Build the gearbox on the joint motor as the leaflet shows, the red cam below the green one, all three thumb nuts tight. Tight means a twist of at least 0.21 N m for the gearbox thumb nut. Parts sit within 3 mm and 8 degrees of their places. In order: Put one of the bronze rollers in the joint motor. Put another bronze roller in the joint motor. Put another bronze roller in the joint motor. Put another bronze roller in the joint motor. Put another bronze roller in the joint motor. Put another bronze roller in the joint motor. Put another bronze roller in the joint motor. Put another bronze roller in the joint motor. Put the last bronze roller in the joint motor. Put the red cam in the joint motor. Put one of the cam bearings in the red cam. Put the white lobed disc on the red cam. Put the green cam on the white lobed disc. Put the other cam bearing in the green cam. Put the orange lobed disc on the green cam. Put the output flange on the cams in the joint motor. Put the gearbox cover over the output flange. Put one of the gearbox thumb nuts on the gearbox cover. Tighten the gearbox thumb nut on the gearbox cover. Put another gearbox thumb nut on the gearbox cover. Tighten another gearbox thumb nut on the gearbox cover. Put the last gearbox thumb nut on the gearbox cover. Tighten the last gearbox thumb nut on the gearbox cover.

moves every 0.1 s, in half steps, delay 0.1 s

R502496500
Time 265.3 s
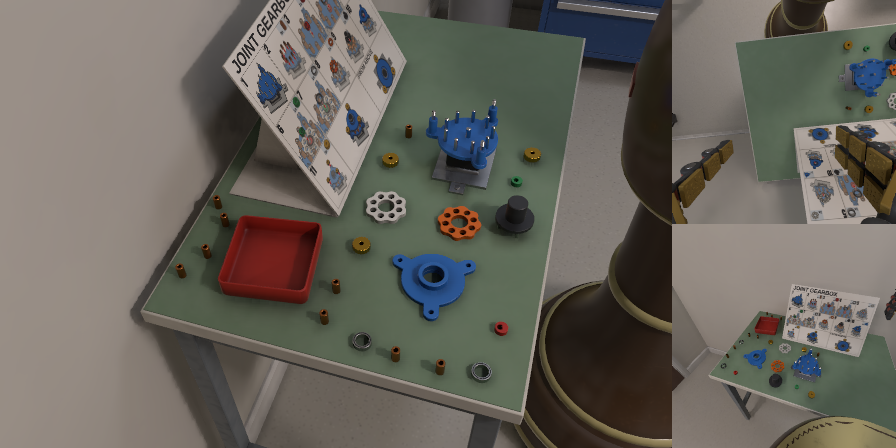C548 R547623528500600499462500408132e608481481

B500503500
R502498498 B499510500
B497519500
B496529500
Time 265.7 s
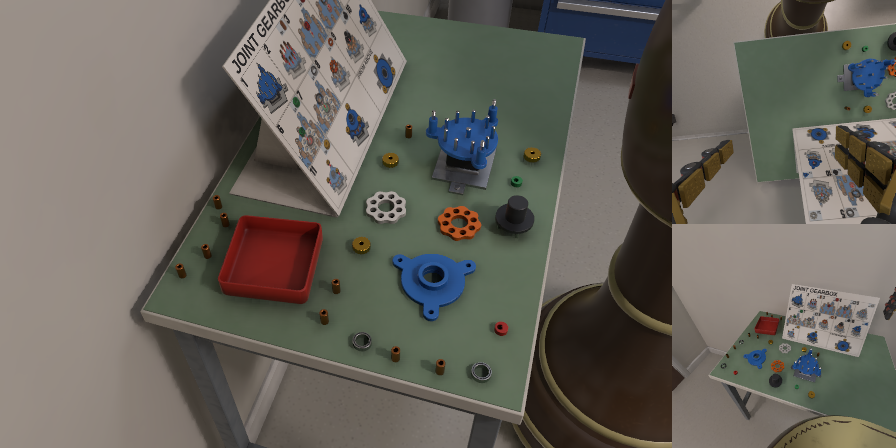C548 R546623525501600499462499408132e607481477

R500494490 B495538500
B495546499
B494552499
B493556500
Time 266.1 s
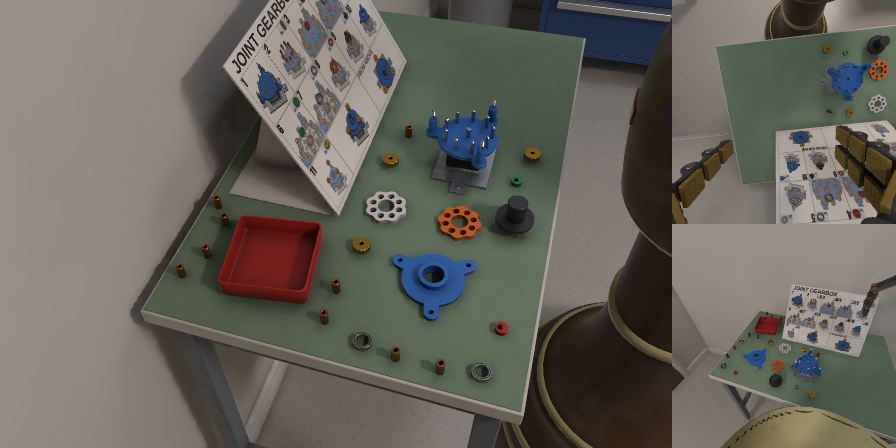C548 R541623506501600499462500408132e602481459

B493558500
B493559499
B493558499
B493555500
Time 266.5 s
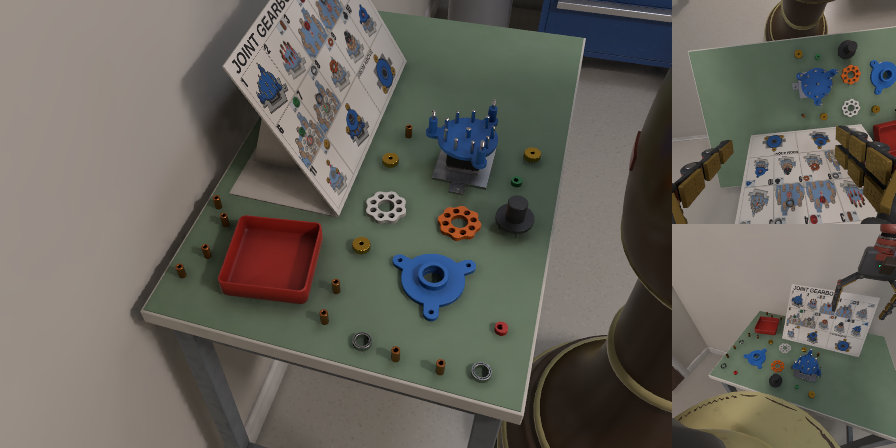C548 R534623482501600499461500408132e595481435

B494550500
B495544500
B495536500
B496527500
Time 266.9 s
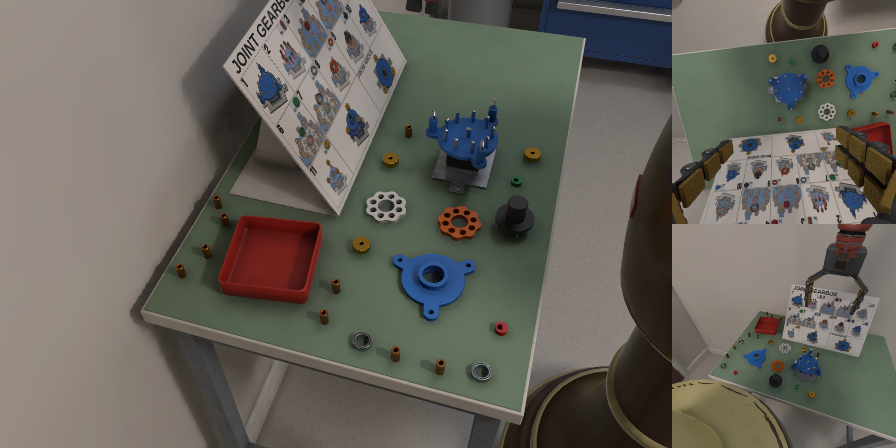C548 R528623463501600500461500408132e589481417

B498517500
hold
hold
hold
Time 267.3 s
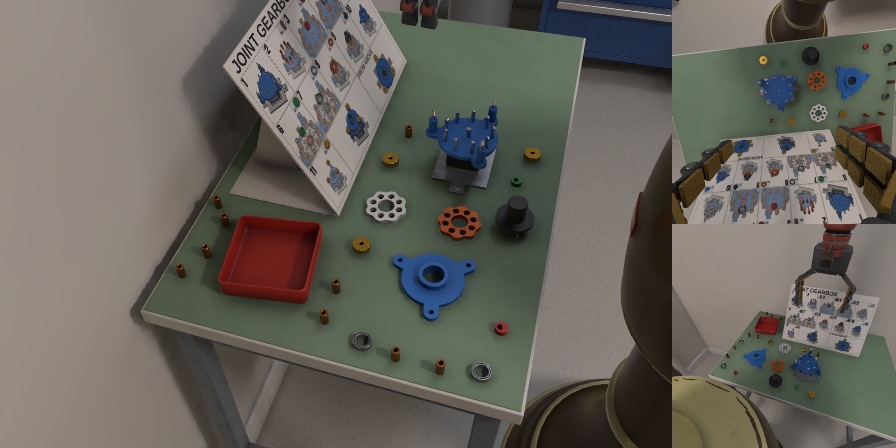C548 R527623459501600500461500408132e588481413

hold
hold
R500506498500500500460
R500520506500500500460
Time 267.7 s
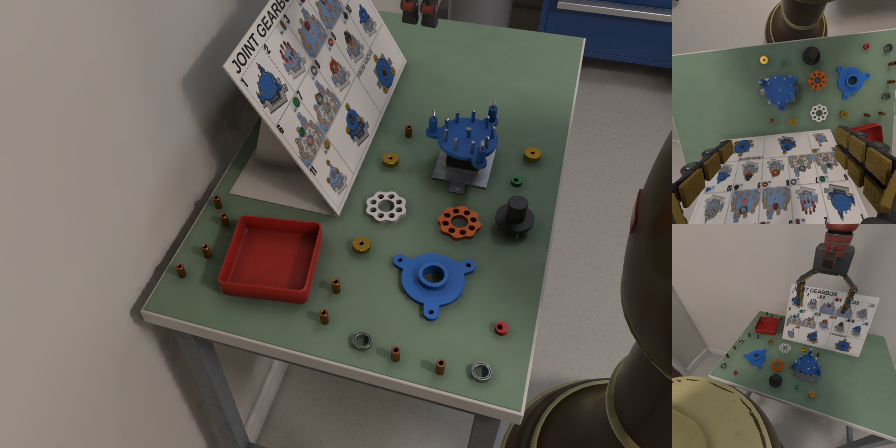C548 R527624460501600499461500408132e588482413

R498540512500500500460
R496556518500498500500
R494572522
R492584524502498502460
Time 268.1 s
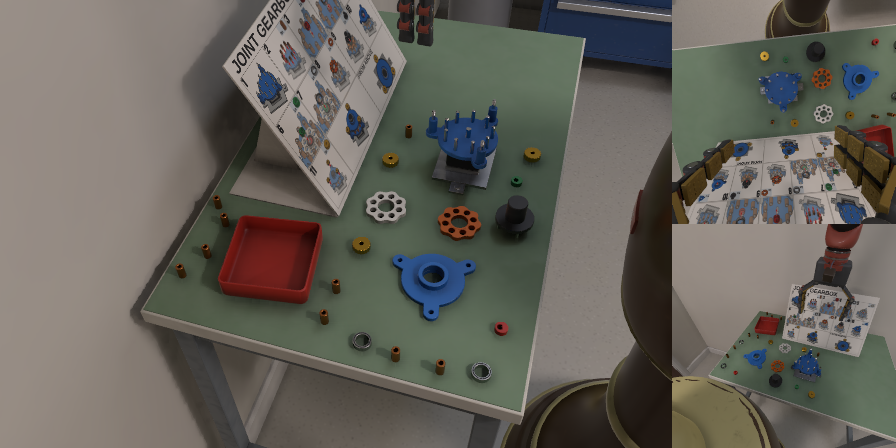C548 R526636463501600499462499407124e581488419

R494594524502498502460
R494596526502498502460
R492596526502498502460
R492598524502498502460
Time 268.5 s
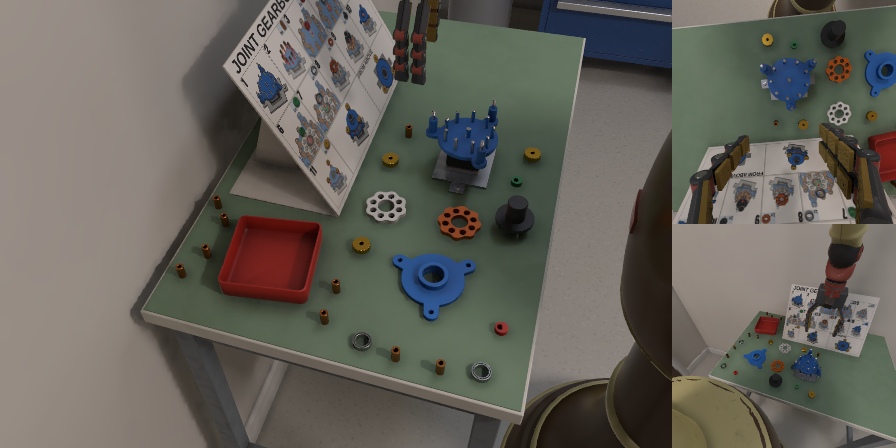C548 R524657469501600499463500407088e571502429

R492598522502498502460
R492596522502498502460
R496586518502498502460
R498572512
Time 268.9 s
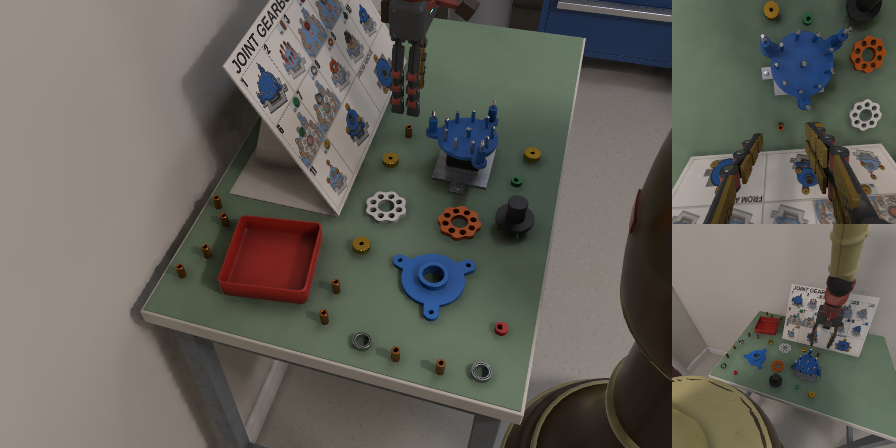C548 R522678473501600499465500406052e563518438

R498552508
R500532502
R500514500
R500502498502500502500
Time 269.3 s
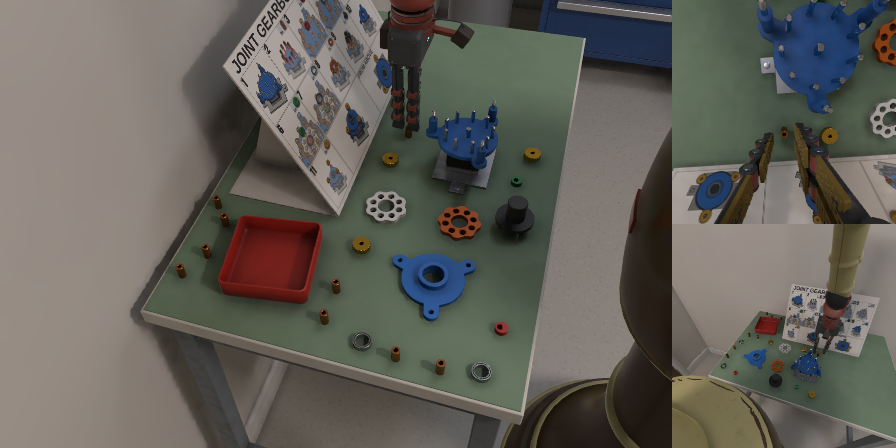C548 R522687475501600500465500406030e560524441

hold
R502496498
hold
hold
R502494498
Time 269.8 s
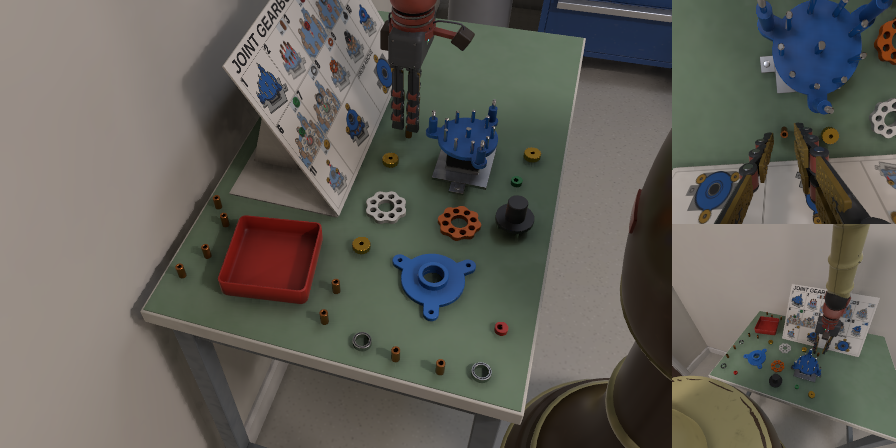C548 R522687475500600500465500406030e560524441

hold
R502494496
hold
hold
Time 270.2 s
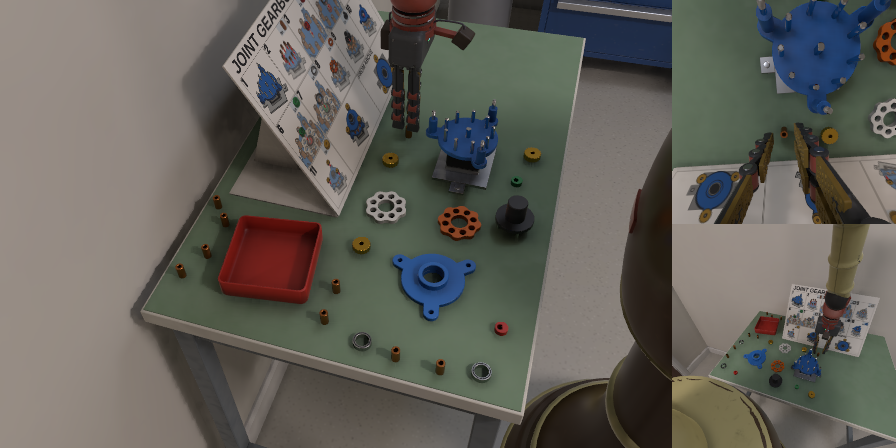C548 R522686474500600500465500406030e560524441

hold
R502502500
R502508500
R502514500500498500500
R502516500
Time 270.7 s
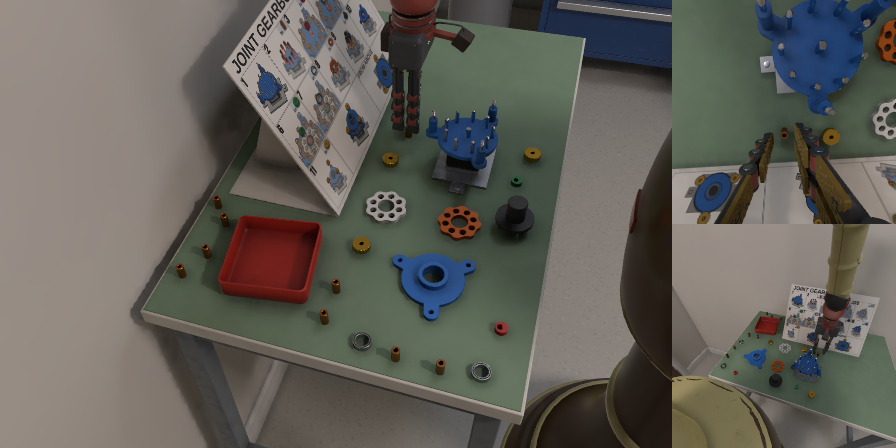C548 R522688475500600500465500406030e560526441

R502514500
R502510498
R502504498
hold
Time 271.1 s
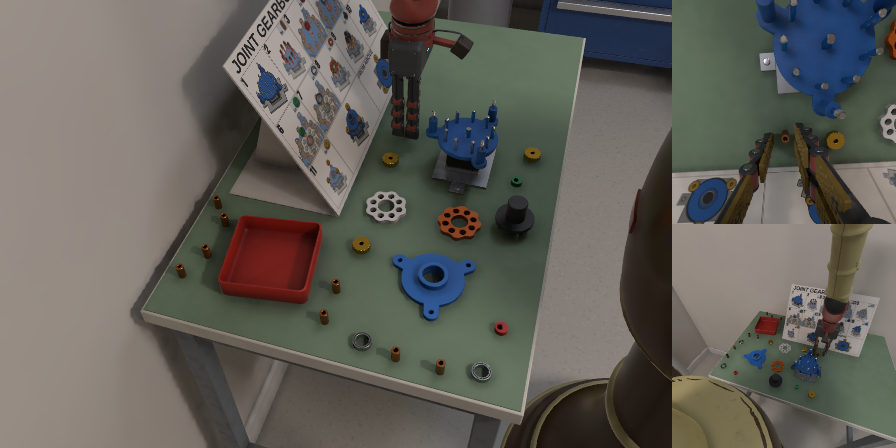C548 R522691475500600500466500406030e559528442

hold
R502496498500500502477
hold
R502498498
hold
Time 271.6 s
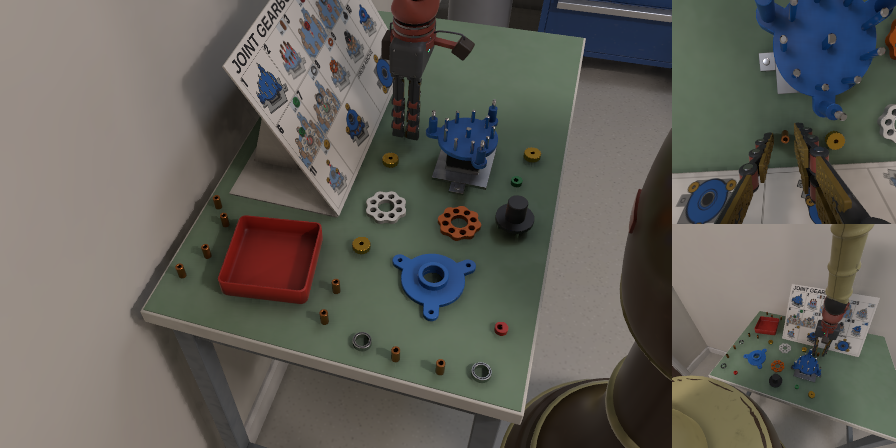C548 R522691475499600500466500406030e559528442

hold
R500496498
hold
hold
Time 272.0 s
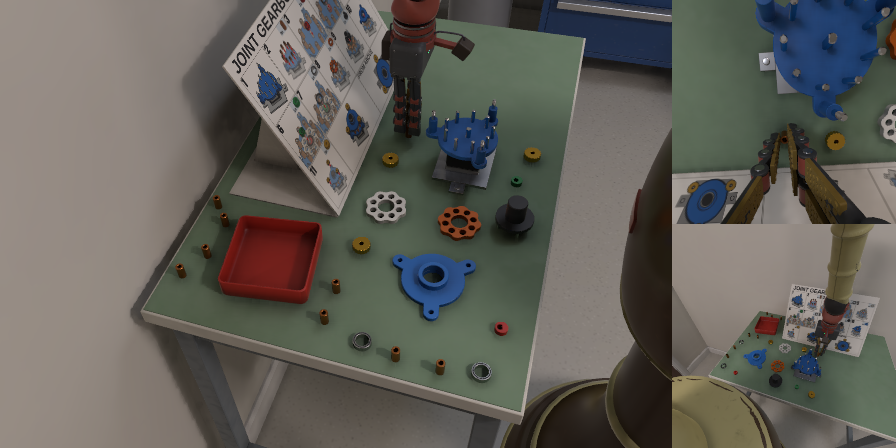C548 R522691475499600500466500406010e559528442

hold
hold
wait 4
R502482498
R502464496
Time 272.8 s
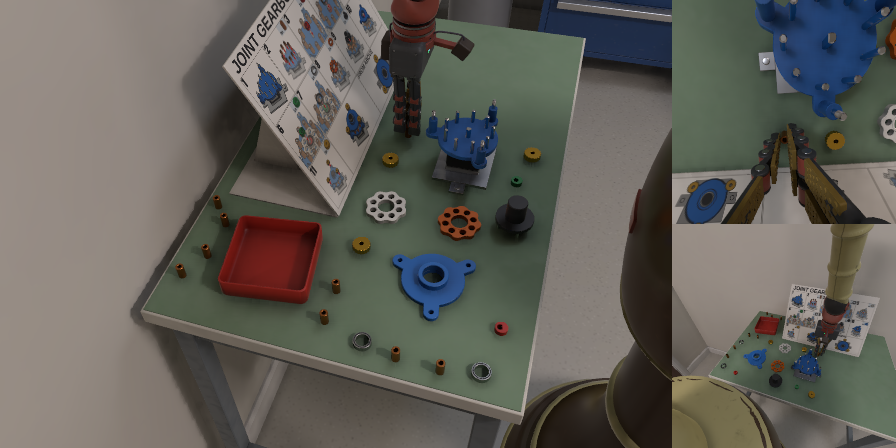C548 R522690475500600500466500406010e559527442

R504440494
R508420488
R514406478
R522404464
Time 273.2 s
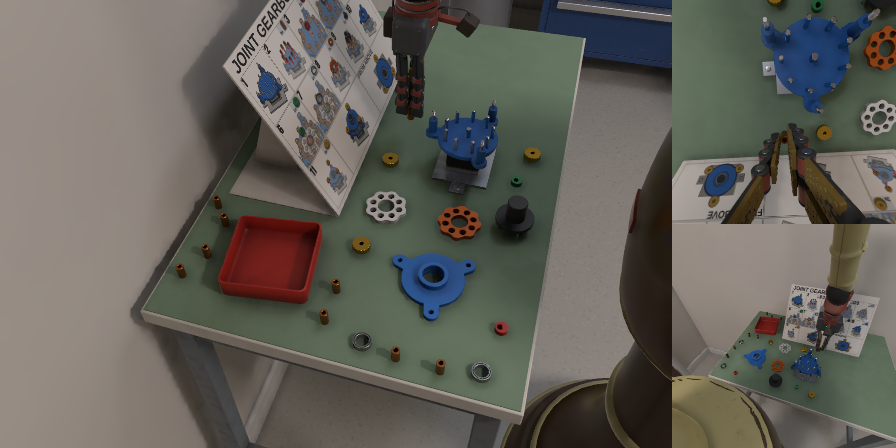C548 R523675473499600500466500406010e565514437

R534416444
R542438432
R544480428
R538514436
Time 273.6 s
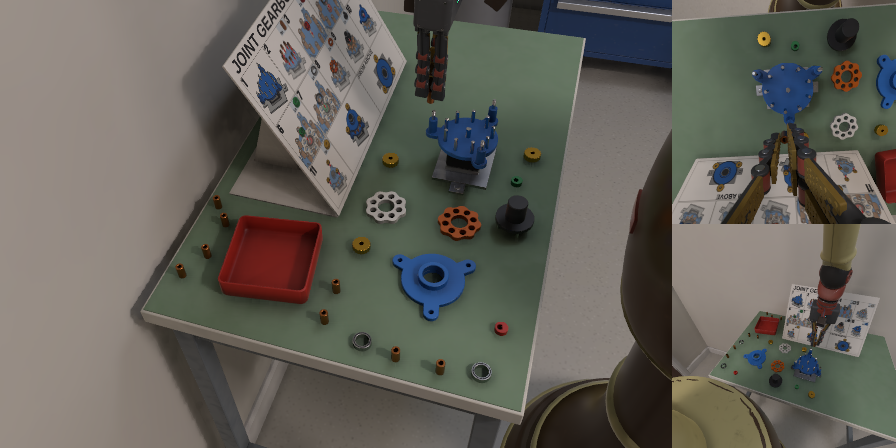C548 R531663460499600501466500406010e572501427

R526532458
R512530482
R504518494
hold
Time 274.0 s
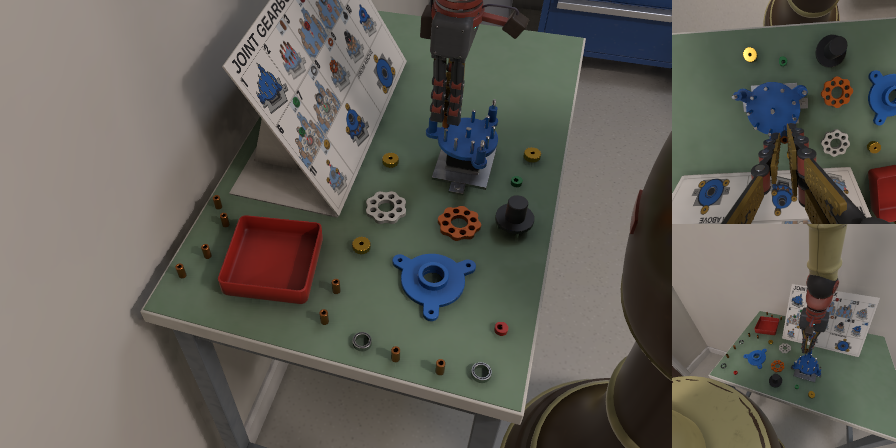C548 R534669454500600500466500406010e570504426

hold
hold
hold
hold
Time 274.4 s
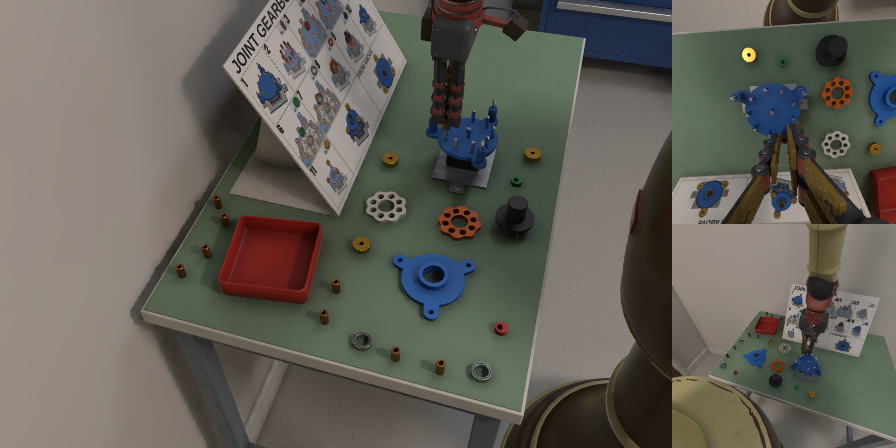C548 R534669454499600500466500406010e570504426

hold
R502498498
R504502498
R504506498
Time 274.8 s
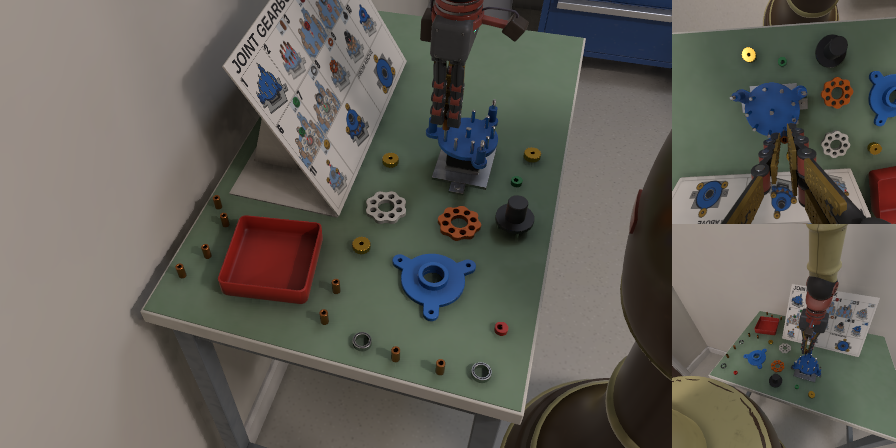C548 R534669454500600500466500406010e570504426

R502510500
R502510500
R502512498500500498500
R502510498
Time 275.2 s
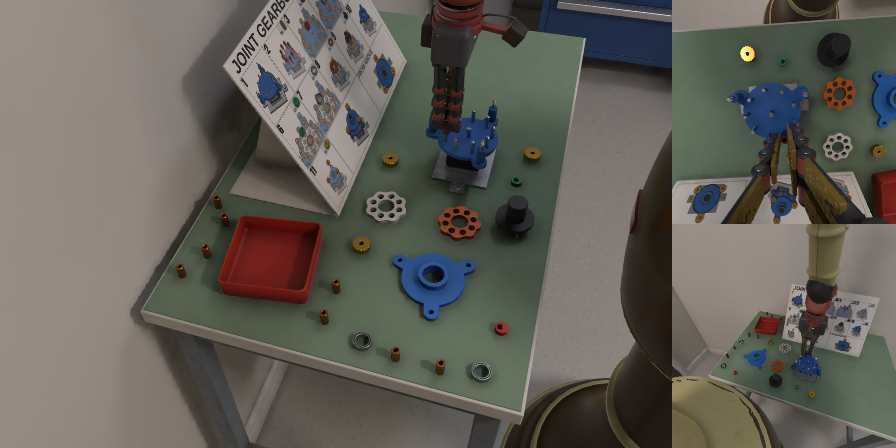C548 R534672454500600500466500406010e569506427

hold
R502498500
hold
hold
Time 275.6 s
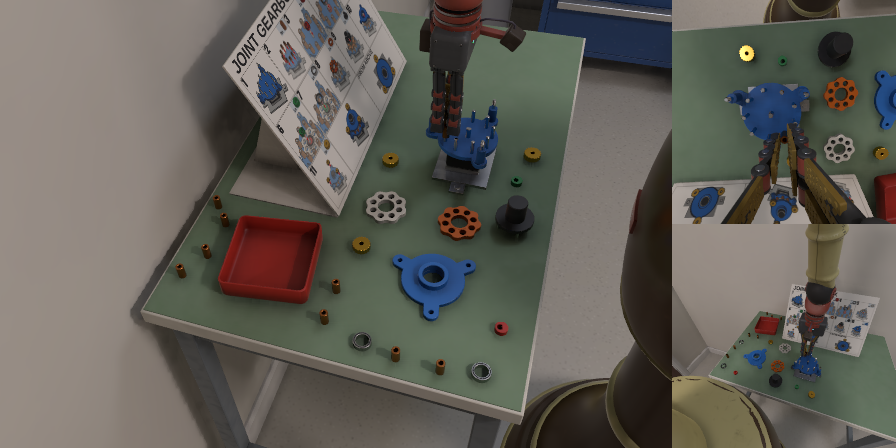C548 R534673454500600500466500406010e568507428

R502498498500500500508
hold
hold
hold
R502496500
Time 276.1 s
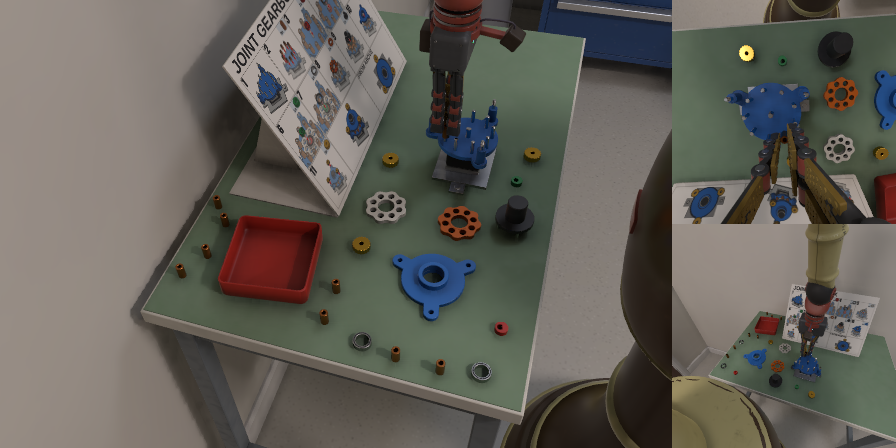C548 R534673454500600500466500406014e568507428

hold
R500494498500500502512
R498486494
R494476486500500500500
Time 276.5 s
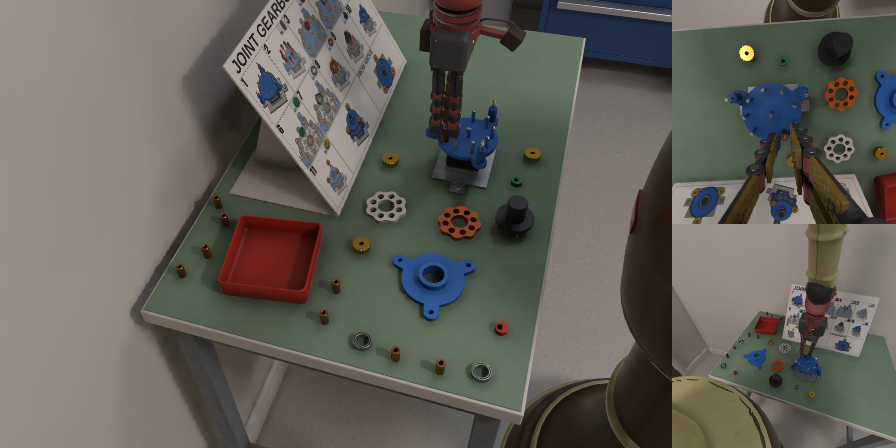C548 R534673454500600500466500406024e569506427

R478476464
R464484442
R450496424
R444504414
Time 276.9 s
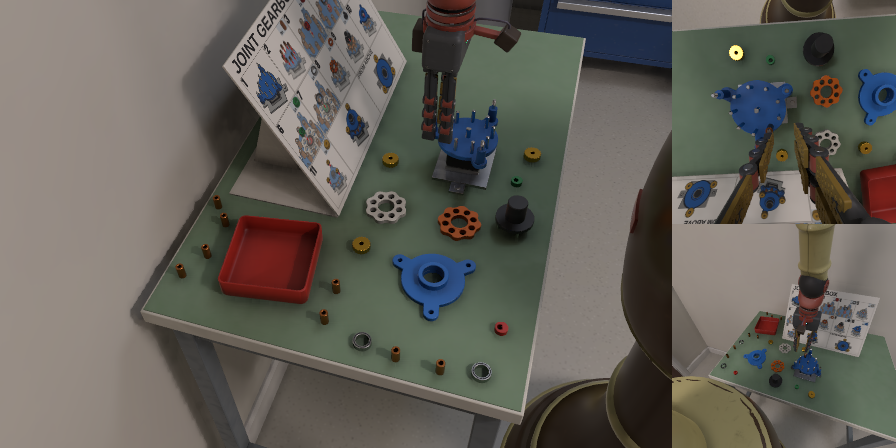C548 R528669445500600500466500406030e565504419

R442510412
R444512412
R446514412
R446516414
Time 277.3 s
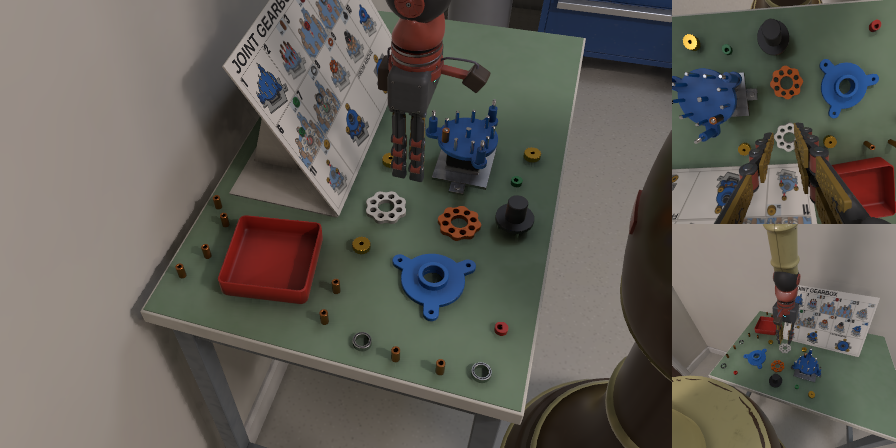C548 R516672426501600501466501406030e556508408

R444518416
R446520414
R446520414
R446522416
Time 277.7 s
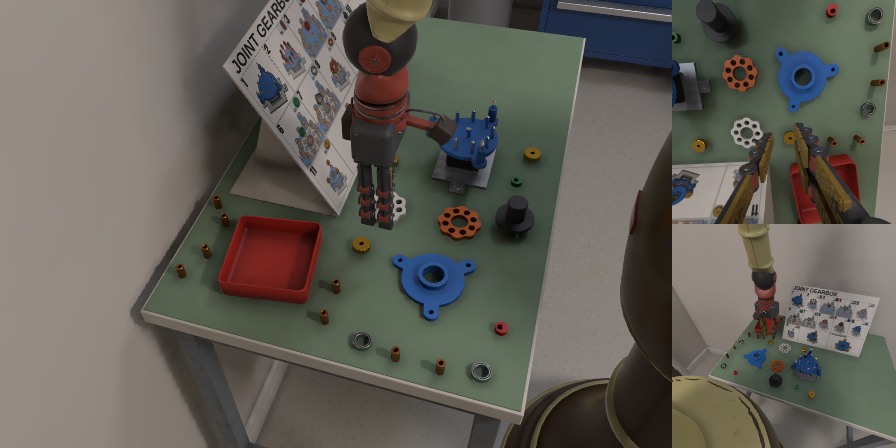C548 R503677408501600501466501406030e548513396

R444524418
R446524418
R452524424
R458522434
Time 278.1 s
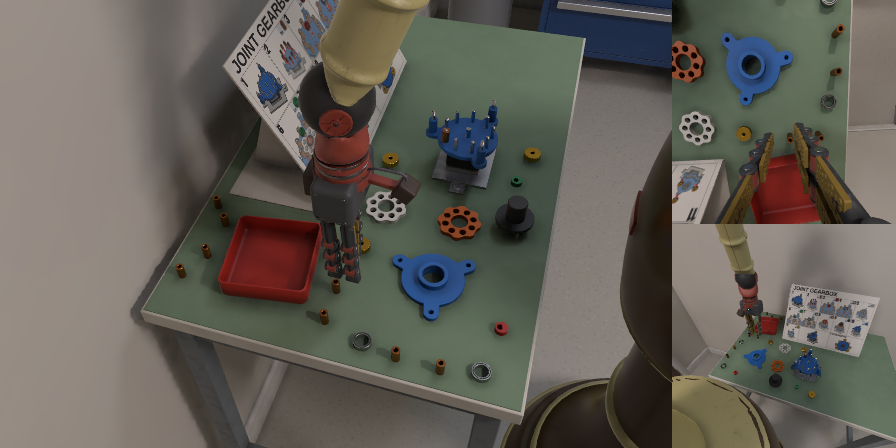C548 R491682390501600501466502406030e541521385

R470518454
R482512472498502502500
R494506488
R500500498498500502500
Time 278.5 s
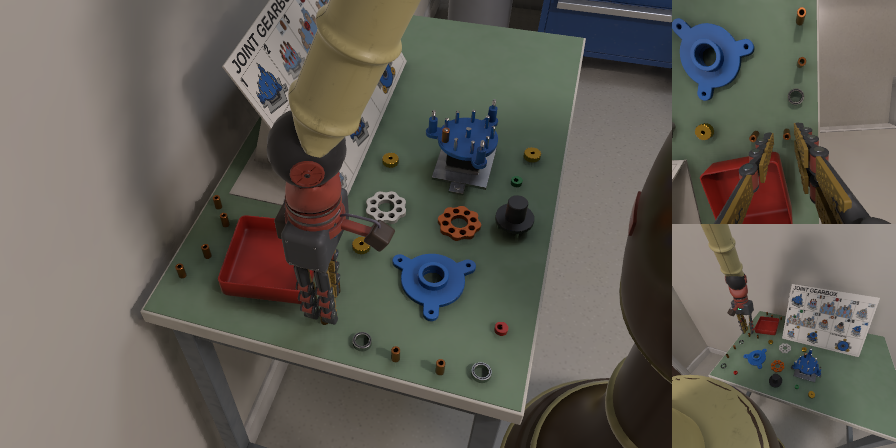C548 R485687381501600501465501406030e538525381

hold
R502496502
hold
hold
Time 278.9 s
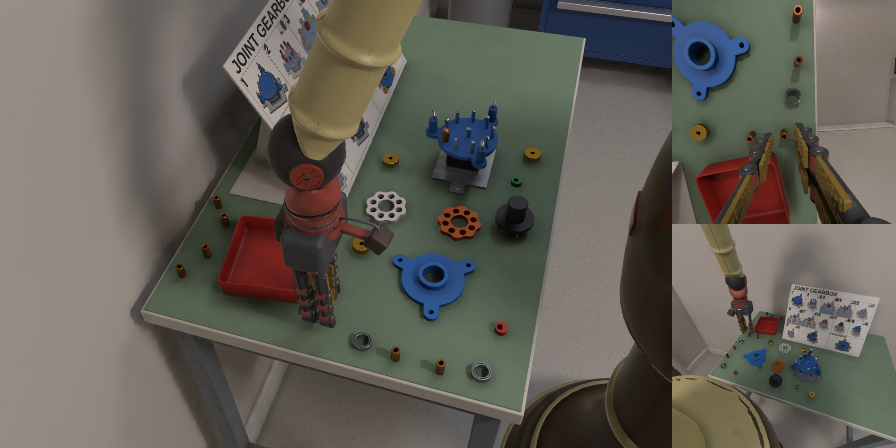C548 R485687381500600500465500406030e538525381

R502502502
R502506502
R502512504
R500512504
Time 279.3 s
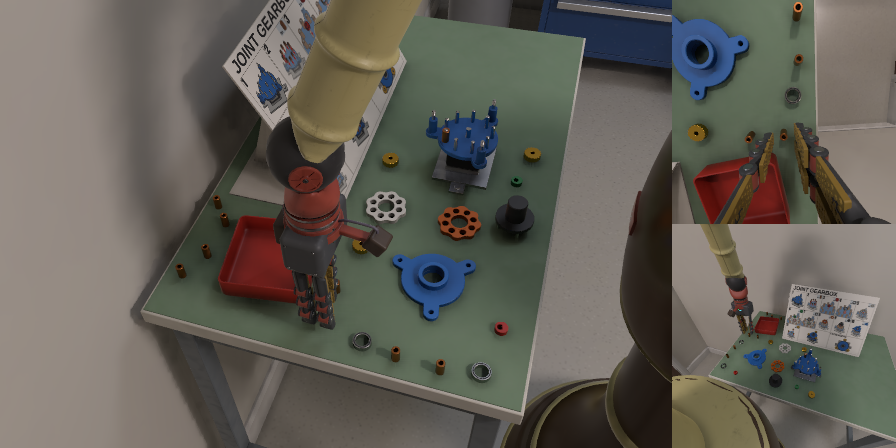C548 R485689381500600500465500406030e537527381

R500512502
R502510500
hold
hold
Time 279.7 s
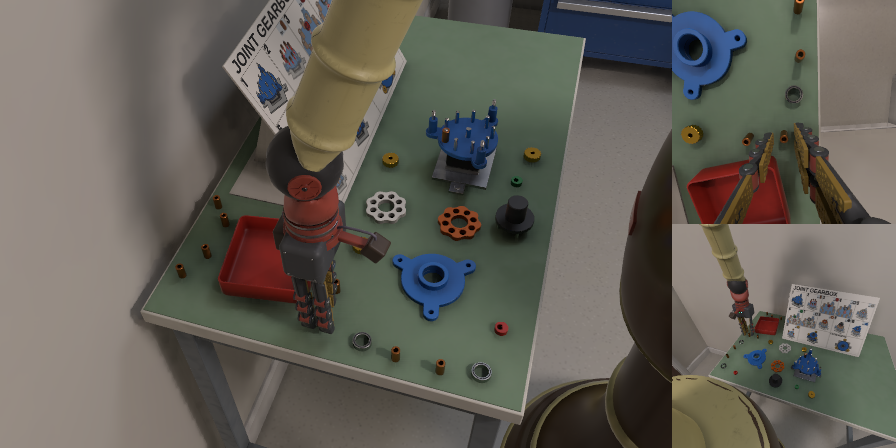C548 R485692381500600500465500406030e536529381

hold
R502496502500500502477
hold
hold
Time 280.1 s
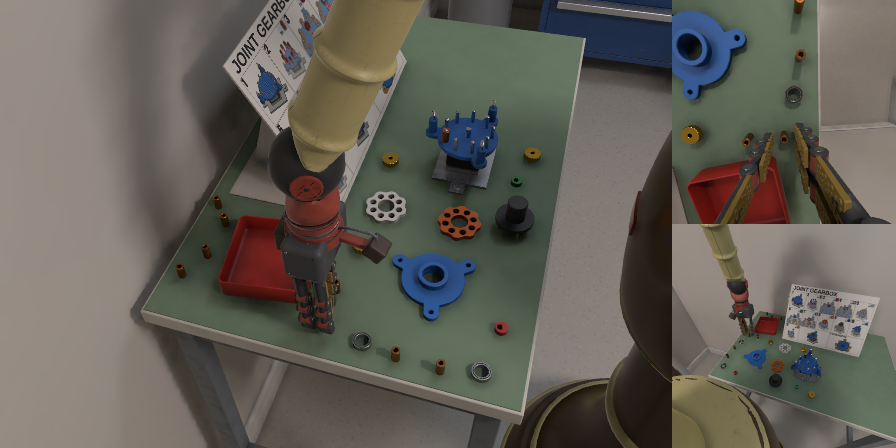C548 R484691381500600500465500406030e536529381

hold
hold
hold
hold
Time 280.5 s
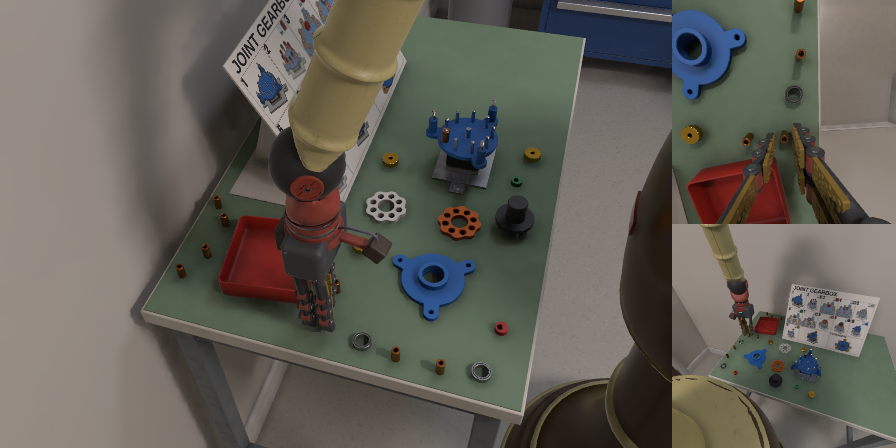C548 R484691381500600500465500406015e536529381

hold
hold
hold
hold
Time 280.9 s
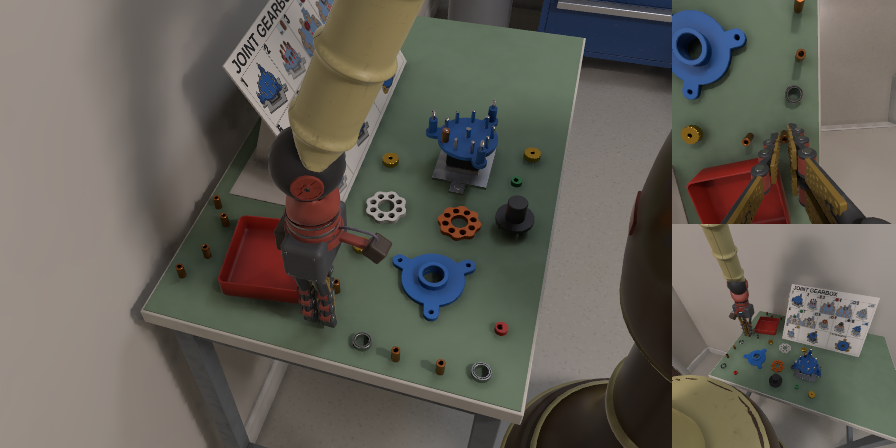C548 R484691381500600500465500406010e536529381

R504498500
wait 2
R506484504
R512468512
R524450532
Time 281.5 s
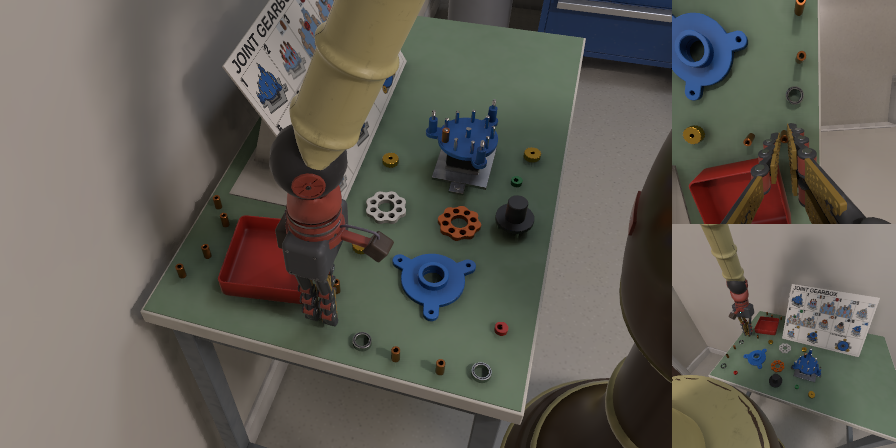C548 R485689382499600500465500406010e537526382

R540444552
R554446570
R562452580500500498500
R566460586
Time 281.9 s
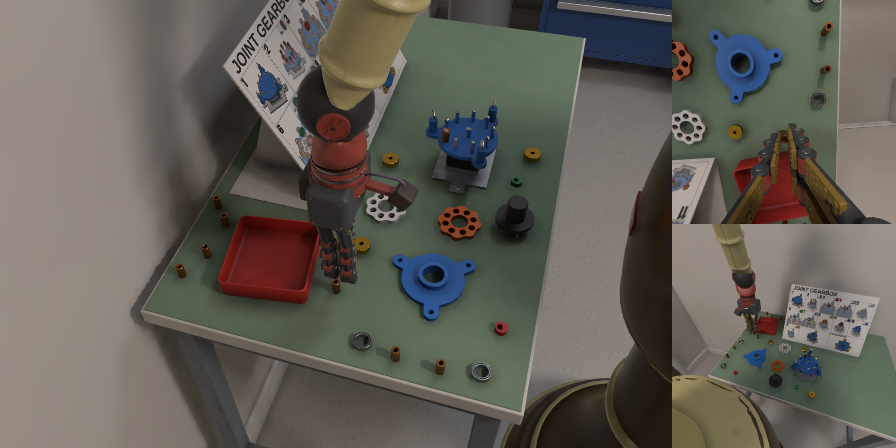C548 R495678396499600500465499406010e546515391

R566464588
R566468588
R566470588
R570474590
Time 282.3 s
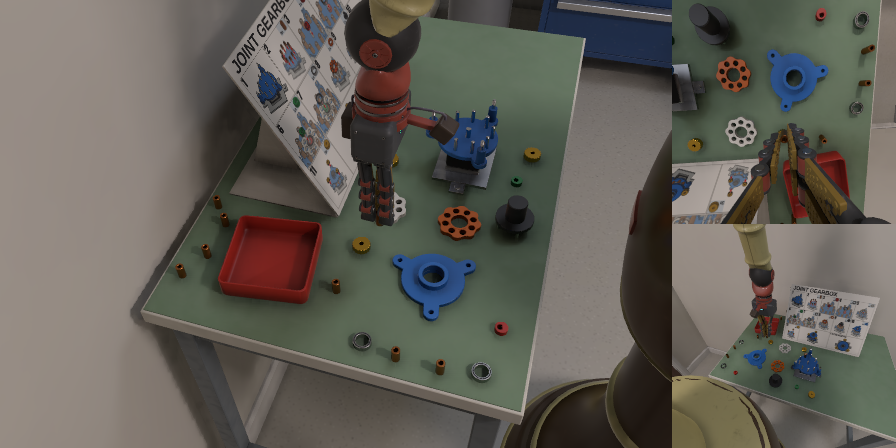C548 R509671414499600499465499406010e555507402

R570478590
R568480592
R568480592
R568482592
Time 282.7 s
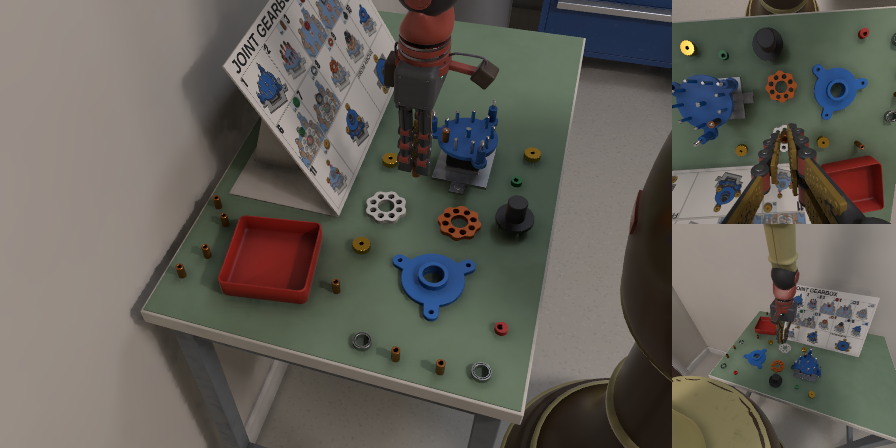C548 R523667433499600499465499406010e565502414

R570486592
R570490592
R570494590
R564500586
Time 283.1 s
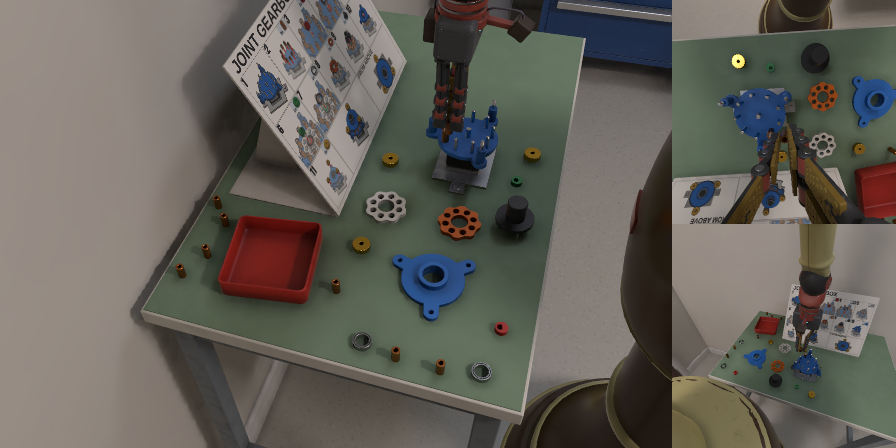C548 R538665452499600499465498406010e574501425

R556506576
R540514554
R524518530
R510512512
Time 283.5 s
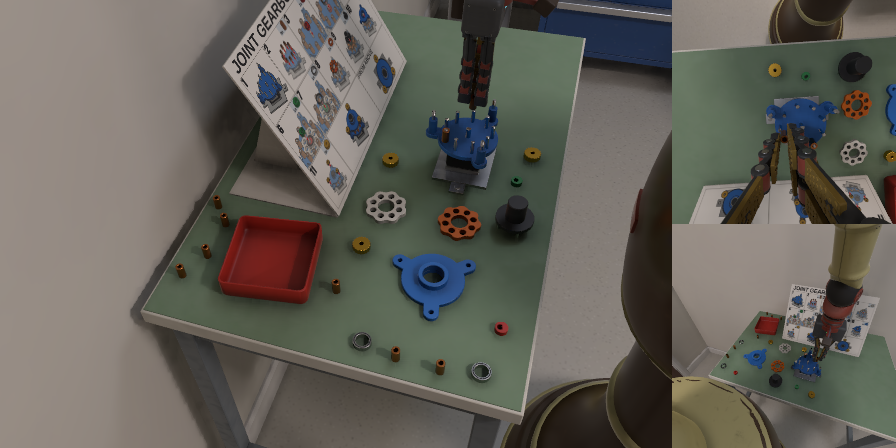C548 R547668464499600499465499406010e578503433

hold
hold
hold
hold
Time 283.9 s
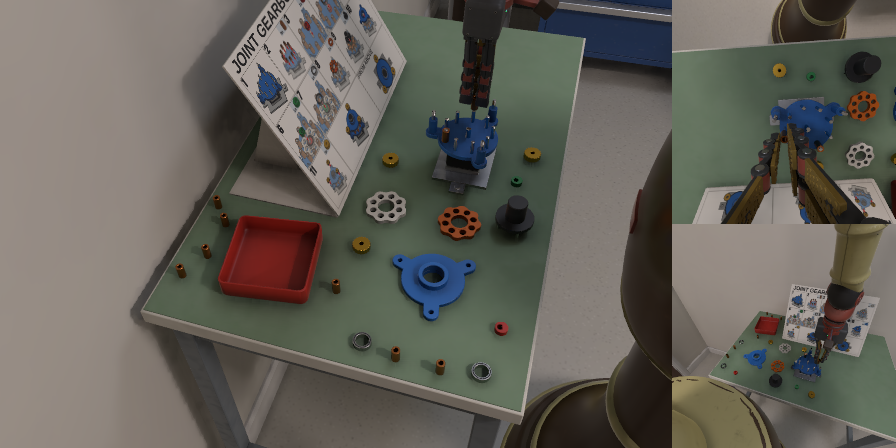C548 R547669465500600500465500406010e578504433

hold
R500498498
hold
R500502496
R502506496
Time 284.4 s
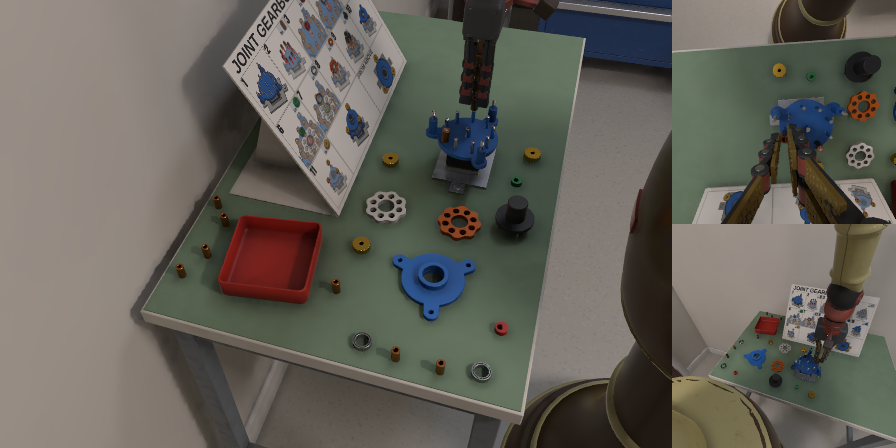C548 R547669465500600500465500406010e578504433

R502510498
R502510500
R502512498
R502510498
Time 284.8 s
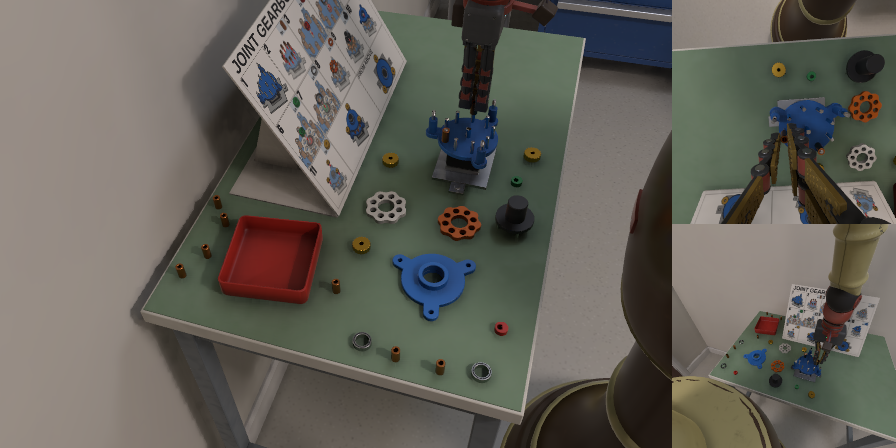C548 R547672465500600499465499406010e577506435

R502504498502500500500
hold
hold
R500496500500500500515
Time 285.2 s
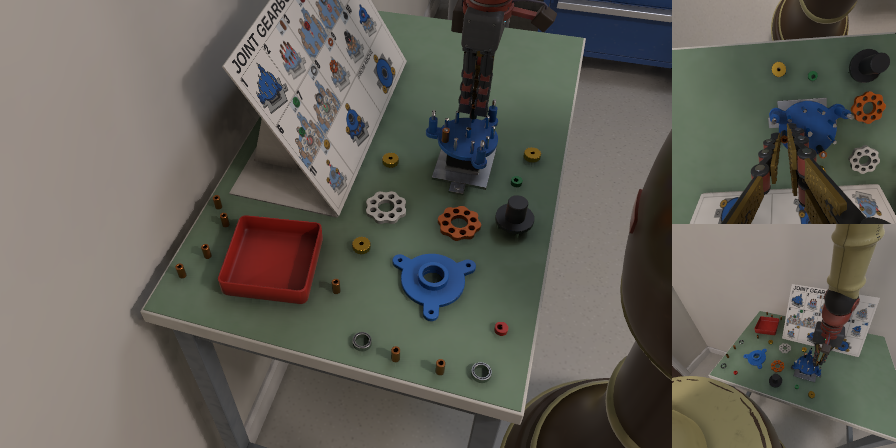C548 R547673465500600500465500406010e576507435

R500496500500500500508
hold
hold
R502498498
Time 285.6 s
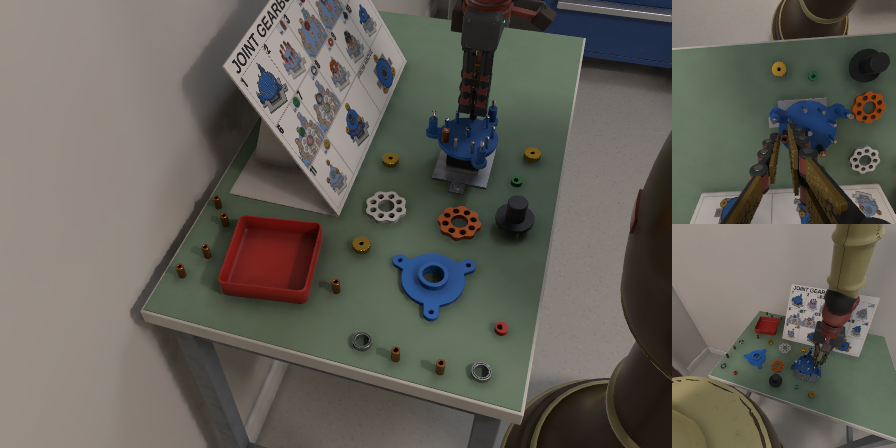C548 R547673465500600500465500406019e576507435

hold
R502494496500500500512
R500482492
R496470482
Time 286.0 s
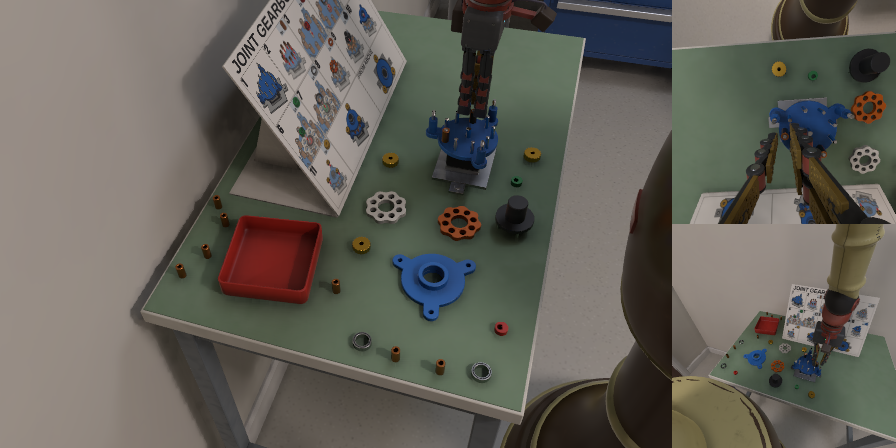C548 R547673465500600500465500406018e576506434

R484466456
R474468426
R466478406
R462490396
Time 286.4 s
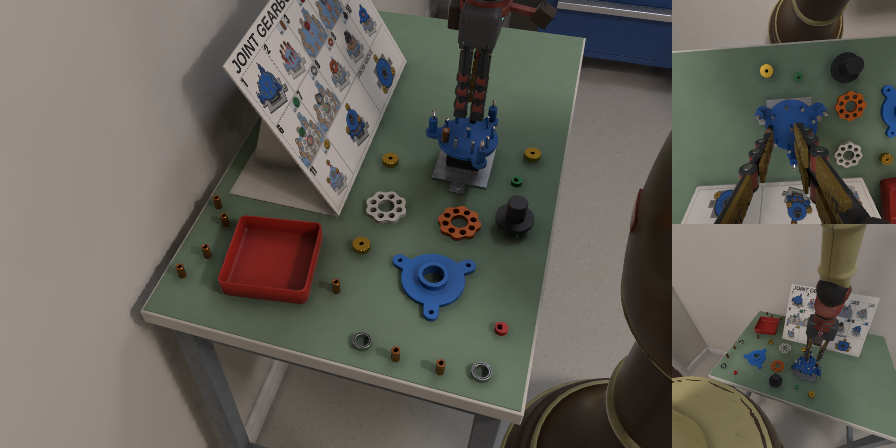C548 R542666454500600501465501406030e575500424

R460498392
R460502392
R462506392
R464512392
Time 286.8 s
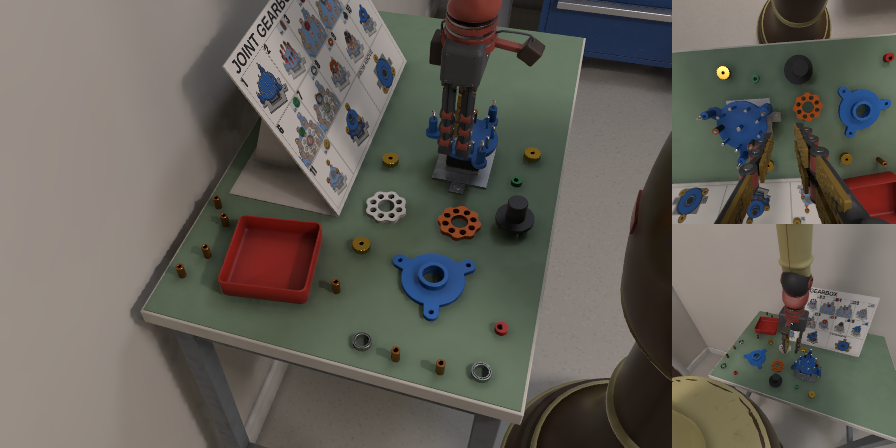C548 R533667431500600501465502406030e568500410

R462514394
R462516394
R462518396
R462520396496500502500
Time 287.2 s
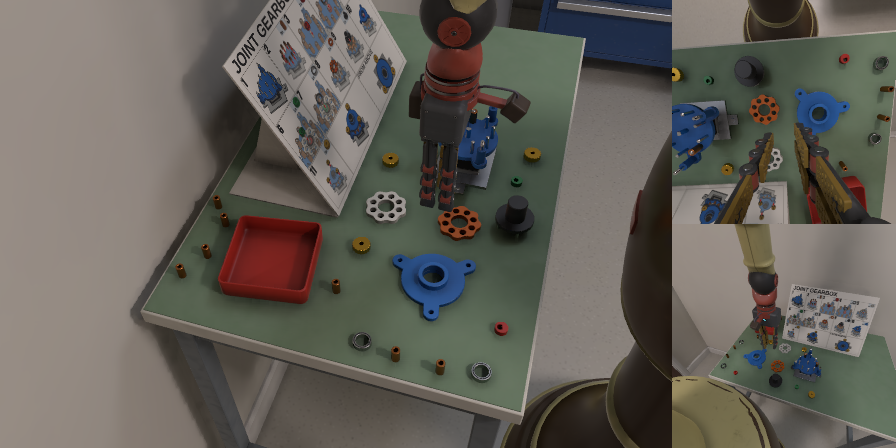C548 R525670409501600502465502406030e561503397

R462522396
R462524396
R462528398
R464532400
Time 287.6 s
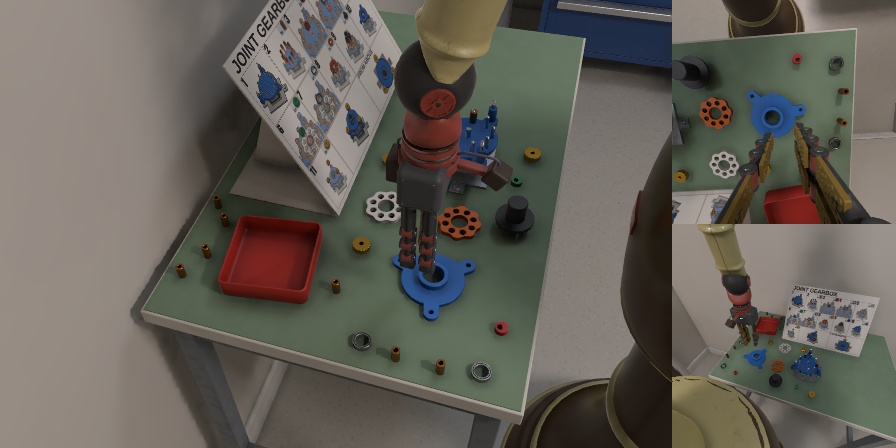C548 R516676387500600501465501406030e553509383

R468534408
R472536420
R480534446
R490528470
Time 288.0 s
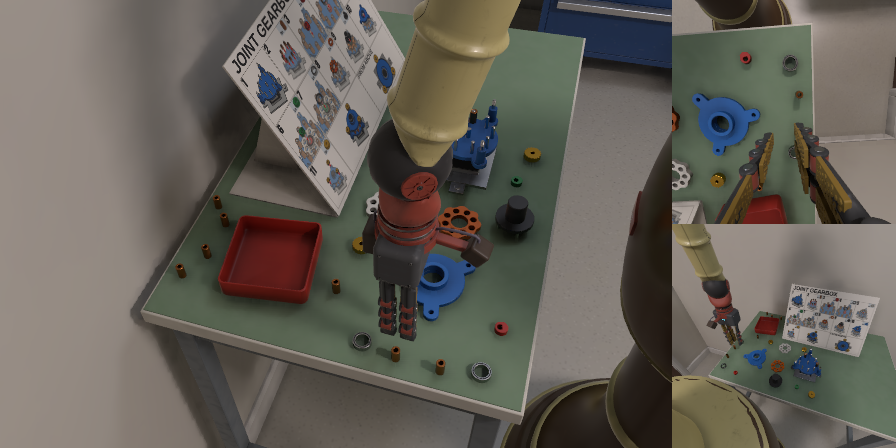C548 R509684368500600501465501406030e547517371

R496514488
hold
R502498502
R504498502
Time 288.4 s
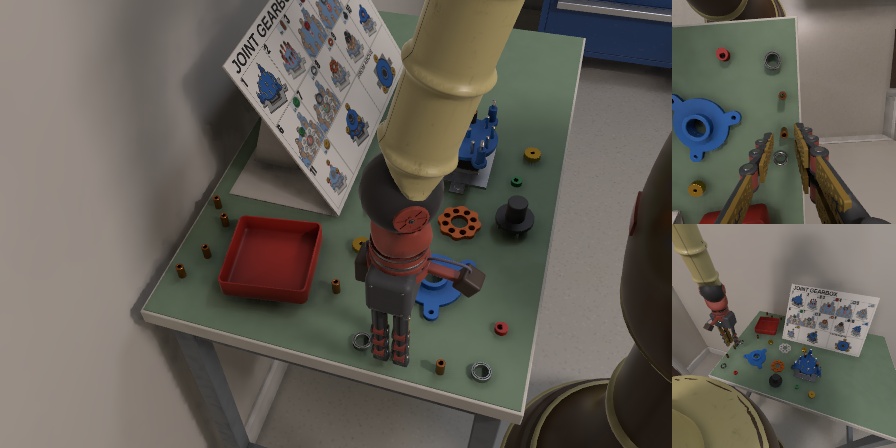C548 R508687366500600501465501406030e546519370

hold
hold
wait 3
R502506502
R502514502
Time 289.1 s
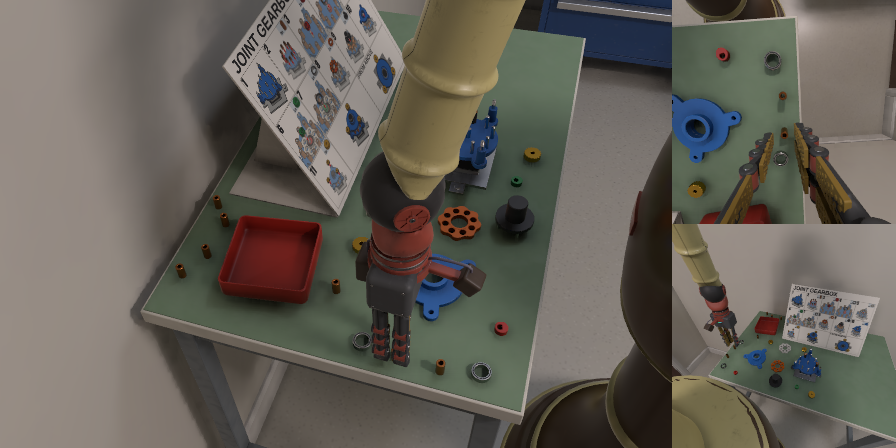C548 R508687366500600500465500406030e546519371

R504518502
R502516502
R502510502
hold
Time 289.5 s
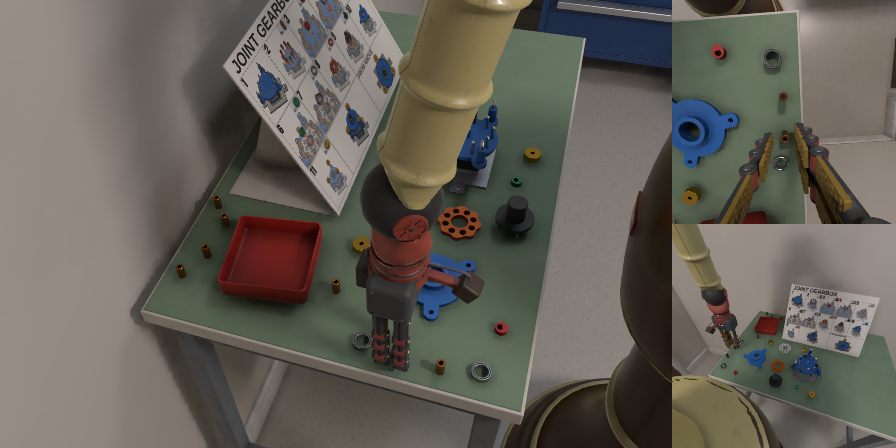C548 R508691366500600500465500406030e544523370

hold
R504494500500500500477
R502496500
hold
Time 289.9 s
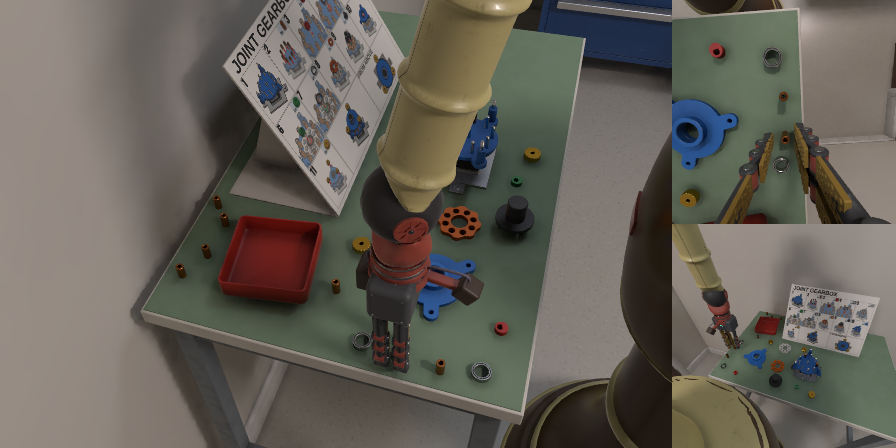C548 R508691366500600500465500406030e544522370

hold
hold
hold
hold
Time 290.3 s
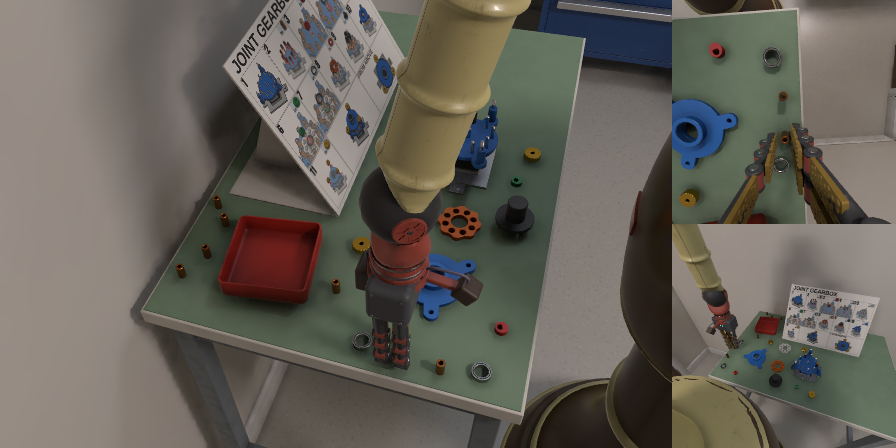C548 R508691366500600500465500406011e544523370

hold
hold
hold
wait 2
R506484508
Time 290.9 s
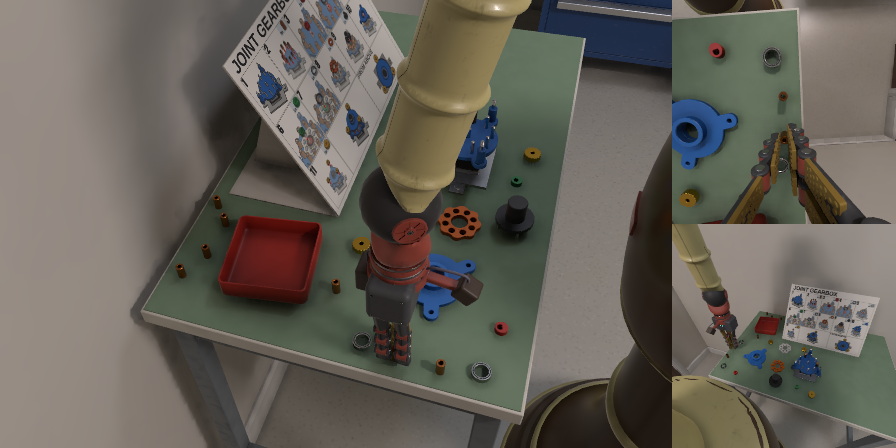C548 R508691366500600500465500406010e544523370

R510470518
R516460542
R524456568
R530456588
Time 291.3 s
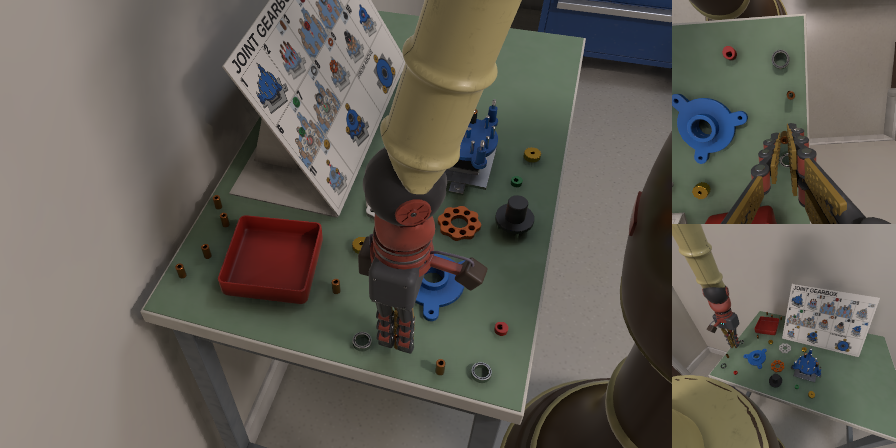C548 R510686372500600500465500406010e548516377

R534460596
R534464600
R534466602
R536468604
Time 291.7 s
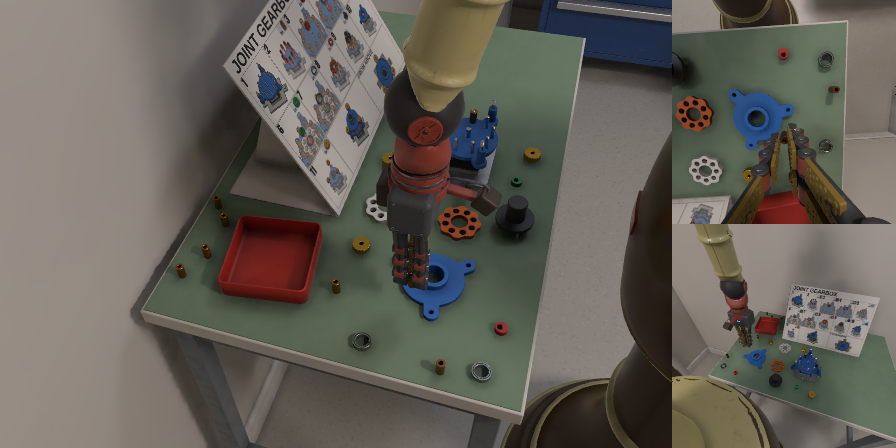C548 R517678392500600499465499406010e554508391

R536470604
R536472604
R536472604
R538476606
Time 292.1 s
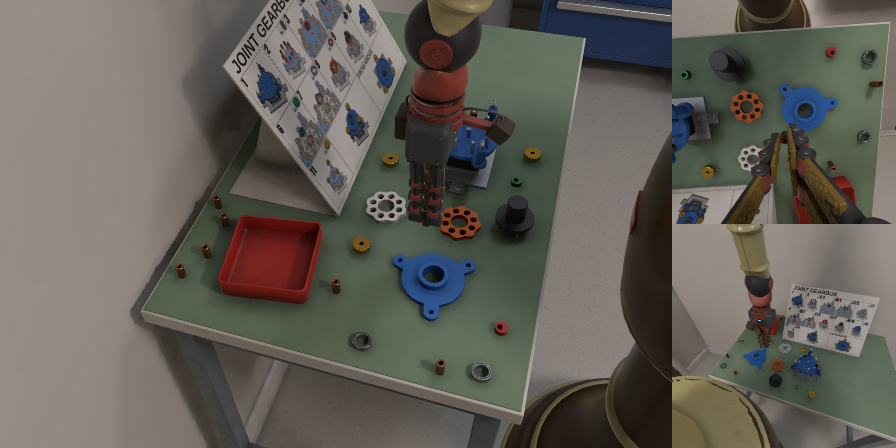C548 R524672414500600499465499406010e562504405

R536478606
R536480606
R536480606
R536484608
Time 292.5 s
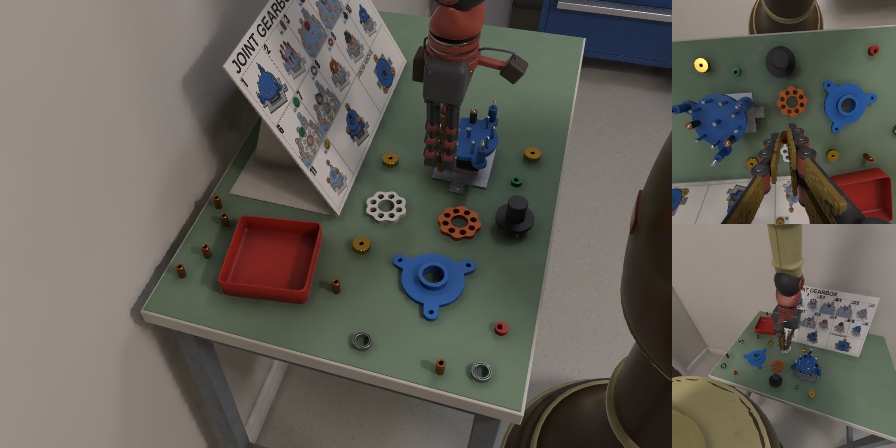C548 R531668436499600499465499406010e569501417

R536488606
R534496600
R530502588
R522512560
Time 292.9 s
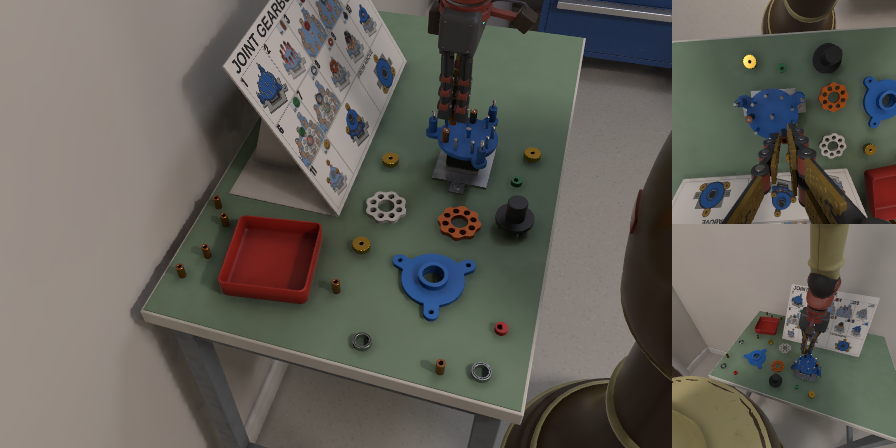C548 R538666458499600499465499406010e575503429

R512514536
R506510514
hold
hold
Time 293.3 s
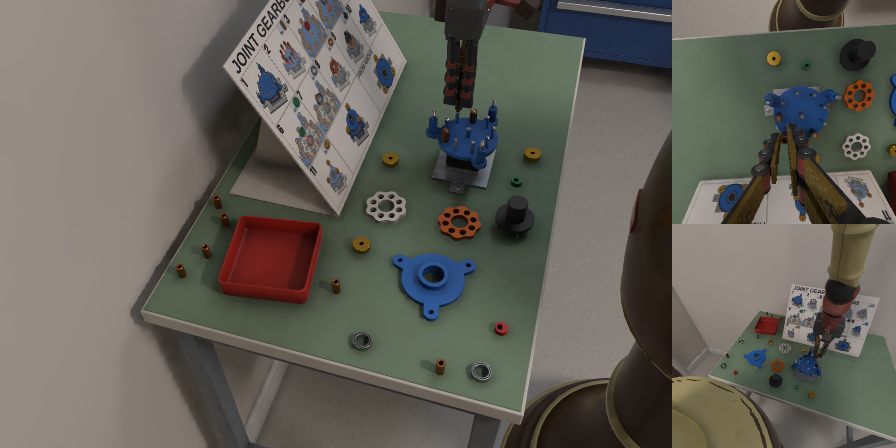C548 R540669465500600499465499406010e575505433

hold
hold
hold
hold
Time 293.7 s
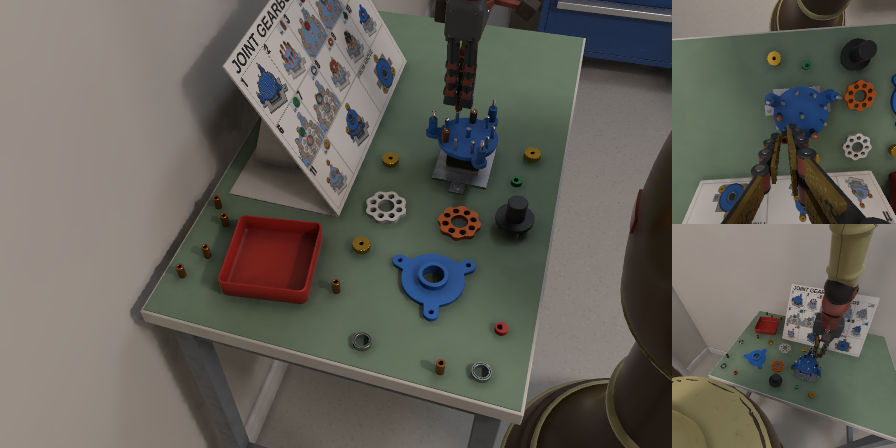C548 R540669465500600500465500406010e575505432

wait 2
R502498496
hold
R502502496
R500506496
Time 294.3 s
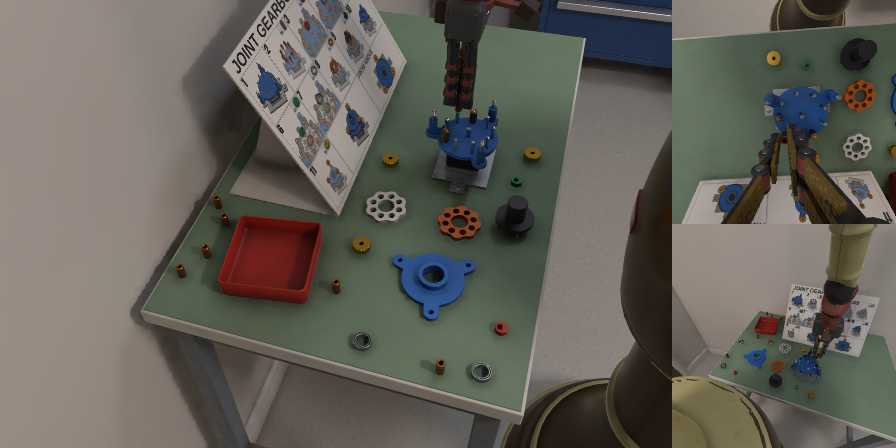C548 R540670465500600500465500406010e575505432

R500510498
R502510498
R502512498
R502510498
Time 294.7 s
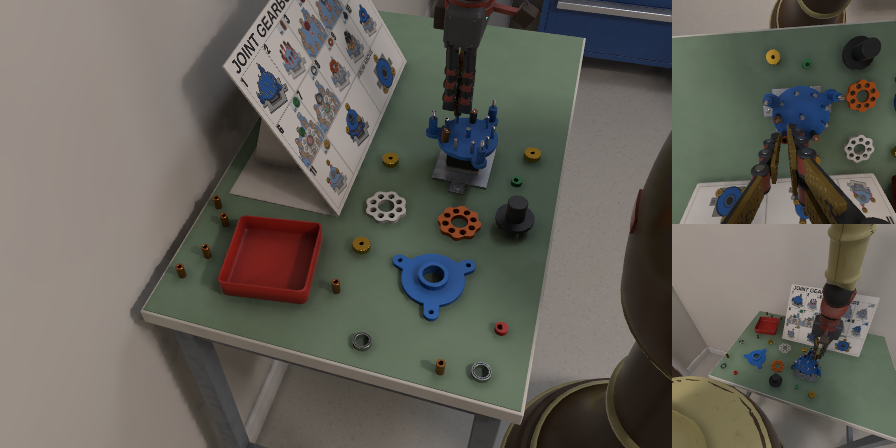C548 R540672465500600500465500406010e573508433

R502506498
hold
hold
hold
R502496498500500500508
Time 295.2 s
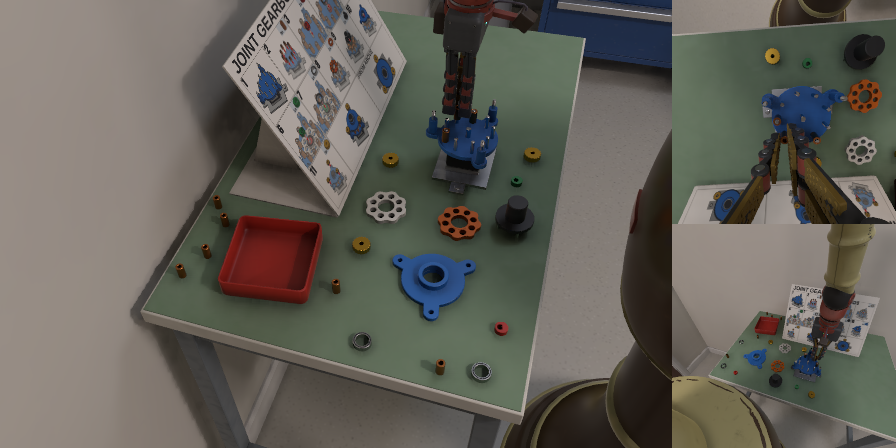C548 R540673465500600500465500406010e573508434

hold
hold
hold
hold
hold
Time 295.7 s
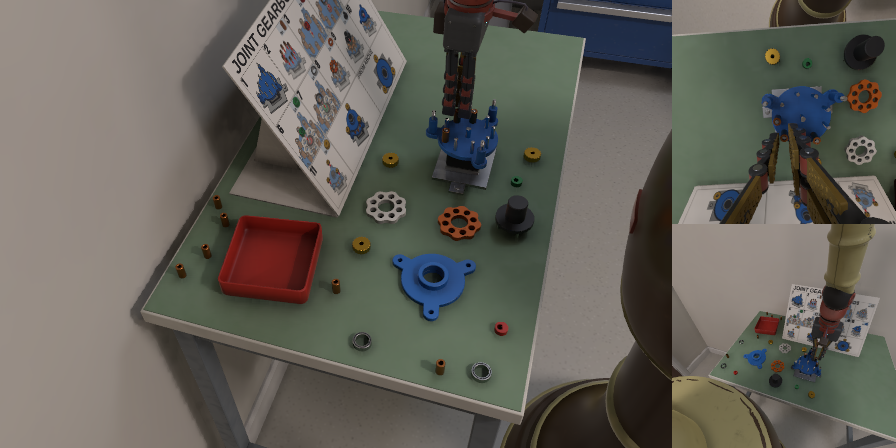C548 R540673464500600500465500406018e573508434

R500490498502500500512
R500476496
R492460484500496500500
R476452462500492500500
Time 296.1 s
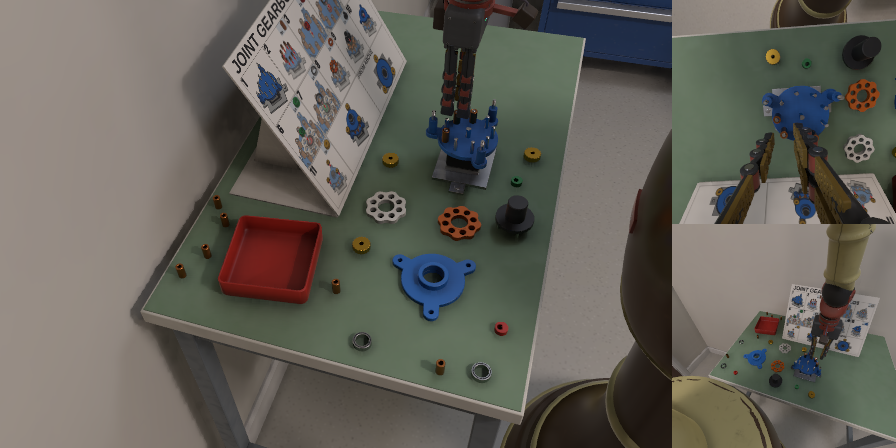C548 R540669463500600500466500406030e574505431

R458458440500488500500
R444476420500482500500
R438496412498480500500
R436508410498480500500
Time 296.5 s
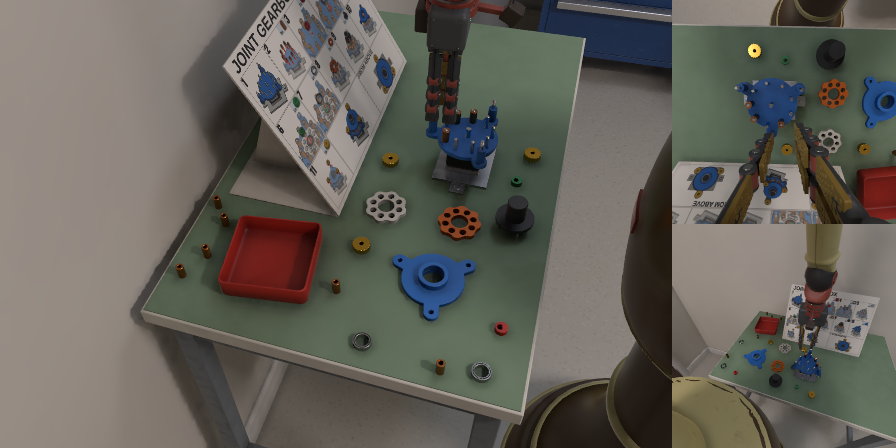C548 R528664448500600501477501403030e570501420

R438516412498480500500
R440522414498480500500
R440526414498480502500
R440528414498480502500
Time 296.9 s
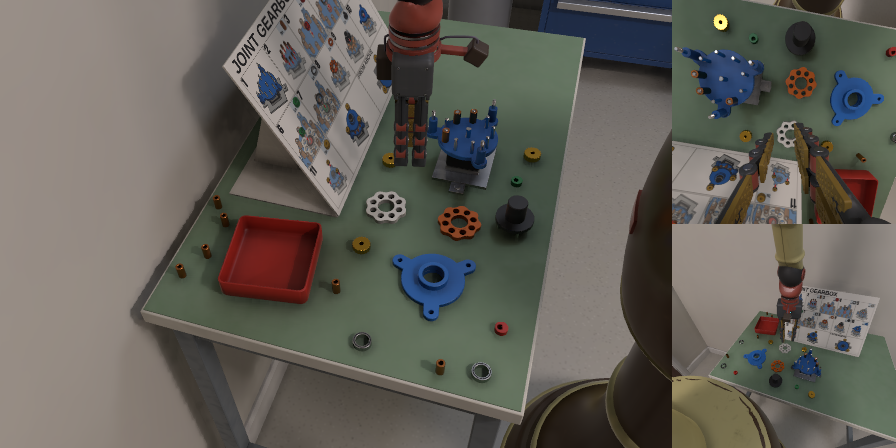C548 R515669430501600501492501400030e559506410

R440530416498480502500
R440532418498480502500
R440534418498480502500
R442536418498482502500
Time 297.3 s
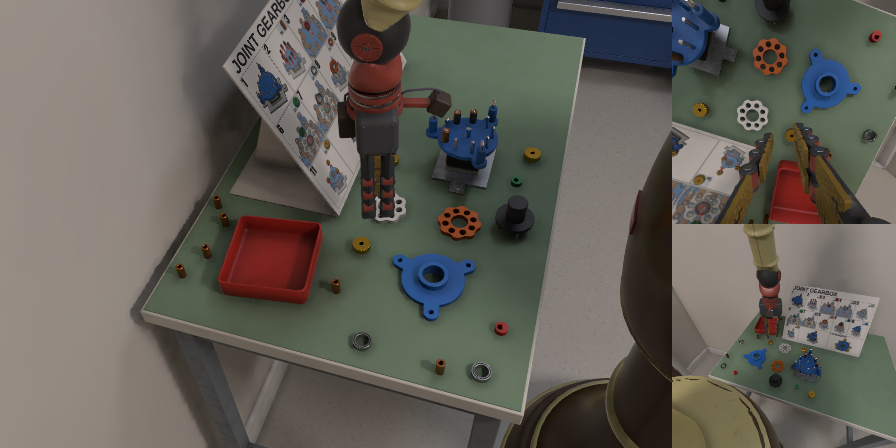C548 R501676412501600501507501400030e549513400

R446538422498482502500
R450538430498484502500
R460532444498486502500
R474524462498490502500
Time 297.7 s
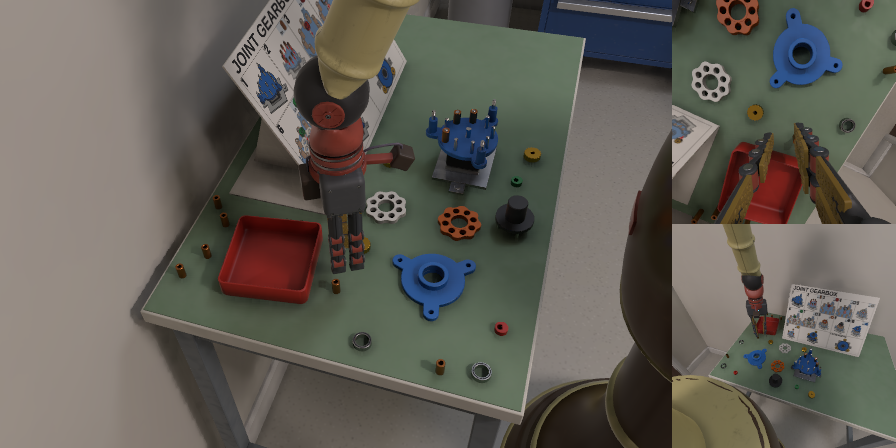C548 R490685397501600501519501402030e541522391

R488514480
hold
hold
hold
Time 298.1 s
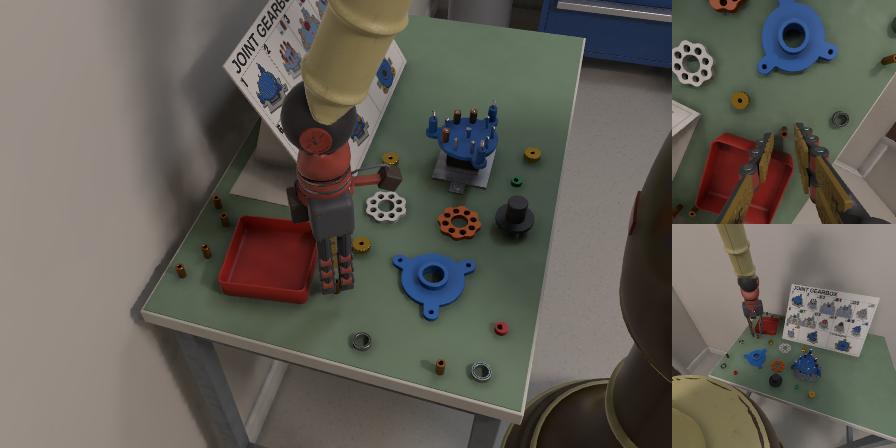C548 R489687394500600500521500402030e540524389

hold
hold
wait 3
R504506504
R504514504
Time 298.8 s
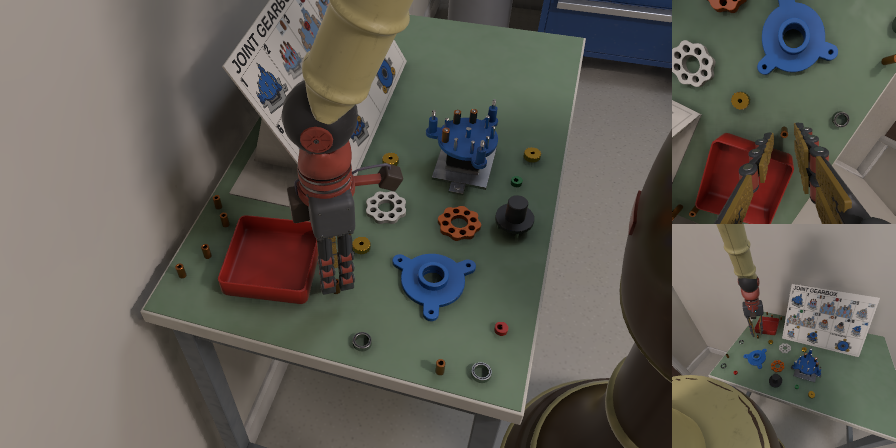C548 R489687394500600500521500402030e539525390

R504520502
R502516500
R502508500
hold
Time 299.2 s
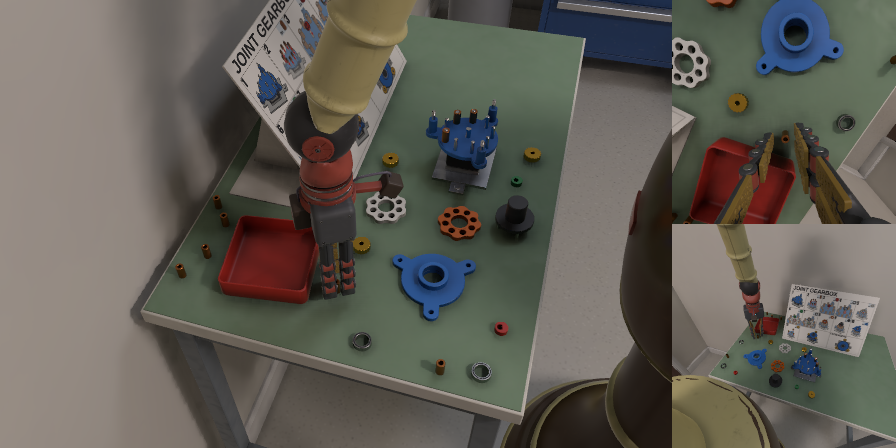C548 R489691395500600500521500402030e538528390

hold
R504496500500500500477
hold
hold
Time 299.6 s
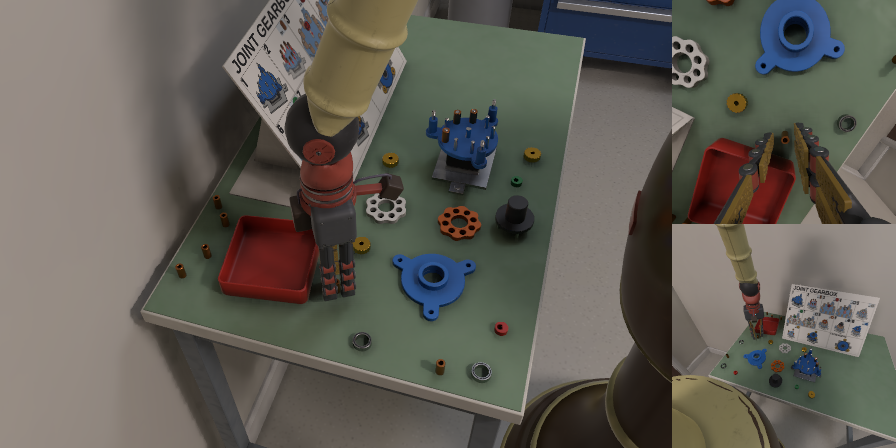C548 R489691394500600500521500402030e538528390

hold
hold
hold
hold
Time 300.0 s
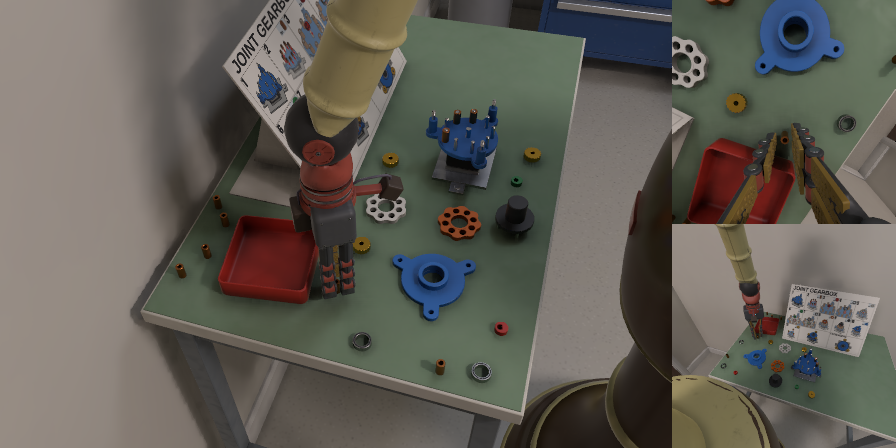C548 R489692394500600500521500402014e538528390

hold
hold
hold
hold
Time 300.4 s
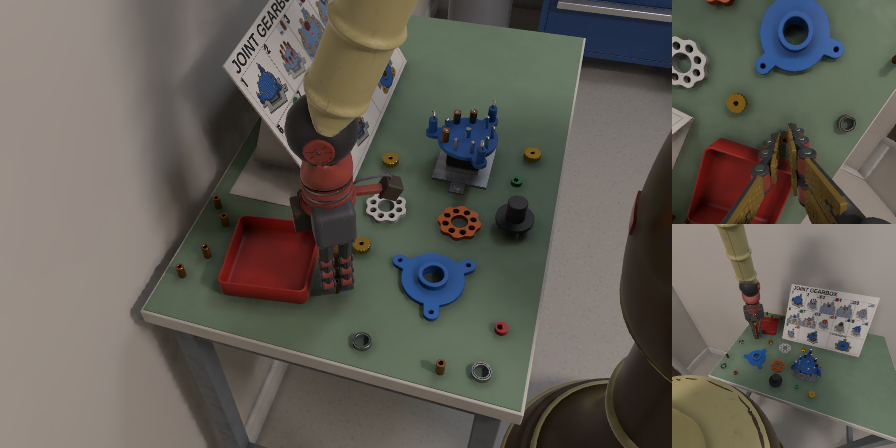C548 R489692394500600500521500402010e538528390

R502498502
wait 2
R508488506
R516476514500504502500
R528466530500508502500
R544460546500512500500
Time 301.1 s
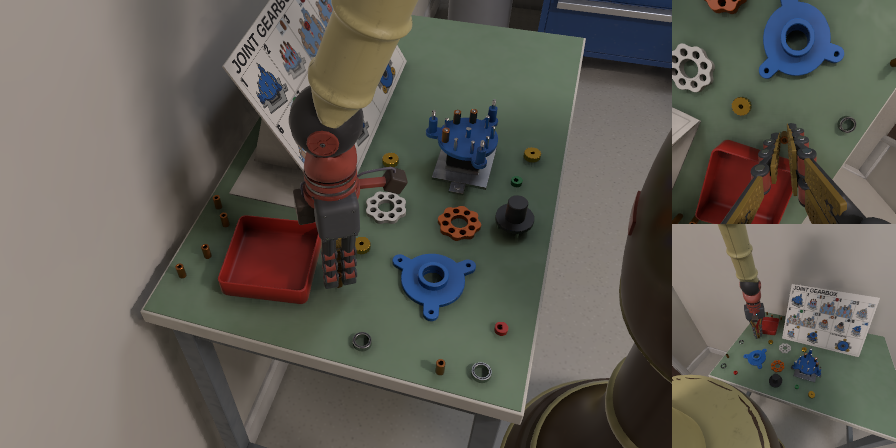C548 R492688397500600500518500402010e540524392

R556460562500516500500
R564460568500518500500
R566462572500520498500
R566464572500520498500
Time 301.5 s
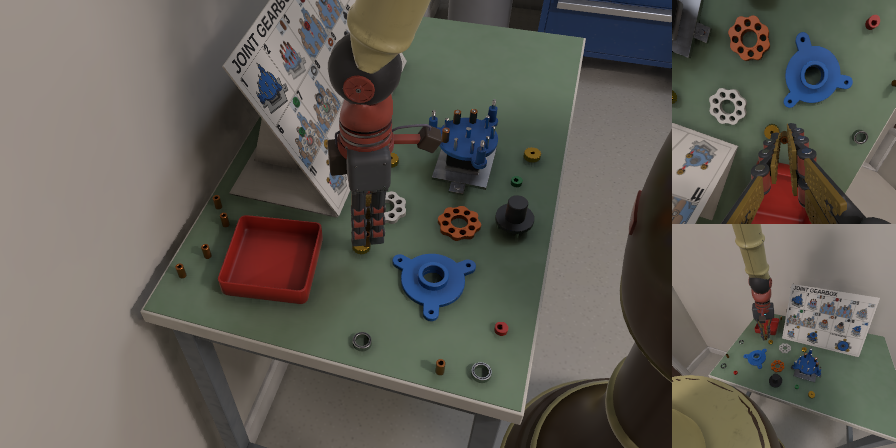C548 R504680411499600500505500400010e549515401

R568468572500520498500
R568468574502520498500
R568468574502520500500
R568470574502520500500
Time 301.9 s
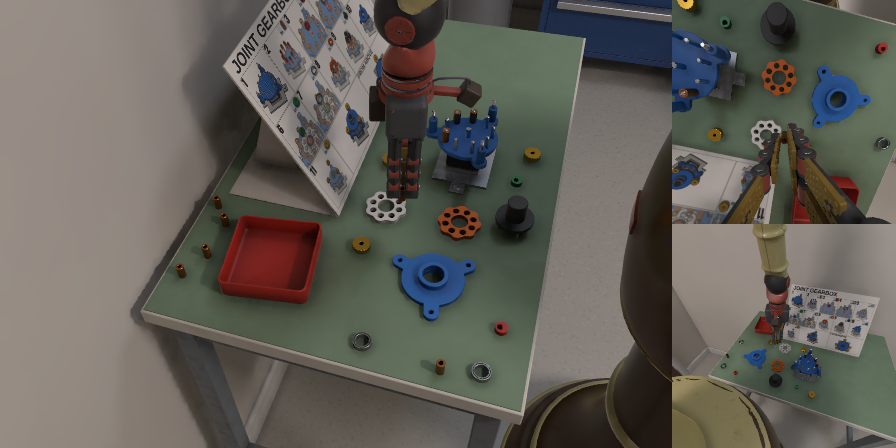C548 R518673427499600500490500400010e559508410

R570472576500520498500
R568476576500520498500
R562482570502520498500
R556488560502516498500
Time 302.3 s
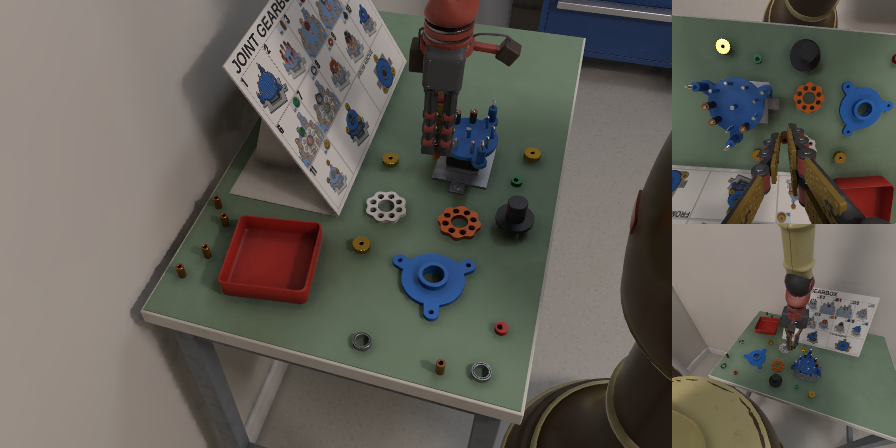C548 R532669442499600500475499403010e569503419

R540496542502512498500
R526502526502508498500
R512504512
hold
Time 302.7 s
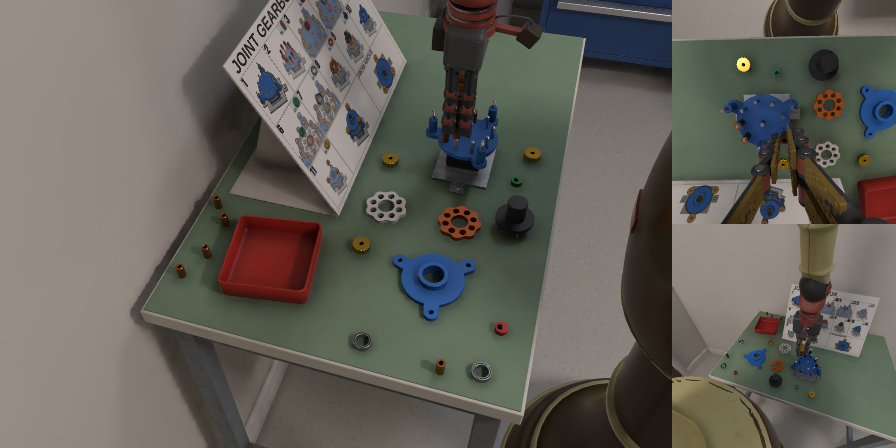C548 R538669449500600500469500405010e572503423

R502496500500500500500
R502496498
hold
hold
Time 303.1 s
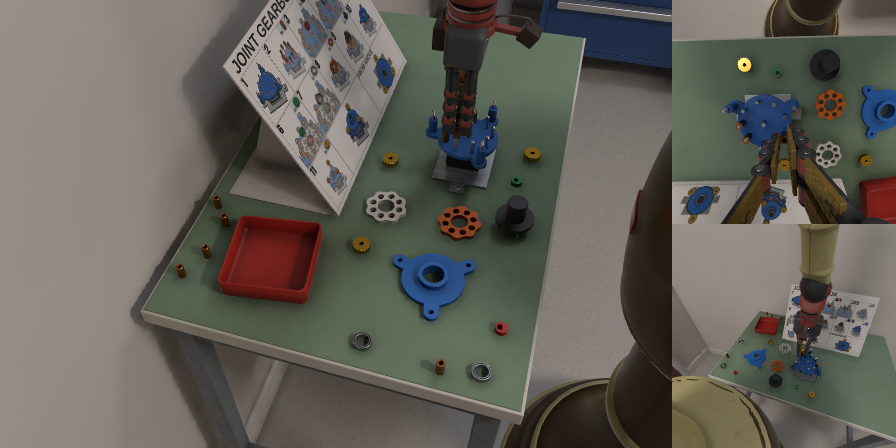C548 R538669449500600500469500405010e572503423

hold
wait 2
R502502498
R502506498
R502510500
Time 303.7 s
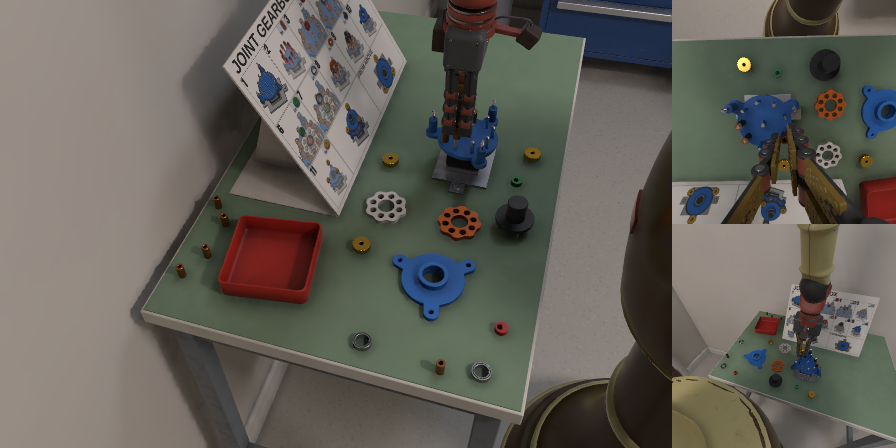C548 R538670448500600500469500405010e571504424

R500512500
R502512500
R502510500
R502504500
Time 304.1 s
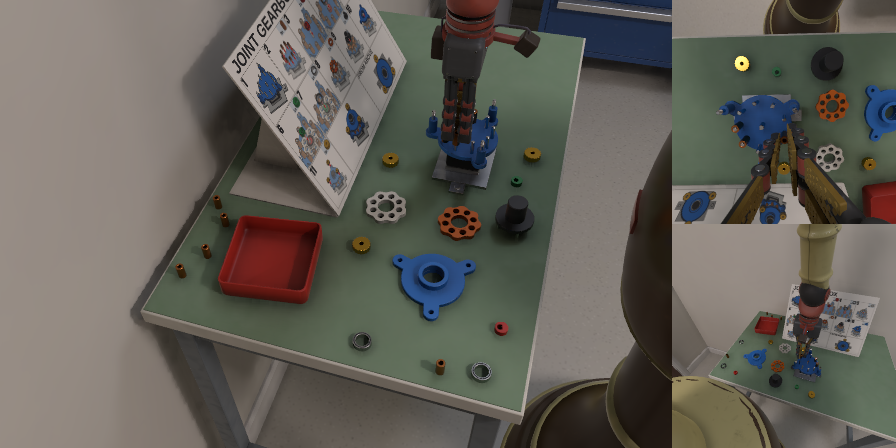C548 R538673448500600500469500405010e570506425

hold
hold
R502498500500500500508
hold
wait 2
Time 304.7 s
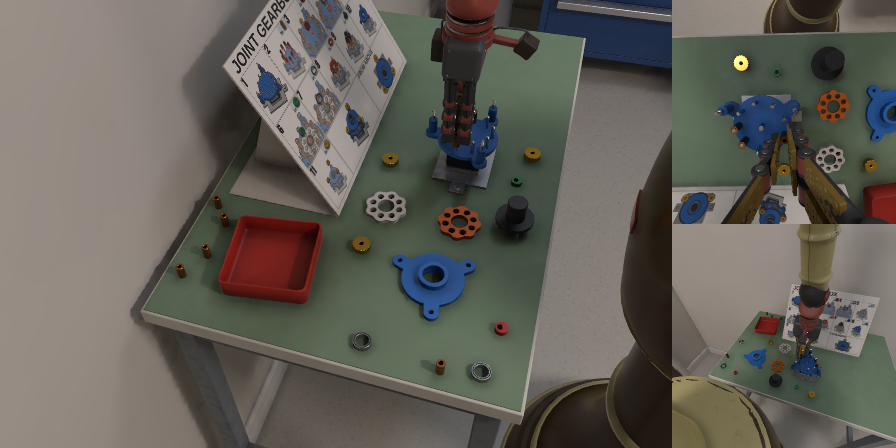C548 R538673449500600500469500405010e570506425

hold
hold
R502494498500500500512
R502486492
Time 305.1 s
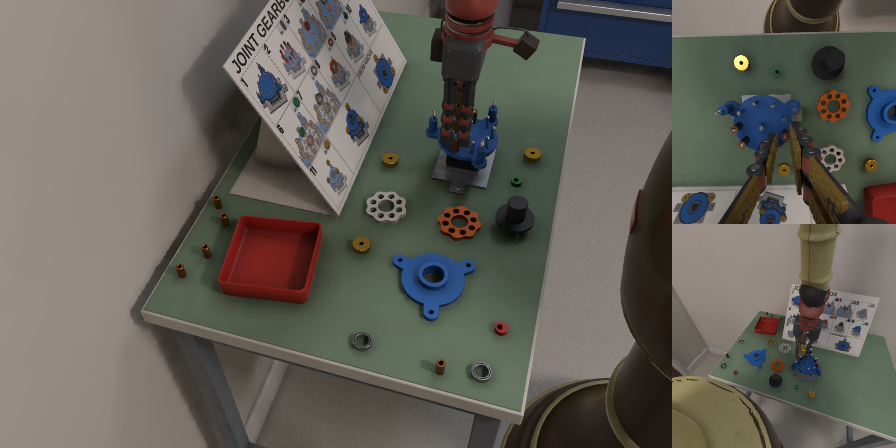C548 R538673449500600500469500405019e570506425

R500478480
R494478454
R488486428
R486496408
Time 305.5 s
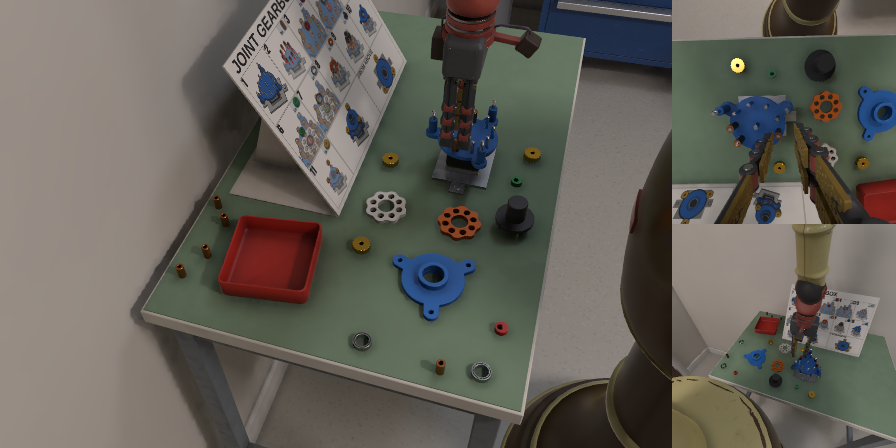C548 R537670442500600500469500405030e569503418

R482504398
R484510396
R484512396
R484514396498500502500
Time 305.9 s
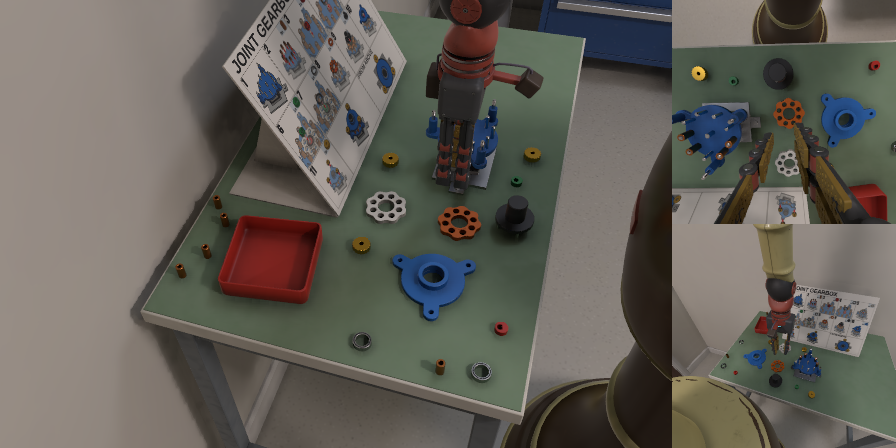C548 R533672421501600501469501405030e564503405

R484516396
R486518398
R484520398
R486522398
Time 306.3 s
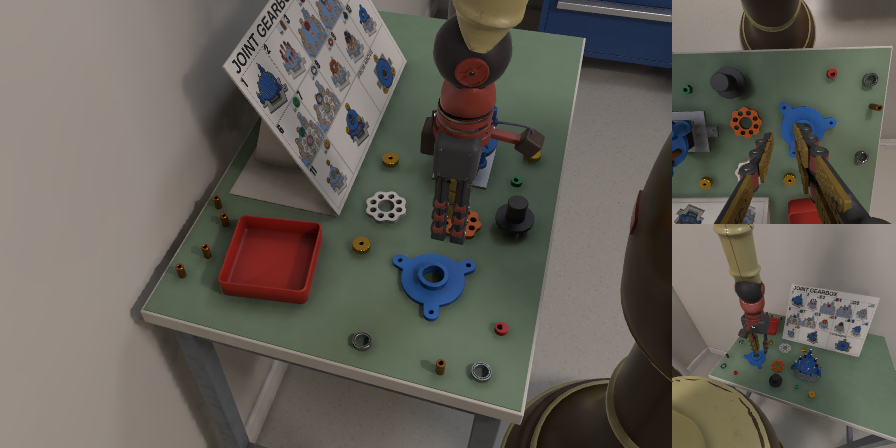C548 R529676399500600501469501405030e558506391

R486522398
R484522400
R484524400
R486524408
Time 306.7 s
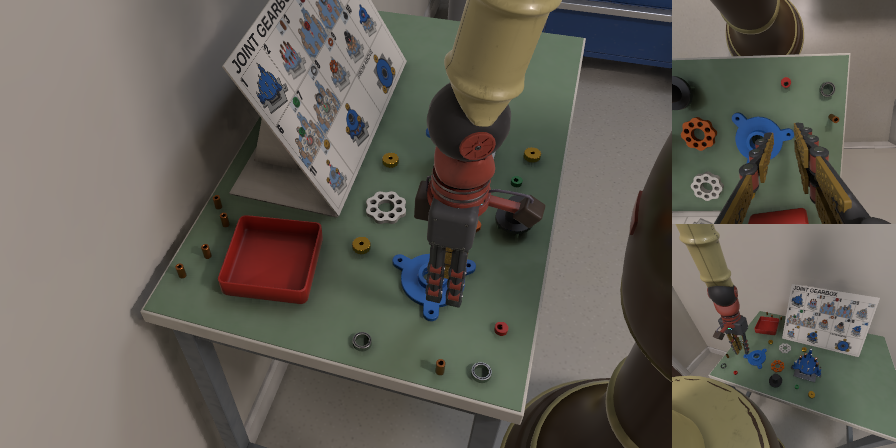C548 R525681377501600501469501405030e554511376

R488522420
R490518442
R496512464
R498506484
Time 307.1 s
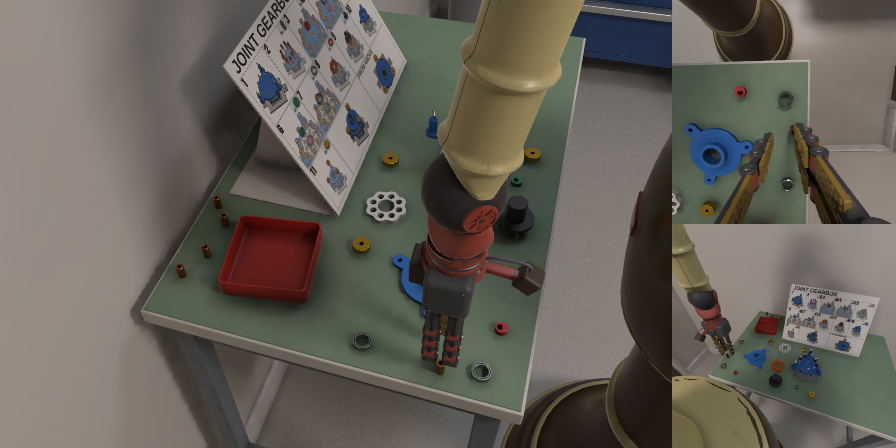C548 R523686362500600501469501405030e552516366

hold
hold
hold
R502504500
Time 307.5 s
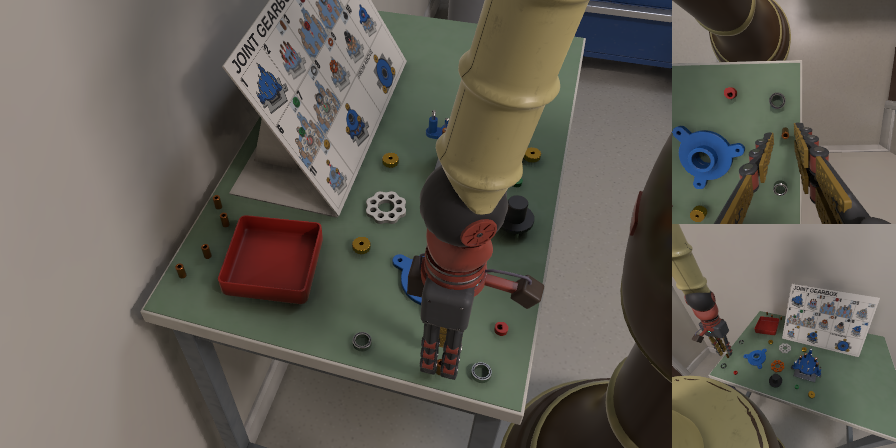C548 R522687361500600500469501405030e551516366

R502514500
R502518500
R500516500
R502510502
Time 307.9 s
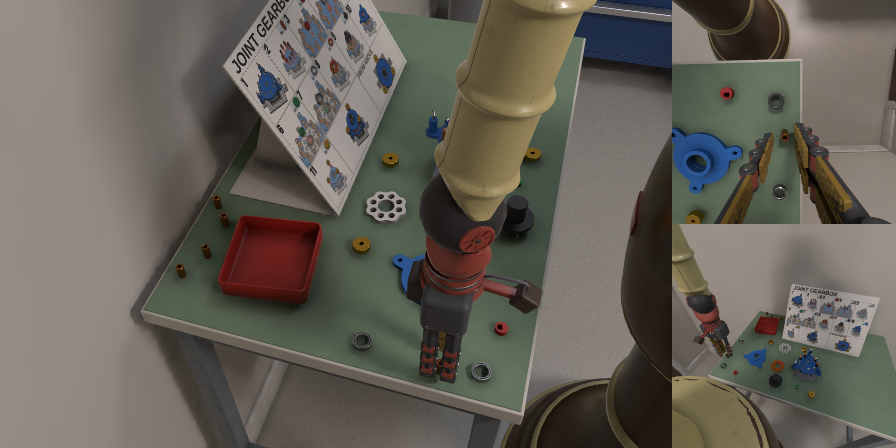C548 R522690360500600500469500405030e549520366

R504502502
hold
R504496500498500500477
R502496500
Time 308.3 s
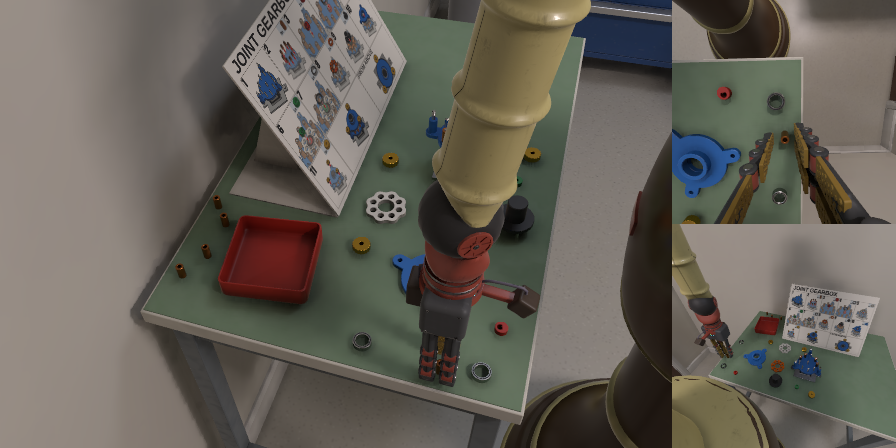C548 R522691361500600500469500405030e549520366

hold
Re490504494
hold
hold
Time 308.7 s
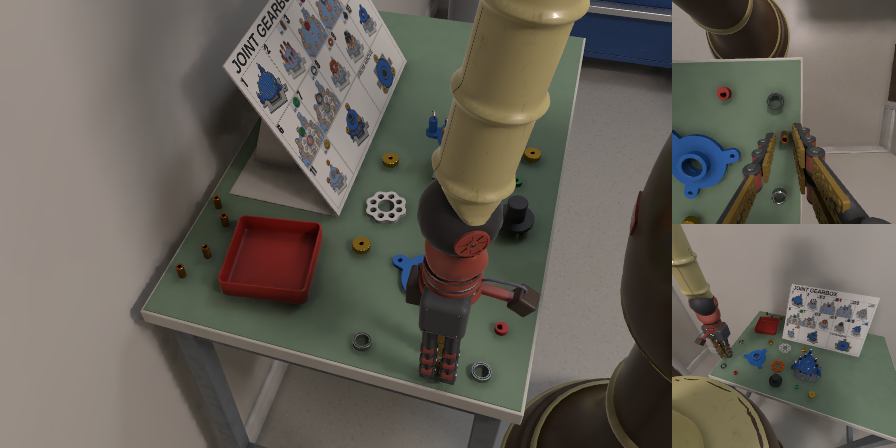C548 R522691361500600500469500405016e548520366

hold
hold
hold
hold
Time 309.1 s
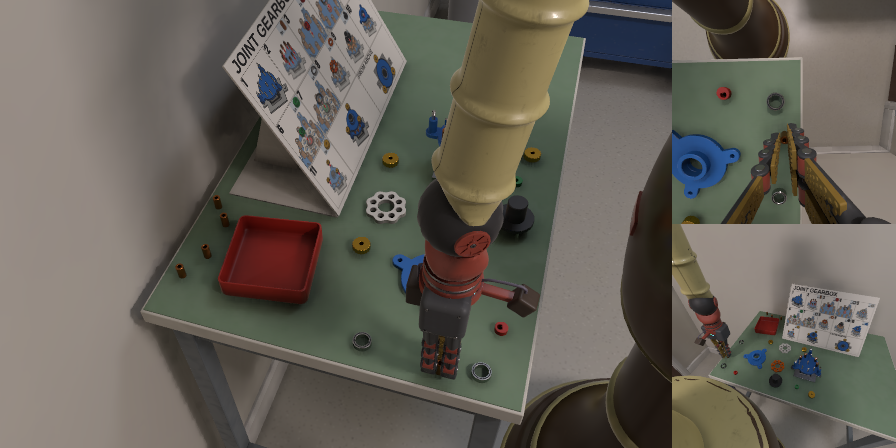C548 R522691360500600500469500405010e548520366

hold
hold
R504486508
R508474520
R514464540
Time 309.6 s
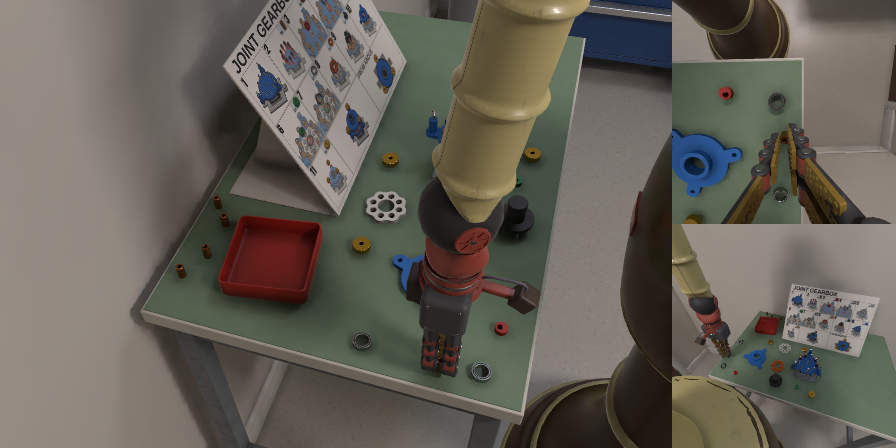C548 R523689362500600500469500405010e550518367

R522456560
R528452578
R530452588502500500500
R530454592
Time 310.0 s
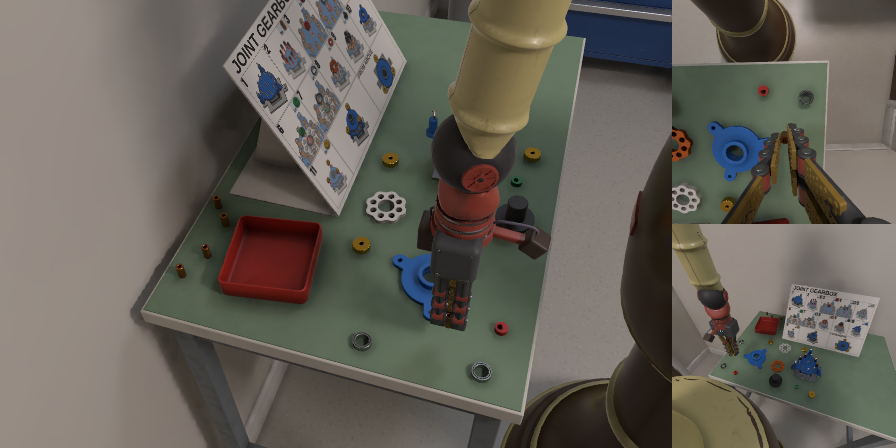C548 R528680377500600499469499405010e556509379

R530454592
R530456594
R532460596
R532462596
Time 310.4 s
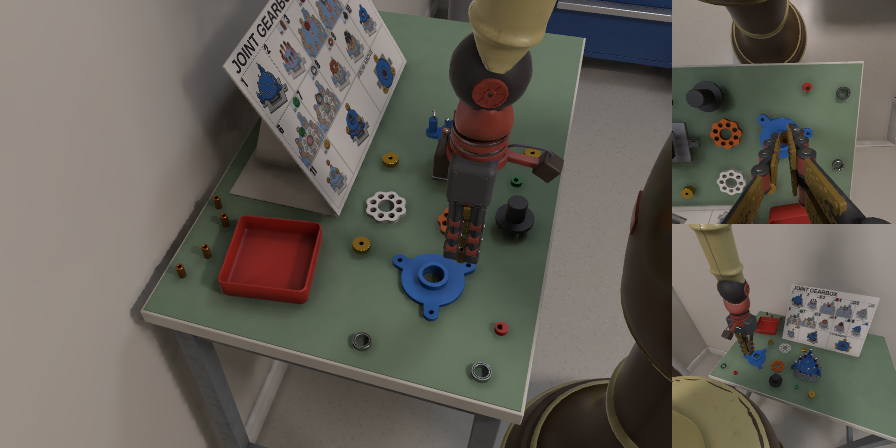C548 R534671397500600499469499405010e564501393

R534462598
R532464598
R534468598
R532472600
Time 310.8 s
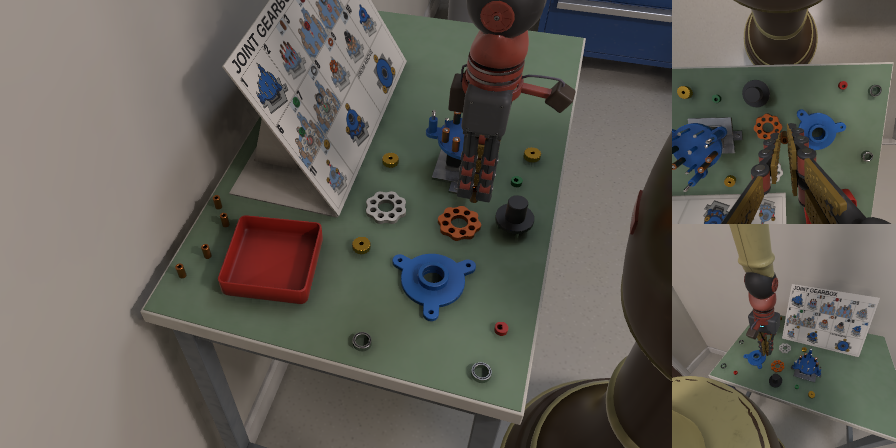C548 R540664417499600499469499405010e573495405

R534478602
R534486602
R532494600
R528512590
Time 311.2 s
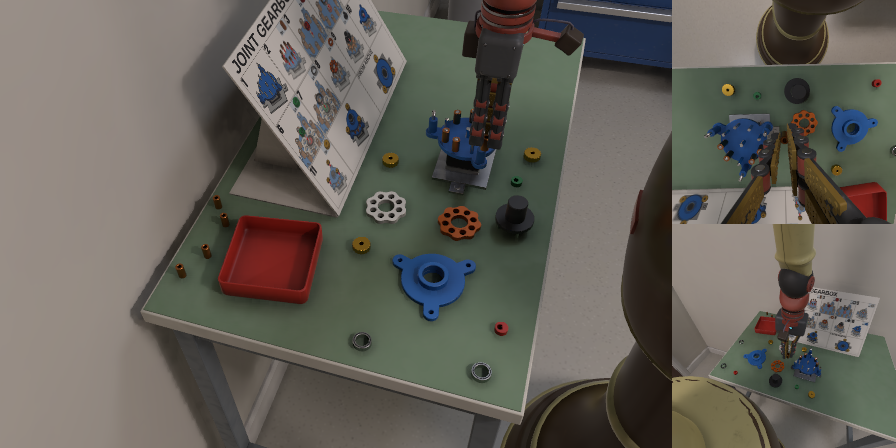C548 R547661438499600499469498405010e579494416

R524530572
R516536542
R508530518
R502516504
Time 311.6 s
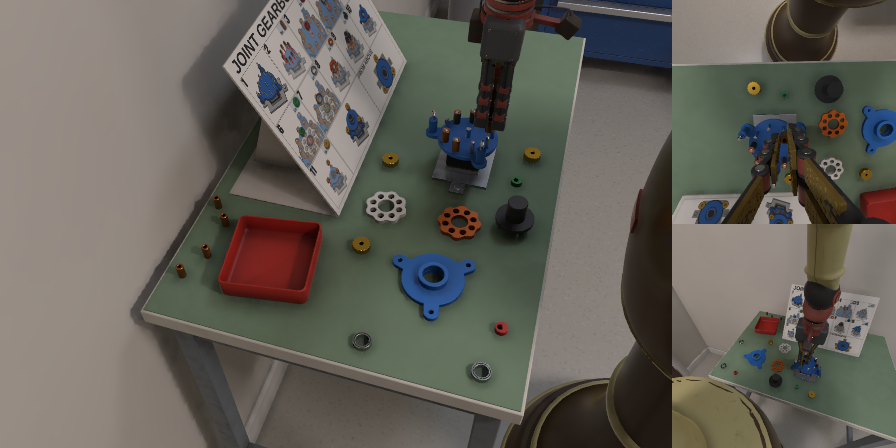C548 R550668449500600499469499405010e578500425

hold
hold
R504498498502500500500
R502498500
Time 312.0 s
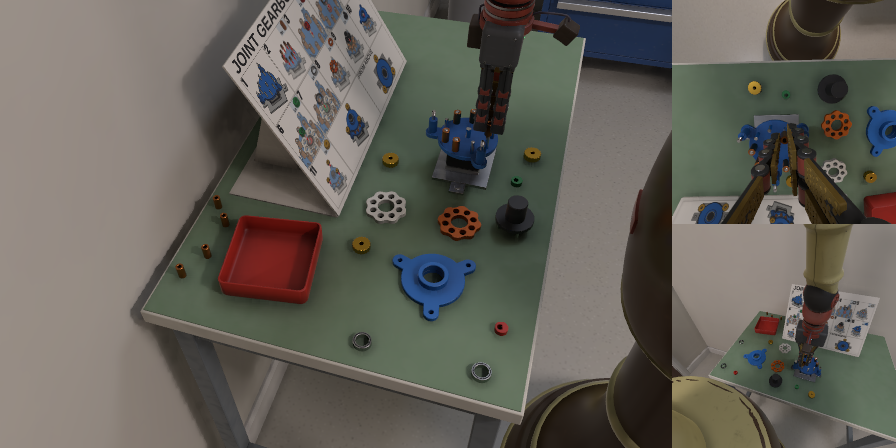C548 R550669449500600500469500405010e578501425

hold
hold
R502498498
R502498496
R502502496
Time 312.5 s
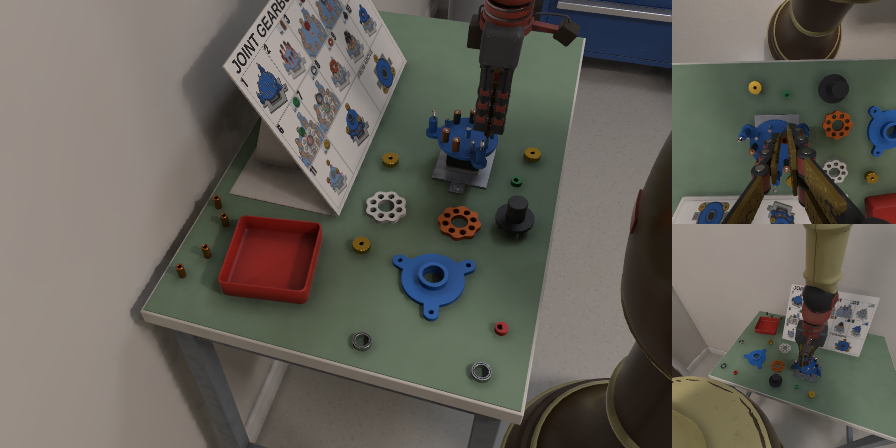C548 R550669449500600500469500405010e577501425

R502506498
R502510500
R502512500
R502512500
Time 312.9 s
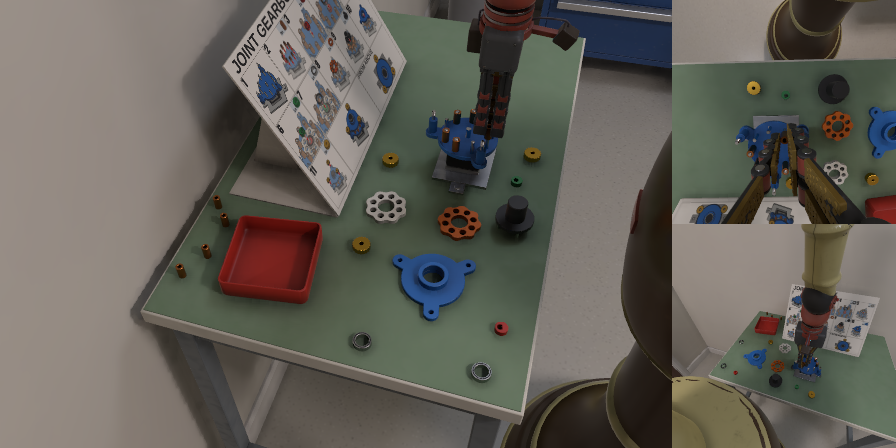C548 R550671449500600500469500405010e576503426

R502510500
hold
hold
hold
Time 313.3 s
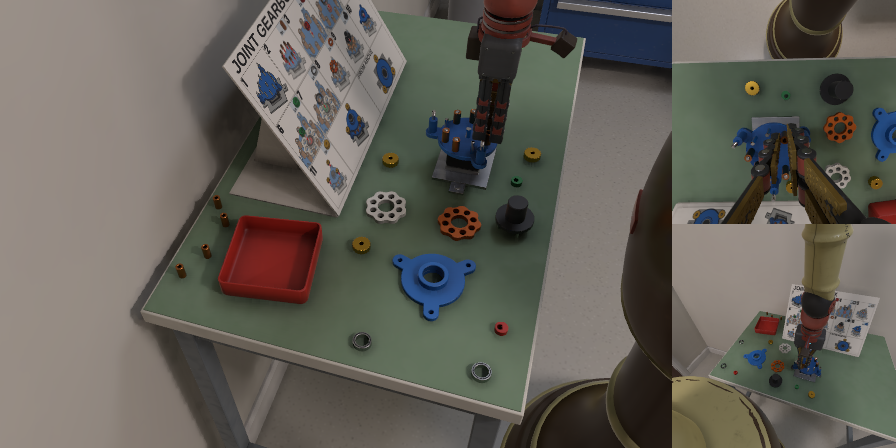C548 R550673449500600500469500405010e575504427

R502496500500500500508
hold
hold
hold
R502498498
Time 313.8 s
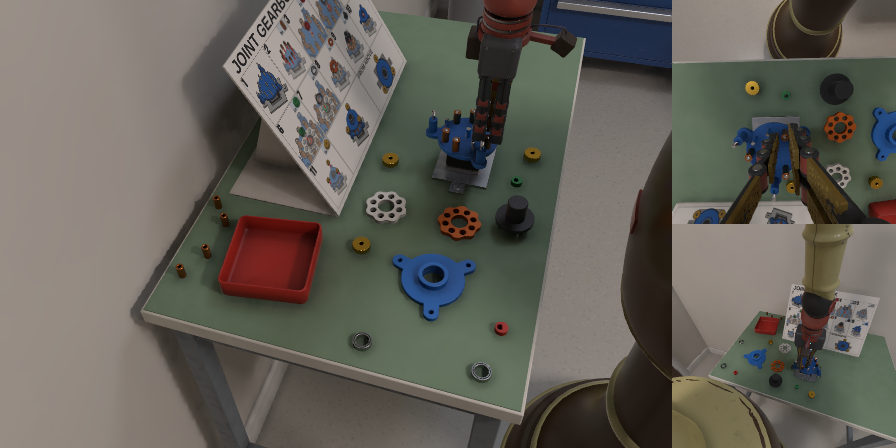C548 R550673449500600500469500405018e575504427

hold
R502490498
R502476498
R492462490500500500512
R472456476
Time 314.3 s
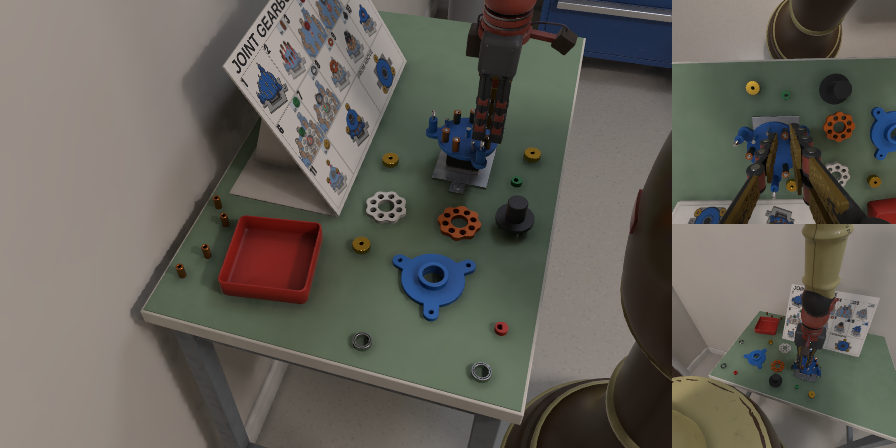C548 R550670448500600500469500405018e577501425

R446462460
R424476448
R414488442
R410496442
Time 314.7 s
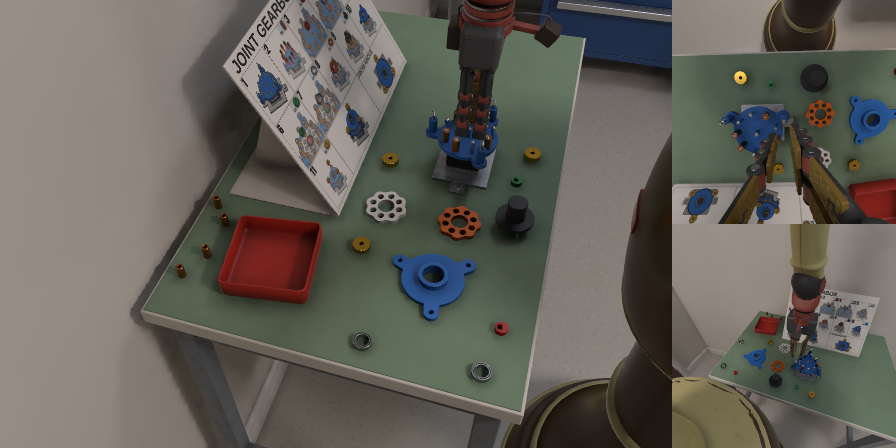C548 R537664440501600501469501405022e571499415

R408498446498500502500
R408502448
R406504452
R404504456
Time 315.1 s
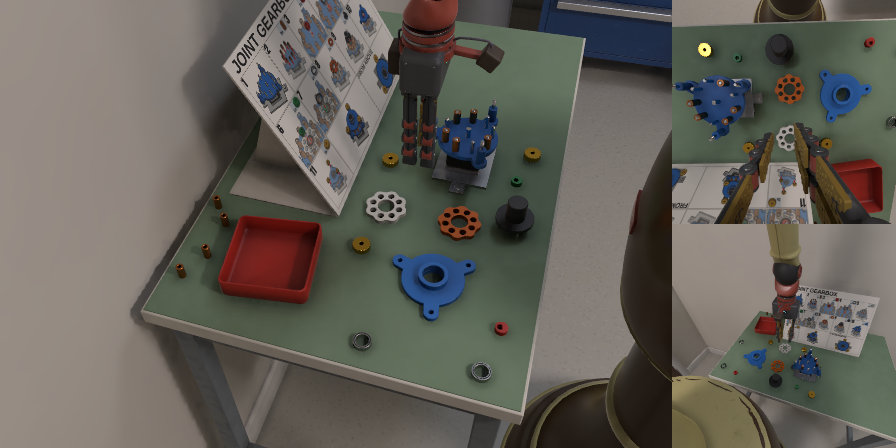C548 R517665428501600501469501405030e561503408

R402506460
R402510464
R402512468
R402512472
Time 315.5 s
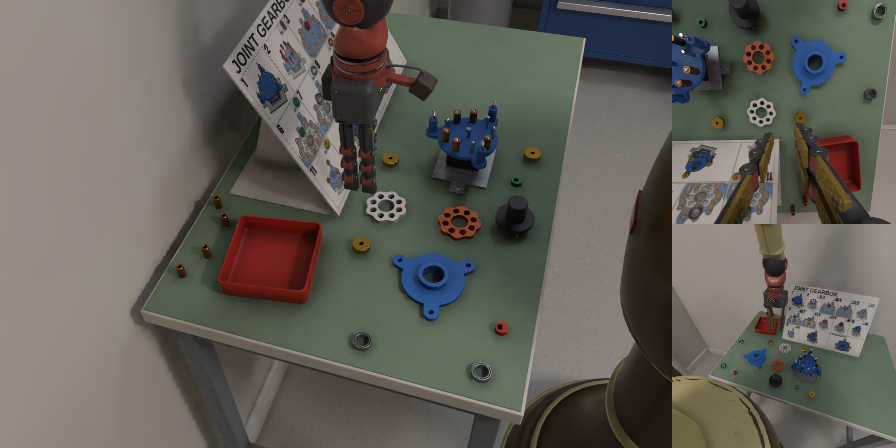C548 R495667420501600500469501405030e550511403

R400514476
R400516480
R400518484
R400520486
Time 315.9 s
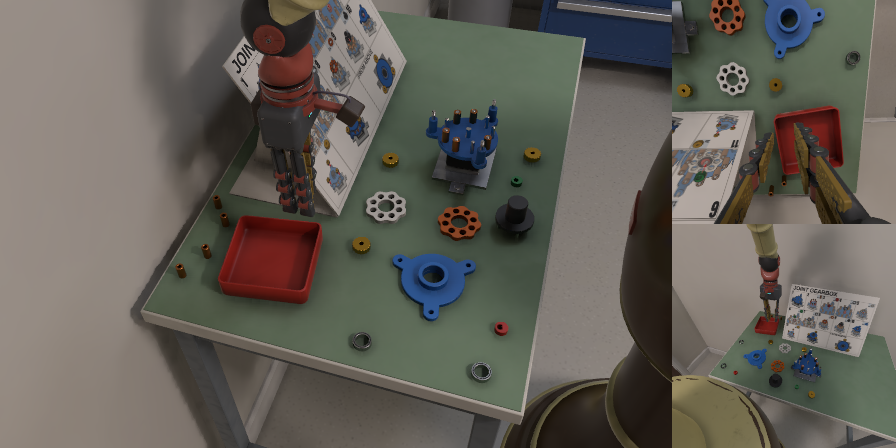C548 R473671415501600500469500405030e539522400

R400524490
R402528492
R410532496
R420538500
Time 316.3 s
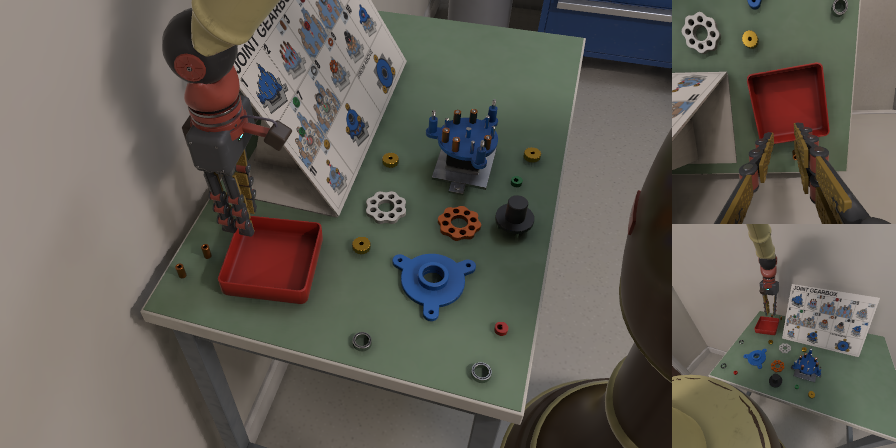C548 R451678412501600500470500405030e528539399

R442538502
R468534502
R488520502
R500506500
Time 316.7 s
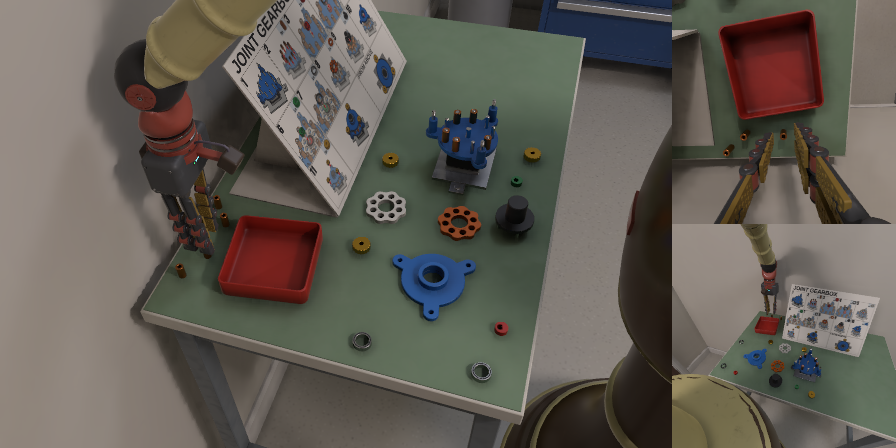C548 R440686412501600500469500405030e523552399

hold
hold
R504498502
hold
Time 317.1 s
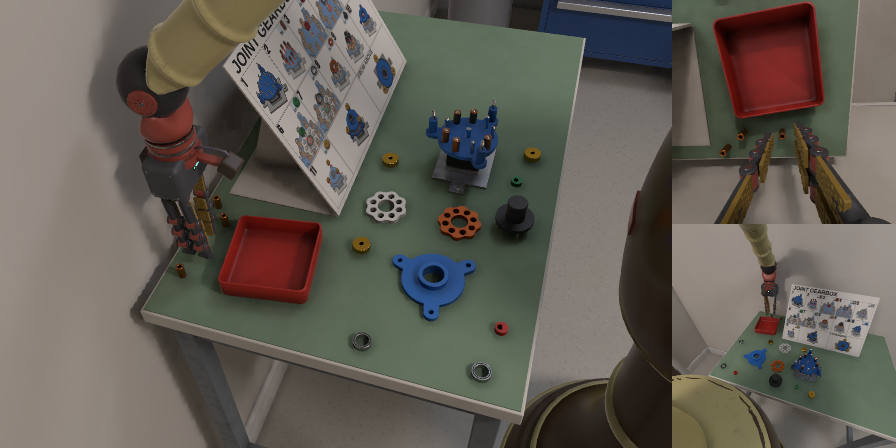C548 R440686412500600500469500405030e523551399

hold
R504496502
hold
hold
hold
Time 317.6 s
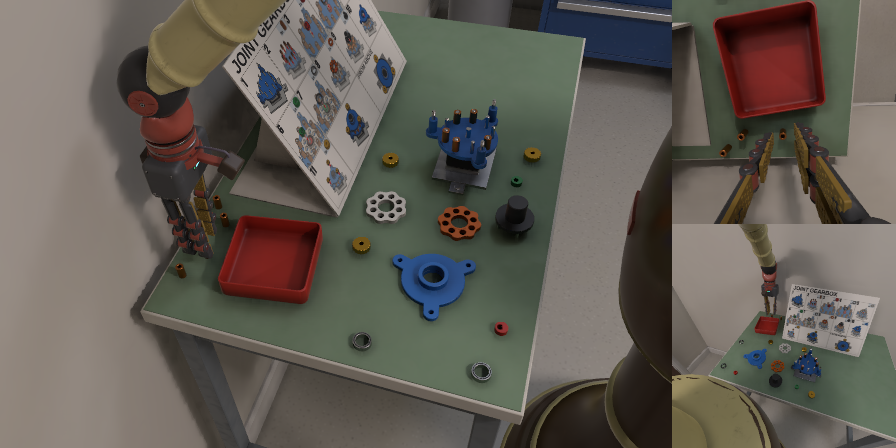C548 R440687412500600500469500405030e523551399

R504500504
R502504506
R502510506
R502514504
R504514502
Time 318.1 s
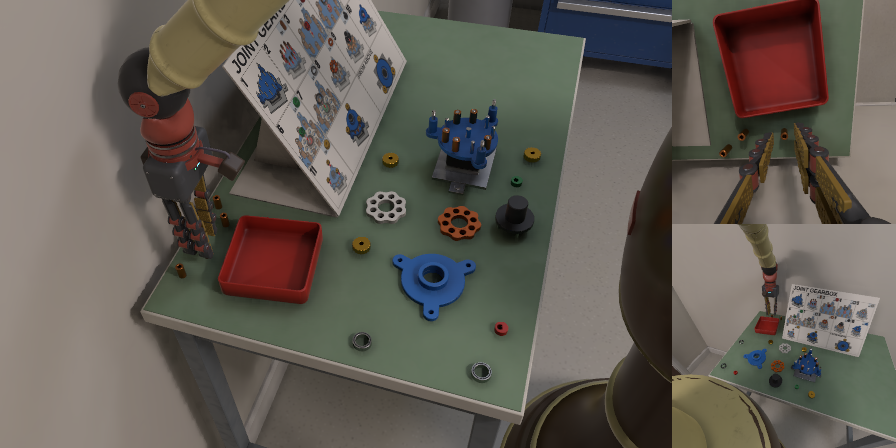C548 R440689413500600500470500405030e523554399

R502508502
R502502502
hold
hold
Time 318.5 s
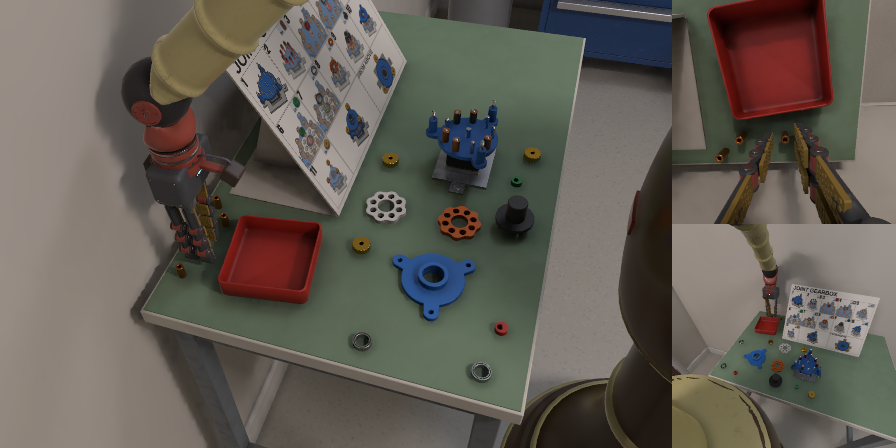C548 R440691413500600500469500405030e523555399

R504496500500500500477
hold
hold
hold
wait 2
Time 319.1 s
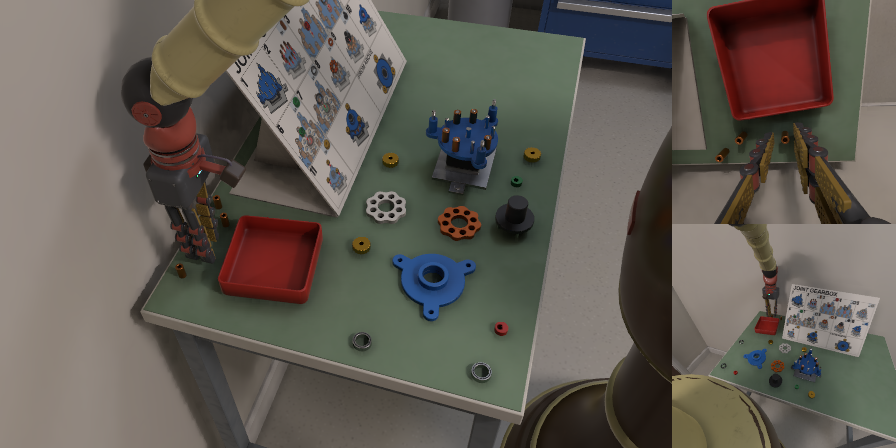C548 R440691413500600500470500405023e523556399

hold
hold
hold
hold
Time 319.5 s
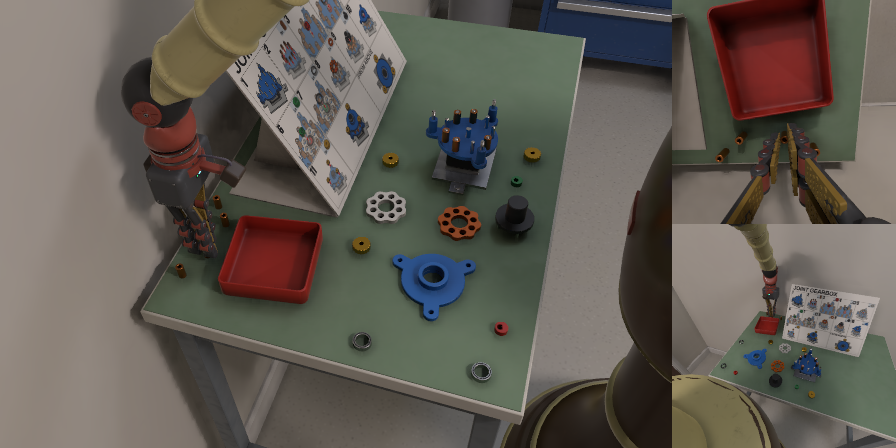C548 R440691413500600500470500405010e523556399

R502496500500500500504
hold
hold
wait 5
R504496500
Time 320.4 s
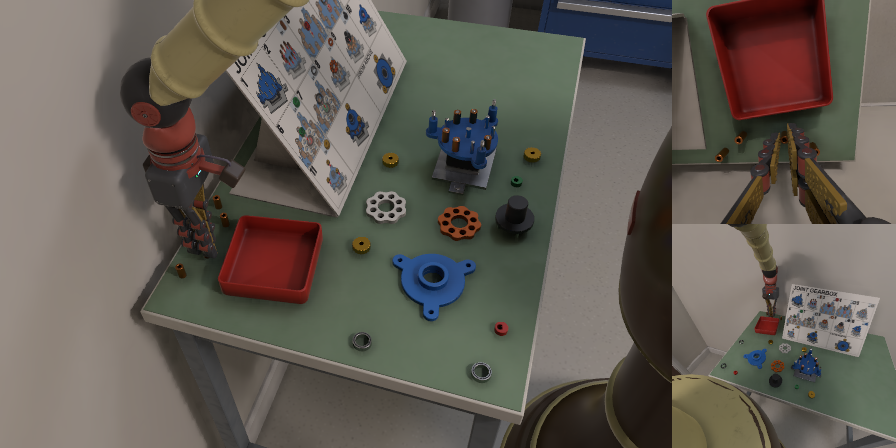C548 R440691413500600500469500405010e523556399

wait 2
R504482494
R506464490
R518438486
R536424488
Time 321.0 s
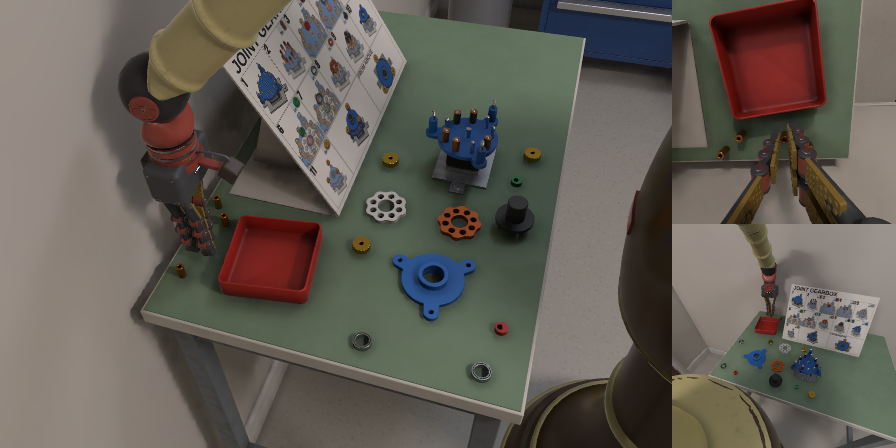C548 R441685411500600500469500405010e524549398

R562422500
R586432514
R598448526
R602460534
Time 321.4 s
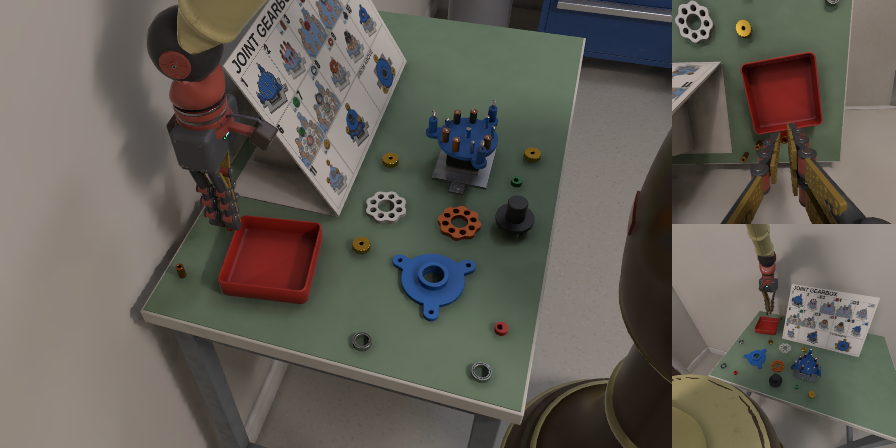C548 R457671413499600500470500405010e534528399

R604470538
R604474540
R606480542
R608484542
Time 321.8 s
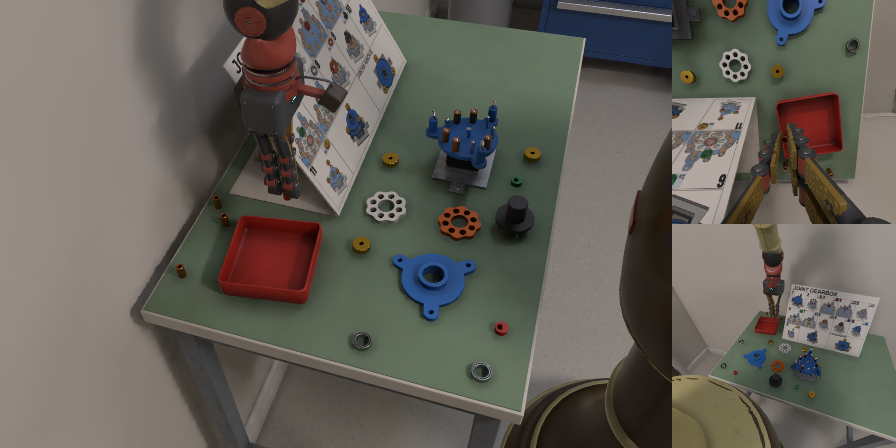C548 R479666421499600500470500405010e545515404

R608488544
R606488546
R606492546
R604494546
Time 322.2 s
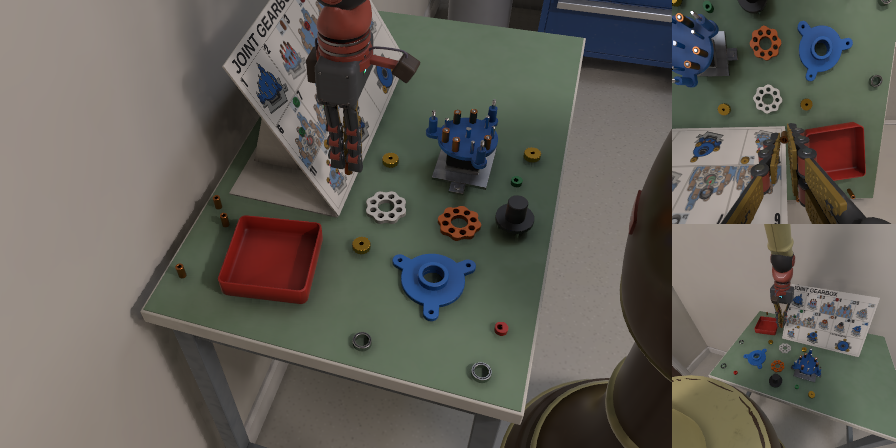C548 R501664430499600500469499405010e557506409

R604498548
R606498548
R606500548
R604502548
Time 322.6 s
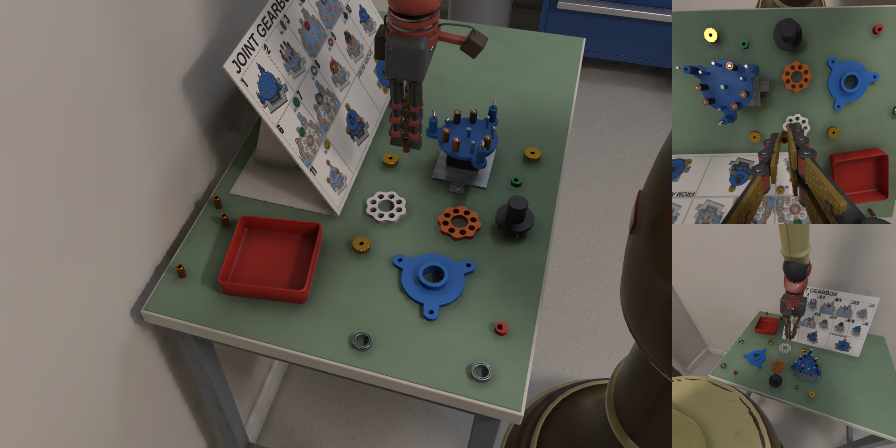C548 R523664440500600499469499405010e567501416

R602506548
R602508548
R596510546
R584512542
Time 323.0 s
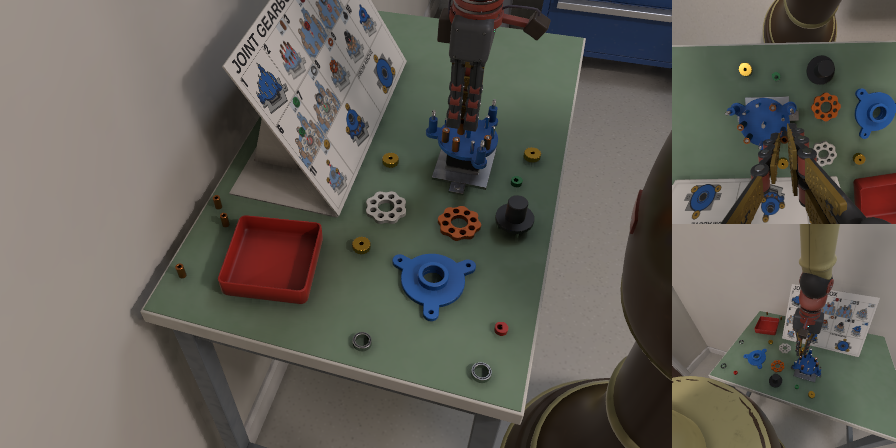C548 R544666450499600499469499405010e577500424

R562514528
R538512518
R518508508
hold
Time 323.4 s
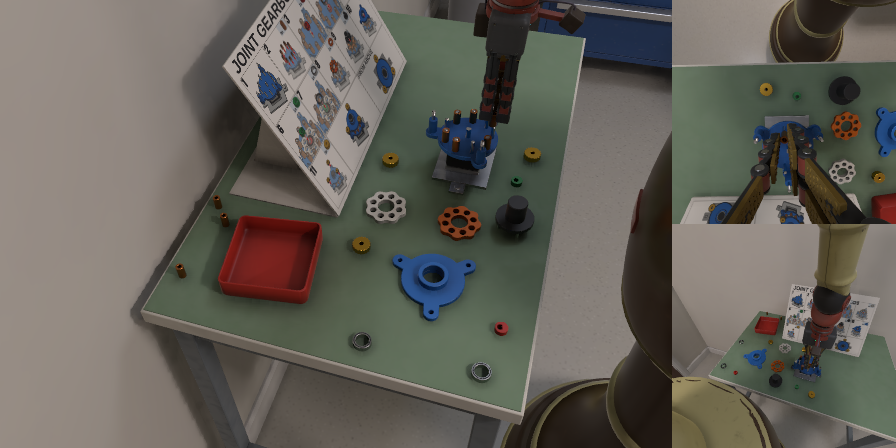C548 R553669455500600499469499405010e580501428

hold
R502496498
hold
hold
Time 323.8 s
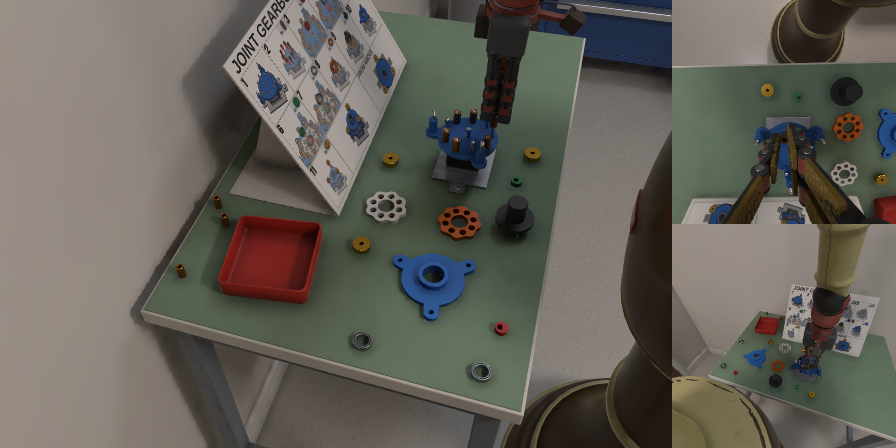C548 R553669454500600500469500405010e580501428

hold
R500498498
hold
hold
hold
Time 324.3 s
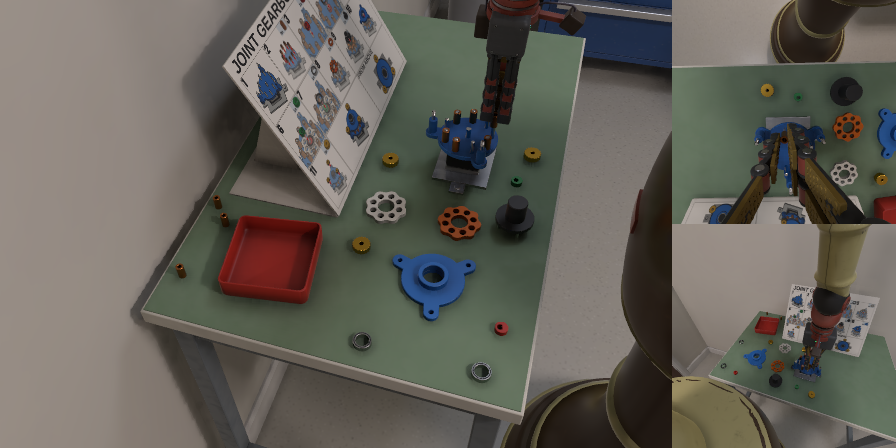C548 R553669454500600500469500405010e580501428

R502498498
R500498496
R500502496
R500506498
R502510498
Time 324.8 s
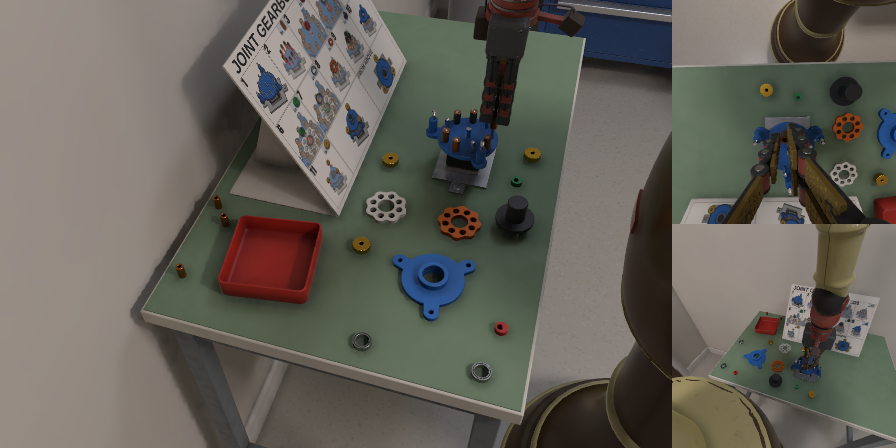C548 R553670454500600500469500405010e579502429

R502512498
R502512500
R502510500
hold
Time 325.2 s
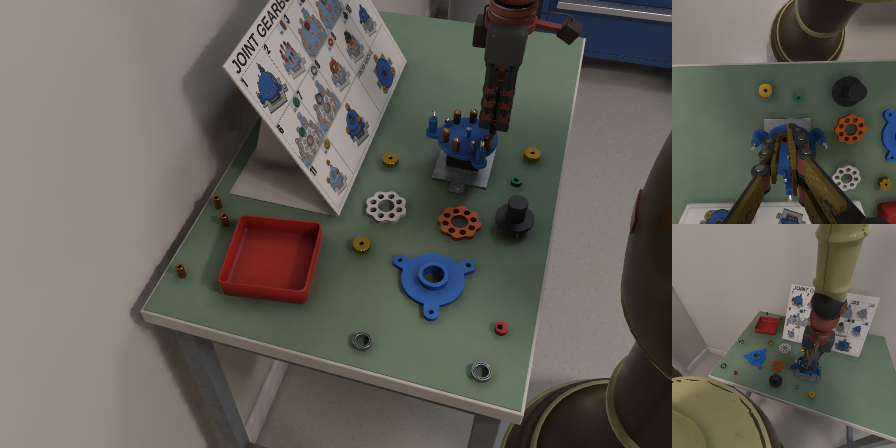C548 R553673454500600499469500405010e578504430

R502498498502500502500
hold
R500496498500500500500
hold
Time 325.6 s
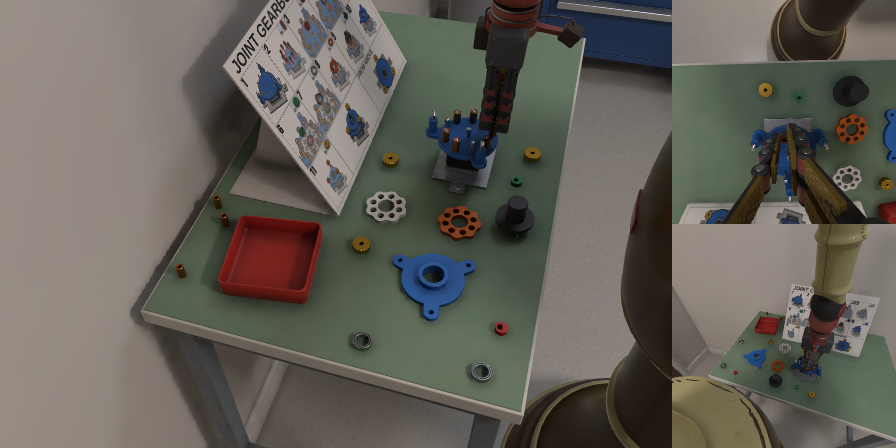C548 R553673454500600500469500405010e578504430

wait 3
R502498498500500500514
R502498498500500500508
hold
hold
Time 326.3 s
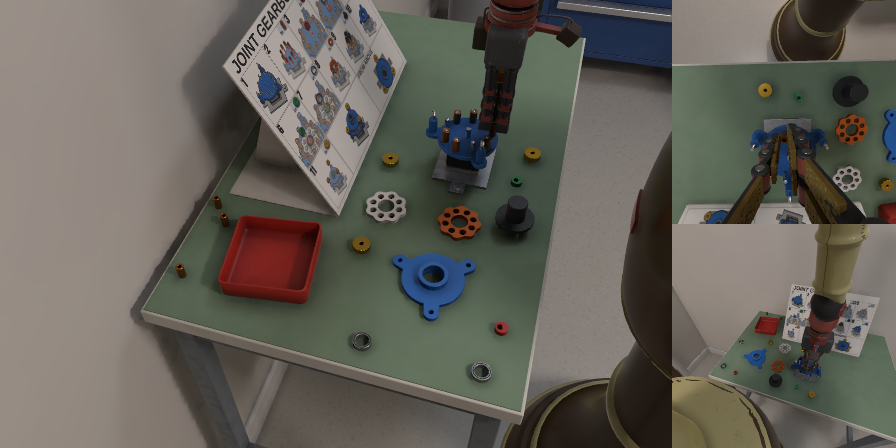C548 R553673454500600500469500405010e578505430

hold
hold
R500490498500500500512
R500476496
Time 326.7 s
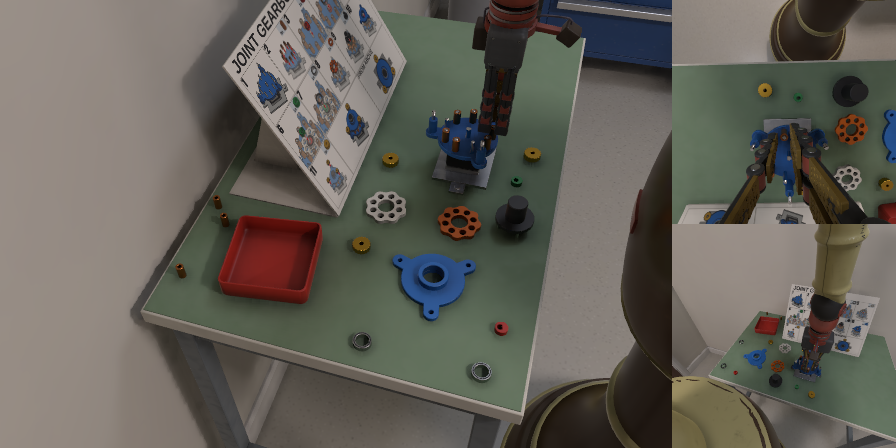C548 R553673454500600500469500405018e578504430

R488462488
R468452470500504502500
R448454452500506500500
R432464440500506500500
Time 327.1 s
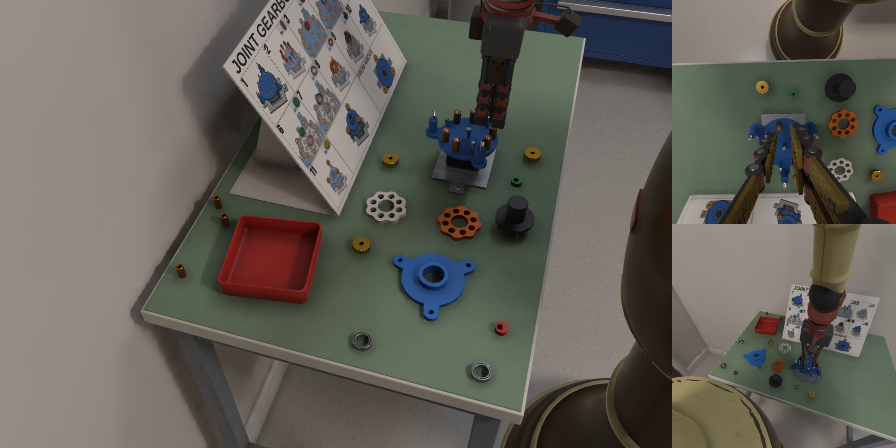C548 R548665450500600500468500405026e578498422

R420476436500506500500
R414484436498508500500
R414490438498508500500
R412494442498508502500
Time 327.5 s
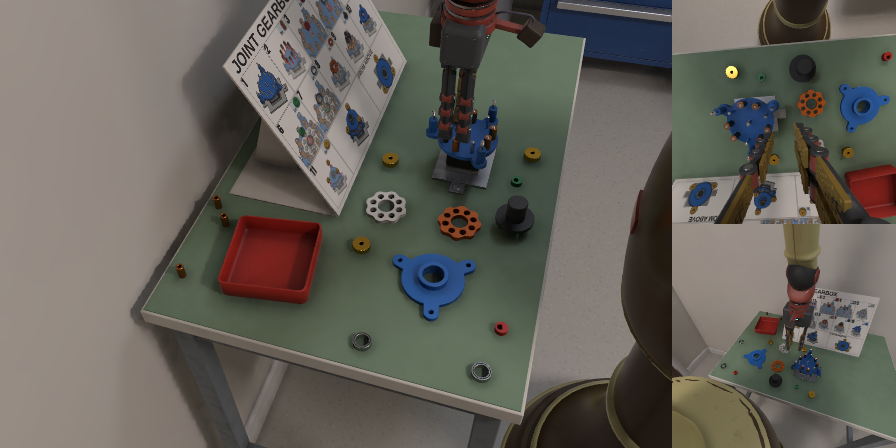C548 R531661437501600501463501407030e571498412

R412500444498508502500
R412502446498508502500
R408504450498508502500
R406508456498508502500
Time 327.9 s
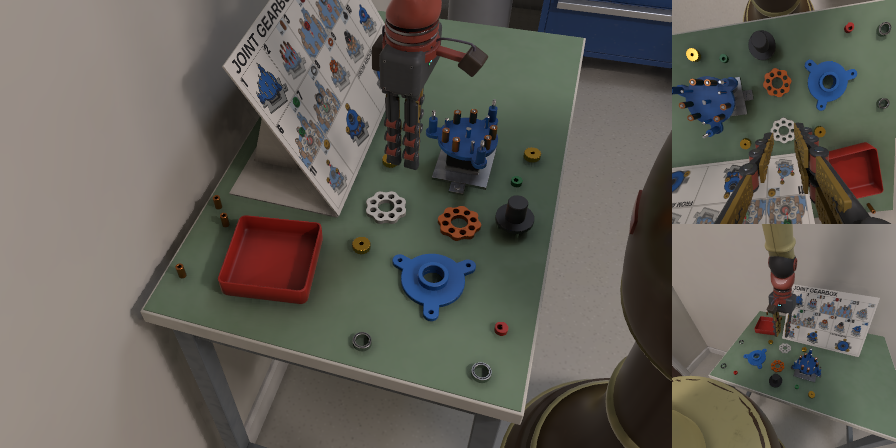C548 R511661425501600501457501410030e560502405

R404510460498510502500
R402512464498510502500
R402514468498508502500
R402518474500508504500
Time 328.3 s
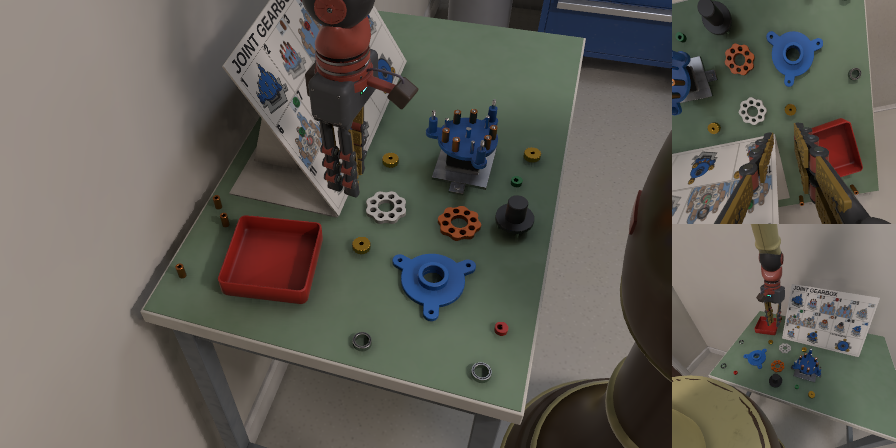C548 R490665417501600500451501413030e549511401

R402520482500508504500
R402522488498508502500
R400524496498510502500
R404530504500510502500
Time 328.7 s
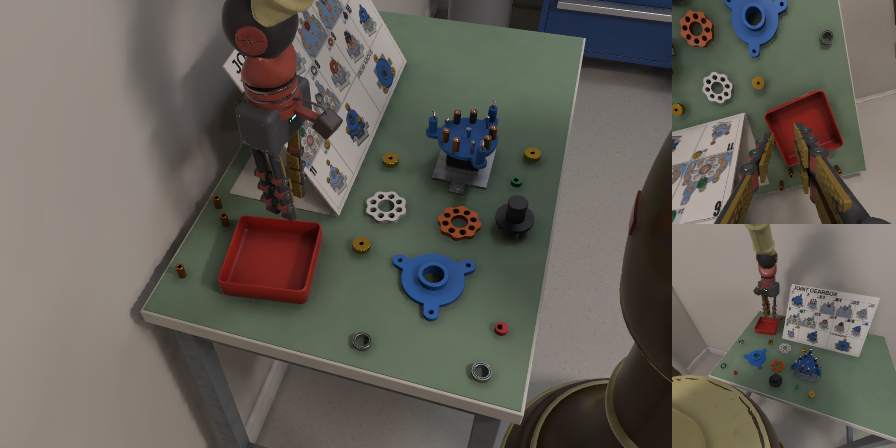C548 R469670413501600500446501416030e537524399

R408536518500508504500
R414540532500508504500
R434544546500508502500
R460544558500506502500
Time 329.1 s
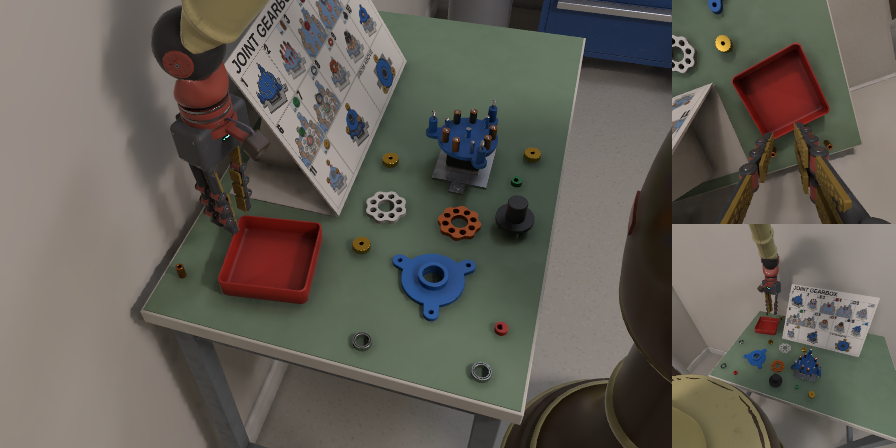C548 R449679417501600500440501420030e527542402

R484536558
R500522548500502504500
R508510528
hold
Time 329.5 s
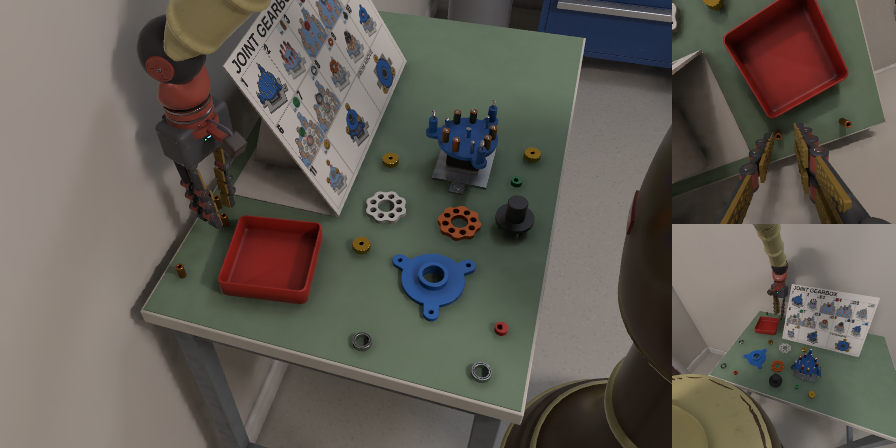C548 R445686428501600500438500421030e526550408

R504498502
hold
hold
hold
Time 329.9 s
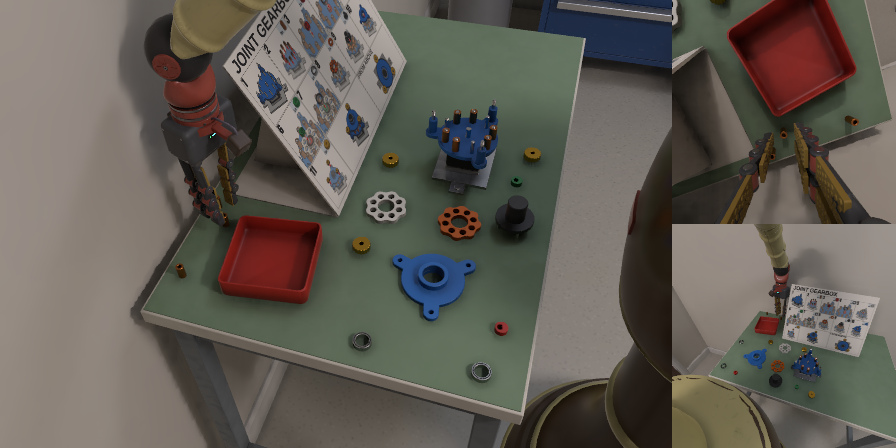C548 R445687428500600500438500421030e526550408

hold
R504494504
hold
hold
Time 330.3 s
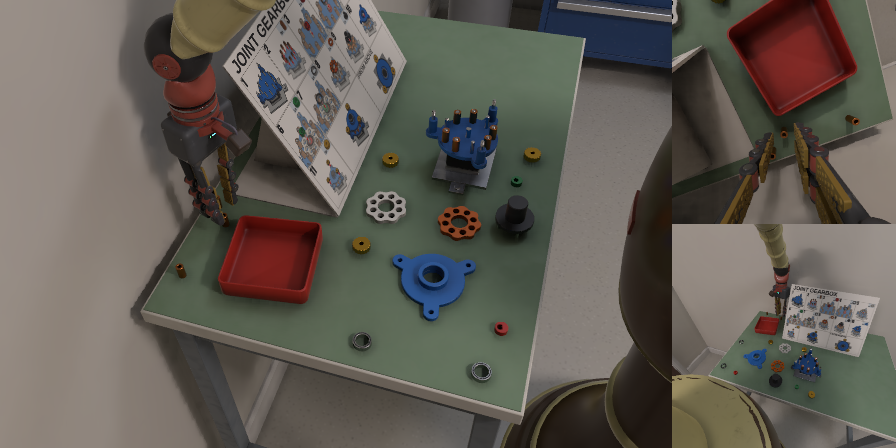C548 R445686429500600500438500421030e526550408

hold
R504502500
R504508500
R504512500
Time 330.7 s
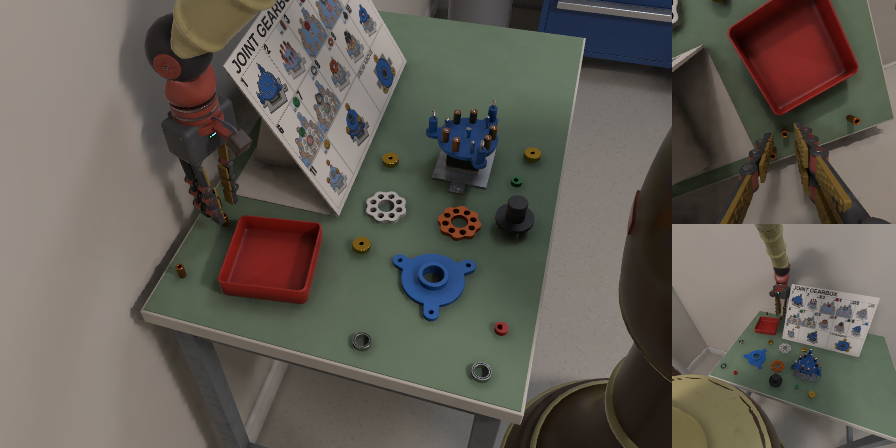C548 R445688429500600500438500421030e526551408

R504512500
R504510500
R502508502
R502504502
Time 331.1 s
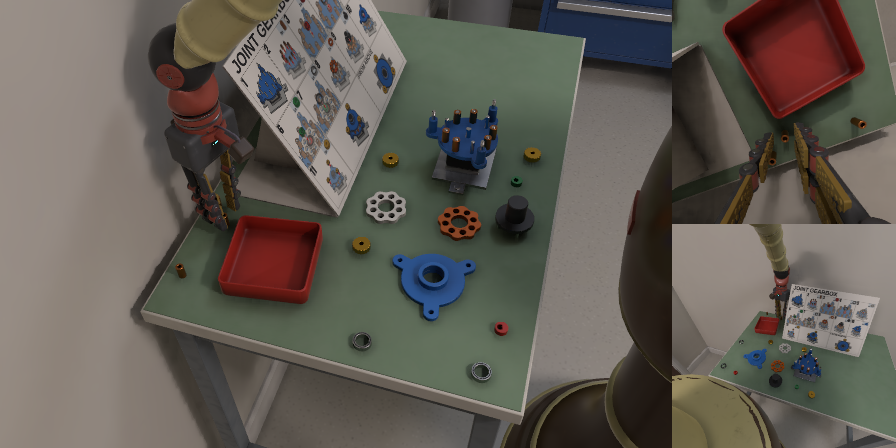C548 R445691429500600500438500421030e525553408

hold
R504496500
R504496500500500500477
R504496500
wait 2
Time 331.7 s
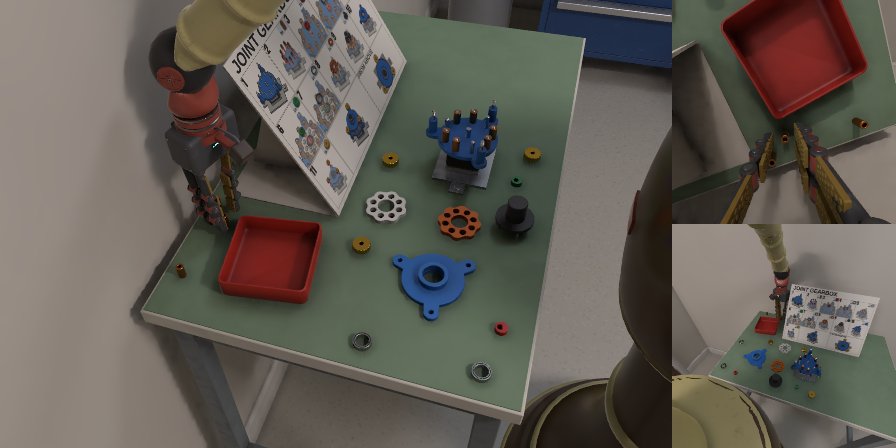C548 R445691429500600500438500421030e525554408

hold
hold
hold
hold
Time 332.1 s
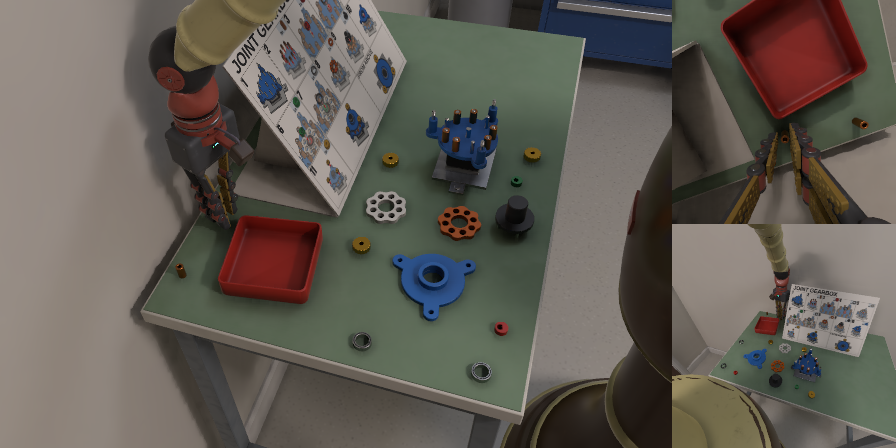C548 R445691429500600500438500421010e525554408

hold
hold
hold
hold
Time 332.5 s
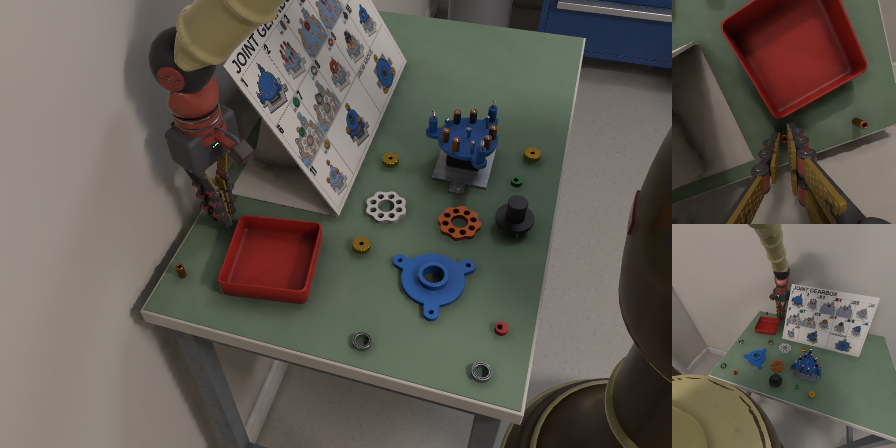C548 R446691429500600500438500421010e525554408

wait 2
R500490490
R496480474
R492466452500498500500
R496454436500494500500
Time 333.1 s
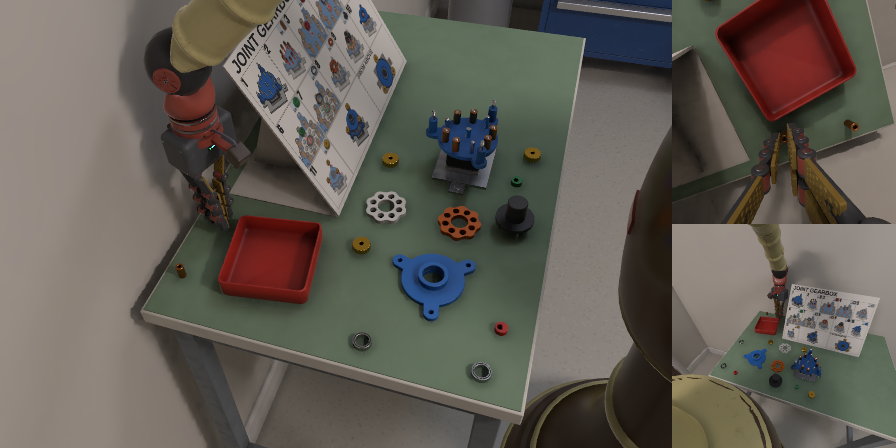C548 R444688423500600500439500421010e525551405

R514438430500488500500
R540430440500482500500
R568432470500476500500
R590440500498474498500
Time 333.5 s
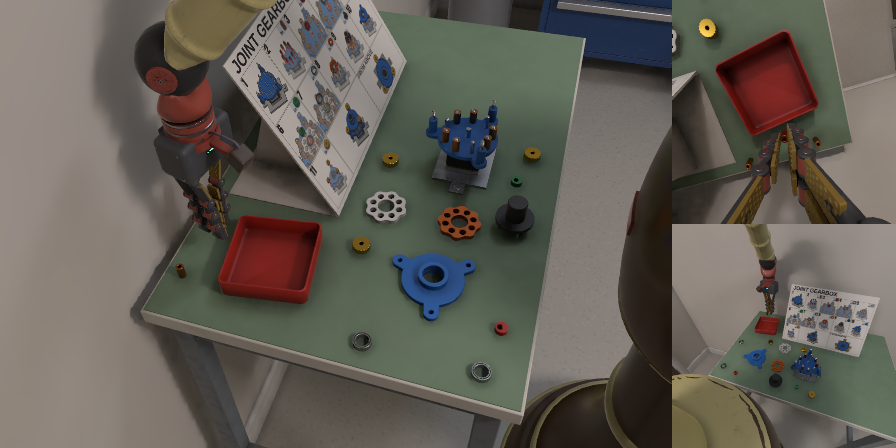C548 R451675411499600501449500414010e531534398

R598452524498474498500
R598460538498474498500
R598470546500474498500
R596472550500474498500
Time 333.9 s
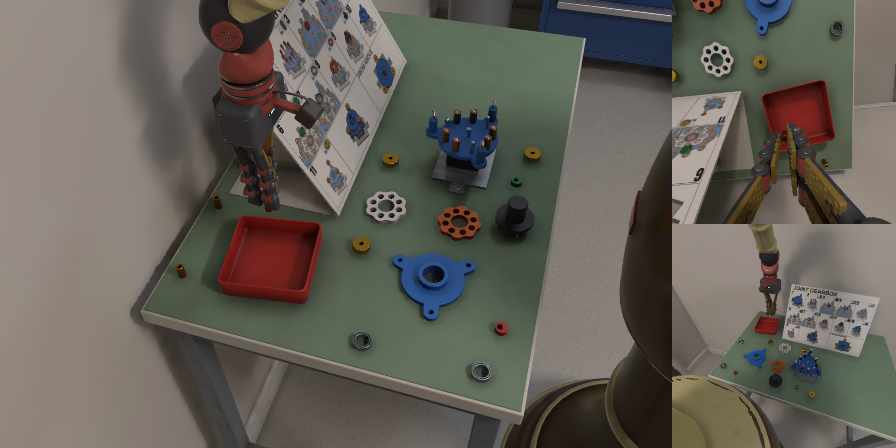C548 R471667418499600500467500406010e542518401

R598476554500474496500
R598480558500476498500
R596484560500478498500
R596486562500478498500
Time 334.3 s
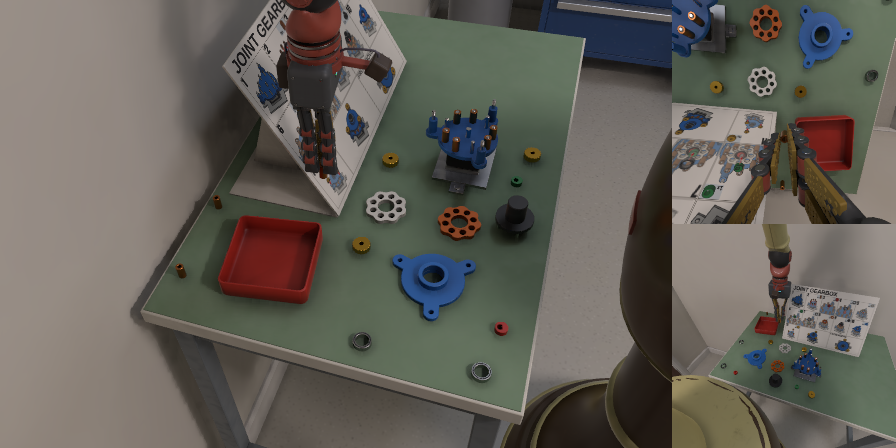C548 R491663429499600500484500401010e553509408

R594488564502478498500
R594492564502478498500
R592494564502478498500
R592498566500478498500
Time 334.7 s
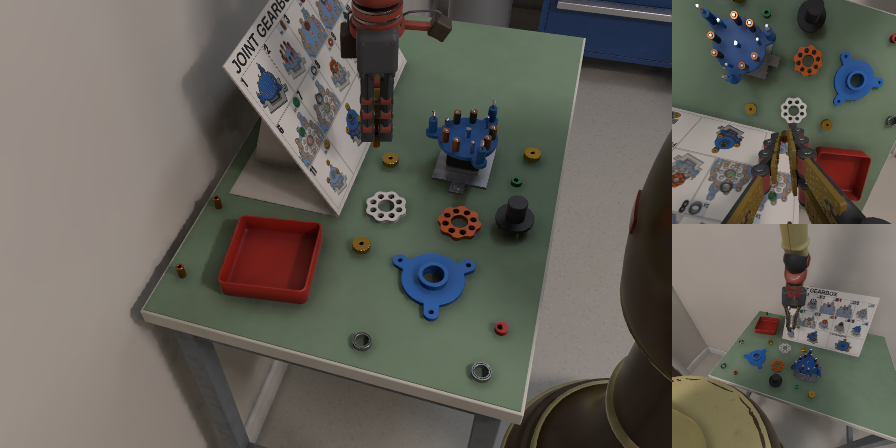C548 R511661442499600500501500400010e563503415

R592504566500478498500
R588510568502480498500
R582518562502482498500
R568524552502484498500
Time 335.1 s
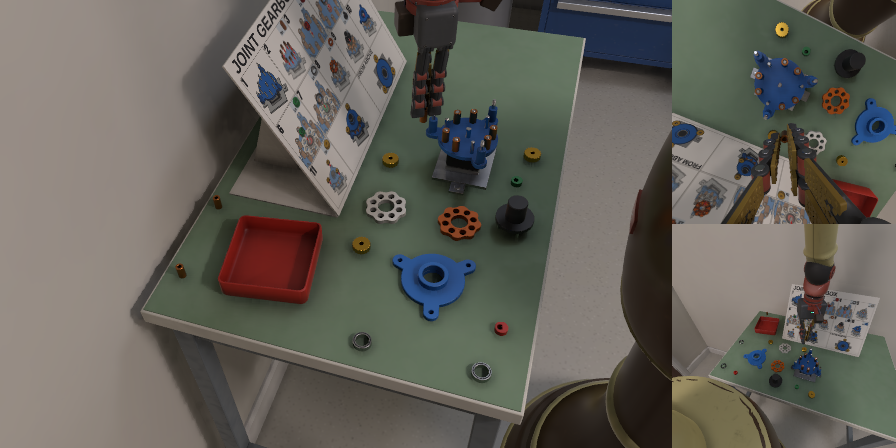C548 R529663456499600499516500401010e571502424

R546526534502490498500
R526526518502494498500
R510516506
R504504500
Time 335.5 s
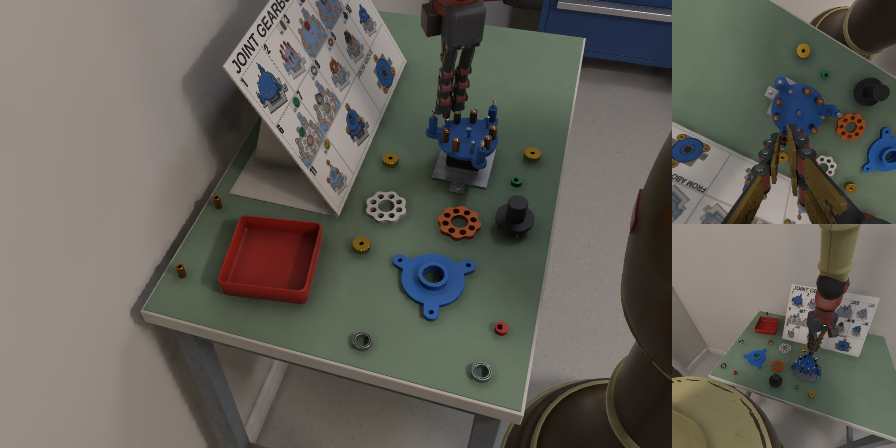C548 R535669461500600500521499402010e572506429

hold
hold
hold
hold
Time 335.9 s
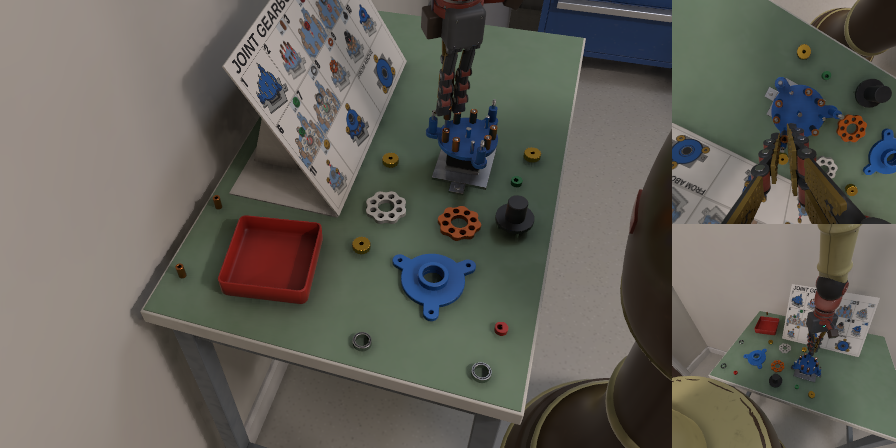C548 R535669461500600500521500402010e572505429

R500498498
hold
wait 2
R500498498
R500498496500500502500
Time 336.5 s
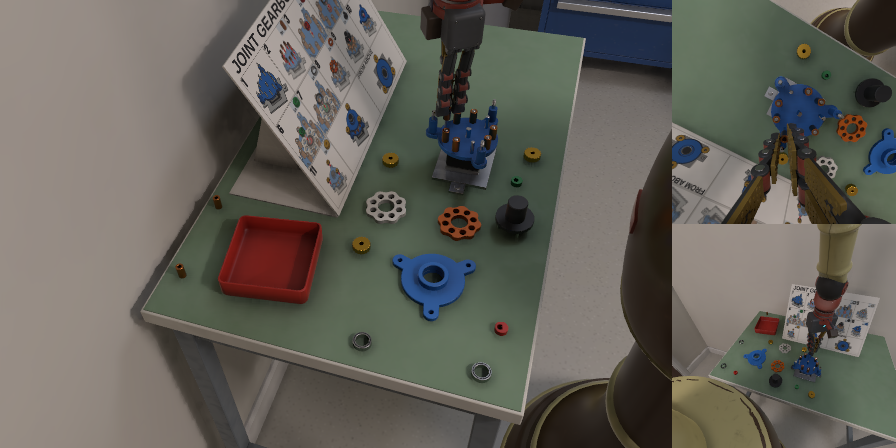C548 R535669460500600500521500402010e572506429

R500502498
R500506498
R500512498
R500516498
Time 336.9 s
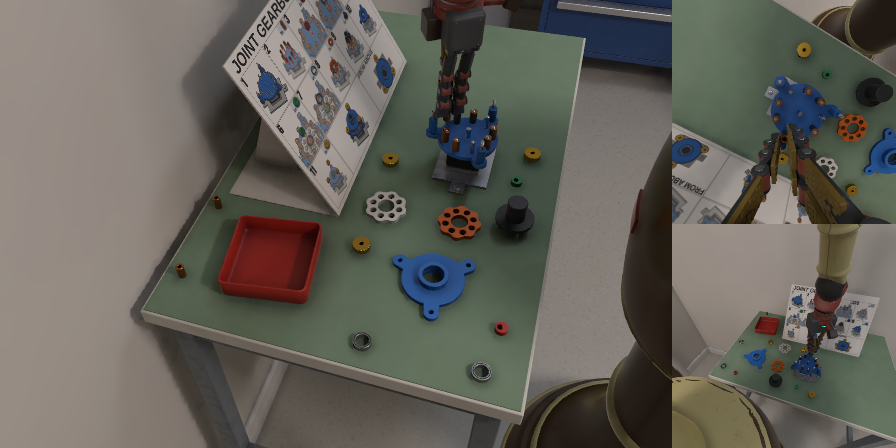C548 R535670460500600500521500402010e571507430

R500514498
R500510498
hold
hold
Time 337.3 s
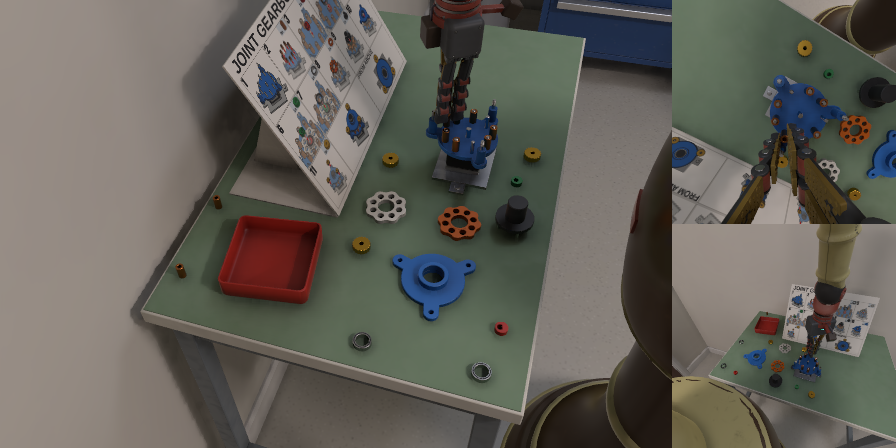C548 R535673460500600500521500402010e570508430

hold
hold
R500500498500500500508
hold
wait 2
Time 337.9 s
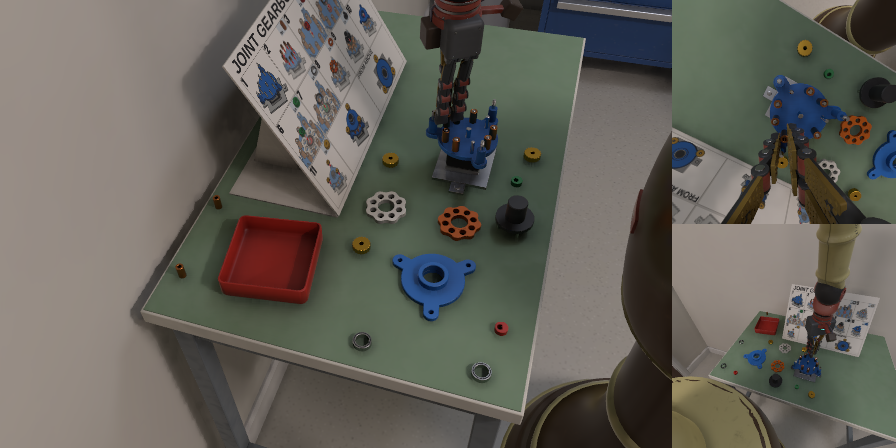C548 R535673460500600500521500402013e570509431

hold
hold
R504488498500500500512
R502474498
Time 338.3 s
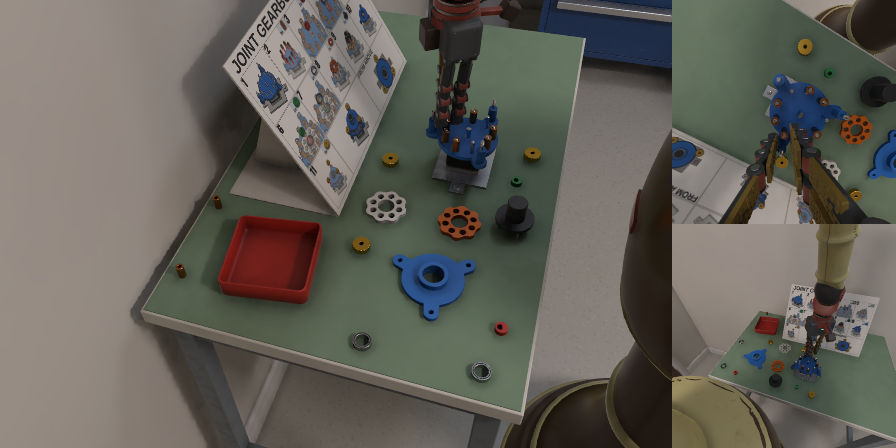C548 R535673460500600500521500402019e570508430

R492456486500502500500
R480442468500504502500
R462442446500508502500
R448456426500510500500
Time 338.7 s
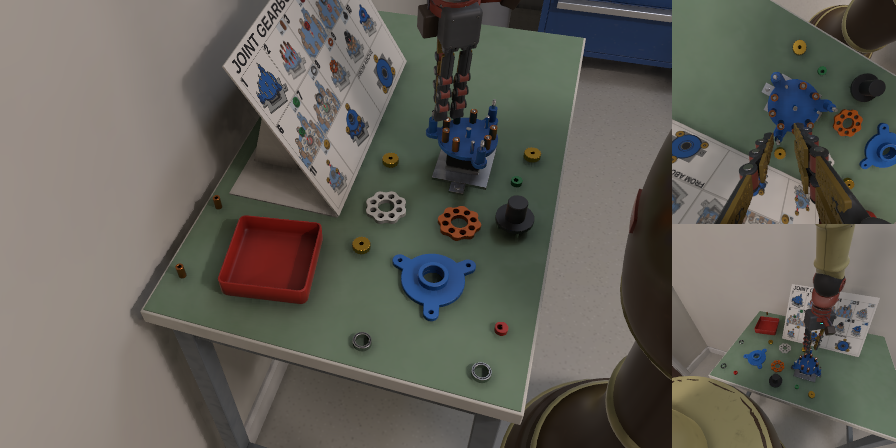C548 R532664456499600500519500402030e573501423

R434474418498512500500
R426488418498514502500
R424500422498514502500
R422508424498514502500
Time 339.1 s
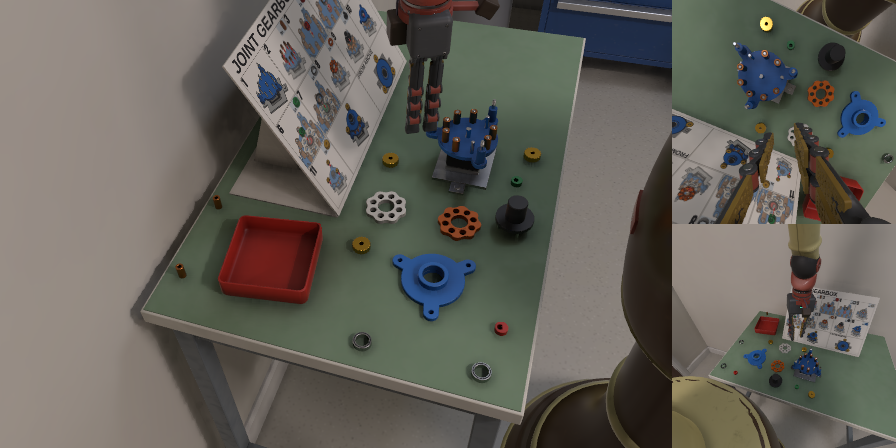C548 R517659439499600501510501400030e566500412

R418512428498514502500
R416516434498514504500
R412518440498514504500
R410522444498514504500
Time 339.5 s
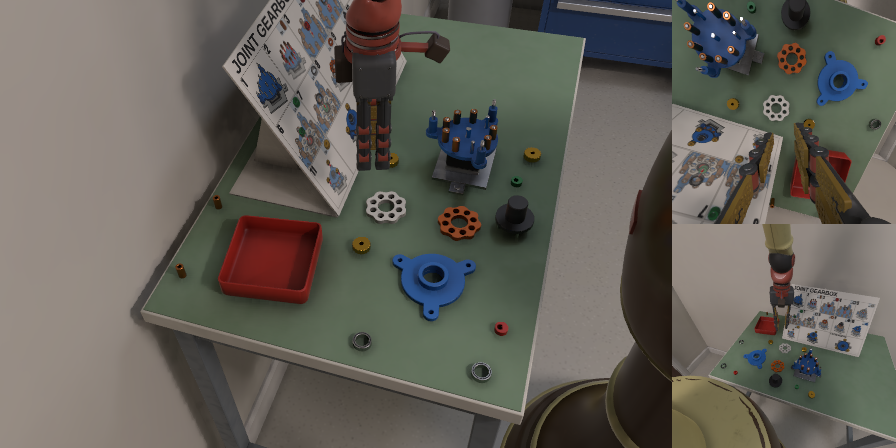C548 R499663424498600501499501400030e555506404

R408524450498512504500
R406526454498512504500
R404528460498514504500
R402530464500514504500
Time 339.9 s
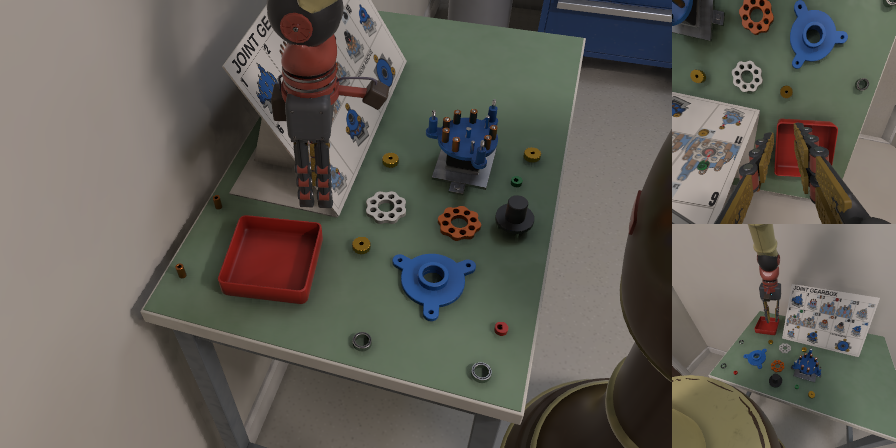C548 R479669413498600501490501401030e543517399

R402532470500514504500
R400532474498512504500
R400532480498512504500
R398534484500514504500
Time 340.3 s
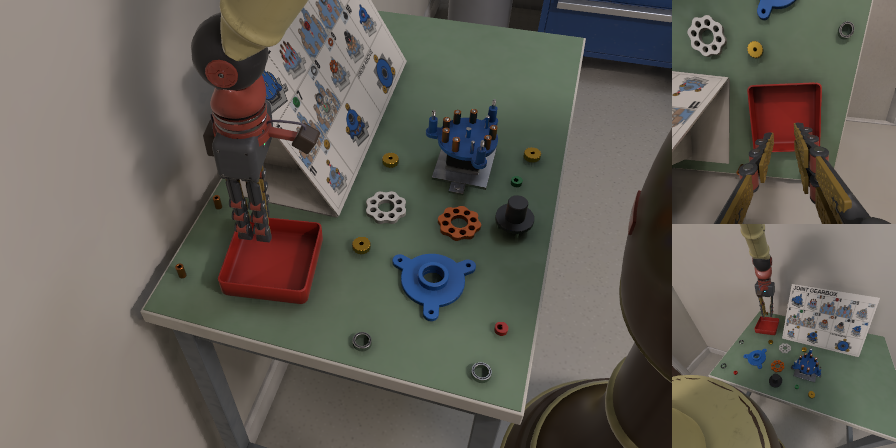C548 R457676407497600501480500402030e532532395

R402534490500512504500
R412532494500510504500
R430528498500508504500
R452522500500506504500
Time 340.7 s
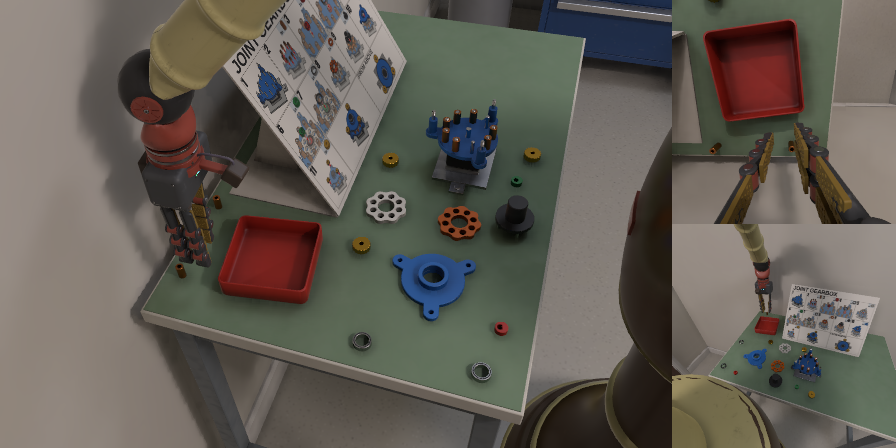C548 R437684404496600501471500404030e523551393

R474512502500504504500
hold
hold
hold
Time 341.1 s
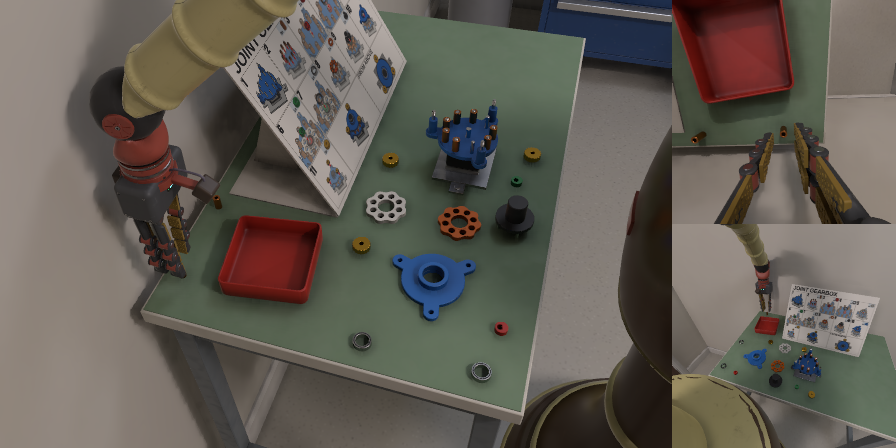C548 R431686404495600502469500405030e522555393

hold
R502498502
hold
R502496504
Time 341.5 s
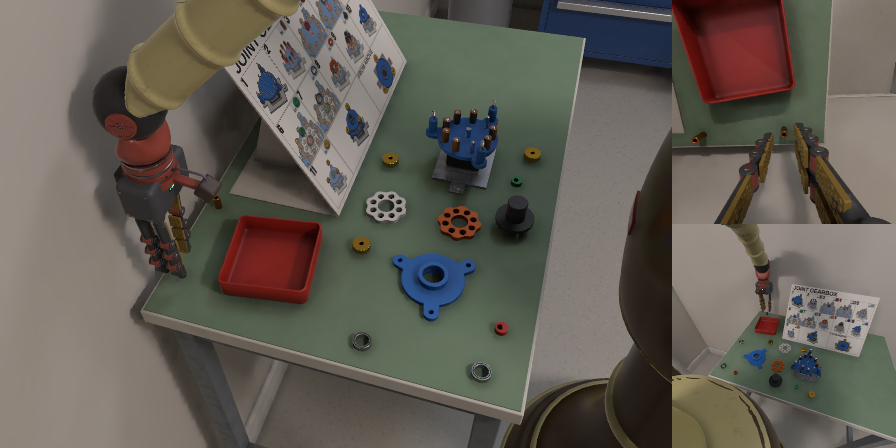C548 R431687404495600502469500405030e522555393

hold
hold
hold
R504504500
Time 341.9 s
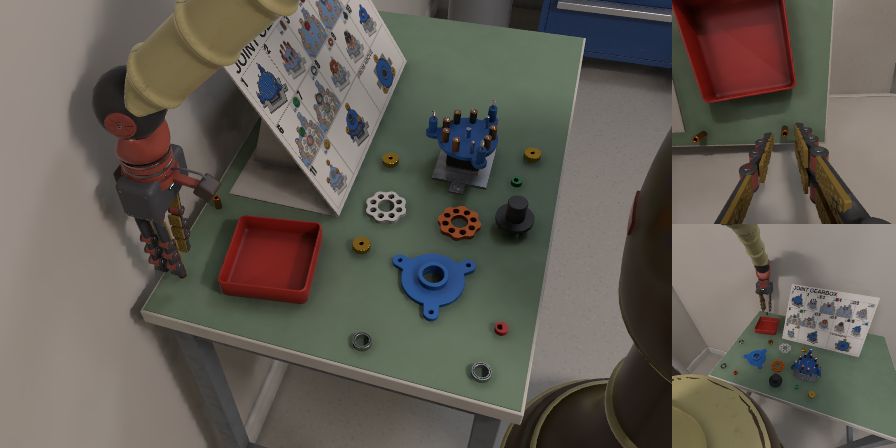C548 R431687405495600502469500405030e522555394

R504514500
R504520500
R502516502
R502508502
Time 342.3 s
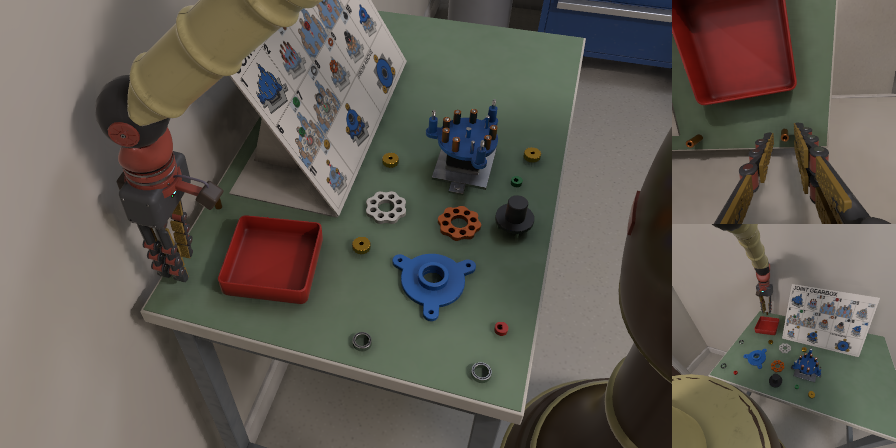C548 R431691404495600502469500405030e521559394

hold
hold
R504494500500500500477
R504496500
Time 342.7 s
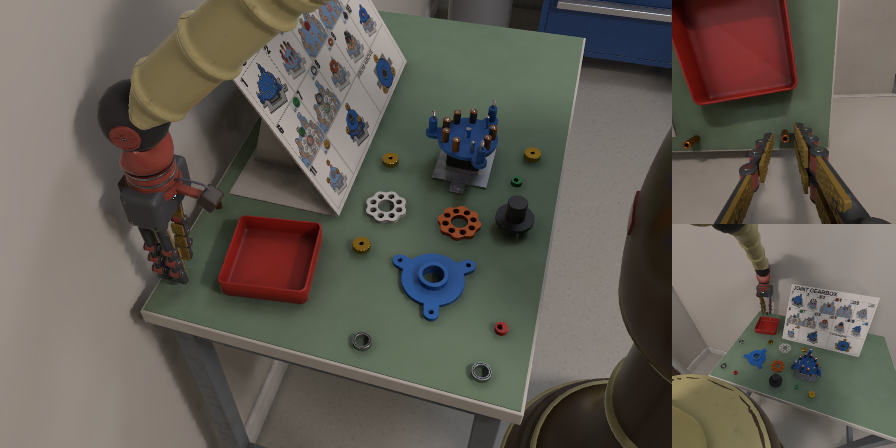C548 R431691405495600502469500405030e521559394

hold
hold
hold
hold
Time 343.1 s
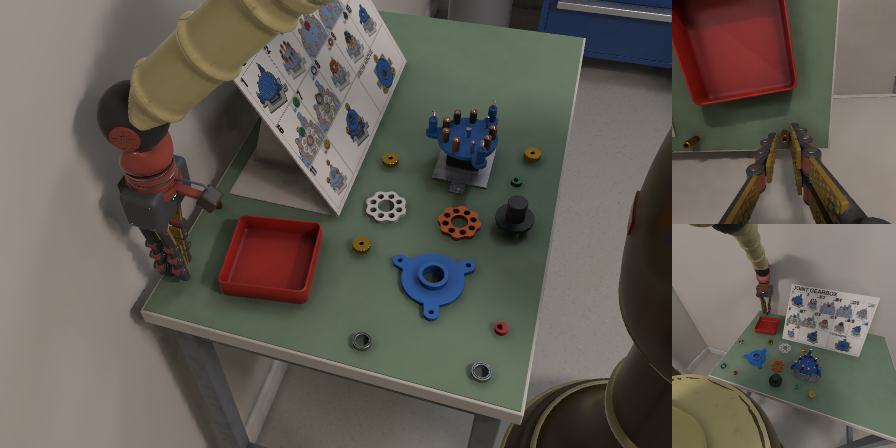C548 R431691405495600502469500405010e521559394

hold
hold
hold
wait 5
R506494500
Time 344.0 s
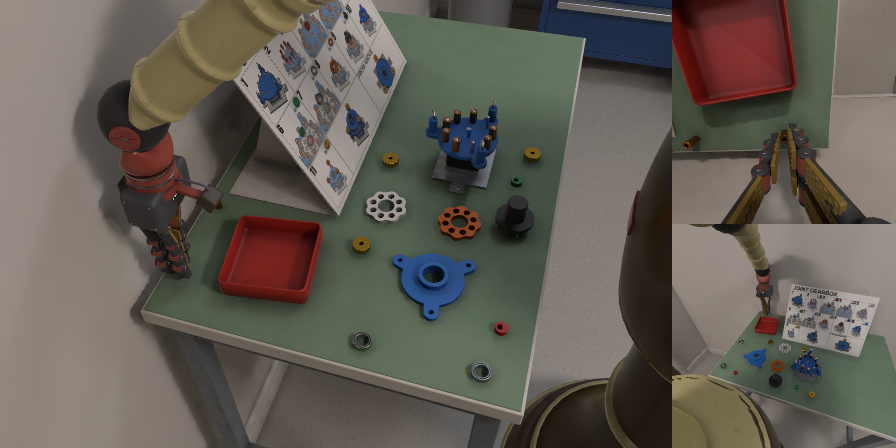C548 R431691405495600502469500405010e521559394

hold
hold
hold
hold
R506482502
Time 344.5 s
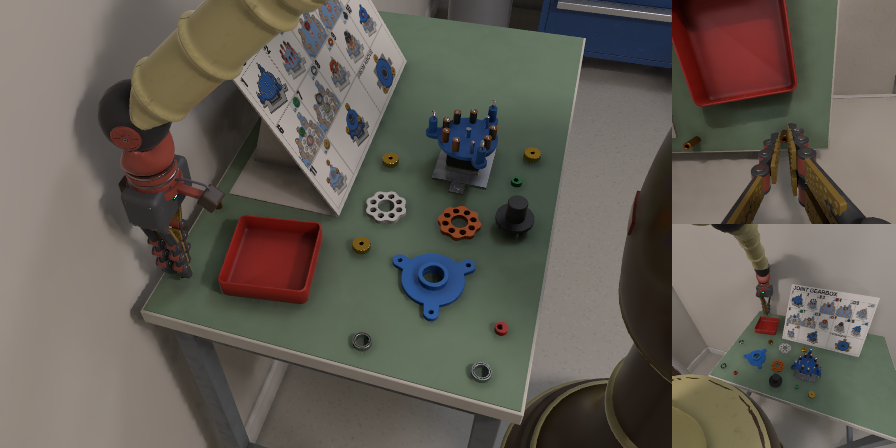C548 R432691404495600502469500405010e521559394

R514466502
R534448508500496502500
R558442514500492500500
R578444520500488500500
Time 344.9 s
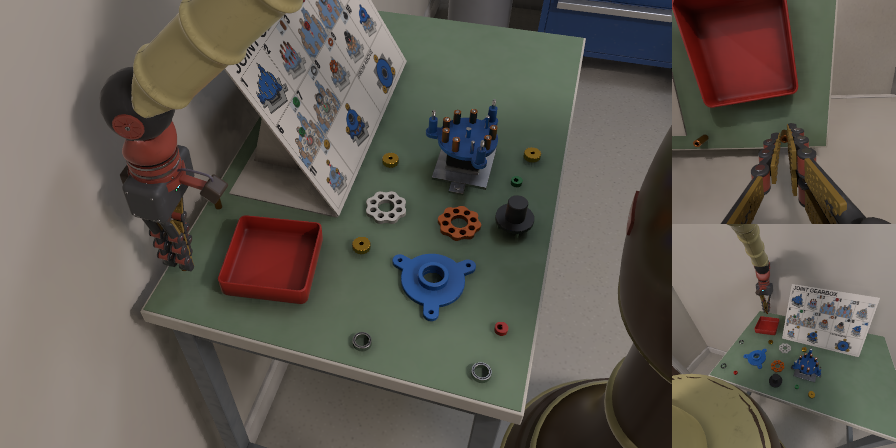C548 R436684405494600502471500404010e525546394

R592452524500486498500
R600462528500484496500
R602468530500484496500
R602474532500484498500
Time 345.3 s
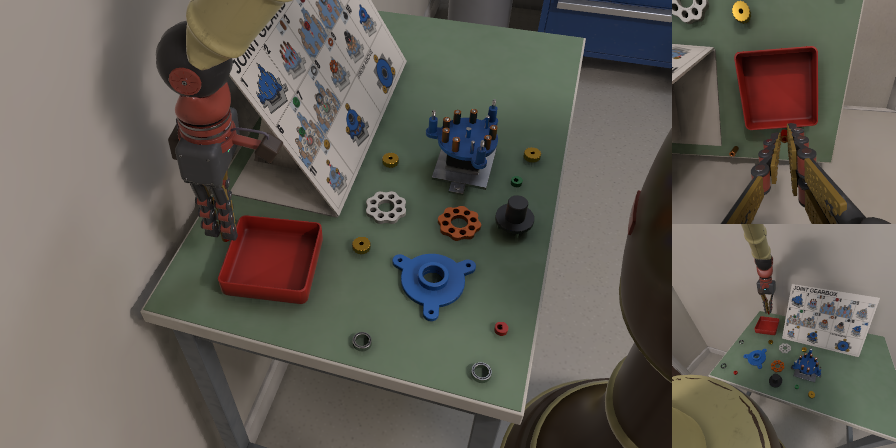C548 R455675411494600501482500402010e535528398

R602476534500484498500
R604478536500484498500
R604482540500484496500
R602484542500484496500
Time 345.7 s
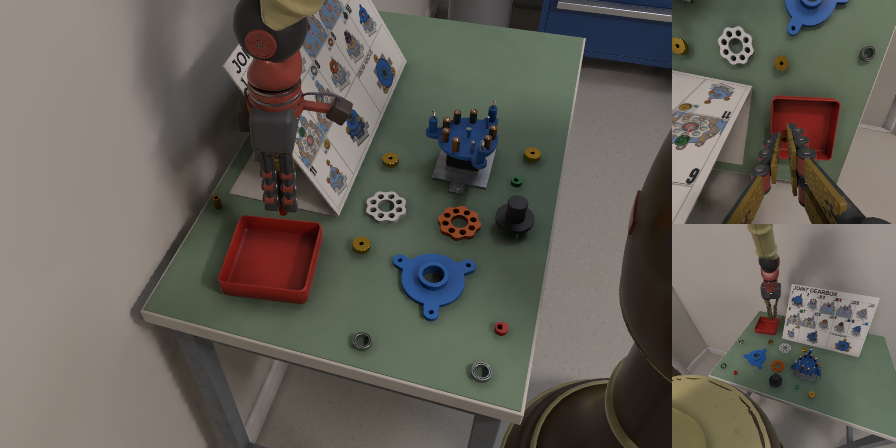C548 R477670418493600501493500400010e546516403

R600486544500484498500
R600488544500484498500
R600488546500484498500
R598488550500484498500
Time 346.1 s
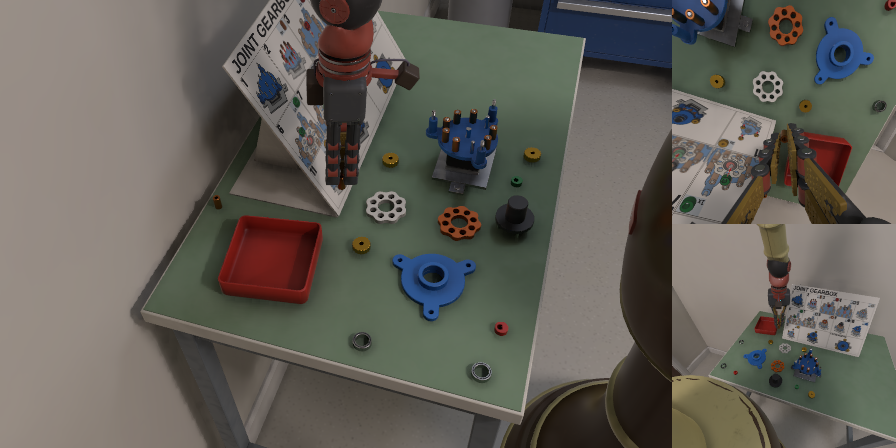C548 R498668427494600500506500400010e557508409

R598490552500484498500
R596492554502484498500
R596494554502484498500
R594496556500484498500e536488542
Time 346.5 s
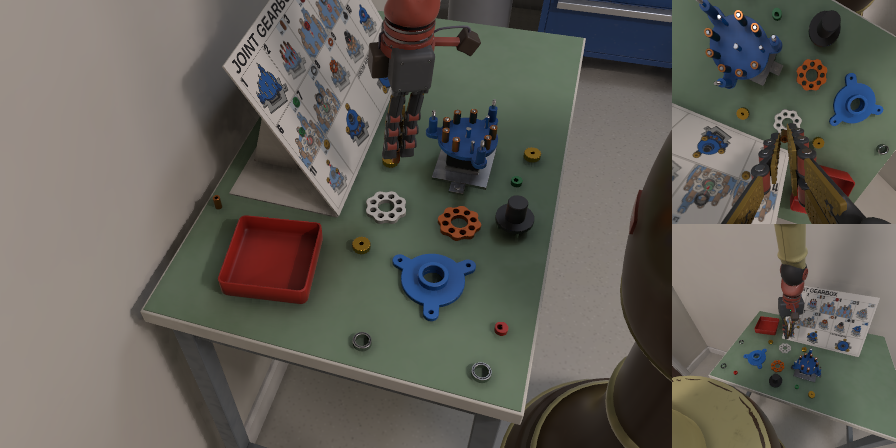C548 R518666438494600499518500402010e567503416

R594498558500484498500
R592500562502484498500
R590502562502484498500
R582502558502486498500
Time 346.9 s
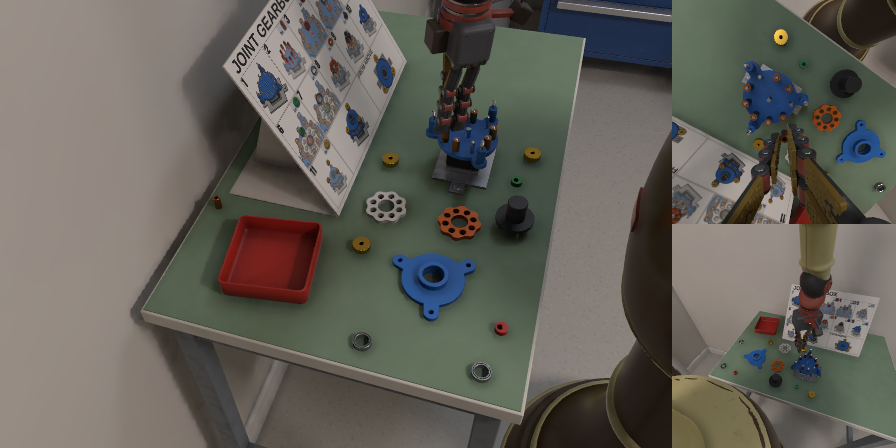C548 R538666450494600498529500404010e577501425

R572506552502488498500
R552510538502490498500
R532510524
R514504510
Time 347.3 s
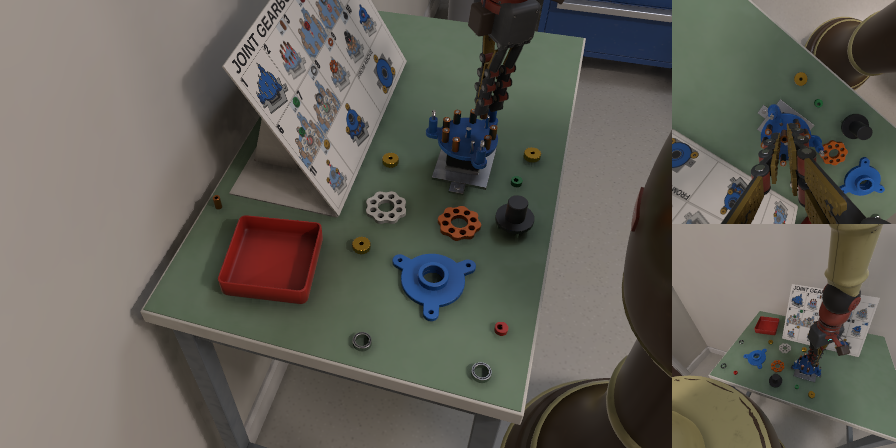C548 R551668460495600498537500407010e583502431

R506500502
hold
hold
hold
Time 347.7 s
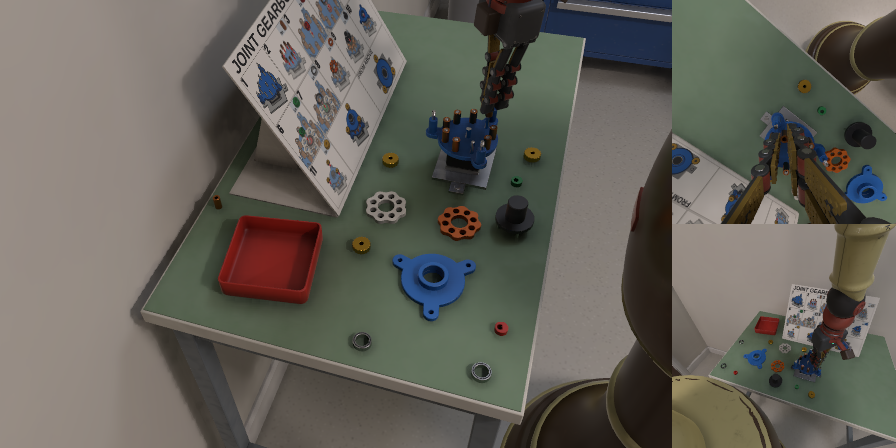C548 R552669461495600498537500407010e583503431

hold
R500498498
R498498496
hold
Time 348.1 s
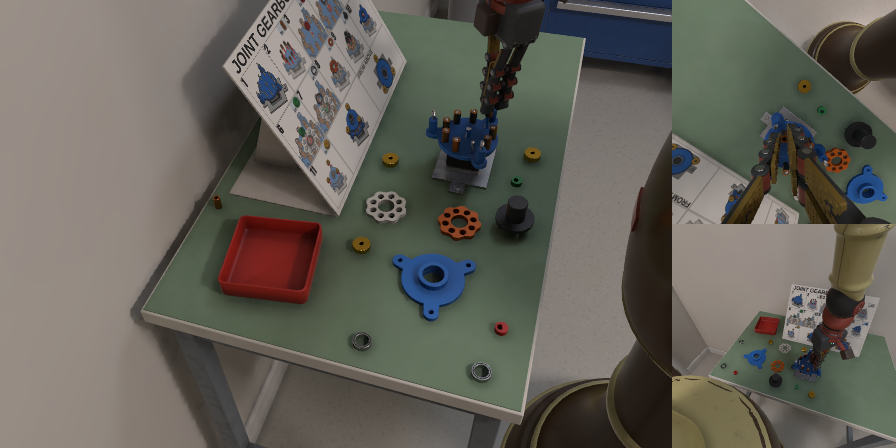C548 R552669461495600498537500407010e583503431

hold
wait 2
R500498498
R500502498
R500506498
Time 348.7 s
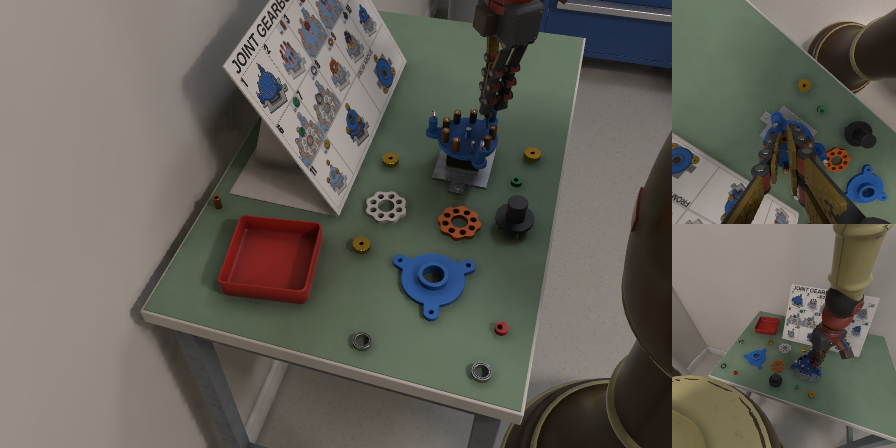C548 R552669461495600498537500407010e583503431

R502510498
R502516498
R500514498
R500510498500500502500
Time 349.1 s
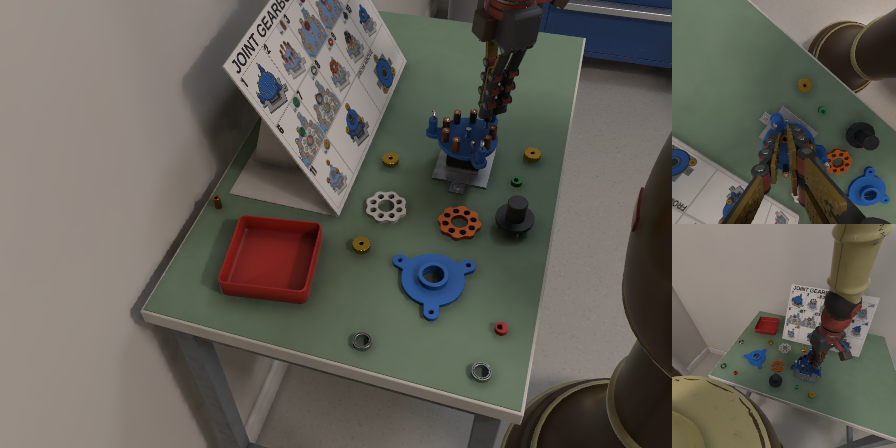C548 R552672461496600498537500407010e581505433

R500504498
hold
hold
R500496498500500500508
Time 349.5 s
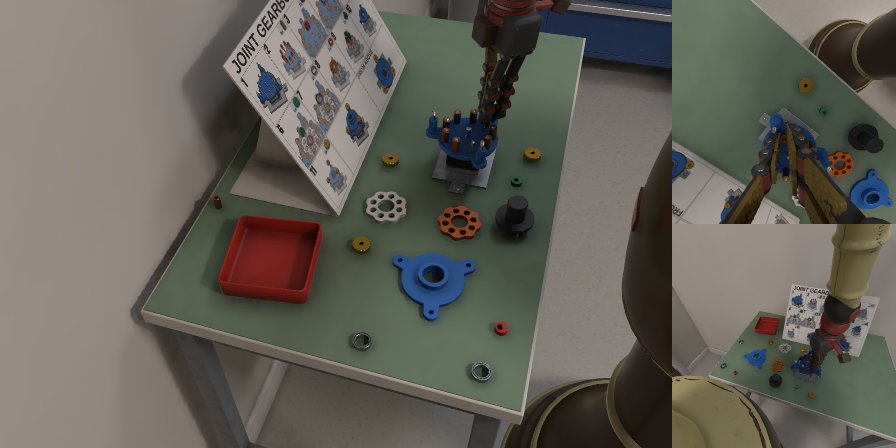C548 R552673461495600498537500407010e581506433

hold
hold
hold
hold
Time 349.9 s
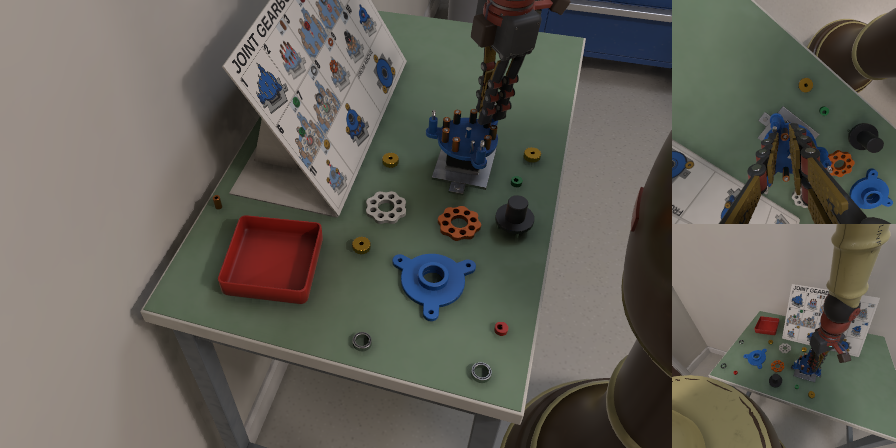C548 R551673461495600498537500407018e581506433

hold
R502496498500500500512
R500488496
R498478494
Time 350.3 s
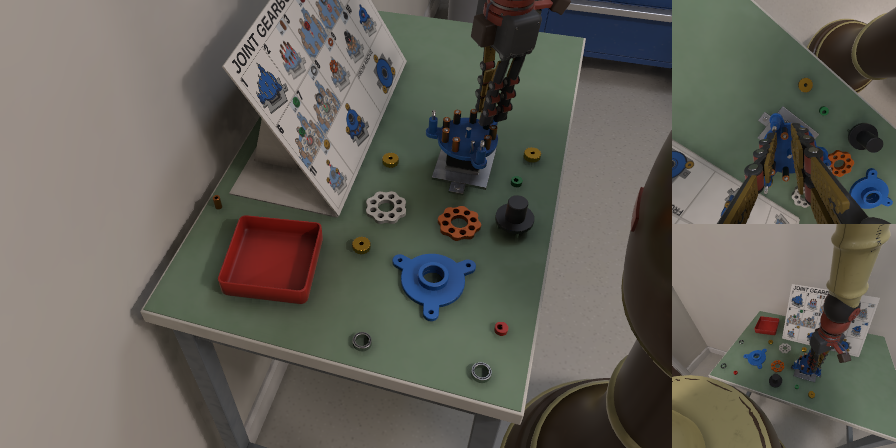C548 R551673460495600498537500407028e581505433

R486472484502502502500
R474472470502504502500
R458476456500508500500
R444480448502510502500
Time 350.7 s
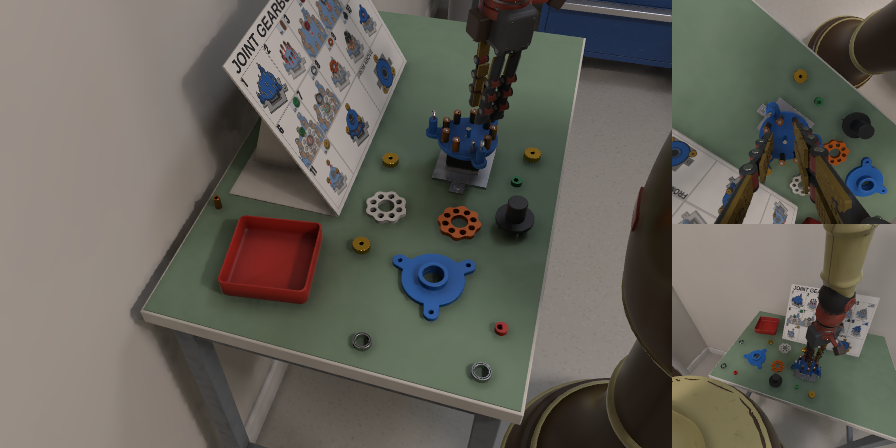C548 R546667455494600499534501406030e580501427

R432486438502512502500
R424490430502512502500
R420492430502514502500
R416494432502516504500
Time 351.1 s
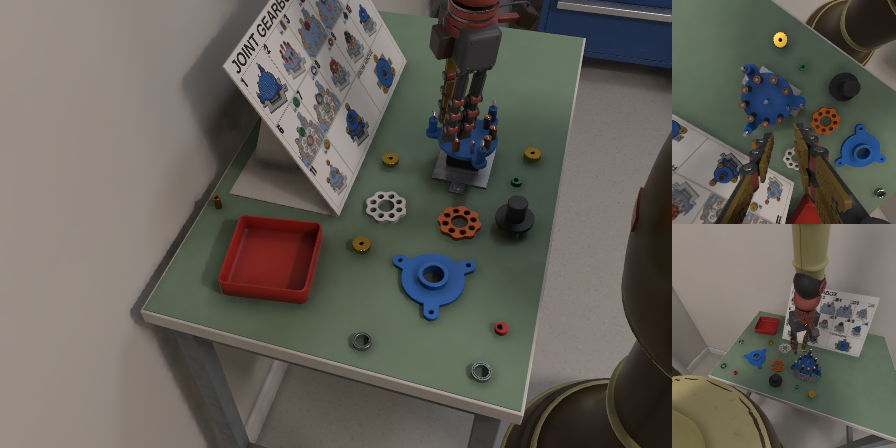C548 R530666442494600503525504403030e571500417

R414500434502516504500
R412502436502514504500
R410504440502514504500
R408504442502516504500
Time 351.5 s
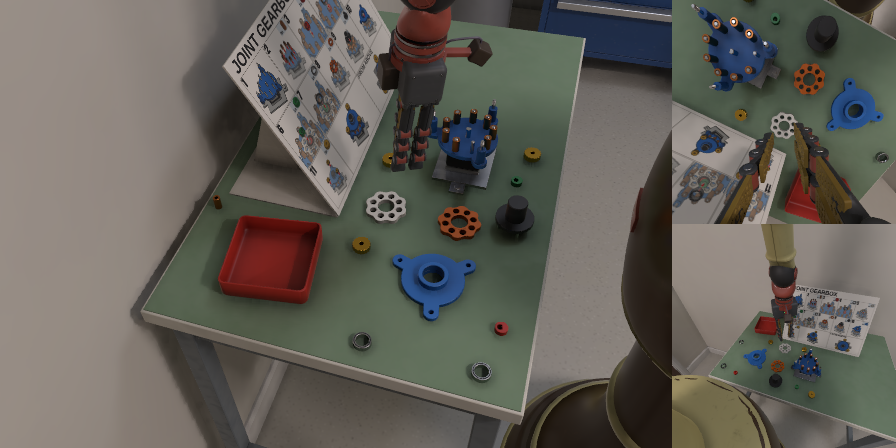C548 R511666428493600506514507401030e561503407

R406506446502518502500
R404508452502516504500
R404510456504516504500
R404512460504518504500
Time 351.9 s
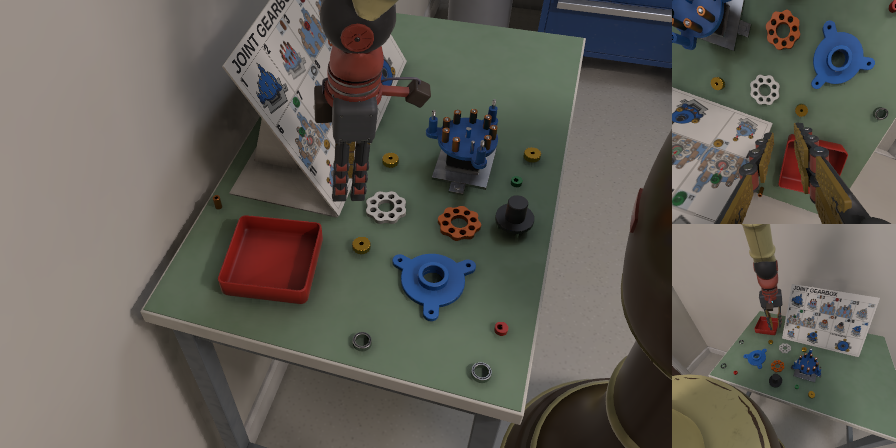C548 R490669417493599510501510401030e551511398

R402512466504518502500
R400514474504518502500
R398516482504518504500
R398520492504518504500
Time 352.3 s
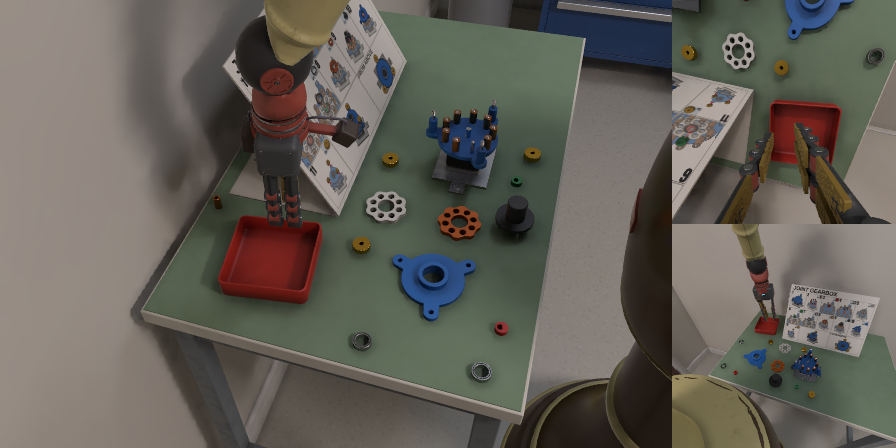C548 R468673411494599515487514402030e539523393

R398522504504518502500
R402526520506518502500
R414528542506518504500
R430530562504516504500
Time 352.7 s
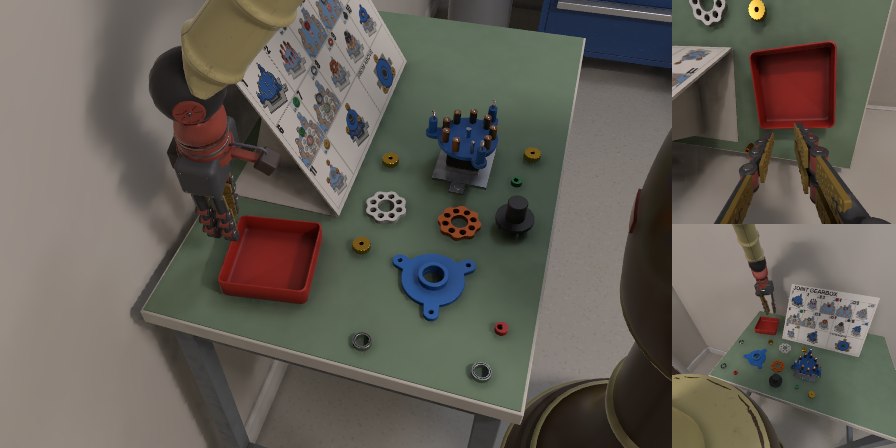C548 R446680415497598519474518405030e528541393

R458526574502512504500
R482522578502508502500
R500514570
R510508556
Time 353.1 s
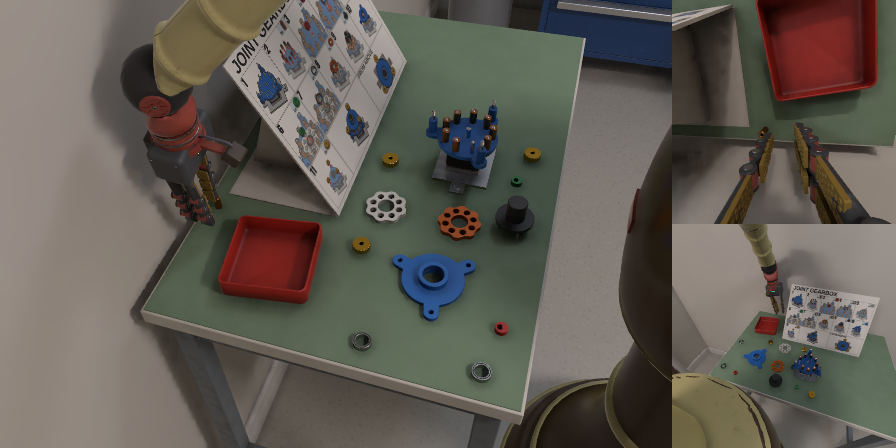C548 R440686430498598520468519407030e525552400

R512502540502500504500
R510502526
R506500514
R504498506
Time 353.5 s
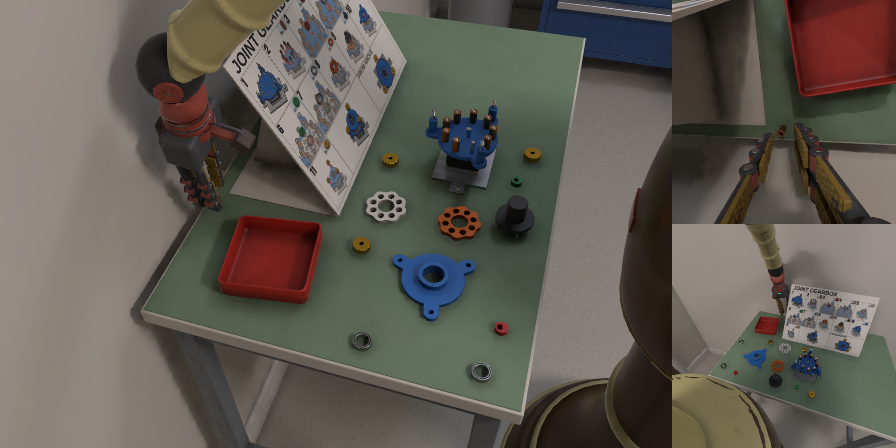C548 R441687436497598521467519407030e526552404

hold
R504496502
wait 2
R504496502
R506494502
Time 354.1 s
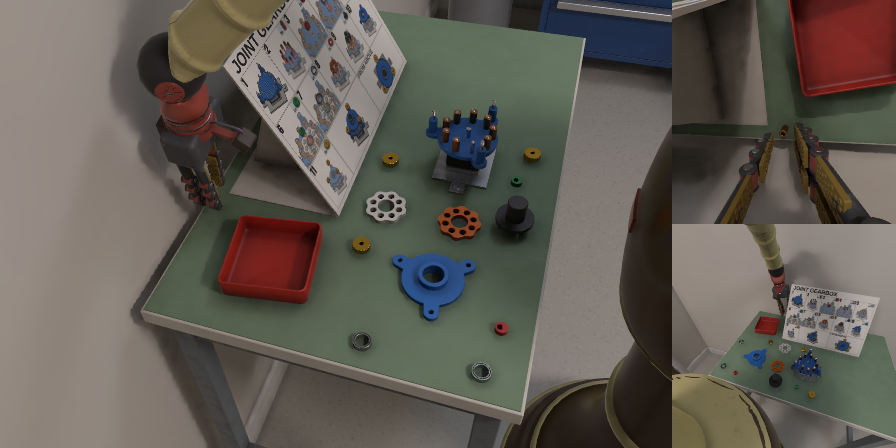C548 R441687436496598521467519407030e526552404

hold
hold
hold
R504504502502500498500
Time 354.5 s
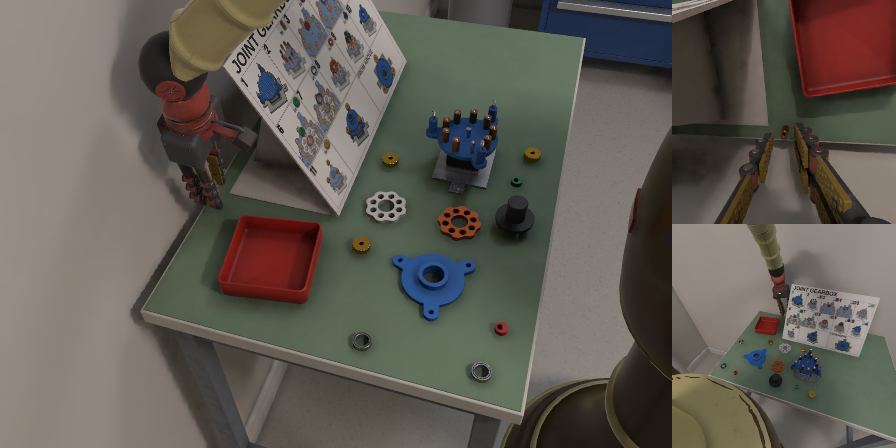C548 R442687436496598521467519407030e526552404

R506512504
R506518504
R502514506
R502506504
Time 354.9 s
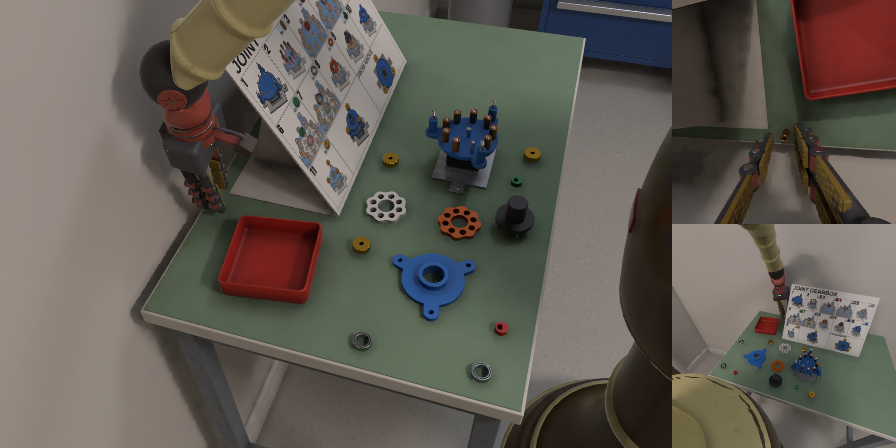C548 R442690437498598522468520408030e525555404

hold
hold
R504496500500500500477
hold
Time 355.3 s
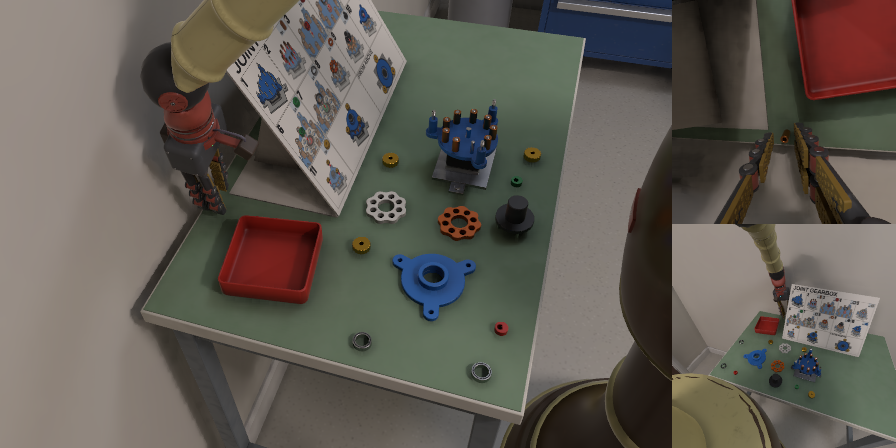C548 R442691437498598522468520408030e525556404

hold
hold
hold
hold
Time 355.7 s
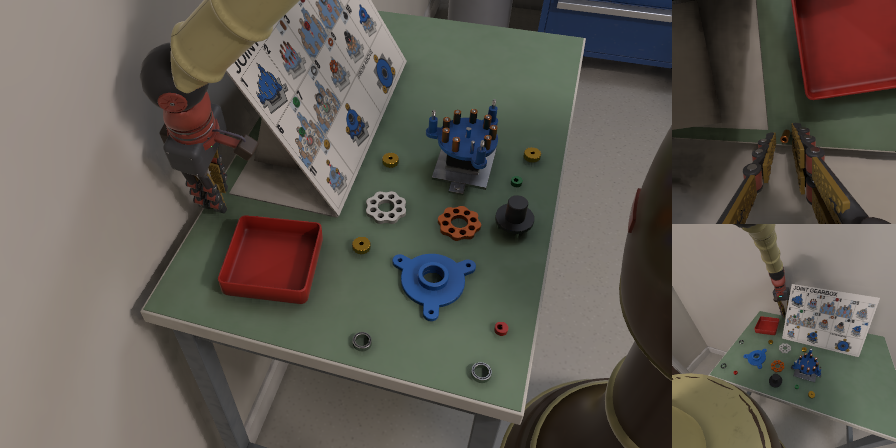C548 R442691437498598522468520408015e525556404

hold
hold
hold
hold
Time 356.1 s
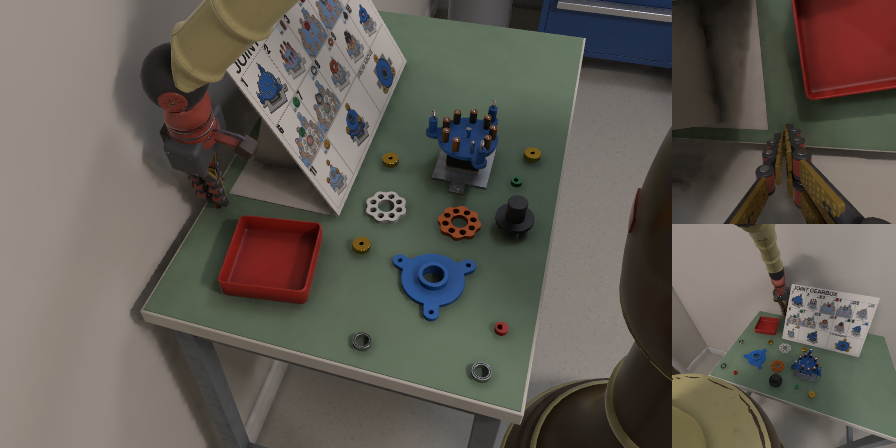C548 R442691437498598522468520408000e525556404

R504498502
hold
hold
hold
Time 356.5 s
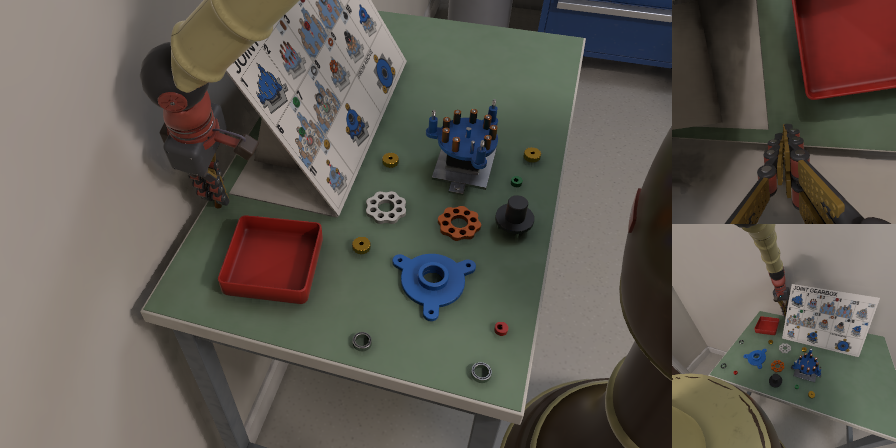C548 R442691437498598522468520408000e525556404

R504492500500500500538
R504486498
R502478496
R504474496
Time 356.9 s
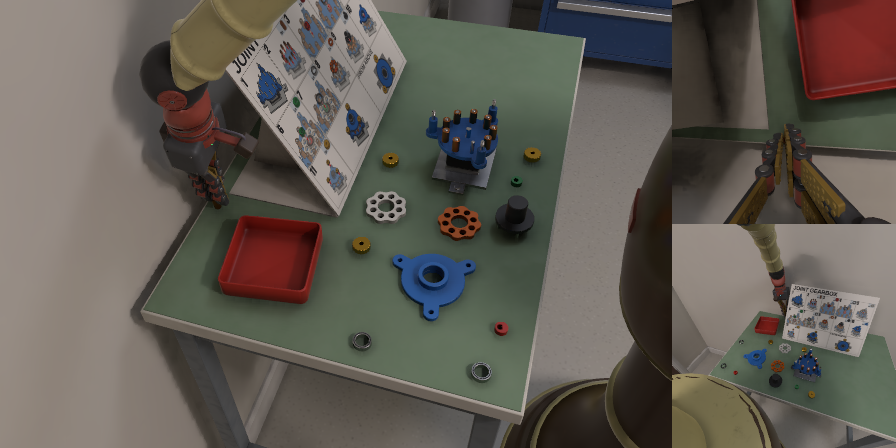C548 R442689437498598522468520408003e525554404

R504474496
R504482498
R504488498
R502494500
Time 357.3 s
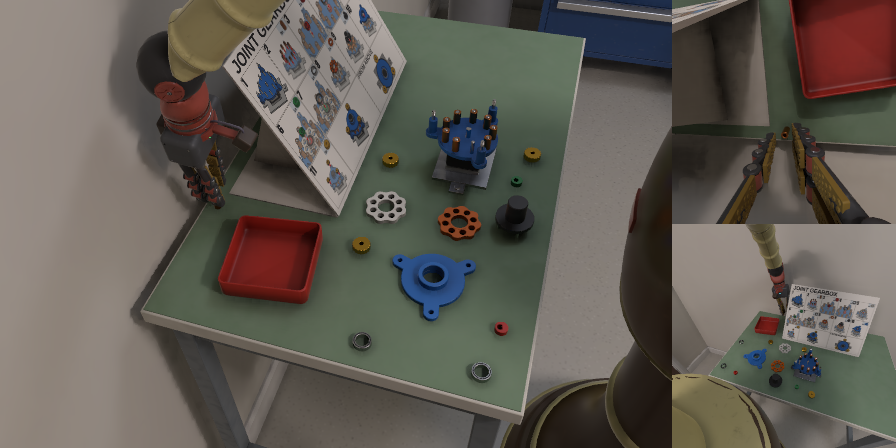C548 R442686436498597522468520408032e526551403

hold
hold
R502502504500500502482
R502512506
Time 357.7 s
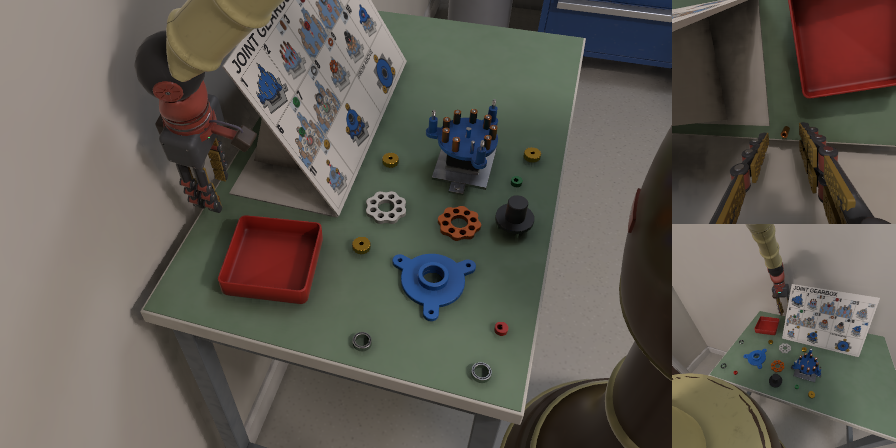C548 R442686436497597522468520408044e526552403

R502520506
R500520506498500500500
R500518506
R502514506
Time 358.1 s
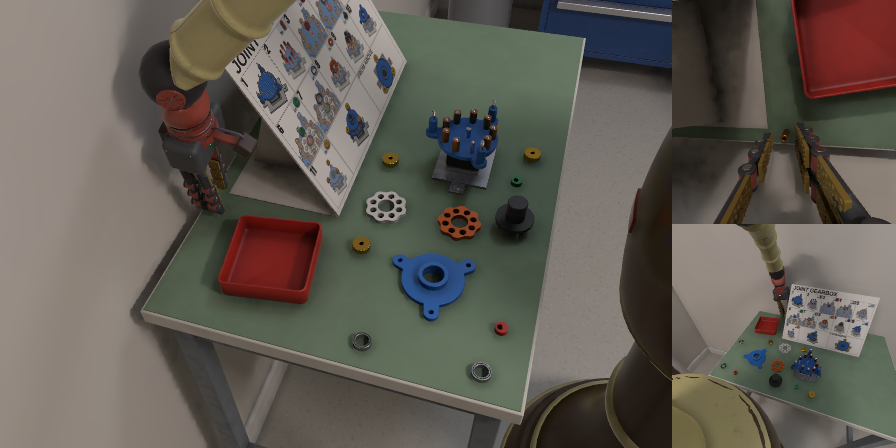C548 R441691437498598521468519407026e525556405

R504508504
hold
hold
R504496500500500502480
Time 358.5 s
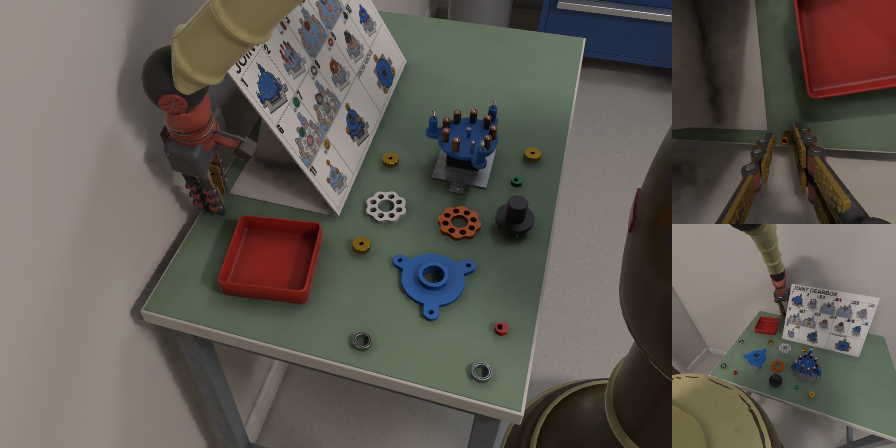C548 R442692438497598521468519407026e525557405

hold
R502496500
hold
hold
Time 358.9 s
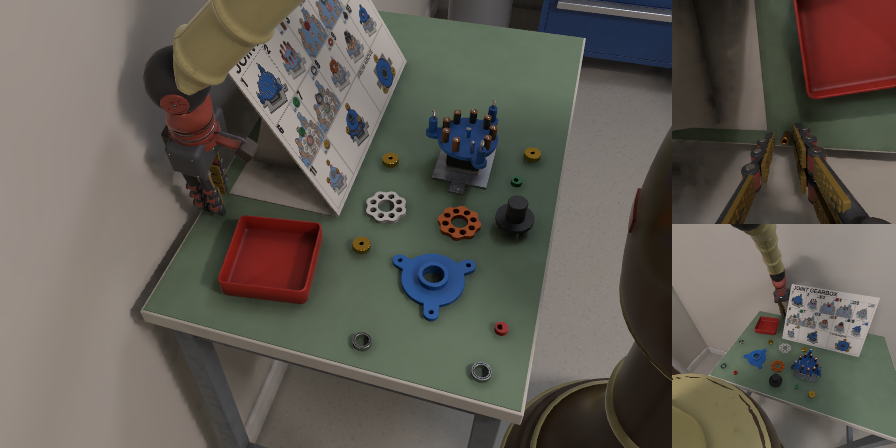C548 R441693438497598521467519407022e525557405

hold
hold
hold
hold
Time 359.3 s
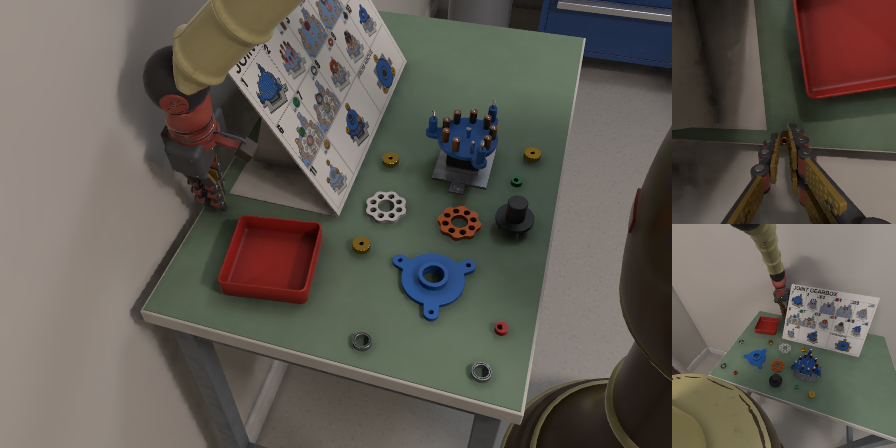C548 R441693438497598521467519407010e525557405

hold
R504496502500500500504
hold
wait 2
R502496500
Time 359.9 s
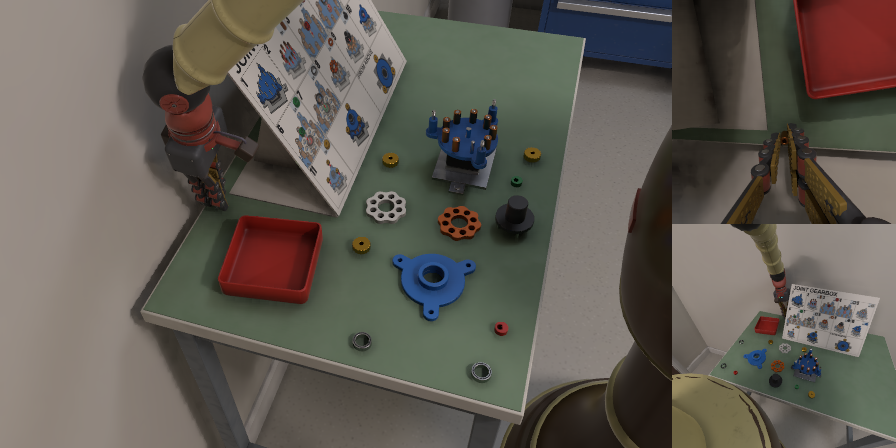C548 R442693438497598521467519407010e525557405

hold
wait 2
R502490494
R500482486
R500472474500502500500
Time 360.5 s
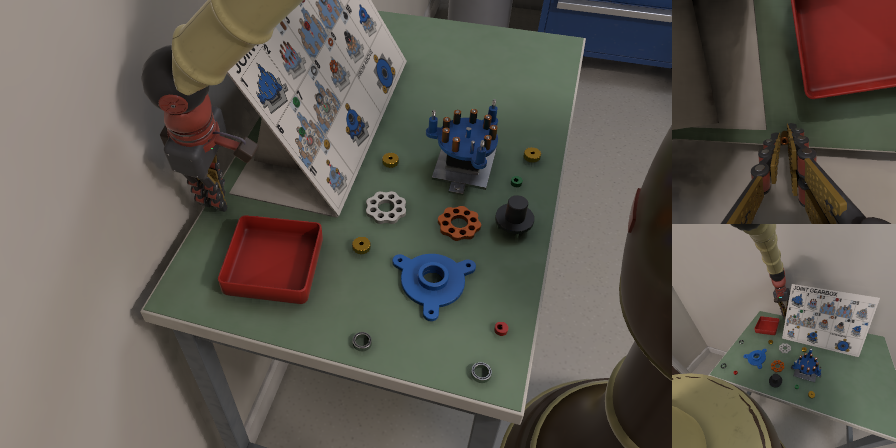C548 R441691436497598521467519407010e525556404

R504466462500504500500
R516458452498508500500
R532450446498510500500
R558448446496516500500
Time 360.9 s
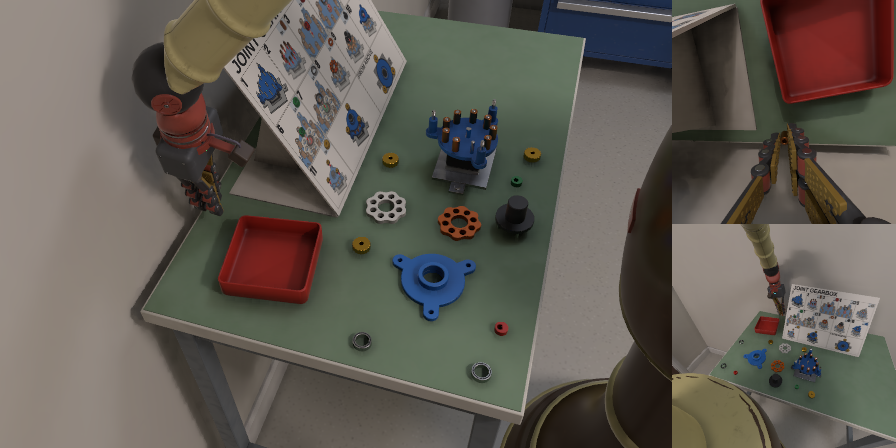C548 R444683427497598521463519409010e527546398

R578450450494522500500
R594456462494526502500
R602462476494526502500
R608470488492528500500
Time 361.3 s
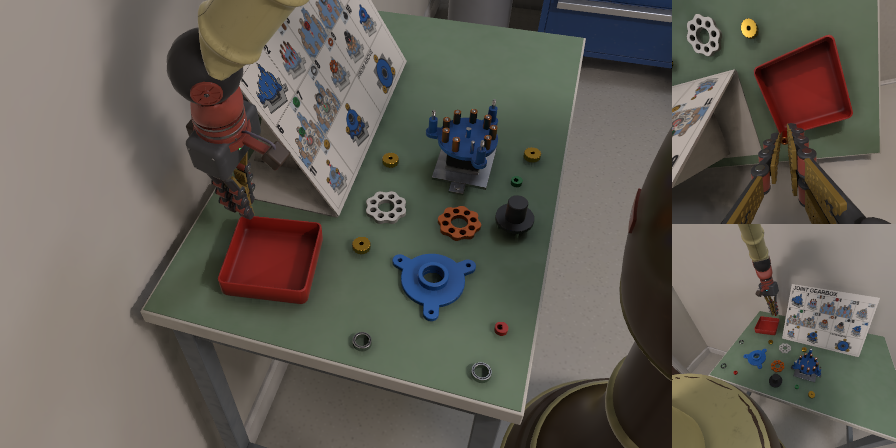C548 R462674418498598518447515416010e536528395

R612474498492528500500
R612480508494528500500
R612482516496528502500
R612484522496528502500
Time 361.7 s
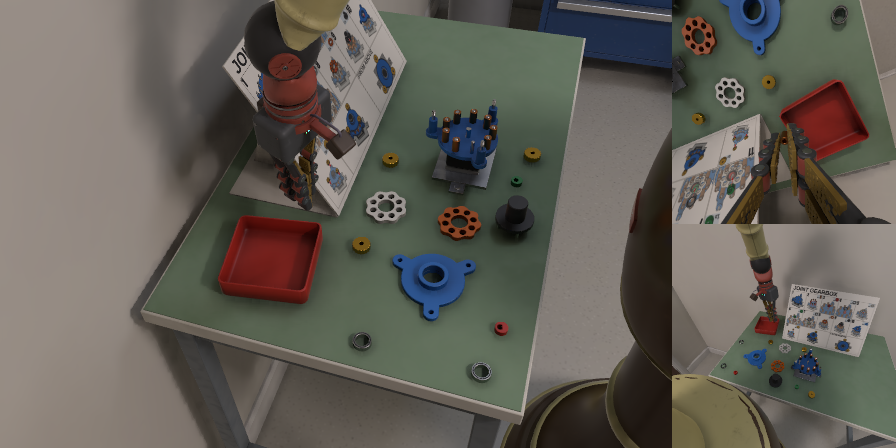C548 R485670418499599515431510428010e548515397

R612486528496528502500
R608488534496526502500
R606490538496524502500
R604492544496524502500
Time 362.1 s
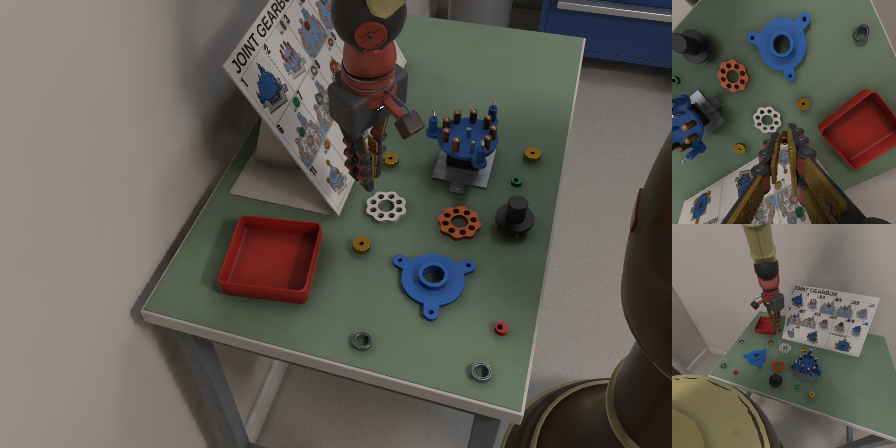C548 R507667425499599512418506442010e559507402

R604494548498526502500
R600496550498524502500
R596498550498522504500
R586500550498520502500
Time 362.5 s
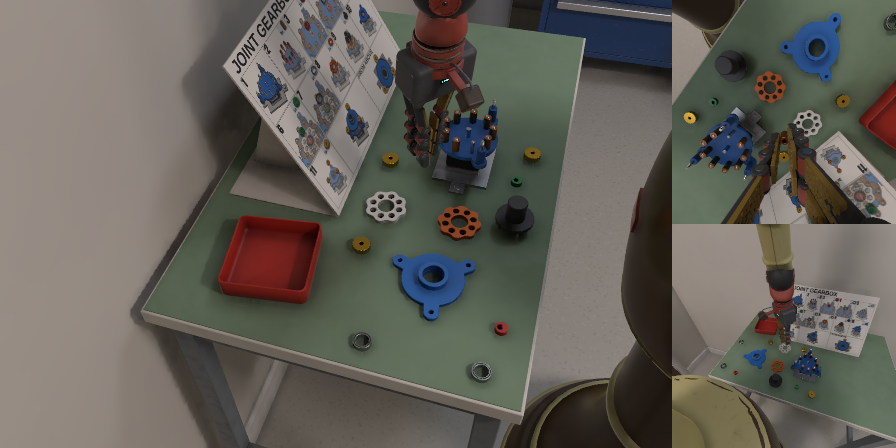C548 R528667435498600509409502458010e570502409

R574502546500518502500
R560502540500516502500
R548504532500512500500
R534506522500508500500
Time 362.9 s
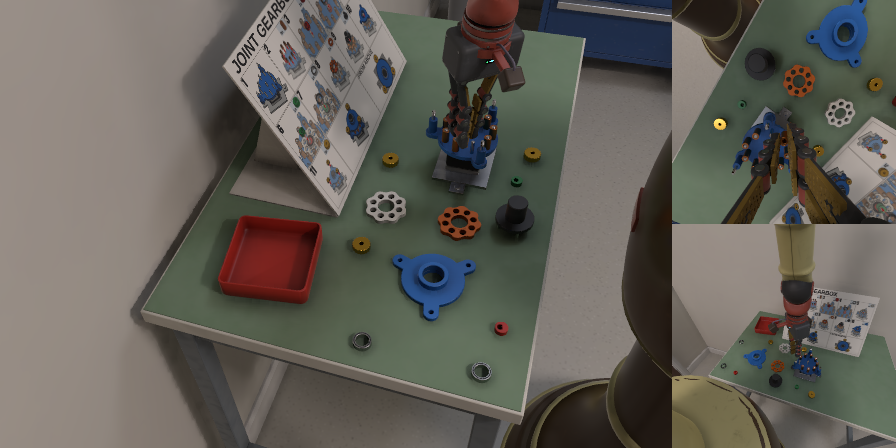C548 R542668444497600509405500469010e577501416

R522508514502504500500
R512504506502502500500
R504498502
hold
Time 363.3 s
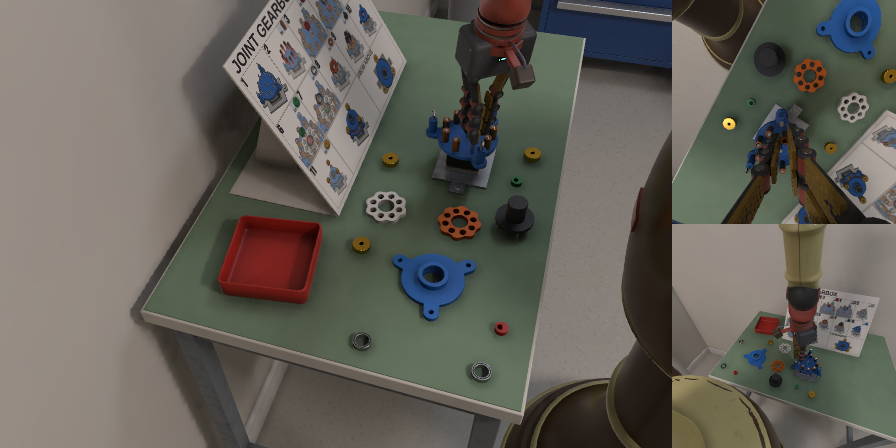C548 R544669446497600509404500471010e578502417

hold
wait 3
R500498498
hold
hold
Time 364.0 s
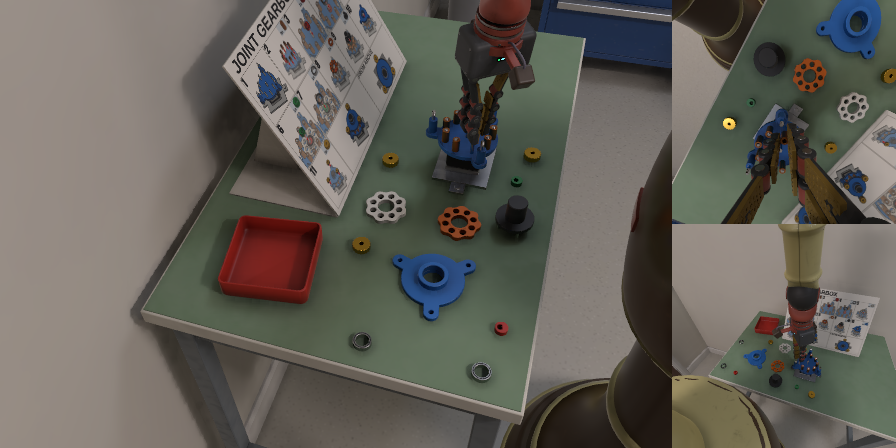C548 R544669445497600509404500471010e578502417

hold
R502498502
R502500504
R502506502
R502510500
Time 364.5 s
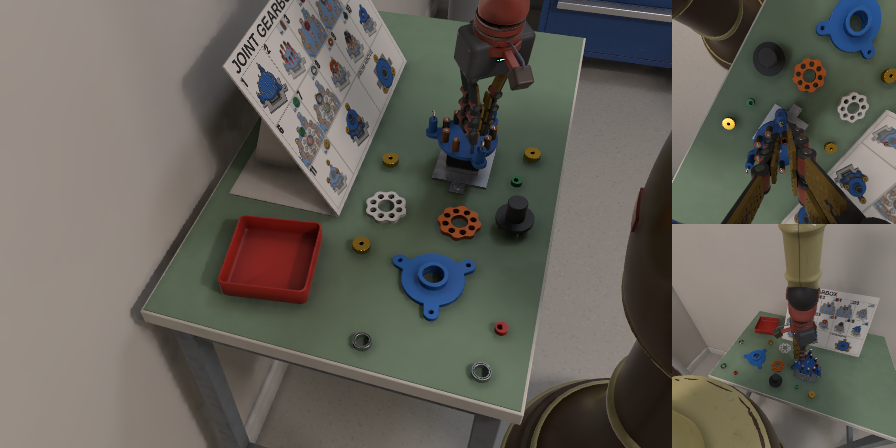C548 R544670446497600509404500471010e577503418

R502514500
R502516500
R502508500
hold
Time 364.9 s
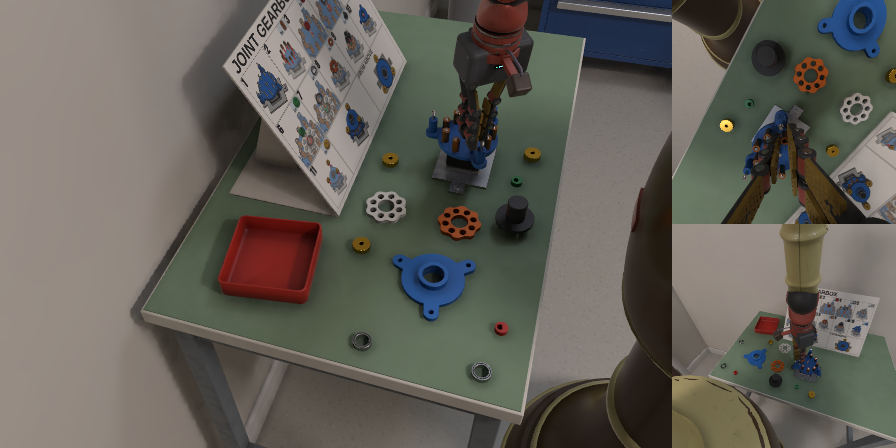C548 R544673446497600509404500470010e576506418

R502496500
hold
R502498500500500500514
R502498500500500500508
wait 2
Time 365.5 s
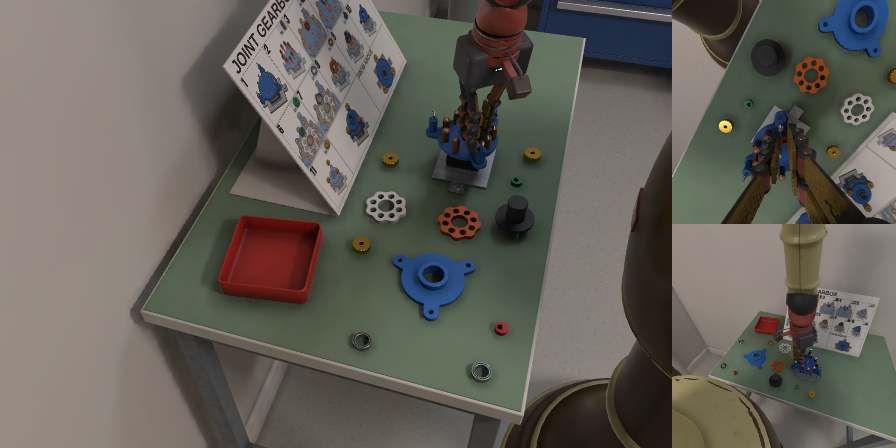C548 R544674446497600509404500471010e576506419

hold
hold
R502494500500500500516
R502482498
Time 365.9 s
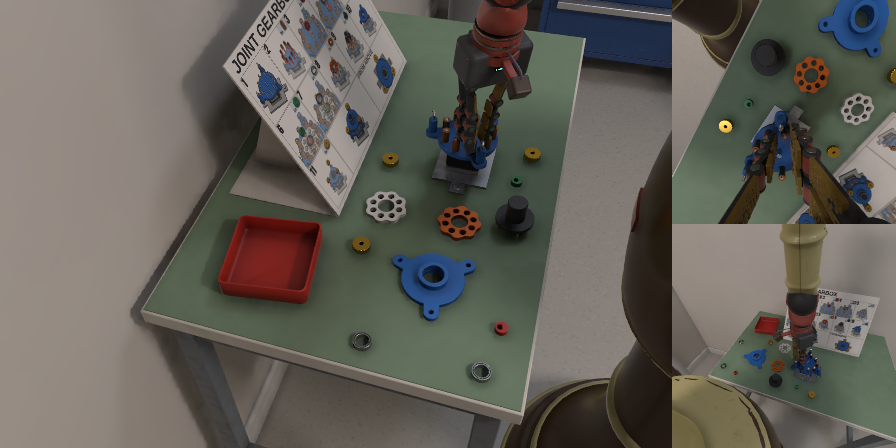C548 R544673446497600509404500471018e576505418

R502470494
R504460472498498500500
R504458446498496500500
R502474418498492500500
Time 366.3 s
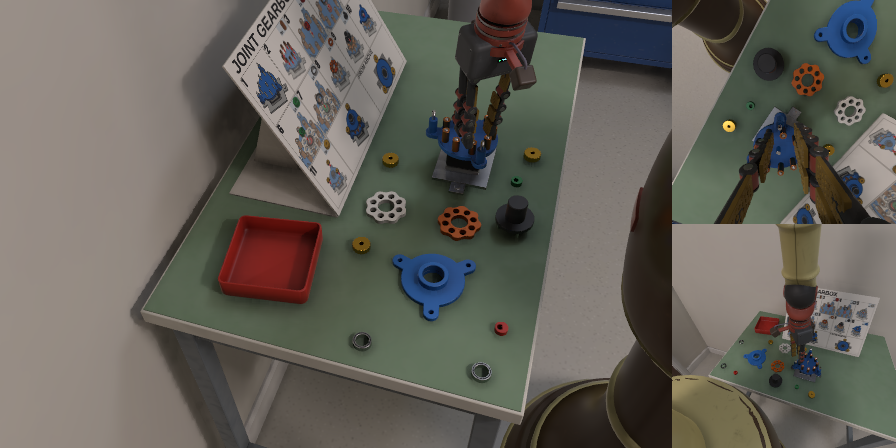C548 R544666440497600509405500469034e579499413

R504498400496490498500
R504518394494490498500
R500528398494492498500
R502536400494492498500
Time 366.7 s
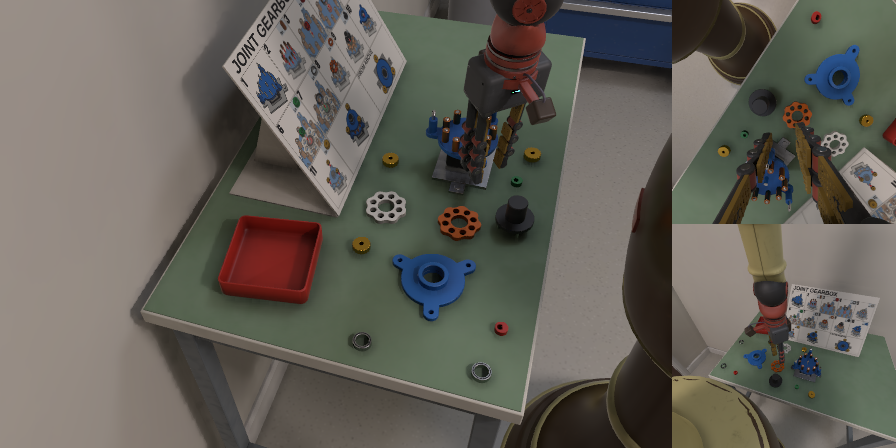C548 R544668419498600506407501463034e577500402

R504538400494490500500
R504542400494490500500
R504544402494492500500
R504548402494492500500
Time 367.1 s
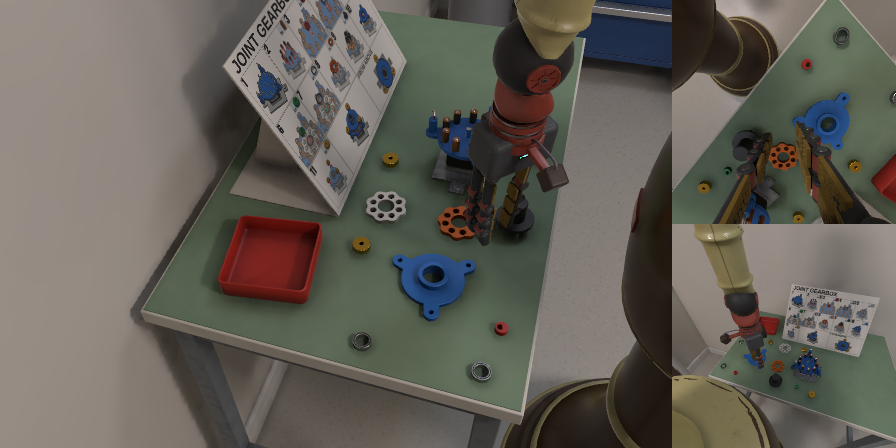C548 R544677398499600504410501457034e572507391

R506548404494492500500
R506544412494492500500
R506540424494492500500
R504532444
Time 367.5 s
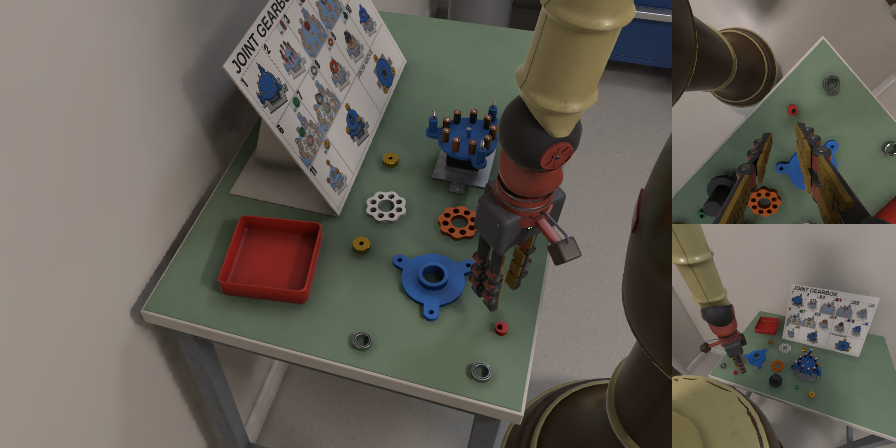C548 R544687380500600502412501452034e565515380

R504522464496498500500
R506510482
R506502494
hold
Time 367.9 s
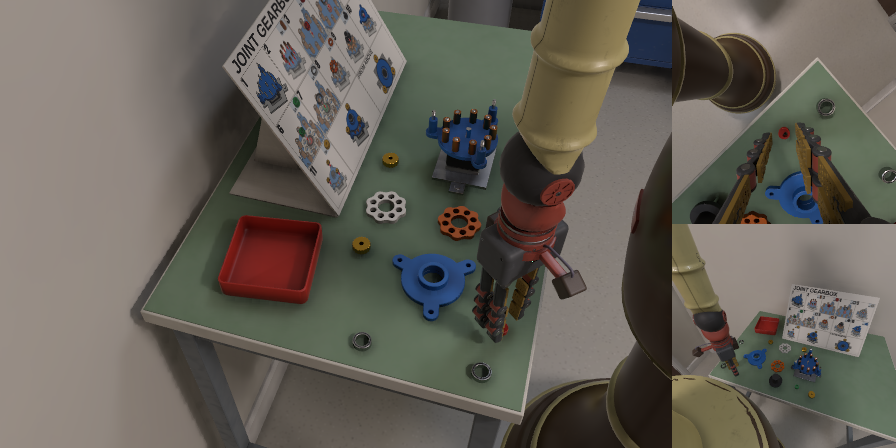C548 R544690375500600500413500451034e560517376

hold
hold
hold
R502506500
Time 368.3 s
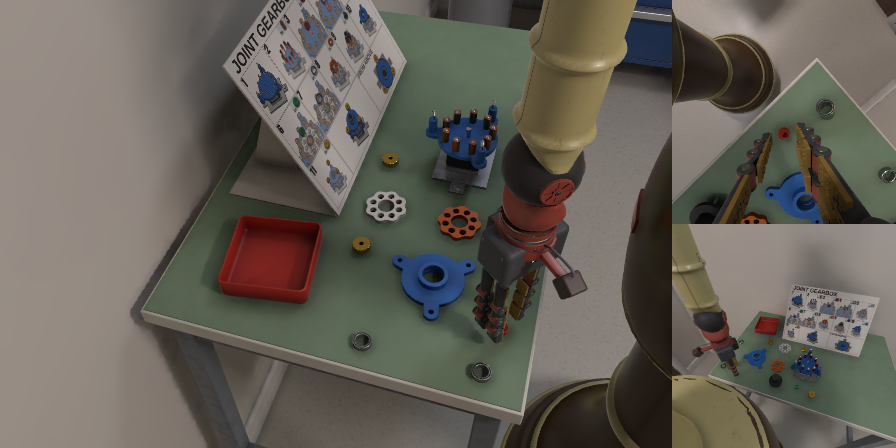C548 R545690375500600500413500451034e559517376

R502512500
R502516500500498500500
R504516500
R504510500
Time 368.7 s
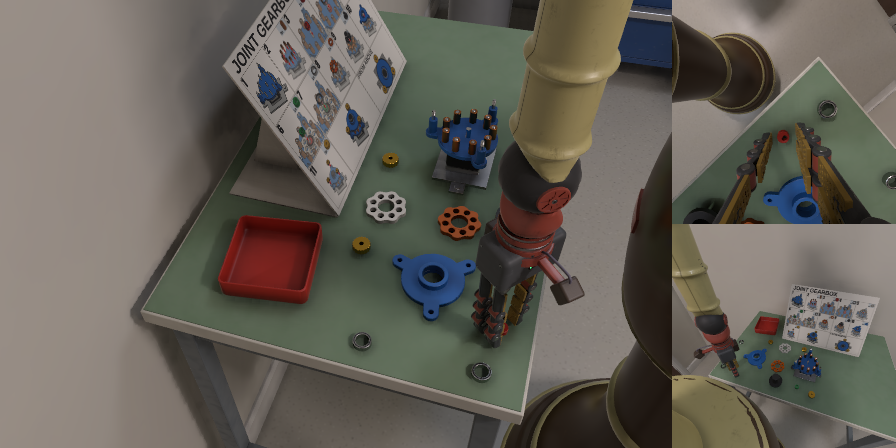C548 R545694375501600500413501450034e557520376

hold
R502496502
R504496502500500502476
Re486502500
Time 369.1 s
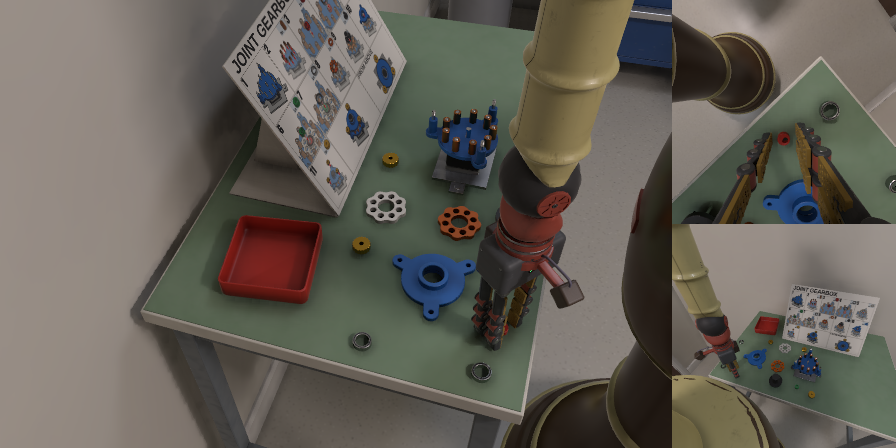C548 R545694375500600500413500450034e558521376

hold
hold
hold
hold
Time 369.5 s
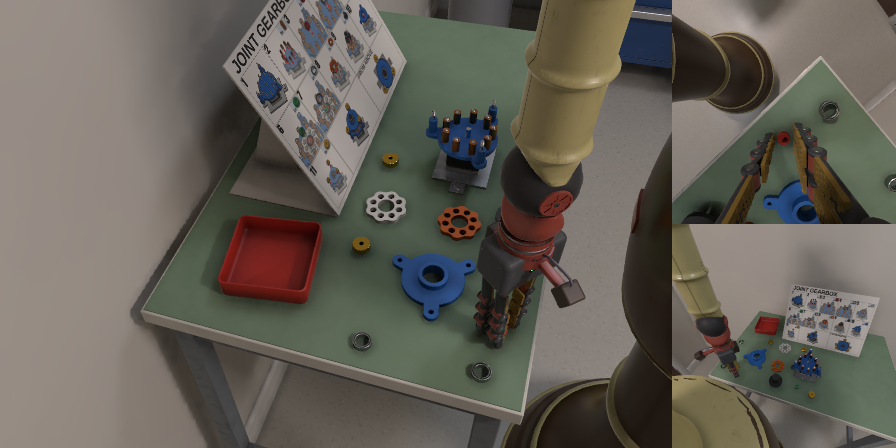C548 R545694375500600500413500450019e558521376

hold
hold
hold
R502498500
Re484502498
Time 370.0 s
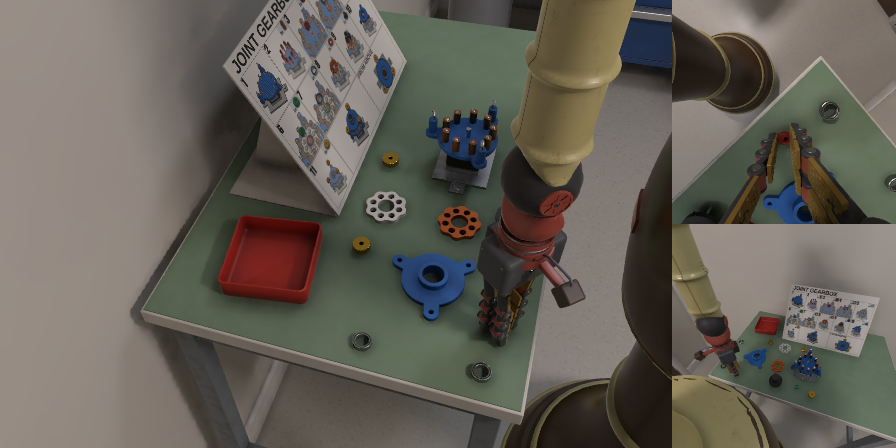C548 R545694375500600500413500450016e558521376

hold
R502498502
Re484502500
hold
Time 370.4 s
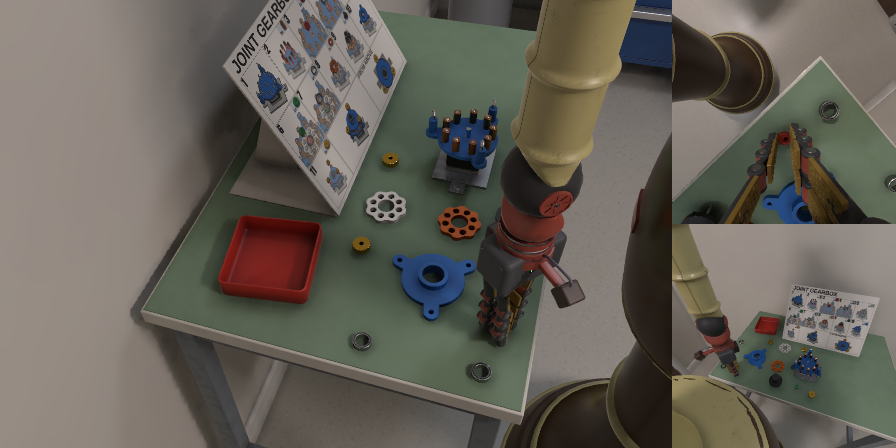C548 R545694375499600500413500450016e558521376

hold
R502486508500498500500
R502474520500492500500
R502460540500480500500
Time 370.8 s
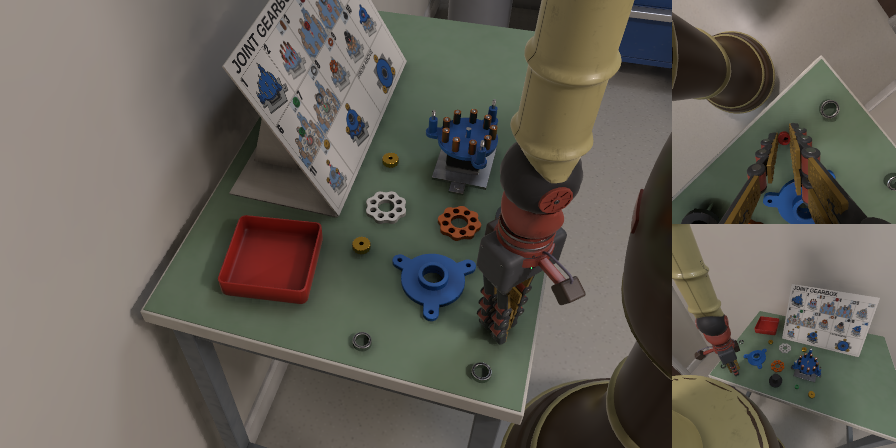C548 R545692377499600500414499448016e558518377

R502454560500470498500
R500450576500464500500e514458560
R500452584502460500500e546464564
R500448590500458498500e560466562
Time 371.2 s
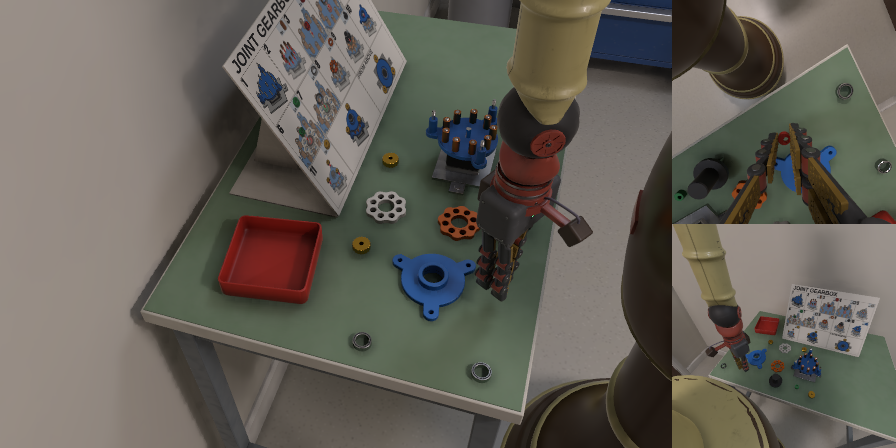C548 R545683391499600500430500428016e558509390

R498446594500454500500
R500450598502452500500
R502456600502452500500
R498458602502452498500
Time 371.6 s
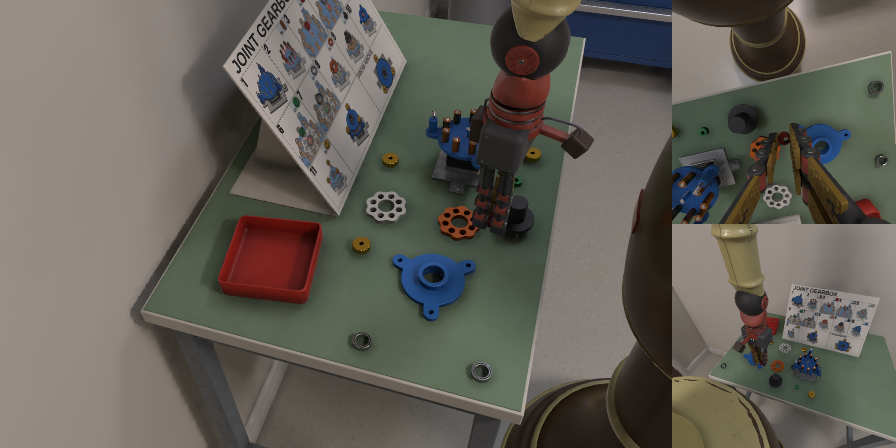C548 R545673411499600499459499409016e570501403

R498460604504450498500
R500464604504450500500
R504468604502450500500
R502474606502448498500
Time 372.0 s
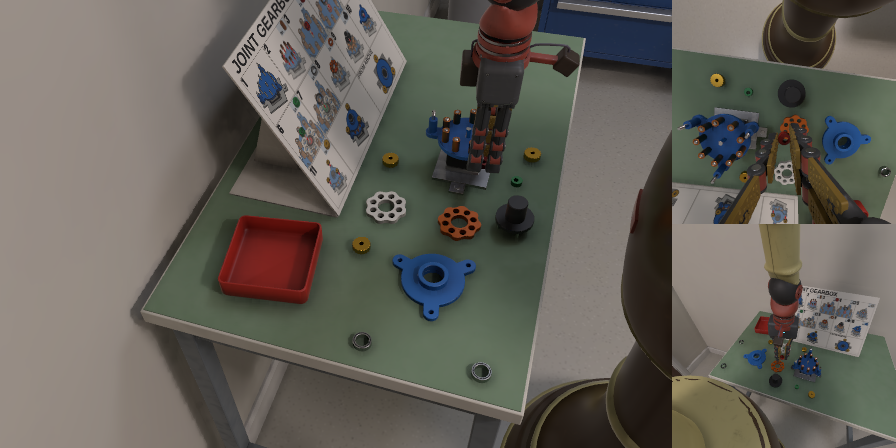C548 R544665433499600499494499400016e576498414

R500484608504448498500
R498506596504454500500
R500524580502462500500
R500532552502474500500
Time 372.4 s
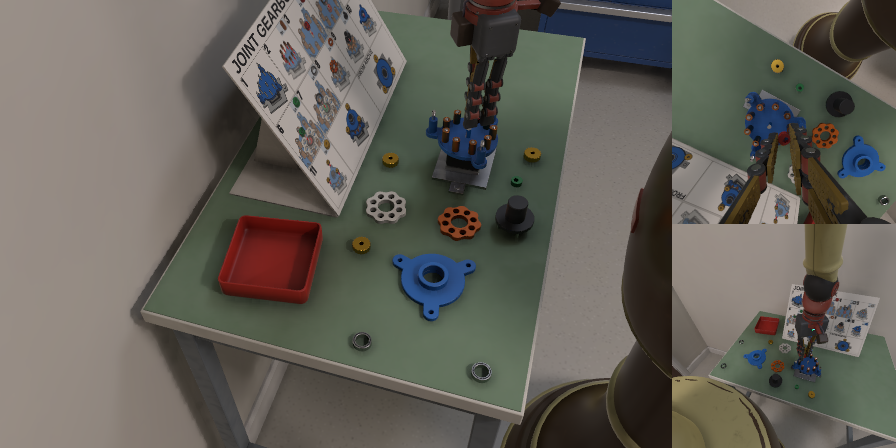C548 R544667453500600498527499404016e577501425

R500530524504488500500
R502520504504496500500
hold
R500498498
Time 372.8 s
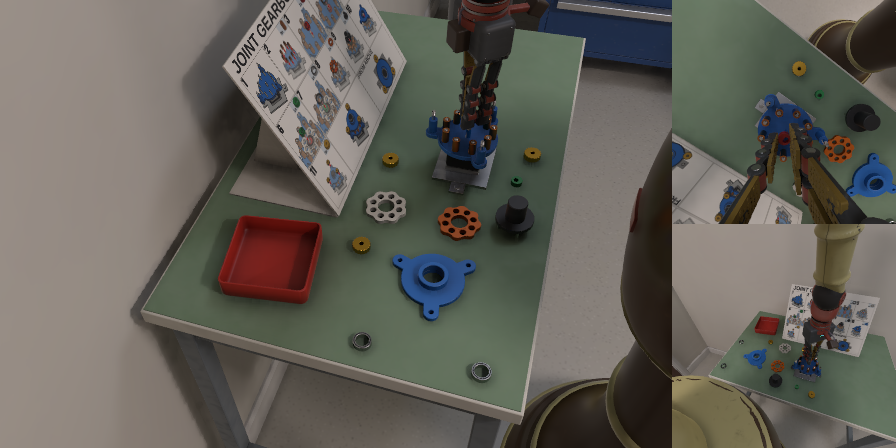C548 R544672456500600500533500405016e575505428

hold
hold
hold
R502500498
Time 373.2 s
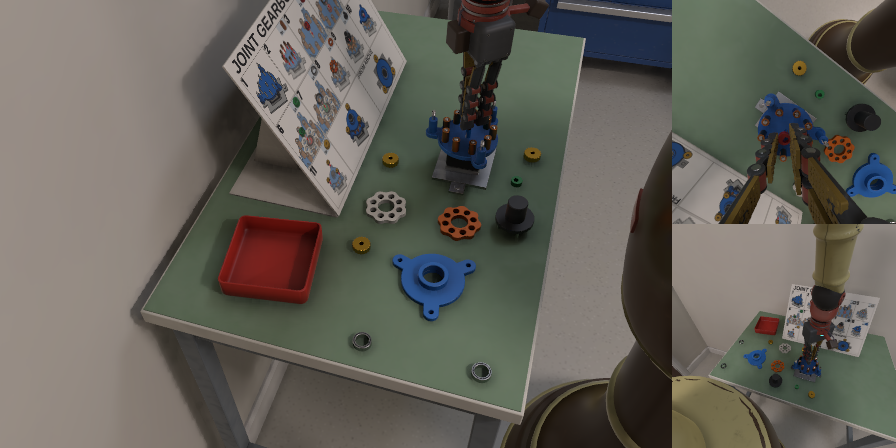C548 R544672456500600500533500405016e575505428

R502504498500502500500
R502506498500504500500
R500508498500504502500
R500508498
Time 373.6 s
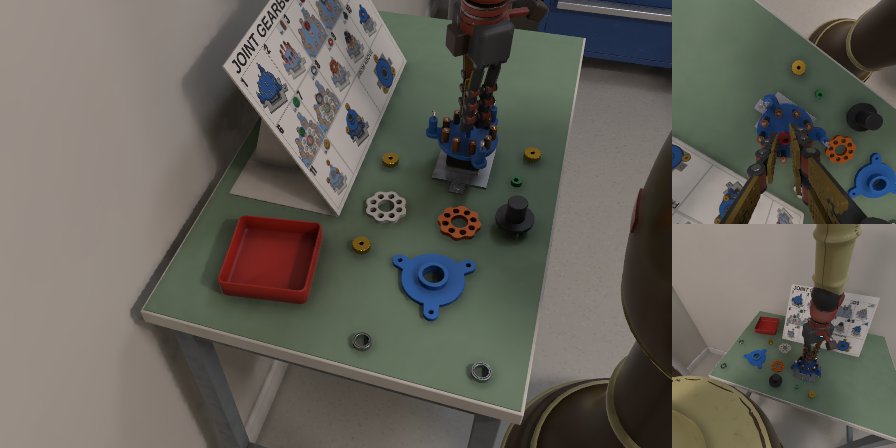C548 R543673456500600500531500405016e574507429

R502510498500502500500
R502512500
R502514500
R502516500
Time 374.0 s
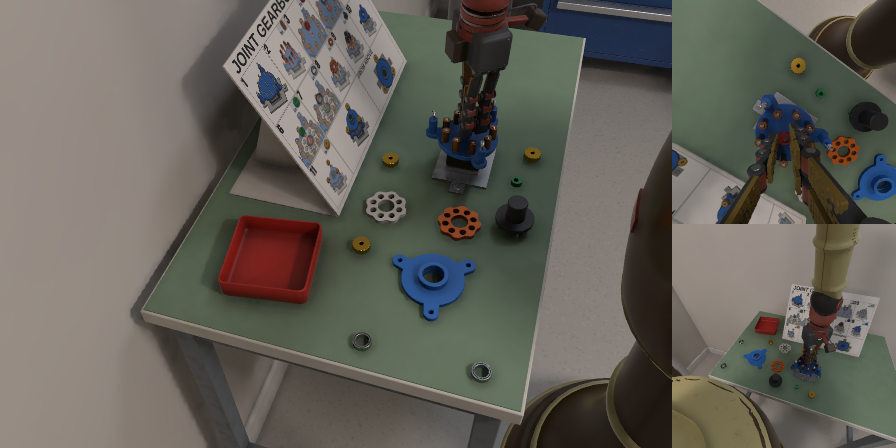C548 R544677456500600500530500405016e573509430

R502514498
R502508498
hold
hold
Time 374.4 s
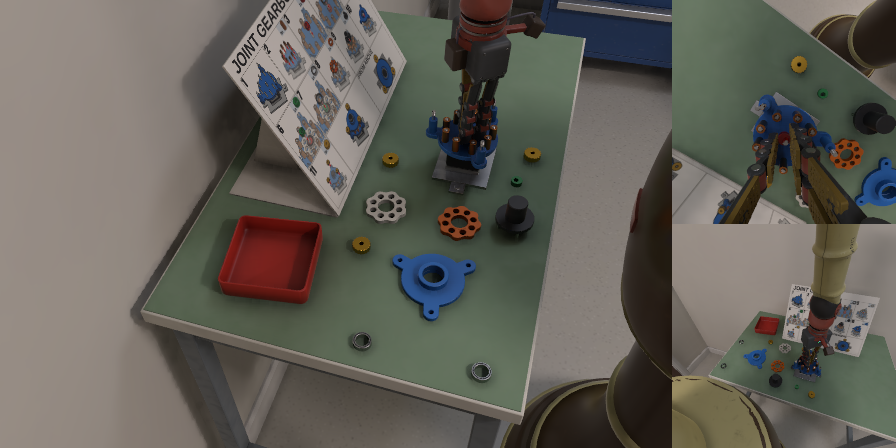C548 R544679456500600500530500405016e572511431

hold
hold
R500498500500500500515
R500498500500500500505
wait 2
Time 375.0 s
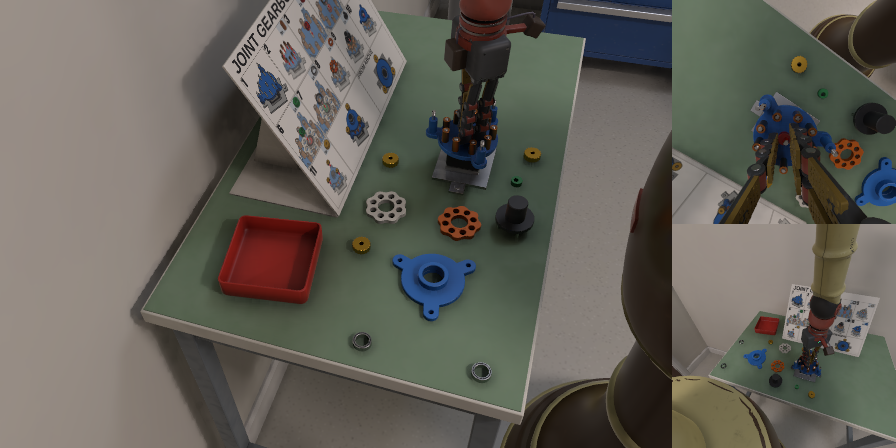C548 R544679456500600500530500405016e572511431

hold
R502496498
R502494498
R502482498
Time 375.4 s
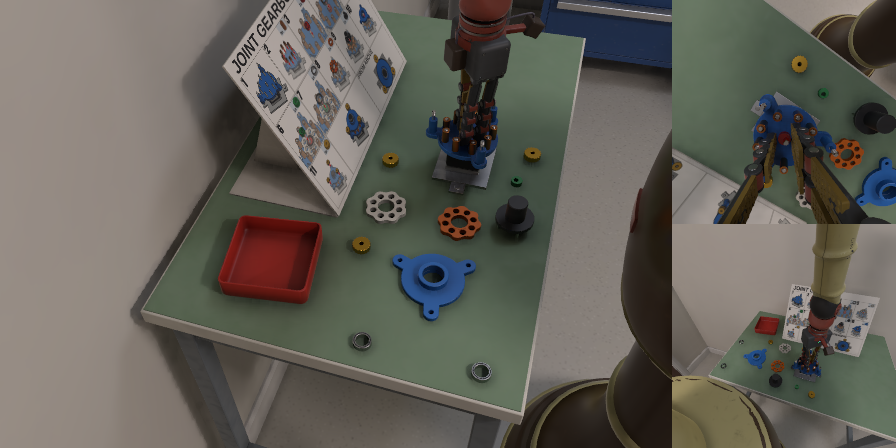C548 R543679456500600500530500405021e572511431

R502464496500500500521
R496442486500502500500
R488432470500506500500
R472444440500512500500
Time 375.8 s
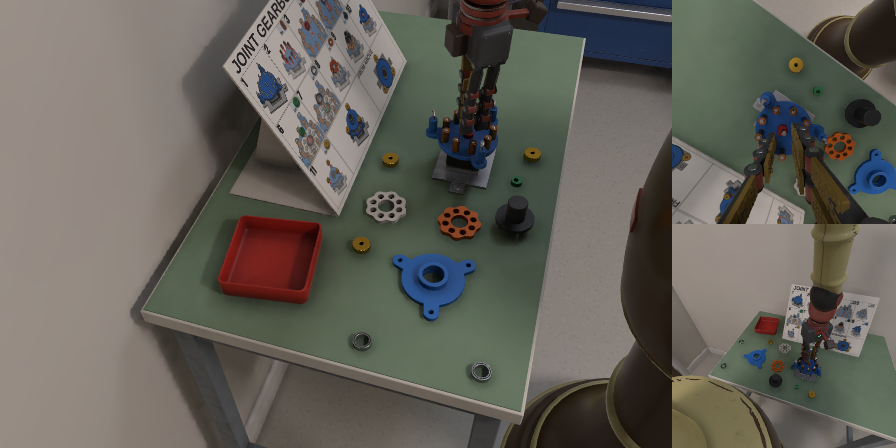C548 R542669453500600500528500404027e576503425

R456468416500518500500
R448492402498520500500
R446506400498520500500
R448516400498520500500
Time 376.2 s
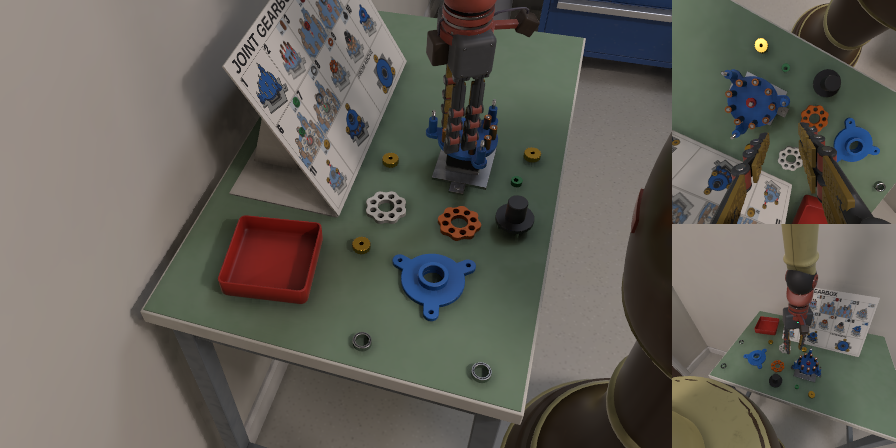C548 R532666434500600501514501401042e570500413

R450520402498520500500
R452524404498520502500
R452526404496520502500
R452530404496520502500
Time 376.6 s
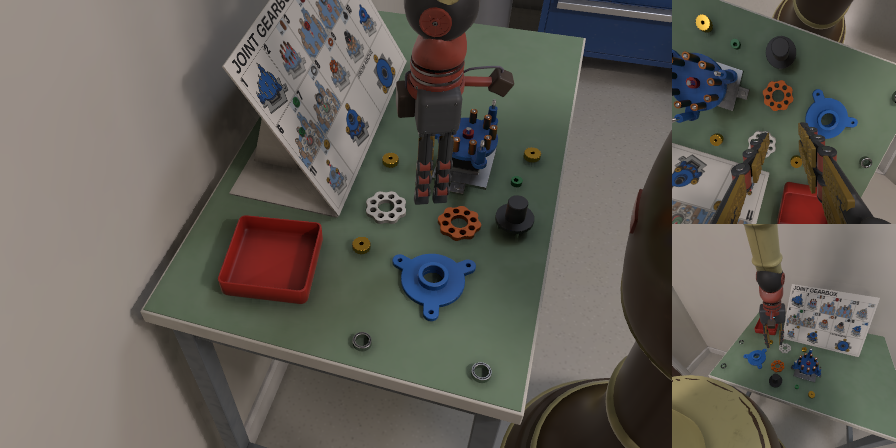C548 R521671414500600501500501400042e561505401

R450532406498520502500
R452534406498520502500
R452534408496520502500
R452536408496518502500
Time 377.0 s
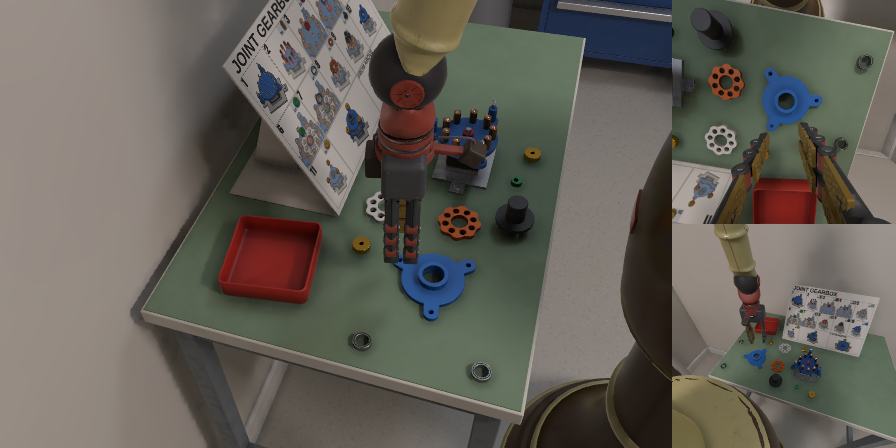C548 R510678394500600501485501401042e552512389

R452538410498518502500
R456538416498518502500
R462536426498516502500
R474528446498512502500
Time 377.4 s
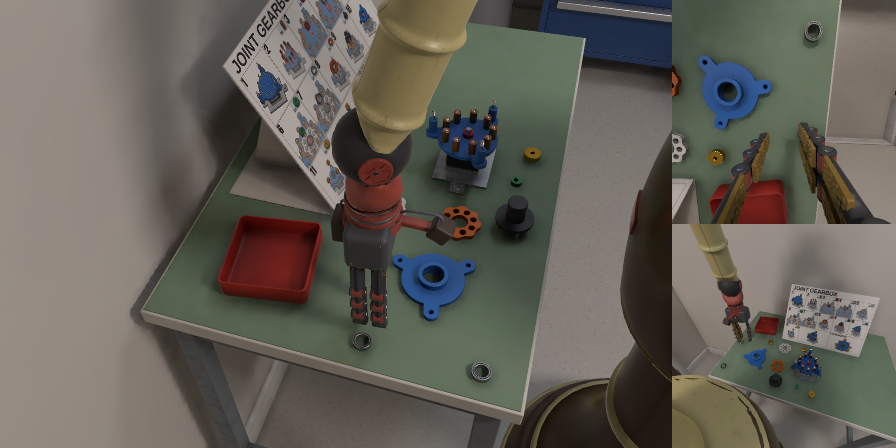C548 R500687376500600501473501404042e544521378

R484520466498508502500
R494510484
hold
hold
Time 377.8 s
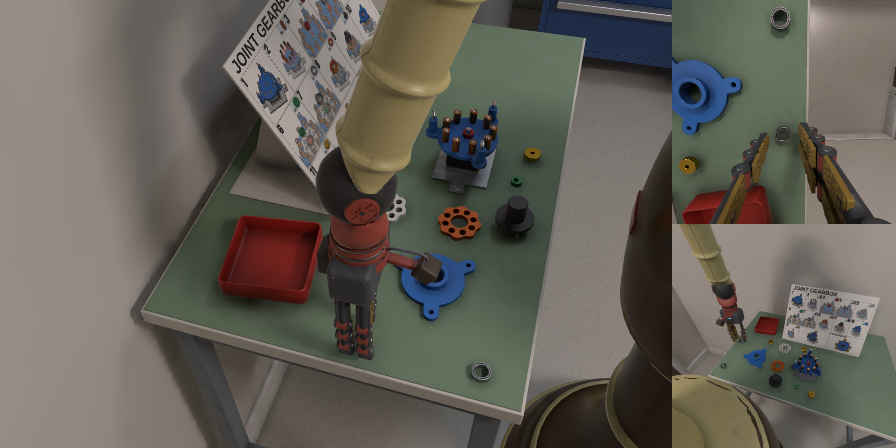C548 R497690372500600501469501405042e542524375

hold
R502504502
R500512502
R502518502
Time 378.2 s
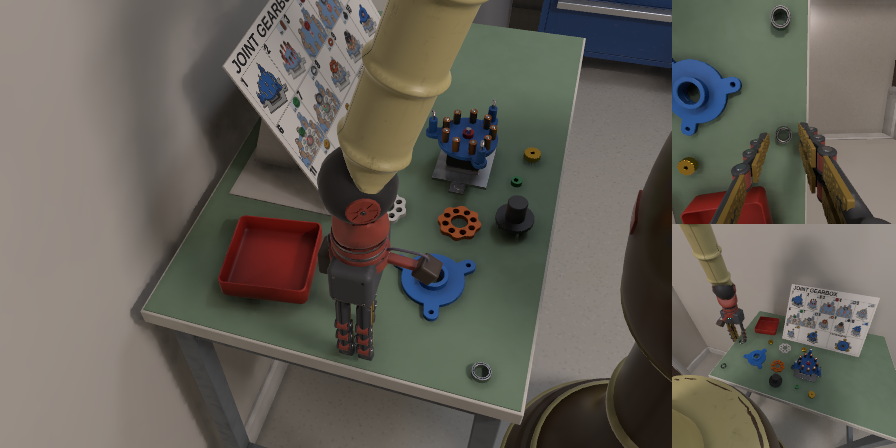C548 R497691372500600500470500405042e542526375

R502516502
R502508502
hold
hold
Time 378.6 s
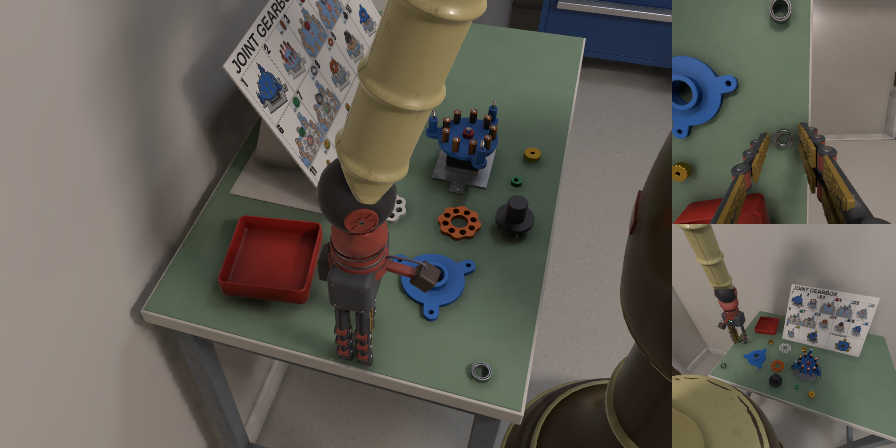C548 R497694372500600500470500405042e541528375

R504496500498500500476
hold
R502496502500500500500
hold
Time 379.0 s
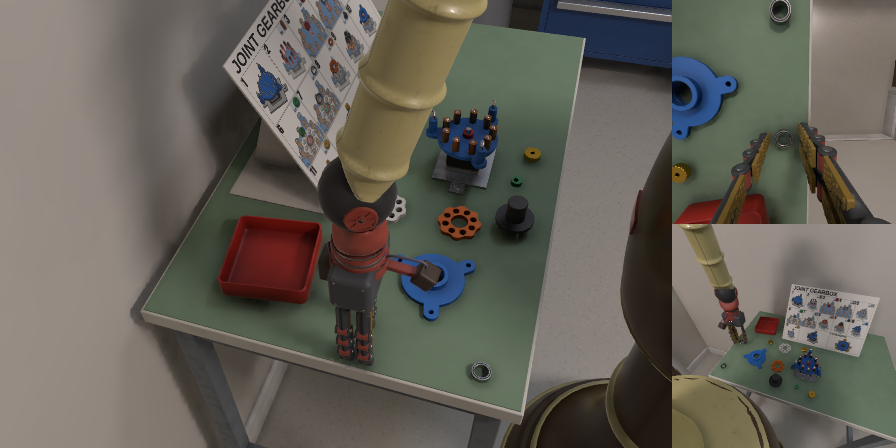C548 R497694372500600500469500405042e540528375

hold
hold
hold
hold
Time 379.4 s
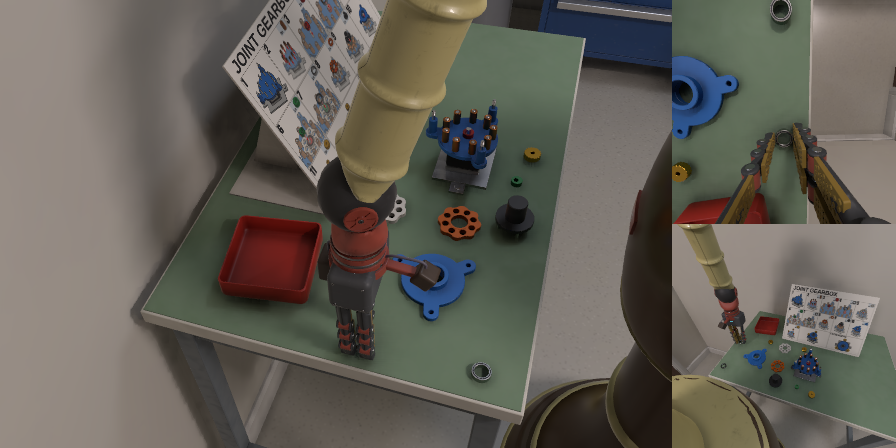C548 R497694372500600500470500405025e541528375

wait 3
R502498500
hold
hold
R506486506
R510472514
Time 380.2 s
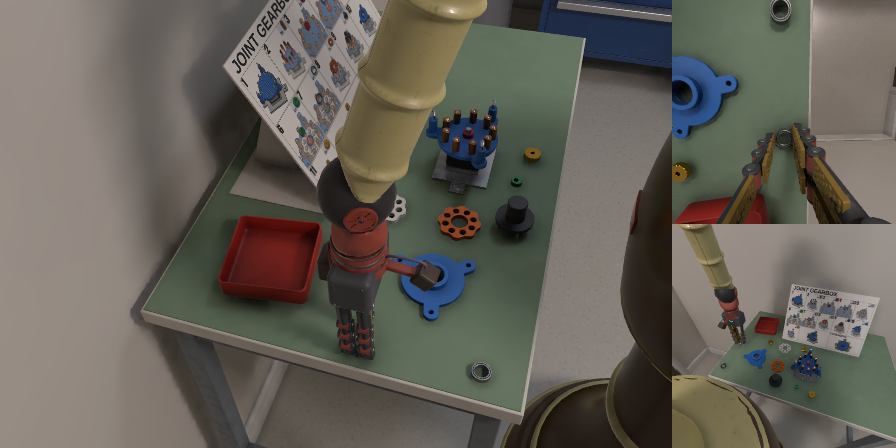C548 R497693372500600500470500405025e541527375

R520458534
R532452554
R544450572
R548452582
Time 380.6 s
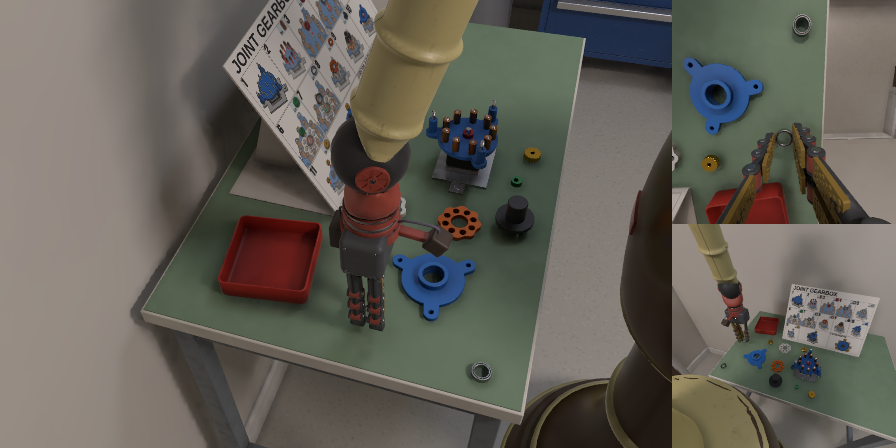C548 R503684383499600499470499405024e547518383

R548456588
R548460588
R550464588
R552466590
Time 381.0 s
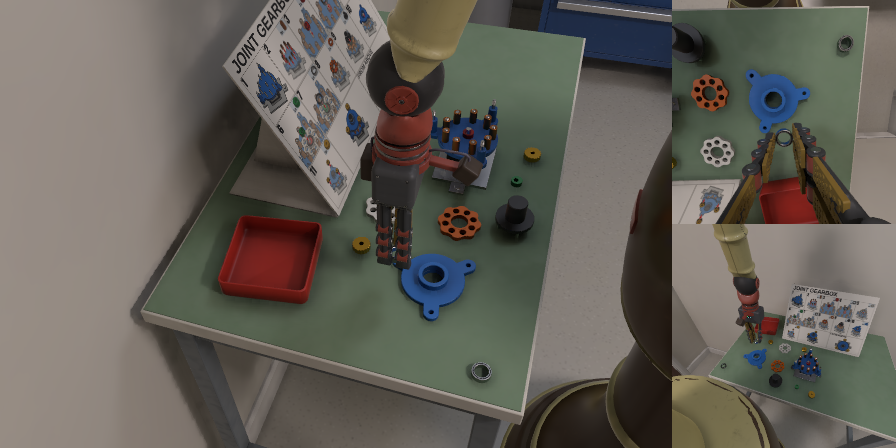C548 R513676401499600499470499405025e555509395

R552468592
R552468592
R552472592
R552474592
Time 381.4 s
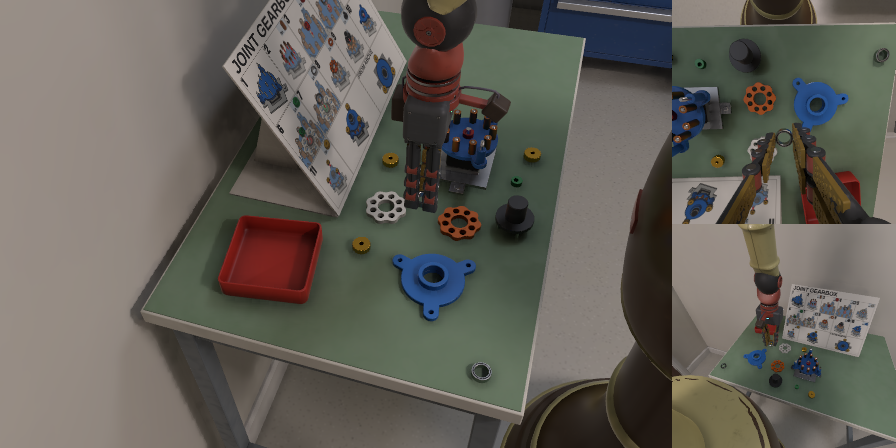C548 R524670420499600499470498405025e564504406

R554478594
R554480594
R552486596
R552492594
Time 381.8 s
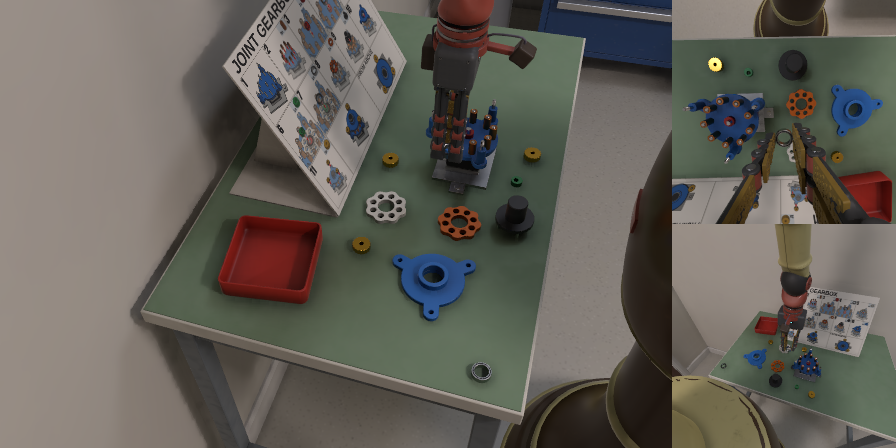C548 R535666440499600499470498405025e572501417

R548504586
R540514574
R526522548504500498500
R514524524
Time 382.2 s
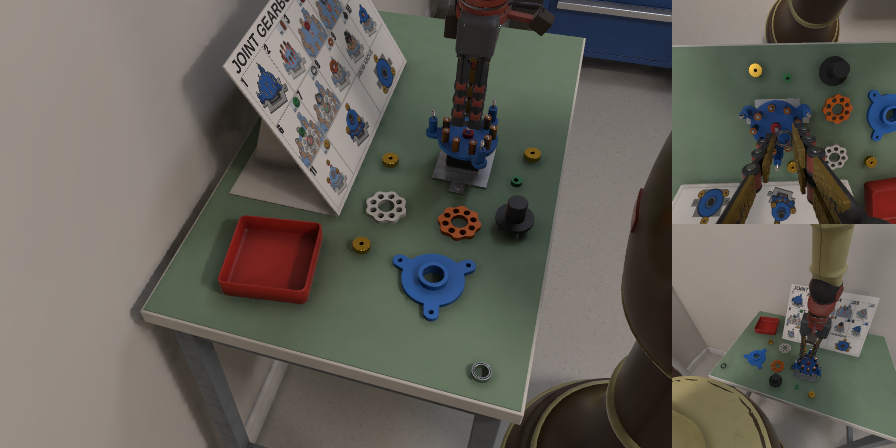C548 R543669455499600499469498405025e576504427

R504514508
hold
hold
hold
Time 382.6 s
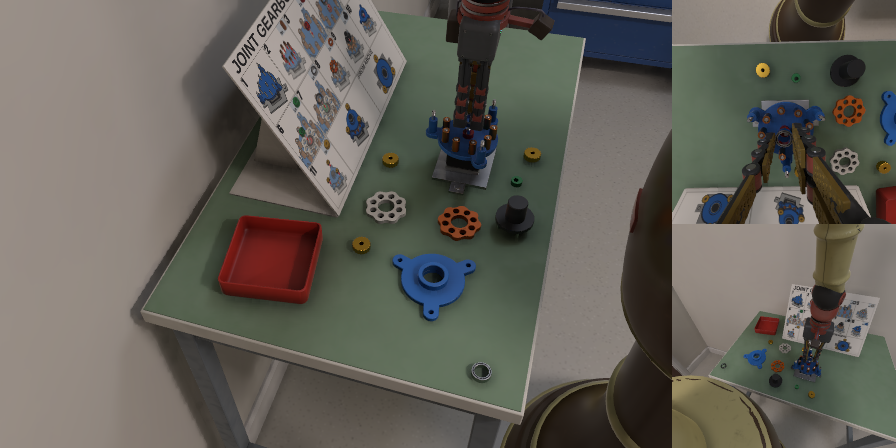C548 R544671456500600500470500405024e575505428

R502506498
R500514498
R500518498
R500516500
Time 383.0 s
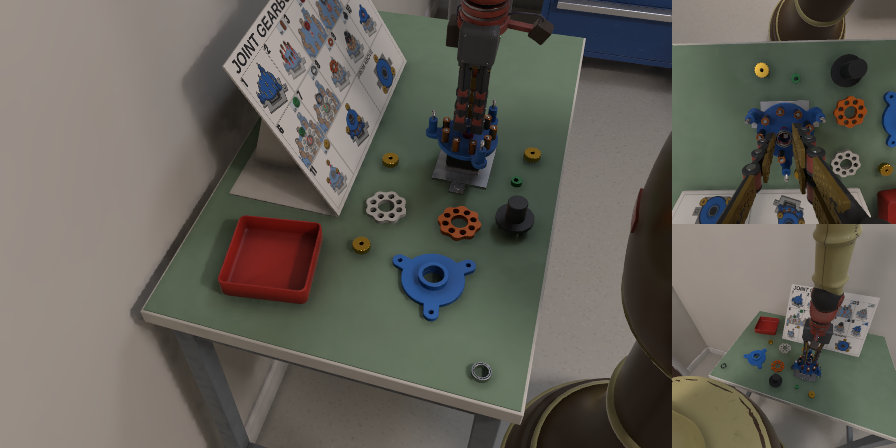C548 R544674456500600500469500405024e574507429

R502512498
R502508498
R502506498
R502506500
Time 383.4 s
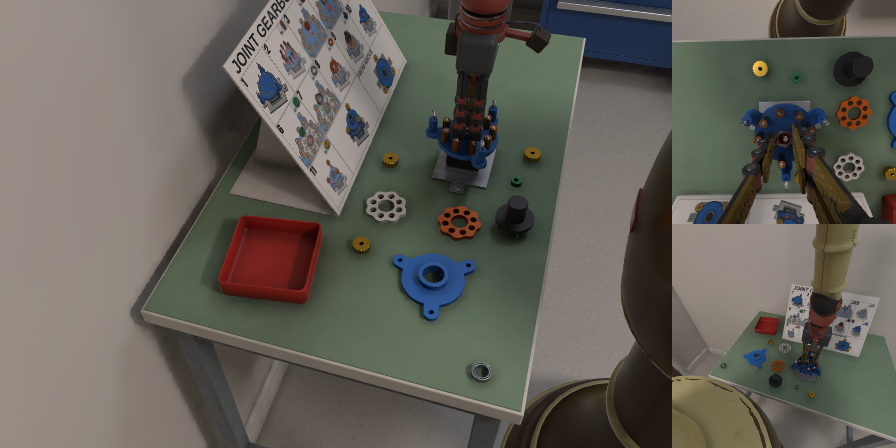C548 R544677456500600500470500405024e573509430

R502508500
R502508498
R502504498
hold
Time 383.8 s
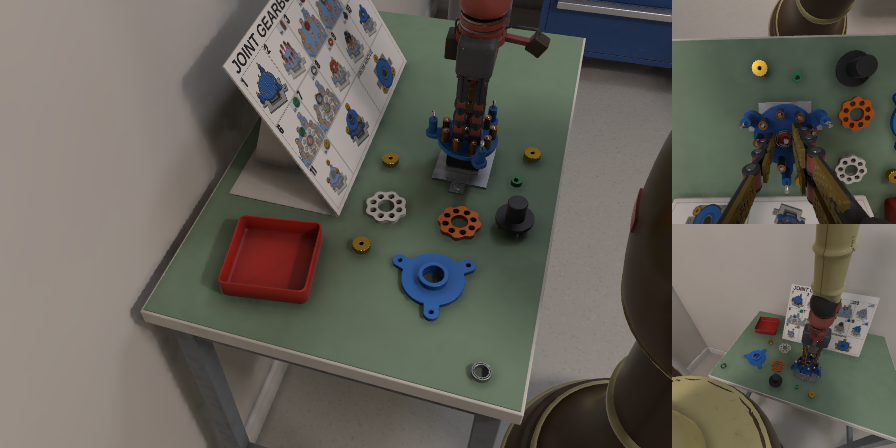C548 R544678456500600500470500405025e572511431

hold
R502500498500500500514
R502500498500500500504
R502494498
R502482498
R498458496500500500540
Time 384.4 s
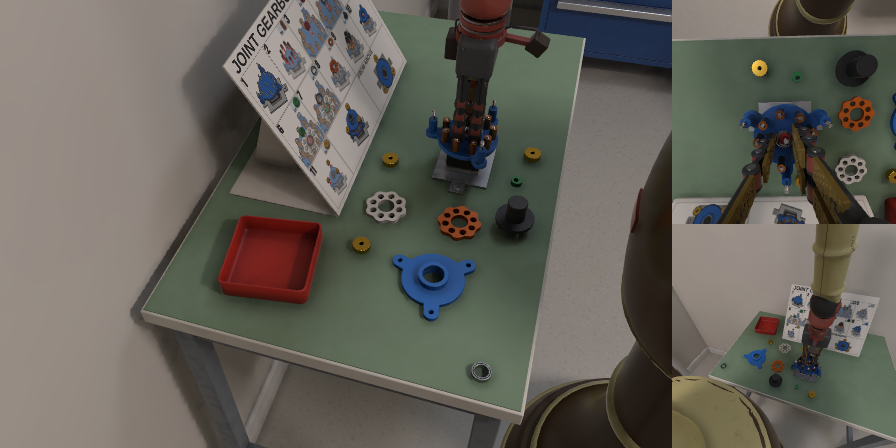C548 R544678456500600500469500405026e573510430

R494436494500500500540
R476432480500502500540
R452448460500506500540
R428474448500508500540
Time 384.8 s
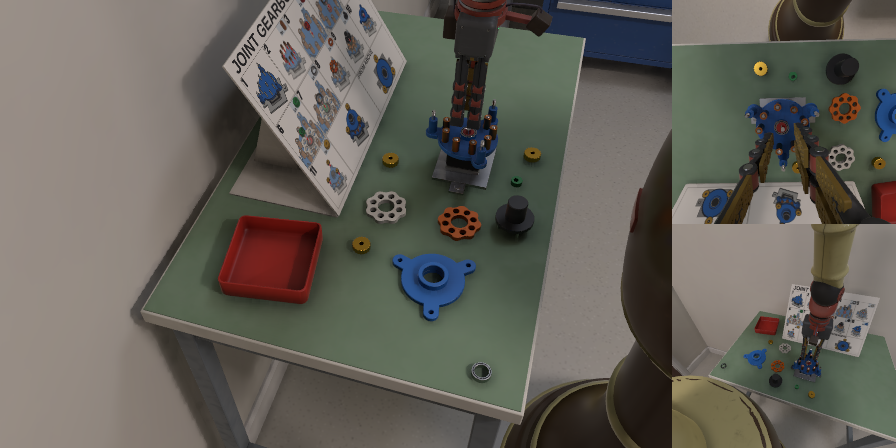C548 R540666453500600500468500405036e575501423

R418502444498510500540
R420524444498510500536
R426538446498508502500
R434550450498506502500
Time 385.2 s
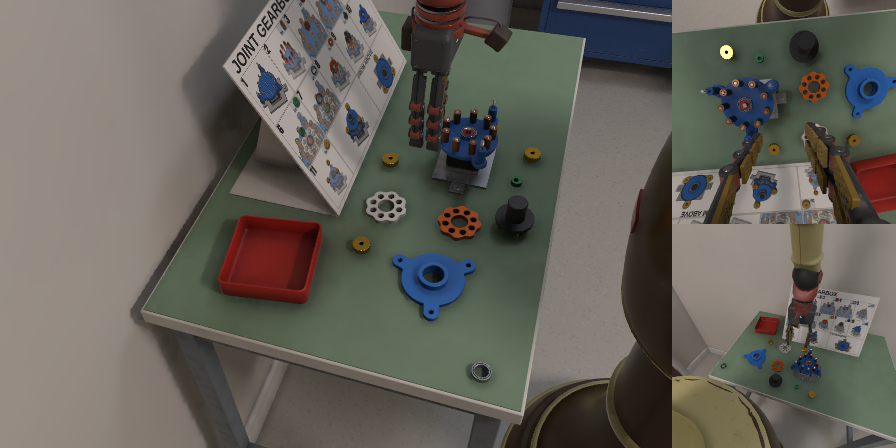C548 R523668442501600500462501408070e564506417

R442562456498506502500
R454570464500506502500
R468574476500504502500
R482564486
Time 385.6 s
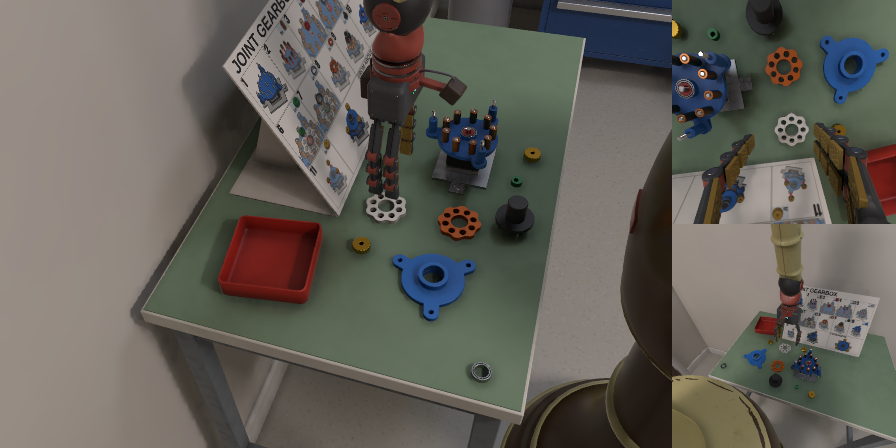C548 R511682433501600500458501409084e552519414

R494546494
R502526500
hold
hold
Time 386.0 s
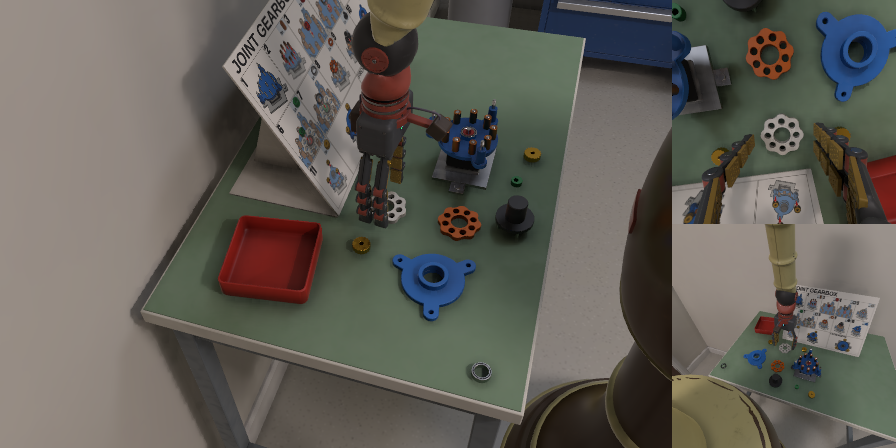C548 R509691432500600500458500409084e549525415

R502498500
hold
hold
R502502504
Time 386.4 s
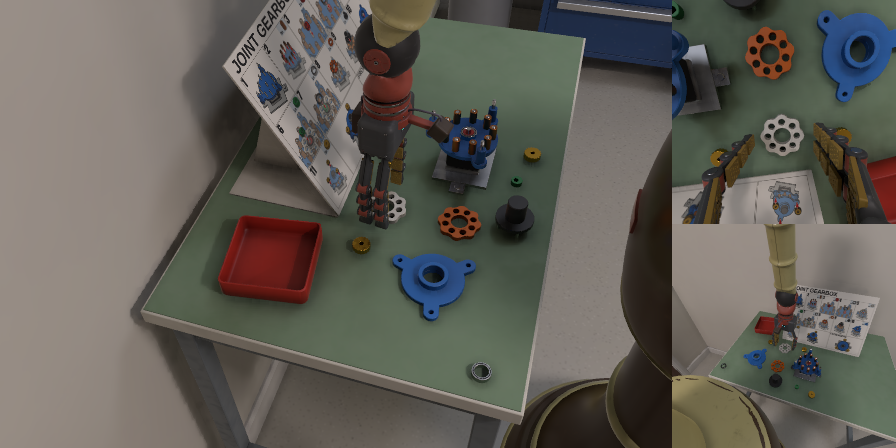C548 R509691432500600500458500409084e549525415

R504506504
R504512504500502500500
R502512502
R502506500
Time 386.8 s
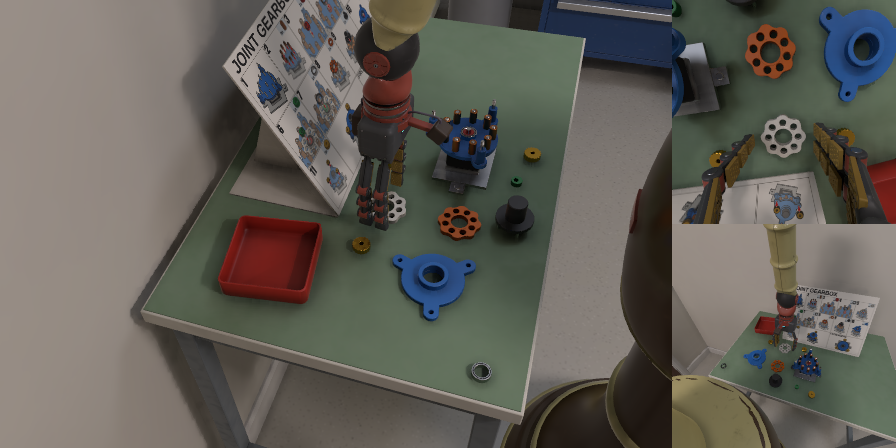C548 R509694432500600500457500410084e548527416

R502500500
hold
R502496502500500502475
R502496502
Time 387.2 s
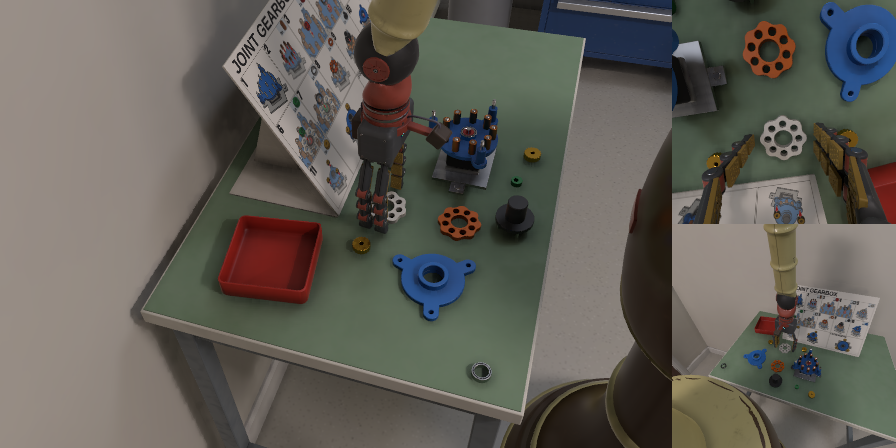C548 R509694432500600500457500410084e548527416

hold
hold
R502498500
hold
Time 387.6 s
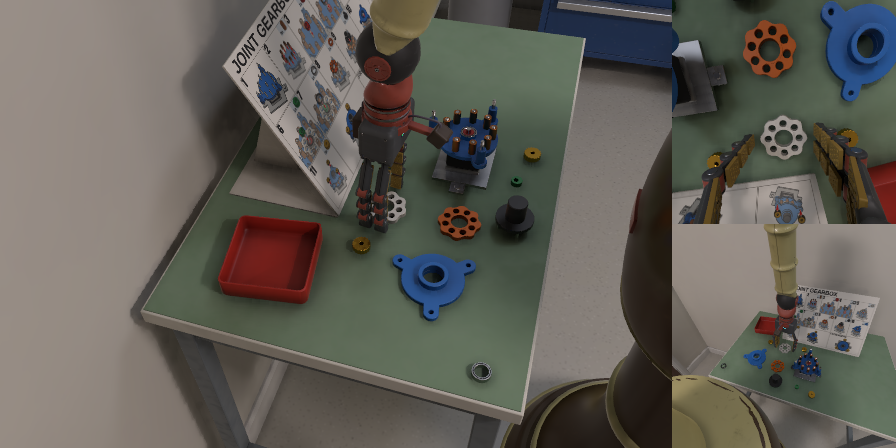C548 R509694432499600500457500410083e548527416

hold
hold
hold
hold
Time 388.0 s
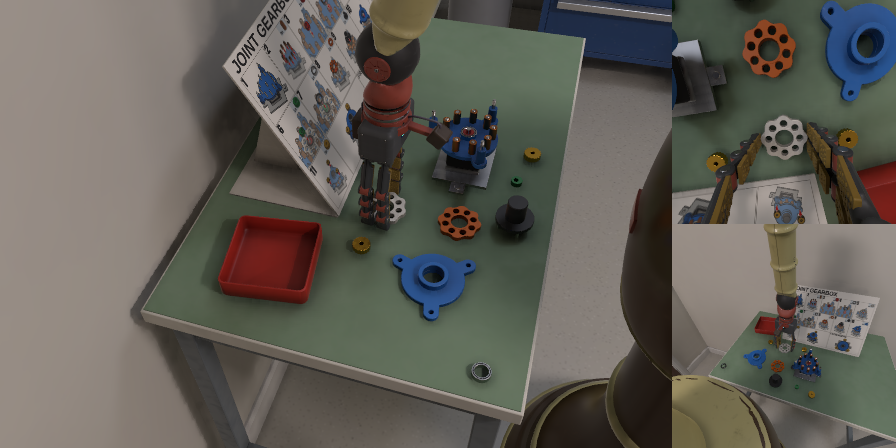C548 R509694432500600500457500410065e548528416

hold
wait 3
R504482502
R506464502500498500500
R514440508500494500500
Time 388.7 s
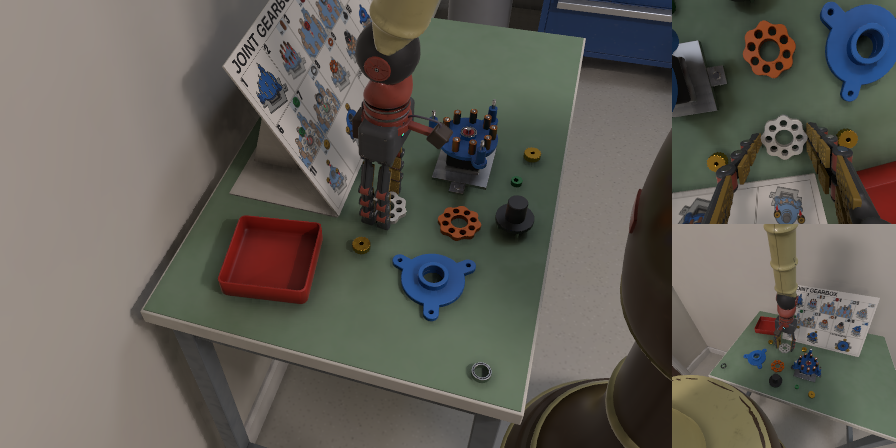C548 R509692433499600500457500410065e549525415

R528424516500490498500
R542414528498484500500
R558416538498478498500
R570426548500472498500
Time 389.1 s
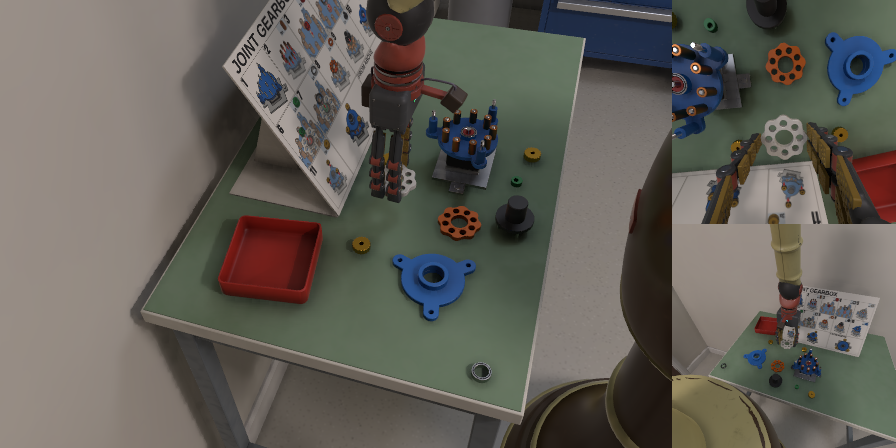C548 R516677436499600500466499406065e560510417

R578438554502470498500
R584454558502466498500
R586470560500464498500
R580498556500468498500
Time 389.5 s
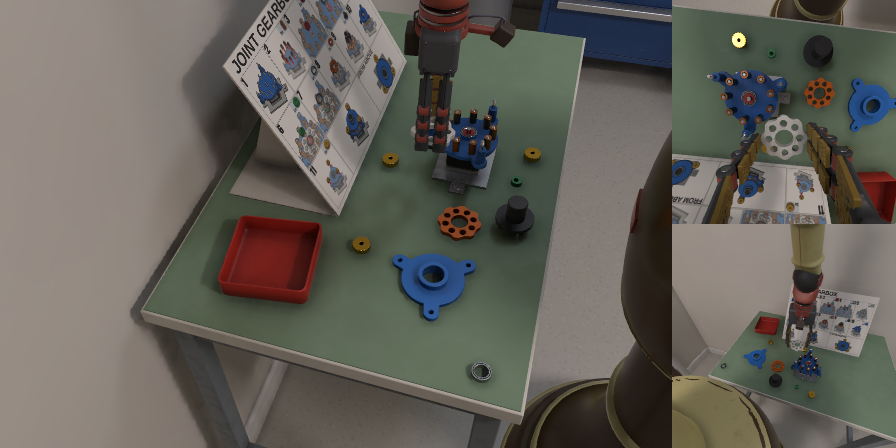C548 R532665448499600500489500401065e574501422

R568522546502472498500
R542534528502482498500
R520532512502492498500
R506518502
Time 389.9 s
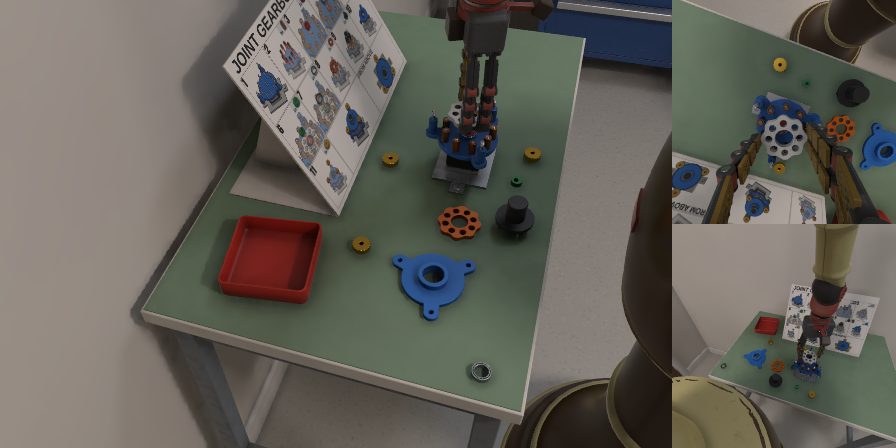C548 R543670456499600499506499400065e576505428

hold
hold
hold
hold
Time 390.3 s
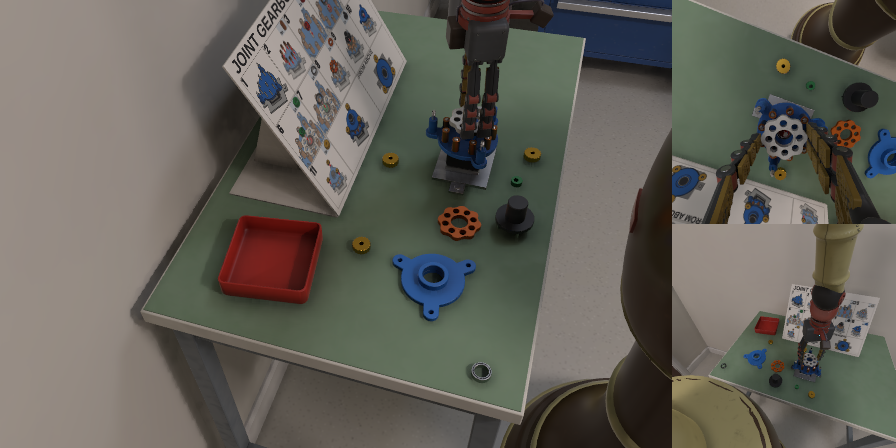C548 R544671456500600500506500400065e575505428

R500498500
hold
R500498500
hold
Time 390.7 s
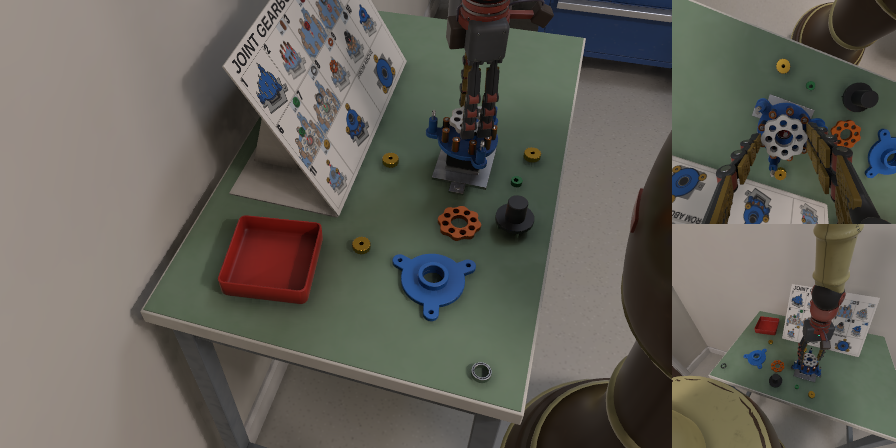C548 R544672456500600500506500400065e575505428

hold
R500498498
R500500498
R500502498
R502504498
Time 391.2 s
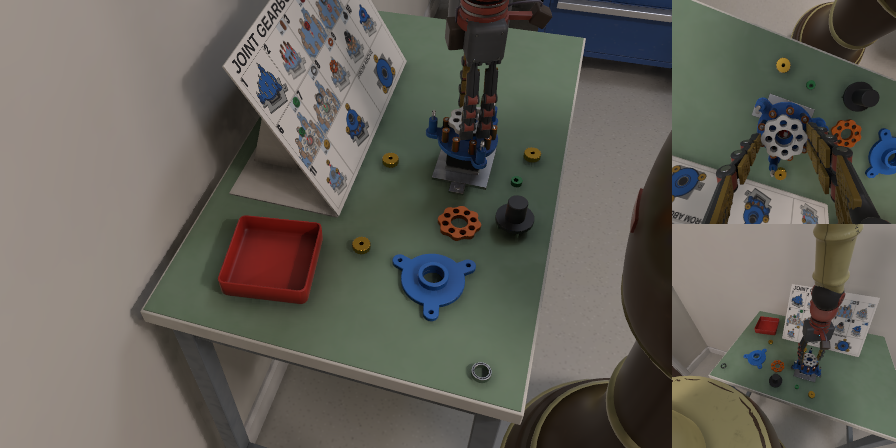C548 R543672456500600500506500400065e575506429

R502504498
R502504498
hold
hold
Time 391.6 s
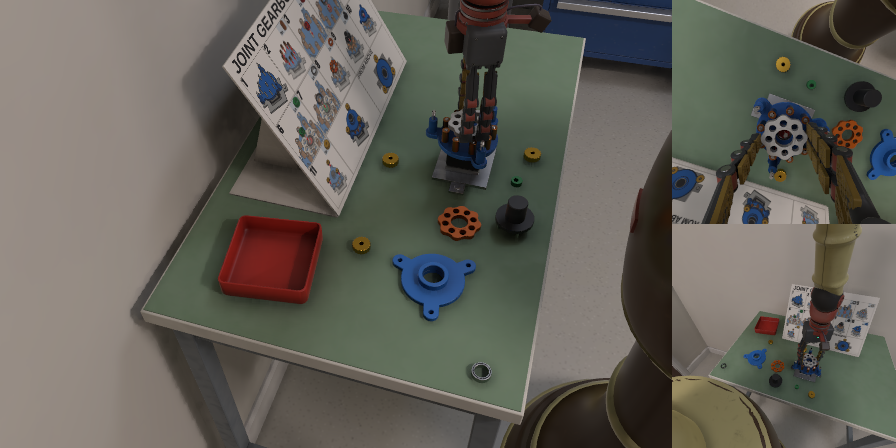C548 R543673456500600500506500400065e574507429

hold
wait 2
R504496498
hold
hold
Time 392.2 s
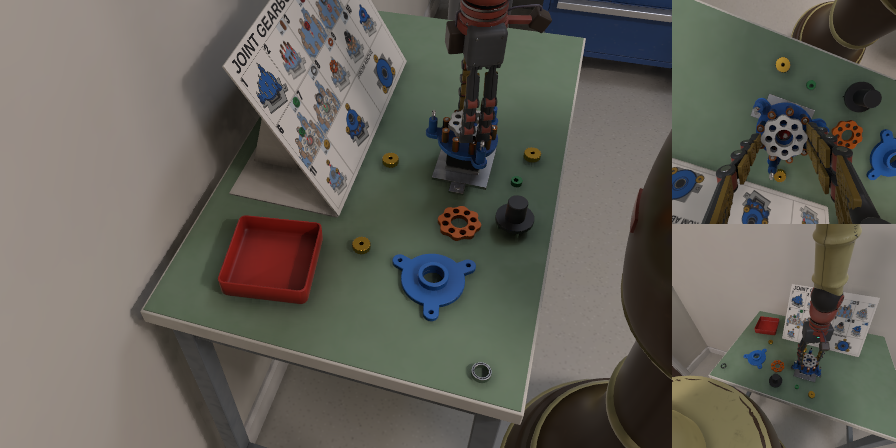C548 R544673456500600500506500400065e574507429

hold
R502498498500500500514
R502498498500500500508
hold
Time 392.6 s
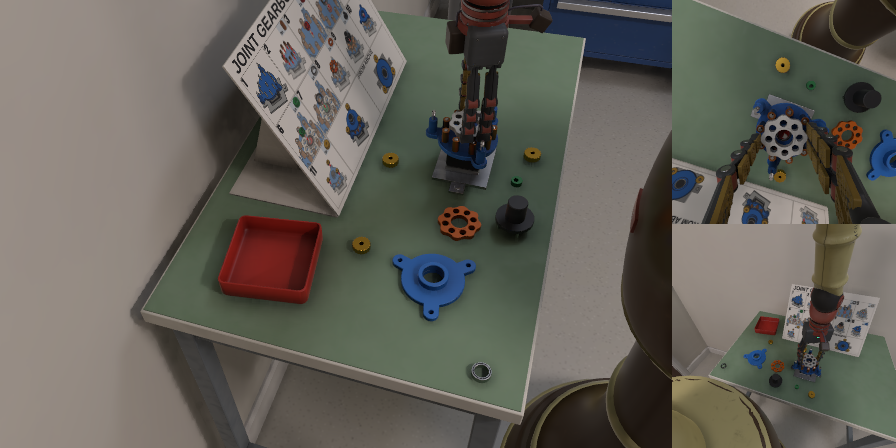C548 R544673456500600500506500400065e574507429

hold
hold
hold
hold
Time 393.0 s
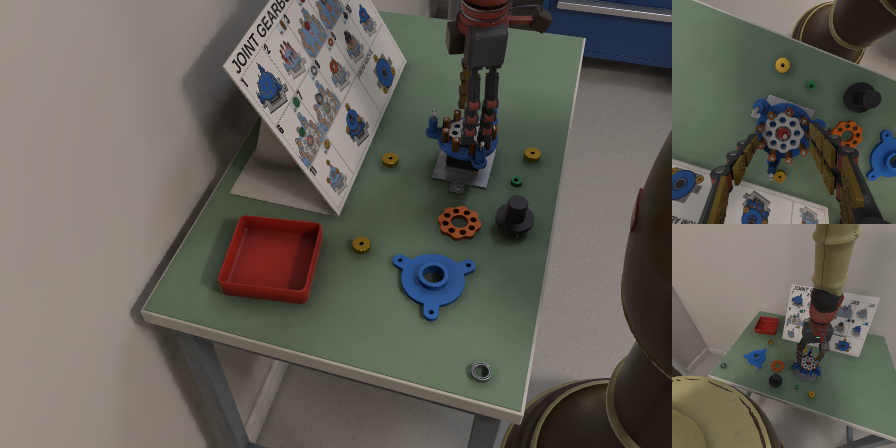C548 R544673456500600500506500400073e574507429

hold
R502482498500500500461
R506464496500504500500
R522444486500516502500
R542440472500528500500
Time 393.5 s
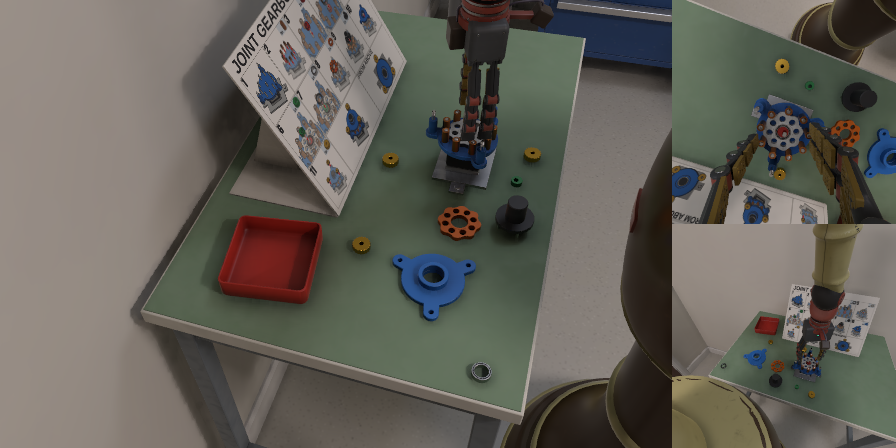C548 R544669455500600500504500400073e578501426

R564470458500544500500
R574516450500554500500
R564562456498548498500
R546586470498534498500
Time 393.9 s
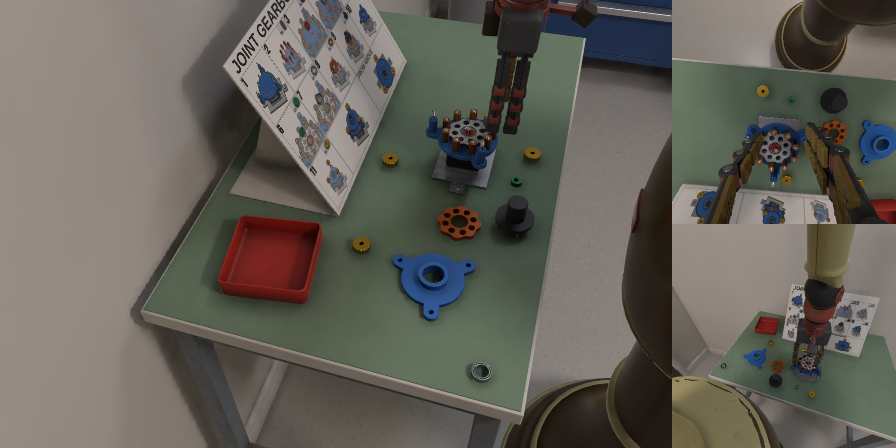C548 R558666446499600500471500404053e583500424

R528594482498520500500
R516588490500512500500
R512566494
R508542494
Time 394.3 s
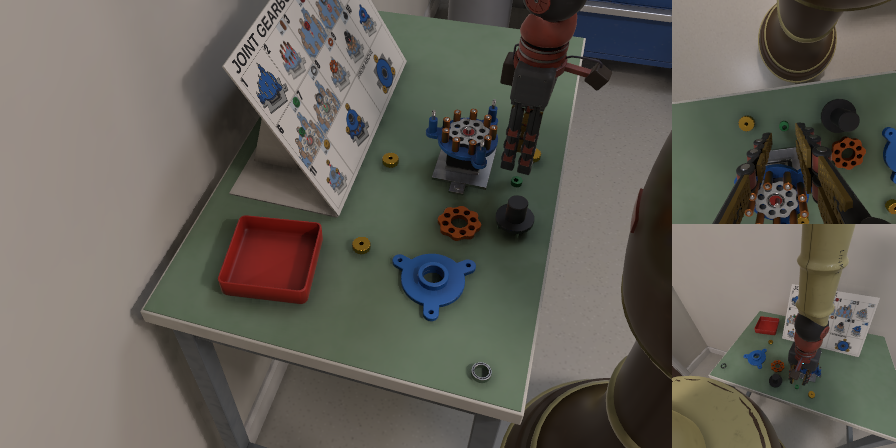C548 R563686443500600499457500410034e575514432

R504518496
hold
R500496500
hold
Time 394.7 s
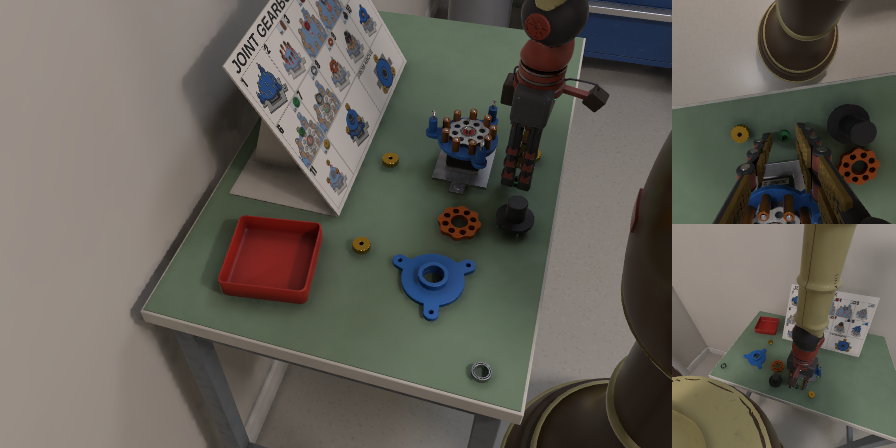C548 R563690442500600500457500409034e574517433

hold
hold
R502498500500496500500
R502500500500490500500
R500500498500482500500
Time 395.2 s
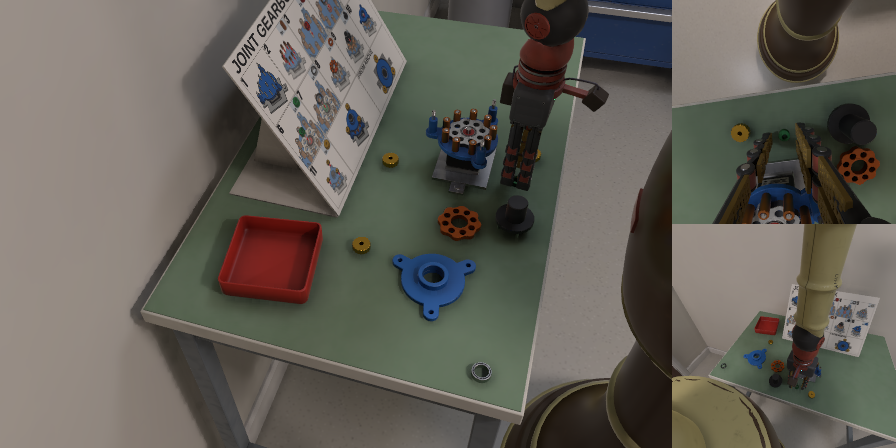C548 R563690443500600500459500409034e574517433

R500502498500474502500
R500504500500470502500
R500504500500470500500
R500504500500474500500
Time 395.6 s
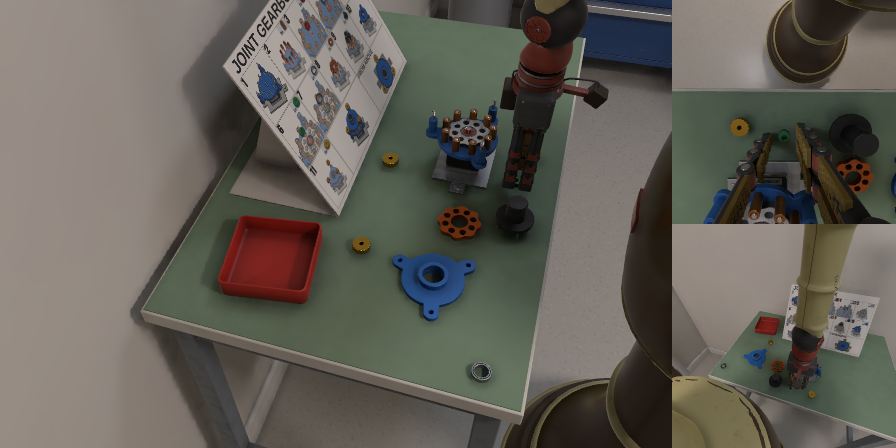C548 R563692443500600500478500403034e572518434

R502504498500478500500
R502508498500488500500
R502510498
R500506500
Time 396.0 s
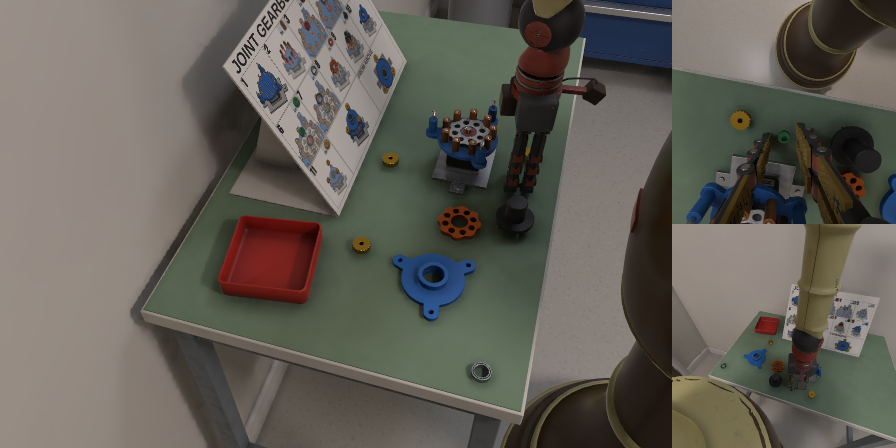C548 R563694443500600500490500400034e571520435

R500500500
Re526508476
R504498498500498500476
Re520506480
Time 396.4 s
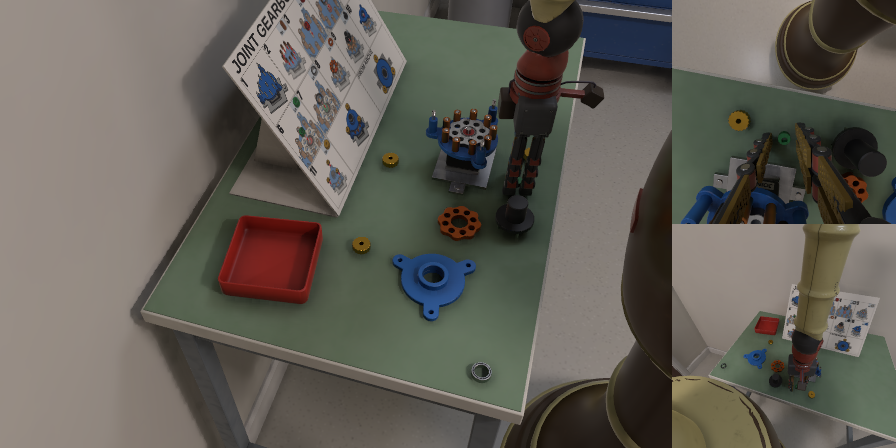C548 R563694443500600500490500400034e572521434

R502498498500500502500
Re516506484
Re516506484
Re518506482
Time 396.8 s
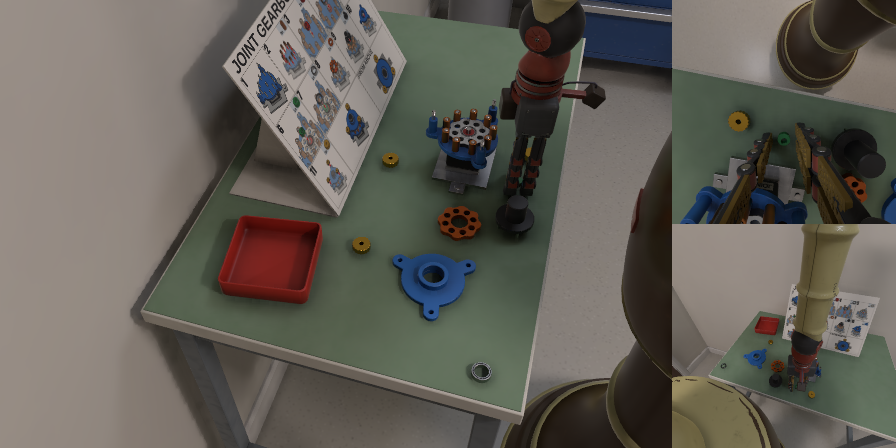C548 R563694443500600500491500400028e572521434

Re518506482
Re518506482
Re518506482
Re518508482
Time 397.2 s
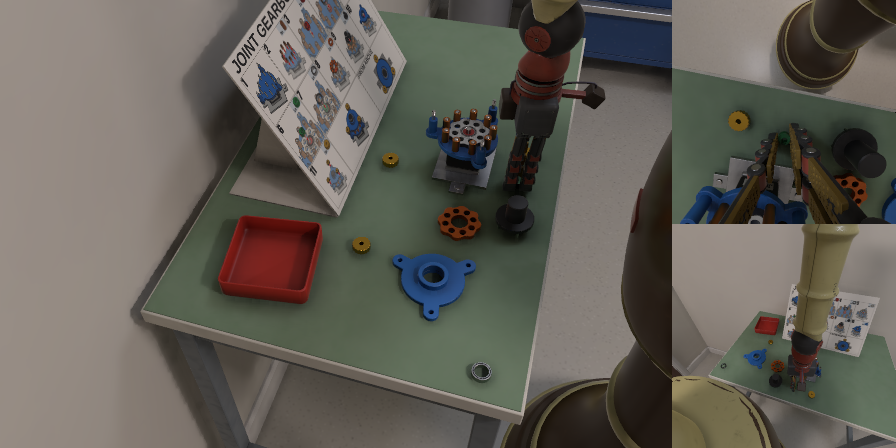C548 R563694443500600500491500400016e572521434

Re518508482
Re518508482
Re518508482
Re518508482
Re518508482
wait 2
R500484500
R500466500498502500500
R500444500498506500500
R500430500500510500500
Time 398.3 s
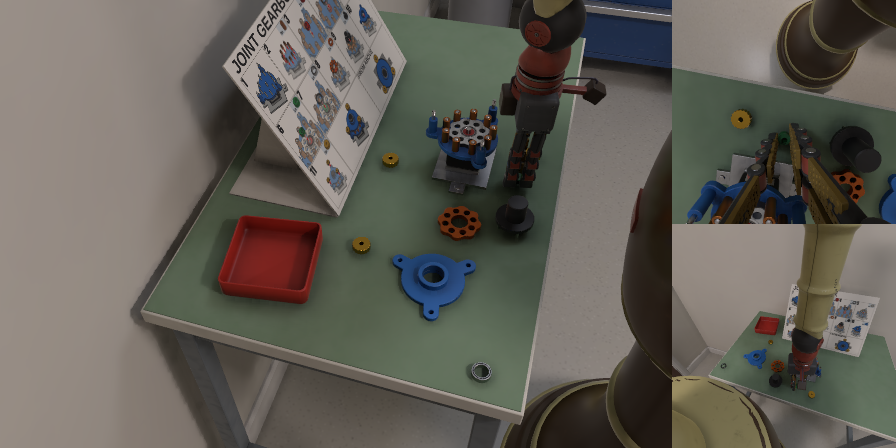C548 R563690443500600500489500401016e573515433

R496432502500514500500
R494442504498518500500
R494448504498522500500
R492450506500522500500
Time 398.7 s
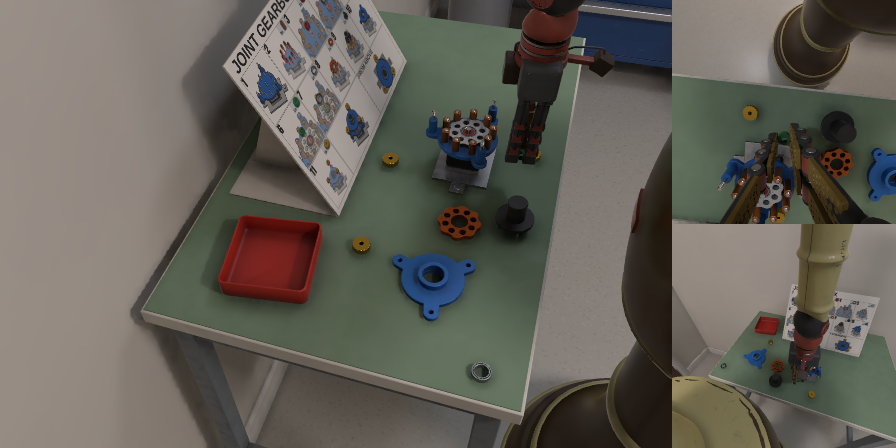C548 R561677443500600500478500402016e579504428

R492458506500524500500
R492466506500528500500
R492474504500532500500
R490474506500532500500
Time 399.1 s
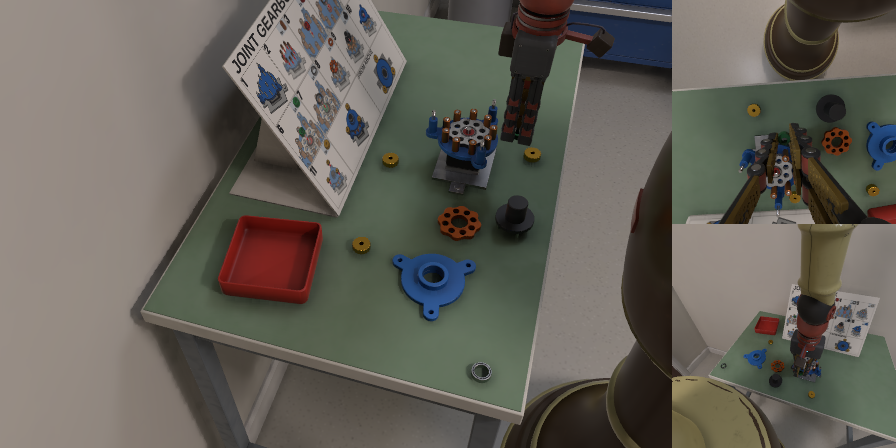C548 R560669445500600500460500409016e581498425

R490474508498534500500
R486474510498548500500
R480478514500564500500
R476484516500572500500
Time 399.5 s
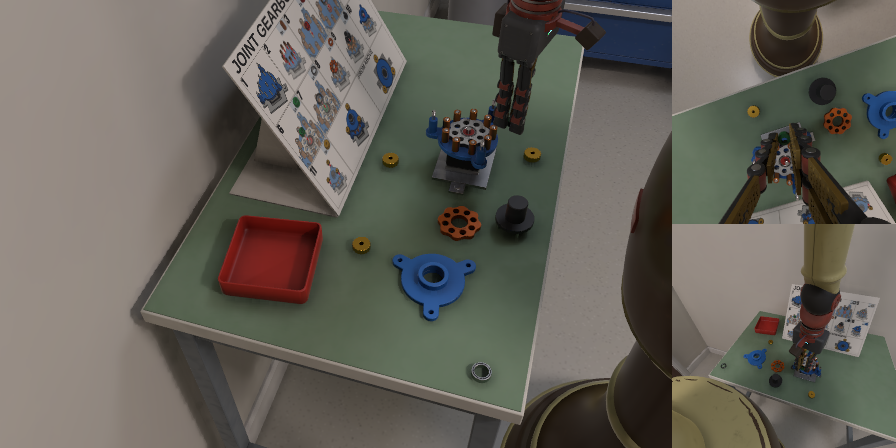C548 R556664447500600500433500426016e582495423

R474494514500574502500
R474502514500576502500
R476506516500576502500
R476512516498574502500
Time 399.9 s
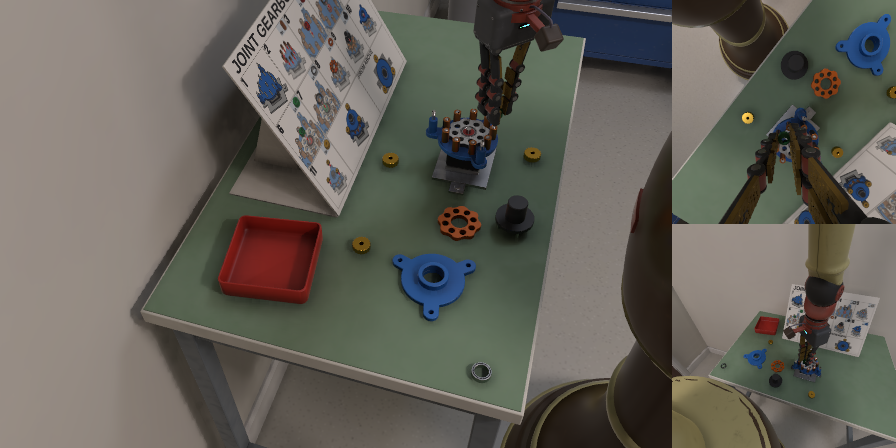C548 R550664450500600500404500473016e580497425

R476516516500572502500
R478520514500568500500
R482522512500560500500
R488520508500544500500
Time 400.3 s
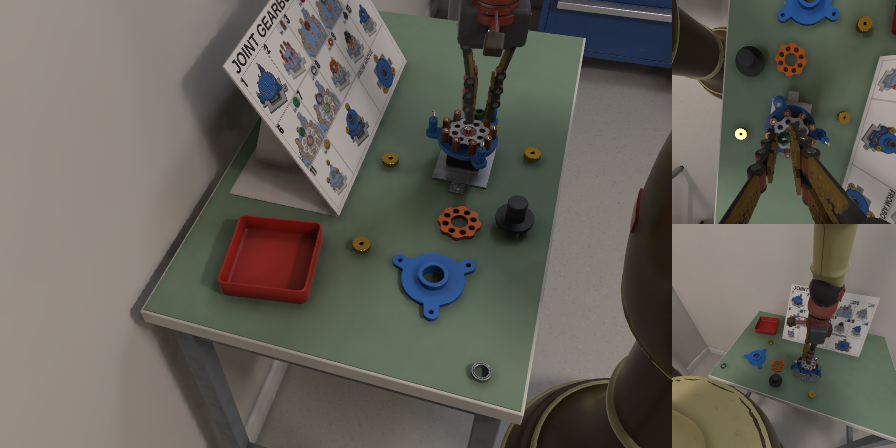C548 R545668454500600500403500524016e575502428

R492516504500528502500
hold
R502500498500504500500
hold
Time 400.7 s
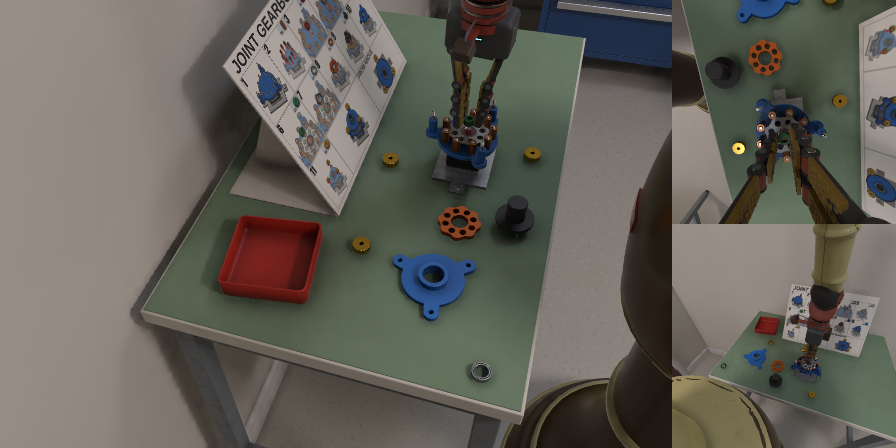C548 R543671455500600500409500541016e574504429

hold
hold
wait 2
R502500500
R502504500
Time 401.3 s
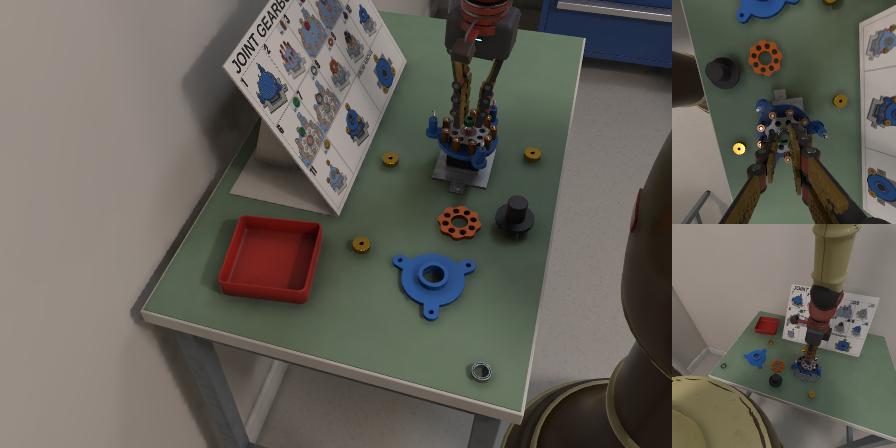C548 R543671455500600499409500541016e573504429

R502508500
R502508500
R502508500502500502500
R502508500
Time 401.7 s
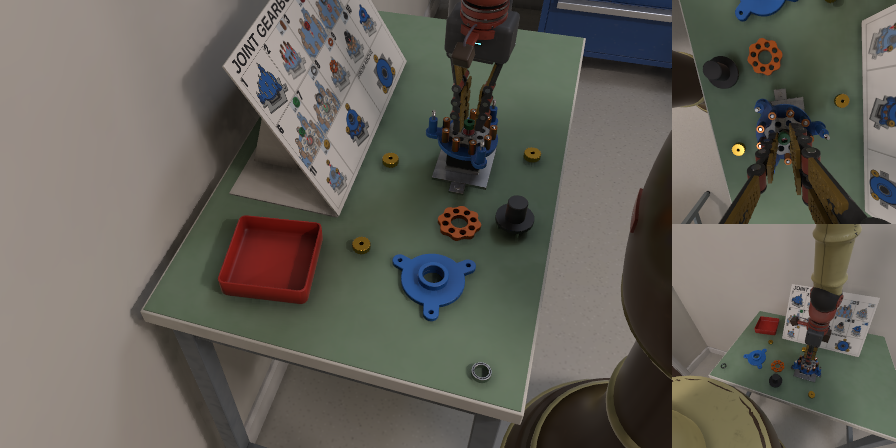C548 R544674455500600499409500541016e572506430

R502512498
R500512498
hold
hold
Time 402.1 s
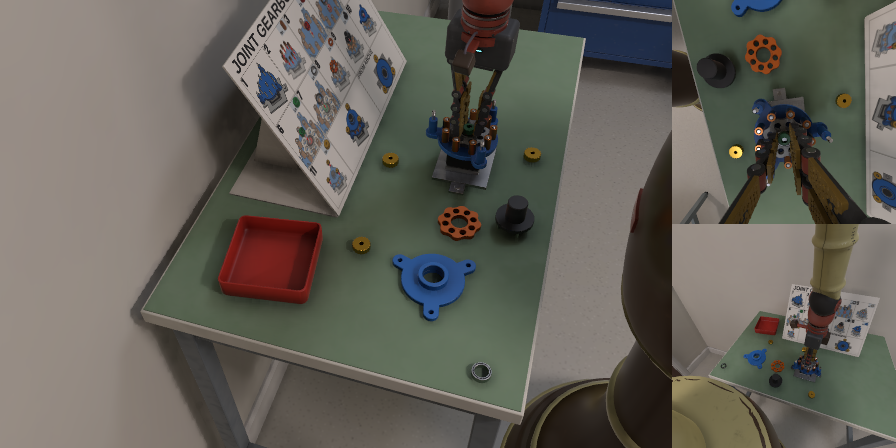C548 R544677455500600500409499541016e571508431

R502498498
hold
R502498498500500500514
R502496498500500500505
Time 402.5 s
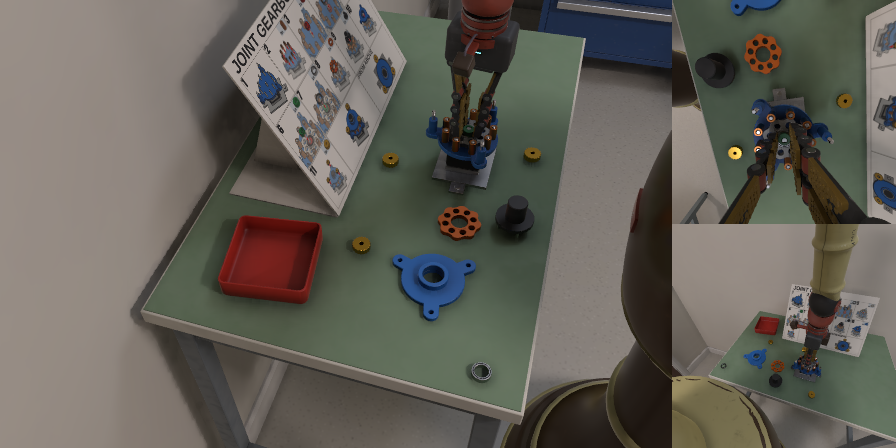C548 R544677455499600500409499541016e571508431

hold
hold
R500496498
R500482498
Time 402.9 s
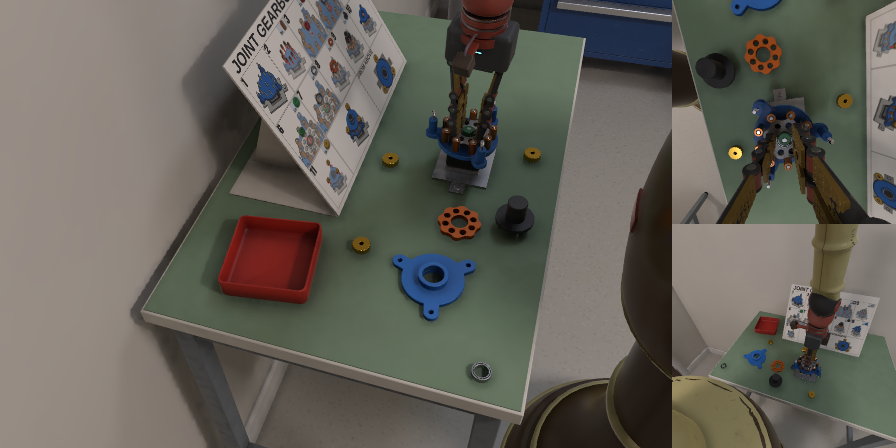C548 R544677455499600500409499541027e571508431

R502466496500498500518
R502446480500494500500
R500438456500486500500
R494452426500476500500
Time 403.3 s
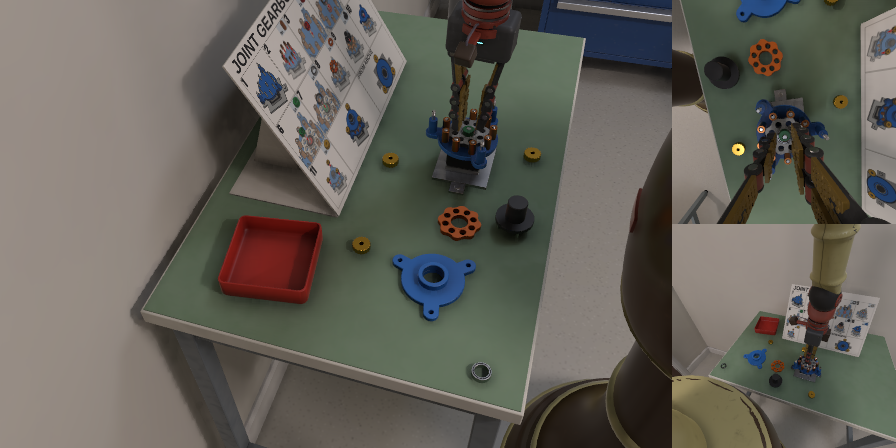C548 R543669452499600500408499538024e575500425

R492476400500470498500
R492498388500466498500
R490510388498464500500
R494518390498464500500
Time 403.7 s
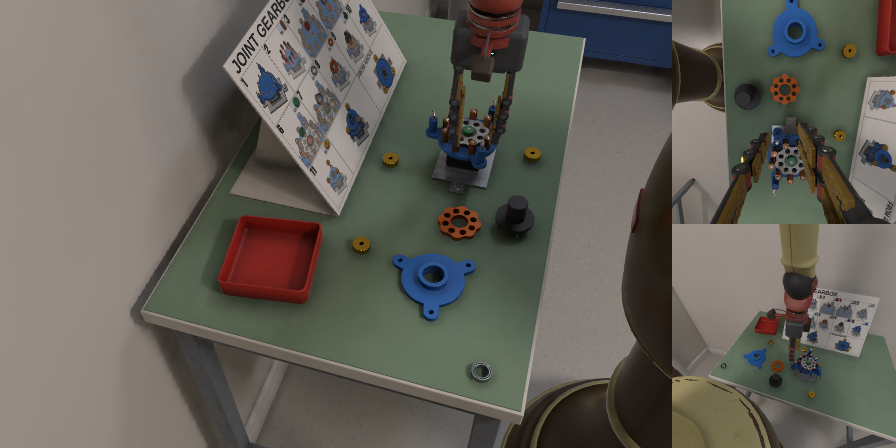C548 R542665432500600501401500517042e572497412

R494522392498466500500
R494526390498466500500
R494528390498466500500
R494530392498466502500
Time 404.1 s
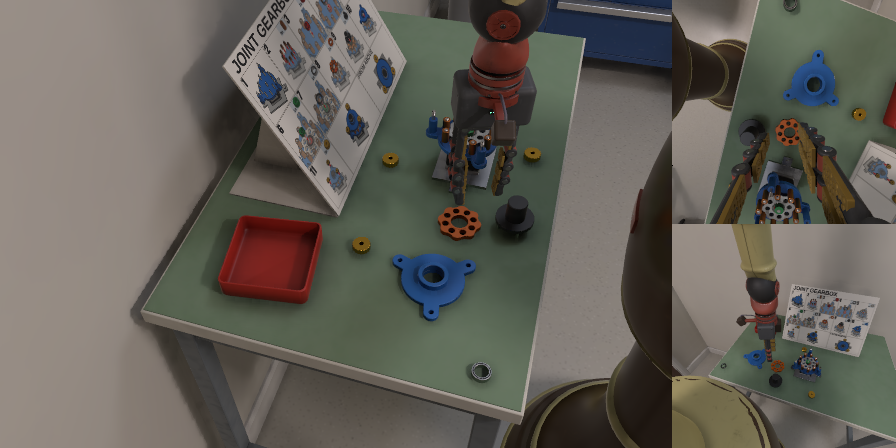C548 R540670409500600501400500491042e565500398

R494532394496466502500
R494536394496466500500
R494536394498466500500
R494538396498468500500
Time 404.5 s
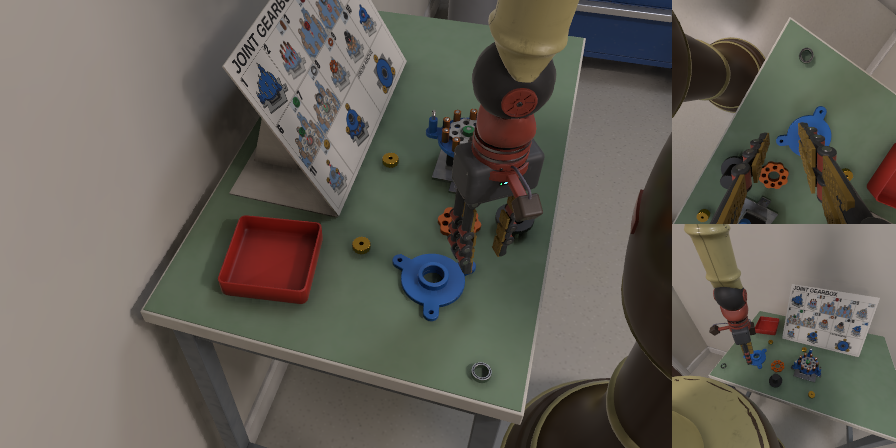C548 R538677386500600501406500467042e558506383

R494538396498468502500
R496538404498470502500
R496536416498474502500
R500530438498480500500
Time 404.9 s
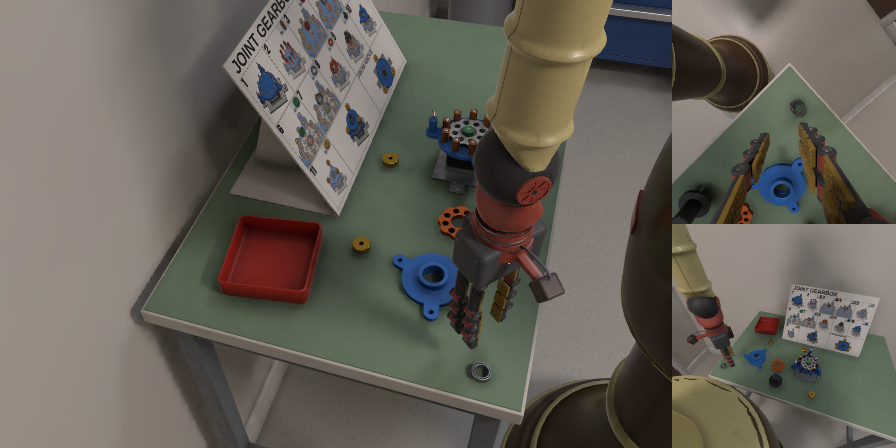C548 R536686366500600501415500447042e554514367

R500520460498486500500
R500510482
hold
hold
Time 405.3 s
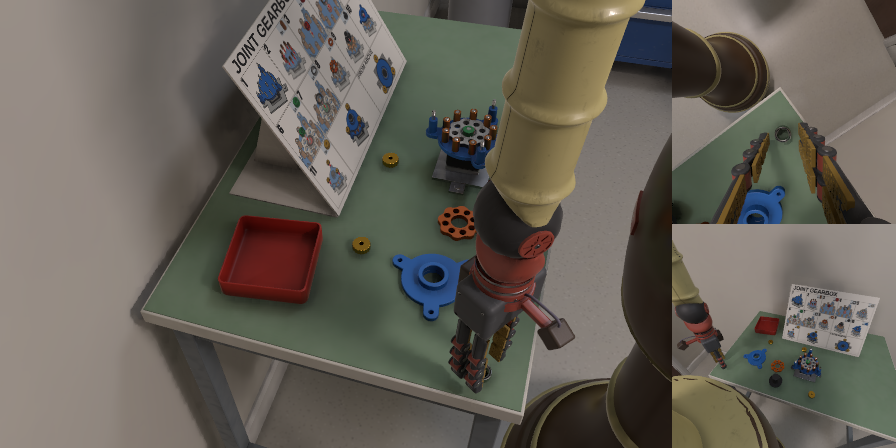C548 R535690358500600500420500440042e552517363

R502496500
R502498500
R502504500
R500512502
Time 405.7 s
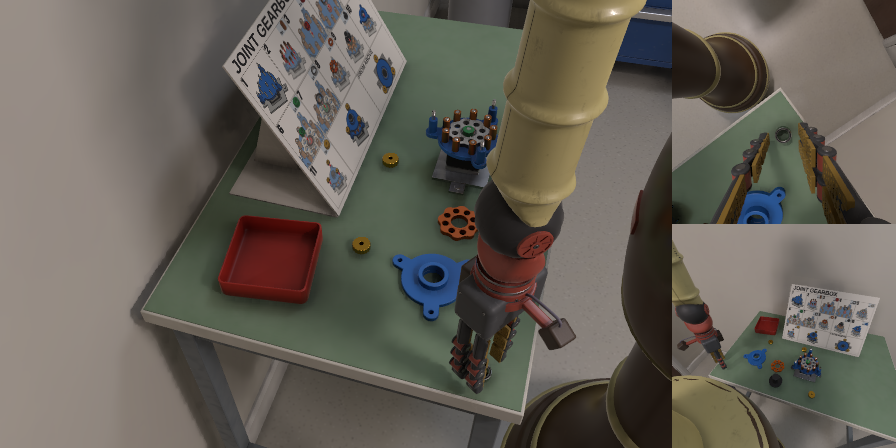C548 R535690358500600500420500440042e552517363

R500516504
R502516504
R504508502
hold
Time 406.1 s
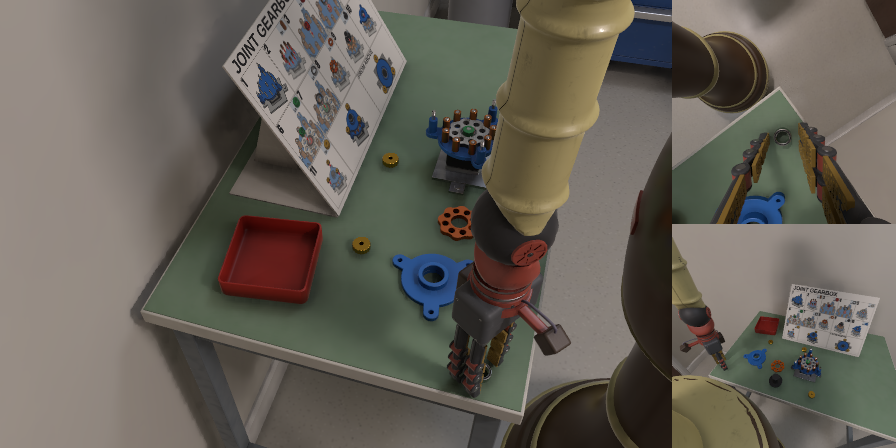C548 R535694359500600500420500440042e550521363

hold
R504498502500500500476
hold
hold
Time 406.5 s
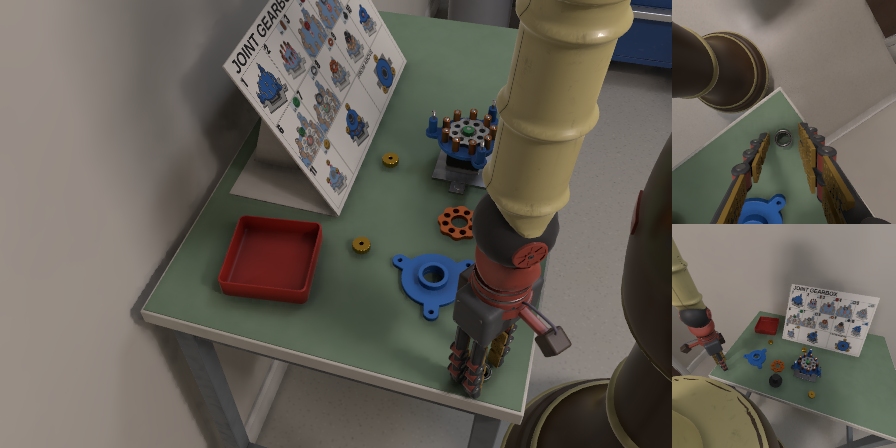C548 R535694359500600500420500440042e550521363

hold
R502496500
hold
hold
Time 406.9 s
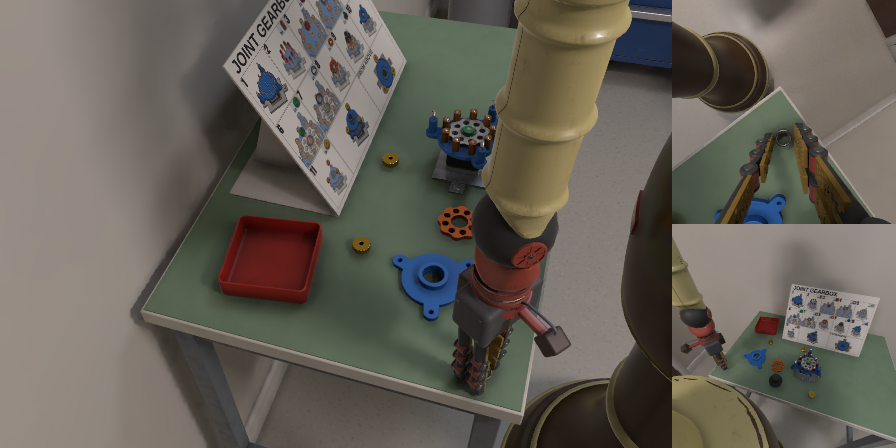C548 R535694359500600500420500440025e550521362

hold
hold
R502498502500500502504
Re506504498
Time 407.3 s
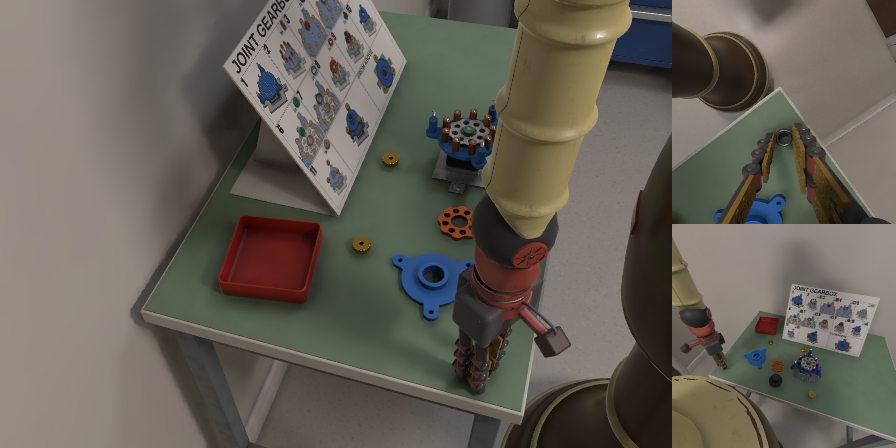C548 R535694359500600500420500440025e550521362

R504498500500500500500
hold
hold
R502498502
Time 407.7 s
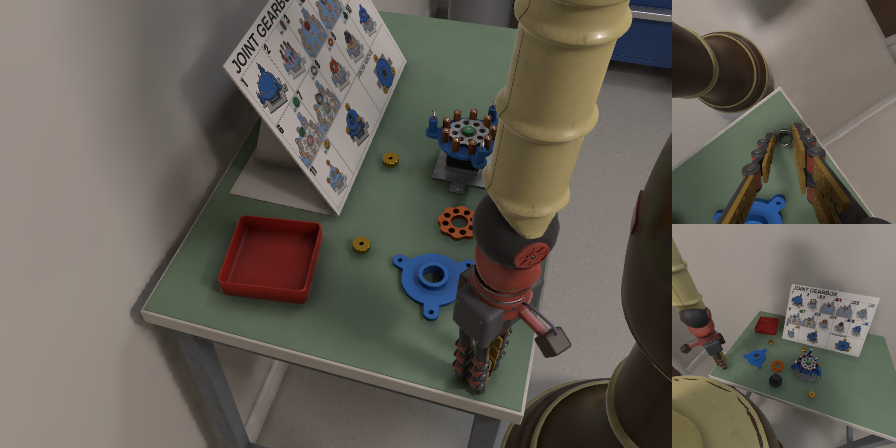C548 R535694359500600500420500440025e550521362

hold
hold
R504486510500504500500
R504474522500508500500
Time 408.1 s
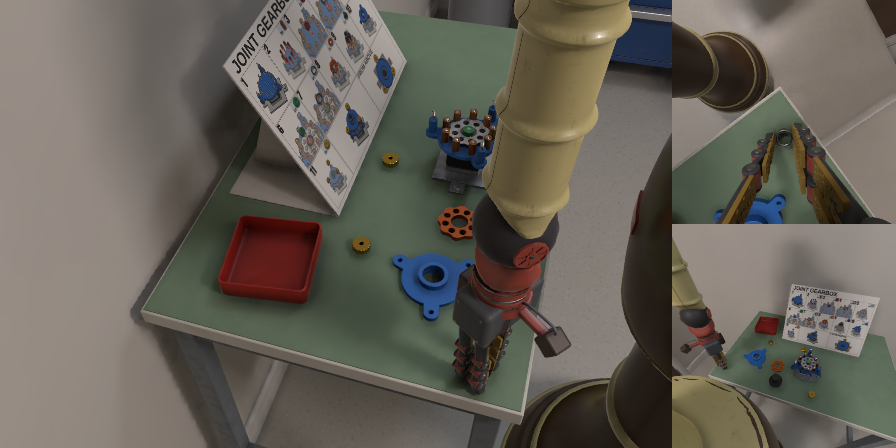C548 R535693359500600500420500441025e550520363

R506462544500520500500
R508456566500530500500
R510450586500538500500
R510450596500542500500
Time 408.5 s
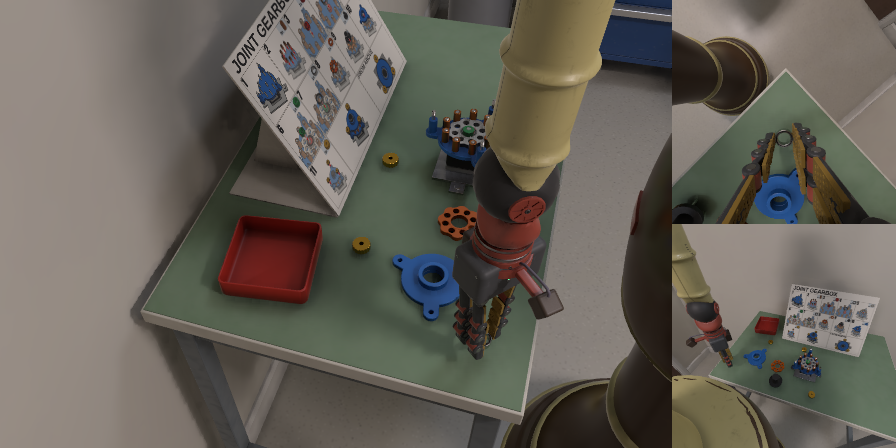C548 R536685372500600500409500458025e554512374

R510452600500544500500
R510456600500546500500
R512458602502546498500
R512460604502546498500
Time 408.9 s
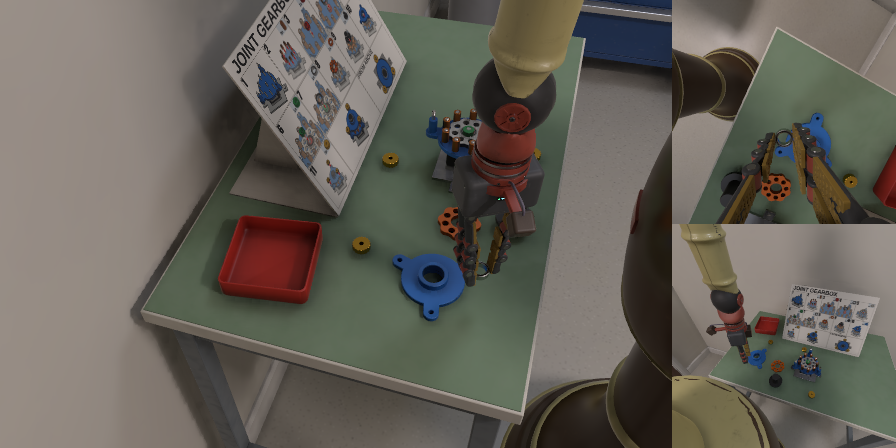C548 R538676393499600499401499490025e561503391

R512462606502546498500
R510462606502548500500
R512464606502548500500
R512468606502548500500
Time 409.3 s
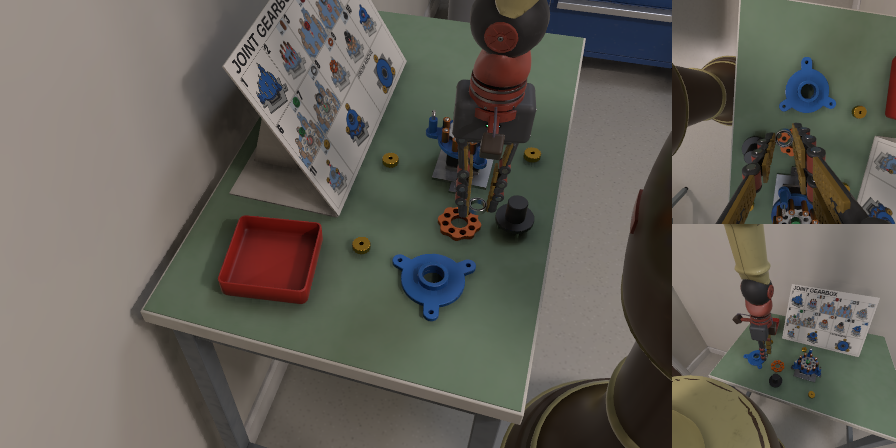C548 R540668415499600499403499525025e568498405

R512472608502548498500
R512476608502548498500
R510484610502548498500
R510492608502548498500
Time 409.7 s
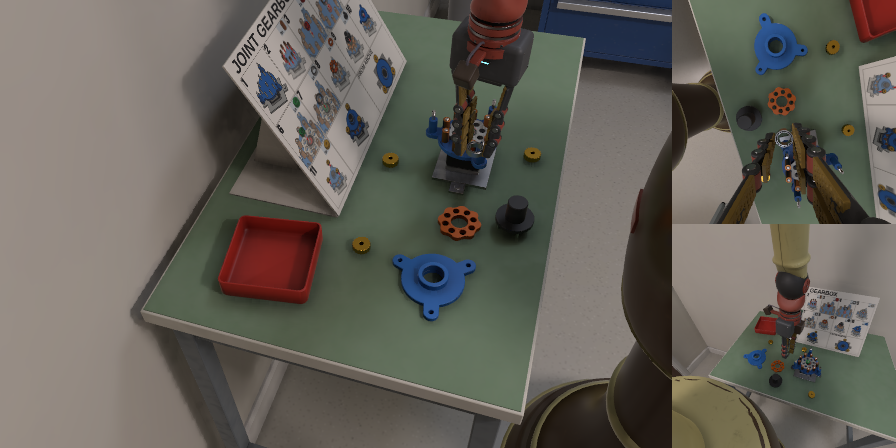C548 R542664438499600499418500557025e574496417

R510510598502544500500
R508526580502536500500
R506534550502522500500
R502530522504510500500
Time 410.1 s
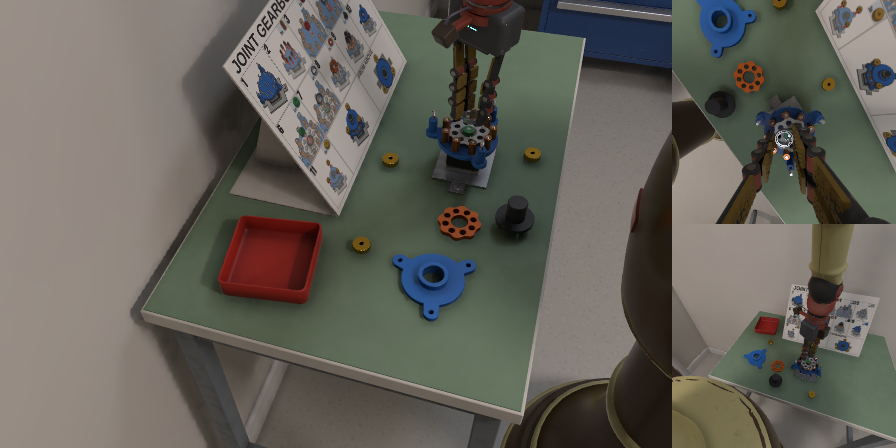C548 R543668454500600498435501576025e575502428

R502518504
R500504498502500500500
hold
hold
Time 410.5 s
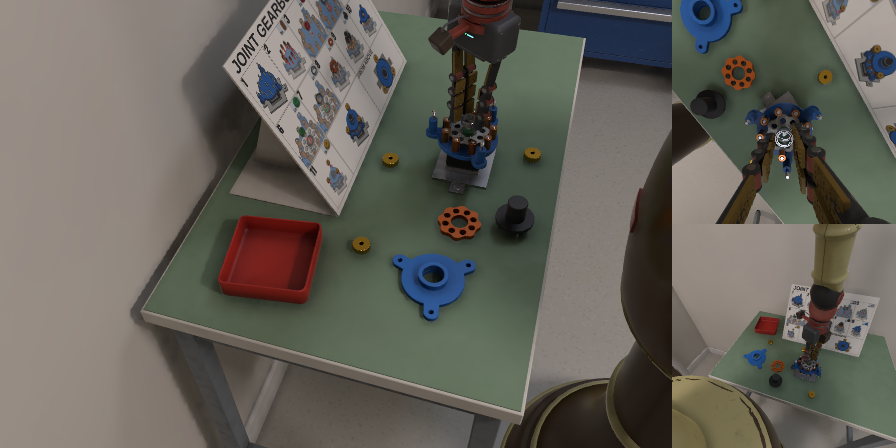C548 R544671455500600500436500577025e573504429

hold
hold
hold
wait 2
R502502500
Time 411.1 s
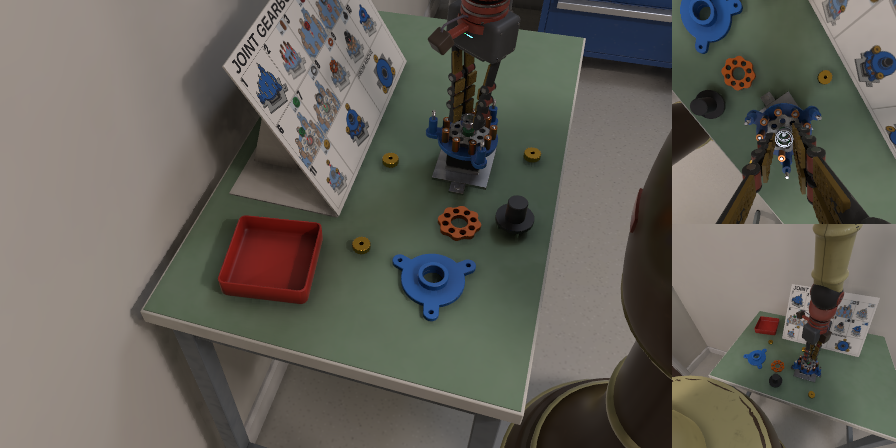C548 R543671455500600500436500577025e573504429

R502506500
R502508498
R502506498
R502506498
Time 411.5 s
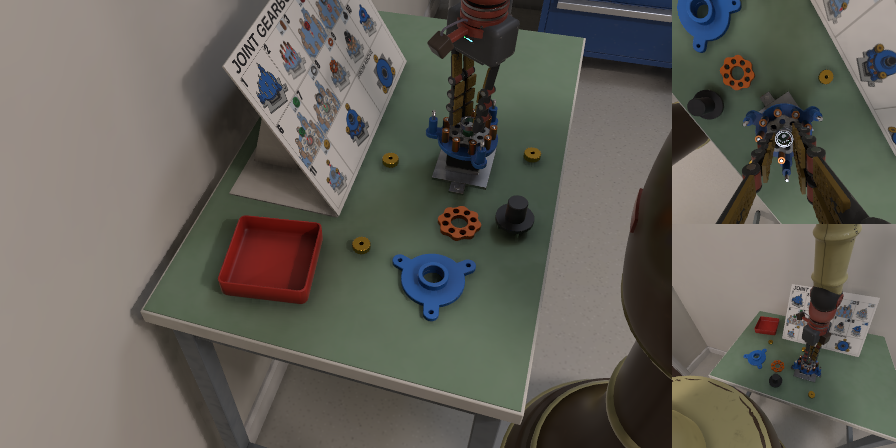C548 R543673455500600500436500577025e572505430

R502506498
R502506498
R502506498
R502508498
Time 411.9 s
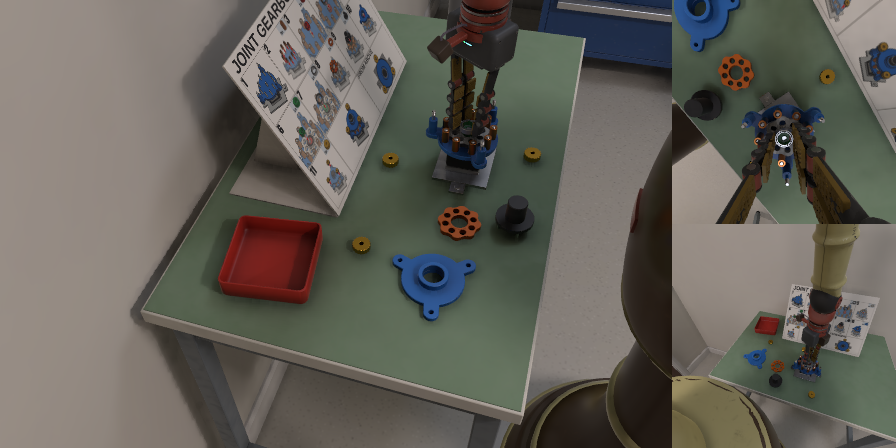C548 R543675455500600500436500577025e572507431

R502512498
hold
hold
R502496500
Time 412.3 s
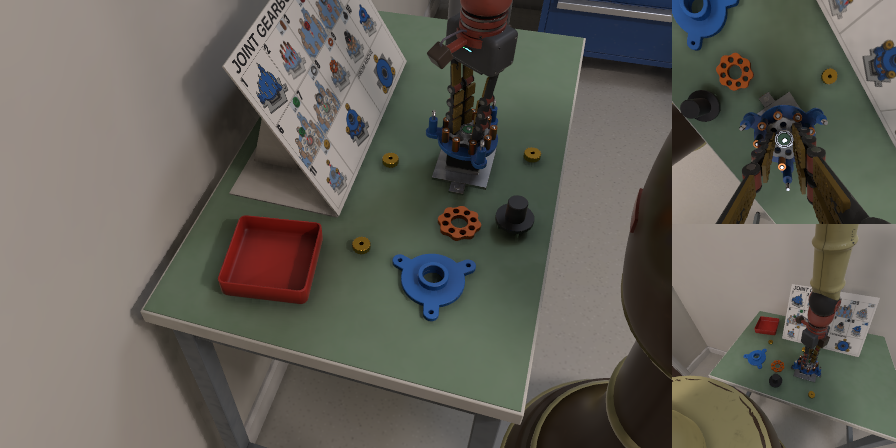C548 R543677455500600500436500577025e571508431

hold
hold
hold
R500498498500500500515
R500498498500500500504
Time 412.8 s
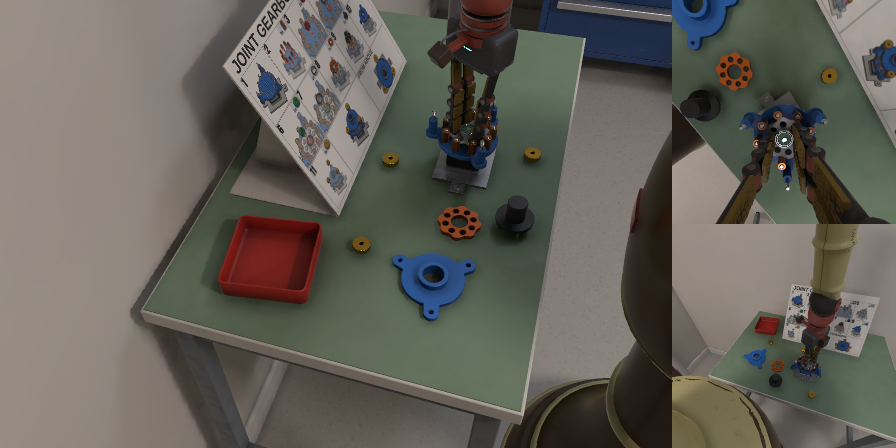C548 R543677455500600500436500577025e571508432

R502488500
R502474500
R502452494500494500540
R502430484500484500540
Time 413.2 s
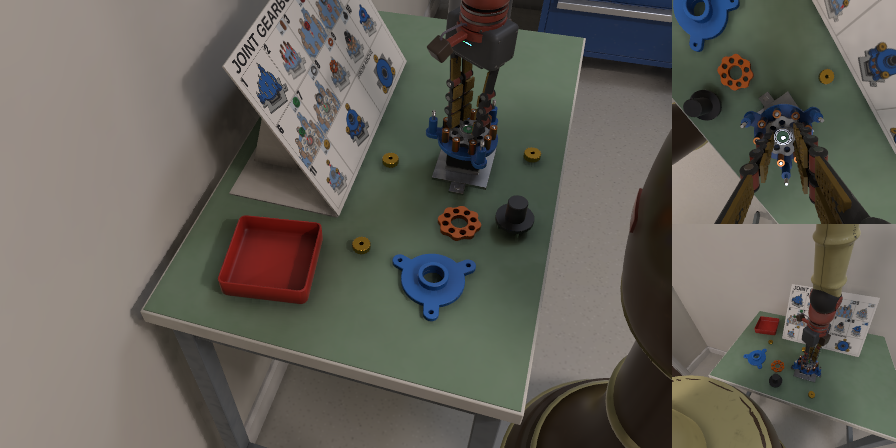C548 R543672455500600500435500576029e573504429

R496426468500464500540
R492446448500440500540
R490478436500426498540
R488504432500420498540
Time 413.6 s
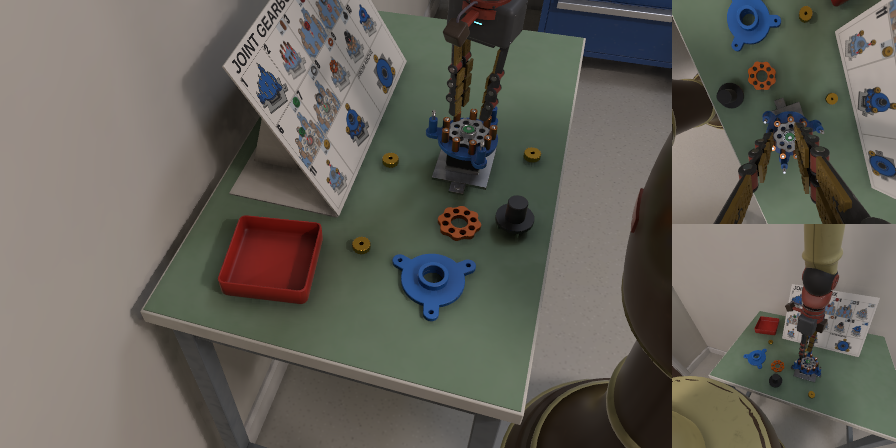C548 R542661446499600501411499546037e577495420

R486524432500420500540
R486540436500420500539
R490556436498420500500
R492574436498424500500
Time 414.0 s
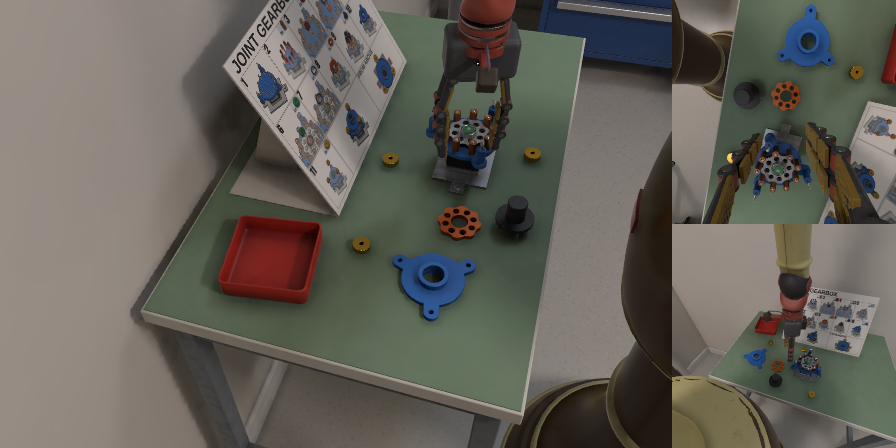C548 R539669432500600500401500488072e569500415

R492582446500436502500
R496586460500452502500
R496574478500470502500
R500554490498486500500
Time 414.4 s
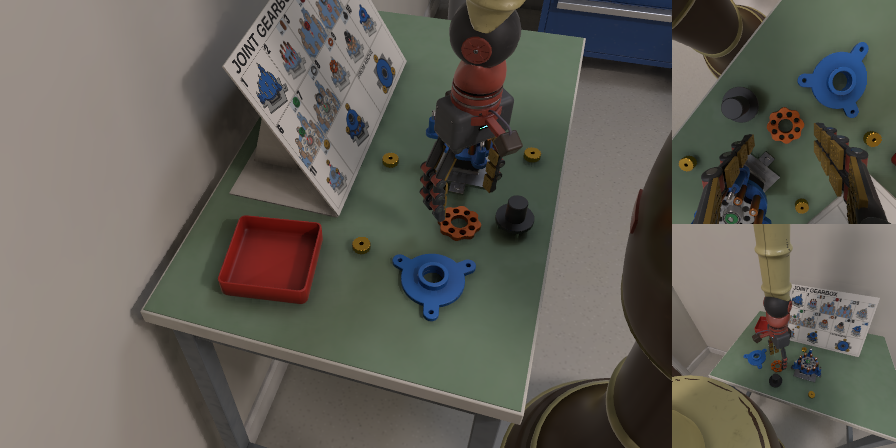C548 R537687423500600500412500452085e557514414

R502530498
R504512500500500502500
hold
R502496500
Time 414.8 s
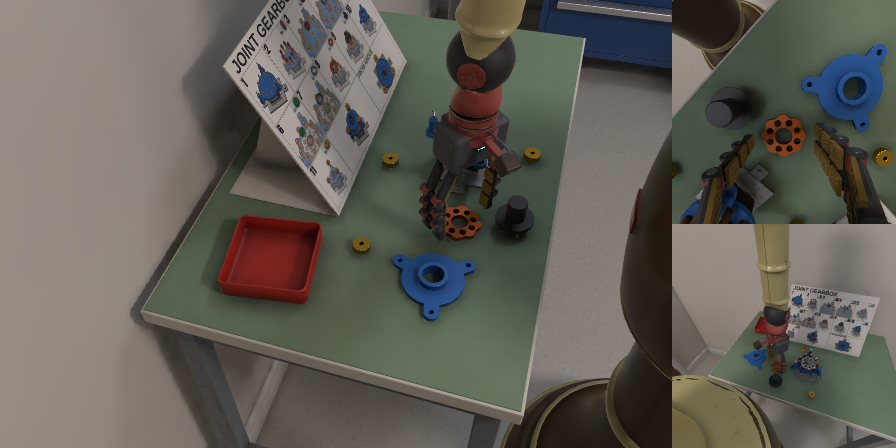C548 R537691422500600500413500451085e555518414

hold
hold
hold
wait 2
R502500504500502500500
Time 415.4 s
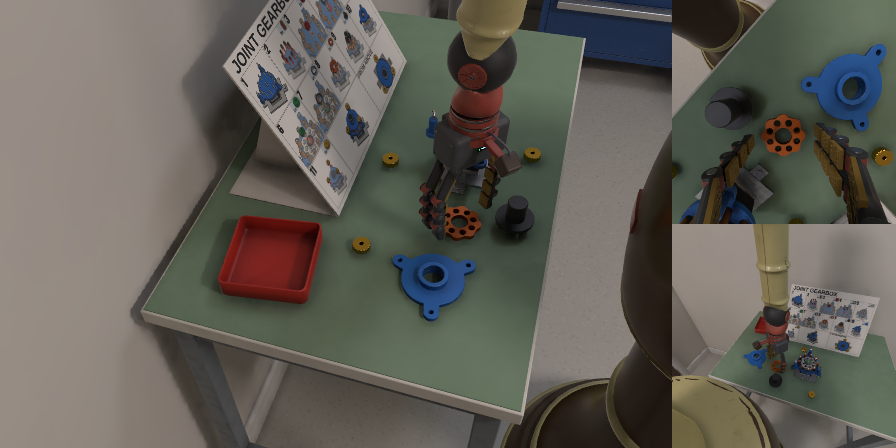C548 R537691422500600500413500451085e555518414

R502506504500504500500
R502510502
R502512502
hold
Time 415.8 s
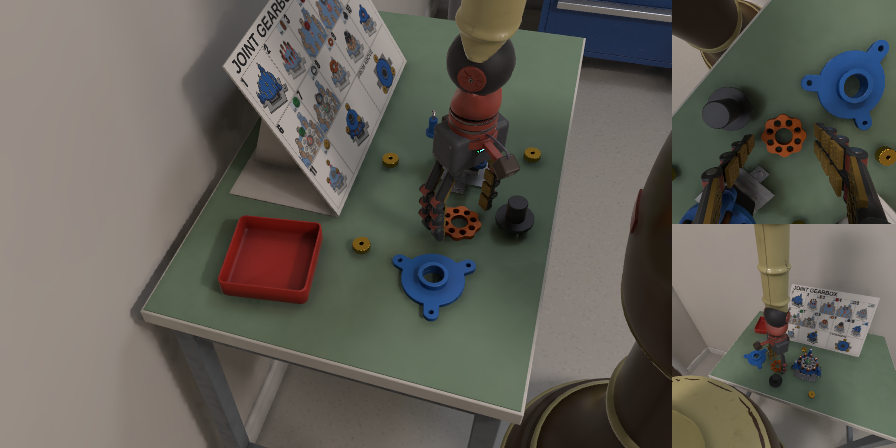C548 R537693423500600500412500452085e554520415

R504500500
hold
R504498500500500500475
hold
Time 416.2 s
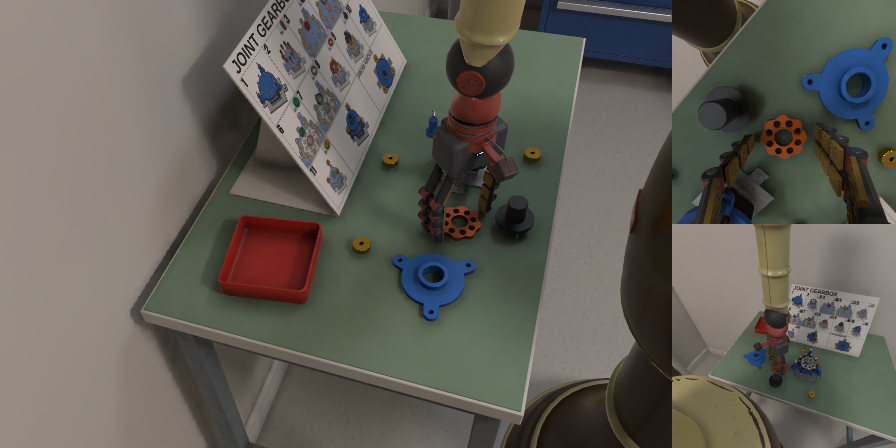C548 R537694423500600500412500452085e553521415

hold
hold
hold
hold
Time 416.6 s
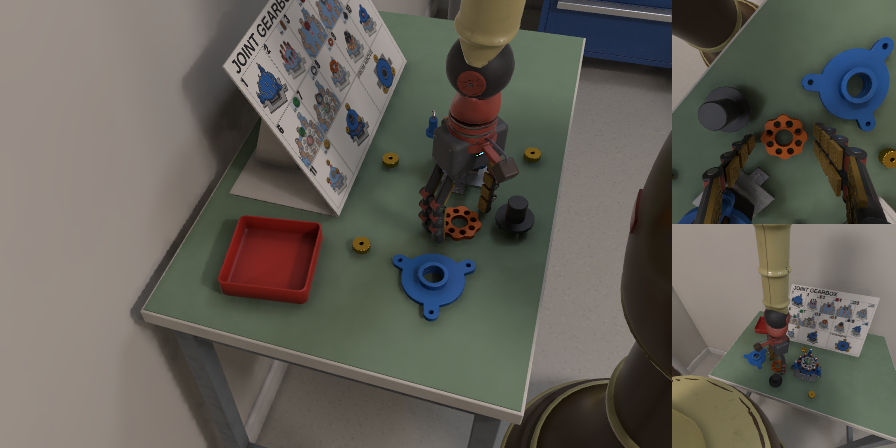C548 R537694423500600500412500452077e553521415

hold
hold
hold
hold
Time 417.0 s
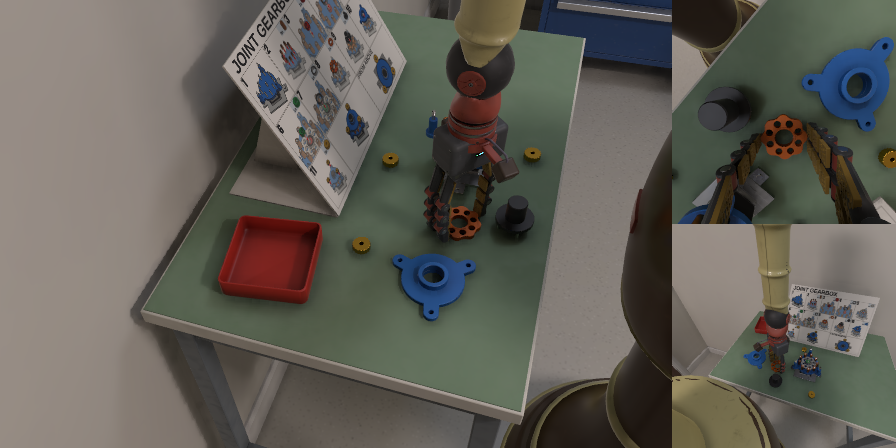C548 R537694423500600500412500452065e553521415

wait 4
R502482500
R502464500
R504440504
R504420510
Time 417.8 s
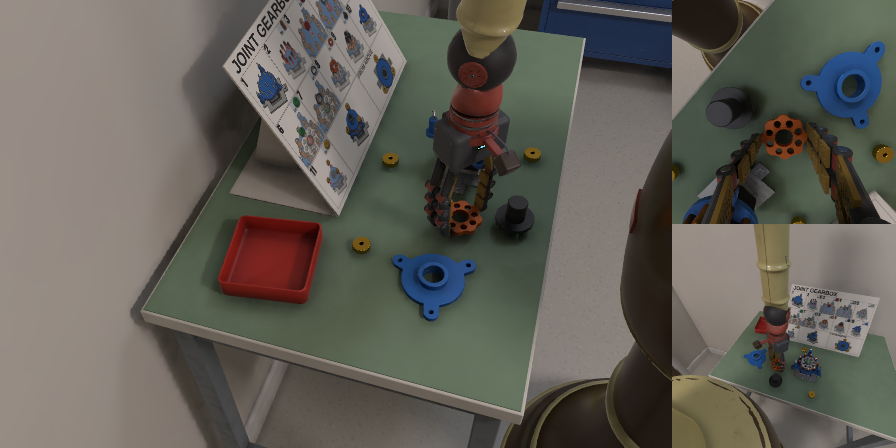C548 R537687423500600500412500452065e557515414

R506404518e560430486
R510400530
R514406550500502498500
R514422572500504498500
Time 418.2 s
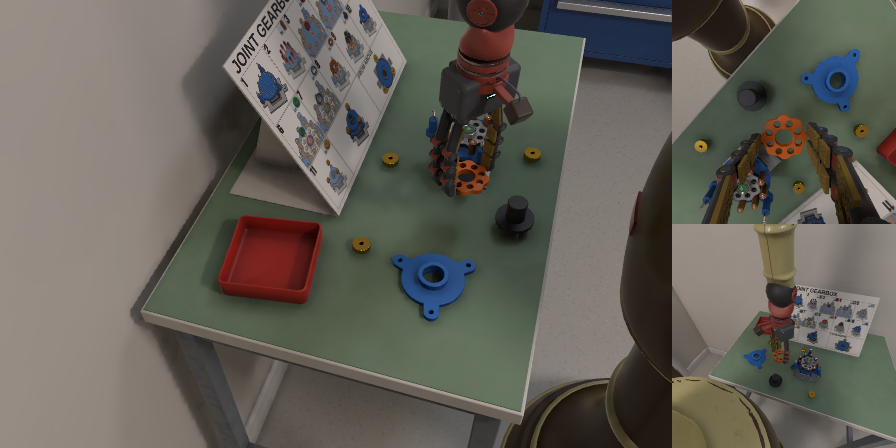C548 R538667429499600500412499453065e571499412

R518458590500504498500
R520492600500504498500
R520522594
R518538578502504500500
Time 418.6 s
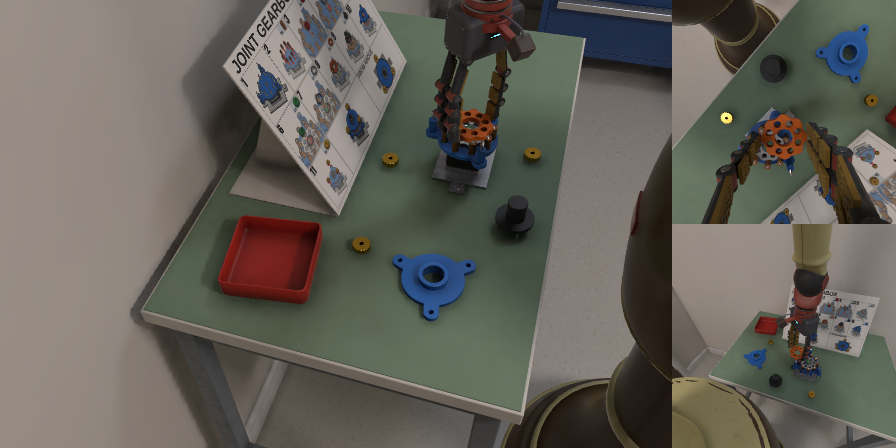C548 R542664448500600499411499455065e576499422

R512540550
R508530524
R504516508
hold
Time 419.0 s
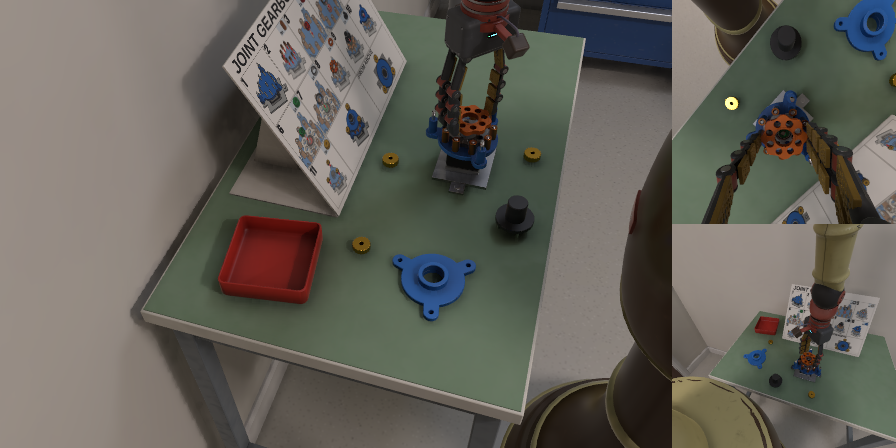C548 R543671456500600500410500456065e575504429

hold
hold
hold
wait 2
R502496498
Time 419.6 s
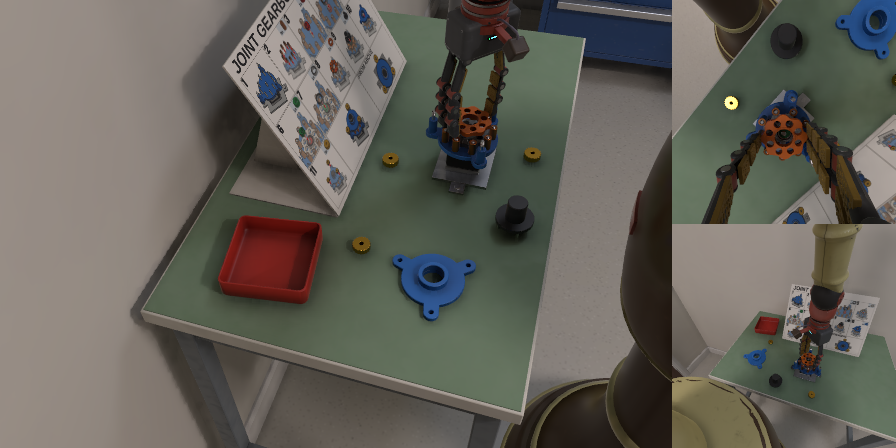C548 R543671455500600500410500456065e574505429

hold
hold
R502498498
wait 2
R500498498500502500500
R500502498
R502504500
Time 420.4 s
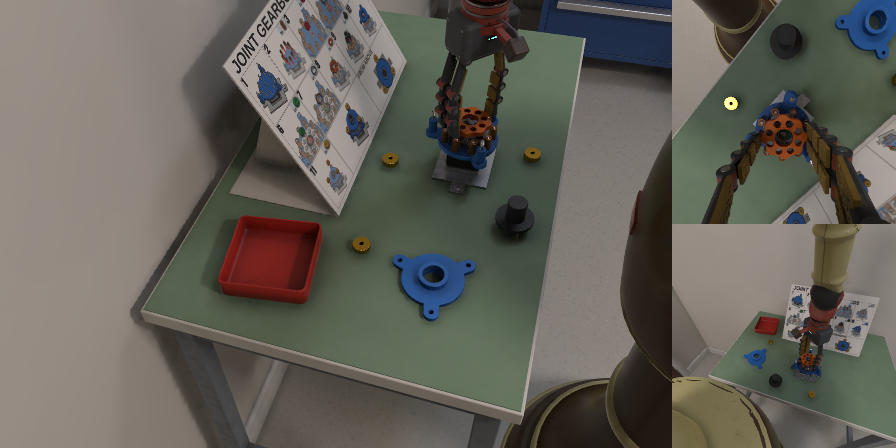C548 R543672455500600500410500457065e574505429

R502504500
R502504500
hold
hold
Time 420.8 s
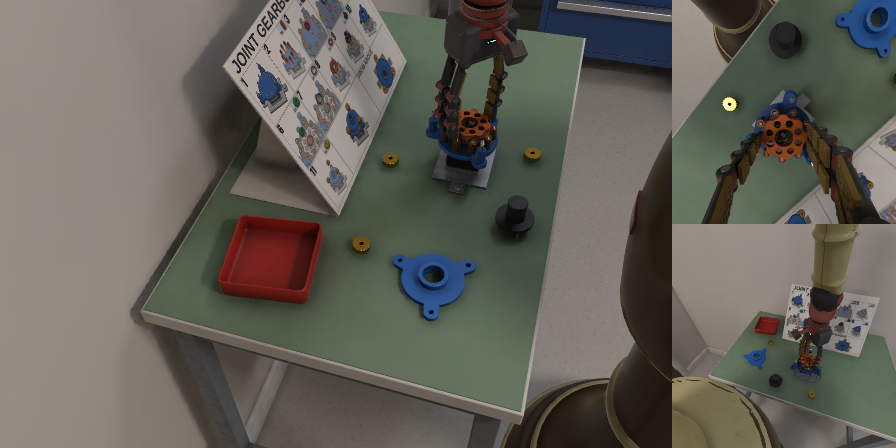C548 R543673455500600500410500457065e573506429

hold
R502498498500500500514
R500498498500500500508
hold
hold
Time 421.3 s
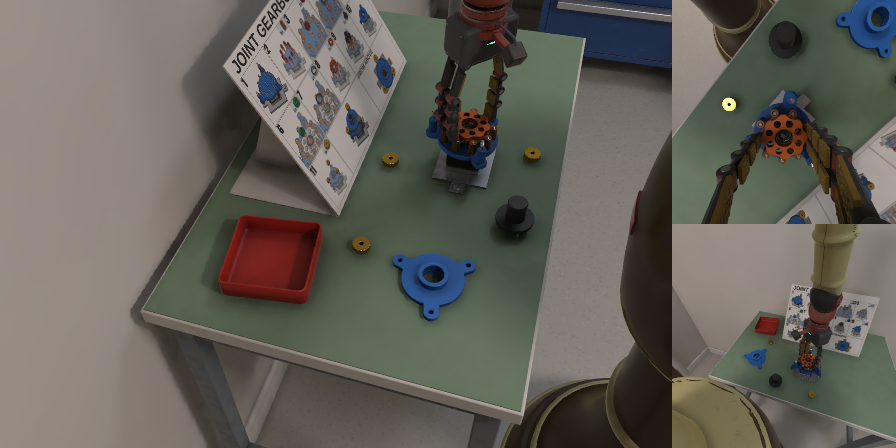C548 R543673455500600500410500457068e573506429

hold
hold
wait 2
R504484498500498500475
R506470492500496500500
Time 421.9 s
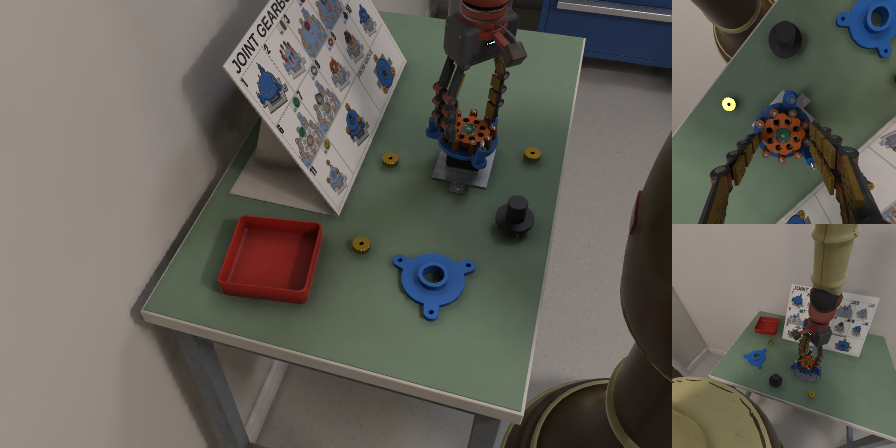C548 R543673455500600500410500457073e574505429

R512458472500484500500
R524460448500468500500
R532478426500454500500
R538500410500446498500
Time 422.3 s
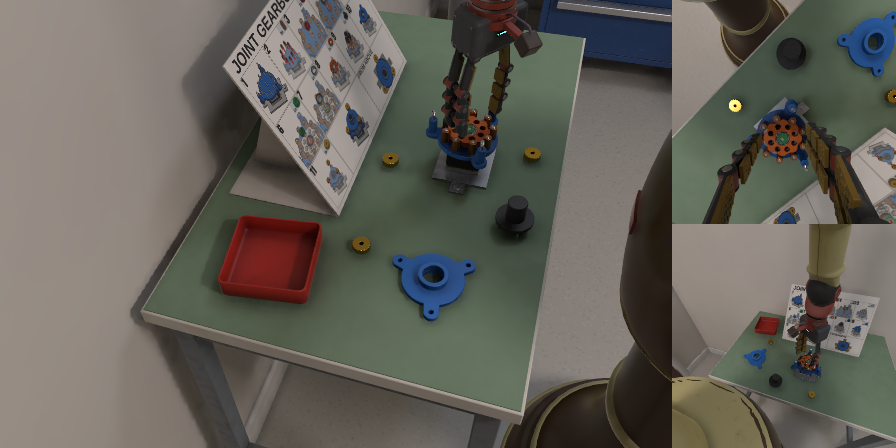C548 R546666448499600500418500442055e578498421

R538522406500442498500
R534532412500444500500
R534540422498450500500
R528540436498458500500
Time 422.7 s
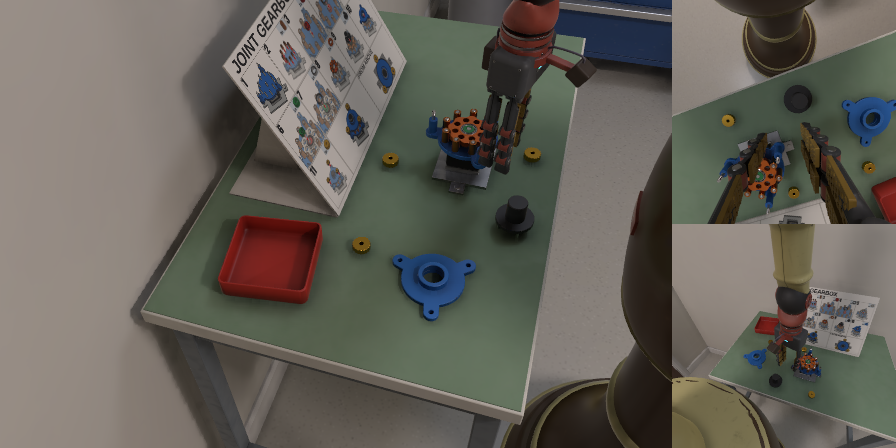C548 R554671429500600501449501414048e575500414

R520534458498472500500
R514526476500486500500
R508514490
hold
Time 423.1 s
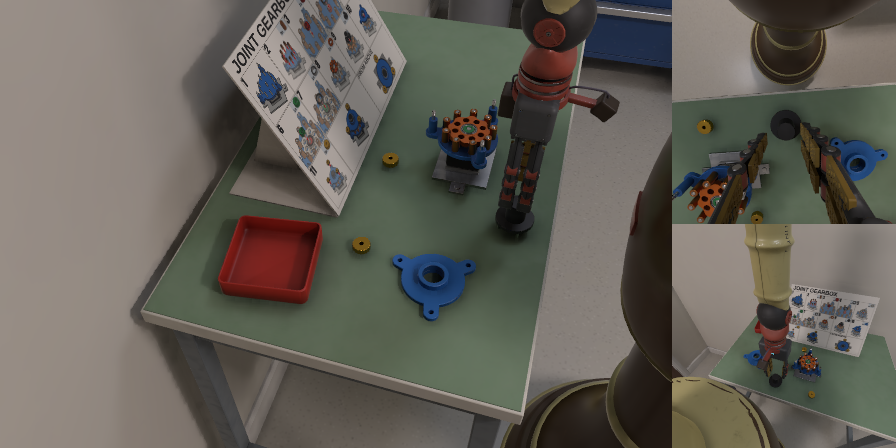C548 R557678421500600500465500406048e571505413

R500496500500500500500
hold
hold
R502504500
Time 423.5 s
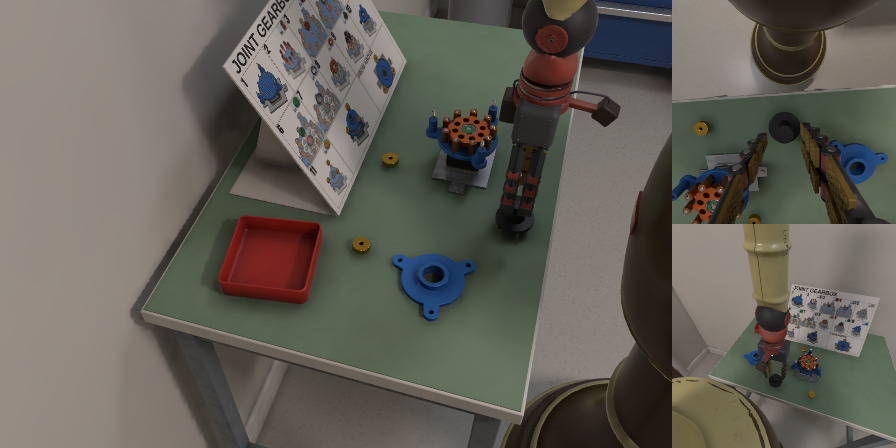C548 R557678420500600500465500406048e571505413

R502512500500500502500
R502520500
R502522500
R502522500
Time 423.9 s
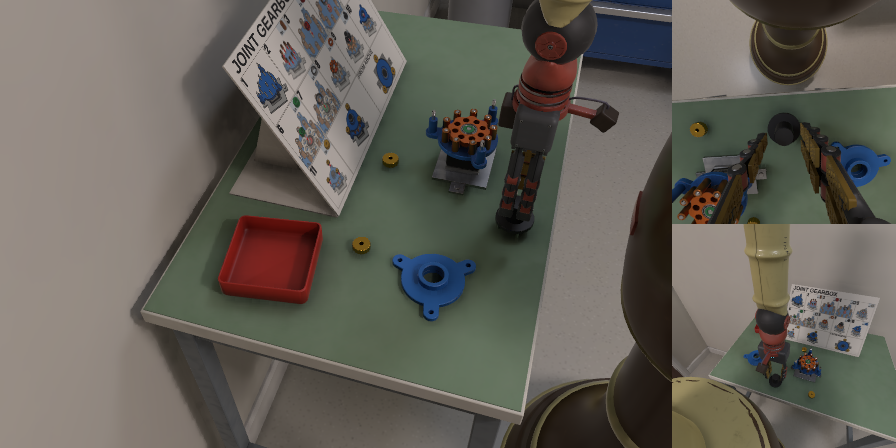C548 R557682420500600500465500406048e568509415

R502518500
Re534520482
R502500500
Re540508478
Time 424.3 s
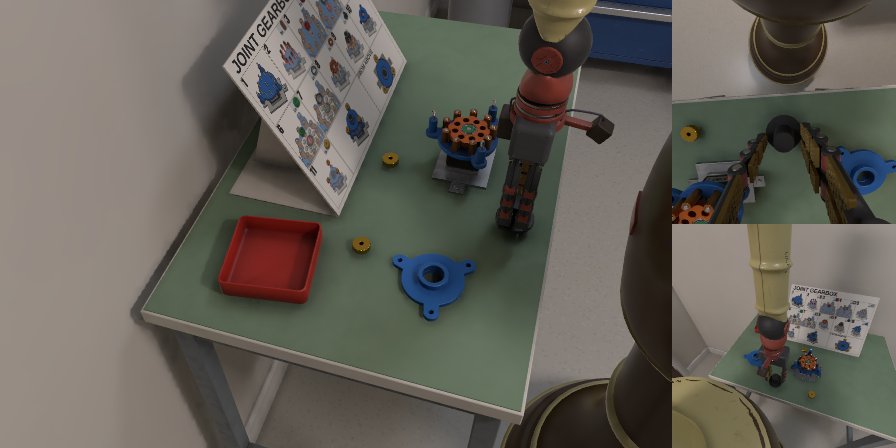C548 R557685420500600500465500406048e566511415

R504498500500500500474
hold
hold
hold
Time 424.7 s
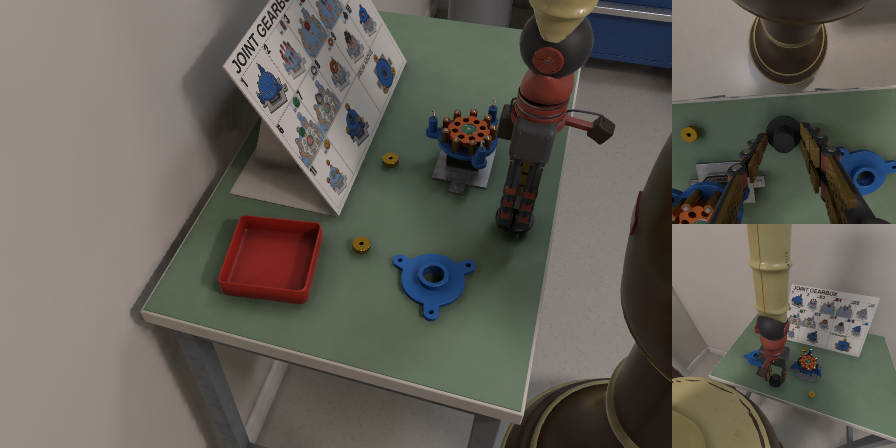C548 R557685420500600500465500406045e566512416

hold
hold
hold
hold
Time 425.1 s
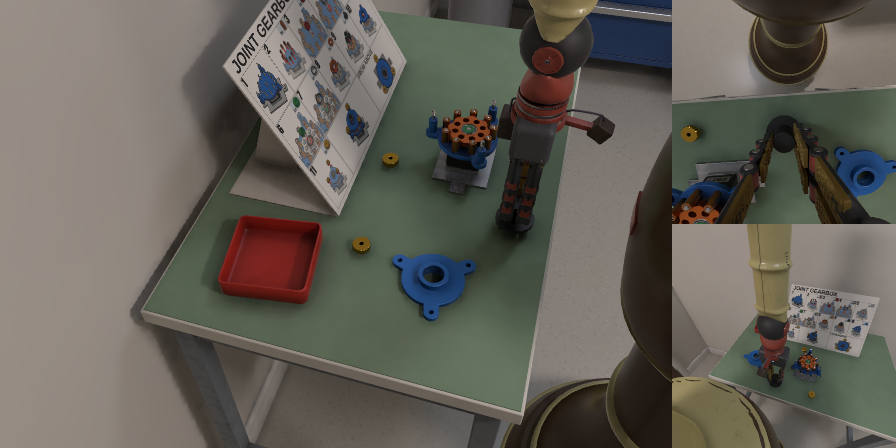C548 R557685420500600500465500406028e566512416

hold
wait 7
R502482502
R502462504
R500436508
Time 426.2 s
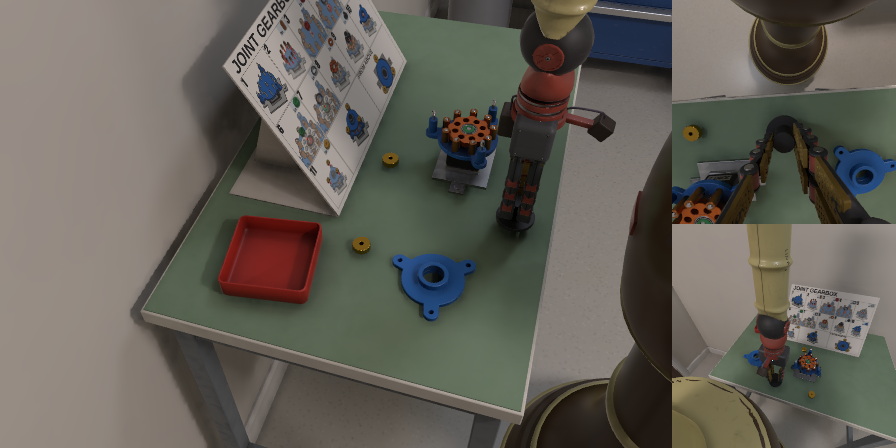C548 R557682421499600500465500406028e568508415

R498418516
R490406532
R484404548
R476414568
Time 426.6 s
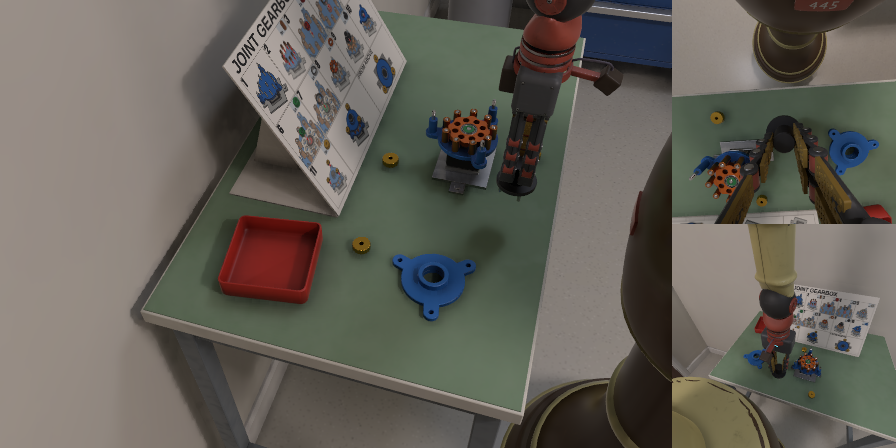C548 R555663427499600500465500406028e580493411

R472430582
R466452594500502498500
R464476600
R466510592
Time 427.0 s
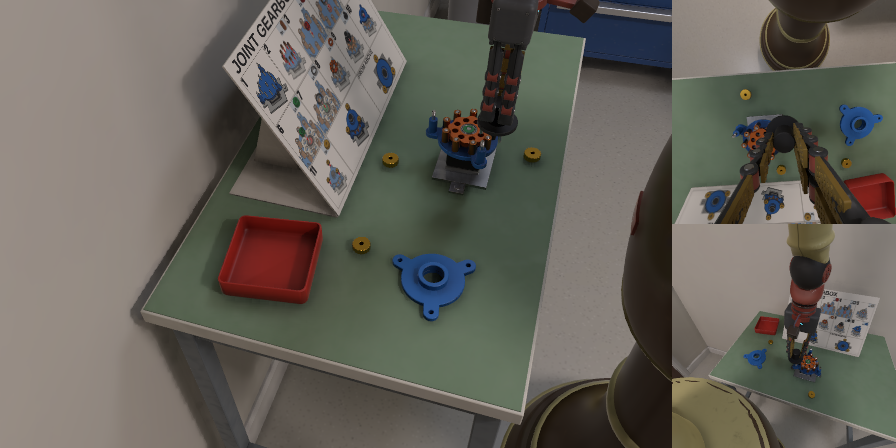C548 R548653445500600499465499406028e585490417

R474536572
R486542542
R496534518
R502518502
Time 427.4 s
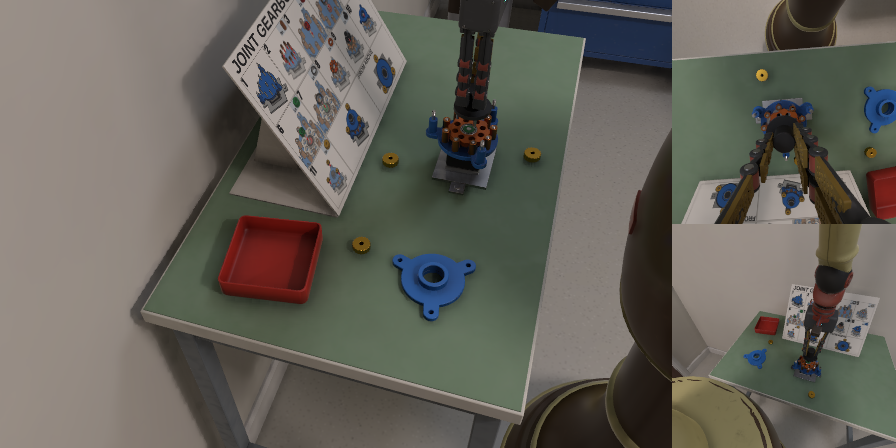C548 R544661456500600499464499407028e579497425

hold
hold
hold
hold
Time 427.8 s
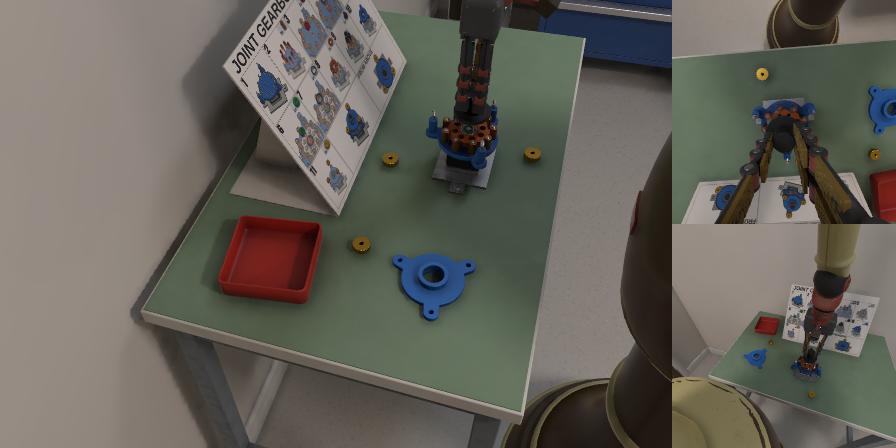C548 R544662456500600500464500407028e578498426

hold
hold
R500496498
hold
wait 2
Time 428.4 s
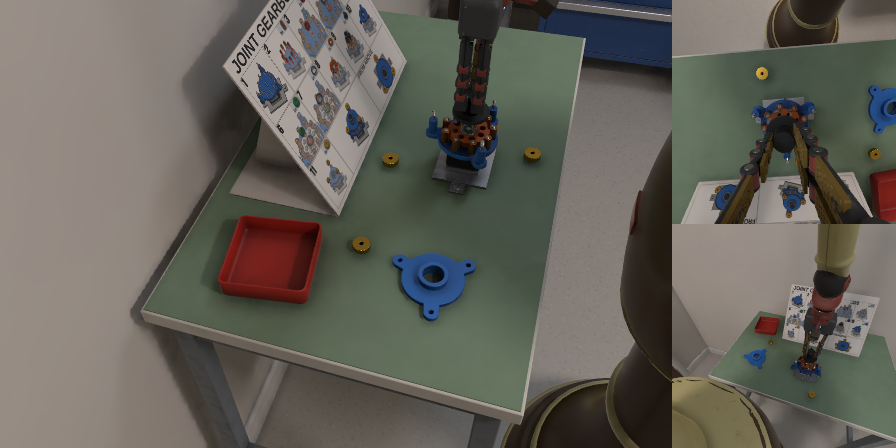C548 R543662456500600500464500407028e578498425

R502502498
R502506498
R502508498500498500500
R502506498
R502506496
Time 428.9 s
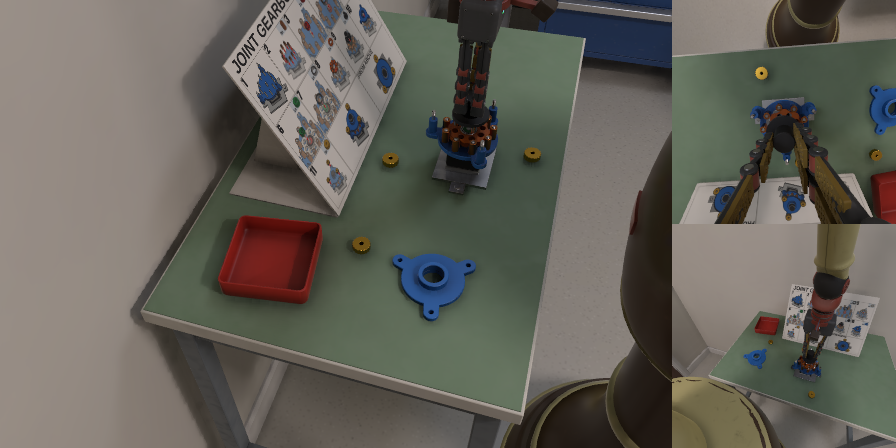C548 R543664456500600500465500406028e577499426

R502506498
R502506498
R502506500500502500500
R502504500500504500500
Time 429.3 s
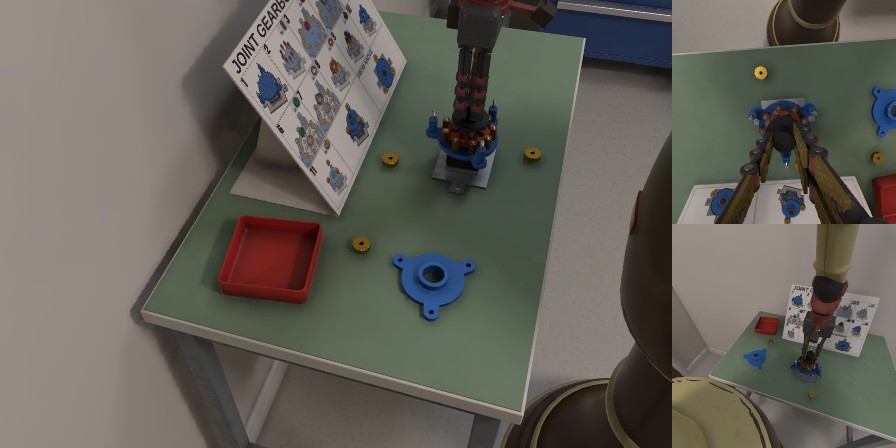C548 R543666456500600500465500406028e576501427

R502504502500506500500
R502506500
R502506498
R502508498
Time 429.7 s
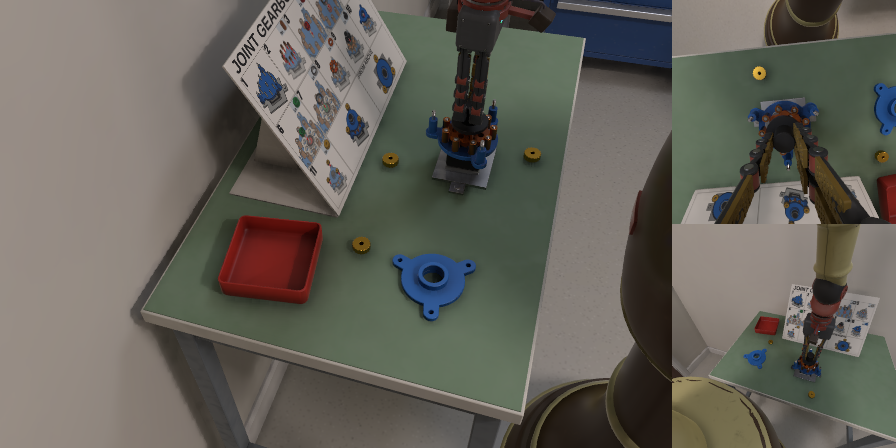C548 R544668456500600500462500407028e575502428

R502508498
R502506498
hold
R500496498
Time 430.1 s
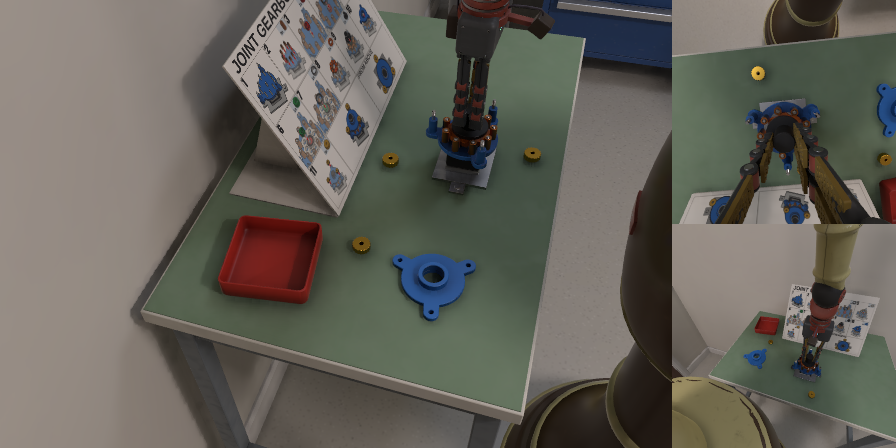C548 R544670456500600500462500407028e575503429

hold
hold
hold
R502496500500500502515
R502496500500500502514
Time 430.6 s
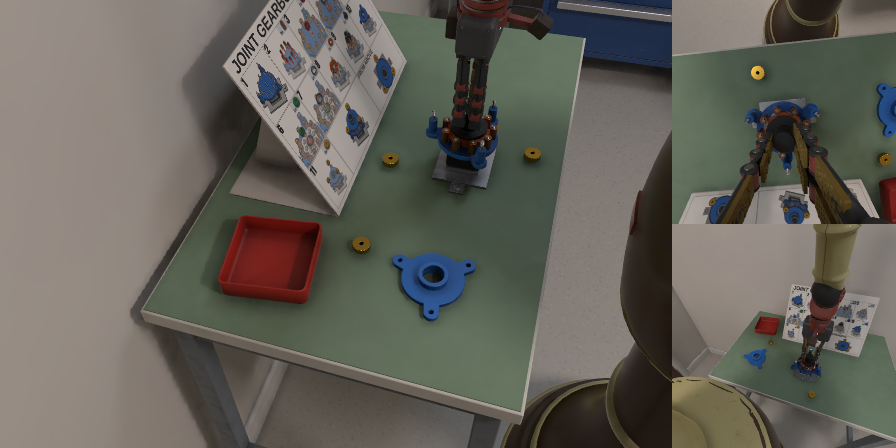C548 R543670456500600500462500407028e575503429

hold
R502498498
hold
hold
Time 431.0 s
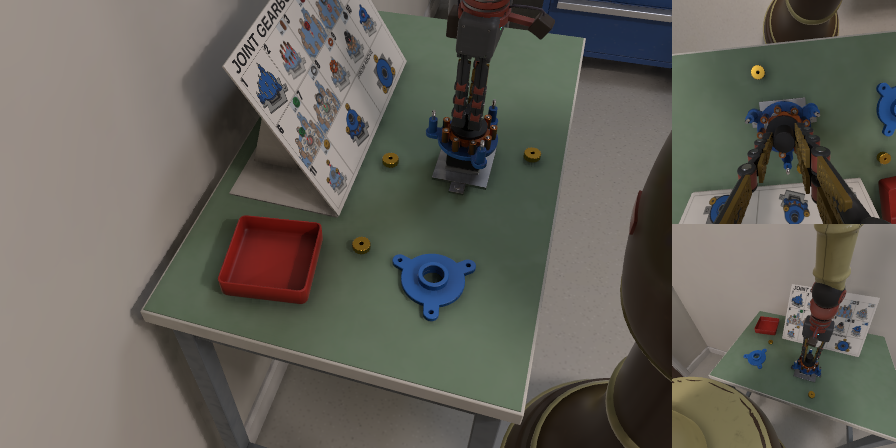C548 R543670456499600500462499407039e575503429

hold
hold
R502490498500500500518
R502476498
R500458496
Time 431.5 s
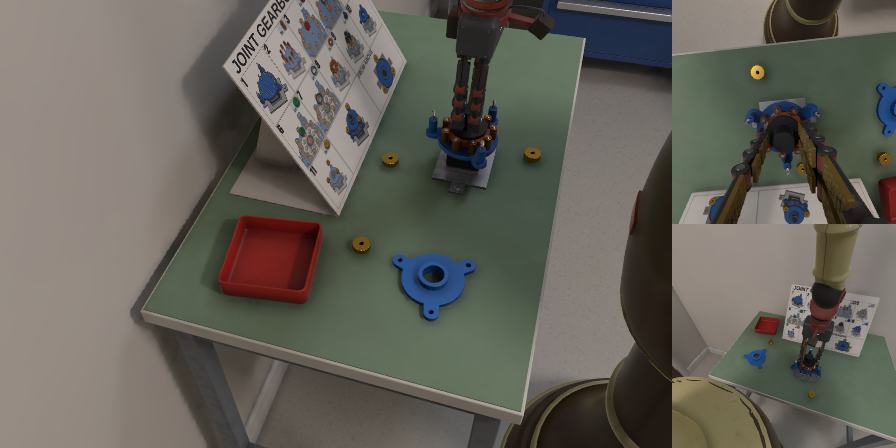C548 R543669456500600500462499407042e576502428

R500438490
R496428472
R486430448
R478452426
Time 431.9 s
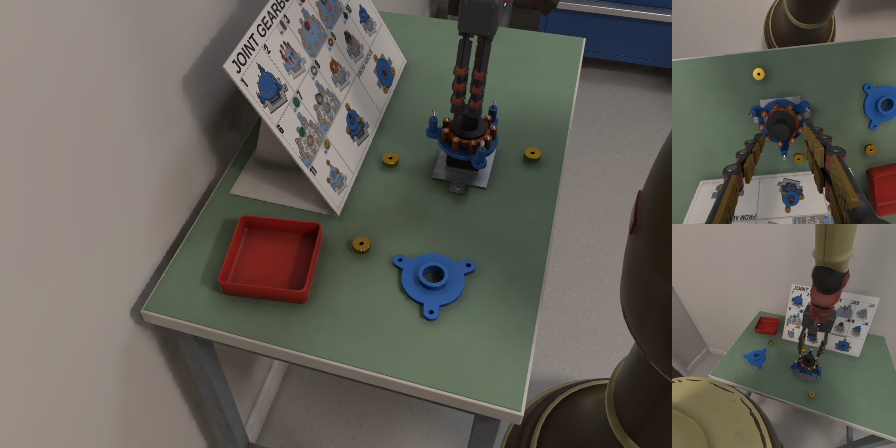C548 R542656452499600500462500407060e581492419

R472486412
R470520406
R472540406
R472550412
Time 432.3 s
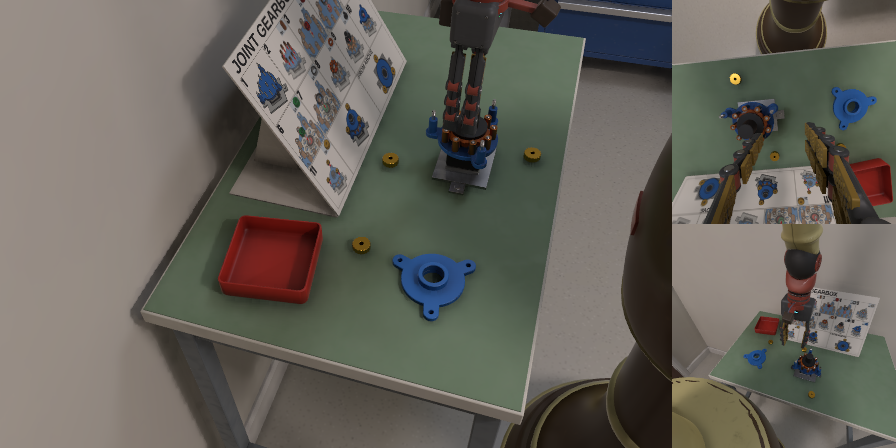C548 R536655434500600501462501407060e576492409

R476558416
R478562420498502502500
R478564422
R478566424
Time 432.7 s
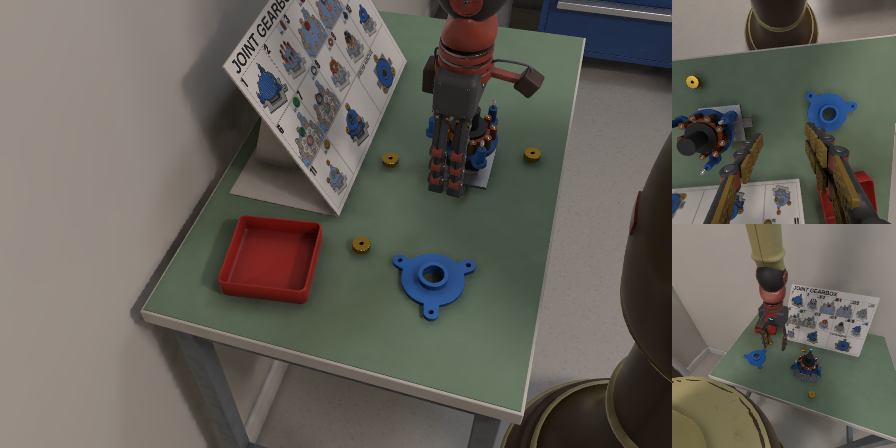C548 R530668416500600501461501408060e564501402

R480568426
R482562434
R484554446
R490542460
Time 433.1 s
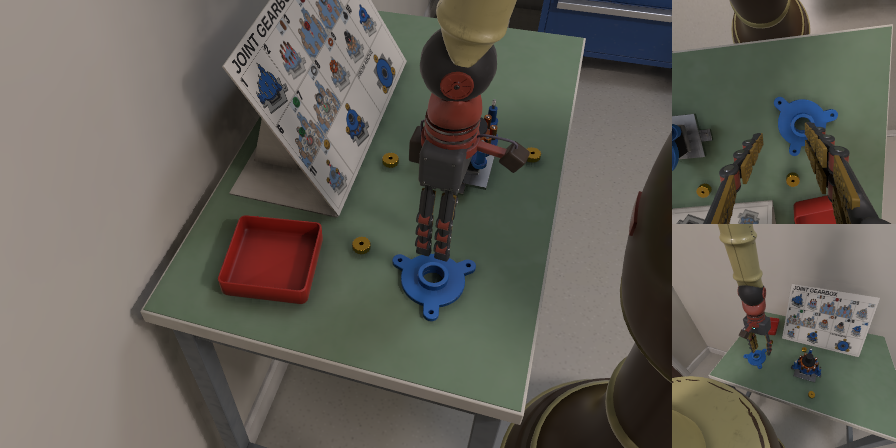C548 R525682401500600501461501408060e553512395

R496528472
R498514484
hold
R502500500
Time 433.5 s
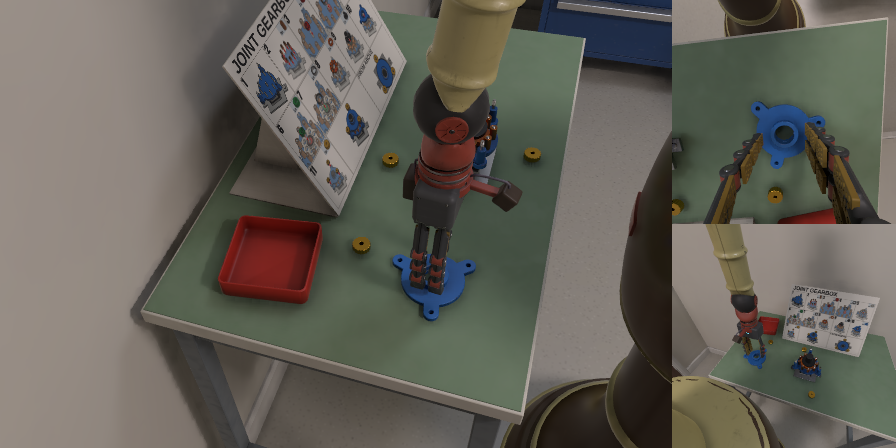C548 R524688396500600500461500408060e550516392

hold
hold
hold
hold
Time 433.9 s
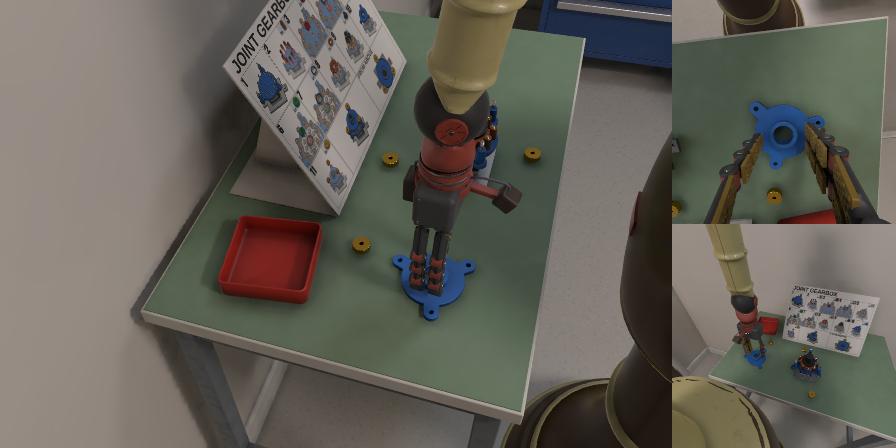C548 R524688396500600500461500408060e550516392

R504496502
hold
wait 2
R502502502
R502508502
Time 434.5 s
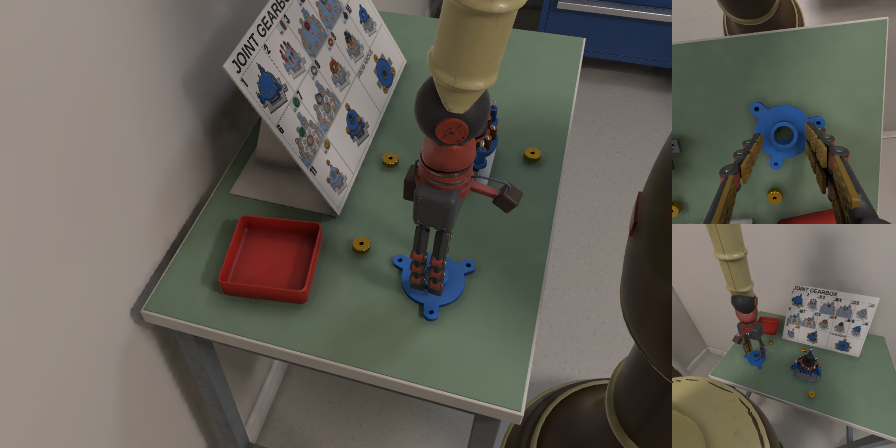C548 R524688396500600500461500408060e550516393

R502516502
R504518502
R504510502
hold
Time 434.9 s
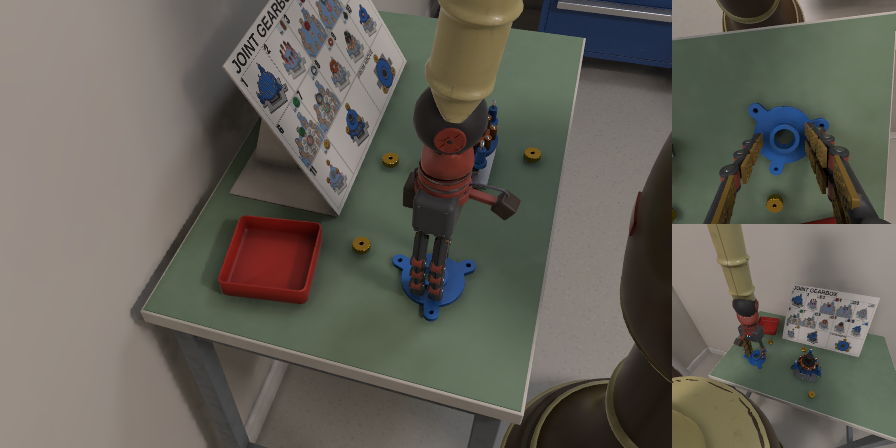C548 R524692396500600500461500408060e548520393

hold
R502496500500500500476
R502498500
hold
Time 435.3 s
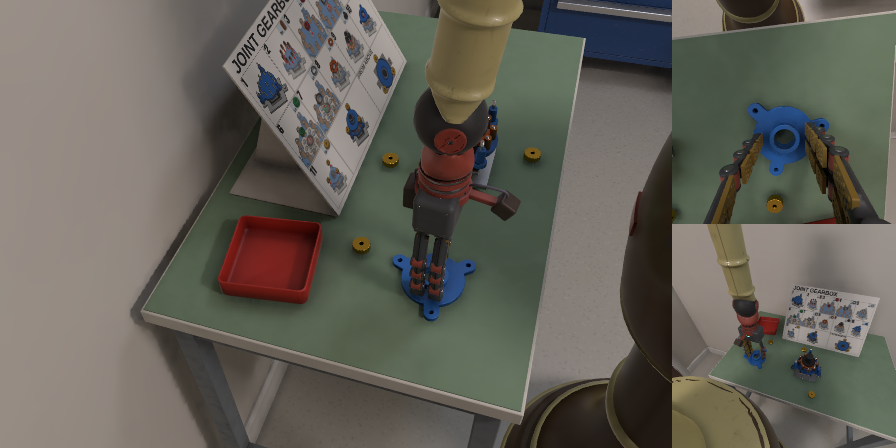C548 R524692396500600500461500408060e548520393

hold
hold
hold
hold
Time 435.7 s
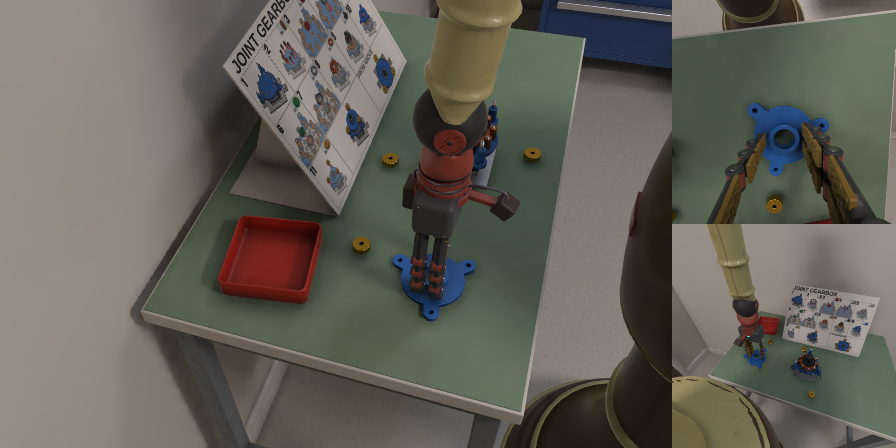C548 R524692396500600500461500408044e548520393

hold
hold
hold
hold
Re512510502
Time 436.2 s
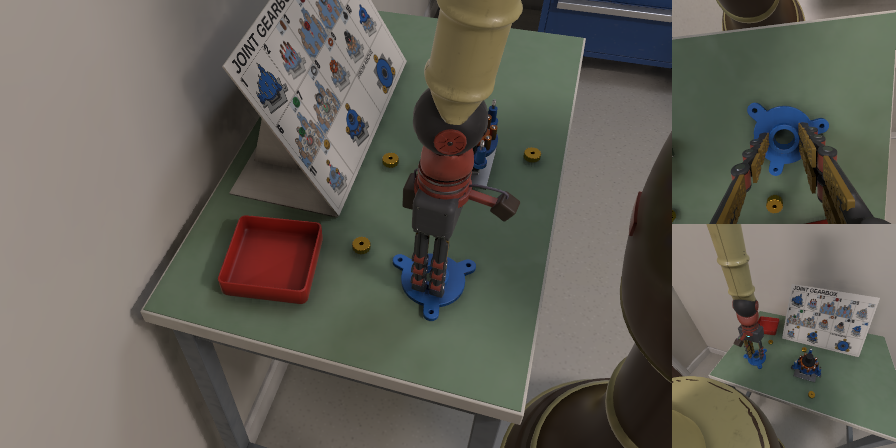C548 R524692396500600500461500408043e548520393

hold
hold
hold
hold
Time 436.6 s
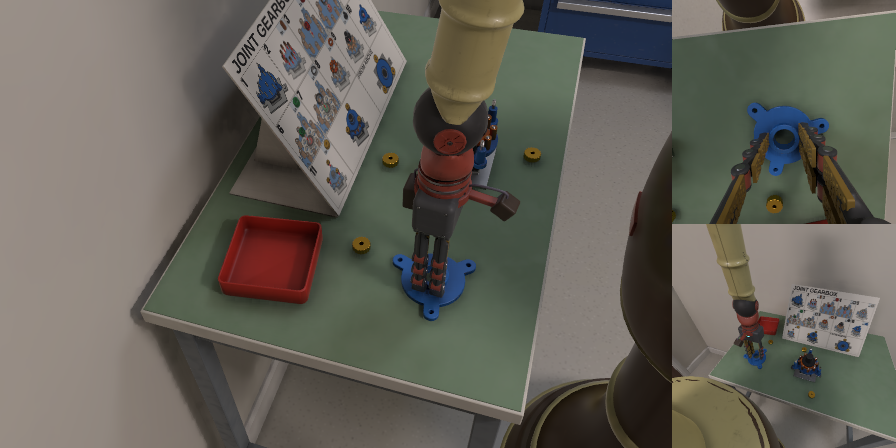C548 R524692396500600500461500408043e549520393

R502484502
R504466504
R506444512
R512428520500498500500
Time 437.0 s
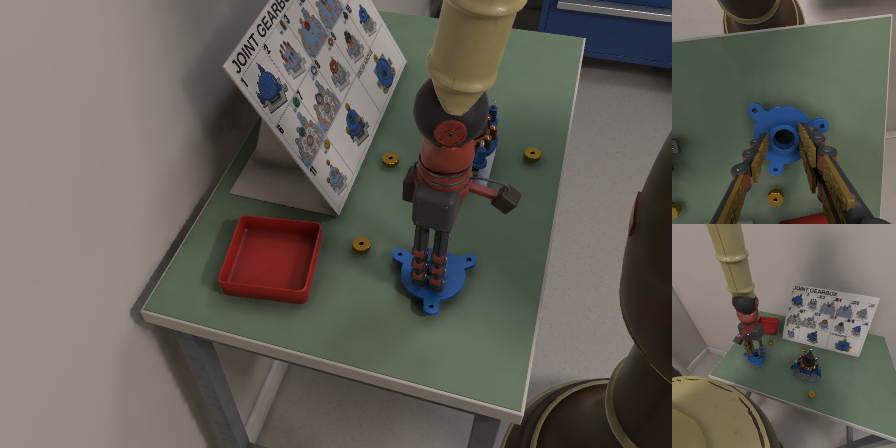C548 R524686397500600500461500408043e552514393

R516418538500494500500
R520418556500490498500
R524426572500488498500
R526436582500488498500
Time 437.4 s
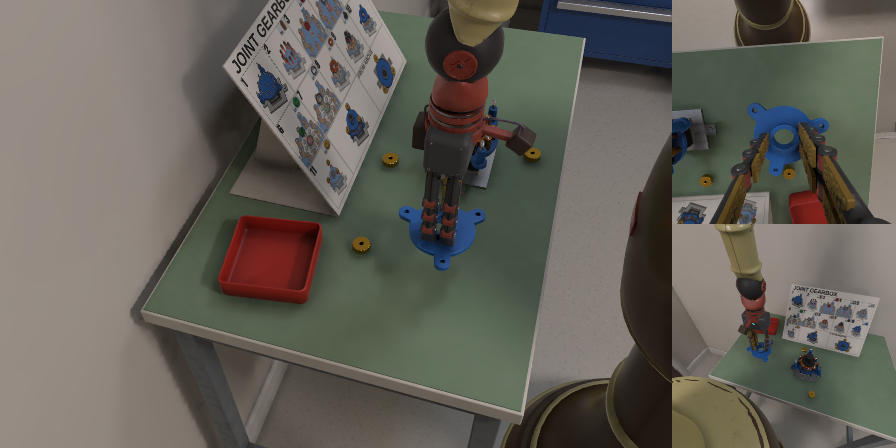C548 R528669408499600500468499405043e564501399

R530448588502486498500
R532458592502486498500
R534468596502484500500
R534474598502484500500
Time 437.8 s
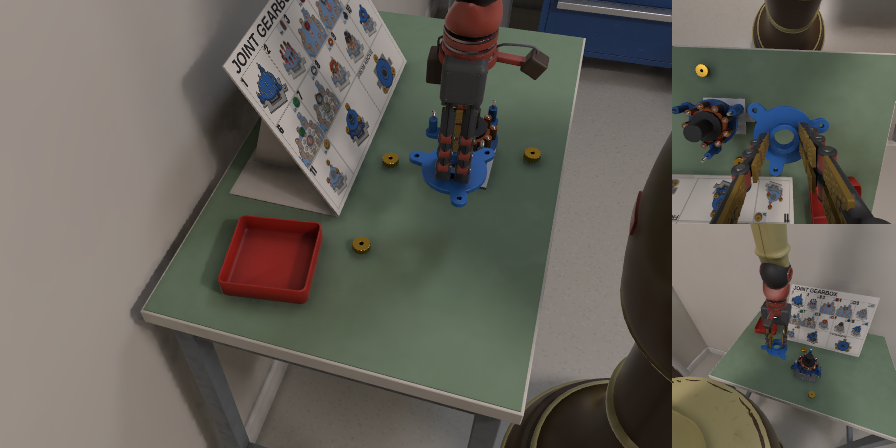C548 R534660427499600499478499403043e574495408

R536480600502484498500
R534486600502484498500
R532496594502486498500
R528504580504488500500
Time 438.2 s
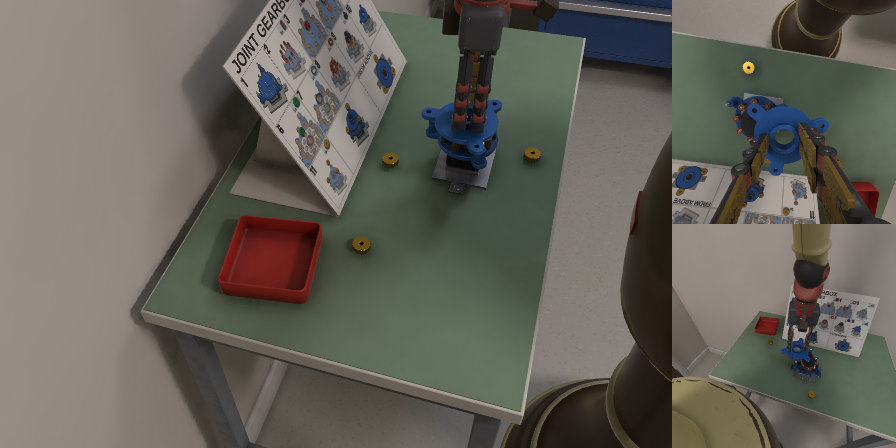C548 R541658447500600498489498401043e580495419

R520512556504490500500
R512512532
R506508514502496498500
hold
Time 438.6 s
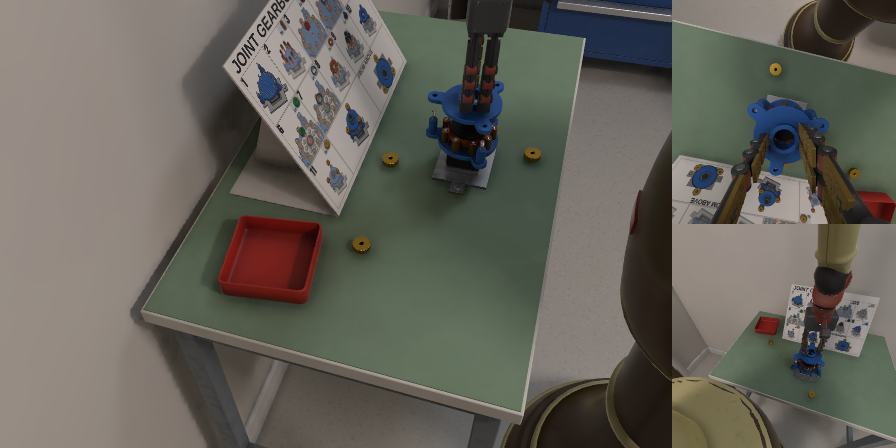C548 R544661456500600500494500400043e580497424

hold
R502496498
hold
hold
R500498498
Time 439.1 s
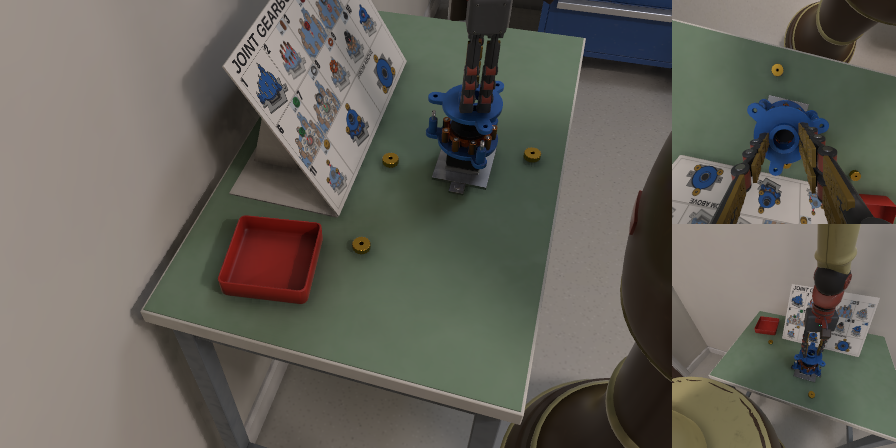C548 R544661456500600500494500400043e580497424

R500502498
R502506498
R502508498
R502512498
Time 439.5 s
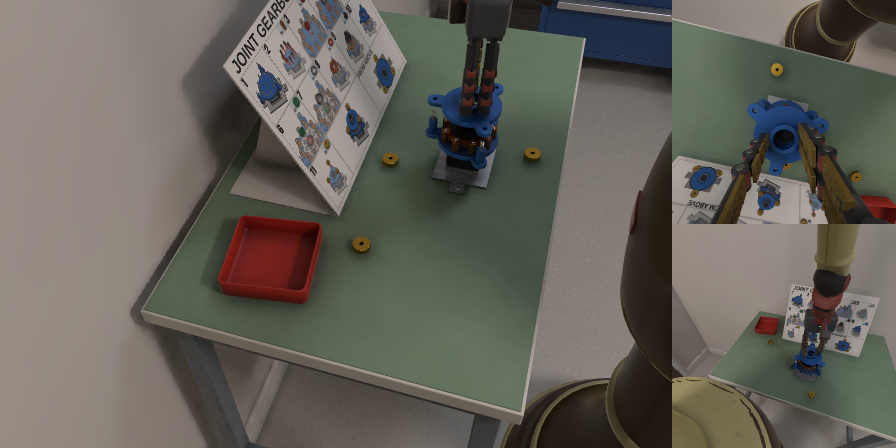C548 R544662456500600500494500400043e579498425

R502516498
R502522498
R500524500
R500522500
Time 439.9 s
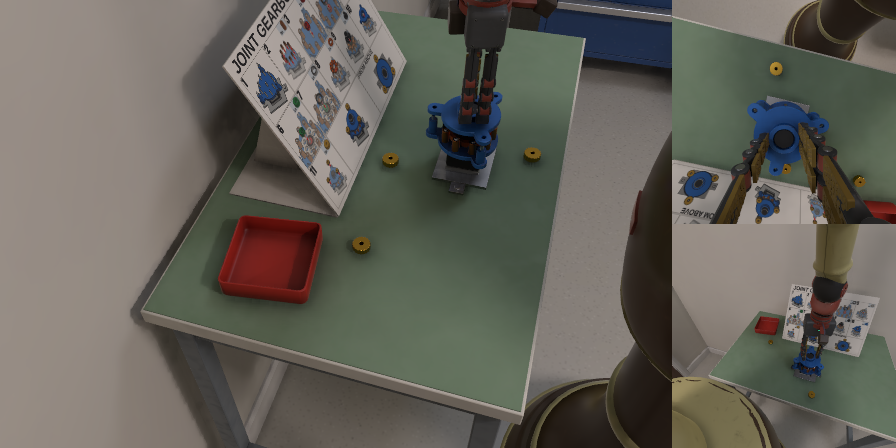C548 R544667456500600500494500400043e576502427

R502518498
R502508500
hold
R502498498
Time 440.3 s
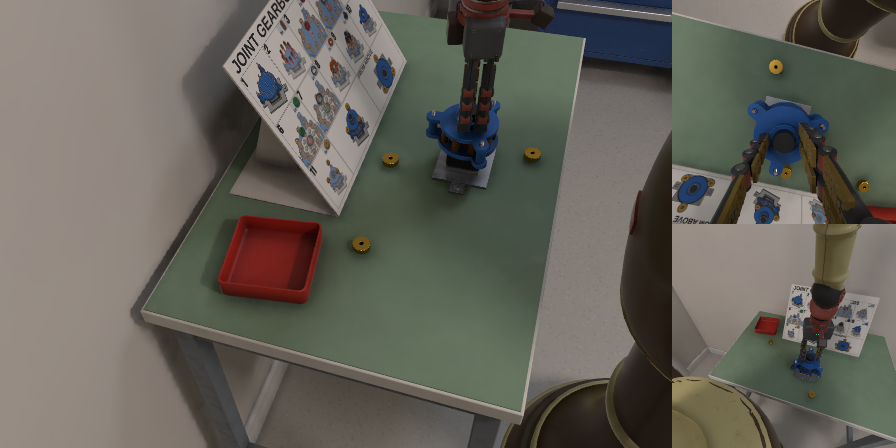C548 R544670456500600500494500400043e575504428

hold
R502498498500500500515
R502498500500500500511
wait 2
R502498498
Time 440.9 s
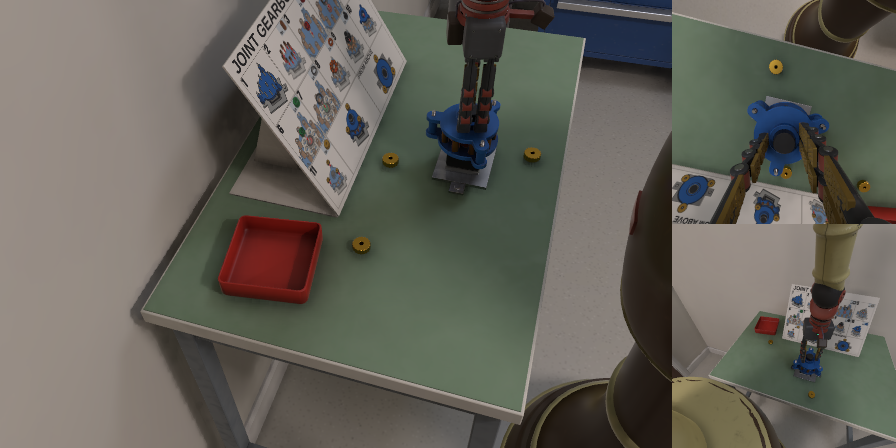C548 R544670456500600500494500400050e575504428

hold
R502494498500500502490
R504482498
R510468500
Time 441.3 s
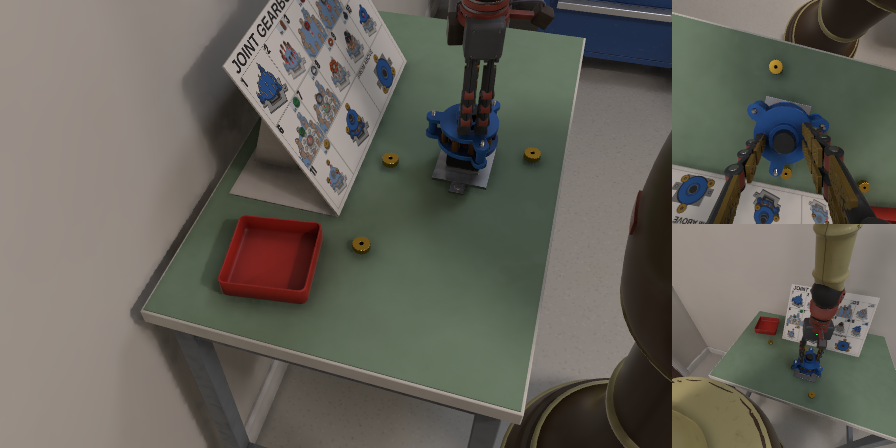C548 R544670456500600500494500400047e576503428

R532456500
R560458500
R582488504
R594528504500500498500
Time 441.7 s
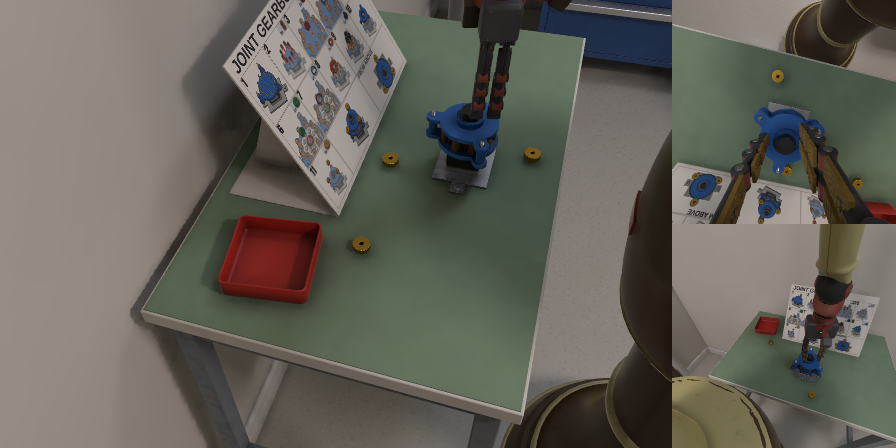C548 R552662456499600500495500400044e585497426

R586562504
R570580504
R548586504
R532582500
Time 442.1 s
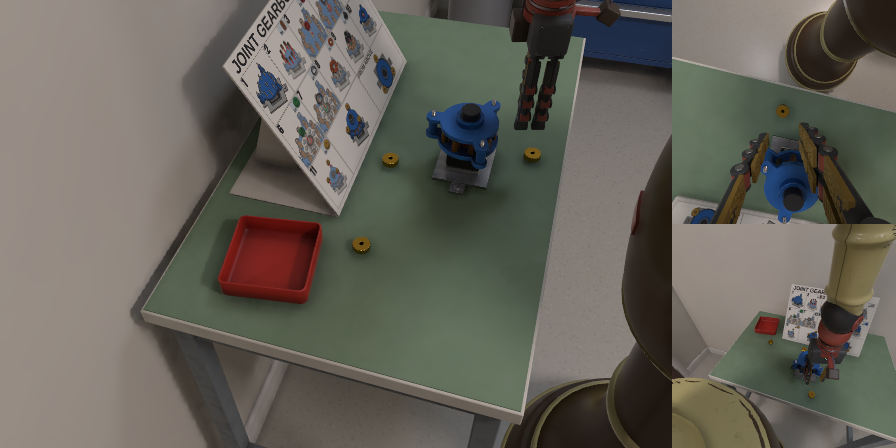C548 R569676457500600499494499400044e585507437

R518564498
R510542496
R504518498
hold
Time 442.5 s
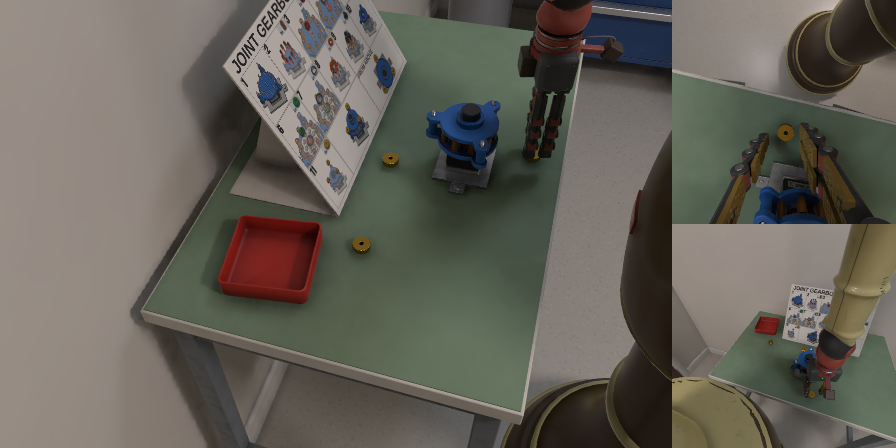C548 R572689457500600499494499400044e583516442

hold
hold
hold
hold
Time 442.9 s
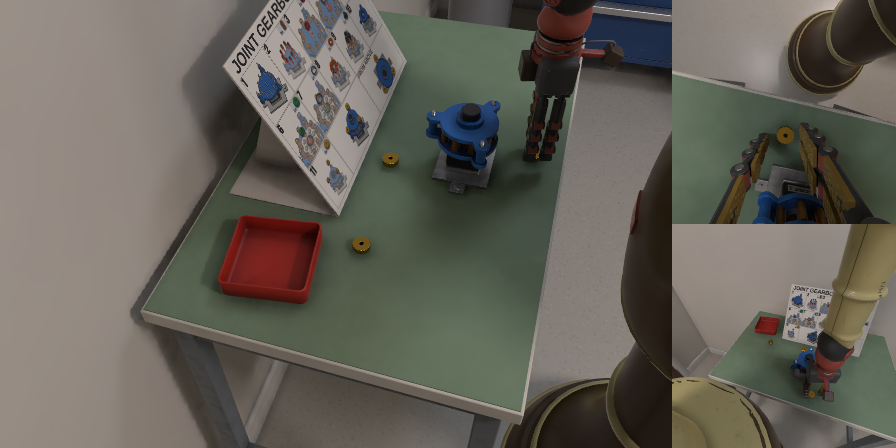C548 R572689457500600500494500400044e583516442

R500498496
hold
hold
R500496498
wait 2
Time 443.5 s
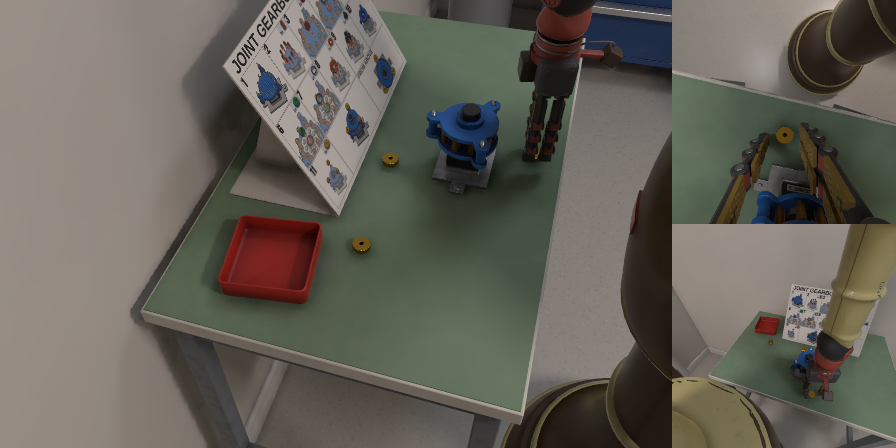C548 R572689457500600500494500400044e583516442

R500504496
R500512494
R502518496
R502516498
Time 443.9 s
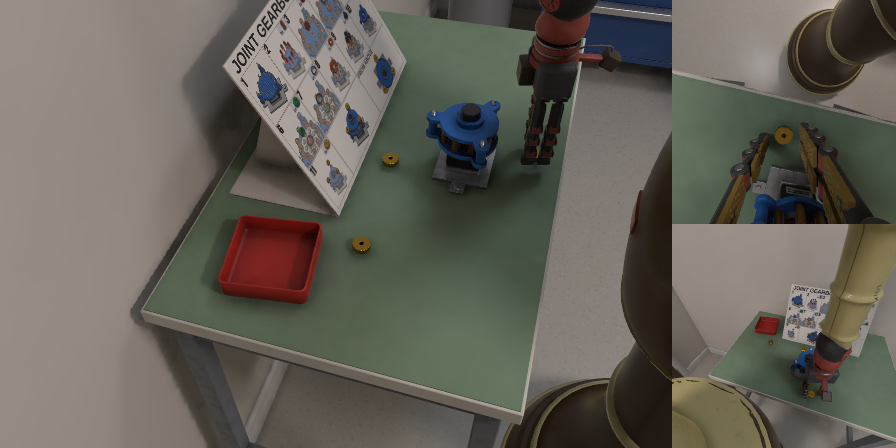C548 R571691456500600500494500400044e582518443

R502508498
R502500498
hold
R502498496500498500474
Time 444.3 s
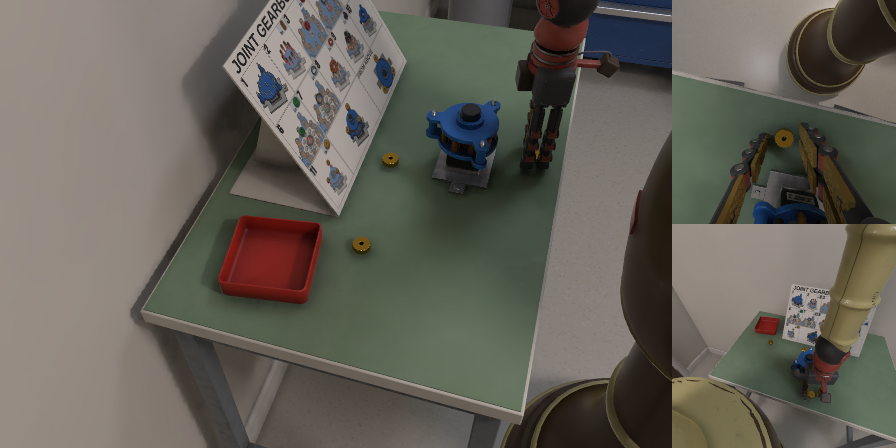C548 R572693457500600500494500400044e581520444

hold
hold
hold
hold
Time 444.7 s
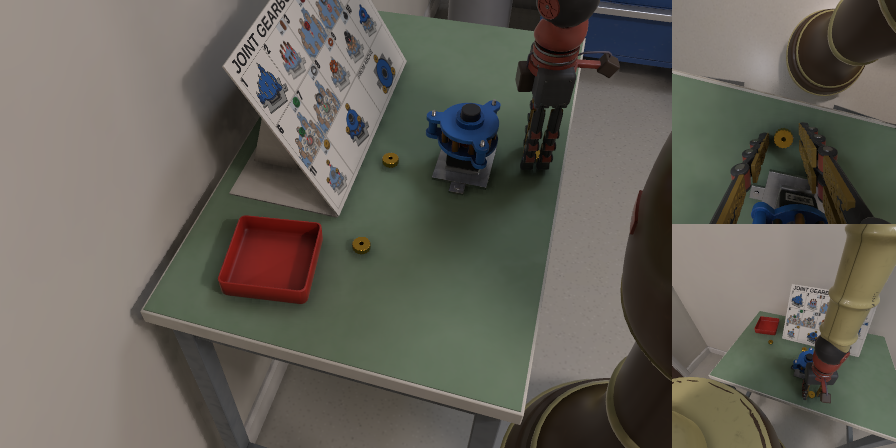C548 R572693456500600500495500400038e581520444

hold
hold
hold
hold
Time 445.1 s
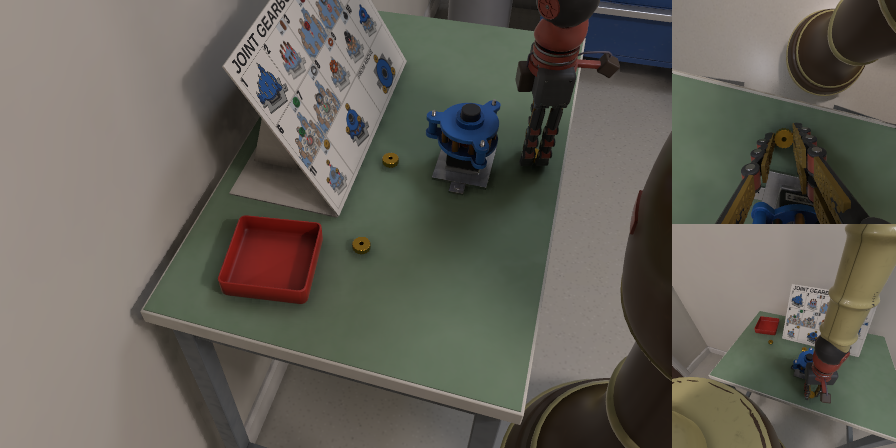C548 R572693456500600500495500400026e581520444

hold
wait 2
R500484498e504492490
R500468498e510476484
R500444500500498502500e520456472
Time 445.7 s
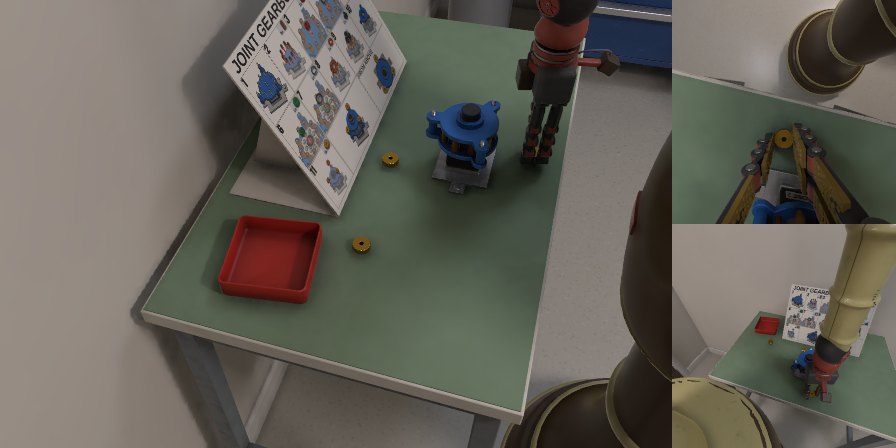C548 R571690456500600500495500400026e582517442

R496426502500492500500
R486412506500482500500
R476406510500470500500
R460414518500454500500
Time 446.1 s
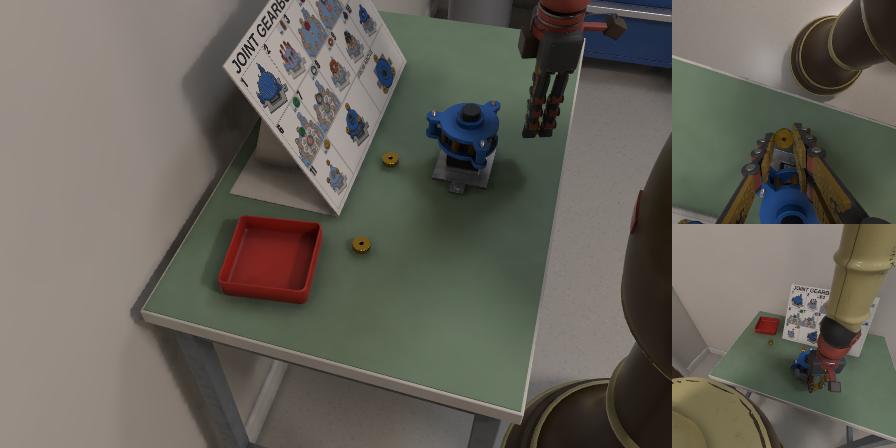C548 R569673458499600500508500400026e588503433

R448432524500440498500
R444460526500436498500
R450484524500442500500
R464502518500456500500
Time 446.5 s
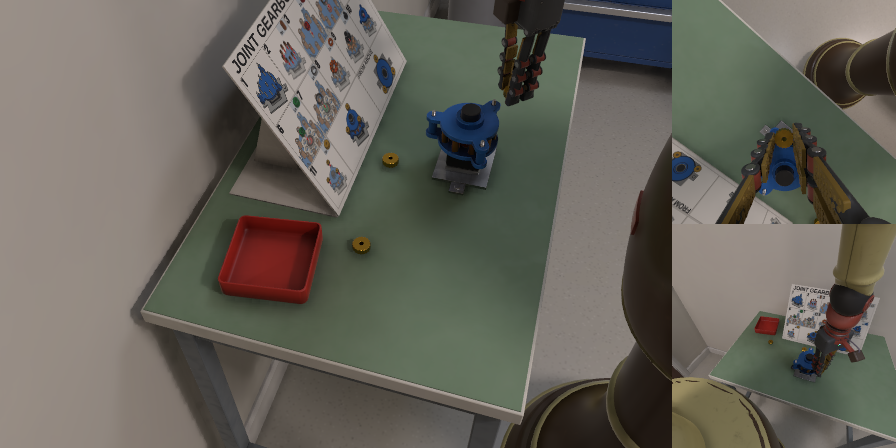C548 R557664463500600500550500413026e586499430

R480508512500472502500
R492506504500488502500
hold
hold
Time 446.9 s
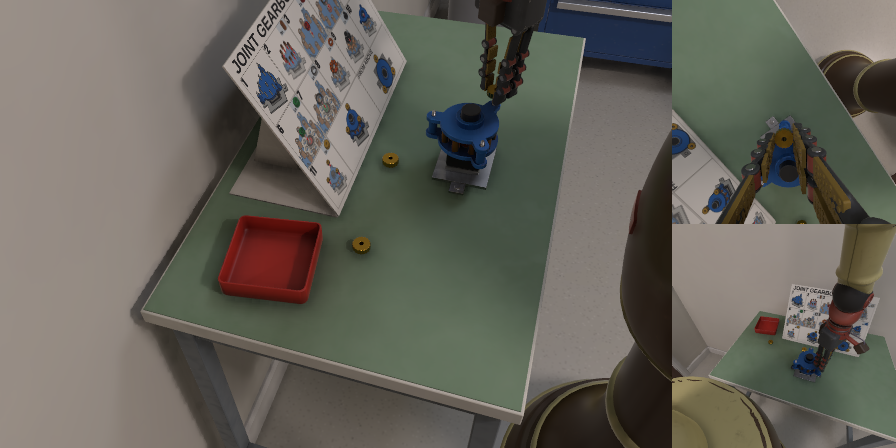C548 R554666465500600500560500420026e584501432

hold
hold
R500498498
R500500498
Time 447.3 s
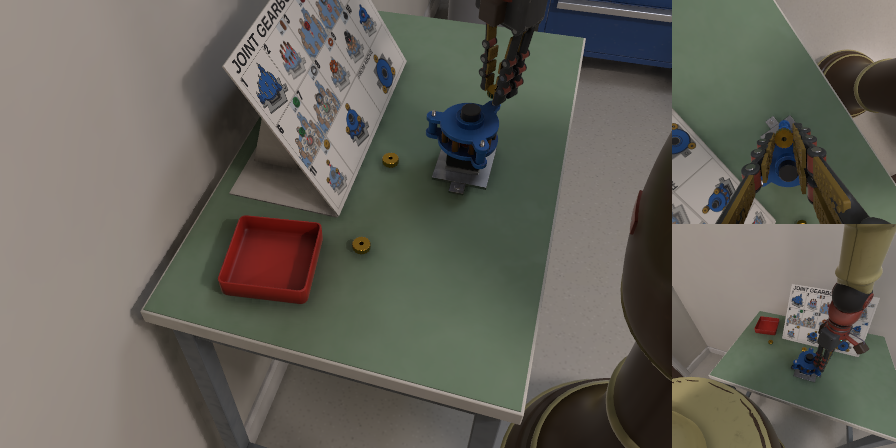C548 R554666465500600500560500420026e584501432

R502504496
R502506496
R502508498
R500508498
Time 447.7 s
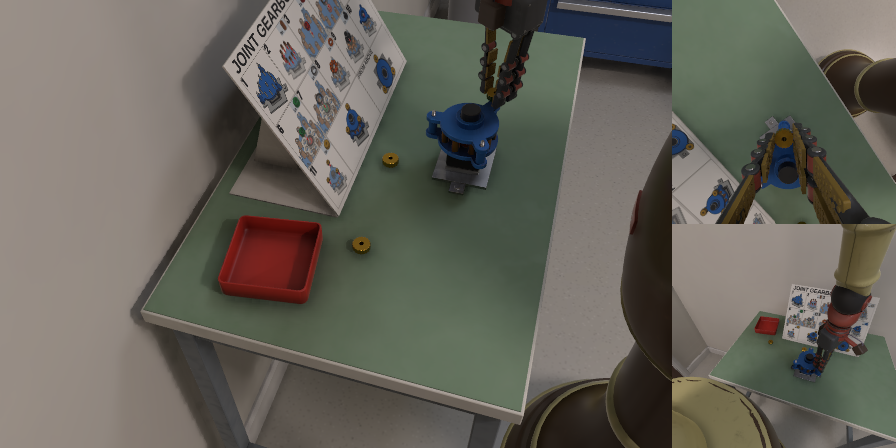C548 R554668465500600500560500420026e583502432

R502504498
hold
hold
R502498500500548500500
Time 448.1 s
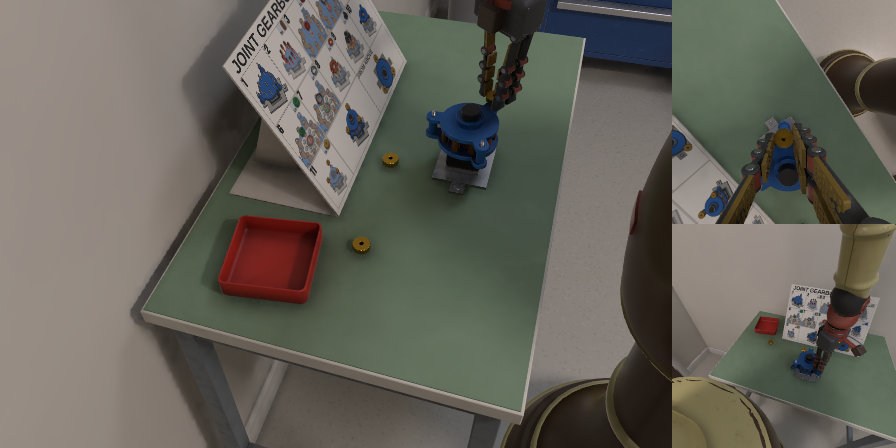C548 R554669465500600500560500420026e583503433

R502498500500598500500
R502498498500618500500
R502498498500620500500
R502498498500620502500
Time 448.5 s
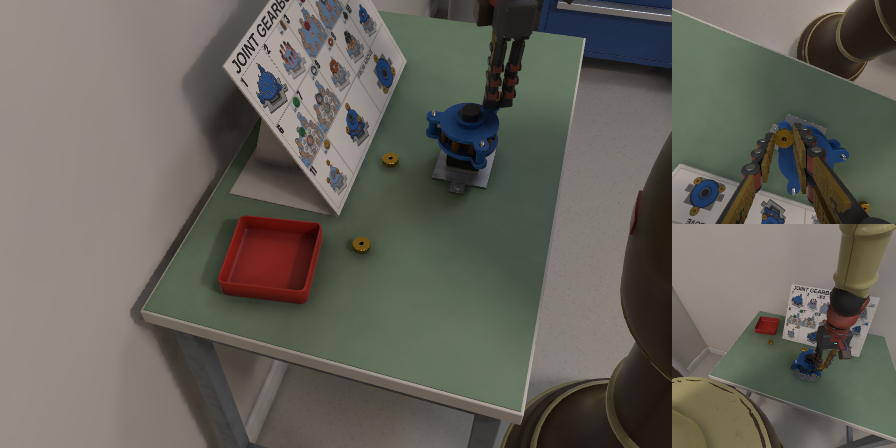C548 R554669465500600500486500401026e583503433

R502498498500618502500
R502498498500618500500
R502498498498620500500
R502498498498620502500
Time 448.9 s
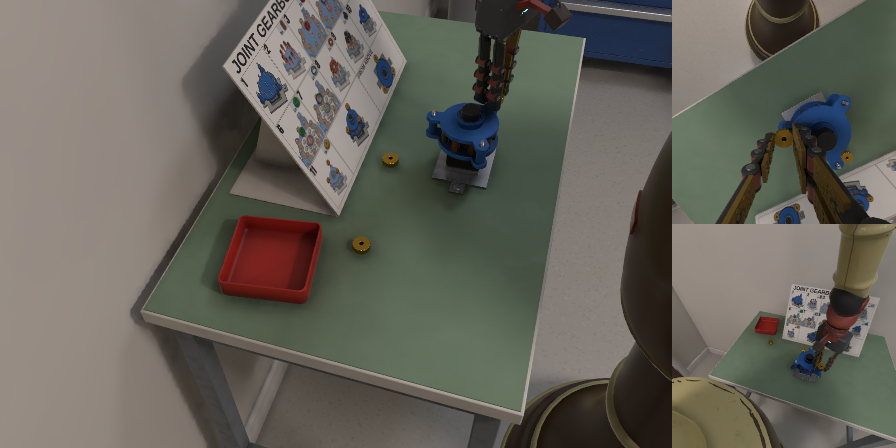C548 R554669465500600500415500448026e583503433

R502496496500620502500
R502496496500620502500
R500496496500618502500
R500496496500618502500
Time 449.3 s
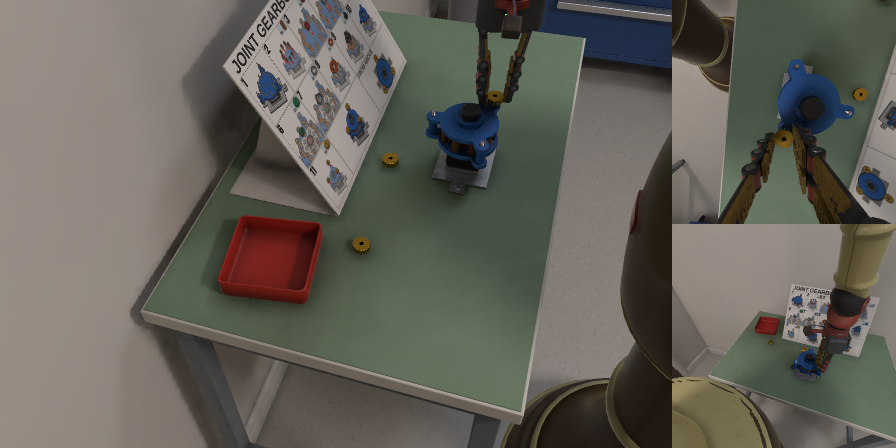C548 R555669465500600500406500533026e583503433

R500496496500620502500
R500496498500620502500
R500496498500620502500
R498496498500620502500
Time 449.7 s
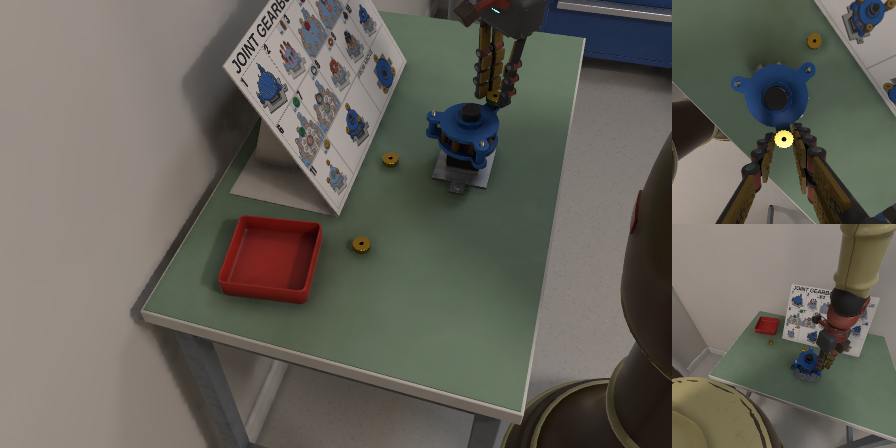C548 R555669465500600500466500594026e583503433

R498496498500618502500
R498496498500618502500
R498496498500612502500
R498496500500570502500
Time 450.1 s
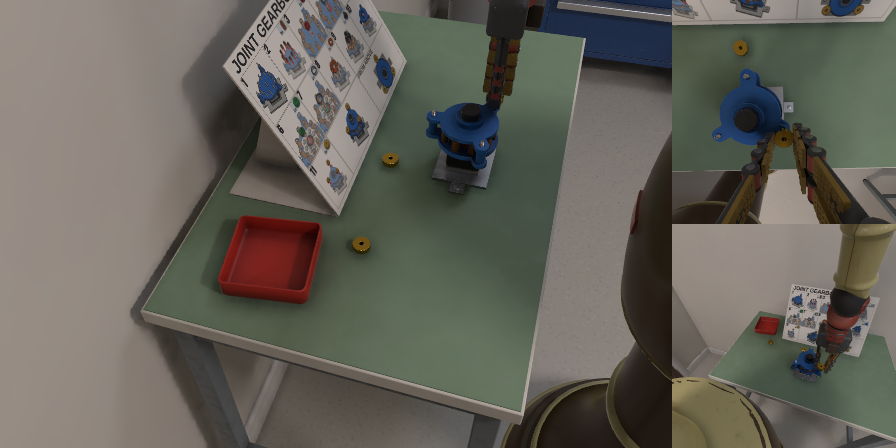C548 R555669465500600500549500587026e583503433

R498496500500526502500
hold
hold
R498496500500498500514
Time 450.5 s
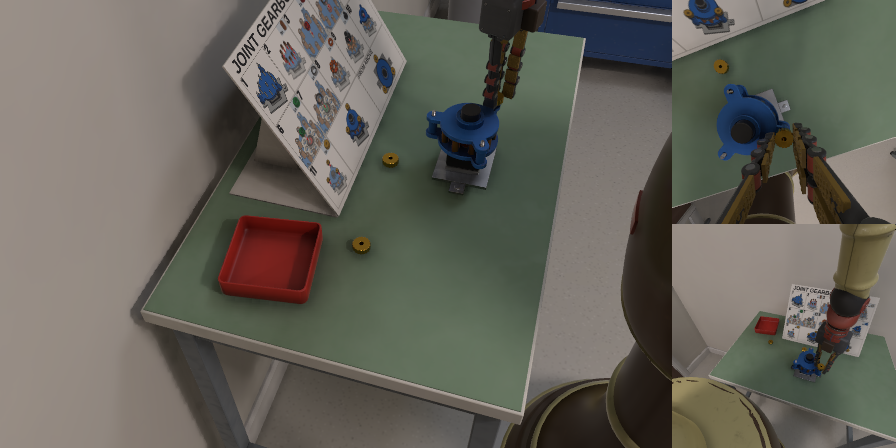C548 R555669465500600500559500581026e583503433

R498496500500498500508
hold
hold
hold
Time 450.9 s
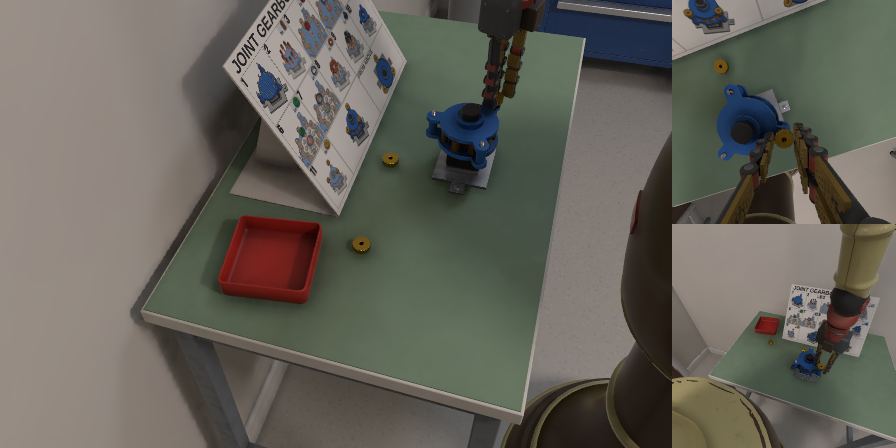C548 R554669465500600500558500581035e583503433

hold
hold
hold
hold
R502498498502500500504
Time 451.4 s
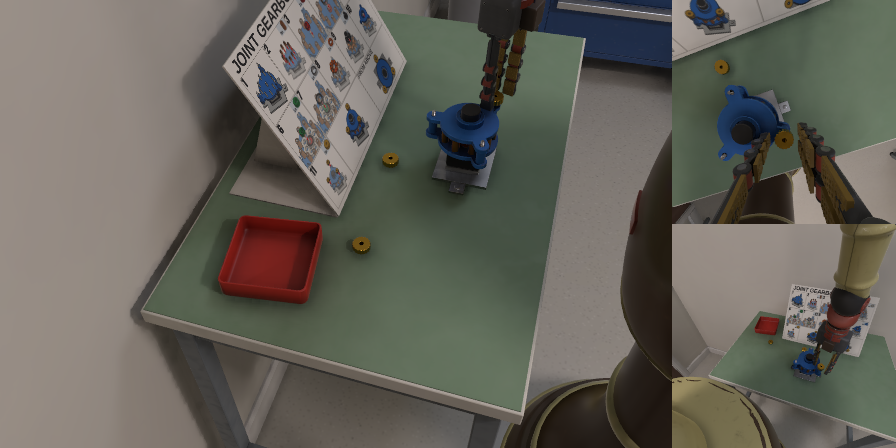C548 R554669465500600500558500581038e583503433

R502498498502492500500
R502496496500450500500
R502496496500406500500
R502496498500384500500
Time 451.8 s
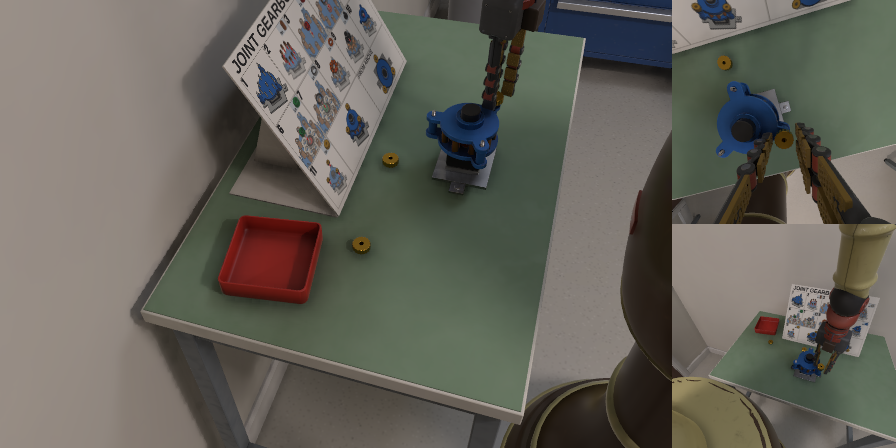C548 R554669465500600500536500593033e583503433

R502498498500380500500
R502498498500380500500
R502498498500380500500
R502496498502378500500
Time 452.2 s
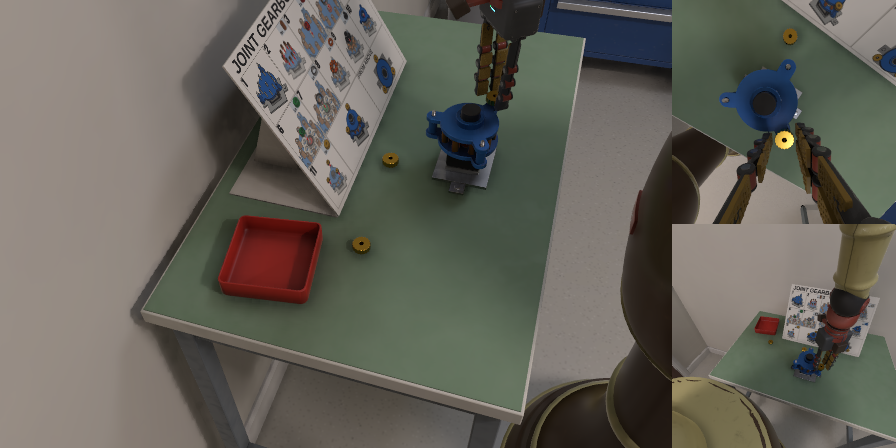C548 R554669465500600500451500587033e583503433

R502496498502378500500
R502496498500380500500
R502496498500380498500
R502498498502380498500
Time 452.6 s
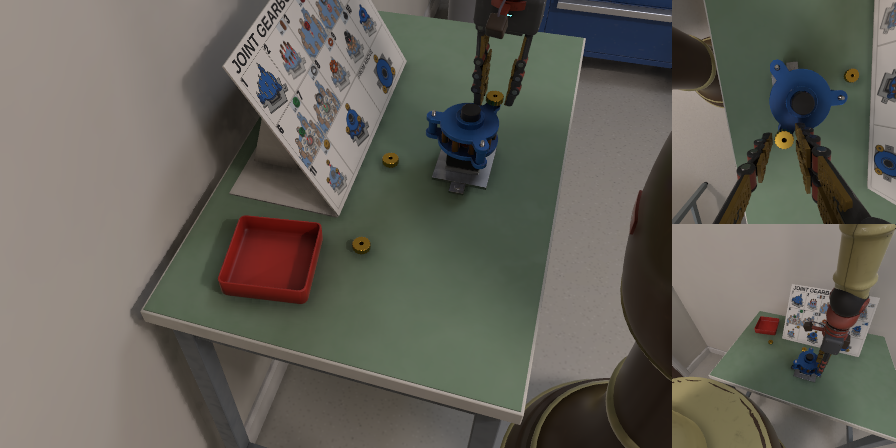C548 R555669465500600500401500517033e583503433

R500498498502378500500
R500496498500378500500
R502496500500380500500
R502496500500380500500
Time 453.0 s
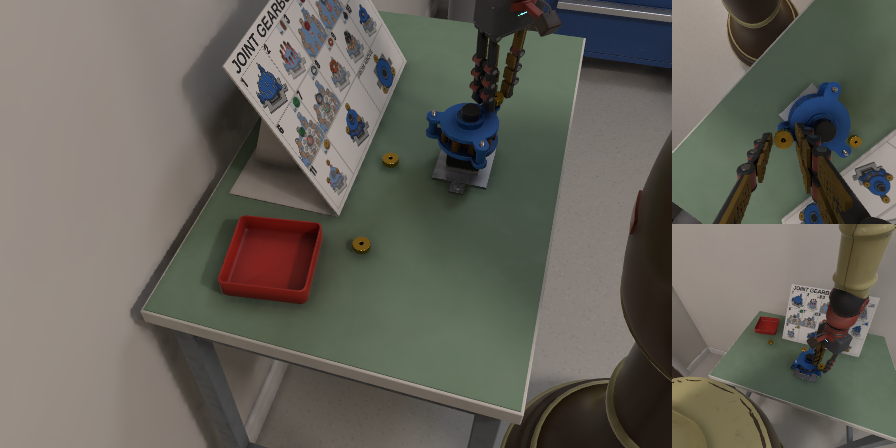C548 R554669465500600500426500433033e583503433

R502498498502380500500
R502498498502380500500
R502496496502380498500
R500496498502378498500
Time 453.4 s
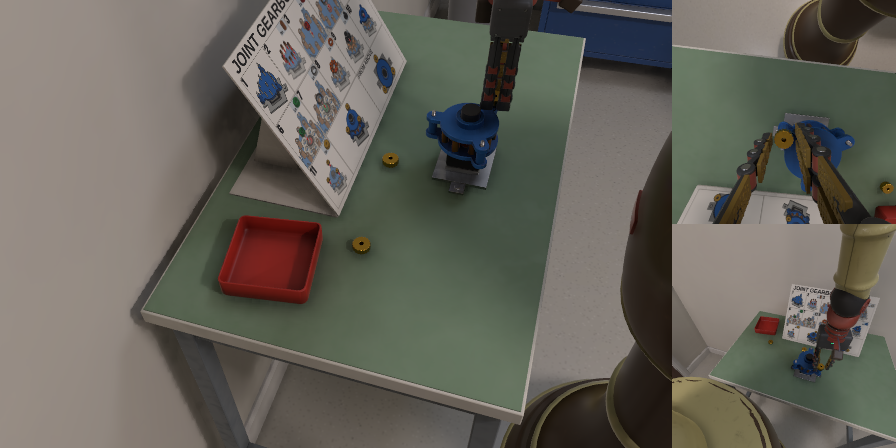C548 R555669465500600500505500400033e583503433

R500496498500378500500
R502498498500380500500
R502498498502380500500
R502496498502380500500
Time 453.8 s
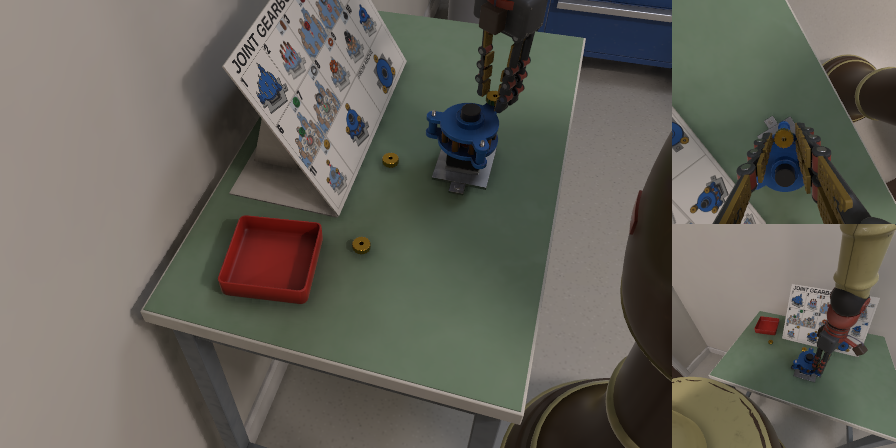C548 R555669465500600500581500441033e583503433

R502496498500380500500
R502496498500380498500
R500498498502386500485
R500498498502428500500
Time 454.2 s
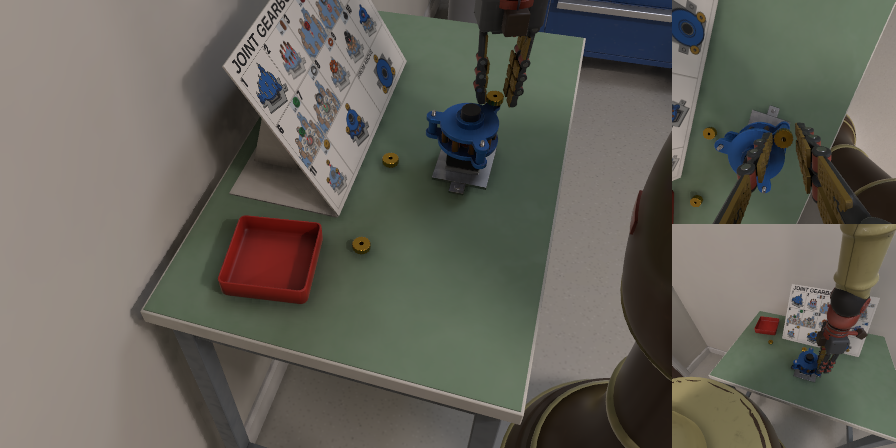C548 R555669465500600500597500526034e583503433

R502496498500474500500
R502496498
hold
hold
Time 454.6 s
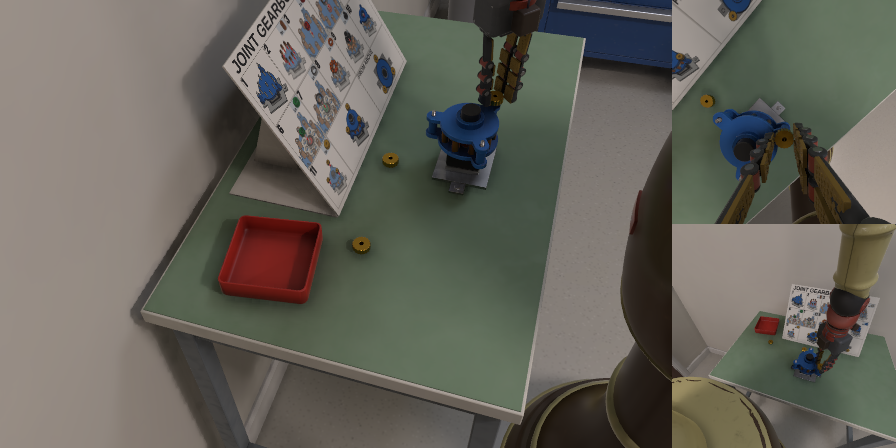C548 R554669465500600500589500546027e583503433

hold
hold
R502498498500508500500
R502498498500550500500
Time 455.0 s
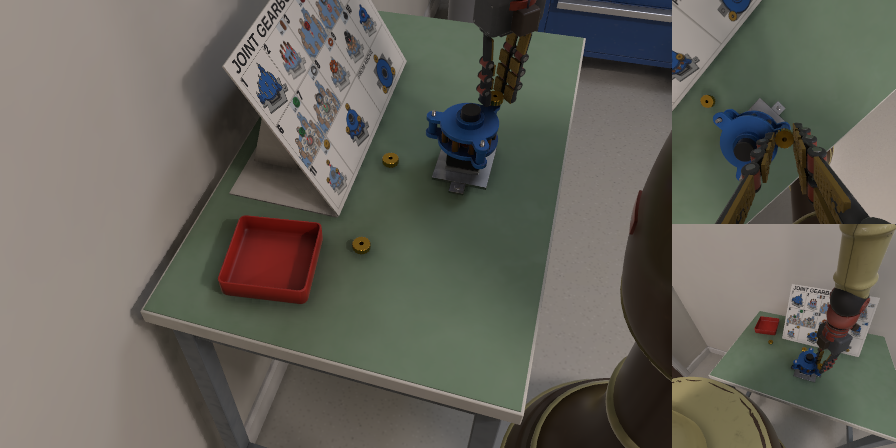C548 R554669465500600500589500545026e583503433

R502498498500594500500
R502498498500616500500
R502498498500620500500
R502498498500620502500
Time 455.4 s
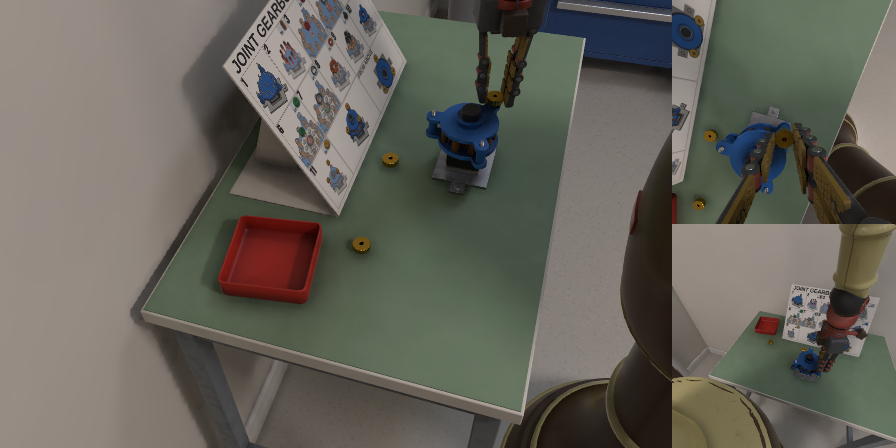C548 R554669465500600500598500479026e583503433

R502498498498620502500
R502498498498620502500
R502498496500620500500
R502498496500620500500
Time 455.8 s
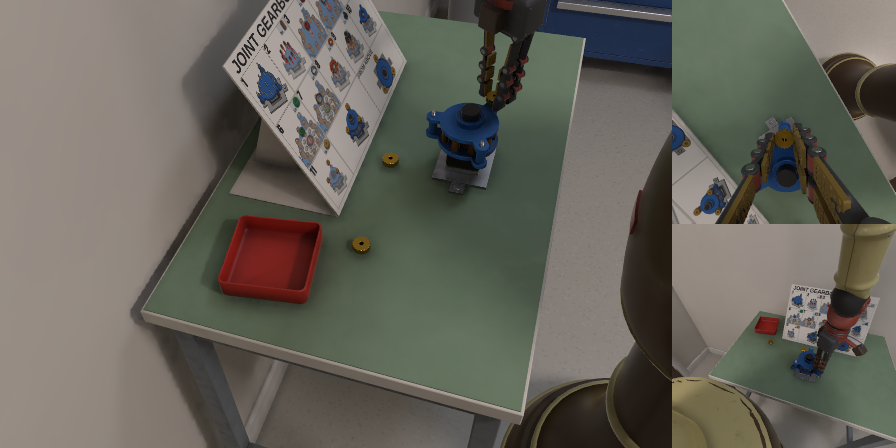C548 R554669465500600500545500411026e583503433

R502498496498622502500
R502498496498622502500
R502498496498620500500
R502498496498620500500
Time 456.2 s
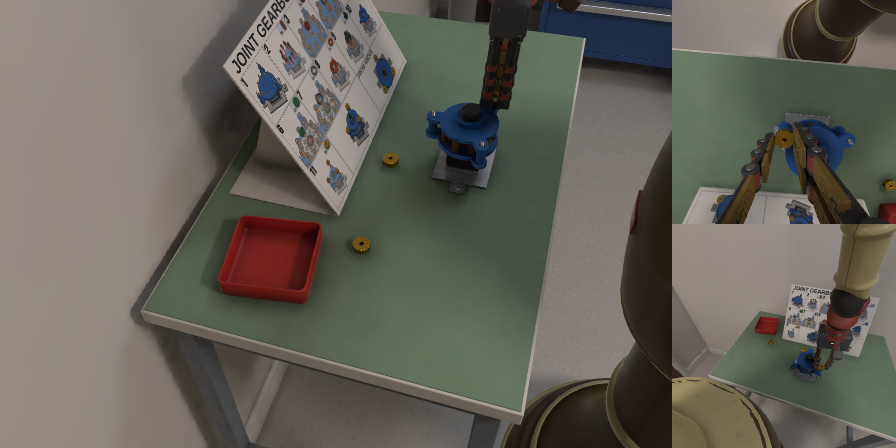C548 R555669465500600500459500409026e583503433

R500498496500620500500
R500498496500620502500
R500498496498620502500
R500498498498622502500
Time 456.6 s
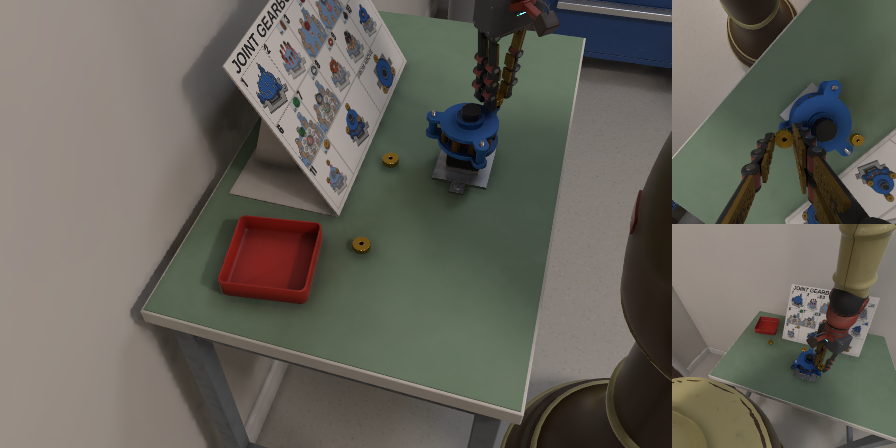C548 R555669465500600500403500474026e583503433

R500498498500622502500
R500498498500620502500
R500498498500620502500
R500498498500620502500
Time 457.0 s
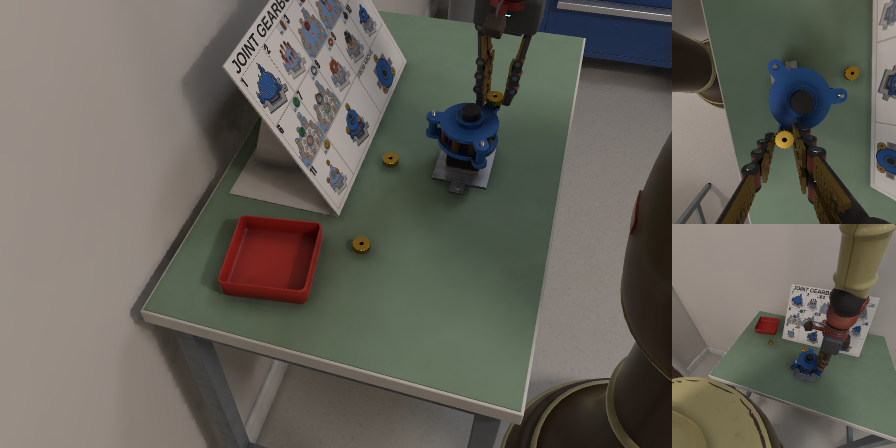C548 R555669465500600500419500559026e583503433

R500498498500620502500
R500498498500620502500
R502498498500622500500
R502498498500620500500
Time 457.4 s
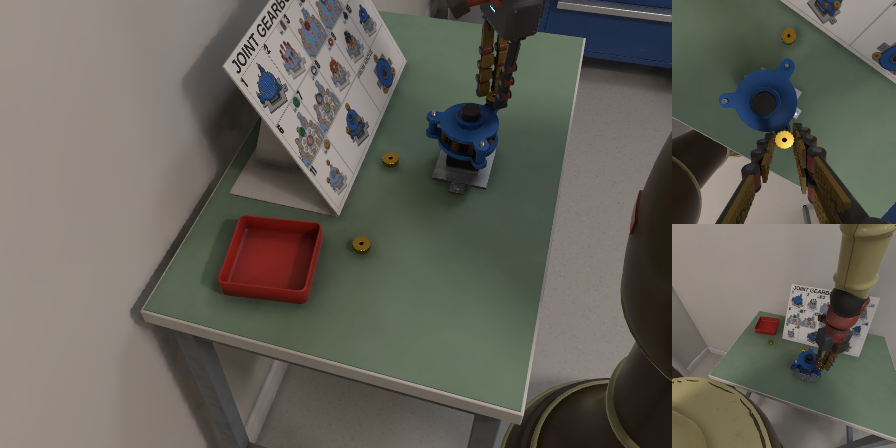C548 R554669465500600500495500600026e582503433

R502496498500612500500
R502496498500572500500
hold
hold
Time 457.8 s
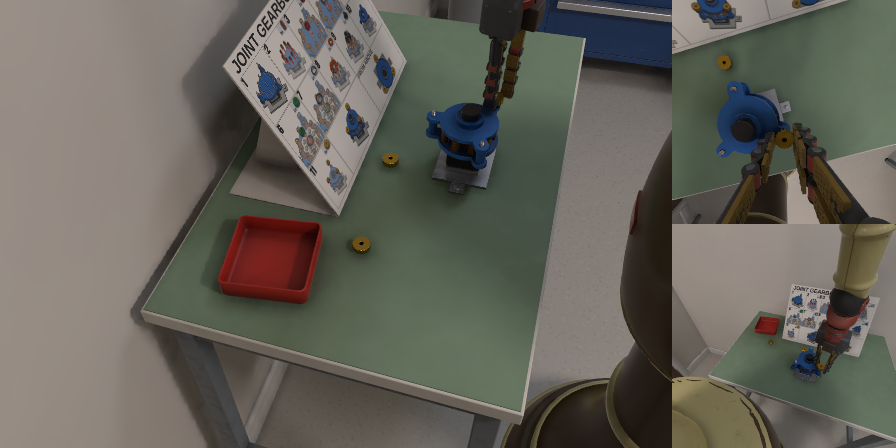C548 R554669465500600500557500582026e582503433

hold
R502496498500500500515
R502496498500500500508
hold
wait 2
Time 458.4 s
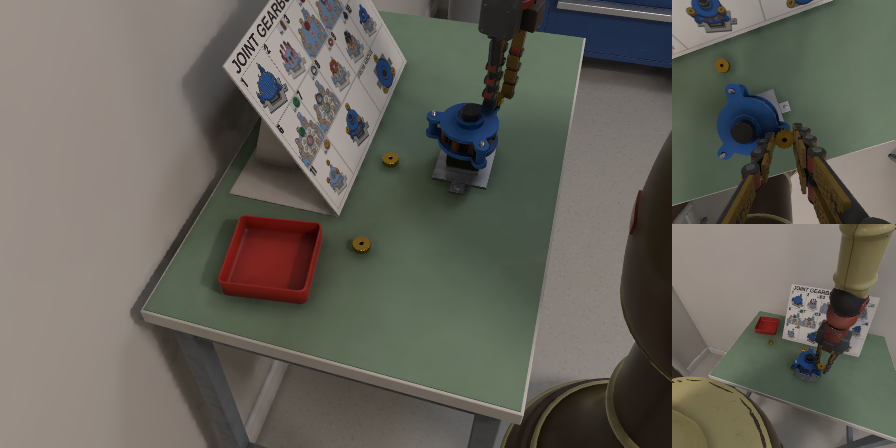C548 R554669465500600500557500582029e583503433

hold
R500498498500474500500
R500498498500426500500
R500498498500392500500
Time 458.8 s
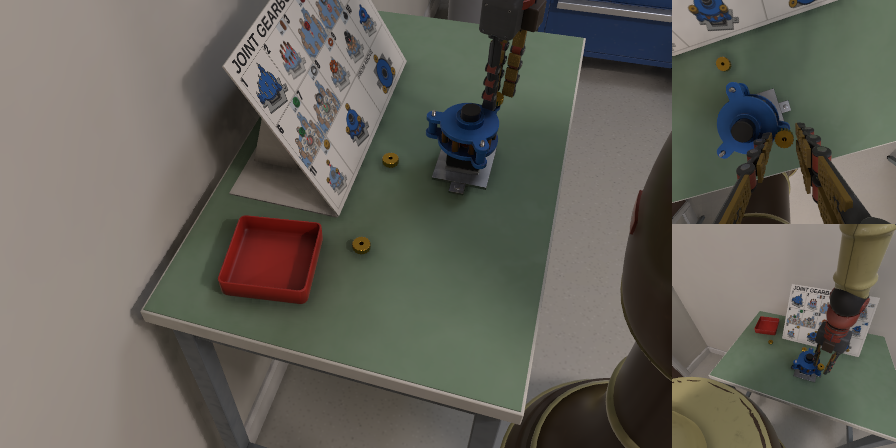C548 R554669465500600500544500590034e582503433

R502496498502382500500
R502496498502380500500
R502496498500380500500
R502498498500380500500
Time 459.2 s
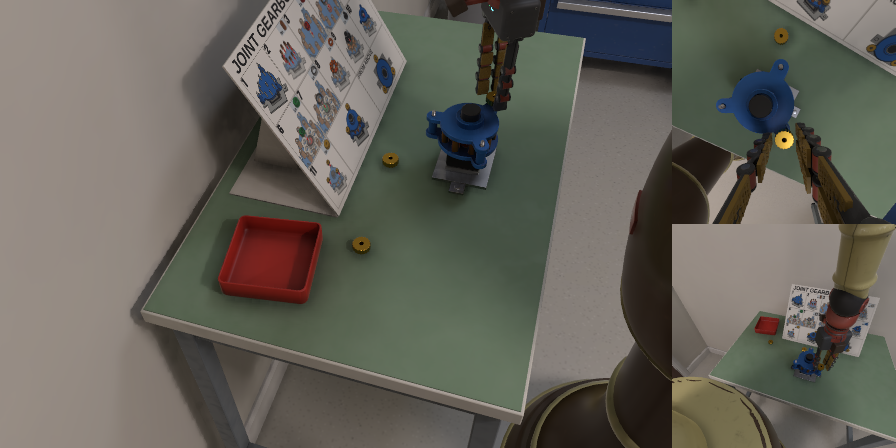C548 R554669465500600500460500592034e582503433

R502498498500380500500
R502496498500378500500
R500496500502378500500
R502496498502380500500
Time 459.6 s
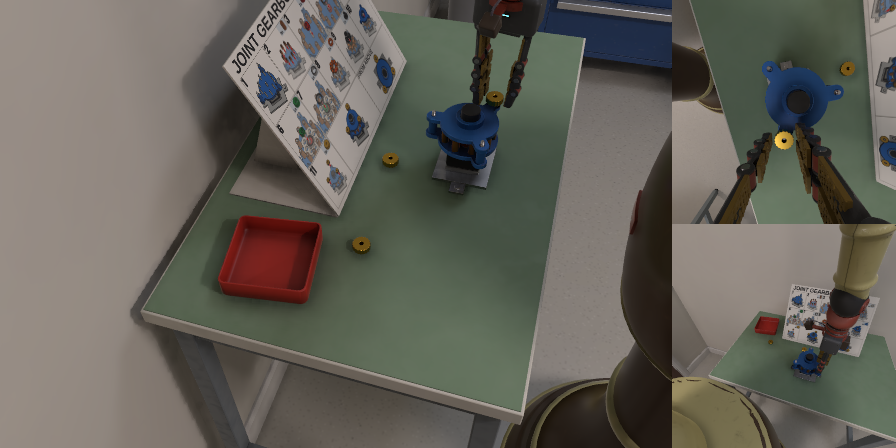C548 R554669465500600500403500526034e583503433

R502498498500380498500
R502498498500380498500
R500498498502380500500
R500496498502380500500
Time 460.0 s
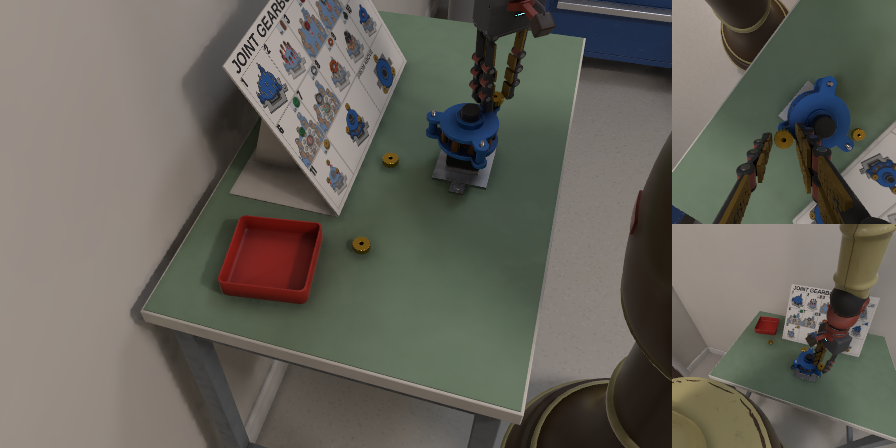C548 R554669465500600500419500441034e583503433

R502496498500380500500
R502496498500380500500
R502498498502380500500
R502496498502380500500
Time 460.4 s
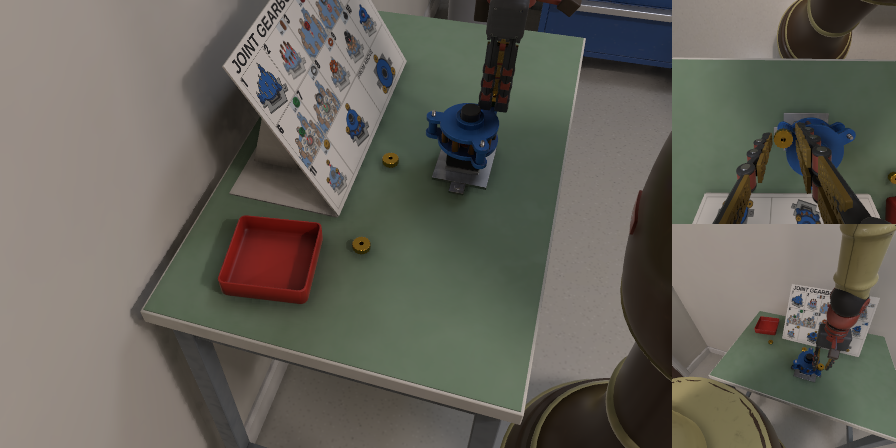C548 R554669465500600500494500400034e583503433

R502496498502380498500
R500496498502380498500
R500498498500380500500
R502498498500378500500
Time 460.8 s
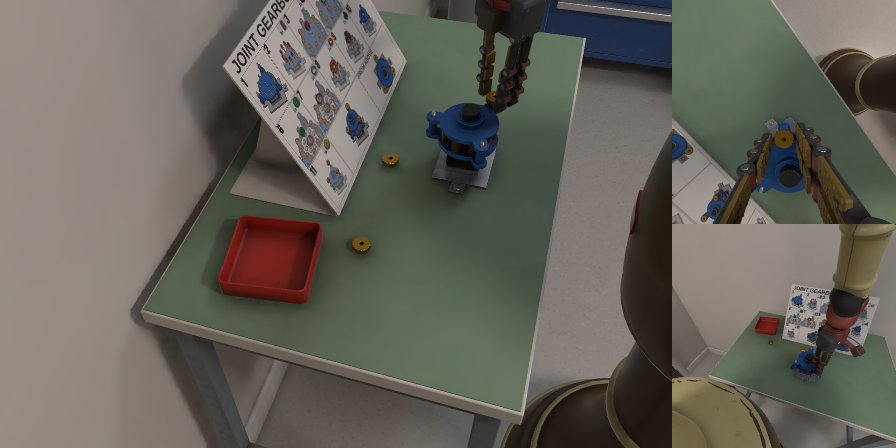C548 R554669465500600500574500433034e582503433

R502496498500380500500
R502496498502380500500
R502496498502380500500
R502498498500406500484
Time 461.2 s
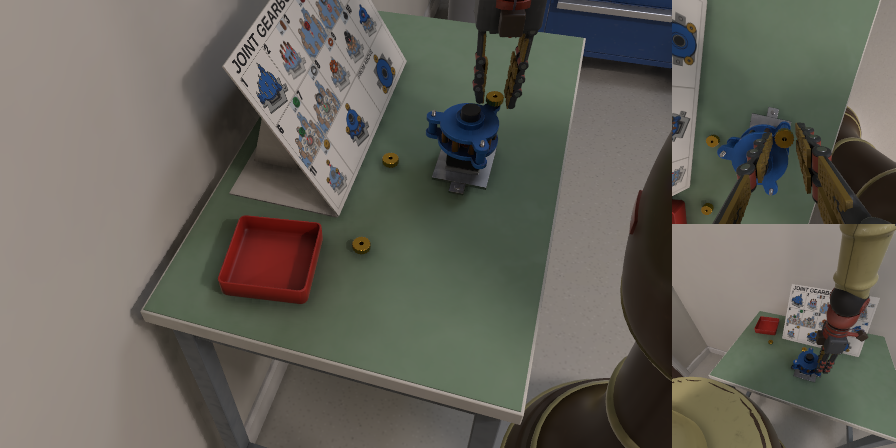C548 R554669465500600500599500516034e583503433

R500498498500454500500
R500498498500488500500
R502496498
hold
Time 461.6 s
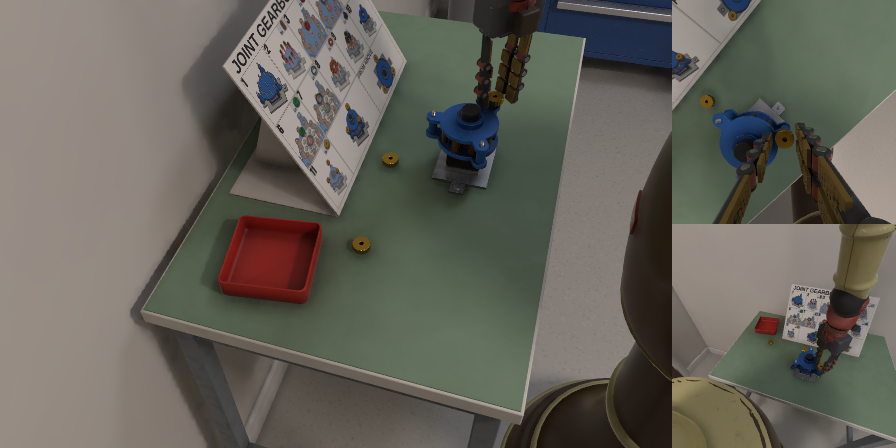C548 R554669465500600500589500546031e583503433

hold
hold
hold
R502496498500526500500
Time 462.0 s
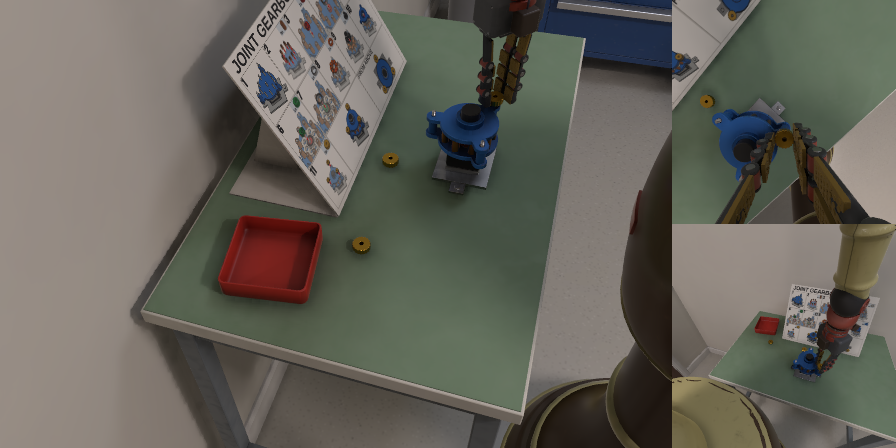C548 R554669465500600500589500546026e583503433

R502496498500574500500
R502496498500608500500
R502496498500618500500
R502496498500620500500
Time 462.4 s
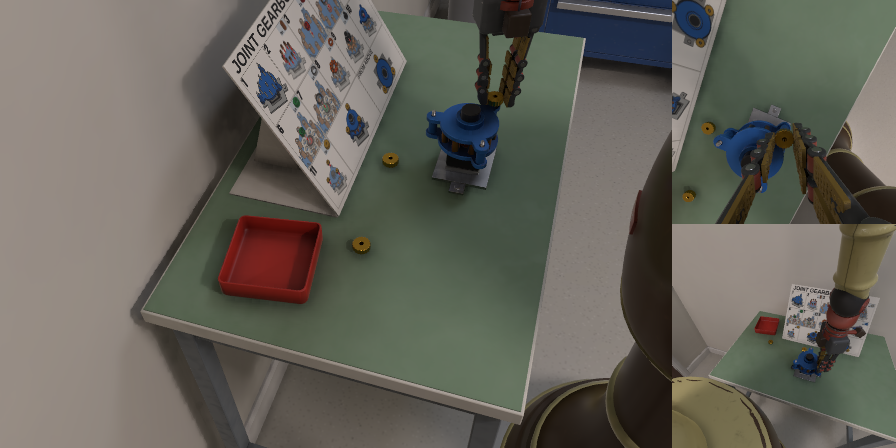C548 R554669465500600500600500490026e583503433

R502496498500620502500
R502496498500620502500
R502496496500622502500
R502496496500622500500
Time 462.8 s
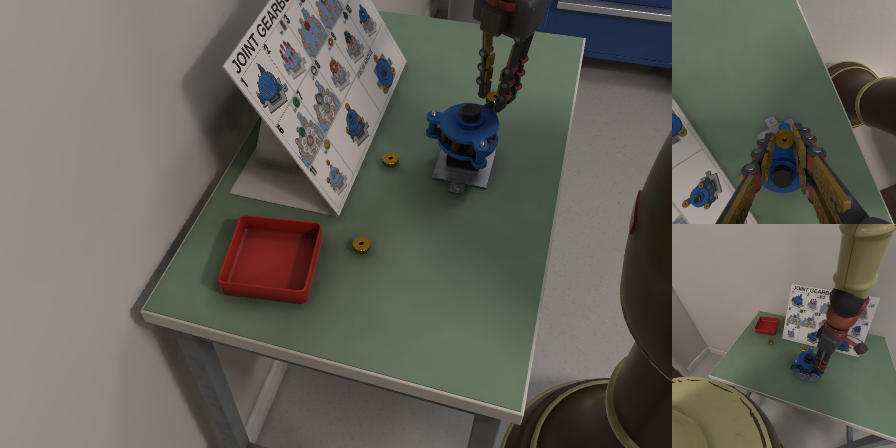C548 R554669465500600500555500417026e583503433

R502496496498620502500
R502496496498620502500
R502496496498620500500
R500496496498620500500
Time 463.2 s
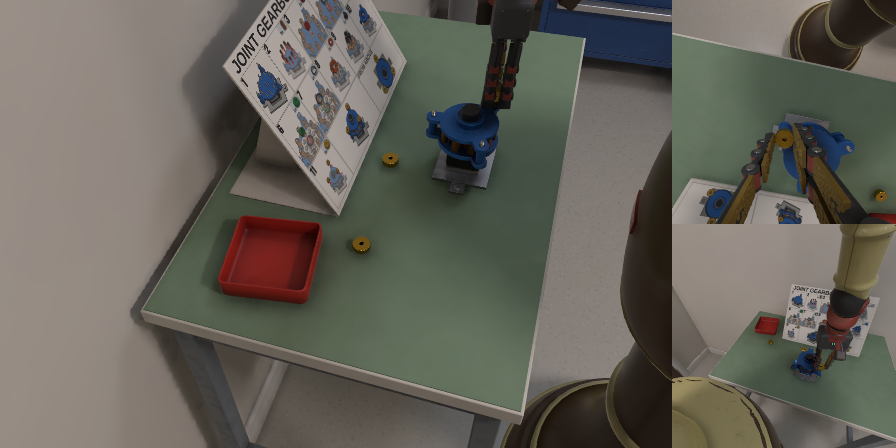C548 R554669465500600500469500405026e583503433

R500496496498620502500
R500496496500620502500
R500496496500622502500
R500496496498622502500
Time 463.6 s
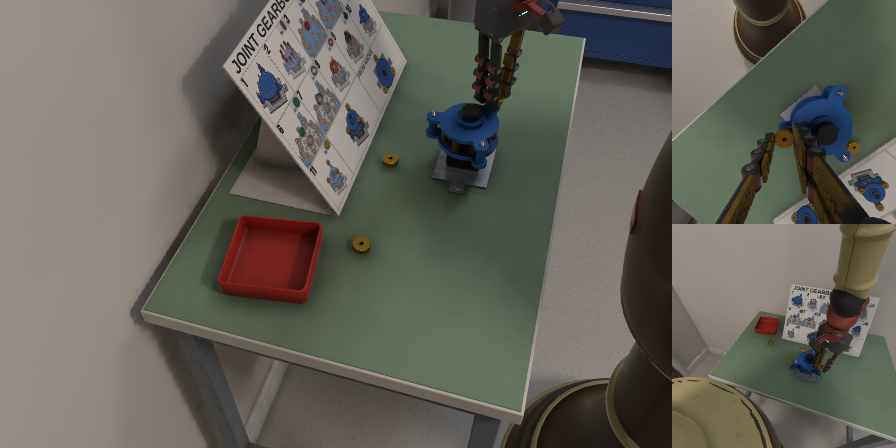C548 R555669465500600500407500464026e582503433

R500496496498620502500
R500496496500620502500
R500496496500620502500
R498496496500620502500
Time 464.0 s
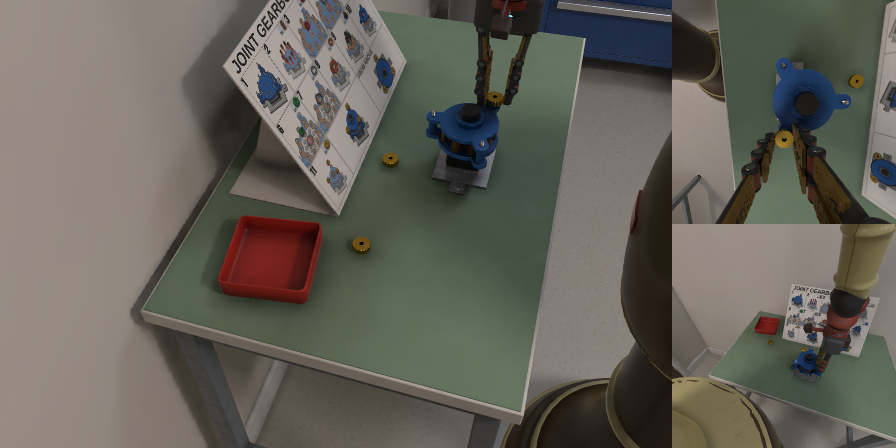C548 R555669465501600500413500550026e582503433

R498496498500620502500
R498496498500620502500
R500496498500622502500
R500496498500622502500
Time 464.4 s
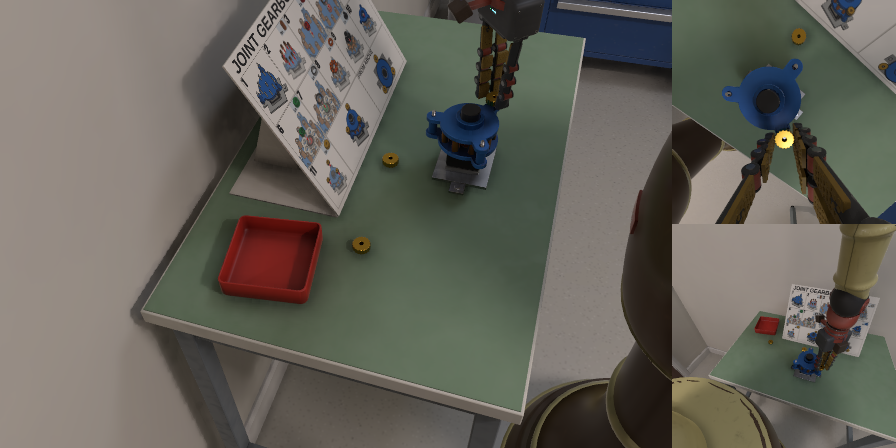C548 R555669465500600500484500599026e582503433

R500496498500620502500
R500496498500594500500
R500496498500546500500
hold
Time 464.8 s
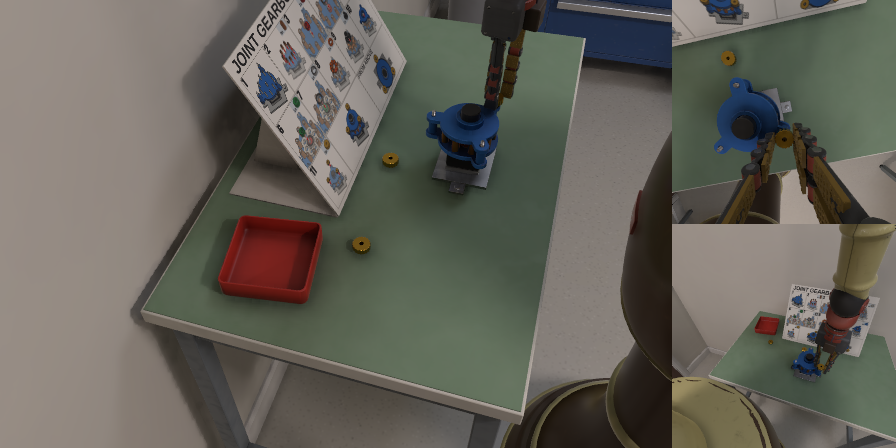C548 R554669465500600500556500583026e582503433

hold
R500496498500500500515
R500496498500500500508
hold
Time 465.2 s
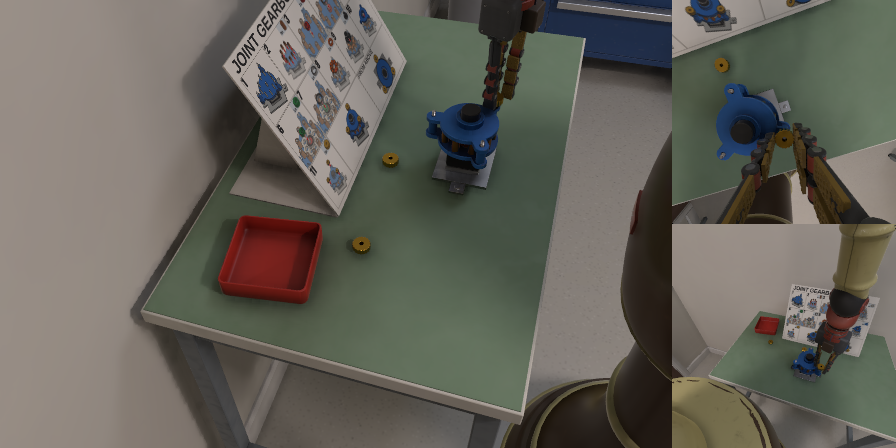C548 R554669465500600500557500582027e582503433

hold
hold
hold
hold
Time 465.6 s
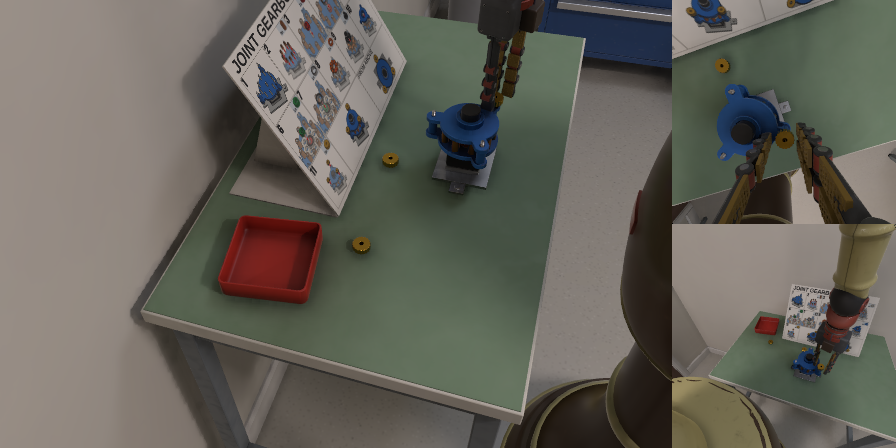C548 R554669465500600500557500582034e582503433

hold
R502498498500492502500
R502498498500452500500
R502496498502406500500
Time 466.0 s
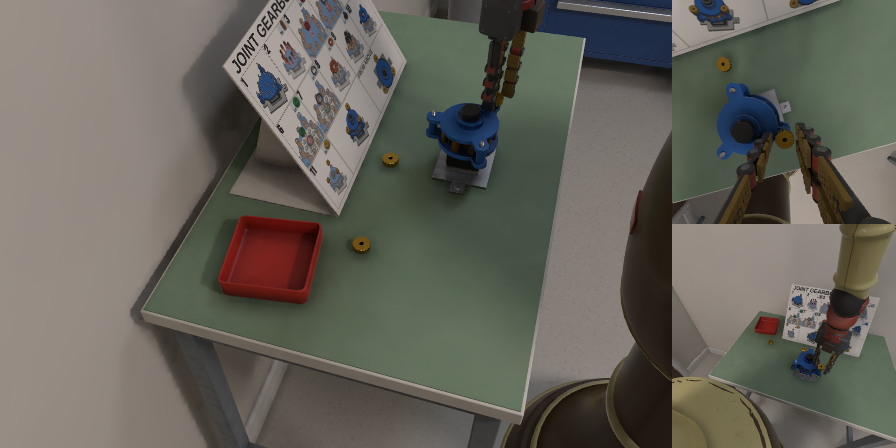C548 R554669465500600500545500590034e582503433

R500496498502384500500
R502496498500380500500
R502498498500380498500
R502498498500380500500
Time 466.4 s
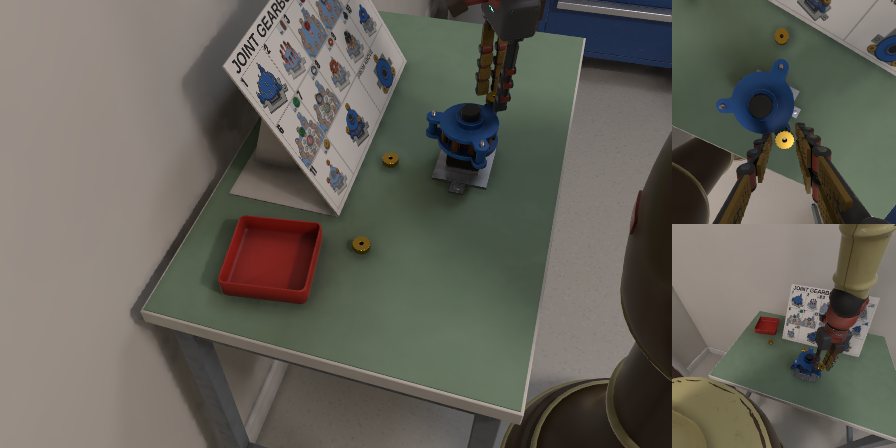C548 R554669465500600500460500592034e582503433

R502498498500380500500
R502496498502380500500
R502496498502378500500
R500496498500378500500
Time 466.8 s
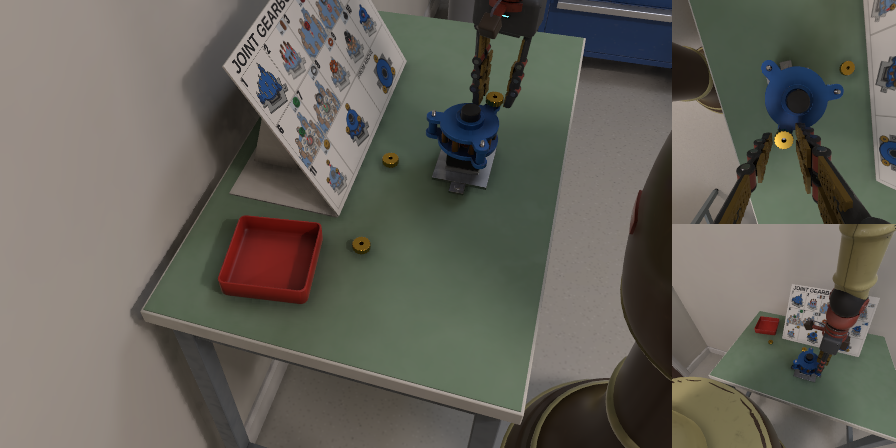C548 R554669465500600500403500526034e582503433

R500496500500380498500
R502498500502380498500
R502498496502380500500
R502496496500380500500
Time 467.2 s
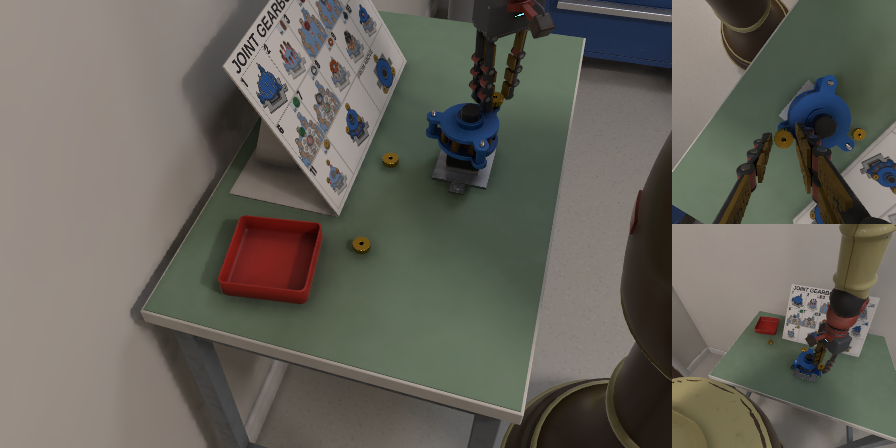C548 R554669465500600500419500441034e582503433

R502496498500380500500
R502498500500380500500
R500498500502380500500
R500496498502380500500
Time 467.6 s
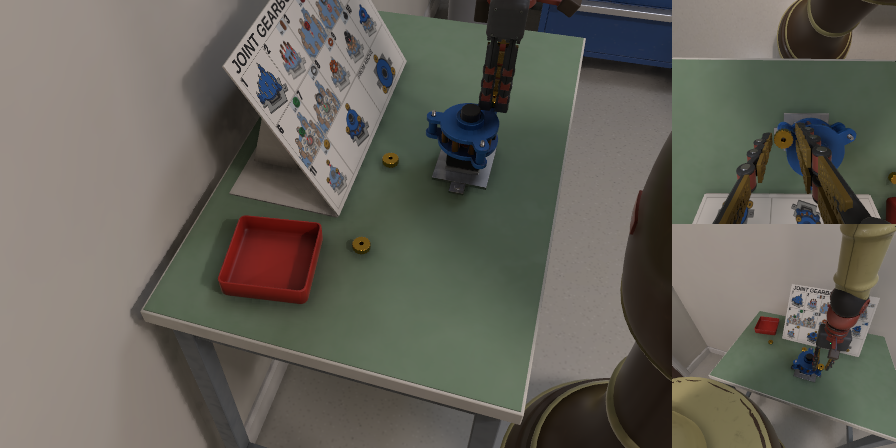C548 R554669465500600500494500400034e582503433

R502496496502380500500
R502496498502378498500
R502498498502378498500
R500496498500380500500
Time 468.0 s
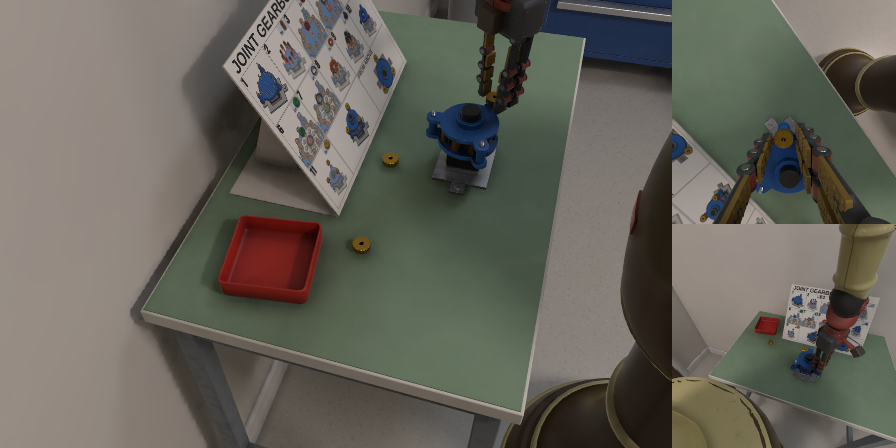C548 R554669465500600500575500433034e582503433

R500496498500380500500
R502496498500380500500
R502498498502380500500
R502498498502388500484
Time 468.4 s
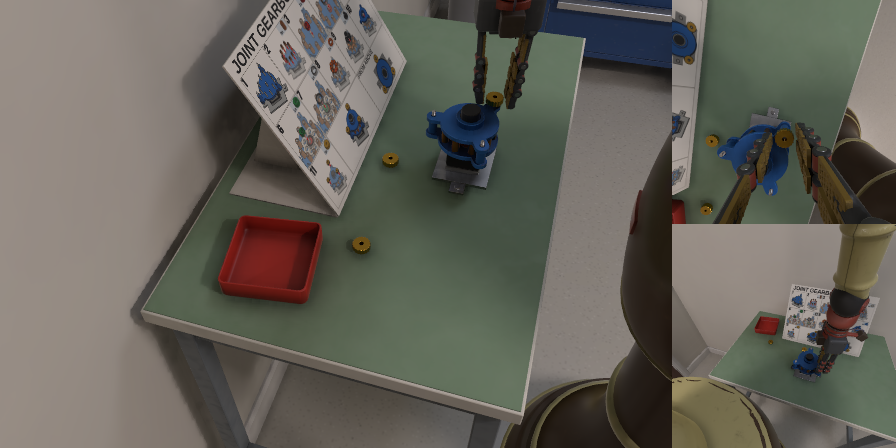C548 R554669465500600500599500516034e582503433

R502496498500430500500
R502496498500474500500
hold
hold
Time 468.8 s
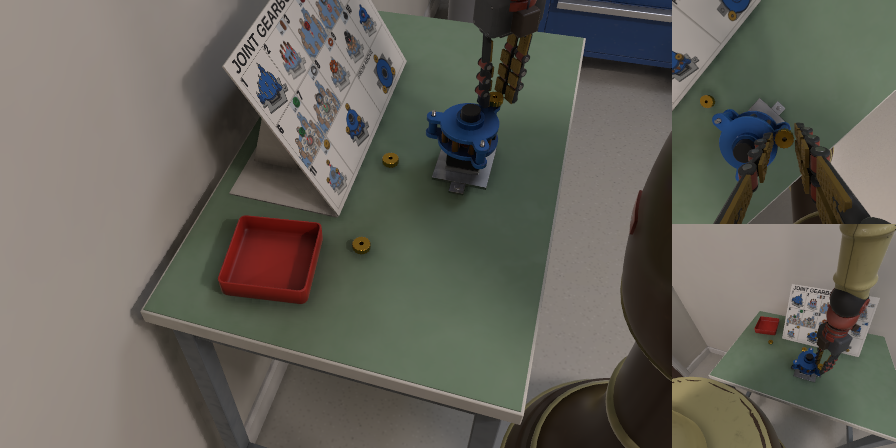C548 R555669465500600500589500546027e583503433

hold
hold
hold
R500496498500508500500
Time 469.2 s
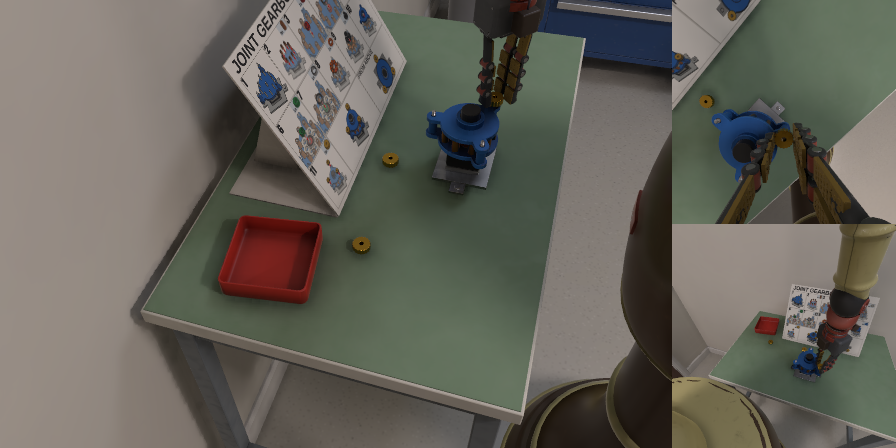C548 R555669465500600500589500546026e583503433

R500498498500550500500
R500498498500594500500
R500498498500616502500
R500498498500620502500
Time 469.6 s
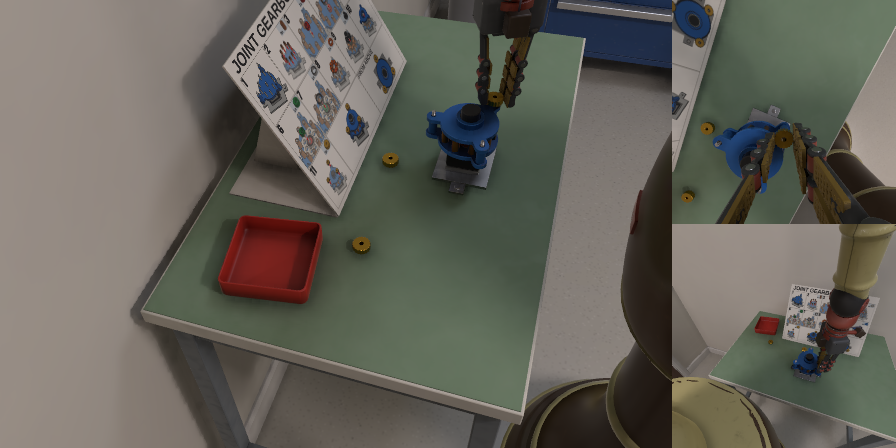C548 R554669465500600500600500490026e582503433

R500498498500620502500
R500498498498620502500
R500498498498620502500
R500498498500622502500
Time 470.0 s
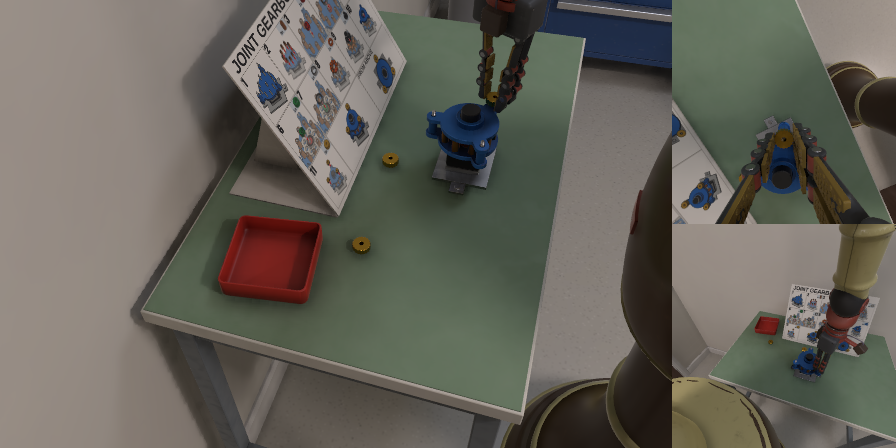C548 R554669465500600500555500417026e582503433

R500498498500622500500
R500498498500620502500
R500498498500620502500
R500496498500620502500
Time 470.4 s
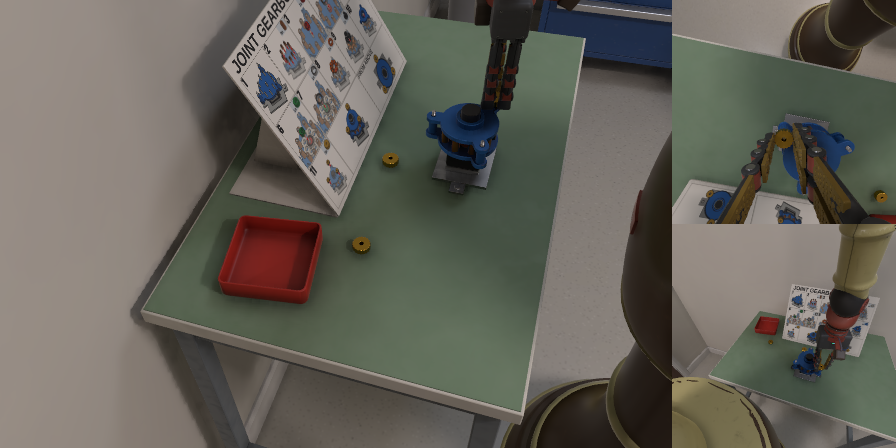C548 R554669465500600500469500405026e582503433

R500496496500620502500
R500496496500620502500
R500498496500620502500
R500498496500620502500
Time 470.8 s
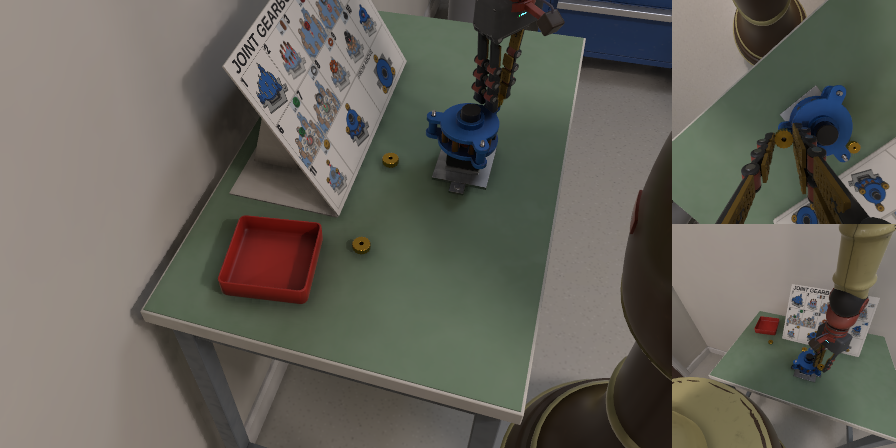C548 R554669465501600500407501464026e582503433

R500498496500622502500
R500498496500622502500
R500498496500620504500
R500496496500620504500
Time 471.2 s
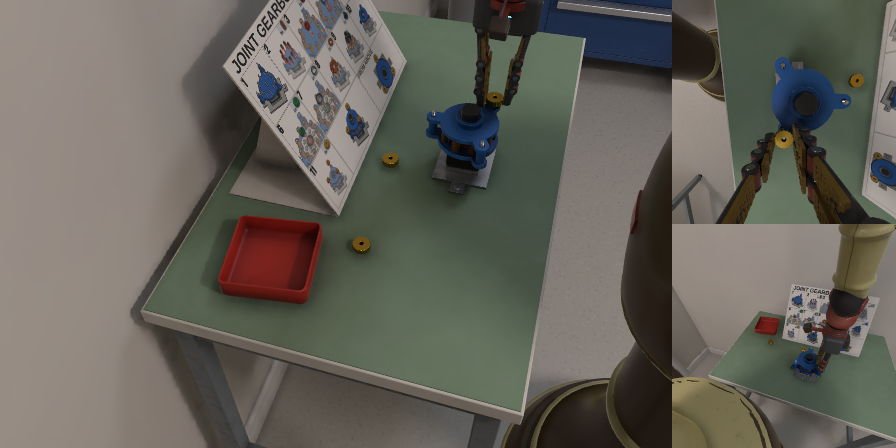C548 R554669465501600500413501550026e582503433

R500496496500620502500
R500496496500620502500
R500496496500620502500
R500496496500622502500
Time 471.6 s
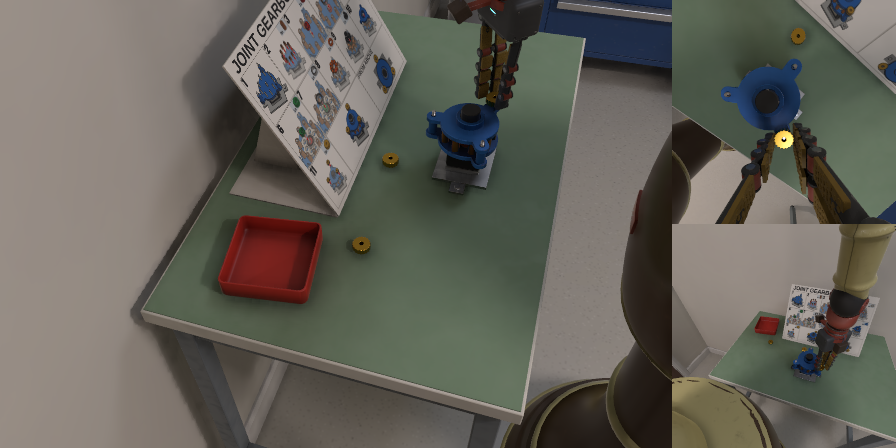C548 R555669465500600500484500599026e582503433

R500496496500622502500
R500496496500612502500
R500496498500570502500
R500496498500526502500
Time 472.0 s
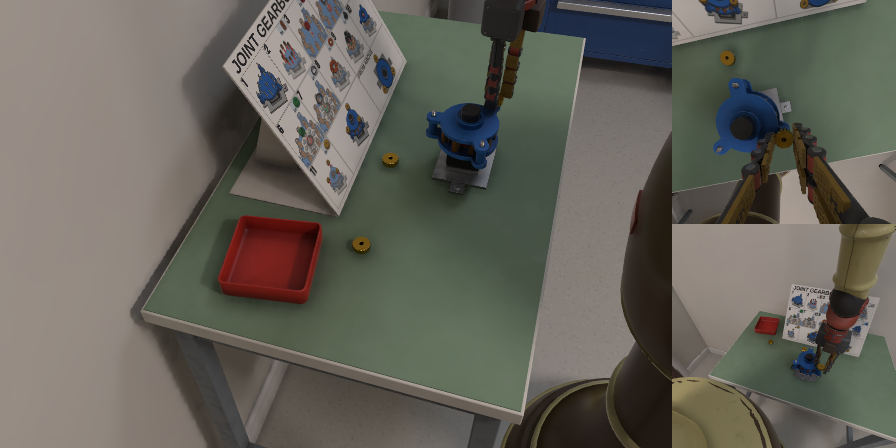C548 R555669465500600500555500583026e582503433

hold
hold
R500496498500500500514
R500496498500500500508
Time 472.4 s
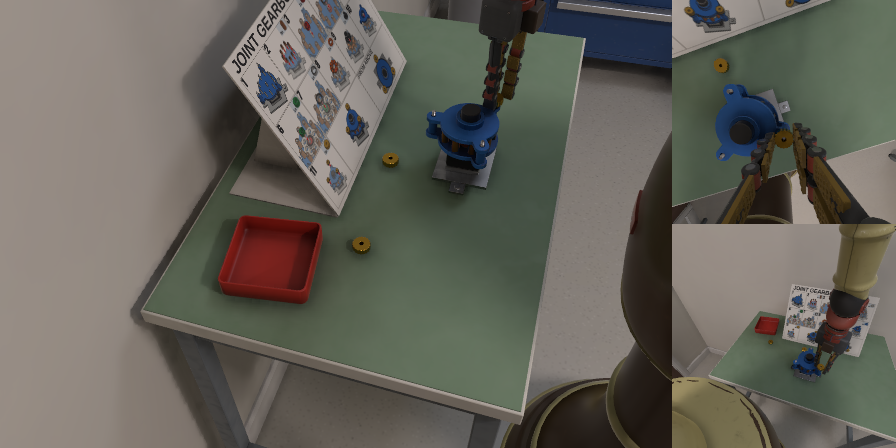C548 R555669465500600500557500582026e582503433

hold
hold
hold
R502498496
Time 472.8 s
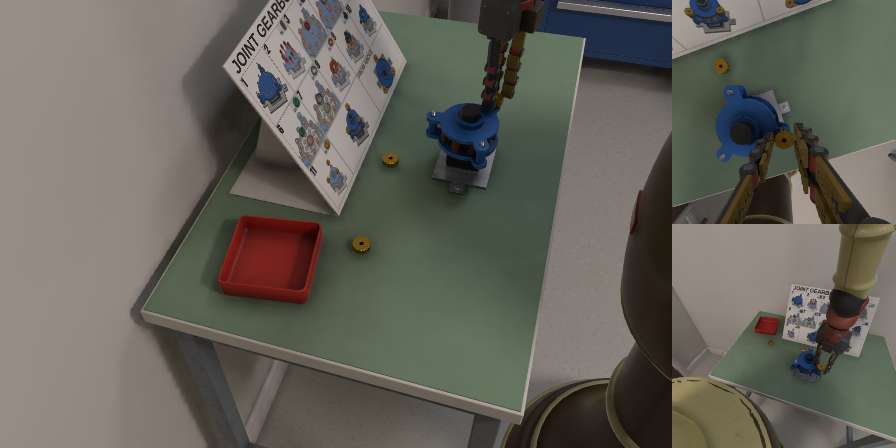C548 R554669465500600500557500582034e582503433

R502498496500474500500
R502498498500426500500
R502496498500394500500
R502496498500384500500
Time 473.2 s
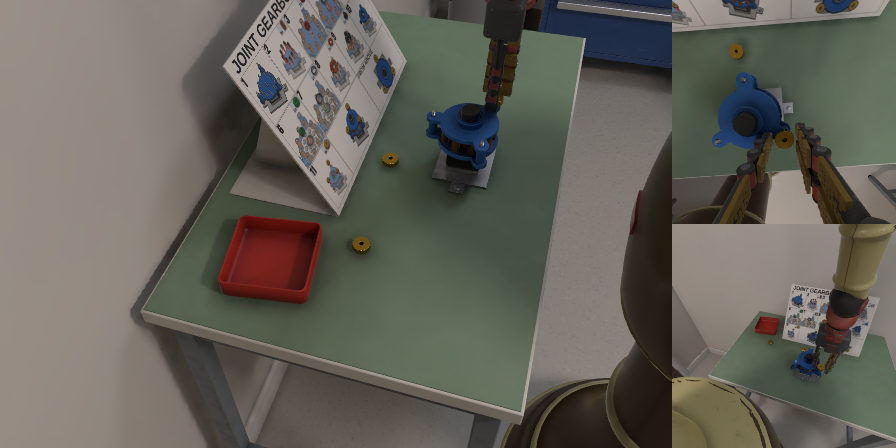C548 R554669465500600500515500599034e582503433

R502496498500382500500
R502498498500380500500
R502498498502380500500
R502498498502382500500
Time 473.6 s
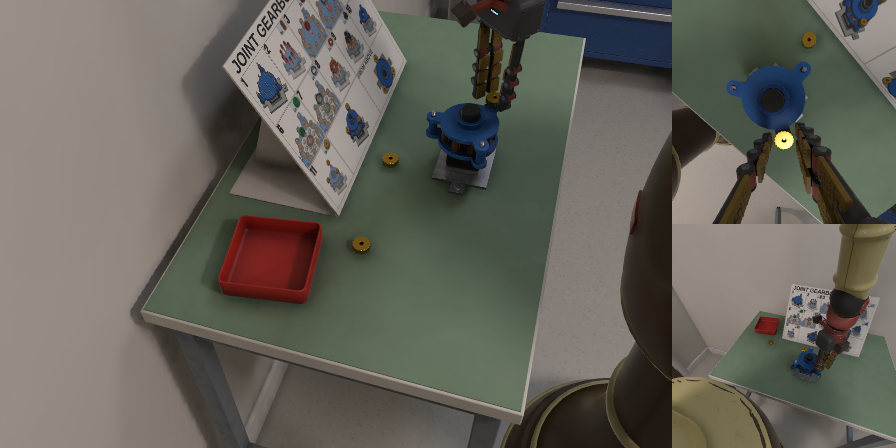C548 R554670465500600500433500575034e582503433

R502496498500382500500
R502496498500382498500
R500496498500380500500
R500498498500380500500
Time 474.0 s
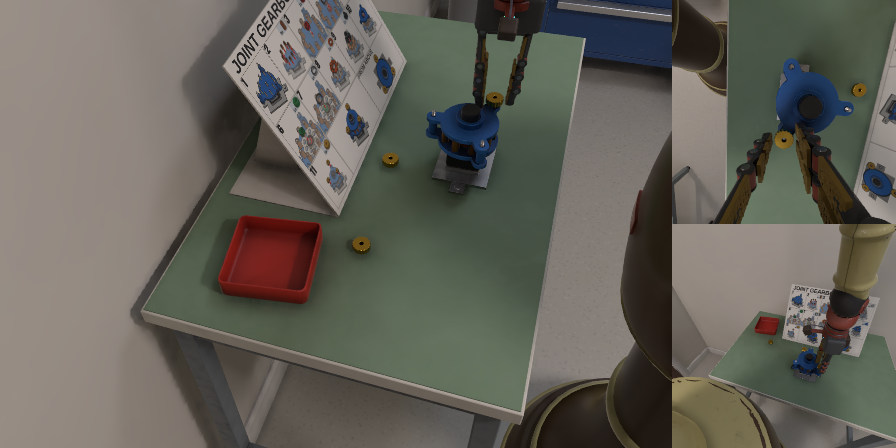C548 R554669465500600500400500496034e582503433

R502498498502382500500
R502496498502382500500
R502496498502382500500
R502496498502382498500
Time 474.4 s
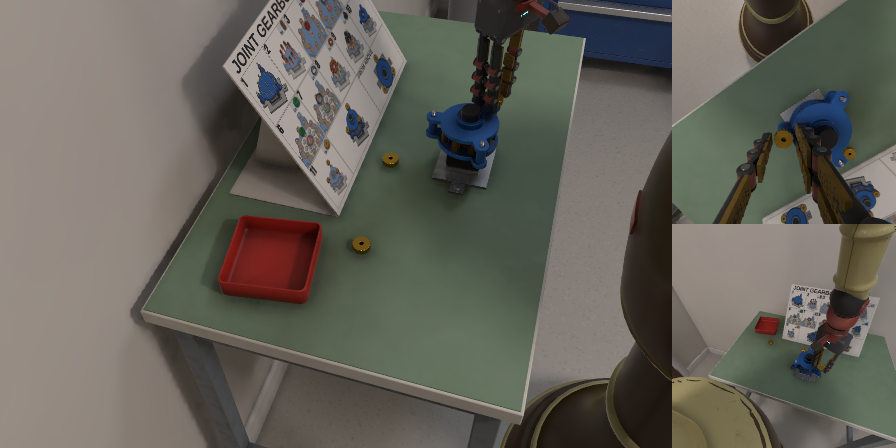C548 R554669465499600500439500421034e583503433

R502498498500382498500
R500498498500380500500
R500498498500380500500
R502496498502382500500
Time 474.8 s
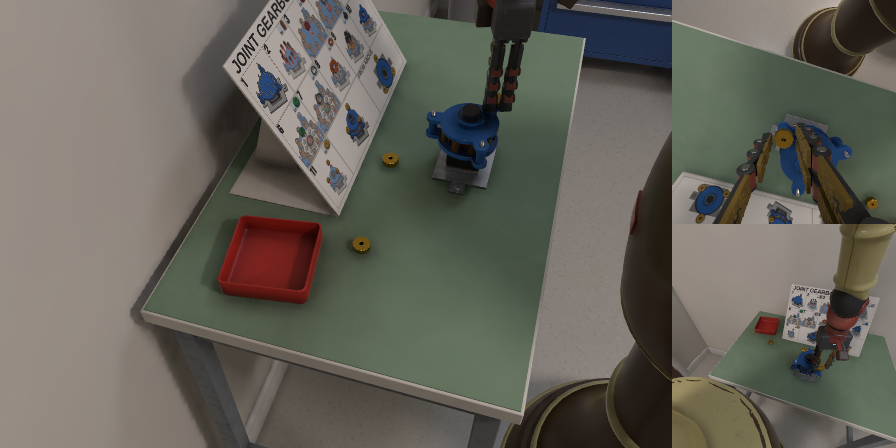C548 R554670465500600500522500403034e582503433

R502496498502382500500
R502496498502382500500
R502496498500382500500
R502498498500382498500
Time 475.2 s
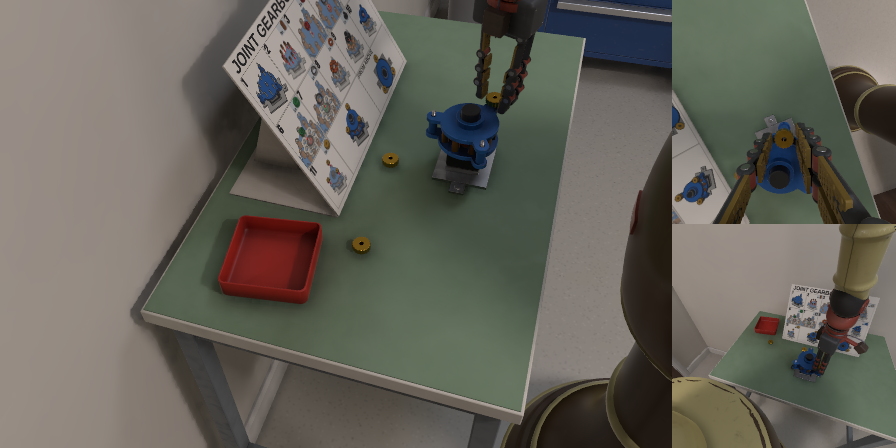C548 R554669465500600500589500454034e583503433

R500498498502382500500
R500496498502380500500
R502496498500408500476
R502496498500454500500
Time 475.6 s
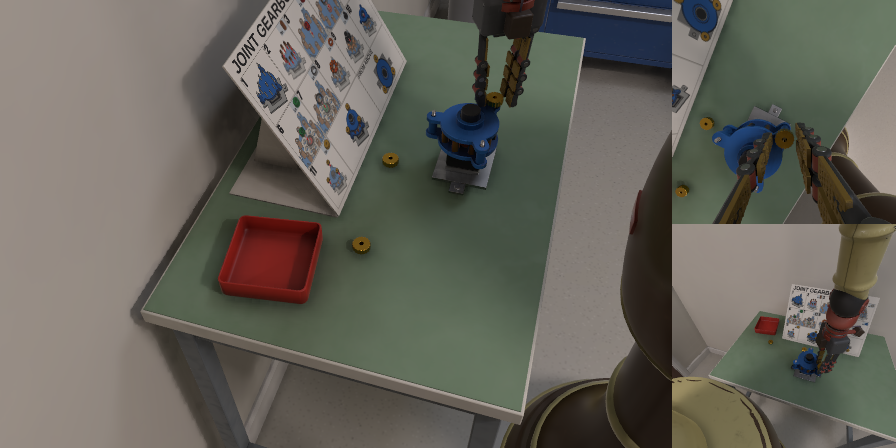C548 R554669465500600500594500533034e583503433

hold
hold
hold
hold
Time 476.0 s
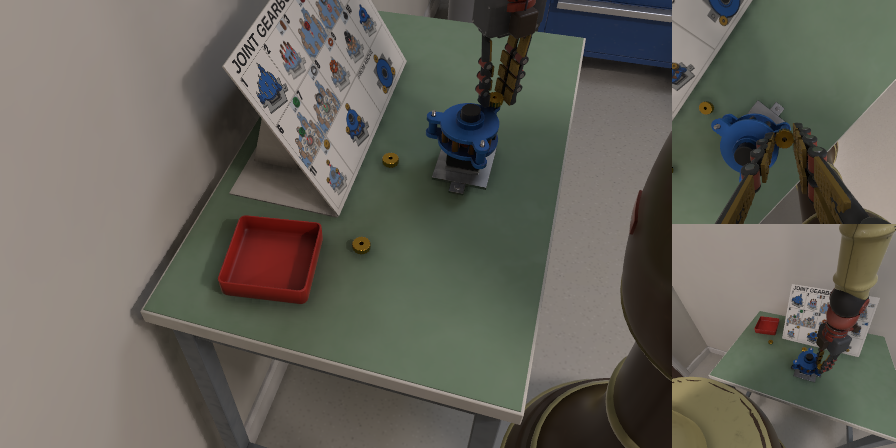C548 R554669465500600500592500538026e583503433

hold
hold
R502498498500526500500
R502498498500574500500
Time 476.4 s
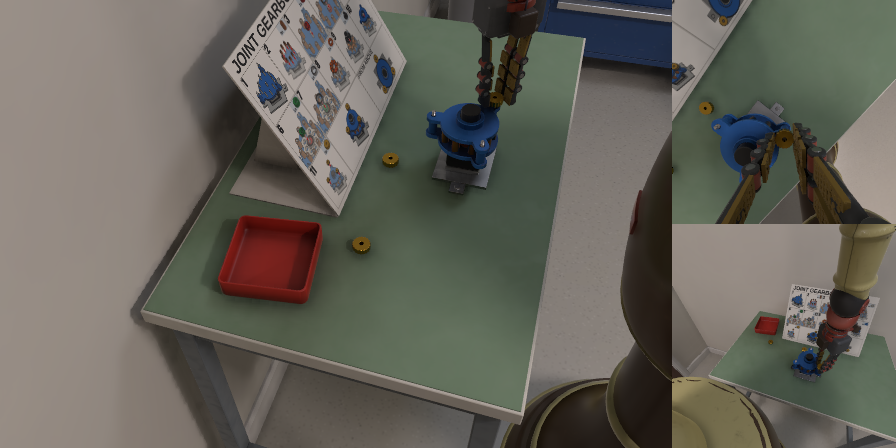C548 R554669465500600500595500531026e583503433

R502498498500608500500
R502498498500618500500
R502498498500618502500
R502498498500618502500
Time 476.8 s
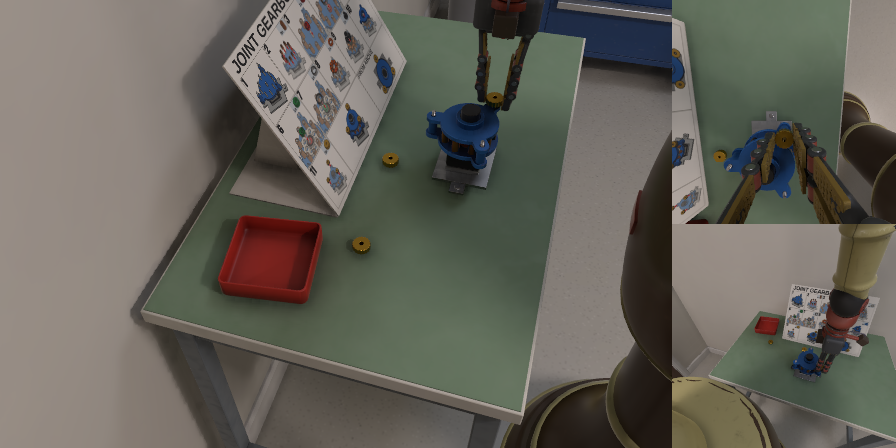C548 R554669465500600500587500451026e582503433

R502498496498620502500
R502498496498620502500
R502498496500620502500
R500498496500620500500
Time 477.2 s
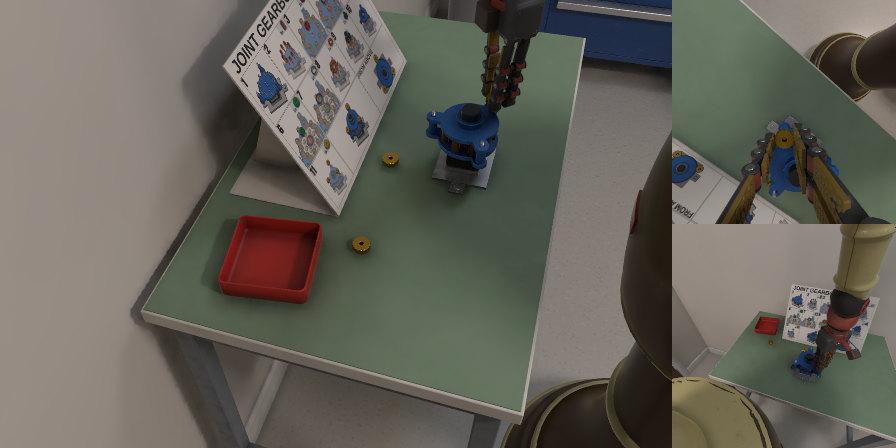C548 R554669465500600500518500402026e583503433

R500498496498620500500
R500498496498618502500
R500498496500618502500
R500498496500620502500
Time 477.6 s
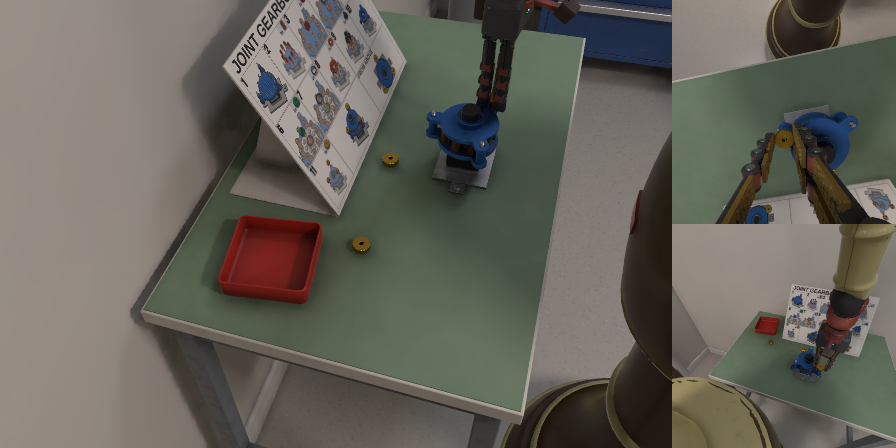C548 R555669465500600500435500424026e582503433

R500498496498620502500
R500498498498620502500
R500498498498620502500
R500498498500620502500
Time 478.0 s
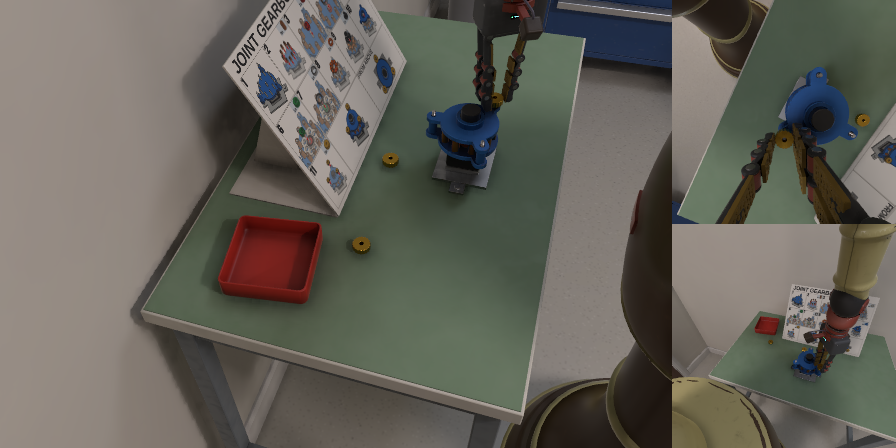C548 R555670465500600500400500502026e582503433

R500498498500594502500
R500496500500546500500
hold
R502496500
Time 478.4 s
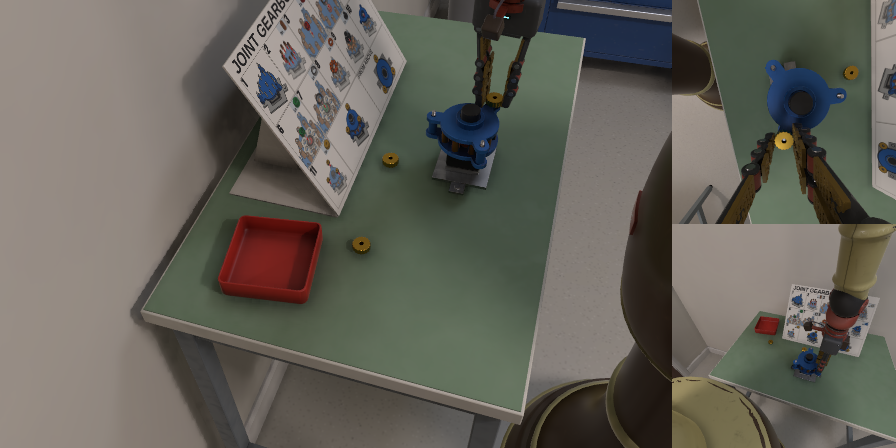C548 R554670465500600500409500542026e582503433

R502496500500502500500
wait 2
R502496500500548500500
R502496500500594500500
R502496500500612500500
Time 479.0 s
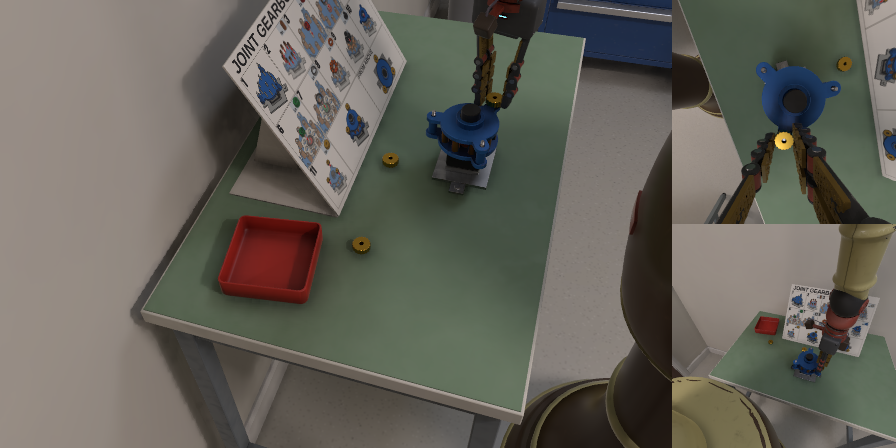C548 R554670465500600499428500569026e582503433

R504496500500614500500
R504496500500614502500
R500496498502614502500
R502498498500614500500
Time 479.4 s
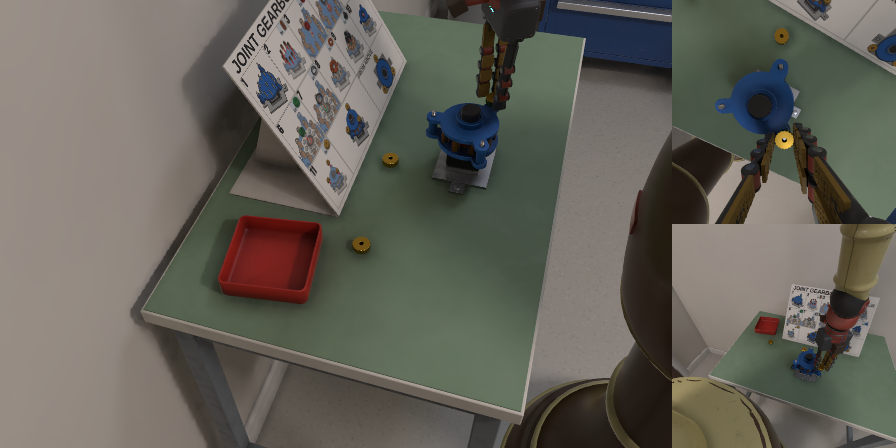C548 R554669465499600500502500600026e582503433

R504498498500606500500
R502498498500568500500
R500498498500526500500
R502498498
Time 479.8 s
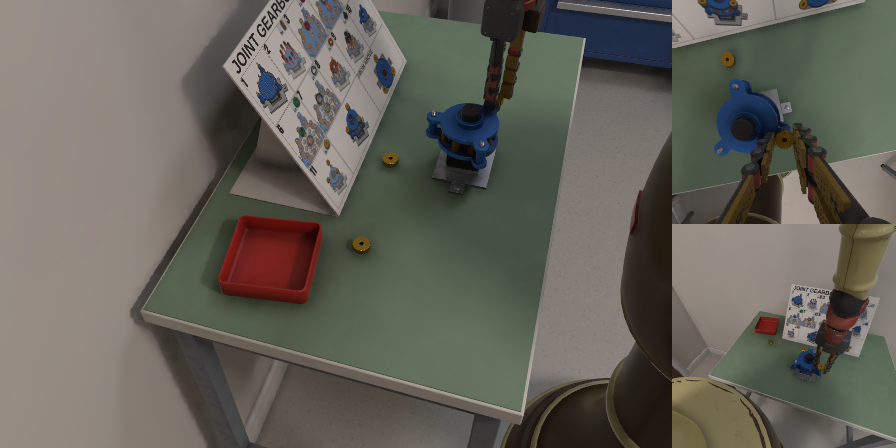C548 R554670465500600500550500587026e582503433

hold
R502498498500502500514
R502498498500502500508
hold
hold
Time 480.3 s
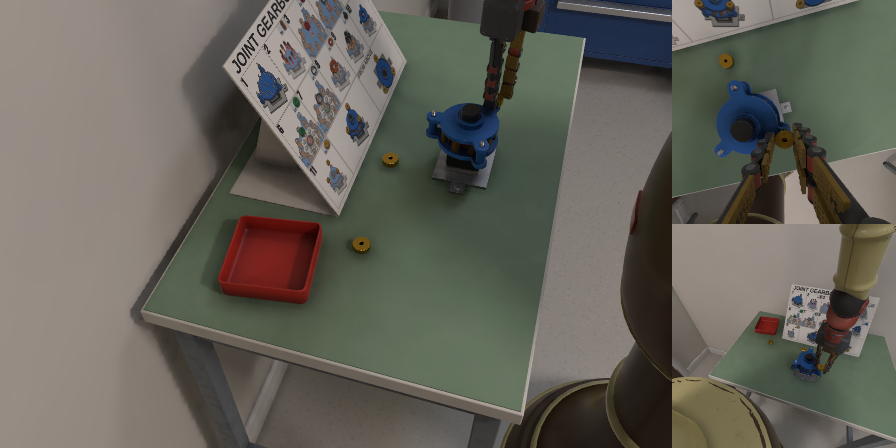C548 R554670465500600500551500586027e582503434

hold
hold
R502494498500500500510
R502480498
R498466496500496500500
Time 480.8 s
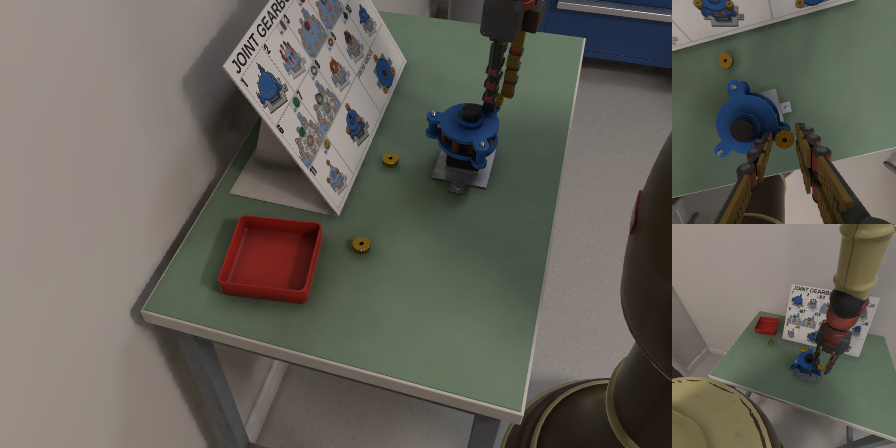C548 R554669465500600500551500586034e583502433

R488452486500478500500
R476446472500458500500
R464460462502440500500
R456480454500428500500
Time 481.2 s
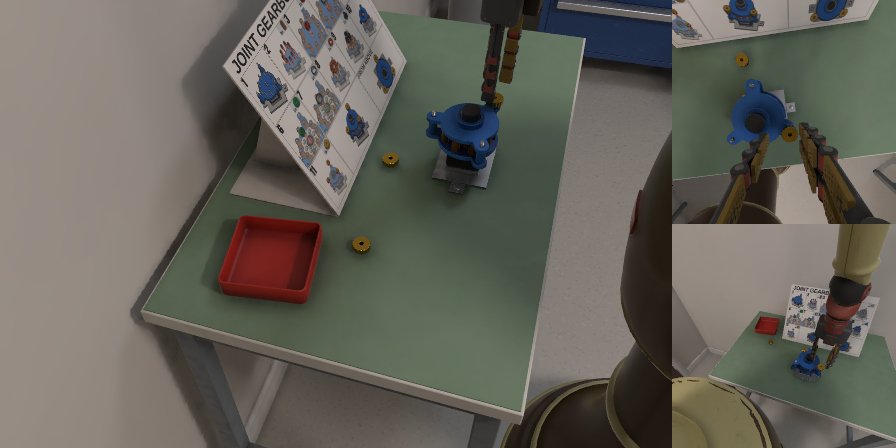C548 R551660461500600500531500595044e584496426

R452496454500422498500
R450504456500420500500
R454510454498422500500
R456514452498422500500
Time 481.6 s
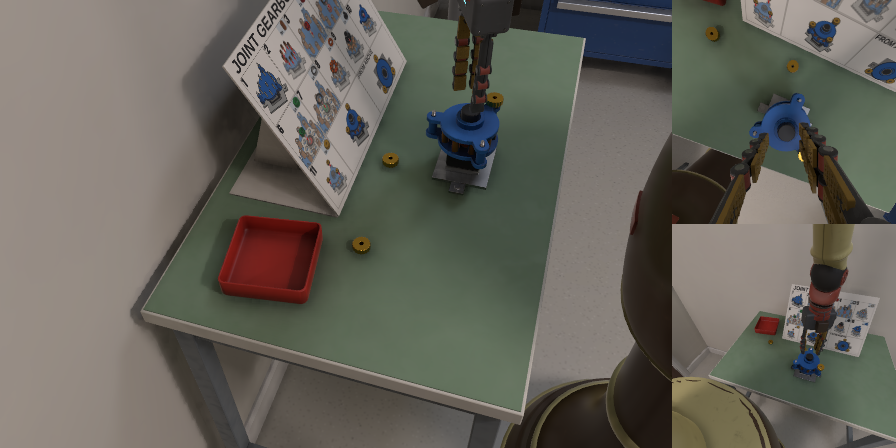C548 R540660452500600501474499597044e578497420

R454516452500422500500
R454518454500422502500
R454522454498422502500
R454524454498422502500
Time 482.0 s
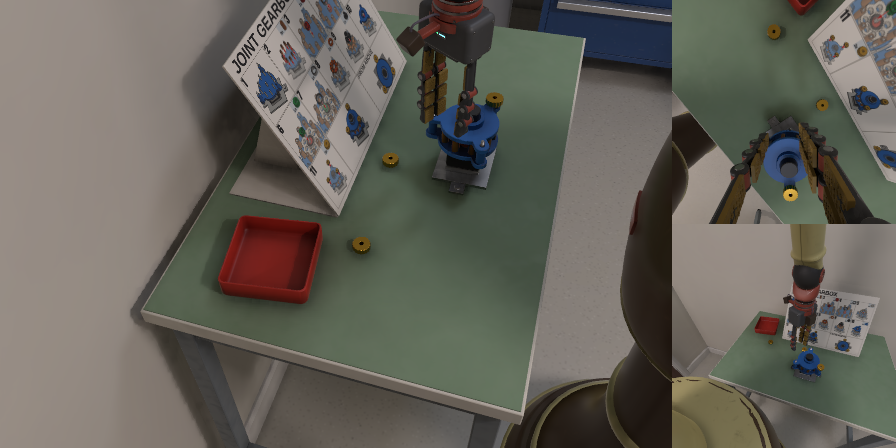C548 R530664442500600501425500566044e569501416

R452524456500422502500
R454526456500422500500
R454528454500422500500
R454530454498422502500
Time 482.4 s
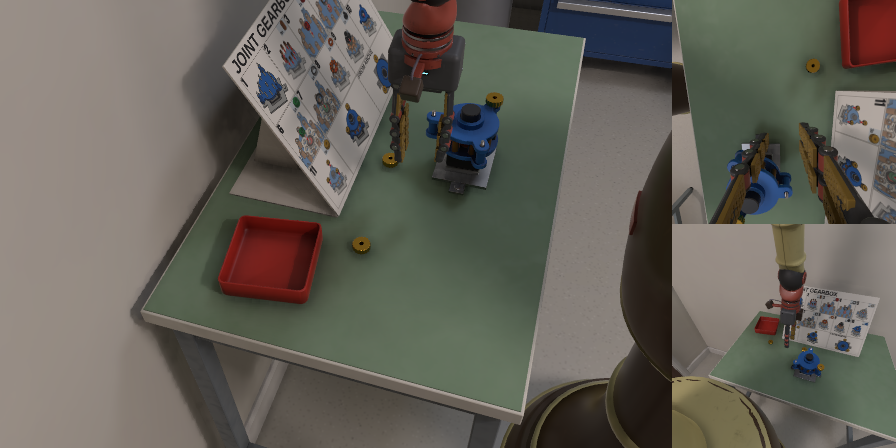C548 R520670432501600501401501514044e561507411

R454532456498422502500
R452532458500422502500
R454534456500422502500
R456536456500424502500
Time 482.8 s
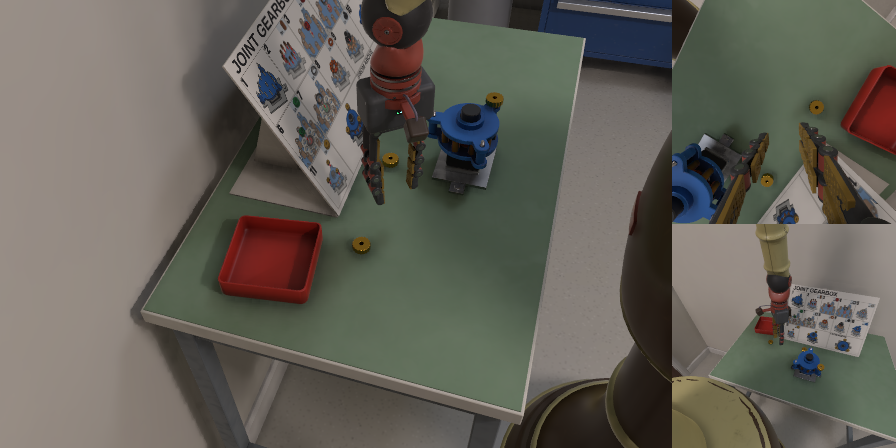C548 R509678423500600501410501457044e552514406

R458536460500430500500
R462534464500436500500
R474530474498454502500
R486524484498472502500
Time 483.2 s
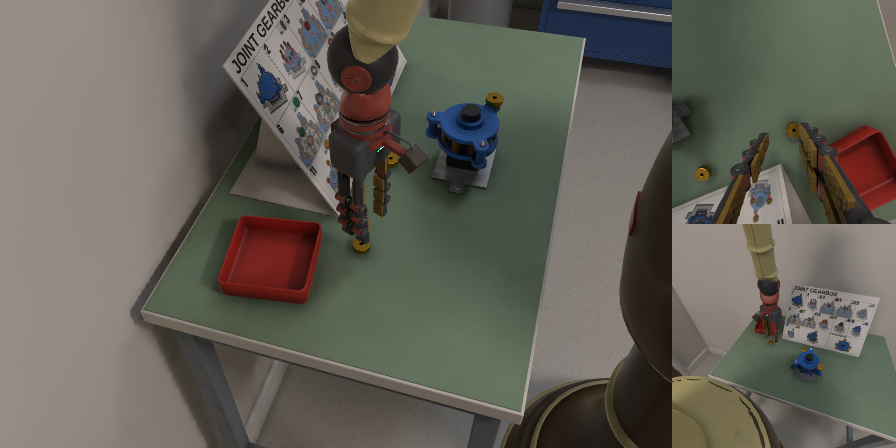C548 R500686414501600501442501419044e545522402

R496510494498486502500
hold
R502496502500500502500
hold
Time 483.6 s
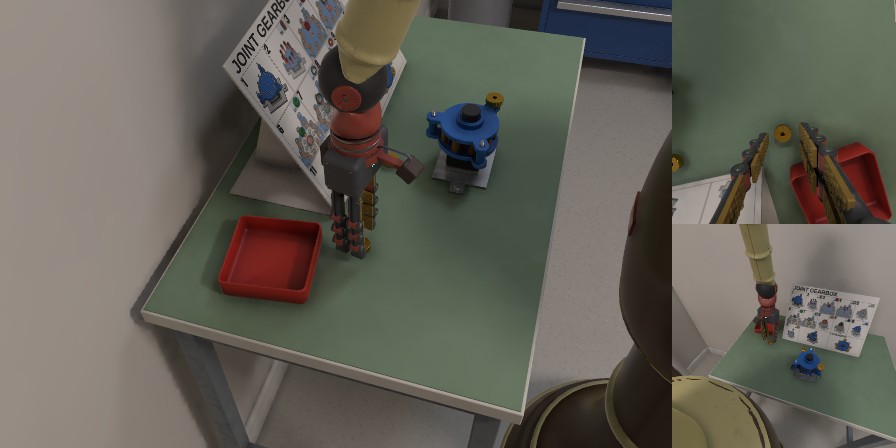C548 R498689413500600500450500414044e544524402

hold
hold
hold
R504496502
R506496504
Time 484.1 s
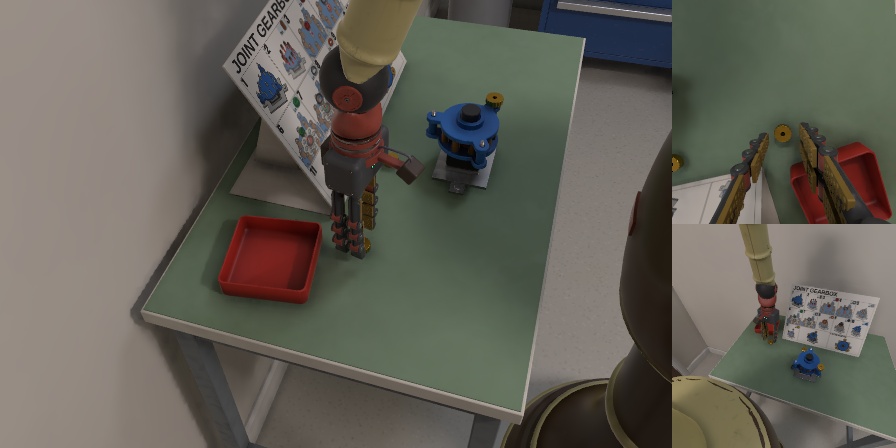C548 R498689413500600500449500414044e544524402

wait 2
R502496500
hold
R502498500
R502504500
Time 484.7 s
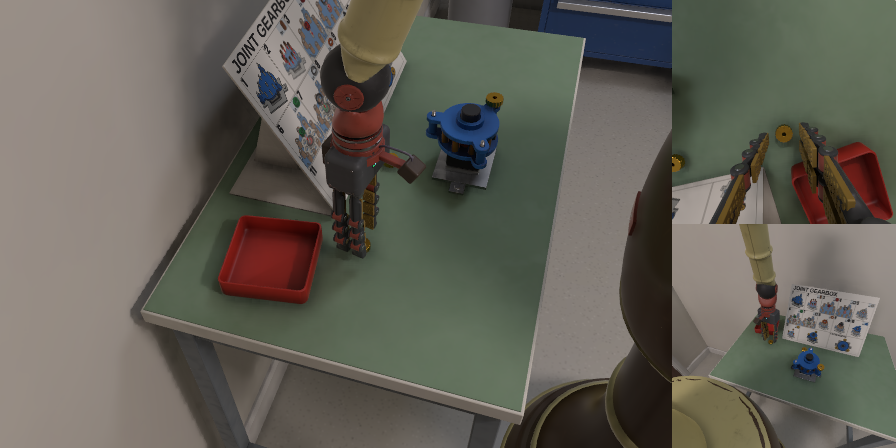C548 R499689413500600500449500414044e544524402

R504508500
R504512500
R504512500
R502510500
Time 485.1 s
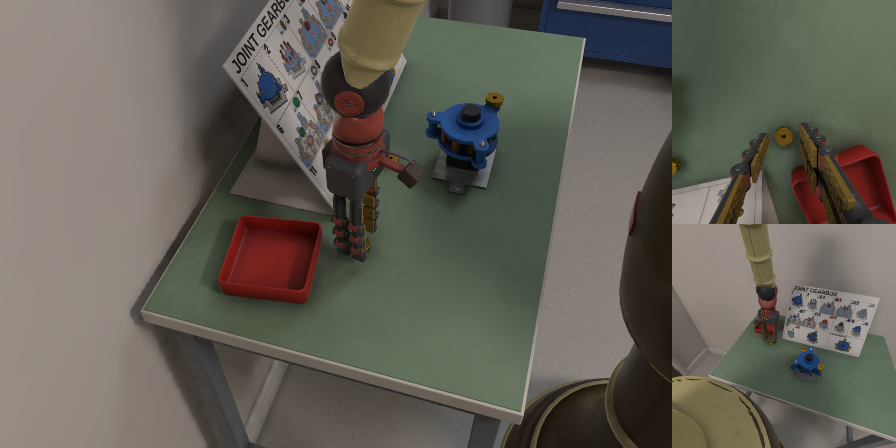C548 R499692413500600500449500414044e542526402

R502506500
hold
hold
R502496502500500500474
hold
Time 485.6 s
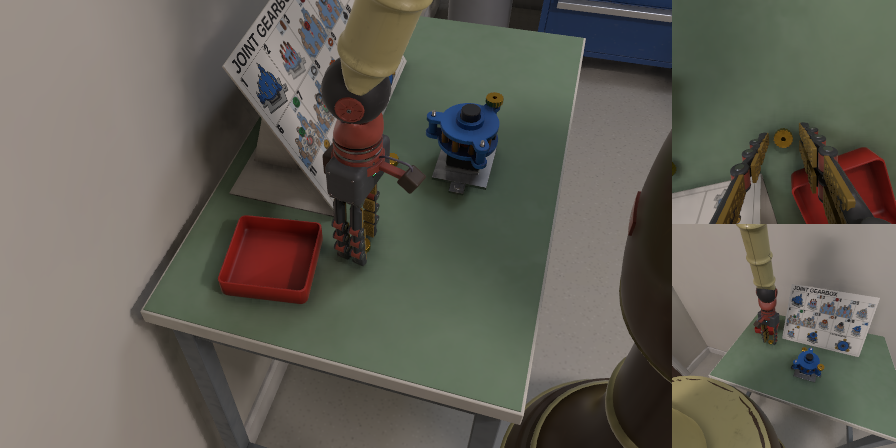C548 R499693413500600500449500414044e542527402

hold
hold
hold
hold
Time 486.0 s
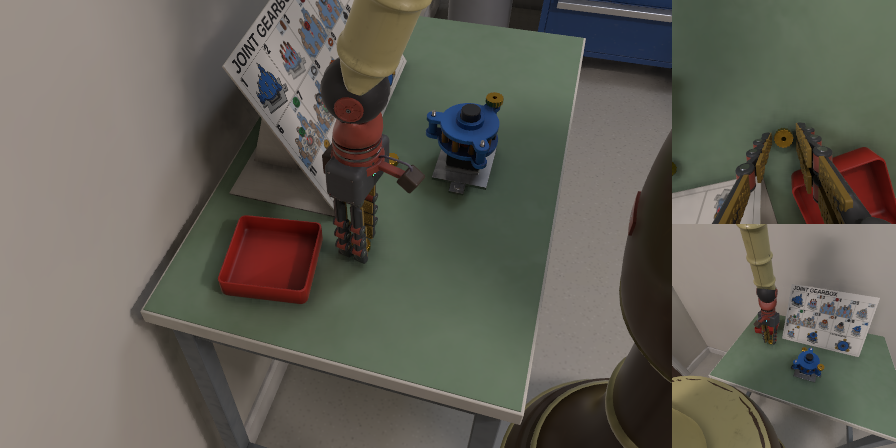C548 R499693413500600500449500414027e542527402

hold
hold
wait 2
R504498500
hold
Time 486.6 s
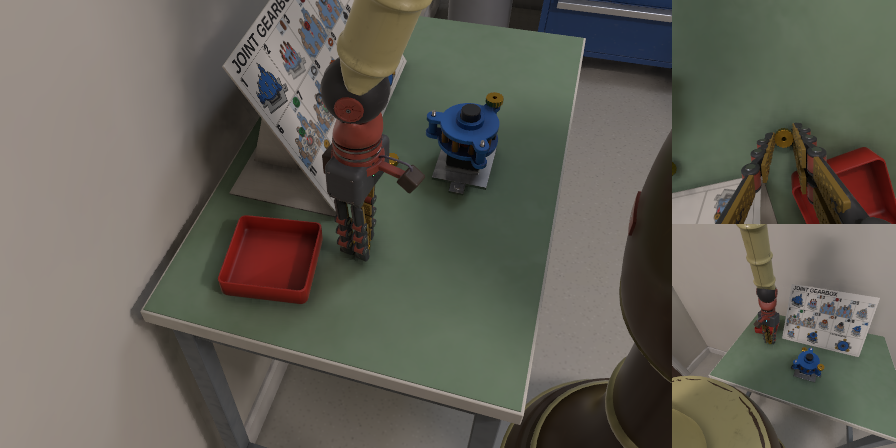C548 R499693413500600500449500414026e542527402

hold
R506486506500496500500
R510474514500490500500
R520458530500478500500
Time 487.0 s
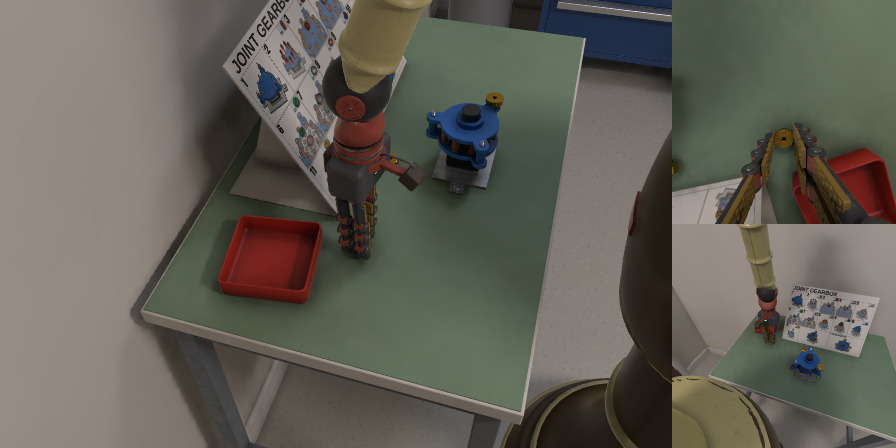C548 R499691414500600500452500412026e543525403

R534450544500466500500
R542444560500454500500
R548444568500448500500
R548446574502444498500
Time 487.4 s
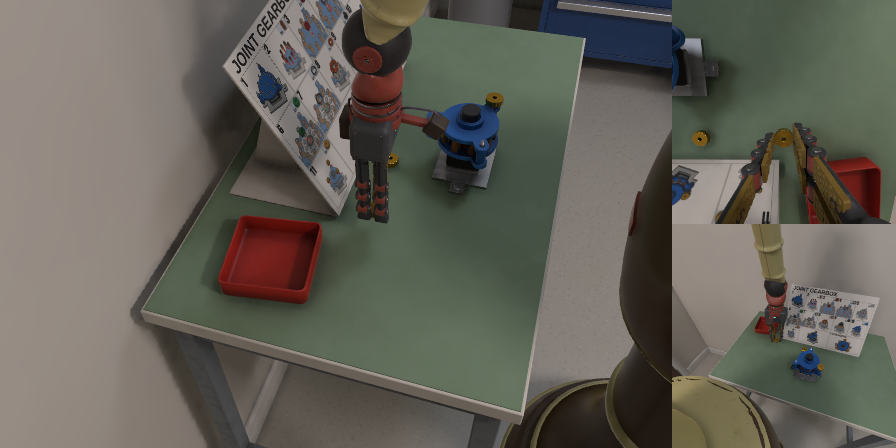C548 R507680425499600499482499402026e552515410

R550448574502442498500
R552450576502440498500
R552452578502438498500
R554456578502438498500
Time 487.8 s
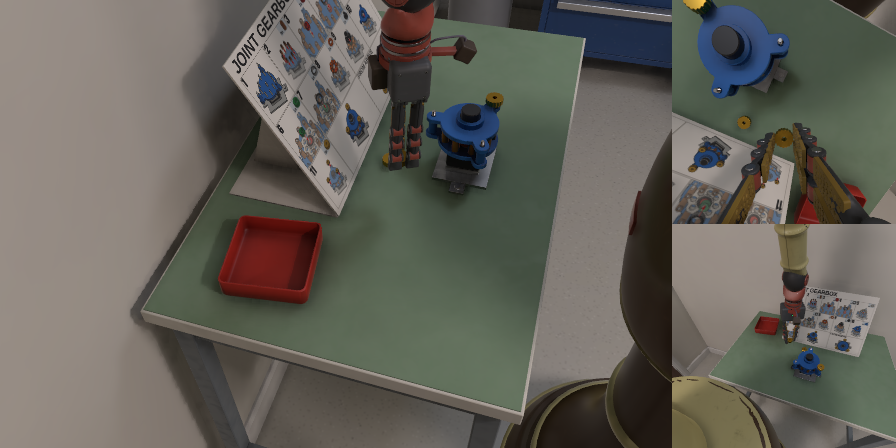C548 R518670441499600500526500403026e562507418

R554460580502438498500
R550470574502442498500
R544482566502450498500
R530500544502464498500
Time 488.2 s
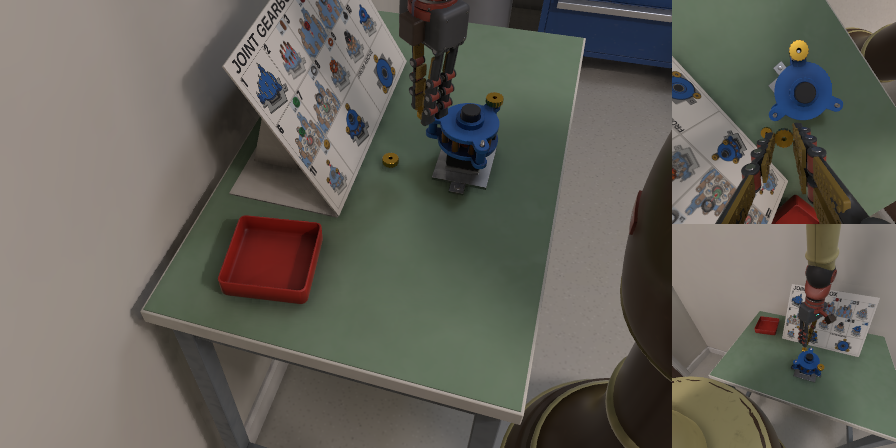C548 R528664457500600499563500422026e571503425

R516510524502480500500
R506510508502492500500
R504502502
hold
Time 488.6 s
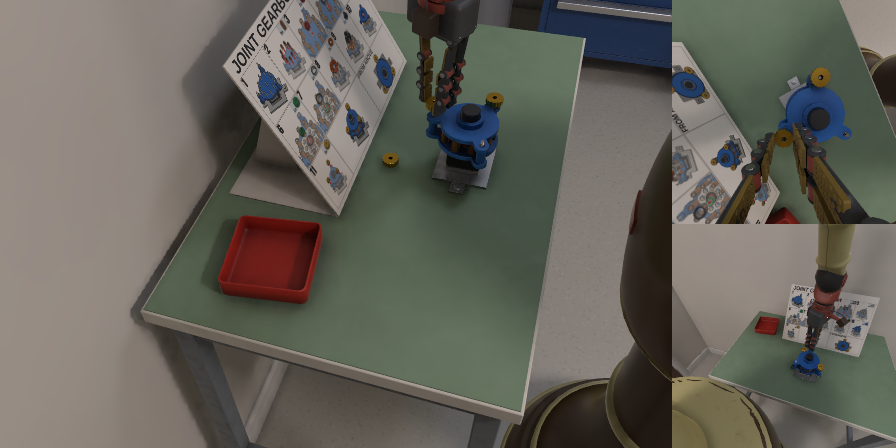C548 R530666460500600500570500429026e571505427

R502496498500500500500
hold
R500498498
R500500498
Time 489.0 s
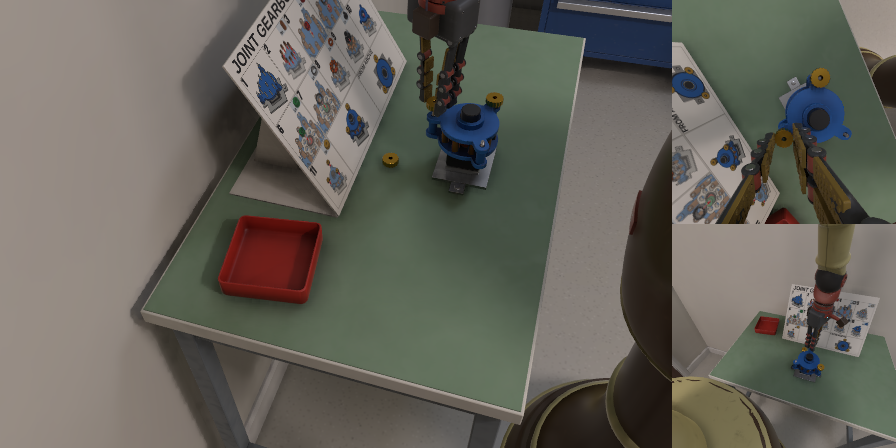C548 R530666460500600500570500429026e571505427

R500502498
R502506498
R502508498
R502508500
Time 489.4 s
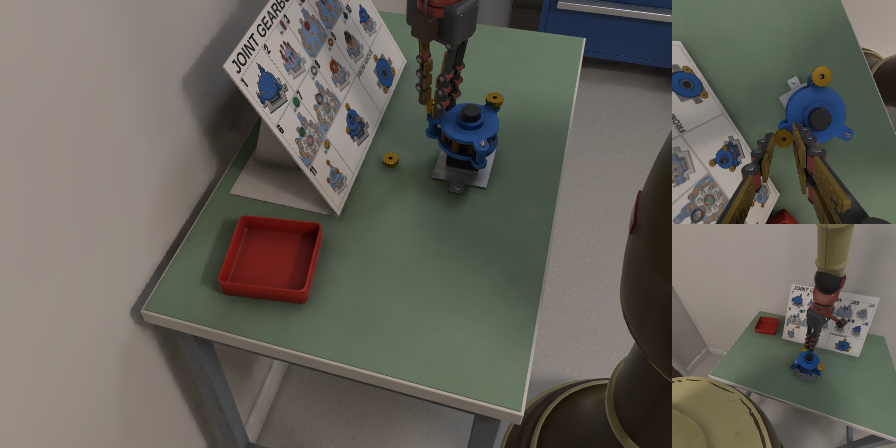C548 R530668460500600500570500429026e570506428

hold
R502500498
hold
hold
R502500498500548500500
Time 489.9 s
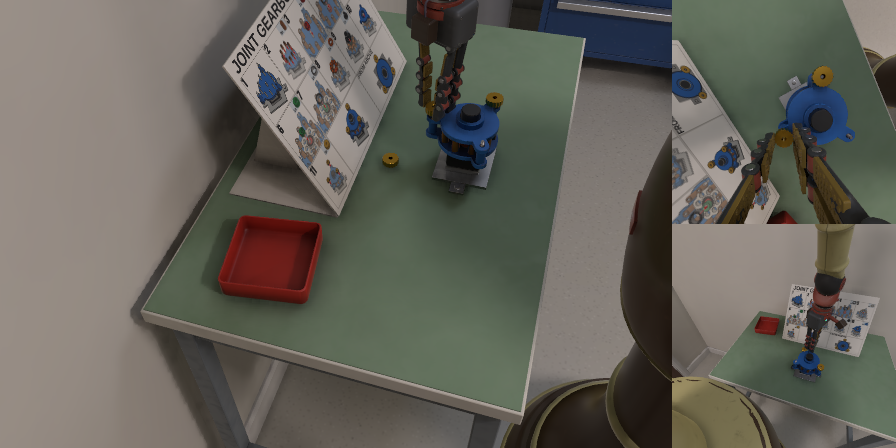C548 R530668460500600500570500429026e570506428

R502500498500596500500
R502500498500616502500
R502500498500618502500
R502500498500620502500
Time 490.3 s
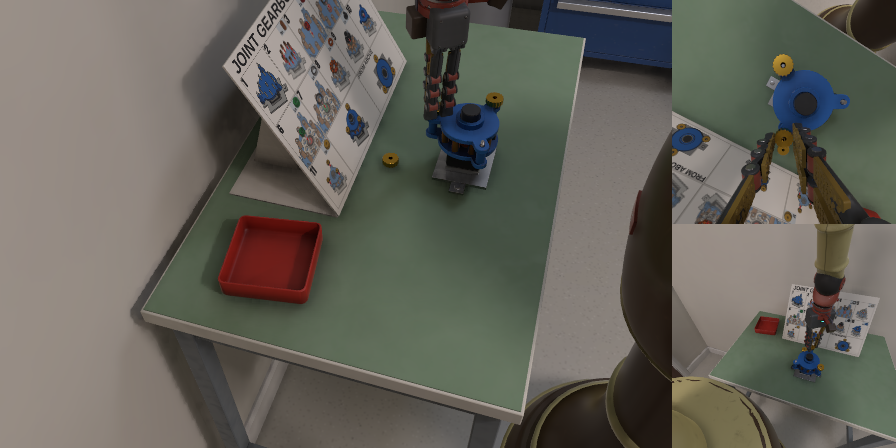C548 R530668460500600500501500400026e570506428

R502500498498620500500
R502500498498620502500
R502500498500618502500
R502500498500618502500
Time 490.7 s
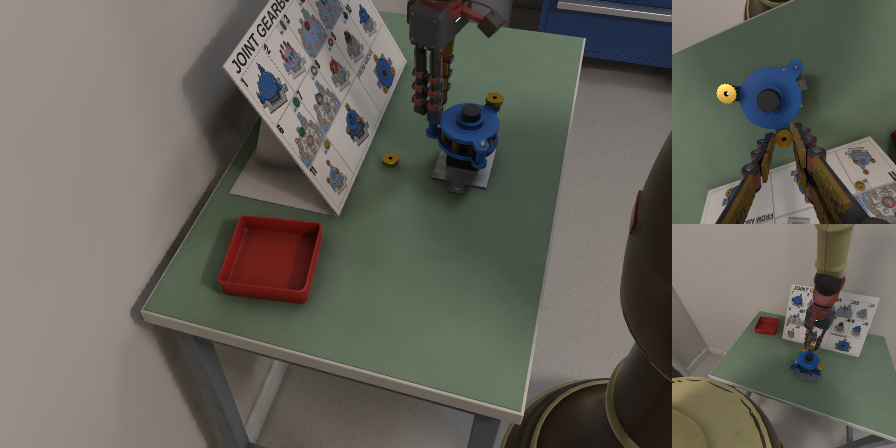C548 R530668460500600501424500435026e570506428

R502500498498620502500
R502500498498620502500
R502500496500618502500
R502498496500618502500
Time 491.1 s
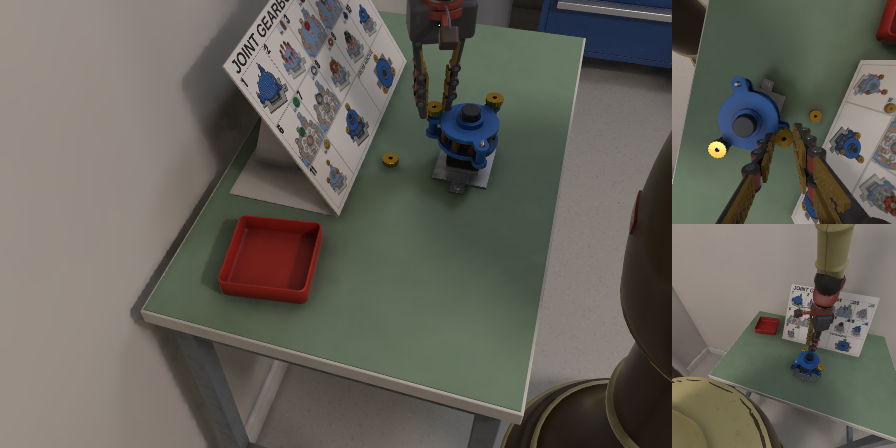C548 R530668460500600500401500517026e570506428

R502498496498620502500
R502498498498620502500
R502498498500620502500
R502498496500618502500
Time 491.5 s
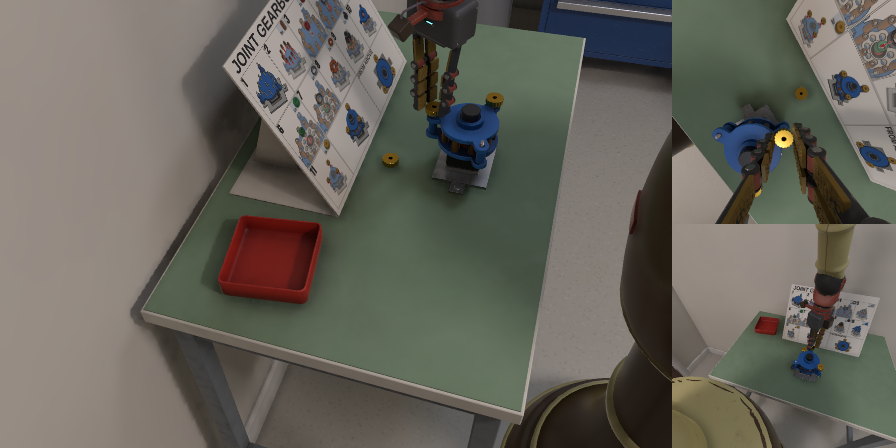C548 R530668460500600500450500587026e570506428

R502498498500618502500
R500498498500618500500
R500498498500610500500
R500498498500570502500
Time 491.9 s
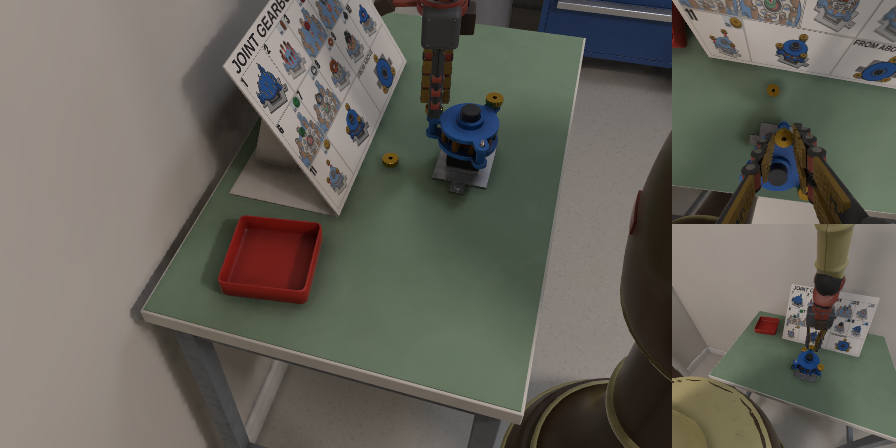C548 R530668460500600500532500595026e570506428

hold
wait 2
R502498498500500500514
R502498498500500500508
hold
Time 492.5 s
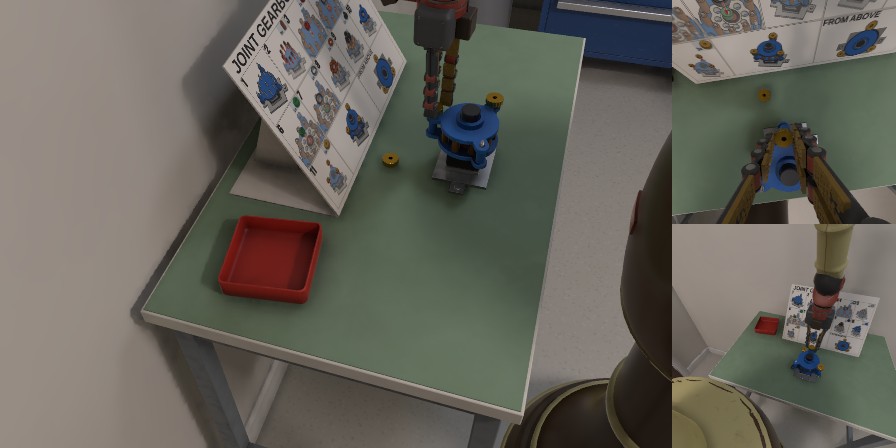C548 R530668460500600500543500590026e570506428

hold
hold
hold
hold
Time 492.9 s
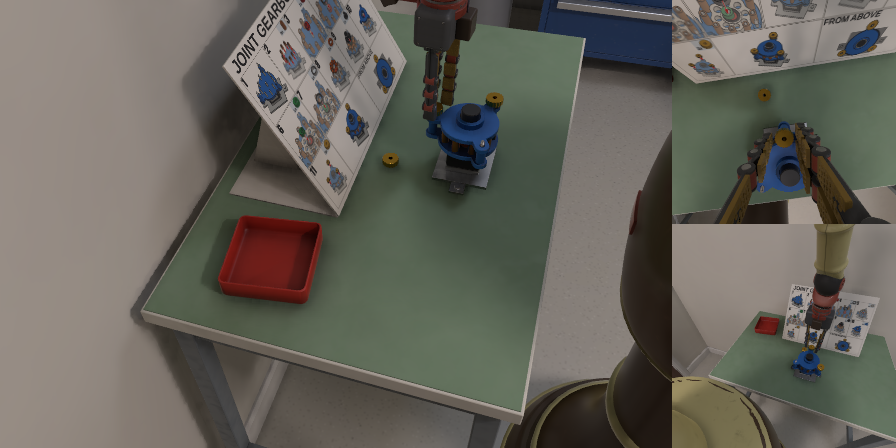C548 R530669460500600500543500591034e570507428

hold
R502498500500474500500
R502498500500426500500
R502496500500392500500
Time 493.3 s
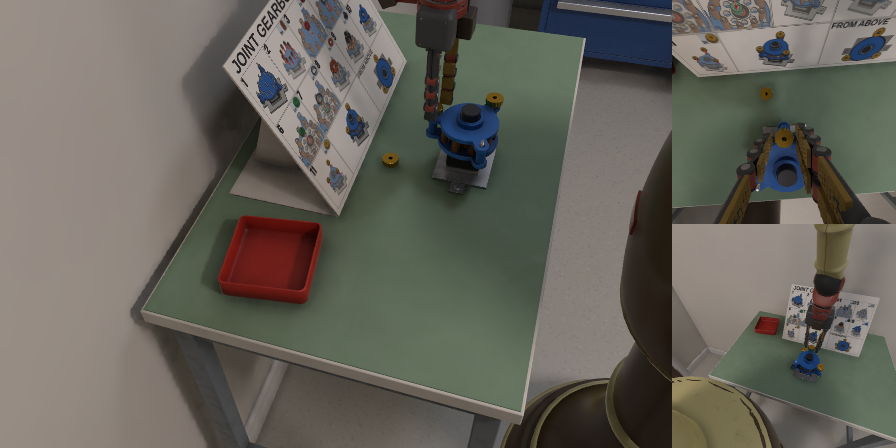C548 R530669460500600500519500598034e570507428

R502496500500380500500
R502496498500378500500
R502498498500380500500
R502498498502380500500
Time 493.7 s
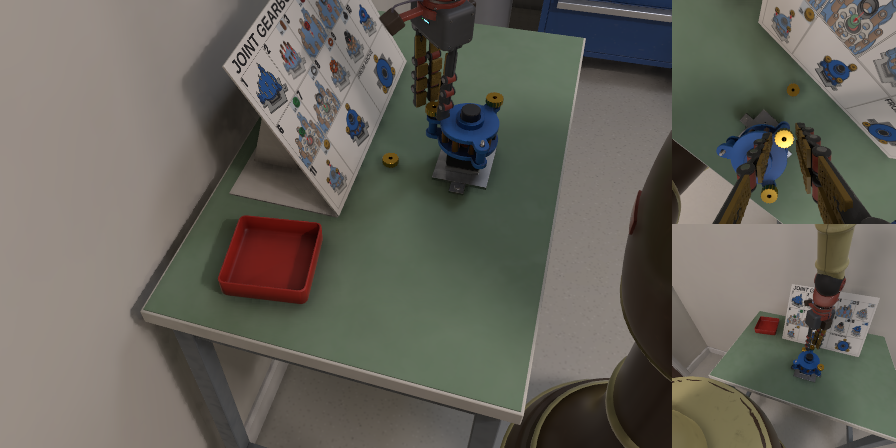C548 R530669460500600500436500577034e570507428

R502496500502380500500
R502496498500380498500
R502496498500380498500
R502498500500378500500
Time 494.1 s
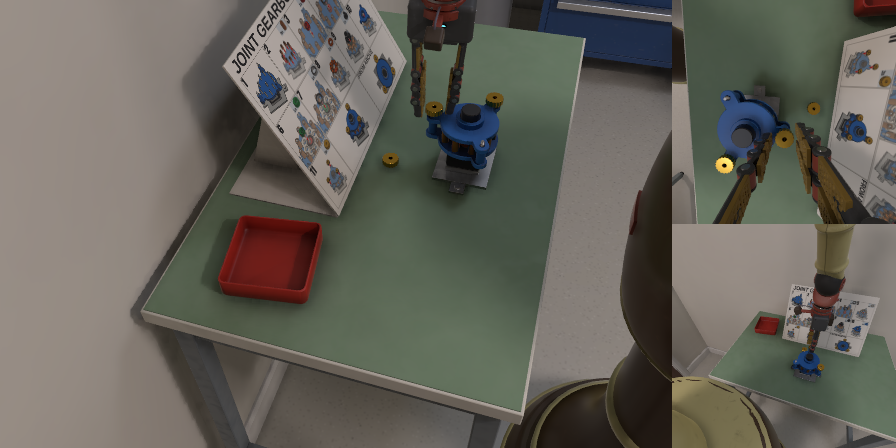C548 R530669460500600500400500499034e570507428

R502498500500378500500
R502498500502380500500
R502496498502380500500
R502496498500380500500
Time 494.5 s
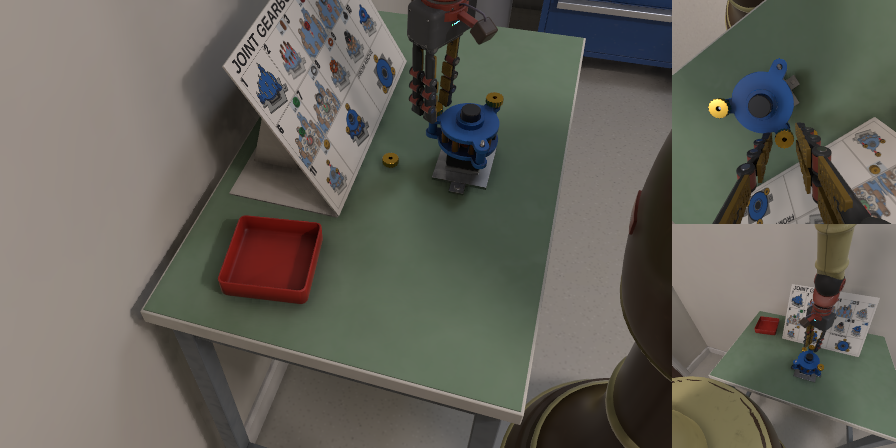C548 R530669460500600500439500421034e570507428

R502496498500380498500
R500498500502378500500
R500498500502378500500
R502496498500380500500
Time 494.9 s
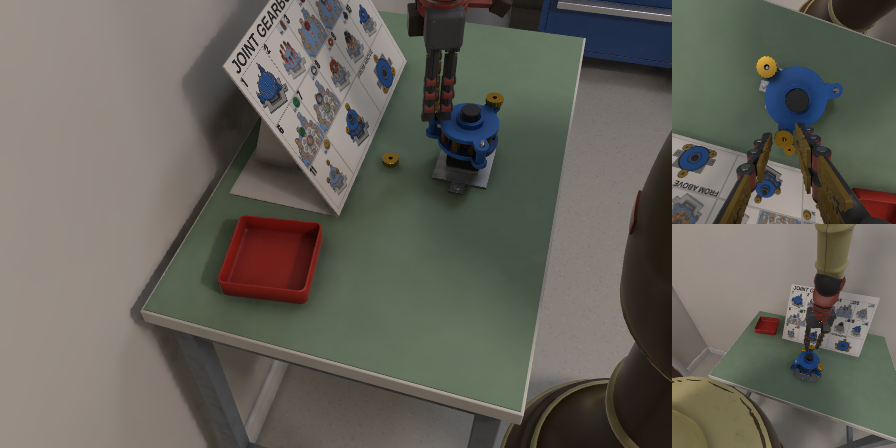C548 R530669460500600500524500403034e570507428

R502496498500380500500
R502496500502380500500
R502498500502380500500
R502498498502380500500
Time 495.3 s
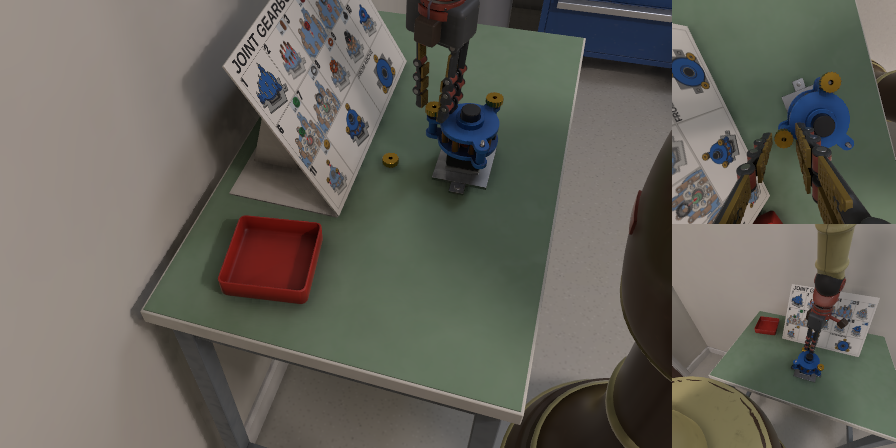C548 R530669460500600500590500457034e570507428

R502498498502378498500
R502496498500378498500
R502496498500380500500
R502496500500406500484
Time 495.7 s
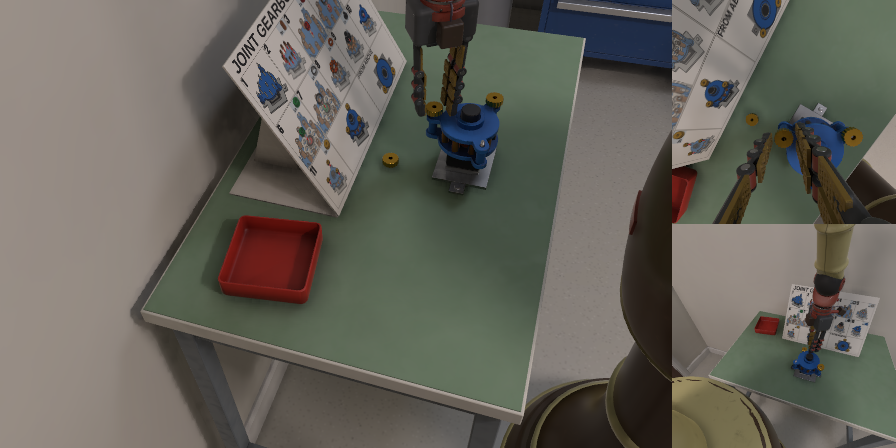C548 R530669460500600500590500544034e570507428

R502496500500454500500
hold
hold
hold
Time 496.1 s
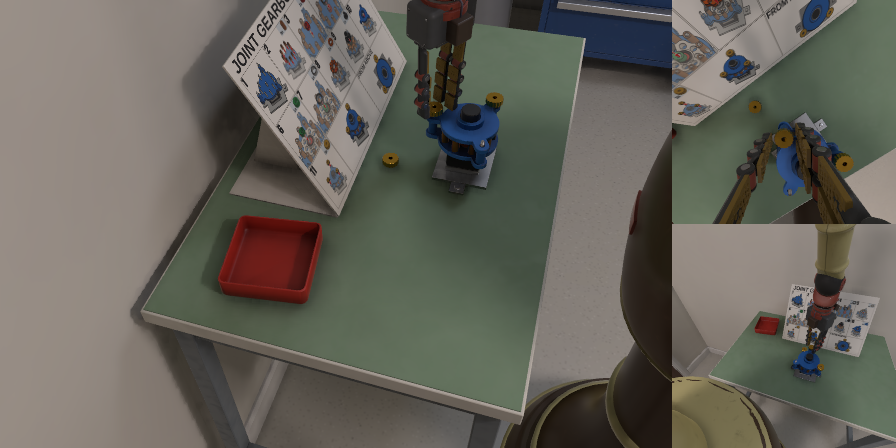C548 R530669460500600500579500561031e570507428

hold
hold
hold
R504498500500526500500
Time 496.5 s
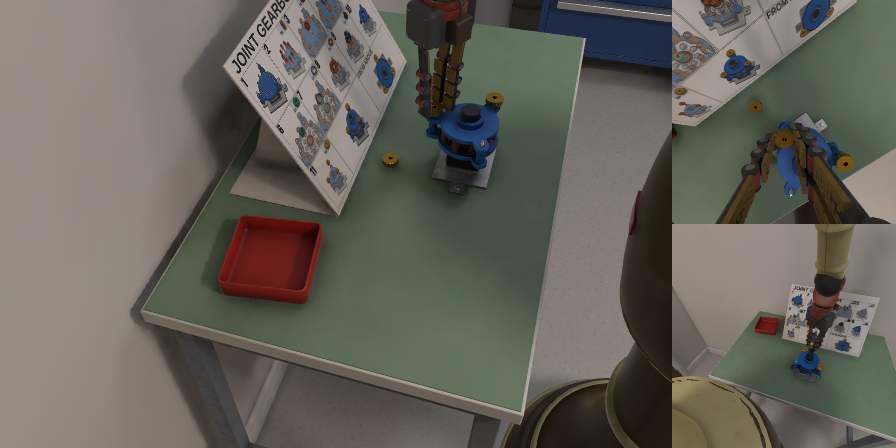C548 R530669460500600500579500561026e570507428

R504498500500572500500
R504498500500608500500
R504498500500620500500
R504498498500622500500
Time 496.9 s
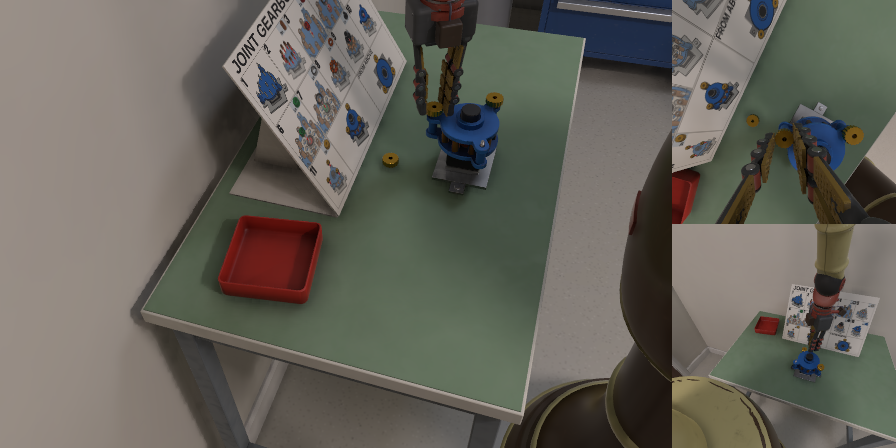C548 R530669460500600500600500498026e570507428

R504498498500622502500
R504498498500622502500
R504498498498622502500
R504498498498622500500
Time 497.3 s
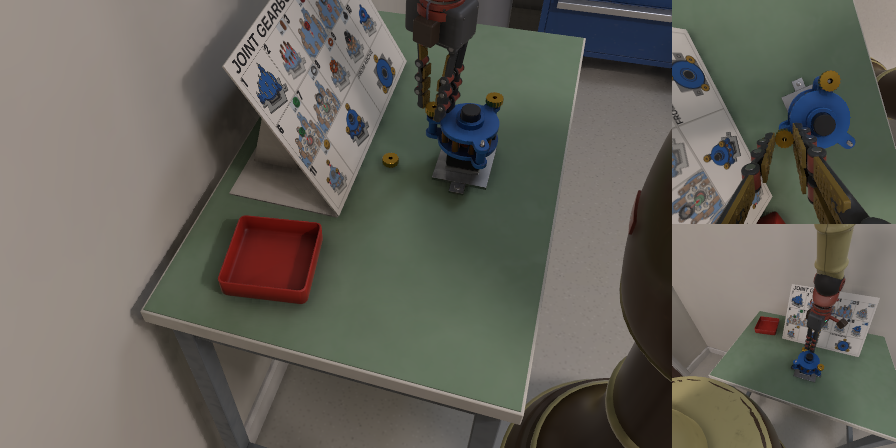C548 R530669461500600500561500421026e570507428

R504498498498620500500
R504498498500620500500
R502498498500622500500
R502498498498622502500
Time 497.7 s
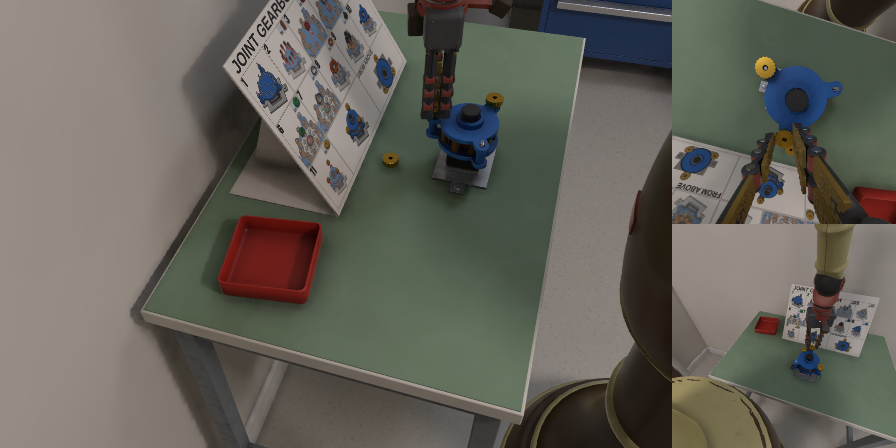C548 R530669461500600501476501403026e570507428

R502498498498620502500
R502498498498620502500
R502498498498620500500
R502498498500620502500
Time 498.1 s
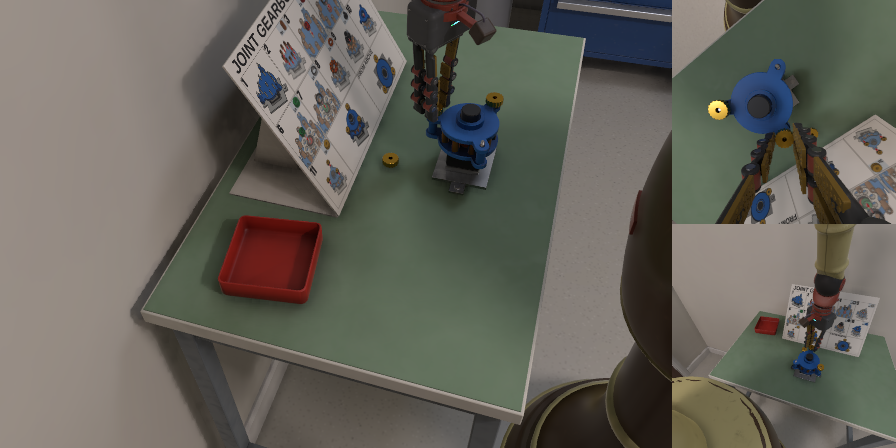C548 R530669460500600500410500457026e570507428

R502496498500620502500
R502496498500620502500
R502496498498622502500
R502498500500622502500
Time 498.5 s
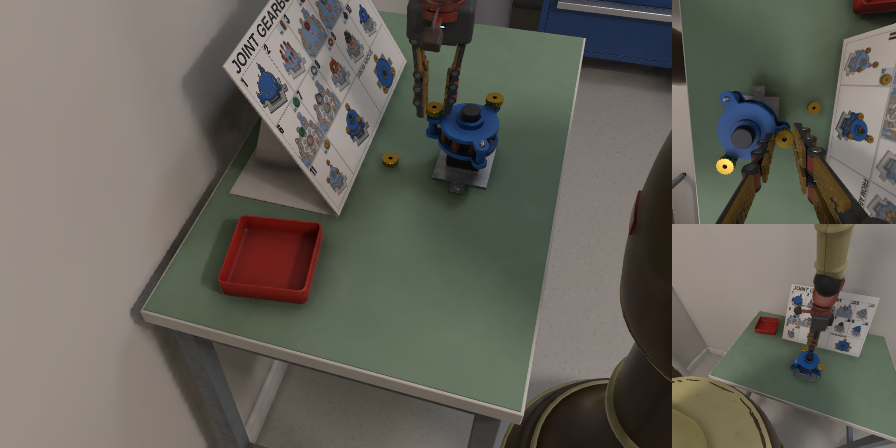C548 R530669460500600500410500544026e570507428

R502498500500620502500
R502498500500620502500
R502496500500620502500
R502496500500620500500
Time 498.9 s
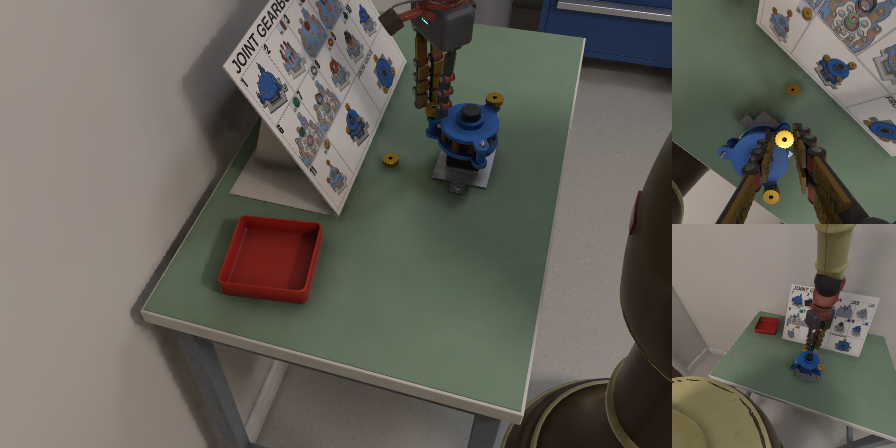C548 R530669460500600500477500597026e570507428

R502496500500620500500
R502496500500594500500
R502496500500548500500
hold
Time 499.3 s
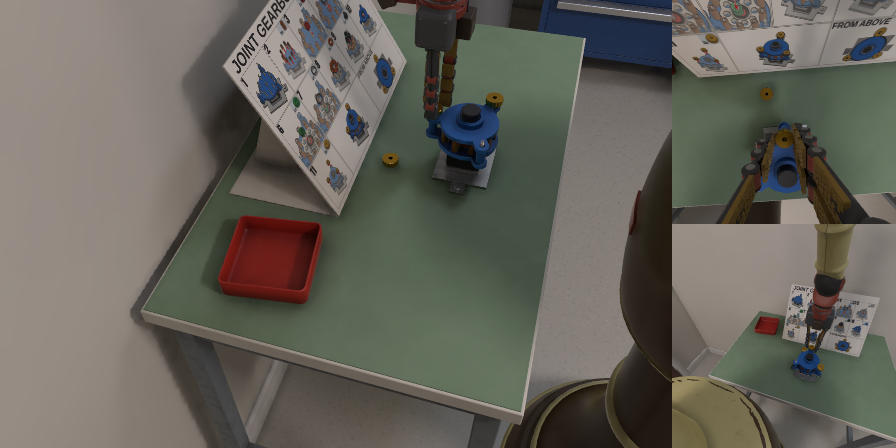C548 R530669460500600500541500591026e570507428

hold
hold
R504496500500500500514
R504496500500500500508
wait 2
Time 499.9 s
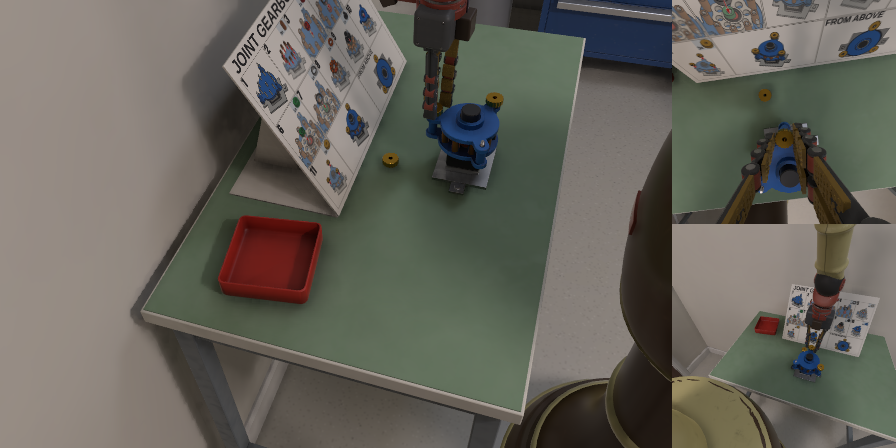C548 R530669460500600500542500591029e570507428

hold
hold
R500498498500472500500
R500498498502426500500
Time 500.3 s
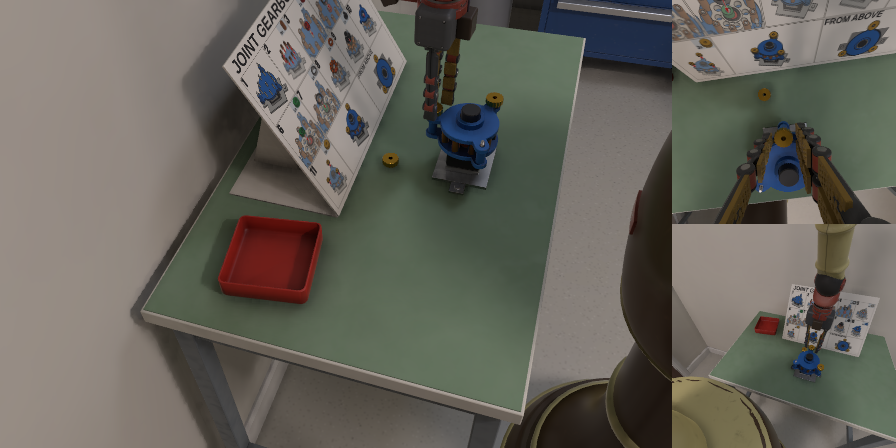C548 R530669460500600500535500594034e570507428

R500498498502392500500
R502496498500380500500
R502496500500380500500
R502496500500380500500
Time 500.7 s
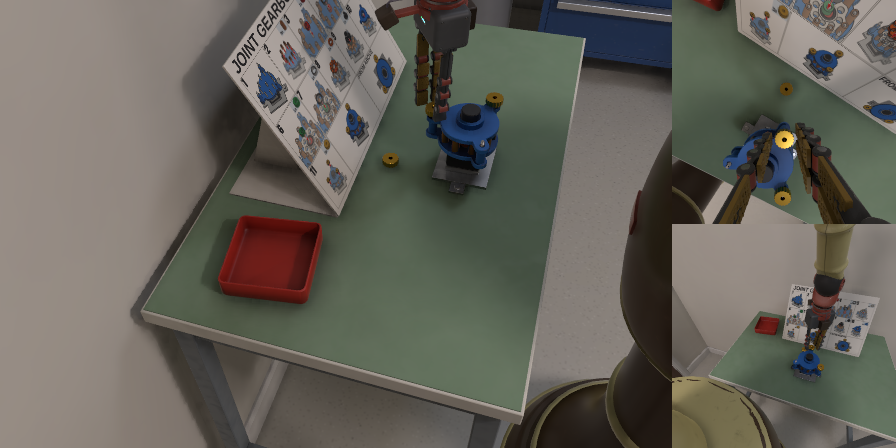C548 R530669460500600500454500589034e570507428

R502498500500380500500
R502498500500380500500
R502498498502380500500
R502496498502380500500
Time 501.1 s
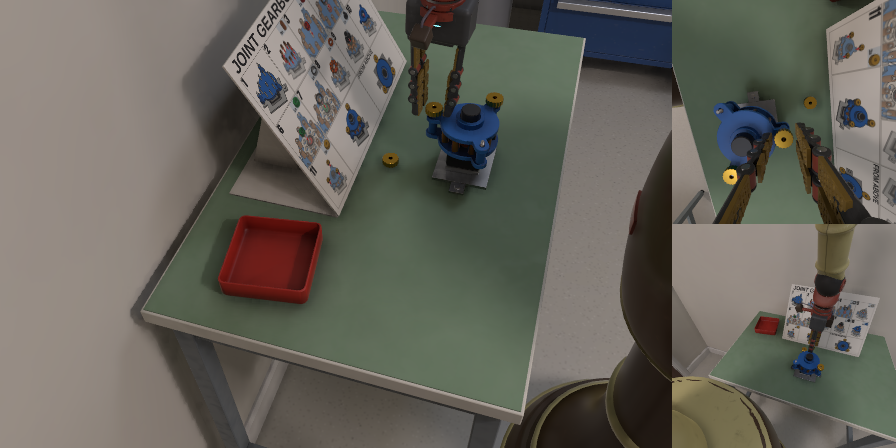C548 R530669460500600500402500520034e570507428

R502496498502380498500
R502496500500380498500
R502498500500380500500
R502498500500380500500
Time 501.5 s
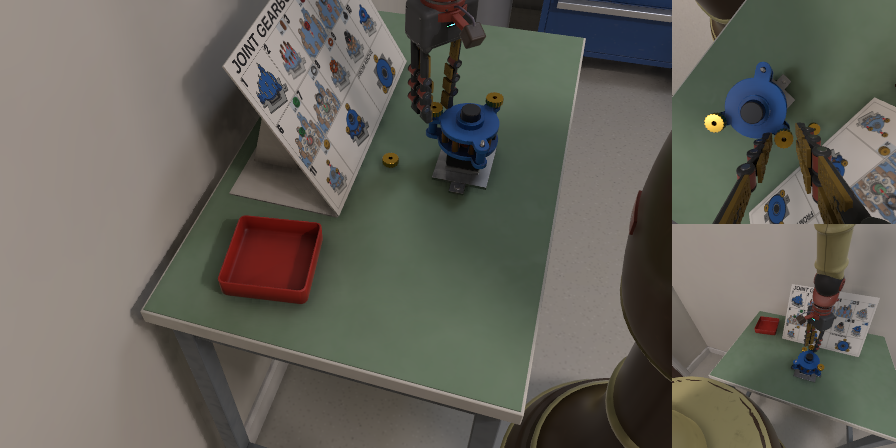C548 R530669460500600500423500436034e570507428

R502496498502380500500
R502496498502380500500
R502496498502380498500
R502498500500380498500
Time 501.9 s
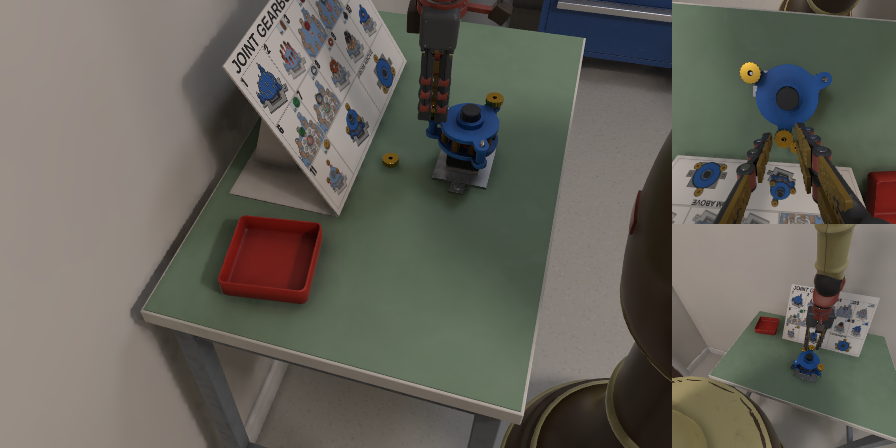C548 R530669460500600500501500400034e570507428

R500498500500380500500
R502498500500380500500
R502496498502380500500
R502496498502380500500
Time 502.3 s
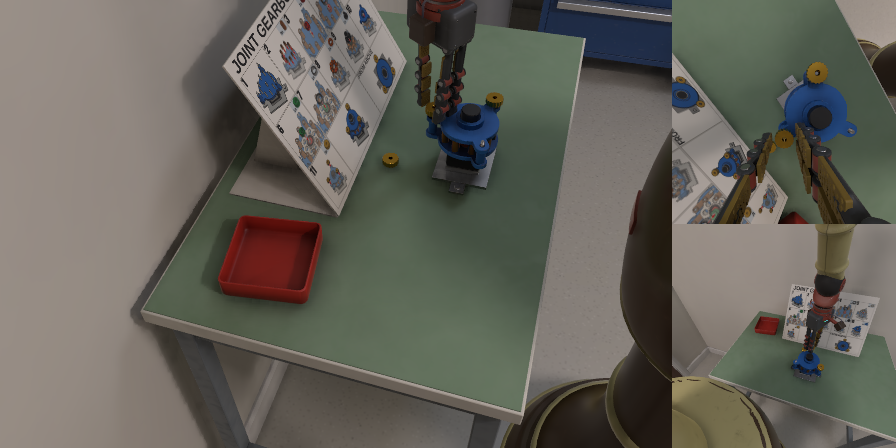C548 R530669461500600500578500438034e570507428

R502496498500380500500
R502496498500380500500
R502498500502380500500
R502498500502380500500
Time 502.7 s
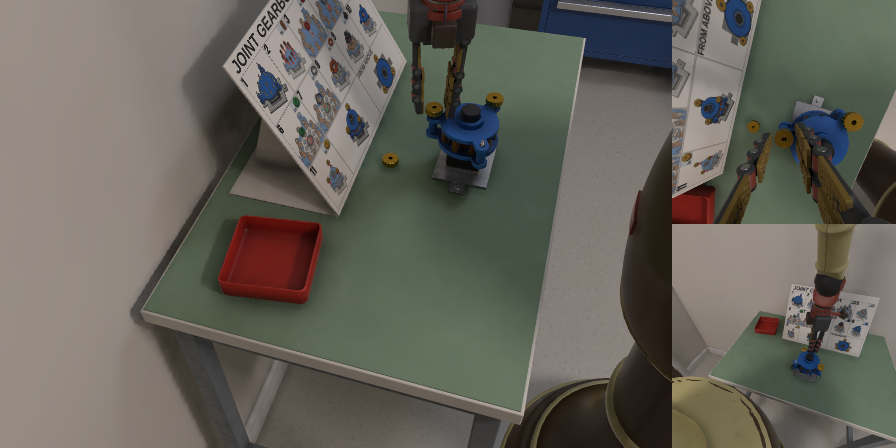C548 R530669460500600500598500522034e570507428

R502496498500406500484
R502496498500454500500
R502496498500488500500
hold
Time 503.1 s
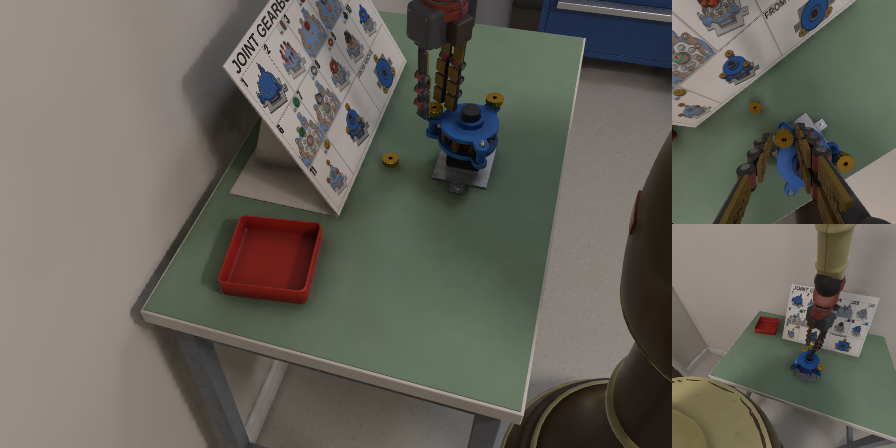C548 R530669460500600500580500560031e570507428

hold
hold
hold
hold
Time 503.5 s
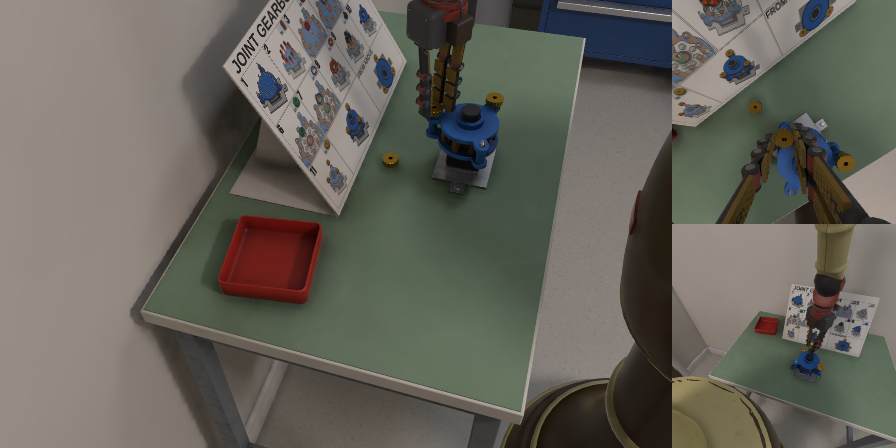C548 R530669460500600500580500560026e570507428

R502498500500526500500
R502498500500574500500
R502498500500608500500
R502498500500618500500
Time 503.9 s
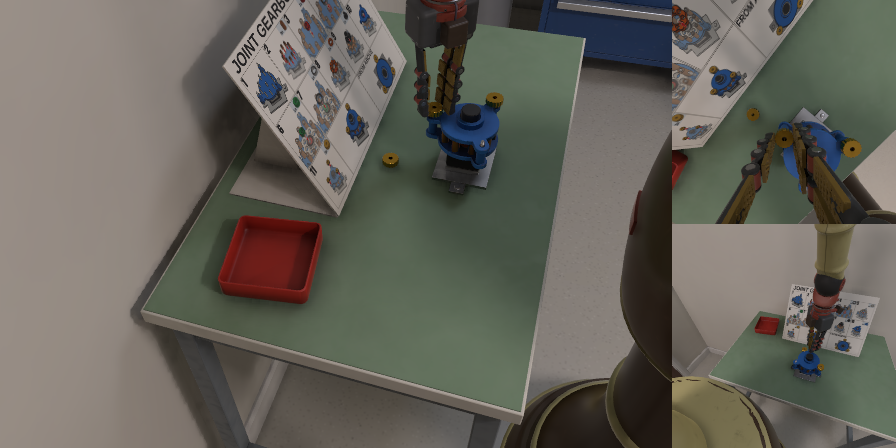C548 R530669460500600500598500518026e570507428

R502498500500620500500
R504498500500620502500
R504498500500620502500
R504498500498622502500
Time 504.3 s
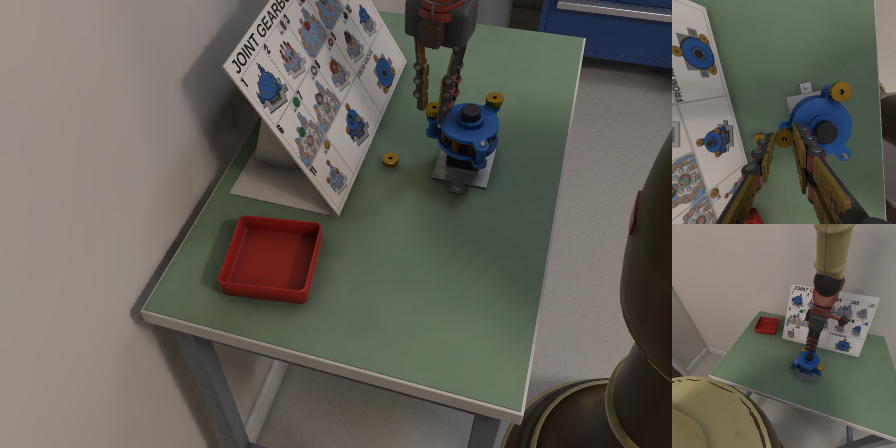C548 R530669460500600500576500436026e570507428

R504498498498622500500
R504498498498620500500
R504498498498620500500
R504498498498622500500
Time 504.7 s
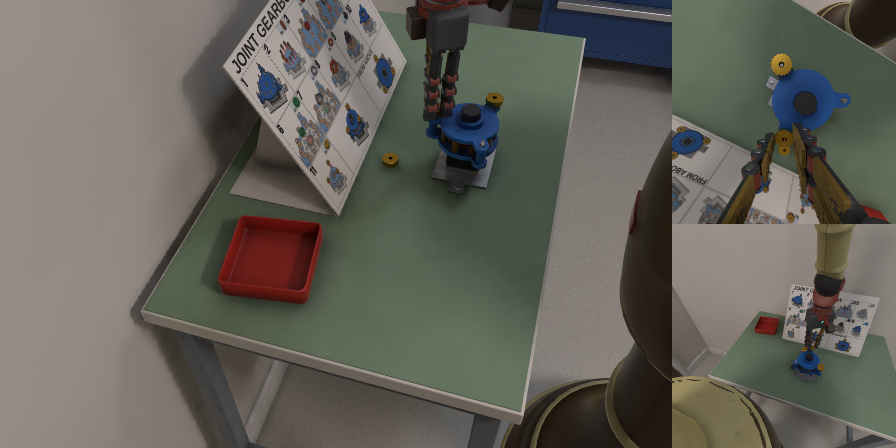C548 R530669461500600500498500400026e570507428

R502498498498622500500
R502498498498620502500
R502498498498620502500
R502498498498620502500
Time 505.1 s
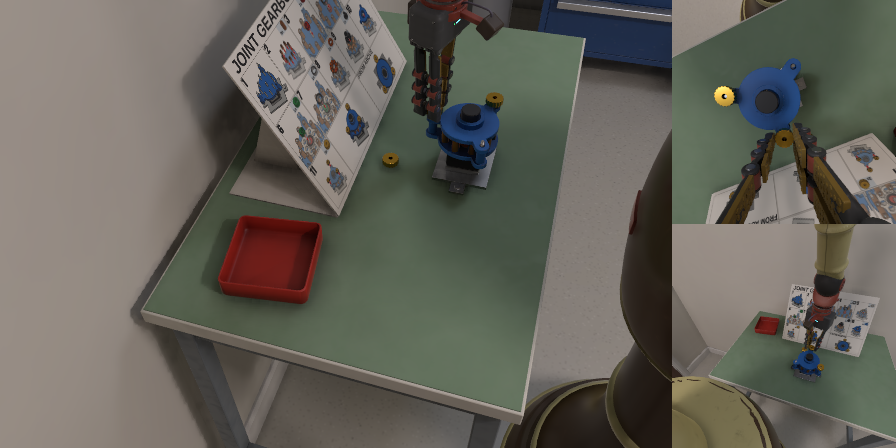C548 R530669461500600500421500439026e570507428

R502498498500620502500
R502498498500620502500
R502498498500620502500
R500498498498622502500
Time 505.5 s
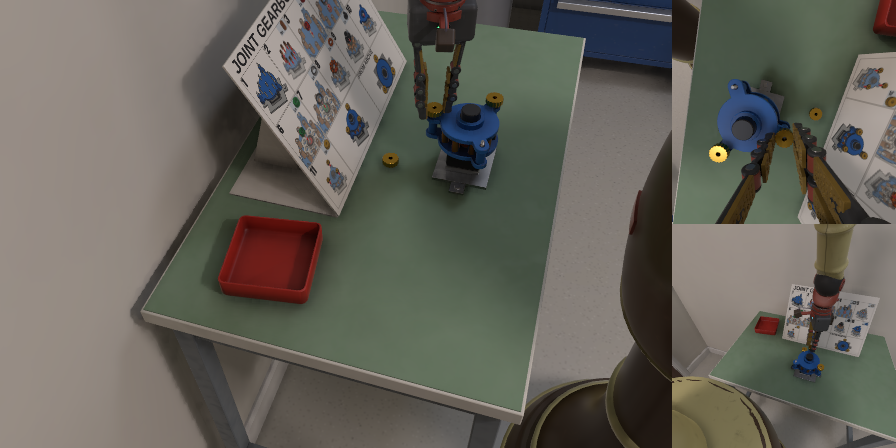C548 R530669460500600500403500523026e570507428

R500498498500622502500
R500498498500620502500
R500498498500620502500
R500498500500620502500
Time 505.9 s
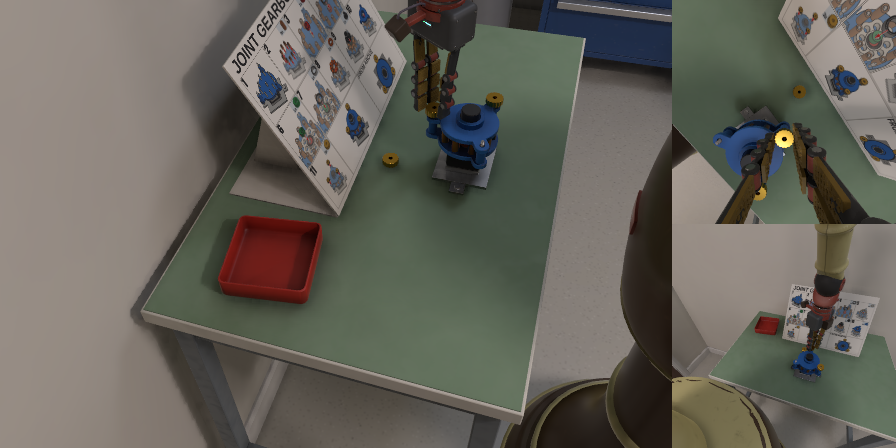C548 R530669460500600500457500590026e570507428

R500498500500620502500
R500498500500620502500
R500498500500594502500
R502498500500548500500
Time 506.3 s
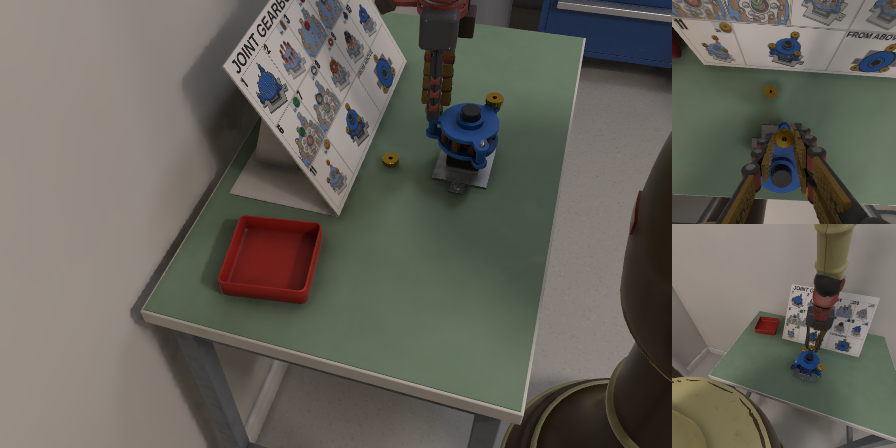C548 R530669460500600500537500593026e570507428

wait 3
R502498500500500500515
R502498500500500500508
hold
hold
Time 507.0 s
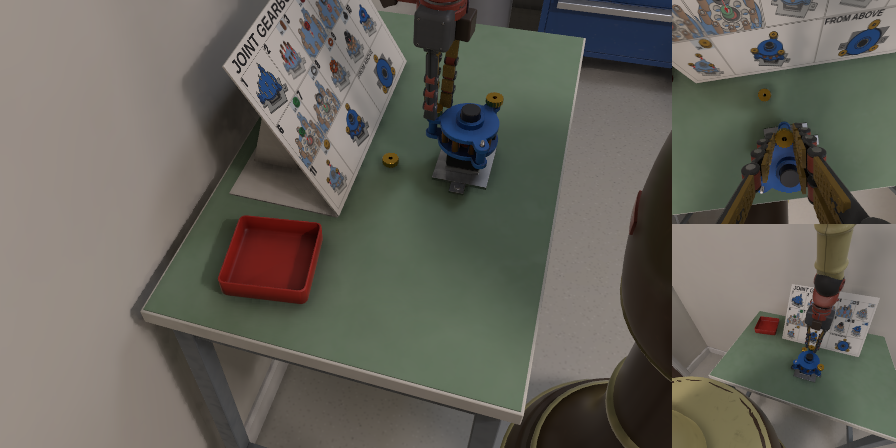C548 R530669460500600500542500591026e570507428

hold
hold
hold
R502496498
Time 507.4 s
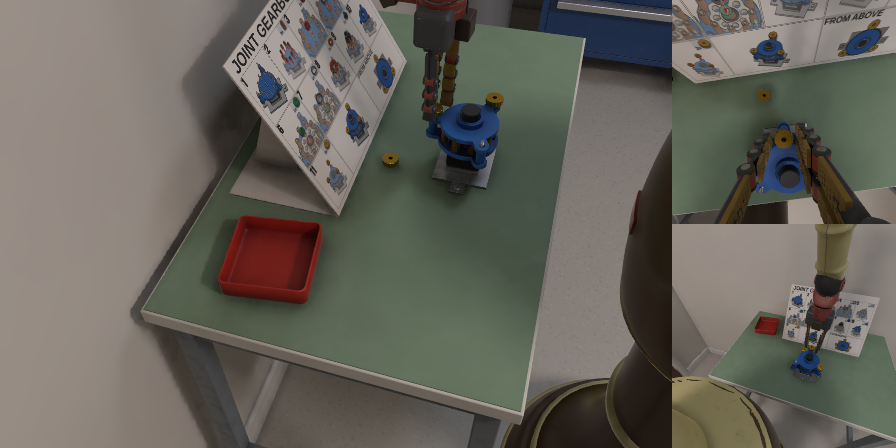C548 R530669460500600500542500591034e570507428

R502496498500472500500
R502496498500426500500
R502496500500392500500
R502496500502380500500
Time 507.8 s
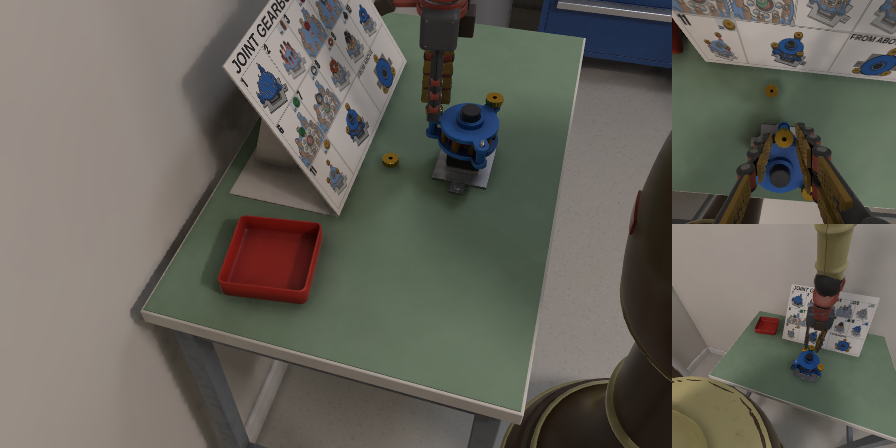C548 R530669460500600500497500600034e570507428

R502498498502380500500
R502498498500380500500
R502496498500380500500
R502496500500380500500
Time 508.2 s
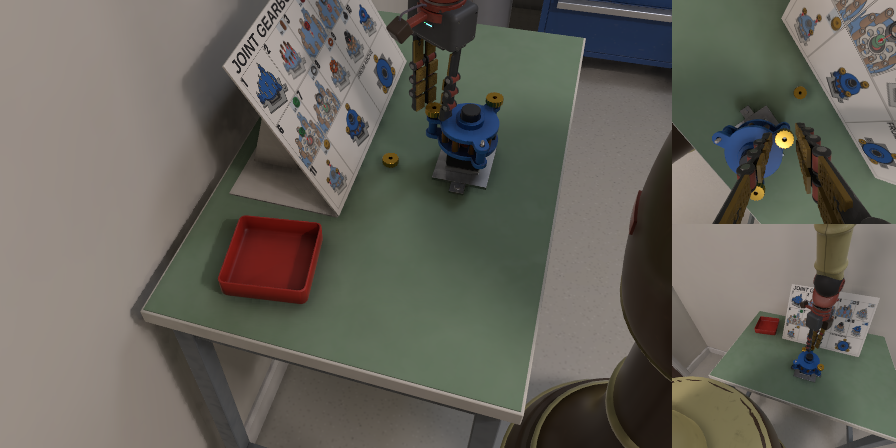C548 R530669460500600500420500561034e570507428

R502498500500380498500
R502498500500380498500
R502496498500380500500
R502496498500380500500
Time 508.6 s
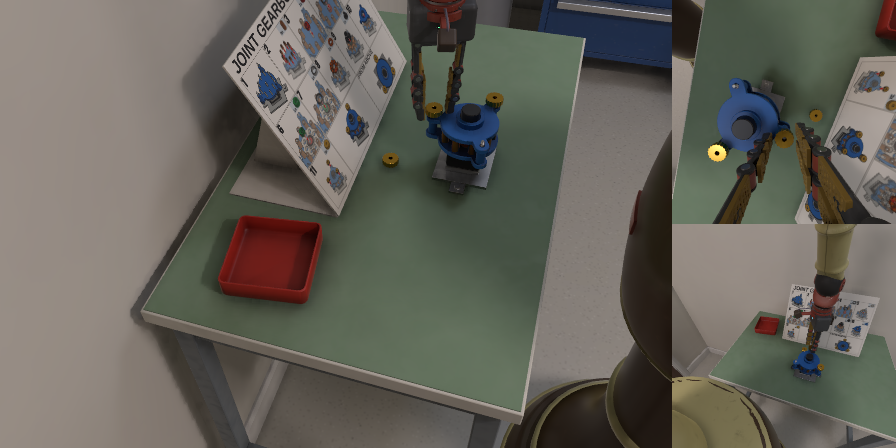C548 R530669460500600500403500476034e570507428

R502496500502378500500
R502498500502378500500
R502498498500380500500
R502498498500380500500
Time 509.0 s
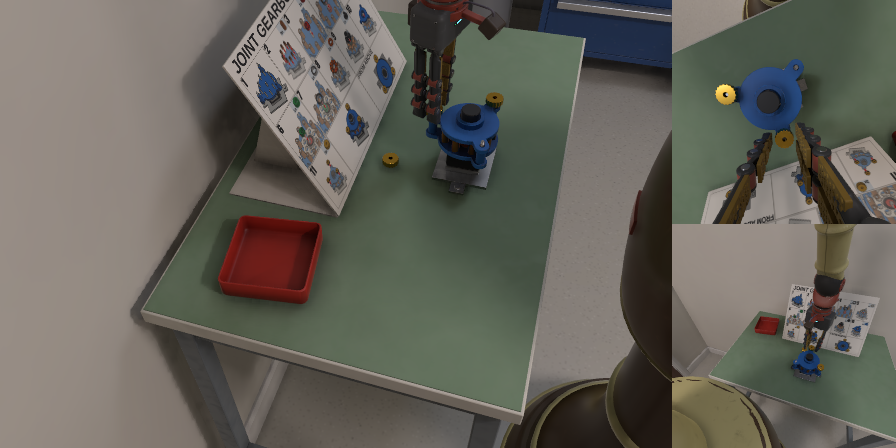C548 R530669460500600500458500409034e570507428

R500496500502380500500
R502496500502380500500
R502496498500380498500
R502496498500380498500
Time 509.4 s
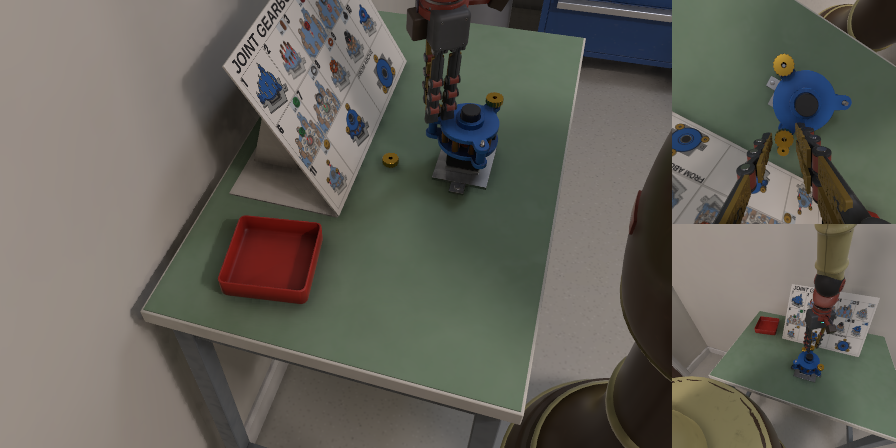C548 R530669460500600500544500410034e570507428

R500498498502380500500
R502498500502380500500
R502496500500380500500
R502496500500380500500
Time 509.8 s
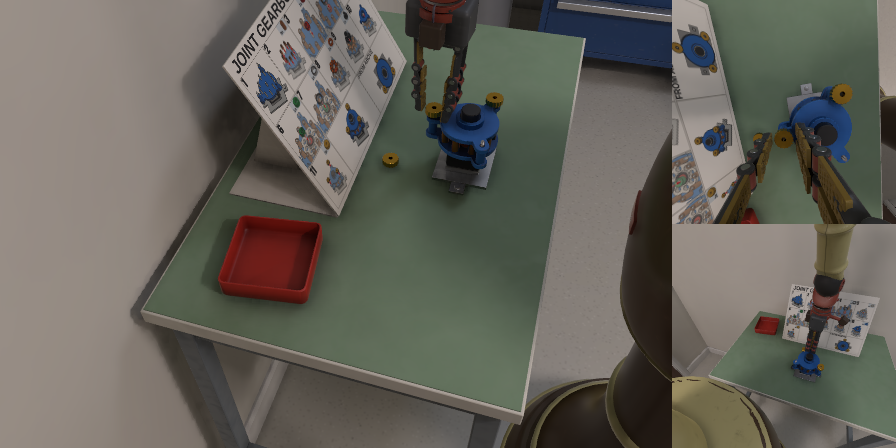C548 R530669460500600500597500478034e570507428

R502498498500380500500
R502498498502378500500
R502496498502406500484
R502496498500454500500
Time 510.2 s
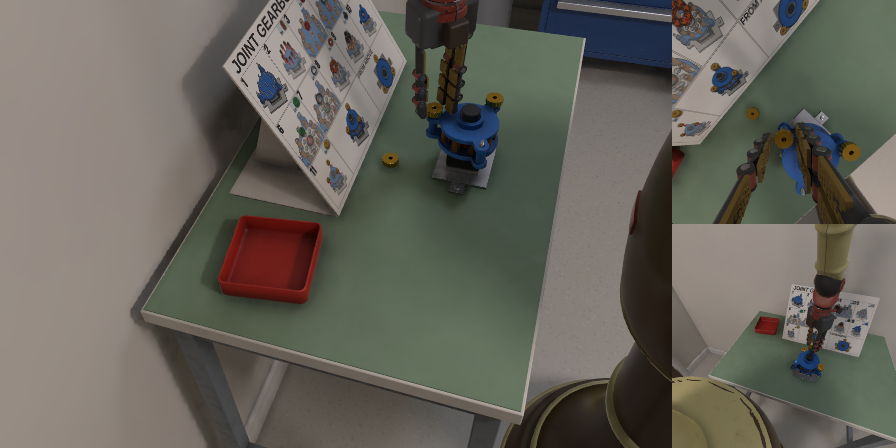C548 R530669460500600500583500556034e570507428

hold
hold
hold
hold
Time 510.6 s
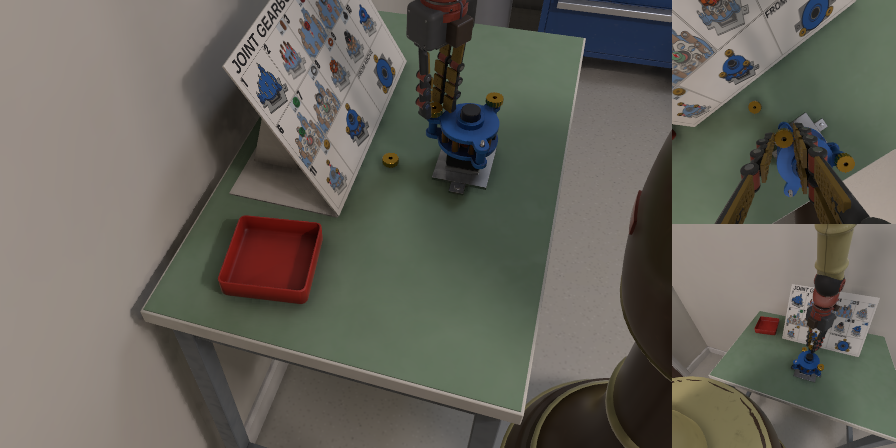C548 R530669460500600500580500560027e570507428

hold
hold
R502496500500526500500
R502496500500574500500
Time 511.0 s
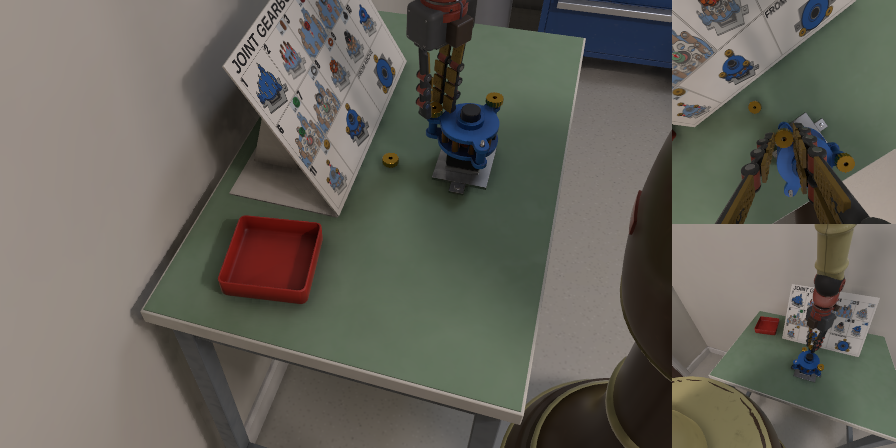C548 R530669460500600500584500554026e570507428

R502496500500608500500
R502496500500618502500
R502496500500620502500
R502496500500620502500
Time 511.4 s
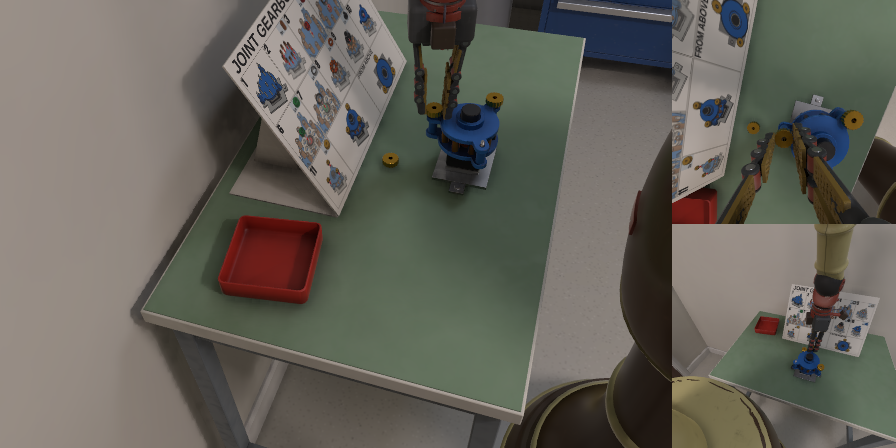C548 R530669460500600500597500474026e570507428

R502496500500620500500
R502496500498620502500
R502496500498620502500
R504498500500622500500
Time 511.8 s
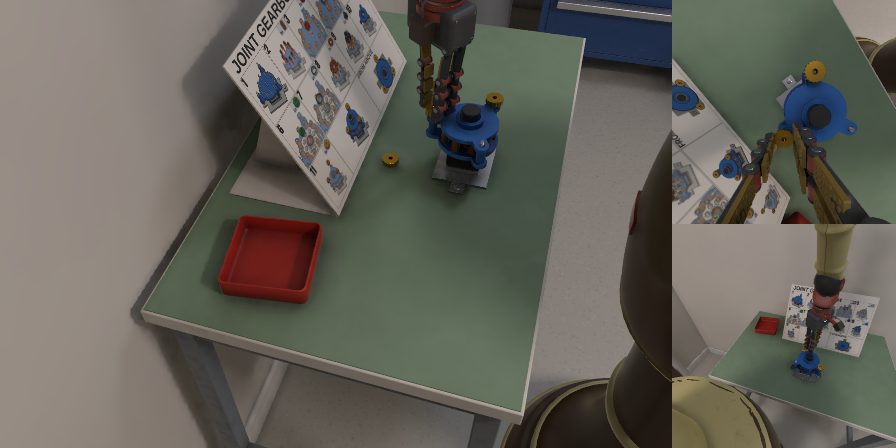C548 R530669460500600500541500409026e570507429

R504498498500622500500
R504496498500620500500
R504496498500620502500
R504496498498620502500
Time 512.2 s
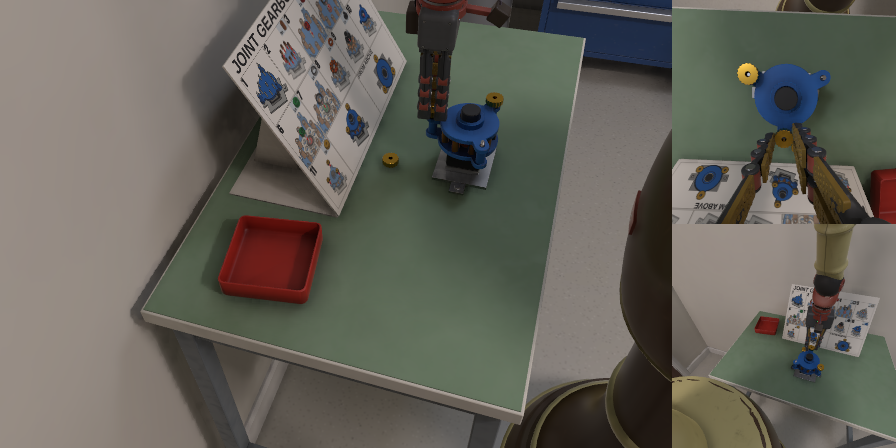C548 R530669460500600500455500411026e570507428

R504496498498620502500
R504498498498620500500
R502498498498622500500
R502498498498622502500
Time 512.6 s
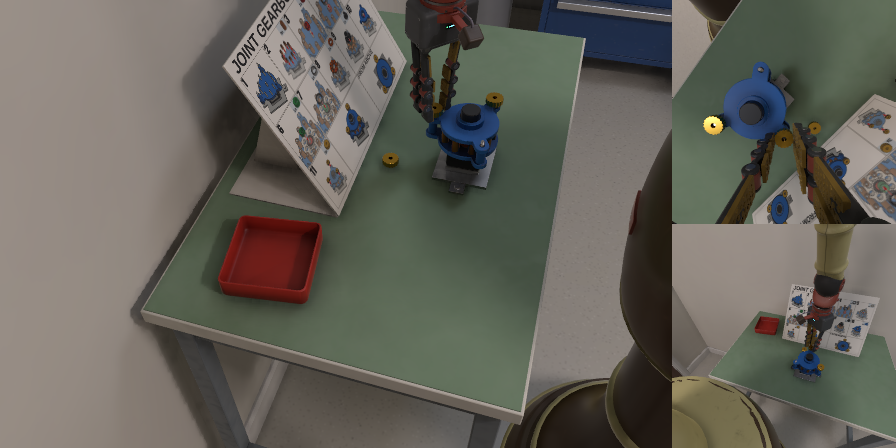C548 R530669460500600500402500479026e570507428

R502498498500620502500
R502498498500620500500
R502498498500620500500
R502498498500620502500
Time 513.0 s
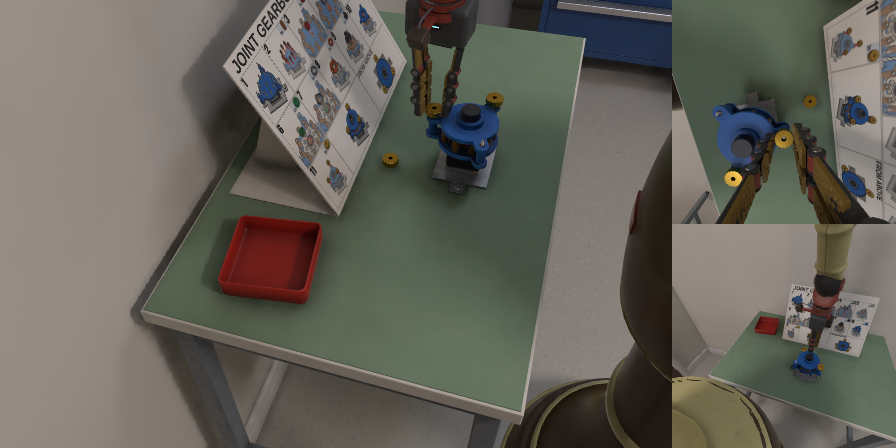C548 R530669460500600500422500563026e570507428

R502498498500620502500
R502498498500620502500
R502498498500620502500
R502498498500622502500
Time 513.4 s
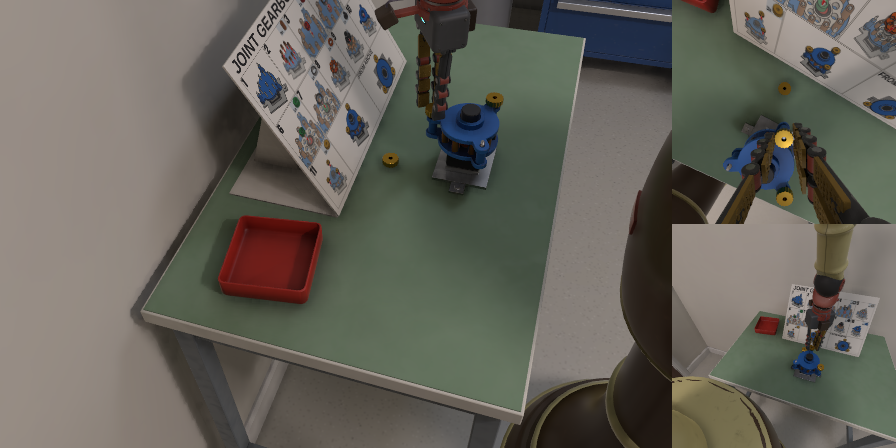C548 R530669460500600500500500600026e570507428

R502498498498594502500
R502498498498546500500
hold
R502496498500502500500
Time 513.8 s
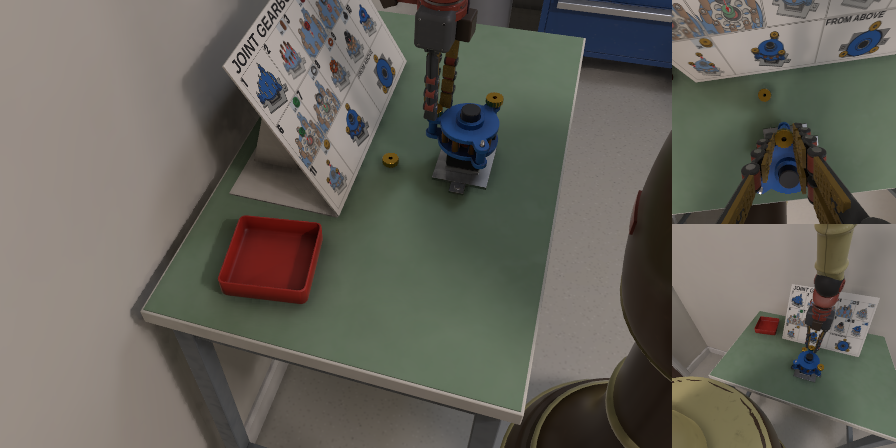C548 R530669460500600500542500591026e570507428

hold
hold
R502496498500500500515
R502496498500500500508
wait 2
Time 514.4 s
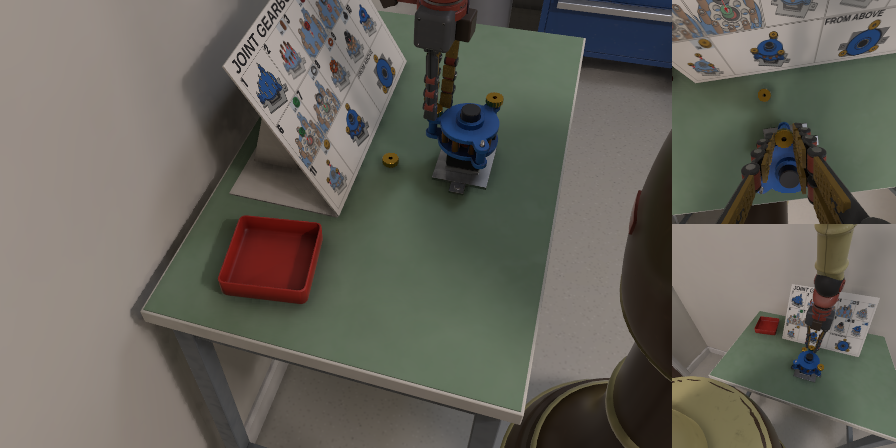C548 R530669460500600500542500591028e570507428

hold
hold
R502498500500472500500
R502498500500426500500
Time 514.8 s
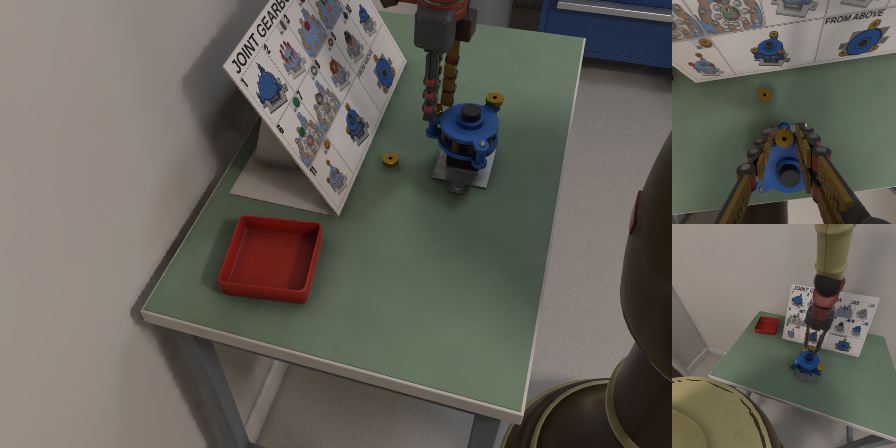C548 R530669460500600500540500592034e570507428

R502498500502392500500
R502496500502382500500
R502496498500380500500
R502496498500380500500
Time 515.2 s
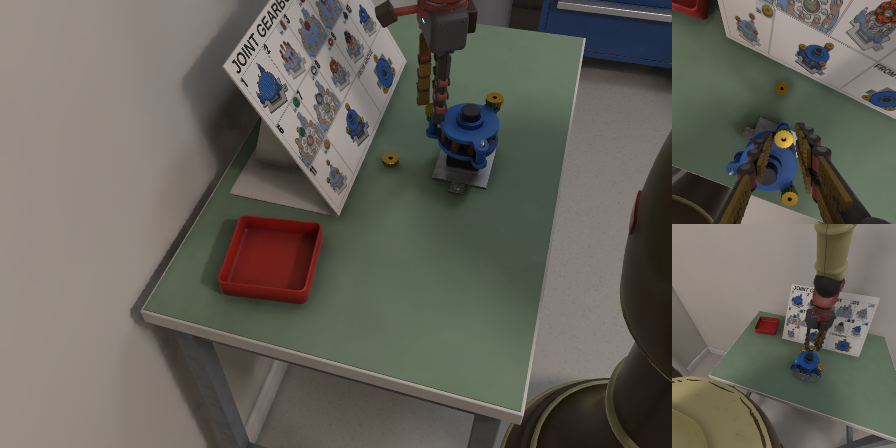C548 R530669460500600500465500593034e570507428

R502498500500380500500
R502498500500380498500
R502496500502380498500
R502496498502380500500
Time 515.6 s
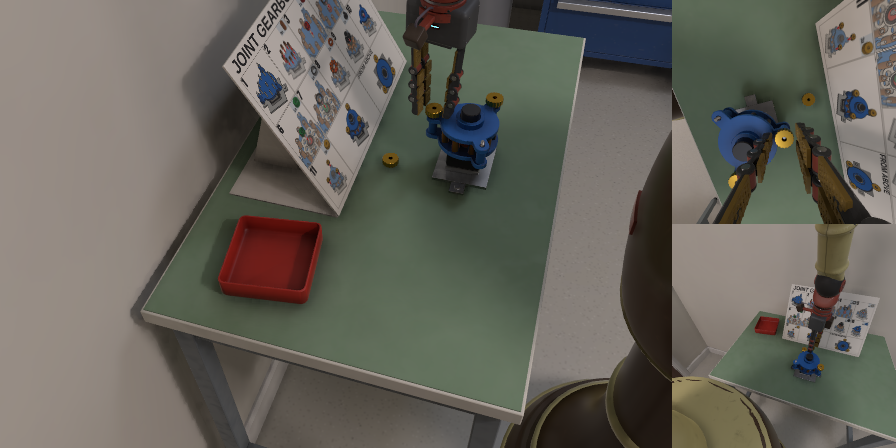C548 R530669461500600500405500531034e570507428

R502496498500380500500
R502498498500380500500
R500498500500380500500
R502498500500378500500
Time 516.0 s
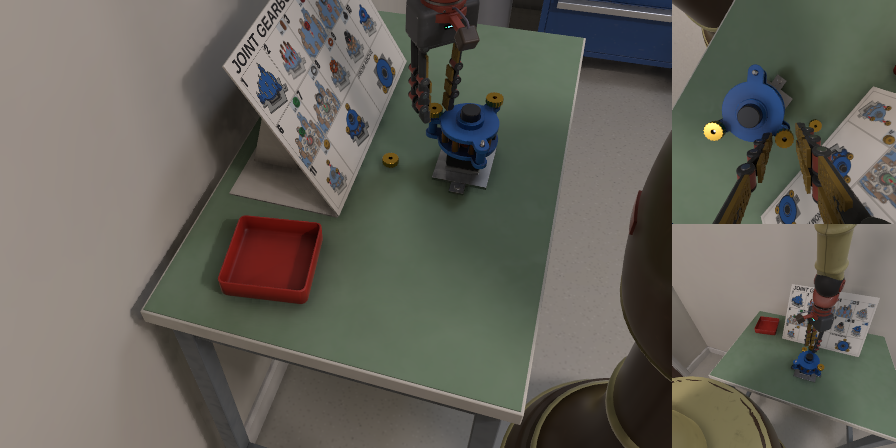C548 R530669460500600500416500446034e570507429

R502496500502378500500
R502496498502380500500
R502496498502380498500
R502496498502380498500
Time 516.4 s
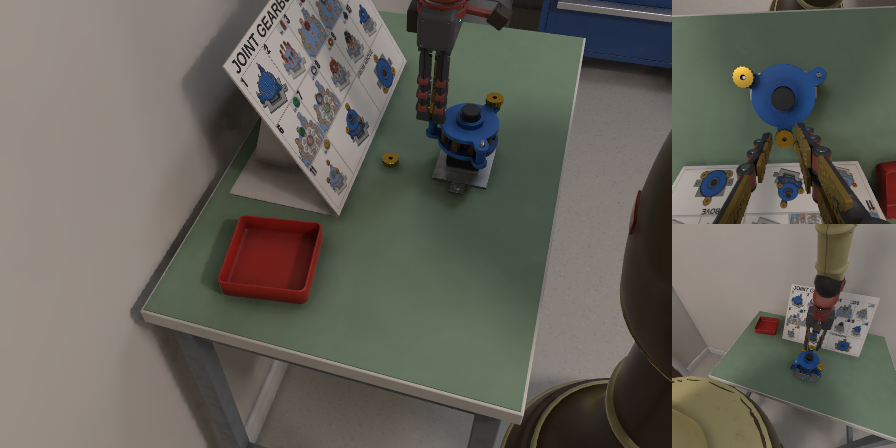C548 R530669460500600500490500401034e570507428

R502498500500380500500
R502498500500380500500
R502496500500380500500
R502496498502380500500
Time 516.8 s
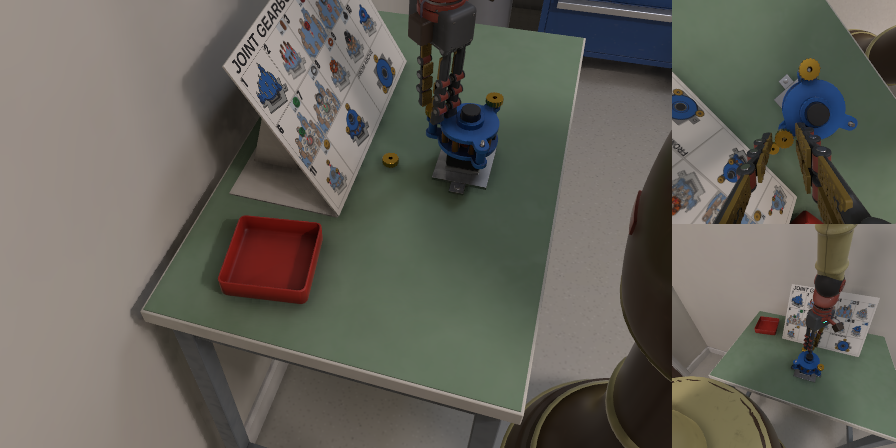C548 R530669460500600500571500429034e570507429

R502496498502380500500
R502498498502380500500
R500498498500380500500
R502498498500380498500
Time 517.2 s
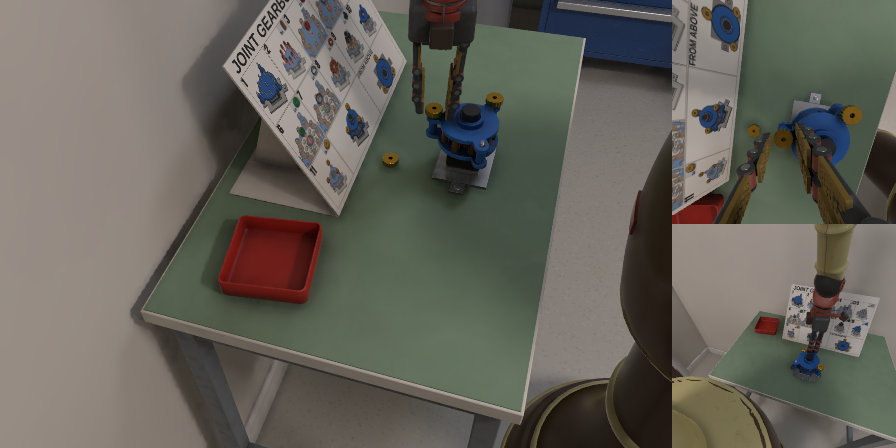C548 R530669460500600500599500511034e570507429

R502496500500406500476
R502496500500454500500
hold
hold
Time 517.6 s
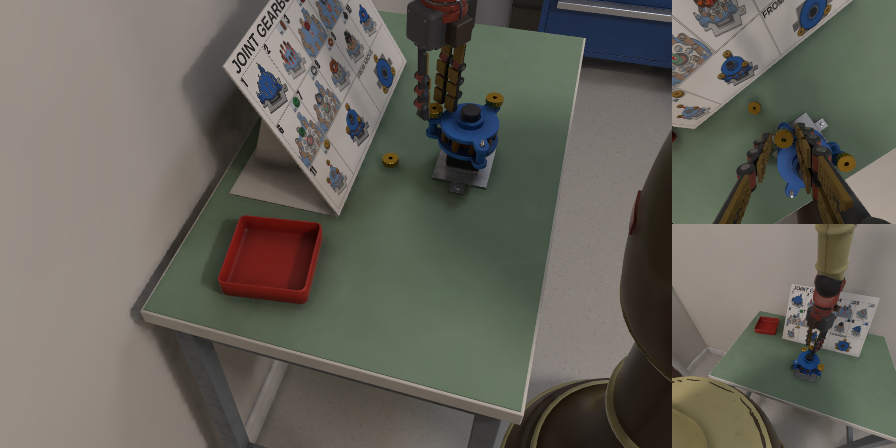C548 R530669460500600500580500560034e570507429

hold
hold
hold
hold
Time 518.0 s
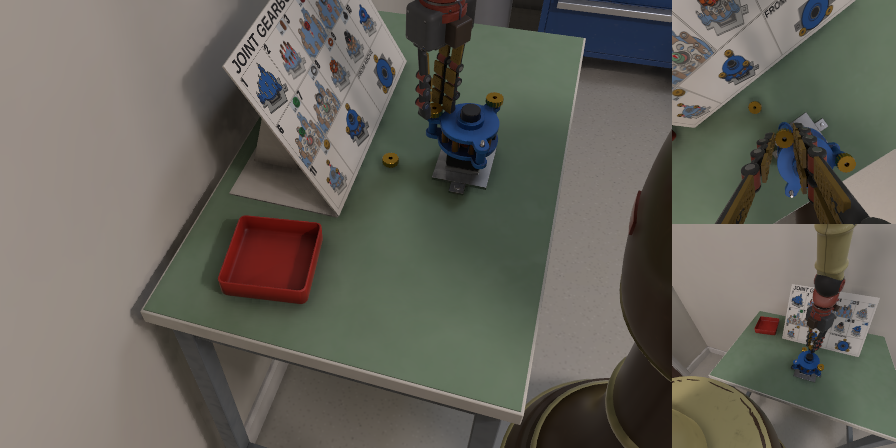C548 R530669460500600500580500560026e570507429

R504496500500524500500
R504496500500566500500
R504496500500598500500
R504496500500610500500
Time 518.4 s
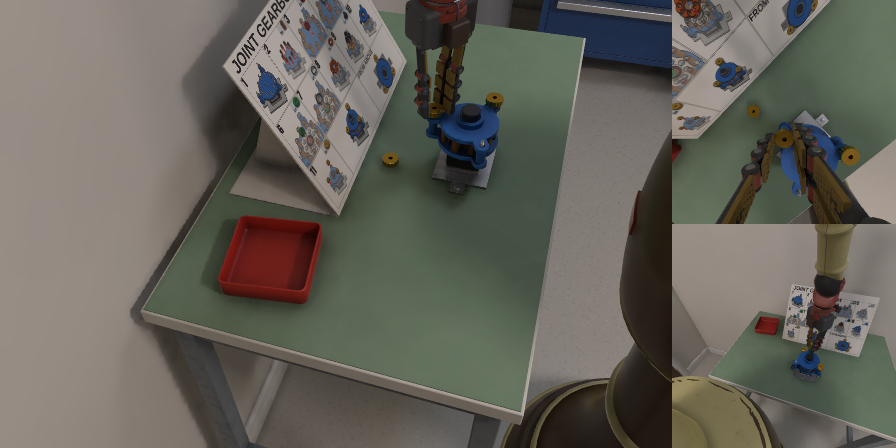C548 R530669460500600500595500533026e570507429

R504496500500612502500
R504496500500612502500
R504496500500612500500
R504496498500612500500
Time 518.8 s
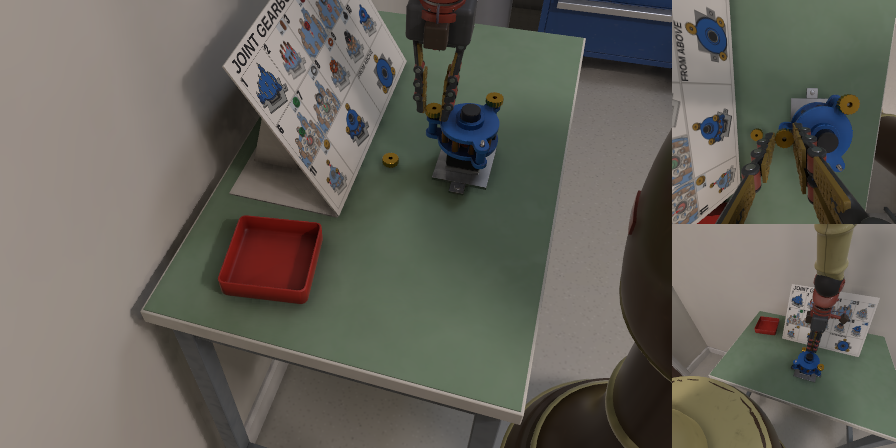C548 R530669460500600500589500454026e570507428

R504496498498612500500
R504496498498610502500
R504496498500610502500
R504496498500610500500
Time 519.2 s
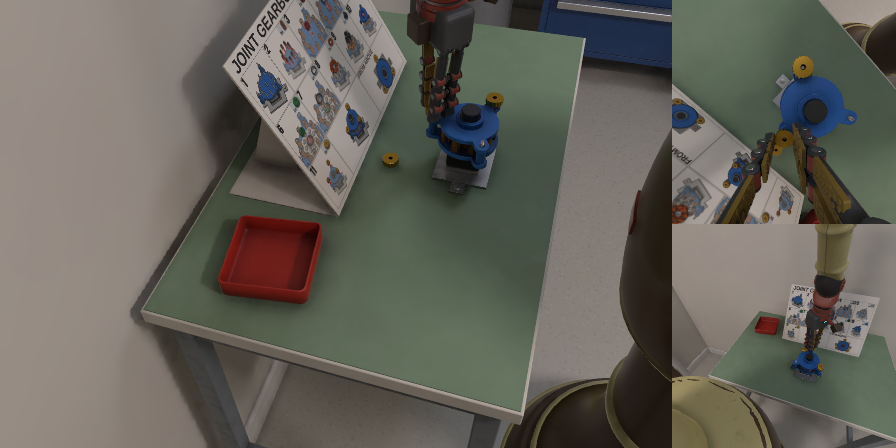C548 R530669461499600500527500404026e570507428

R502496498498612500500
R502496498498612500500
R502496498498610500500
R502496498498610502500
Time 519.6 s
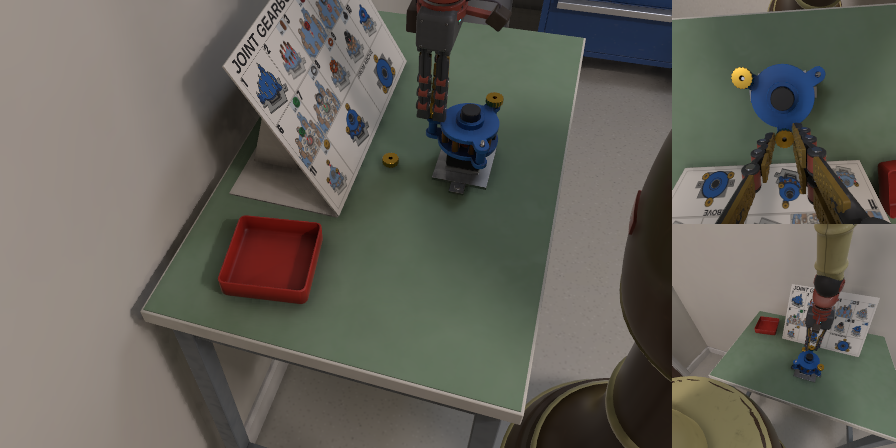C548 R530669461500600500448500415026e570507428

R502496498500610502500
R502496498500610502500
R502496498498610502500
R502496500498610502500
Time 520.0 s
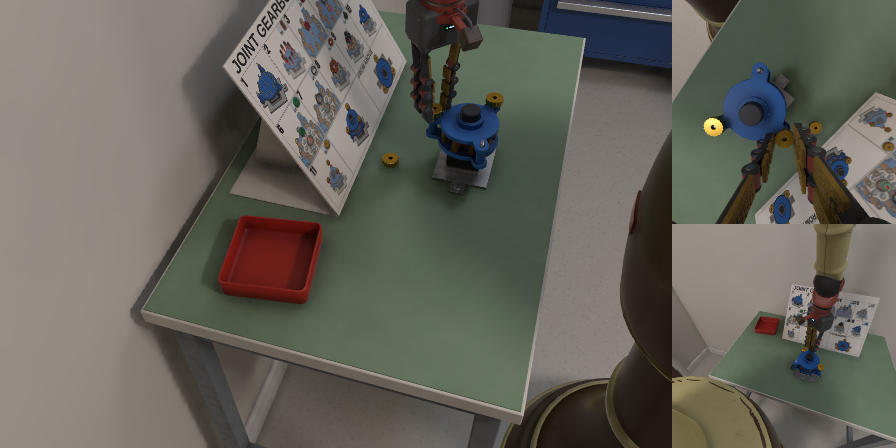C548 R530669460500600500402501479026e570507428

R502496500500586502500
R502496500500544500500
hold
hold
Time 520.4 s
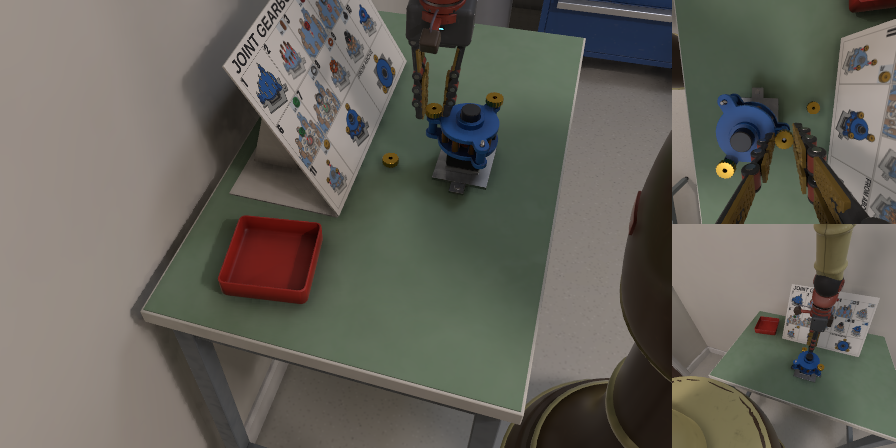C548 R530669460500600500404500527026e570507429

R504496502500546500500
R504496502500592500500
R504496502500612500500
R504496502502614500500
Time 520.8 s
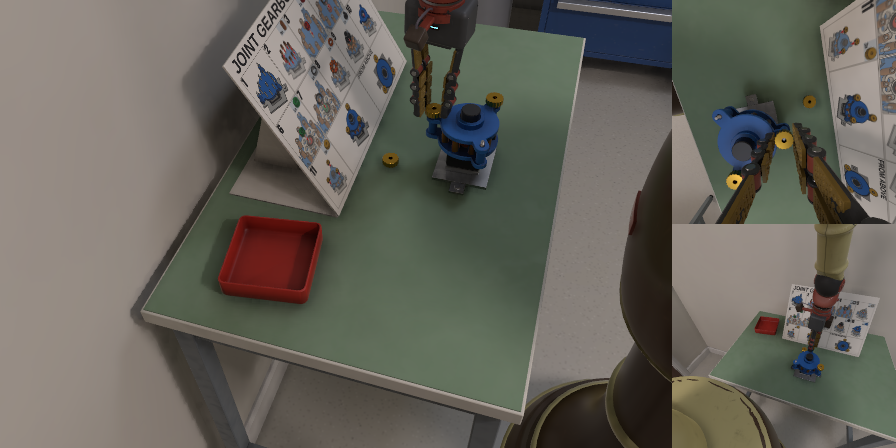C548 R530669460500600499423501564026e570507429

R504498500500616500500
R502498500500616502500
R504498500500614500500
R506498500500606500500
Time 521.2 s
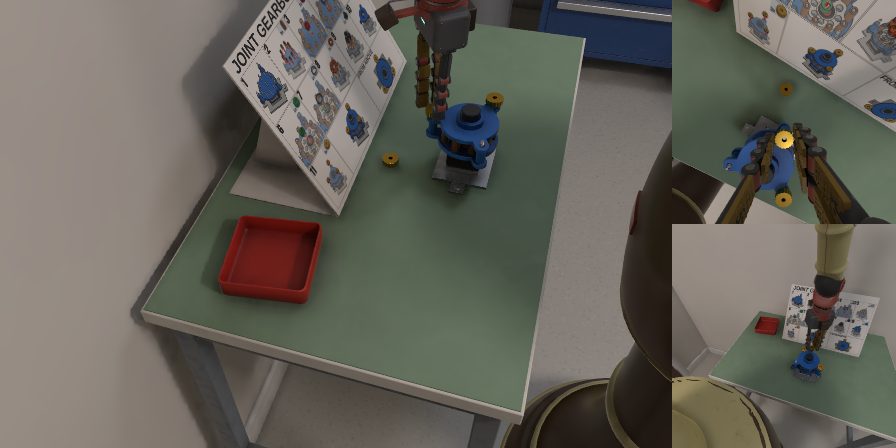C548 R530669460500600500496500600026e570507429

R506498500500570500500
hold
hold
hold
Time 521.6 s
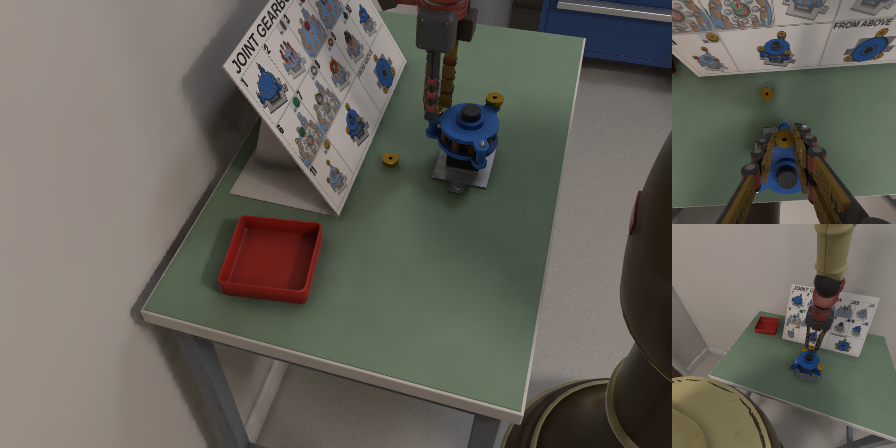C548 R530669460500600500535500593026e570507428

R502498500500502500515
R502498500500502500508
hold
hold
hold
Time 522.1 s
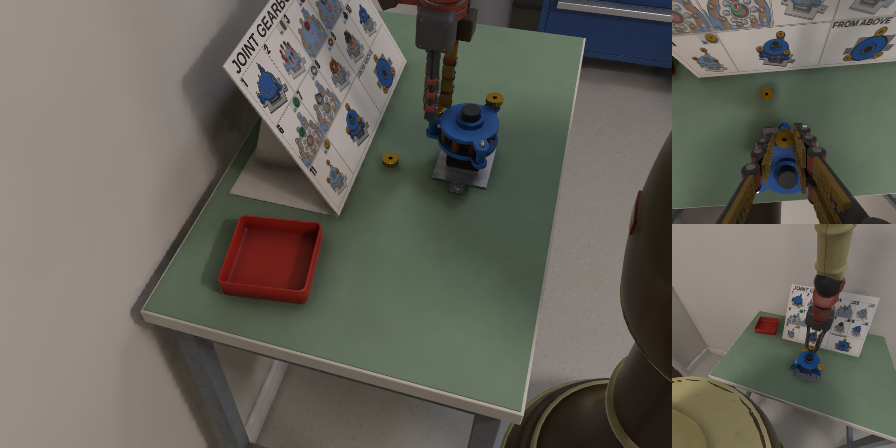C548 R530669460500600500536500593026e570507429

hold
R502496500
hold
R502488500500498500510
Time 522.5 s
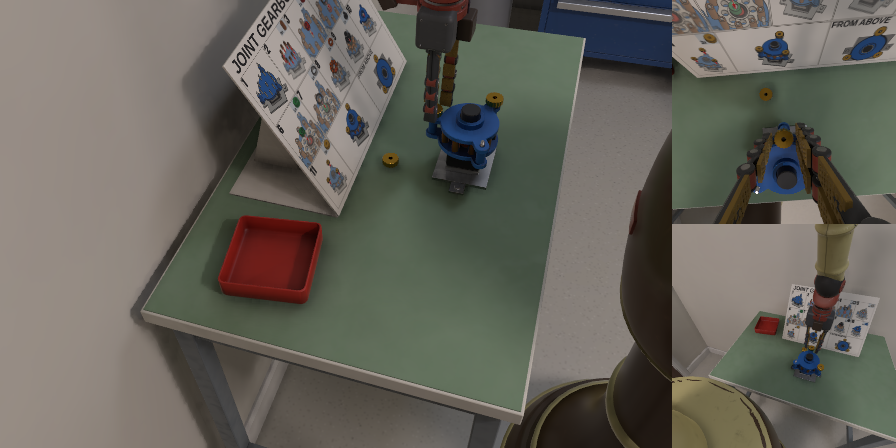C548 R530669461500600500536500593034e570507429

R502476500500494500500
R496468504500478500500
R492470510500454500500
R486478516502436500500
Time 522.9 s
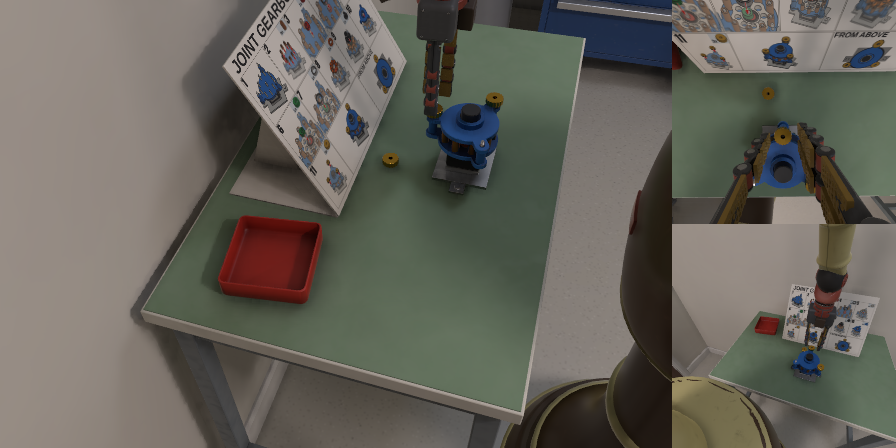C548 R529664462500600500519500598044e572504427

R484484516502426498500
R484488514500420498500
R484490512500418500500
R486490510500420500500
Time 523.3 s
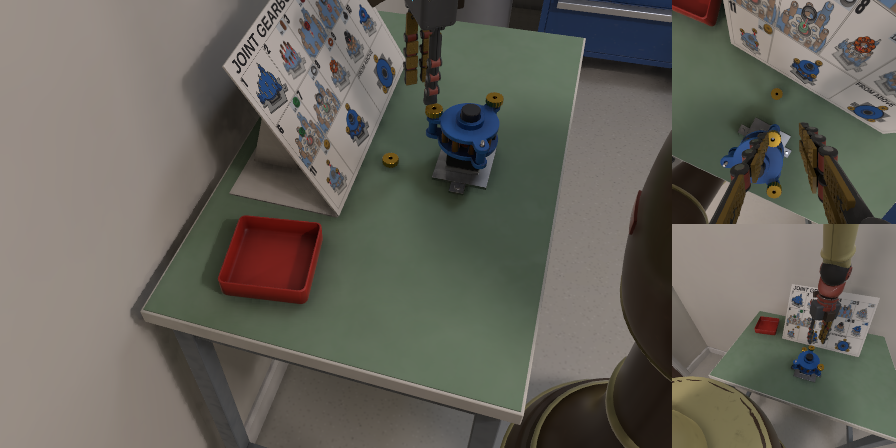C548 R525662465500600500463500593044e571505428

R486492506500420500500
R486496504500418500500
R486500502500418500500
R486500500500420500500
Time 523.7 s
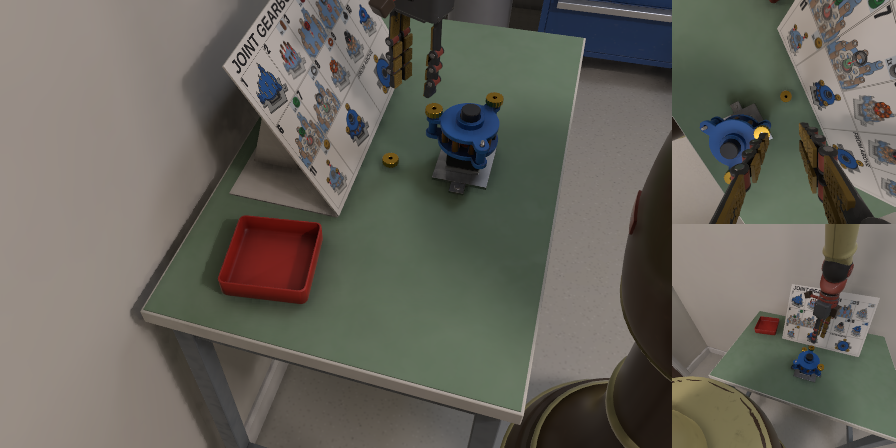C548 R522662466500600500417500555044e569506429

R488502498500420500500
R488504496502420500500
R486508492502420500500
R486510490500418500500
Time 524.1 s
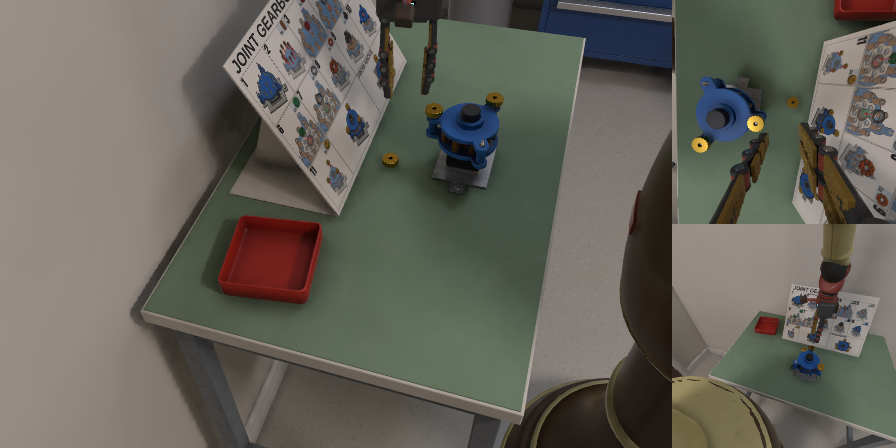C548 R518664466500600500400500499044e567507429

R488514488500418500500
R490518486500420500500
R490524482500420500500
R488530480500420502500
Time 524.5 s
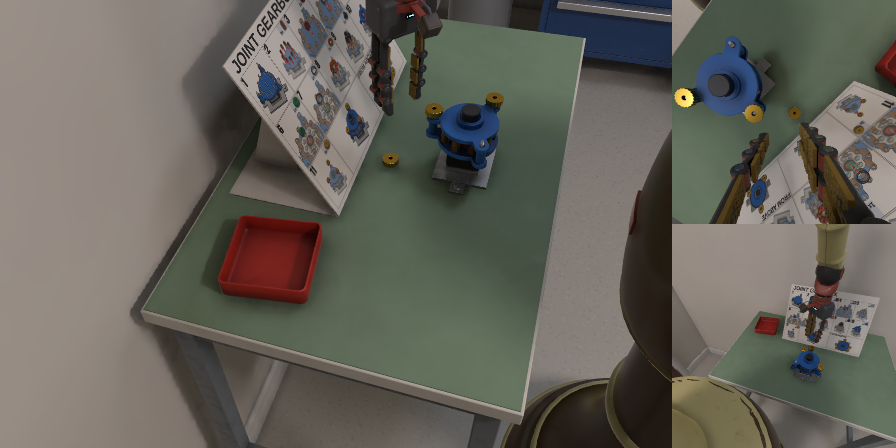C548 R516668463501600500418500442044e563511428

R488542478500418502500
R492556478500426500500
R494570480502438500500
R496570486502458502500
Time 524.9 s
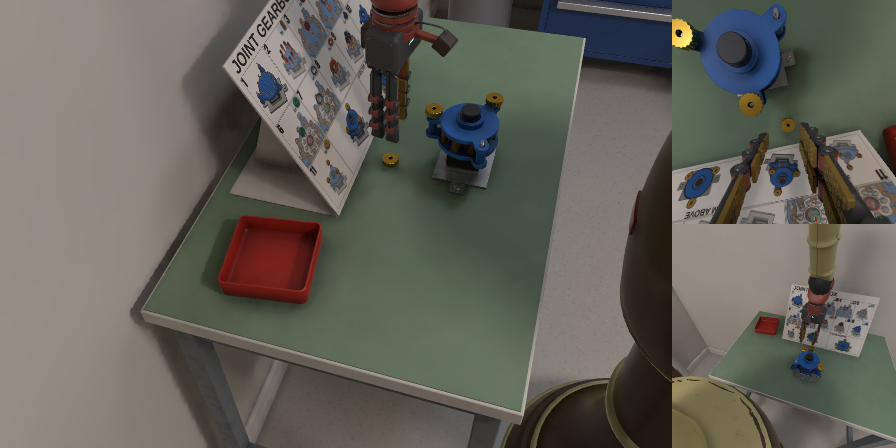C548 R513680459501600500460500408044e557519429

R498552492500478502500
R502528498
R502510500
hold
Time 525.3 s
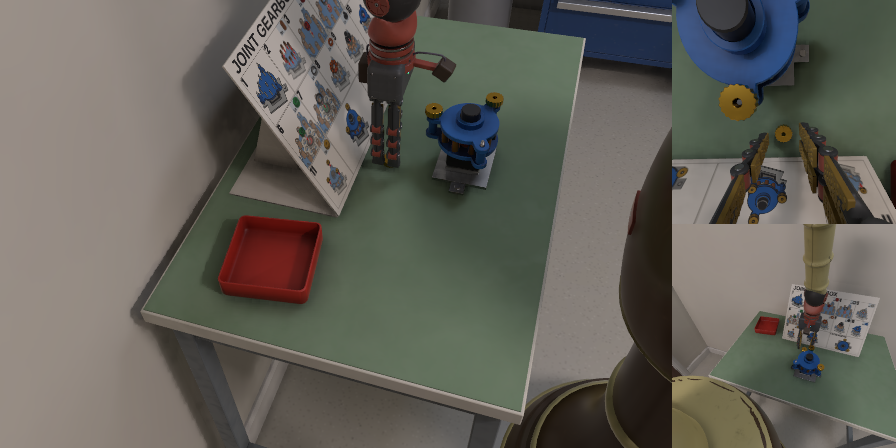C548 R513689458500600500469500405044e554526430

hold
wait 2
R502496498
R502496498
hold
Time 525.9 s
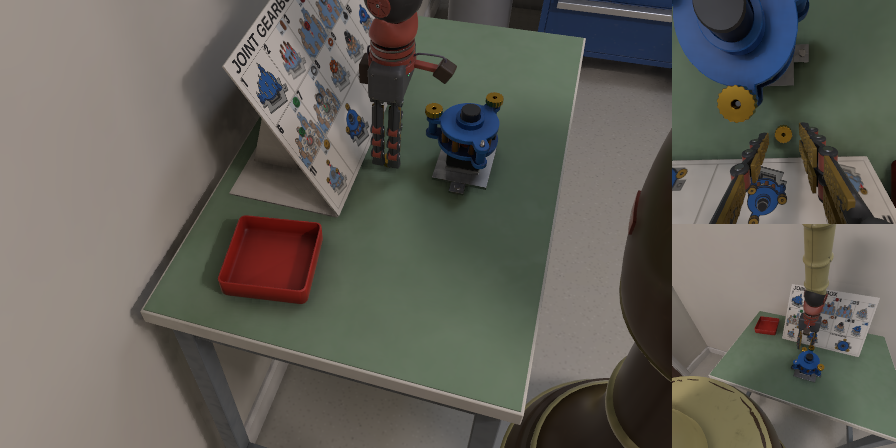C548 R513689458500600500469500405044e554525430

hold
R502502500
R502506500
R502510500
R502512500
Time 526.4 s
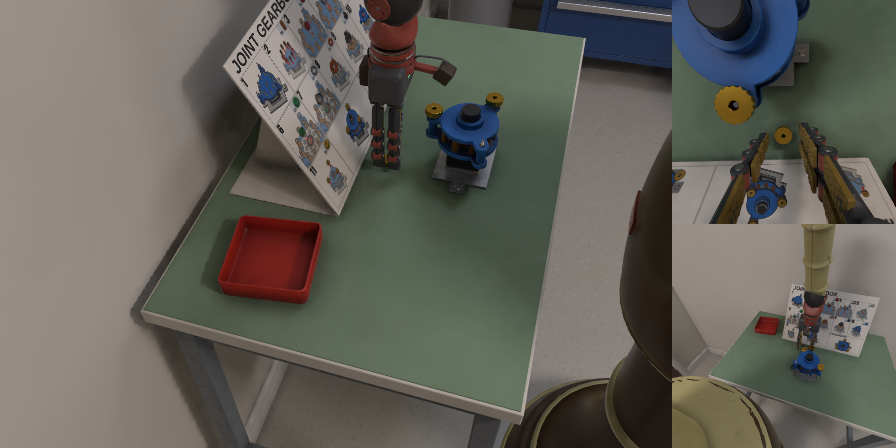C548 R513690458500600500469500405044e554527431

R502512498
R502510500
hold
hold
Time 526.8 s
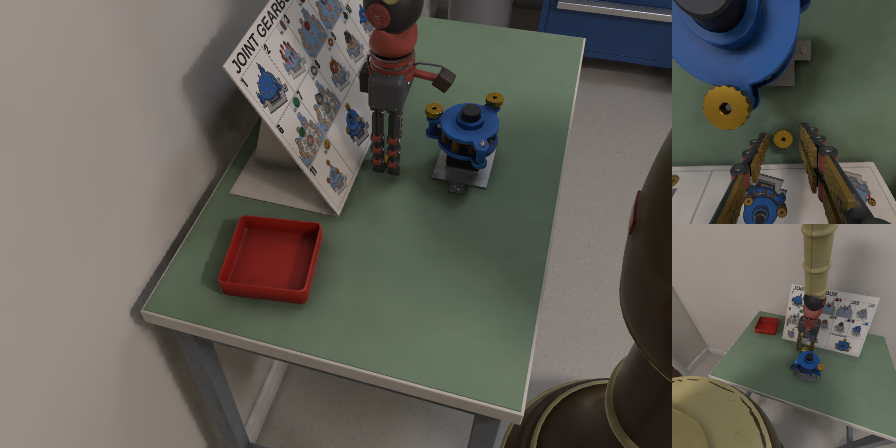C548 R513693458500600500469500405044e553529431

R502496498500498500474
hold
hold
hold
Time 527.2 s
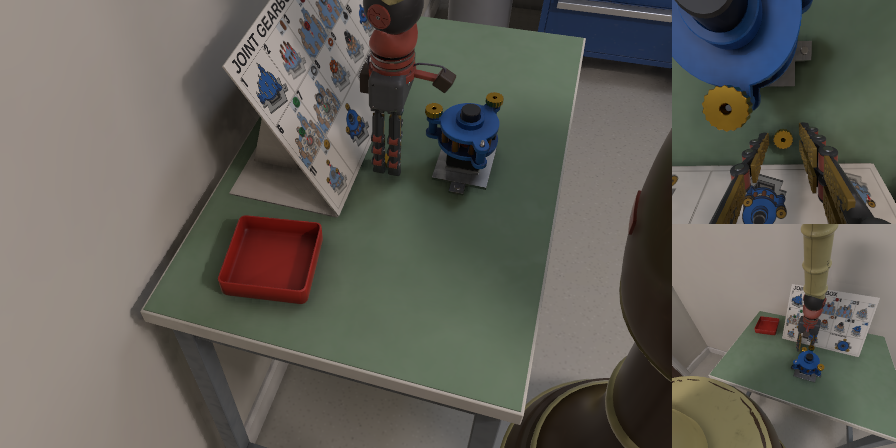C548 R513693458500600500470500405044e553529431

hold
hold
hold
hold
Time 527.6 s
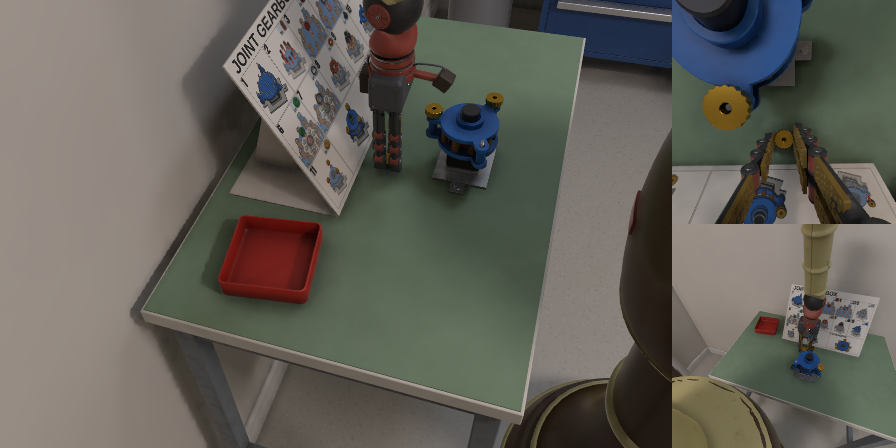C548 R513693458500600500470500405026e553529431

hold
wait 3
R500498500
hold
hold
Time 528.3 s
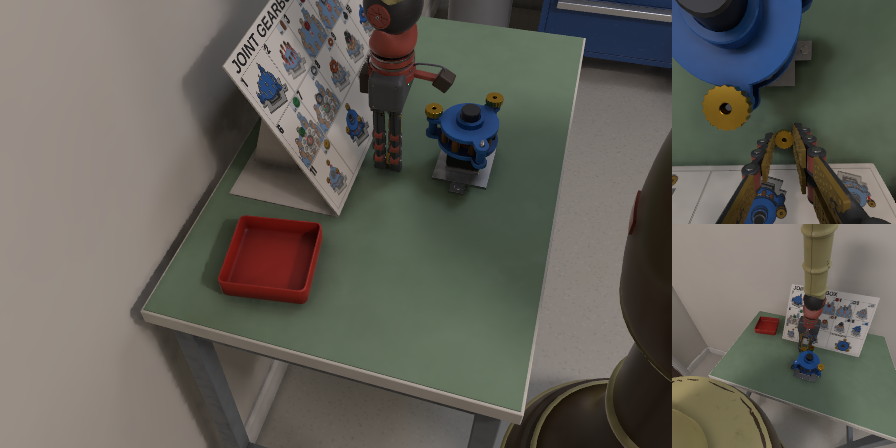C548 R513693458500600500470500405026e553529431

hold
R504486496500498500500
R508474488500492500500
R516458474502480500500
R528448460502468500500
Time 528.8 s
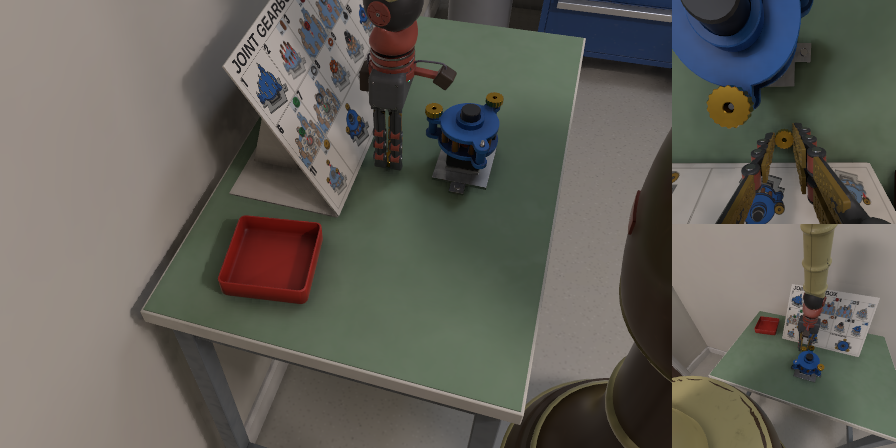C548 R513690456500600500474500403026e555524429

R538438450500456500500
R548434446498444498500
R558434452498438498500
R566438460500436498500
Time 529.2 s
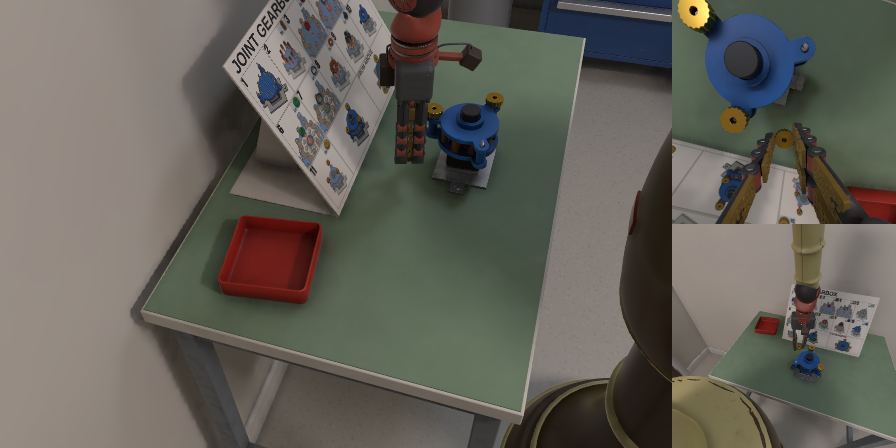C548 R522677446499600501509501400026e563510421

R574442472500432498500
R580448482498432498500
R580462494498438498500
R572478504500446498500
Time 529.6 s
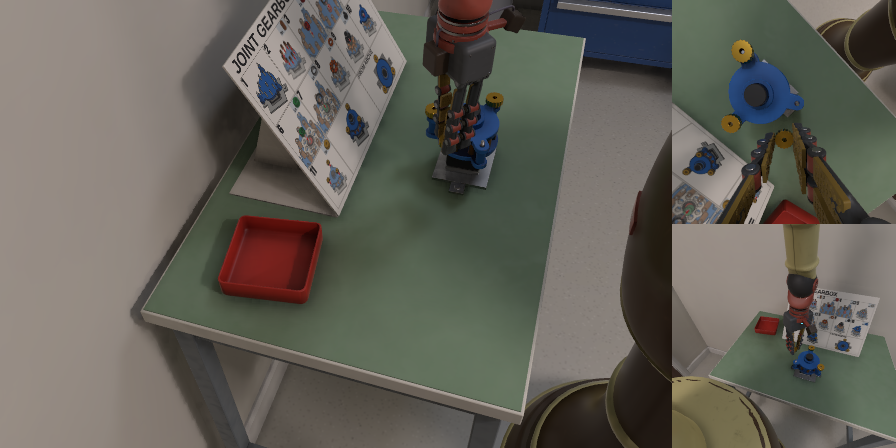C548 R537665440499600500555501417026e575499417

R550496506500464498500
R528510504500480498500
R512510502
hold
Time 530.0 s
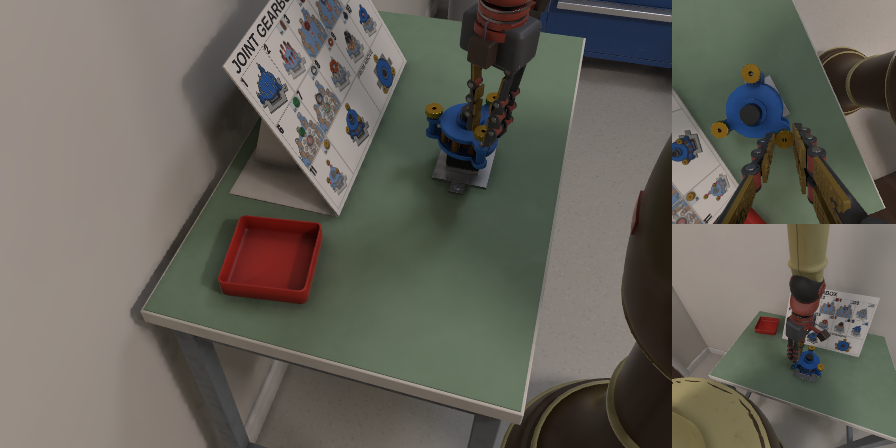C548 R547666441500600500573500432026e578498419

hold
hold
R504498500
R502498500
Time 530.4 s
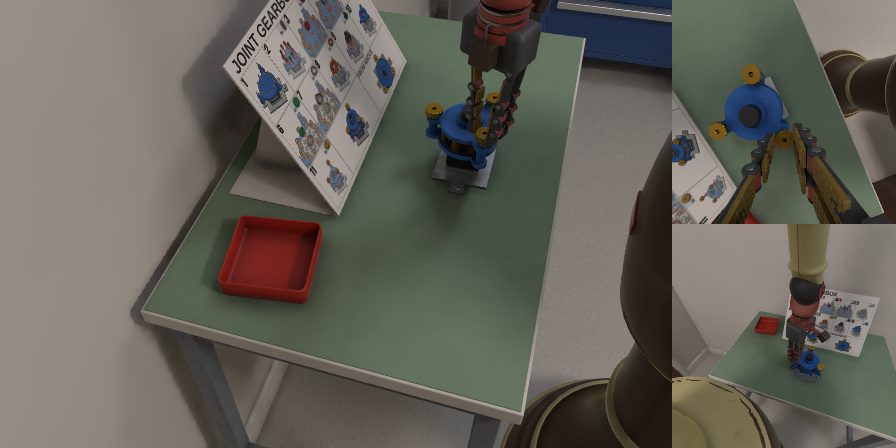C548 R547666441500600500573500432026e578498418

hold
R502498500
hold
R502498500
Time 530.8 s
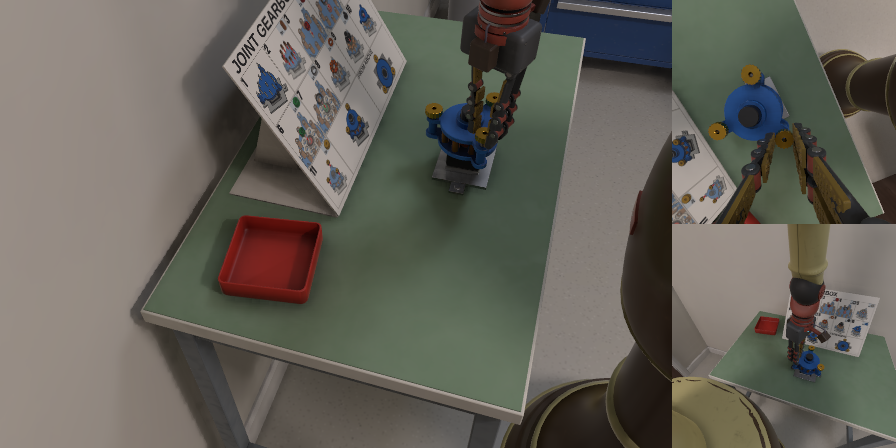C548 R547666441500600500573500432026e578498419

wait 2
R502498500
R500500500
R500504500
R502506500
R502508500
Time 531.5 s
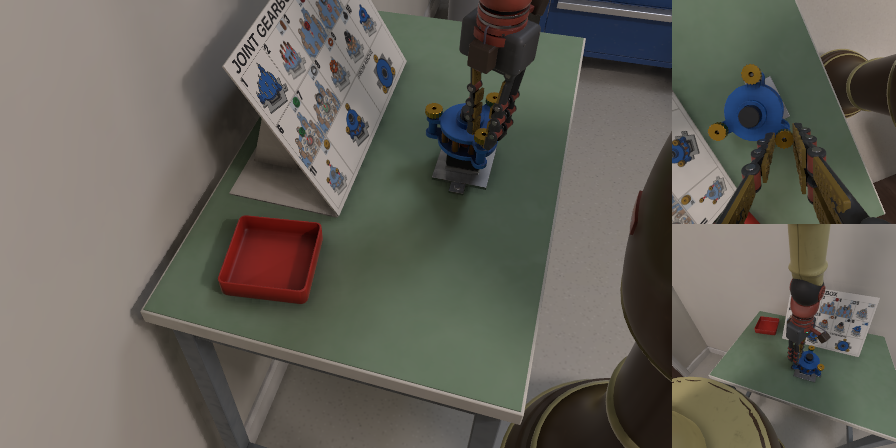C548 R546667441500600500573500432026e577499419

R502508500
R502504498
hold
hold
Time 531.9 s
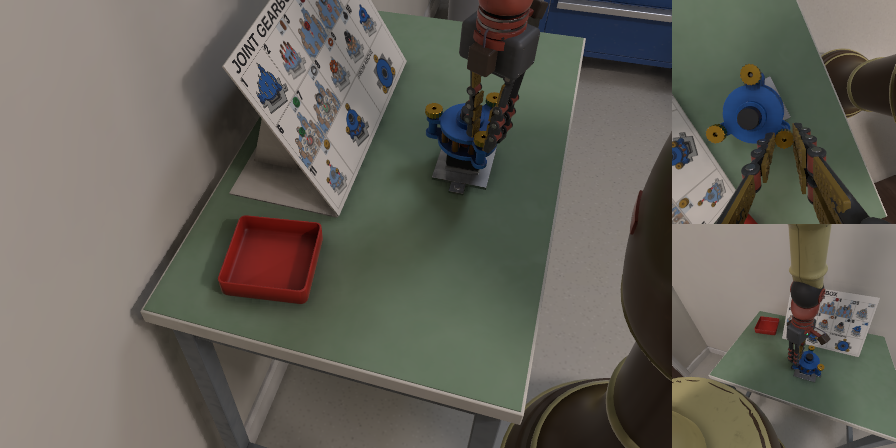C548 R546668442500600500573500432026e576500420

R502504498500548500500
R502504498500596500500
R502504498500616502500
R502504498498618502500
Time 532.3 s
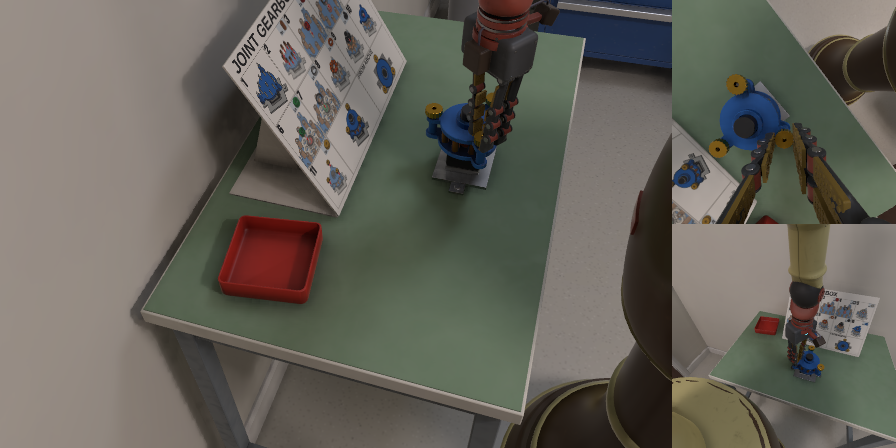C548 R546668441500600501537500407026e576500419

R500502498498620502500
R500502500498620500500
R500502500500618500500
R500502500500618502500
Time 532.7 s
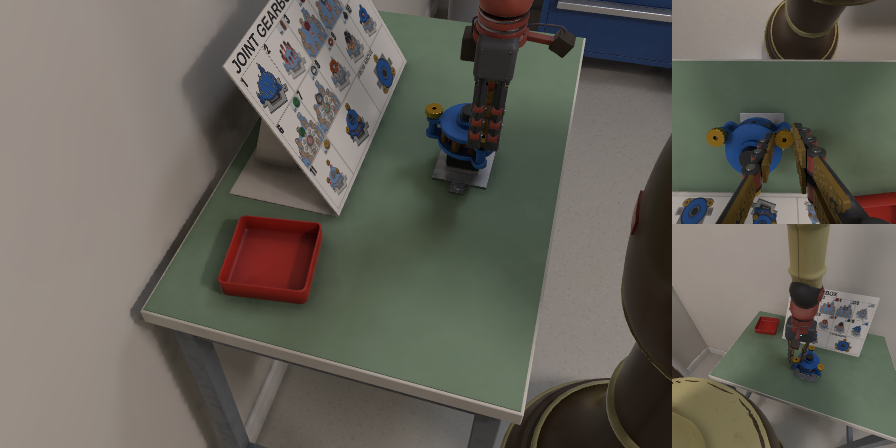C548 R546668441501600500452500412026e576500420

R500502500500620502500
R500502500500620502500
R502502502500618502500
R502502502500618502500
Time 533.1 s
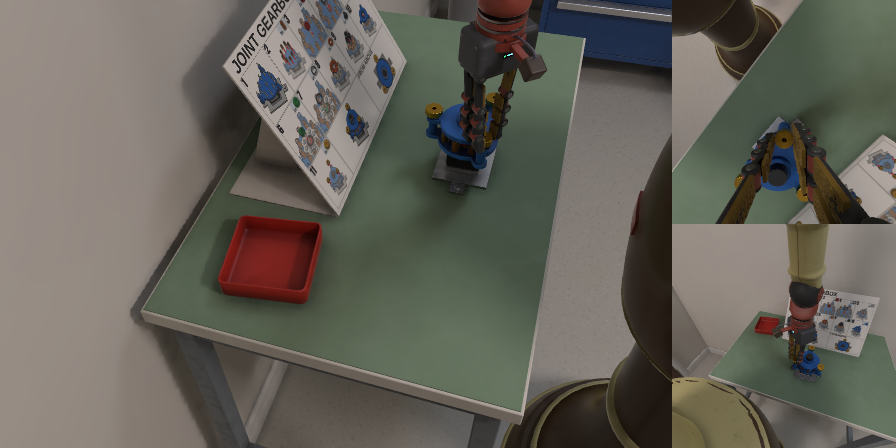C548 R546668441501600500402501480026e576500419

R502502502500620502500
R502502502500620502500
R502502502500620502500
R502502502500618502500
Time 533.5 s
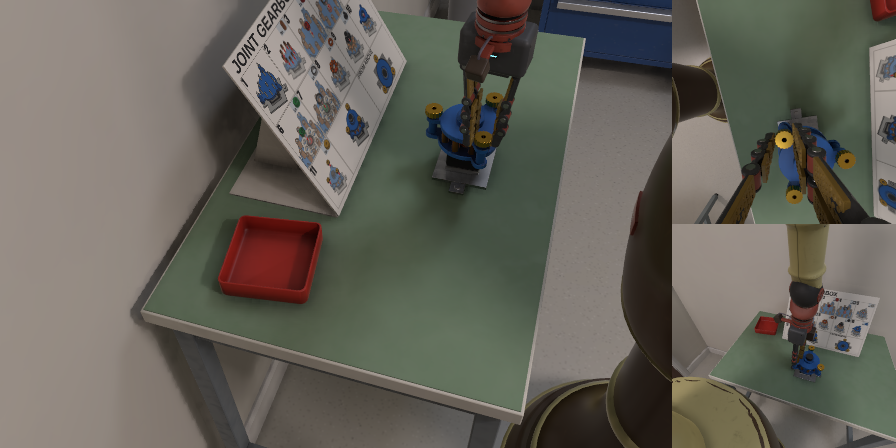C548 R546668441501600500422501562025e576501419

R504502502500618502500
R504502502500620502500
R504502502500620500500
R504502500500612500500
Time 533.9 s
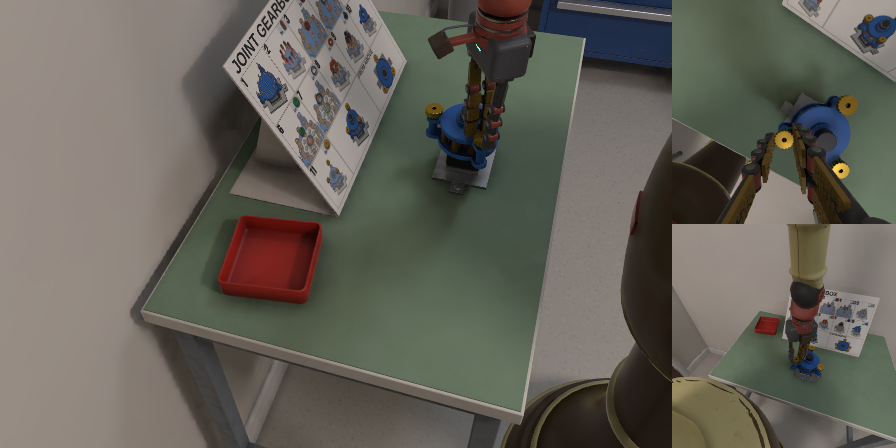C548 R546668441500600499497501600026e576501420

R504502500502570500500
R504502500500526500500
R504502500500506500500
hold
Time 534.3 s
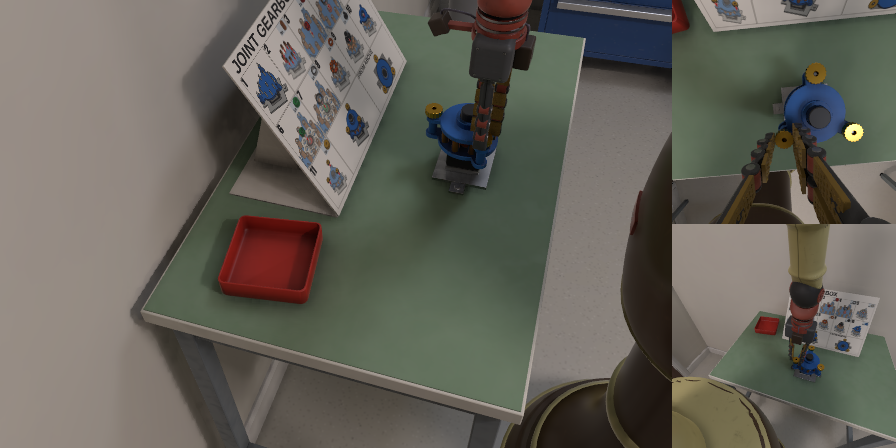C548 R546668441500600500538500592026e576500420

hold
R504502500500500500515
R504502500500500500508
hold
hold
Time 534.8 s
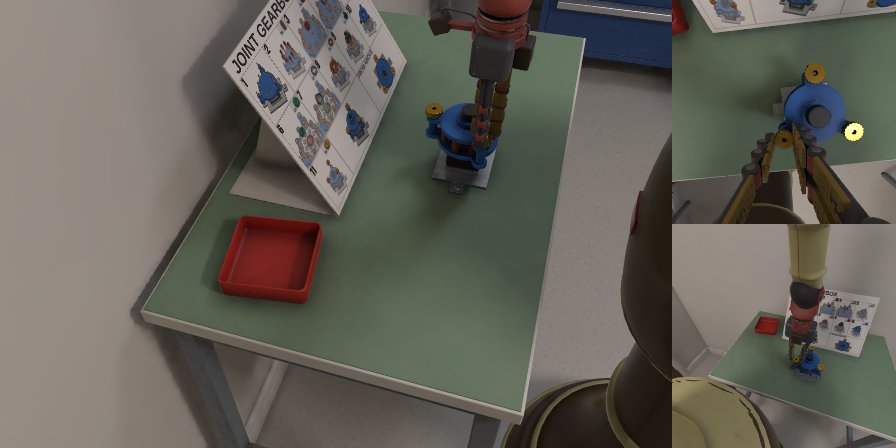C548 R546668441500600500538500592027e576501420

hold
hold
R502496500500492500500
R502496500500450500500
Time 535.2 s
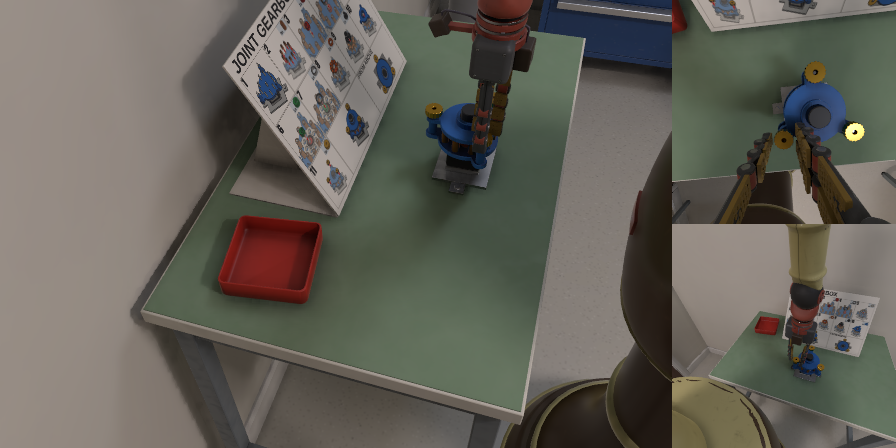C548 R546669441500600500536500593034e576501420

R502496500502406500500
R502498498502384500500
R502498498500380500500
R502498500500380500500
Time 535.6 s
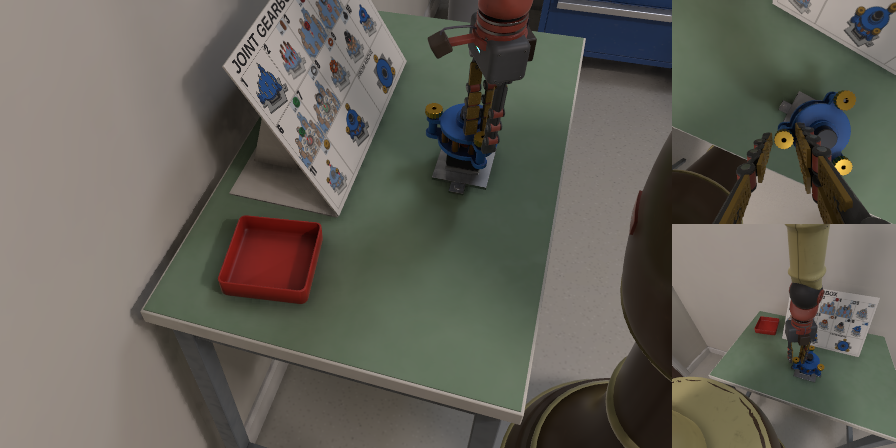C548 R546669441500600500461500592034e576501420

R502496500500380500500
R502496500500380500500
R502496500502380500500
R502498500502380500500
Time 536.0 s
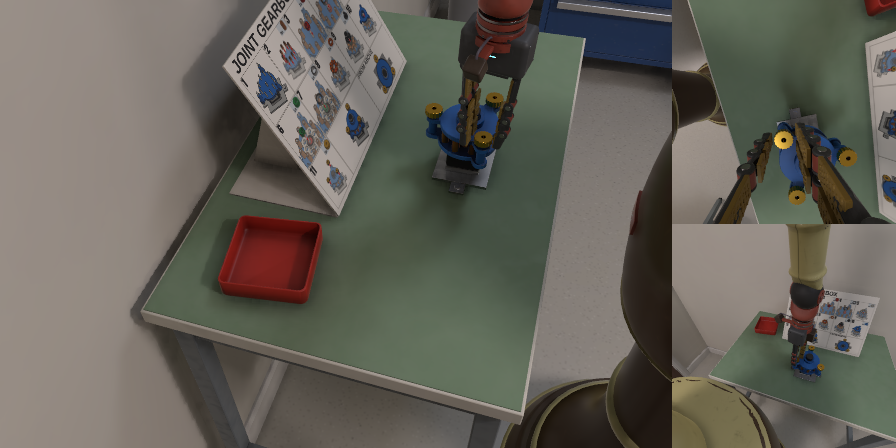C548 R546669441500600500404500528034e576501420

R502498500500380498500
R502498500500380498500
R502498500500378500500
R502498498500380500500
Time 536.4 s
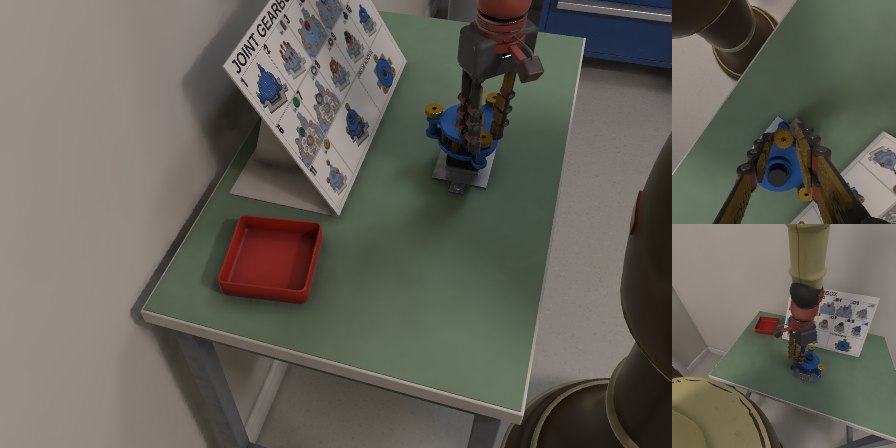C548 R546669441500600500418500442034e576501420

R502496500502380500500
R502496500502380500500
R502498498500380500500
R502498500500380500500
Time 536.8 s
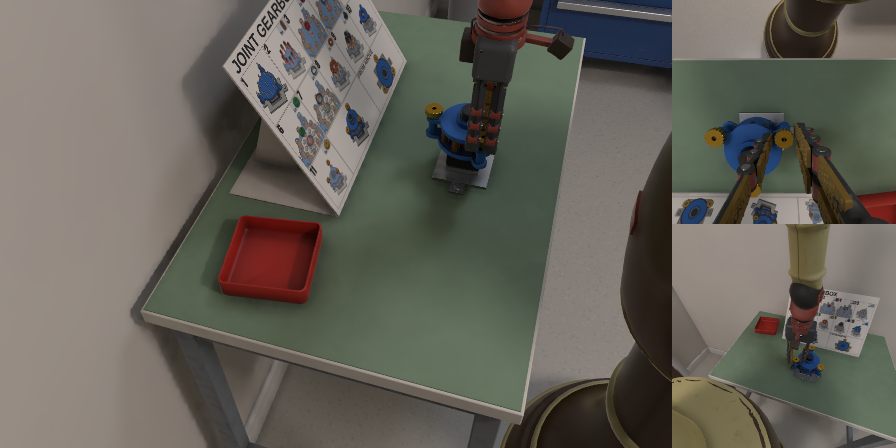C548 R546669441500600500493500400034e576501420

R502498500502380500500
R502496500502380500500
R502496498502378498500
R502496500500380500500
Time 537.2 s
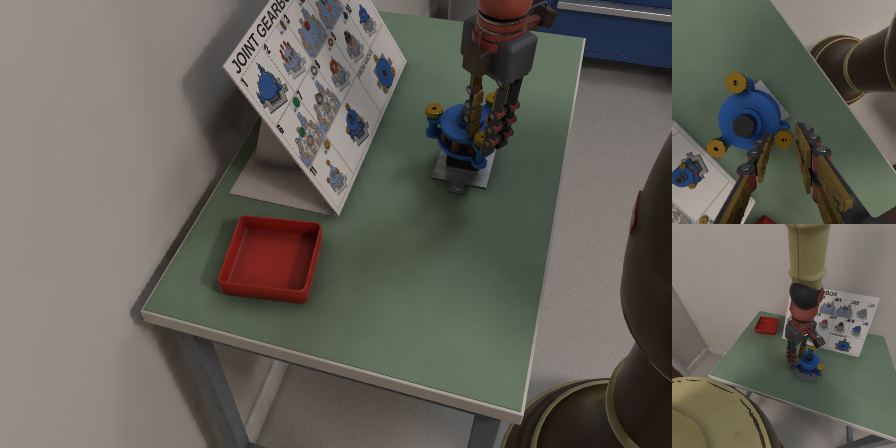C548 R546669441500600500574500432034e576501419

R502498500500380500500
R502498500500380500500
R502498500502380500500
R502496500502380500500
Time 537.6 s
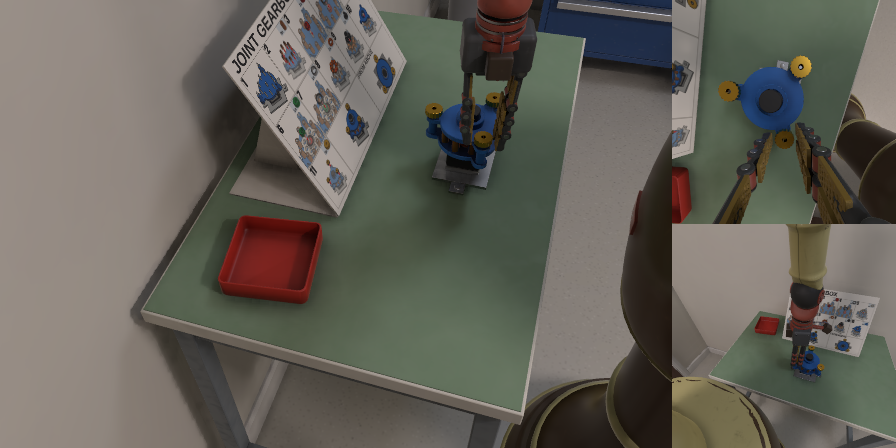C548 R546669441500600500599500514034e576501420

R502496498500388500484
R502498498500428500500
R502498500
hold
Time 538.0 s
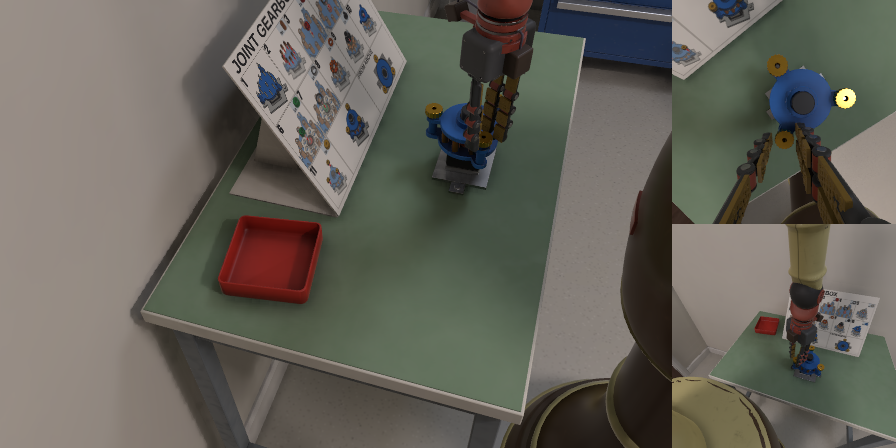C548 R546669441500600500577500563033e576501420

R502496500500500500500
hold
hold
hold
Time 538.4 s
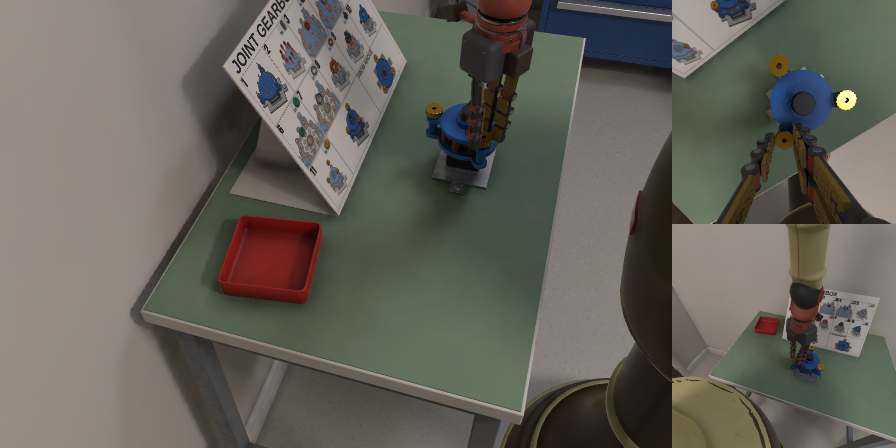C548 R546669441500600500577500563026e576501420

R504498500500508500500
R504498500500550500500
R504498500500594500500
R504498500500616500500
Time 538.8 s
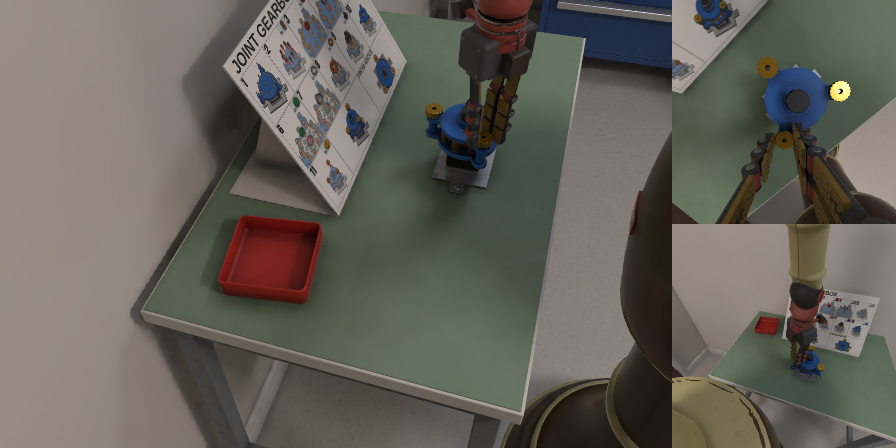C548 R546669441500600500594500533026e576501420

R504498498500620500500
R502498498498620502500
R502498498498620502500
R502498498498622500500
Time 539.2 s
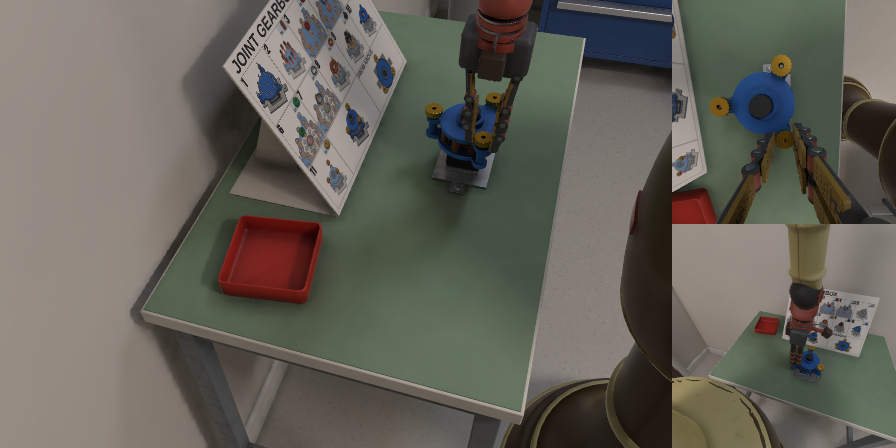C548 R546669442500600500585500447026e576501420

R502498498500622500500
R502498498500620500500
R502498498498620502500
R502498498498620502500
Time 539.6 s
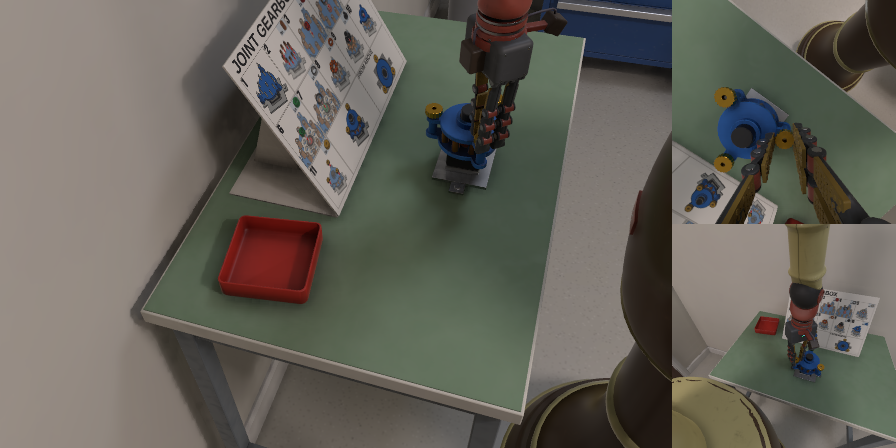C548 R546669442500600500512500401026e576501420

R500498498498620502500
R500498498498620500500
R500498498498622500500
R500498500500622502500
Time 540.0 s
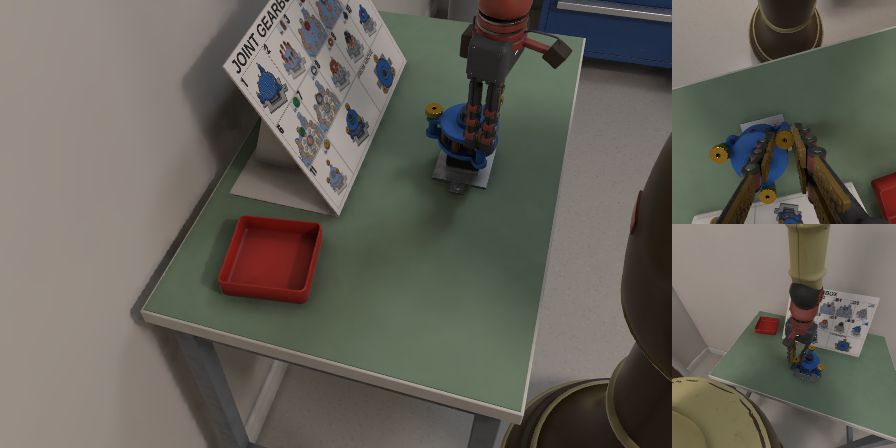C548 R546669441501600500430500428026e575501420

R500498500500620502500
R500498500500620502500
R500498500500620502500
R500498500500620502500
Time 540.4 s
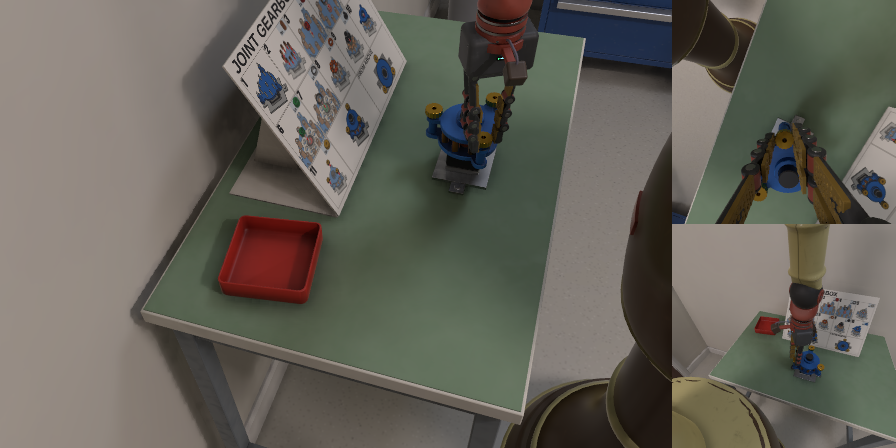C548 R546669441501600500400501509026e575501420

R500498500500620502500
R500498500500620502500
R500498502500622502500
R500498502502622502500
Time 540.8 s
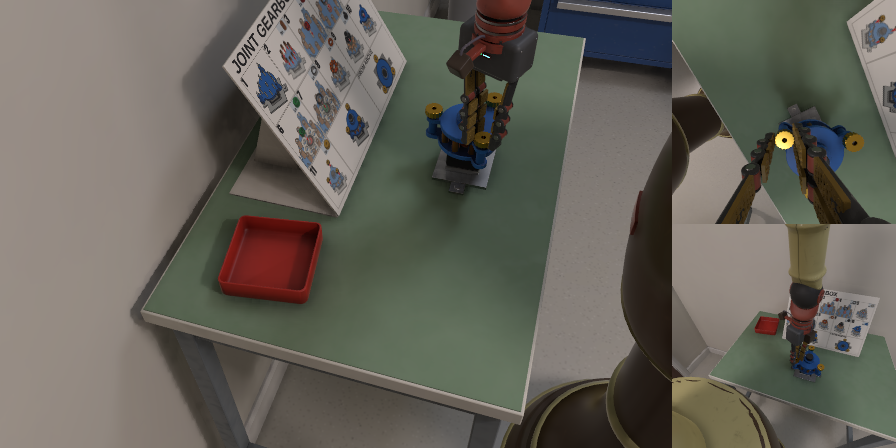C548 R546669441501600499444501583026e575501420

R502498502502620502500
R502498502500620502500
R502498502500612502500
R502498502502570500500
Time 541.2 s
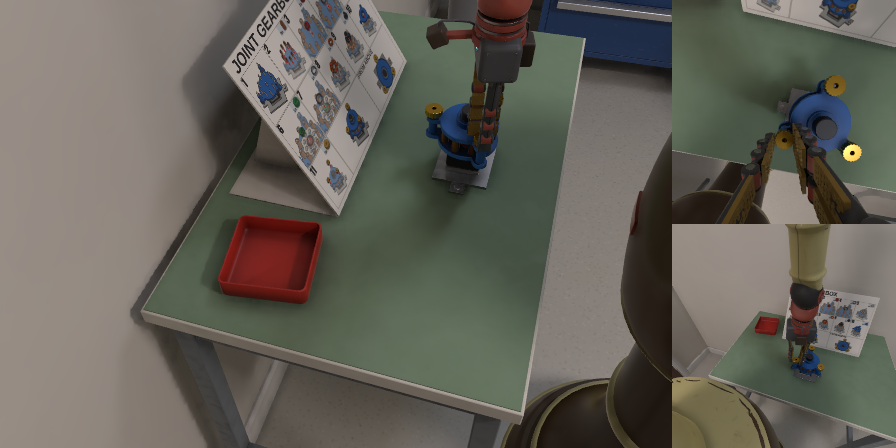C548 R546669441500600500528500596026e576501420

R502498500500526500500
hold
hold
R502496500500500500515
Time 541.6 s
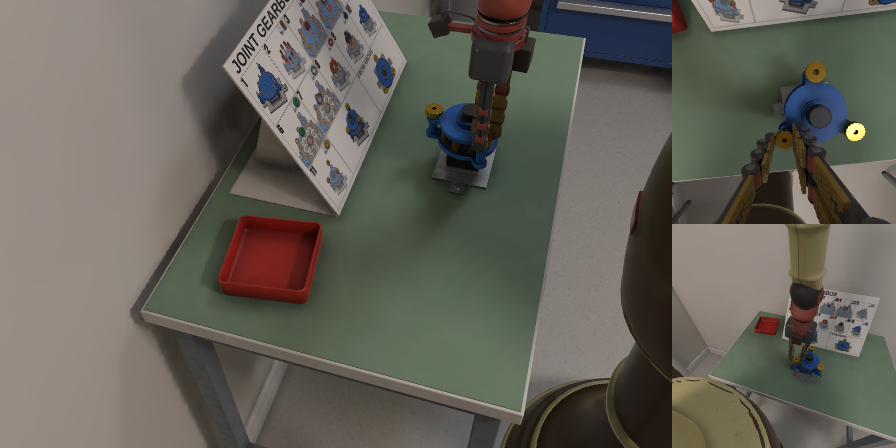C548 R546669441500600500539500592026e576501420

R502496500500500500508
hold
hold
hold
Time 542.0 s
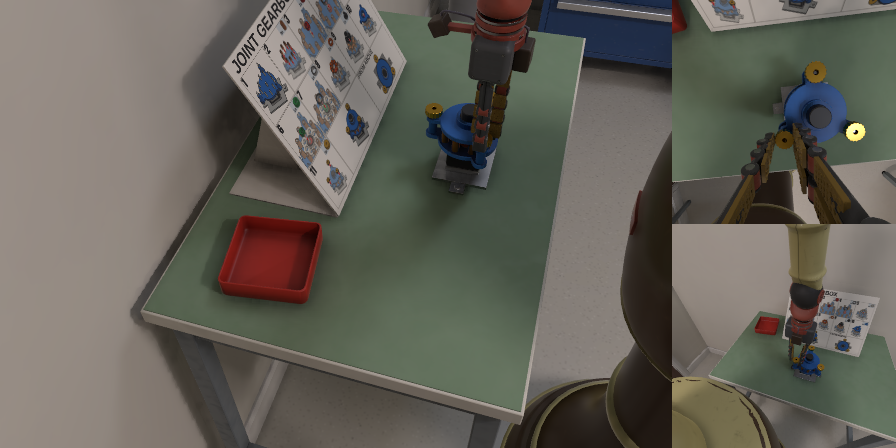C548 R546669441500600500539500592031e576501420

R504498500
R504498500500492500500
R502498500502450500500
R502498500502406500500
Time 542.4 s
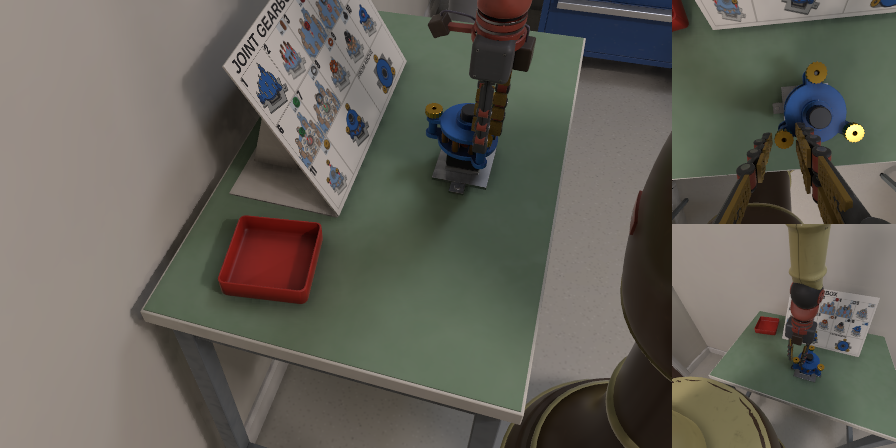C548 R546669441500600500525500597034e576501420

R502498498500384500500
R502498498500380500500
R502498500500380500500
R502496500500380500500
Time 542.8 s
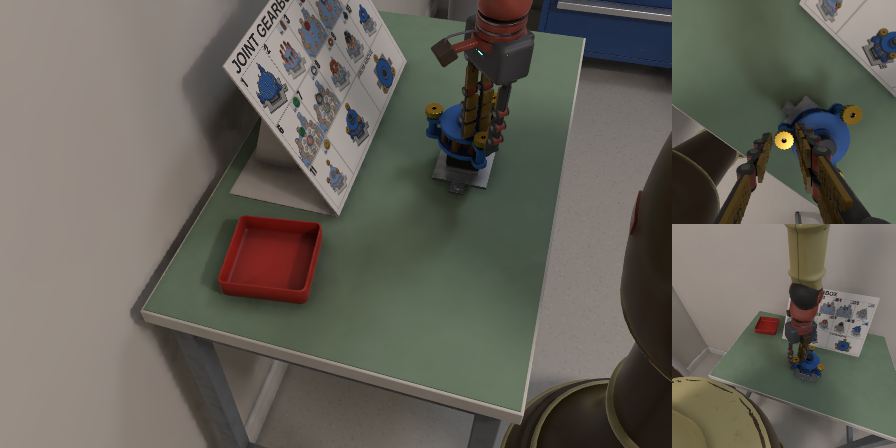C548 R546669441500600500442500581034e576501420

R502496500500380500500
R502496500502378500500
R502498500502378500500
R502498500500380498500
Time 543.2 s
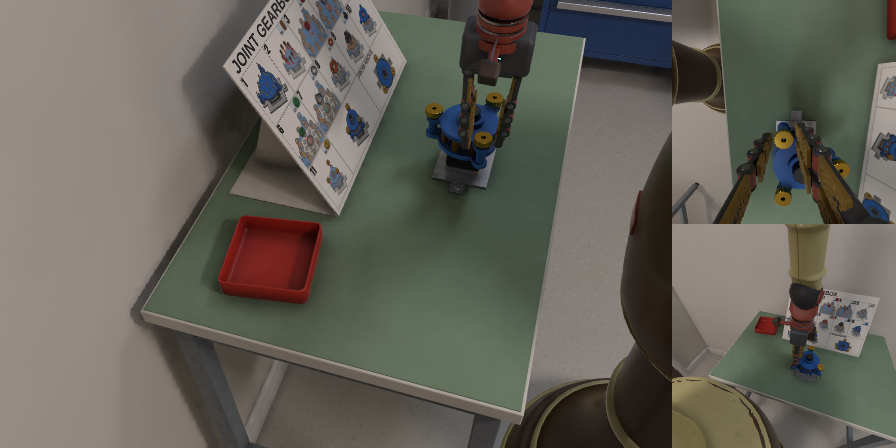C548 R546669441500600500400500505034e576501420

R502498500500380498500
R502496500500380500500
R502496498500380500500
R502496500502380500500
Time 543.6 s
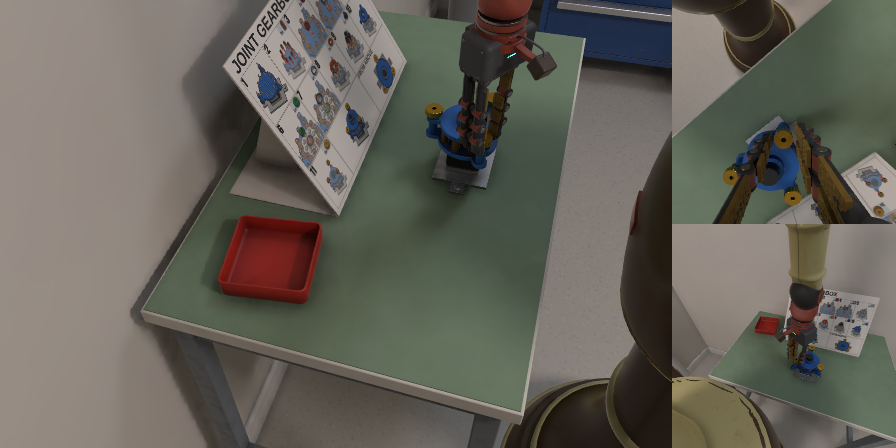C548 R546669441500600500433500426034e576501420

R502498500502380500500
R502498500500380500500
R502498500500380500500
R502498500502380500500
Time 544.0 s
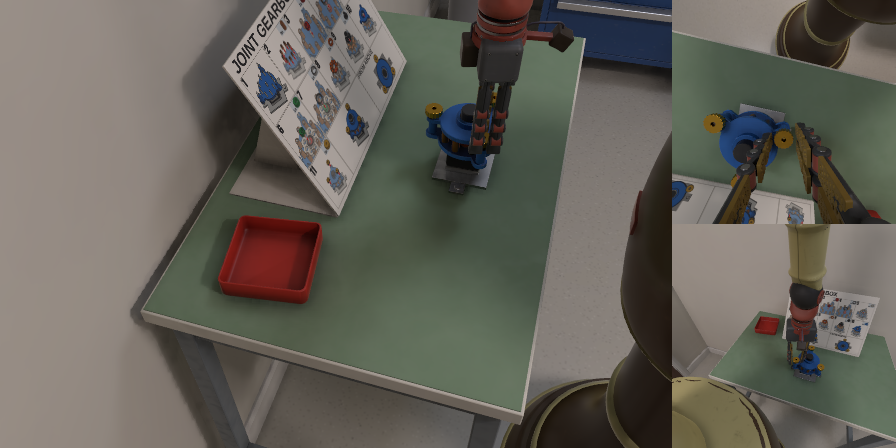C548 R546669441500600500515500401034e576501420

R502498500502380500500
R502496498500380498500
R502496500500380498500
R502498500502378500500
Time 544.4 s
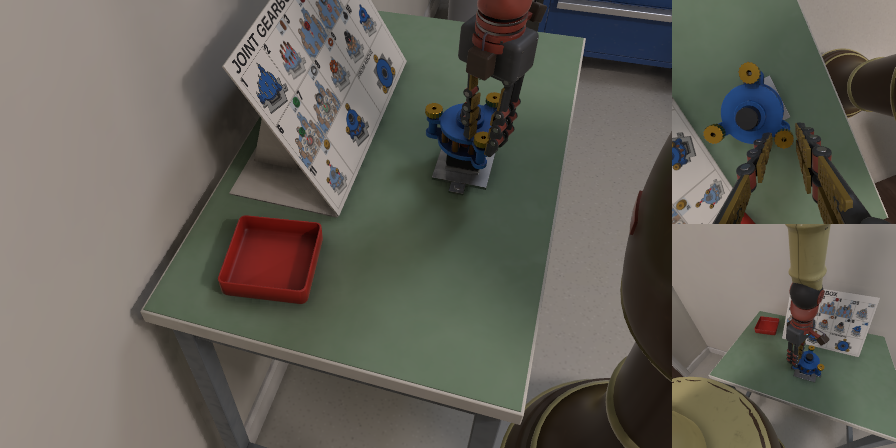C548 R546669441500600500586499450034e575501420

R502498500502380500500
R502496498500380500500
R502496498500380500500
R502498500500388500484
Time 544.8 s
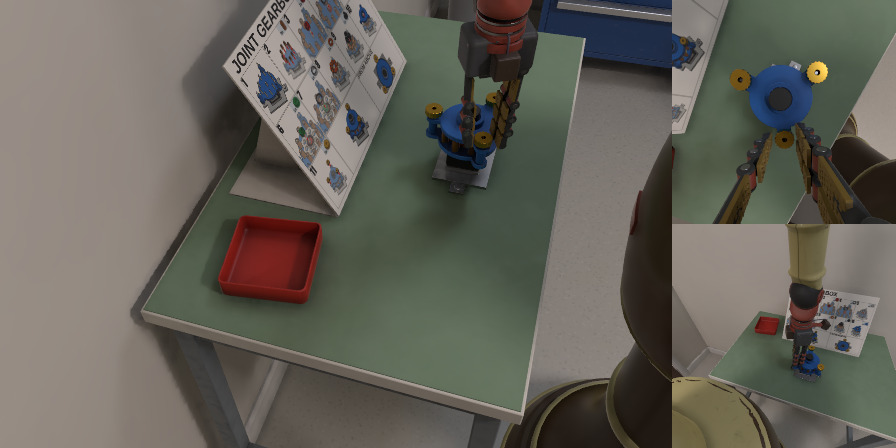C548 R546669441500600500593500536034e575501420

R502498500500428500500
hold
hold
hold
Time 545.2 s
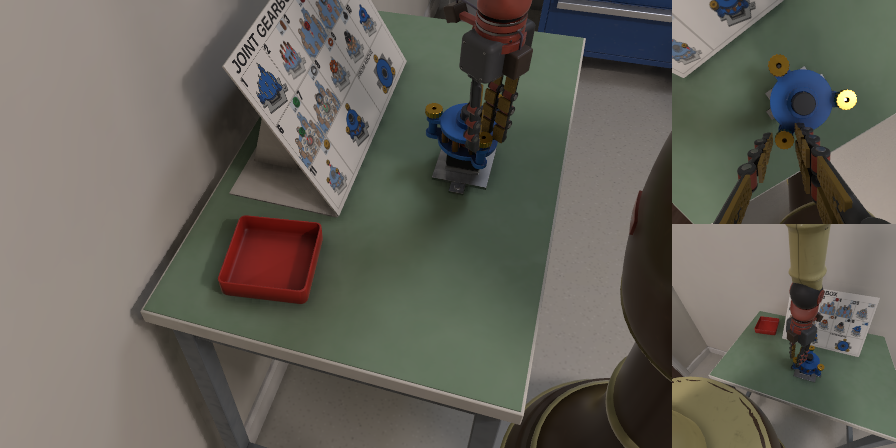C548 R546669441500600500578500563027e575501420

hold
hold
hold
R502496498500508500500
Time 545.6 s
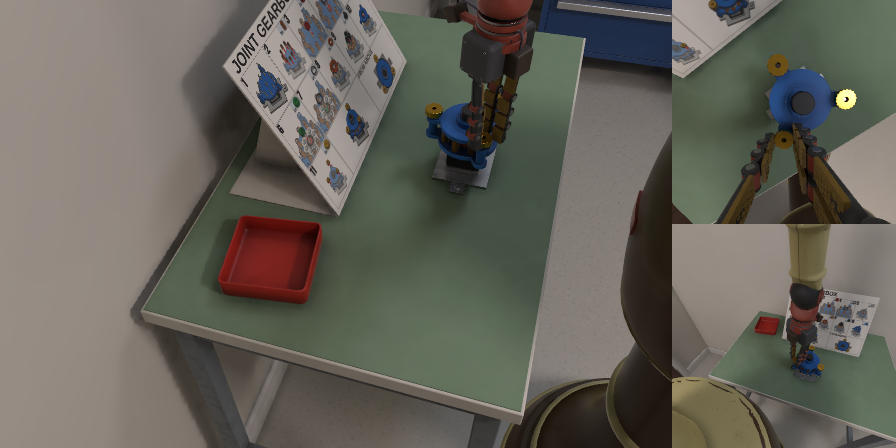C548 R546669441500600500578500563026e575501420

R502496498500548500500
R502496498500594502500
R502496498500616502500
R500496498500620500500
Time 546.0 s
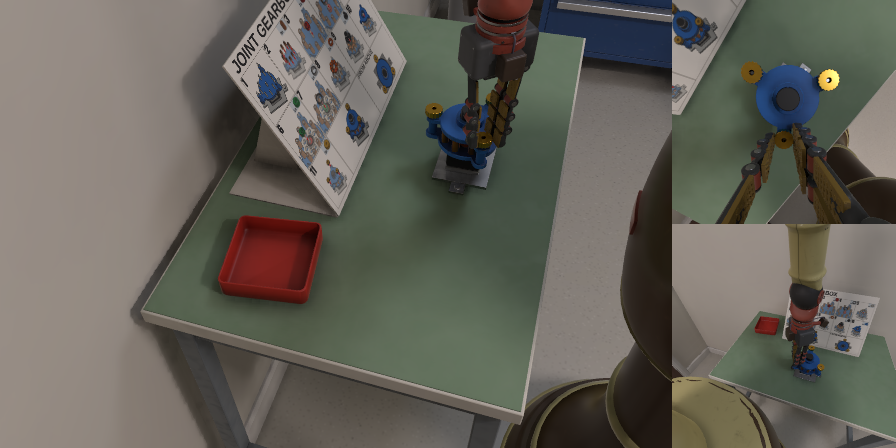C548 R546669441500600500599500511026e575501420

R500496500498620502500
R500496500498620502500
R500496500500622502500
R500496498500622500500
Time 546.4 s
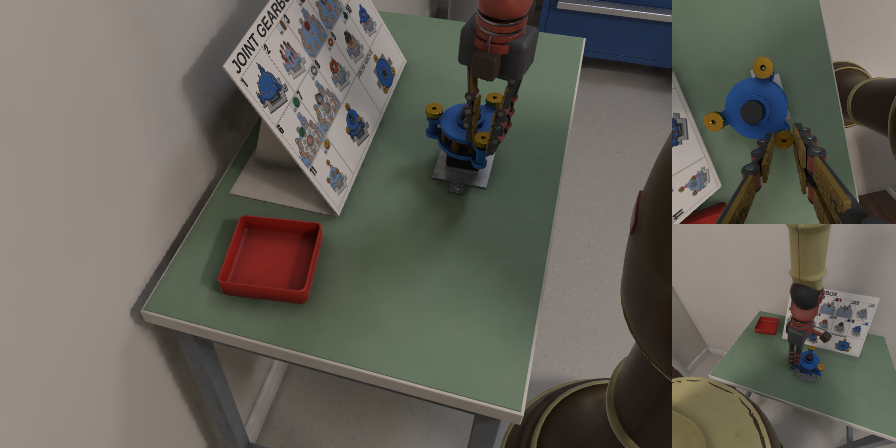C548 R546669441500600500571500430026e575501420

R500496498500620502500
R500496500500620502500
R500496500500620502500
R500496500500620502500
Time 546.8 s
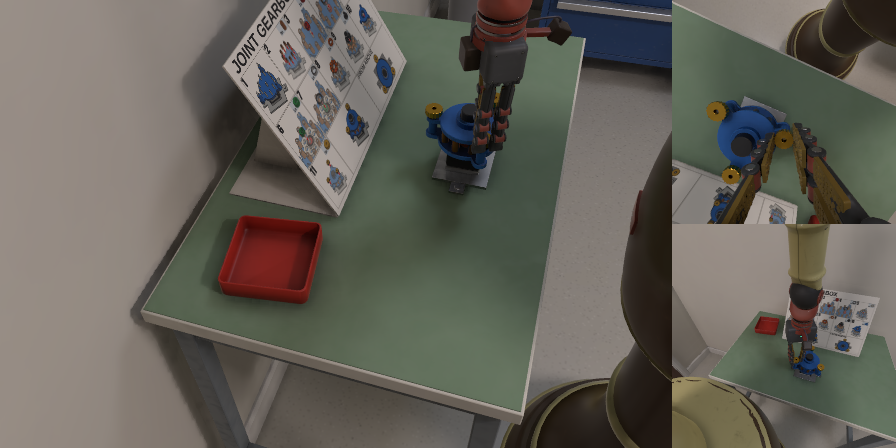C548 R546669441501600500490500400026e575501420

R500496500500620502500
R500496500500622502500
R500496500500622502500
R502496500500620502500
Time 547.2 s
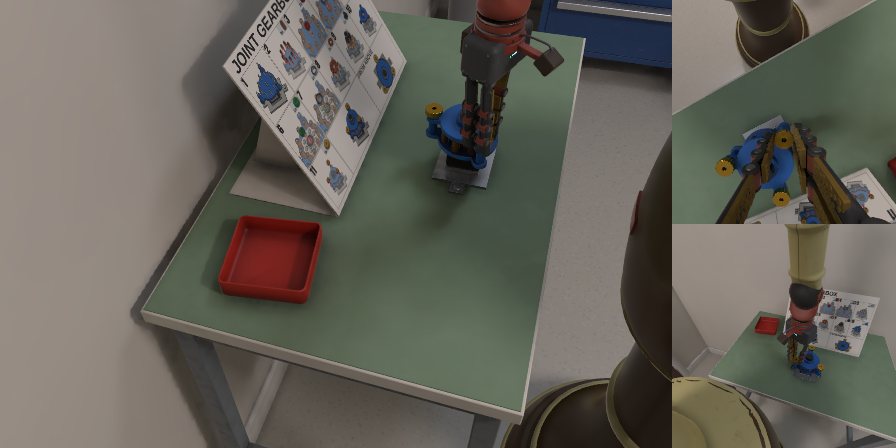C548 R546669441501600500416501446026e575501420

R502496500500620504500
R502496500500620504500
R502496500500620502500
R502496500500620502500
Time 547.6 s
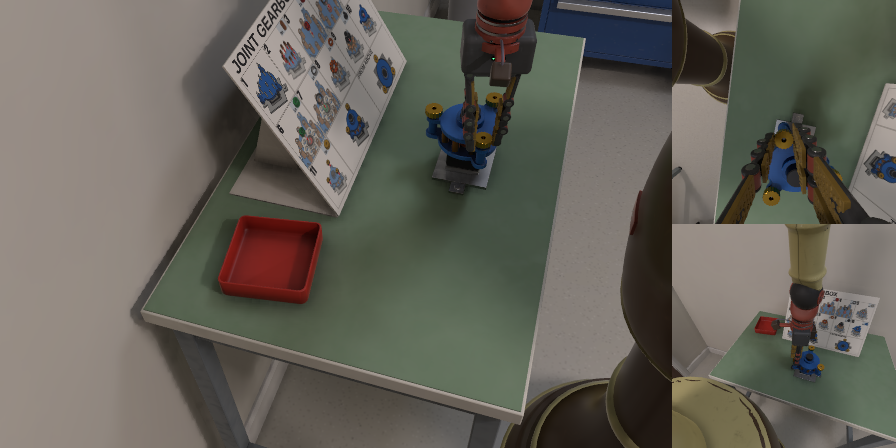C548 R546669441500600500405500531026e575501420

R502496500500622502500
R502496500500622502500
R502496500500620502500
R502496500500620500500
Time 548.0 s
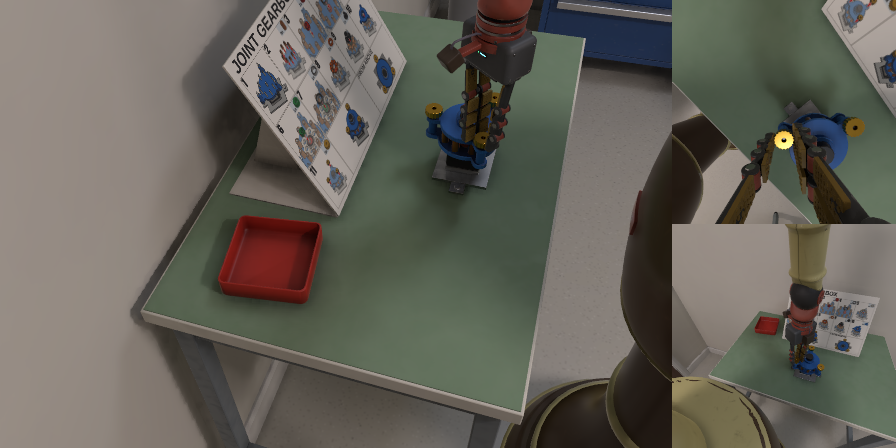C548 R546669441500600500464500593026e575501420

R502496500500620500500
R502496500500612502500
R502496498500572502500
hold
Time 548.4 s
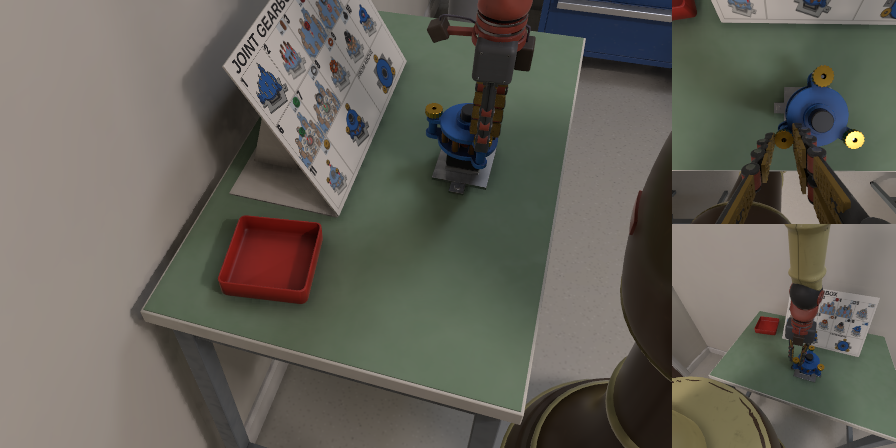C548 R546669441500600500537500593026e576501420

hold
R502496500500500500500
hold
hold
hold
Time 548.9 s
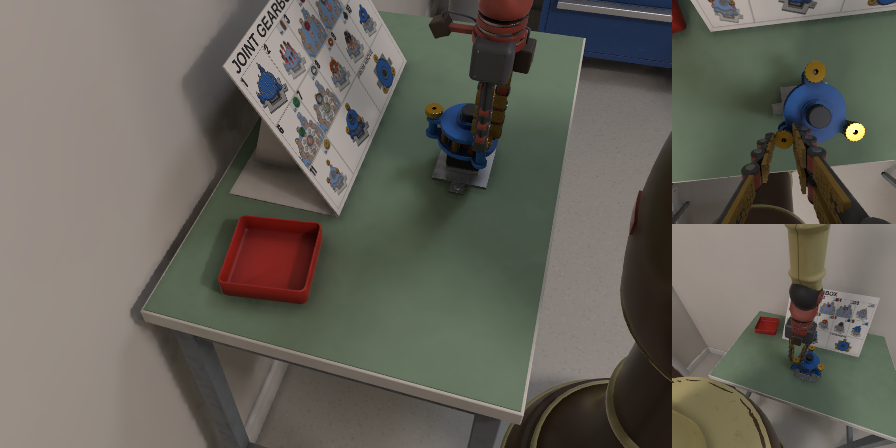C548 R546669441500600500539500592026e576501420

hold
hold
R502494498
hold
hold
R502494498500500500515
R502494498500500500508
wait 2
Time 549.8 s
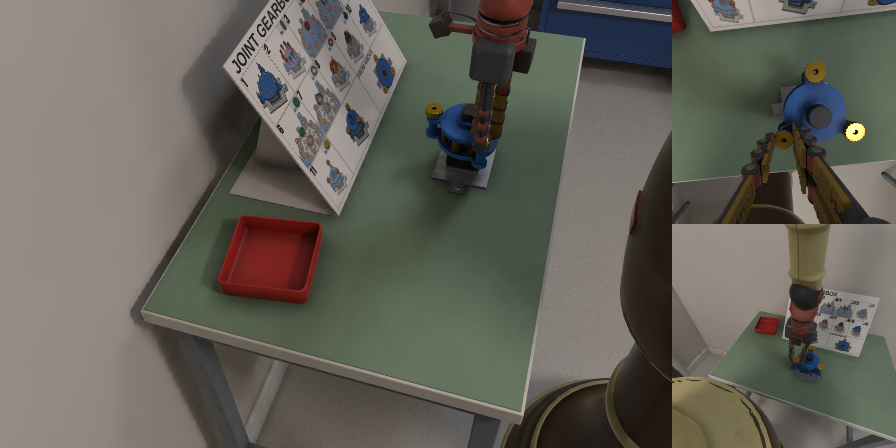C548 R546669441500600500539500592026e576501420

hold
hold
hold
hold
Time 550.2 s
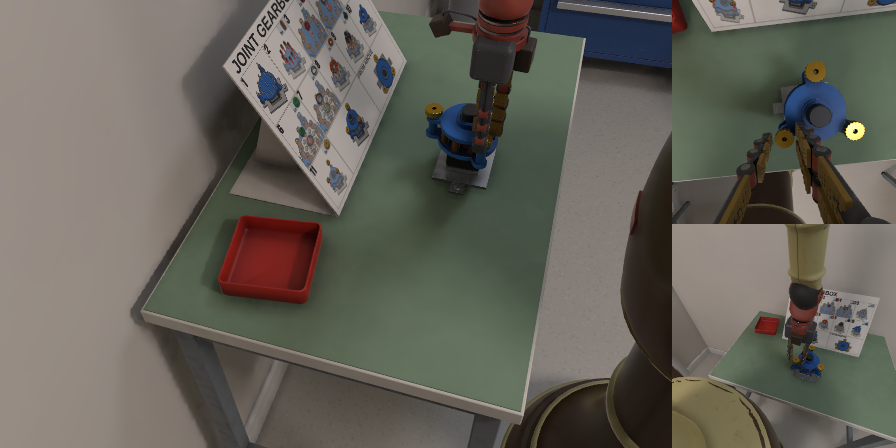C548 R546669441500600500539500592034e576501420

R502498500500474500500
R502498500500426500500
R502498500500392500500
R502496500500380500500
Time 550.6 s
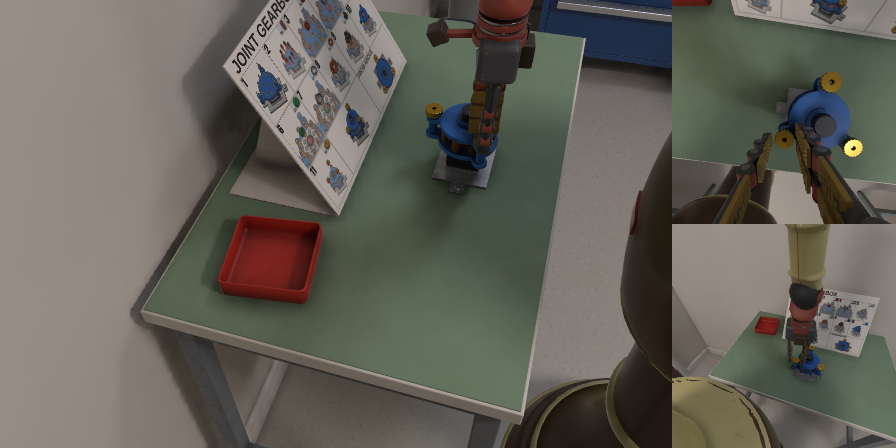C548 R546669441500600500494500600034e576501420

R502496500500378500500
R502496500502380500500
R502498500502380500500
R502498498500380498500
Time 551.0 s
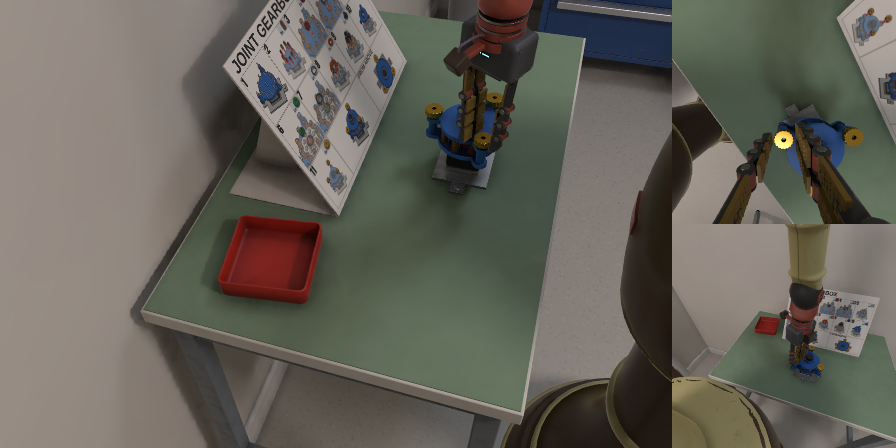C548 R546669441500600500418500557034e576501420

R502498500500380498500
R502496500500378500500
R504496500500378500500
R504496500500380500500
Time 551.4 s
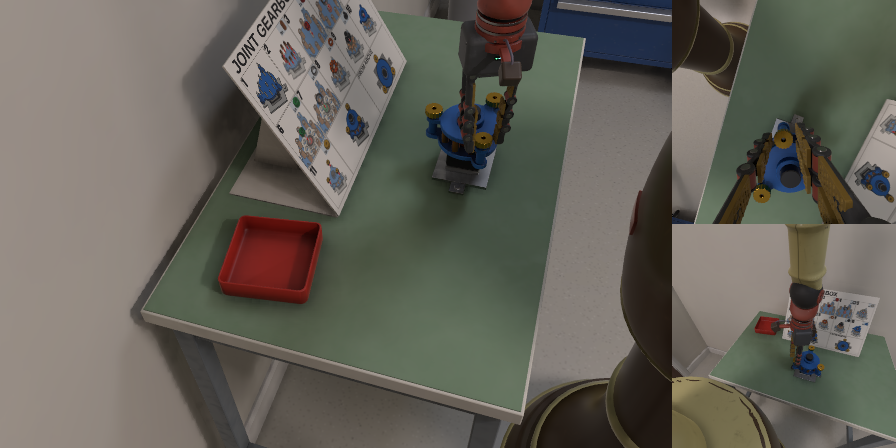C548 R546669441500600500404500472034e576501420

R502498500500380500500
R502498500502380500500
R502498500502380500500
R502498498500380500500
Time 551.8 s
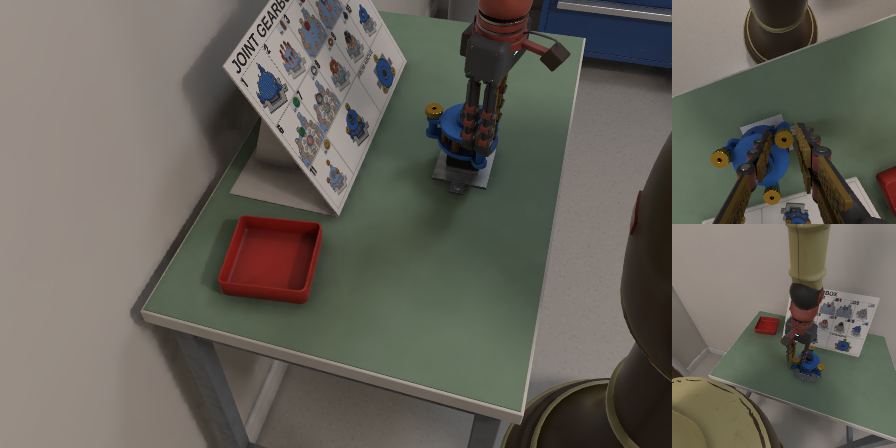C548 R546669441500600500461500408034e576501420

R502496500500380500500
R502496500502378500500
R502496500502378500500
R502498498502380500500
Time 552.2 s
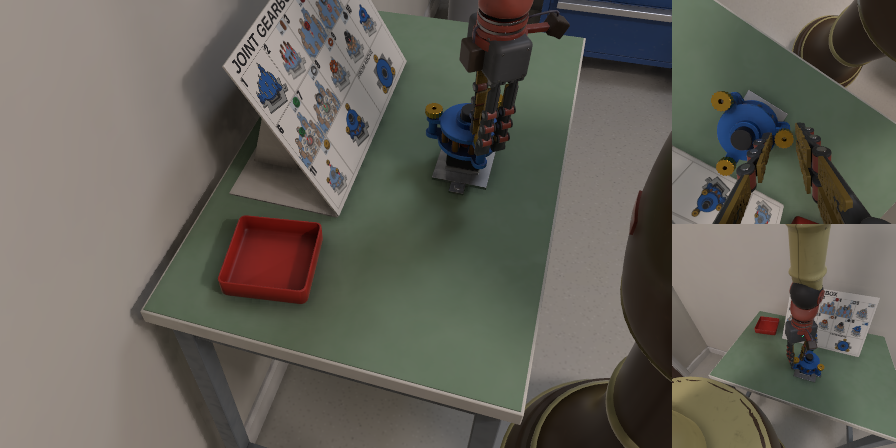C548 R546669441500600500548500412034e576501420

R502498500500380500500
R502498500500380498500
R502496500502380500500
R502496498502380500500
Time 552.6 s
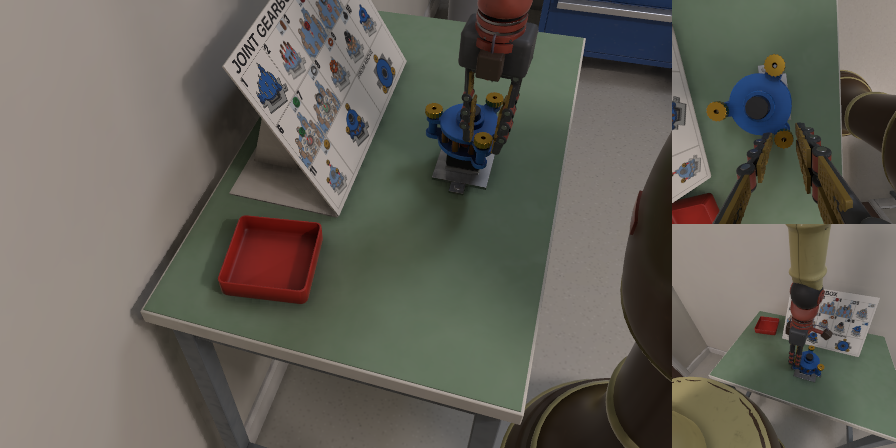C548 R546669441500600500598500482034e576501420

R502498498500380500500
R502498500500378500500
R502498500500406500484
R502496500500454500500
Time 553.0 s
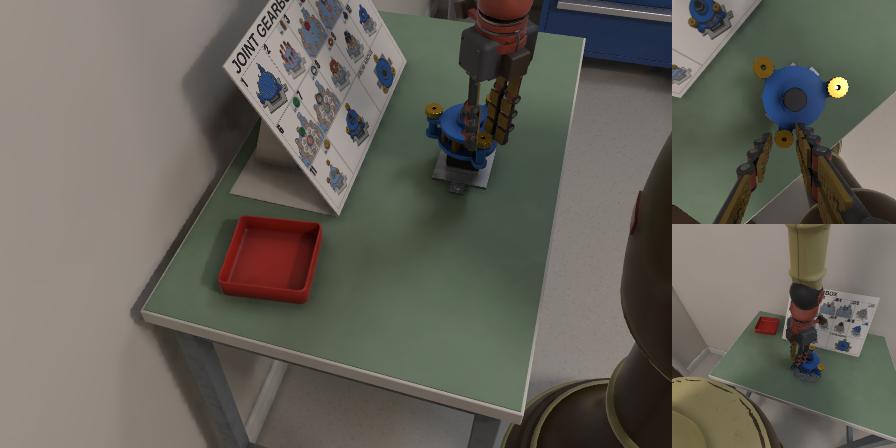C548 R546669441500600500580500560034e576501420

hold
hold
hold
hold
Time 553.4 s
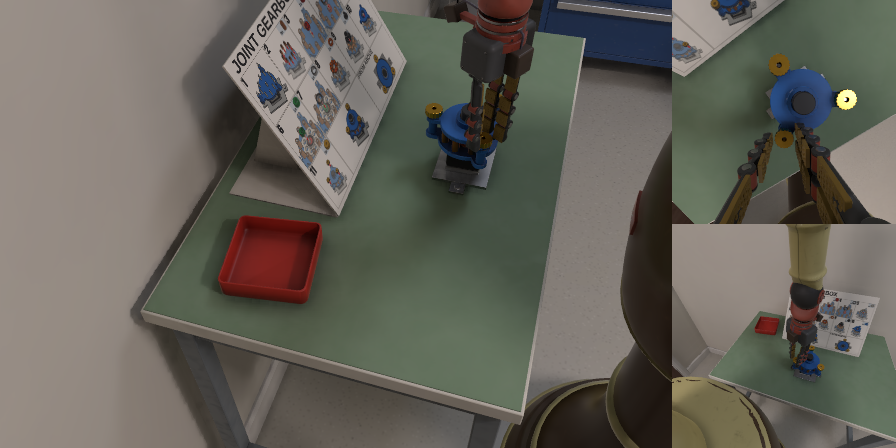C548 R546669441500600500577500564027e576501420

hold
hold
R502498500500526500500
R502498500500572500500
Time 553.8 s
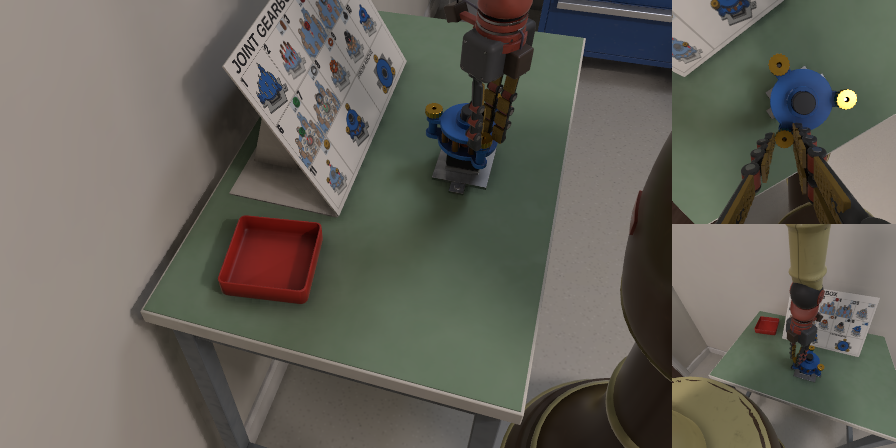C548 R546669441500600500581500558026e576501420

R502498500500608500500
R502498500500620500500
R502498500500620500500
R504498500500620500500
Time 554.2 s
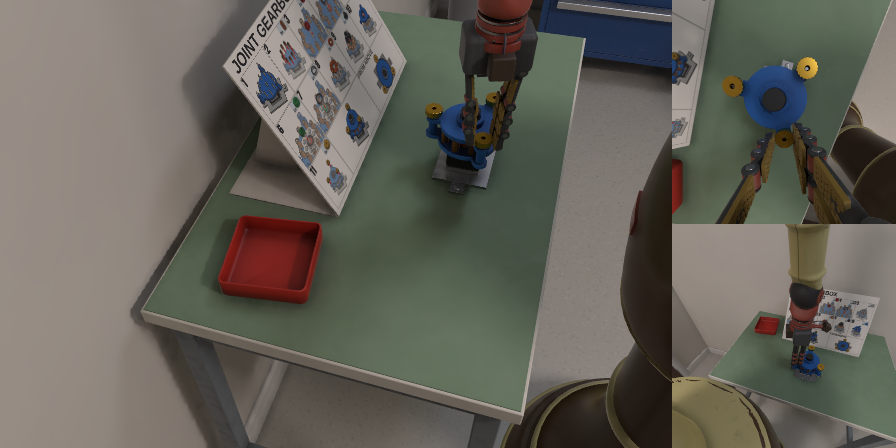C548 R546669441500600500598500479026e576501420

R504498500500620502500
R504498500500620502500
R504498498498620502500
R502498498498622500500
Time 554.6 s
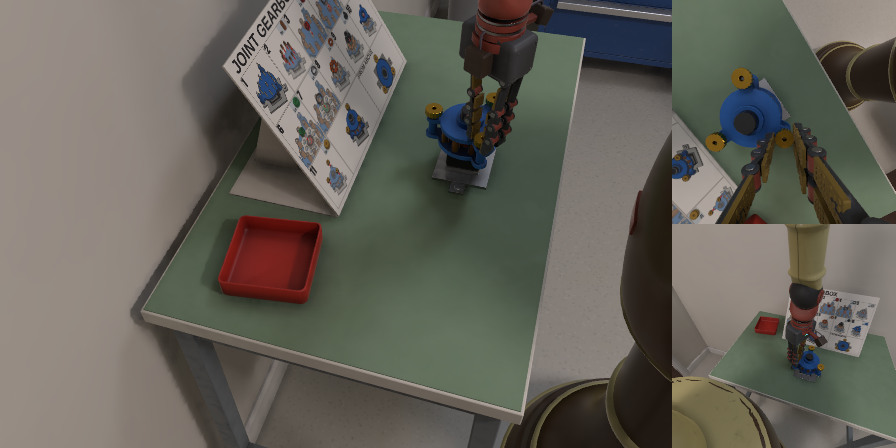C548 R546669441500600500545500411026e576501420

R502498498498622500500
R502498498498620500500
R502498498498620502500
R502498498498620502500
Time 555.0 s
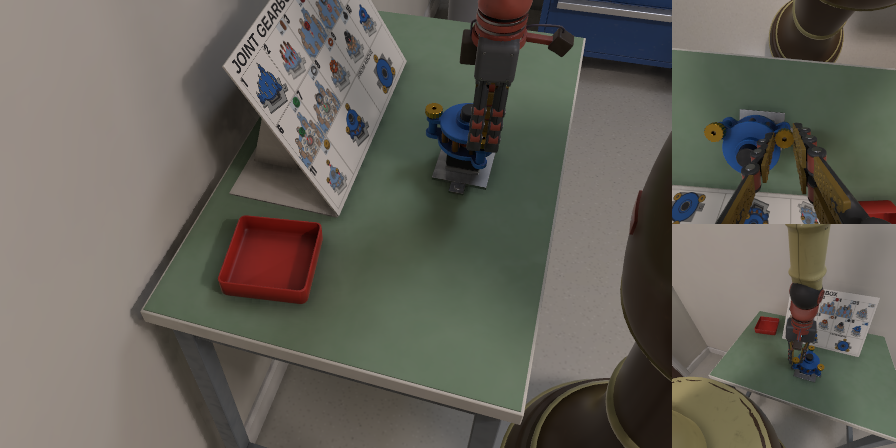C548 R546669441500600500459500409026e576501420

R502498498498622500500
R502498498498622500500
R500498498500620502500
R500498498500620502500
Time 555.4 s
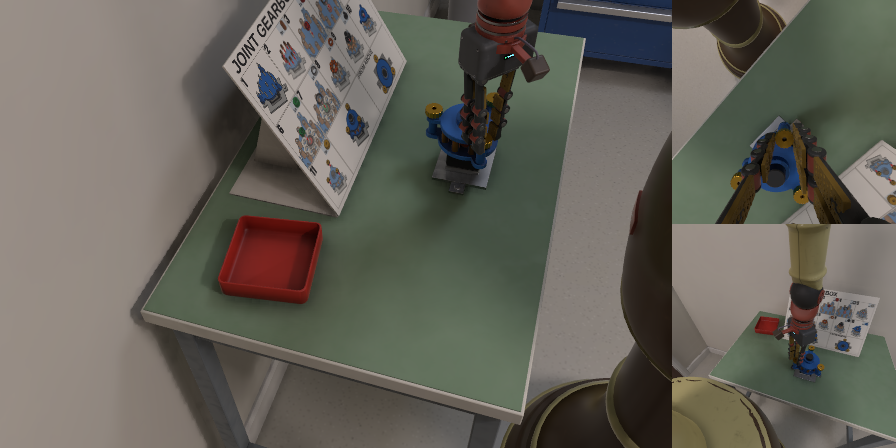C548 R546669441500600500403501475026e575501420

R500498498500620502500
R500498498498620502500
R500498498500622502500
R500498500500622502500
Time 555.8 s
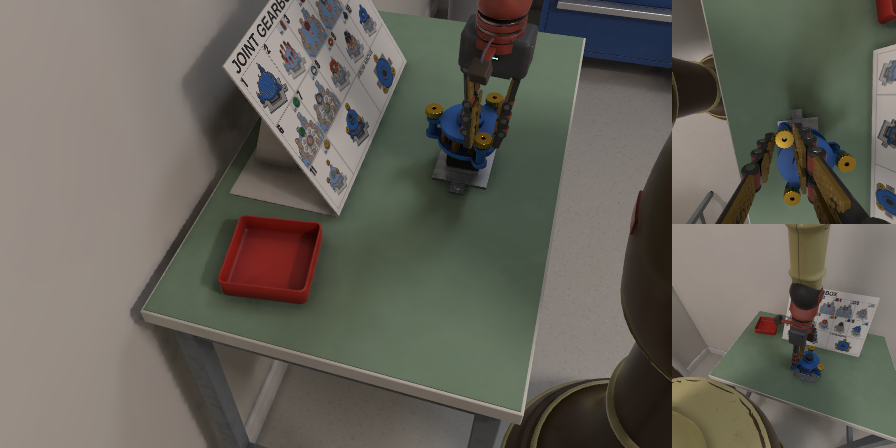C548 R546669441501600500420501560026e575501420

R500498500500620502500
R500498500500620502500
R502498500500620502500
R502498500500620502500
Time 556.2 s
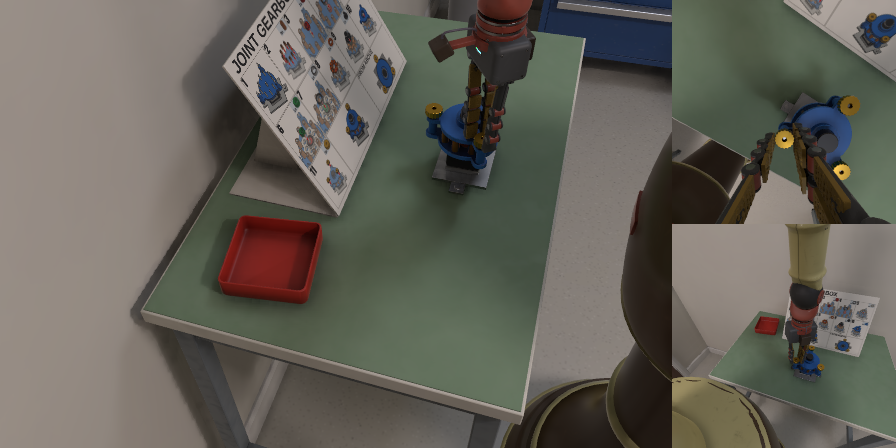C548 R546669441500600500496500600026e575501420

R502498500500594500500
R502498500500546500500
hold
hold
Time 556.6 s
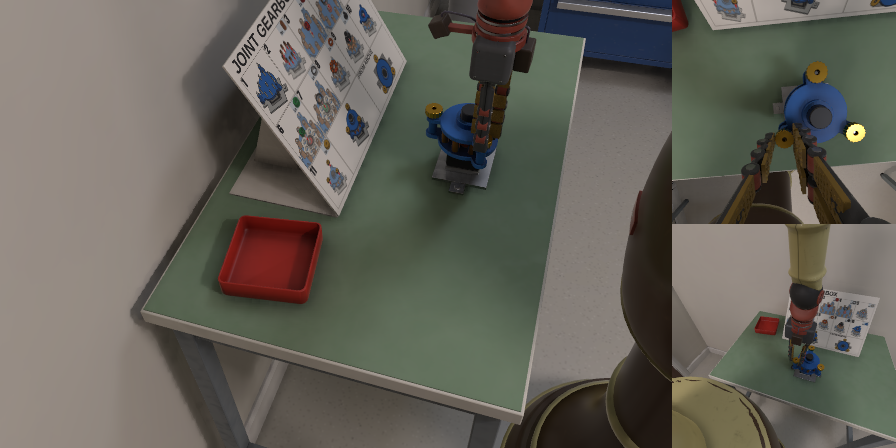C548 R546669441500600500538500593026e575501420

R502498500500500500515
R502498500500500500508
hold
hold
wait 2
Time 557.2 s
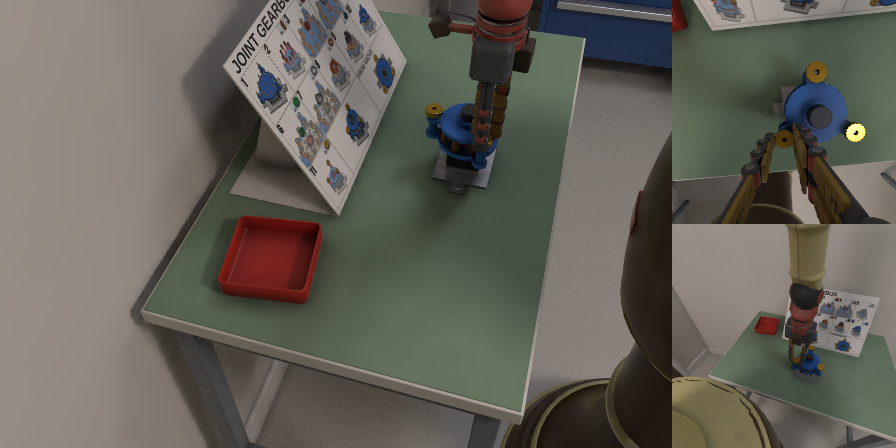C548 R546669441500600500538500593032e575501420

R502496500500492500500
R502496500500452500500
R502496500502410500500
R502498498502388500500
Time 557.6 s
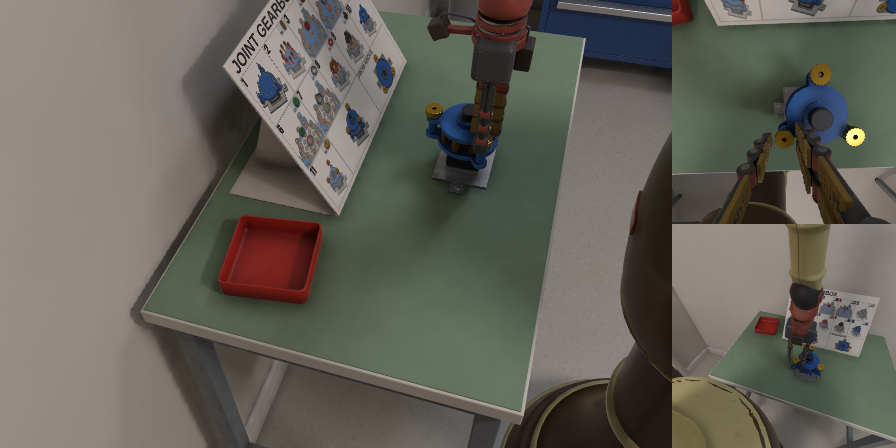C548 R546669441500600500515500599034e575501420

R502498498500384500500
R502498500500382500500
R502496500500384500500
R504496500500384500500
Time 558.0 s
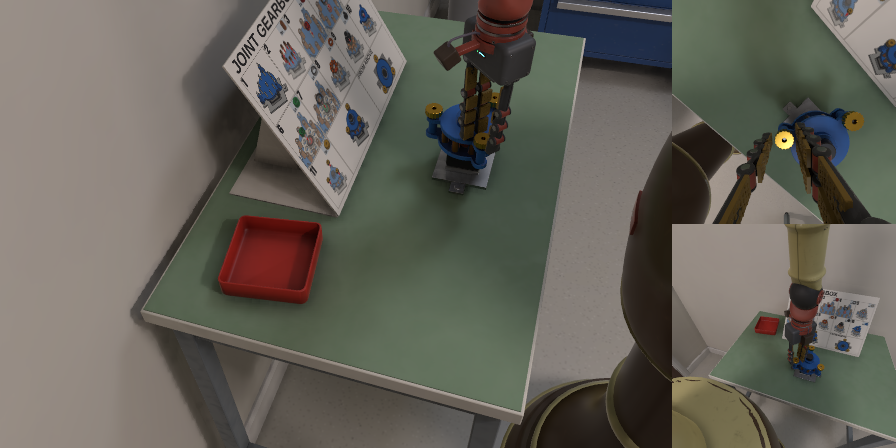C548 R546669441500600500435500576034e575501420

R502496500500384500500
R502498500502382498500
R502498500502382500500
R502498500500384500500
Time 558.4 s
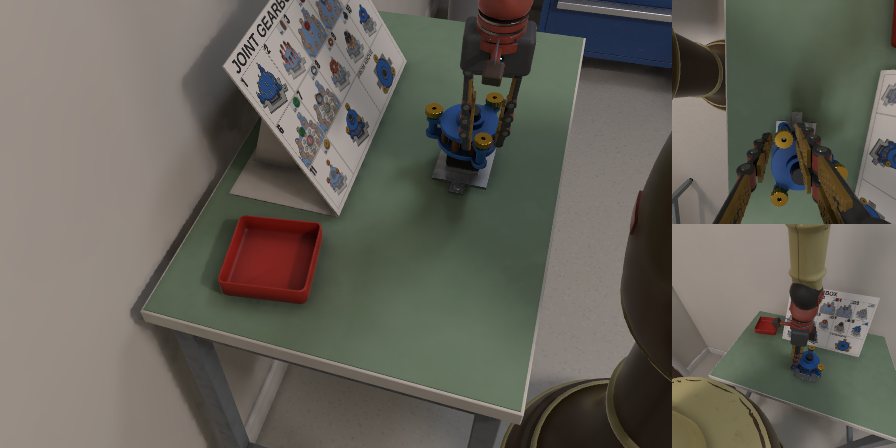C548 R546669441500600500400500499034e575501420

R502498500500384500500
R502498500500384500500
R502496500502384500500
R502496500502384500500
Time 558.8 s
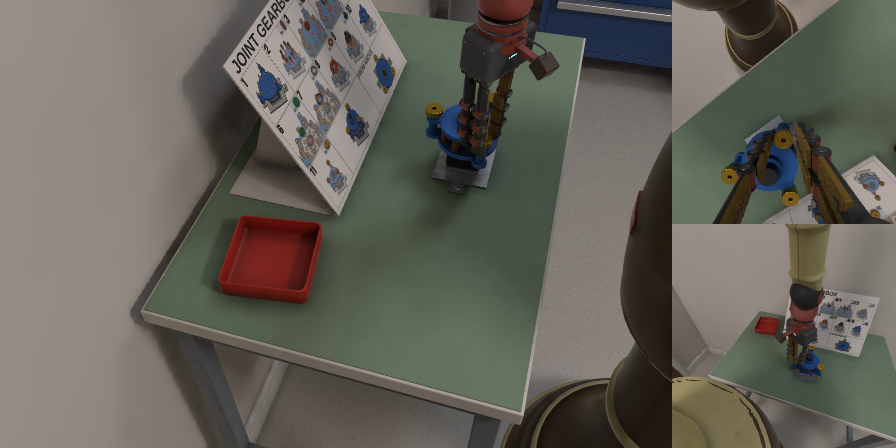C548 R546669441500600500435500424034e575501420

R502496498502382498500
R502498498500382498500
R502498500500384500500
R502498500500384500500
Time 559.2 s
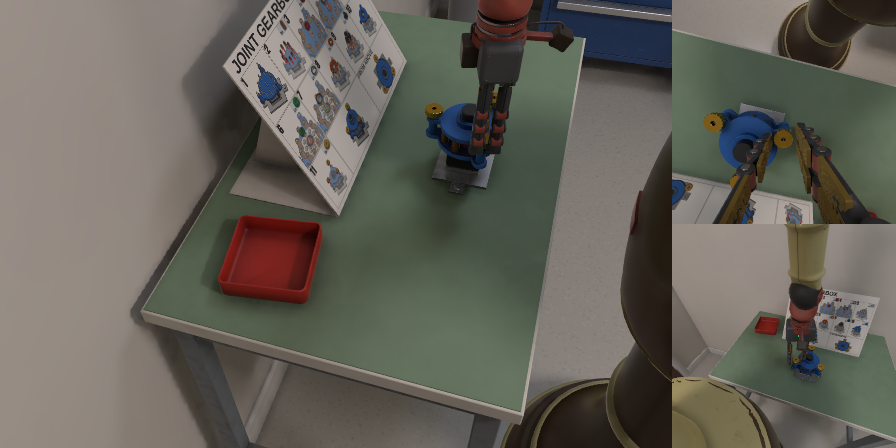C548 R546669441500600500516500401034e575501420

R502496500502384500500
R502496500502384500500
R502498498500384500500
R502498498500384500500
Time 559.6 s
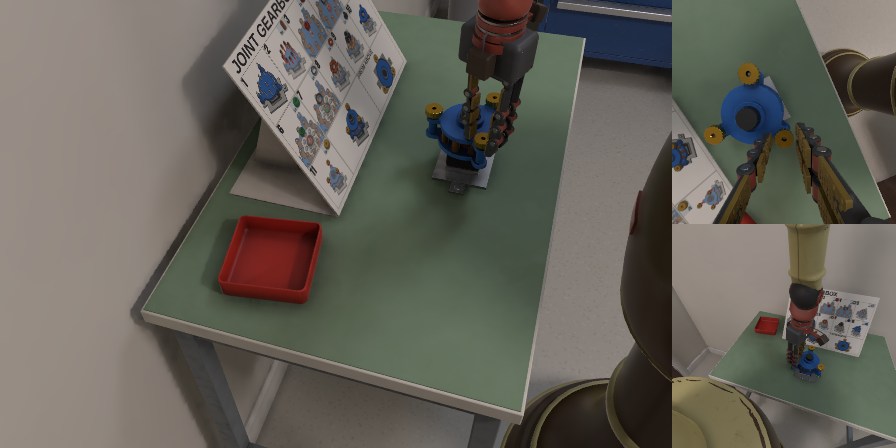C548 R546669441500600500585500448034e575501420

R502498500500384500500
R502496500502382500500
R502496500502390500476
R502496500500432500500
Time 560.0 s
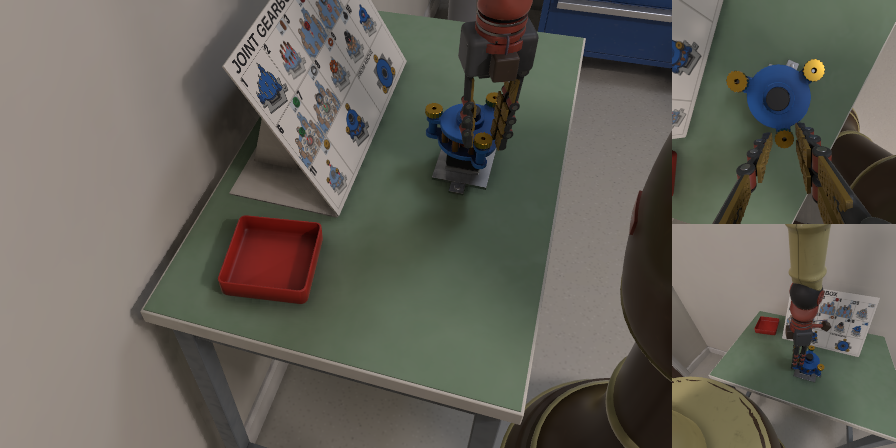C548 R546669441500600500595500531034e575501420

R504498500500476500500
hold
R502498498500500500500
hold
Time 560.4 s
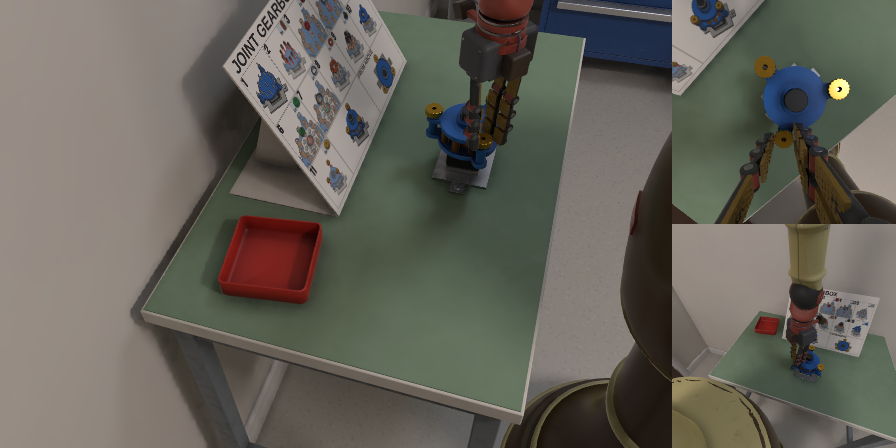C548 R546669441500600500587500549026e575501420

hold
hold
R504496500500508500500
R504496500500548500500
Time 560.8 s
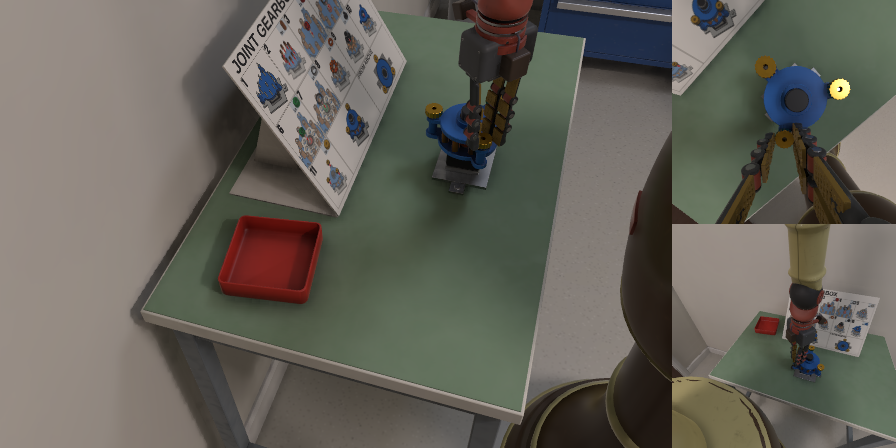C548 R546669441500600500587500549026e575501420

R504496500500592500500
R504496500500614500500
R504496500498616500500
R504496498498616502500
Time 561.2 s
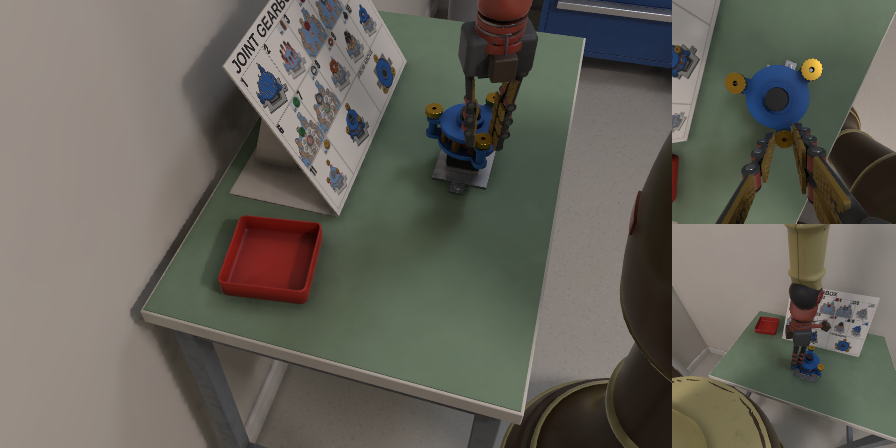C548 R546669441500600500599500485026e575501420

R504496498500618502500
R504496498500618500500
R504496498500618500500
R504496498498618500500
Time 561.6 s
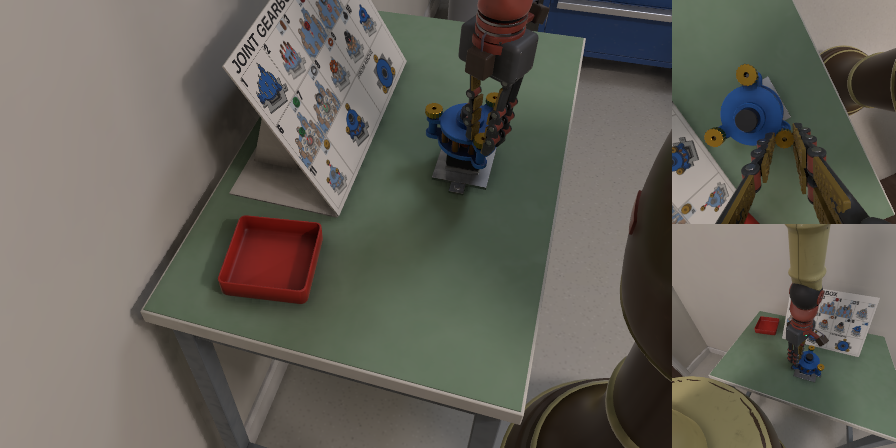C548 R546669441500600500553500415026e575501420

R504496498498618502500
R502496498498618502500
R502496498498618500500
R502496498498618500500
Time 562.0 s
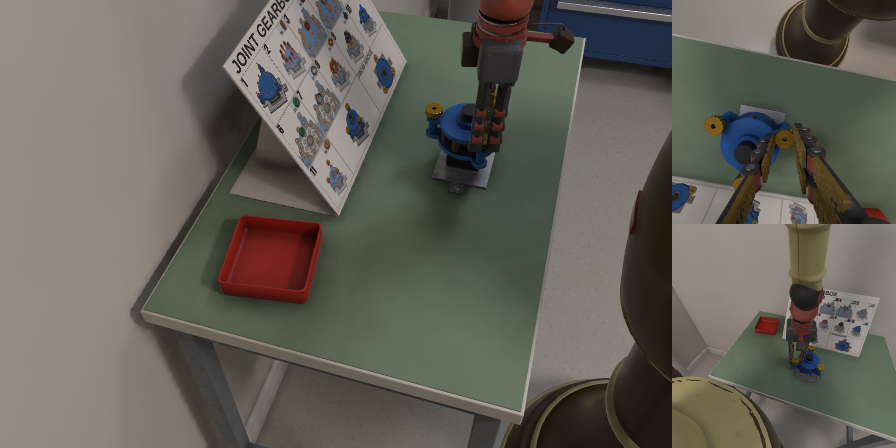C548 R546669442500600500469500405026e575501420

R502496498498616500500
R502496498498616502500
R502496498498618502500
R500496498500618502500
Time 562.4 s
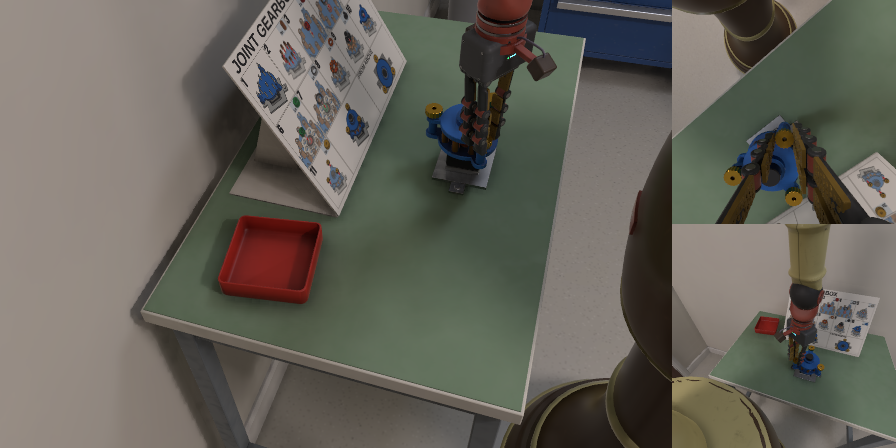C548 R546669441500600500408500462026e575501420

R500496498500610502500
R500496498500570502500
hold
hold
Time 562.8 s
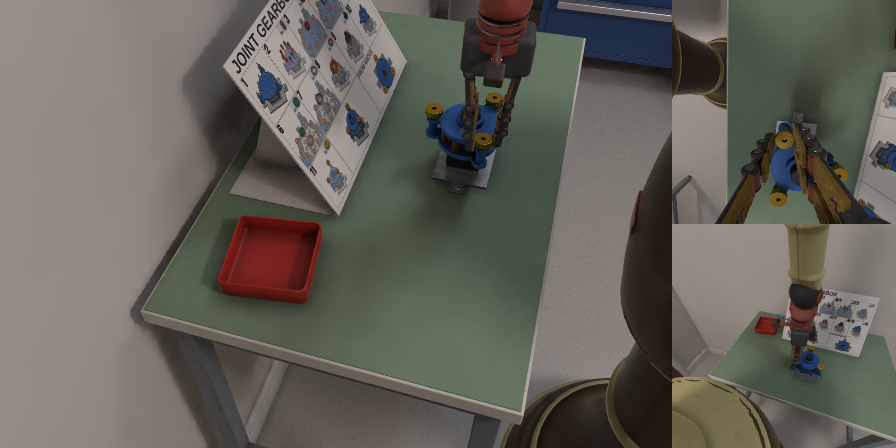C548 R546669441500600500403500523026e575501420

hold
R502498500500532500500
R502498500500558502500
R502498502500546502500
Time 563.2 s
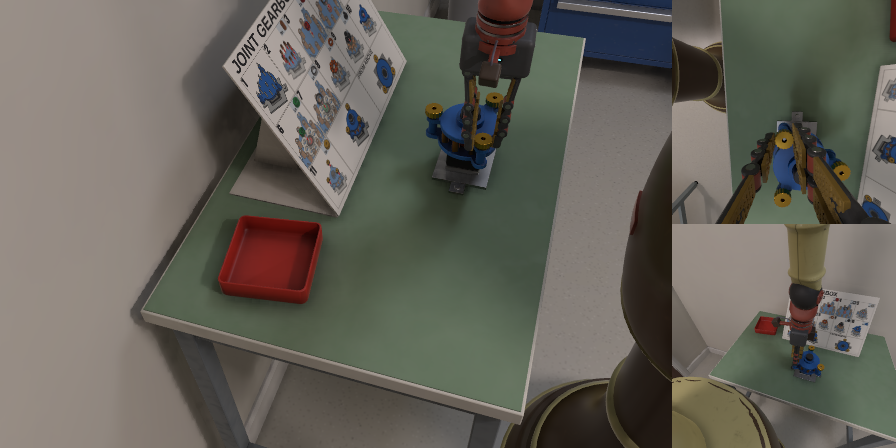C548 R546669441500600500407500538026e575501420

hold
hold
hold
R504496502500532500500
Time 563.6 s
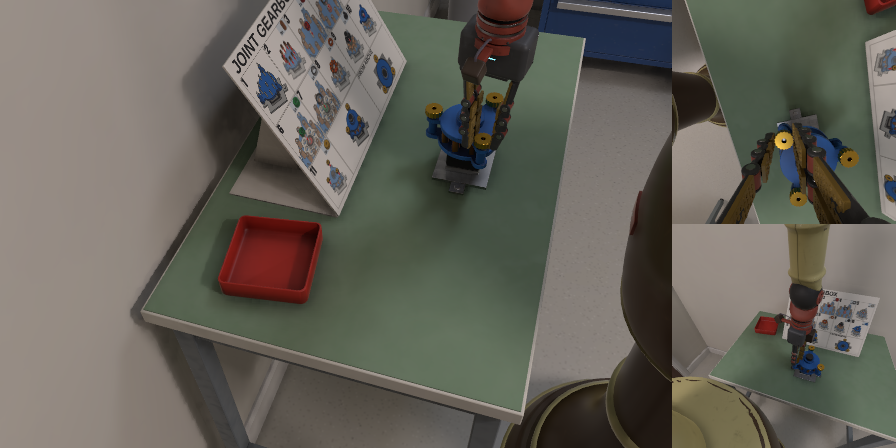C548 R546669441500600500413500549026e575501420

R504496502500558500500
R504498502500546500500
hold
hold
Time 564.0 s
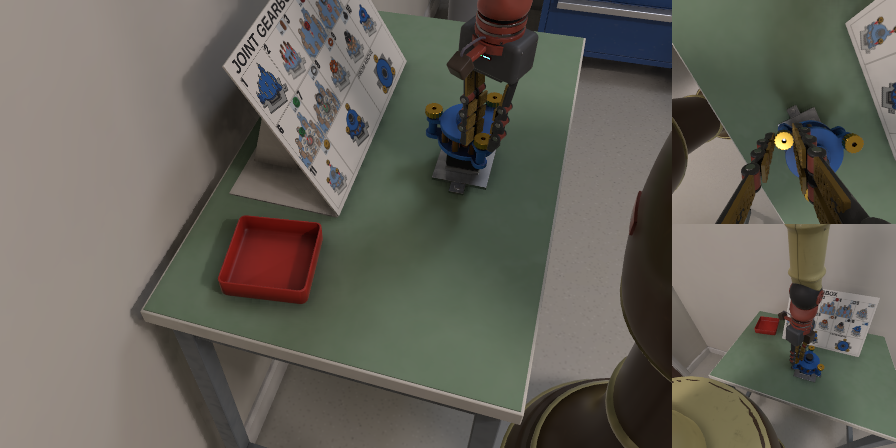C548 R546669441500600500429500571026e575501420

hold
R504498500500534500500
R504498500500560500500
R504498500500546500500
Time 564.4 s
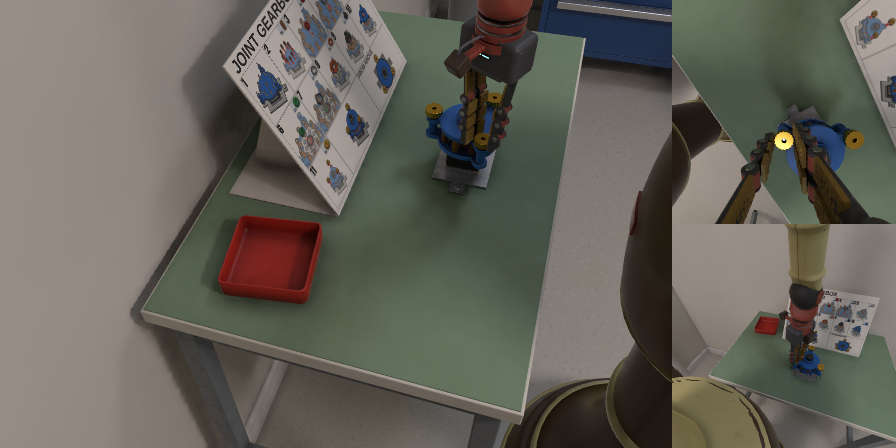C548 R546669441500600500441500581027e575501420

R502496500500518500500
hold
hold
R500496500500532500500
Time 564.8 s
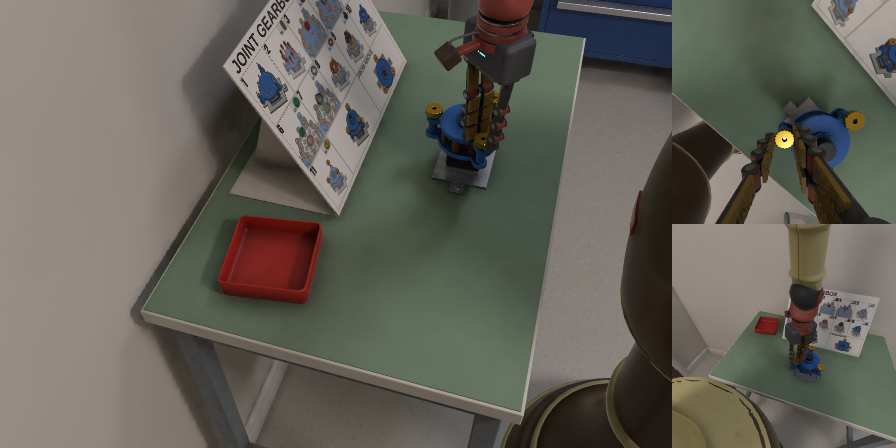C548 R546669441500600500453500588026e575501420

R500496500500558500500
R502496500500544502500
R504498500500518502500
R504498500
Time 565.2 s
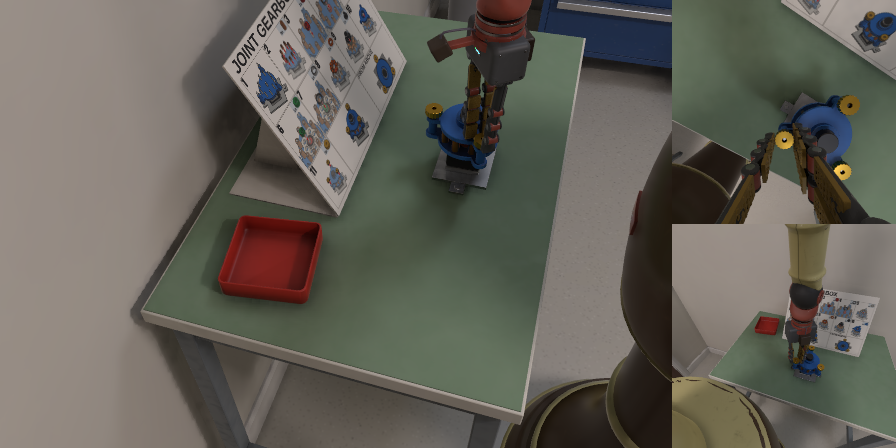C548 R546669441500600500478500598026e575501420

hold
R504498500500500500515
R504498500500500500508
hold
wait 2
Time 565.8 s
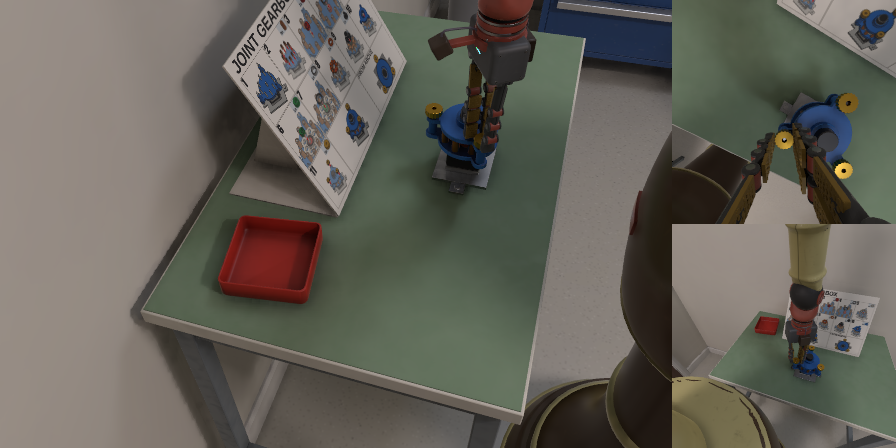C548 R546669441500600500479500598028e575501420

hold
R502494500500500500537
R502482500500498500500
R502468500502494500500
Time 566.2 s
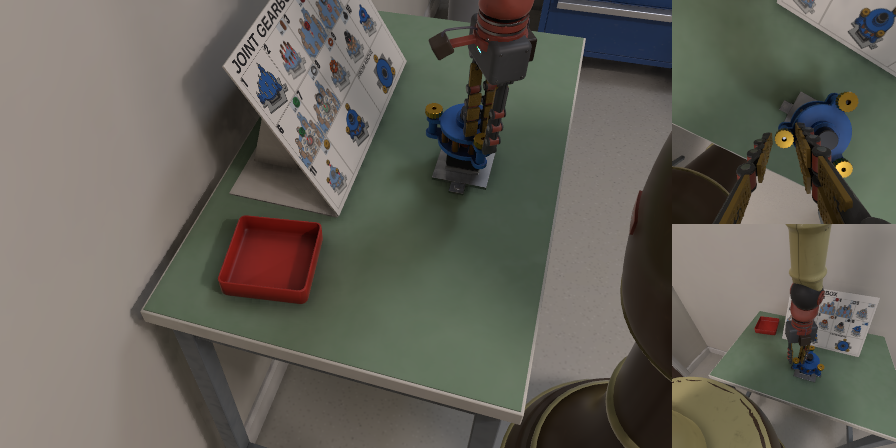C548 R546668441500600500479500598034e576500420

R504456502502472500500
R506452506500450500500
R506456510500434498500
R506464514500426498500
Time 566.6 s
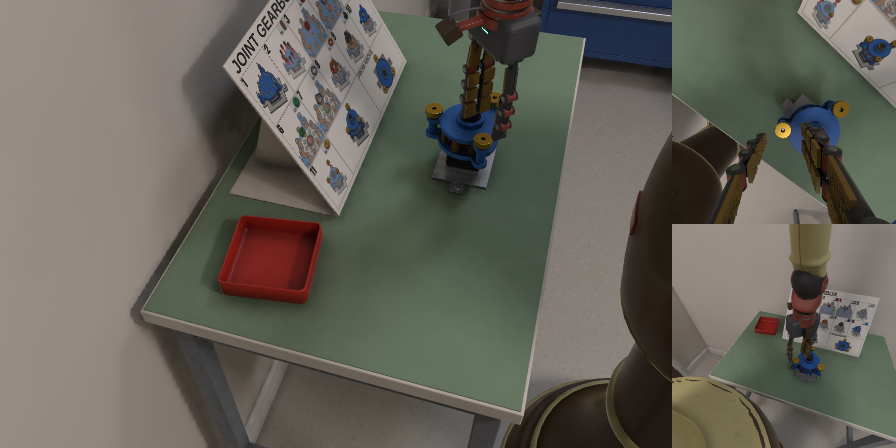C548 R547659442500600500449499586059e581494417

R506470514500422498500
R506472514500422500500
R506472512500422500500
R508474510500422498500
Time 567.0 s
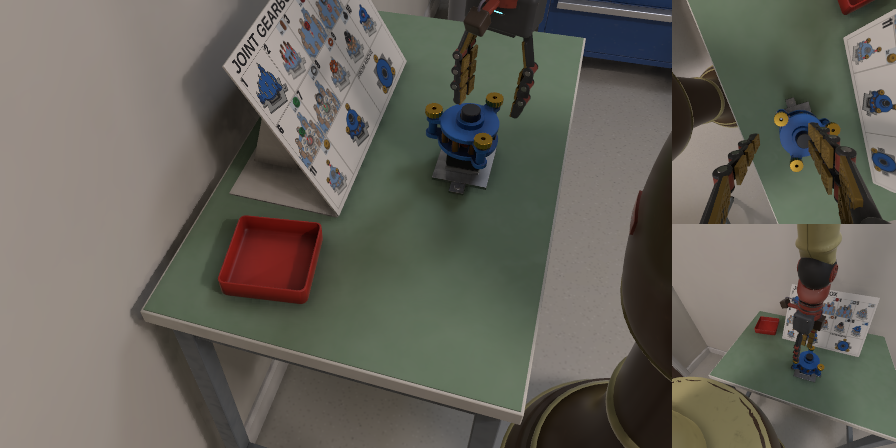C548 R548654445500600500410500544070e585490416

R508476510500422498500
R506478512500422500500
R506480512500422500500
R508480512502422500500
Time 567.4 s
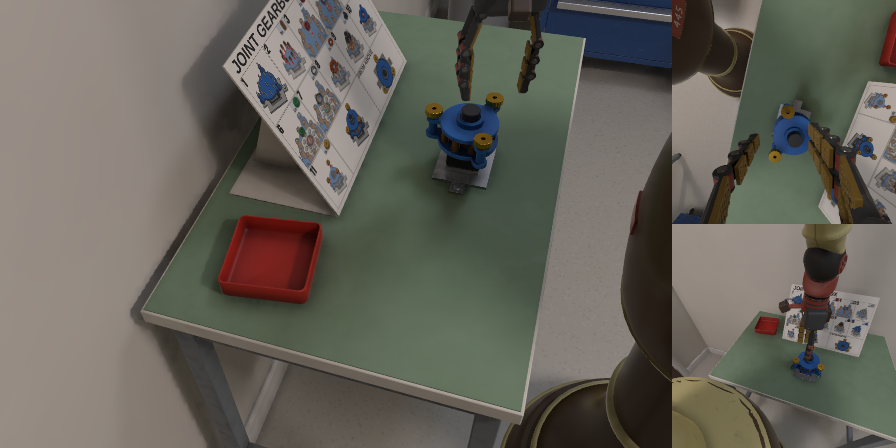C548 R549649448500600500401500487070e588488415

R508480512502424498500
R508480512500424498500
R506482512500422500500
R506482512500422500500
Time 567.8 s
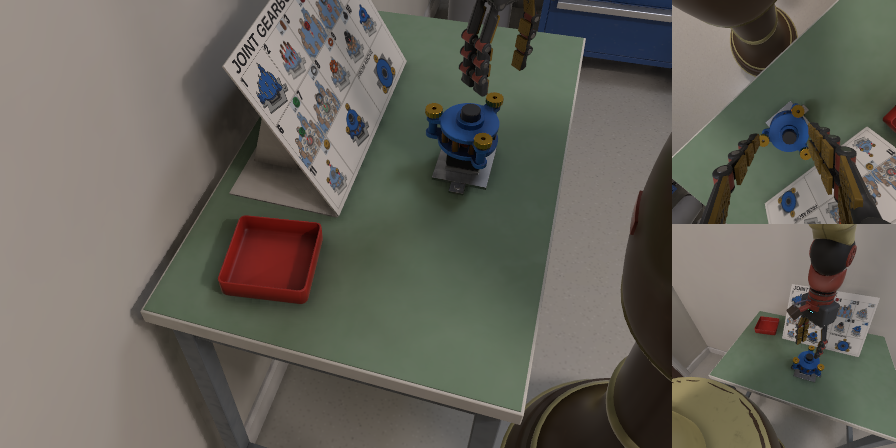C548 R550646451500600500424500435070e591486415

R506482510502428500500
R506484510502438500500
R506490506500454500500
R504492504500468498500
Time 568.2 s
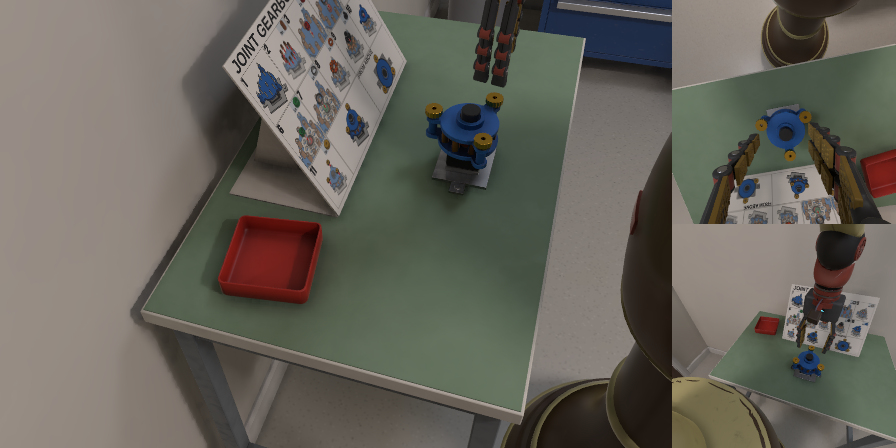C548 R551643453500600500461500408070e593485414

R502496502500484498500
R502498500500496500500
R502498498
hold
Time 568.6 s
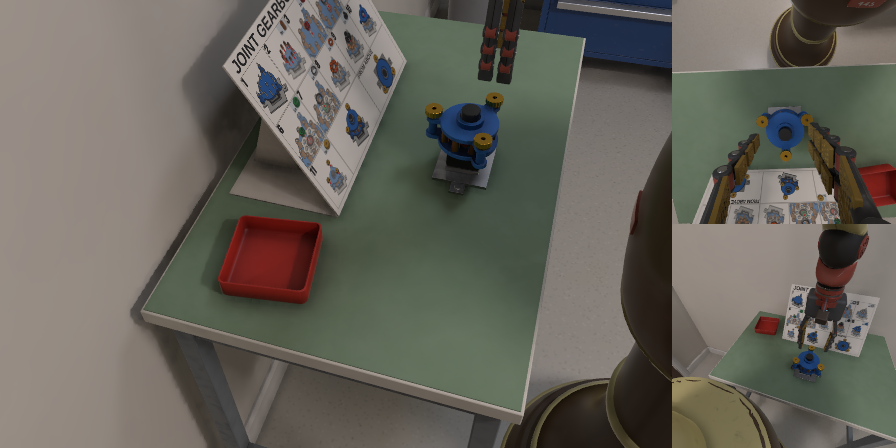C548 R551643453500600500468500405070e593485415

hold
hold
R502498498
hold
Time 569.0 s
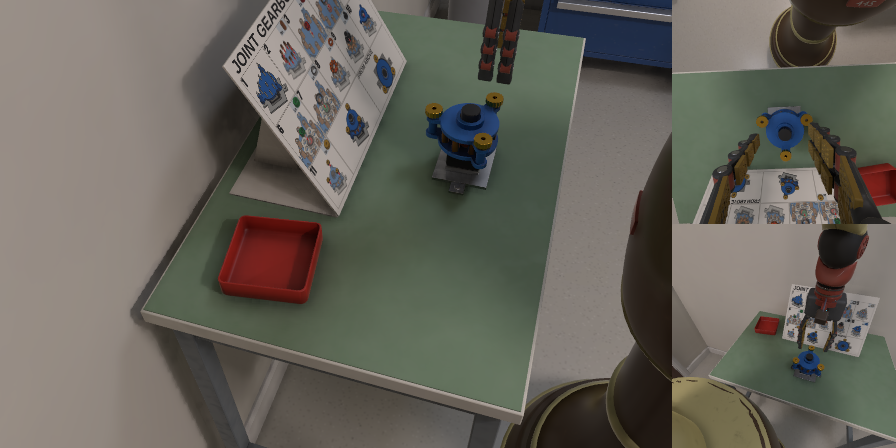C548 R551643453500600500468500405070e593485414

hold
hold
hold
hold
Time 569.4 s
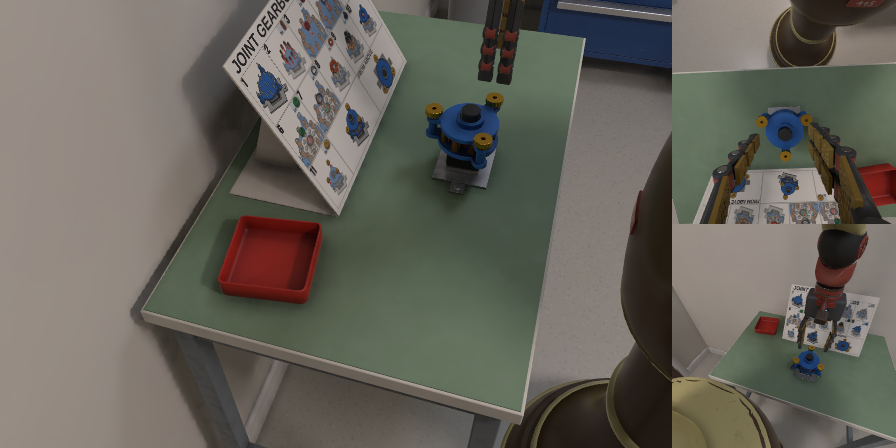C548 R551643453500600500467500405070e593485414

done
